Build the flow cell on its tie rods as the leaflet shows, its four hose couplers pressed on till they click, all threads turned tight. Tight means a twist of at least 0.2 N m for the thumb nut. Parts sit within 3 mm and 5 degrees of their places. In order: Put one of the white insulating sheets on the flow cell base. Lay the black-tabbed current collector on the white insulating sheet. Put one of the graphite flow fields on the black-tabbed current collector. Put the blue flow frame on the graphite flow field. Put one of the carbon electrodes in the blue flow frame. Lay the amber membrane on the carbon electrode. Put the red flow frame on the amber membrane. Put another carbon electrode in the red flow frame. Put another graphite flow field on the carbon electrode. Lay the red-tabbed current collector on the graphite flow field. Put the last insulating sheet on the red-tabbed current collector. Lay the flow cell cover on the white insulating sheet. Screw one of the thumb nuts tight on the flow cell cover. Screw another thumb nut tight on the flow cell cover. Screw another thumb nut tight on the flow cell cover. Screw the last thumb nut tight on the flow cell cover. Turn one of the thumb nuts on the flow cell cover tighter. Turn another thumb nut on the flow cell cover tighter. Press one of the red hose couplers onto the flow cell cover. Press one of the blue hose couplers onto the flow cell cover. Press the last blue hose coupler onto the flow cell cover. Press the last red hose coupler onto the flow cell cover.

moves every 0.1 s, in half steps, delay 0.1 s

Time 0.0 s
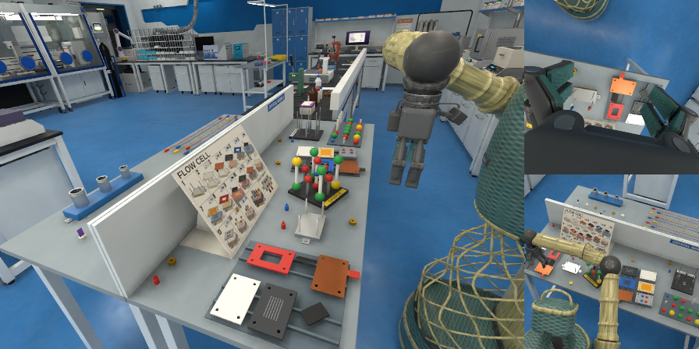C529 R574571379500600500455500411112e617521491

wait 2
R498500499499500502500
R494500500
R491502501499502504500
R487502499495502507500
R483502500494502509500e505494510
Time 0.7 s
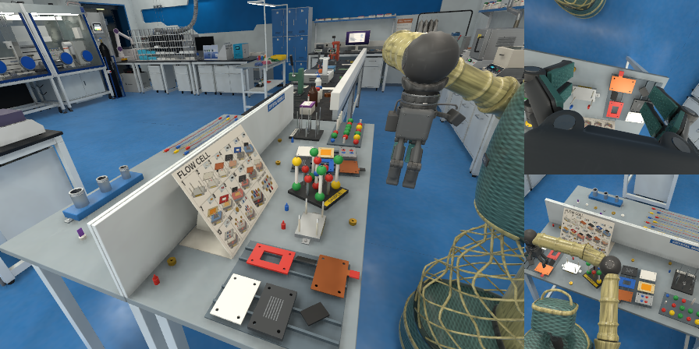C529 R572572379497600499454498411112e617521491

R478502500494502510500e505490509
R475502499493502512500e505492510
R470502499492502514500e504492512
R467500502490502513500e505490515
R462498502490502515500e506490517
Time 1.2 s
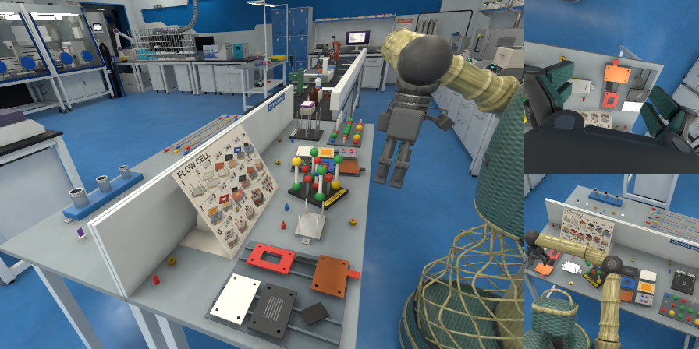C529 R565573379486599493453487412112e618519494

R461498502488502519500e507490520
R459496501487502521500e509488521
R456494502487500521500e509488521
R454490503487500523500e509488525
R453486505486500525500e511486526
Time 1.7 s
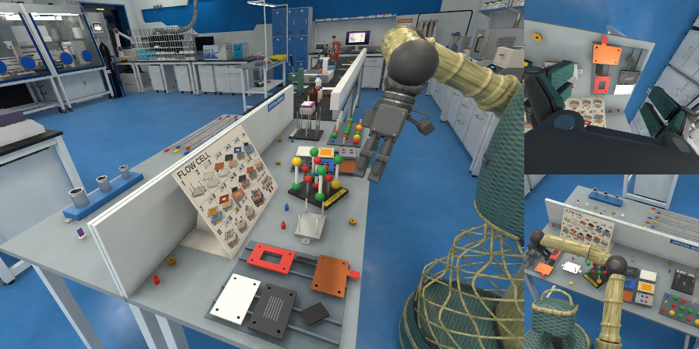C529 R553571379469593482456469415112e620516499

R453484505485498526500e513484527
R455480506485494526500e512484529
R454476508485494526500e514484531
R456474508483492528500e515484532
R460472508483490528500e517484533
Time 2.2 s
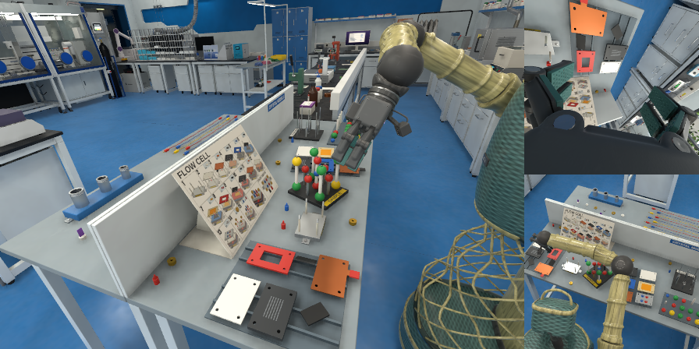C529 R540566381448580469470449420112e623512506

R467468508485488528500e517482533
R471466508485486528500e519482533
R477464508485484528500e521482534
R483464510485480528500e522482537
R491464512485478526500e522482537
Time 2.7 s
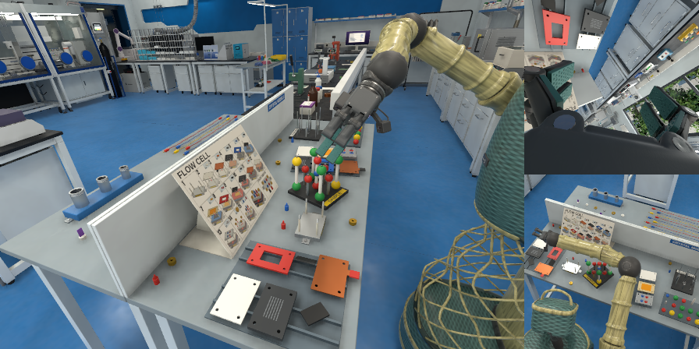C529 R532557383435558450497433426112e628508514

R501464513485476526500e522484537
R509466516488474525500e525484540
R512462524490472526500e526486543
R518462537491470529500e529488552
R519464555495468530500
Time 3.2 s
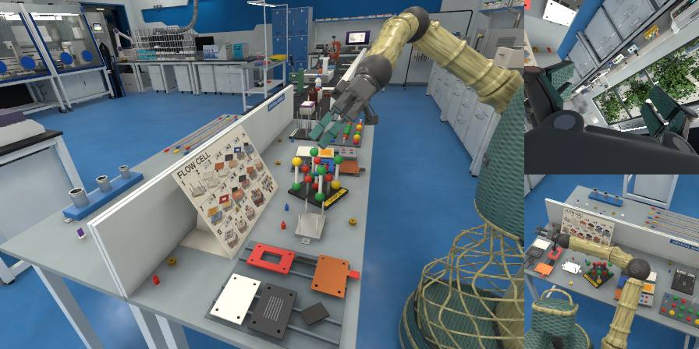C529 R533547388439534429532429438112e635503525

R525466572500466532500
R530472587503464536500
R538482595506464533500e547502577
R545492599508464529500e550504576
R549498603513466527500e556500571
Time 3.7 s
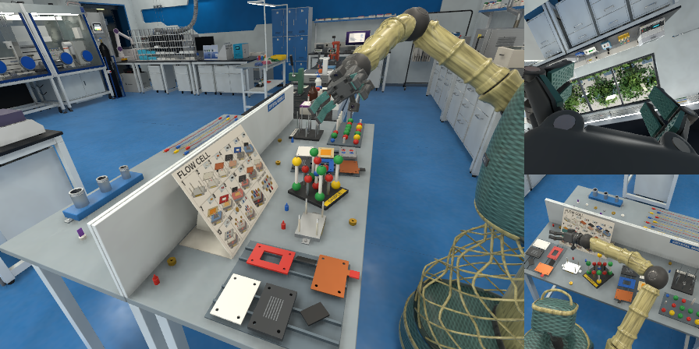C529 R543540411457520412570446454112e646503545

R549494610516470526500e563494568
R549490616517476522500e571486565
R547486620521480519500e578482559
R548486622524484516500e582482554
R547490626525486514500e585484553
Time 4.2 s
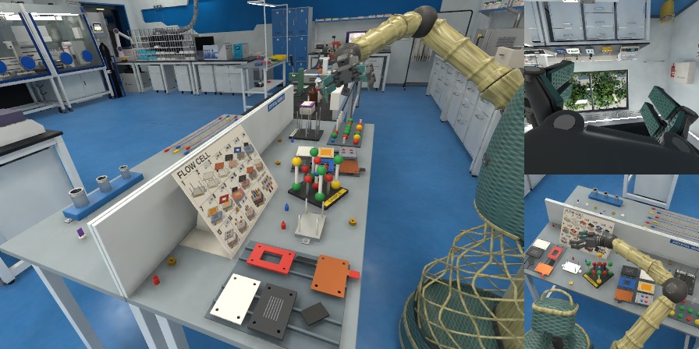C529 R557538442474528407589470466112e665501564

R549492627527488513500e584486548
R553498628529490509500e585490546
R554502629529490507500e586494543
R556506632530492505500e585498540
R556512632532494502500e584502538
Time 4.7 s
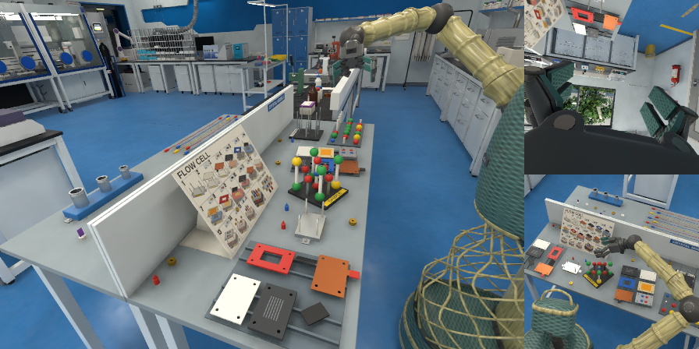C529 R572538478480548415595487470112e689499579

R558514630532496500500e583506535
R560516631530498499500e584510533
R561518629530500499500e580512532
R561518627531502497500e577514528
R560520625530504495500e574518525
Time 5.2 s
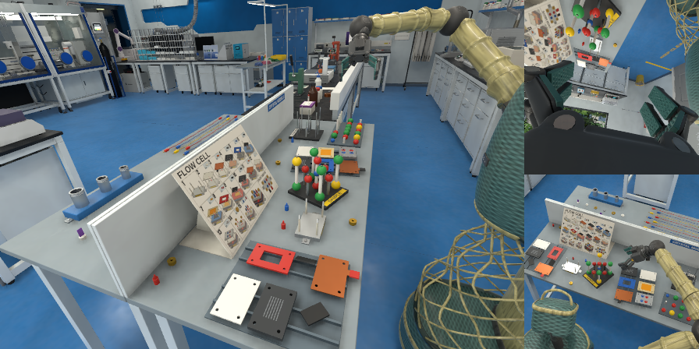C529 R590544515481570432595496469112e713502589

R561522623529504492500e571522522
R561522619529506492500e567524520
R562522615529508492500e565524519
R562520610527508491500e562524516
R562520604525508491500e559528515
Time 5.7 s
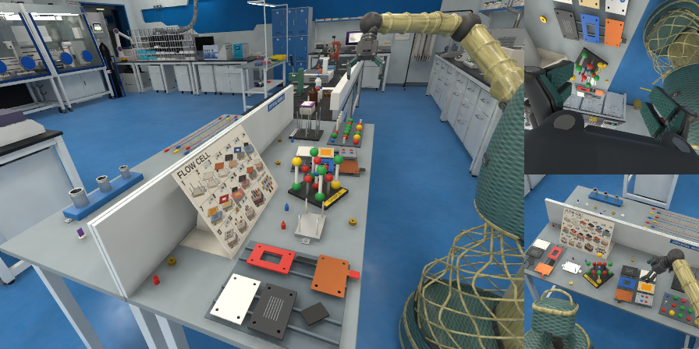C529 R608550548483587453593498463112e734510596

R560520599523510492500e555530513
R558520594523510492500e551530512
R558518587521510491500e548528510
R556518582519510490500e544528509
R553516577519512490500e540528507
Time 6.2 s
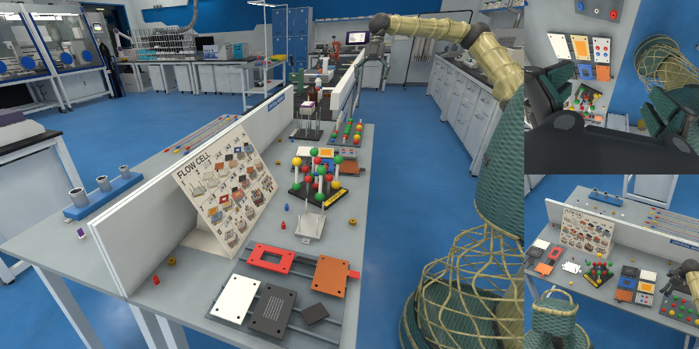C529 R625556575487595473589499454112e750519600

R550516569519512490500e536530508
R549514562516510491500e534528507
R544512556514510493500e530526505
R542512551512510492500
R538512545511508494500
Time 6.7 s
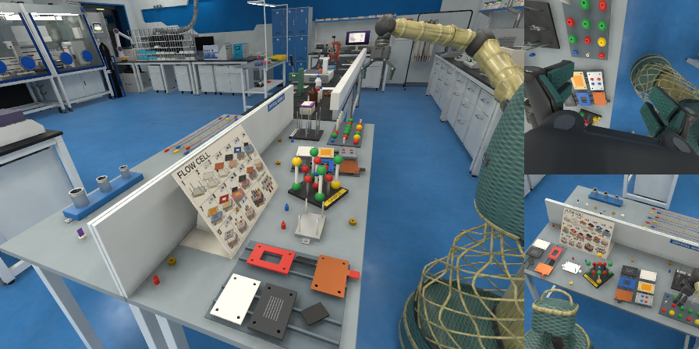C529 R640561594493599488583499444112e761528602

R534510539511508494500
R530508533509508495500
R527508530509506495500e516522504
R522508526508506497500
R518506520506506496500
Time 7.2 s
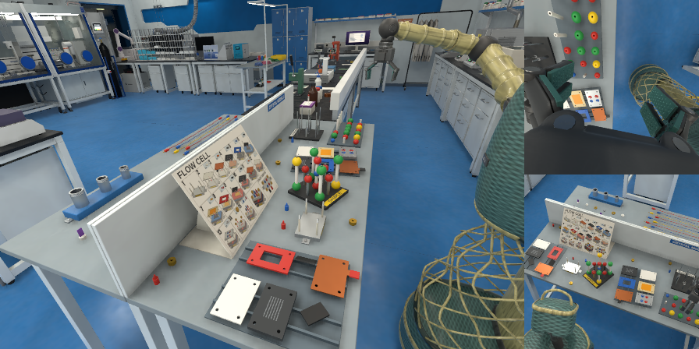C529 R649564604498600497579500438112e767534603

R516502515
R512502509503502497500
R509502506
hold
hold
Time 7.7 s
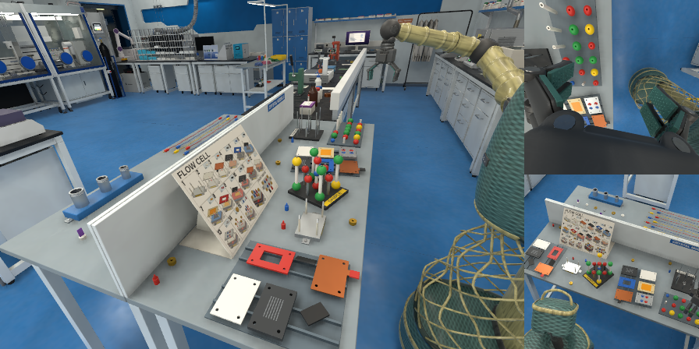C529 R653566608500600500577500436112e769537603

hold
hold
hold
R499498497
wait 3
B500500501
B500500507
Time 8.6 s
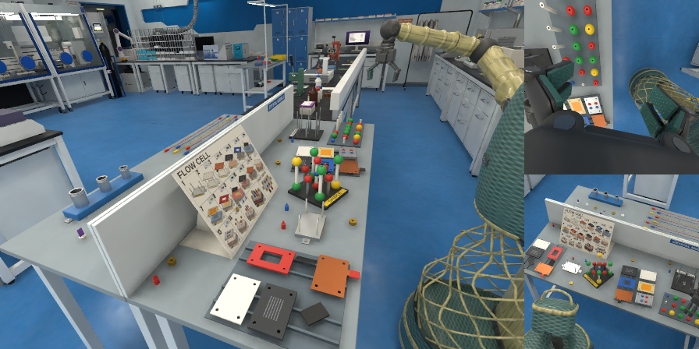C529 R652565608500600500577500436112e769537603

B500500516
B500500525
R495498496 B500500534
B500500542
B500500550
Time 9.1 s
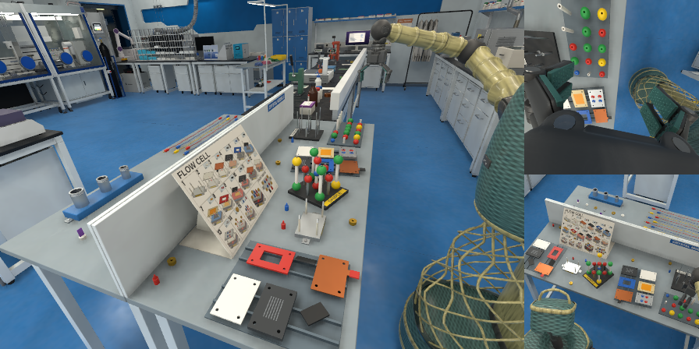C529 R636565600500600499582500443112e756536606

R499500497 B500500557
R497500497 B500500563
B500500568
B500500573
B500500576
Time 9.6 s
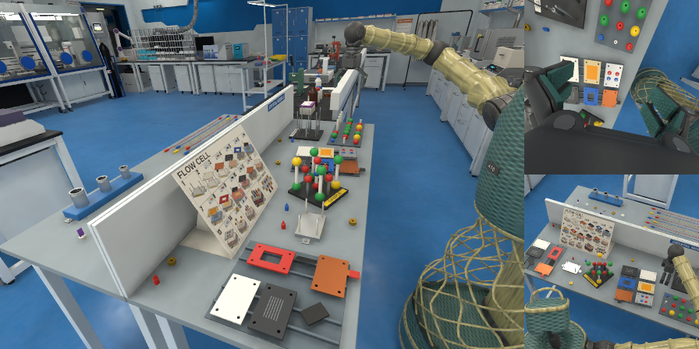C529 R597565574500600499594500465112e714536608

B500500578
R500498496 B500500580
B500500580
B500500578
B500500576
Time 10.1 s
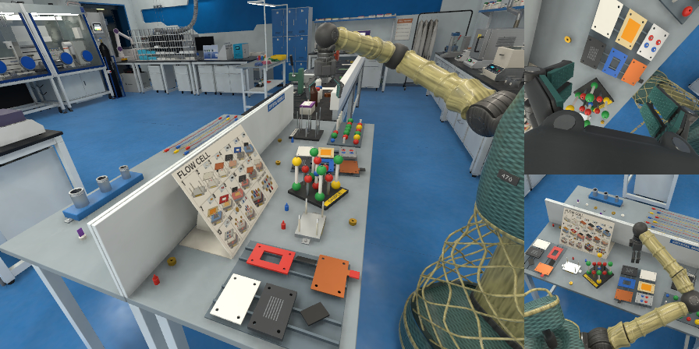C529 R558565528500600500600500494112e660536596

B500500573
B500500569
R502498501 B500500563
B500500557
B500500550
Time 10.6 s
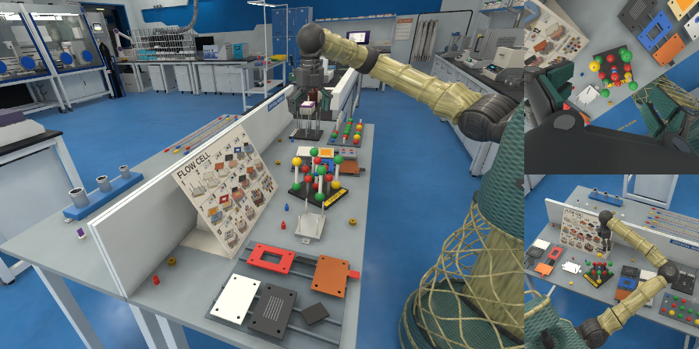C529 R537565480501600500598500521112e616536571

B500500543
R502500501 B500500535
B500500526
R504498501 B500500517
R503498503
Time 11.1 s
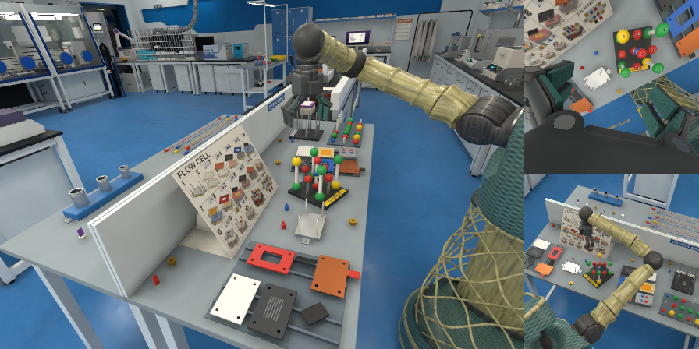C529 R532565454500600500594500534112e596536553

B507500501
B520500500
B534500499
B545500499
B552500499
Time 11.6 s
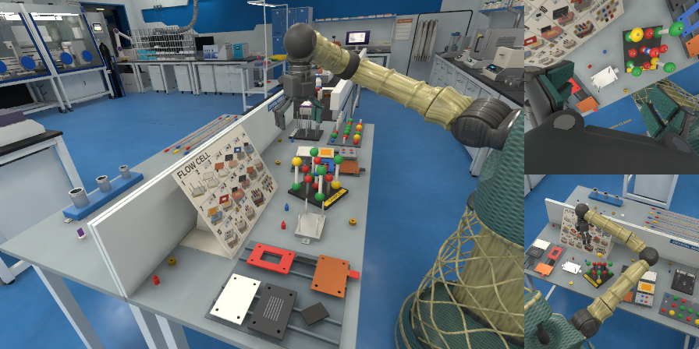C529 R523565447500600500594500535112e587537547

B554500499
B551500499
B542500500
B529500500
B514500500
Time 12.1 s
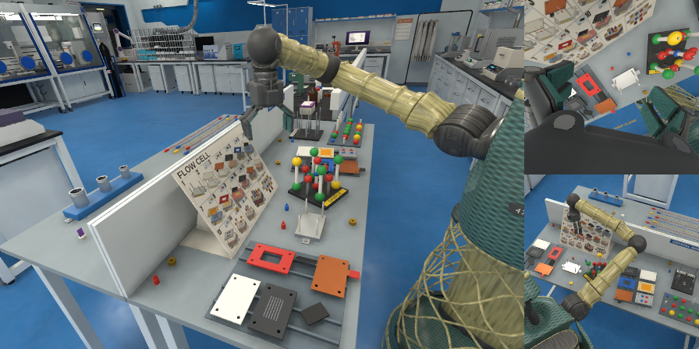C529 R500566433501600500594499535112e565536533

B504500496
B500500486
B500500473
R501500503500502500500 B500500462
B500500451
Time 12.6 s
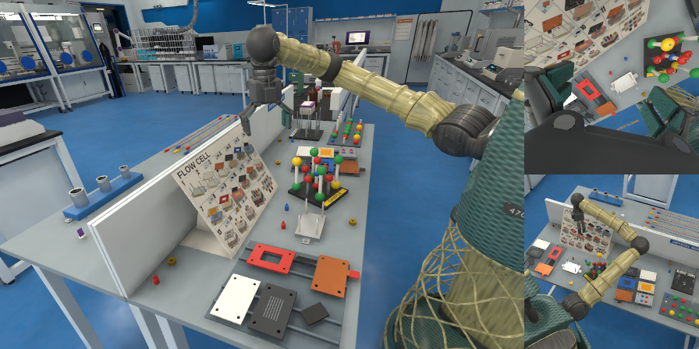C529 R501565443500600500596500529112e567536536

R503498503 B499500442
B499500435
B500500430
R503498499 B500500426
B500500424
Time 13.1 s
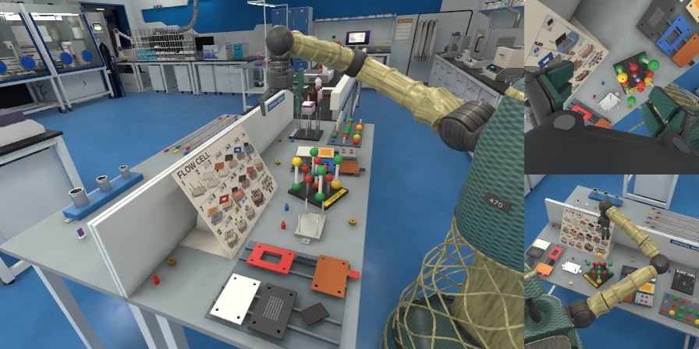C529 R516566489500600500600500504112e601537562

B500500425
R501498498 B500500427
B500500432
B500500439
B500500447
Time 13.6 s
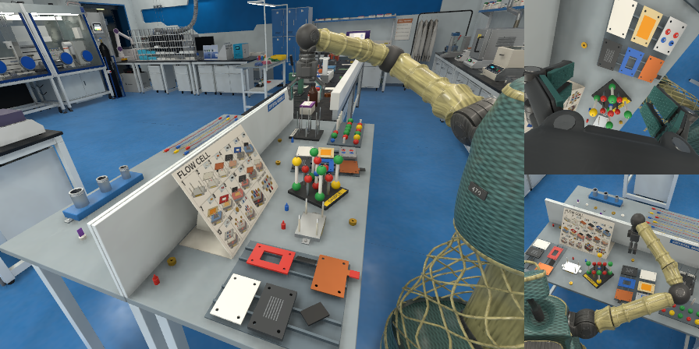C529 R546565535500600499597500477112e648537581

R500498496 B500500456
R498498495 B500500467
B500500479
R497500497
R495500496
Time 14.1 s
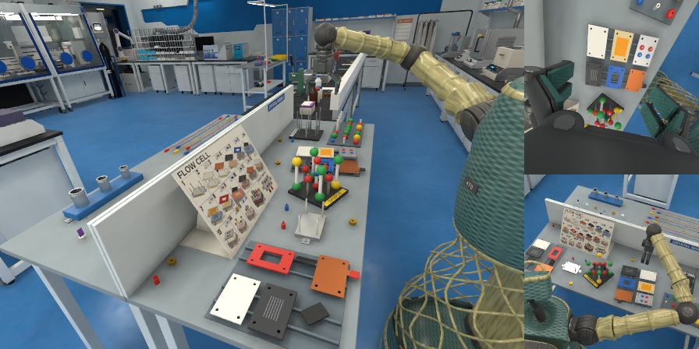C529 R564565552500600499593500464112e675537586

hold
hold
hold
hold
hold
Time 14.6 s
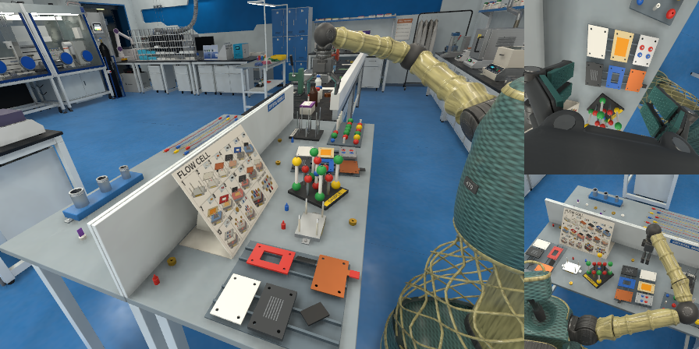C529 R564565552500600500593500464112e675536586

R495522502500498500497
R489546506500498500492
R483570510500498500500
R478588513500496500495
R476596512500494500500
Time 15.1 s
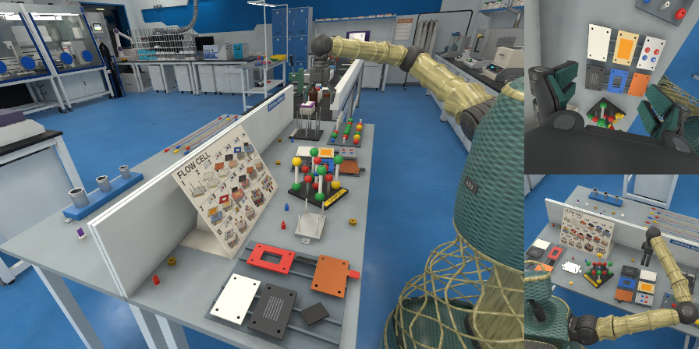C529 R561578554501600500594499466101e675539587

R475598514500494500494
R475598514501496503500e487528506
R475598514501496503500
R477598515499496502500
R475596514499494502500
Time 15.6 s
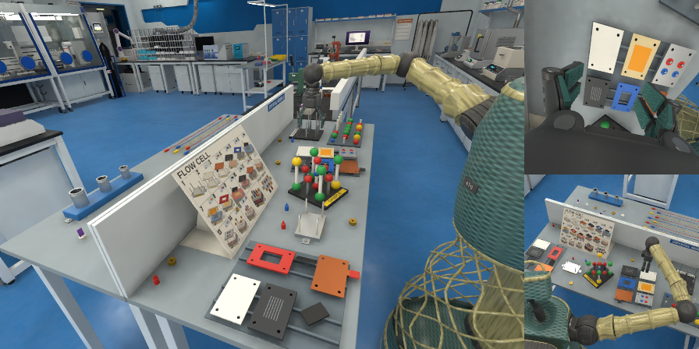C529 R554605558501600500596499471092e671545588

R476594512502494501500
R479588511502496501497e477510499
R483570510501498503497e478516500
R488548508501498503497
R493522502
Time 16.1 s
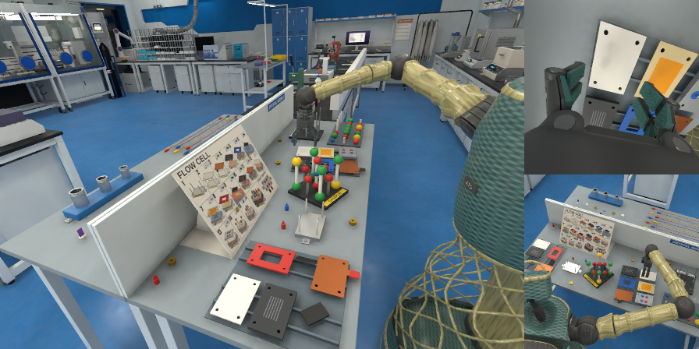C529 R548629562501600500597499475089e664547588

hold
hold
hold
hold
hold
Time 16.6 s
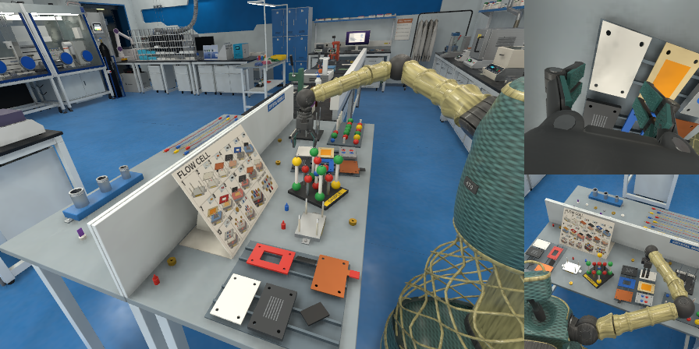C529 R548630562500600500597500475089e663547588

hold
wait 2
R500500500
R502500501
hold
hold
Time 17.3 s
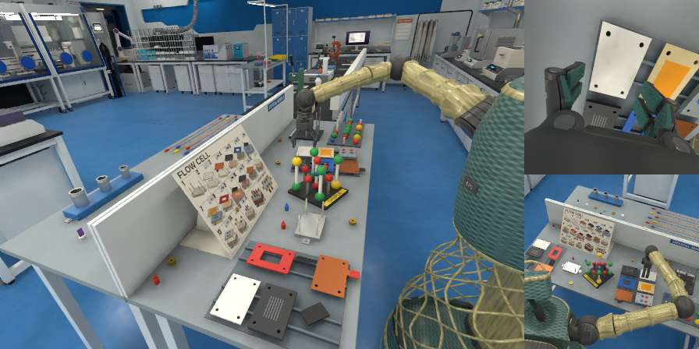C529 R548630562500600500597500475089e663548588

hold
R503516499500498500500
R504532501
R502536501
R501530498
R501520498
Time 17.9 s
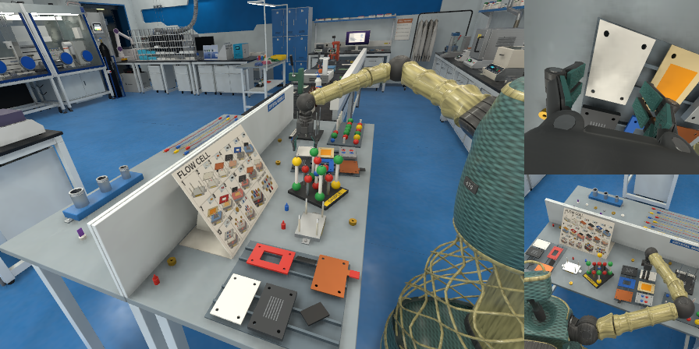C529 R548636562500600500597500476089e662549588

R501512498
hold
hold
R501498498500500500496
hold
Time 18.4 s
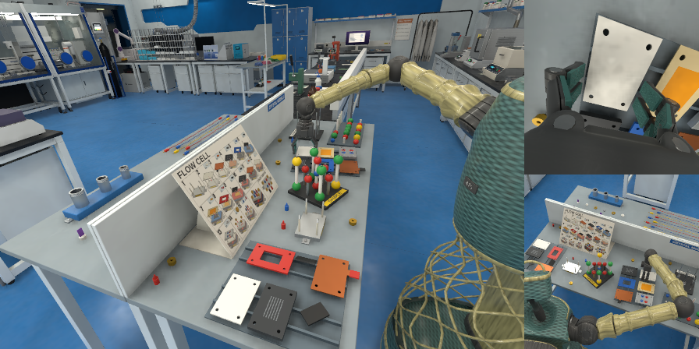C529 R548640562500600500597500476089e662549588

R501500498500500500491
hold
hold
hold
R498476493
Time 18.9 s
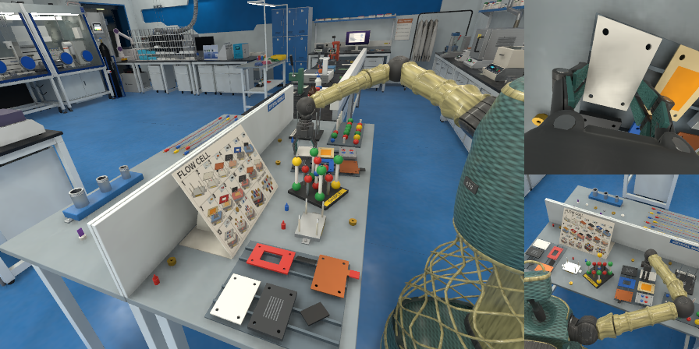C529 R549639562500600500597500476080e662549588

R495450485
R486434460e488476493
R476430435500502500500e471466486
R471432420e459454479
R472434414500502500500e454450475
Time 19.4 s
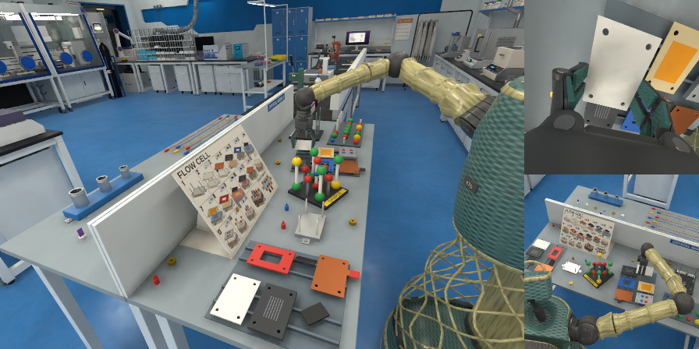C529 R545625552500600500597500475080e659544586

R473436410500502500500e453450473
R474436412500502500500e453452471
R475438415
R476436413500502500500
R480436410
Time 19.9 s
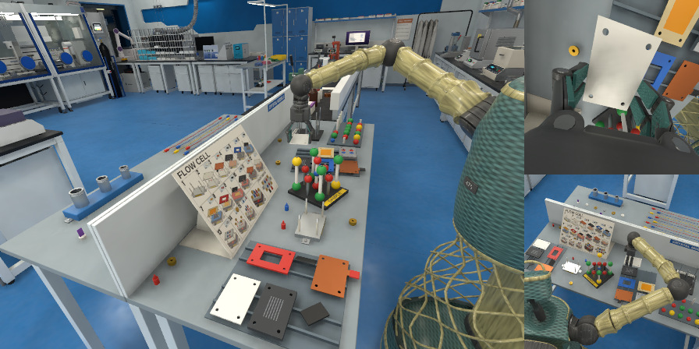C529 R537608528500600500596500473080e646530578

R481440406500502500500e455454461
R480456404498504499500e450460459
R480474399e445462455
R482488394500502500500e444464452
R485496391500502500500e441466447
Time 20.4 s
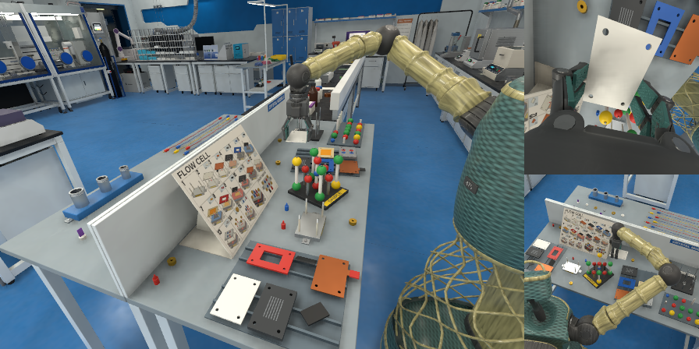C529 R531596502500600500596500471080e632516566

R488498390e442468445
R488498390499504502500e443472443
R490500390e444474441
R494500390498502499500e445474437
R496500391498502499500e447476434
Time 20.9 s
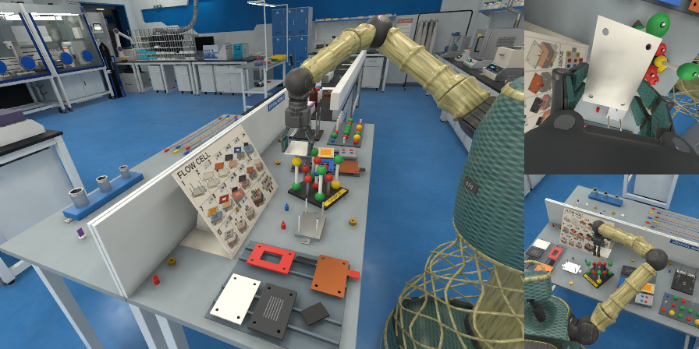C529 R528596471500600501595500468080e615507550

R496500391499504502500e449478433
R498498390e452480431
R502502391498502499500e453482428
R505514395498502499500e453488428
R505530401e452496431
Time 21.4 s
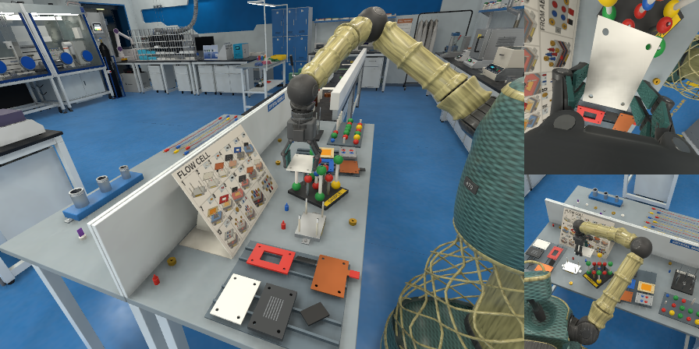C529 R527596440500600500594500466080e601501530

R506552410500502500500e450506435
R506568419499504502500e450514437
R508574426
R509570435498502499500
R506558453
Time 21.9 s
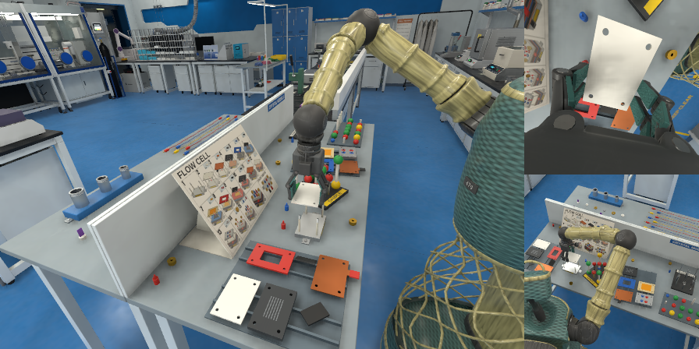C529 R529613417500600500593500464080e587502511

R503542471
R503522488
hold
hold
hold
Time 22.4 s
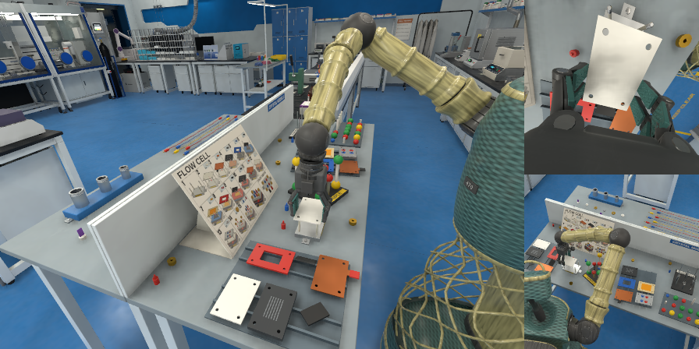C529 R530621411501600500593499463080e581505503

hold
R500500500
R499500502e499506504
Re499506504
hold
hold
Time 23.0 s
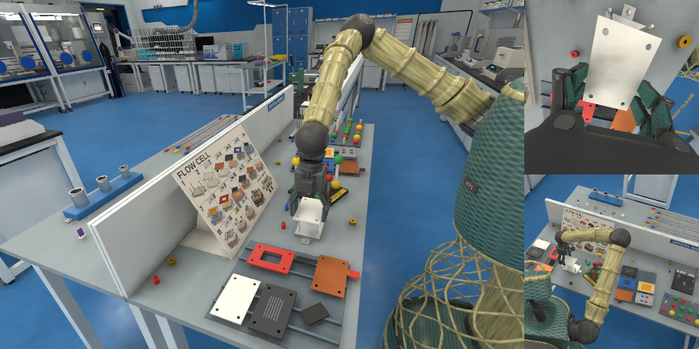C529 R529621412500600500593499463080e581506504

hold
R503502510
R506504522
R509504527
R508504524502502501500
R503506514
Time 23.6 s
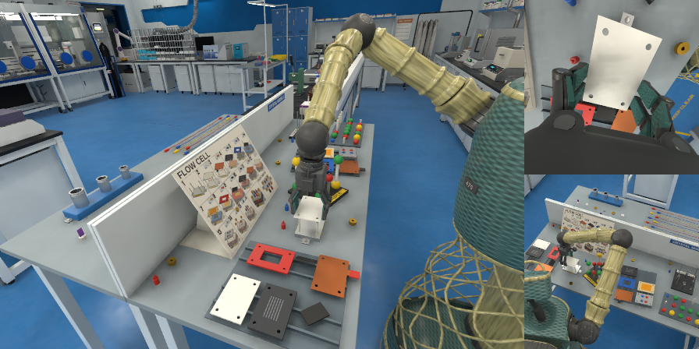C529 R531622415500600500593500463080e583506507

R501510503
R502512501e494510504
R502510501
R500510500
hold
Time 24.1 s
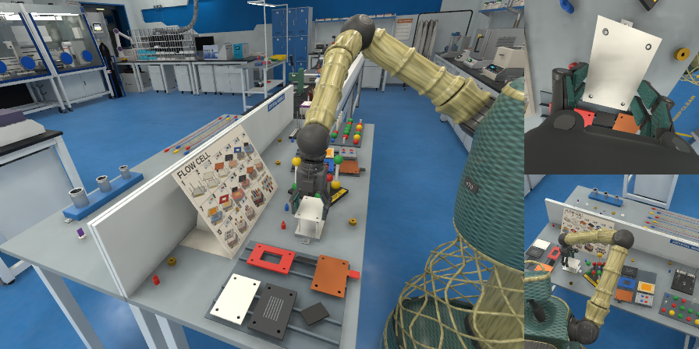C529 R531624417500600500593500462080e582507508

hold
hold
R500514500
R500530500
R500540500
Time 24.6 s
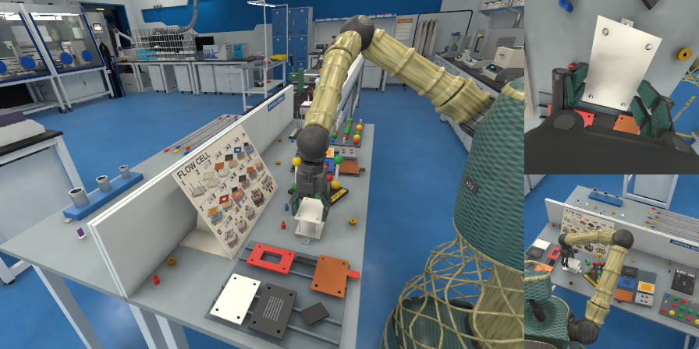C529 R531626417500600500593500462080e582507508

R500544500
R498540499e484524496
R498536499
R500526500
R500518500500500500508
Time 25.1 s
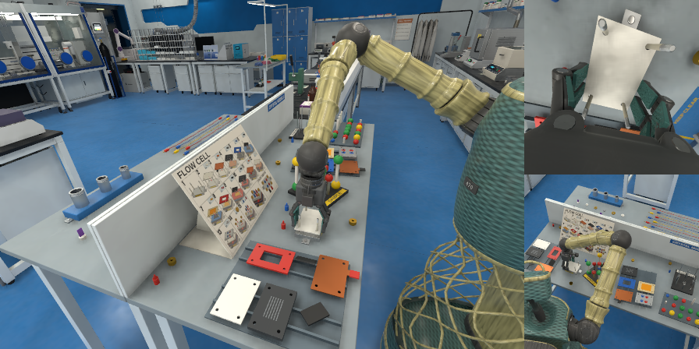C529 R531637417500600500593500463080e578513506

hold
hold
hold
hold
hold
R500476500
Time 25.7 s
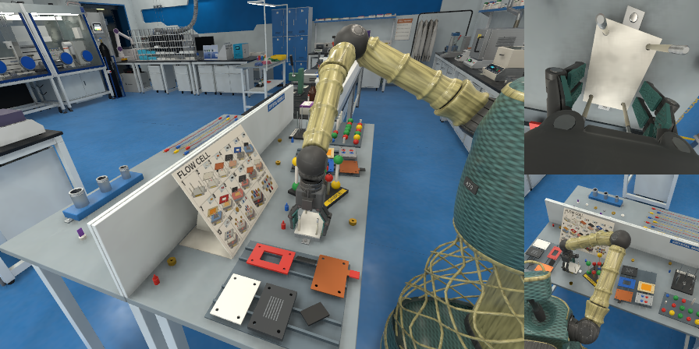C529 R531639417500600500593500463088e577513505

R500450500
R505426504e528468522
R509416514e536466534
R518418535e548462547
R533426554500498500500e557464561
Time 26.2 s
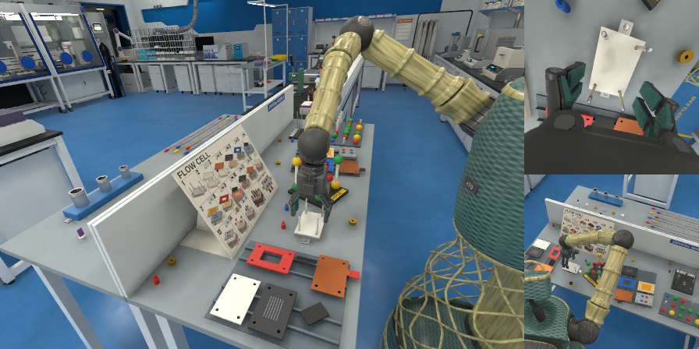C529 R532624419500600500593500463088e583507510

R539430565500496500500e565470571
R541434570e569474575
R540436572501498498500e572480574
R542438574501498498500e576484573
R545450578501496498500e578494576
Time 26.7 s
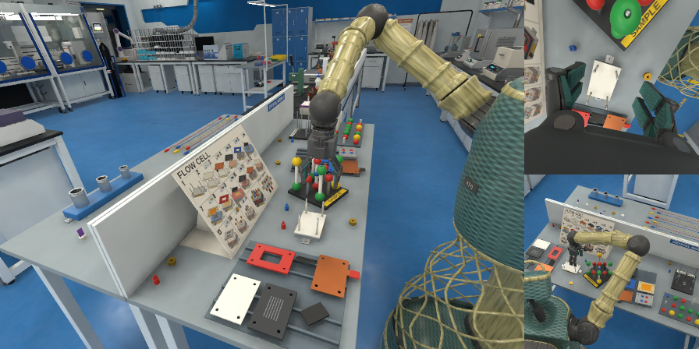C529 R542605436499600500593500465088e602498529

R549464584e579504578
R551482589501498498500e578514580
R552494592501496498500e578522580
R552500592e581530579
R552502592503496499503e585538579
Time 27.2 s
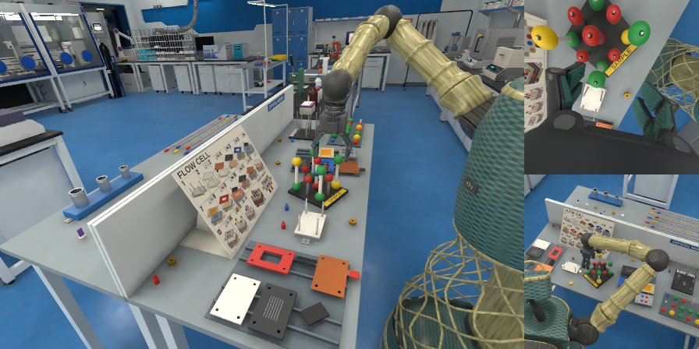C529 R556596460500600499595500468088e625500551

R554502592e588546576
R553502594503496499500e592552573
R552504592e592560571
R551510589501498498500
R547530583501498498500
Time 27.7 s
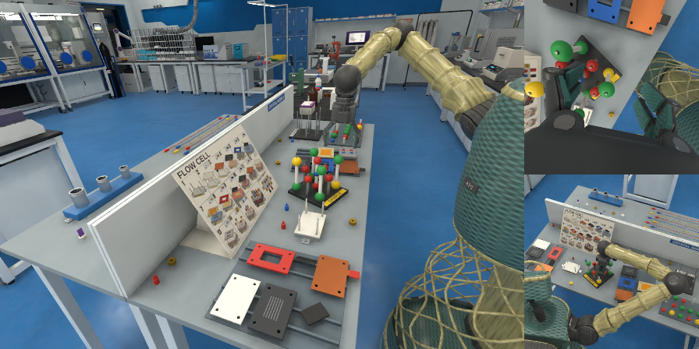C529 R571597485499600500596501471091e650515572

R543552577503496499500
R540566572
R540572567503498499500
R538574567e568614540
R538574567501498498500
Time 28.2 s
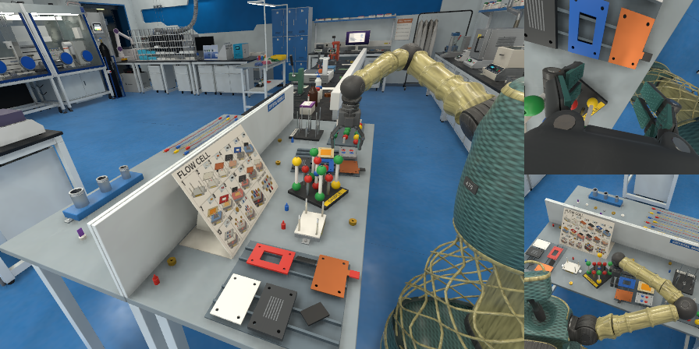C529 R583610506500600500596500473091e672539587

R536572566501498498500
R534568561502498501500
R528554548502498501500
R521538534503498499500
R510520517
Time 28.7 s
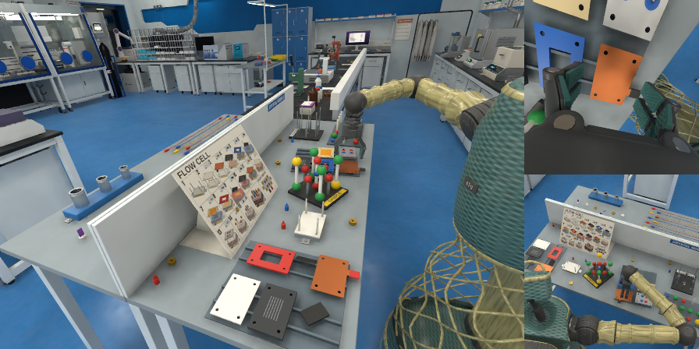C529 R592628523499600499597500475091e691574592

hold
R501500498
hold
hold
hold
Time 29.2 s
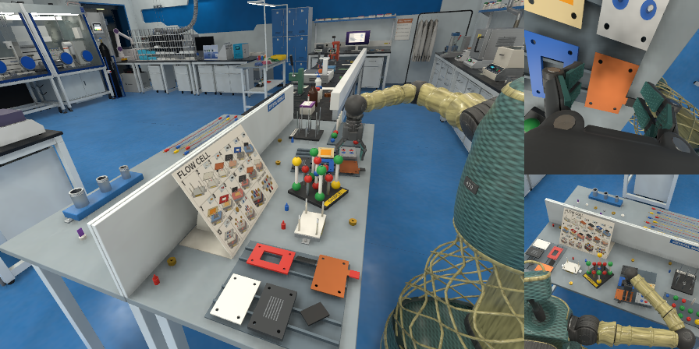C529 R594631525500600500597500475091e694579592

R500516500
R500532500
R500534500
R500528500
R501518498
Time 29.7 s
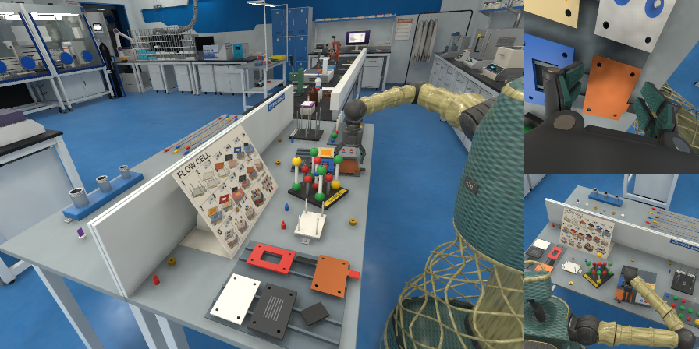C529 R594637525500600500597500475091e694580592

R499510497
hold
hold
R501500498500500500494
hold
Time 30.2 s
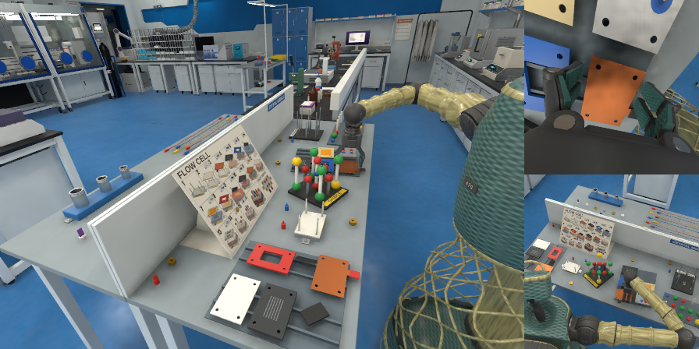C529 R594640525500600500597500475091e694579592

hold
hold
R500500500500500500492
hold
hold
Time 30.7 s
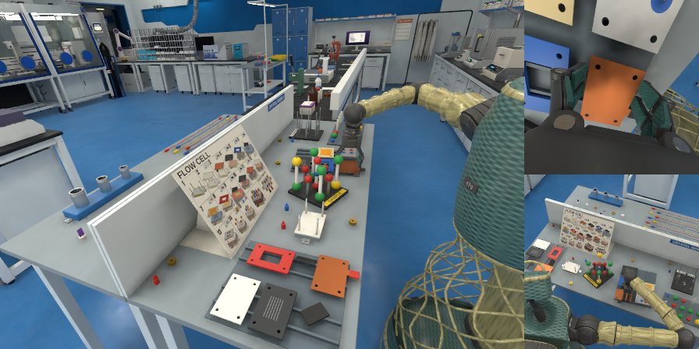C529 R594640525500600500597500476080e694580592

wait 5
R501500498
hold
hold
R500474496
R495448490
R486424475
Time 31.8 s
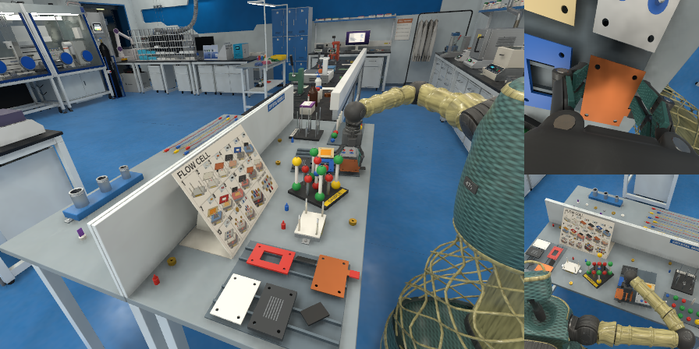C529 R594636525500600500597500475080e694579592

R478410459
R472404450500502500500
R470406445
R468408444500502500500
R466410444
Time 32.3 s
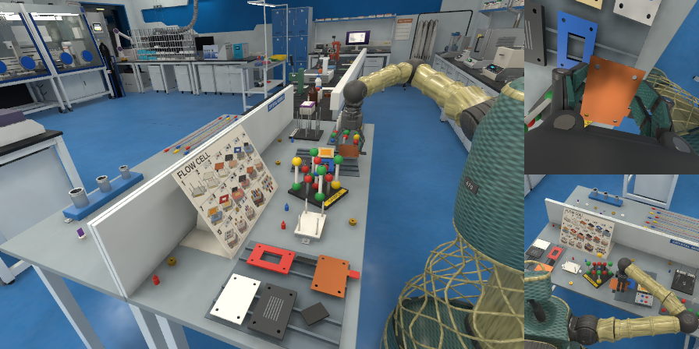C529 R587612513500600501597500475080e681553590

R464420439497504501500
R462436433e438408461
R454462421498504499500e420408451
R445484410e405408441
R443494404499504502500e401420435
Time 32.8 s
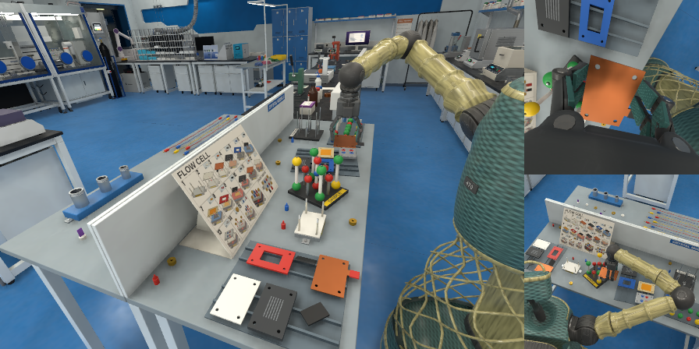C529 R576596494501600501596500471080e662523579

R443496404
R445498405497504501500
R443498404497504501500e407450425
R443498404497504501500e410462424
R443498404497504501500e412468422
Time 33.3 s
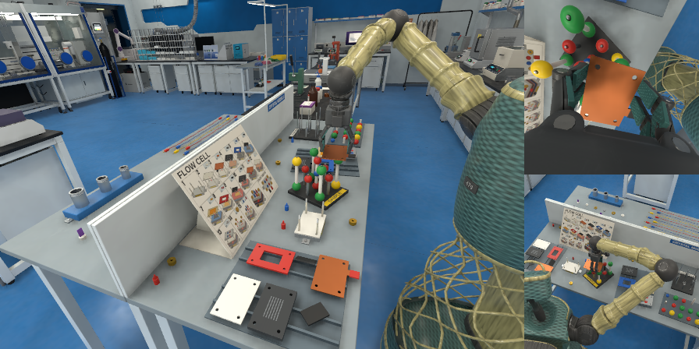C529 R560596468501600501595500468080e635503559

R443500404497504501500e416472419
R443502404499504502500e421478417
R446508408499504502500e425488419
R450518414e429496425
R455544429497502501500e431508434
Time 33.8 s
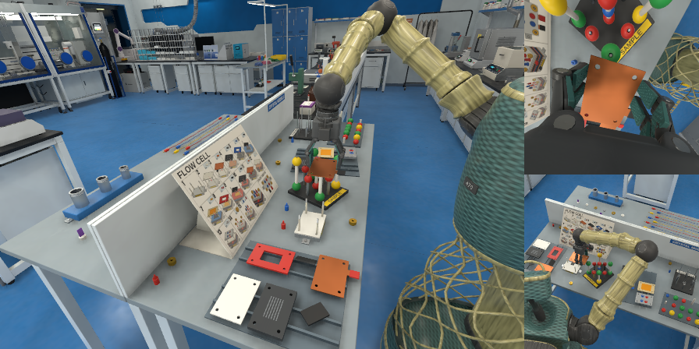C529 R545597442501600501594500465080e611496536

R463570440497504501500e433522441
R470584451e436530449
R475584460e442532456
R482568474e456528470
R491548486e472520483
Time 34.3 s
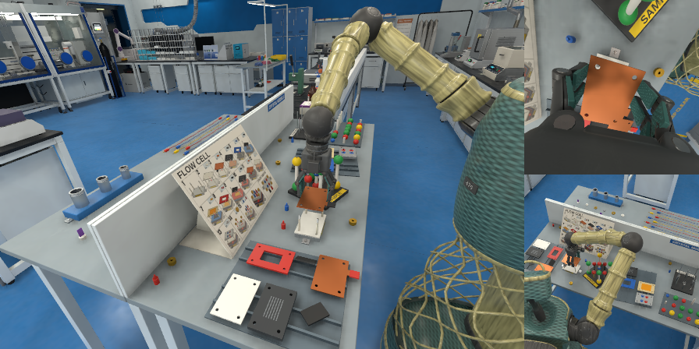C529 R536617428501600501593499463080e592501519

R498524495e490510494
R500506500499502502500e498504499
hold
hold
R500506500
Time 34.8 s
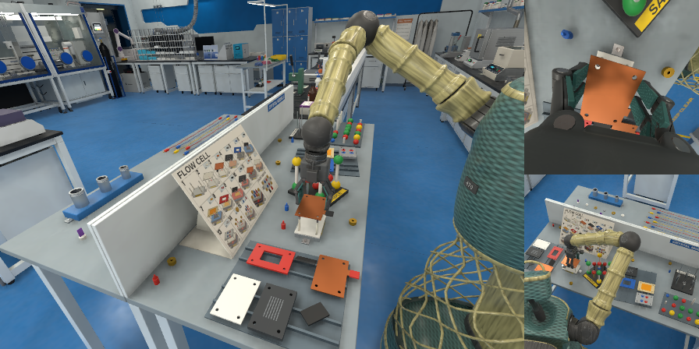C529 R535622427500600500593500462080e589504517

R500512500
R501514498
R501510498
hold
hold
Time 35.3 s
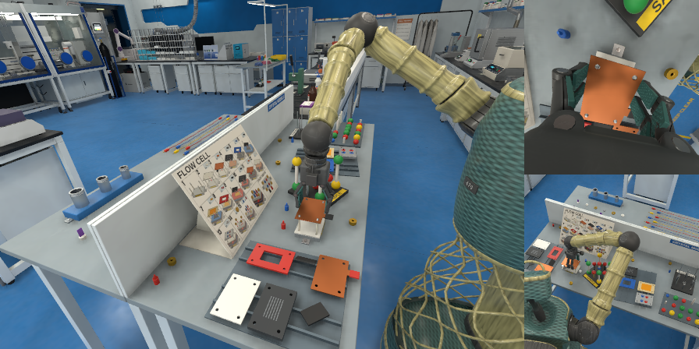C529 R535625427500600500593500462080e588505516

hold
R500518500
R500540500
R499550497e479526494
R501548498e480528496
R500538500
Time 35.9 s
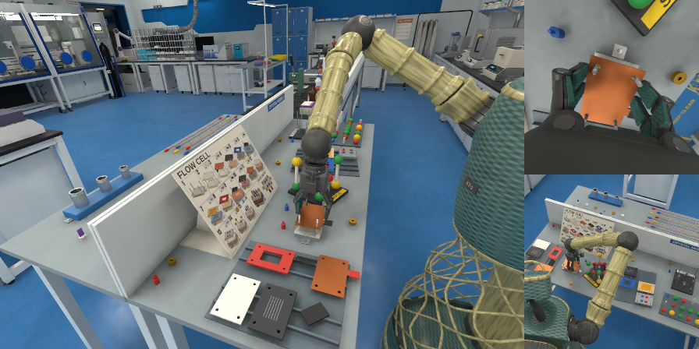C529 R535632427500600500593500463080e584508514

R500526500500500500510
R501510498500500500508
hold
R500500500
hold
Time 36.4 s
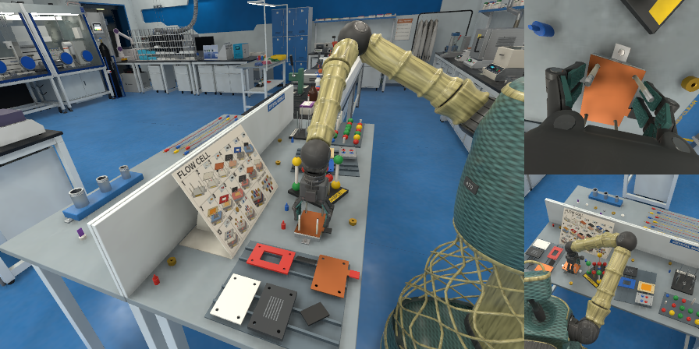C529 R535639427500600500593500462088e582511513

hold
hold
R502474501
R501448498
R499430491e523472511
R494426483e517476505
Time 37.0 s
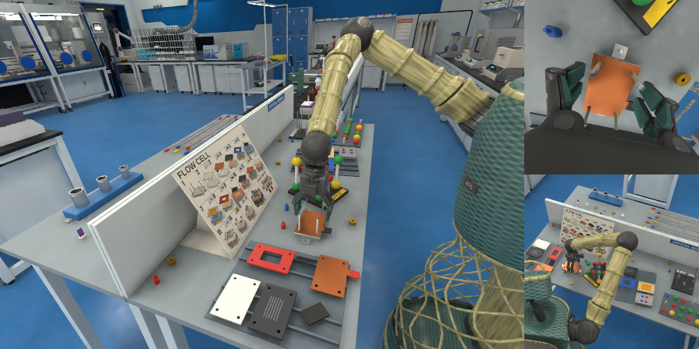C529 R535631427500600500593500463088e584508514

R482442458500500500500e501482477
R471464433e480492447
R462480412e466504428
R457490403e460510417
R455502401e455518411
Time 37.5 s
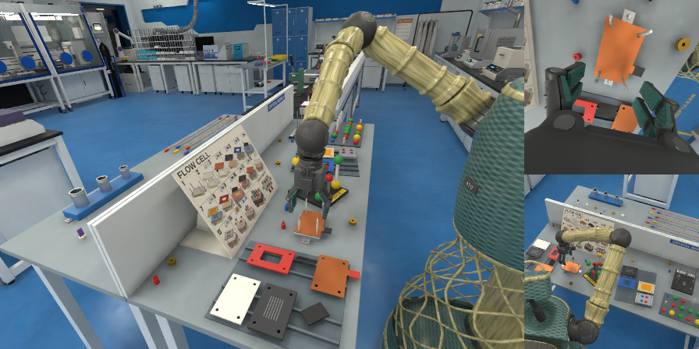C529 R528619410500600500593500463088e582505505

R457508401e458524410
R457514401e461530409
R455516401e463534408
R455516401e465536409
R457516401e470538408
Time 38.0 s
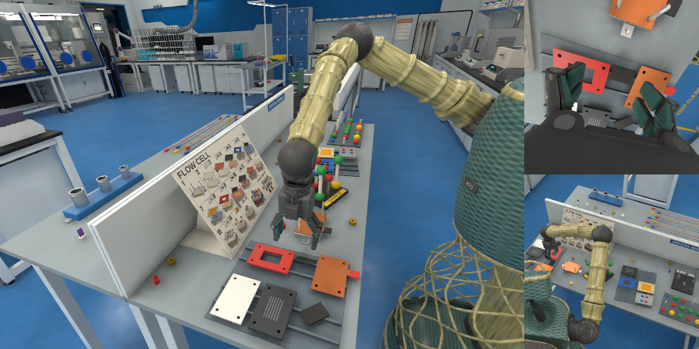C529 R515622383500600500593500463088e571512480

R457518401e475542406
R457518401e479546406
R457516403e483548407
R461516409e487548413
R468512429
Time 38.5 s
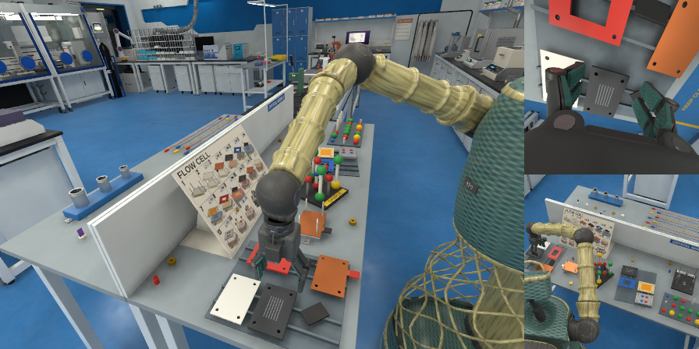C529 R503626356501600500593500463088e564524453

R478508453
R488504476
hold
hold
hold
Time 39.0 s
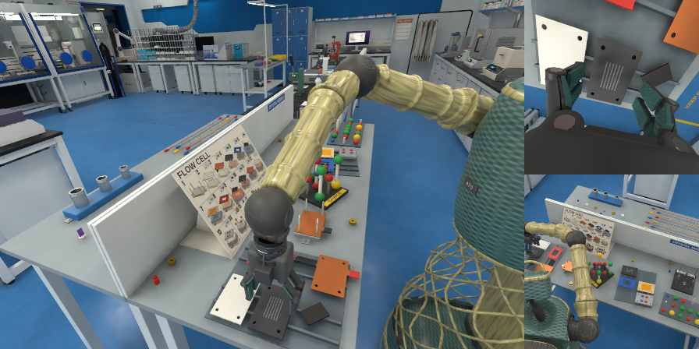C529 R499628347500600500593500462088e562531441

hold
hold
hold
R499500502
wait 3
R500518500
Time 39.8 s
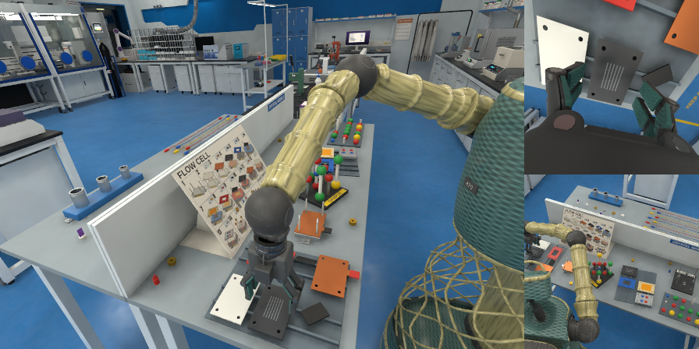C529 R499628347500600500593500462088e562531442

R500538500500498500500
R500544500
R501538498e492524499
R501526498
R500514500
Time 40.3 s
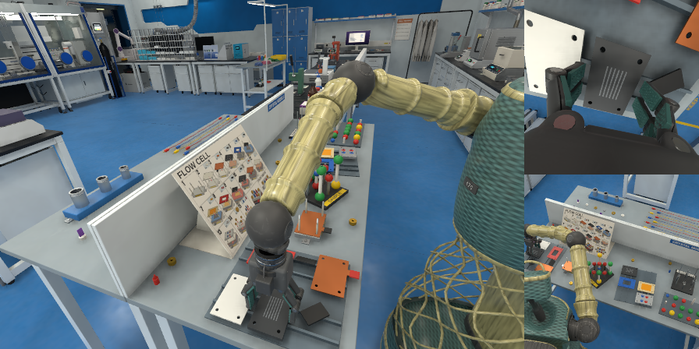C529 R499637347500600500593500463088e561535441

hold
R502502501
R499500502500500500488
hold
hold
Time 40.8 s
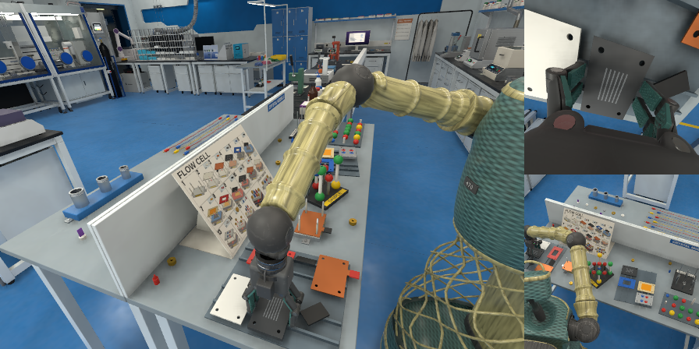C529 R499639347500600500593500463083e561536441

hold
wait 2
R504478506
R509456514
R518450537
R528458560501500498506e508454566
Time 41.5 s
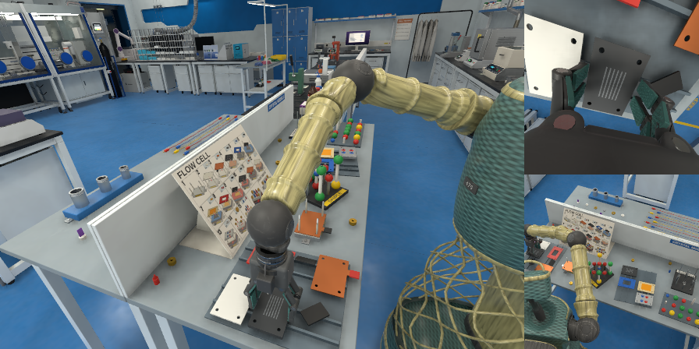C529 R500634349499600500593501463080e561533443

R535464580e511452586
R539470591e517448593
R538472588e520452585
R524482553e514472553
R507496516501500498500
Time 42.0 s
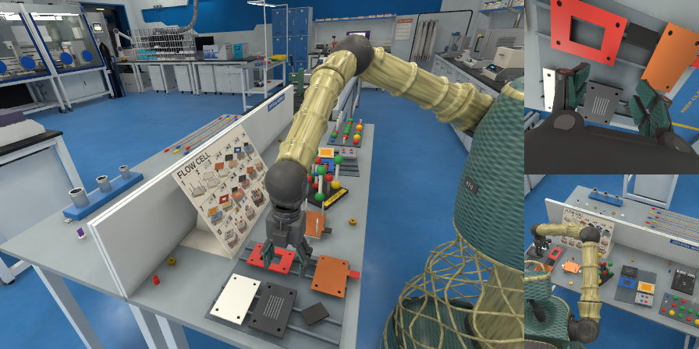C529 R509624370499600500593501463076e566518464

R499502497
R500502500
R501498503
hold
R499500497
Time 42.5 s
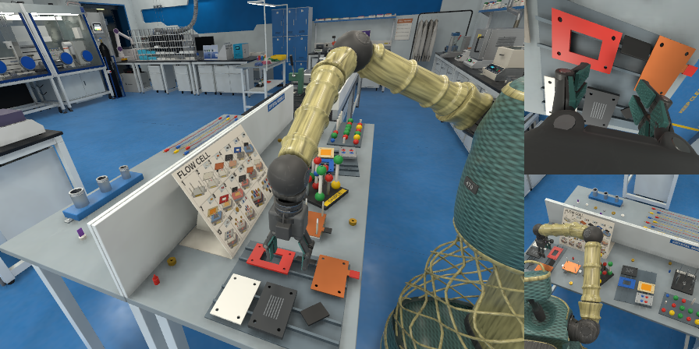C529 R510624372500600500593500463076e566517466

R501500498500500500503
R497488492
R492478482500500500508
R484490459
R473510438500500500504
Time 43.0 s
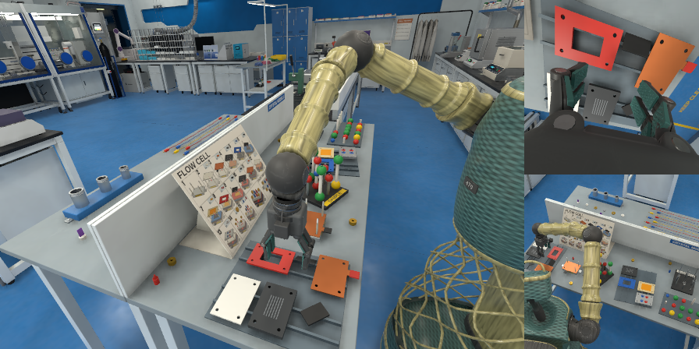C529 R509621370500600500593500463086e566517465

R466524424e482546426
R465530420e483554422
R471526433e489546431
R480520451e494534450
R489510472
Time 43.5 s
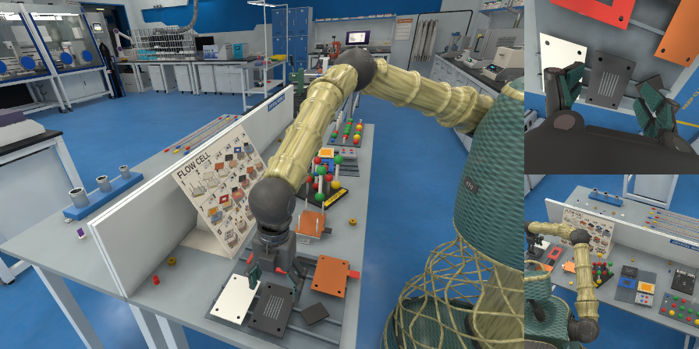C529 R501627351501600500593499463090e563528446

hold
hold
hold
R499520502
R499538502
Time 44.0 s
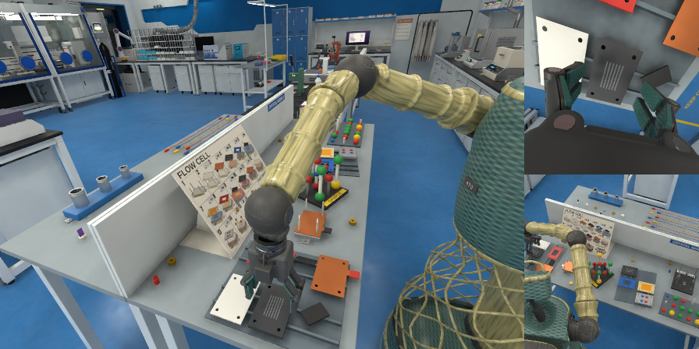C529 R499628347500600500593500463090e562531442

R499544502
R500536500499500502500
R502526501
R502514501
R500506500
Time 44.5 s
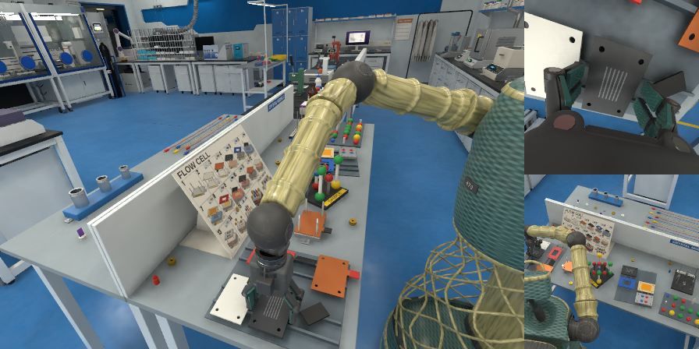C529 R499638348500600500593500463090e561535441

hold
R500498500500500500487
R500498500
hold
hold
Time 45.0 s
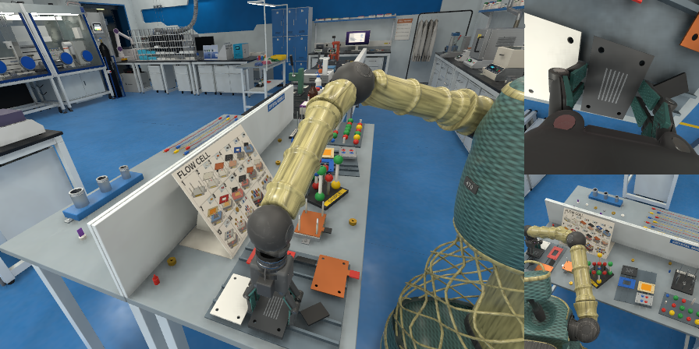C529 R499639348499600500593500463080e561535441

hold
hold
R502478505e500492511
R507458516e504476523
R517450539e508458544
R530456561e511448565
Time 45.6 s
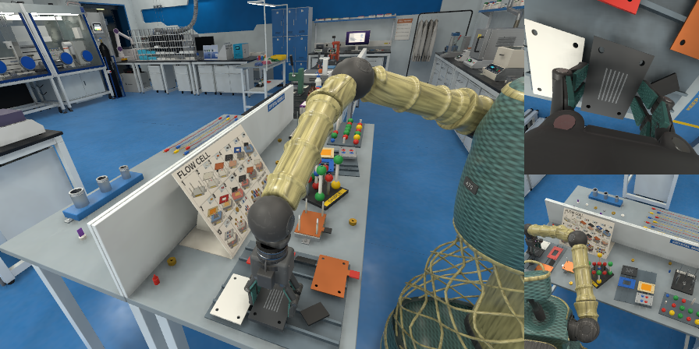C529 R500633350499600500593501463080e561533443

R536462579e513444581
R540466589e517448588
R542468594e522450591
R542468594e526452588
R543468592e527456588
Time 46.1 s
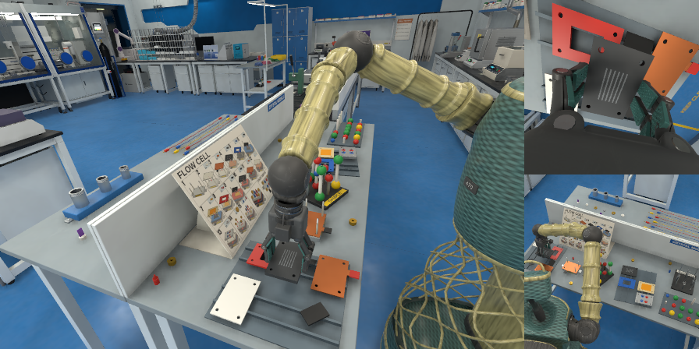C529 R511623373499600499593501463080e566517466

R542470594e532460588
R542474596e536464587
R542480596e538470588
R542488596e539476586
R544496595e539480586
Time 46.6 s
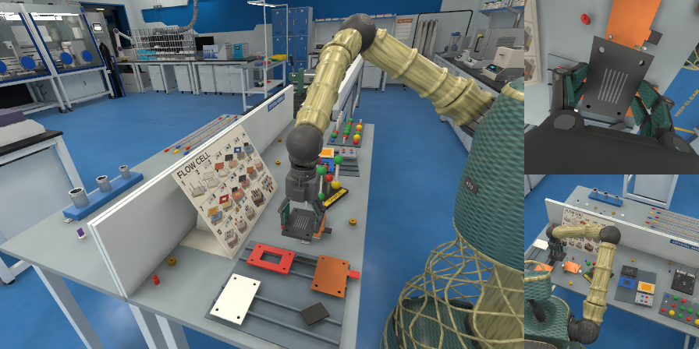C529 R523617399499600499593501463080e576506490

R542502594e540484583
R539506586e539490576
R530516566e526500553
R516522541e512504530
R506516517
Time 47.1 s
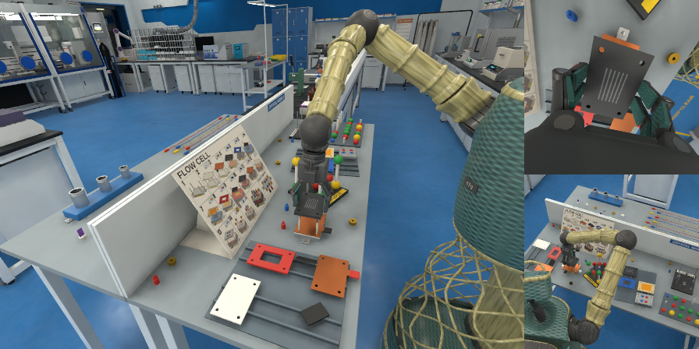C529 R533619421499600499593500463080e586503511

R503506503
hold
R501498498499500502500
R500498500
hold
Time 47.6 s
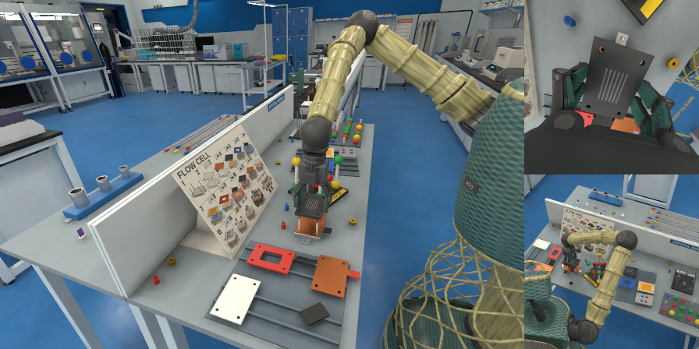C529 R533621422499600499593501463080e587503513

hold
R501504498
R499512497503500499500
R499512497
R501510498
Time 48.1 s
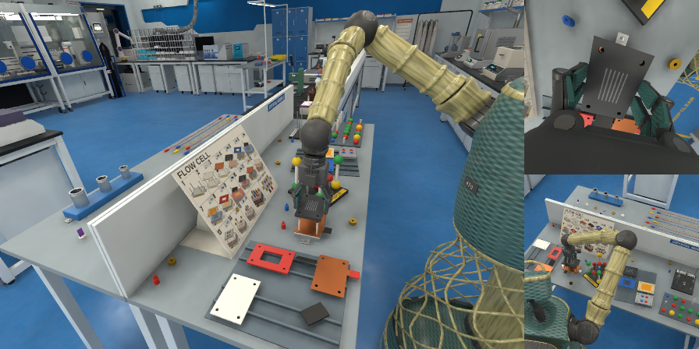C529 R533623422499600500593501463080e586504512

hold
hold
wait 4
R501498498
hold
hold
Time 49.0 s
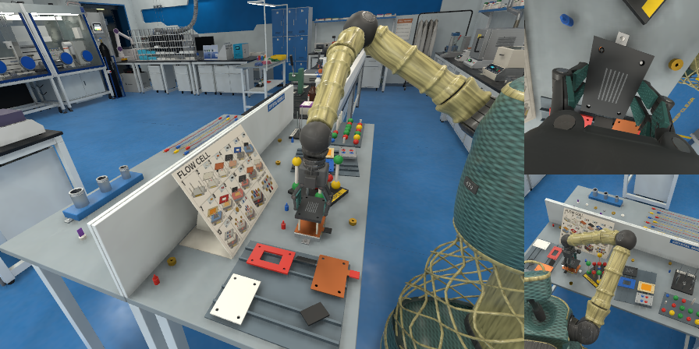C529 R533623422499600500593501463080e586504511

hold
R500518500
R501538498e484520498
R501548498
R500548500
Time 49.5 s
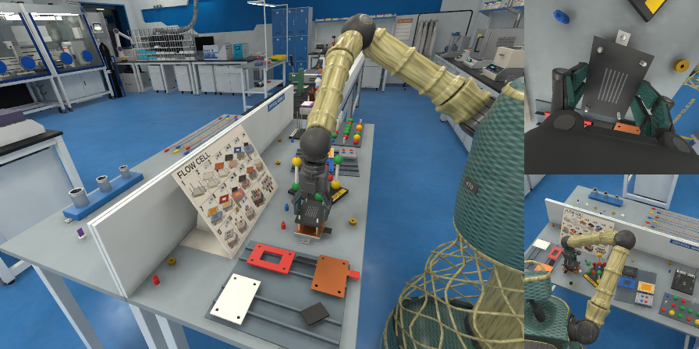C529 R533629422499600500593501463080e584506511

R500536500
R501522498500500500510
R500510500500500500508
hold
hold
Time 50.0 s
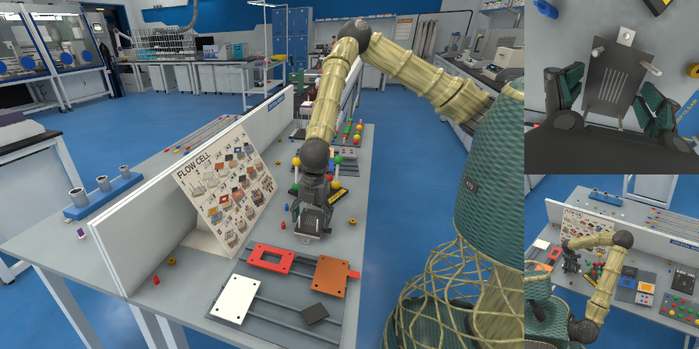C529 R533636422500600500593500463088e580510508

hold
hold
R501476498
R502450501e519482516
R505428510e531474530
R508420523e543466538
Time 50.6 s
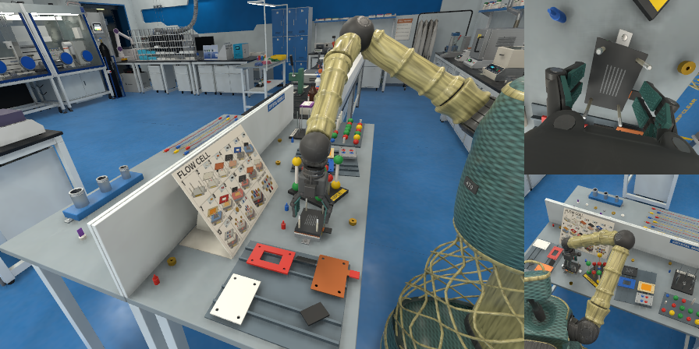C529 R534629422500600500593501463088e583508510

R514420546500498500500e554466554
R522426565e563474570
R524430574500498500500
R523432578501496498500
R525434579501496498500e572490574
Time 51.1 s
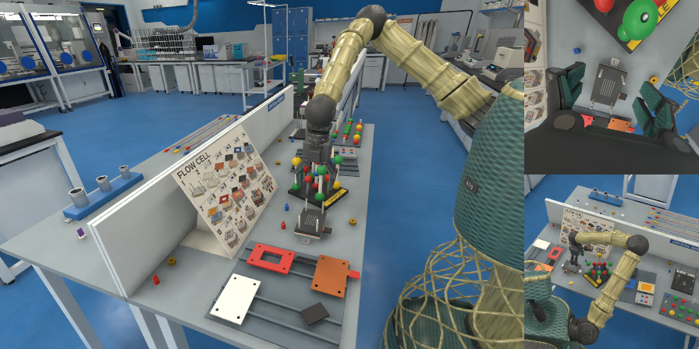C529 R539608438499600500594501465088e598499526

R526440581e573498576
R529460591501498498500e571506575
R530480598501496498500e571516575
R529492600501496498500e571524575
R531498601501496498503e573530572
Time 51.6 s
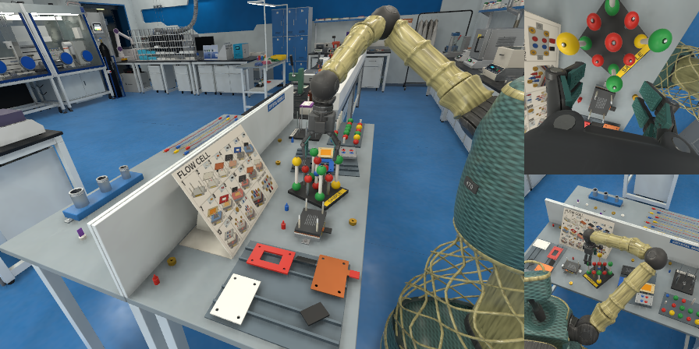C529 R546596463499600499595500468088e619500547

R531502601503496499500e573536570
R531502601503496499500e576542569
R531502602e577546567
R531502601501498498500
R530506598502496501500
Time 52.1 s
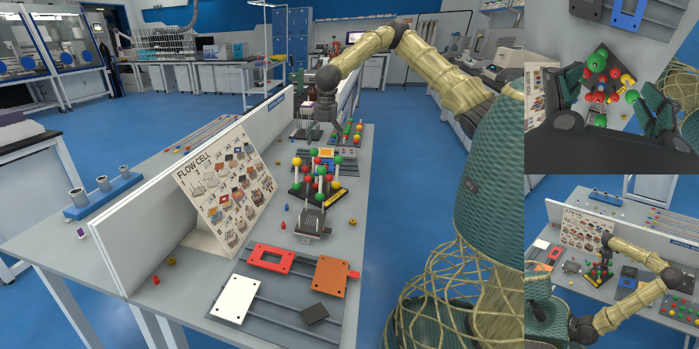C529 R555596491500600499596500471091e641511567

R529516591502496501500
R523540578503496499500e551562544
R517566565
R516584558
R517588554
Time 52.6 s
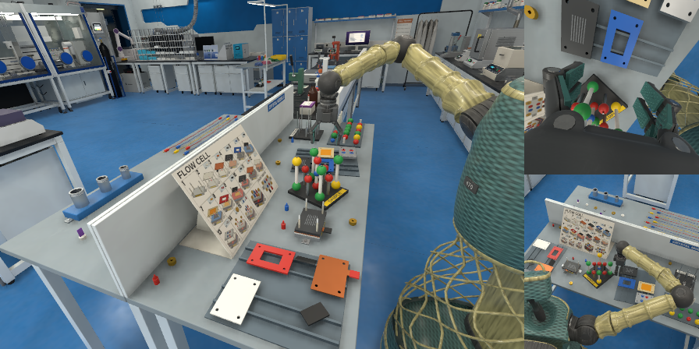C529 R562607513500600500597500474091e658527580

R517586550502498501500
R515580545e525558523
R511562537500498500500
R509544525
R505520510
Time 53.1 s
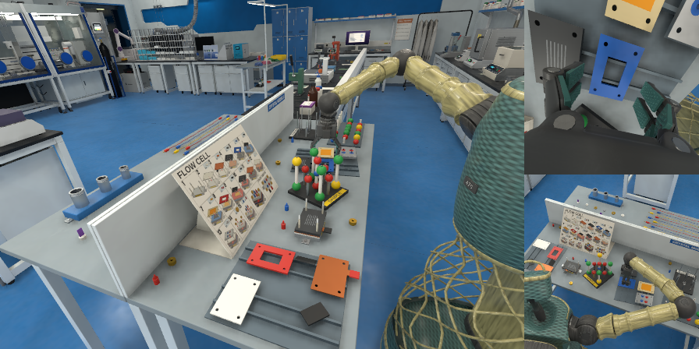C529 R566628525500600499597500475091e665542587

R502504501
hold
hold
R500516500
R501534498
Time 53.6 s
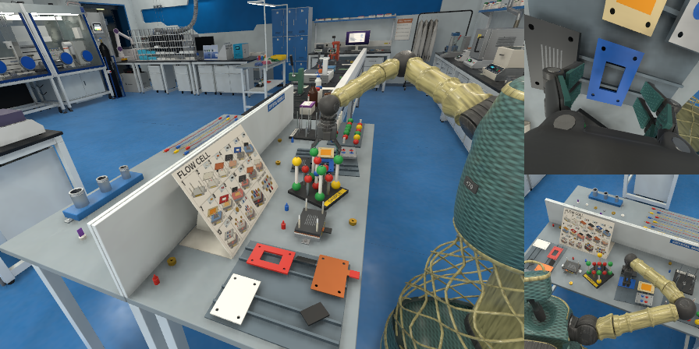C529 R567630526500600500597500475091e667544587

R501538498
R501530498
R501520498
R501512498
hold
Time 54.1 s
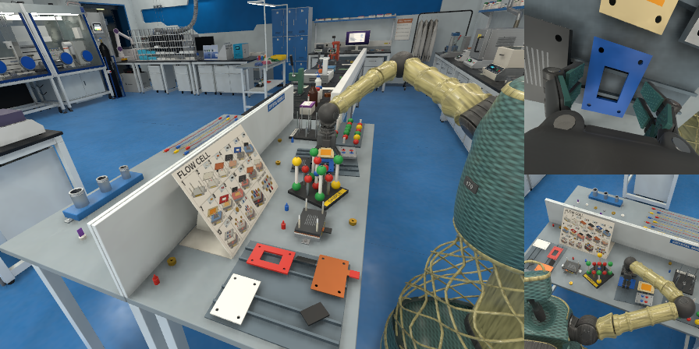C529 R567639526500600500597500475091e664544587

R500500500
R500500500500498500494
hold
hold
hold
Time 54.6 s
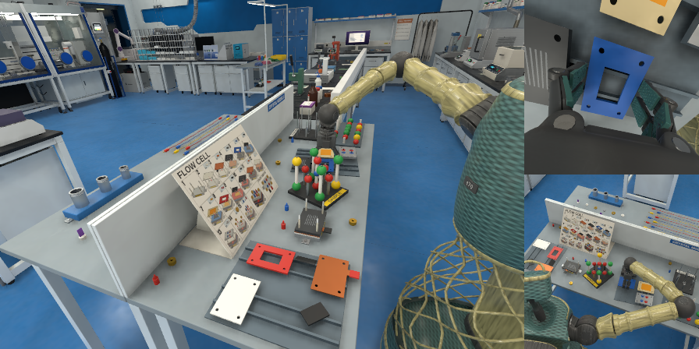C529 R567639526500600500597500476085e664545587

R501498498502500501493
hold
hold
hold
R499476497
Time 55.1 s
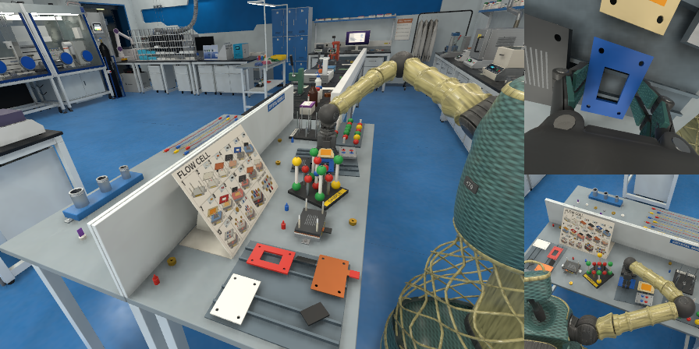C529 R567639526500600500597501476080e664544587

R498450493e509494499
R498424484e508484497
R494410478500502500500e501470492
R490402470e493458486
R490402466e490450483
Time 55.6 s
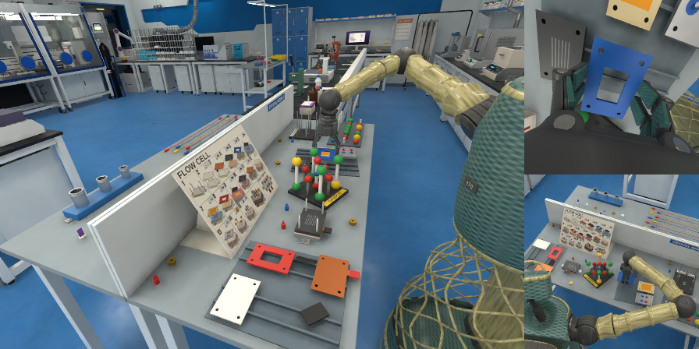C529 R566621523499600500597501475080e665541586

R490400466e488452482
R491406464501502498500
R487428456
R482452443498502499500
R476476424498504499500
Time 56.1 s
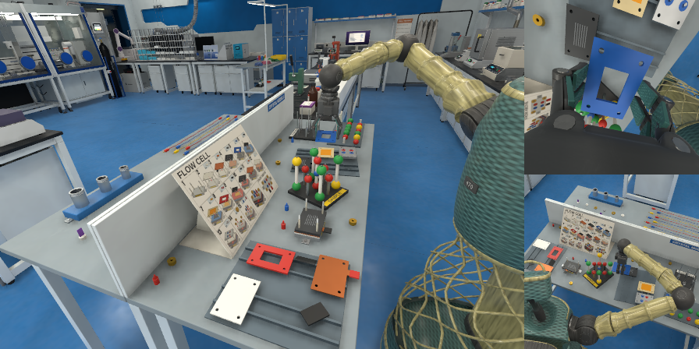C529 R562598512500600501597500474080e661526581

R471492409500504500500e427442452
R469498399e420446447
R468500397500504500500e420448442
R469500399e421452439
R471500400498504499500e424458436
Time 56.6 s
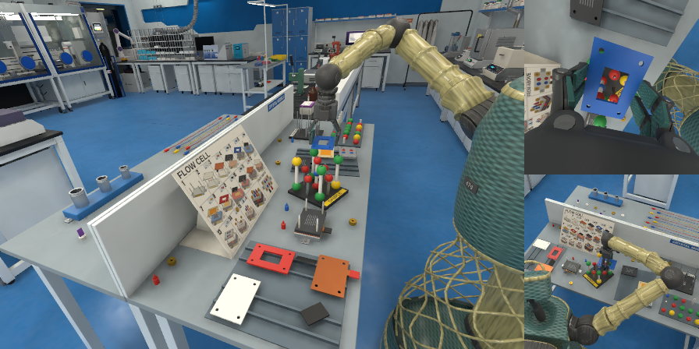C529 R554596486500600501596500471080e641510567

R469500399497504501500e425462434
R467502399497504501500e427468430
R469500398497504501500e428470426
R469500399499504502500e431476425
R469500399e434478422
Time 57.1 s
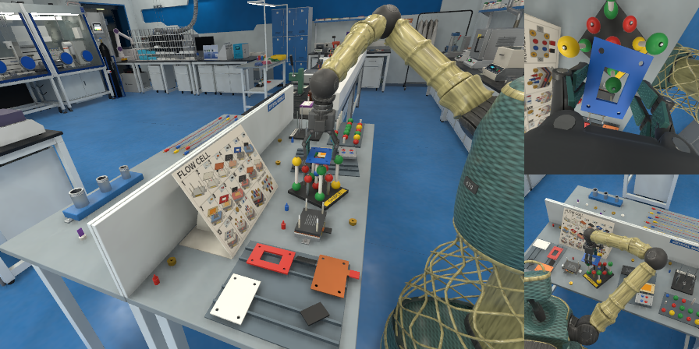C529 R545595458500600501594500467080e620499547

R469502399497504501500e438484422
R470510408e441490427
R474522419499502502500e443498432
R478548431499502502500e444510439
R482572443e443522448
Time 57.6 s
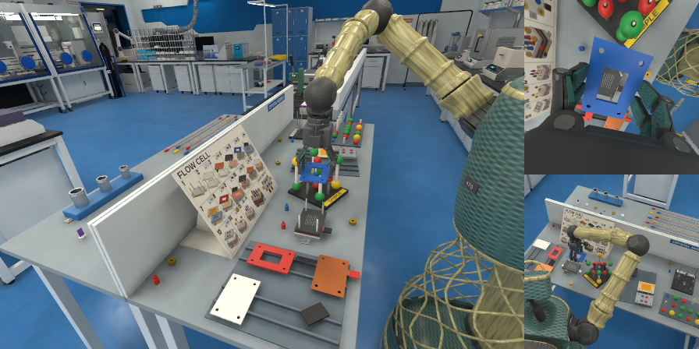C529 R537599433500600501594500465080e602495526

R483582455499502502500e446528453
R487582463e450528459
R491568475497502501500
R494548487
R497524497
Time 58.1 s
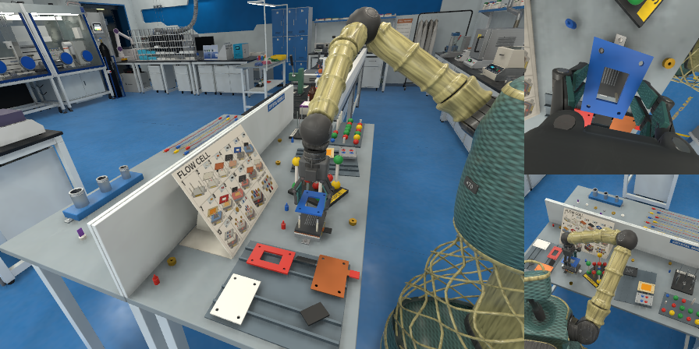C529 R533619422500600500593500463080e588501513

hold
hold
R502506501
R502514501
R500514500
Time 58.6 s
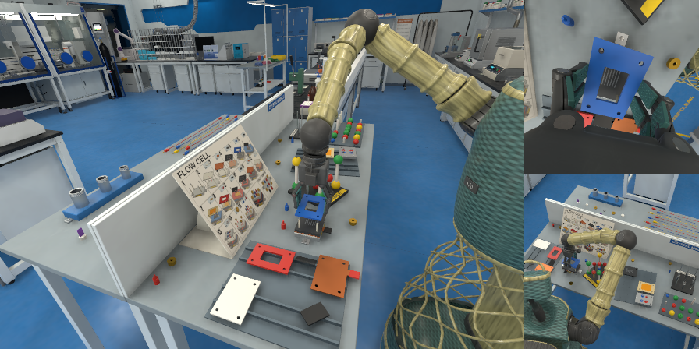C529 R534622422500600500593500463080e587503512

R500510500
R500506500
hold
hold
hold
R500514500
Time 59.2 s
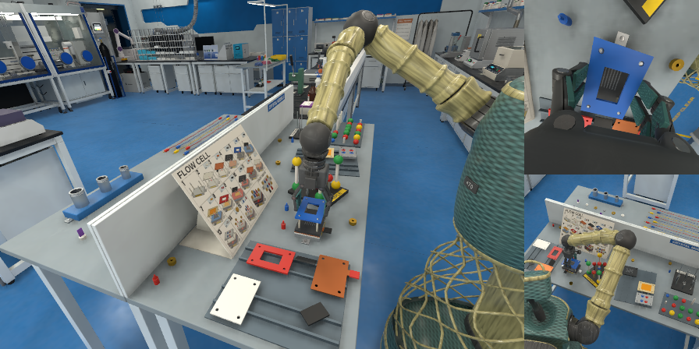C529 R533624422500600500593500463080e586504511

R500532500e487518495
R501540498e483522493
R501538498e484518492
R500528500e488512493
R500518500500500500508e492508493
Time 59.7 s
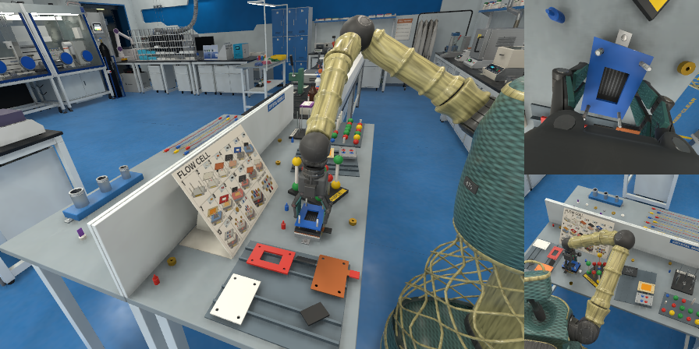C529 R533632422500600500593500463080e582507510

Re497504497
R501502498
hold
hold
hold
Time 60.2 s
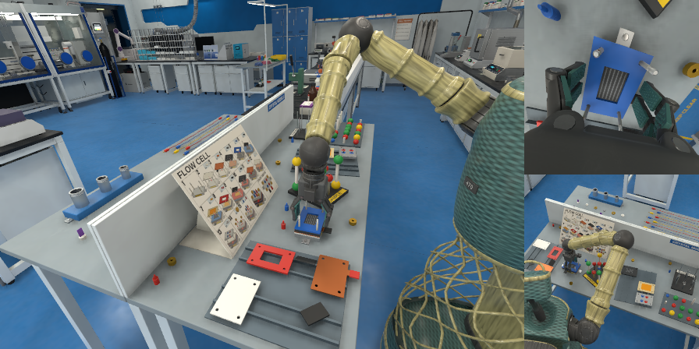C529 R533635422500600500593500463088e581508509

R502478501
R501454498e516482508
R499436491e519476505
R495430479500504500491e517472494
R492442454500514500500e505472465
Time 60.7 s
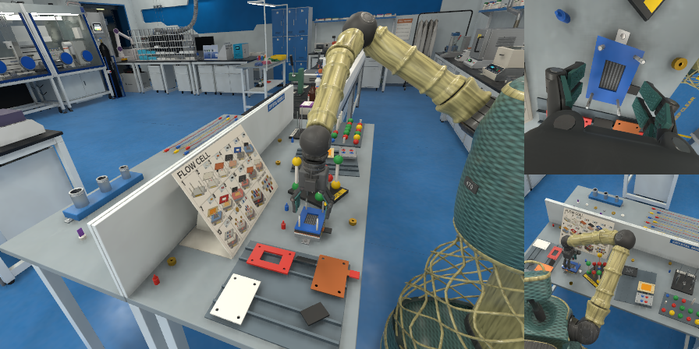C529 R533624421500600500593500463088e584505510

R489458429500522500483e490478438
R486480411500526500500e478486418
R483496403500526500492e472494407
R483508401500526500500e471502405
R485516402500528500492e472508403
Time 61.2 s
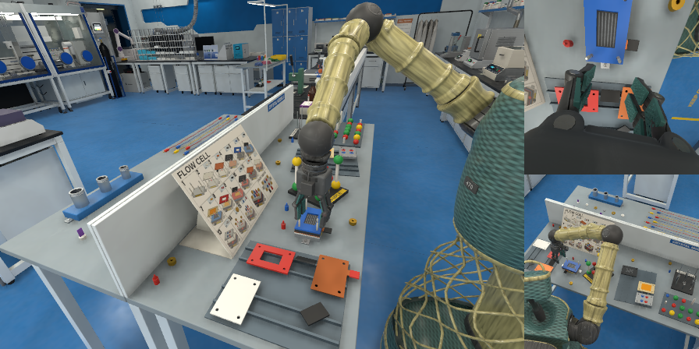C529 R529617399500600500582500443062e582499493

R484520404500528500500e475512404
R484520404500528500493e479514406
R484520404500528500500e481518406
R484520404499526502500e485520406
R484520404499526502500e489522408
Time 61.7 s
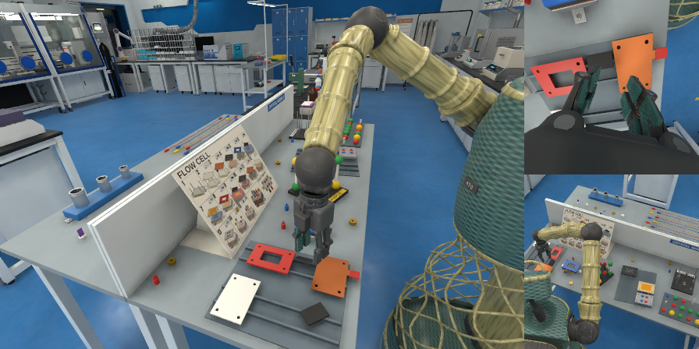C529 R525622372501600501564500423046e574503465

R484520405499528502500e491526408
R485520408499526502500e493528413
R486520415497524501500
R490514434497518501500
R492508456499512502500
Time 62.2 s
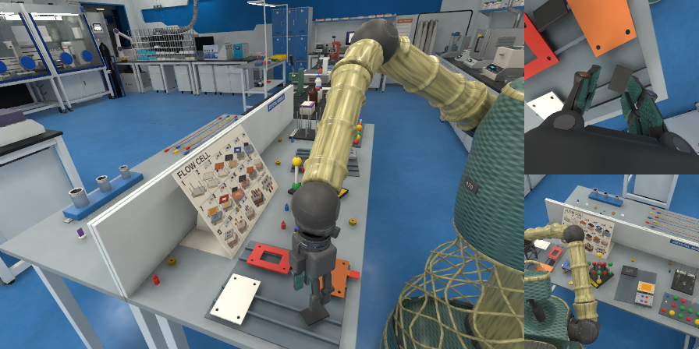C529 R520628347501600500544500410046e572511440

R495504479499508502500
hold
hold
hold
R500516500500498500500
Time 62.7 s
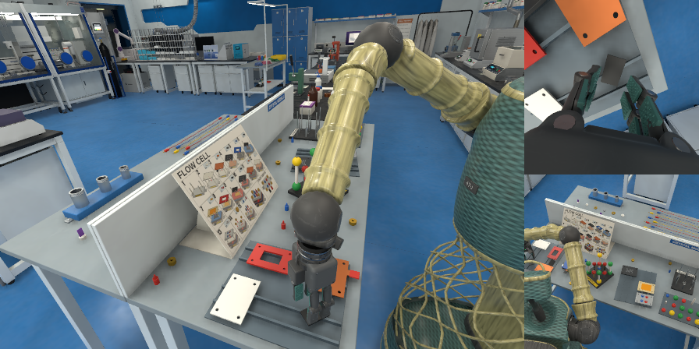C529 R520629343500600500539500408046e572513434

R498534499
R497538501500498500500
R497530501e490520498
R502520501
R502514501
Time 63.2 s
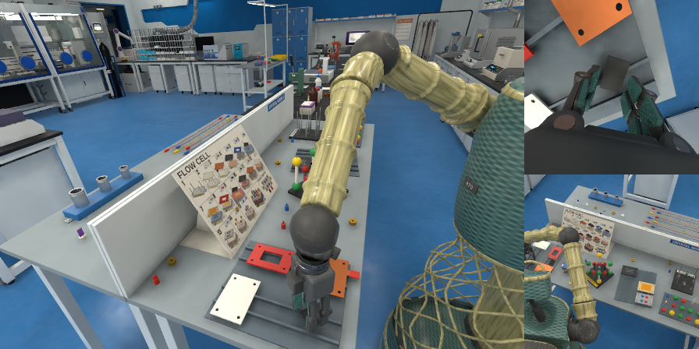C529 R519636343500600500541500409046e570517433

hold
hold
R500498500500500500495
hold
hold
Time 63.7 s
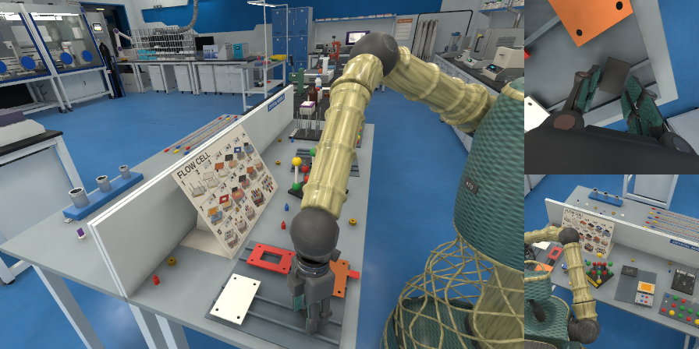C529 R519638343500600500541500409041e570518433

hold
R500500500500500500493
hold
hold
hold
R502478505
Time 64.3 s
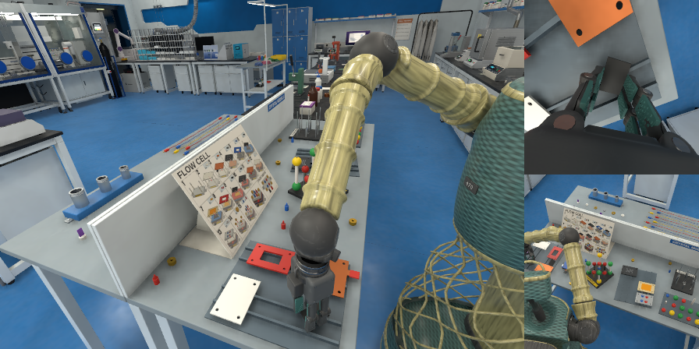C529 R519638343500600500541500409036e570518433

R504456517500498500500
R506450543500488500500
R511458569500478500500e503464574
R513464587500474500500e504466594
R515468598500472500500e508468600
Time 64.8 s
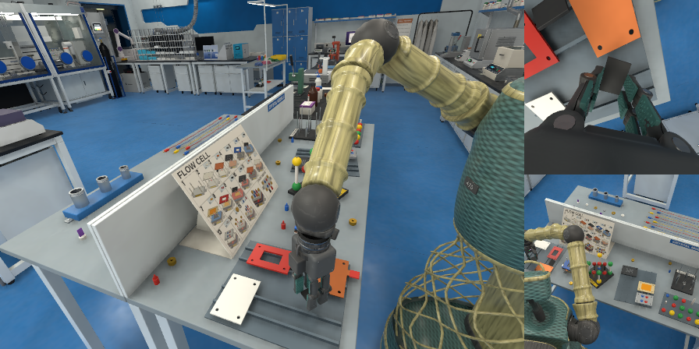C529 R521628352499600500548500412036e572510443

R518468602499470497500
R518468602496470499500
R515468603492470499500e515484624
R515468603490470498500e517496636
R515472603490470498500e522504635
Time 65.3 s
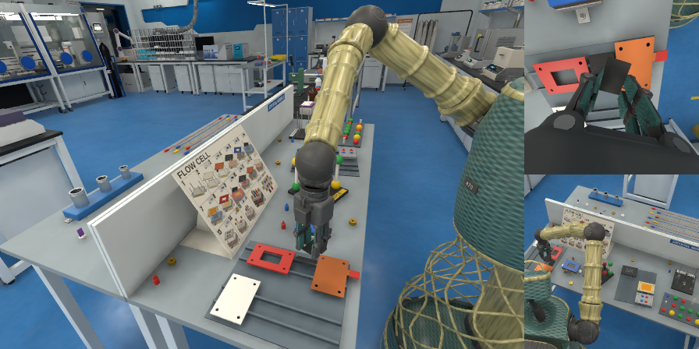C529 R525619379500600496571498429036e576502474

R516476601489470500500e527510633
R518482602489470500500e532514631
R518492602491470501500e534520621
R513506591497472503500e530524598
R511520575499476502500
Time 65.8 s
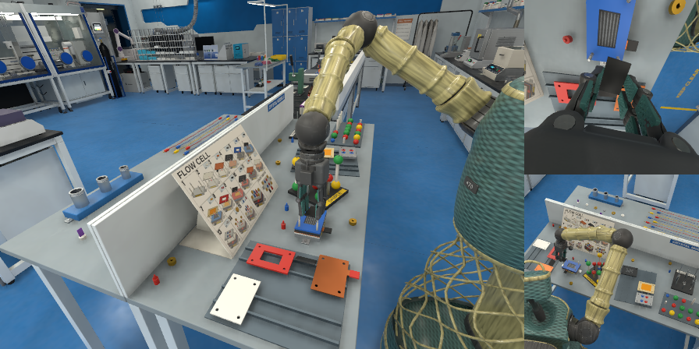C529 R530613408501599486588492453036e584505510

R507542548502486501500
R504560523
R500560506e481526499
R500548500500500500500e482524497
R500524500
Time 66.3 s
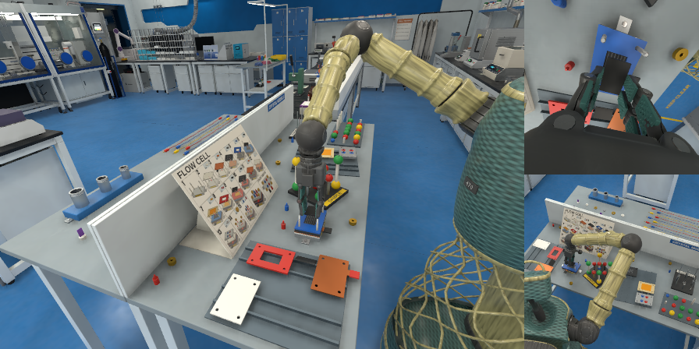C529 R532625420502599486593493464036e585512520

R503506499
hold
hold
R498504499
R499508497
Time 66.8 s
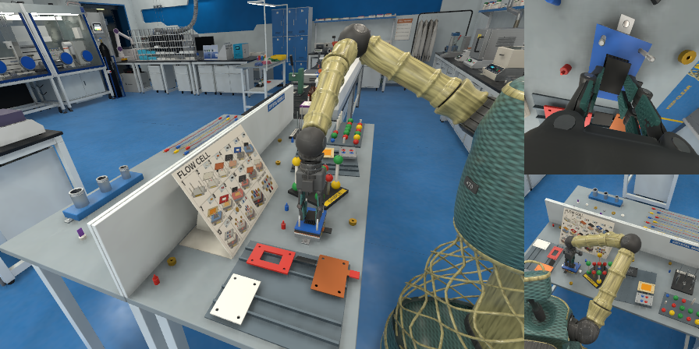C529 R532629420501599486593494464036e584513519

R499510497
R500508500
R499504502504500501500
R499502504507500503500
R500504500509502506500
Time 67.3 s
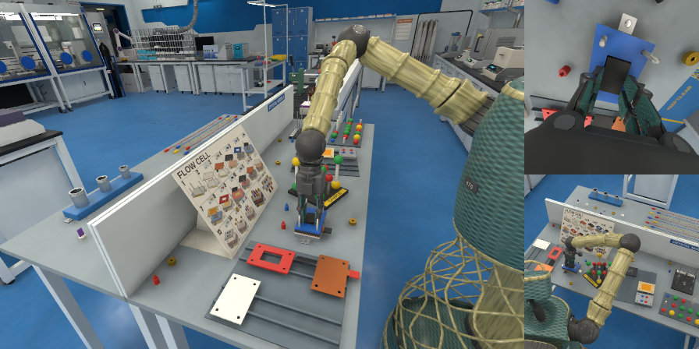C529 R532631420501599487593494464036e583513518

R503504497510502506506
R503502497
R501500498504500501500
hold
hold
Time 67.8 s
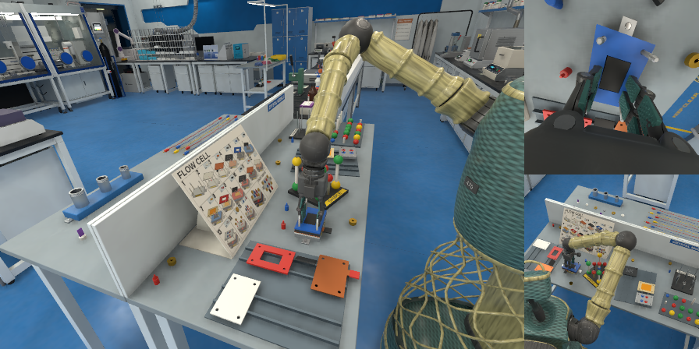C529 R532632419497600493593500463042e582509512

hold
R502476501
R502452507500500500503e522484521
R508430523e537478538
R512420539500498500507e549472550
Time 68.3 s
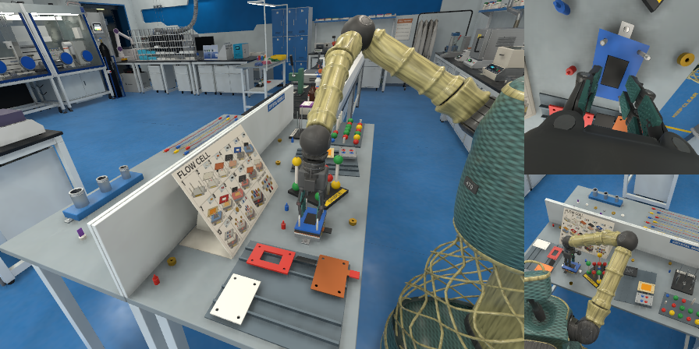C529 R533625421497600494593500463045e585507514

R517420554e559472562
R521426566500498500504
R521428573501498498500
R522430575503498497504e566484562
R525438579505498498500e565490560
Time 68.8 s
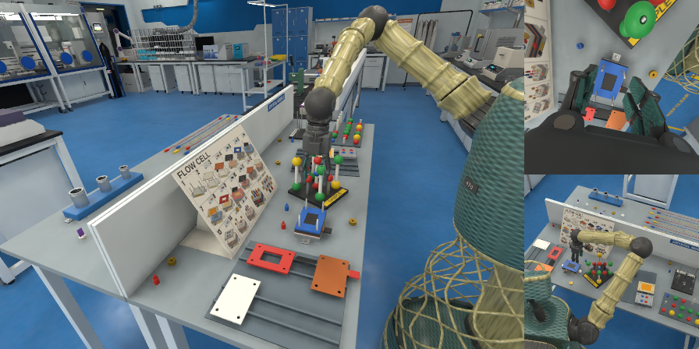C529 R538603438497600494594500465057e602500531

R525450583505498498506e565496558
R527472590508496497500e563504559
R530490598508496497506e560514560
R529498602506498496500e562520565
R531500602505498498505e566526567
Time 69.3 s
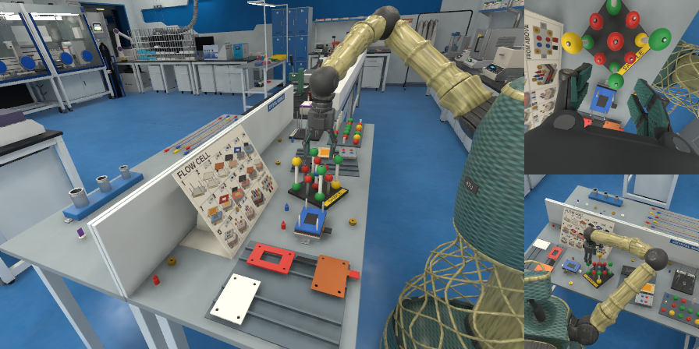C529 R545594463499600498594500467071e620500548

R531502601e570534567
R529502600503498499505e573540565
R529502602501496498500
R531502602501496498506
R531508601e574554557
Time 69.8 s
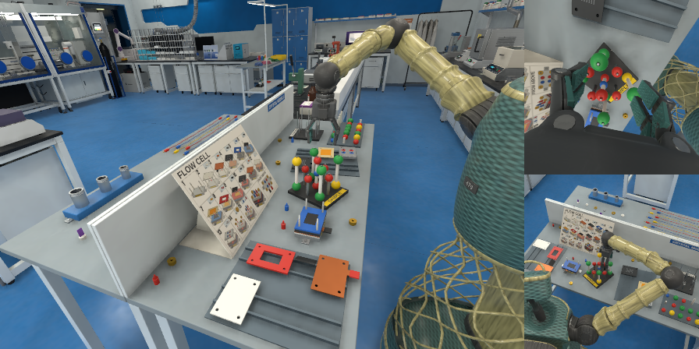C529 R554594491500600499595500470085e641511567

R530516598503498499500e571562554
R525532594e564566549
R525548589502498501500
R525556585502496501500
R525560583503496499503
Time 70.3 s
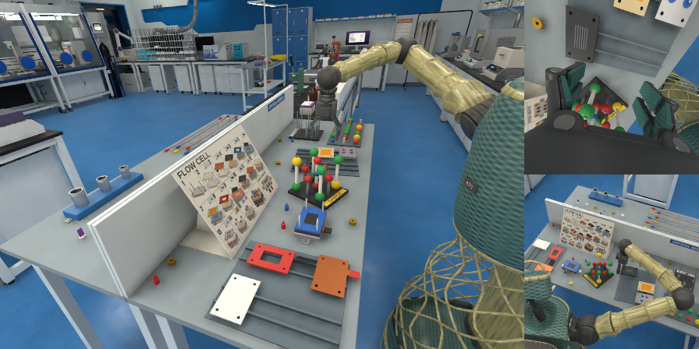C529 R562602517499600499596500472088e661528582

R525562583
R525560583
R525560583502498501500
R525560583e557594520
R524560580502498501500
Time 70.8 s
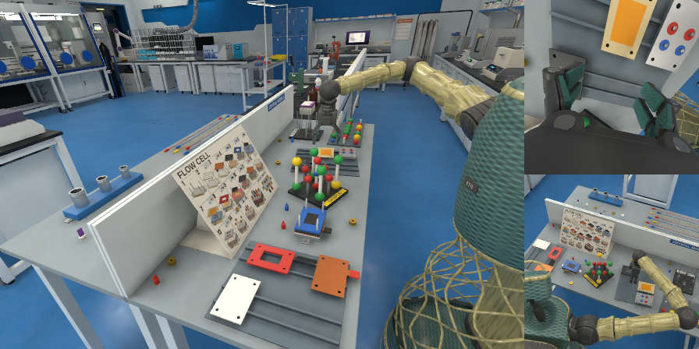C529 R569619540500600500597500474091e677550590

R522556575
R516546558503498499500
R511534537
R504518517
hold
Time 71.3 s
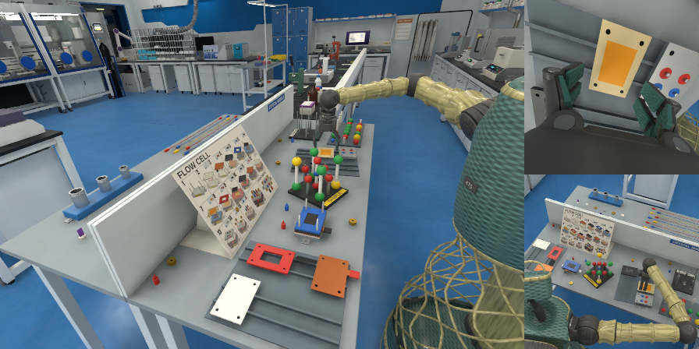C529 R574631556500600500597500476091e688570592

hold
hold
R501500498
hold
hold
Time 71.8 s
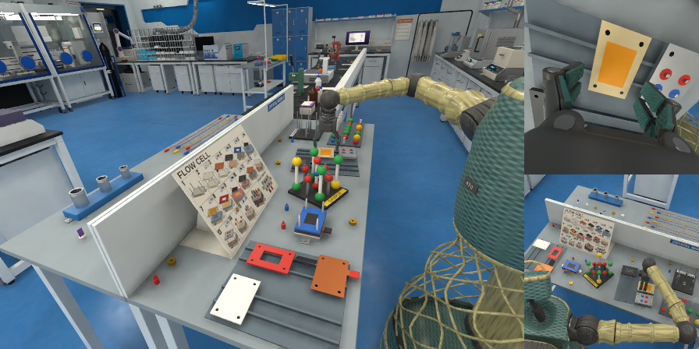C529 R574631556500600501597500476091e689570592

R500500500
hold
hold
R505504515
R508512533
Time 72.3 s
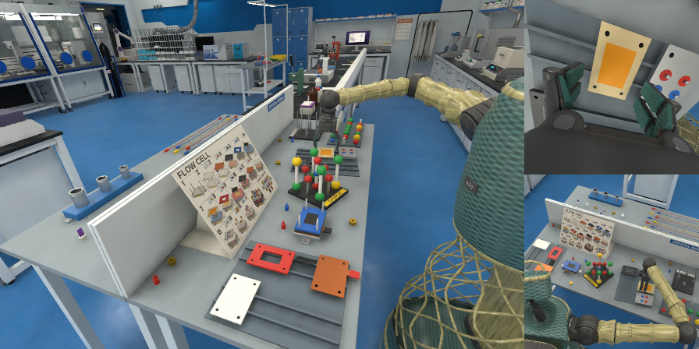C529 R574632556500600501597500476091e689570592

R511518543
R511520543
R508524529
R504526512500500500500
R502520501
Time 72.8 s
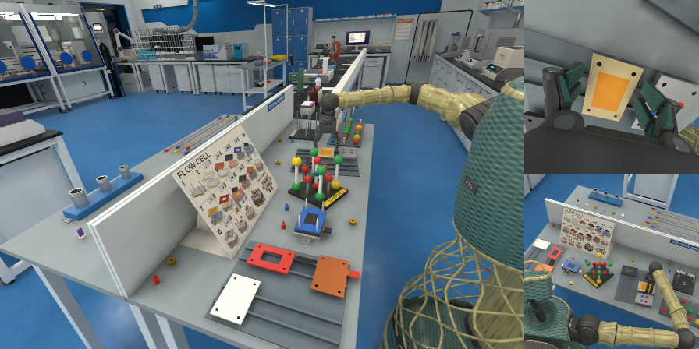C529 R577638567500600500597500475091e694580592

R501512498
hold
hold
R501498498500500500494
hold
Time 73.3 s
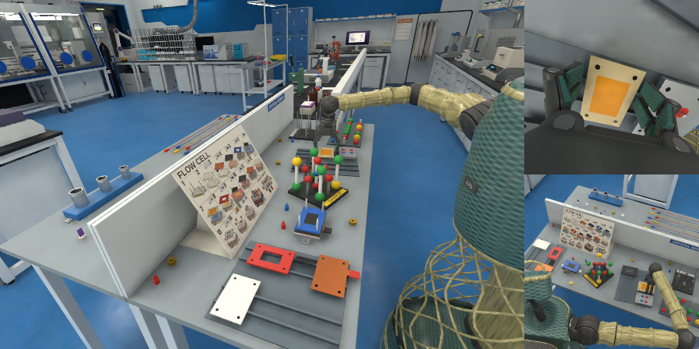C529 R577640567500600500597500476091e695581591

R500500500
hold
hold
R501498498502500501493
hold
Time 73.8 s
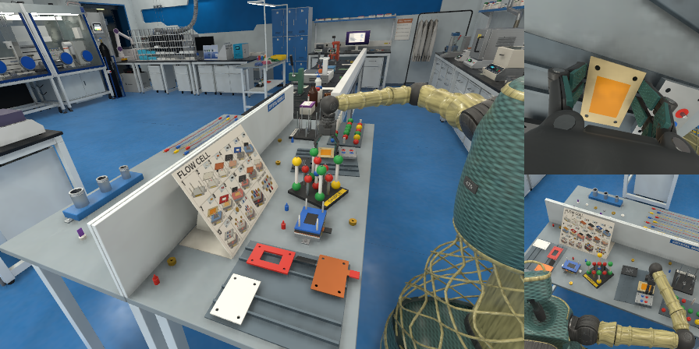C529 R577640567500600500597500476082e695581591

hold
hold
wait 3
R500498496
hold
R499498497
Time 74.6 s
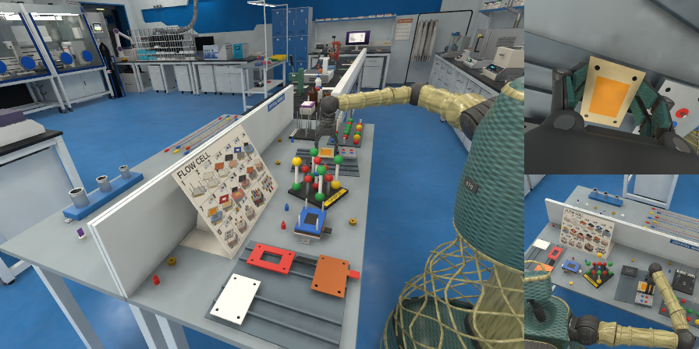C529 R577640567500600500597501476080e695581591

hold
hold
R500474496
R498448488
R490432466
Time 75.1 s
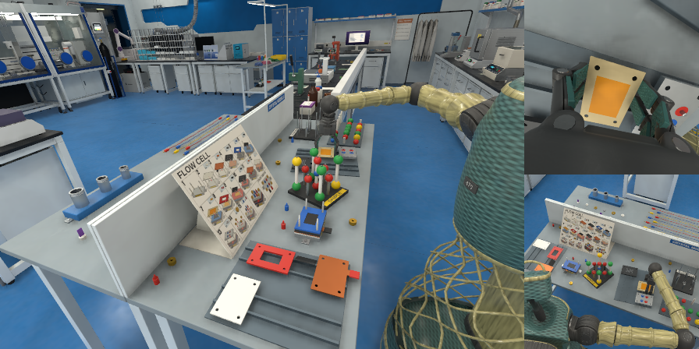C529 R577638566500600500597500476080e695581591

R483428440
R479428423501502498500
R476430413
R475430411500502500500
R475432411498502499500
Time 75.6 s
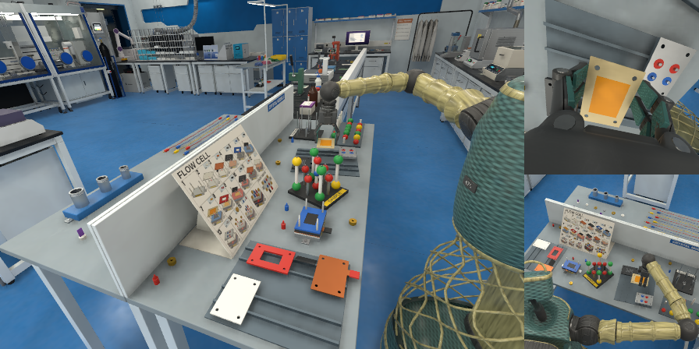C529 R572620551500600501597500475080e685562591

R476432413498502499500
R475434415498504499500
R475440415e448422475
R474448412497502501500
R471464405
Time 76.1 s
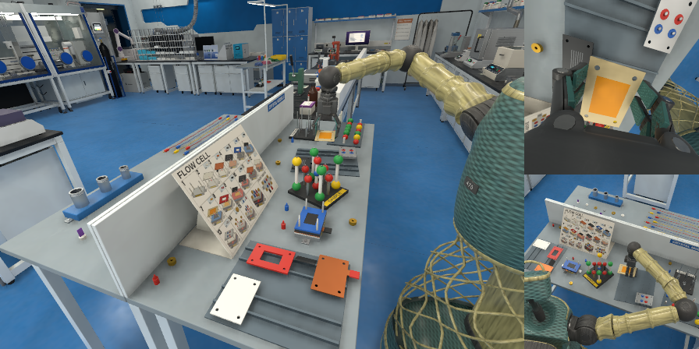C529 R565601527500600501596500472080e669536586

R468478395500504500500
R468490391e420432451
R468496391497502501500e419444449
R468500395497504501500e421446445
R469500393e418448440
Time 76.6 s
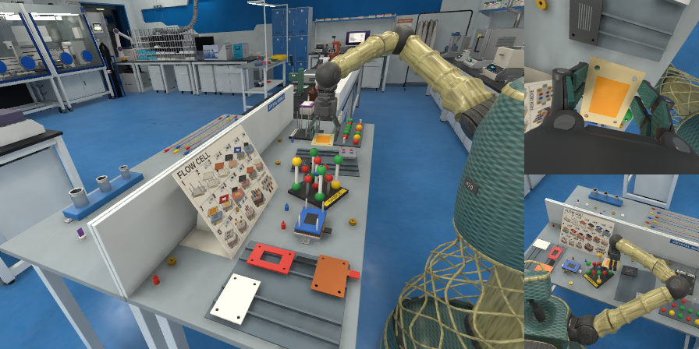C529 R557596499500600501595500470080e649516573

R470498391497502501500e420454436
R469498393497504501500e421458432
R469500393e423464429
R467500392497502501500e424468425
R467502392497502501500e427472424
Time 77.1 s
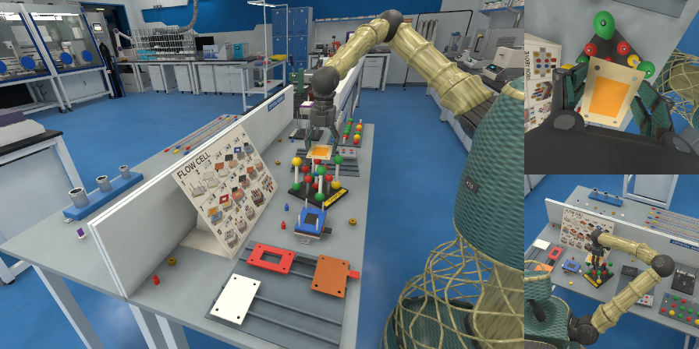C529 R548596470500600501594500467080e626502554

R469502393499504502500e430476421
R471508398e432484422
R471520405497502501500e435492425
R474546419497502501500e436504434
R478570435e437518443
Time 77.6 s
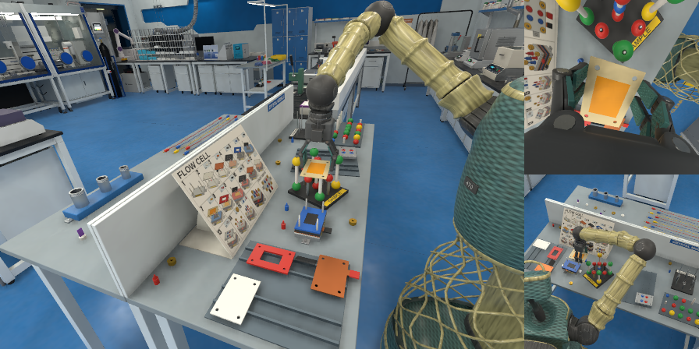C529 R540598442500600501594500465080e606496532

R484584448497502501500e440526450
R486586458e446530457
R490572470499502502500e457528468
R494550483
R498524493
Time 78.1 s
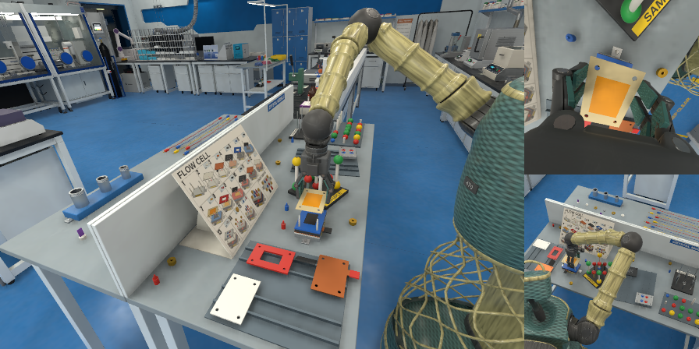C529 R536619428500600500593500463080e590502518

R500508500
hold
hold
hold
hold
R500506500
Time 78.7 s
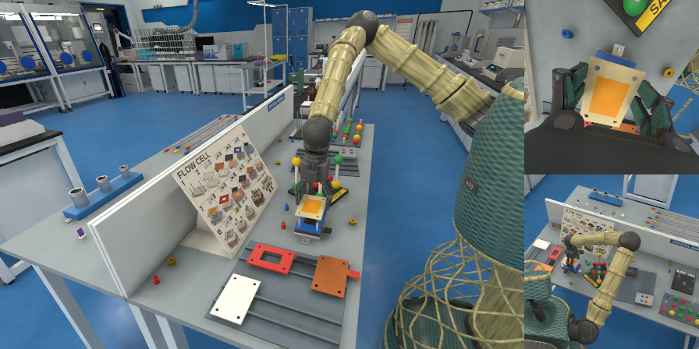C529 R535622427500600500593500463080e589504517

R500514500
R502516501
R502512501
hold
hold
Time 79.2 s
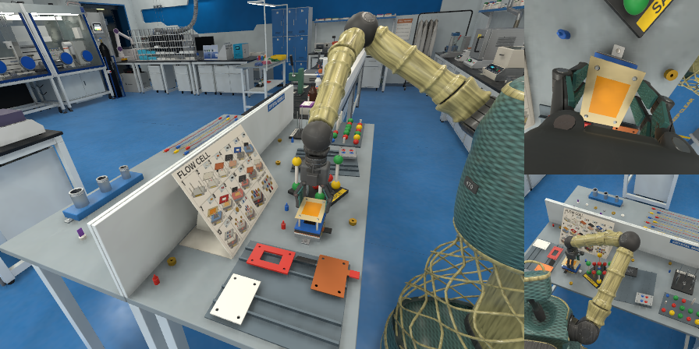C529 R536625427500600500593500463080e588505516

hold
R499514497
R498530499
R500536500e486520499
R500534500
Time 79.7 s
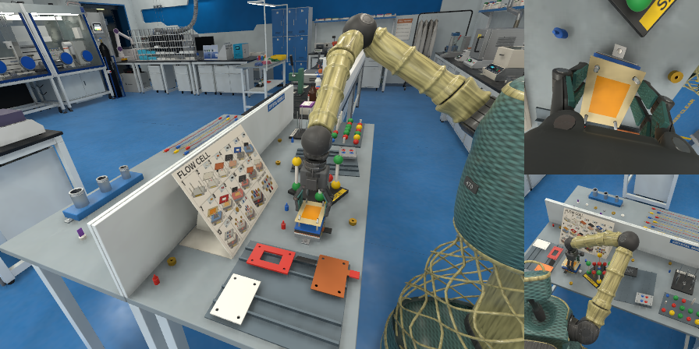C529 R535629427500600500593500463080e586506515

R500526500
R501514498500500500508
R501506498
hold
hold
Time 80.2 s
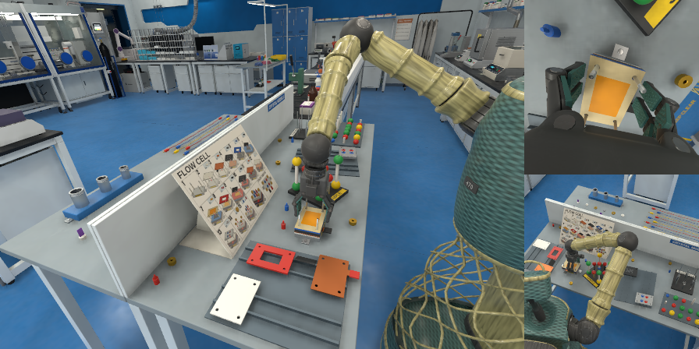C529 R535634427500600500593500463088e584509514

hold
hold
R500478500
R500456500
R496438494500496500500e521480513
R489434485500488500500e514486508
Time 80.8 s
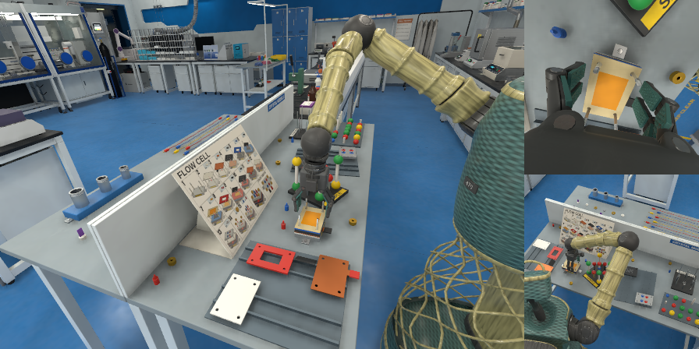C529 R535628427500600500593500463088e586507515

R474450468500468500500e495502491
R459470452500446500500e473522476
R445488437500430500500e455538463
R436496427500420500503e446548453
R435502425500418500500e445554444
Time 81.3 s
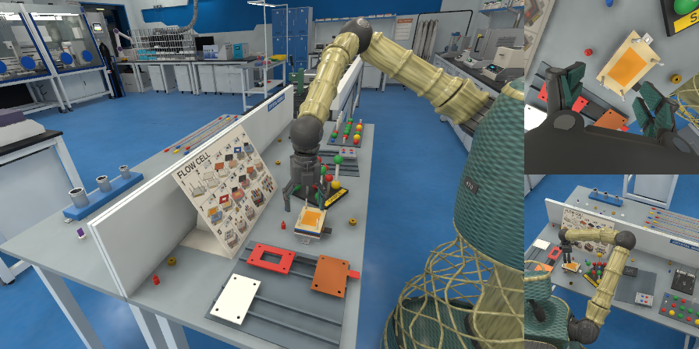C529 R524618415500600500600500509089e582509511

R435506425499418502500e448556441
R436518427499420502500e449558439
R439530431501424503500e451562438
R444542435499430502500e457564440
R450546442499438502500e464562445
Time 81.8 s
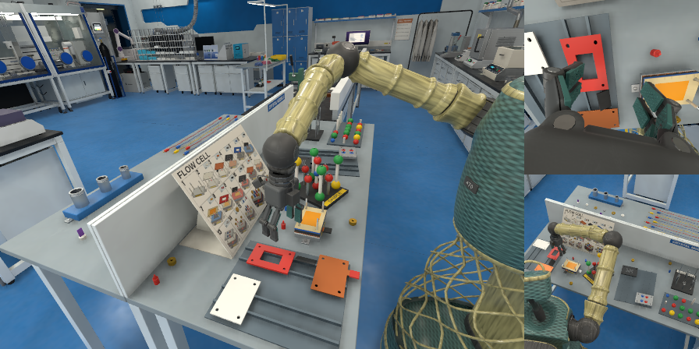C529 R507622395501600500566499575091e567526495

R461538457499452502500
R476526469499468502500
R487512484499484502500
R495504496499494502500
hold
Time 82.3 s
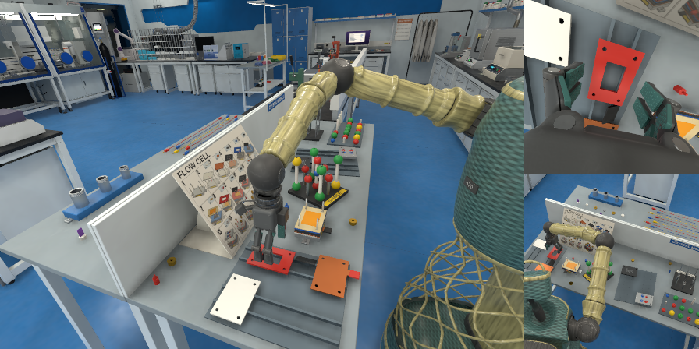C529 R499630386501600500537500593091e560537484

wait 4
R502500501
hold
hold
hold
R500500500500530500500
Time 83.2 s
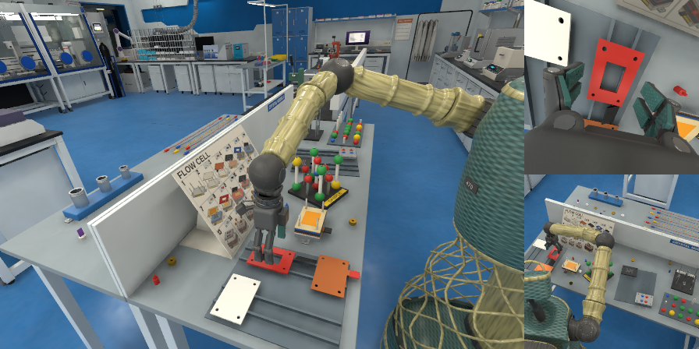C529 R499630387500600500537500593091e561537484

R500500500500558500500e503486493
R500498500500570500500
R500498500500578500500e505478487
R501498498502588501500
R501500498502596501500e509470482
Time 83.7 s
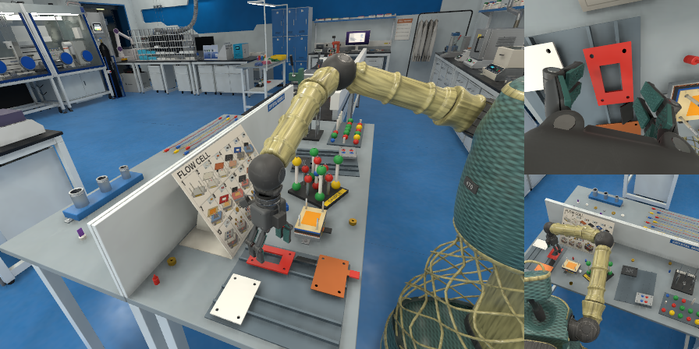C529 R499630387500600500578500562091e562533482

R501498498500602500500
R502500501500606500500e511468478
R500498500500608500500
R501500498500608500500e512464470
R500498500500606500500
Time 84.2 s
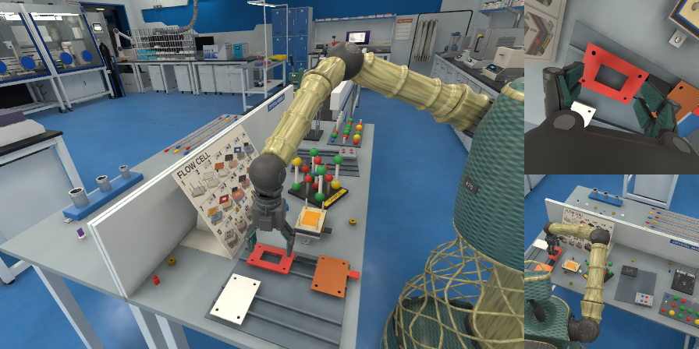C529 R499630387500600500595500469091e564523475

R500500500500606500500e515464467
R500500500500608500500
R500498500500606500500e517464462
R500498500500592500500
R501500498500576500500
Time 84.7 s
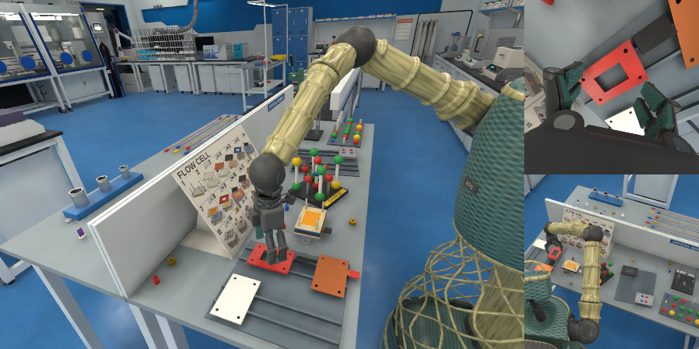C529 R499630387500600500522500402091e569513466

R500498500500566500500e511478472
R502498501500560500500
R502500501500538500500
R501500498
hold
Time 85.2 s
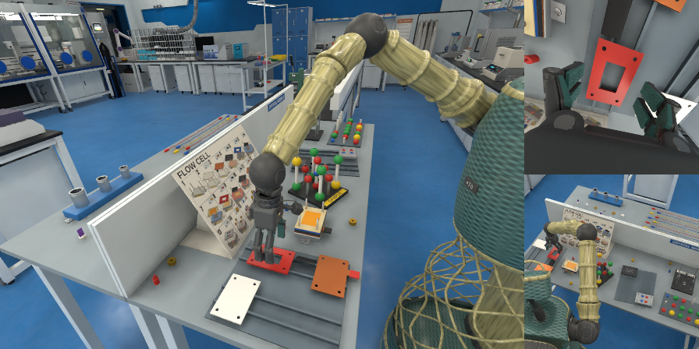C529 R499630387500600500464500407091e572507458

hold
R500518500
R500534500
R500538500
R499530502e489520500
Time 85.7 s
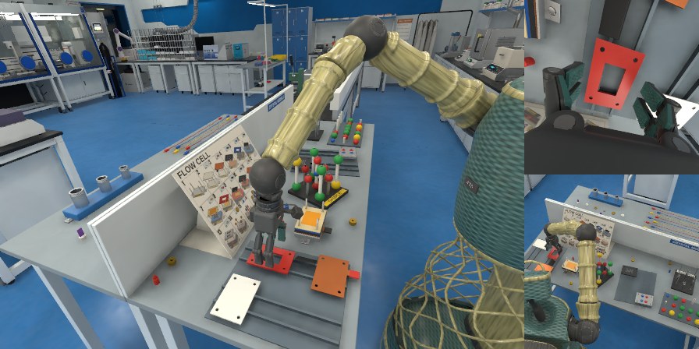C529 R499634387500600500463500407091e571509457

R500520500500500500500
R500514500
hold
hold
R502498501500500500494
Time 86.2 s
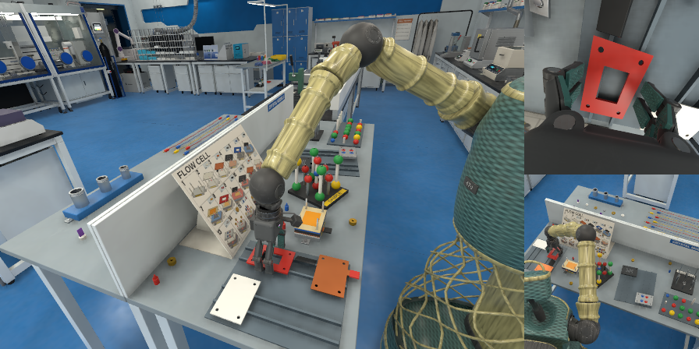C529 R499640387500600500464500407091e569512456

hold
hold
hold
R500500500500500500493
hold
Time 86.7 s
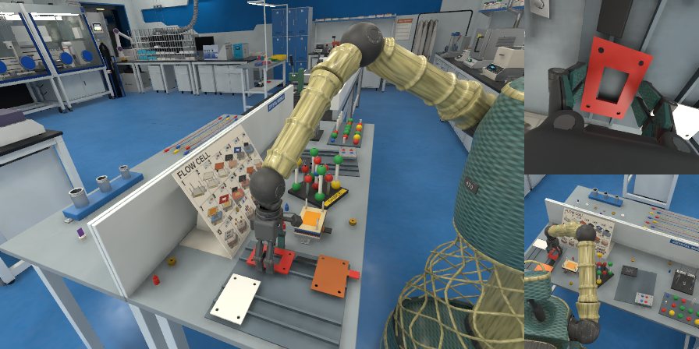C529 R499639387500600500464500407085e569512457

hold
hold
R502478501
R507456505500496500500
R521436519500476500500
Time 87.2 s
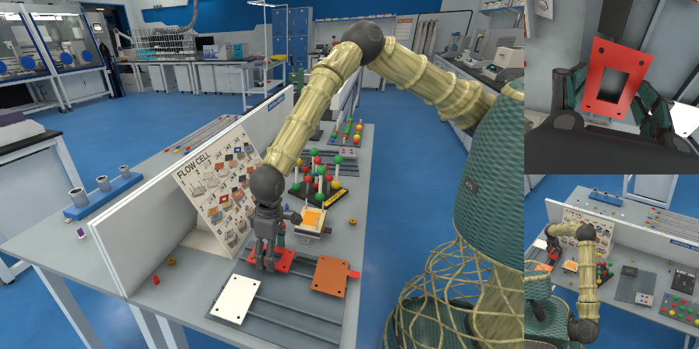C529 R499636387500600500464500407080e570511457

R534430535500456500500e526458566
R544432547500442500500e527460584
R550440554500434500500e529466591
R558460560500424500500e527478601
R562480565500414500500e525492606
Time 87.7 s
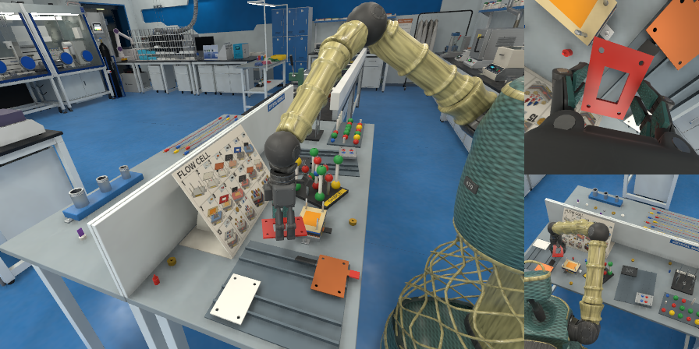C529 R510619398499600500513500401080e577500474

R566494571501410498500e524504608
R566498571501410498500e524512608
R564504566501412498500e522518601
R558510560501418498500e520522590
R543518543501442498500e514520563
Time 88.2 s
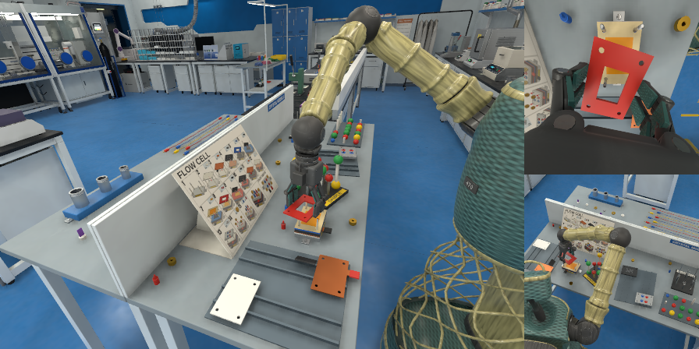C529 R528618417499600499583500444080e584501504

R526520527501470498500e506516535
R513514511501488498500
hold
R500500500
hold
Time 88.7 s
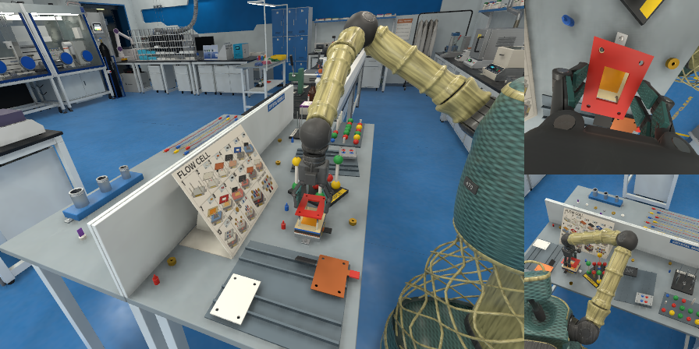C529 R533621422500600499593500463080e586504513

hold
R501508498502500501500
R501514498
R501514498
R500510500
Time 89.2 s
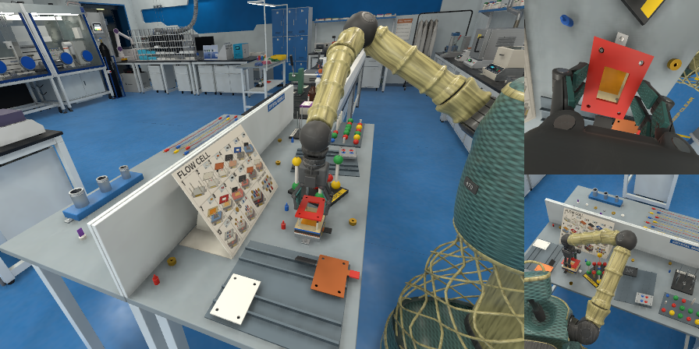C529 R533623422500600500593500463080e586505512

R500506500
hold
hold
hold
R500514500
R500528500
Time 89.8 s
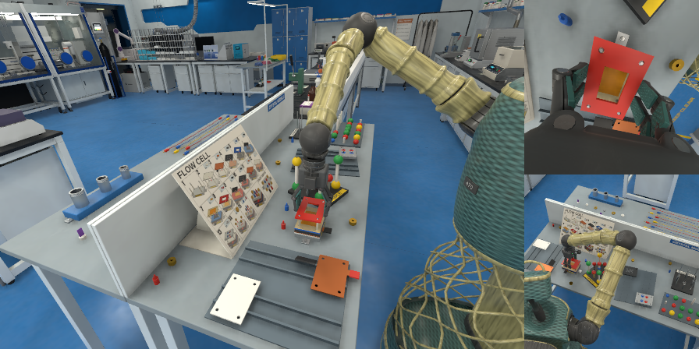C529 R533624422500600500593500463080e585505512

R500534500e485516494
R500530500e486516497
R500522500e491510496
R501514498500500500508e495506496
R501506498e497504497
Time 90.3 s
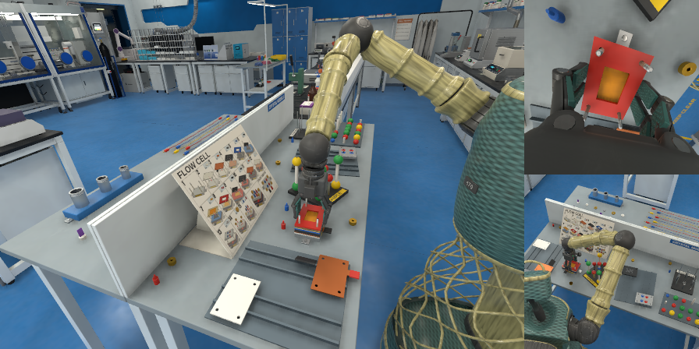C529 R533632422500600500593500463080e582508510

Re500502500
hold
hold
hold
R501480498
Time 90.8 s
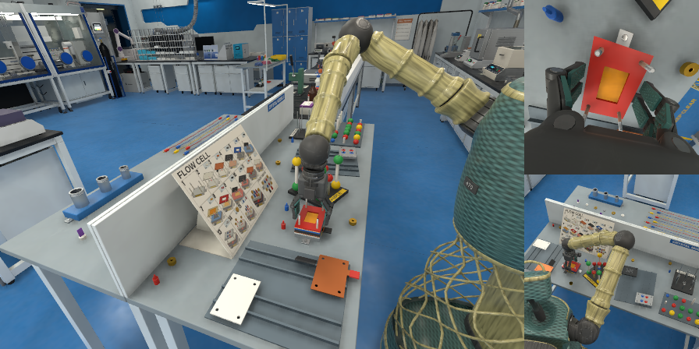C529 R533633422500600500593500463088e582509510

R499458497500502500497
R497440490501510503500e517472500
R494436478501522503486
R486450458500550500500
R479466438498578499487e500460425
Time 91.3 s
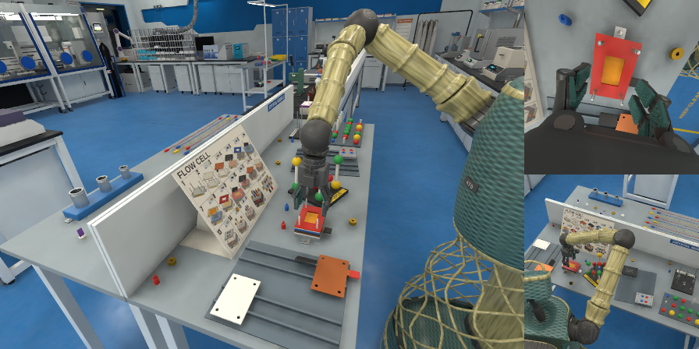C529 R532620419499600501587501451073e585503509

R477482427500592500500e494464407
R476494426500596500491e494468396
R476506426500596500500e494474390
R477516428498594499500e492482389
R477536433498586499500e488496394
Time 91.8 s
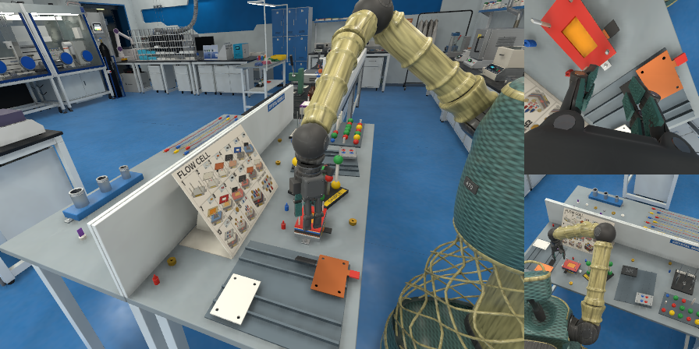C529 R525618399500600501516501401053e584493483

R480550443500572500500e484510404
R486548458499554502500e486514426
R491536473499536502500
R496518488499518502500
hold
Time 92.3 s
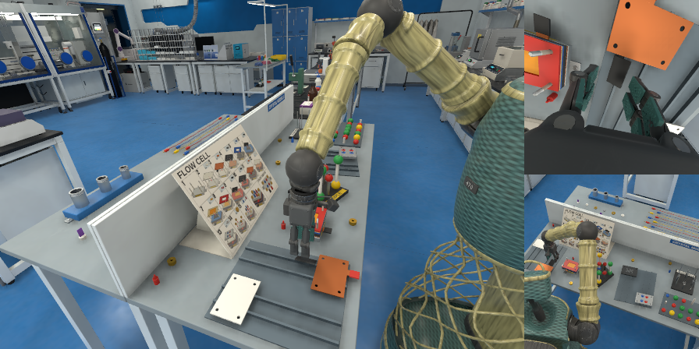C529 R521629387500600500463500407053e580495460

hold
R500518500
R500538500
R498546499
R500542500
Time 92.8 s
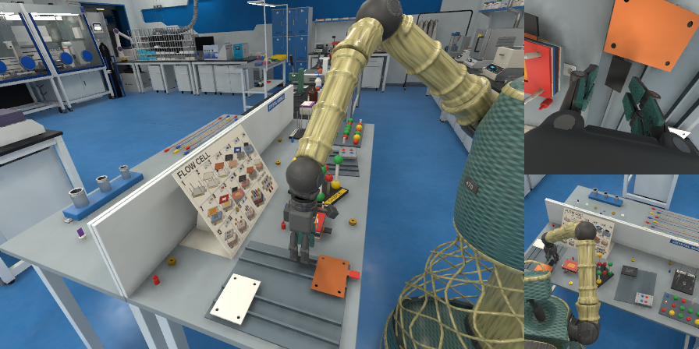C529 R521634386500600500463500407054e579497457

R502530501e486520497
R500516500e490512503
R500506500e496506500
Re500502500
hold
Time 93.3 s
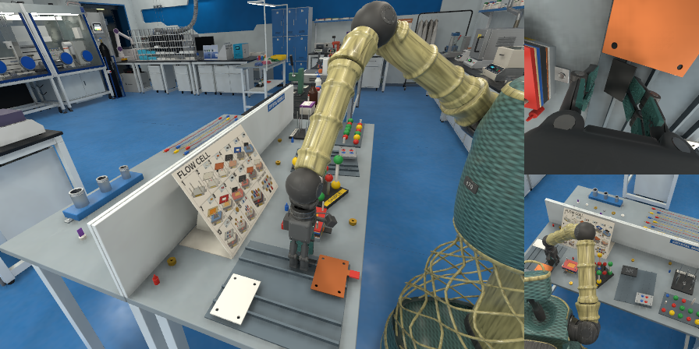C529 R521640386500600500463500407054e576501456

R500500500500500500489
hold
hold
hold
R500498500500498500489
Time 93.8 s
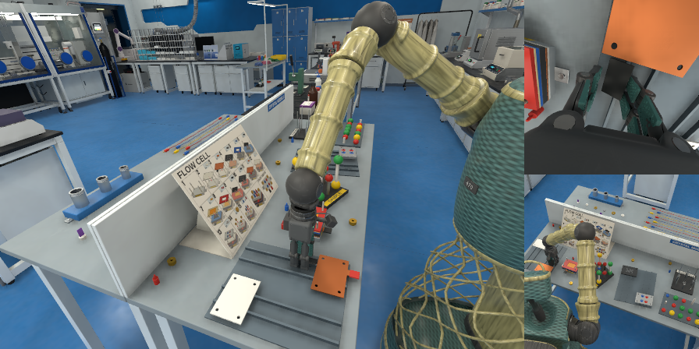C529 R521640386500600500463500407042e576501456

hold
R500500500
hold
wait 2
R504478501
R510456502500496500500
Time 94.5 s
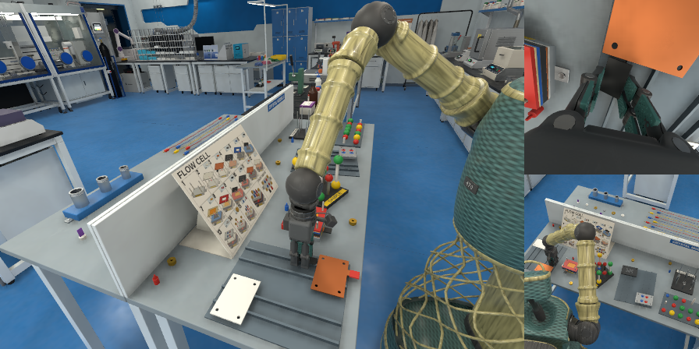C529 R521640387500600500464500407034e576501456

R522454504500476500500
R535468510500450500500
R548484515500422500500e501498563
R562494518500402500500e495508573
R569500521501396498500e495514571
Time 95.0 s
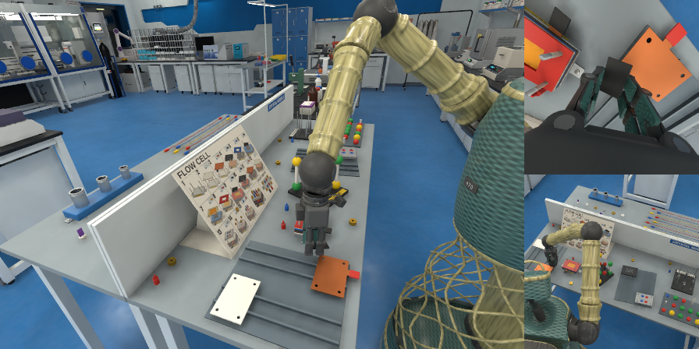C529 R530631389499600500510500400034e580496466

R572504520501396498500e495518567
R568514518501398498500e491524561
R562522518500406500500e487528549
R551526514500428500500e487528533
R534522507501454498500e491520518
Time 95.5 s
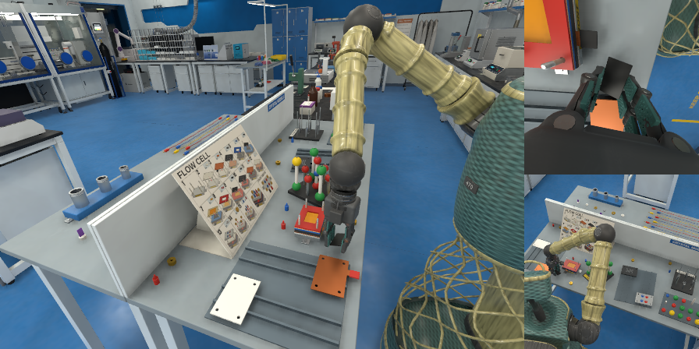C529 R549635394499600500586501449034e578501483

R517514505501478498500
hold
R500500500
hold
hold
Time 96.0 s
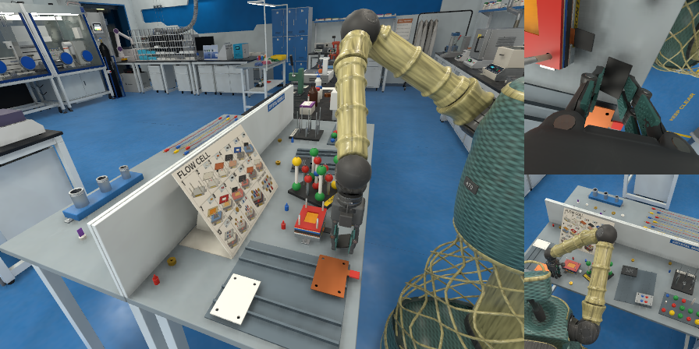C529 R552637395500600500593500463034e577504485

hold
R500512500
R500524500
R501522498
R501512498500498500508
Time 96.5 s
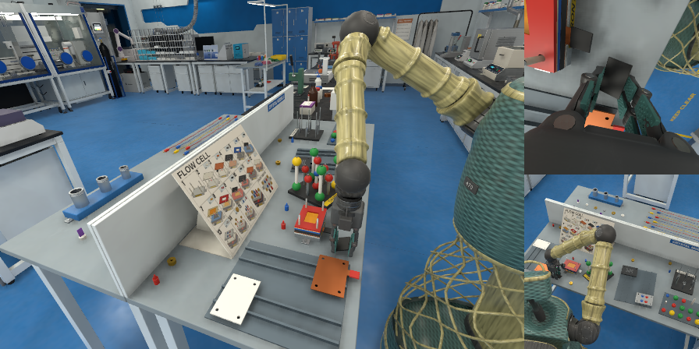C529 R552641395500600500593500463034e576505484

R500504500
hold
hold
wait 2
R500500500500500500492
hold
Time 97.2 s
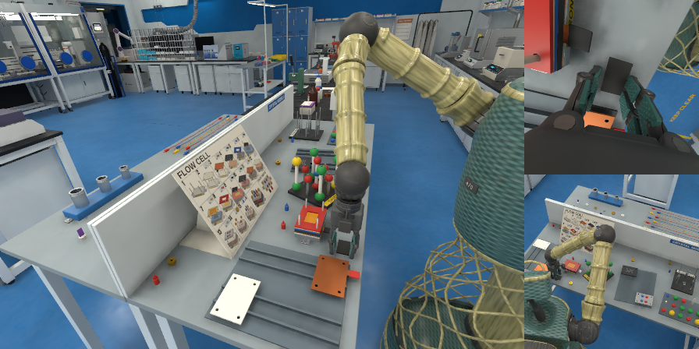C529 R552642395500600500593500464042e575506483

R500498500
hold
hold
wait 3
R499478502
R496452505e516482526
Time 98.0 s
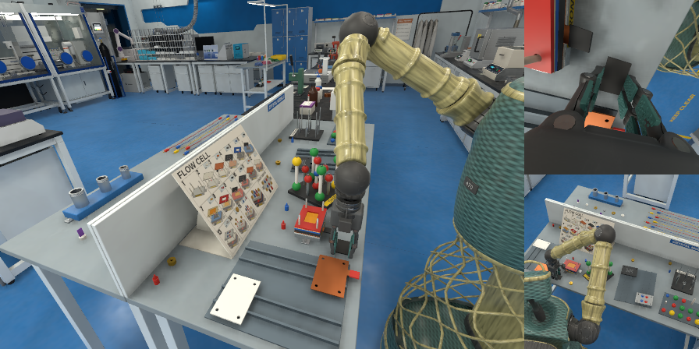C529 R552641395500600500593500464036e575505483

R488430515496500500500e525480551
R479420526492500499500e532480571
R470416538490500498500e534488582
R463422545490500498500e533498586
R455442553488500497500e528516593
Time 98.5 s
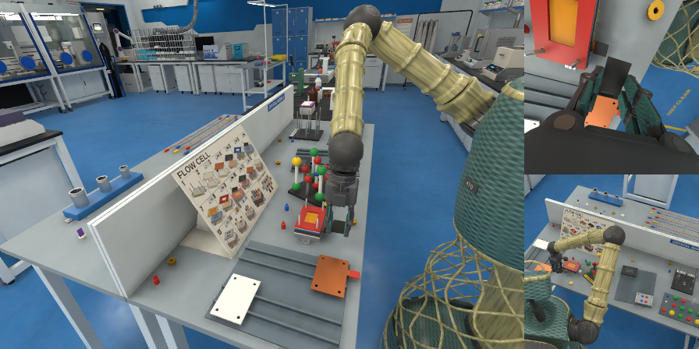C529 R547623401500600495593498463036e583500499

R449466564486500497500e521532594
R447492563490500498500e512536573
R453512554496500500500
R469536535
R484554518
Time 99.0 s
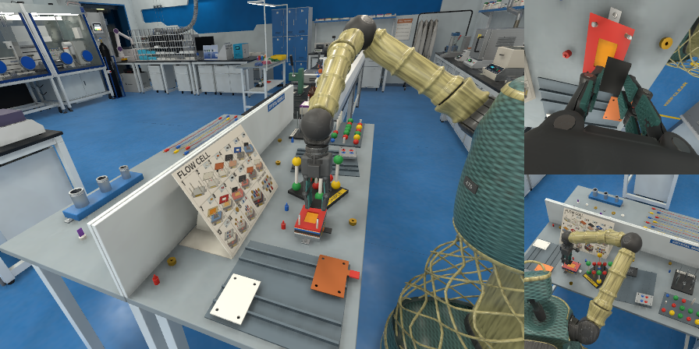C529 R534615417502599485593493464036e588507520

R493554506
R499542502e484522496
R501522498500500500500e491516501
R500506500
hold
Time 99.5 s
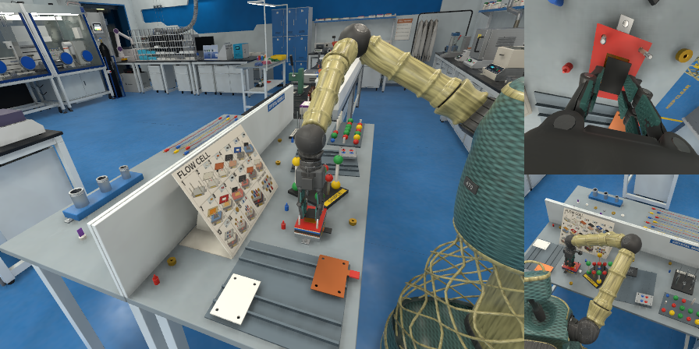C529 R532627419502599486593493464036e584513520

hold
R501506498
R501512498
R500512500
R500508500
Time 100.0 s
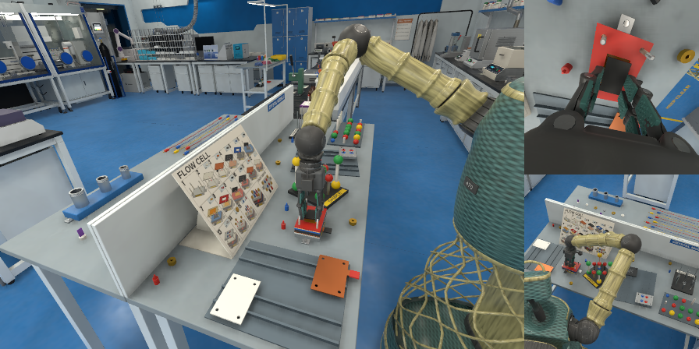C529 R532628419502599486593493464036e584514519

R499504502503500503500
R499502502507500505500
R501504498509500506500
R501504496510502506506
hold
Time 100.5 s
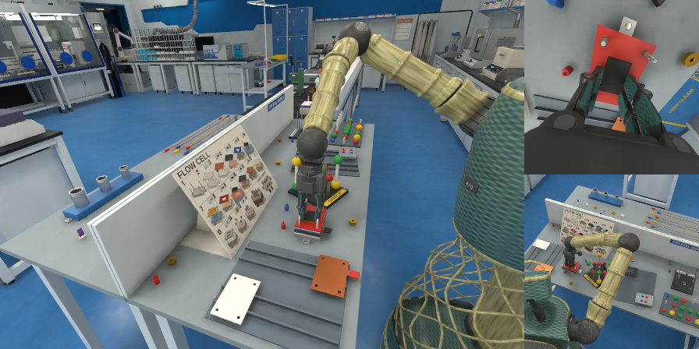C529 R532630420499599490593497464036e583511516

R501500498502500501500
hold
hold
hold
hold
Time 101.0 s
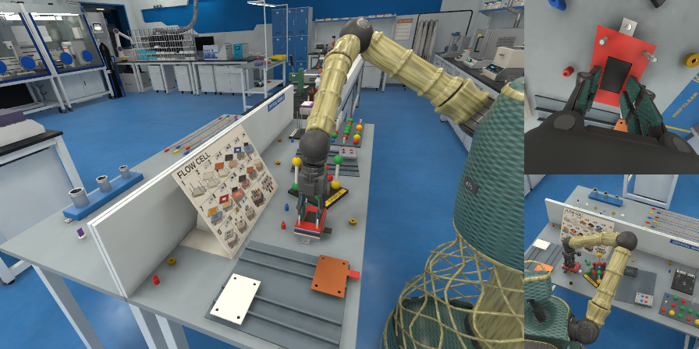C529 R532630419497600493593500463042e583509513

hold
R501476503
R501452509500500500504e521482517
R503430525e535476536
R504420545502498501508e547474551
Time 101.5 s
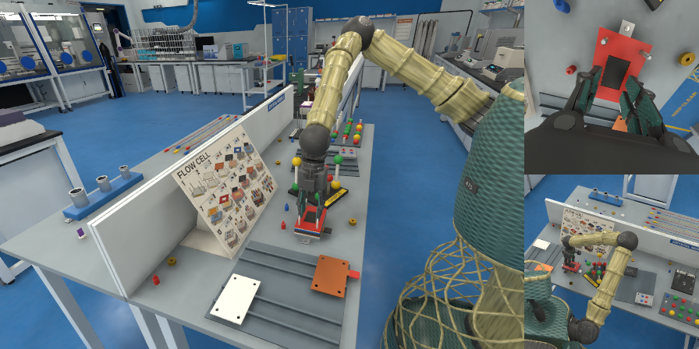C529 R532625420497600493593500463043e586507515

R505420562e556478561
R504426571500498500505
R506426573501496498500
R507430576503496497507
R506444582505498498500e552494553
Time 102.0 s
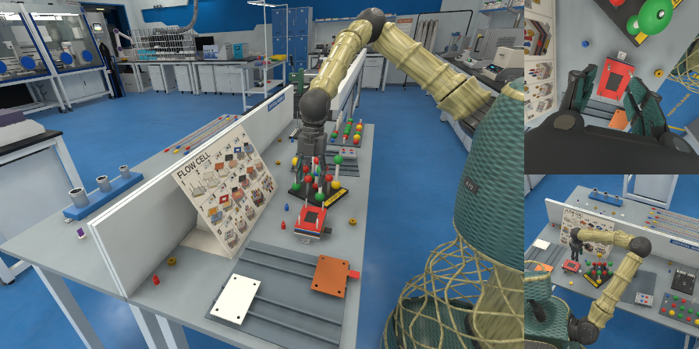C529 R533603437497600493594500465056e601501531

R506460588508498497506e550504554
R506480599508496497500e548510553
R506496604508496497507e547516555
R506502604505496498500e547520555
R506502604504496500507e551524557
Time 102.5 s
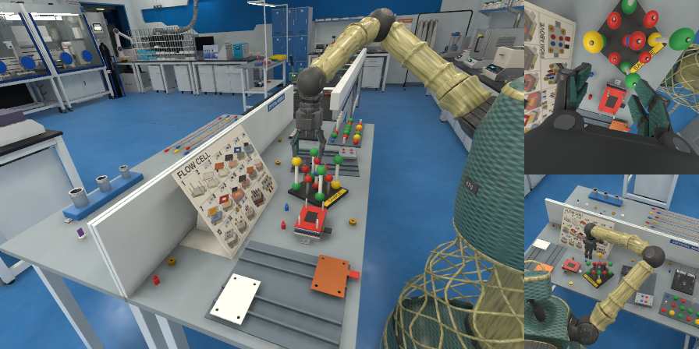C529 R536594463499600498595500468079e616503547

R506500605e553528557
R506502604503498499504e553532555
R506502604503496499500e556534554
R506502604502496501500e556534550
R506508599500496500500e551534544
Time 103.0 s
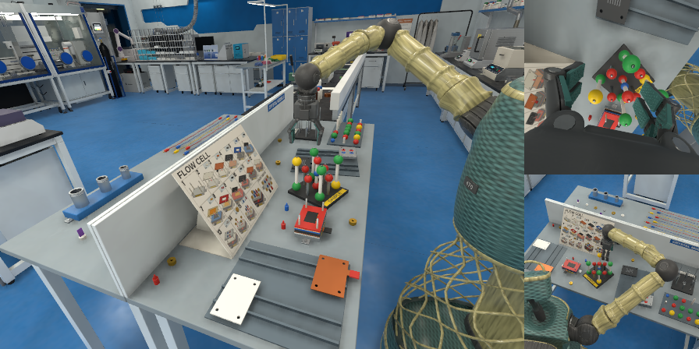C529 R538594492500600500596500471090e632511563

R506518593e543536538
R504542581503498499500e530540533
R503566568e519542529
R502582559502498501500e514544525
R503586557e512544524
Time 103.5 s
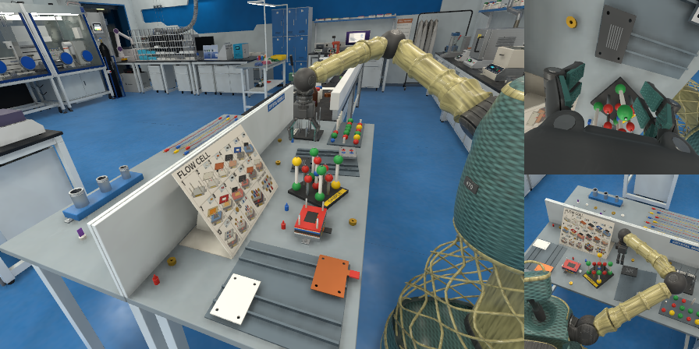C529 R539604516500600500596500474090e642522574

R504582555502498501500e509542521
R504578551e508538518
R502562538e506530513
R503542525500500500500
R502520512
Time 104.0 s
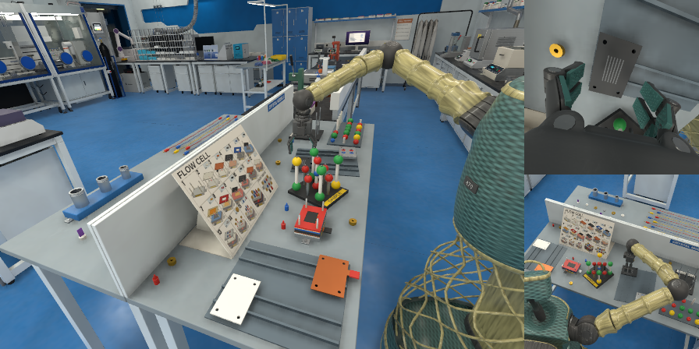C529 R540625531500600500597500475090e645533579

R501504503
hold
hold
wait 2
R499498497
hold
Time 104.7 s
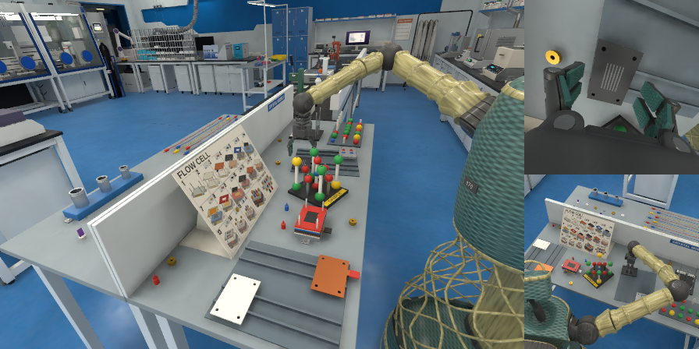C529 R541628533500600500597500475090e645534580

hold
hold
R501518498500498500500
R501538496
R501542498
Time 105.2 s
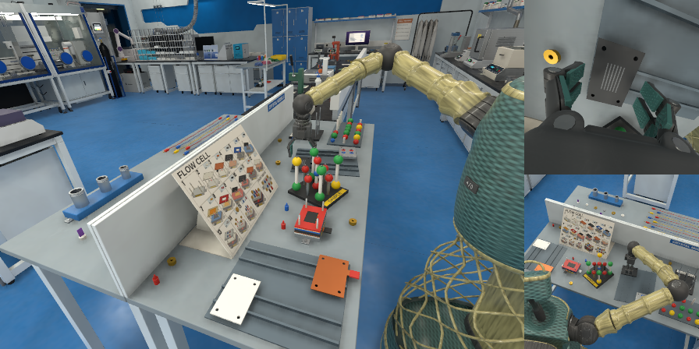C529 R541631532500600500597500476090e645535580

R500536500
R501526498
R501514498
Re501508503
R501500498
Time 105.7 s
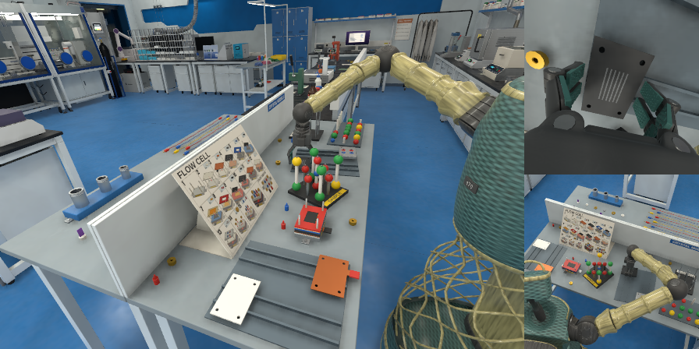C529 R541639532500600500597500476090e642536579

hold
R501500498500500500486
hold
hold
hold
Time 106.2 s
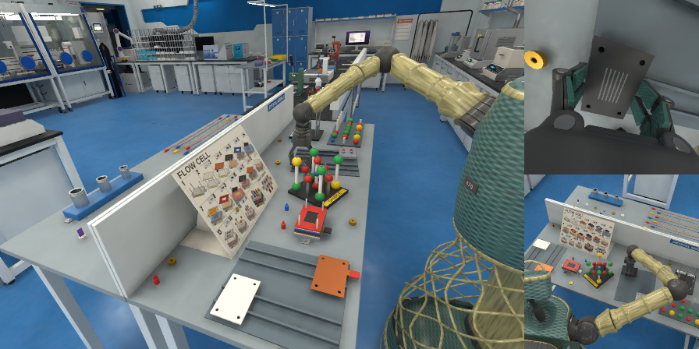C529 R541639532500600500597500476080e642537580

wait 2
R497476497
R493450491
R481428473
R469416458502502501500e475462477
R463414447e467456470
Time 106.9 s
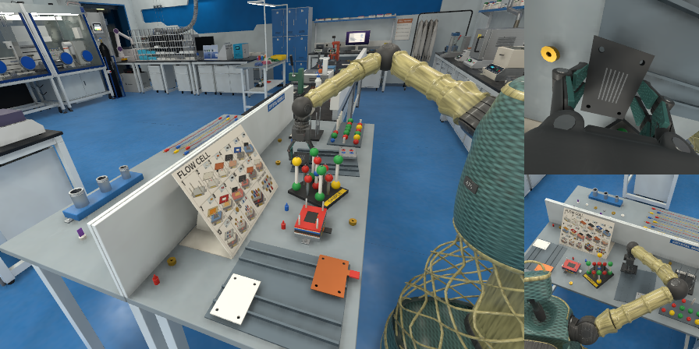C529 R539630530500600500597500476080e642533578

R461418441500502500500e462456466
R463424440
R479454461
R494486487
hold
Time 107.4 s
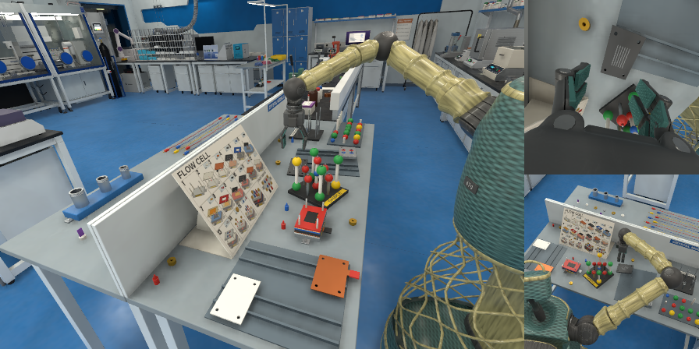C529 R529609516500600501597500474076e633522570

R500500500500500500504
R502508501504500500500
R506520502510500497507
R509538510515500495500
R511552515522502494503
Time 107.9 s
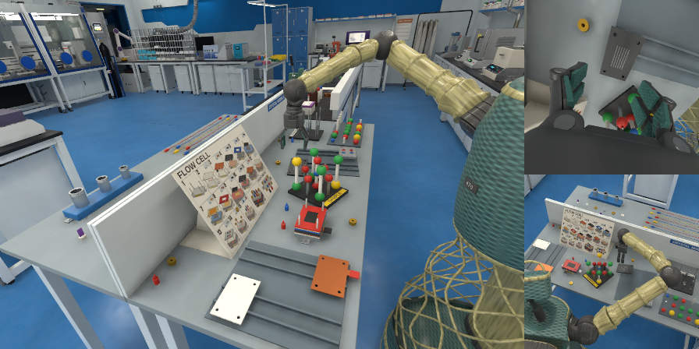C529 R530612516501600504597500475087e632521569

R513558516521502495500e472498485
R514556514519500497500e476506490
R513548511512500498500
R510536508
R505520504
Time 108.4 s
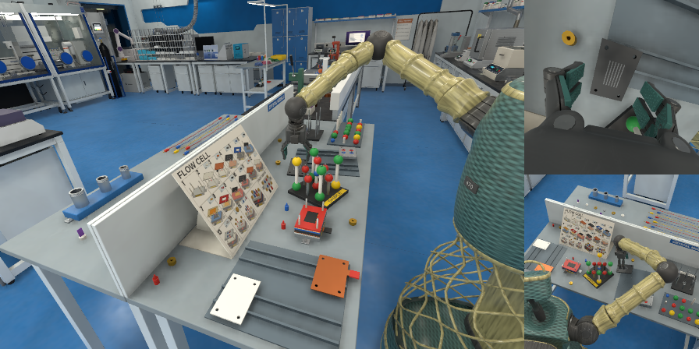C529 R533626521505598520597500474090e625521565

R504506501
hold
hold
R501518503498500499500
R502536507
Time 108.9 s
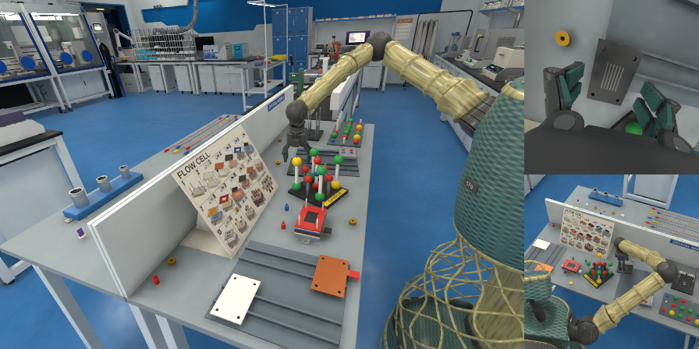C529 R534629521505598520596501474090e625522566

R501542509e495520507
R502536505e495520507
R503524503
R499512502499500502500
hold
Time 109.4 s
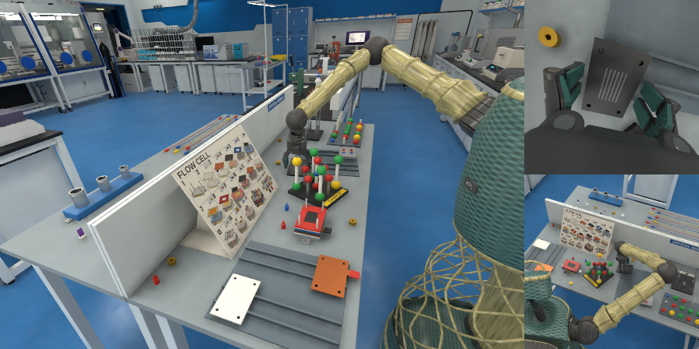C529 R535639523505598519596500474090e623526567

R501502498
R501500498500500500486
hold
hold
hold
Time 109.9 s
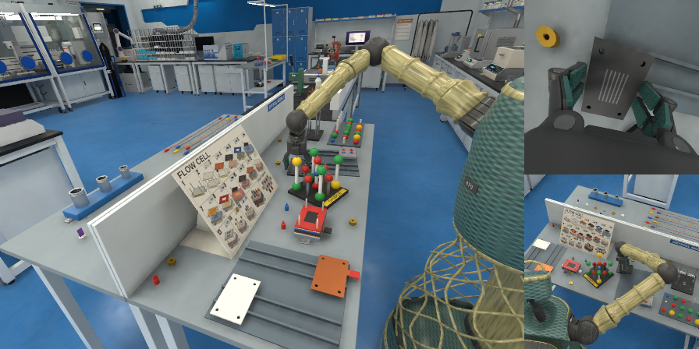C529 R534639523505598519596500474080e623527567

hold
hold
R500476494
R496450488
R487424478e504472489
R480410469500502500500e498466482
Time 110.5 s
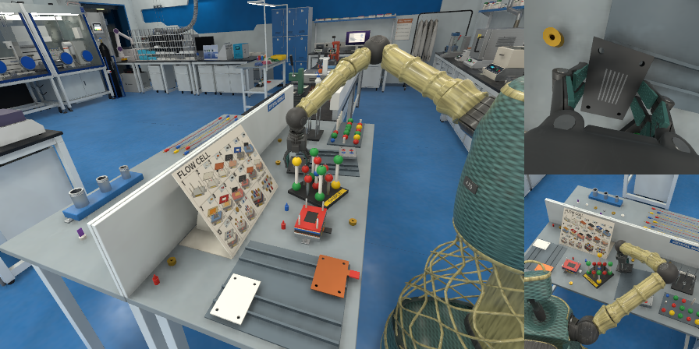C529 R534635522505598519596500474080e624524566

R474406462e491460473
R472408457e486460469
R473408455e484460466
R473408455500502500500e484460464
R473414453e484464466
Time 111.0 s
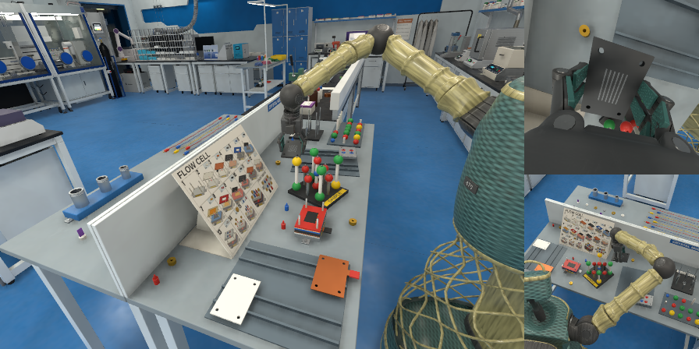C529 R527610512505598519596500473080e622514559

R471424448497502501500e483470467
R469448436492502503500
R468476423488502504500
R469494410485502505500e461498469
R473502399483504504500e460504471
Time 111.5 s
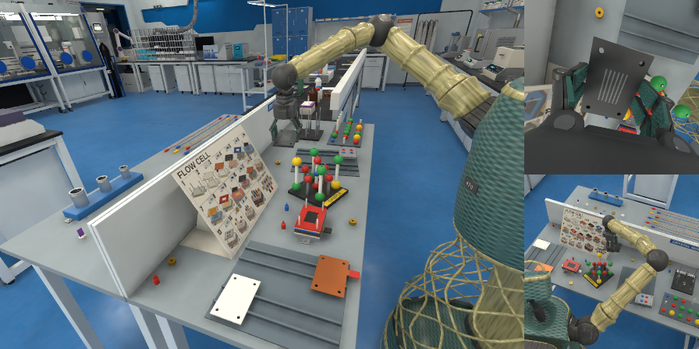C529 R519593496504599513596500470080e616506550

R483506396483504504500e462504470
R490506395485502505500e467502470
R501504395490502503500e466494461
R511506395496504500500e465486452
R520512396497504501500e468484451
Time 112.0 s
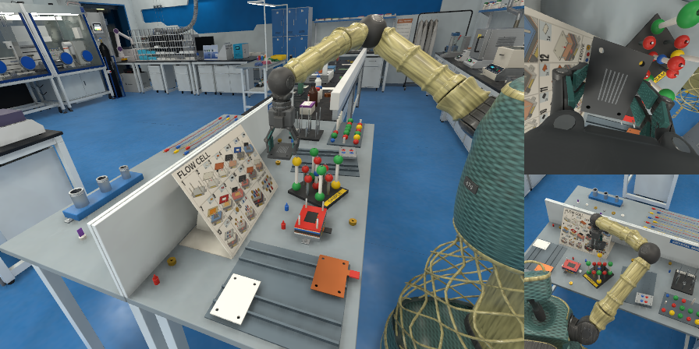C529 R514594468501600501595500468080e605506540

R526522401e468486451
R531538411500502500500e469494453
R537550418500504500500e468500457
R542556422
R545556425498502499500
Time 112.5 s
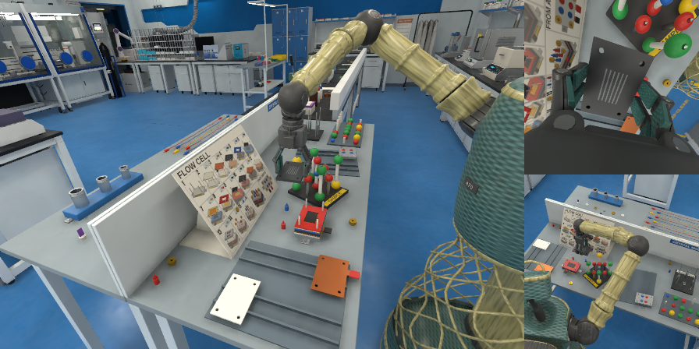C529 R521603441500600501593500465080e595503526

R544556431498502499500
R541554439e473506459
R532548457500502500500e478510470
R520536476
R510518491
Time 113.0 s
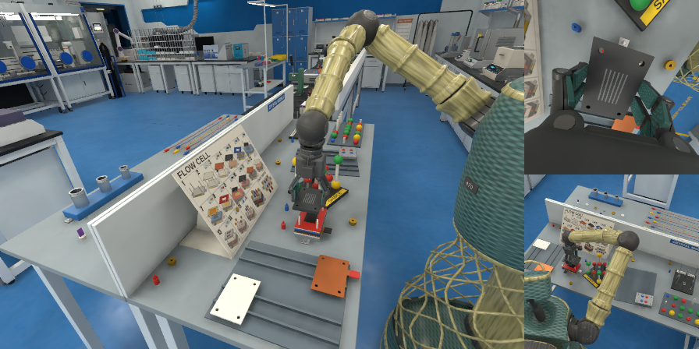C529 R532618423500600500593500463080e588504514

R503504497
hold
hold
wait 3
R501500503
hold
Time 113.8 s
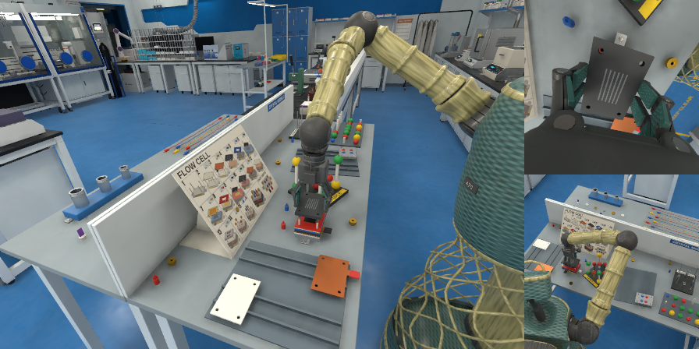C529 R533620422500600500593500463080e587504513

R500498500
hold
hold
R501506498499500502500
R501512498
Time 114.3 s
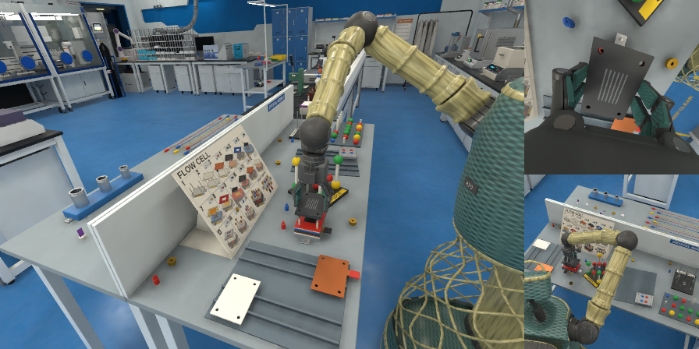C529 R533621422500600500593500463080e587504513

R501512498
R501510498
hold
hold
R500498500
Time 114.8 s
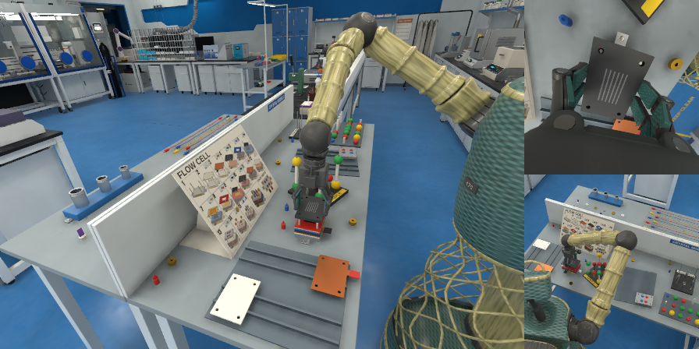C529 R533624422500600500593500463080e586505512

hold
R500502500
R500518500
R501534498e485520500
R501534498e486520499
R500526500500500500510e491510496
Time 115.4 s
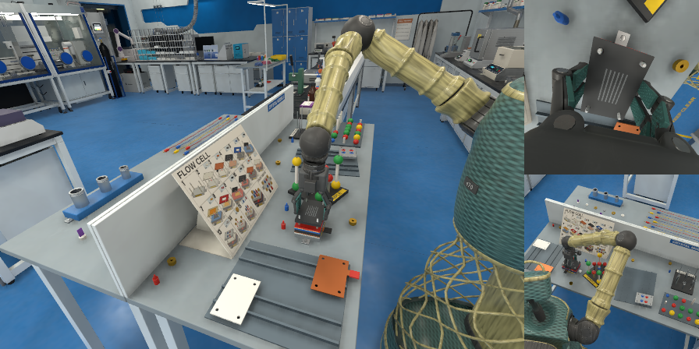C529 R533629422500600500593500463080e584507512

R500512500500500500508
hold
hold
hold
hold
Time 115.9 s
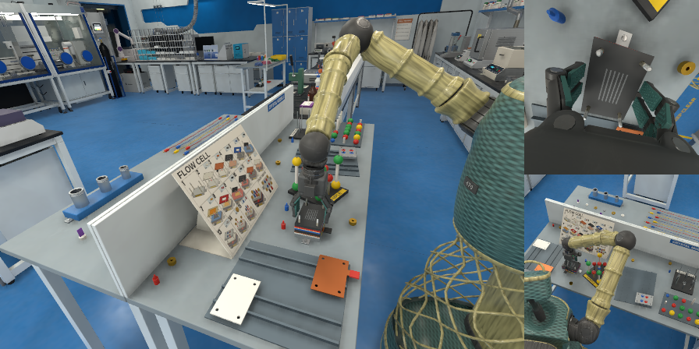C529 R533631422500600500593500463088e582509511

R501474496
R501450492
R503442477
R505450455e503482477
R503470426e485490451
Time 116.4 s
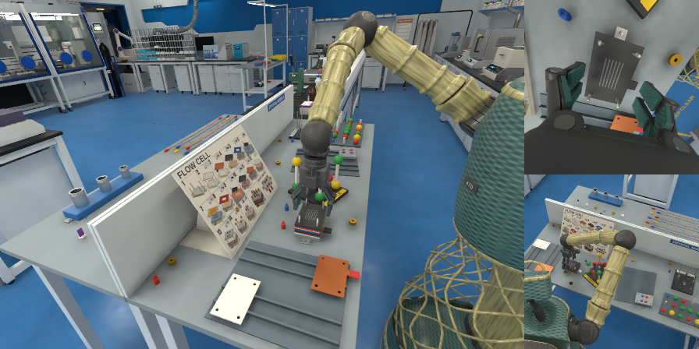C529 R534621419500600499593500463088e585504511

R501490404e472494424
R503508394e466502411
R506520393e465510409
R507530395e466516407
R504534396e467522405
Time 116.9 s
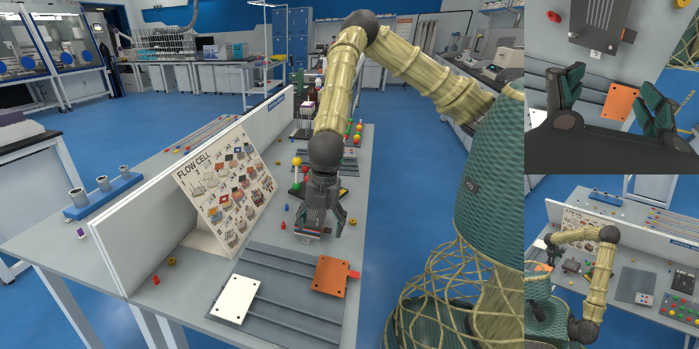C529 R535621392500600500593500463088e578504490

R505536401e470526408
R504536407e475526415
R503528426e482522431
R503518449e489516453
R501508475e495508479
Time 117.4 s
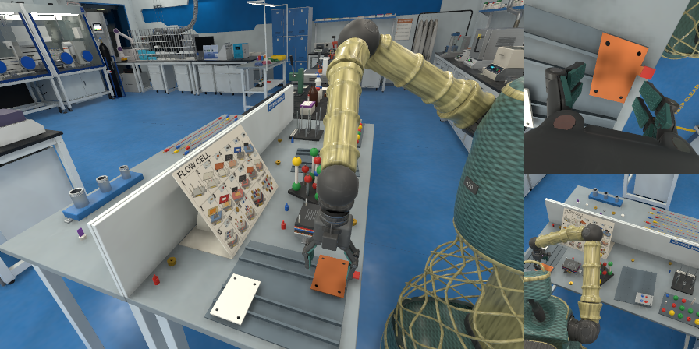C529 R536630367500600500593500463088e570510466

hold
hold
hold
R500516500
R500532500
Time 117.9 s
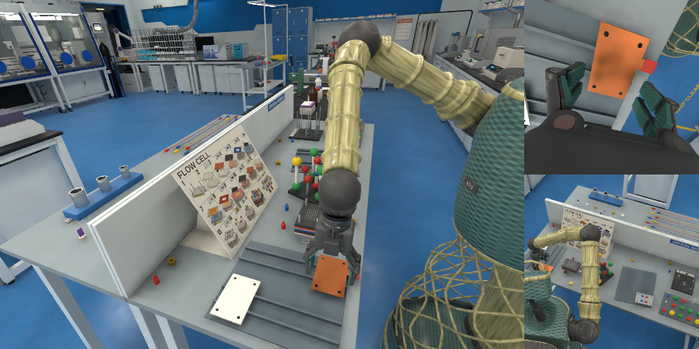C529 R536631366500600500593500463088e569511463

R498536499
R499530502
R502520501
R501512498e494512498
hold
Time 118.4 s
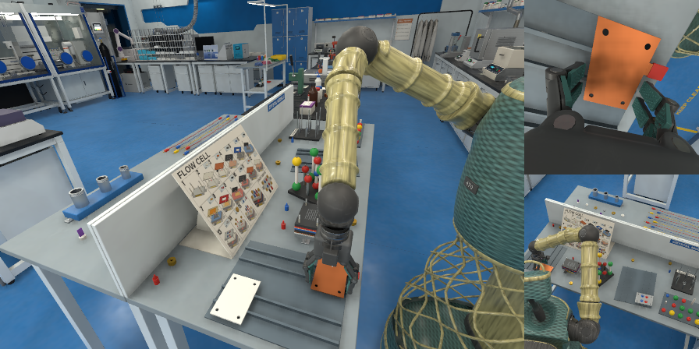C529 R536639366500600500593500463088e568515461

hold
R500498500500500500497
hold
hold
R500500500500500500492
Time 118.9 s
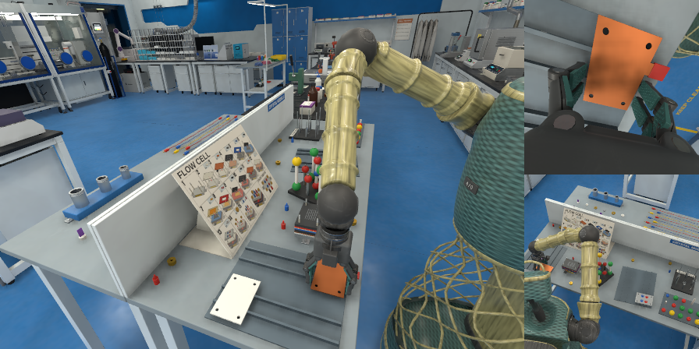C529 R535640366500600500593500463085e567516461

hold
hold
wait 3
R500478504
R500456511
R498436532
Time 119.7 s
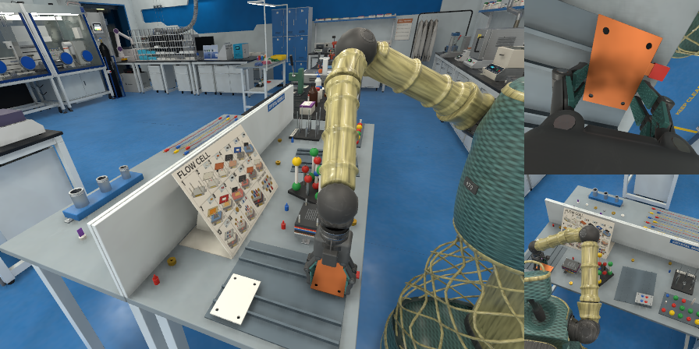C529 R535638366500600500593500463080e568515462

R497428552e521466562
R494430569e524468576
R494440581e527470579
R491456587e528478582
R493474594e525486583
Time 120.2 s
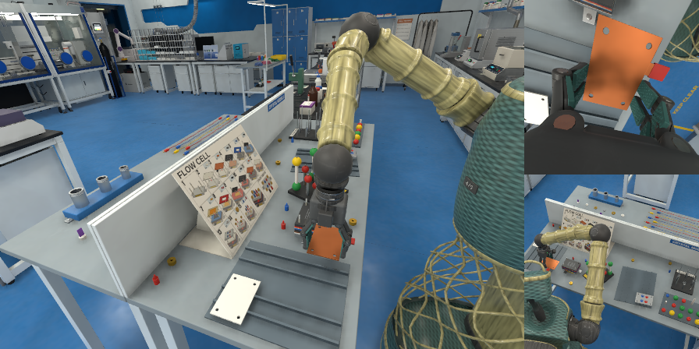C529 R534621381500600499593500463080e575505479

R491488600e525494583
R491494600e526498581
R493502594e524502576
R492506585e522504565
R495516562e513508544
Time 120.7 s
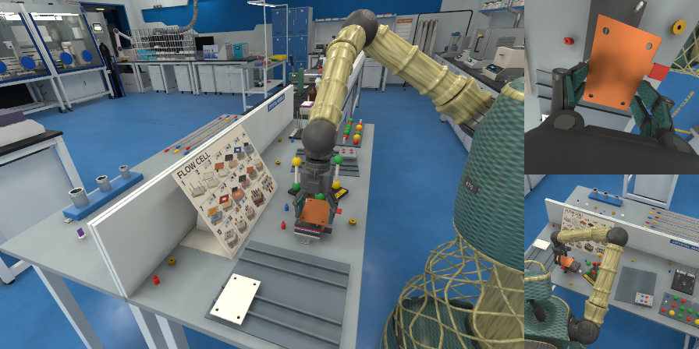C529 R532618408500600499593500463080e582503502

R497522535
R499516514
hold
hold
hold
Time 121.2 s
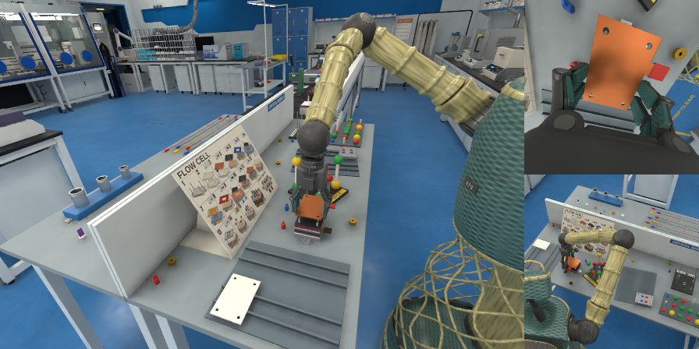C529 R531622417500600500593500463080e584505509

hold
R501506498
R501512498
R500512500
R500508500
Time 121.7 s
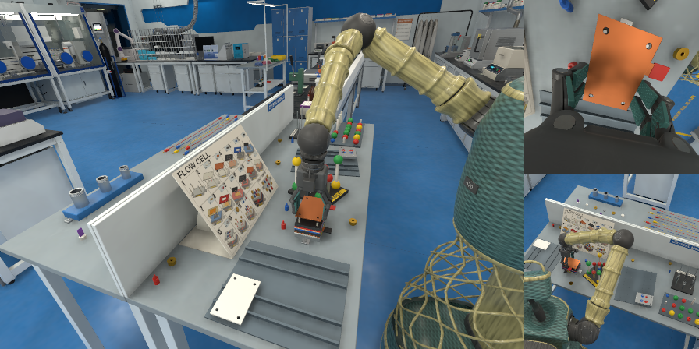C529 R531624417500600500593500463080e583506508

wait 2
R500498500
hold
R500500500
R501512498
R501522498
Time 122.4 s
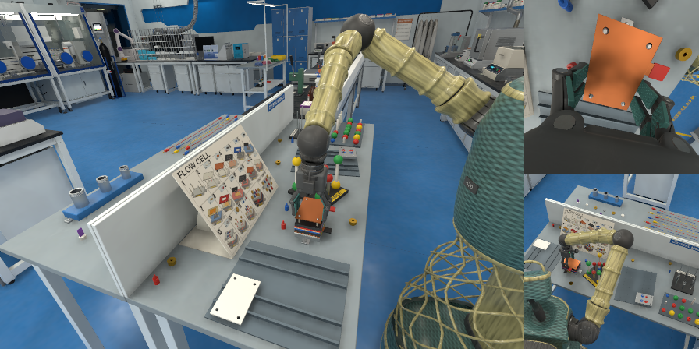C529 R531625417500600499593500463080e582506508

R500522500
R500516500500500500510e492512503
R501506498500500500508
R500500500
hold
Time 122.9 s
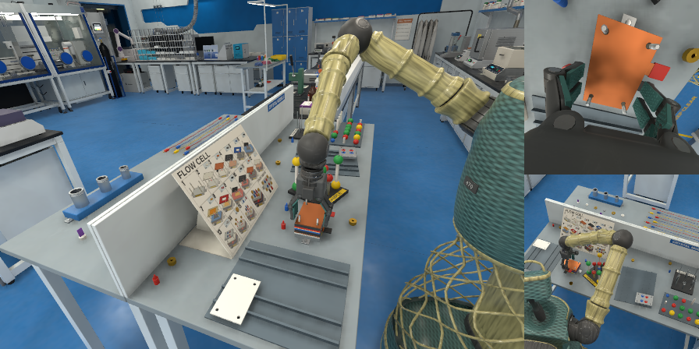C529 R531630417500600500593500463090e580509507

hold
hold
hold
hold
R500478496
R495456491
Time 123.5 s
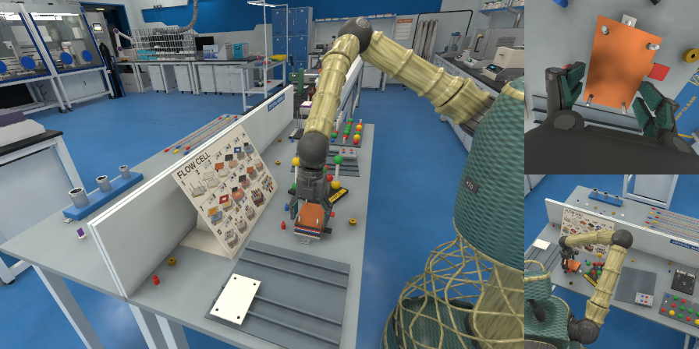C529 R531630417500600500593500463088e580509507

R484450481
R471456465e494496478
R453474445e478510457
R442494430e466520435
R438506424e458528426
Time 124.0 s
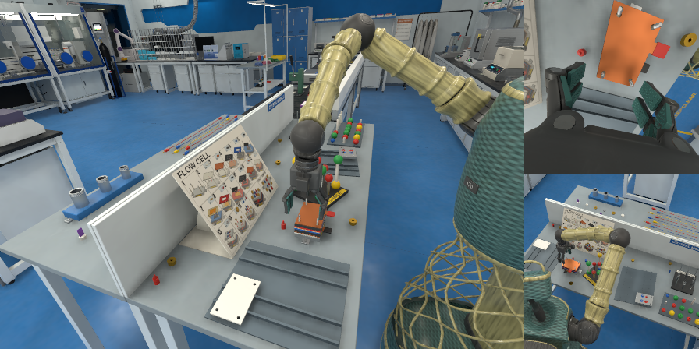C529 R525619409500600500593500463088e580507502

R438512424e459532424
R438518424e460538422
R436518423e463542421
R436518423e467542420
R438518424499500502503e470546419
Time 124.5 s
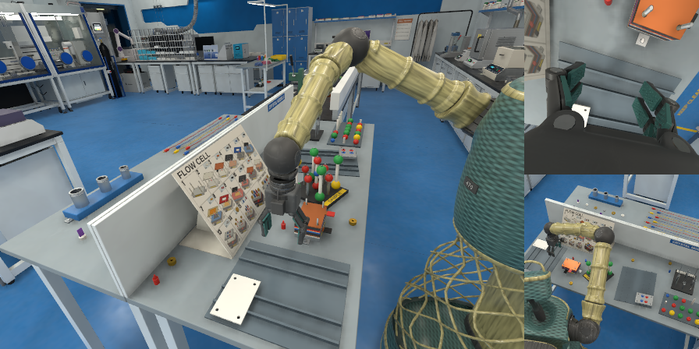C529 R507622389501600500593499463088e568516480

R435518425499500502503e473550416
R435518425e476552413
R436518423e480556410
R438518424e485558408
R439518426e489564408
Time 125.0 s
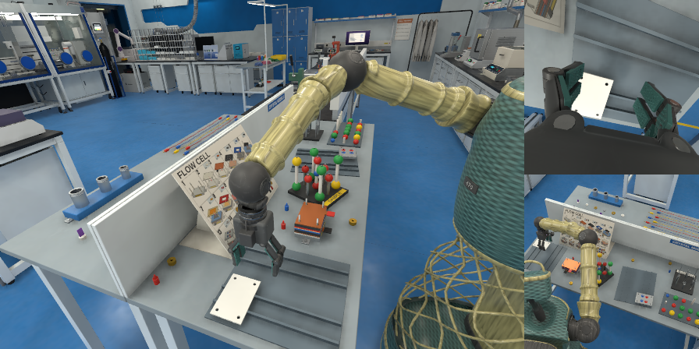C529 R489627368501600500593499463091e561531456

R443516432e495564410
R454514447e500554425
R469508464e502538447
R485504483
hold
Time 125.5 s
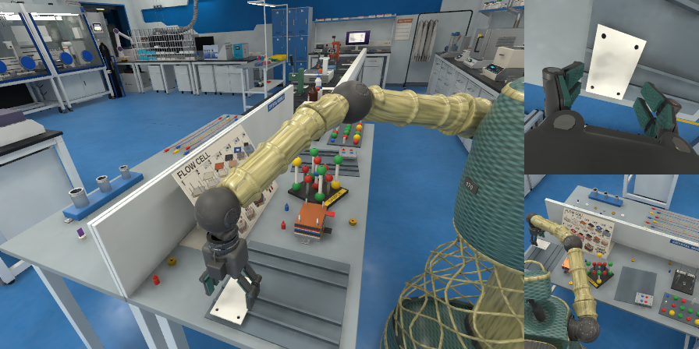C529 R475630352501600500593499463091e559547434

hold
R500500500
hold
hold
R500516500
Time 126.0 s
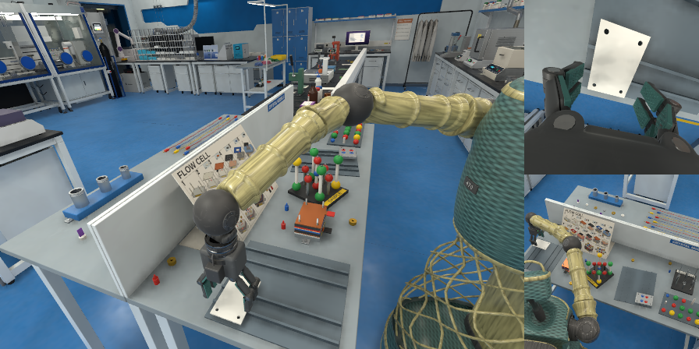C529 R475631351500600500593500463091e559548433

R497532501
R498538499
R500532500
R502520501
R502512501
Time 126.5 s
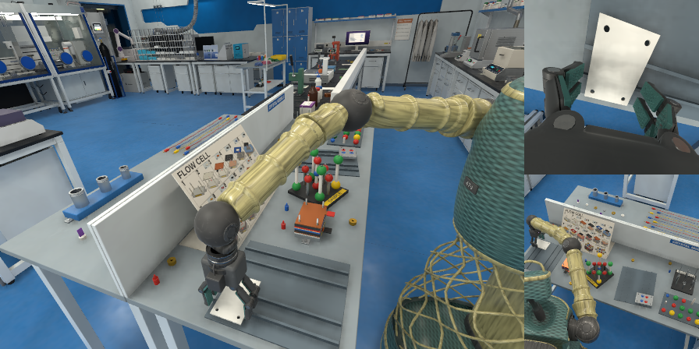C529 R475638351500600500593500463091e558551432

R500506500
R500502500
hold
R500500500500500500494
R500500500
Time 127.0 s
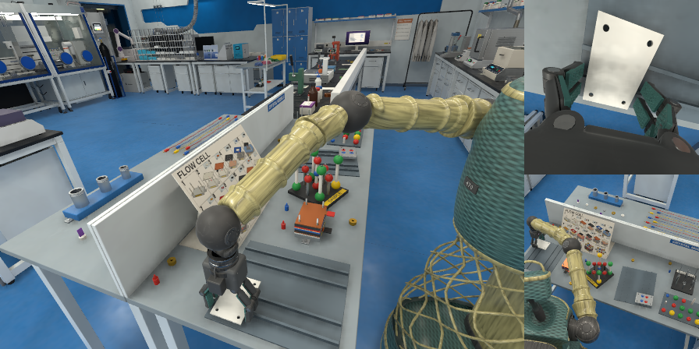C529 R475640351500600500593500463091e558552432

hold
hold
R500498500500500500492
hold
hold
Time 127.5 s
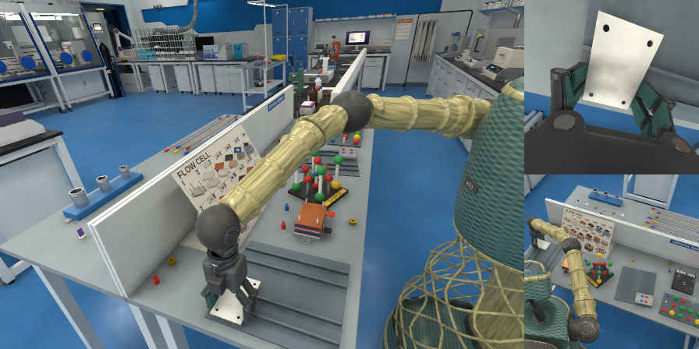C529 R475640351500600500593500463080e558552432

hold
R505480504
R510460513
R523452528e501450548
R538458545e500442571
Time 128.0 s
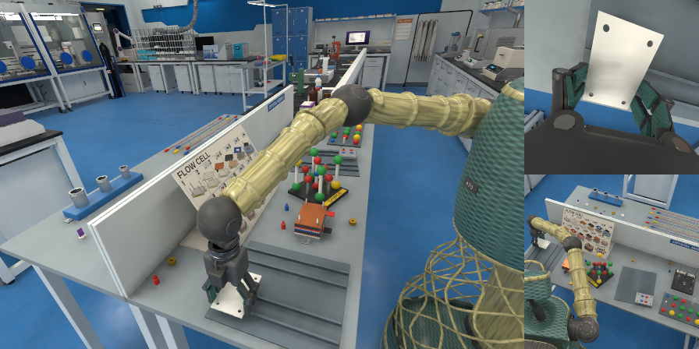C529 R476634353500600500593500463080e559548434

R549464560
R559468568
R564470573
R563472574e518440591
R562472576e520448590
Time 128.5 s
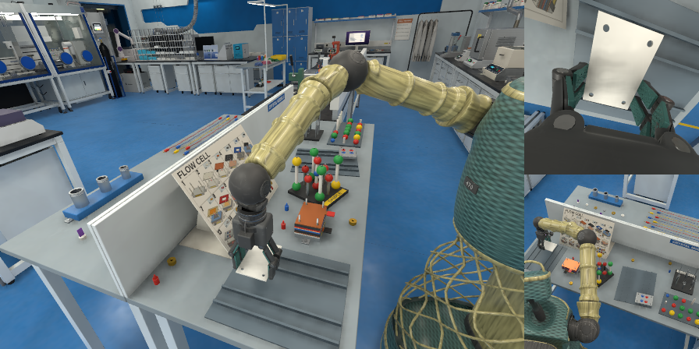C529 R491625370499600500593501463080e561529457

R563474574e526448586
R564472573e530450581
R563474574e533454580
R562482576e534460578
R562488576e536464577
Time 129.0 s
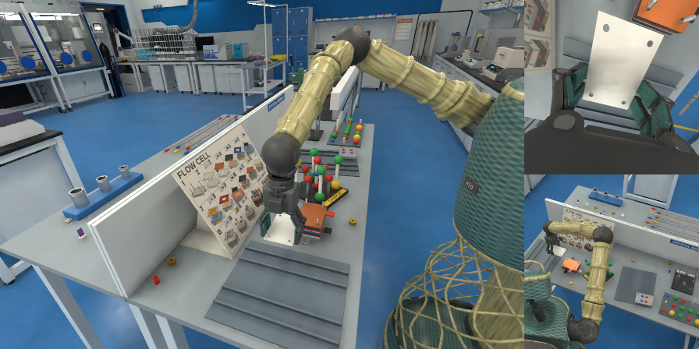C529 R509619391499600499593500463080e569514481

R563494574e538468577
R565496575e539474576
R561502574e539478571
R555508567e533484563
R541516548e522494543
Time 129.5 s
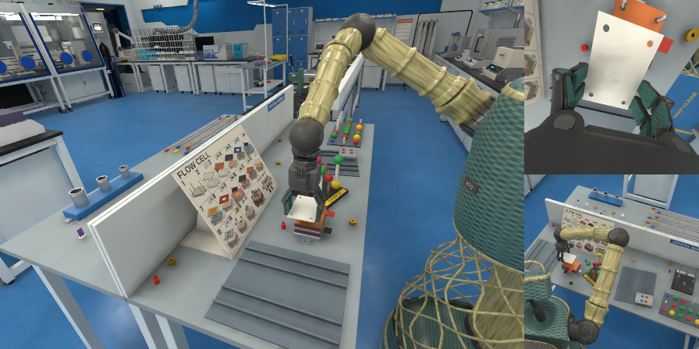C529 R526618411499600499593500463080e580506502

R525522529e510500523
R512516513e502504512
hold
R501500498500500500500
hold
hold
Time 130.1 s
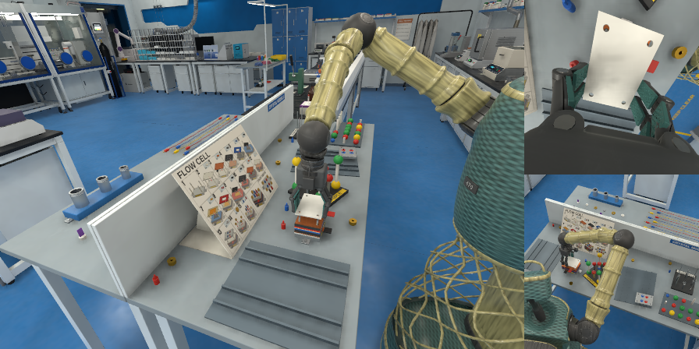C529 R531621417500600499593500463080e583505509

R500506500
R501512498
R499514497
R498510499
R500504500
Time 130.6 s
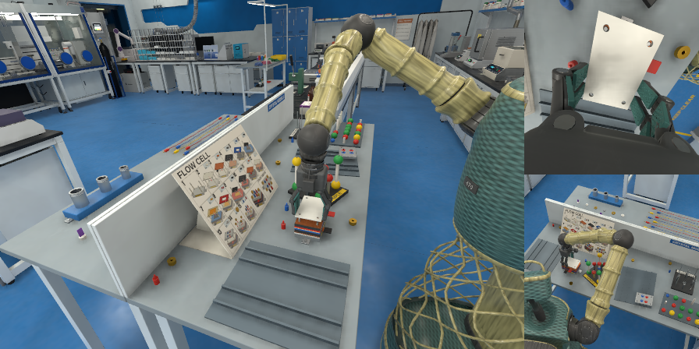C529 R531624416500600499593500463080e582506508

hold
hold
R500500500
R500502500
R500510500
R501520498
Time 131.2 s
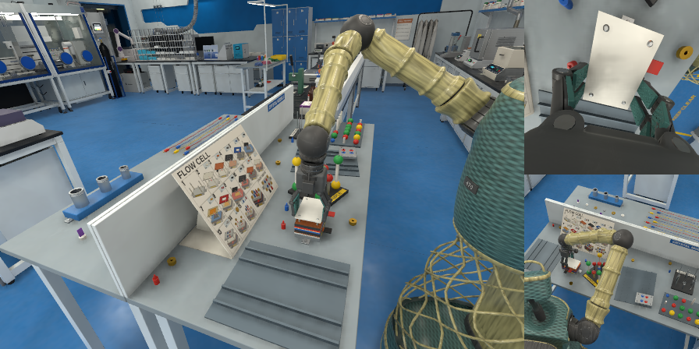C529 R531625416500600499593500463080e582507508

R500520500
R500514500500500500508
hold
hold
hold
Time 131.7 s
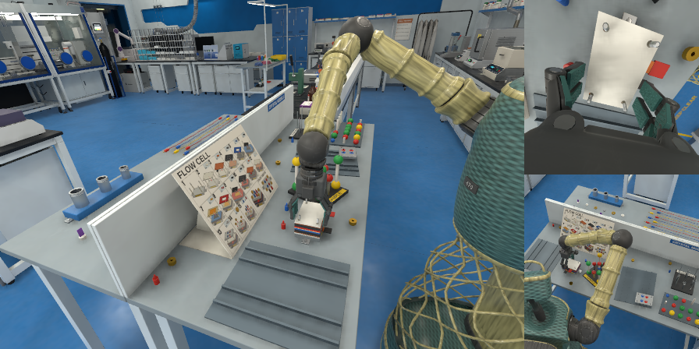C529 R531629416500600499593500463088e581508507

hold
hold
R502478505e509492510
R507454514e522482521
R518438535e540472541
R529432557e554470560
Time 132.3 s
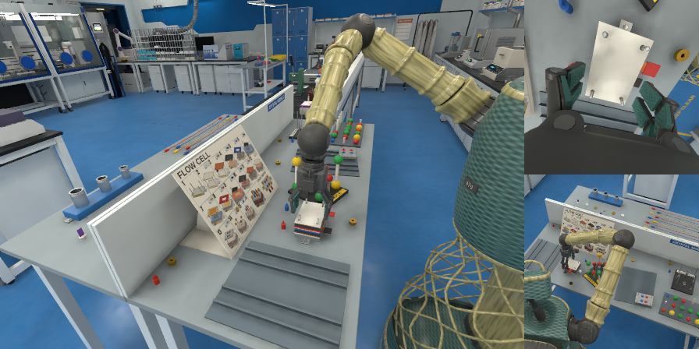C529 R532622419500600499593500463088e583506509

R535432570501498498500e564472573
R537436575e568476574
R539438576503498499500e571480575
R538438577502496501500e576486575
R539448580e578492576
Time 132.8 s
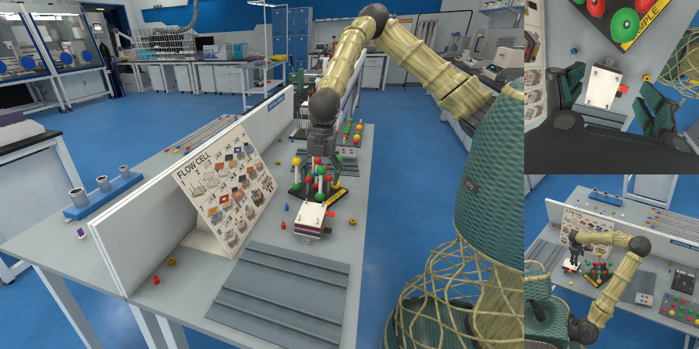C529 R542604438499600500593500464088e601499529

R543460586501498498500e578500576
R546478591e577512578
R547492594501498498500e576524580
R546498596503496499500e579530578
R546500596e582536575
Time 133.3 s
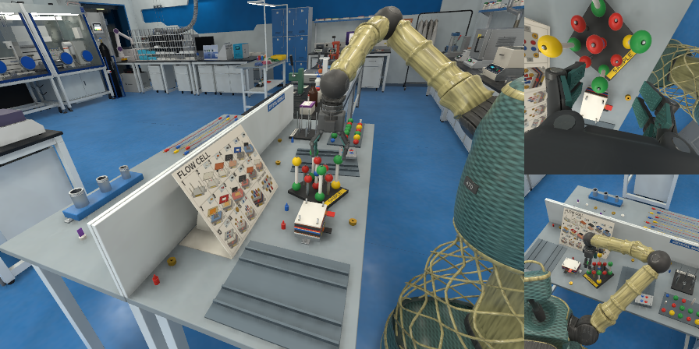C529 R555597463499600499594500467088e624500551

R546500596501498498500e585542572
R546500596501496498500e590548572
R548502596e591556568
R548506596503498499503e591564564
R545516593503498499500e588574561
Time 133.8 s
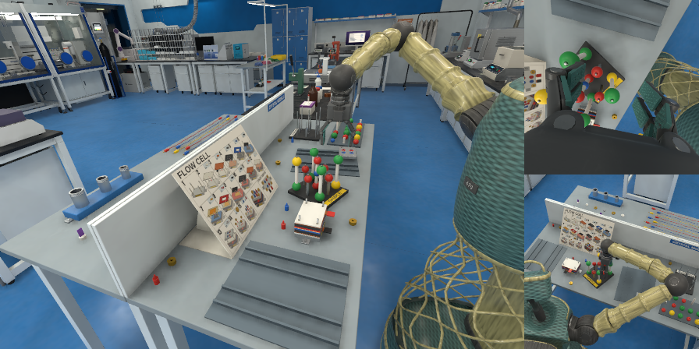C529 R568597489500600499595500469088e649514572

R544528590503498499500e583586556
R545538589503498499500e581596551
R543544588503496499500e581604545
R543546588e581618539
R542546585503498499500e578632531
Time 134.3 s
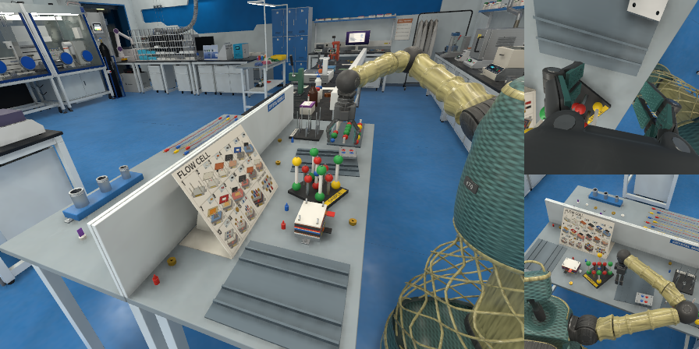C529 R580606514499600499596500472091e673540587

R540544583503498499500
R539544580503498499500
R537544579503498499500e568638501
R539544580503498499500e573622490
R543546586503498499500e576614481
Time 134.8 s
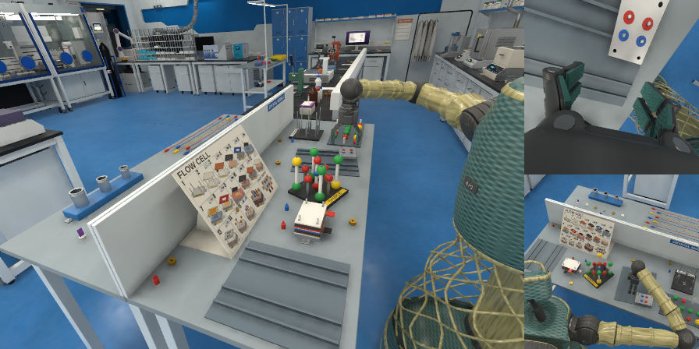C529 R591618536499600499597500474091e694579592

R542544583503498499500e565600476
R534536567e553568480
R524526548e540530486
R515514527e524504492
hold
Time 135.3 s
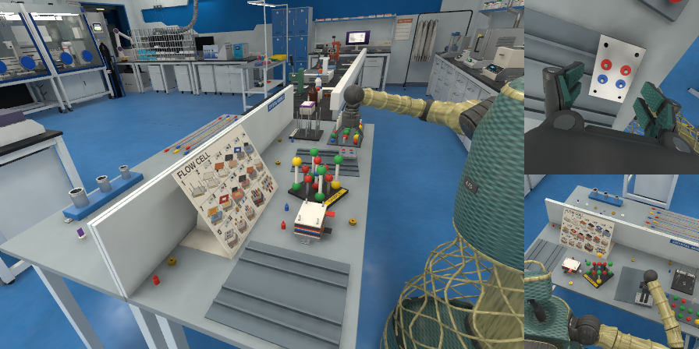C529 R601627554500600499597500475091e711602586

hold
hold
R500518500500498500500
R502538501
R500544500
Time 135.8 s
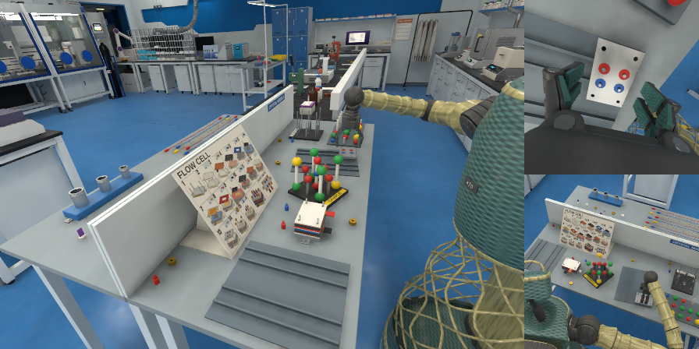C529 R601630555500600500597500476091e713602586

R499538497
R501526498
R500514500
hold
hold
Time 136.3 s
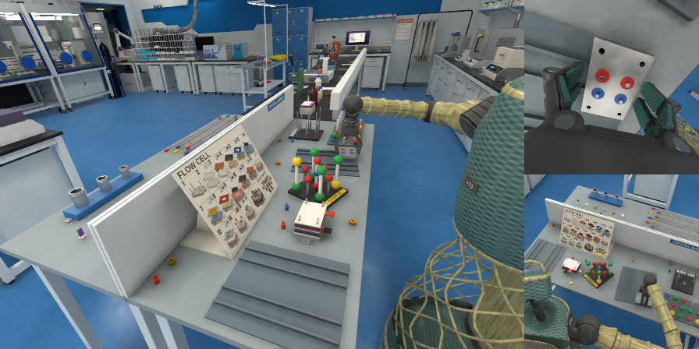C529 R601638555500600500597500476091e715603585

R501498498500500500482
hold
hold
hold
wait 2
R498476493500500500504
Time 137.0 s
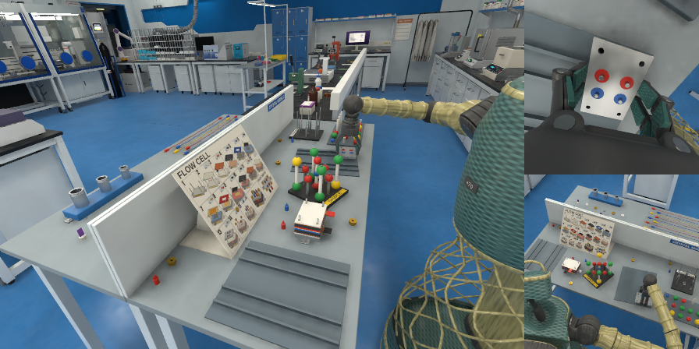C529 R601638555500600500597500476080e715603585

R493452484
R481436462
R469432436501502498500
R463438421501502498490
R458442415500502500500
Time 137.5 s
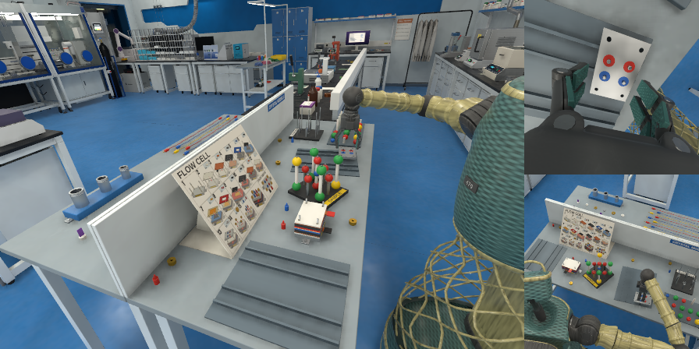C529 R597626547500600500597500475081e707593589

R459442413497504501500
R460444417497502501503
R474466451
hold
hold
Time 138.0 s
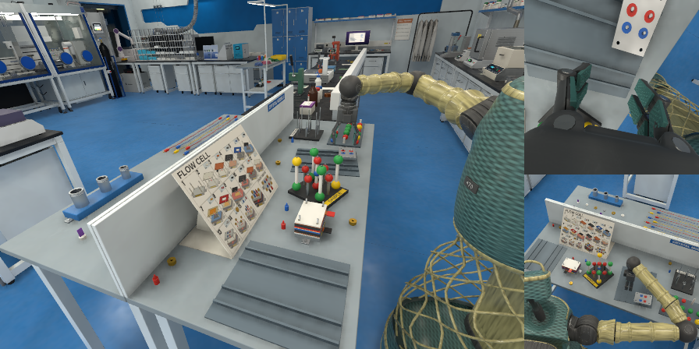C529 R587612527500600501596500473073e687567592

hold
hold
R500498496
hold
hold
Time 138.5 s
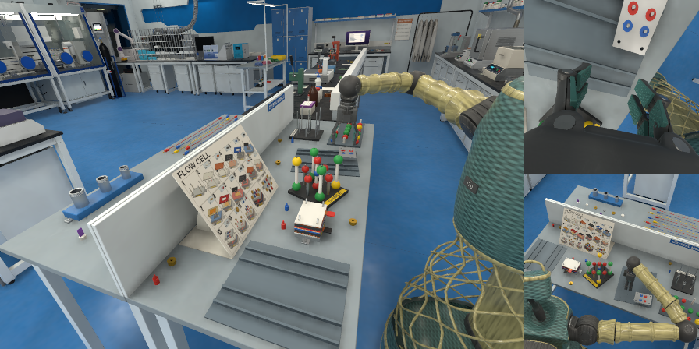C529 R587612527500600500596500473073e687567592

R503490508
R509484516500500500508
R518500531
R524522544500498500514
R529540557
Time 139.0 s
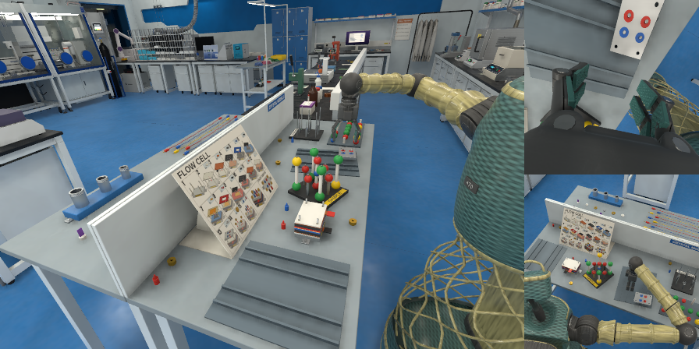C529 R589611531500600500596500473081e691572592

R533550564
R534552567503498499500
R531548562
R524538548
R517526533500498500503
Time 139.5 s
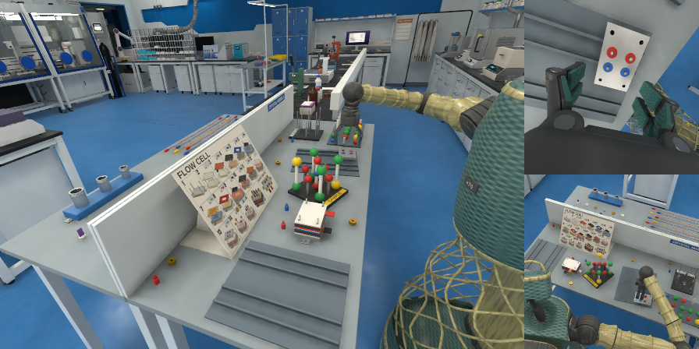C529 R598624548500600500597500475088e707595588

R509512514
R503502503
hold
hold
hold
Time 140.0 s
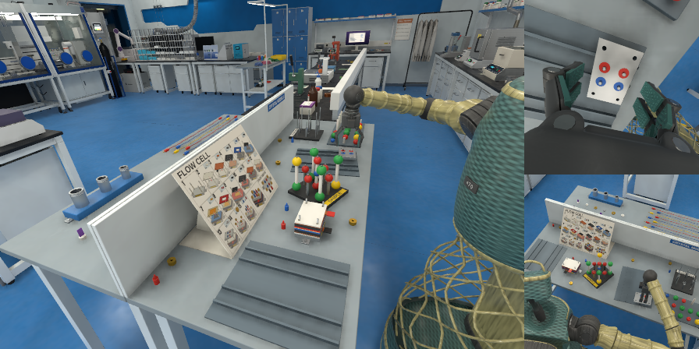C529 R600627553500600499597500476091e712600586

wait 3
R499500497
hold
R499498497
hold
hold
R501520498
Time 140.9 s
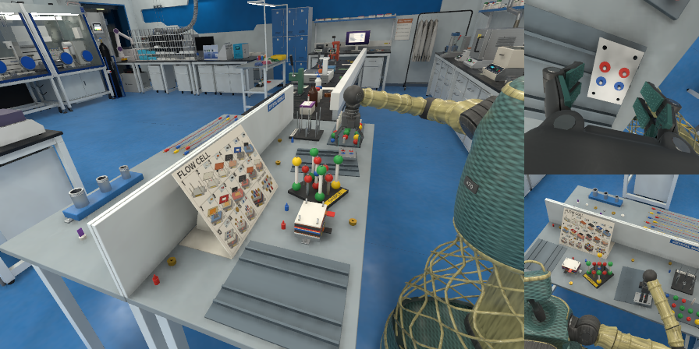C529 R600627553500600500597500476091e711599587

R503540499503502499500
R502544501
R500536500
R501526498
R501514498
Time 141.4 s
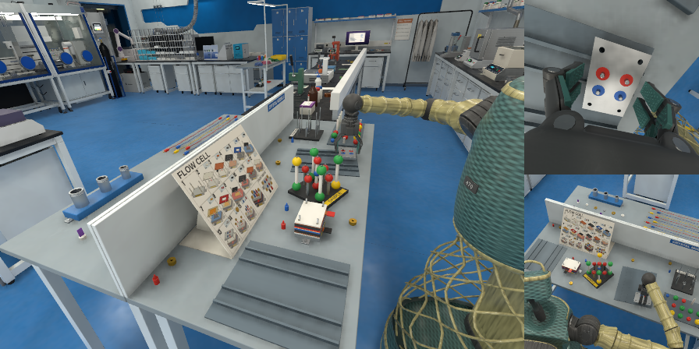C529 R600637553501600501597499475091e713600586

R501506498
hold
hold
R498498499500500500482
hold
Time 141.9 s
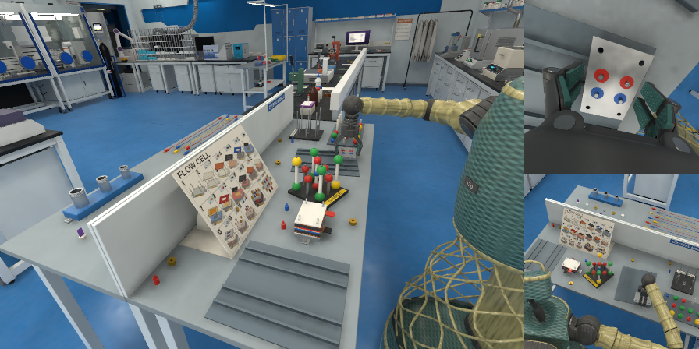C529 R600638553500600501597500475091e714601586

hold
hold
hold
hold
R498476493500500500504
R493450484
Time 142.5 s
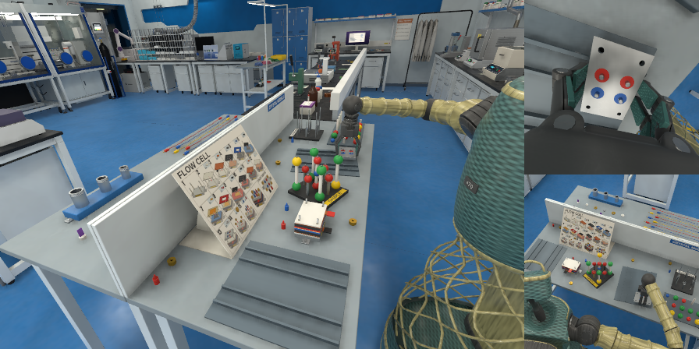C529 R600638553501600500597500475080e714601586

R481436462
R470432439500500500500
R464434423500502500500
R460436415
R459438413500502500500
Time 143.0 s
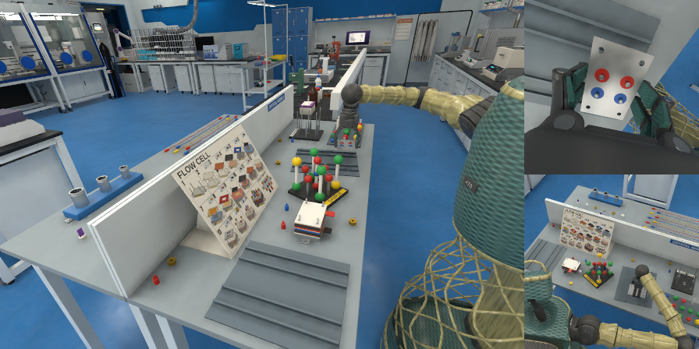C529 R593621539500600501597500474080e701586590

R458438415
R460440417497502501500
R459440419497504501500
R459440419
R458440417
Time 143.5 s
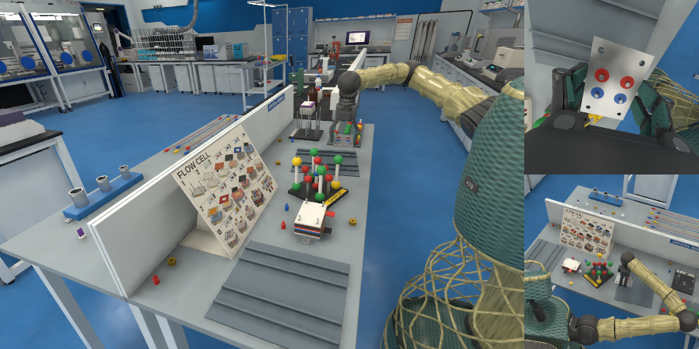C529 R581605516500600501596500472080e678555591

R455448411500502500500
R455458407499504502500
R451476406497504501500
R450490403
R451496401500502500500e403434440
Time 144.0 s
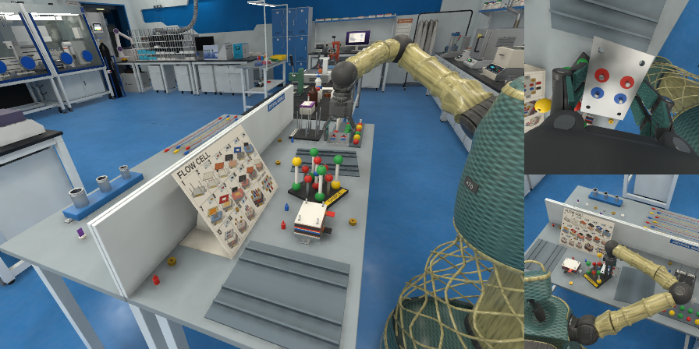C529 R569595491501600500595499469080e654526579

R451496401499504502500
R451498401
R450498403499502502500e411456426
R451498401499504502500e412464424
R449498400e417468422
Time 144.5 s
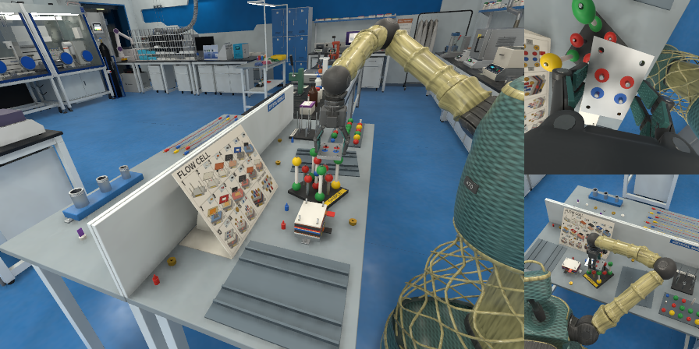C529 R555595465500600501594500467080e627510560

R448498402497502501500e422472420
R450500403497502501500e424480416
R453504406500504500500e427486417
R455516411e432494422
R461544424499502502500e435508431
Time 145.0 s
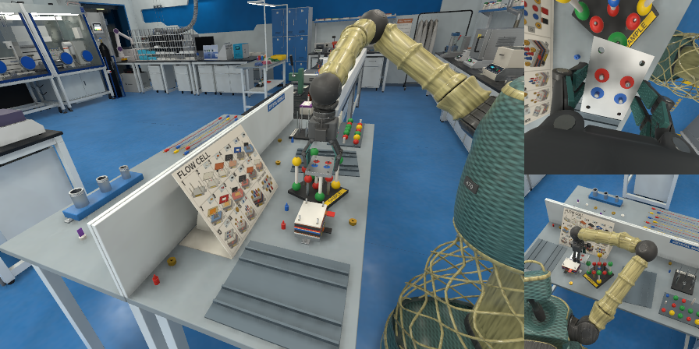C529 R542596438501600501593499464080e605503537

R468568440e438522443
R474582451e442530451
R478582459497502501500e449532456
R484566470e461528467
R491546484e475522482
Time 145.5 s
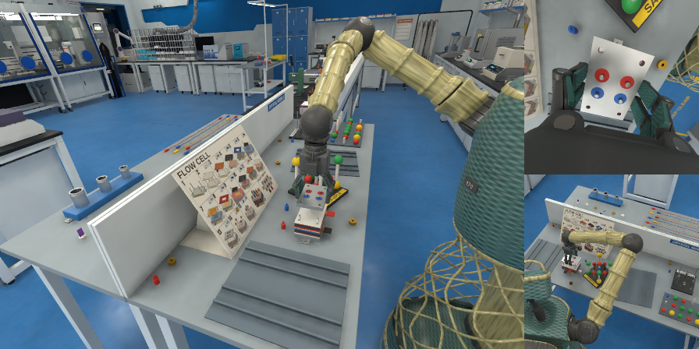C529 R534616423501600500593499463080e588508521

R496522494
R498504499
R500498500
hold
hold
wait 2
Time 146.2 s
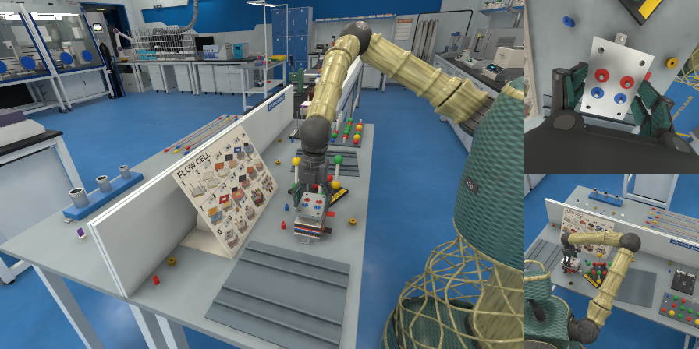C529 R533620422500600500593500463080e584511518

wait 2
R500504500
R501510498502500501500
R501512498
R501510498
R502504501
hold
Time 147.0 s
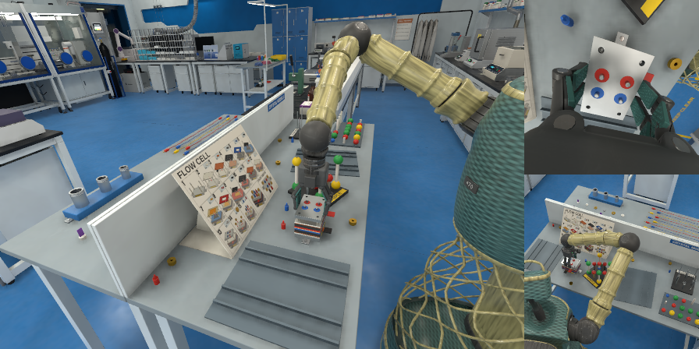C529 R533623422500600501593500463080e583512517

hold
hold
R501506498
R501514498
R500514500
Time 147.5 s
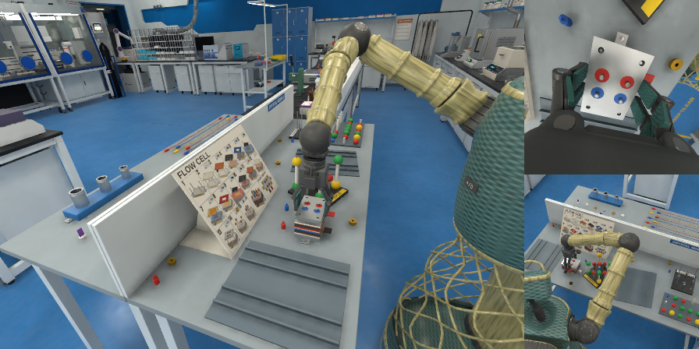C529 R533624422500600501593500463080e583512517

R500510500500500500510
R501504498500500500508
hold
hold
R500500500
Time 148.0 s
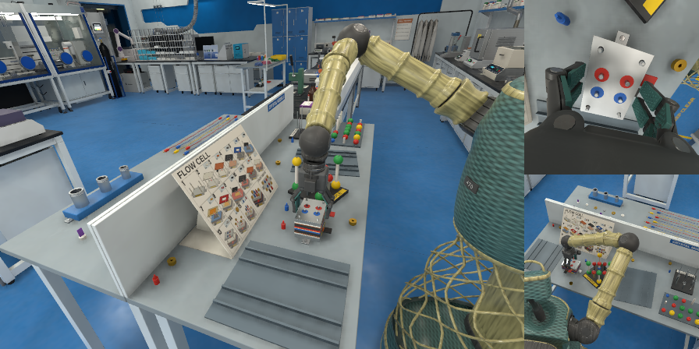C529 R533627422500600501593500463088e582513516

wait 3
R506480500e507498509
R515460500500496500481
R538452502500476500500
R559456504500454500460
R578474505500438500472e525498540
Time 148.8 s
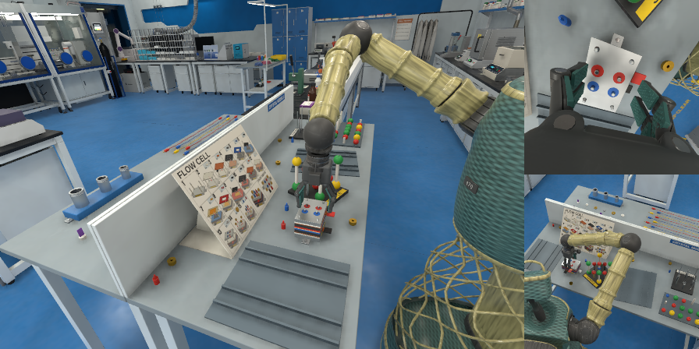C529 R538620422500600501595500470073e586510519

R590496507501432498488e518512542
R590518507501432498500e511518532
R585534503499436497500e503522525
R570548502499446497500e492528516
R552556503501460498500e484530507
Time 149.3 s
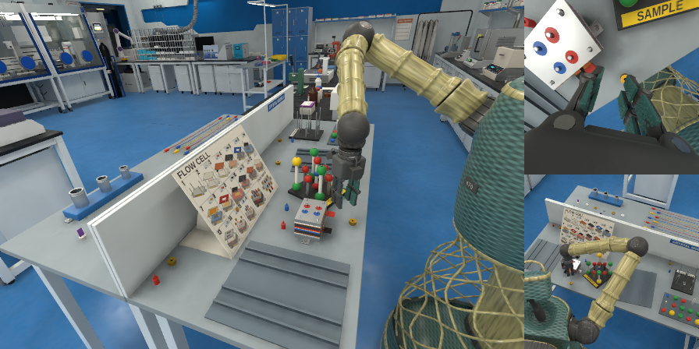C529 R561620423500600500595500531036e590512529

R531552504501478498500
R513540501
R503520499
hold
R500500500
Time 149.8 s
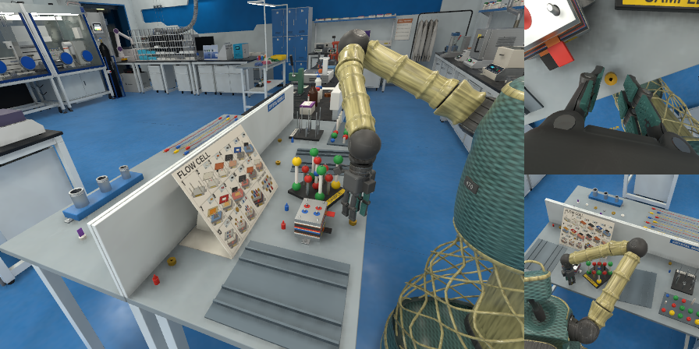C529 R568632424500600501587499549036e587518528

hold
R500502500500500500494
R501518498
R501532498e485520494
R499532497
R498526499499500502500
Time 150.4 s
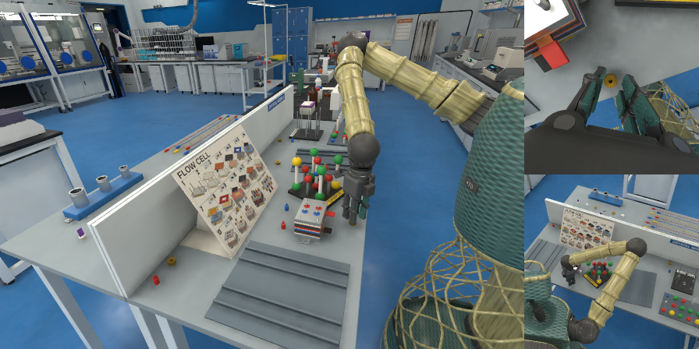C529 R569636424500600501587499549030e585520528

R500514500
hold
hold
R501500498500500500487
hold
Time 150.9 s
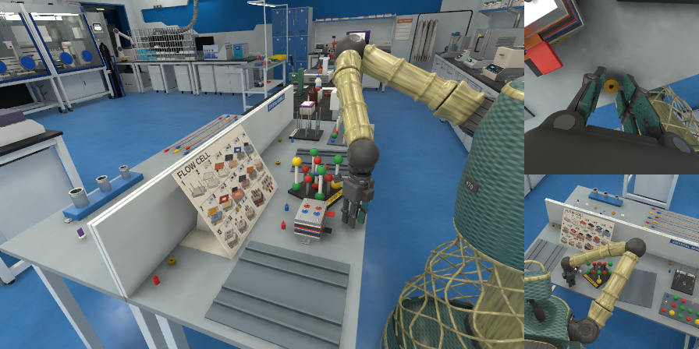C529 R568639424500600500587500549030e584522527

hold
hold
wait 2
R496476499500496500500
R488450497500490500500e517480511
R474428494500474500500e520480514
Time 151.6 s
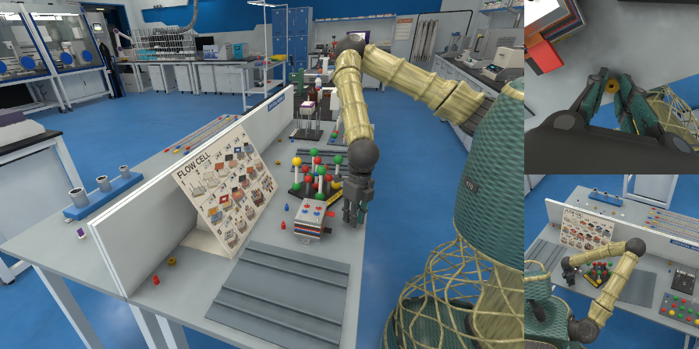C529 R568637424500600500587500550021e584521527

R459420490500452500500e516484508
R445432487501432498500e503500503
R436452483501420498500e489516500
R431464484500414500500e483524495
R427470484499412502500e480526490
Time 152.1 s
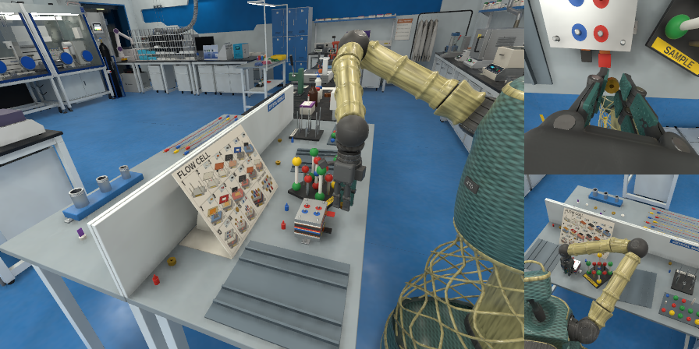C529 R556619421500600500551500586021e586519529

R428476482499412502500e477528487
R428484482499412502500e472532483
R429492483500412500500e471534480
R431502484500412500500e471536480
R433508484499414502500e471540480
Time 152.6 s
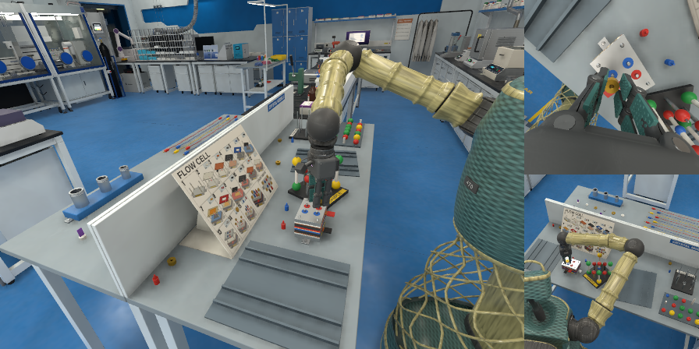C529 R535613417500600500470500595021e579527525

R445516487499432502500e475536482
R462524492499458502500
R481518495499480502500
hold
hold
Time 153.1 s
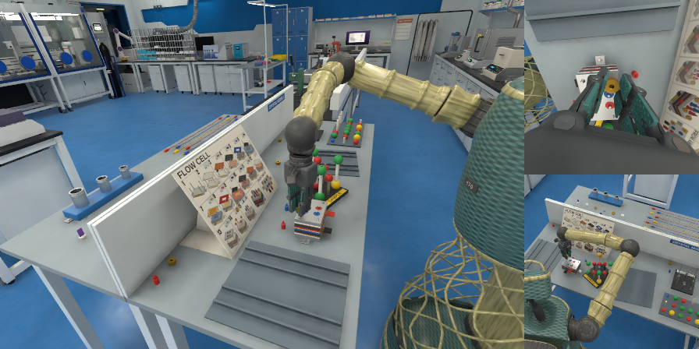C529 R523618414500600499426500567021e574536521

R502500501
hold
hold
R501504498
R501510498
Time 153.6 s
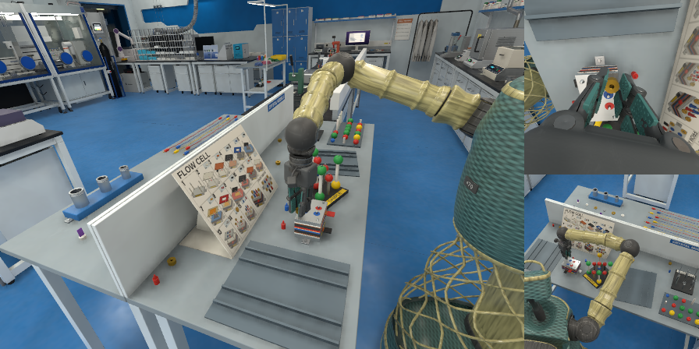C529 R523618414500600499426500567021e574536521

R500512500
R500508500500506500500
R500504500500542500500e500494496
R500502500500580500500
R500502500500598500500e504478491
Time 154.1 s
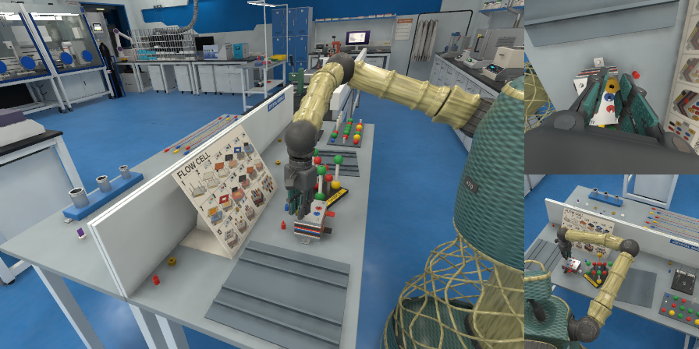C529 R522620414500600499436500577021e573536520

R500502500502602501500
R500502500500604500500e505472487
R500502500500604500500e504476489
R500502500501604498500
R500502500501604498500e507468483
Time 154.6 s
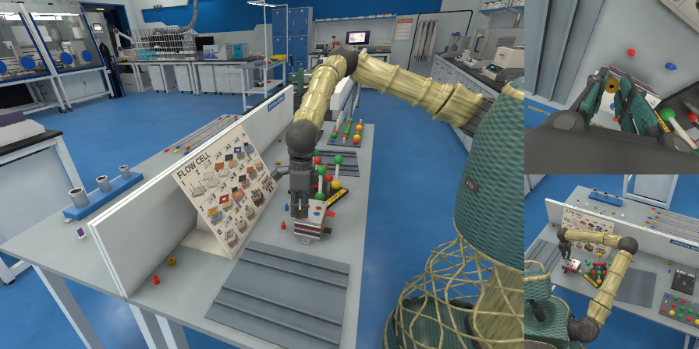C529 R523620414499600499527501596021e575528517

R500502500500604500500e507470483
R500502500500604500500e507466481
R500502500500604500500e506466479
R500502500501604498500
R500502500501604498500e508462473
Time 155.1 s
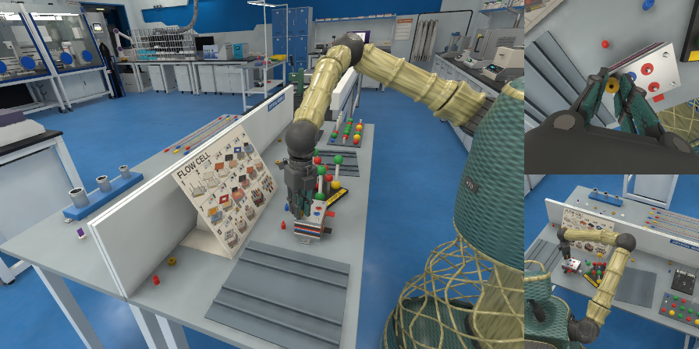C529 R523620414499600499596501529021e577519513

R501502498502604501500e508464473
R501502498500604500500
R500502500501604498500e513458467
R500502500501606498500
R501502498500608500500e514454458
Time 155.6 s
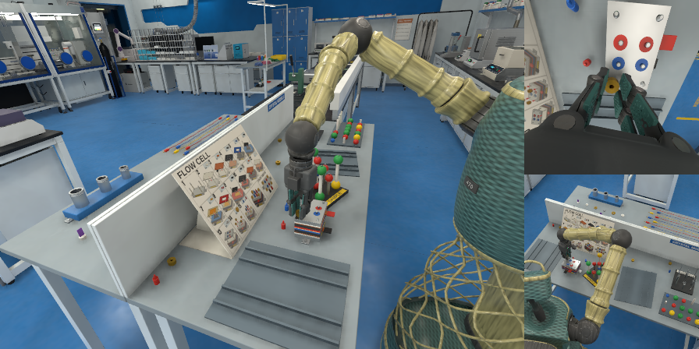C529 R522620414499600499576500435021e580508505

R501502498500610500500
R501502498501610498500e518452449
R501502498501612498500e519454445
R501502498500614500500
R501502498500614500500e523452430
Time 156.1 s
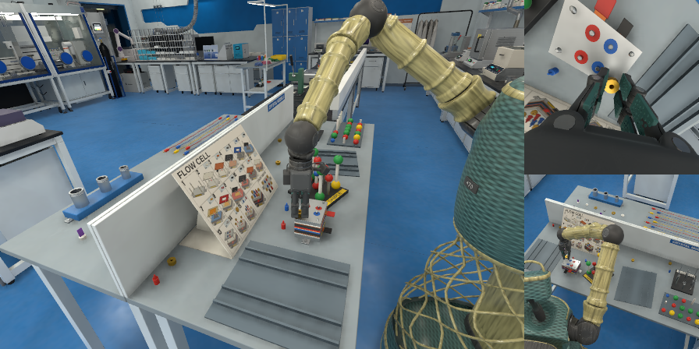C529 R523620414500600499480499402021e585495492

R501500498501614498500
R501500498501614498500e524458423
R501500498503614499500
R501500498503614499500e527464414
R501500498502596501500
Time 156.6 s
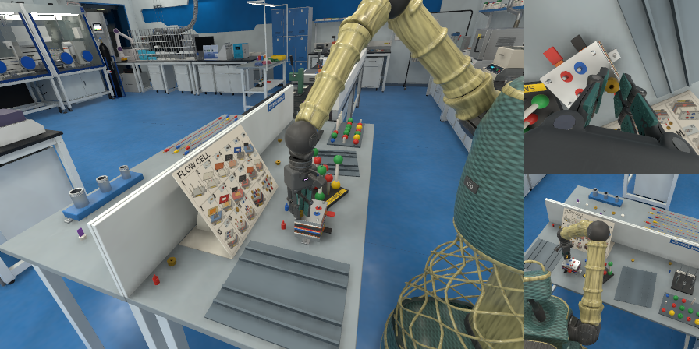C529 R523620414500600499404500473021e592482472

R501500498500550500500
R501500498500514500500
hold
hold
R501500498500498500510
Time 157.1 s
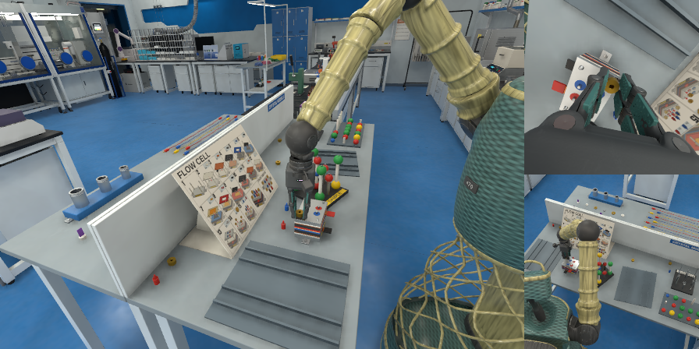C529 R523620414499600499402500518021e595478462

R501500498500498500508
hold
R500500500
R500500500500482500500
R500496500500438500500e484516552
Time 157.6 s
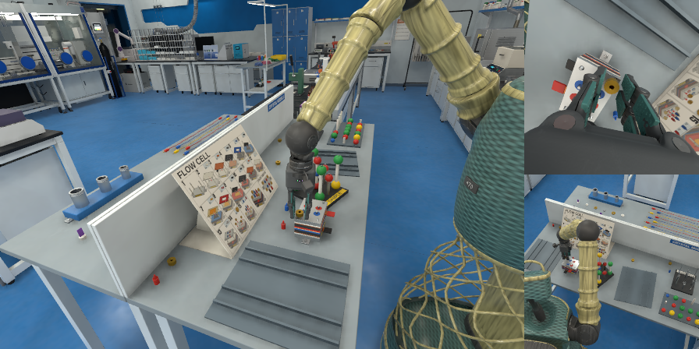C529 R523620414499600500401500517029e595479462

R500494500500400500500
R499498502500386500500e473538586
R500500500500384500500
R500500500500386500500e472546577
R500498500500386500500e472548575
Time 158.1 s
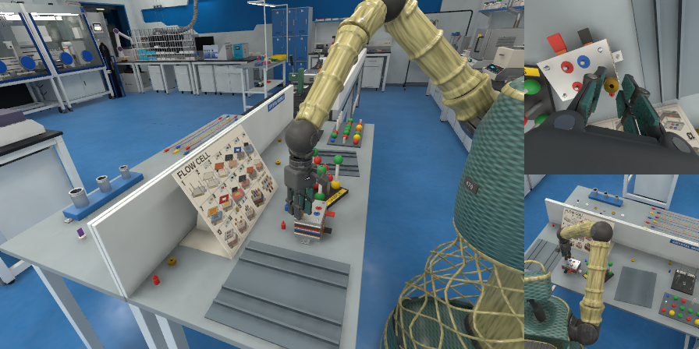C529 R523620414500600500424500435029e589486480

R500500500500386500500e475550568
R500502500500386500500e478552562
R500500500500388500500
R500500500500390500500e481550548
R501500498499390502500
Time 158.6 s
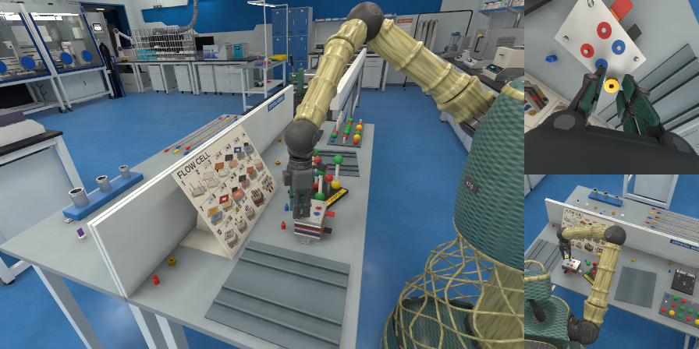C529 R522620414500600500523500403029e583500498

R500502500499392502500e484548541
R500500500500394500500
R501500498500394500500e486546531
R501500498500396500500
R502502501500396500500e489540523
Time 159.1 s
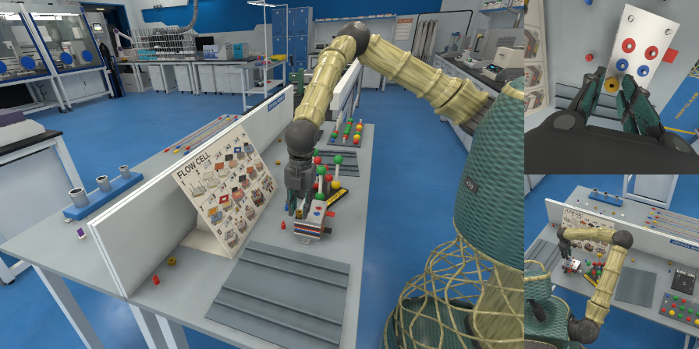C529 R522619414500600499596500471029e579513509

R500500500500396500500e489542523
R500500500500396500500
R501500498500396500500e491536518
R501500498499396502500
R500500500499396502500e493534517
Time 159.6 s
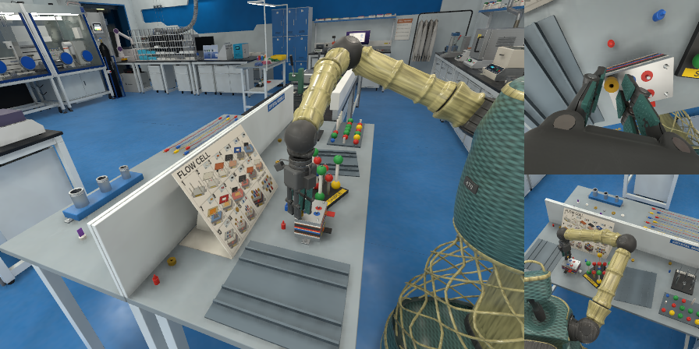C529 R523620414500600500576500565029e576524515

R500500500500398500500
R500500500502400501500e493532512
R501500498500400500500
R502502501500400500500e494528510
R500500500500400500500
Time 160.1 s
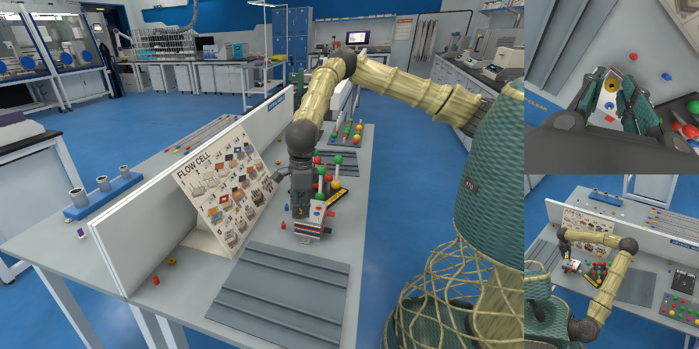C529 R523620414500600500489500599029e574532519

R501500498500400500500e494526509
R501500498500420500488
R500500500500460500500
hold
hold
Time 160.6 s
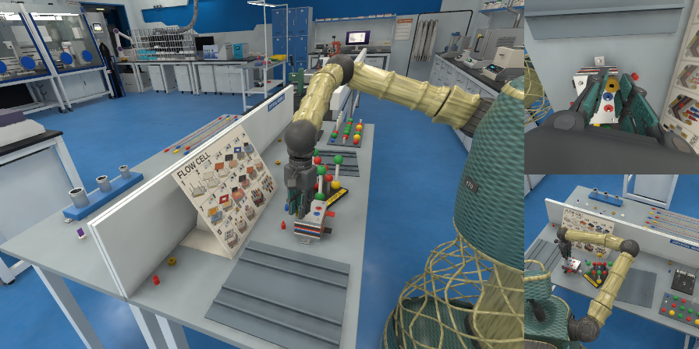C529 R522620414500600500424500565022e573537521

R500498500500520500500e500502500
R500498500500558500500
R500498500500588500500e505476493
R500498500500600500500e506474491
R500498500500602500500e506474491
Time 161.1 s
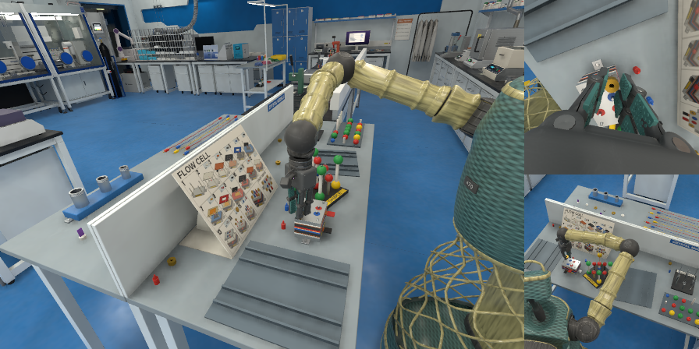C529 R522620414500600499454500589021e574535520

R500498500500600500500
R500498500500600500500e505470487
R500498500500602500500
R500498500500602500500e506470485
R500498500501604498500
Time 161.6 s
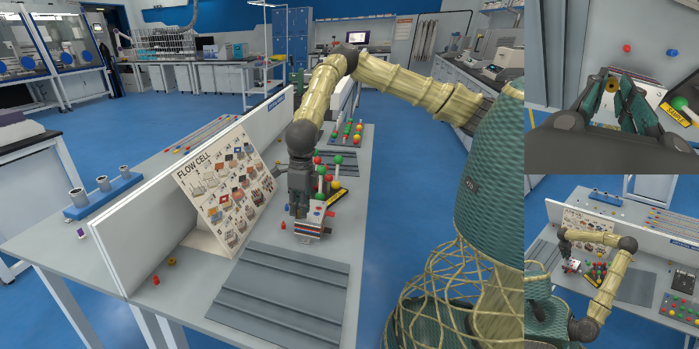C529 R522620414499600499547501588021e575527517

R500498500501604498500e507466481
R501498498502604501500e508466480
R501498498502606501500
R500498500501606498500e510460476
R500498500501604498500
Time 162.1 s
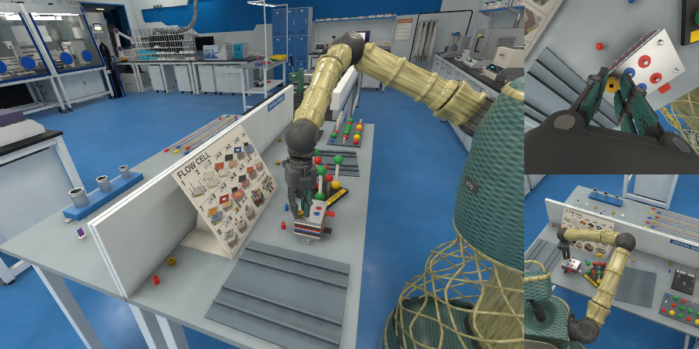C529 R522620414499600499600501507021e577517512

R500498500500604500500e511460472
R501498498500606500500
R501498498500608500500e515454463
R501498498501610498500e515454461
R501498498501610498500e516454455
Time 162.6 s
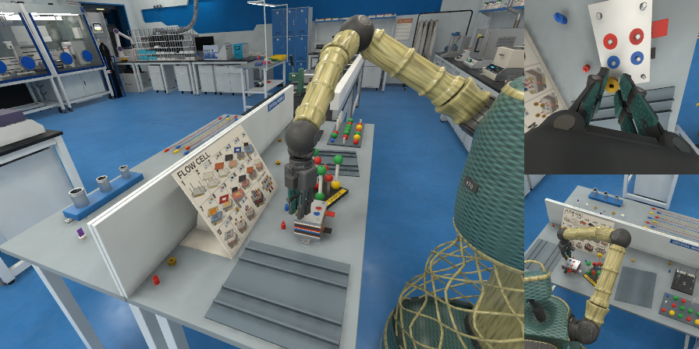C529 R523620414499600499559500419021e581506504

R501498498501610498500e517452451
R501498498502612501500e520450443
R501498498502614501500
R501498498500616500500e525450432
R501498498501616498500
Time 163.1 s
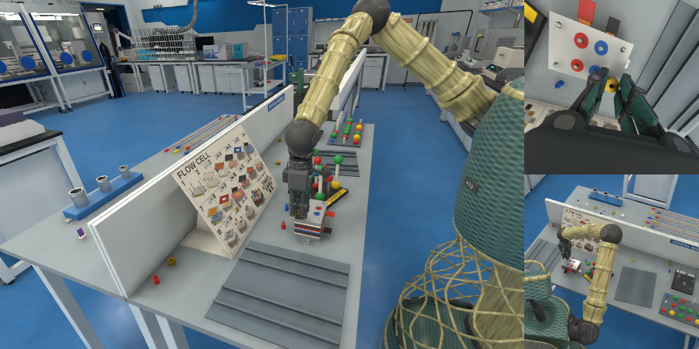C529 R523620414500600499456499410021e586492489

R501498498501614498500e526454422
R501498498502614501500e528458419
R501498498502614501500
R501498498500588500500
R501498498500542500500
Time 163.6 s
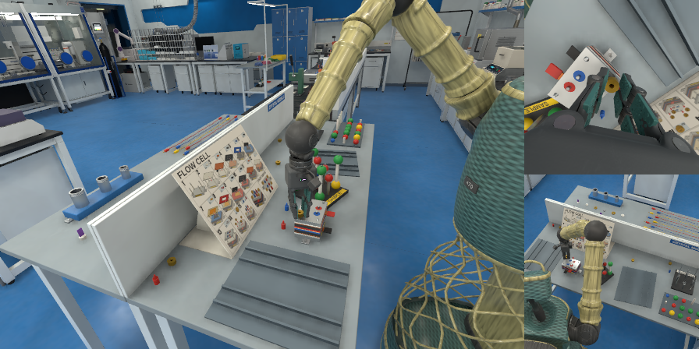C529 R523620414500600499400500499021e593481468

hold
hold
R501498498500498500510
R501498498500498500508
hold
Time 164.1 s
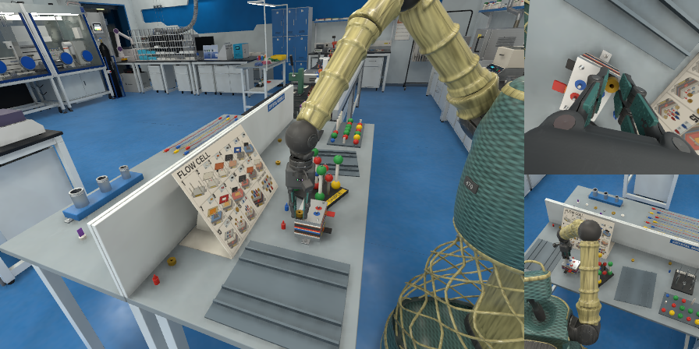C529 R523620414499600499402500518025e595479464

hold
R500502500500492500500
R500500500500452500500e484516541
R500500500502408501500e473530573
R499500502502388501500
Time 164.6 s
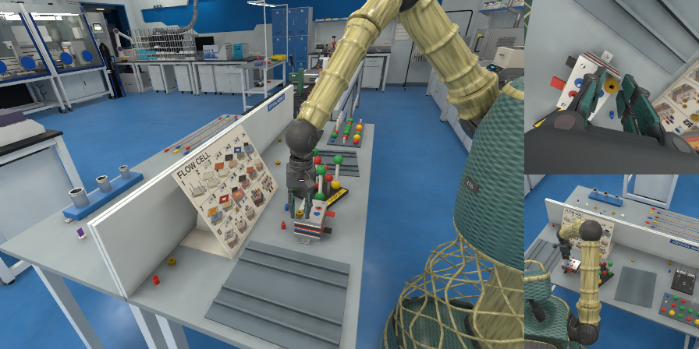C529 R523620414499600499400499501030e593480467

R501500503500386500500e472544581
R501498498500386500500
R500500500500386500500e473550573
R500502500500386500500
R500502500500386500500e476554561
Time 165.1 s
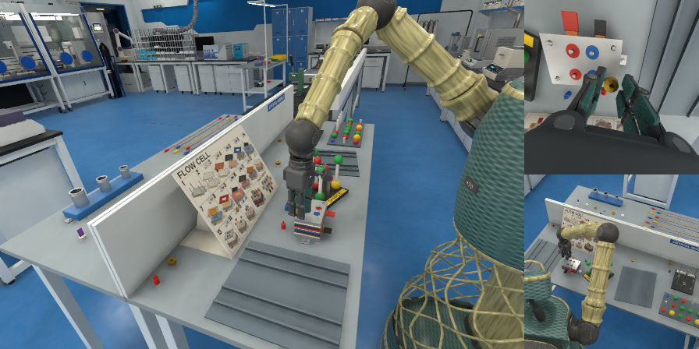C529 R523620414499600500453500412030e586492489

R501500498500386500500
R500500500500388500500e480552550
R500500500500390500500
R500500500500392500500e485548539
R501500498500394500500
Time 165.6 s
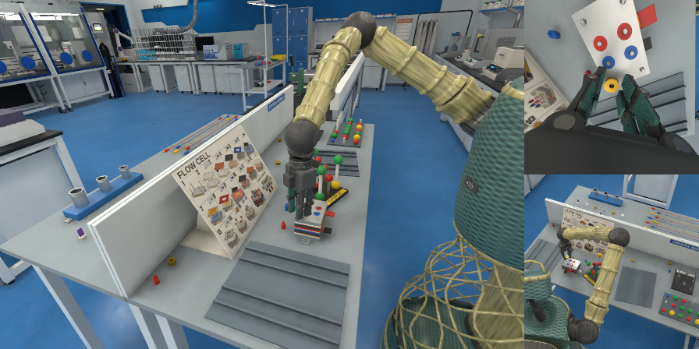C529 R523620414500600500556500417030e581506503

R501500498500394500500e486544531
R500500500500396500500
R500502500500396500500e490540526
R500500500499396502500e490542524
R500500500499396502500
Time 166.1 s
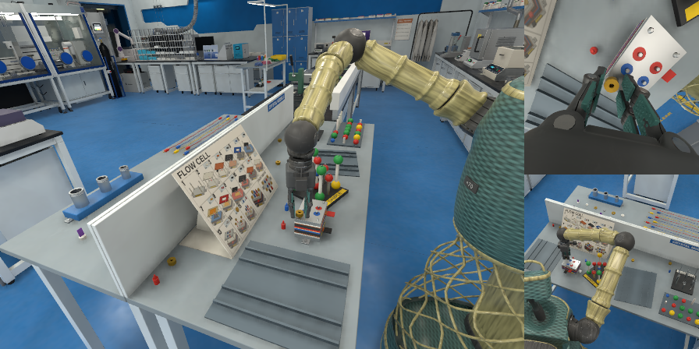C529 R523620414500600500600500504029e577518512

R501500498500396500500e491536518
R501500498500396500500
R500500500500396500500e492536516
R503500499500396500500
R500500500500398500500e493532512
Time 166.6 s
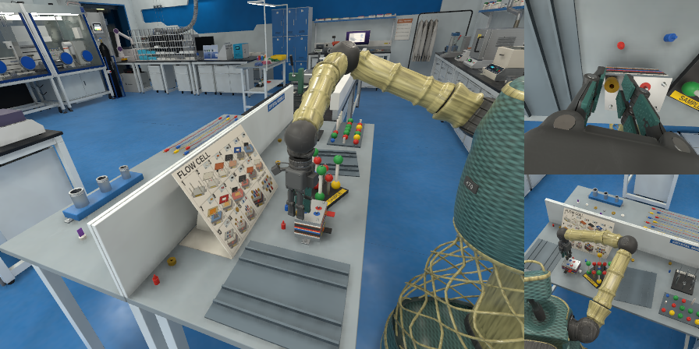C529 R522620414500600499550501586030e575528517

R500500500500400500500
R500500500500400500500e496526511
R500500500499400502500
R501500498499400502500e496526509
R501500498500410500488
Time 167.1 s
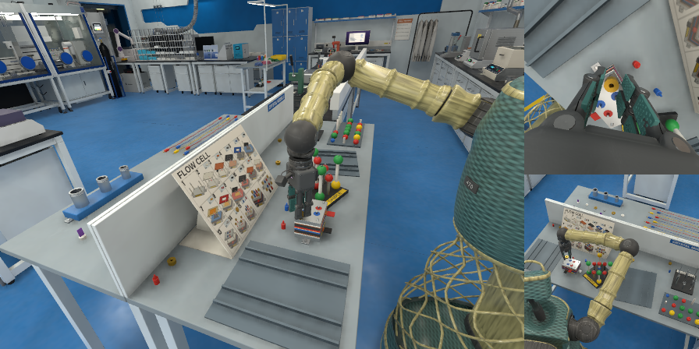C529 R522620414500600499457500590029e574535520

R500500500500448500500
R500500500500484500500e499506502
hold
R500500500500510500500
R500500500500548500500e501490496
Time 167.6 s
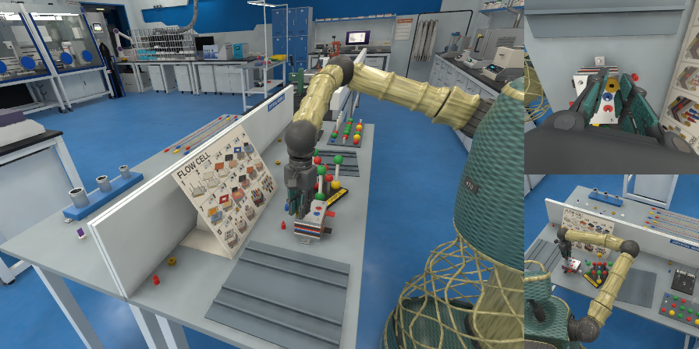C529 R522620414500600499423500564022e573538521

R500500500500584500500e501484492
R500500500500598500500
R500500500501598498500e504472489
R500500500501600498500e504474489
R500500500500600500500e504474489
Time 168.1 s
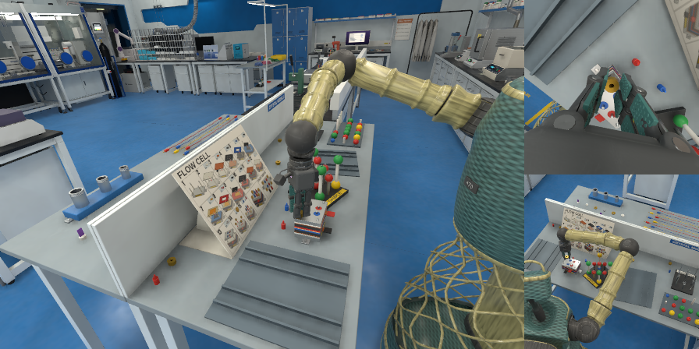C529 R522620414500600499485501599022e574533519

R500500500502600501500e504474489
R500500500500602500500
R500500500500604500500e507466483
R500500500503604499500e507468483
R500500500501604498500
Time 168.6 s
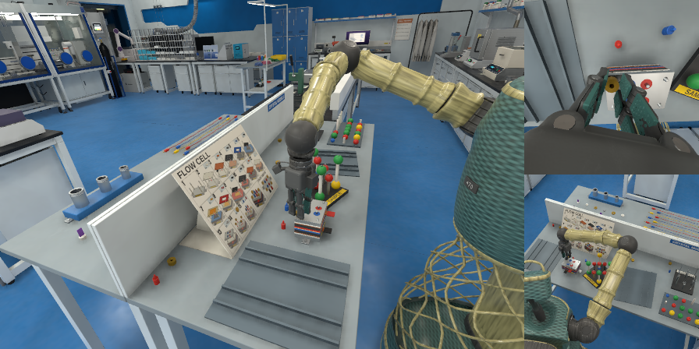C529 R522620414499600499574501567022e576525516

R500500500500606500500e508464480
R501500498502606501500
R500500500501604498500e510460474
R500500500501604498500e510464476
R500500500500606500500e511460472
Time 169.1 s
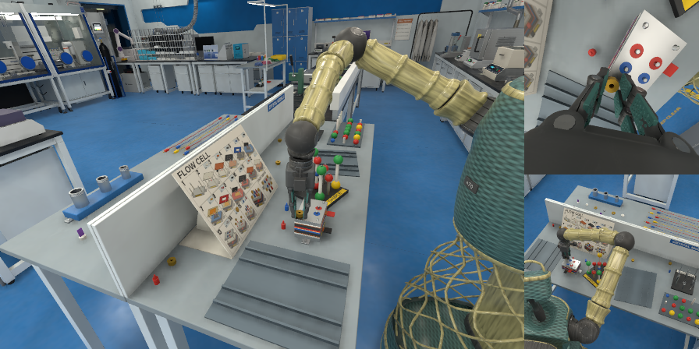C529 R522620414500600499596500474022e578515510

R501500498500608500500e513456467
R501500498501608498500
R501500498501610498500e515452456
R501500498503610499500e516454455
R501500498502612501500
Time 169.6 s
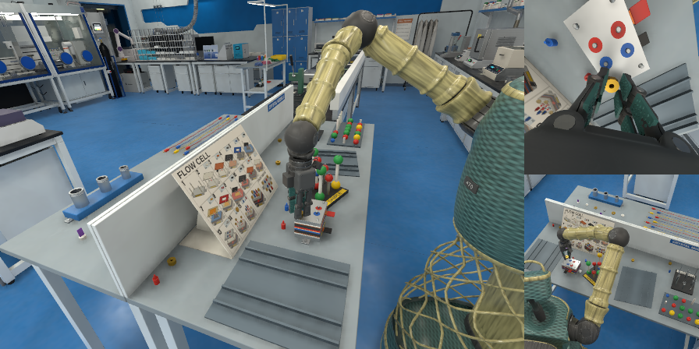C529 R522620414500600499526499403022e582503501

R501500498500614500500e523448442
R501500498500614500500e522452440
R501500498501616498500e523452432
R501500498501616498500e525452426
R501498498503614499500e527456420
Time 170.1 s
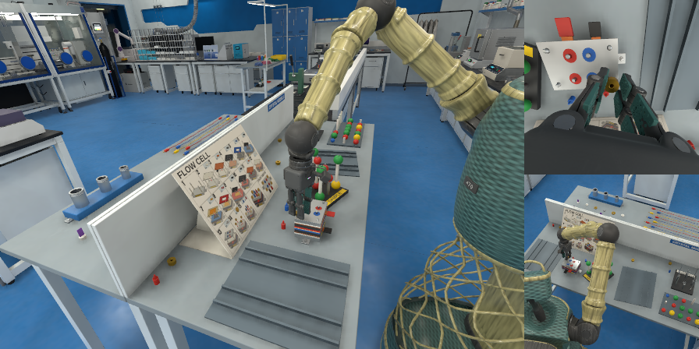C529 R523620414500600499426499433022e587489485

R501498498503614499500
R501498498502600501500e526466424
R501498498502556501500
hold
hold
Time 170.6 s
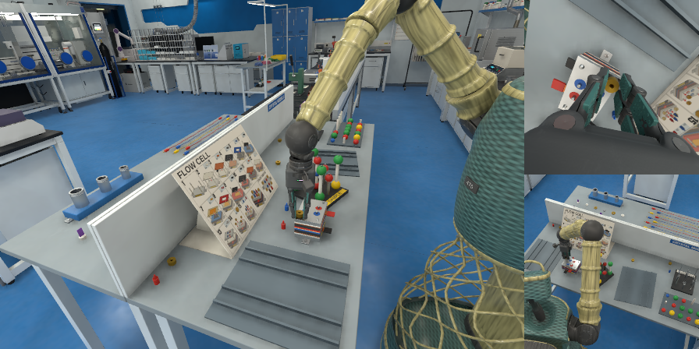C529 R523620414500600500401500517021e593480466

hold
R501498498500500500500
R501498498500500500510
R501498498500500500508
hold
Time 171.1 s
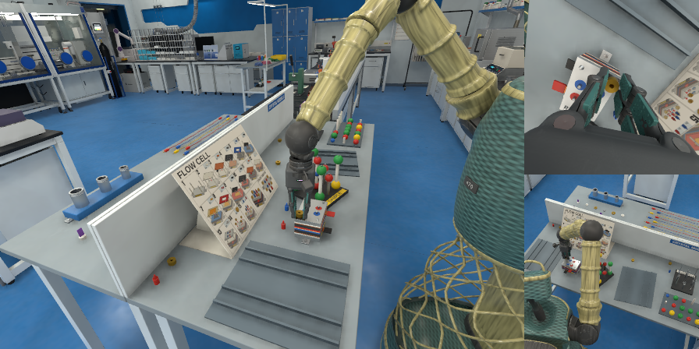C529 R523620414500600500402500518026e594480466

R500500500
R500500500500484500500
R500500500500440500500
R500500500500402500500e475532574
R499502502500388500500
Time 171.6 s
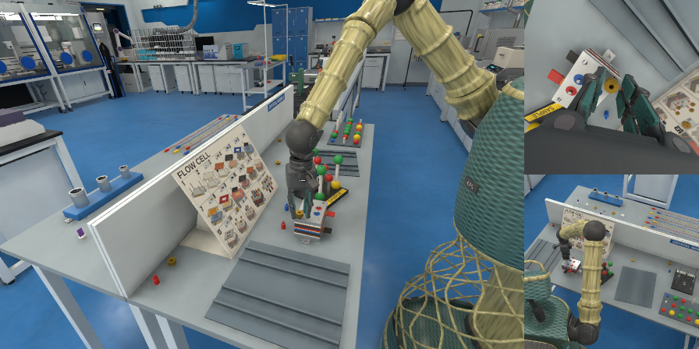C529 R523620414500600500401500487030e592481470

R499502502500386500500e473546580
R501500498500386500500
R501500498500386500500e475550570
R500500500500384500500
R500500500500386500500e478554560
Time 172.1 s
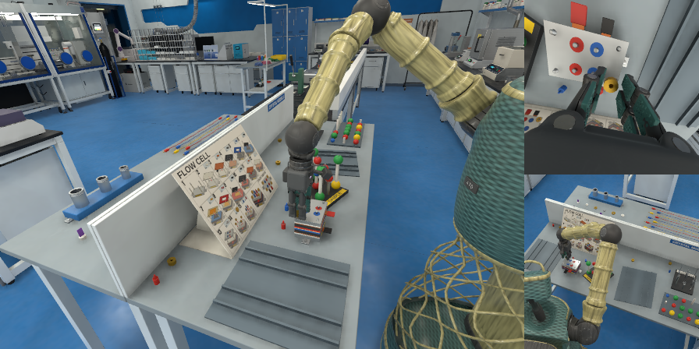C529 R523620414500600500467500406030e585494491

R500500500500388500500
R500500500500390500500e482550547
R501500498500390500500
R503502499500390500500e484546535
R500500500500394500500e486546535
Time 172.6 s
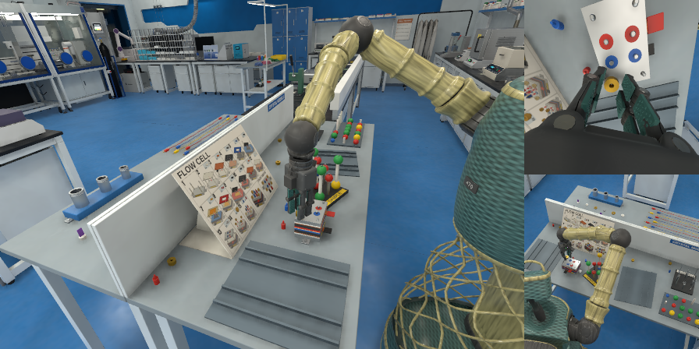C529 R522620414500600500568500426030e580508505

R500500500500396500500
R500500500500396500500e490540526
R501500498500396500500
R500500500500396500500e491538522
R501500498500394500500e491540522
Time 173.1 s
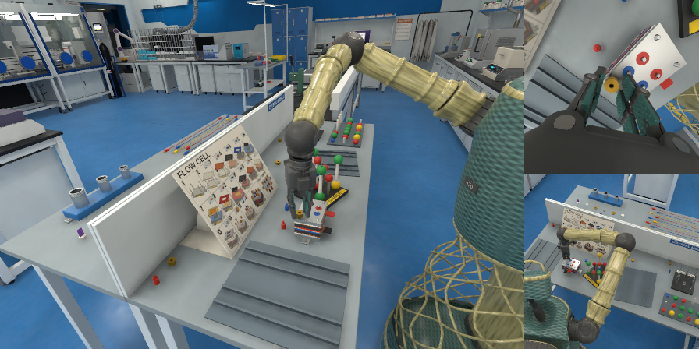C529 R522620414500600500598500518030e577519512

R501500498499394502500
R500500500500396500500e493532517
R502500501500396500500
R500502500500398500500e492534514
R501500498500400500500
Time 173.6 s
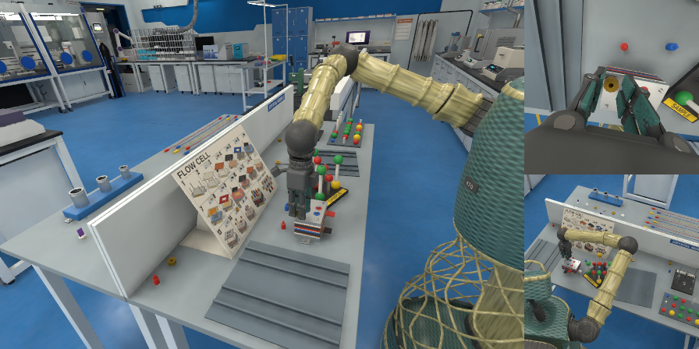C529 R523620414500600500537500593030e575528517

R500500500500400500500e496528511
R500500500499400502500
R500500500500400500500e494526509
R501498498500400500500
R501502498500416500488e496520505
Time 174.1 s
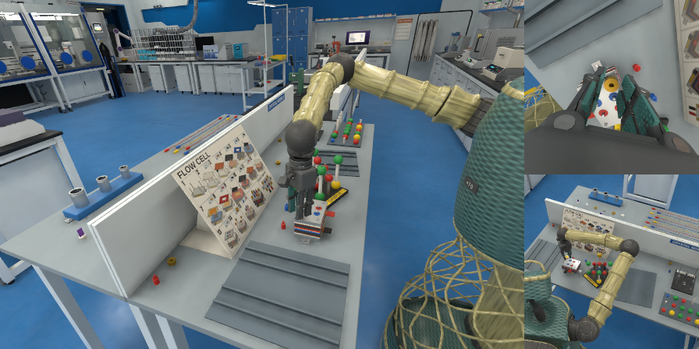C529 R523620414500600500445500584030e573536520

R500500500500456500500
R500500500500488500500
hold
R500500500500518500500
R500500500500556500500e501490496
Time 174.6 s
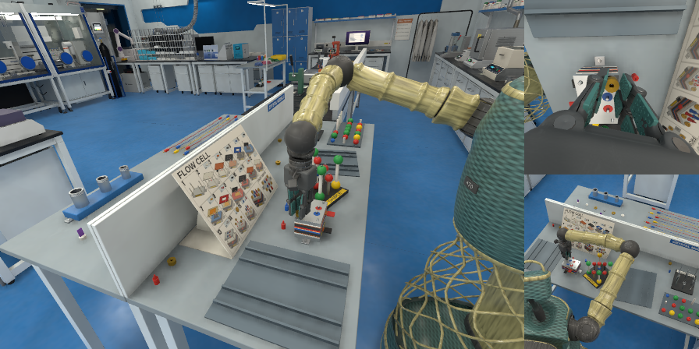C529 R522620414500600499424500565022e573539521

R500500500500588500500e502484494
R500500500500598500500e505476493
R500500500500600500500e504474489
R500500500500600500500e504474489
R500500500501600498500e504474489
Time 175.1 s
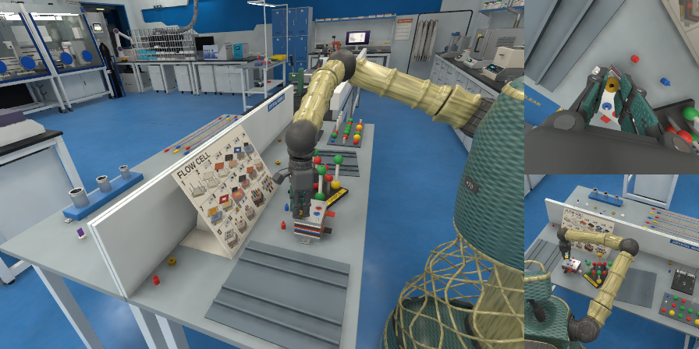C529 R522620414499600499499501600022e574534519

R500500500501602498500e505472487
R500500500500602500500e505472487
R500500500502604501500
R500500500502604501500e507466483
R501500498500604500500
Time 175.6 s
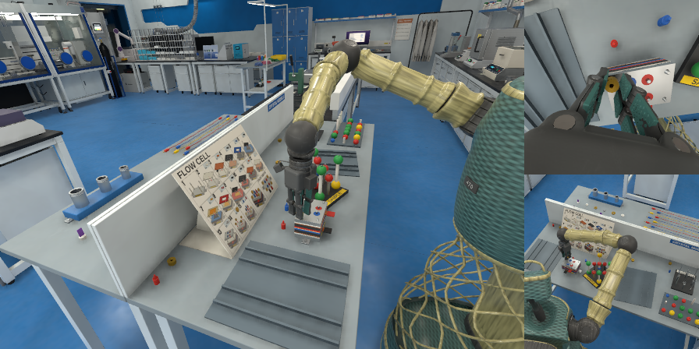C529 R522620414499600499583501556022e575525516

R500500500501604498500e508464480
R500500500501606498500e508466480
R500500500500606500500
R500500500500604500500e510460474
R501500498501604498500
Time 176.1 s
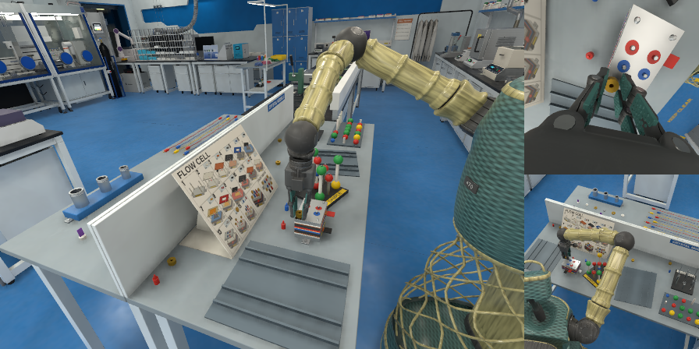C529 R522620414499600499592500460022e578515510

R501500498501604498500e511458468
R501500498503606499500e511460466
R501500498502608501500
R500500500500608500500e518452455
R501500498500610500500e518454455
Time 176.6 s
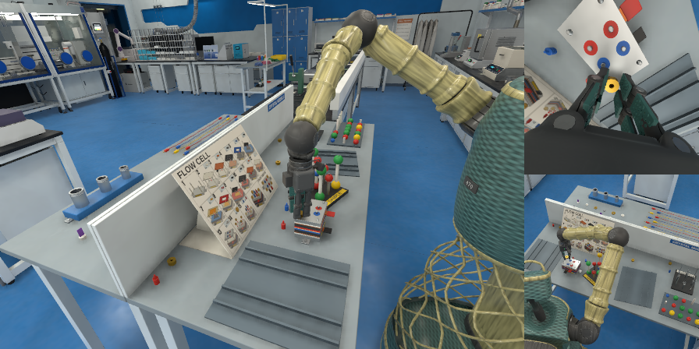C529 R522620414500600499514500401022e581504501

R501500498500610500500
R501500498501612498500e522450440
R501500498501614498500e523452436
R501500498503614499500e524452428
R501500498502614501500
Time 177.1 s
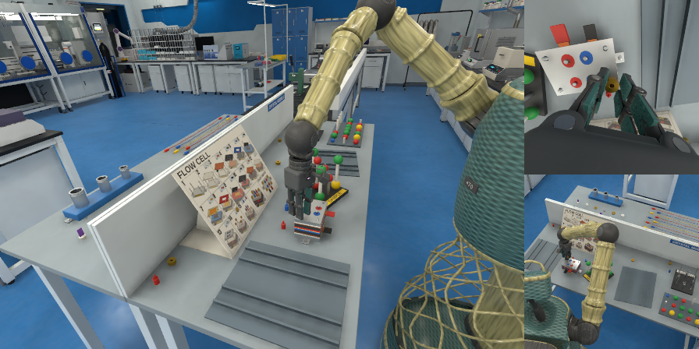C529 R523620414500600499419499441022e587490487

R501500498502616501500e528456419
R501500498500602500500
R501500498500556500500
hold
hold
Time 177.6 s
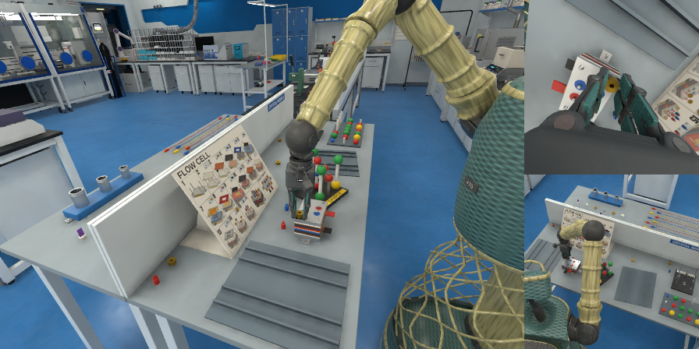C529 R523620414499600500402500518022e593481468

R500500500500498500510
R500500500500500500508
hold
hold
R500498500500498500500
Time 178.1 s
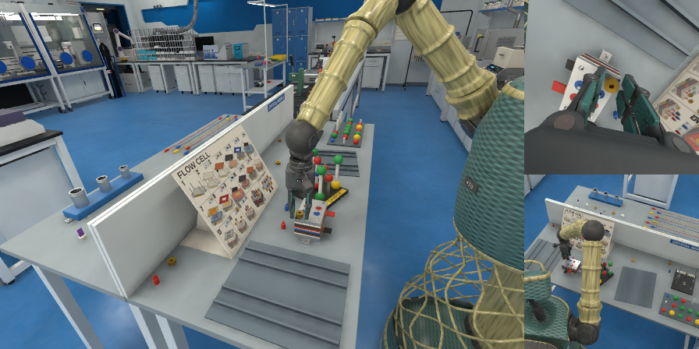C529 R523620414499600500402500518030e593481468

R501498498500466500500
R501500498500424500500e480526557
R500502500500400500500
R499500502500394500500e475542574
R500500500500394500500e473546573
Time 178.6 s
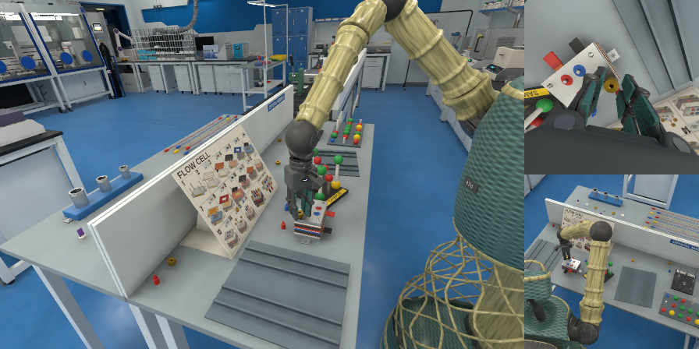C529 R523620414500600500408500460030e590485478

R500500500500396500500e475546568
R500500500500396500500e478546560
R500500500500394500500e481548555
R501500498500394500500e480548550
R501500498500396500500e482548547
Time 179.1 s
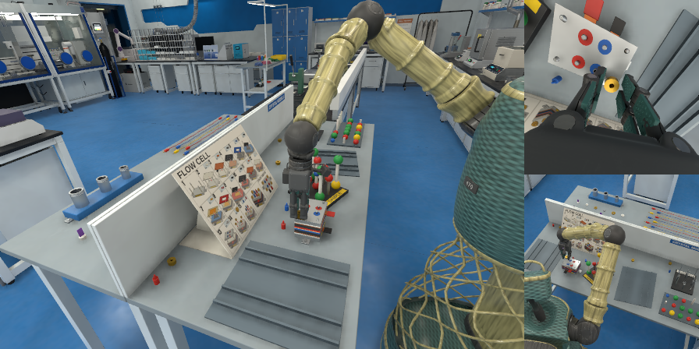C529 R522620414500600500486500401030e584498496

R500500500500394500500
R500500500500394500500e485546539
R500500500499396502500
R500502500499394502500e487544533
R503500499500394500500
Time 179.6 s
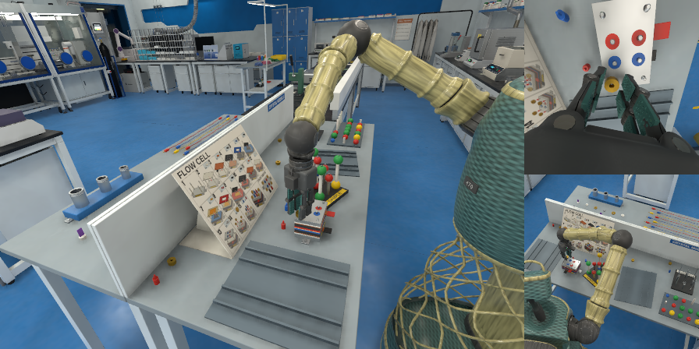C529 R522620414499600499577500436030e579510507

R501500498500394500500e488542525
R501500498500394500500
R500502500500396500483e490540520
R500500500500428500500
R500500500500470500500
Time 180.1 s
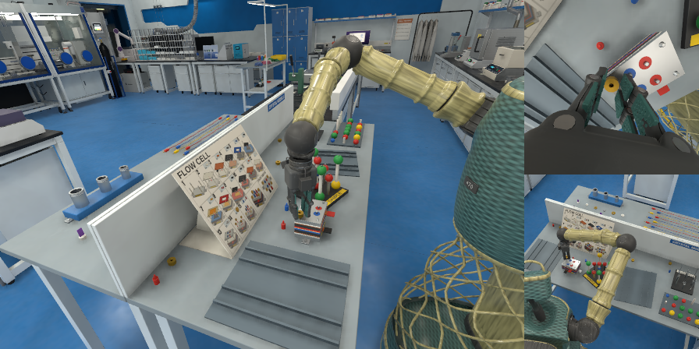C529 R523620414500600500596500528022e576522514

hold
R500500500500502500500
R500500500500534500500e501492496
R500500500500576500500
R500500500500600500500e510464480
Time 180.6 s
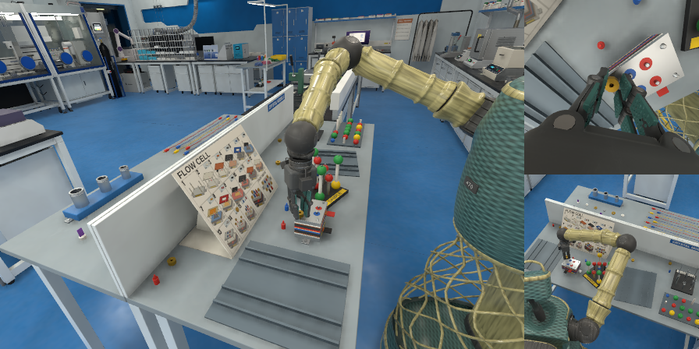C529 R523620414500600499599500517021e576522514

R500500500502606501500e509464478
R500500500502606501500
R500500500500606500500e512456470
R500500500500606500500e512460470
R502500501501606498500
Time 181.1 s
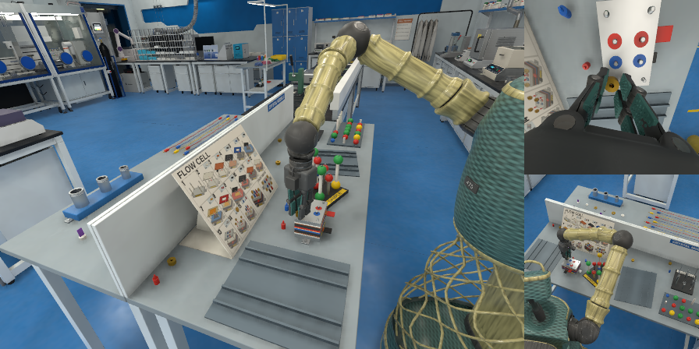C529 R522620414499600499566500425021e579512508

R502500501501606498500e514456460
R502500501501606498500e514458460
R503500499501608498500e516454455
R503500499500608500500
R503500499502596501500e518456449
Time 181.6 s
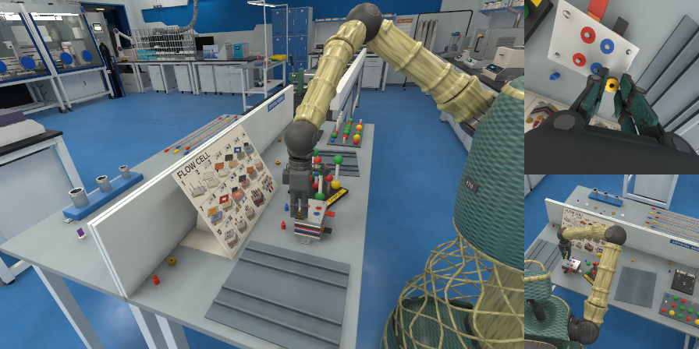C529 R522620414500600499472499404021e583499497

R501500498503582499500
R500500500501564498500
R500500500500544500500
R500500500500526500500
Re503498499
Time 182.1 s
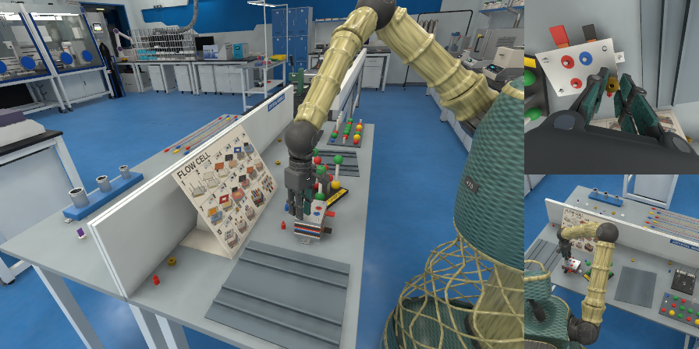C529 R523620414500600500423500436021e587490486

hold
hold
R501500498500504500510
R501500498500502500509
hold
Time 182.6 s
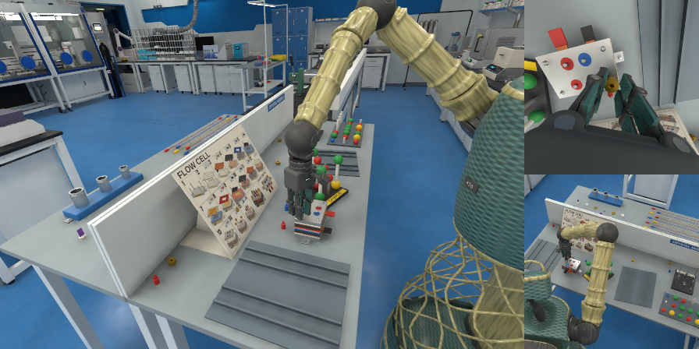C529 R522620414500600500422500438030e587490486

hold
hold
hold
R496478509
R492460520500496500500
R484462545499486502500e516500552
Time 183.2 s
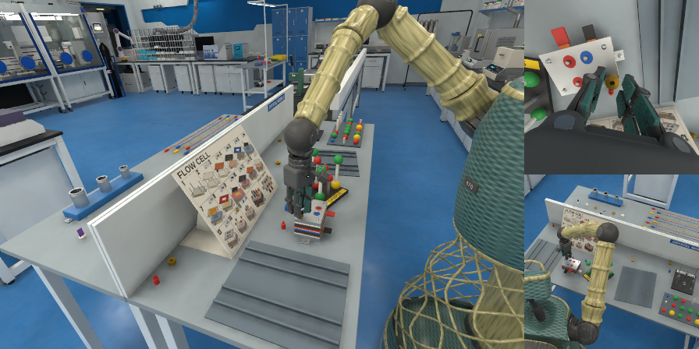C529 R522617415500600500422500438030e588490487

R474474571500478500500e512514573
R468484591500472500500e511522582
R467488599500470500503e512524584
R471490600500468500500e514526583
R473492601500468500500e519528578
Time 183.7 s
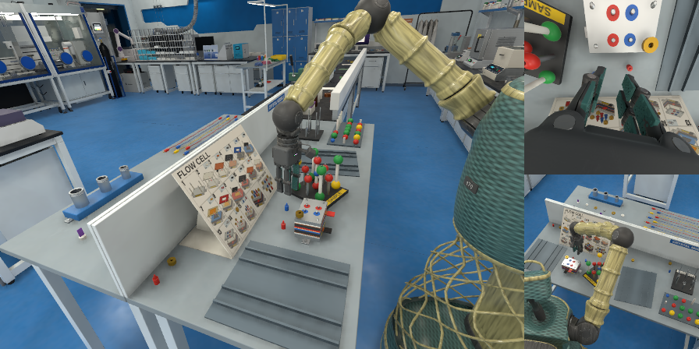C529 R515611438500600499439499421034e592493506

R476492604502468501500e522528575
R479490603503470499500e524526574
R483488603502470501500e526526570
R485490604500468500500e531526568
R489490605500468500500e532528566
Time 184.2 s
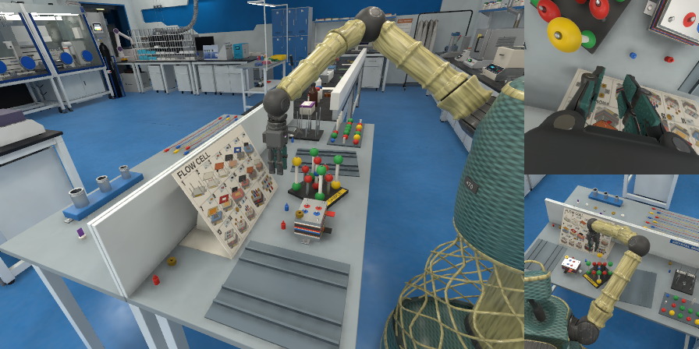C529 R509609467500600500466500406033e598501528

R490492606502468501503e533528564
R493494605502468501500e534528561
R497500604502468501500e534530556
R500512603502470501500e532534556
R503524600500470500500e529536552
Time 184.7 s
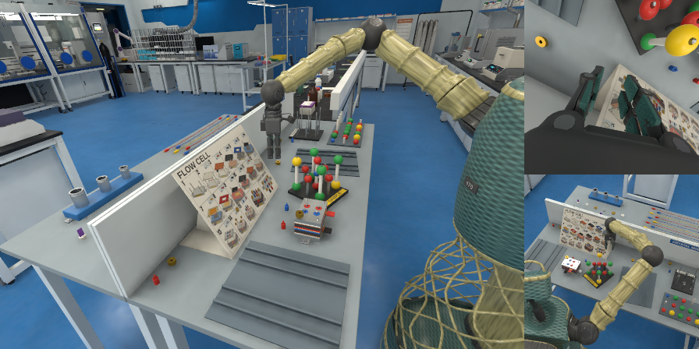C529 R507608497500600500496500400036e608509546

R506540595500472500500e526540549
R507552591502474501500e523544546
R510556590502474501500e522544541
R512554589502474501500e523542539
R514554585502474501500e524542537
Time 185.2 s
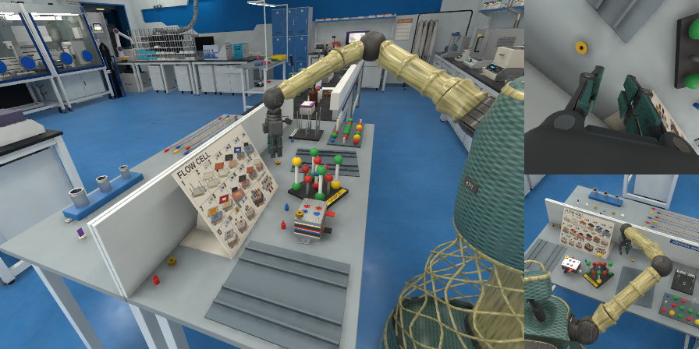C529 R510621523500600500523500403036e616521559

R514550579502476501500e524536533
R512538563500482500500e519532527
R509526542500488500500
R506514522502494501500
hold
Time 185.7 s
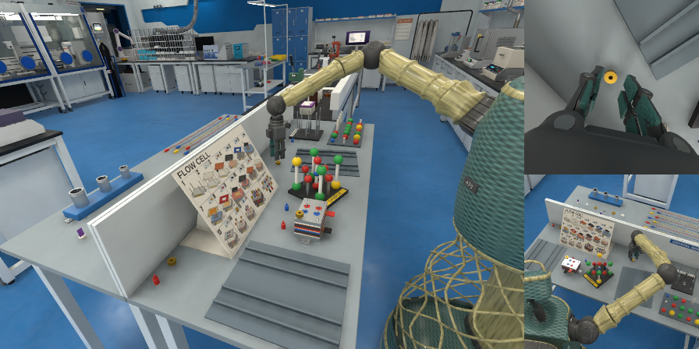C529 R513632541500600500540500408036e622530568

hold
hold
R501516498500498500494
R501532498500496500500
R500534500
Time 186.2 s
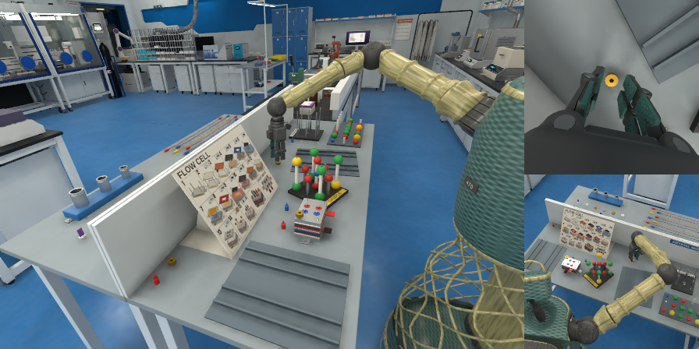C529 R513634541500600500541500409030e622531568

R501526498
R501512498
R501502498
hold
R501498498500500500487
hold
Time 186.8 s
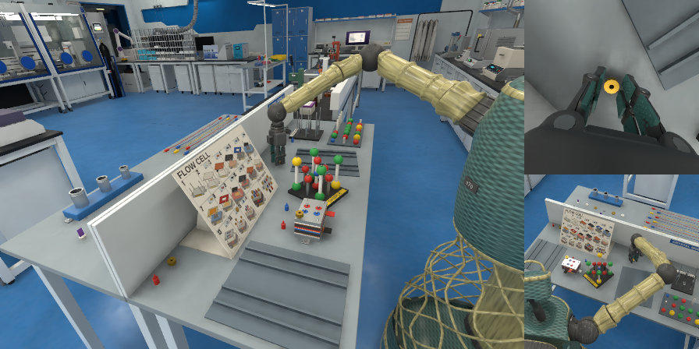C529 R513639541500600500541500409030e620533568

hold
hold
hold
hold
R497478490e503494499
R494454478e500484494
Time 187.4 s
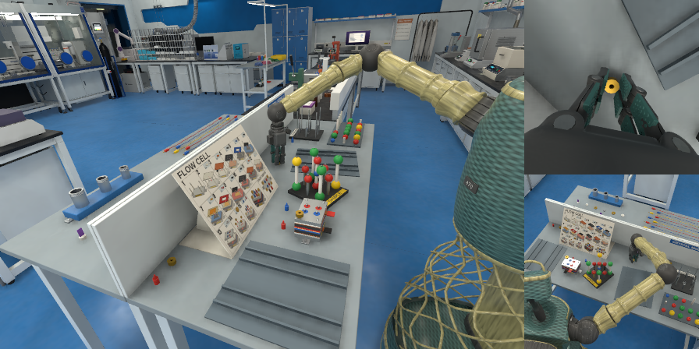C529 R513639541500600500541500409021e620533568

R487440452e490474483
R482438431e479468472
R480438419e475464466
R483438414e473462464
R487438413e475464464
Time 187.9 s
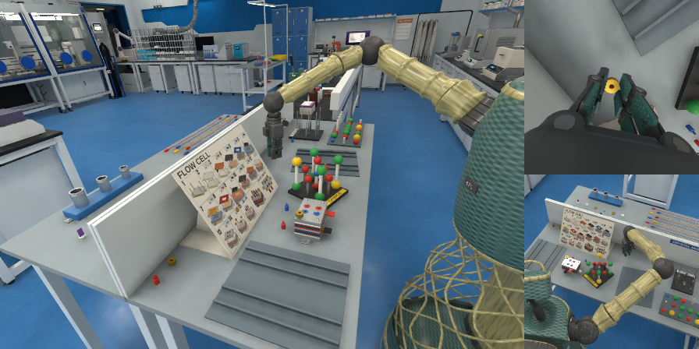C529 R509623525500600501541501409021e617525562

R490438412500494500500e477466465
R494440412500464500500e480474469
R499442411498432499500e482484476
R504452413498410499500e480492479
R506464414498400499500e479500483
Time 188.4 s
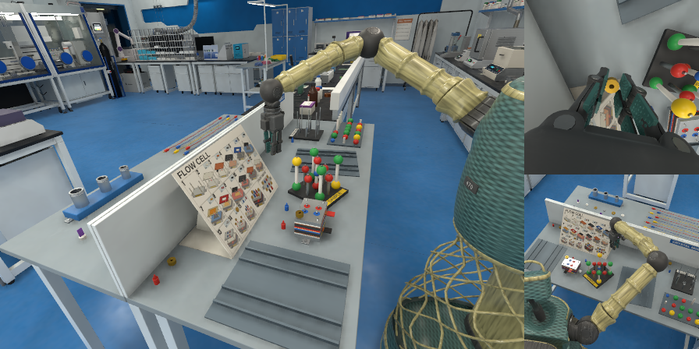C529 R507606500500600500571500430021e611517553

R512478415500396500500e478506485
R517488414500396500500e477510487
R522494416500396500500e477512487
R527498416498394499500e477512487
R532504418498394499500e478516489
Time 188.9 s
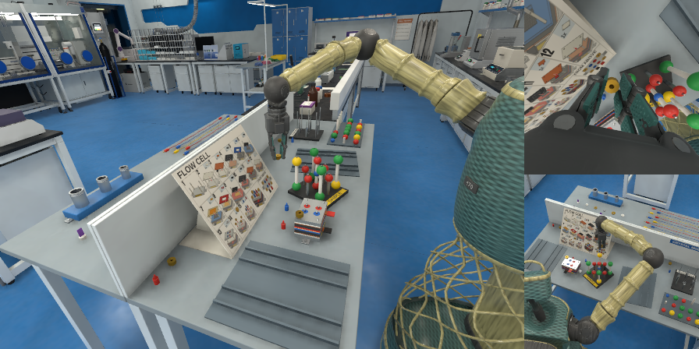C529 R511602477500600501597500522021e604518549

R537514422498396499500e478520491
R541520424498396499500e476522490
R545520423500396500500e477520489
R550522423500396500500e477520489
R555522425498396499500e477522489
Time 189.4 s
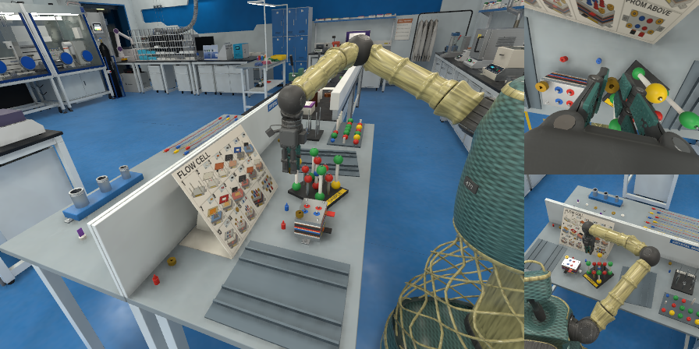C529 R522606455499600501533500595021e598523545

R560522429498396499500e478520489
R566526431498396499500e475522486
R565526433500398500500e475522486
R562528441500408500500e476522484
R544530459498436499500
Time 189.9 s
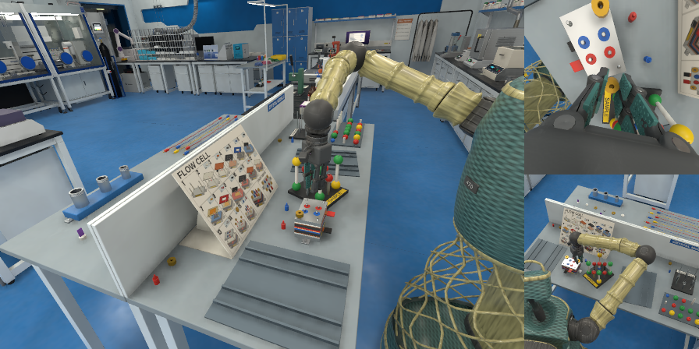C529 R539613435499600500439499579021e591528541

R527528476499466497500
R513516490498486499500
hold
hold
R500500500
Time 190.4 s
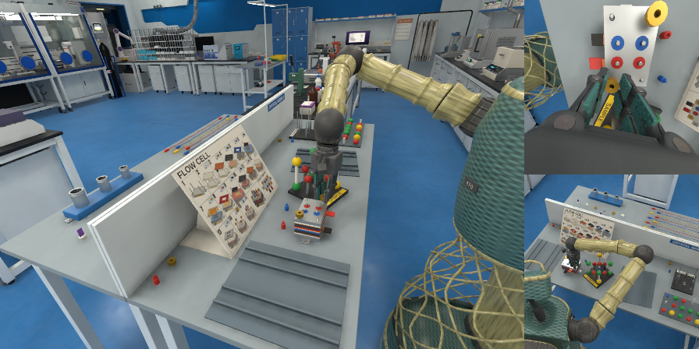C529 R544618431499600499422500562021e588532540

hold
hold
R500504500
R500510500
R500512500
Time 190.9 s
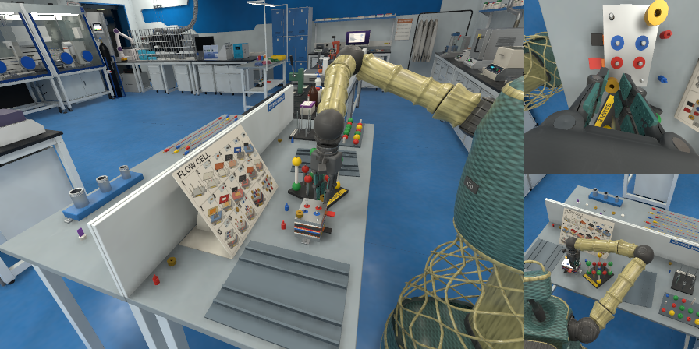C529 R544619431500600499422500562021e588532540

R501508498502508501500
R500504500502542501500e498494495
R500504500500580500500
R500504500500598500500e504480491
R500504500501600498500
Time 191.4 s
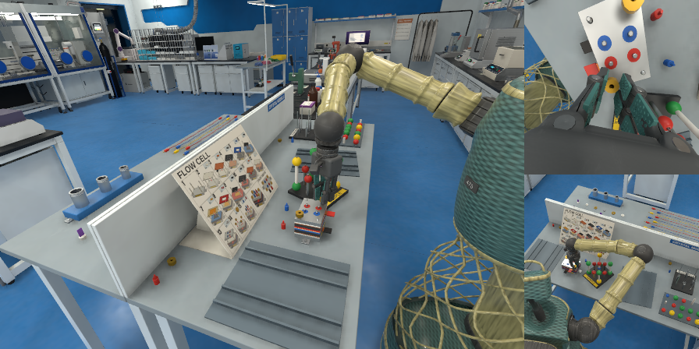C529 R544620430499600499453500588021e588530538

R500504500501600498500e503476488
R500504500500604500500e503476488
R500504500500606500500
R500504500500604500500e504470484
R500504500501604498500e504474484
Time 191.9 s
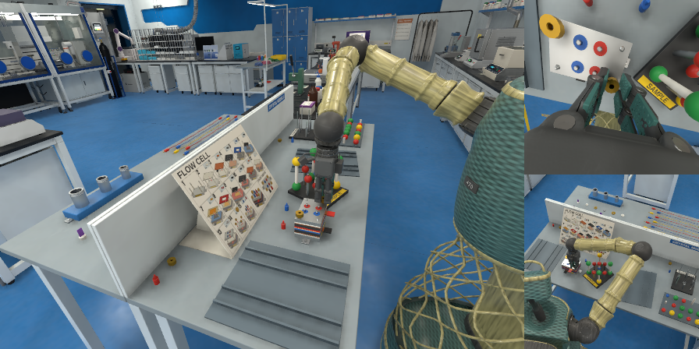C529 R544620431499600499547501588021e589523535

R500504500501606498500e505470483
R500504500502606501500e505468481
R500502500502606501500
R500502500501606498500e507462477
R500502500501604498500e506464474
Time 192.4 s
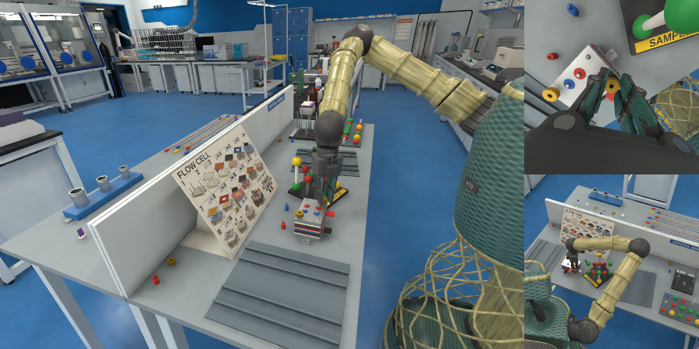C529 R544620431499600499600501507021e591514531

R500502500501604498500e507462472
R500502500500604500500e508462469
R500502500502604501500
R500502500501604498500e510456463
R500502500501606498500e510458463
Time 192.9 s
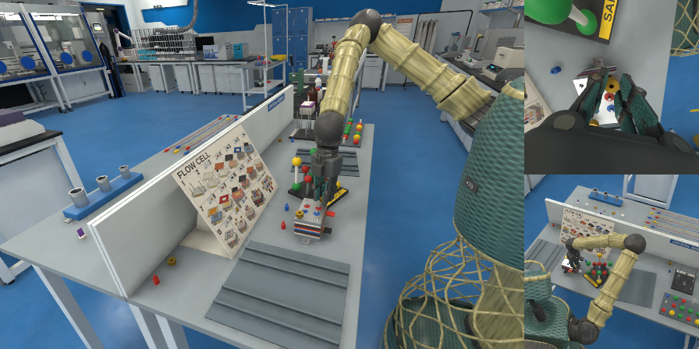C529 R544620431500600499560500420021e594503523

R500502500500608500500e511454455
R500502500502610501500
R500502500501610498500e516448442
R500502500501610498500e517452440
R500502500502612501500e520448428
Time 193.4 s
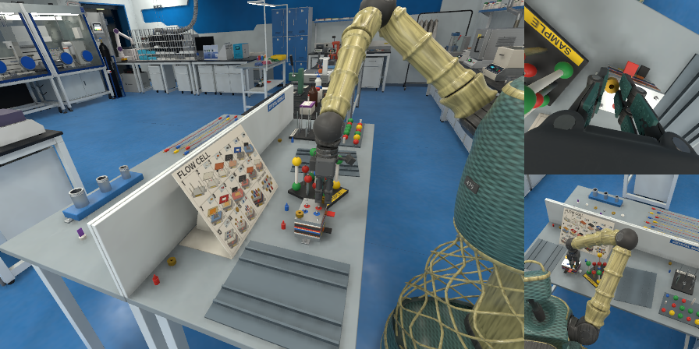C529 R544620431500600499461499408021e597489511

R500502500502614501500
R500502500503616499500e521448414
R500502500503616499500
R500502500500606500500e523458410
R500502500502564501500
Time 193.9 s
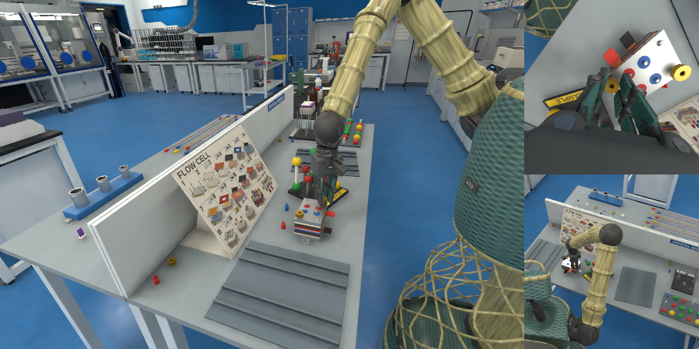C529 R544620431500600499400500493021e603475490

R500502500502522501500
hold
hold
R498502499500498500510
R498502499500498500508
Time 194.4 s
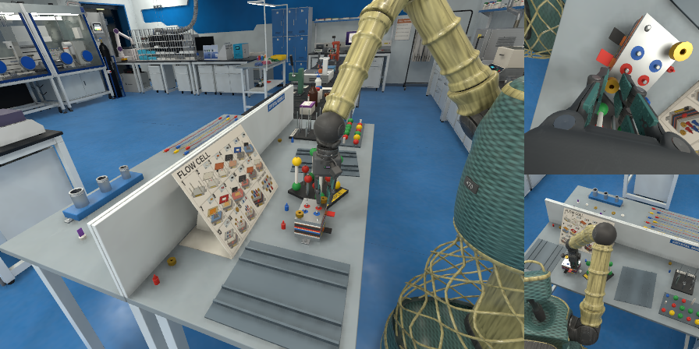C529 R544620431500600499401500512021e605472482

hold
hold
R503498499500490500500
R503496499500450500500e489518543
R500496500500408500500e480536578
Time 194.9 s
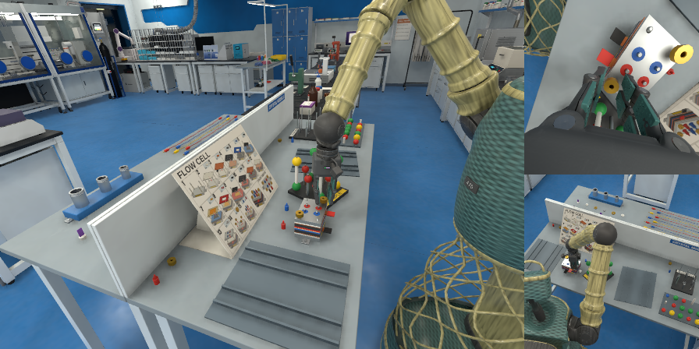C529 R544620430500600500400500503029e605472483

R499498502500388500500e475546589
R500500500500386500500e475552585
R501500498500386500500e475556578
R501500498500386500500e478556573
R500500500500388500500e479556565
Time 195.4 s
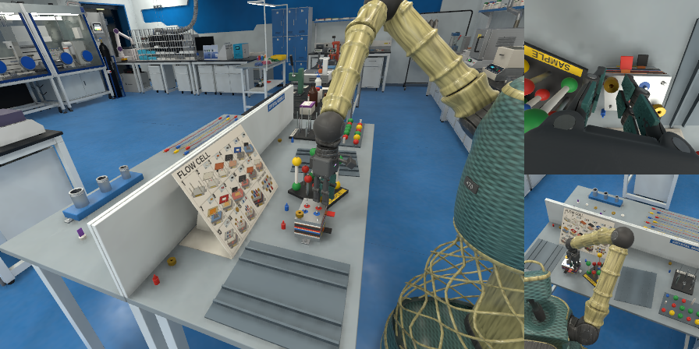C529 R544620430500600500449500414029e599485505

R500500500500390500500
R500500500500390500500e484552552
R500500500500390500500e483554549
R500502500500392500500
R500502500500394500500e488546536
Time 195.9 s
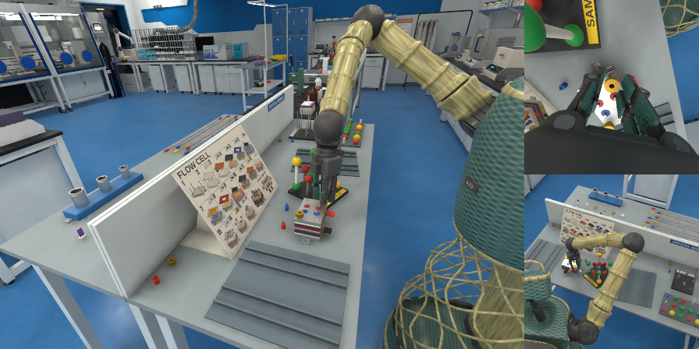C529 R544620431500600500550500413029e594500521

R501500498500396500500
R501500498500396500500e490542530
R500500500499396502500
R500500500500396500500e490540526
R501500498500396500500
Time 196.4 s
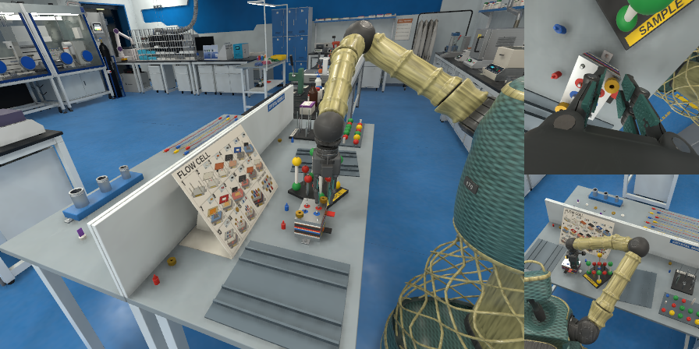C529 R544620431499600500600501496029e592511529

R501502498500396500500e492536520
R501500498500396500500
R500500500500398500500e493534517
R500500500500398500500
R500500500500400500500e494532515
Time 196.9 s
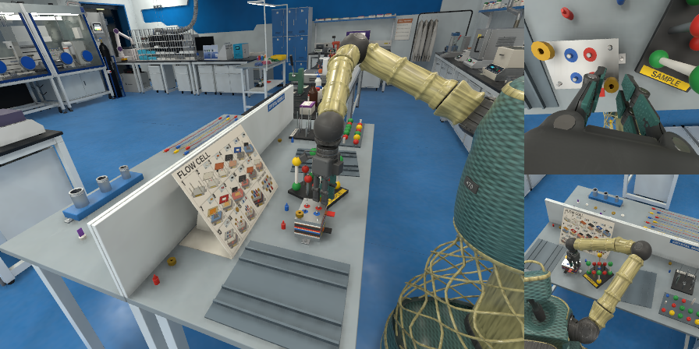C529 R544620431500600500558500582029e589521534

R500500500500400500500
R501500498500400500500e495528513
R501500498500400500500
R500500500500400500500e496526509
R501500498500400500500
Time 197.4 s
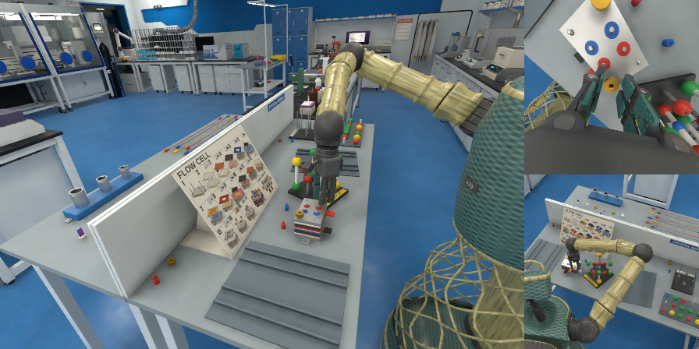C529 R544620431500600500466500594029e588529538

R500500500500404500488e496528511
R500500500500434500500
hold
R500502500500496500500
R500502500500504500500
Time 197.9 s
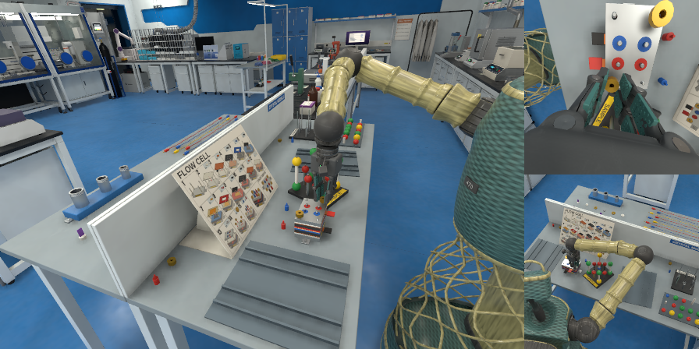C529 R544619430500600500419500559022e587534540

R500502500500536500500
R500502500500576500500e503482493
R500502500500596500500
R500502500500600500500e504476491
R500502500500602500500
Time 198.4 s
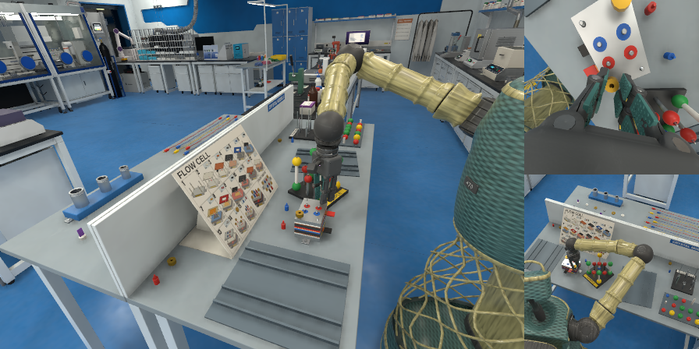C529 R544620431500600499464500593021e588530538

R500502500500600500500e504476489
R500502500501600498500
R500502500501600498500e503474486
R500502500502600501500e503474486
R500502500502602501500
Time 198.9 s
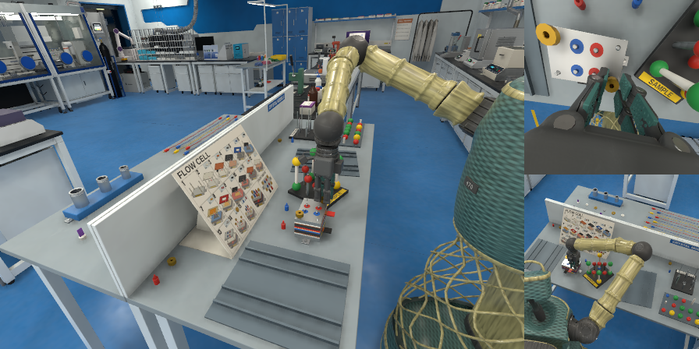C529 R544620430500600499556501583021e589523536

R500502500500604500500e505468483
R500502500501604498500
R500502500501604498500e506466479
R500502500500604500500e507468477
R500502500500604500500e508464475
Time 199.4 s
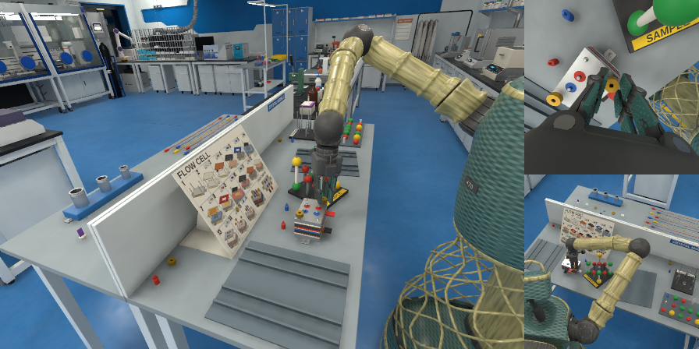C529 R544620431500600499600500497021e591514531

R500502500501606498500e507460471
R500502500501606498500e508458469
R500502500503604499500e509458467
R500502500502606501500
R500502500500608500500e514452458
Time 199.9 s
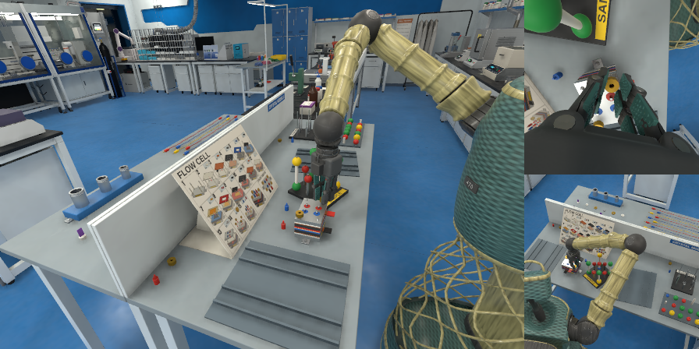C529 R544620431500600499551500414021e593503524

R500502500500610500500e513454456
R500502500501610498500
R500502500503610499500e515446439
R500502500503612499500
R500502500502616501500e520444426
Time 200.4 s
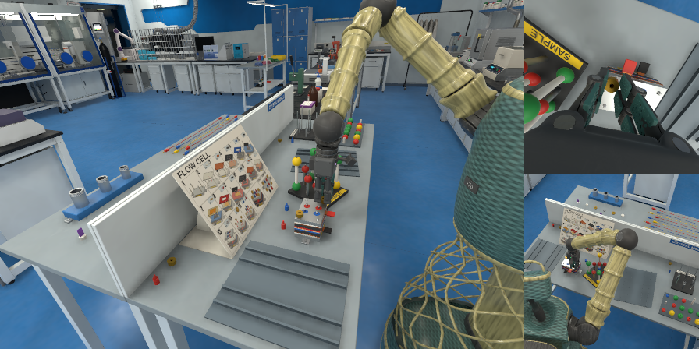C529 R544620431500600499450499413021e598489511

R500500500502616501500
R500500500501614498500e523448414
R500500500501614498500e523454410
R500500500502584501500e517466429
R500500500502538501500
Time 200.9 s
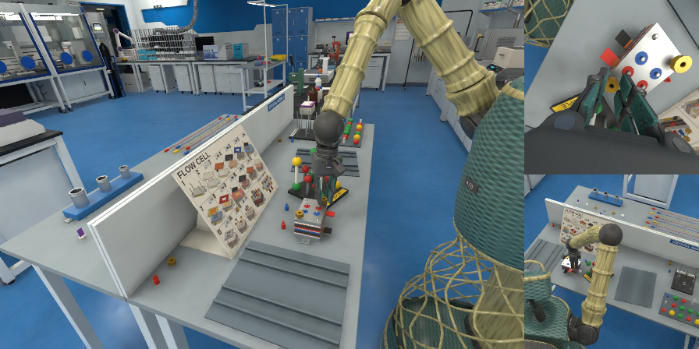C529 R544620431500600499400500503021e604475490

hold
hold
R500500500500498500510
R500500500500498500508
hold
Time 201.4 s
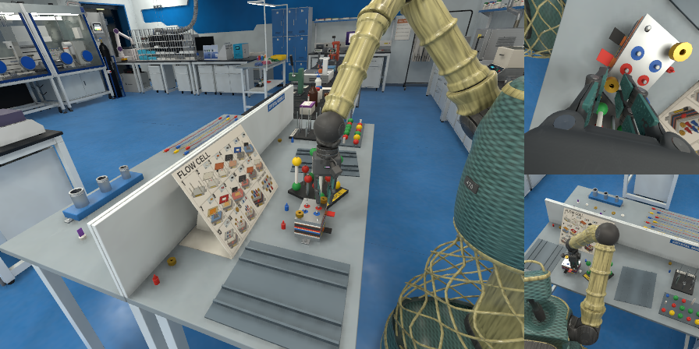C529 R544620431500600499401500511032e605473485

hold
R501500498500490500500
R501500498502446501500e489520539
R500500500502404501500
R499502502500388500500e475550585
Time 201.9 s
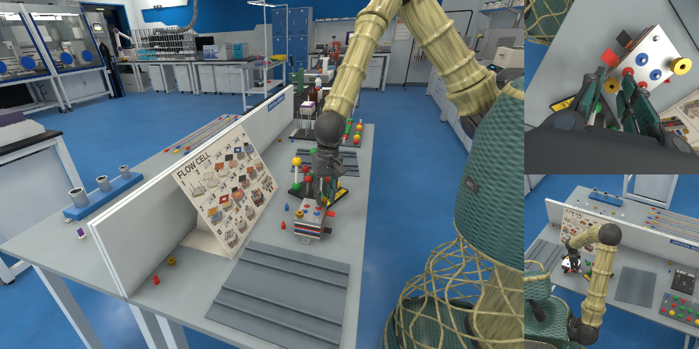C529 R544620430499600500402499483030e604475489

R500500500500386500500
R500500500500386500500e475558578
R501500498500386500500
R500500500500388500500e479558563
R500500500500390500500
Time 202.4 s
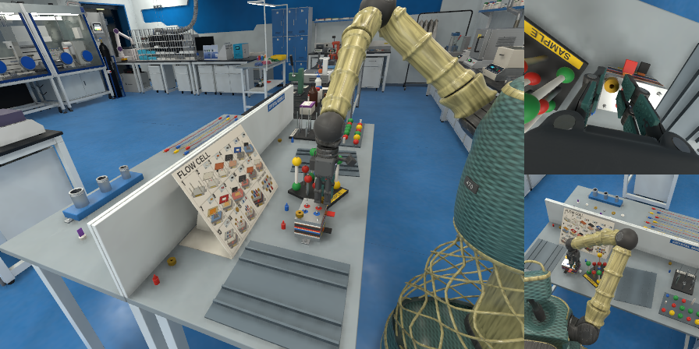C529 R544620431500600500470500404030e598489511

R500500500500390500500e483554549
R501500498500390500500
R501502498500392500500e485548537
R500500500500396500500e487548533
R500500500500396500500e488544530
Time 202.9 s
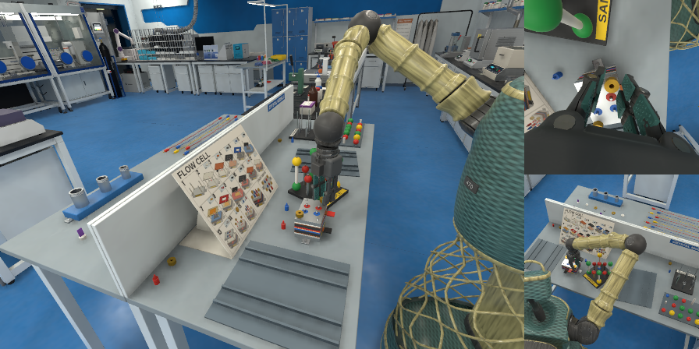C529 R544620431500600500568500427030e593503524

R500500500500396500500e489542528
R501500498500396500500
R501500498500396500500e492538520
R501500498500394500500
R500500500500394500500e492536520
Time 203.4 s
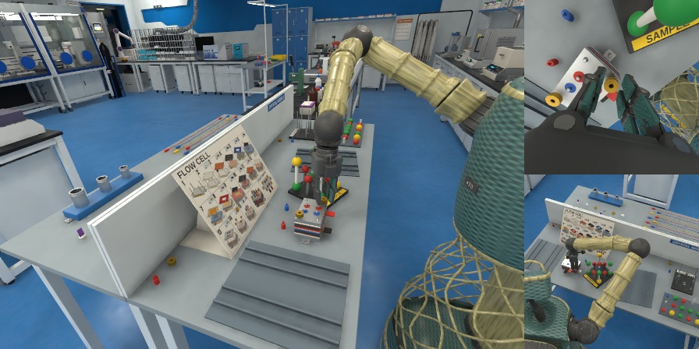C529 R544620430500600500598500518030e591515531

R500500500500396500500
R500502500500398500500e493532517
R501500498500400500500
R501500498500400500500e495530513
R501500498499400502500
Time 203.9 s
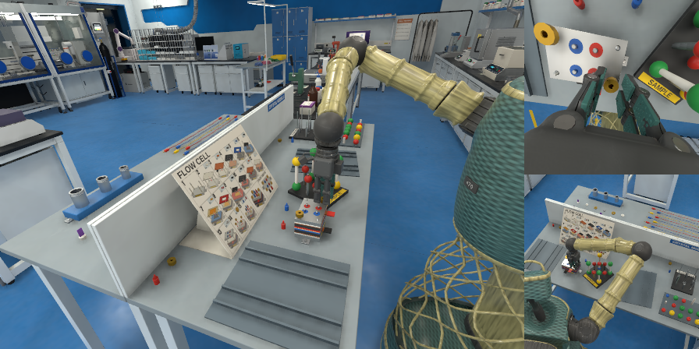C529 R544620431500600500539500592030e589523535

R500502500500400500500e495530513
R500500500500400500500
R500500500500400500500e496526511
R501498498500400500500
R501500498500406500488e496524509
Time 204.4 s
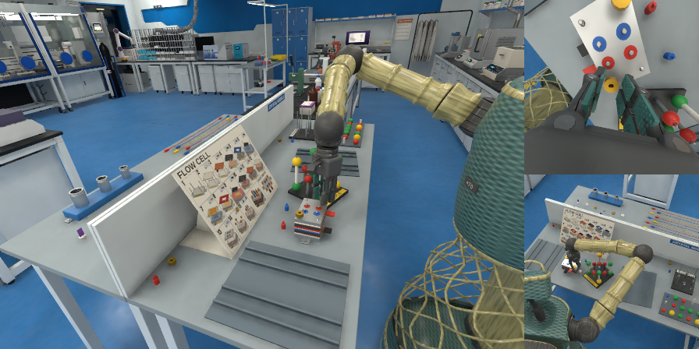C529 R544620431500600500446500584030e587531539

R500500500500440500500
R499500502500478500500
R500500500
R500500500500506500500
R500500500500540500500
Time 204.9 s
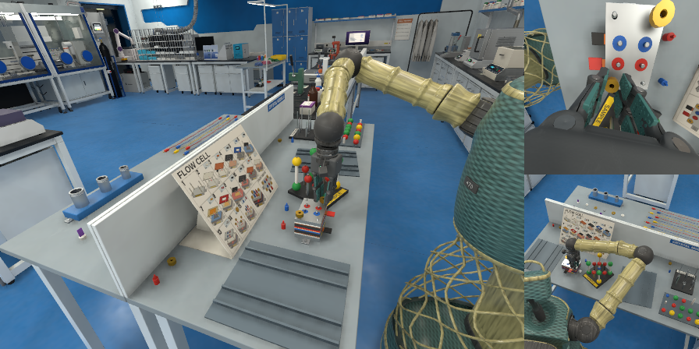C529 R544620431500600500420500560022e587534540

R500500500500578500500e503482493
R500500500500596500500
R500500500500600500500e504478491
R500500500501600498500
R500500500501600498500e503476488
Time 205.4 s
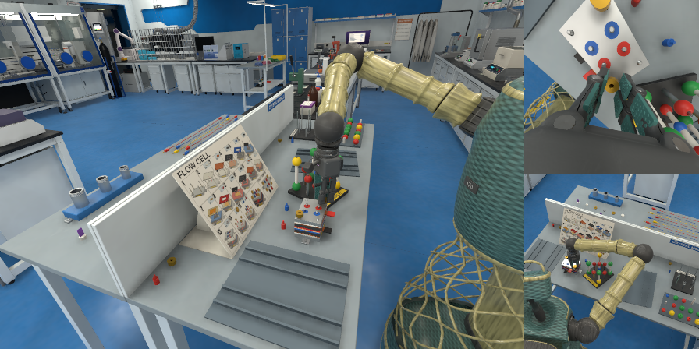C529 R544620431499600499485501599022e588530538

R500500500500600500500
R500500500502600501500e504472489
R500500500502600501500
R500500500500602500500e506470485
R500500500500604500500e506472485
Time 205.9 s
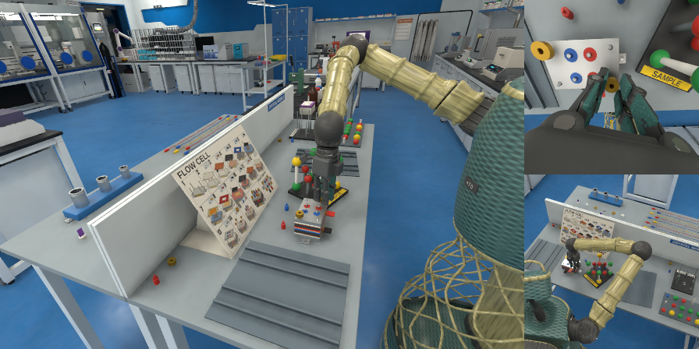C529 R544620430499600499573501569022e589522535

R500500500501604498500
R500500500501604498500e506464479
R500500500502604501500e506466479
R500500500502604501500
R500500500500606500500e508460473
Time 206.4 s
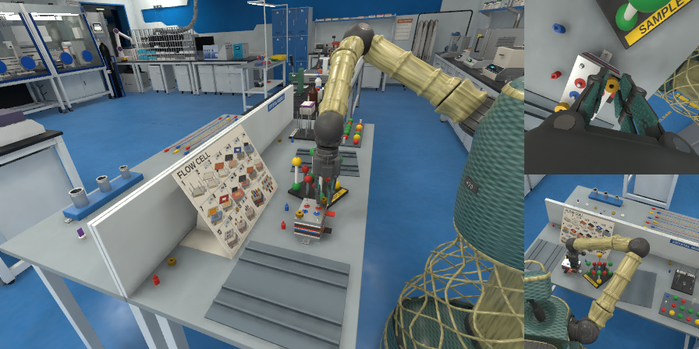C529 R544620430499600500597500476022e591513530

R500500500500606500500
R500500500501604498500e510460470
R500500500501606498500e511460468
R500500500500608500500e513454462
R500500500500610500500e513450456
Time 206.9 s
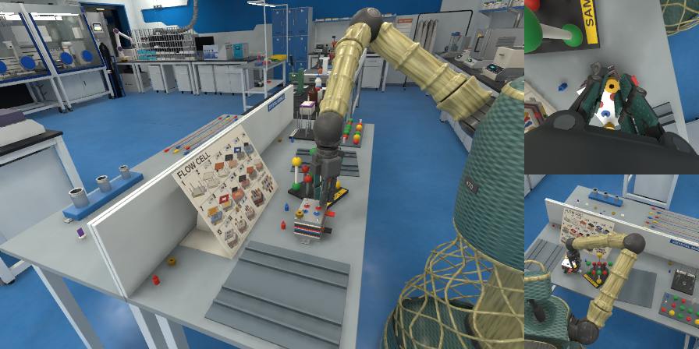C529 R544620431500600499530499405022e594502522

R500500500501610498500e515450450
R500500500503612499500e518448445
R500500500502614501500
R500500500502614501500e520442428
R500500500503614499500
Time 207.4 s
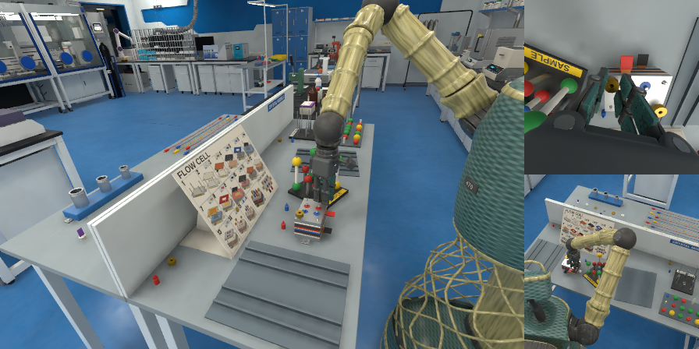C529 R544620431500600499430499428022e598487508

R500500500501614498500e522446416
R500500500502614501500e525452415
R500498500502580501500
R500498500502532501500
hold
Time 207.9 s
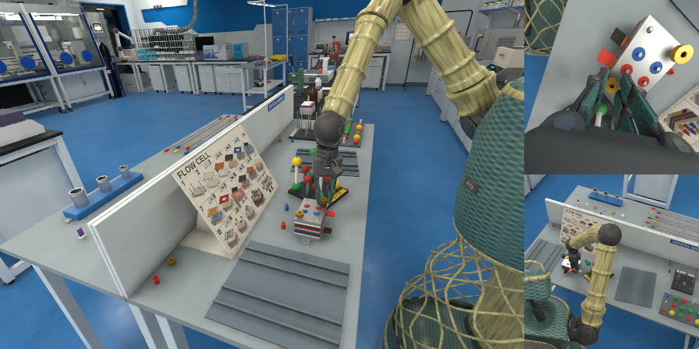C529 R544620431500600499401500511022e604475489

R500498500500500500500
R500498500500500500510
R500498500500500500508
hold
hold
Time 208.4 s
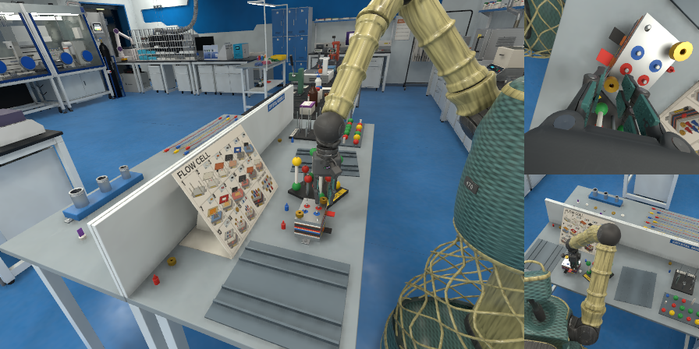C529 R544620431500600499401500512030e604474487

R501500498500498500500
R501500498500464500500
R500500500500418500500e479534563
R499502502500392500500e473550584
R499502502500386500500e474556582
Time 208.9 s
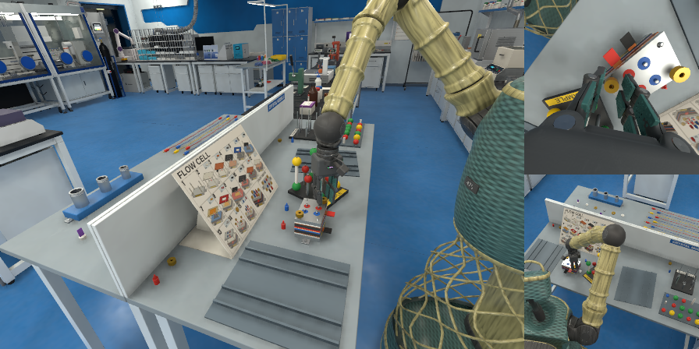C529 R544620430500600500404500471030e602478494

R500500500500386500500e477556575
R501498498500384500500e479556569
R501500498500386500500e480556561
R500502500500390500500e483554554
R500500500500392500500e483552547
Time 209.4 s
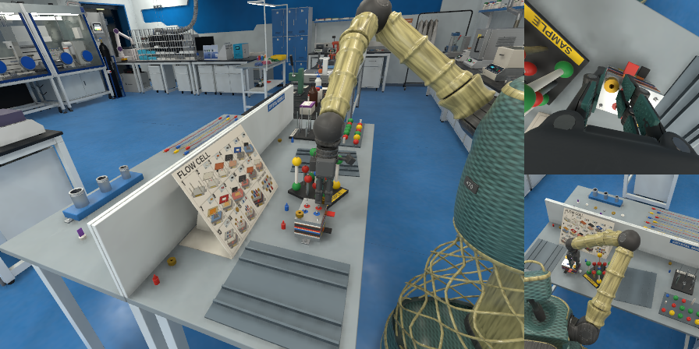C529 R544620431500600500483500401030e596493514

R501500498500394500500
R501500498500396500500e487544538
R500500500500396500500
R500500500500396500500e489544532
R501500498500396500500
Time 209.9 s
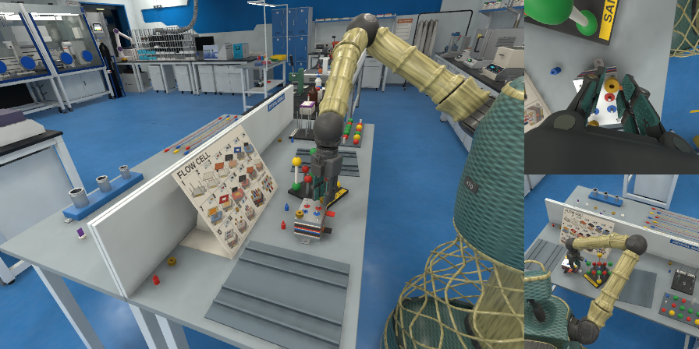C529 R544620431500600500575500434030e593506525

R501502498500394500500e490540526
R500500500500394500500
R500500500500396500500e493538523
R501500498500396500500
R500502500500396500500e493534519
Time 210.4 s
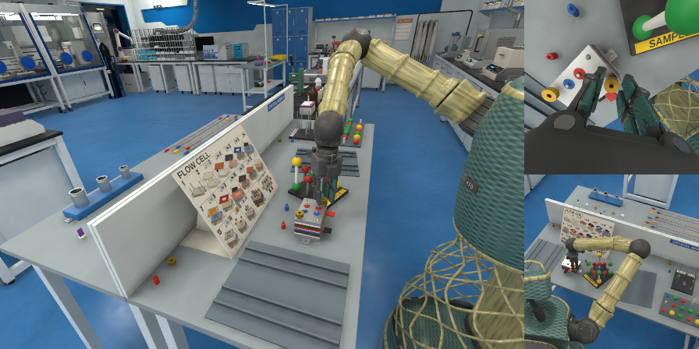C529 R544620431500600500596500528030e590517532

R500500500500396500500
R500500500500398500500e494532515
R501500498500400500500
R501500498498402499500e495530513
R501500498500400500500
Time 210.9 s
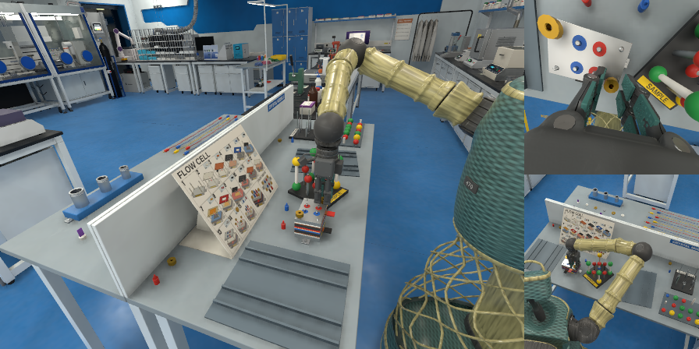C529 R544620431500600500530500595030e588525536

R500500500500400500500e496526511
R500500500500400500500
R500500500500400500500e496526509
R501500498500400500500
R501500498500420500488e497522507
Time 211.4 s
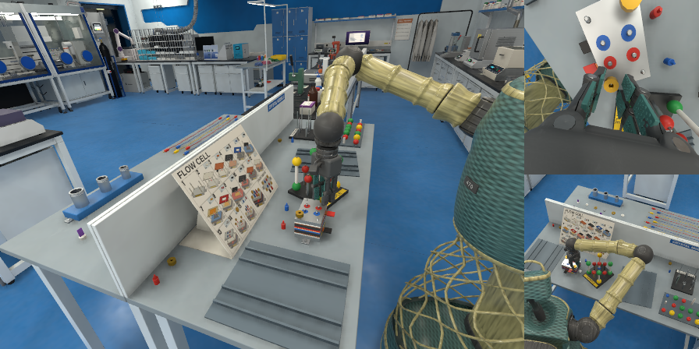C529 R544620431500600500439500579030e587532539

R500500500500460500500
R500500500
hold
R500500500500520500500
R500500500500560500500e502484494
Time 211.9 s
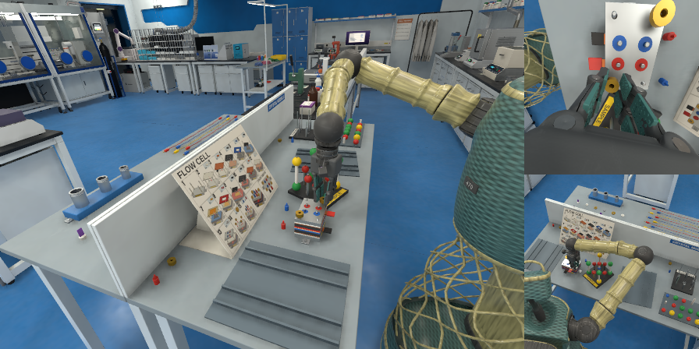C529 R544620430500600500421500561022e587535540

R500500500500590500500e503480493
R500500500500598500500e505476493
R500500500500600500500e504476491
R500500500500600500500e504476491
R500500500500600500500e504476489
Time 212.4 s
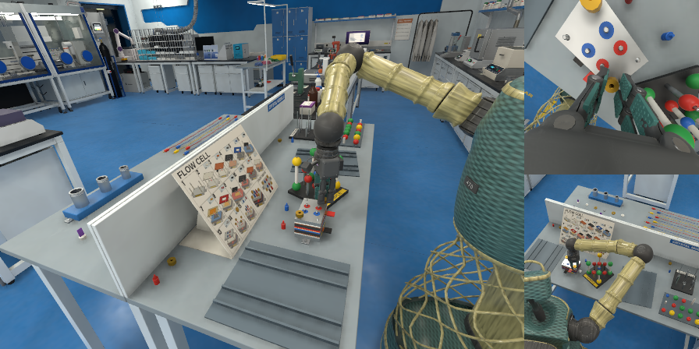C529 R544620431500600499495501600022e588530538

R500500500501600498500
R500500500501600498500e505472487
R500500500502600501500e504474489
R500500500502602501500
R500500500500604500500e505466481
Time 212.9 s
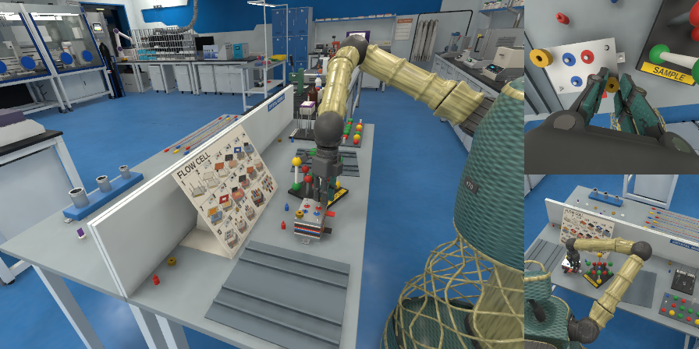C529 R544620430499600499579501561022e589522535

R500500500501606498500e506470485
R500500500501606498500
R500500500500604500500e507464477
R500500500502604501500e507466477
R500500500503604499500
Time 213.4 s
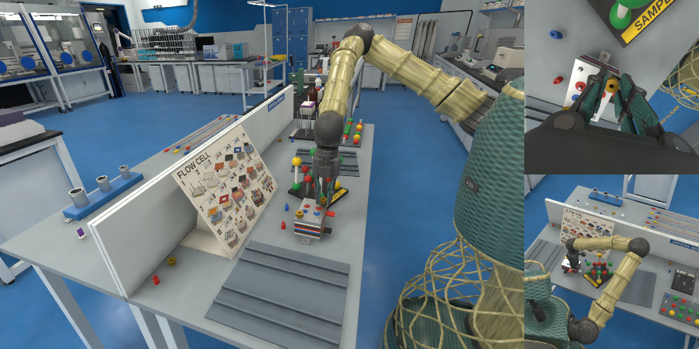C529 R544620431500600499594500466022e591513530

R500500500501604498500e509458471
R500500500500604500500e509460471
R500500500500606500500e511458468
R500500500500606500500
R500500500501606498500e515452456
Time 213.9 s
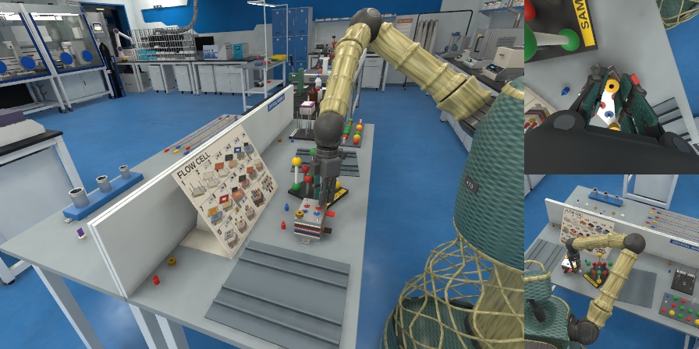C529 R544620431500600499521499402022e594502522

R500500500503610499500e515452452
R500500500502612501500
R500500500502614501500e519444436
R500500500503616499500
R500500500501614498500e521444425
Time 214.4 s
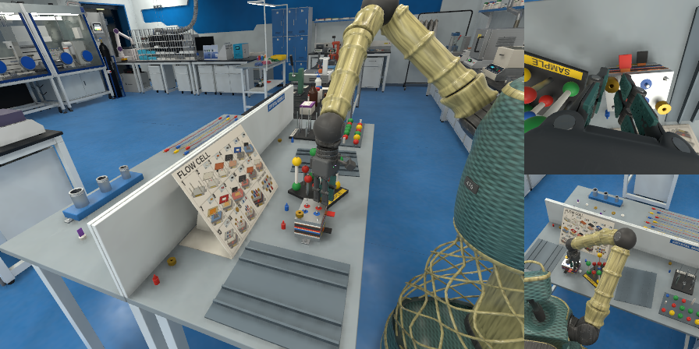C529 R544620431500600499424499435022e598488508

R500500500502614501500e523448421
R500500500502604501500
R500498500502562501500
R500498500502520501500
hold
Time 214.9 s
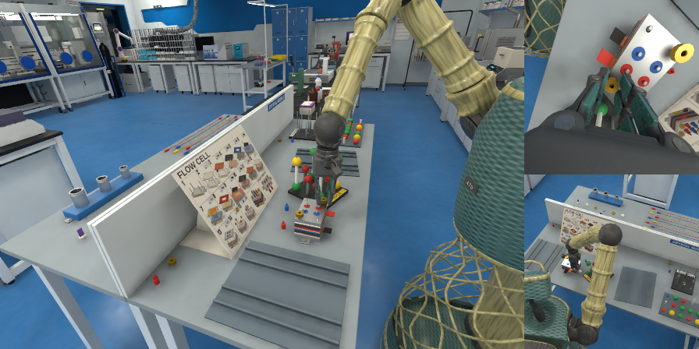C529 R544621431499600500401500511021e603475489

hold
R500498500500500500510
R500498500500500500508
hold
hold
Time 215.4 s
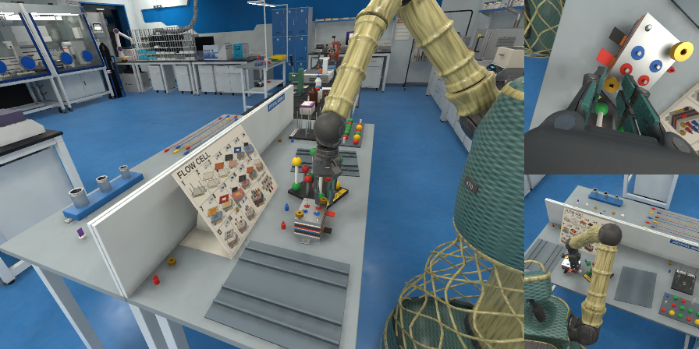C529 R544620431499600500401500512030e604475489

R499500497500490500500
R501500498500450500500e485524544
R500500500500412500500
R499502504500396500500e476550577
R500502500500394500500
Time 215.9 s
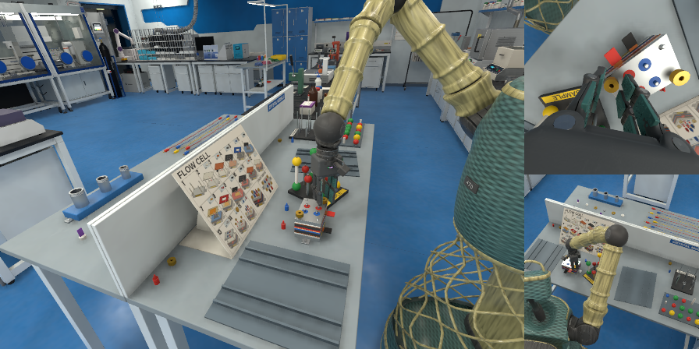C529 R544620431500600500406499466030e601479497

R501500498500394500500e479554569
R501500498500394500500
R500500500500396500500e482552555
R500500500500396500500e484554552
R500500500500394500500e484550545
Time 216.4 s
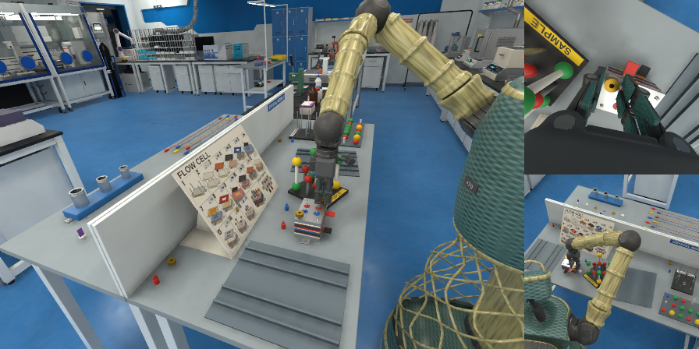C529 R544620431500600500480500402030e596494515

R501500498500394500500e485548539
R501500498500394500500
R500502500500396500500e489544532
R500500500500396500500e489546532
R500500500500394500500
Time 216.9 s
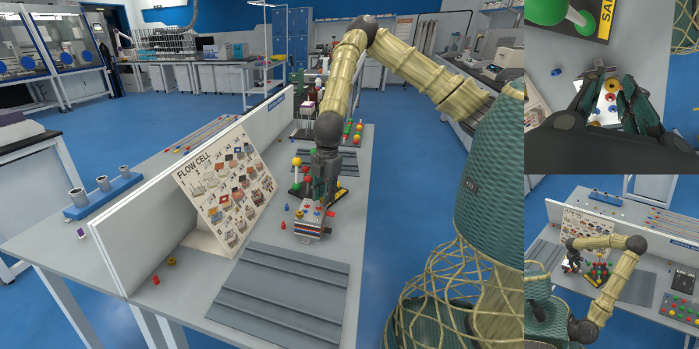C529 R544620431500600500573500431030e592507526

R501500498500394500500e490538524
R501500498500394500500
R500502500500396500500e492536520
R500500500500406500483
R500500500500442500500
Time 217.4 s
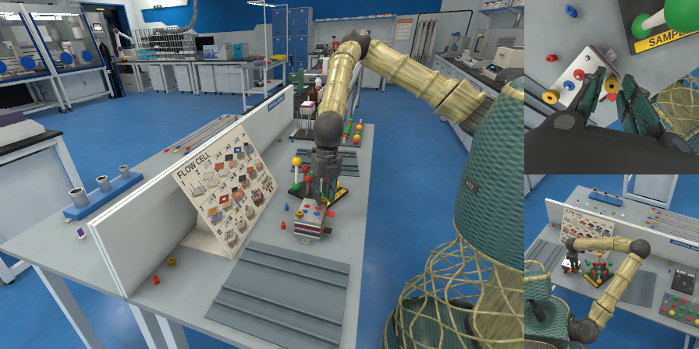C529 R544621431500600500597500524030e590517532

hold
R501500498
R501500498500508500500e499504504
R501500498500542500500e501494498
R501500498500580500500
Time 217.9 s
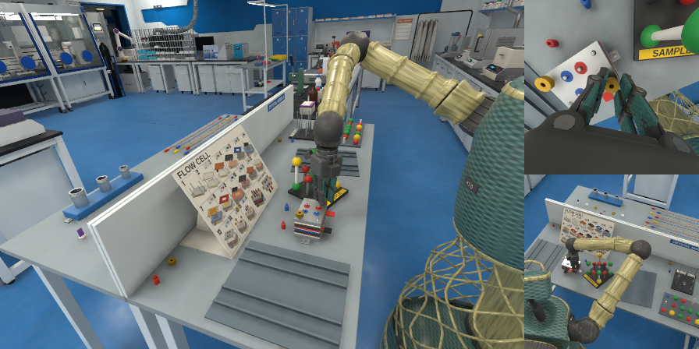C529 R544620431500600500594500534022e589520534

R501500498500596500500e508468484
R501500498500598500500
R500500500500598500500e508466480
R500500500500600500500e508466480
R500500500500600500500e508464475
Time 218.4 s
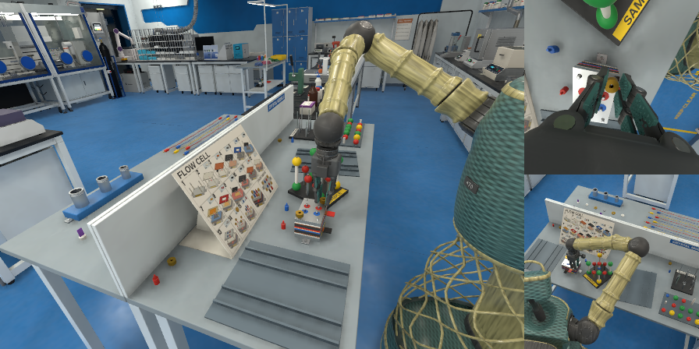C529 R544620431500600499585500447021e591511529

R500500500501600498500
R498500499501600498500e509460467
R498500499502600501500e511460466
R498500499502602501500
R498500499500600500500e512454458
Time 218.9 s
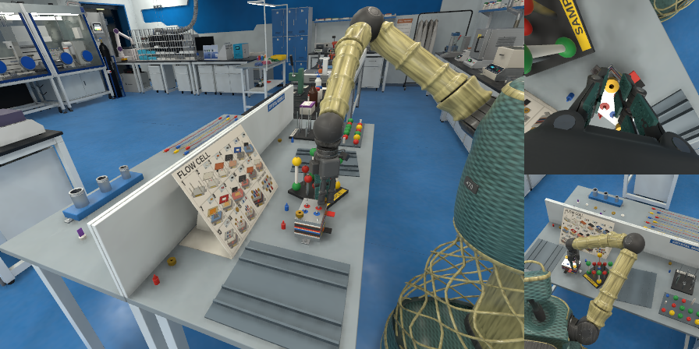C529 R544620431500600500507500400022e594501521

R500500500500588500500e512460464
R500500500502574501500e510466465
R500498500502556501500
R500498500500540500500
R500498500500524500500
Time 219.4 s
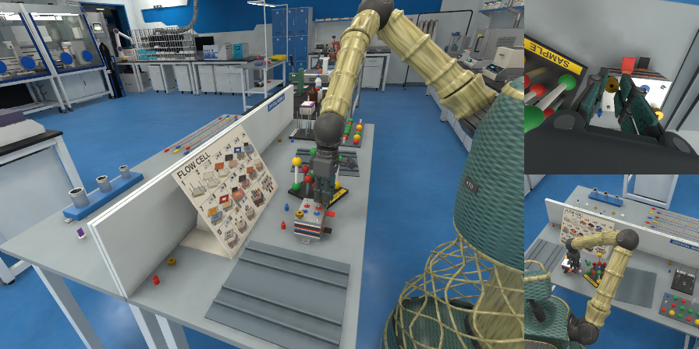C529 R544621431500600500444500417021e597491512

hold
hold
R500498500500504500510
R500498500500504500509
hold
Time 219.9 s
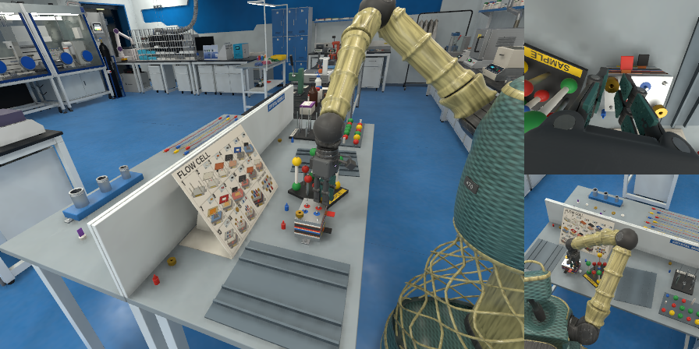C529 R544621431500600500439500421029e597490511

hold
hold
hold
hold
hold
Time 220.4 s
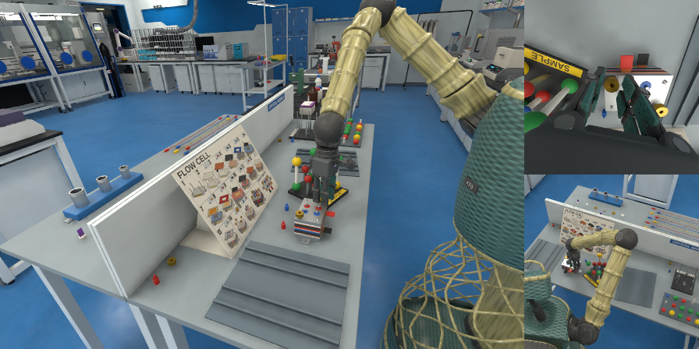C529 R544620431500600500438499422030e597489510

hold
R494482504
R486466509
R470466521e509504525
R454480535e501518530
R433498549e493528529
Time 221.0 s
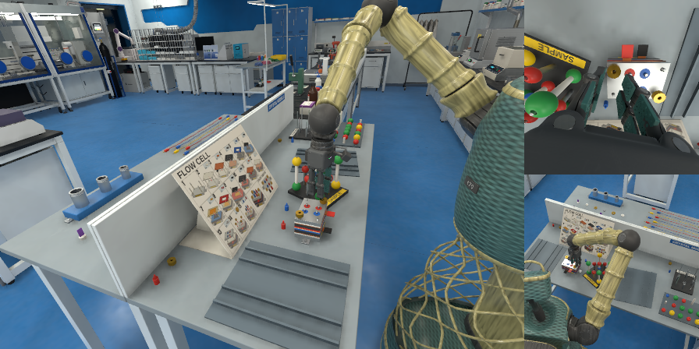C529 R539614434500600500438499422030e600489513

R424506556e485534526
R422510557e482534523
R422510557e482534519
R425510554e481534516
R430510552e482532512
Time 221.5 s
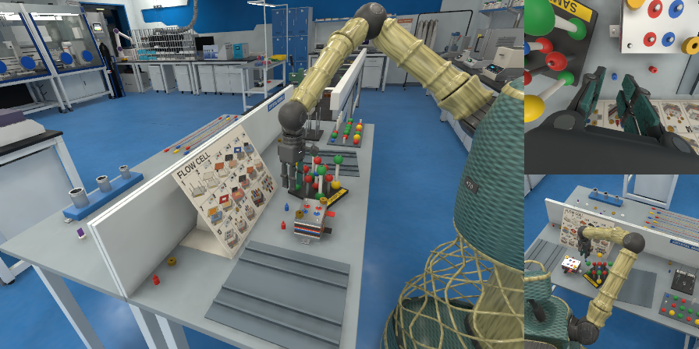C529 R519616450500600499438500422030e596498521

R445508541e486526509
R464504527
R482502512
hold
hold
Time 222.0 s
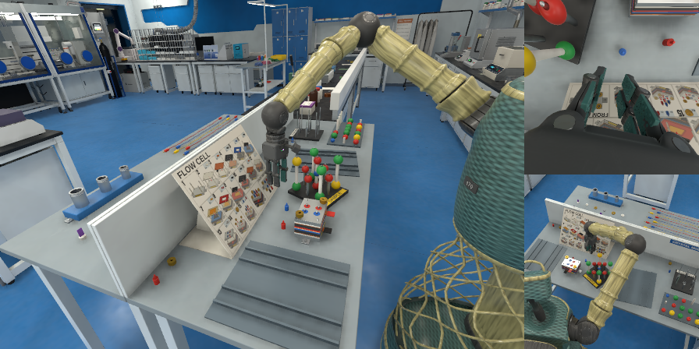C529 R508618458500600500438500422030e592504524

hold
hold
B500500504
B500500517
B500500534
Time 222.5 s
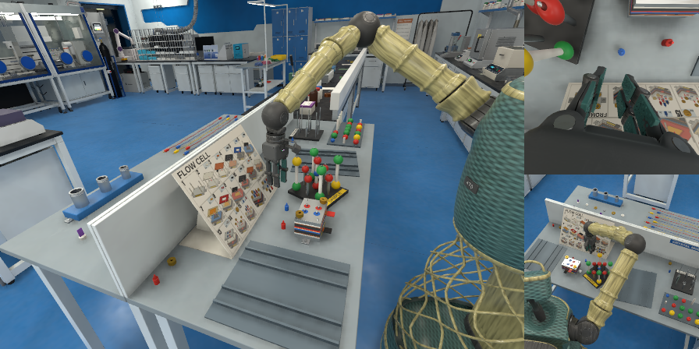C529 R507618457500600500438499421030e592504523

R498500495 B500500548
R498500493 B500500558
B500500563
B500500562
B500500557
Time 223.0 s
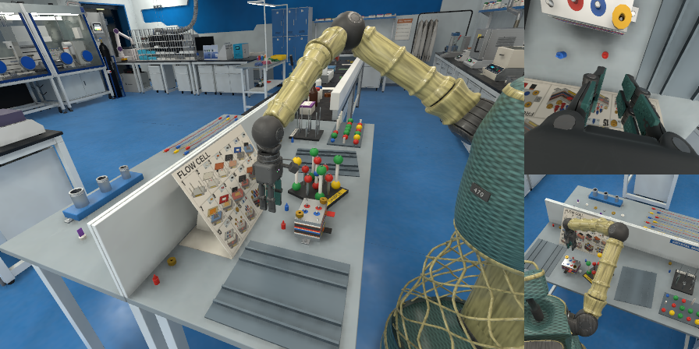C529 R501618417500600500456500410030e572504502

B500500546
B500500531
R501498503500500500500 B501500514
R500498506 B507500506
B520500510
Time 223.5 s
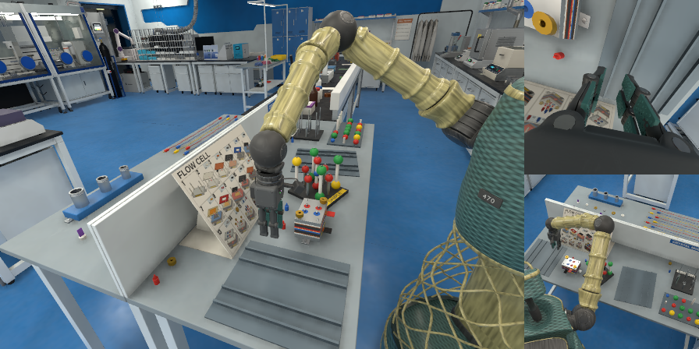C529 R500618393500600500467500405030e558504482

R496504499 B534501517
B544501522
R498504495 B548501522
B545501522
B538501519
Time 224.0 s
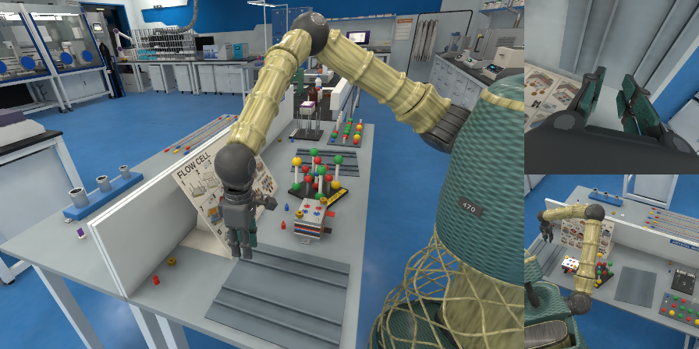C529 R481618373500600500475500403030e535504469

B526500513
B512500505
hold
hold
hold
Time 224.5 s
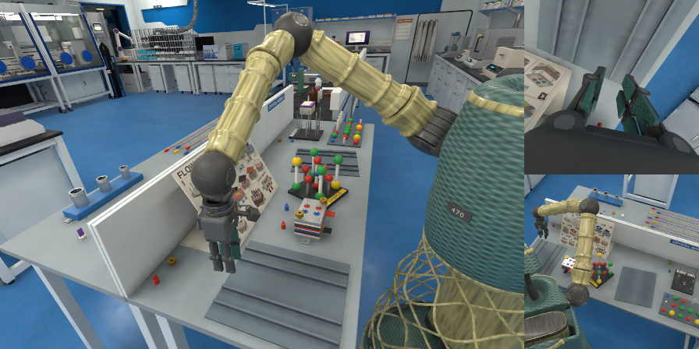C529 R473617365500600500477500403030e521504460

hold
hold
hold
hold
hold
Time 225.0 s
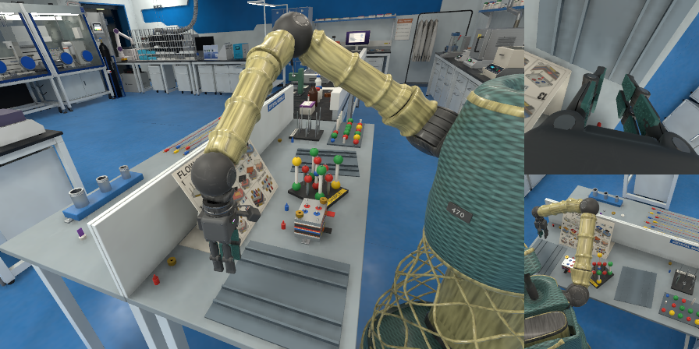C529 R473618365500600500478500403030e521504460

hold
hold
Re513476477
Re528452455
Re532448446
Re533450444
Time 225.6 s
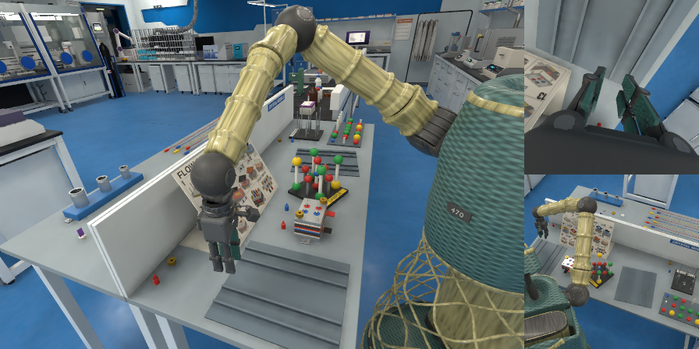C529 R473618365500600500478500403030e524499455

Re534454442
Re534460440
Re534464440
Re534468440
Re534470440
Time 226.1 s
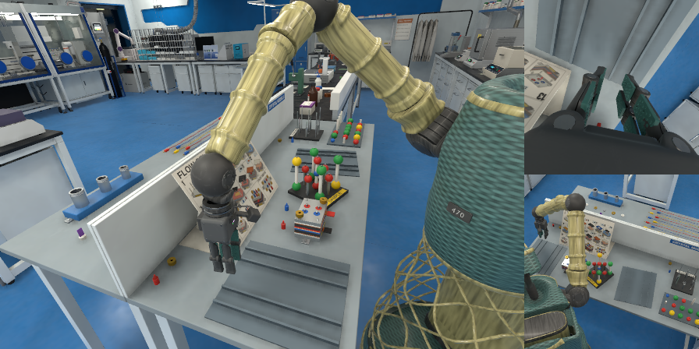C529 R473618365500600500478500403030e533487439

Re532474440
Re532478440
Re532482440
Re524488456
hold
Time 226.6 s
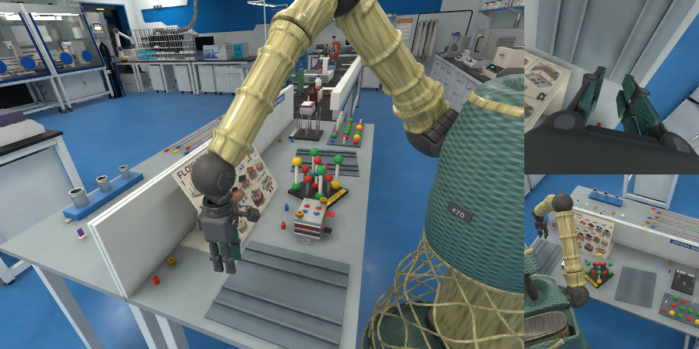C529 R473618365500600500478500403030e542480423

hold
R497498501
R490488503500502500500
R479482509501504503503
R459494522502510505500
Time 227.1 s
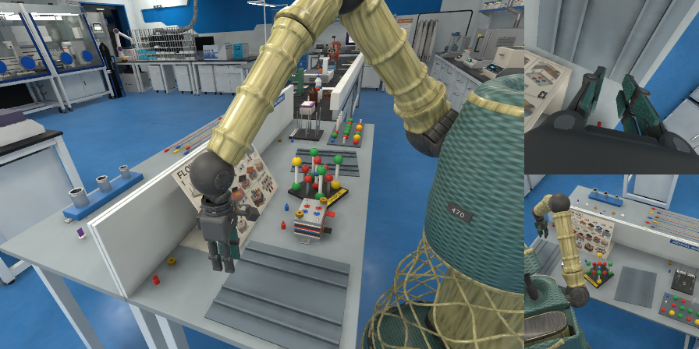C529 R472617365500600500477500403030e544479421

R439514534502516505500
R424530541504520506500
R416536544505522509503
R417536542505522510500
R416536544503522510500
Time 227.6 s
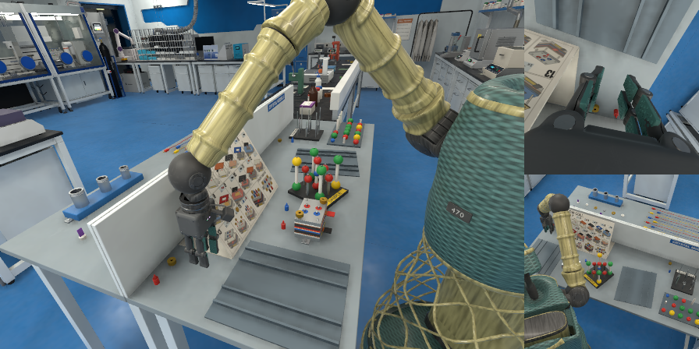C529 R455621375495600504462502407036e538486418

R418536545502520507500
R423534543500520504500
R440526532499516502500e464542514
R460518521499510502500
R479508509
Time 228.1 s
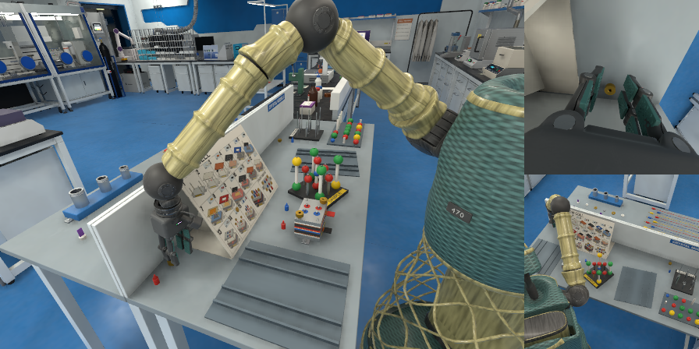C529 R434630386492600506446501416036e527499419

R495500502
hold
hold
R499518497500500500496
R496534494
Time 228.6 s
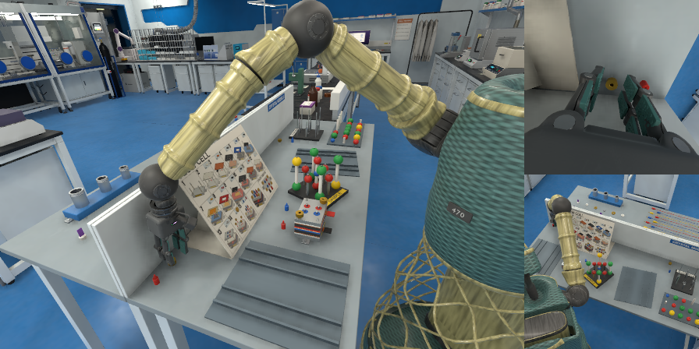C529 R431631387491599506444500417036e525500419

R498536495
R499526497
R500512500
hold
hold
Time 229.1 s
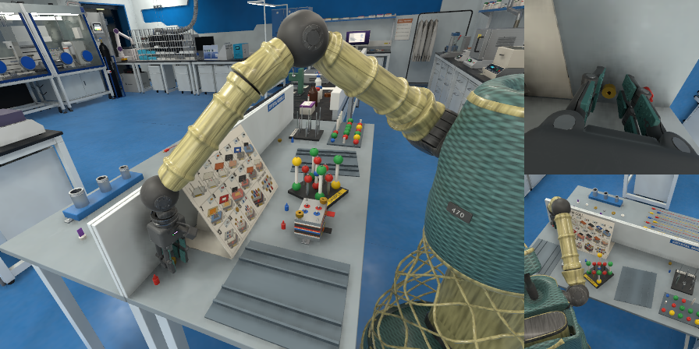C529 R431639387492599506444500417032e523505417

R502500501499500502489
hold
hold
hold
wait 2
R509496493
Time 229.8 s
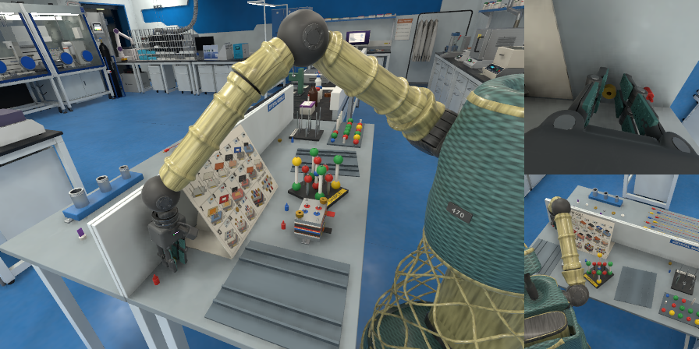C529 R431639387491599506444500417024e523505417

R520494487
R530494479
R535496477
R527502481
R520506488501500498508
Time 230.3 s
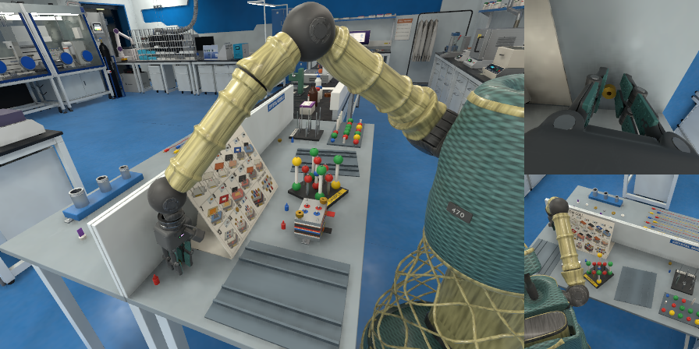C529 R436638383490599506444499417024e526501414

R509504493
hold
hold
R499500502
R493500506496502494500
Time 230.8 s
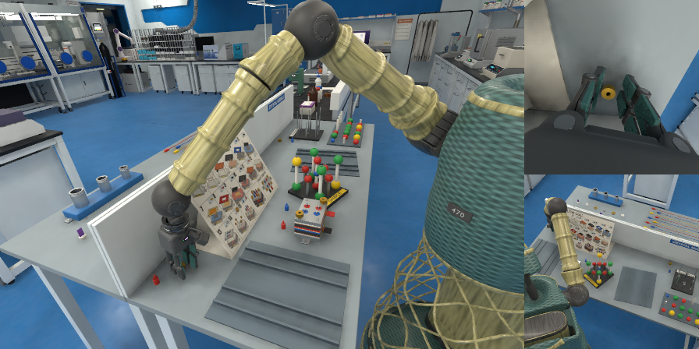C529 R439639381491599506444500417032e527501413

R486502507493502491500
R483502510491500490500
R487502510493500491500
R493498506496500494500
hold
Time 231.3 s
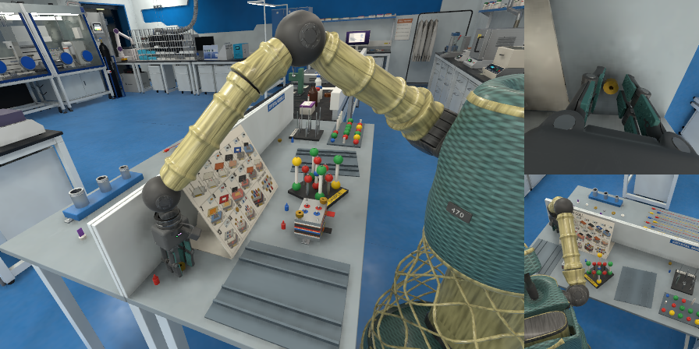C529 R436639384499600500443500418032e522505421

hold
R500500500500500500485
hold
hold
hold
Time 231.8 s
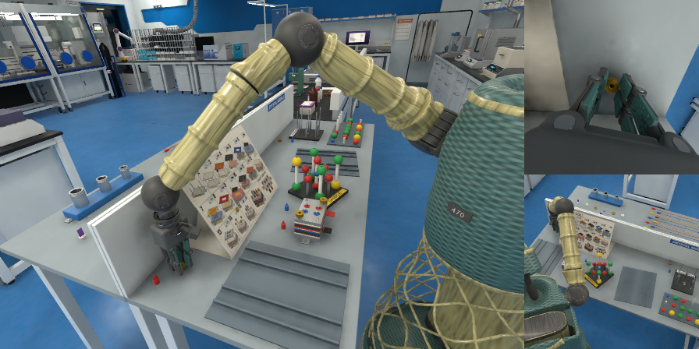C529 R435639384500600500444500417022e521506422

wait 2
R509482493
R524464484
R547458469e530458490
R567466456e537454482
R577474447
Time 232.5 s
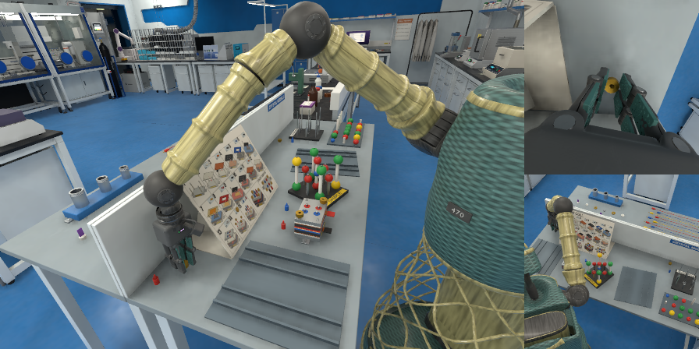C529 R441633380499600500443499418022e525500421

R583476442
R586476441
R585476443
R582476444
R583476442
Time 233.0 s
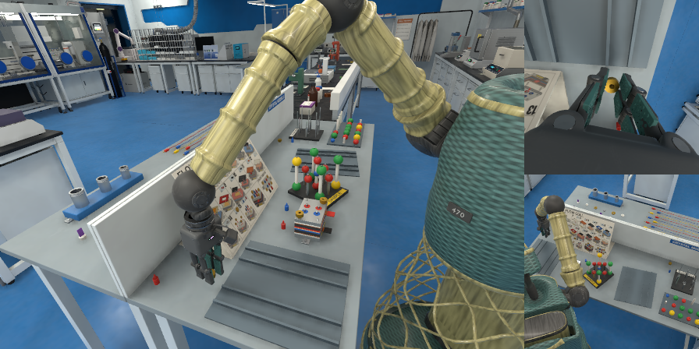C529 R463627364499600500444499417022e539487410

R583476442e549468470
R583476442e550470472
R585476443e552472471
R585476443e553474469
R583476442501500498500e553474469
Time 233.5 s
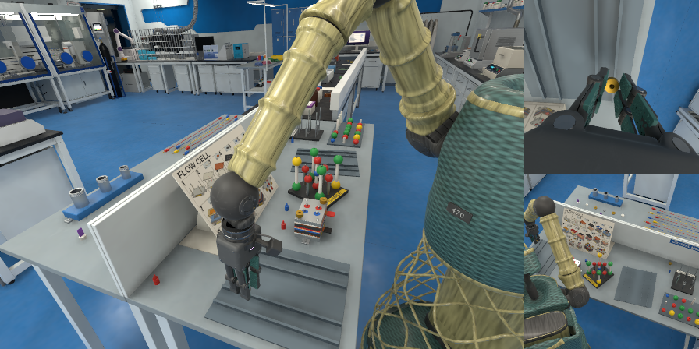C529 R486620348499600500444499417022e554478401

R583476442
R580478444
R576480448
R559484459
R539488472e514492501
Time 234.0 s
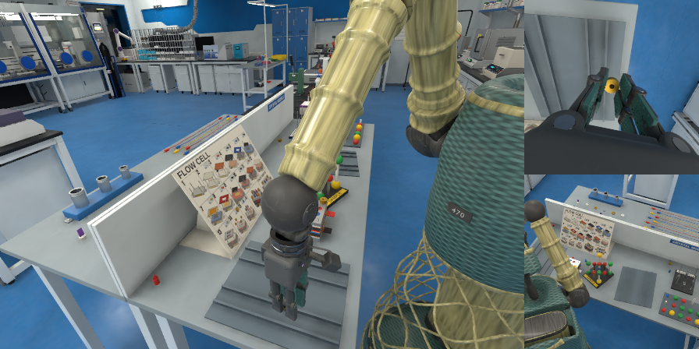C529 R509614332499600500443500418022e570471391

R520494487e496496511
Re494500509
hold
hold
hold
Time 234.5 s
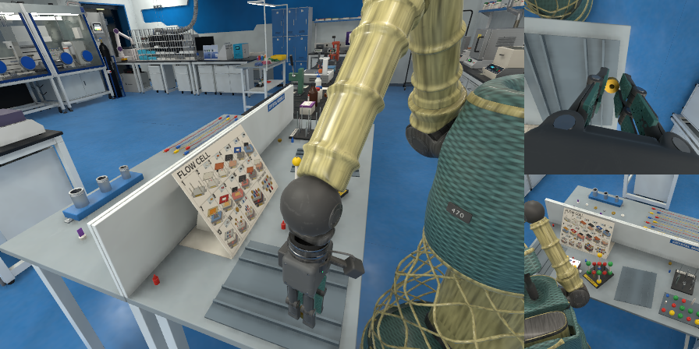C529 R514613329500600500443500418022e572470392

B500500494
B499500483
B497500471
R500498504 B496500460
B495500450
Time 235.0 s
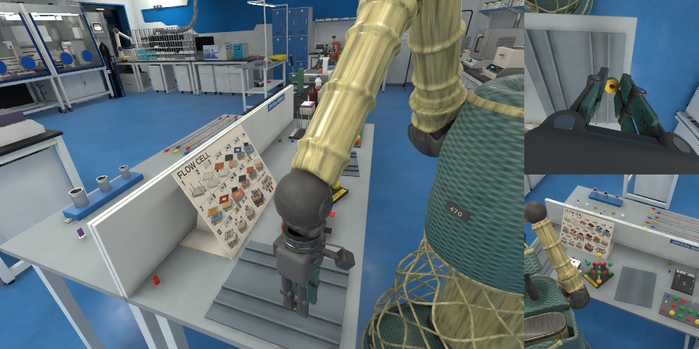C529 R512613336500600500440500420022e573470396

R499500502 B495500442
B494500435
B493500430
R501498503 B493500426
B493501424
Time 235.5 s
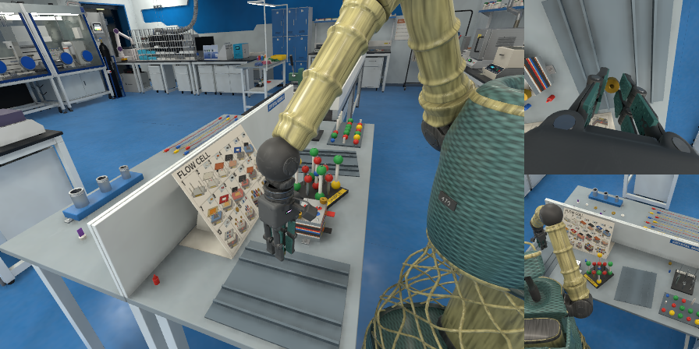C529 R505613373500600500423500436022e578470418

B493501424
B493501427
B493500431
B494500437
B495500444
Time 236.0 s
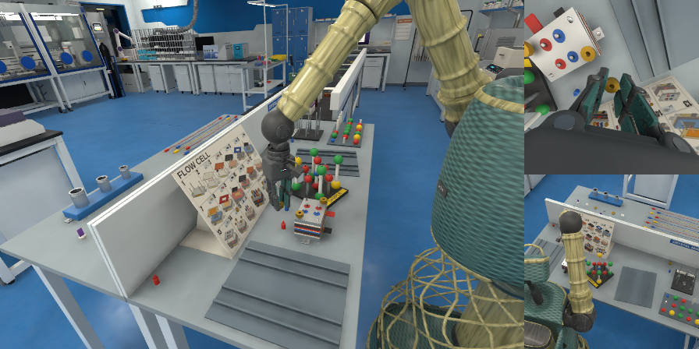C529 R509613420500600500408500460022e591470442

R499500497 B496500452
B496500463
B497500474
R500500496 B499500486
hold
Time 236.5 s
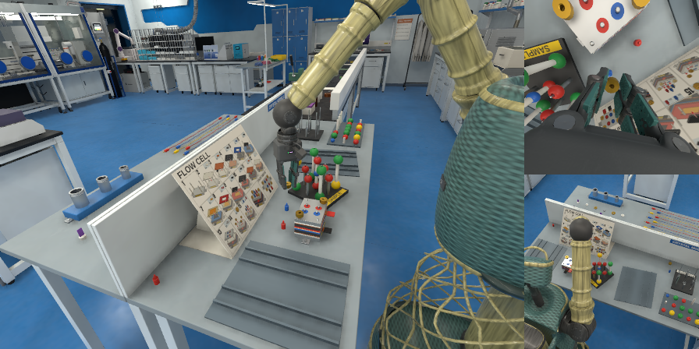C529 R517613446500600500403500476022e602470454

hold
hold
hold
hold
hold
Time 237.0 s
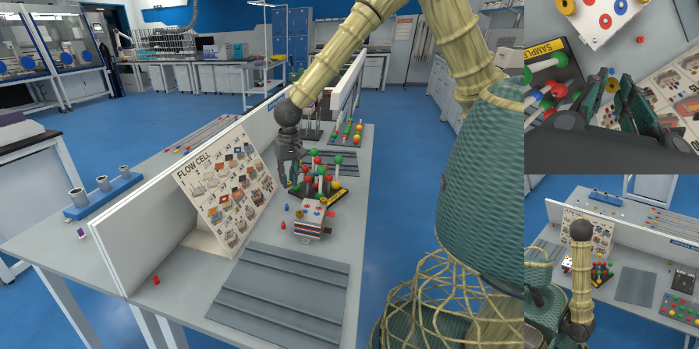C529 R517613447500600500403500477022e602470454

R504488495500494500500
R510478491500482500500
R512482492500456500500
R507492494500430500500
R504500495500412500500
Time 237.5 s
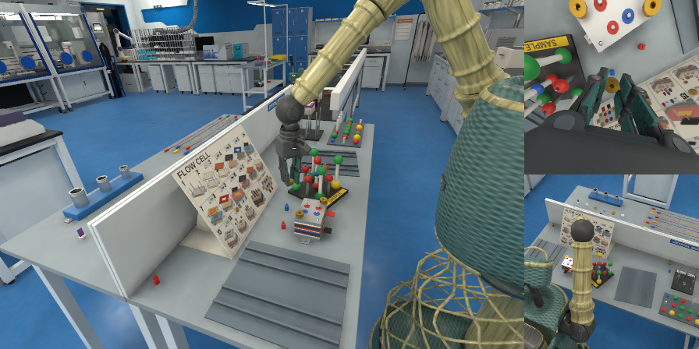C529 R519610445500600500408500460022e604468457

R507500494500400500500e495514588
R511500494500396500500e493518594
R511502494498398499500e491524587
R510502491498398499500e491528582
R511504489500396500500e490532580
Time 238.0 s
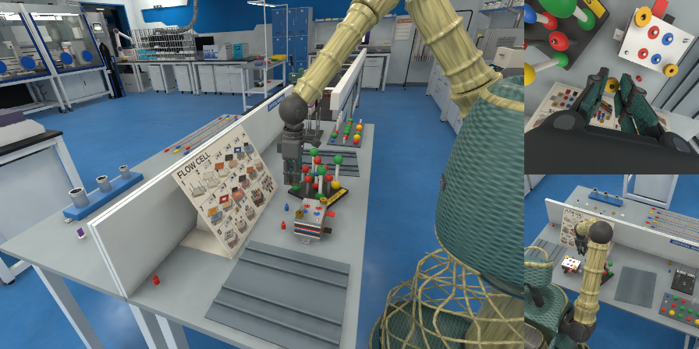C529 R521610444500600500477500403022e603472480

R511504489500396500500e489536577
R511504489500398500500e488540575
R512504492500398500500e487544570
R512506492500396500500e487546566
R513506490498396499500e486548563
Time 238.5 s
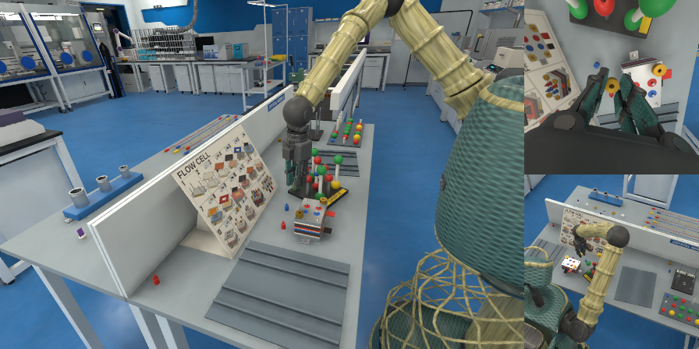C529 R524611441500600500570500428022e601482501

R511506489498398499500e485550559
R510506491500396500500e486550552
R513506490500396500500e485550548
R511506489500396500500e487550544
R510508491500396500500e486550540
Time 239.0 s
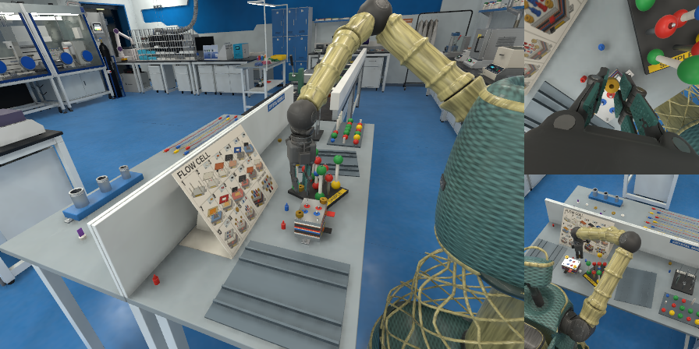C529 R527613438500600500598500520022e597496516

R510508491498396499500e487550538
R509508493498398499500e487548533
R507508492500400500500e486548529
R507508492500408500500e488544525
R509514493500436500500
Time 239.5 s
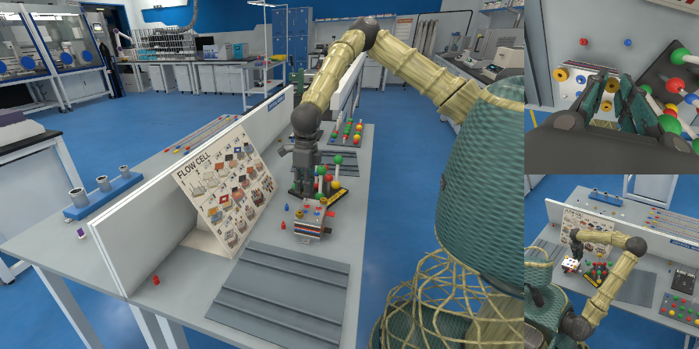C529 R529615436500600500536500593022e593510526

R510518491500466500500
R507512492500486500500
R503504497500496500500
hold
hold
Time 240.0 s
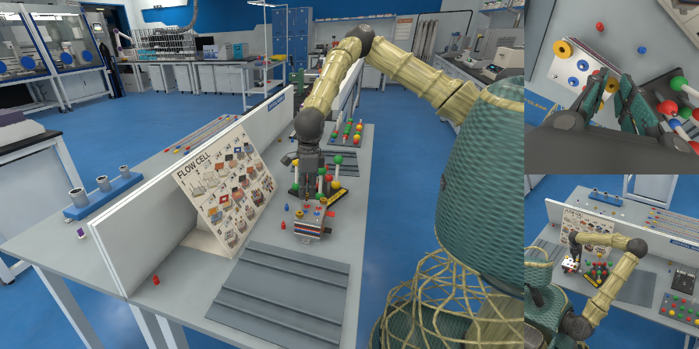C529 R531618434500600500504500600022e591514528

R499502504
R499508508
R500510506
R501508503500506500500
R500506500501542503500e502486490
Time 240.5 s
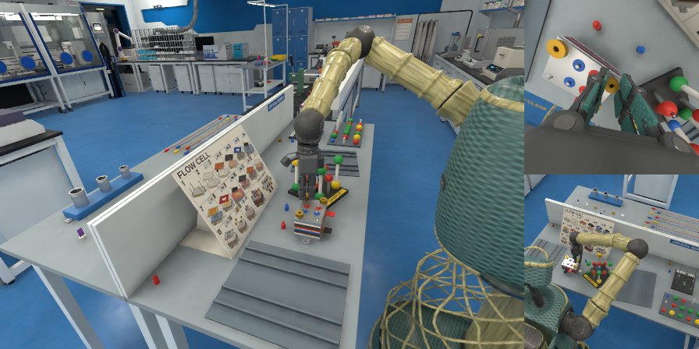C529 R531619436501600500504500600022e591515529

R498502499502582501500
R498502499500602500500e505458470
R498502499502608501500
R498502499502610501500e507452460
R498502499502608501500
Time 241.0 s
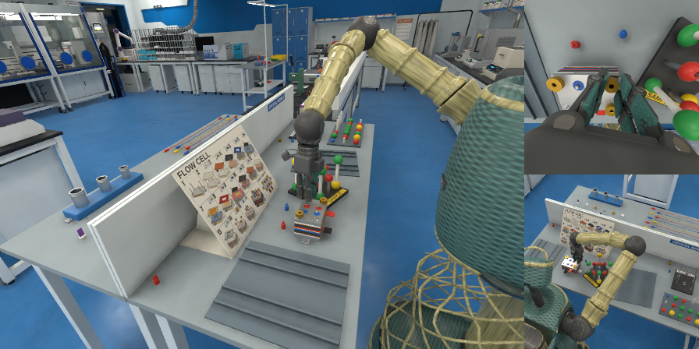C529 R531620436500600500570500571021e593506523

R498502499500608500500e510450452
R498502499502610501500
R498502499502610501500e510446442
R498502499502608501500
R498502499500608500500
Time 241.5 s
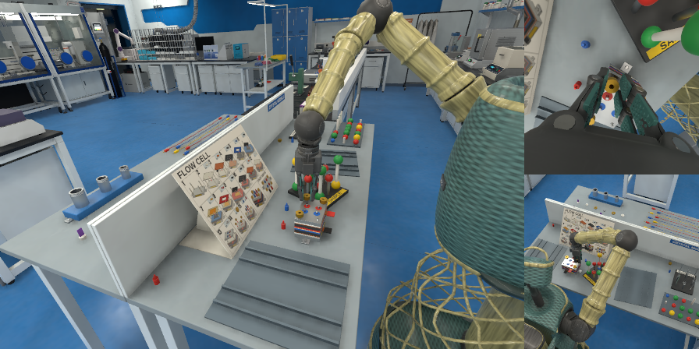C529 R531620436500600500597500475021e596492510

R498502499502608501500e512448425
R498502499502608501500
R498502499502608501500
R498502499502608501500
R498502499502608501500e514464411
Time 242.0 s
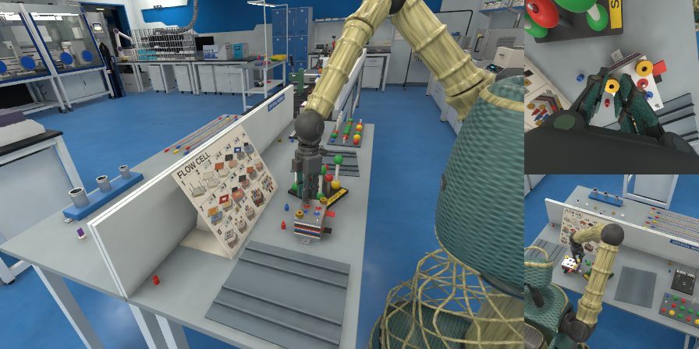C529 R531620436500600500528500404021e599478489

R498502499502606501500
R498502499500606500500
R498502499502608501500
R498502499503608499500
R498502499502602501500e509488411
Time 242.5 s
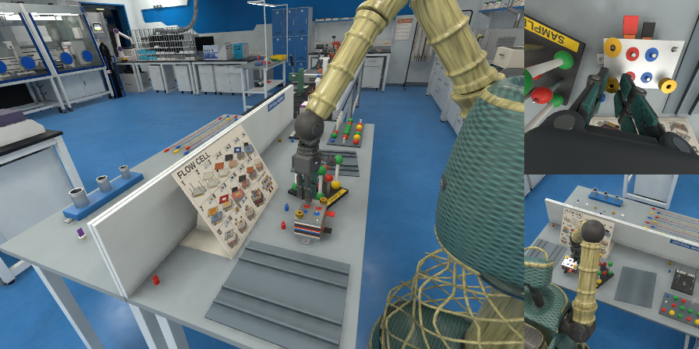C529 R531620436500600500432500427021e603470465

R498502499502596501500
R498502499500594500500e505498455
R498502499502594501500e501500481
R498502499500578500500e498500493
R498502499500542500500e498502499
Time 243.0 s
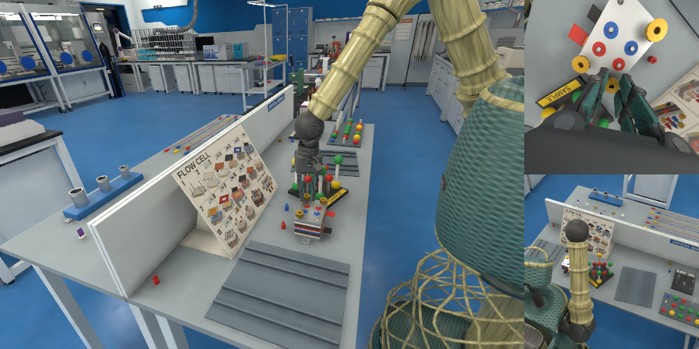C529 R531620436500600500401500512021e605468450

hold
hold
hold
R498502499500498500510
R498502499500498500508
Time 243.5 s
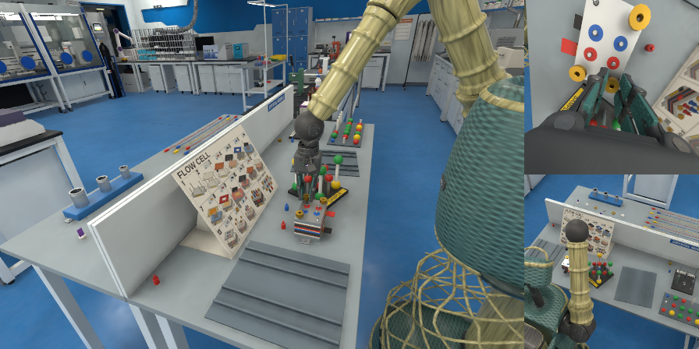C529 R531620436500600500405500531021e605468449

hold
hold
R501498498500480500500
R501496498500436500500
R500496500500400500500e490508584
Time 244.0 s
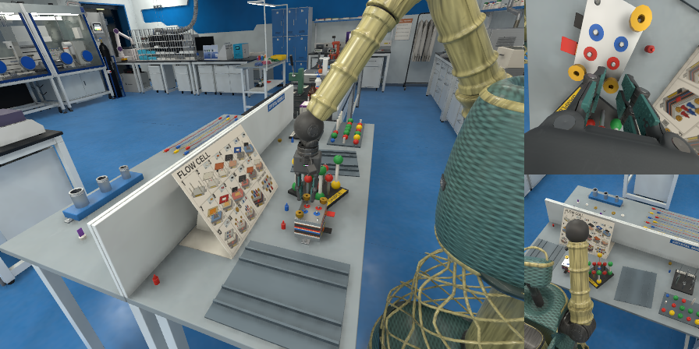C529 R531620436500600500403500524029e605468451

R501498503500386500500
R500500500500384500500
R499500497500386500500e484528599
R500500500500386500500
R501500503500386500500
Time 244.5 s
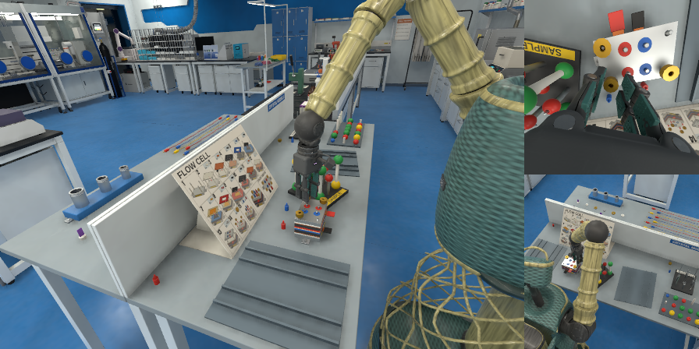C529 R531620435500600501431500428029e602473476

R500500500500386500500e482546594
R501500496501386498500
R500500500501386498500e483554586
R500500500498386499500
R500500500498386499500e486558574
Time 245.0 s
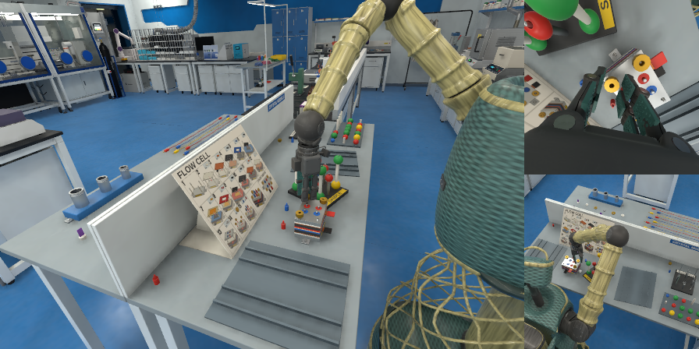C529 R531619436500600501533501406029e597485501

R500502500500388500500
R500502500500390500500e488554558
R501500498500392500500
R500500500500392500500e488554547
R501500498500394500500
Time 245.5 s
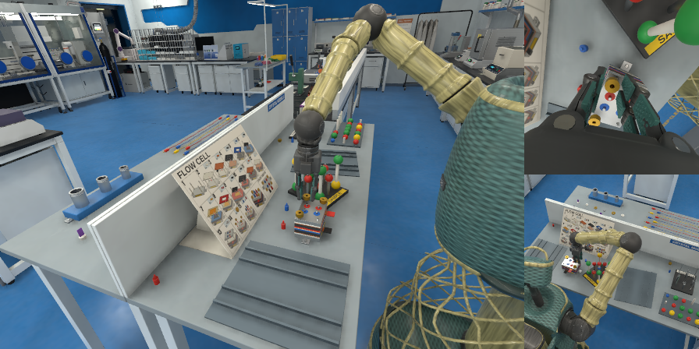C529 R531619436500600500599500484029e594500518

R501502498500396500500e490550537
R502500501500396500500
R502500501500396500500e493544529
R501500498500396500500
R499502497501394498500e491544522
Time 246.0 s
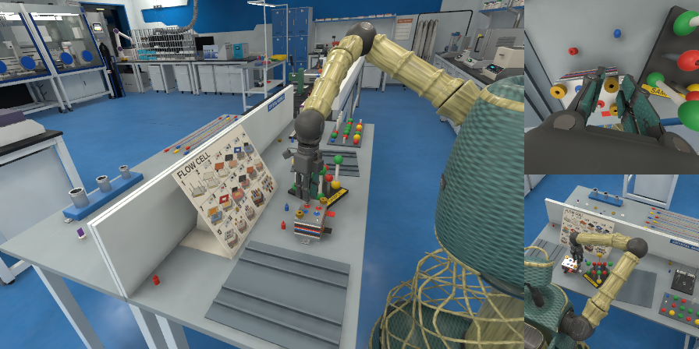C529 R531619436499600500566500576029e592514528

R500500500501394498500
R500500500500396500500e496540522
R500498500500396500500
R500502500500396500500e493536517
R501500498498406499488
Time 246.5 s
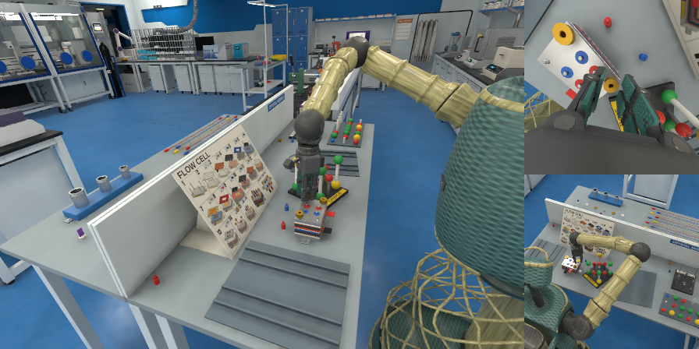C529 R531619436500600500471499596029e590524534

R500500500500444500500
hold
R501500498
hold
hold
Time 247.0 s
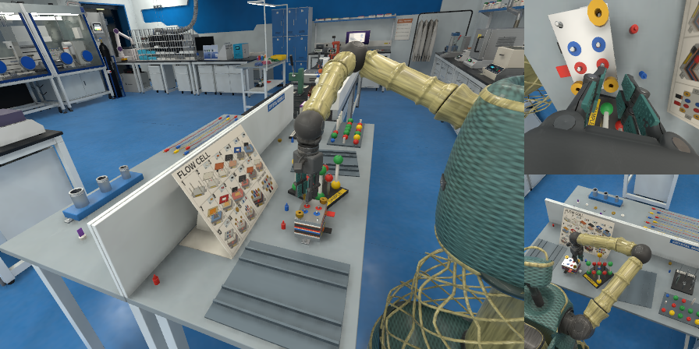C529 R531620436500600500432500574026e589528535

hold
hold
R500500500500510500500
R498500499500548500500e501492496
R498500499500588500500
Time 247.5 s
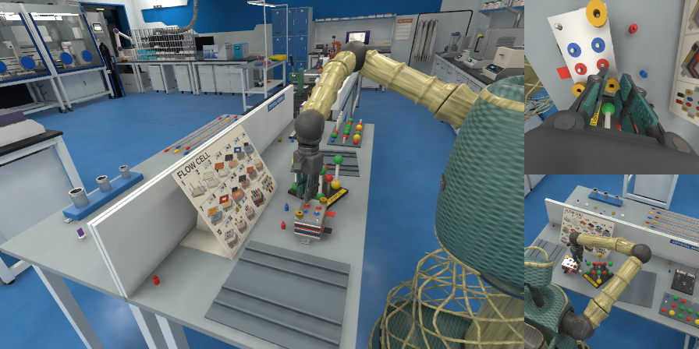C529 R531620436500600500439500579021e589528535

R498500499500604500500e505468487
R498500499500606500500
R500500500500604500500e505464481
R500500500502604501500e505464481
R498500499502606501500
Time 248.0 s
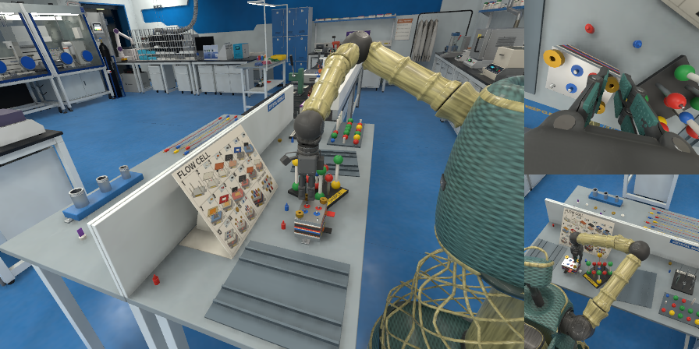C529 R531620436500600500531500595021e591520532

R498500499502606501500e507456472
R498500499502604501500
R498500499500604500500e508456469
R498500499500606500500
R498500499502606501500e507450460
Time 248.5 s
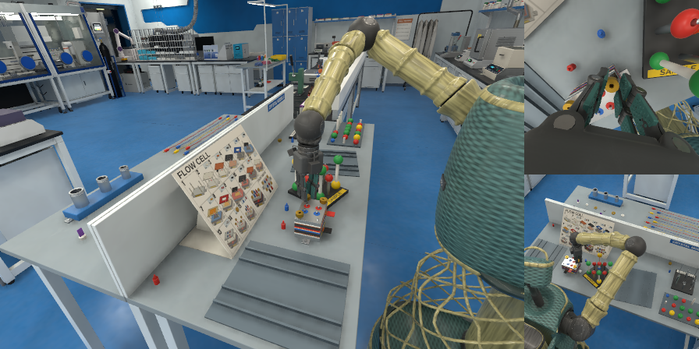C529 R531620436500600499597500524021e593508524

R498500499502608501500
R498500499502610501500e511446451
R498500499502610501500
R498500499502612501500e512444436
R498500499502614501500
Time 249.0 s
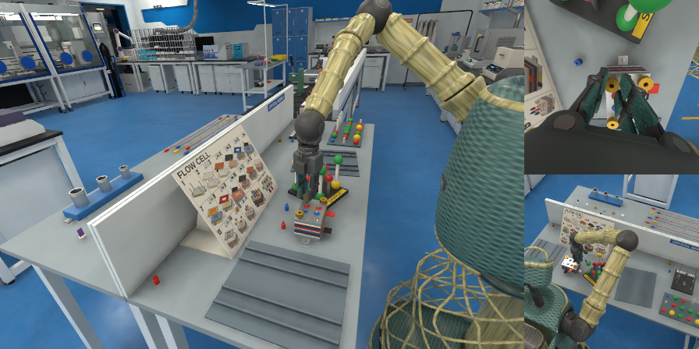C529 R531620436500600500570500428021e595494512

R498500499502616501500
R498500499502616501500e513446417
R498500499502614501500
R498500499502614501500
R498500499502616501500e516456401
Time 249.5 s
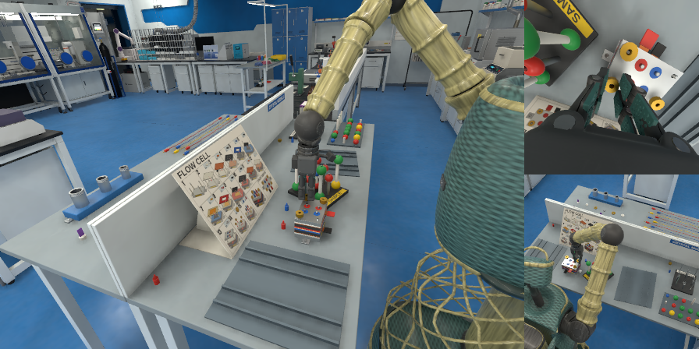C529 R531620436500600499467500406021e599479491

R498500499502616501500
R498500499502614501500
R498500499503614499500e514476398
R498500499503614499500
R498500499502610501500
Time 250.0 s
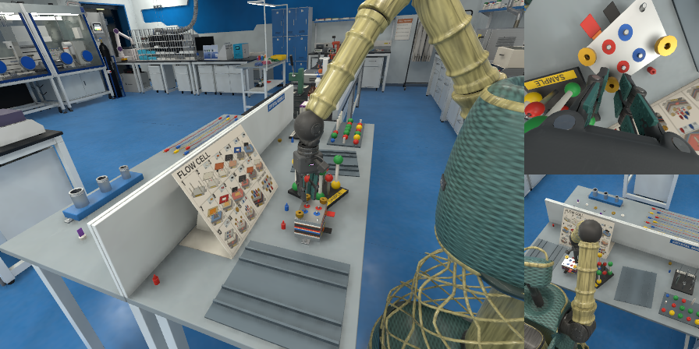C529 R531620436501600500401501488021e603470465

R498500499502572501500e508492436
hold
hold
R498500499499500502500
hold
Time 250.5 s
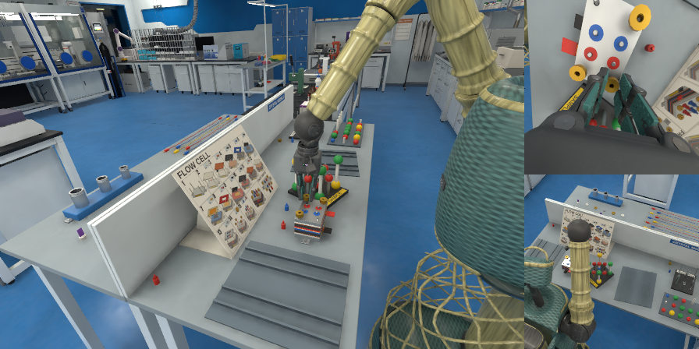C529 R531620436500600500405500530021e605468452

hold
R498500499500498500510
R498500499500498500508
hold
hold
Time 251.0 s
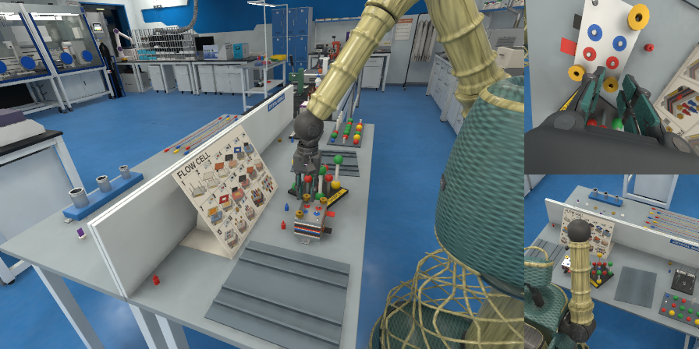C529 R531620436500600500405500531029e605468452

R501500498500494500500
R501500498500454500500
R500500500500410500500
R501500503500390500500e487514594
R502500501500384500500
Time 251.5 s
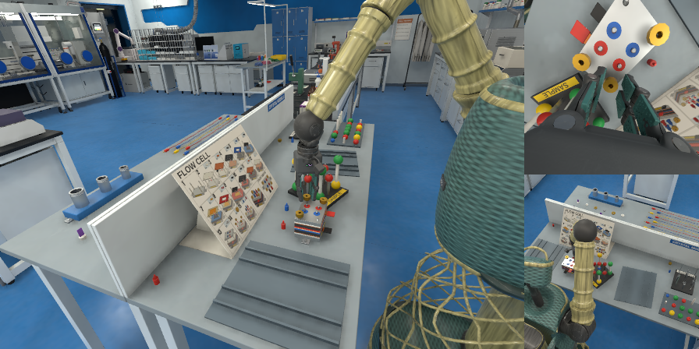C529 R531620436500600500401500485030e604469459

R500500500500384500500e484528599
R499500497500386500500
R498500499500386500500e484540595
R500500500500386500500
R502500501500386500500e484550590
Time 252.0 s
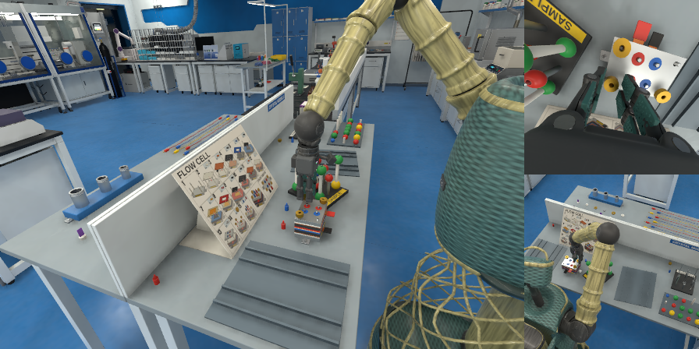C529 R531620436500600501470500405030e600477486

R501500498500386500500
R500500500499386497500
R500500500501386498500e484560573
R500500500500388500500
R500502500500390500500e488556558
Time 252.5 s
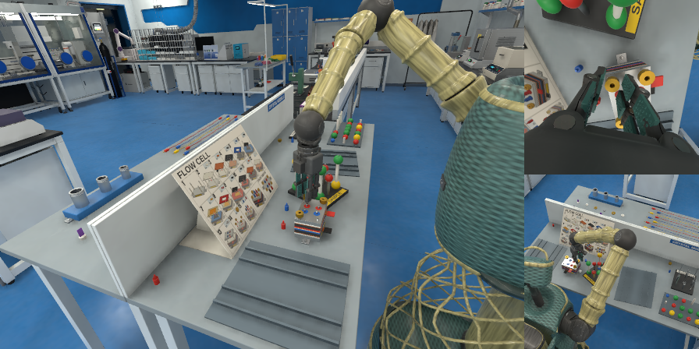C529 R531620436500600501572501430030e596492509

R501500498500390500500
R501500498498390499500e490552548
R501500498498394499500e489552543
R502502501500396500500e490550537
R500502500500396500500
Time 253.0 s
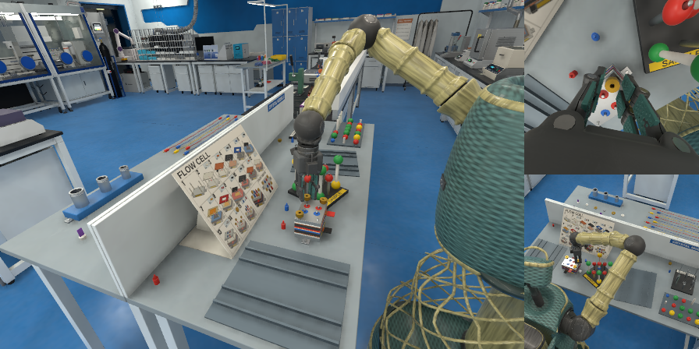C529 R531620436500600500596500527030e593506523

R501500498500394500500e492544527
R501500498500396500500
R500500500500396500500e493542523
R500500500500396500500
R500500500500396500500e494540521
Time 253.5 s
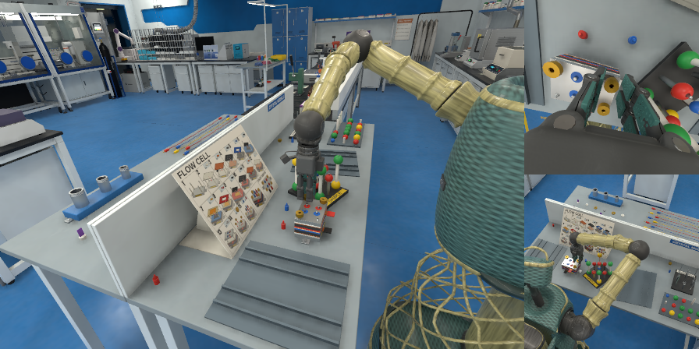C529 R531620436500600500528500596030e591518531

R500500500500396500500
R500502500500396500500e494536515
R501500498500398500488
R500500500500428500500e496524509
R501500498500470500500
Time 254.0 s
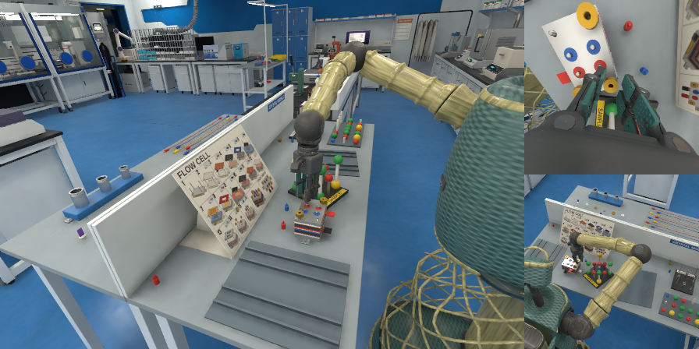C529 R531620436500600500438500578025e590528535

R497500501500494500500
hold
R498500499500528500500
R498500499500568500500e502480490
R498500499500594500500
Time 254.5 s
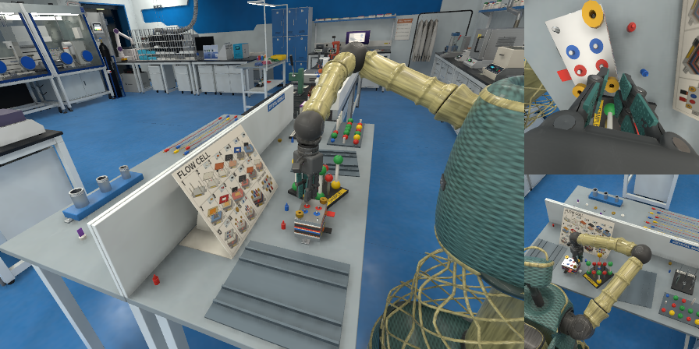C529 R531620436500600500444500583021e589529536

R498500499502604501500e504466484
R498500499502606501500
R498500499500606500500e505462481
R498500499502606501500e505462481
R498500499502608501500
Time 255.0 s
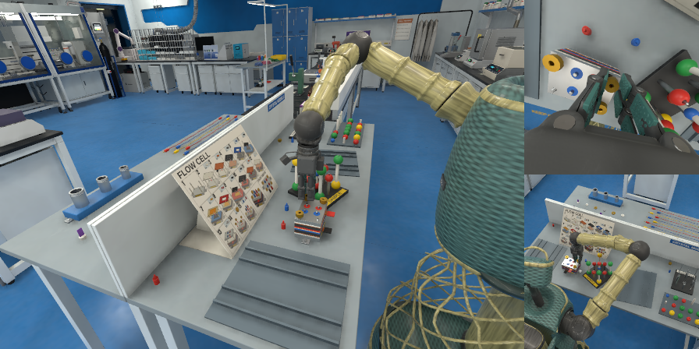C529 R531620436500600500538500593021e591520532

R498500499502606501500e508456473
R498500499502606501500
R498500499500606500500e508454469
R498500499500608500500e507454466
R498500499502610501500e507450460
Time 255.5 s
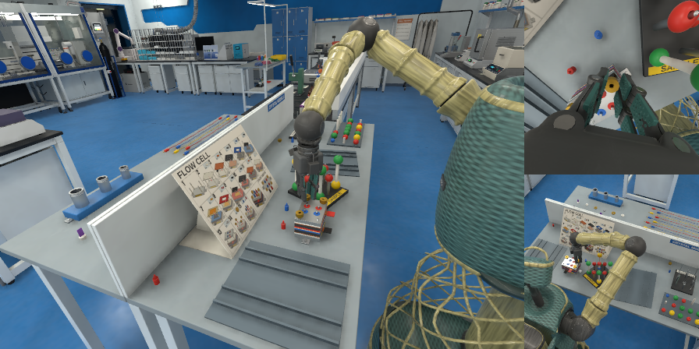C529 R531620436500600499599500517021e593508524

R498500499502610501500
R498500499502610501500e510444448
R498500499502612501500
R498500499502614501500e512442436
R498500499502616501500
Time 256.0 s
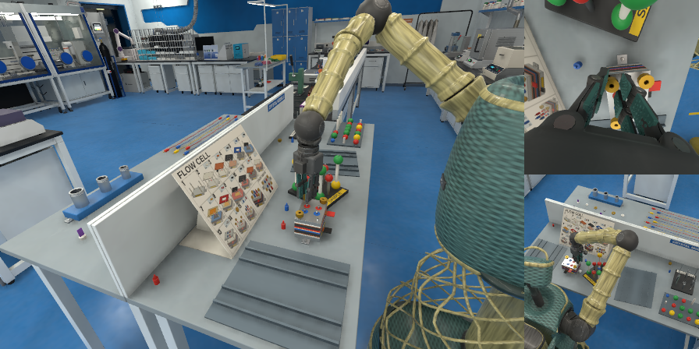C529 R531620436500600500563500423021e595494512

R498500499502616501500e516442422
R498500499502616501500
R498500499502616501500e516446410
R498500499502616501500
R498500499502616501500e516456401
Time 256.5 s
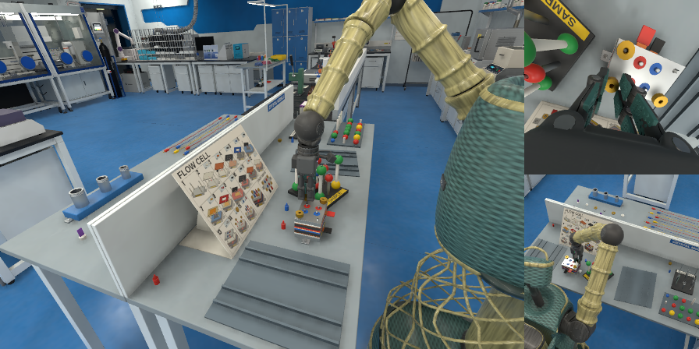C529 R531620436500600499459500409021e599480491

R498500499502614501500
R498500499502614501500
R498500499503616499500e515474396
R498500499503616499500
R498500499502596501500
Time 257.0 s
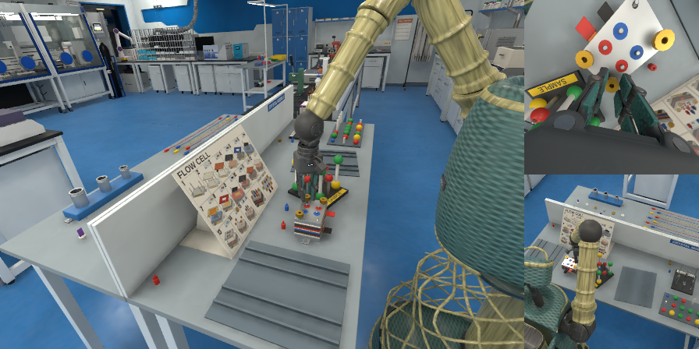C529 R531620436501600500400501497021e603470465

R498500499502550501500
R498500499502514501500
Re499500502
hold
hold
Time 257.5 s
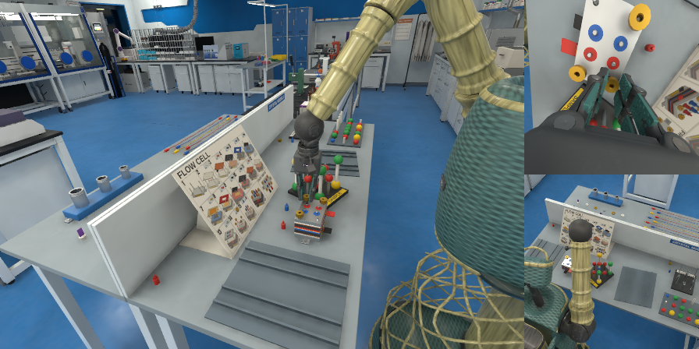C529 R531620436500600500405500531021e604468453

R498500499500498500510
R498500499500498500508
hold
hold
R500500500500480500500
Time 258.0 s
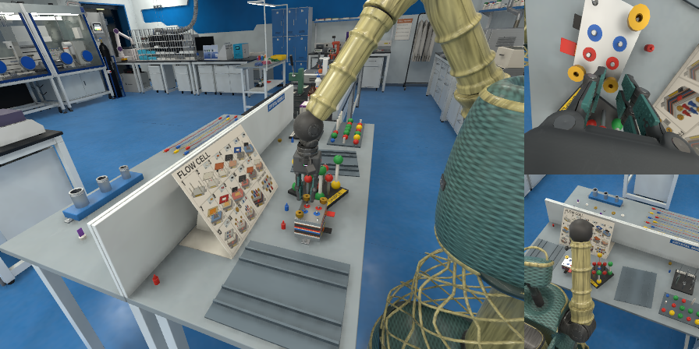C529 R531620436500600500405500530029e604469454

R500500500500436500500
R500500500500400500500e490512584
R502500501500386500500
R500500500500384500500
R501500498500386500500e484532601
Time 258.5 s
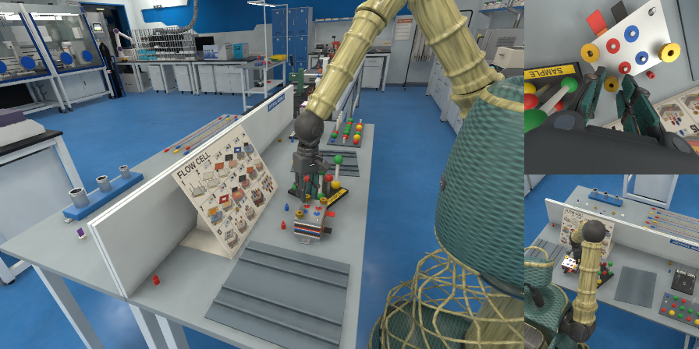C529 R531620436500600501411500455029e602471469

R500500500498386499500
R499500502498386499500
R500500500500386500500e483548586
R501500496500386500500
R501500498500386500500e484556580
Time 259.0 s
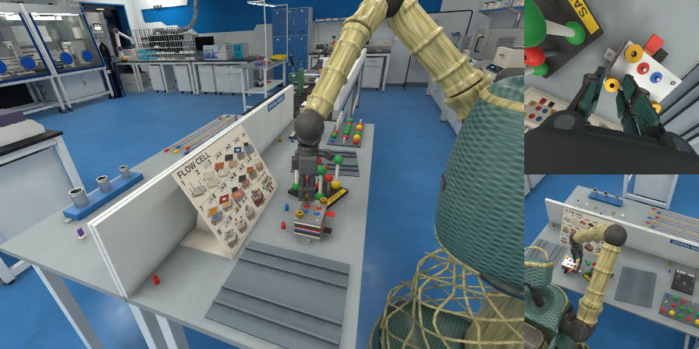C529 R531620436500600500501500400029e598482495

R500500500500386500500
R500502500500386500500e487558566
R501502498500388500500
R500500500501390498500e488556553
R500500500501390498500
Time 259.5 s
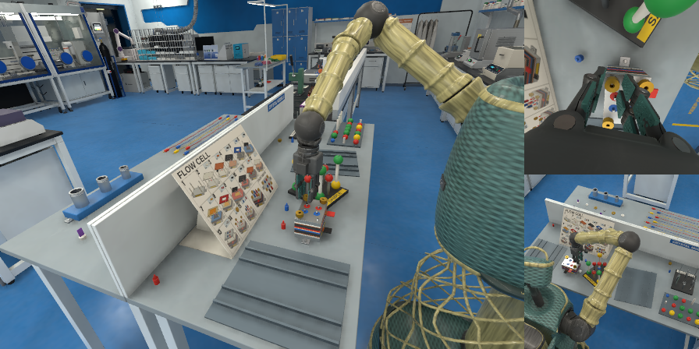C529 R531620436500600500589501454030e595497515

R500502500500392500500e489552543
R500500500500394500500
R502500501498394499500e493546534
R501500498498396499500e492546531
R501500498500396500500e492544527
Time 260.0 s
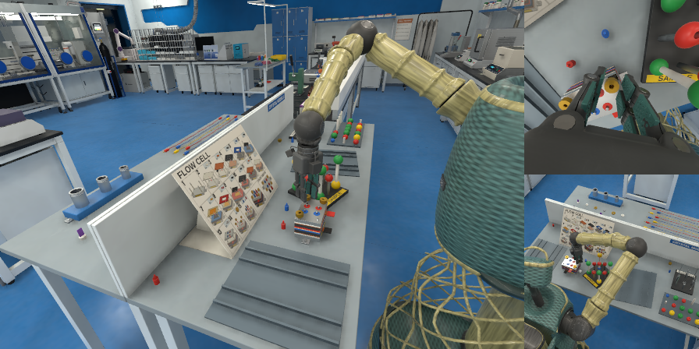C529 R531620436500600500585500553029e592511526

R500500500500396500500
R500500500500396500500e494540521
R501500498500396500500
R500502500500396500500e495538519
R500500500500396500500
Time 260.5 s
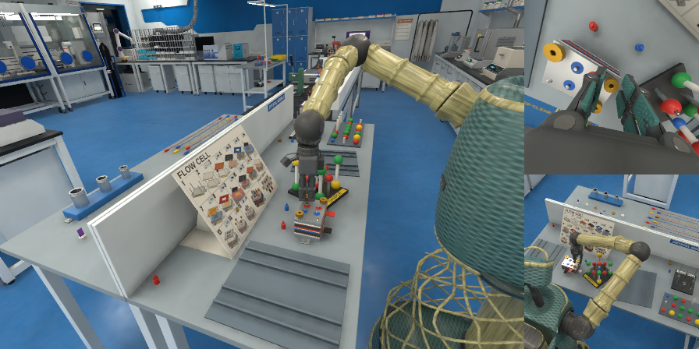C529 R531620436500600500501500600029e590522532

R501500498500398500500e494536515
R501500498500406500488
R500500500500442500500
hold
R498498499500498500500
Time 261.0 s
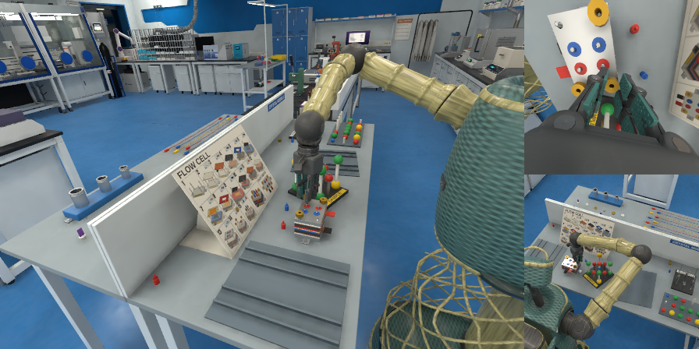C529 R531620436500600500432500573022e589530536

R498498499500508500500
R498498499500544500500e501492496
R498500499500582500500
R498500499500600500500e505468487
R498498499500606500500e505468487
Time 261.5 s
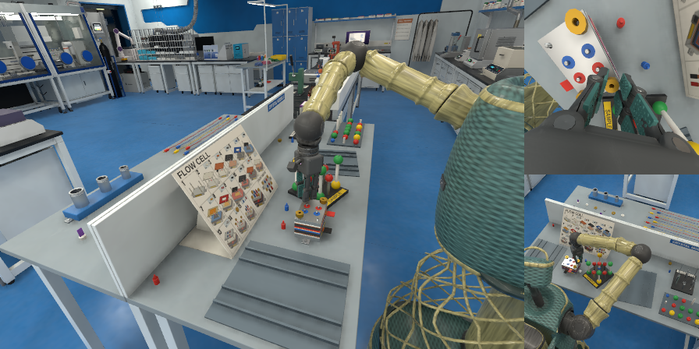C529 R531620436500600500467500594021e590528535

R498498499502606501500
R498500499502606501500e505460481
R498500499502608501500
R498500499500608500500e507458477
R498500499502608501500e507460477
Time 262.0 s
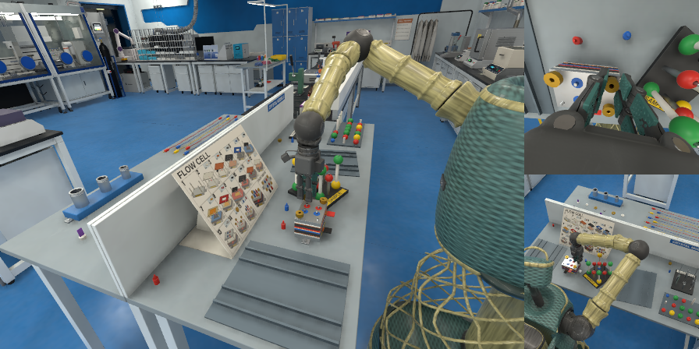C529 R531620436500600500562500578021e591518530

R498500499502606501500
R498500499502606501500e507452466
R498500499502608501500
R498500499500608500500e509450461
R498500499500608500500e510452459
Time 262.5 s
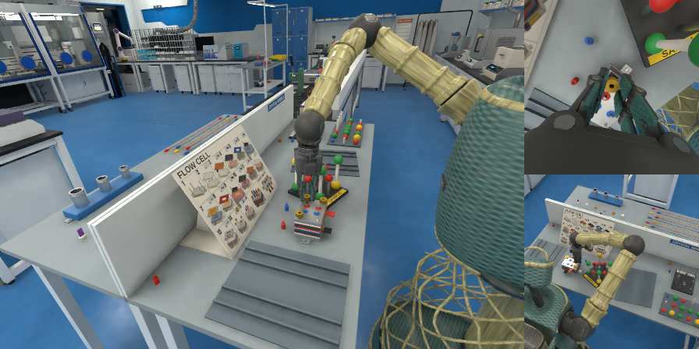C529 R531620436500600500599500489021e593506522

R498500499502610501500e509448450
R498500499502612501500
R498500499502616501500e512442436
R498500499502616501500
R498500499502616501500e514442422
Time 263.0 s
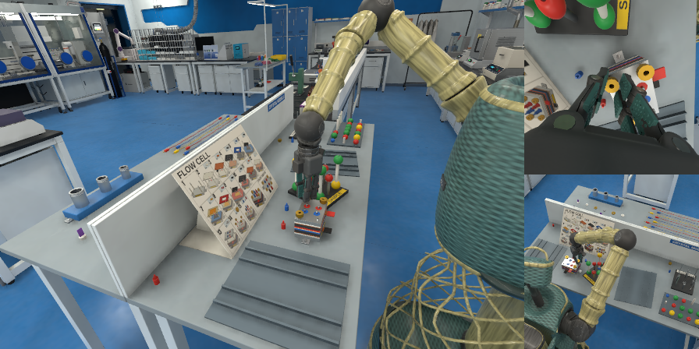C529 R531620436500600500539500408021e596492509

R498500499502616501500
R498500499502616501500e516446410
R498500499502616501500
R498500499502616501500e516454401
R498500499502614501500
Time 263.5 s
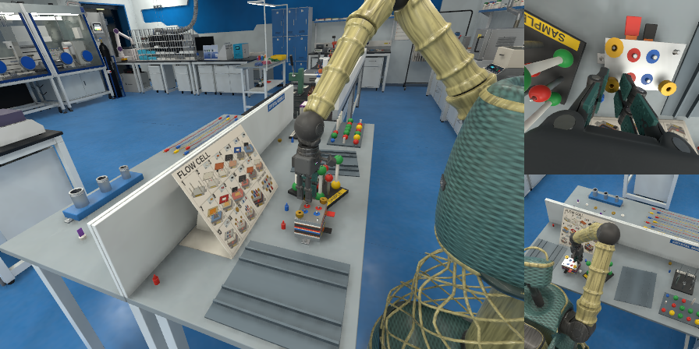C529 R531620436500600499434500425021e600478487

R498500499503614499500e514466398
R498500499503616499500
R498500499502614501500e515478396
R498498499502584501500
R498498499502536501500
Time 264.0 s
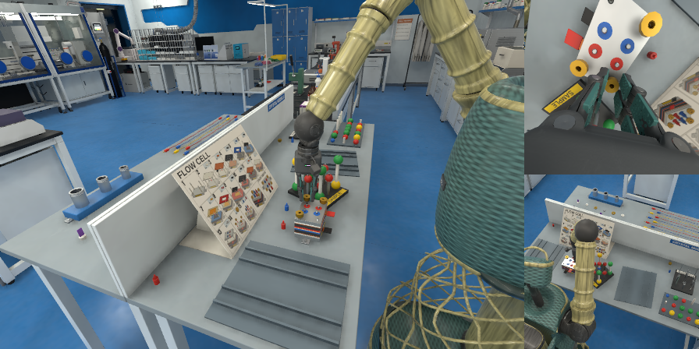C529 R531620436500600500402500522021e603469461

R498498499502508501500
hold
R498498499500498500510
R498498499500498500508
hold
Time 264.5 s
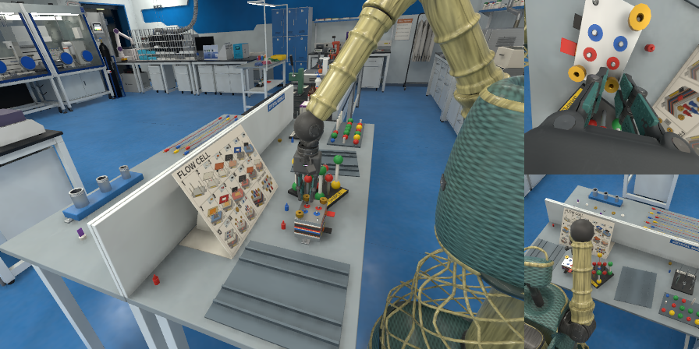C529 R531620436500600500405500530031e604469456

hold
hold
R500500500500470500500
R500500500500422500500e491510567
R500502500500394500500
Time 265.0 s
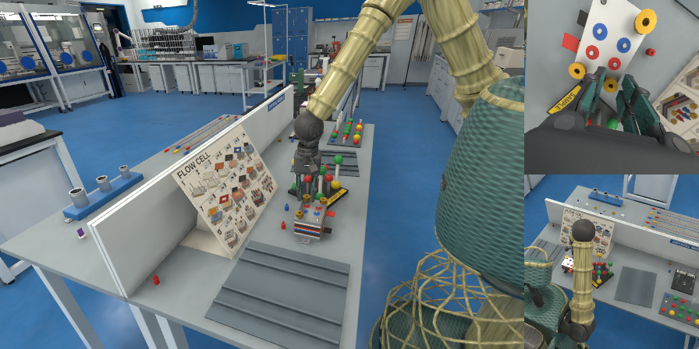C529 R531620436500600501401500513030e604469457

R501502503500388500500e485524597
R500500500500388500500
R500498500500388500500
R500500500500386500500e483542597
R501500498498386499500
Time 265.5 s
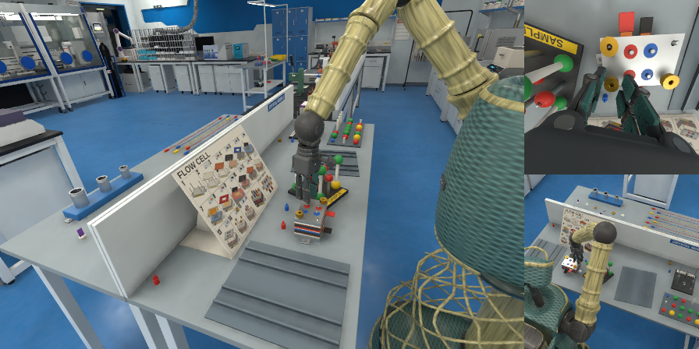C529 R531620436500600501443500418030e600476482

R500500500499388497500e484552588
R500500500500388500500
R500500500500388500500e486554574
R500500500500388500500
R500502500500388500500e487558561
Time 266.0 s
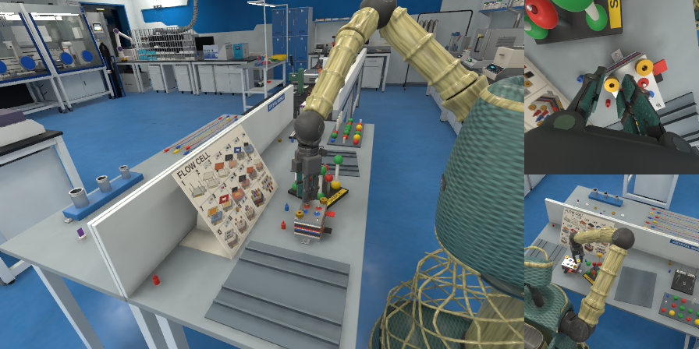C529 R531620436500600500546500411030e596490507

R501500498500390500500
R501500498500392500500e489554549
R501500498500394500500
R500502500500394500500e491550539
R500500500500394500500
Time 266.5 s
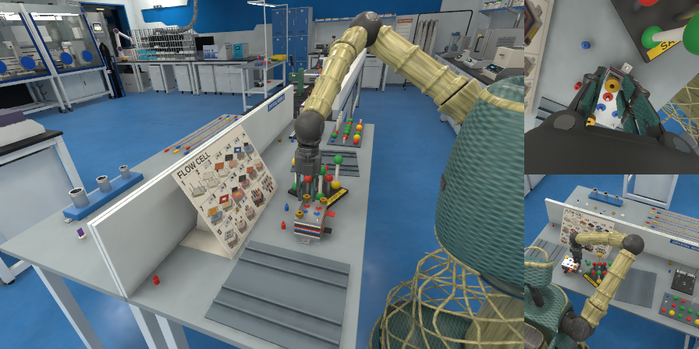C529 R531620436500600500600500495030e593504521

R500500500500396500500e491546533
R501500498500398500500
R500502500501398498500e492542525
R501500498501398498500
R500500500500398500500e494540521
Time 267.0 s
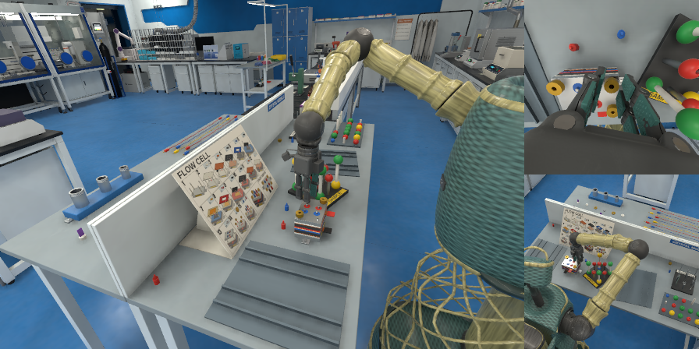C529 R531620436500600500558500581030e591517530

R500500500500396500500
R500500500498398499483e495538519
R501500498498426499500
R501500498500466500500
hold
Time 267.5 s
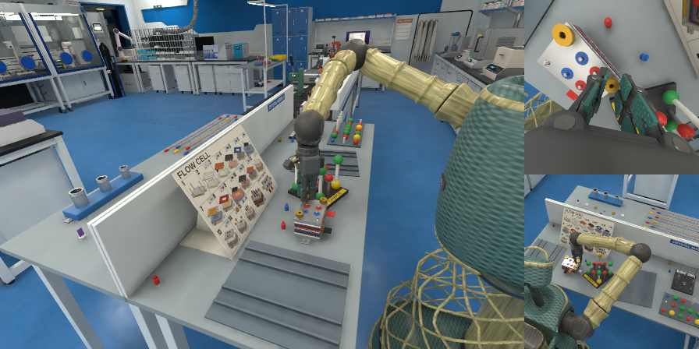C529 R531620436500600500479500598022e590526535

hold
R500500500500528500500e501494496
R500500500500570500500e504480491
R500500500500596500500e504470484
R500502500502602501500
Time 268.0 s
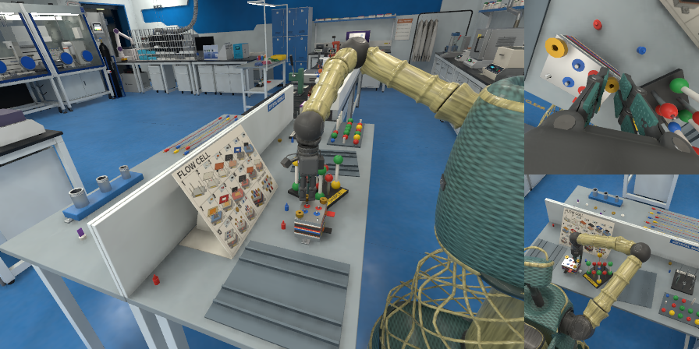C529 R531620436500600500512500599021e590524534

R500502500502602501500e504462478
R500500500500602500500
R500500500500602500500e506460474
R500500500502604501500e505460472
R498500499502606501500
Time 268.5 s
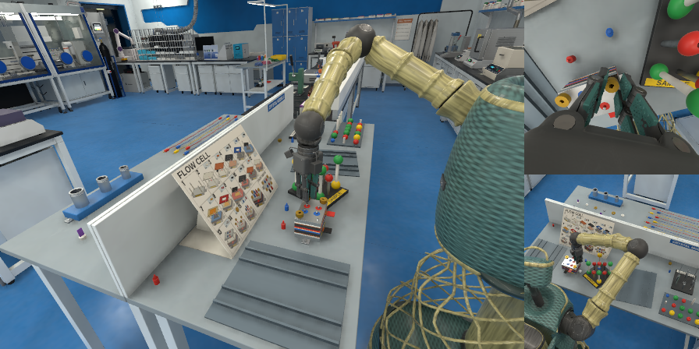C529 R531620436500600499590501544021e592514528

R498500499500608500500e507452462
R498500499501608498500e507454462
R498500499503606499500e507452455
R498500499502606501500
R498500499502608501500e509448445
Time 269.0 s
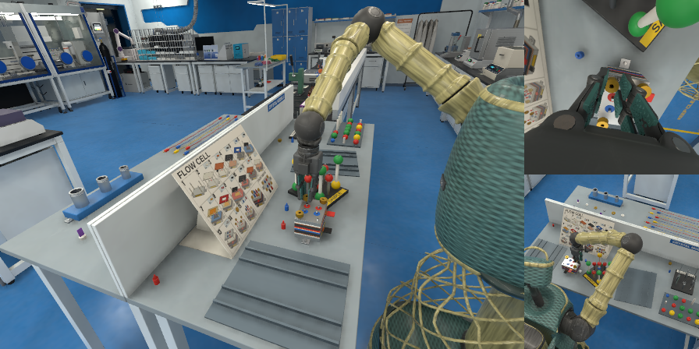C529 R531620436500600500584500446021e594501518

R498500499502612501500
R498500499500612500500e511444433
R498500499502614501500e513446428
R498500499502614501500
R496502499502614501500e515448413
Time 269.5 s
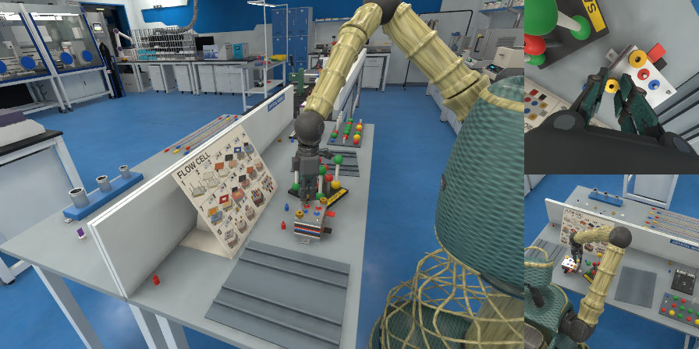C529 R531620436500600500495500400021e597487502

R496500499502602501500
R498500499502584501500
R498500499502564501500e508474447
R498500499502544501500
R498500499500526500500
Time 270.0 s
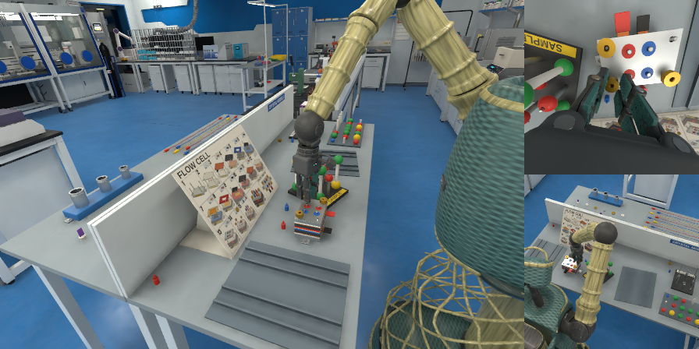C529 R531620436500600501426501432021e600476484

hold
R498500499499506502500
hold
hold
R498500499500502500510
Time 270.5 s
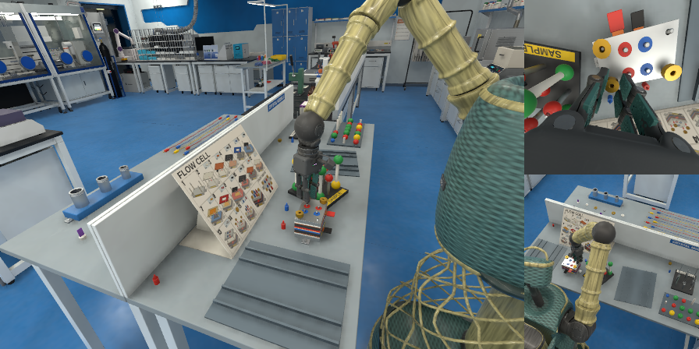C529 R531620436500600500422500438021e600475481

R498500499500502500509
hold
hold
hold
hold
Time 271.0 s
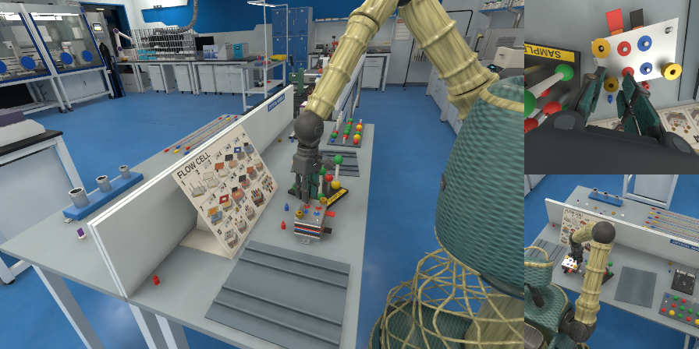C529 R531620436500600500421500439030e600475481

R500476504
R499450513500498500500
R499430530500490500500
R499422547500484500500e549486567
R495420561500482500500
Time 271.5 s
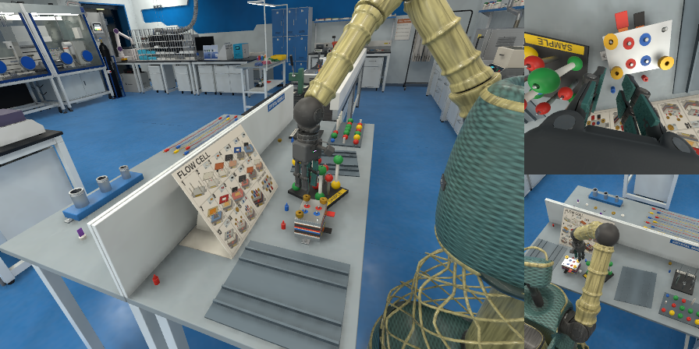C529 R531609441500600500424500435030e607472485

R495428571500478500500
R496450580500474500500
R494472590501472498500e531522585
R491490600501468498500
R491500604500468500503
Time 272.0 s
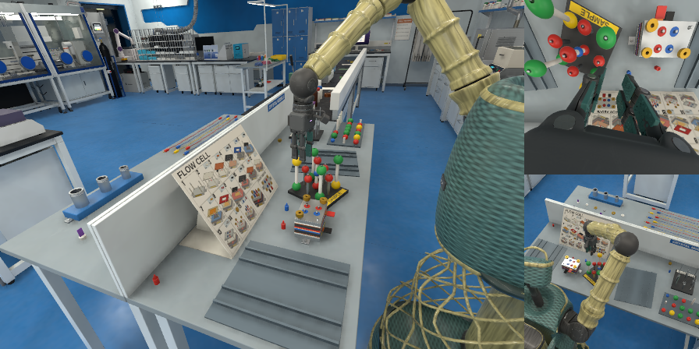C529 R530594463500600500442500419030e620472508

R493502605500468500500e527536579
R494498603502468501500e527540578
R493502605502468501500
R493506605500468500500
R492512602500468500500e521544562
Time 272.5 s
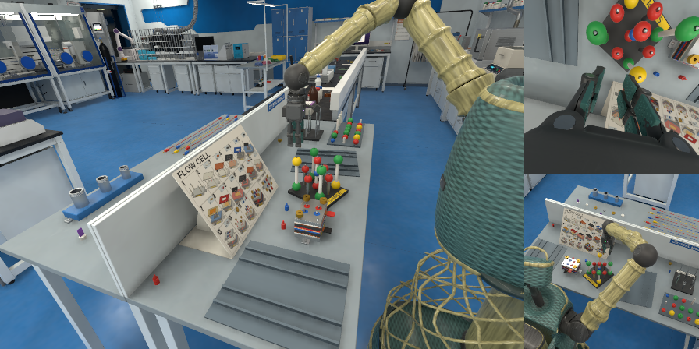C529 R528595493500600499470499405033e628483530

R493520600503468499500e517548560
R493528600502468501500
R493532598502470501500
R493532598502470501500e514548546
R492532598502468501503e512550546
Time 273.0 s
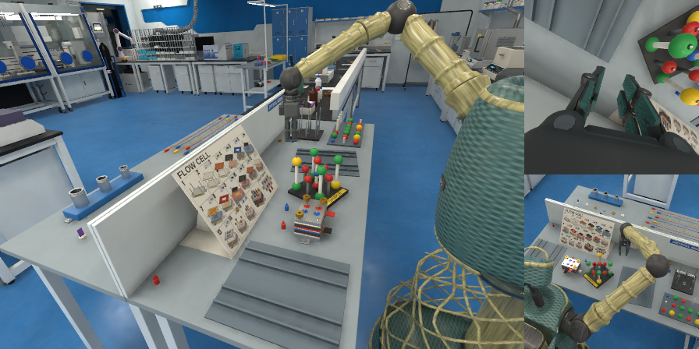C529 R526601521500600500500500400033e634496547

R492532598502468501500e511550543
R493532598502470501500
R493532598500470500500
R492530598500470500500
R492530598502470501500e505548530
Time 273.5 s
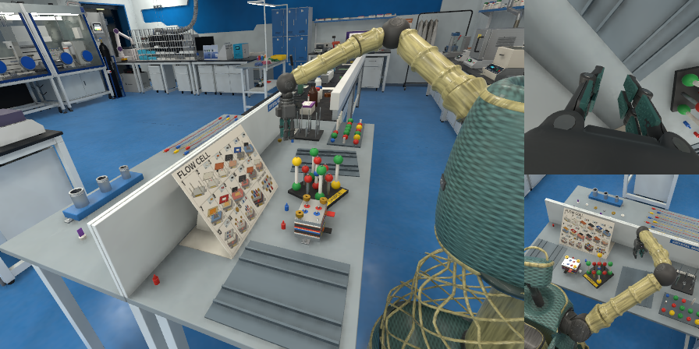C529 R525611549500600499530499405036e637510558

R494532597501468503500e505550530
R493532598503468503500e505546526
R492530598504470506500e504544523
R492530598504470506500e505544521
R492530598506470507500e501544520
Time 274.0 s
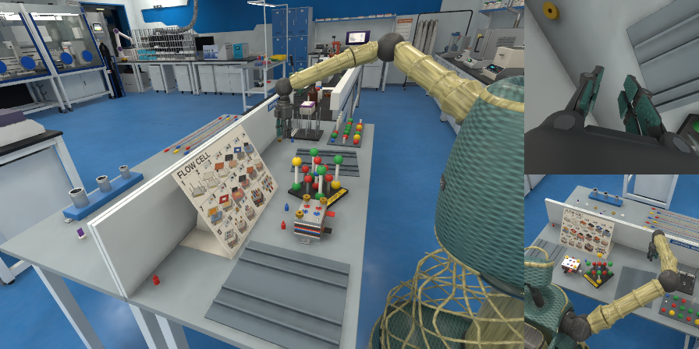C529 R523620577498600500557501418036e638523566

R492532598506470507500
R492532598504468506500
R490530595505470504500
R491526589503472503500
R492520568504478501500
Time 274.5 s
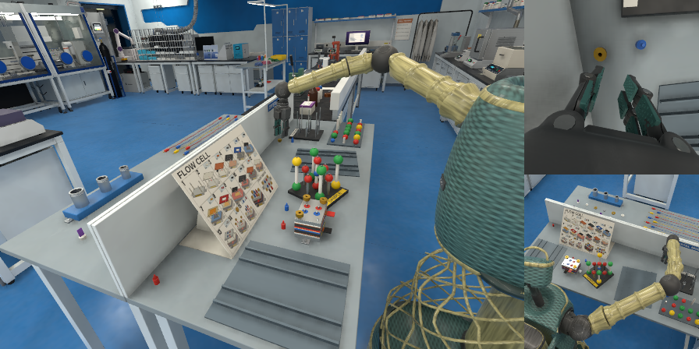C529 R521629605494600502578506438036e636536570

R495514545504484501500
R495504519e495516502
R497498503
hold
hold
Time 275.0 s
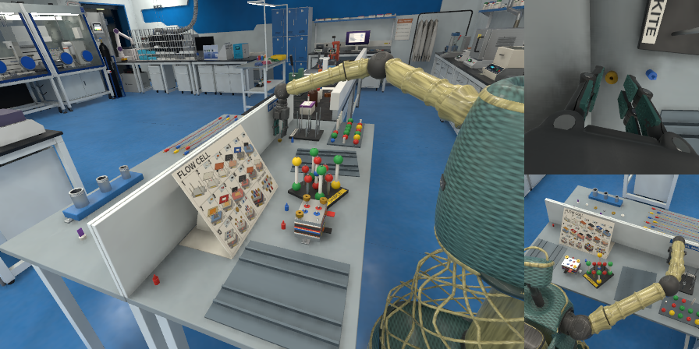C529 R521631614493600503584507446036e633542571

hold
hold
R498508499500494500497
R497518501500490500494
R497526501501490498500
R499528502501490498500
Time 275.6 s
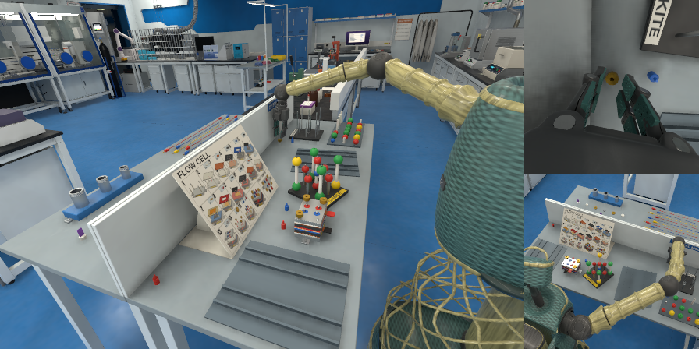C529 R520634614493600502586507449030e633543571

R498524499500494500500
R499516497
R501508498
R500502500
hold
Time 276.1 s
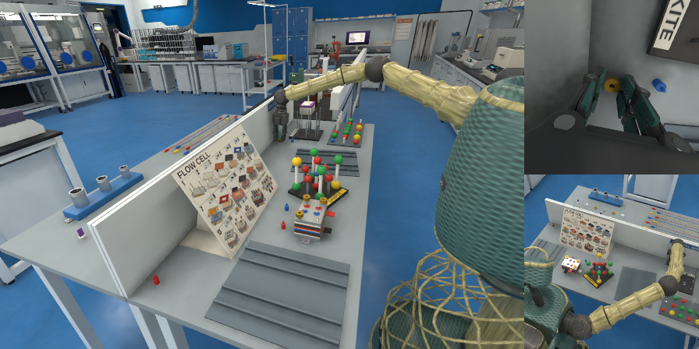C529 R520639614494600502588507453030e631546571

R499498497500500500487
hold
hold
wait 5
R503496499
hold
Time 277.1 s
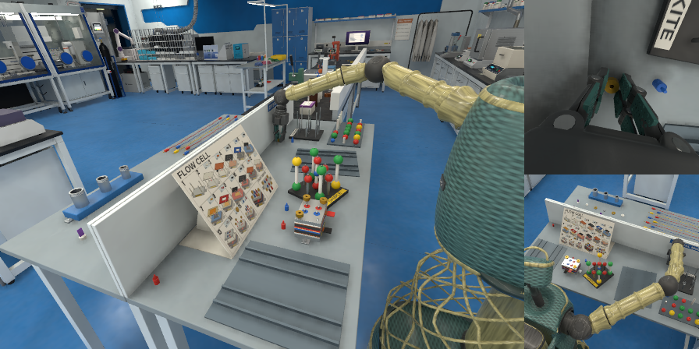C529 R520640614494600502588507453021e631546571

hold
hold
R501480487500496500500
R503460471500490500500
R508452443503478499500e531470504
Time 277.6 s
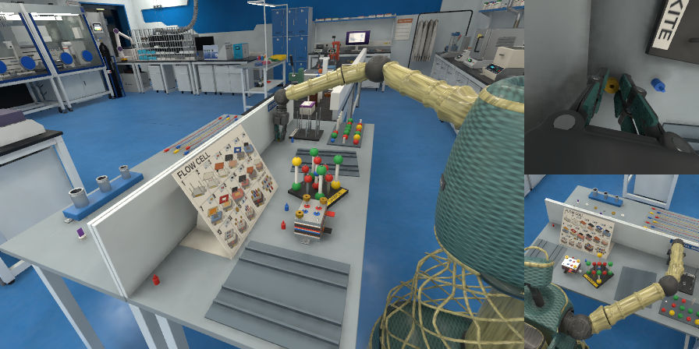C529 R520638613493600502589507454021e632545571

R509454418503466499500
R510460405501460496500
R510464399500458494500
R509464396498456493500e514476497
R508462398498456493500
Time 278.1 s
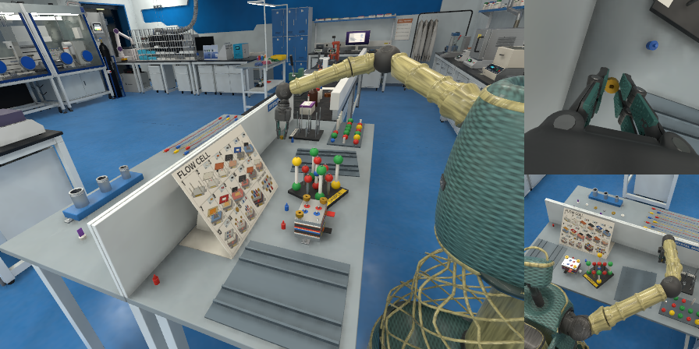C529 R522627592495600502598506484021e639535571

R508464398498458493500
R507464395498458495500
R509464396498458495500e501480492
R508464398497458497500e500484494
R507464400499458497500e497480490
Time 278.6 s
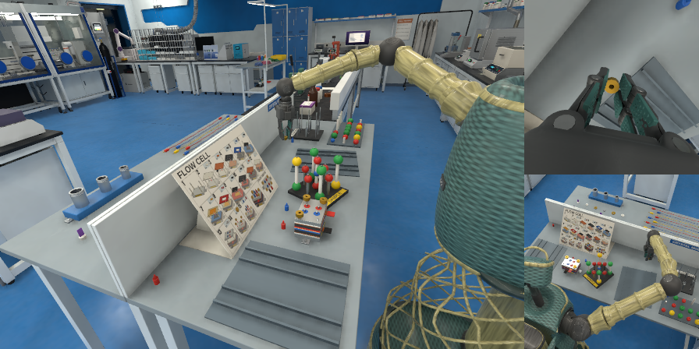C529 R524617564499600501597501524021e641528569

R508464398498458499500
R509466396498458499500
R508464398498458499500
R508464398498458499500e484480485
R508466398498458499500e482484486
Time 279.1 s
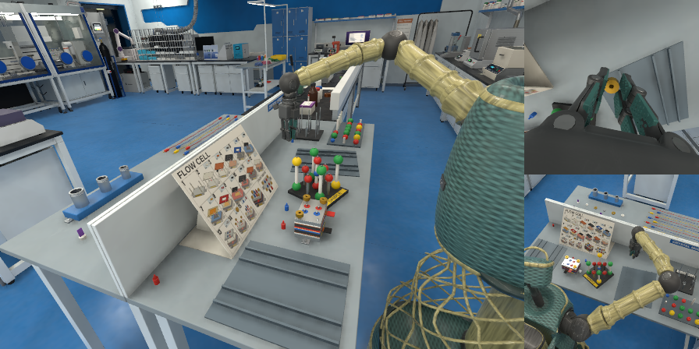C529 R527607536499600500580500561021e640521566

R508464398498458499500e479482483
R508464398500458500500e476480480
R508464398500458500500e473478476
R508466398498458499500e470478473
R508470398498458499500e465484473
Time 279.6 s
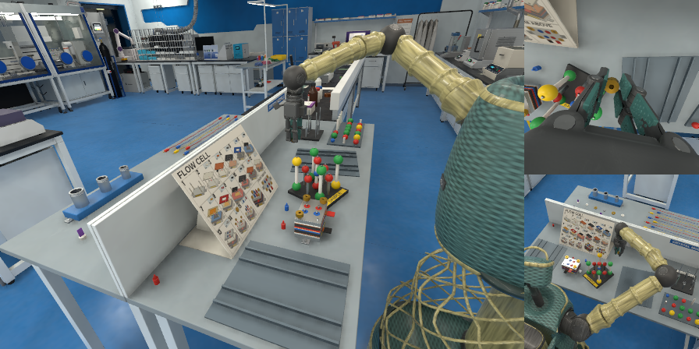C529 R529597508499600501549500587021e634515560

R506476397498456499500
R507486395498456499500
R508494393500456500500
R510498392500456500500e449494465
R510502394498456499500e447500466
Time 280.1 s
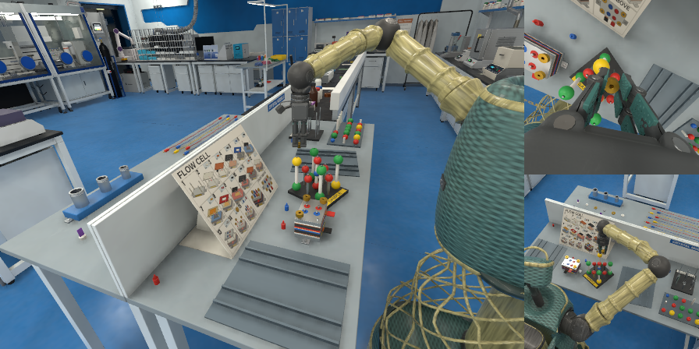C529 R531592479500600500509500600021e623510551

R509506396498456499500e444500461
R507512395498458499500e442502458
R506524397500458500500e439506454
R507534400500458500500e435512453
R508542402498460499500
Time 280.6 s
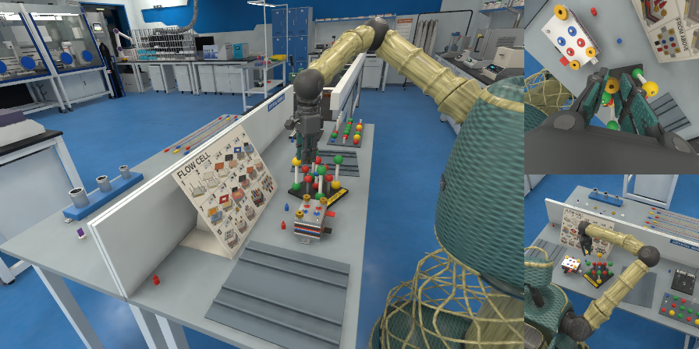C529 R533595449500600501467499594021e607509540

R509546407498460499500
R507546406498460499500
R507546406500462500500e434526444
R507548410499462502500e437532443
R506546419497464501500e445530444
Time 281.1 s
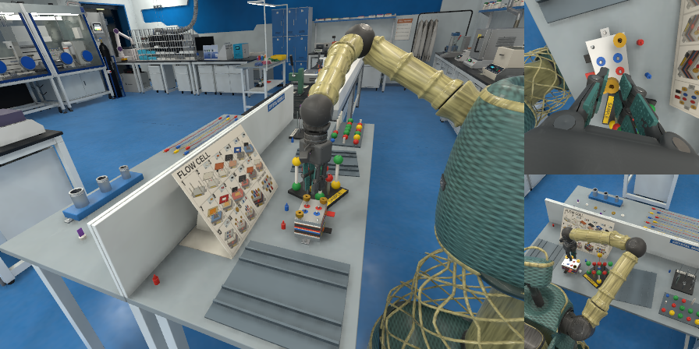C529 R535607423501600501434500575021e588515524

R506542442498476499500e459526458
R503534465498488499500e474520474
R501520486499494502500e487512490
Re496504499
hold
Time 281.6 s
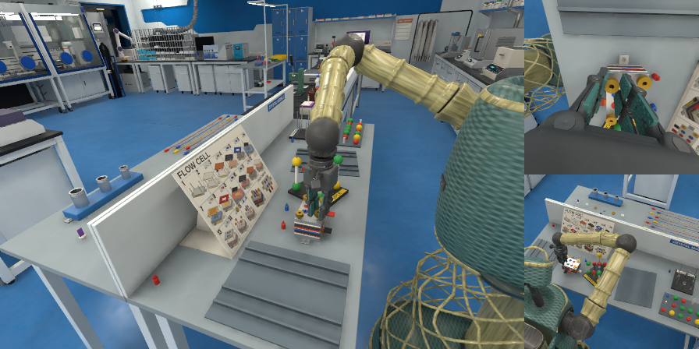C529 R536618409500600500420500560021e578521514

R500500500
hold
hold
hold
R499500502
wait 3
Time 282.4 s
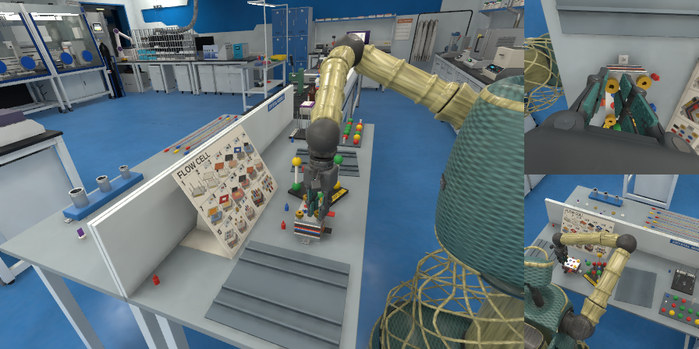C529 R536618409500600500420500560021e578521514

R501506498
R501512498
R500512500
R500508500500508500500
R500506500500546500500
R500504500500584500500e508470484
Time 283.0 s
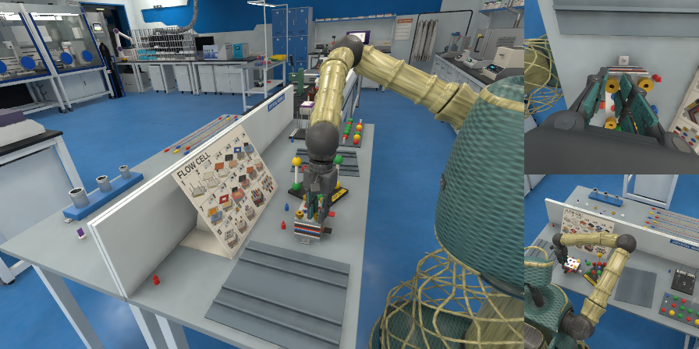C529 R535620409500600500421500562022e577521514

R500504500500602500500
R500504500500606500500e510458474
R500504500502606501500
R500504500503606499500e513452467
R500504500503606499500
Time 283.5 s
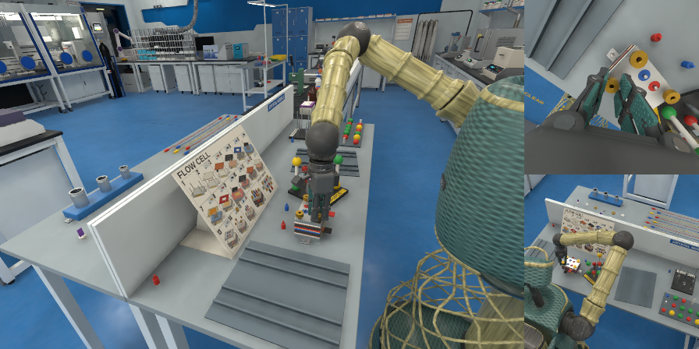C529 R535620409500600499501501600021e580510508

R500504500502608501500e517448457
R500504500502610501500
R500504500502610501500
R500504500502612501500e522442440
R500504500503614499500
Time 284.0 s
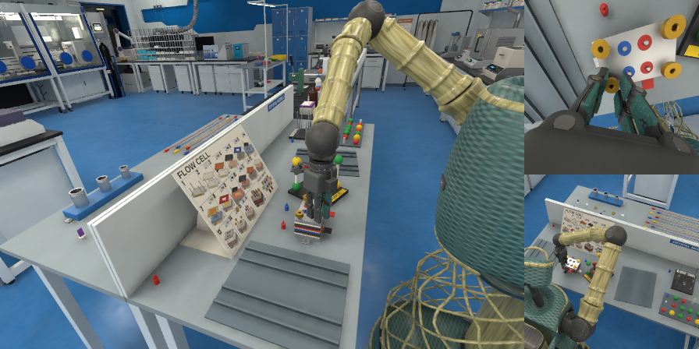C529 R535620409500600499586500551021e585496496

R500504500503616499500
R500504500502616501500e528442419
R500504500502616501500
R500504500503616499500
R500504500503616499500
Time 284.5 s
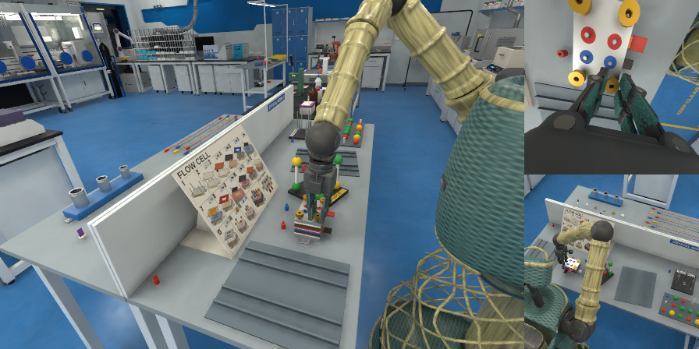C529 R535620409500600499584500446021e592481477

R500504500502616501500e534462404
R500504500502612501500
R500504500503602499500
R500502500503592499500e517486440
R500502500502588501500e505496476
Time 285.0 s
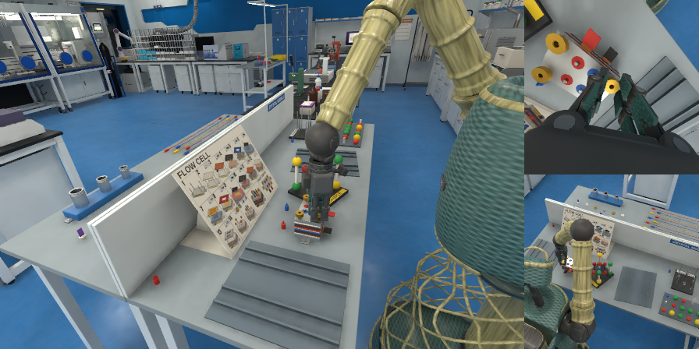C529 R535620409500600499494499400021e601471453

R500502500502588501500e500500494
R500502500502588501500e500502496
R500502500503588499500e499502497
R500502500501588498500e496502499
R500502500500588500500e499500497
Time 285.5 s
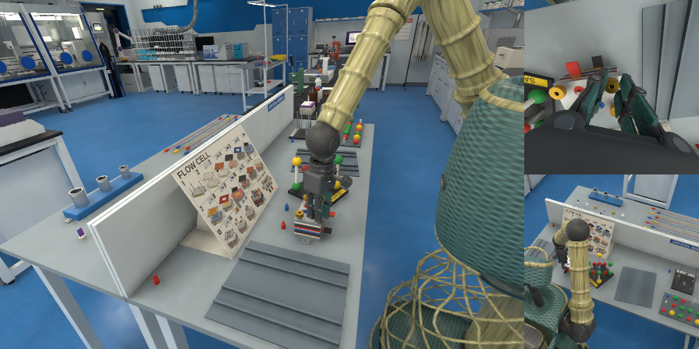C529 R536620409500600500421500439021e602471450

R500502500500588500500e500500496
R500502500500586500500e499502497
R500502500500558500500e497502501
R500502500500522500500
hold
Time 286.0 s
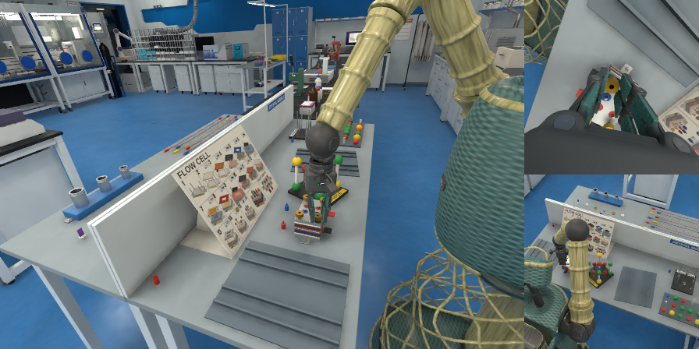C529 R536620409500600500400500509021e602471450

hold
R500502500500500500510
R500502500500500500508
hold
hold
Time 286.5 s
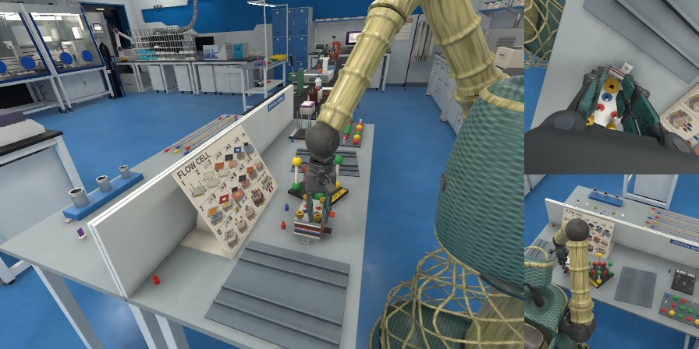C529 R536620409500600500401500512032e602471449

R501498498500480500500
R500496500500436500500e482512555
R500494500500400500500
R499498502500386500500e469532595
R500500500500384500500
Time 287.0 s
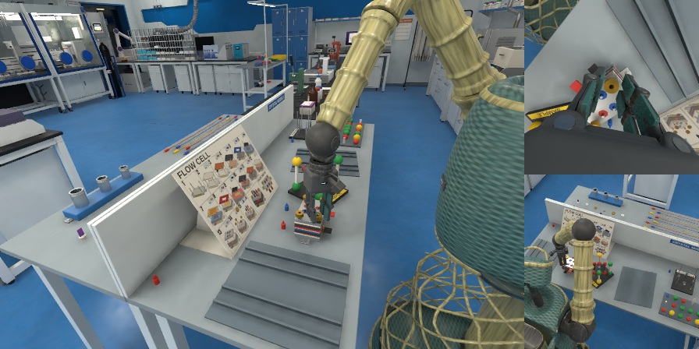C529 R536620409500600500405500468029e599473459

R500500500500386500500e466546592
R500500500500386500500
R502500501500386500500e467556584
R500500500500386500500
R500500500501386498500e472560571
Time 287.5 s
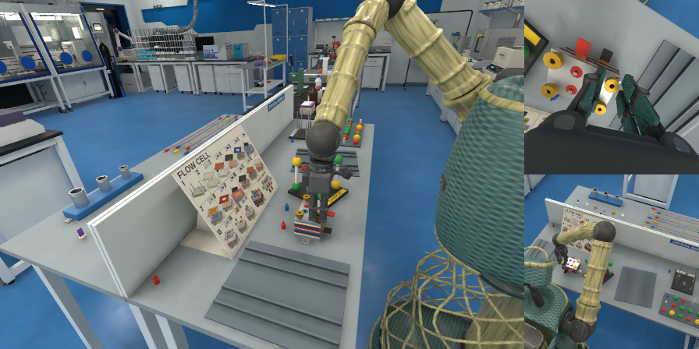C529 R536620409500600500486500401029e590486485

R500500500501386498500
R500502500498388499500e475558557
R501500498498390499500e477558553
R501500498500392500500
R500502500500392500500e483554538
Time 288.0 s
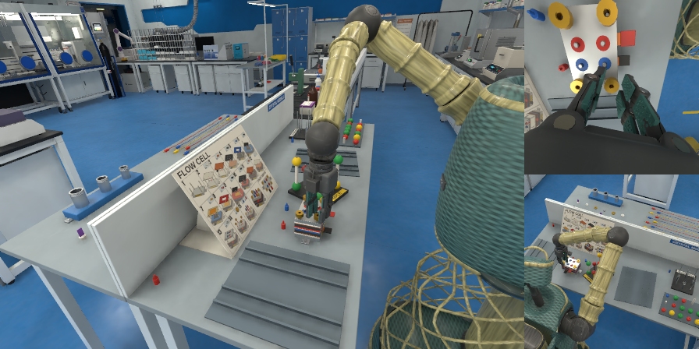C529 R536619409500600500581500442029e583502502

R501500498500392500500
R500500500498394499500e485552533
R500500500500396500500e486552531
R500502500500396500500
R503500499500396500500e489542522
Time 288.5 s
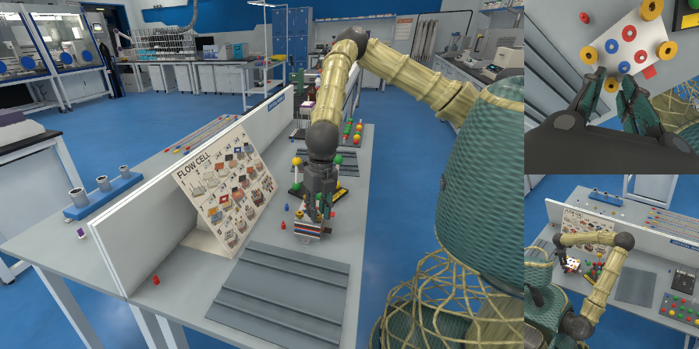C529 R535620409500600500592500539029e579516511

R501500498500396500500
R500502500500396500500e490542520
R500500500500396500500
R500500500498396499500e492540516
R500500500500398500500e492538514
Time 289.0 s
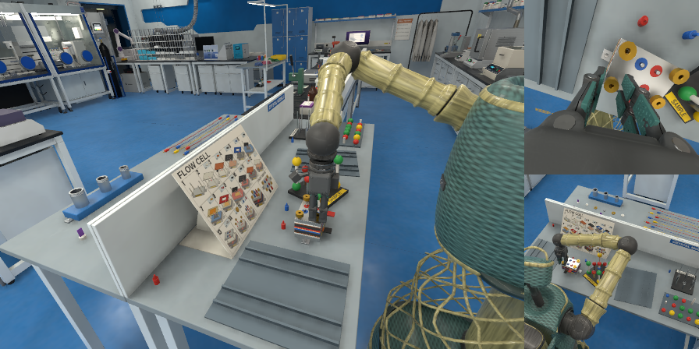C529 R536620409500600500516500599029e576527517

R500502500500400500500e492536510
R501500498500400500500e494532510
R501500498500400500488
R500500500500430500500e496520505
R500500500501472498500
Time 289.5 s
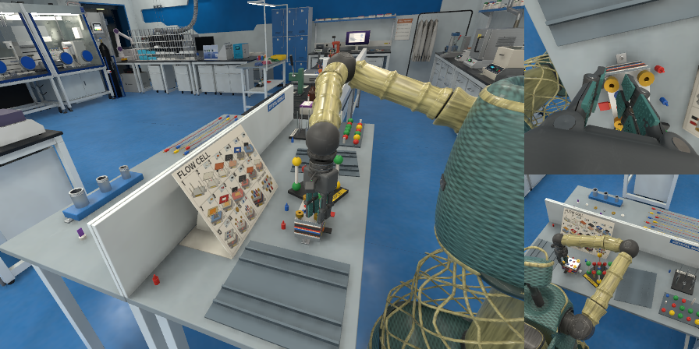C529 R536620409500600500427500569029e574536520

hold
R502500501500502500500
R502500501500532500500
R502500501500572500500e504480495
R500500500502594501500e505476493
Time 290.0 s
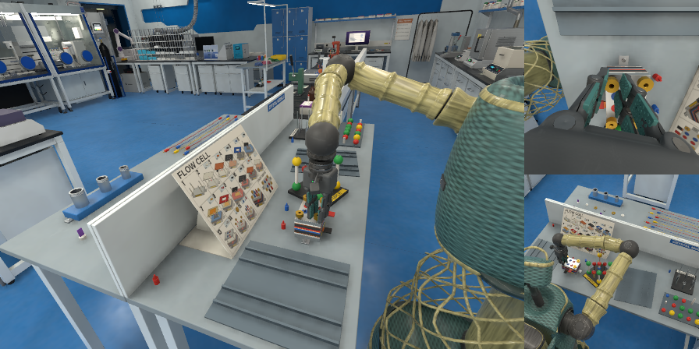C529 R535620409501600500425501567021e574537520

R500500500502600501500
R500500500502602501500e507464488
R500500500502604501500
R500500500502604501500e508462486
R500500500502604501500
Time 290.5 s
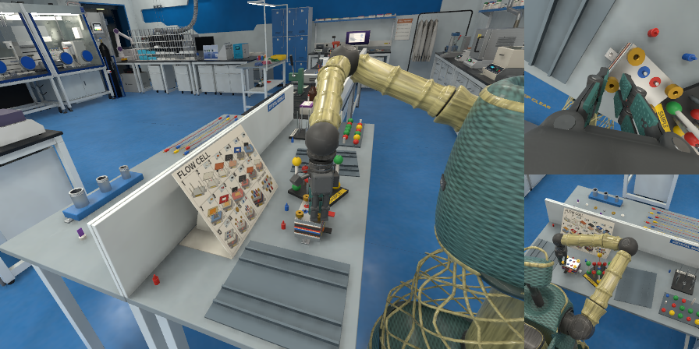C529 R535620409500600500511500599021e576528517

R500500500502606501500e509460482
R500500500502606501500
R500500500500604500500e511456478
R500500500501604498500e511456477
R500500500503604499500e511454472
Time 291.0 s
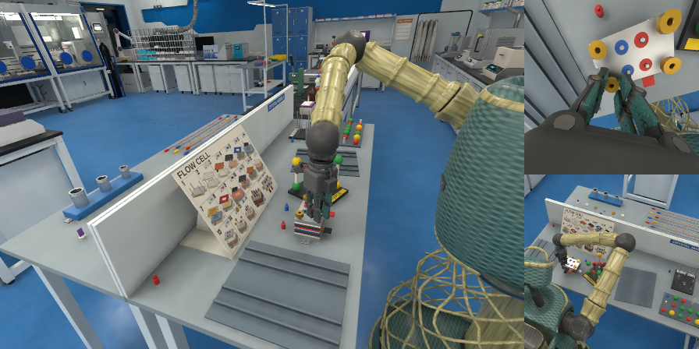C529 R535620409500600499590500544021e578517512

R500500500502606501500
R500500500502606501500e516450465
R500500500502604501500
R500500500502606501500e517448457
R500500500502610501500
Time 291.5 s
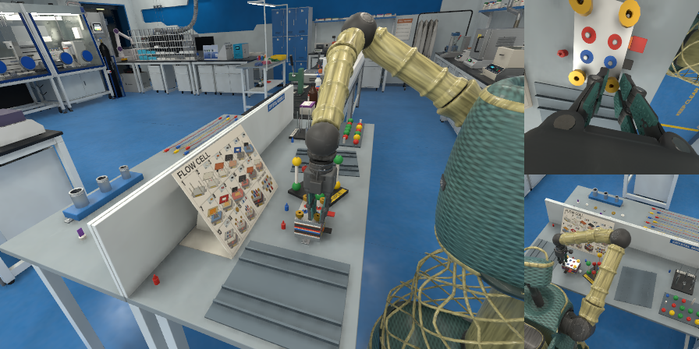C529 R535620409500600500585500448021e582504503

R500500500502612501500e522442444
R500500500502614501500
R500500500502614501500e527440431
R500500500503614499500
R500500500503616499500e530444419
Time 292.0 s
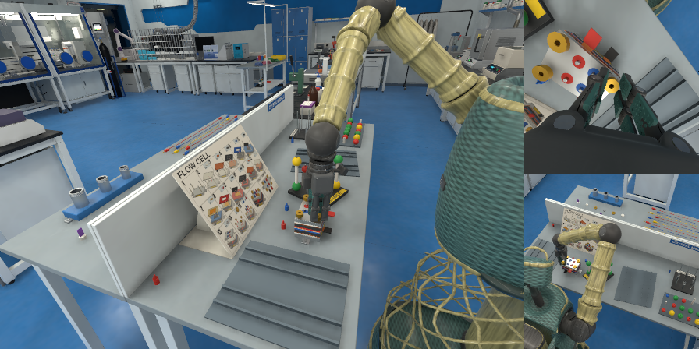C529 R535620409500600500494500400021e588488488

R500500500502616501500
R500500500502614501500e534450408
R500500500502614501500
R500500500503614499500e533462401
R500500500504608500500e529472410
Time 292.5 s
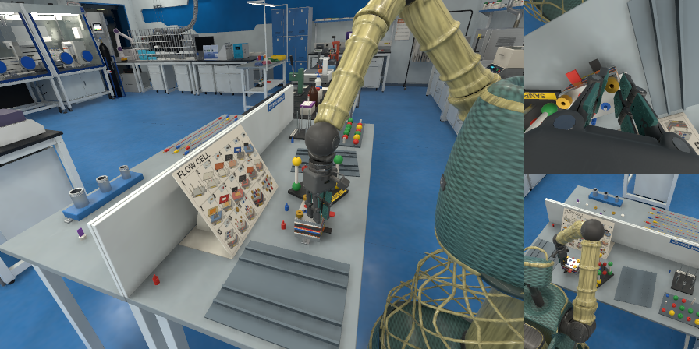C529 R535620409500600499408500461021e597475465

R500500500504566501500
R500500500502522501500
hold
hold
R500500500500498500510
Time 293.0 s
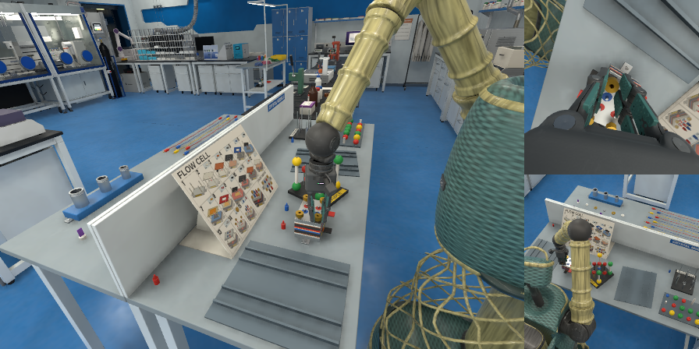C529 R536620409500600500401500512021e601471452

R500500500500498500508
hold
hold
R500498500500474500500
R500500500500426500500
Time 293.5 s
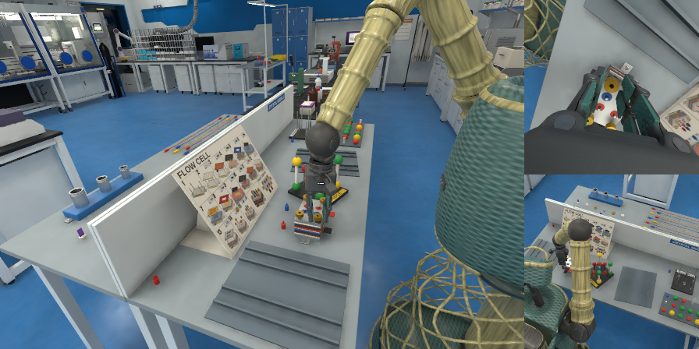C529 R535620409500600500401500511030e601471452

R500500500498394499500e468528586
R500500500498386499500e466538598
R500500500500386500500
R503500499500386500500e467548588
R501500498500386500500
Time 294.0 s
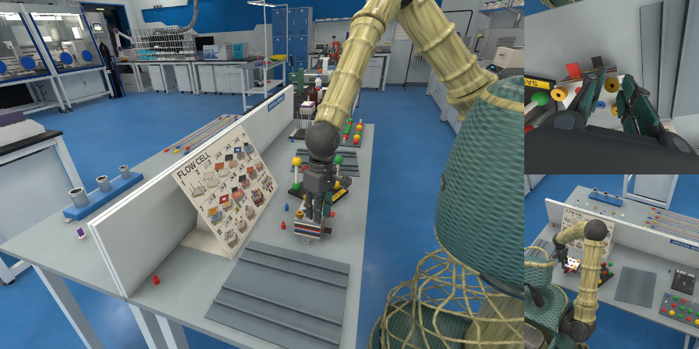C529 R535620409500600500431500427029e594479473

R499502502500386500500e468558580
R500500500500386500500
R500500500498386499500e474560567
R501500498500386500500e473562563
R500500500500388500500
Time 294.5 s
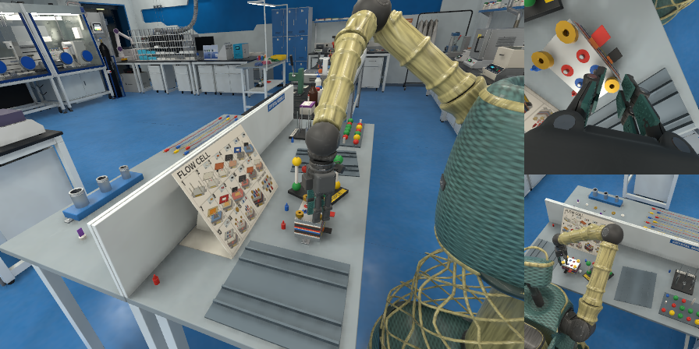C529 R536620409500600500534500406030e586494495

R500500500500392500500e481556544
R501500498500394500500
R501502498500394500500e482552536
R500500500500396500500
R500502500501396498500e486548529
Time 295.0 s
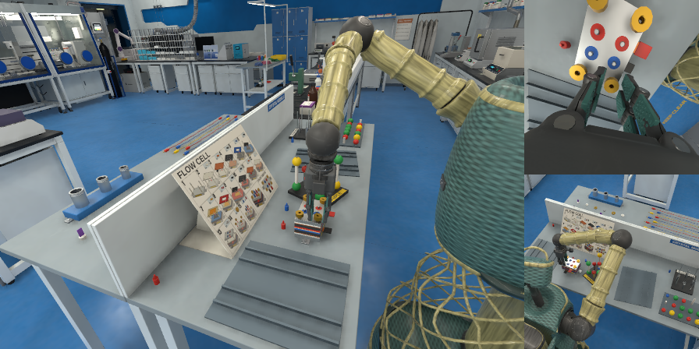C529 R535620409500600500598500482029e580510507

R501500498500396500500
R500500500498396499500e490546526
R502500501500396500500e488546525
R500502500500396500500
R499500497500396500500e491540518
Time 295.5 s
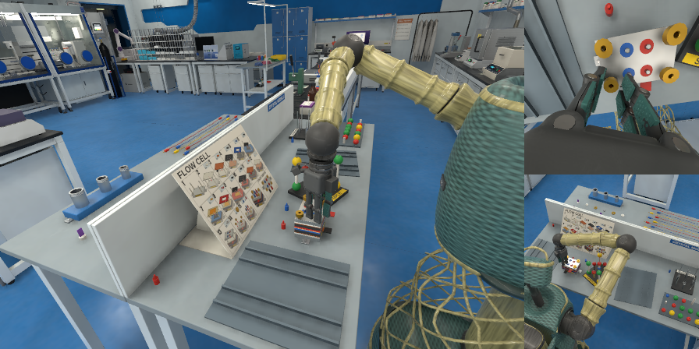C529 R536620409500600500568500574030e577522515

R501500498500394500500
R502500501500396500500e492538514
R500500500500398500500
R500500500500400500500e494534510
R500500500501400498500
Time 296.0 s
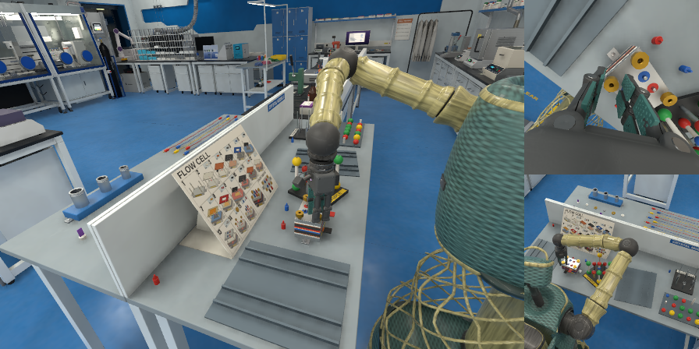C529 R536620409500600500475500597029e575532518

R500500500499402497488e494530509
R501500498500434500500
hold
R500500500500496500500
R500500500500502500500
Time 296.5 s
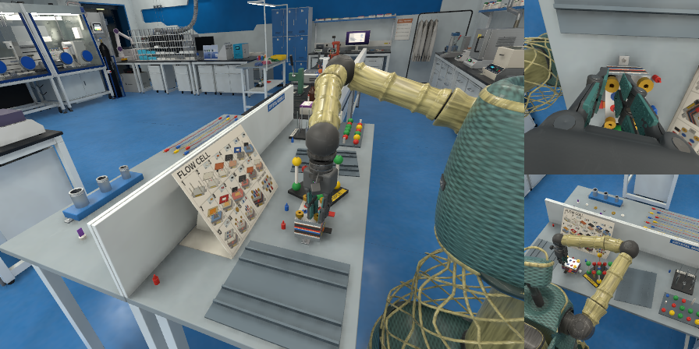C529 R535620409500600500420500559022e574538520

R500500500500536500500e502494501
R500500500500576500500e503484497
R500500500500596500500e505474493
R500500500500600500500e507468492
R500500500500600500500e508466490
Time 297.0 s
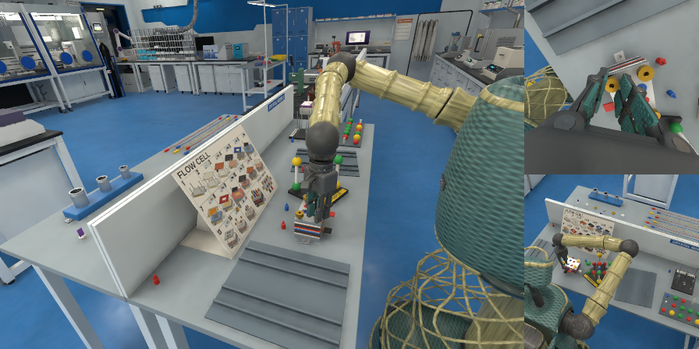C529 R536620409500600500456500590022e574535519

R500500500502602501500e507466488
R500500500502604501500
R500500500503604499500e507462483
R500500500503604499500
R500500500502606501500e510458480
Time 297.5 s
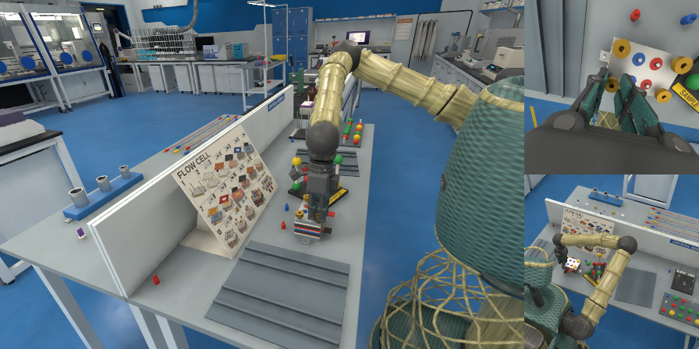C529 R536620409500600500550500586022e576525516

R500500500502604501500
R499500502502604501500e511456477
R499500502502604501500
R499500502502606501500e514452471
R500500500502606501500
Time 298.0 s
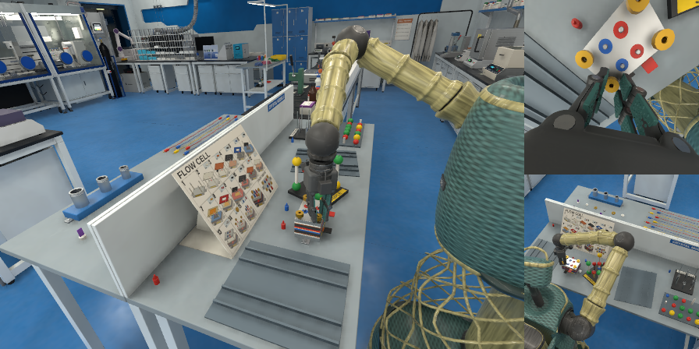C529 R535620409500600500600500504022e579513509

R502500501502604501500e515450463
R502500501502606501500
R502500501500610500500e520444454
R502500501502612501500e521444448
R502500501503614499500
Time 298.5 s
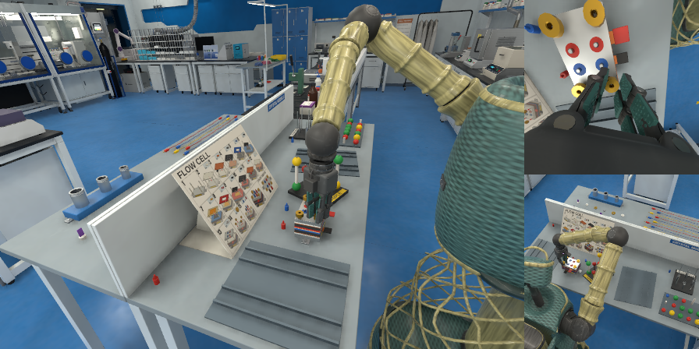C529 R535620409500600499555500416022e584499499

R502500501503614499500e525440430
R502500501503616499500
R502500501502616501500e530442419
R502500501502614501500
R502500501503614499500e532452407
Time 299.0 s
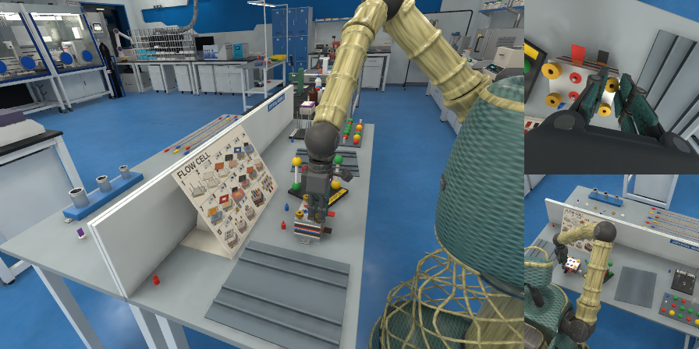C529 R535620409500600499450499414022e591483481

R501500498503616499500e531458405
R501500498503616499500
R500500500503604499500e530470409
R500500500503560499500
hold
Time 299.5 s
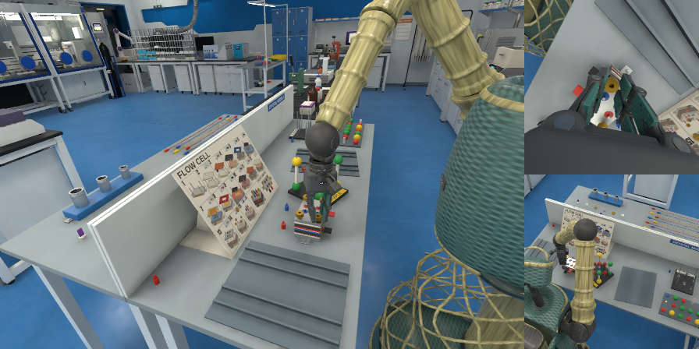C529 R535620409500600499400500503022e599472457

hold
R500500500500500500510
R500500500500500500507
hold
hold
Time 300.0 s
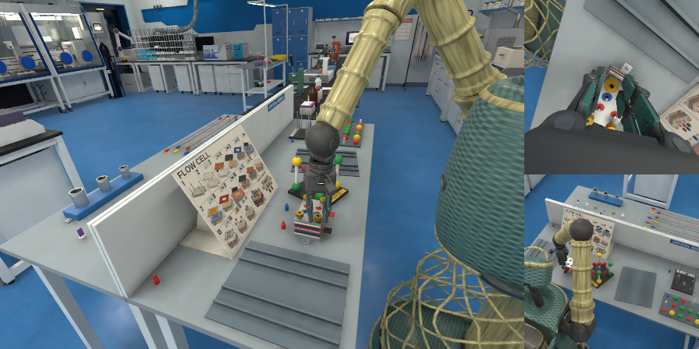C529 R535620409500600500401500512032e600472454

R501500498500488500500
R501500498500446500500e485514544
R500500500500404500500e471526579
R499500504500388500500e466536592
R499500502500386500500
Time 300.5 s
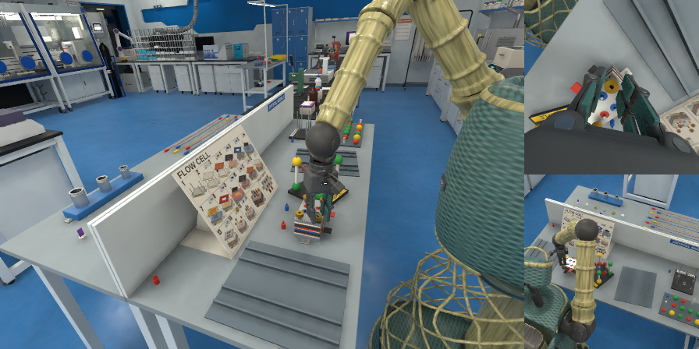C529 R536620409500600500404500472029e597475464

R501500498500386500500e467548588
R501500496500384500500
R500502500498384499500e469558578
R500500500498386499500e472560575
R500500500500388500500e474560567
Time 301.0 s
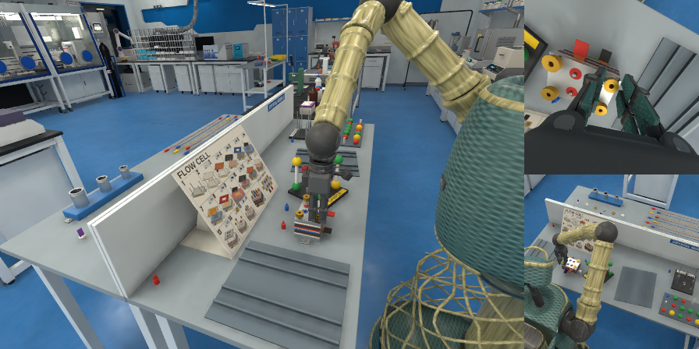C529 R536620409500600500482500402029e588488487

R500500500500390500500
R501500498500392500500e478556551
R501500498500392500500
R502500501500392500500e483554543
R500500500500394500500
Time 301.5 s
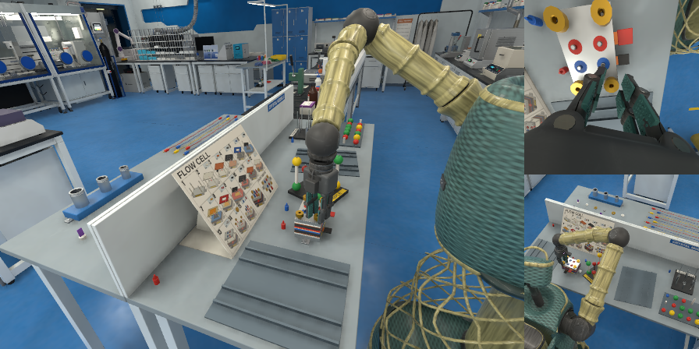C529 R535620409500600500577500436029e582504503

R500502500500396500500e485550533
R500500500500396500500
R501500498500396500500e487548527
R501500498498396499500
R500502500501396498500e489544523
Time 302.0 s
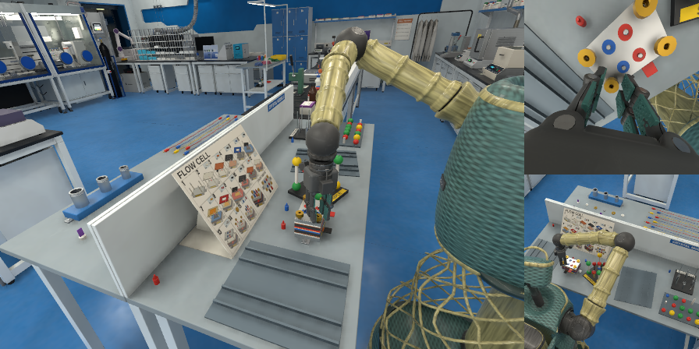C529 R536620409500600500595500532029e578517512

R500500500500396500500
R501500498500396500500e491540518
R500500500500398500500
R500500500500398500500e492536514
R500500500500400500500
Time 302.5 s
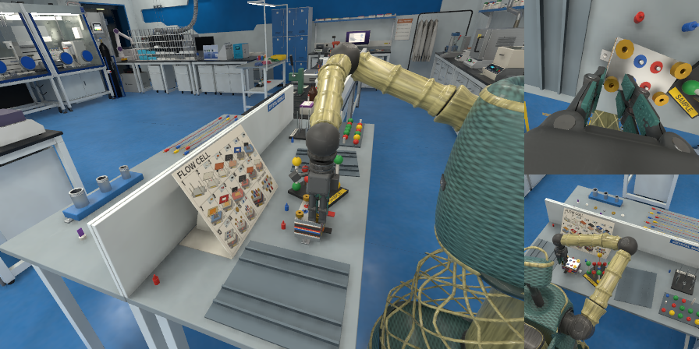C529 R535620409500600500525500597029e576528517

R501502498498400499500e494534510
R501500498498400499500e494536510
R500500500500400500500e494534510
R500500500500412500488
R500500500500452500500
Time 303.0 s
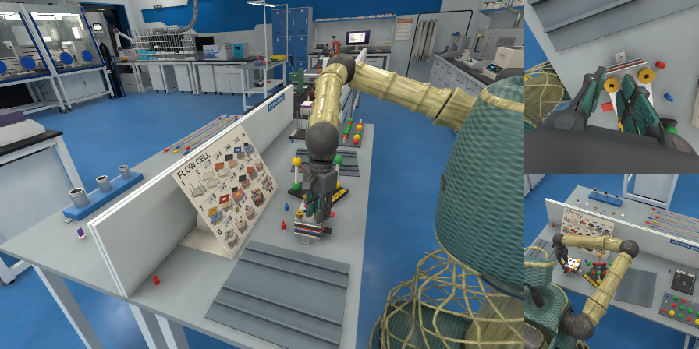C529 R535620409500600500434500575029e574538520

R500500500500486500500
hold
R500500500500514500500e500500500
R500500500502552501500e501490496
R500500500502586501500
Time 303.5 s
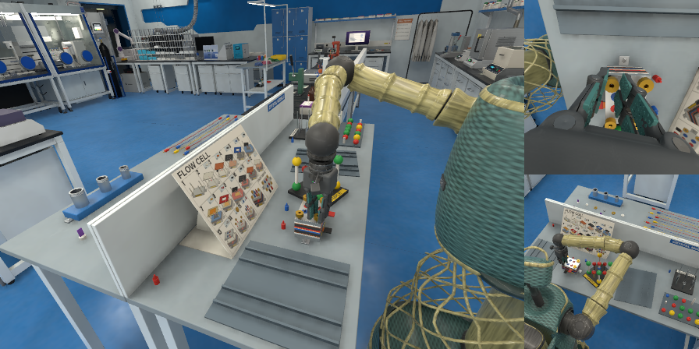C529 R535620409500600500422500563022e574539520

R500500500500598500500e506470491
R500500500502600501500e505472493
R500500500502600501500
R500500500502600501500e507464488
R500500500502600501500
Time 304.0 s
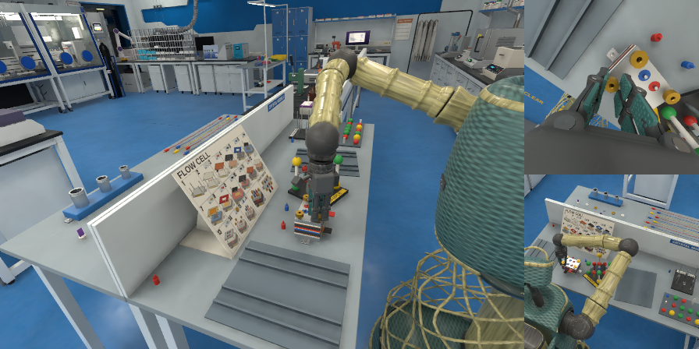C529 R536620409500600499500501600022e575531518

R500500500502602501500e507462483
R500500500503604499500
R500500500501606498500e510460480
R500500500502606501500e510460480
R500500500502604501500
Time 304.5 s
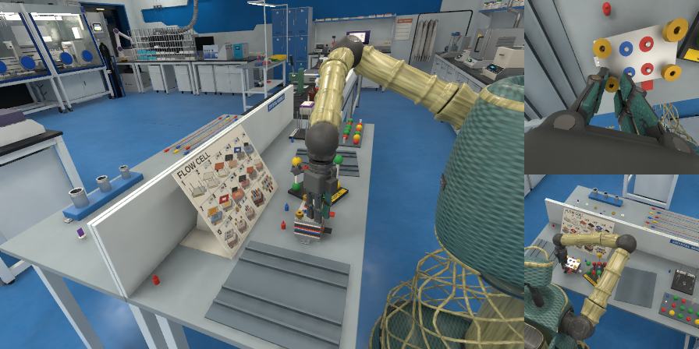C529 R535620409500600499584500554022e577521514

R500500500502604501500e511452472
R500500500503604499500
R500500500501604498500e514452469
R502500501502606501500e515452467
R502500501502608501500
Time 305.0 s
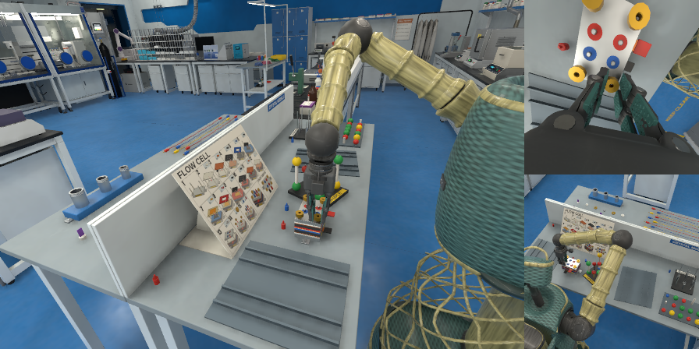C529 R535620409500600500591500459022e581508506

R502500501502610501500e520444454
R502500501503610499500
R502500501503610499500e523442442
R502500501502612501500
R502500501502614501500e527440427
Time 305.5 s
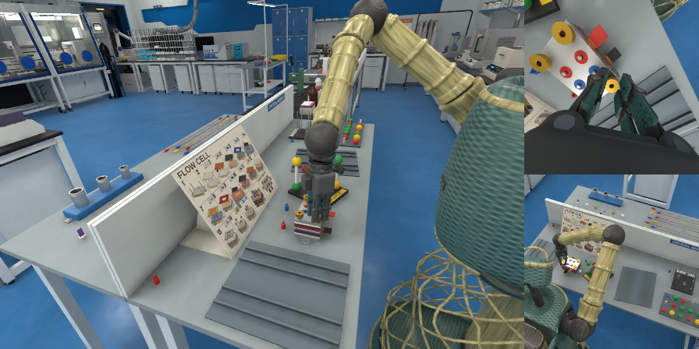C529 R535620409500600500509499400022e586494494

R502500501503616499500
R502500501503616499500e529446415
R502500501503614499500
R500500500503614499500e533456406
R501500498504614500500e532462403
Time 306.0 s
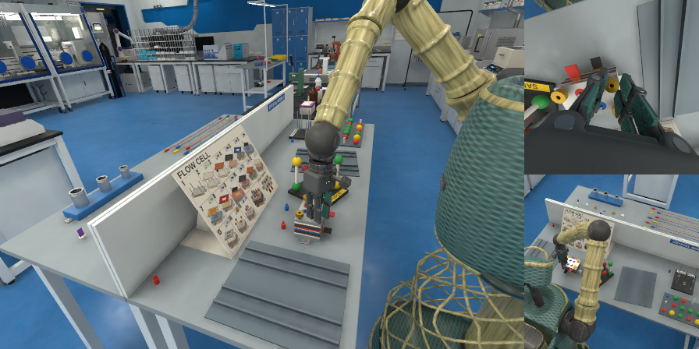C529 R535620409500600499415499447022e594479473

R501500498504596500500
R500500500503552499500
hold
hold
R500500500500500500510
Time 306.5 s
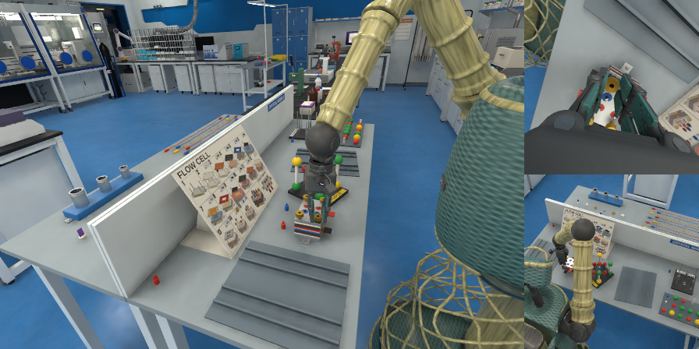C529 R535620409500600500401500512022e599472457

R500500500500500500507
hold
hold
R501500498500496500500
R501500498500462500500
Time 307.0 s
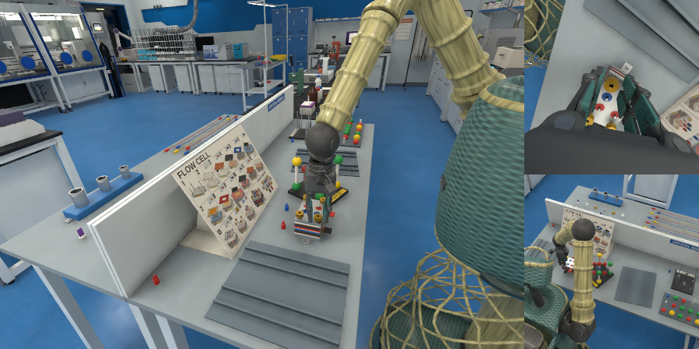C529 R535620409500600500401500512032e599472457

R500500500500418500500e475524568
R499500502500396500500
R499500502498392499500e467542588
R503500499500392500500e467548588
R500500500500392500500
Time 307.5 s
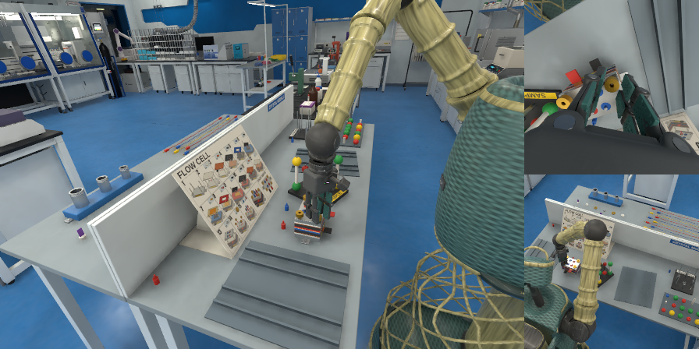C529 R535620409500600500418500442029e593479473

R500500500500392500500e471554574
R500500500500392500500
R500500500501392498500e473556563
R501500498501392498500
R501502498498392499500e477558553
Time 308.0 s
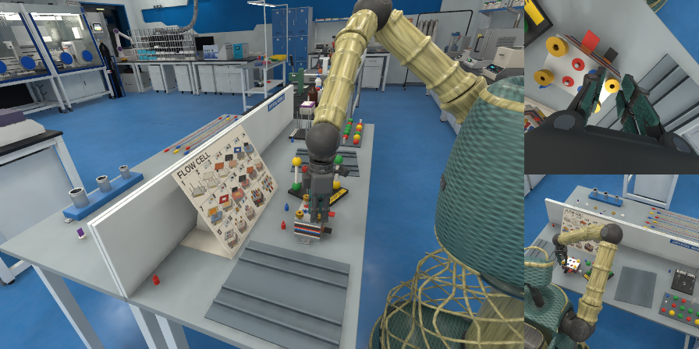C529 R535620409500600501509501400029e586494494

R501500498498390499500e479560552
R500500500500390500500
R500502500500392500500e483552538
R503502499500394500500
R500500500498396499500e486550531
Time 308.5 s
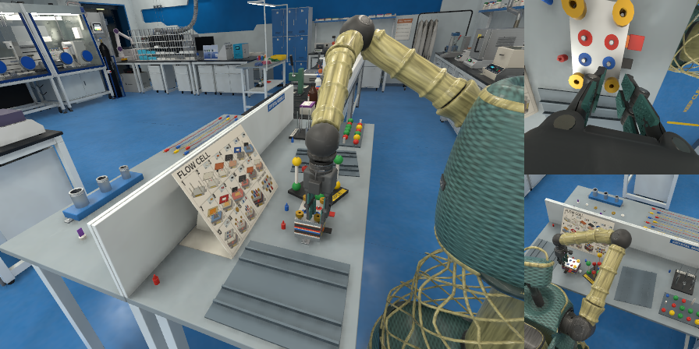C529 R535620409500600500591500458029e580509506

R500500500498396499500e486550529
R500500500500396500500e488546525
R500500500500398500500
R501500498500398500500e490542520
R501500498500420500484
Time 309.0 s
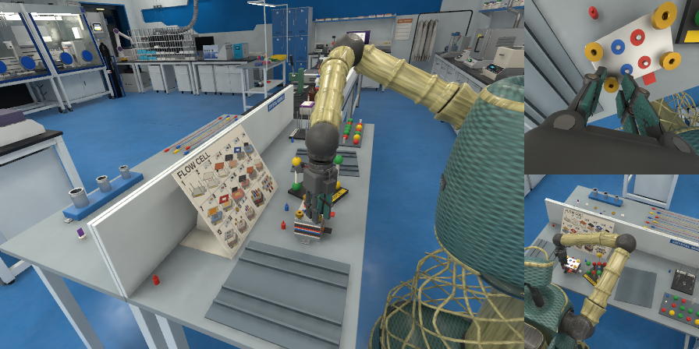C529 R535620409500600500584500554029e577521514

R500502500500462500500
R500500500
hold
R502500501500524500500
R502500501500568500500e506476490
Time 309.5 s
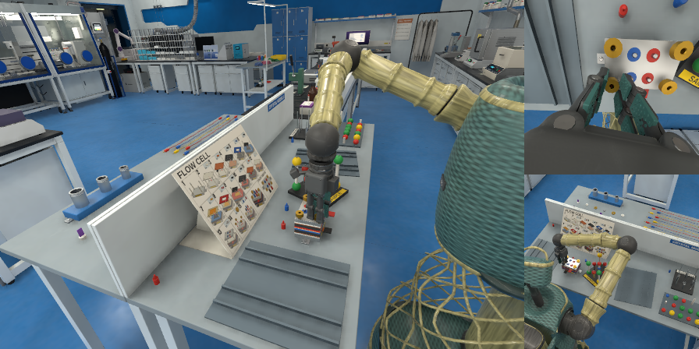C529 R535620409500600500559500581021e576526516

R502500501500598500500e508468484
R502500501500606500500e510460480
R502500501502606501500e510456476
R500500500503606499500
R500500500501606498500e512450468
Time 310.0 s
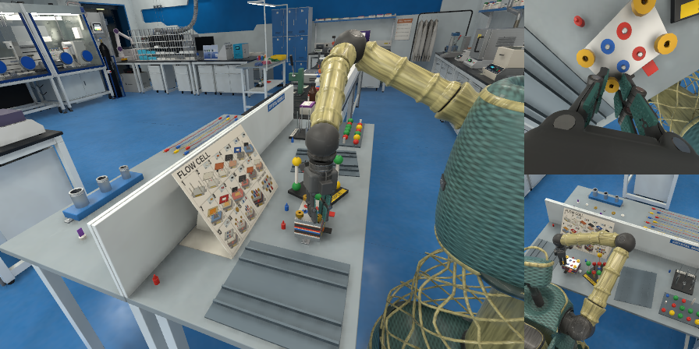C529 R535620409500600500600500510021e578516511

R500500500502606501500e515452467
R500500500503606499500
R500500500500608500500e517446457
R500500500502610501500e518446455
R500500500503614499500
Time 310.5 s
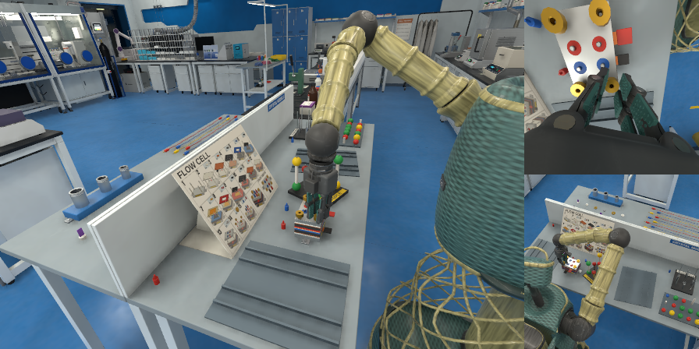C529 R536620409500600500561500421021e583503502

R500500500502618501500e524438439
R500500500502618501500
R500500500502620501500e528438425
R500500500503608499500
R500500500503588499500
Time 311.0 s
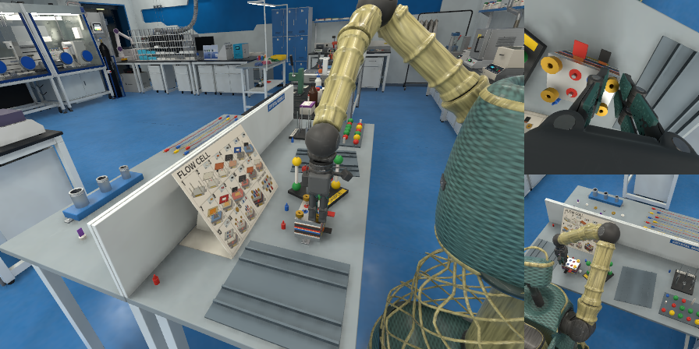C529 R536620409500600499459499409021e589487486

R500500500503568499500e519468447
R500500500503552499500
R500500500503534499500
hold
hold
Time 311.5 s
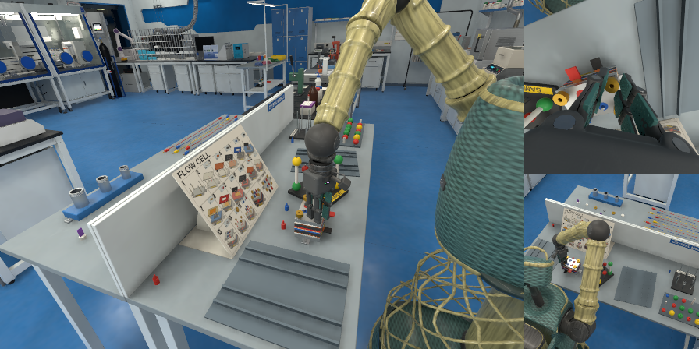C529 R535620409501600500417501444022e593480474

R500500500499530502500e509490482
R500500500499556502500
R500500500500554500500
R500500500501540498500
R500500500500522500500
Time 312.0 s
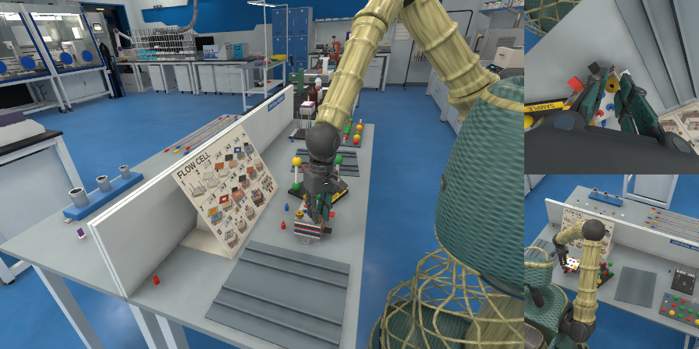C529 R536620409500600500404500471022e595477468

hold
hold
R500500500500516500500
R500500500500528500500e505492481
R500500500500532500500
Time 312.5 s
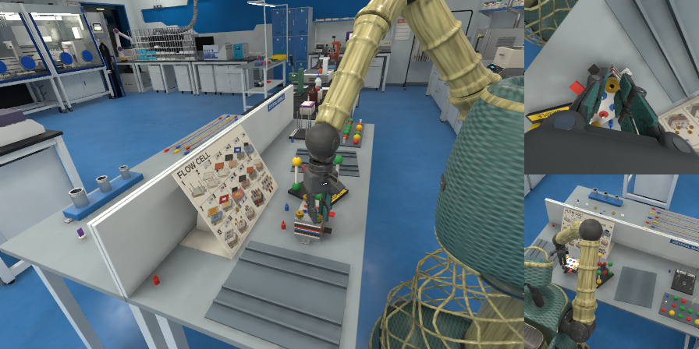C529 R536620409500600500402500482021e596475465

R500500500500532500500
R500500500500522500500
hold
hold
R500500500500522500500
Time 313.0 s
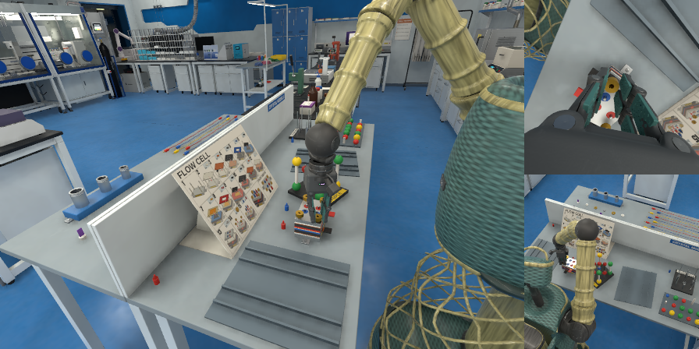C529 R535620409500600500400500501022e598474461

R500500500502540501500e510490470
R500500500502542501500
R500500500500534500500
R500498500500520500500
hold
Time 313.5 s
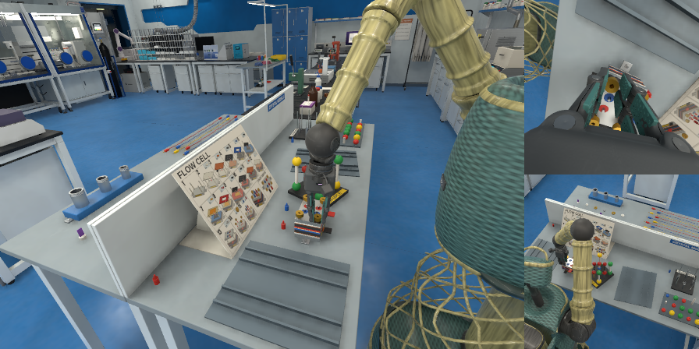C529 R536621409500600500404500528021e600472455

hold
hold
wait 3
R500496500500514500500
R500496500500526500500
R500498500500530500500
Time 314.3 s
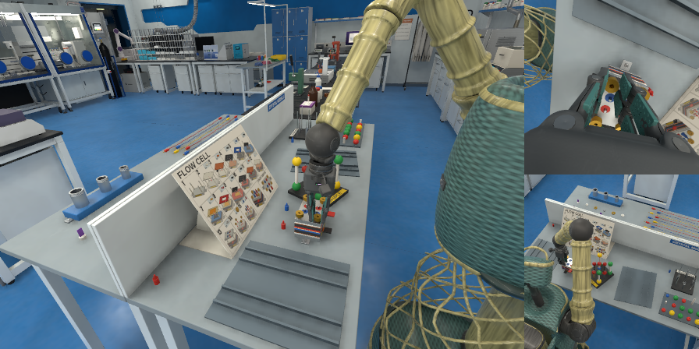C529 R536620409500600500406500533021e600471453

R500498500500530500500
R500498500500522500500
R500498500500512500500
hold
hold
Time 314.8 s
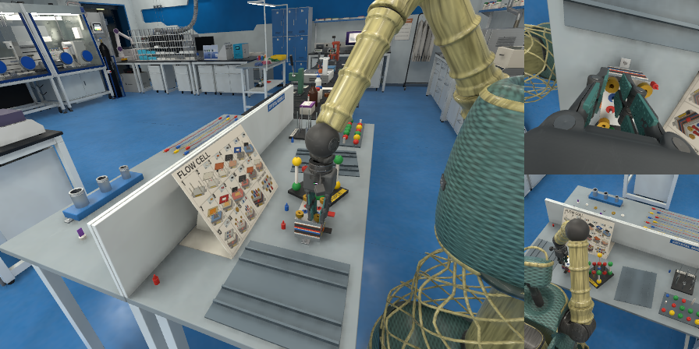C529 R536620409500600500412501548021e601471449

R500498500500504500510
R500498500500502500509
hold
hold
hold
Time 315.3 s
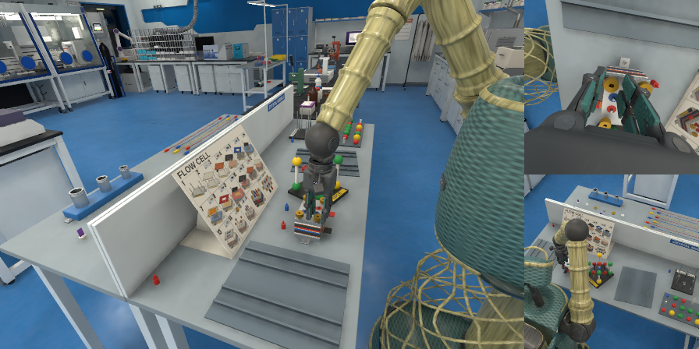C529 R535620409500600500414501550031e602470449

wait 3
R503500499
hold
R500500500
hold
hold
R495482502500496500500
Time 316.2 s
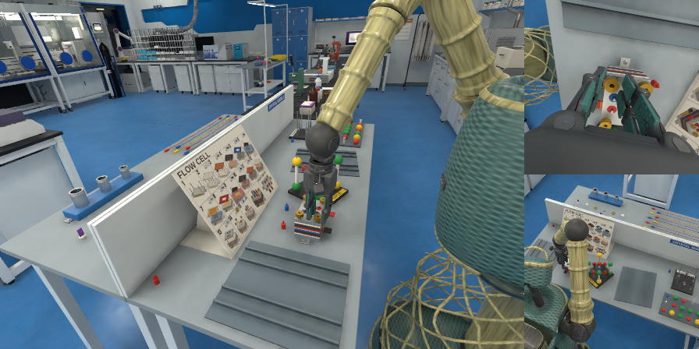C529 R536620409500600500414501550031e602470449

R488466504500486500500e509494527
R484470507500456500500e494504554
R479484509500424500500e476520577
R470492512500406500500e465534589
R467496513500398500500e459544593
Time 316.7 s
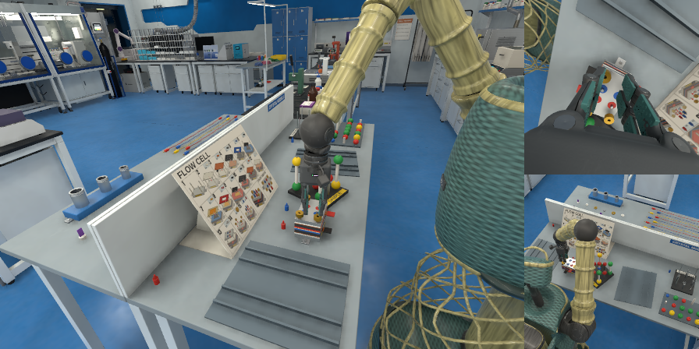C529 R531614410500600500401500510031e601471460

R468498511500398500500e458550589
R470502512500406500500e460552579
R475506509500426500500e470544559
R483506506500448500500e480532539
R493502502500472500500
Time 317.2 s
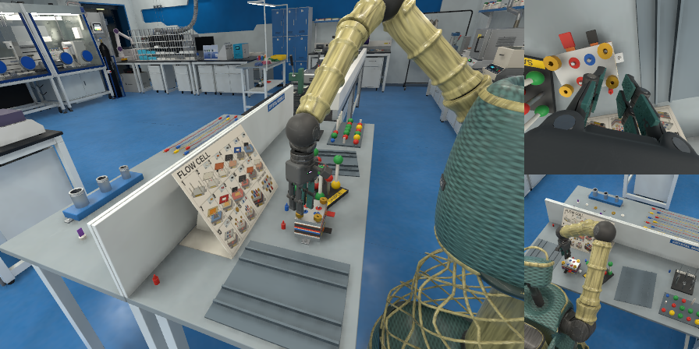C529 R523615414501600500426501433031e590484482

hold
hold
R500512500
R500524500
R500526500
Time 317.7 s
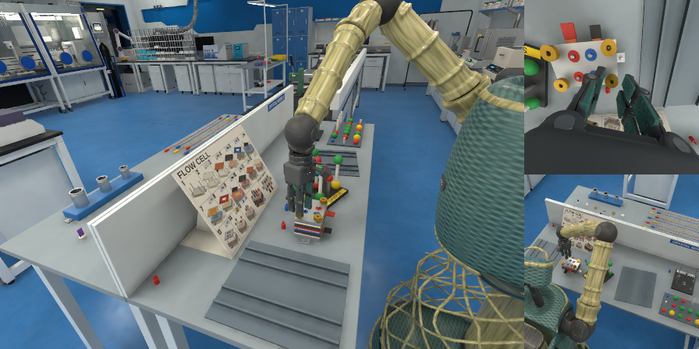C529 R523617414501600500432501427031e589487484

R500520500499500502482
R501510498
R501502498500500500500
hold
R501500498500504500500
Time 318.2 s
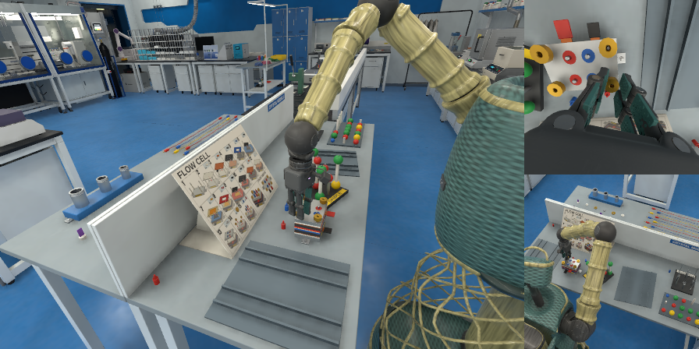C529 R523620414500600500432500427021e587488483

R501500498500528500500e504490484
R501502498500552500500
R501502498500562500500
R501502498500564500500e513476456
R501502498500568500500
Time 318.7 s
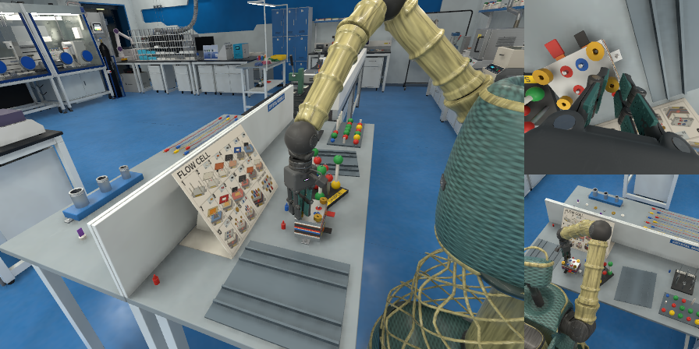C529 R523620414500600500409500458021e589484477

R501502498500568500500e514478448
R501500498502554501500
R501500498500538500500
R501500498500522500500
hold
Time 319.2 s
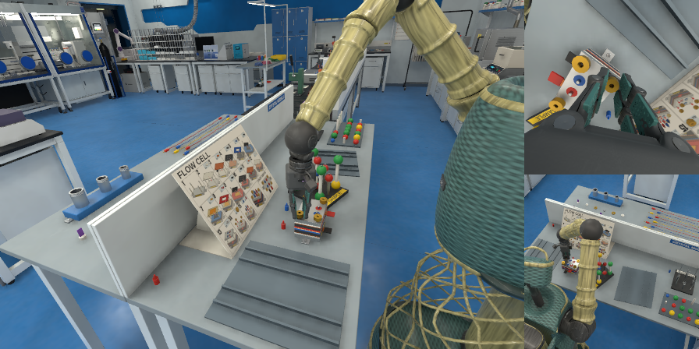C529 R523620414500600500400500503021e592479466

hold
R501500498500514500500
R501500498500526500500e502496484
R501500498500528500500
R501500498500528500500
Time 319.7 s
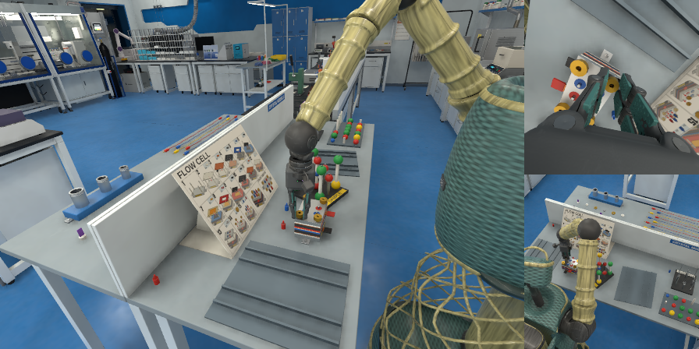C529 R523620414500600500401500516021e593478463

R501500498500518500500
hold
hold
R501500498500514500500
R501500498500528500500
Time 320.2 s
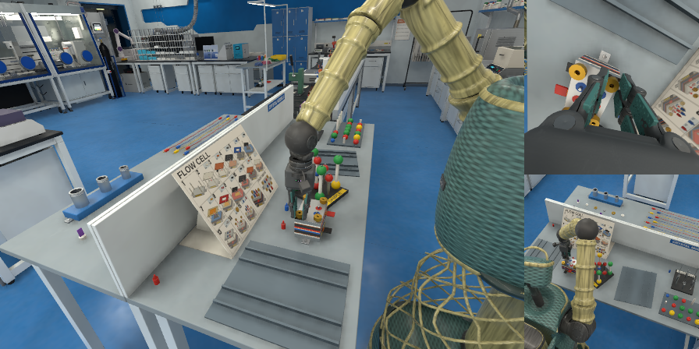C529 R523620414500600500404500527021e594477460

R501500498500532500500
R501500498500528500500e505496483
R501500498500518500500
hold
hold
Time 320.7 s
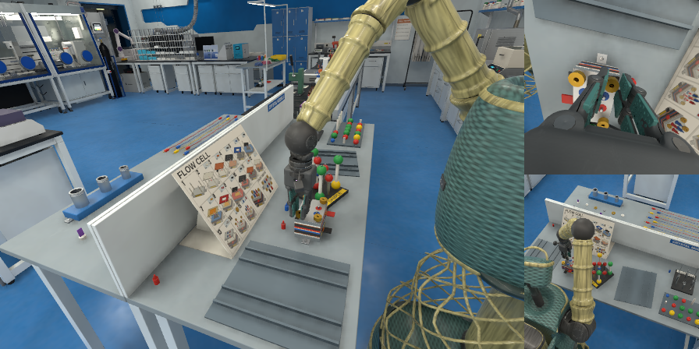C529 R523620414500600500411500546021e595476455

R501500498500504500510
R501500498500502500509
hold
R500500500
hold
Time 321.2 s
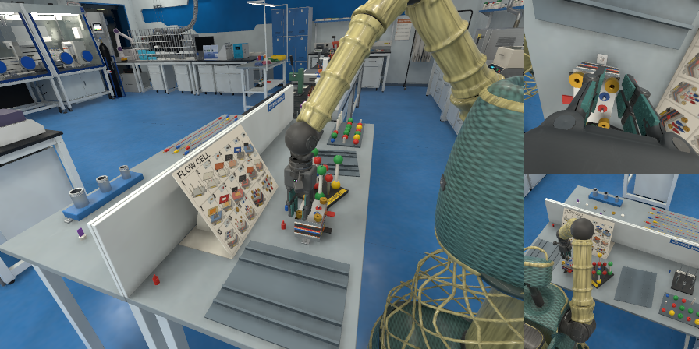C529 R523620414500600500412500547030e595476455

hold
R505482504
R512466509500494500500
R522468515500464500500
R530480523501434498500e510498577
R533490530501416498500e504508598
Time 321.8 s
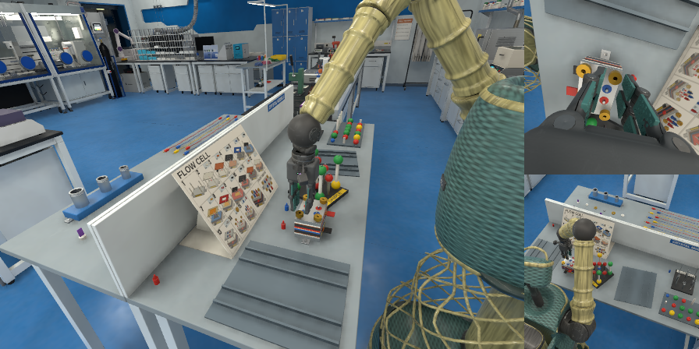C529 R525615416500600500407500536030e599473459

R540496535498406499500e506512605
R546498535498402499500e508516604
R549500534500404500500e509522602
R542502534500408500500e509526598
R539506533501414498500e507530587
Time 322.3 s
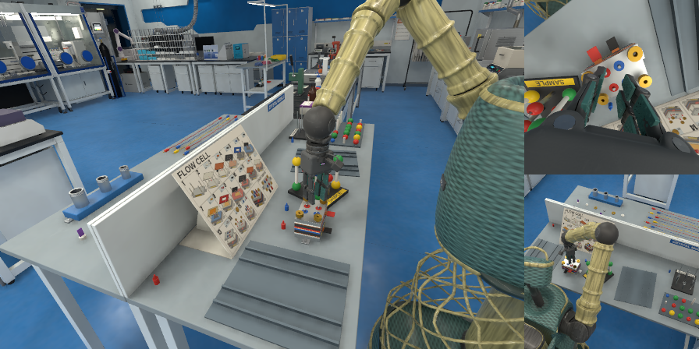C529 R537614425500600500413500451030e602476488

R531506525501434498500e504526566
R522504515500456500500e504518545
R512502507500478500500
R506502502501494498500
hold
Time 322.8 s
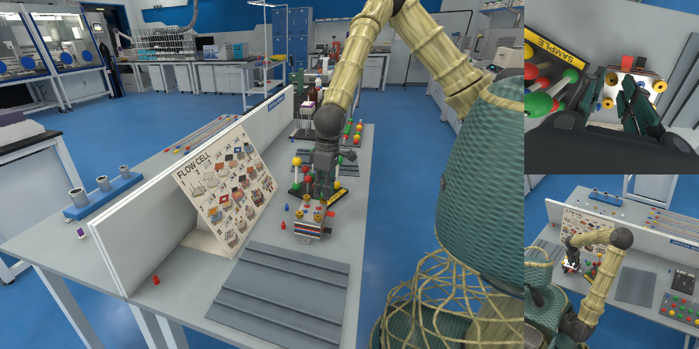C529 R544615431499600500451500413030e603482504

R499500497
hold
hold
R500512500
R500524500
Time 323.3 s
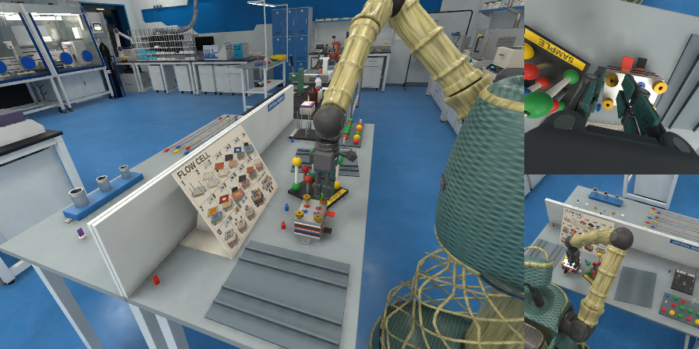C529 R544615431500600500451500413030e603482503

R500526500
R500520500500500500482
R500510500
hold
hold
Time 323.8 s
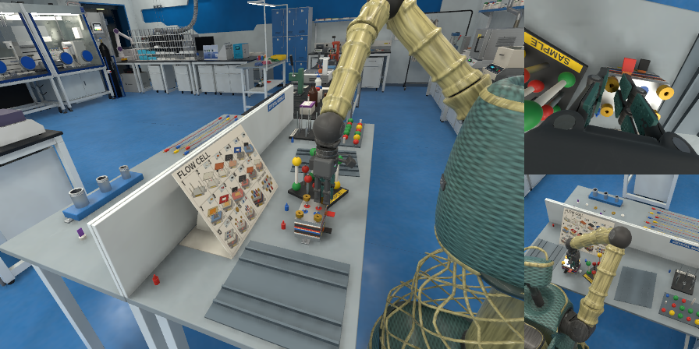C529 R544620430500600500451500413021e600483502

R500502500500504500500
R500502500500528500500e502490484
R500502500502552501500
R500502500502562501500e511472455
R500502500500564500500
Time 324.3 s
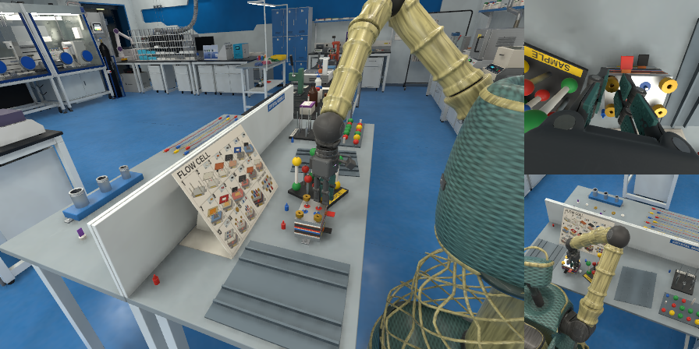C529 R544620431500600500435500424021e601480497

R500502500500566500500
R500502500502566501500e510470442
R500502500502556501500
R500502500500540500500
R500502500500522500500
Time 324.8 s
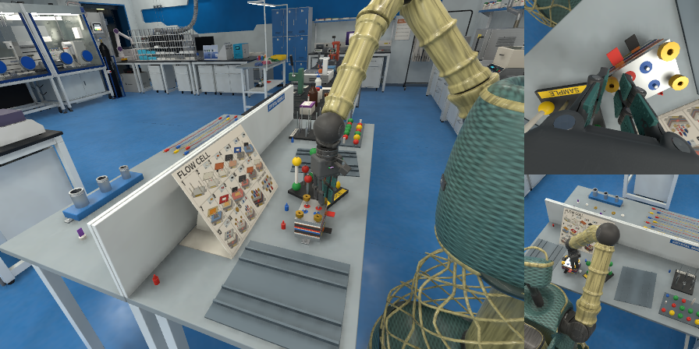C529 R544620431500600500404500472021e604473485

hold
hold
R500502500500504500510
R500502500500504500509
hold
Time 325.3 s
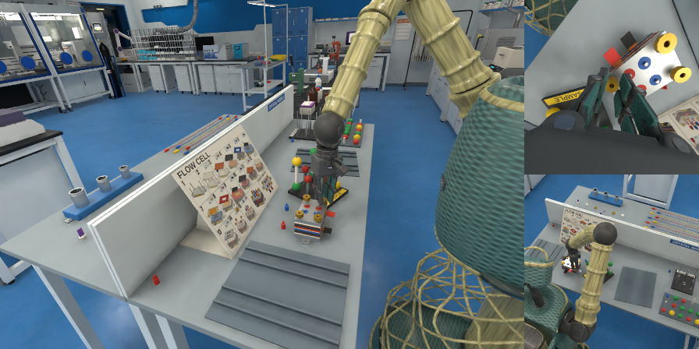C529 R544620431500600500402500480021e605472483

hold
hold
hold
R493480497500498500500
R481464495500490500500
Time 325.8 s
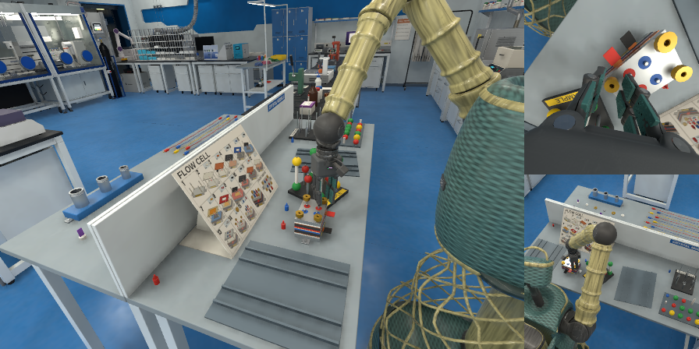C529 R544620431500600500402500482030e605472482

R461468491500464500500e486522540
R439480487500434500500e461548556
R417492482501418498500e440568554
R407500480500412500500e431580544
R411510480500412500500e433582534
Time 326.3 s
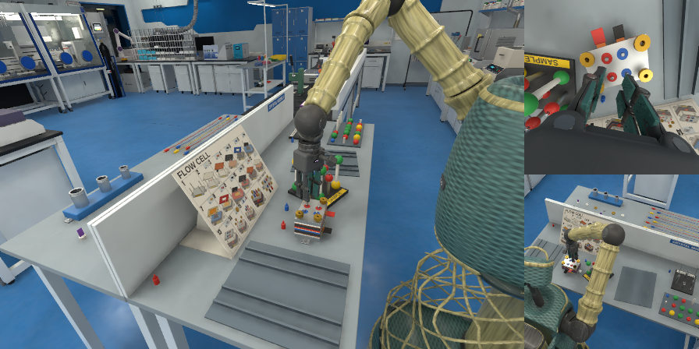C529 R528614427501600500424501435030e598481493

R421518482499420502500e437578523
R441540485499442502500e445568508
R461558489499464502500e454556497
R481558495499482502500e468540494
R493544497e480522492
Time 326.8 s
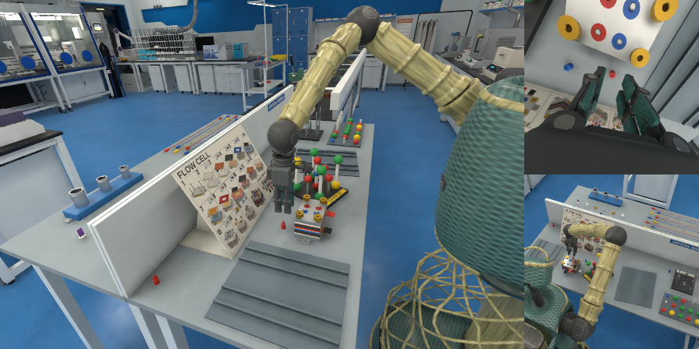C529 R511623424501600500471500404030e582501498

R500524500e490510494
Re499502497
hold
hold
R499514497500500500491
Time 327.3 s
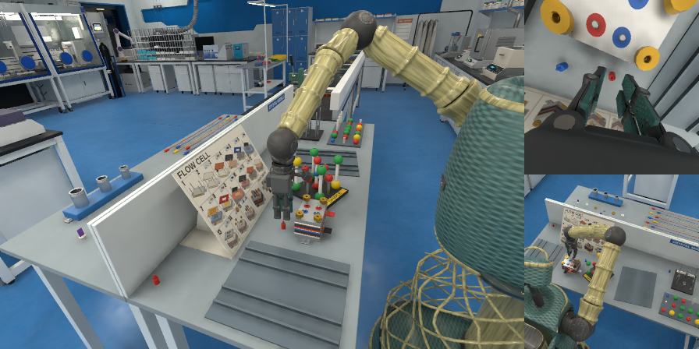C529 R511628424500600500472500404030e579504497

R499532497500500500489
R499536497
R500534500e486518497
R500530500e487518499
R500524500e491512496
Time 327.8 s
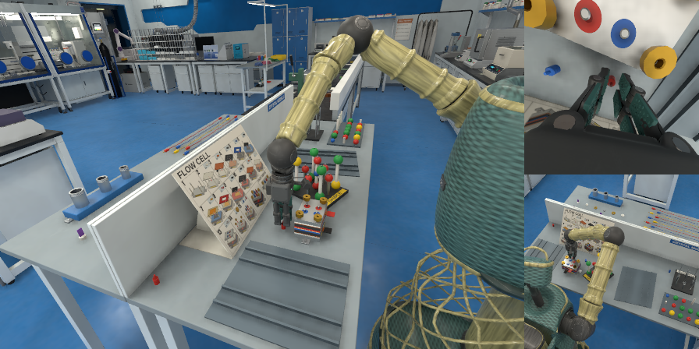C529 R511636423500600500472500404019e576507496

R500512500e495506496
Re498502499
R500500500500500500488
R500500500
hold
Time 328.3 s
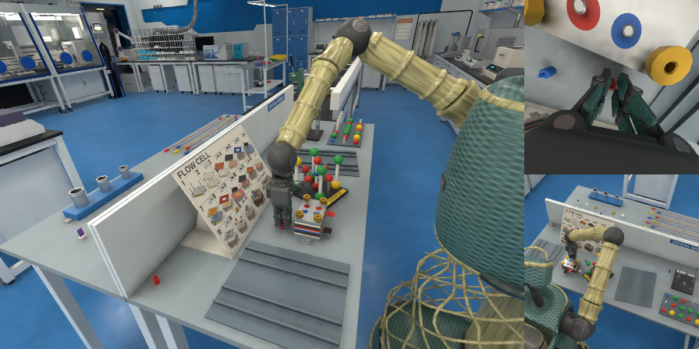C529 R510638423500600500472500404010e575509495

hold
hold
R500500500500500500497
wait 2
R501476498
R503448499e520474508
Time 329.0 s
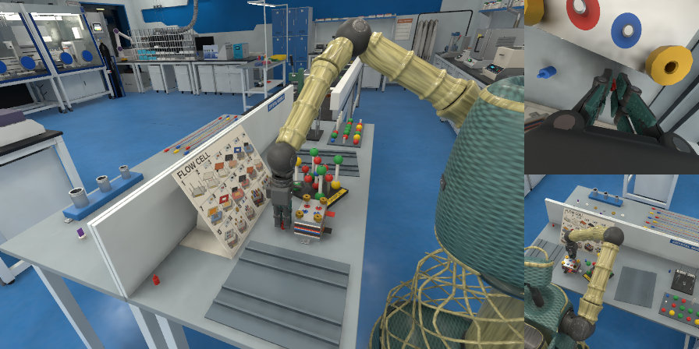C529 R510638423500600500472500404010e575509495

R506420500e531462514
R514406503500498500500e539456520
R531416508500492500500e545456527
R551436512501486498500e547462534
R570460515501480498500e545470537
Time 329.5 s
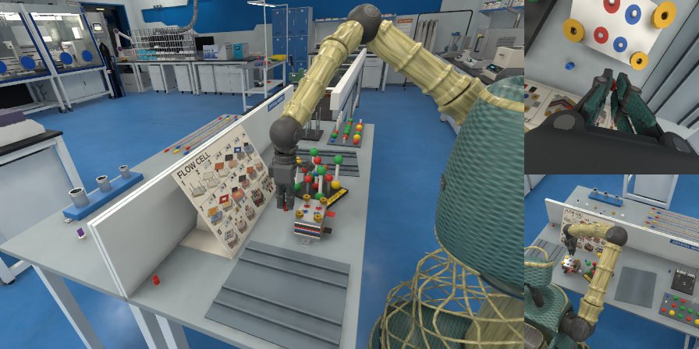C529 R514618424500600500474500403010e585499500

R575484517500478500500e541478538
R558510512500484500500e522490526
R534522507501492498500
R514520501
hold
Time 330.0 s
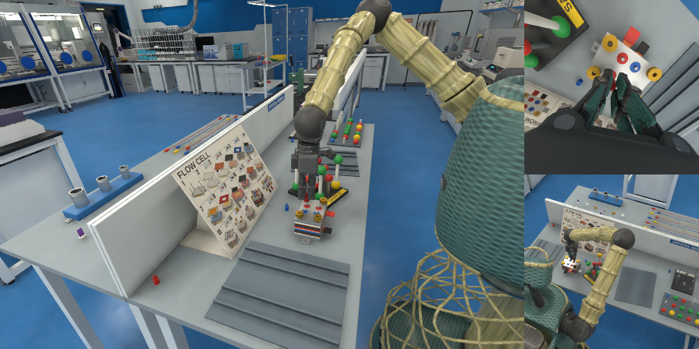C529 R530615427499600500489500401010e593494507

hold
hold
R500506500500498500500
R500510500
R500512500
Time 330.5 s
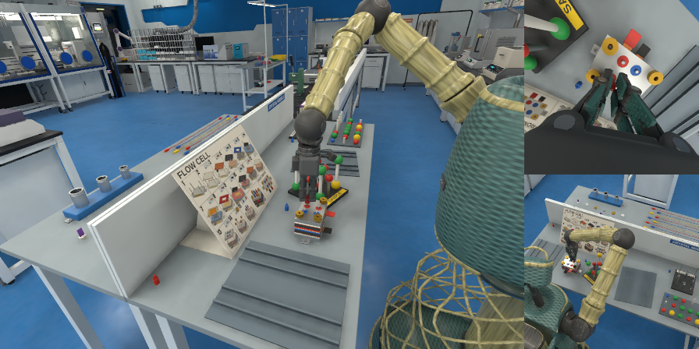C529 R530617427500600500490500401010e593494507

R500510500
R500510500
R500510500
hold
hold
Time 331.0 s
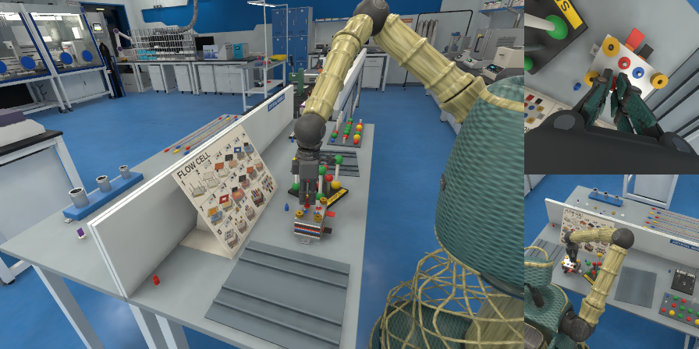C529 R530620428500600500490500400010e591495507

hold
R501508498
R501514498
R501520498
R501528498e487516501
R500534500
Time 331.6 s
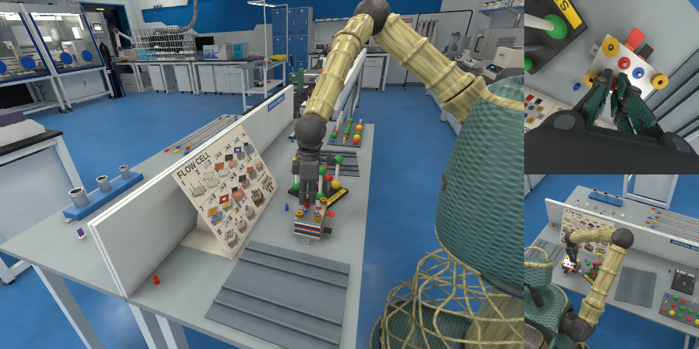C529 R530620428499600501490500400010e591495506

R500538500
hold
hold
hold
hold
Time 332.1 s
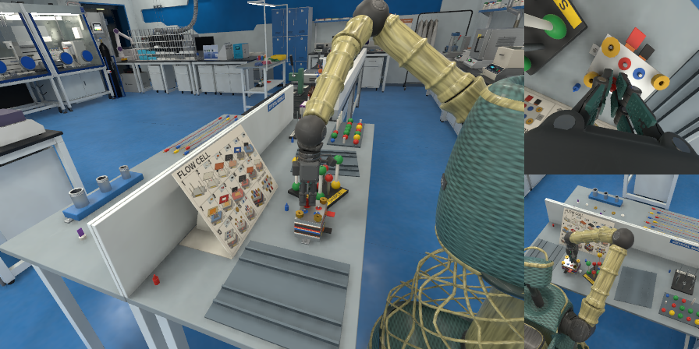C529 R530621428499600500490500400010e591496507

R499524497
R501516498
R501508498
R501502498
R501498498
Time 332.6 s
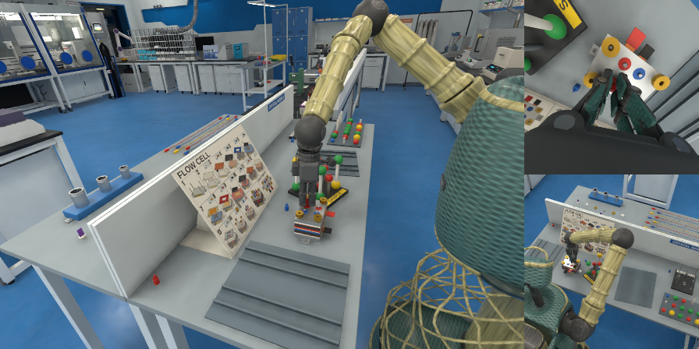C529 R530621428500600500490500400009e591495507

R501494498
hold
hold
R501494498500500500505
hold
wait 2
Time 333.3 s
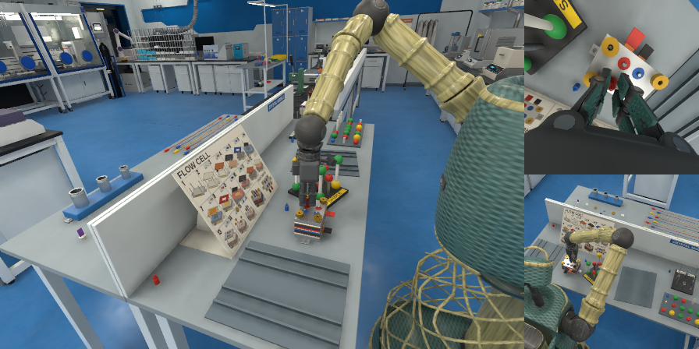C529 R530620427500600500490500400015e591495506

hold
hold
hold
R497478501e509498510
R493456506500502500505
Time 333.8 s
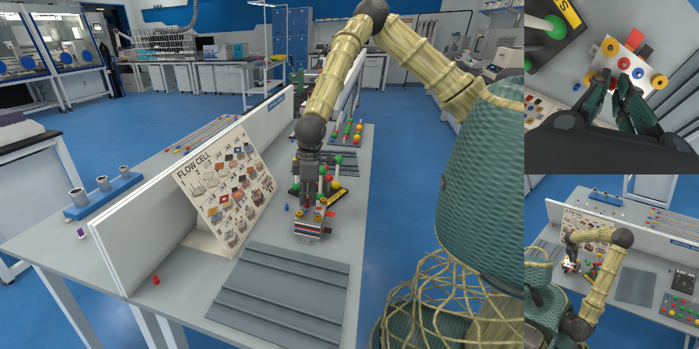C529 R531620427500600500490500400015e591495506

R485454522500504500500
R474468539500506500512
R458498557500508500500e505518532
R452528567500508500500e491534533
R454554561500508500500e482540525
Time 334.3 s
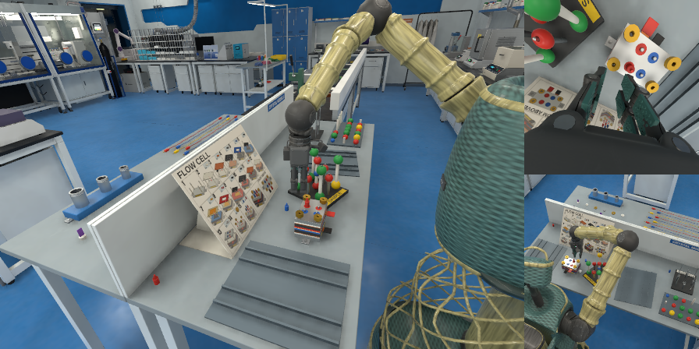C529 R523613438500600500485500401029e596495513

R464568548500506500500e475540514
R477562532500504500500e476534506
R486546520e481524503
R492524510501502503500e491512501
Re498502499
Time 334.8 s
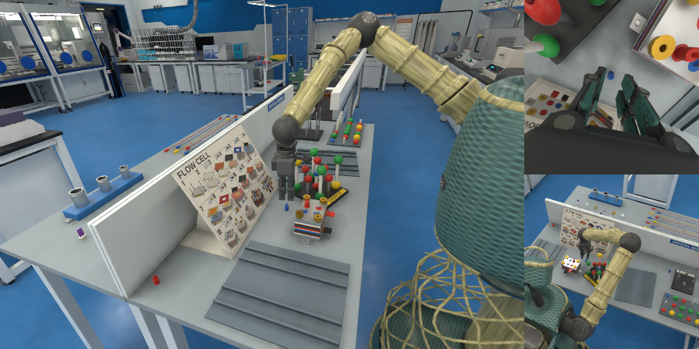C529 R516628448501600500481500402029e590504517

hold
hold
R501516498500500500492
R501532498500500500491
R499536497
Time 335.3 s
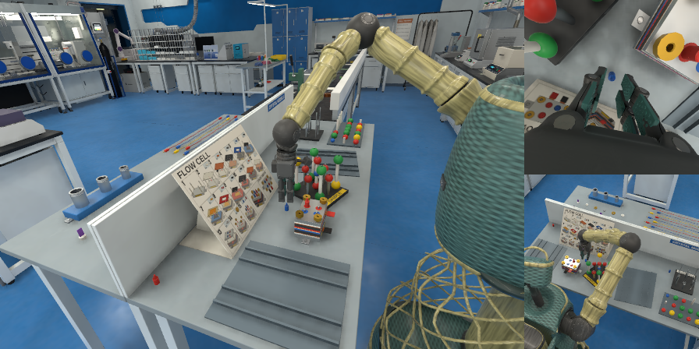C529 R516630448500600500480500402023e589505517

R499532497
R500528500
R500524500e490516503
R500514500e494512504
hold
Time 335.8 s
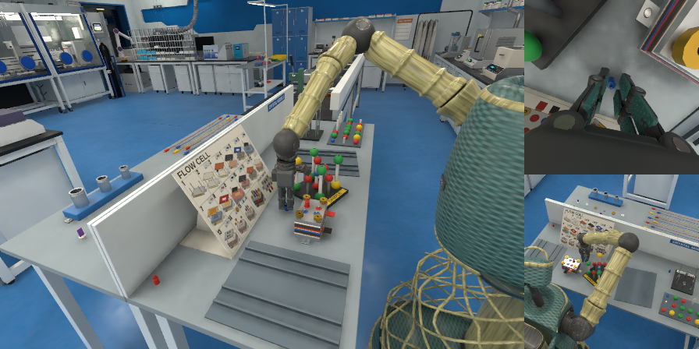C529 R515638448500600500480500402020e586509516

hold
R501500498500500500487
hold
hold
hold
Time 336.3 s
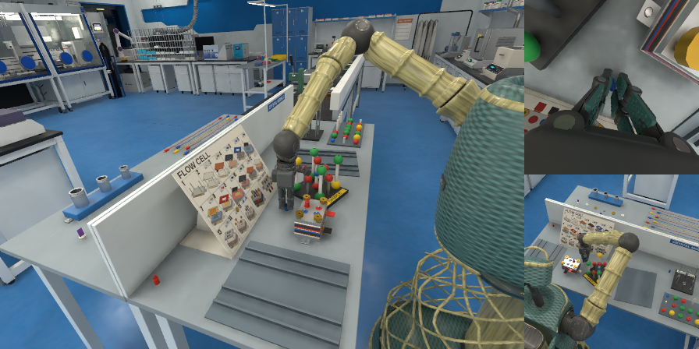C529 R515638448500600500480500402010e585510516

hold
hold
R501480496500500500504
R506456491500502500500
R509436482501508498500e522464494
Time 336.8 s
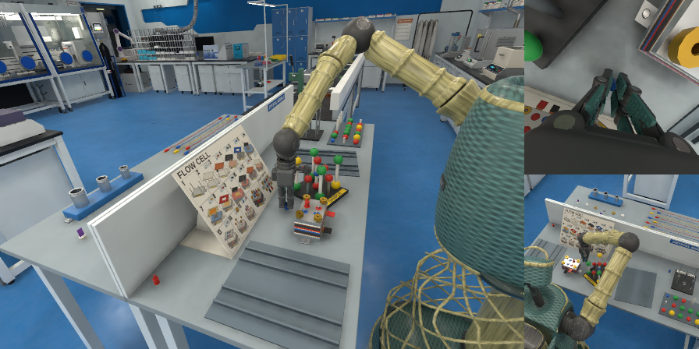C529 R516636448500600500480500402010e586509516

R514426471501514498500e525458486
R515420461500518500500e526452478
R520422454500520500500e526450474
R526430446500526500500e521450463
R529446438500530500500
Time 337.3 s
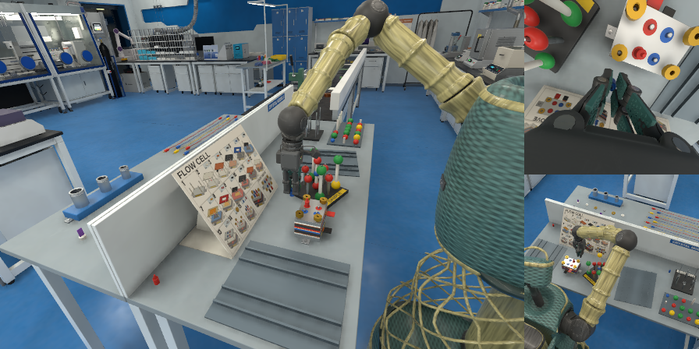C529 R520615438499600500465500406010e593496511

R528464436499530497500
R526484439499530497500
R521508452500524500500
R516528465500518500500e485496466
R508536480
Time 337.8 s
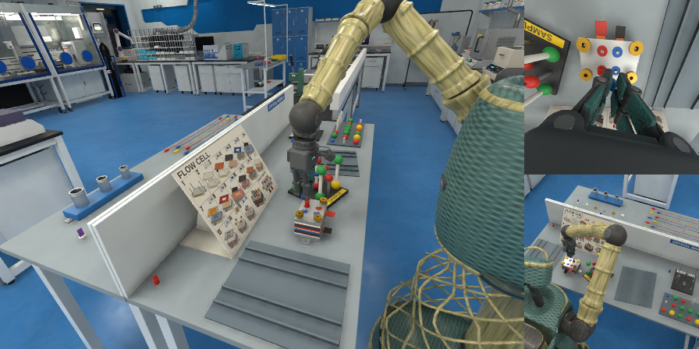C529 R527610422500600501441501419010e595485496

R503534493
R501522496
hold
hold
hold
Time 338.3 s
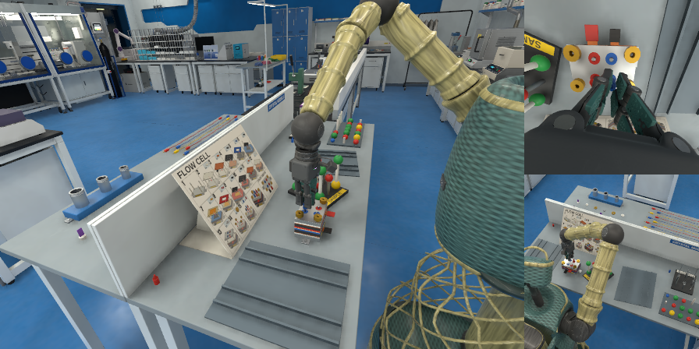C529 R528616420500600500440500420010e591487493

hold
hold
R500504500
R499510502
R499512502
R500512500
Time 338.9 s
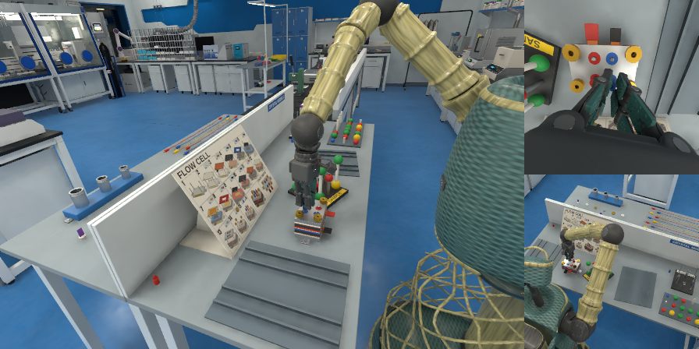C529 R528618421500600500440500420010e591487493

R501510498
R501510498
hold
hold
R500508500
R500514500e495510502
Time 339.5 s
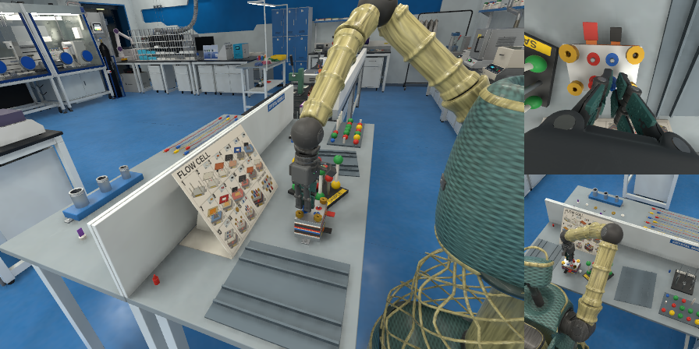C529 R528620421500600500440500420010e590488492

R500520500e491512501
R500528500e488512497
R500534500e485514494
R500538500e483516493
R500540500
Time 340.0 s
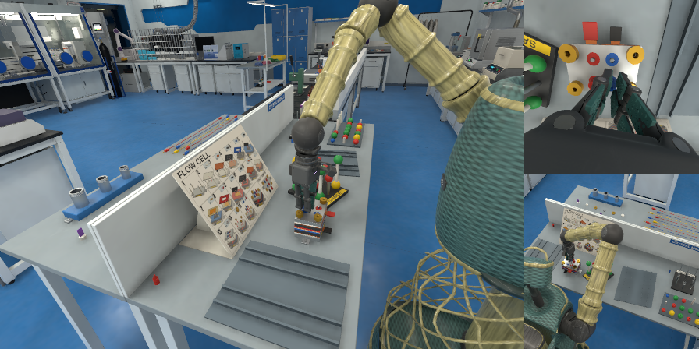C529 R528620421500600500440500420010e590489492

hold
hold
hold
R501524498
R501516498
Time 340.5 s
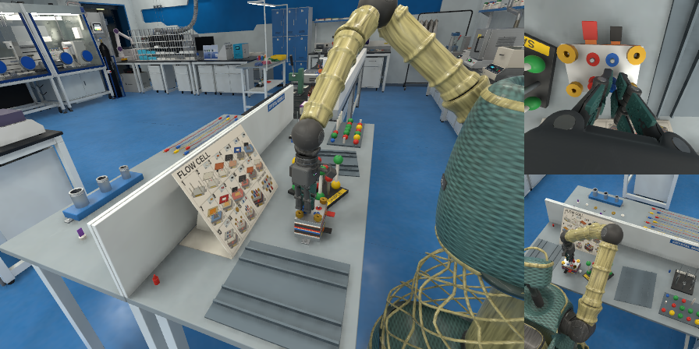C529 R528621421500600500440500420010e589489492

R501508498
R501502498
R501498498
R501496498
hold
hold
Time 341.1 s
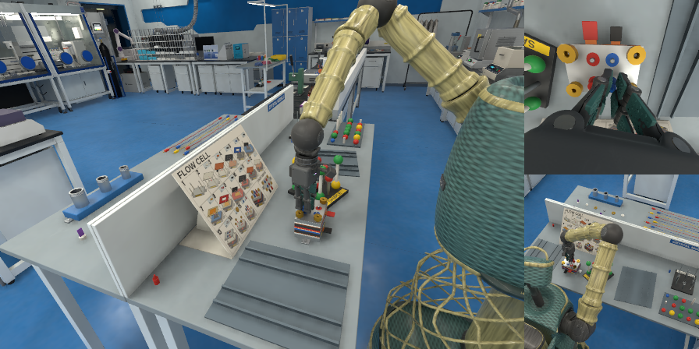C529 R528621421500600500440500420010e590489492

R501494498500500500510
R501494498500500500505
hold
hold
hold
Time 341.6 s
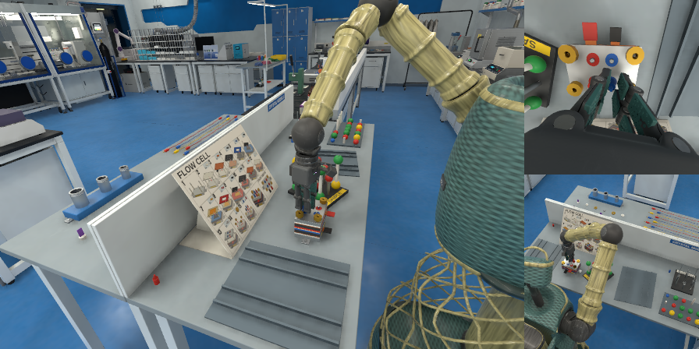C529 R528620420500600500440500420015e590488492

hold
R499478502e510496513
R499454508e522488521
R502442529e535482536
R504442549500498500500e545482550
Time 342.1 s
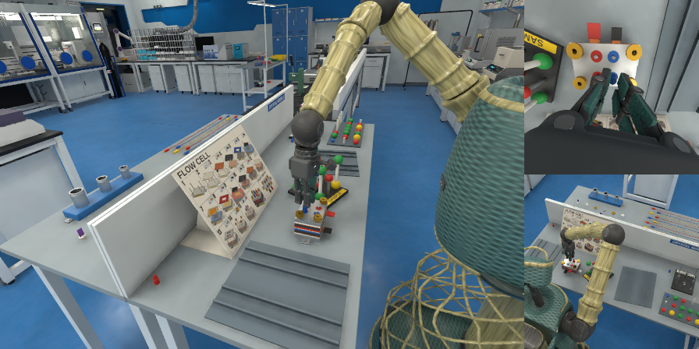C529 R527613422500600500440500420015e592487494

R504446571498496499500e550486565
R504450588500496500503e553490573
R504452594500496500500e555496573
R506456593501496498500e556500570
R505464597501496498500e553504566
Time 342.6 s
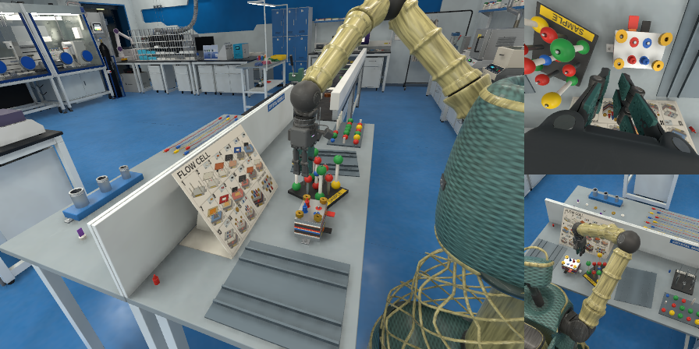C529 R529599444500600500442499418018e607483512

R503476600e552510566
R505488603502496501500e548514564
R506498604502496501504e545518561
R505500603501496498500e544522558
R505500603501496498500e543524554
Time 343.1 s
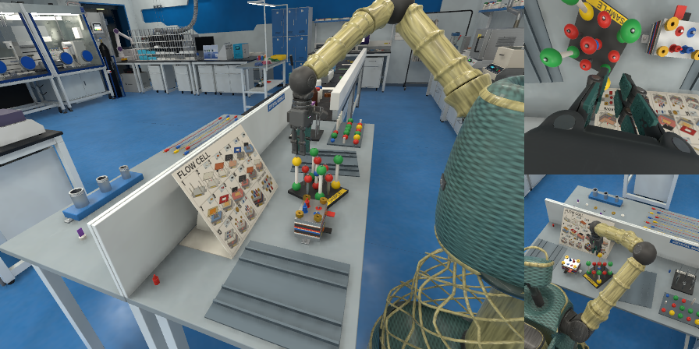C529 R531594472500600500445499416022e622487531

R505500603502494501500e544524552
R505502603e543524549
R505506603502496501500e539528548
R503512602501496498503e536530544
R503520600501496498500e531532540
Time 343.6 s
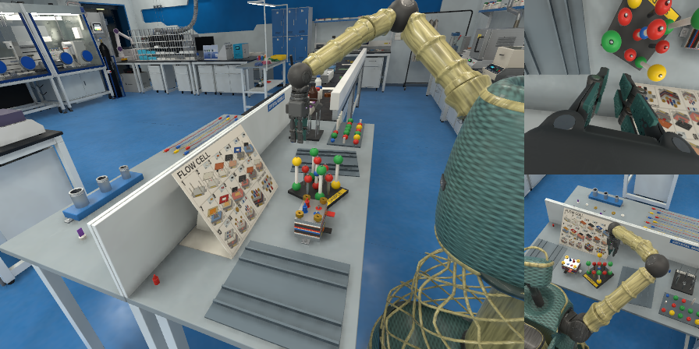C529 R532595502500600500449500414022e634494546

R503528600502496501503e530534540
R504530598502496501500e528534539
R504528598502496501500e527534536
R505530597502496501500e524536533
R504530598502496501500e522536530
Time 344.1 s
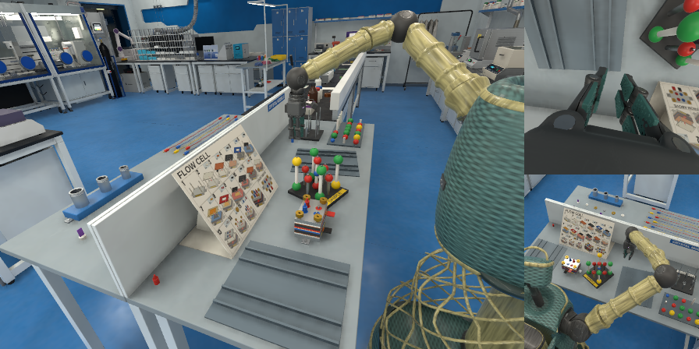C529 R534603530500600500453500412026e643504557

R504530598500496500500e519534527
R504530598500496500503e518534526
R504530598502496501500e516534524
R504530598502496501500e513534522
R504530598502496501500e509534521
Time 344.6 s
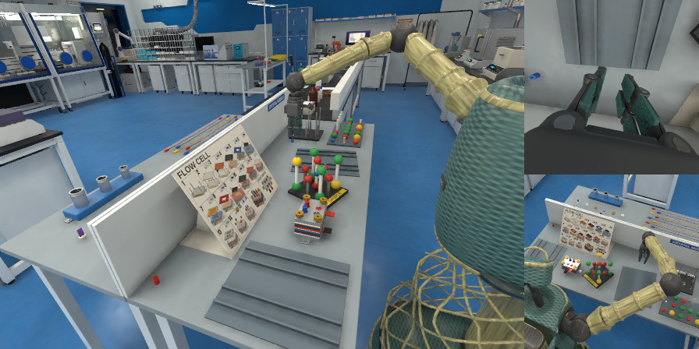C529 R535612558500600499456499410029e649514565

R504528598502496501500e508534518
R504528598502496501500e504534517
R504530598502496501500e500534515
R503530596502496501500e497534514
R503530596502494501500e493534512
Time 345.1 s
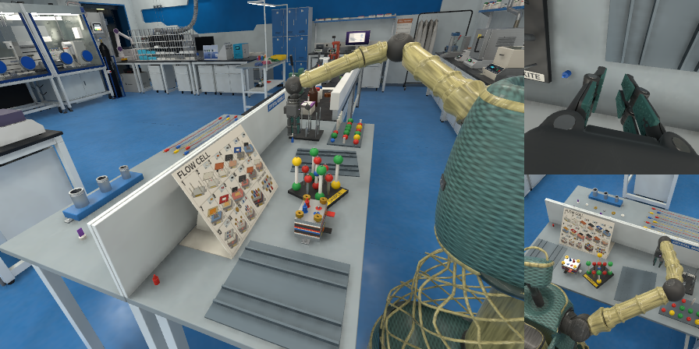C529 R537620586500600499460499408029e650524570

R503528596e489534511
R503526589502496501500e487534510
R501520569
R501512546502498501500
R501504520
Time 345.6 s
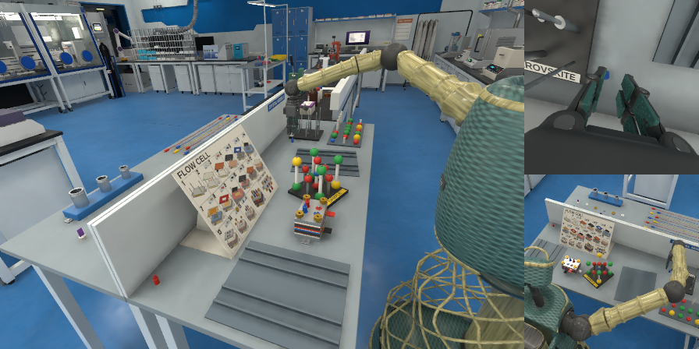C529 R538628609500600499463499407029e648534573

hold
hold
hold
R498498499
hold
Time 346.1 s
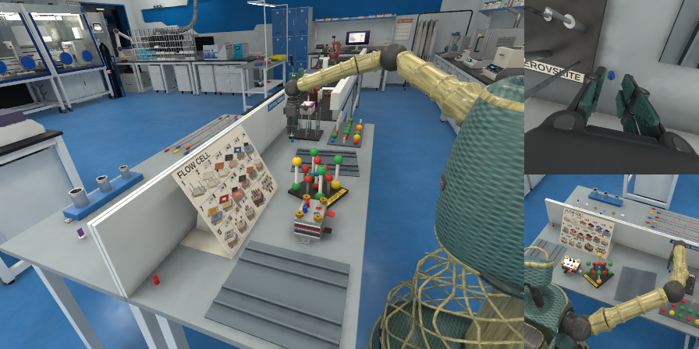C529 R538628611500600500464500407029e647534573

R499508497500500500492
R501522498
R500532500500500500491
R500534500
R501532498
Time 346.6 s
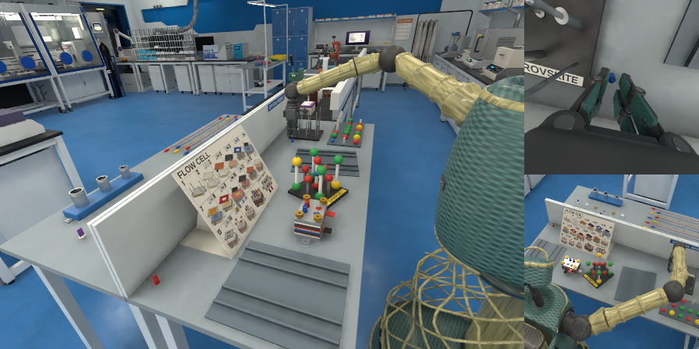C529 R538633611500600500464500407019e646536574

R501526498
R501518498
Re503510503
hold
hold
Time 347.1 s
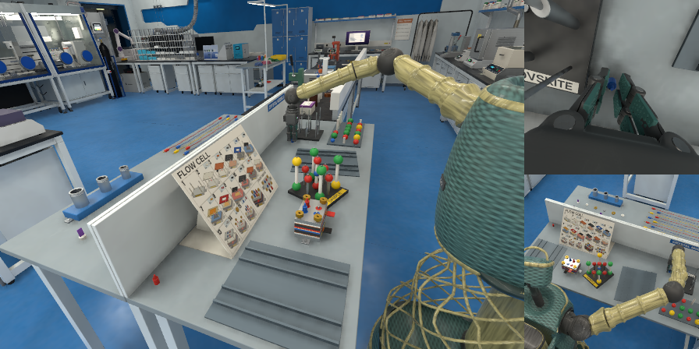C529 R538639611500600500464500407019e645539574

R499496497500500500487
hold
hold
hold
hold
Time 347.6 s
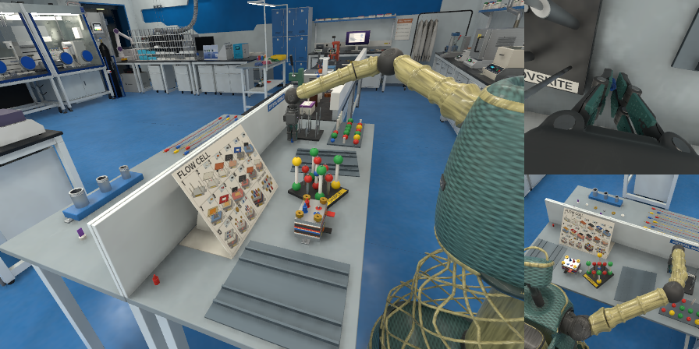C529 R538639611500600500464500407010e645539574

hold
R500498500500500500504
hold
R501500498
hold
hold
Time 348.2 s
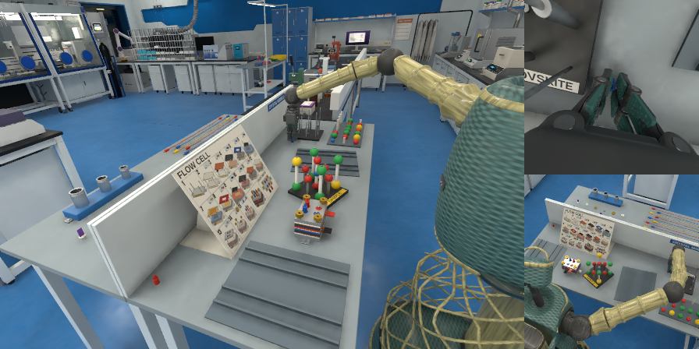C529 R538639611500600500464500407010e645539574

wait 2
R501478487
R500458472
R499450442500498500500
R499454416500496500500e520462493
R500458403501496498500e520466493
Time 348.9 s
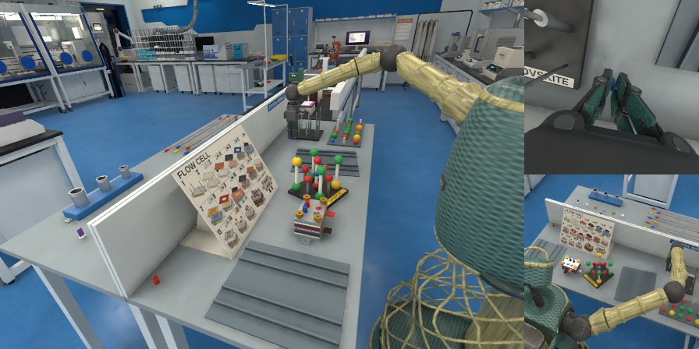C529 R538632604500600500464500407010e648534573

R500460401501496498500
R501462399498496499500
R500462397498496499500e509466488
R500462397498496499500e504470489
R500462397498496499500e500468485
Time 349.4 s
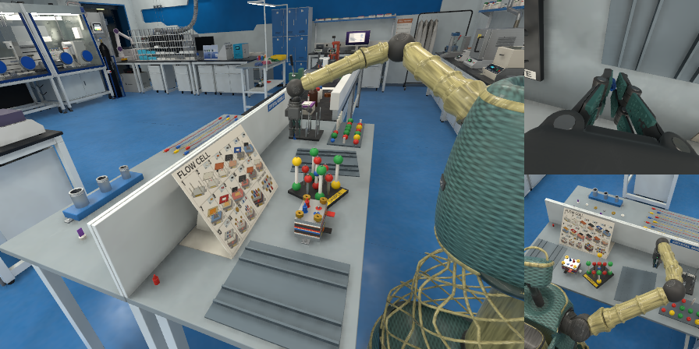C529 R538621577500600501468501405010e652524570

R500462397498496499500e497466481
R500460397500496500500e493464480
R499460399500496500500e488466480
R499462399498496499500e485468479
R499462399498496499500e484466476
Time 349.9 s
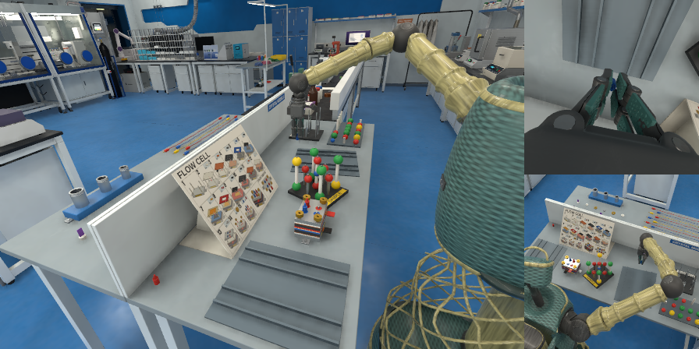C529 R538610549499600501471501404010e651514565

R500462397498494499500e481464473
R500460397e479464470
R499460399498496499500e478466470
R499462399498496499500e475466466
R499464399500496500500e473466466
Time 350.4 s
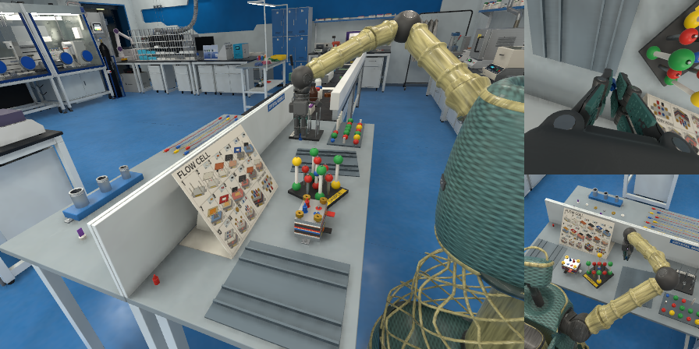C529 R537599521500600500475500403010e646504558

R500466397500496500500e472466463
R500472397498496499500e468468462
R501482395498496499500e462470459
R500492392498496499500e457472455
R498498392498496499500e454476452
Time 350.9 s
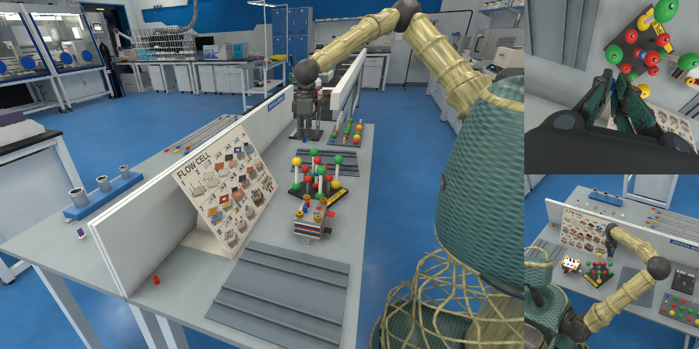C529 R537591492500600501479501402010e637494547

R500500392500496500500e453478451
R500500392500496500500e451478449
R500502392498496499500e451480444
R499512394498494499500e447484443
R498522396e444488441
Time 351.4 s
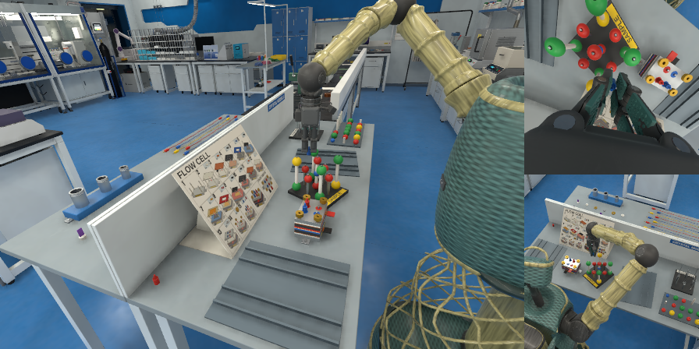C529 R537591462500600501483501401010e623487531

R499534399497496501500e440494440
R500546403497496501500e438502439
R499550405499496502500e438506435
R498552407500496500500e437508432
R500554412e438512433
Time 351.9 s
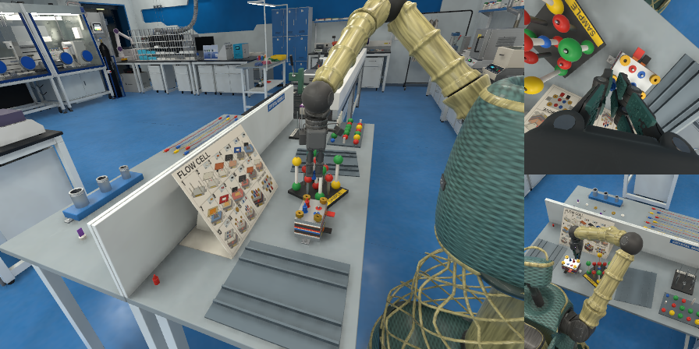C529 R537601435500600501487501401010e606485513

R499554422497496501500
R499550448
R499542476
R501524492
hold
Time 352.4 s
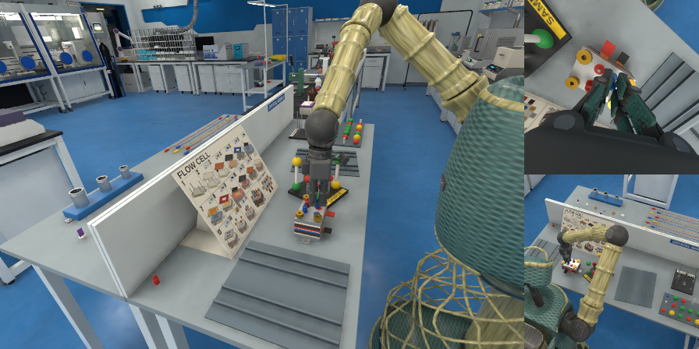C529 R536615417500600500490500401010e593489498

hold
hold
R498506499
R498512499
R500512500e492508499
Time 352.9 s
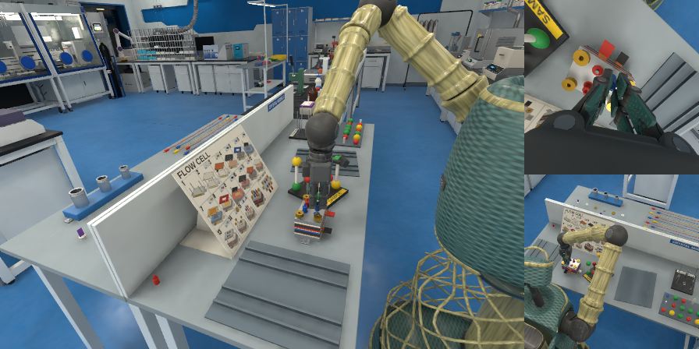C529 R536617417500600500490500401010e592489498

R500510500e493508502
R500510500e494506498
R500512500e495506496
R500512500e494506498
Re494506500
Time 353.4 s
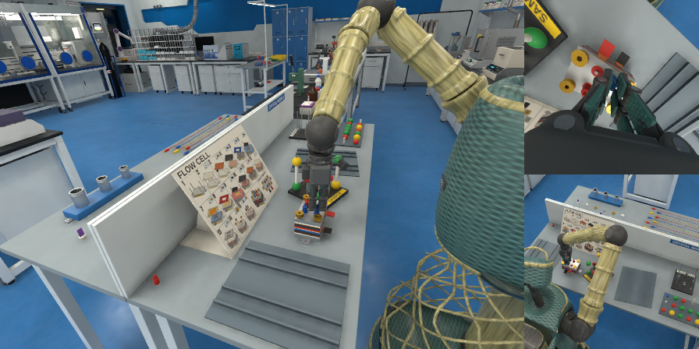C529 R536618417500600500490500401010e591490497

hold
R500512500
hold
hold
R500508500
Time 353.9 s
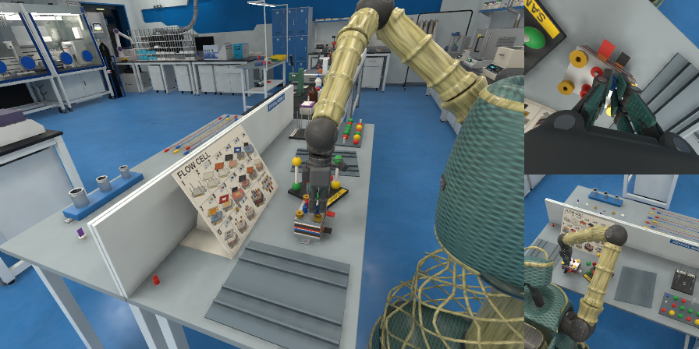C529 R536620417500600500490500401010e590491498

R500514500
R500520500
R500528500
R500534500
R500540500
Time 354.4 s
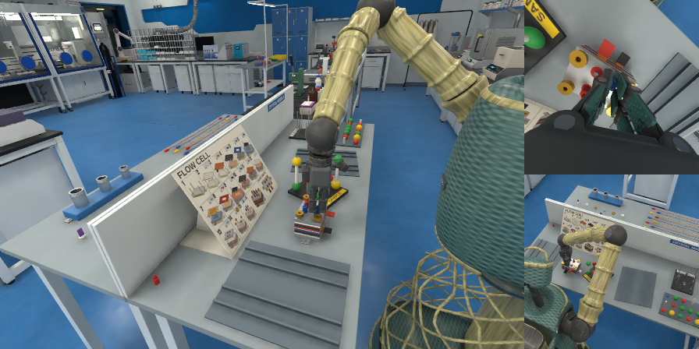C529 R536620417499600500490500401010e590490497

R500540500501500498500
hold
hold
hold
R500524500
R500516500e493510502
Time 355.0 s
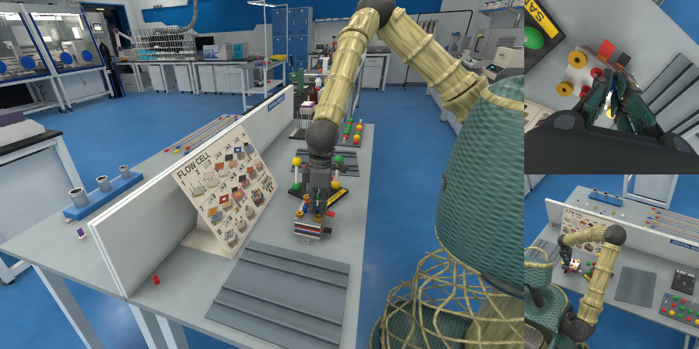C529 R536621417499600500490500401010e590490496

R500508500e495508502
R501502498e497502501
R501498498
R501496498
hold
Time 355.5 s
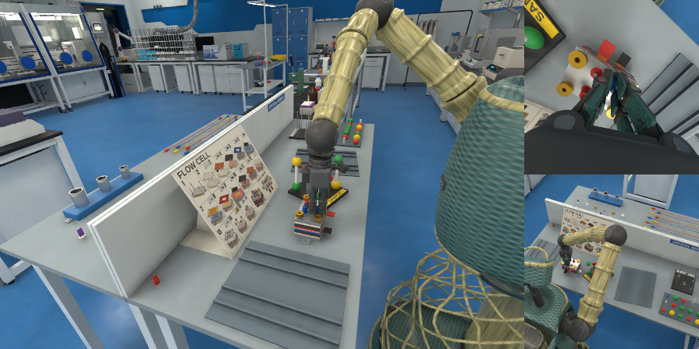C529 R536621417500600500490500401010e590491497

hold
R501494498500500500510
R501494498500500500505
R500496500
hold
hold
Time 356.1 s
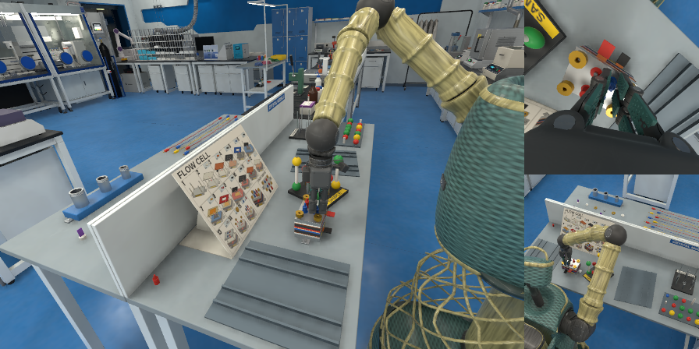C529 R536620417500600500490500401015e590490497

hold
hold
R500480500
R496460505
R487454516e520494525
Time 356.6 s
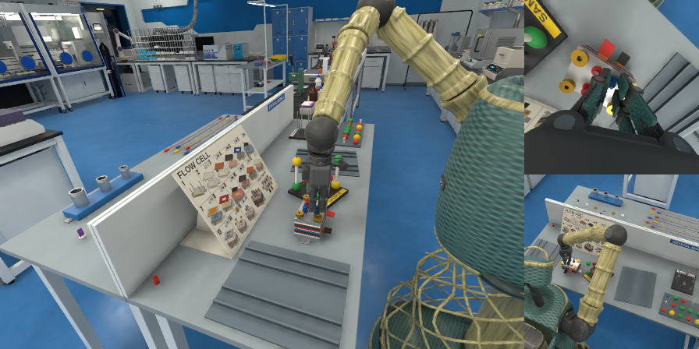C529 R536617417500600500490500401015e591490497

R478462528
R461478549
R446492565e503522542
R442500572e499530547
R440504575e498530542
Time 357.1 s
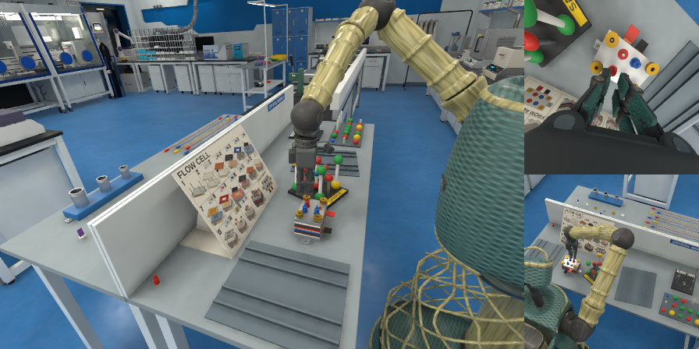C529 R526610430500600500490500401015e595491506

R440508575e496530537
R441510573e496530533
R442510572e495530530
R446510567
R458508552
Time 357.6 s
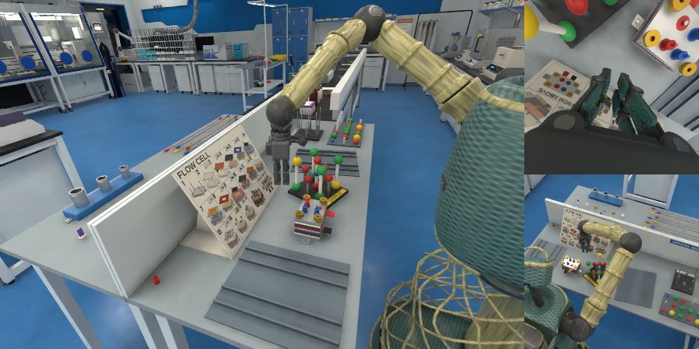C529 R510613451500600500490500401015e594500517

R472504534
R487502516
hold
R501500498
hold
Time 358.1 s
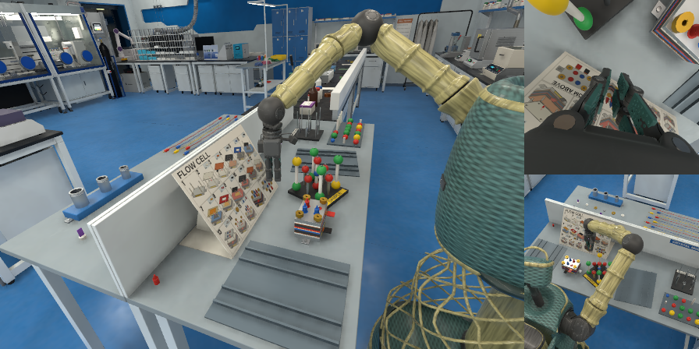C529 R505614458500600500490500401015e593503520

hold
hold
B500500503
B500500512
B500500525
B500500538
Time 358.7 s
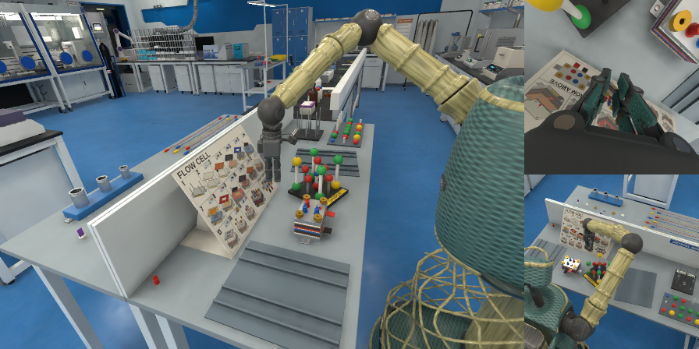C529 R504614455500600500491500400015e591503518

R498500495 B500500549
B500500558
B500500566
R501500498 B500500571
B500500573
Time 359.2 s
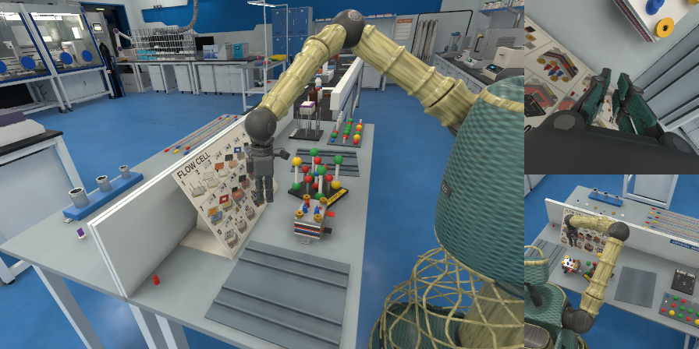C529 R496614420500600500511500401015e569503500

R501500498 B500500573
B500500571
B500500567
B500500559
B500500550
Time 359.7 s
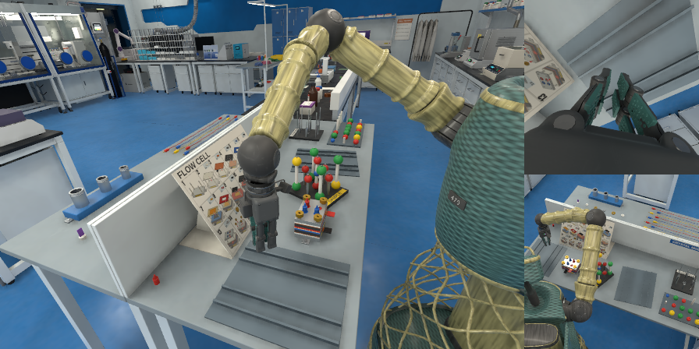C529 R496614371500600500538500407015e545503467

B500500539
R499498502 B500500526
R499500504 B500500513
R500500506
hold
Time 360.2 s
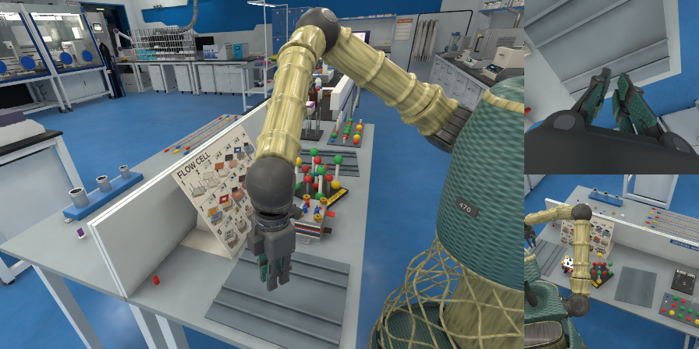C529 R500614348500600501549501413015e536503450

hold
hold
R490488503500502500500
R478476506500506500503
R458484514500514500500
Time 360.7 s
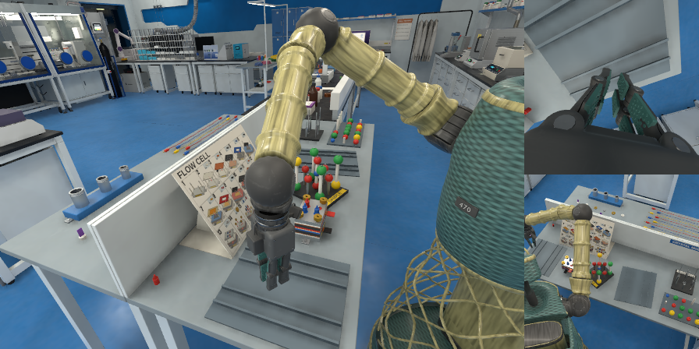C529 R500613349500600500549500413015e537503451

R439502519500522500505e491514505
R422516523500528500500e484526502
R412524527500532500503e482528497
R409524529499532502500e481530495
R409522529501532503500e482530491
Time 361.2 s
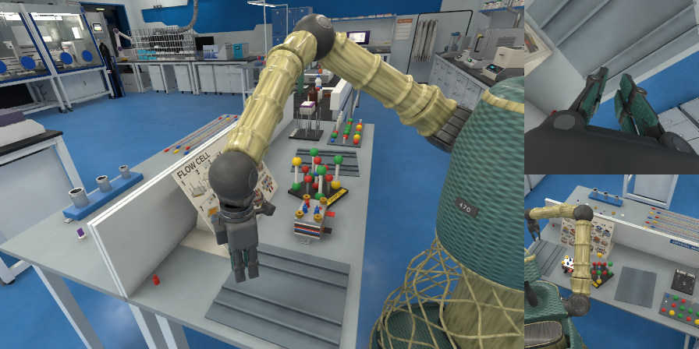C529 R482614355500600500528500404023e534507451

R409524529502532505500e484528485
R407524528503530510505e486526481
R409526529503530510500
R408524530501532509500
R407524528500532511500
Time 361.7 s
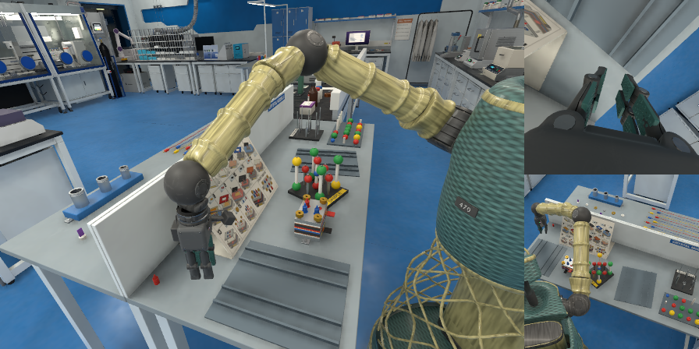C529 R456620363496600502499502400028e529515447

R407522528500532511500e484536476
R413522524500530506500e478550479
R420522524499528504500e479552477
R436518520499522504500e484542481
R456510513499514504500
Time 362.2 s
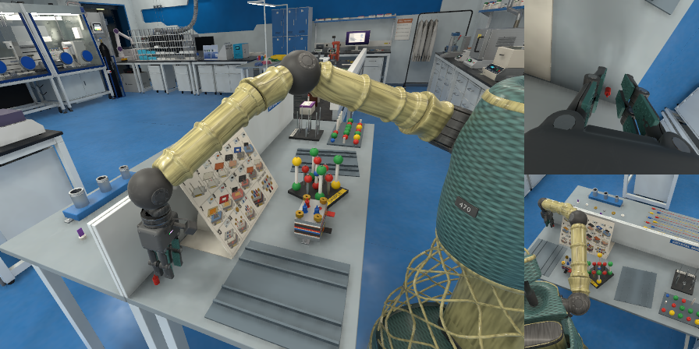C529 R432627371492600504470501405028e524528441

R479504505499508502500
hold
R501500498501500503500
hold
hold
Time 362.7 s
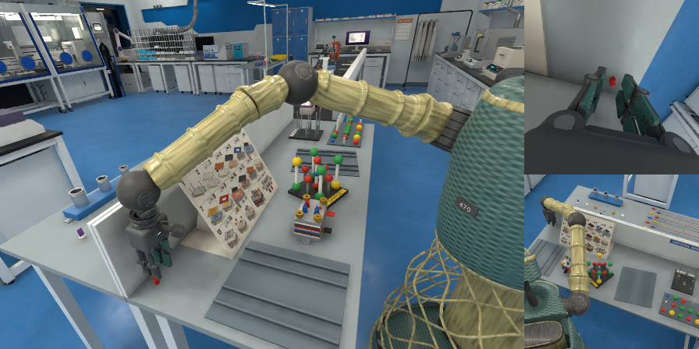C529 R426629373491599504463500407028e522532439

hold
hold
R498514495500500500494
R497530492500500500493
R497538492
R497534497
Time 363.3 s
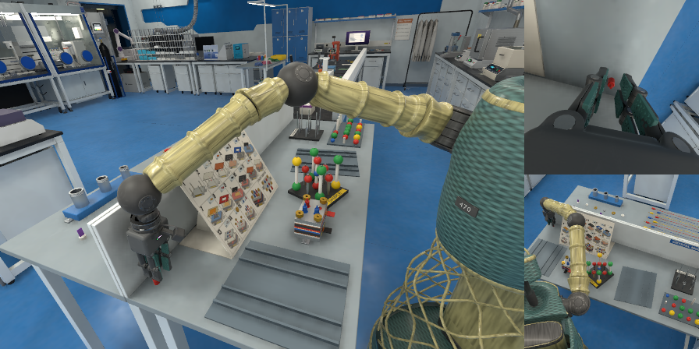C529 R425632372490599504463500407021e522534437

R498526499
R499522502
R500514500
hold
hold
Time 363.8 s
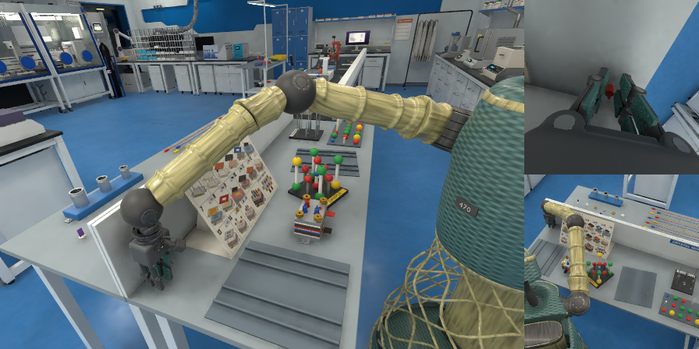C529 R425639372490599504463500407021e521538436

R500498500500500500491
R500500500
hold
hold
hold
hold
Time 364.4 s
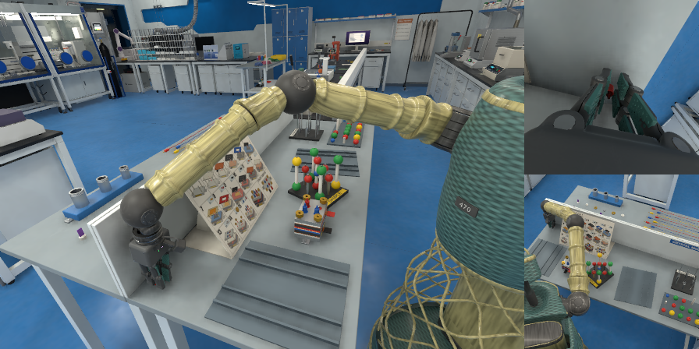C529 R425639372490599504463500407014e521538436

R512498496
R523496490e505484509
R533494487e506480511
R536496486
R530502488
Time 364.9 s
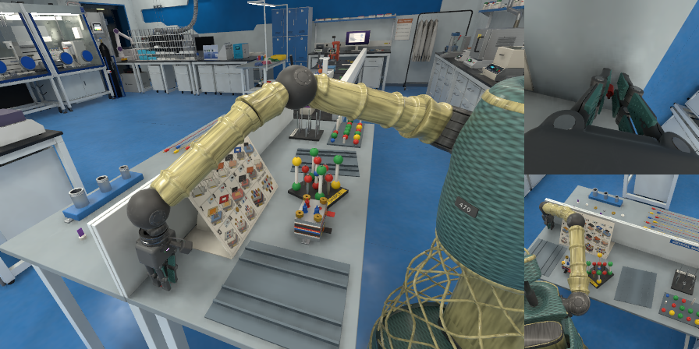C529 R430638370490599504463500407014e521535437

R523506492500500500509
hold
R503500497
hold
R500498500
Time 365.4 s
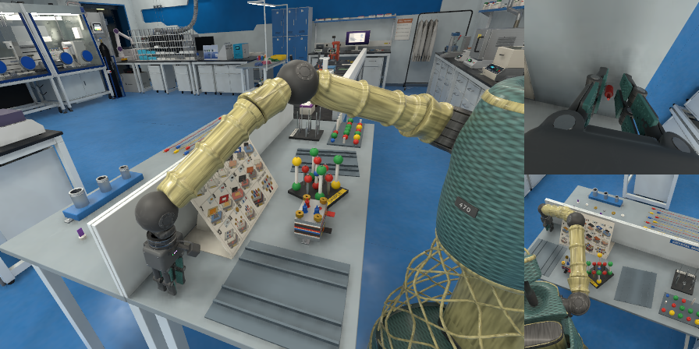C529 R434639368490599504463500407023e522532438

R492498503498500495500
R485498505496500488500
R483500506494500487500
R484500507494500489500
R492496503
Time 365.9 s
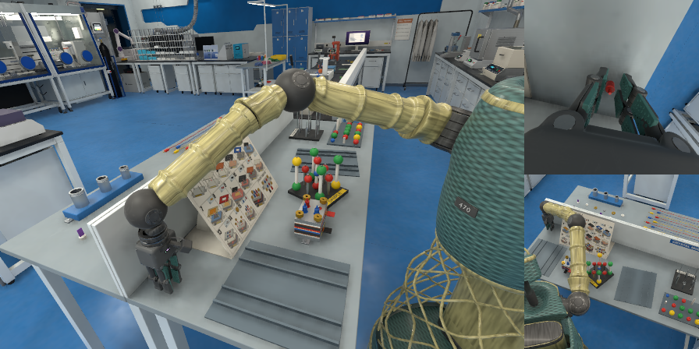C529 R431639369498600501463500407023e521537438

R497498501499500497500
hold
R499500502502500501483
hold
R500498500500500500500
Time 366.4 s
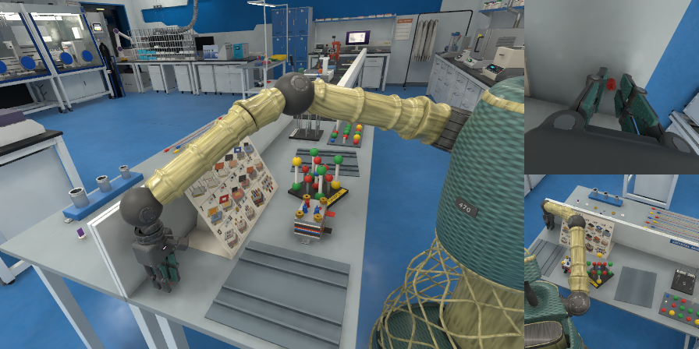C529 R430639370500600500463500407019e520539438

hold
R501500498
hold
R501500498500500500504
hold
hold
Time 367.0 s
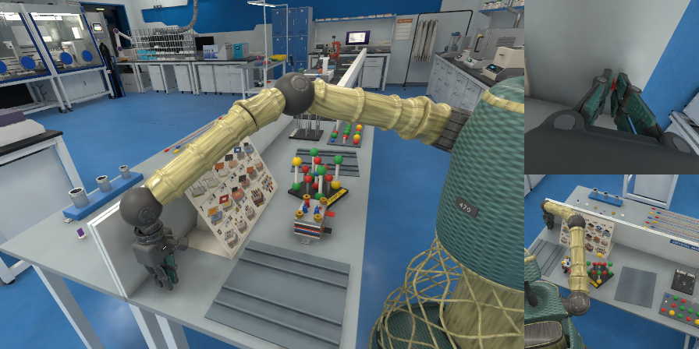C529 R430639369500600500463500407010e520539438

hold
hold
R514480503
R530462505500502500500
R556456511500504500500e517440543
R580466516500506500500e524430554
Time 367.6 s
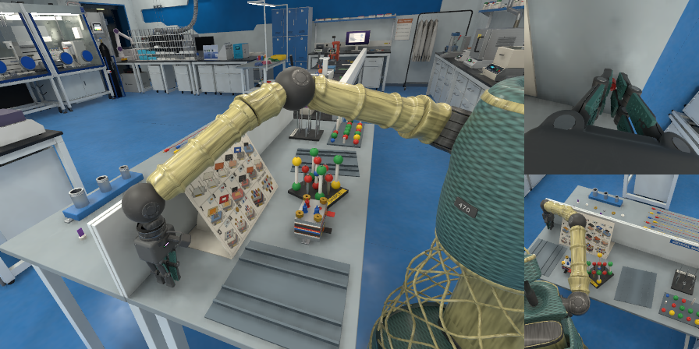C529 R433635370500600500462500407010e521534440

R593472522501506498500e532422556
R600474524501506498500e534424554
R603472528501506498500e537428553
R602474532501506498500e540434552
R600474535499508497500e540438550
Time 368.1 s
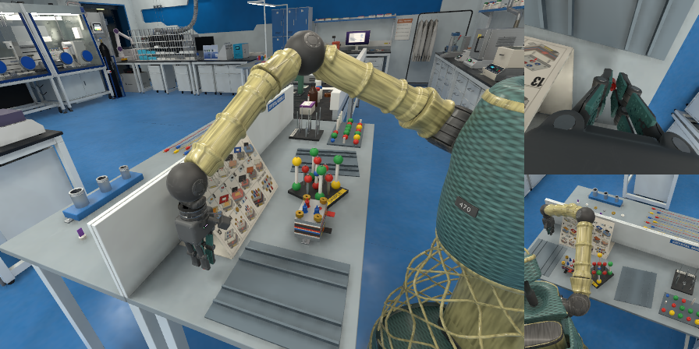C529 R458627376499600500457499410010e530513455

R597474536500508496500e543440549
R596474540501506496500e546444548
R595476542501506498500e547446549
R596476546501506498500e551448550
R593474548501506498500e554450549
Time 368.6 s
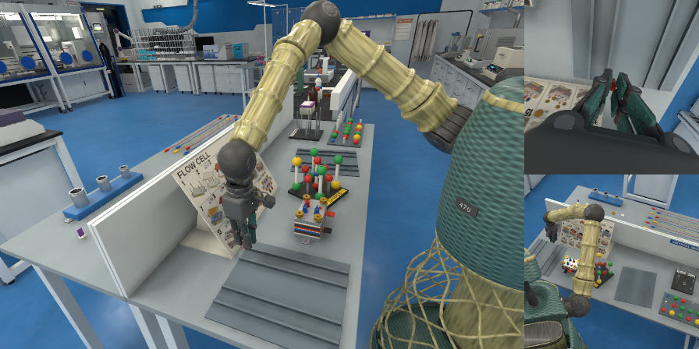C529 R485620386499600499451499413010e543496469

R590474549501508498500e555454552
R589474552501508498500e556458554
R588474556501506498500e560462556
R586474560501506498500e563466559
R585474562503506499500e566470562
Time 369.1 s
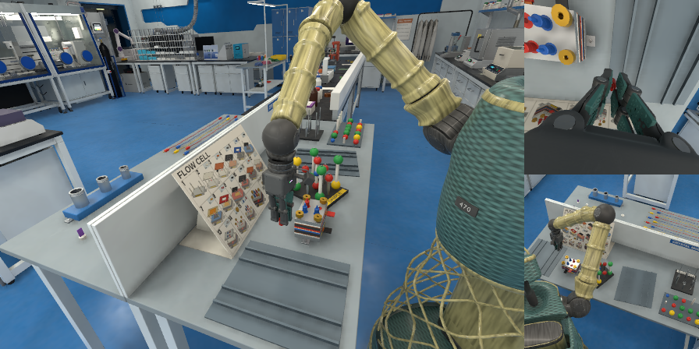C529 R510613400499600499446499416010e560483484

R582478565503508499500e567474563
R579484568501508496500e569480566
R577492567501506496500e566486562
R562512557503504499500e544494545
R544530541503504499500
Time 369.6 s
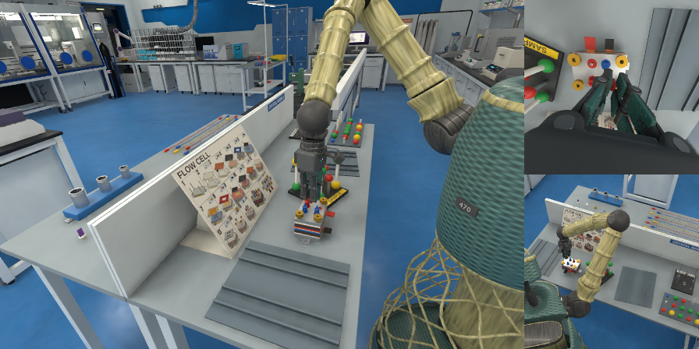C529 R533608418500600499441499420010e579477502

R523540524
R511538511
R503524503
hold
hold
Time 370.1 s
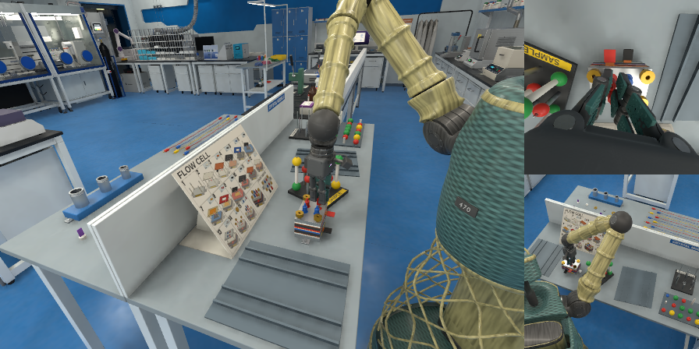C529 R539616424500600500439500421010e580477503

hold
hold
hold
R501498498
R500498496
R499500497
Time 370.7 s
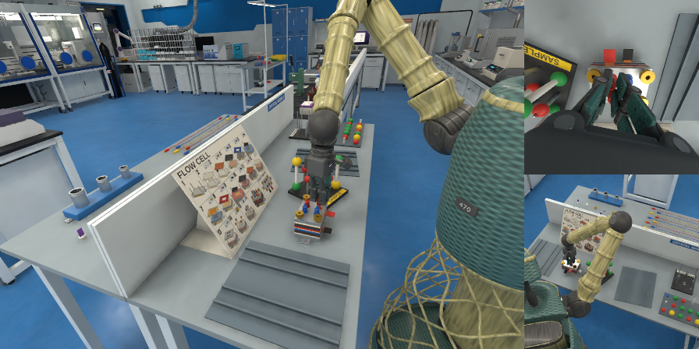C529 R539616424500600500439500421010e580477503

hold
hold
hold
R501504498
R501510498e493504502
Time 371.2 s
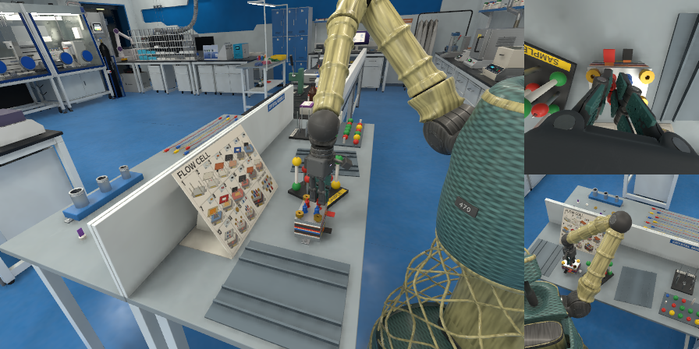C529 R539616424500600500439500421010e579477502

R500512500
R502510501
R502510501
R502512501
R500506500
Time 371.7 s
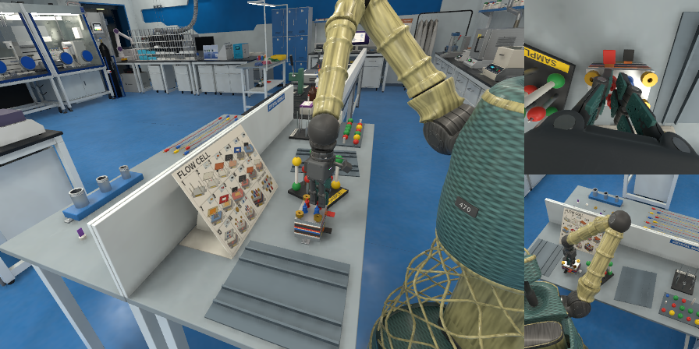C529 R539619424500600500439500421010e577478501

hold
hold
R501508498
R499514497
R501520498
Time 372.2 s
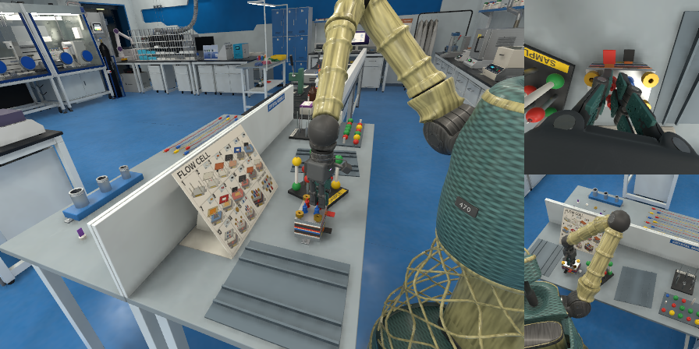C529 R539620424500600500439500421010e577477501

R500526500
R500534500e478512491
R500538500e474514490
R500538500498500499500
hold
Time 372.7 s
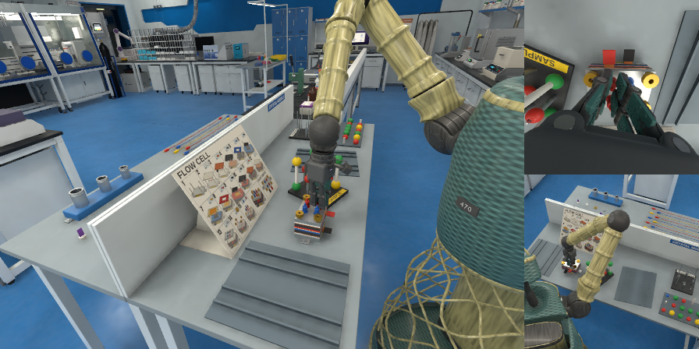C529 R539620424499600500439500421010e576477500

hold
hold
R498520499
R499512497
R501506498
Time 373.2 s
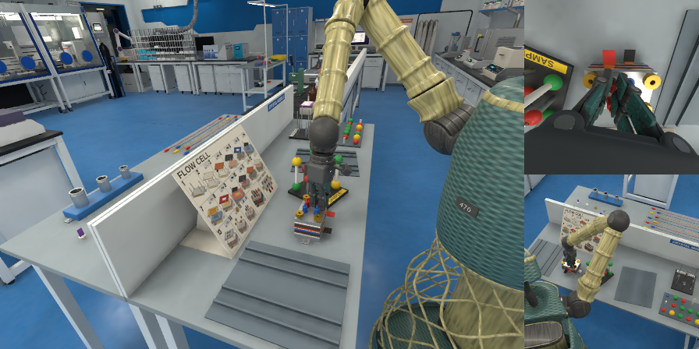C529 R539621424500600500439500421010e576478500

R501500498
R499496497
R500492500
hold
hold
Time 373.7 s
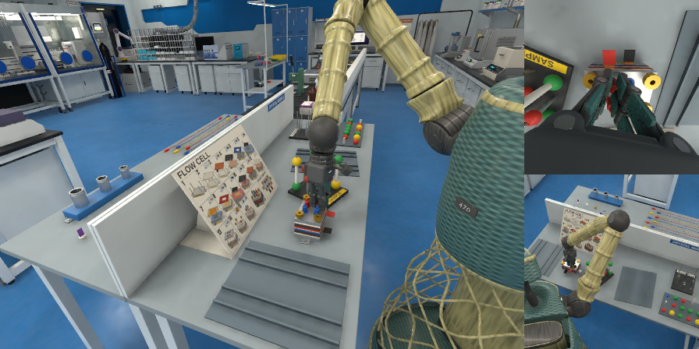C529 R539621424500600499439500421010e576478500

R500492500500502500510
R500492500500502500505
hold
hold
hold
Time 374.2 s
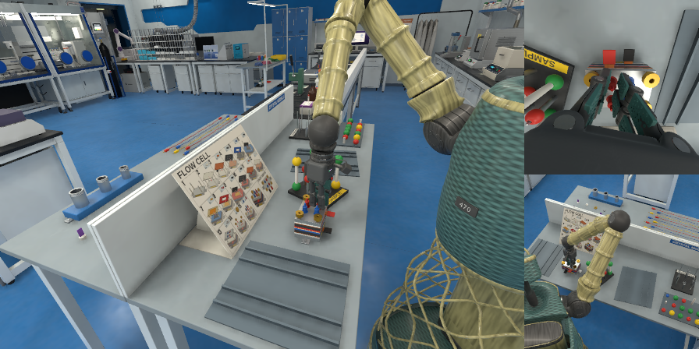C529 R539620424500600499439499421015e577477501

hold
R501500498
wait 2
R501480498e510500513
R499458497500498500520e525496525
R494436498e536492529
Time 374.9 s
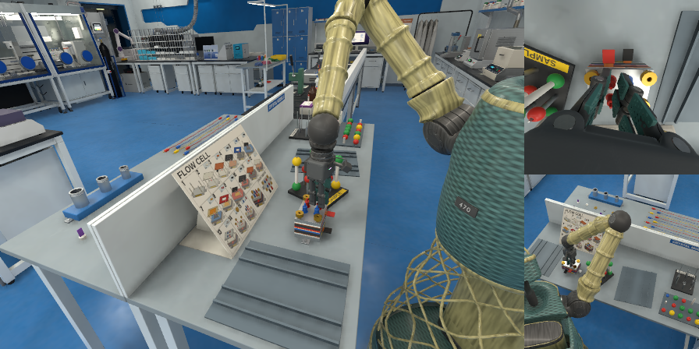C529 R539617424500600500439500421015e578477502

R489422496500500500540e541492531
R481418493500500500538e537494525
R478424491e528494517
R480442492e518496509
R487460495501500498500e509498504
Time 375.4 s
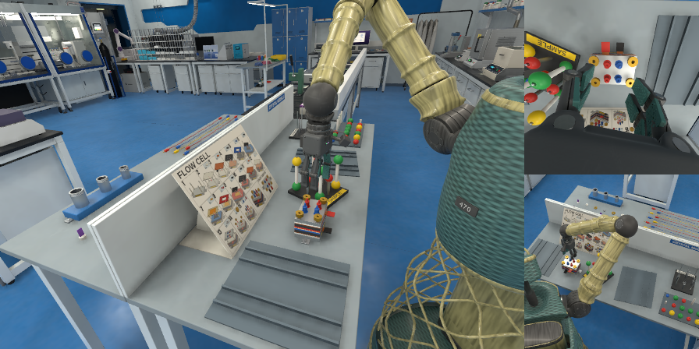C529 R535597422499600499439499421064e588475509

R493480497e504500501
Re501500498
R500500500
hold
hold
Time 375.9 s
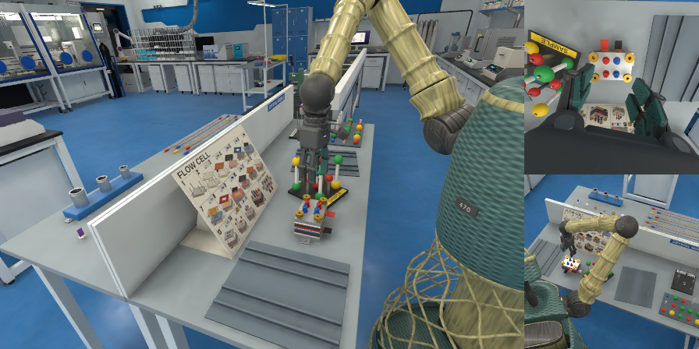C529 R533593422500600500439500421064e590475510

R501500498
hold
hold
hold
hold
hold
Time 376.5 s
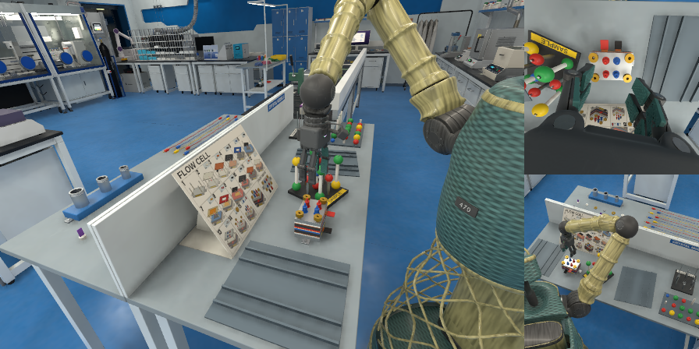C529 R533593422500600500439500421064e590475510

hold
hold
hold
hold
hold
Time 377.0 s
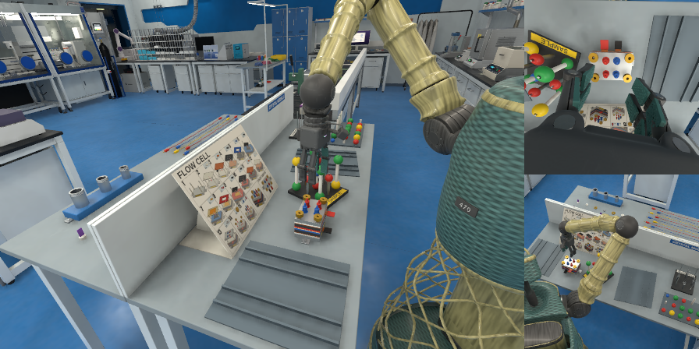C529 R533593422500600500439500421064e590475510

done
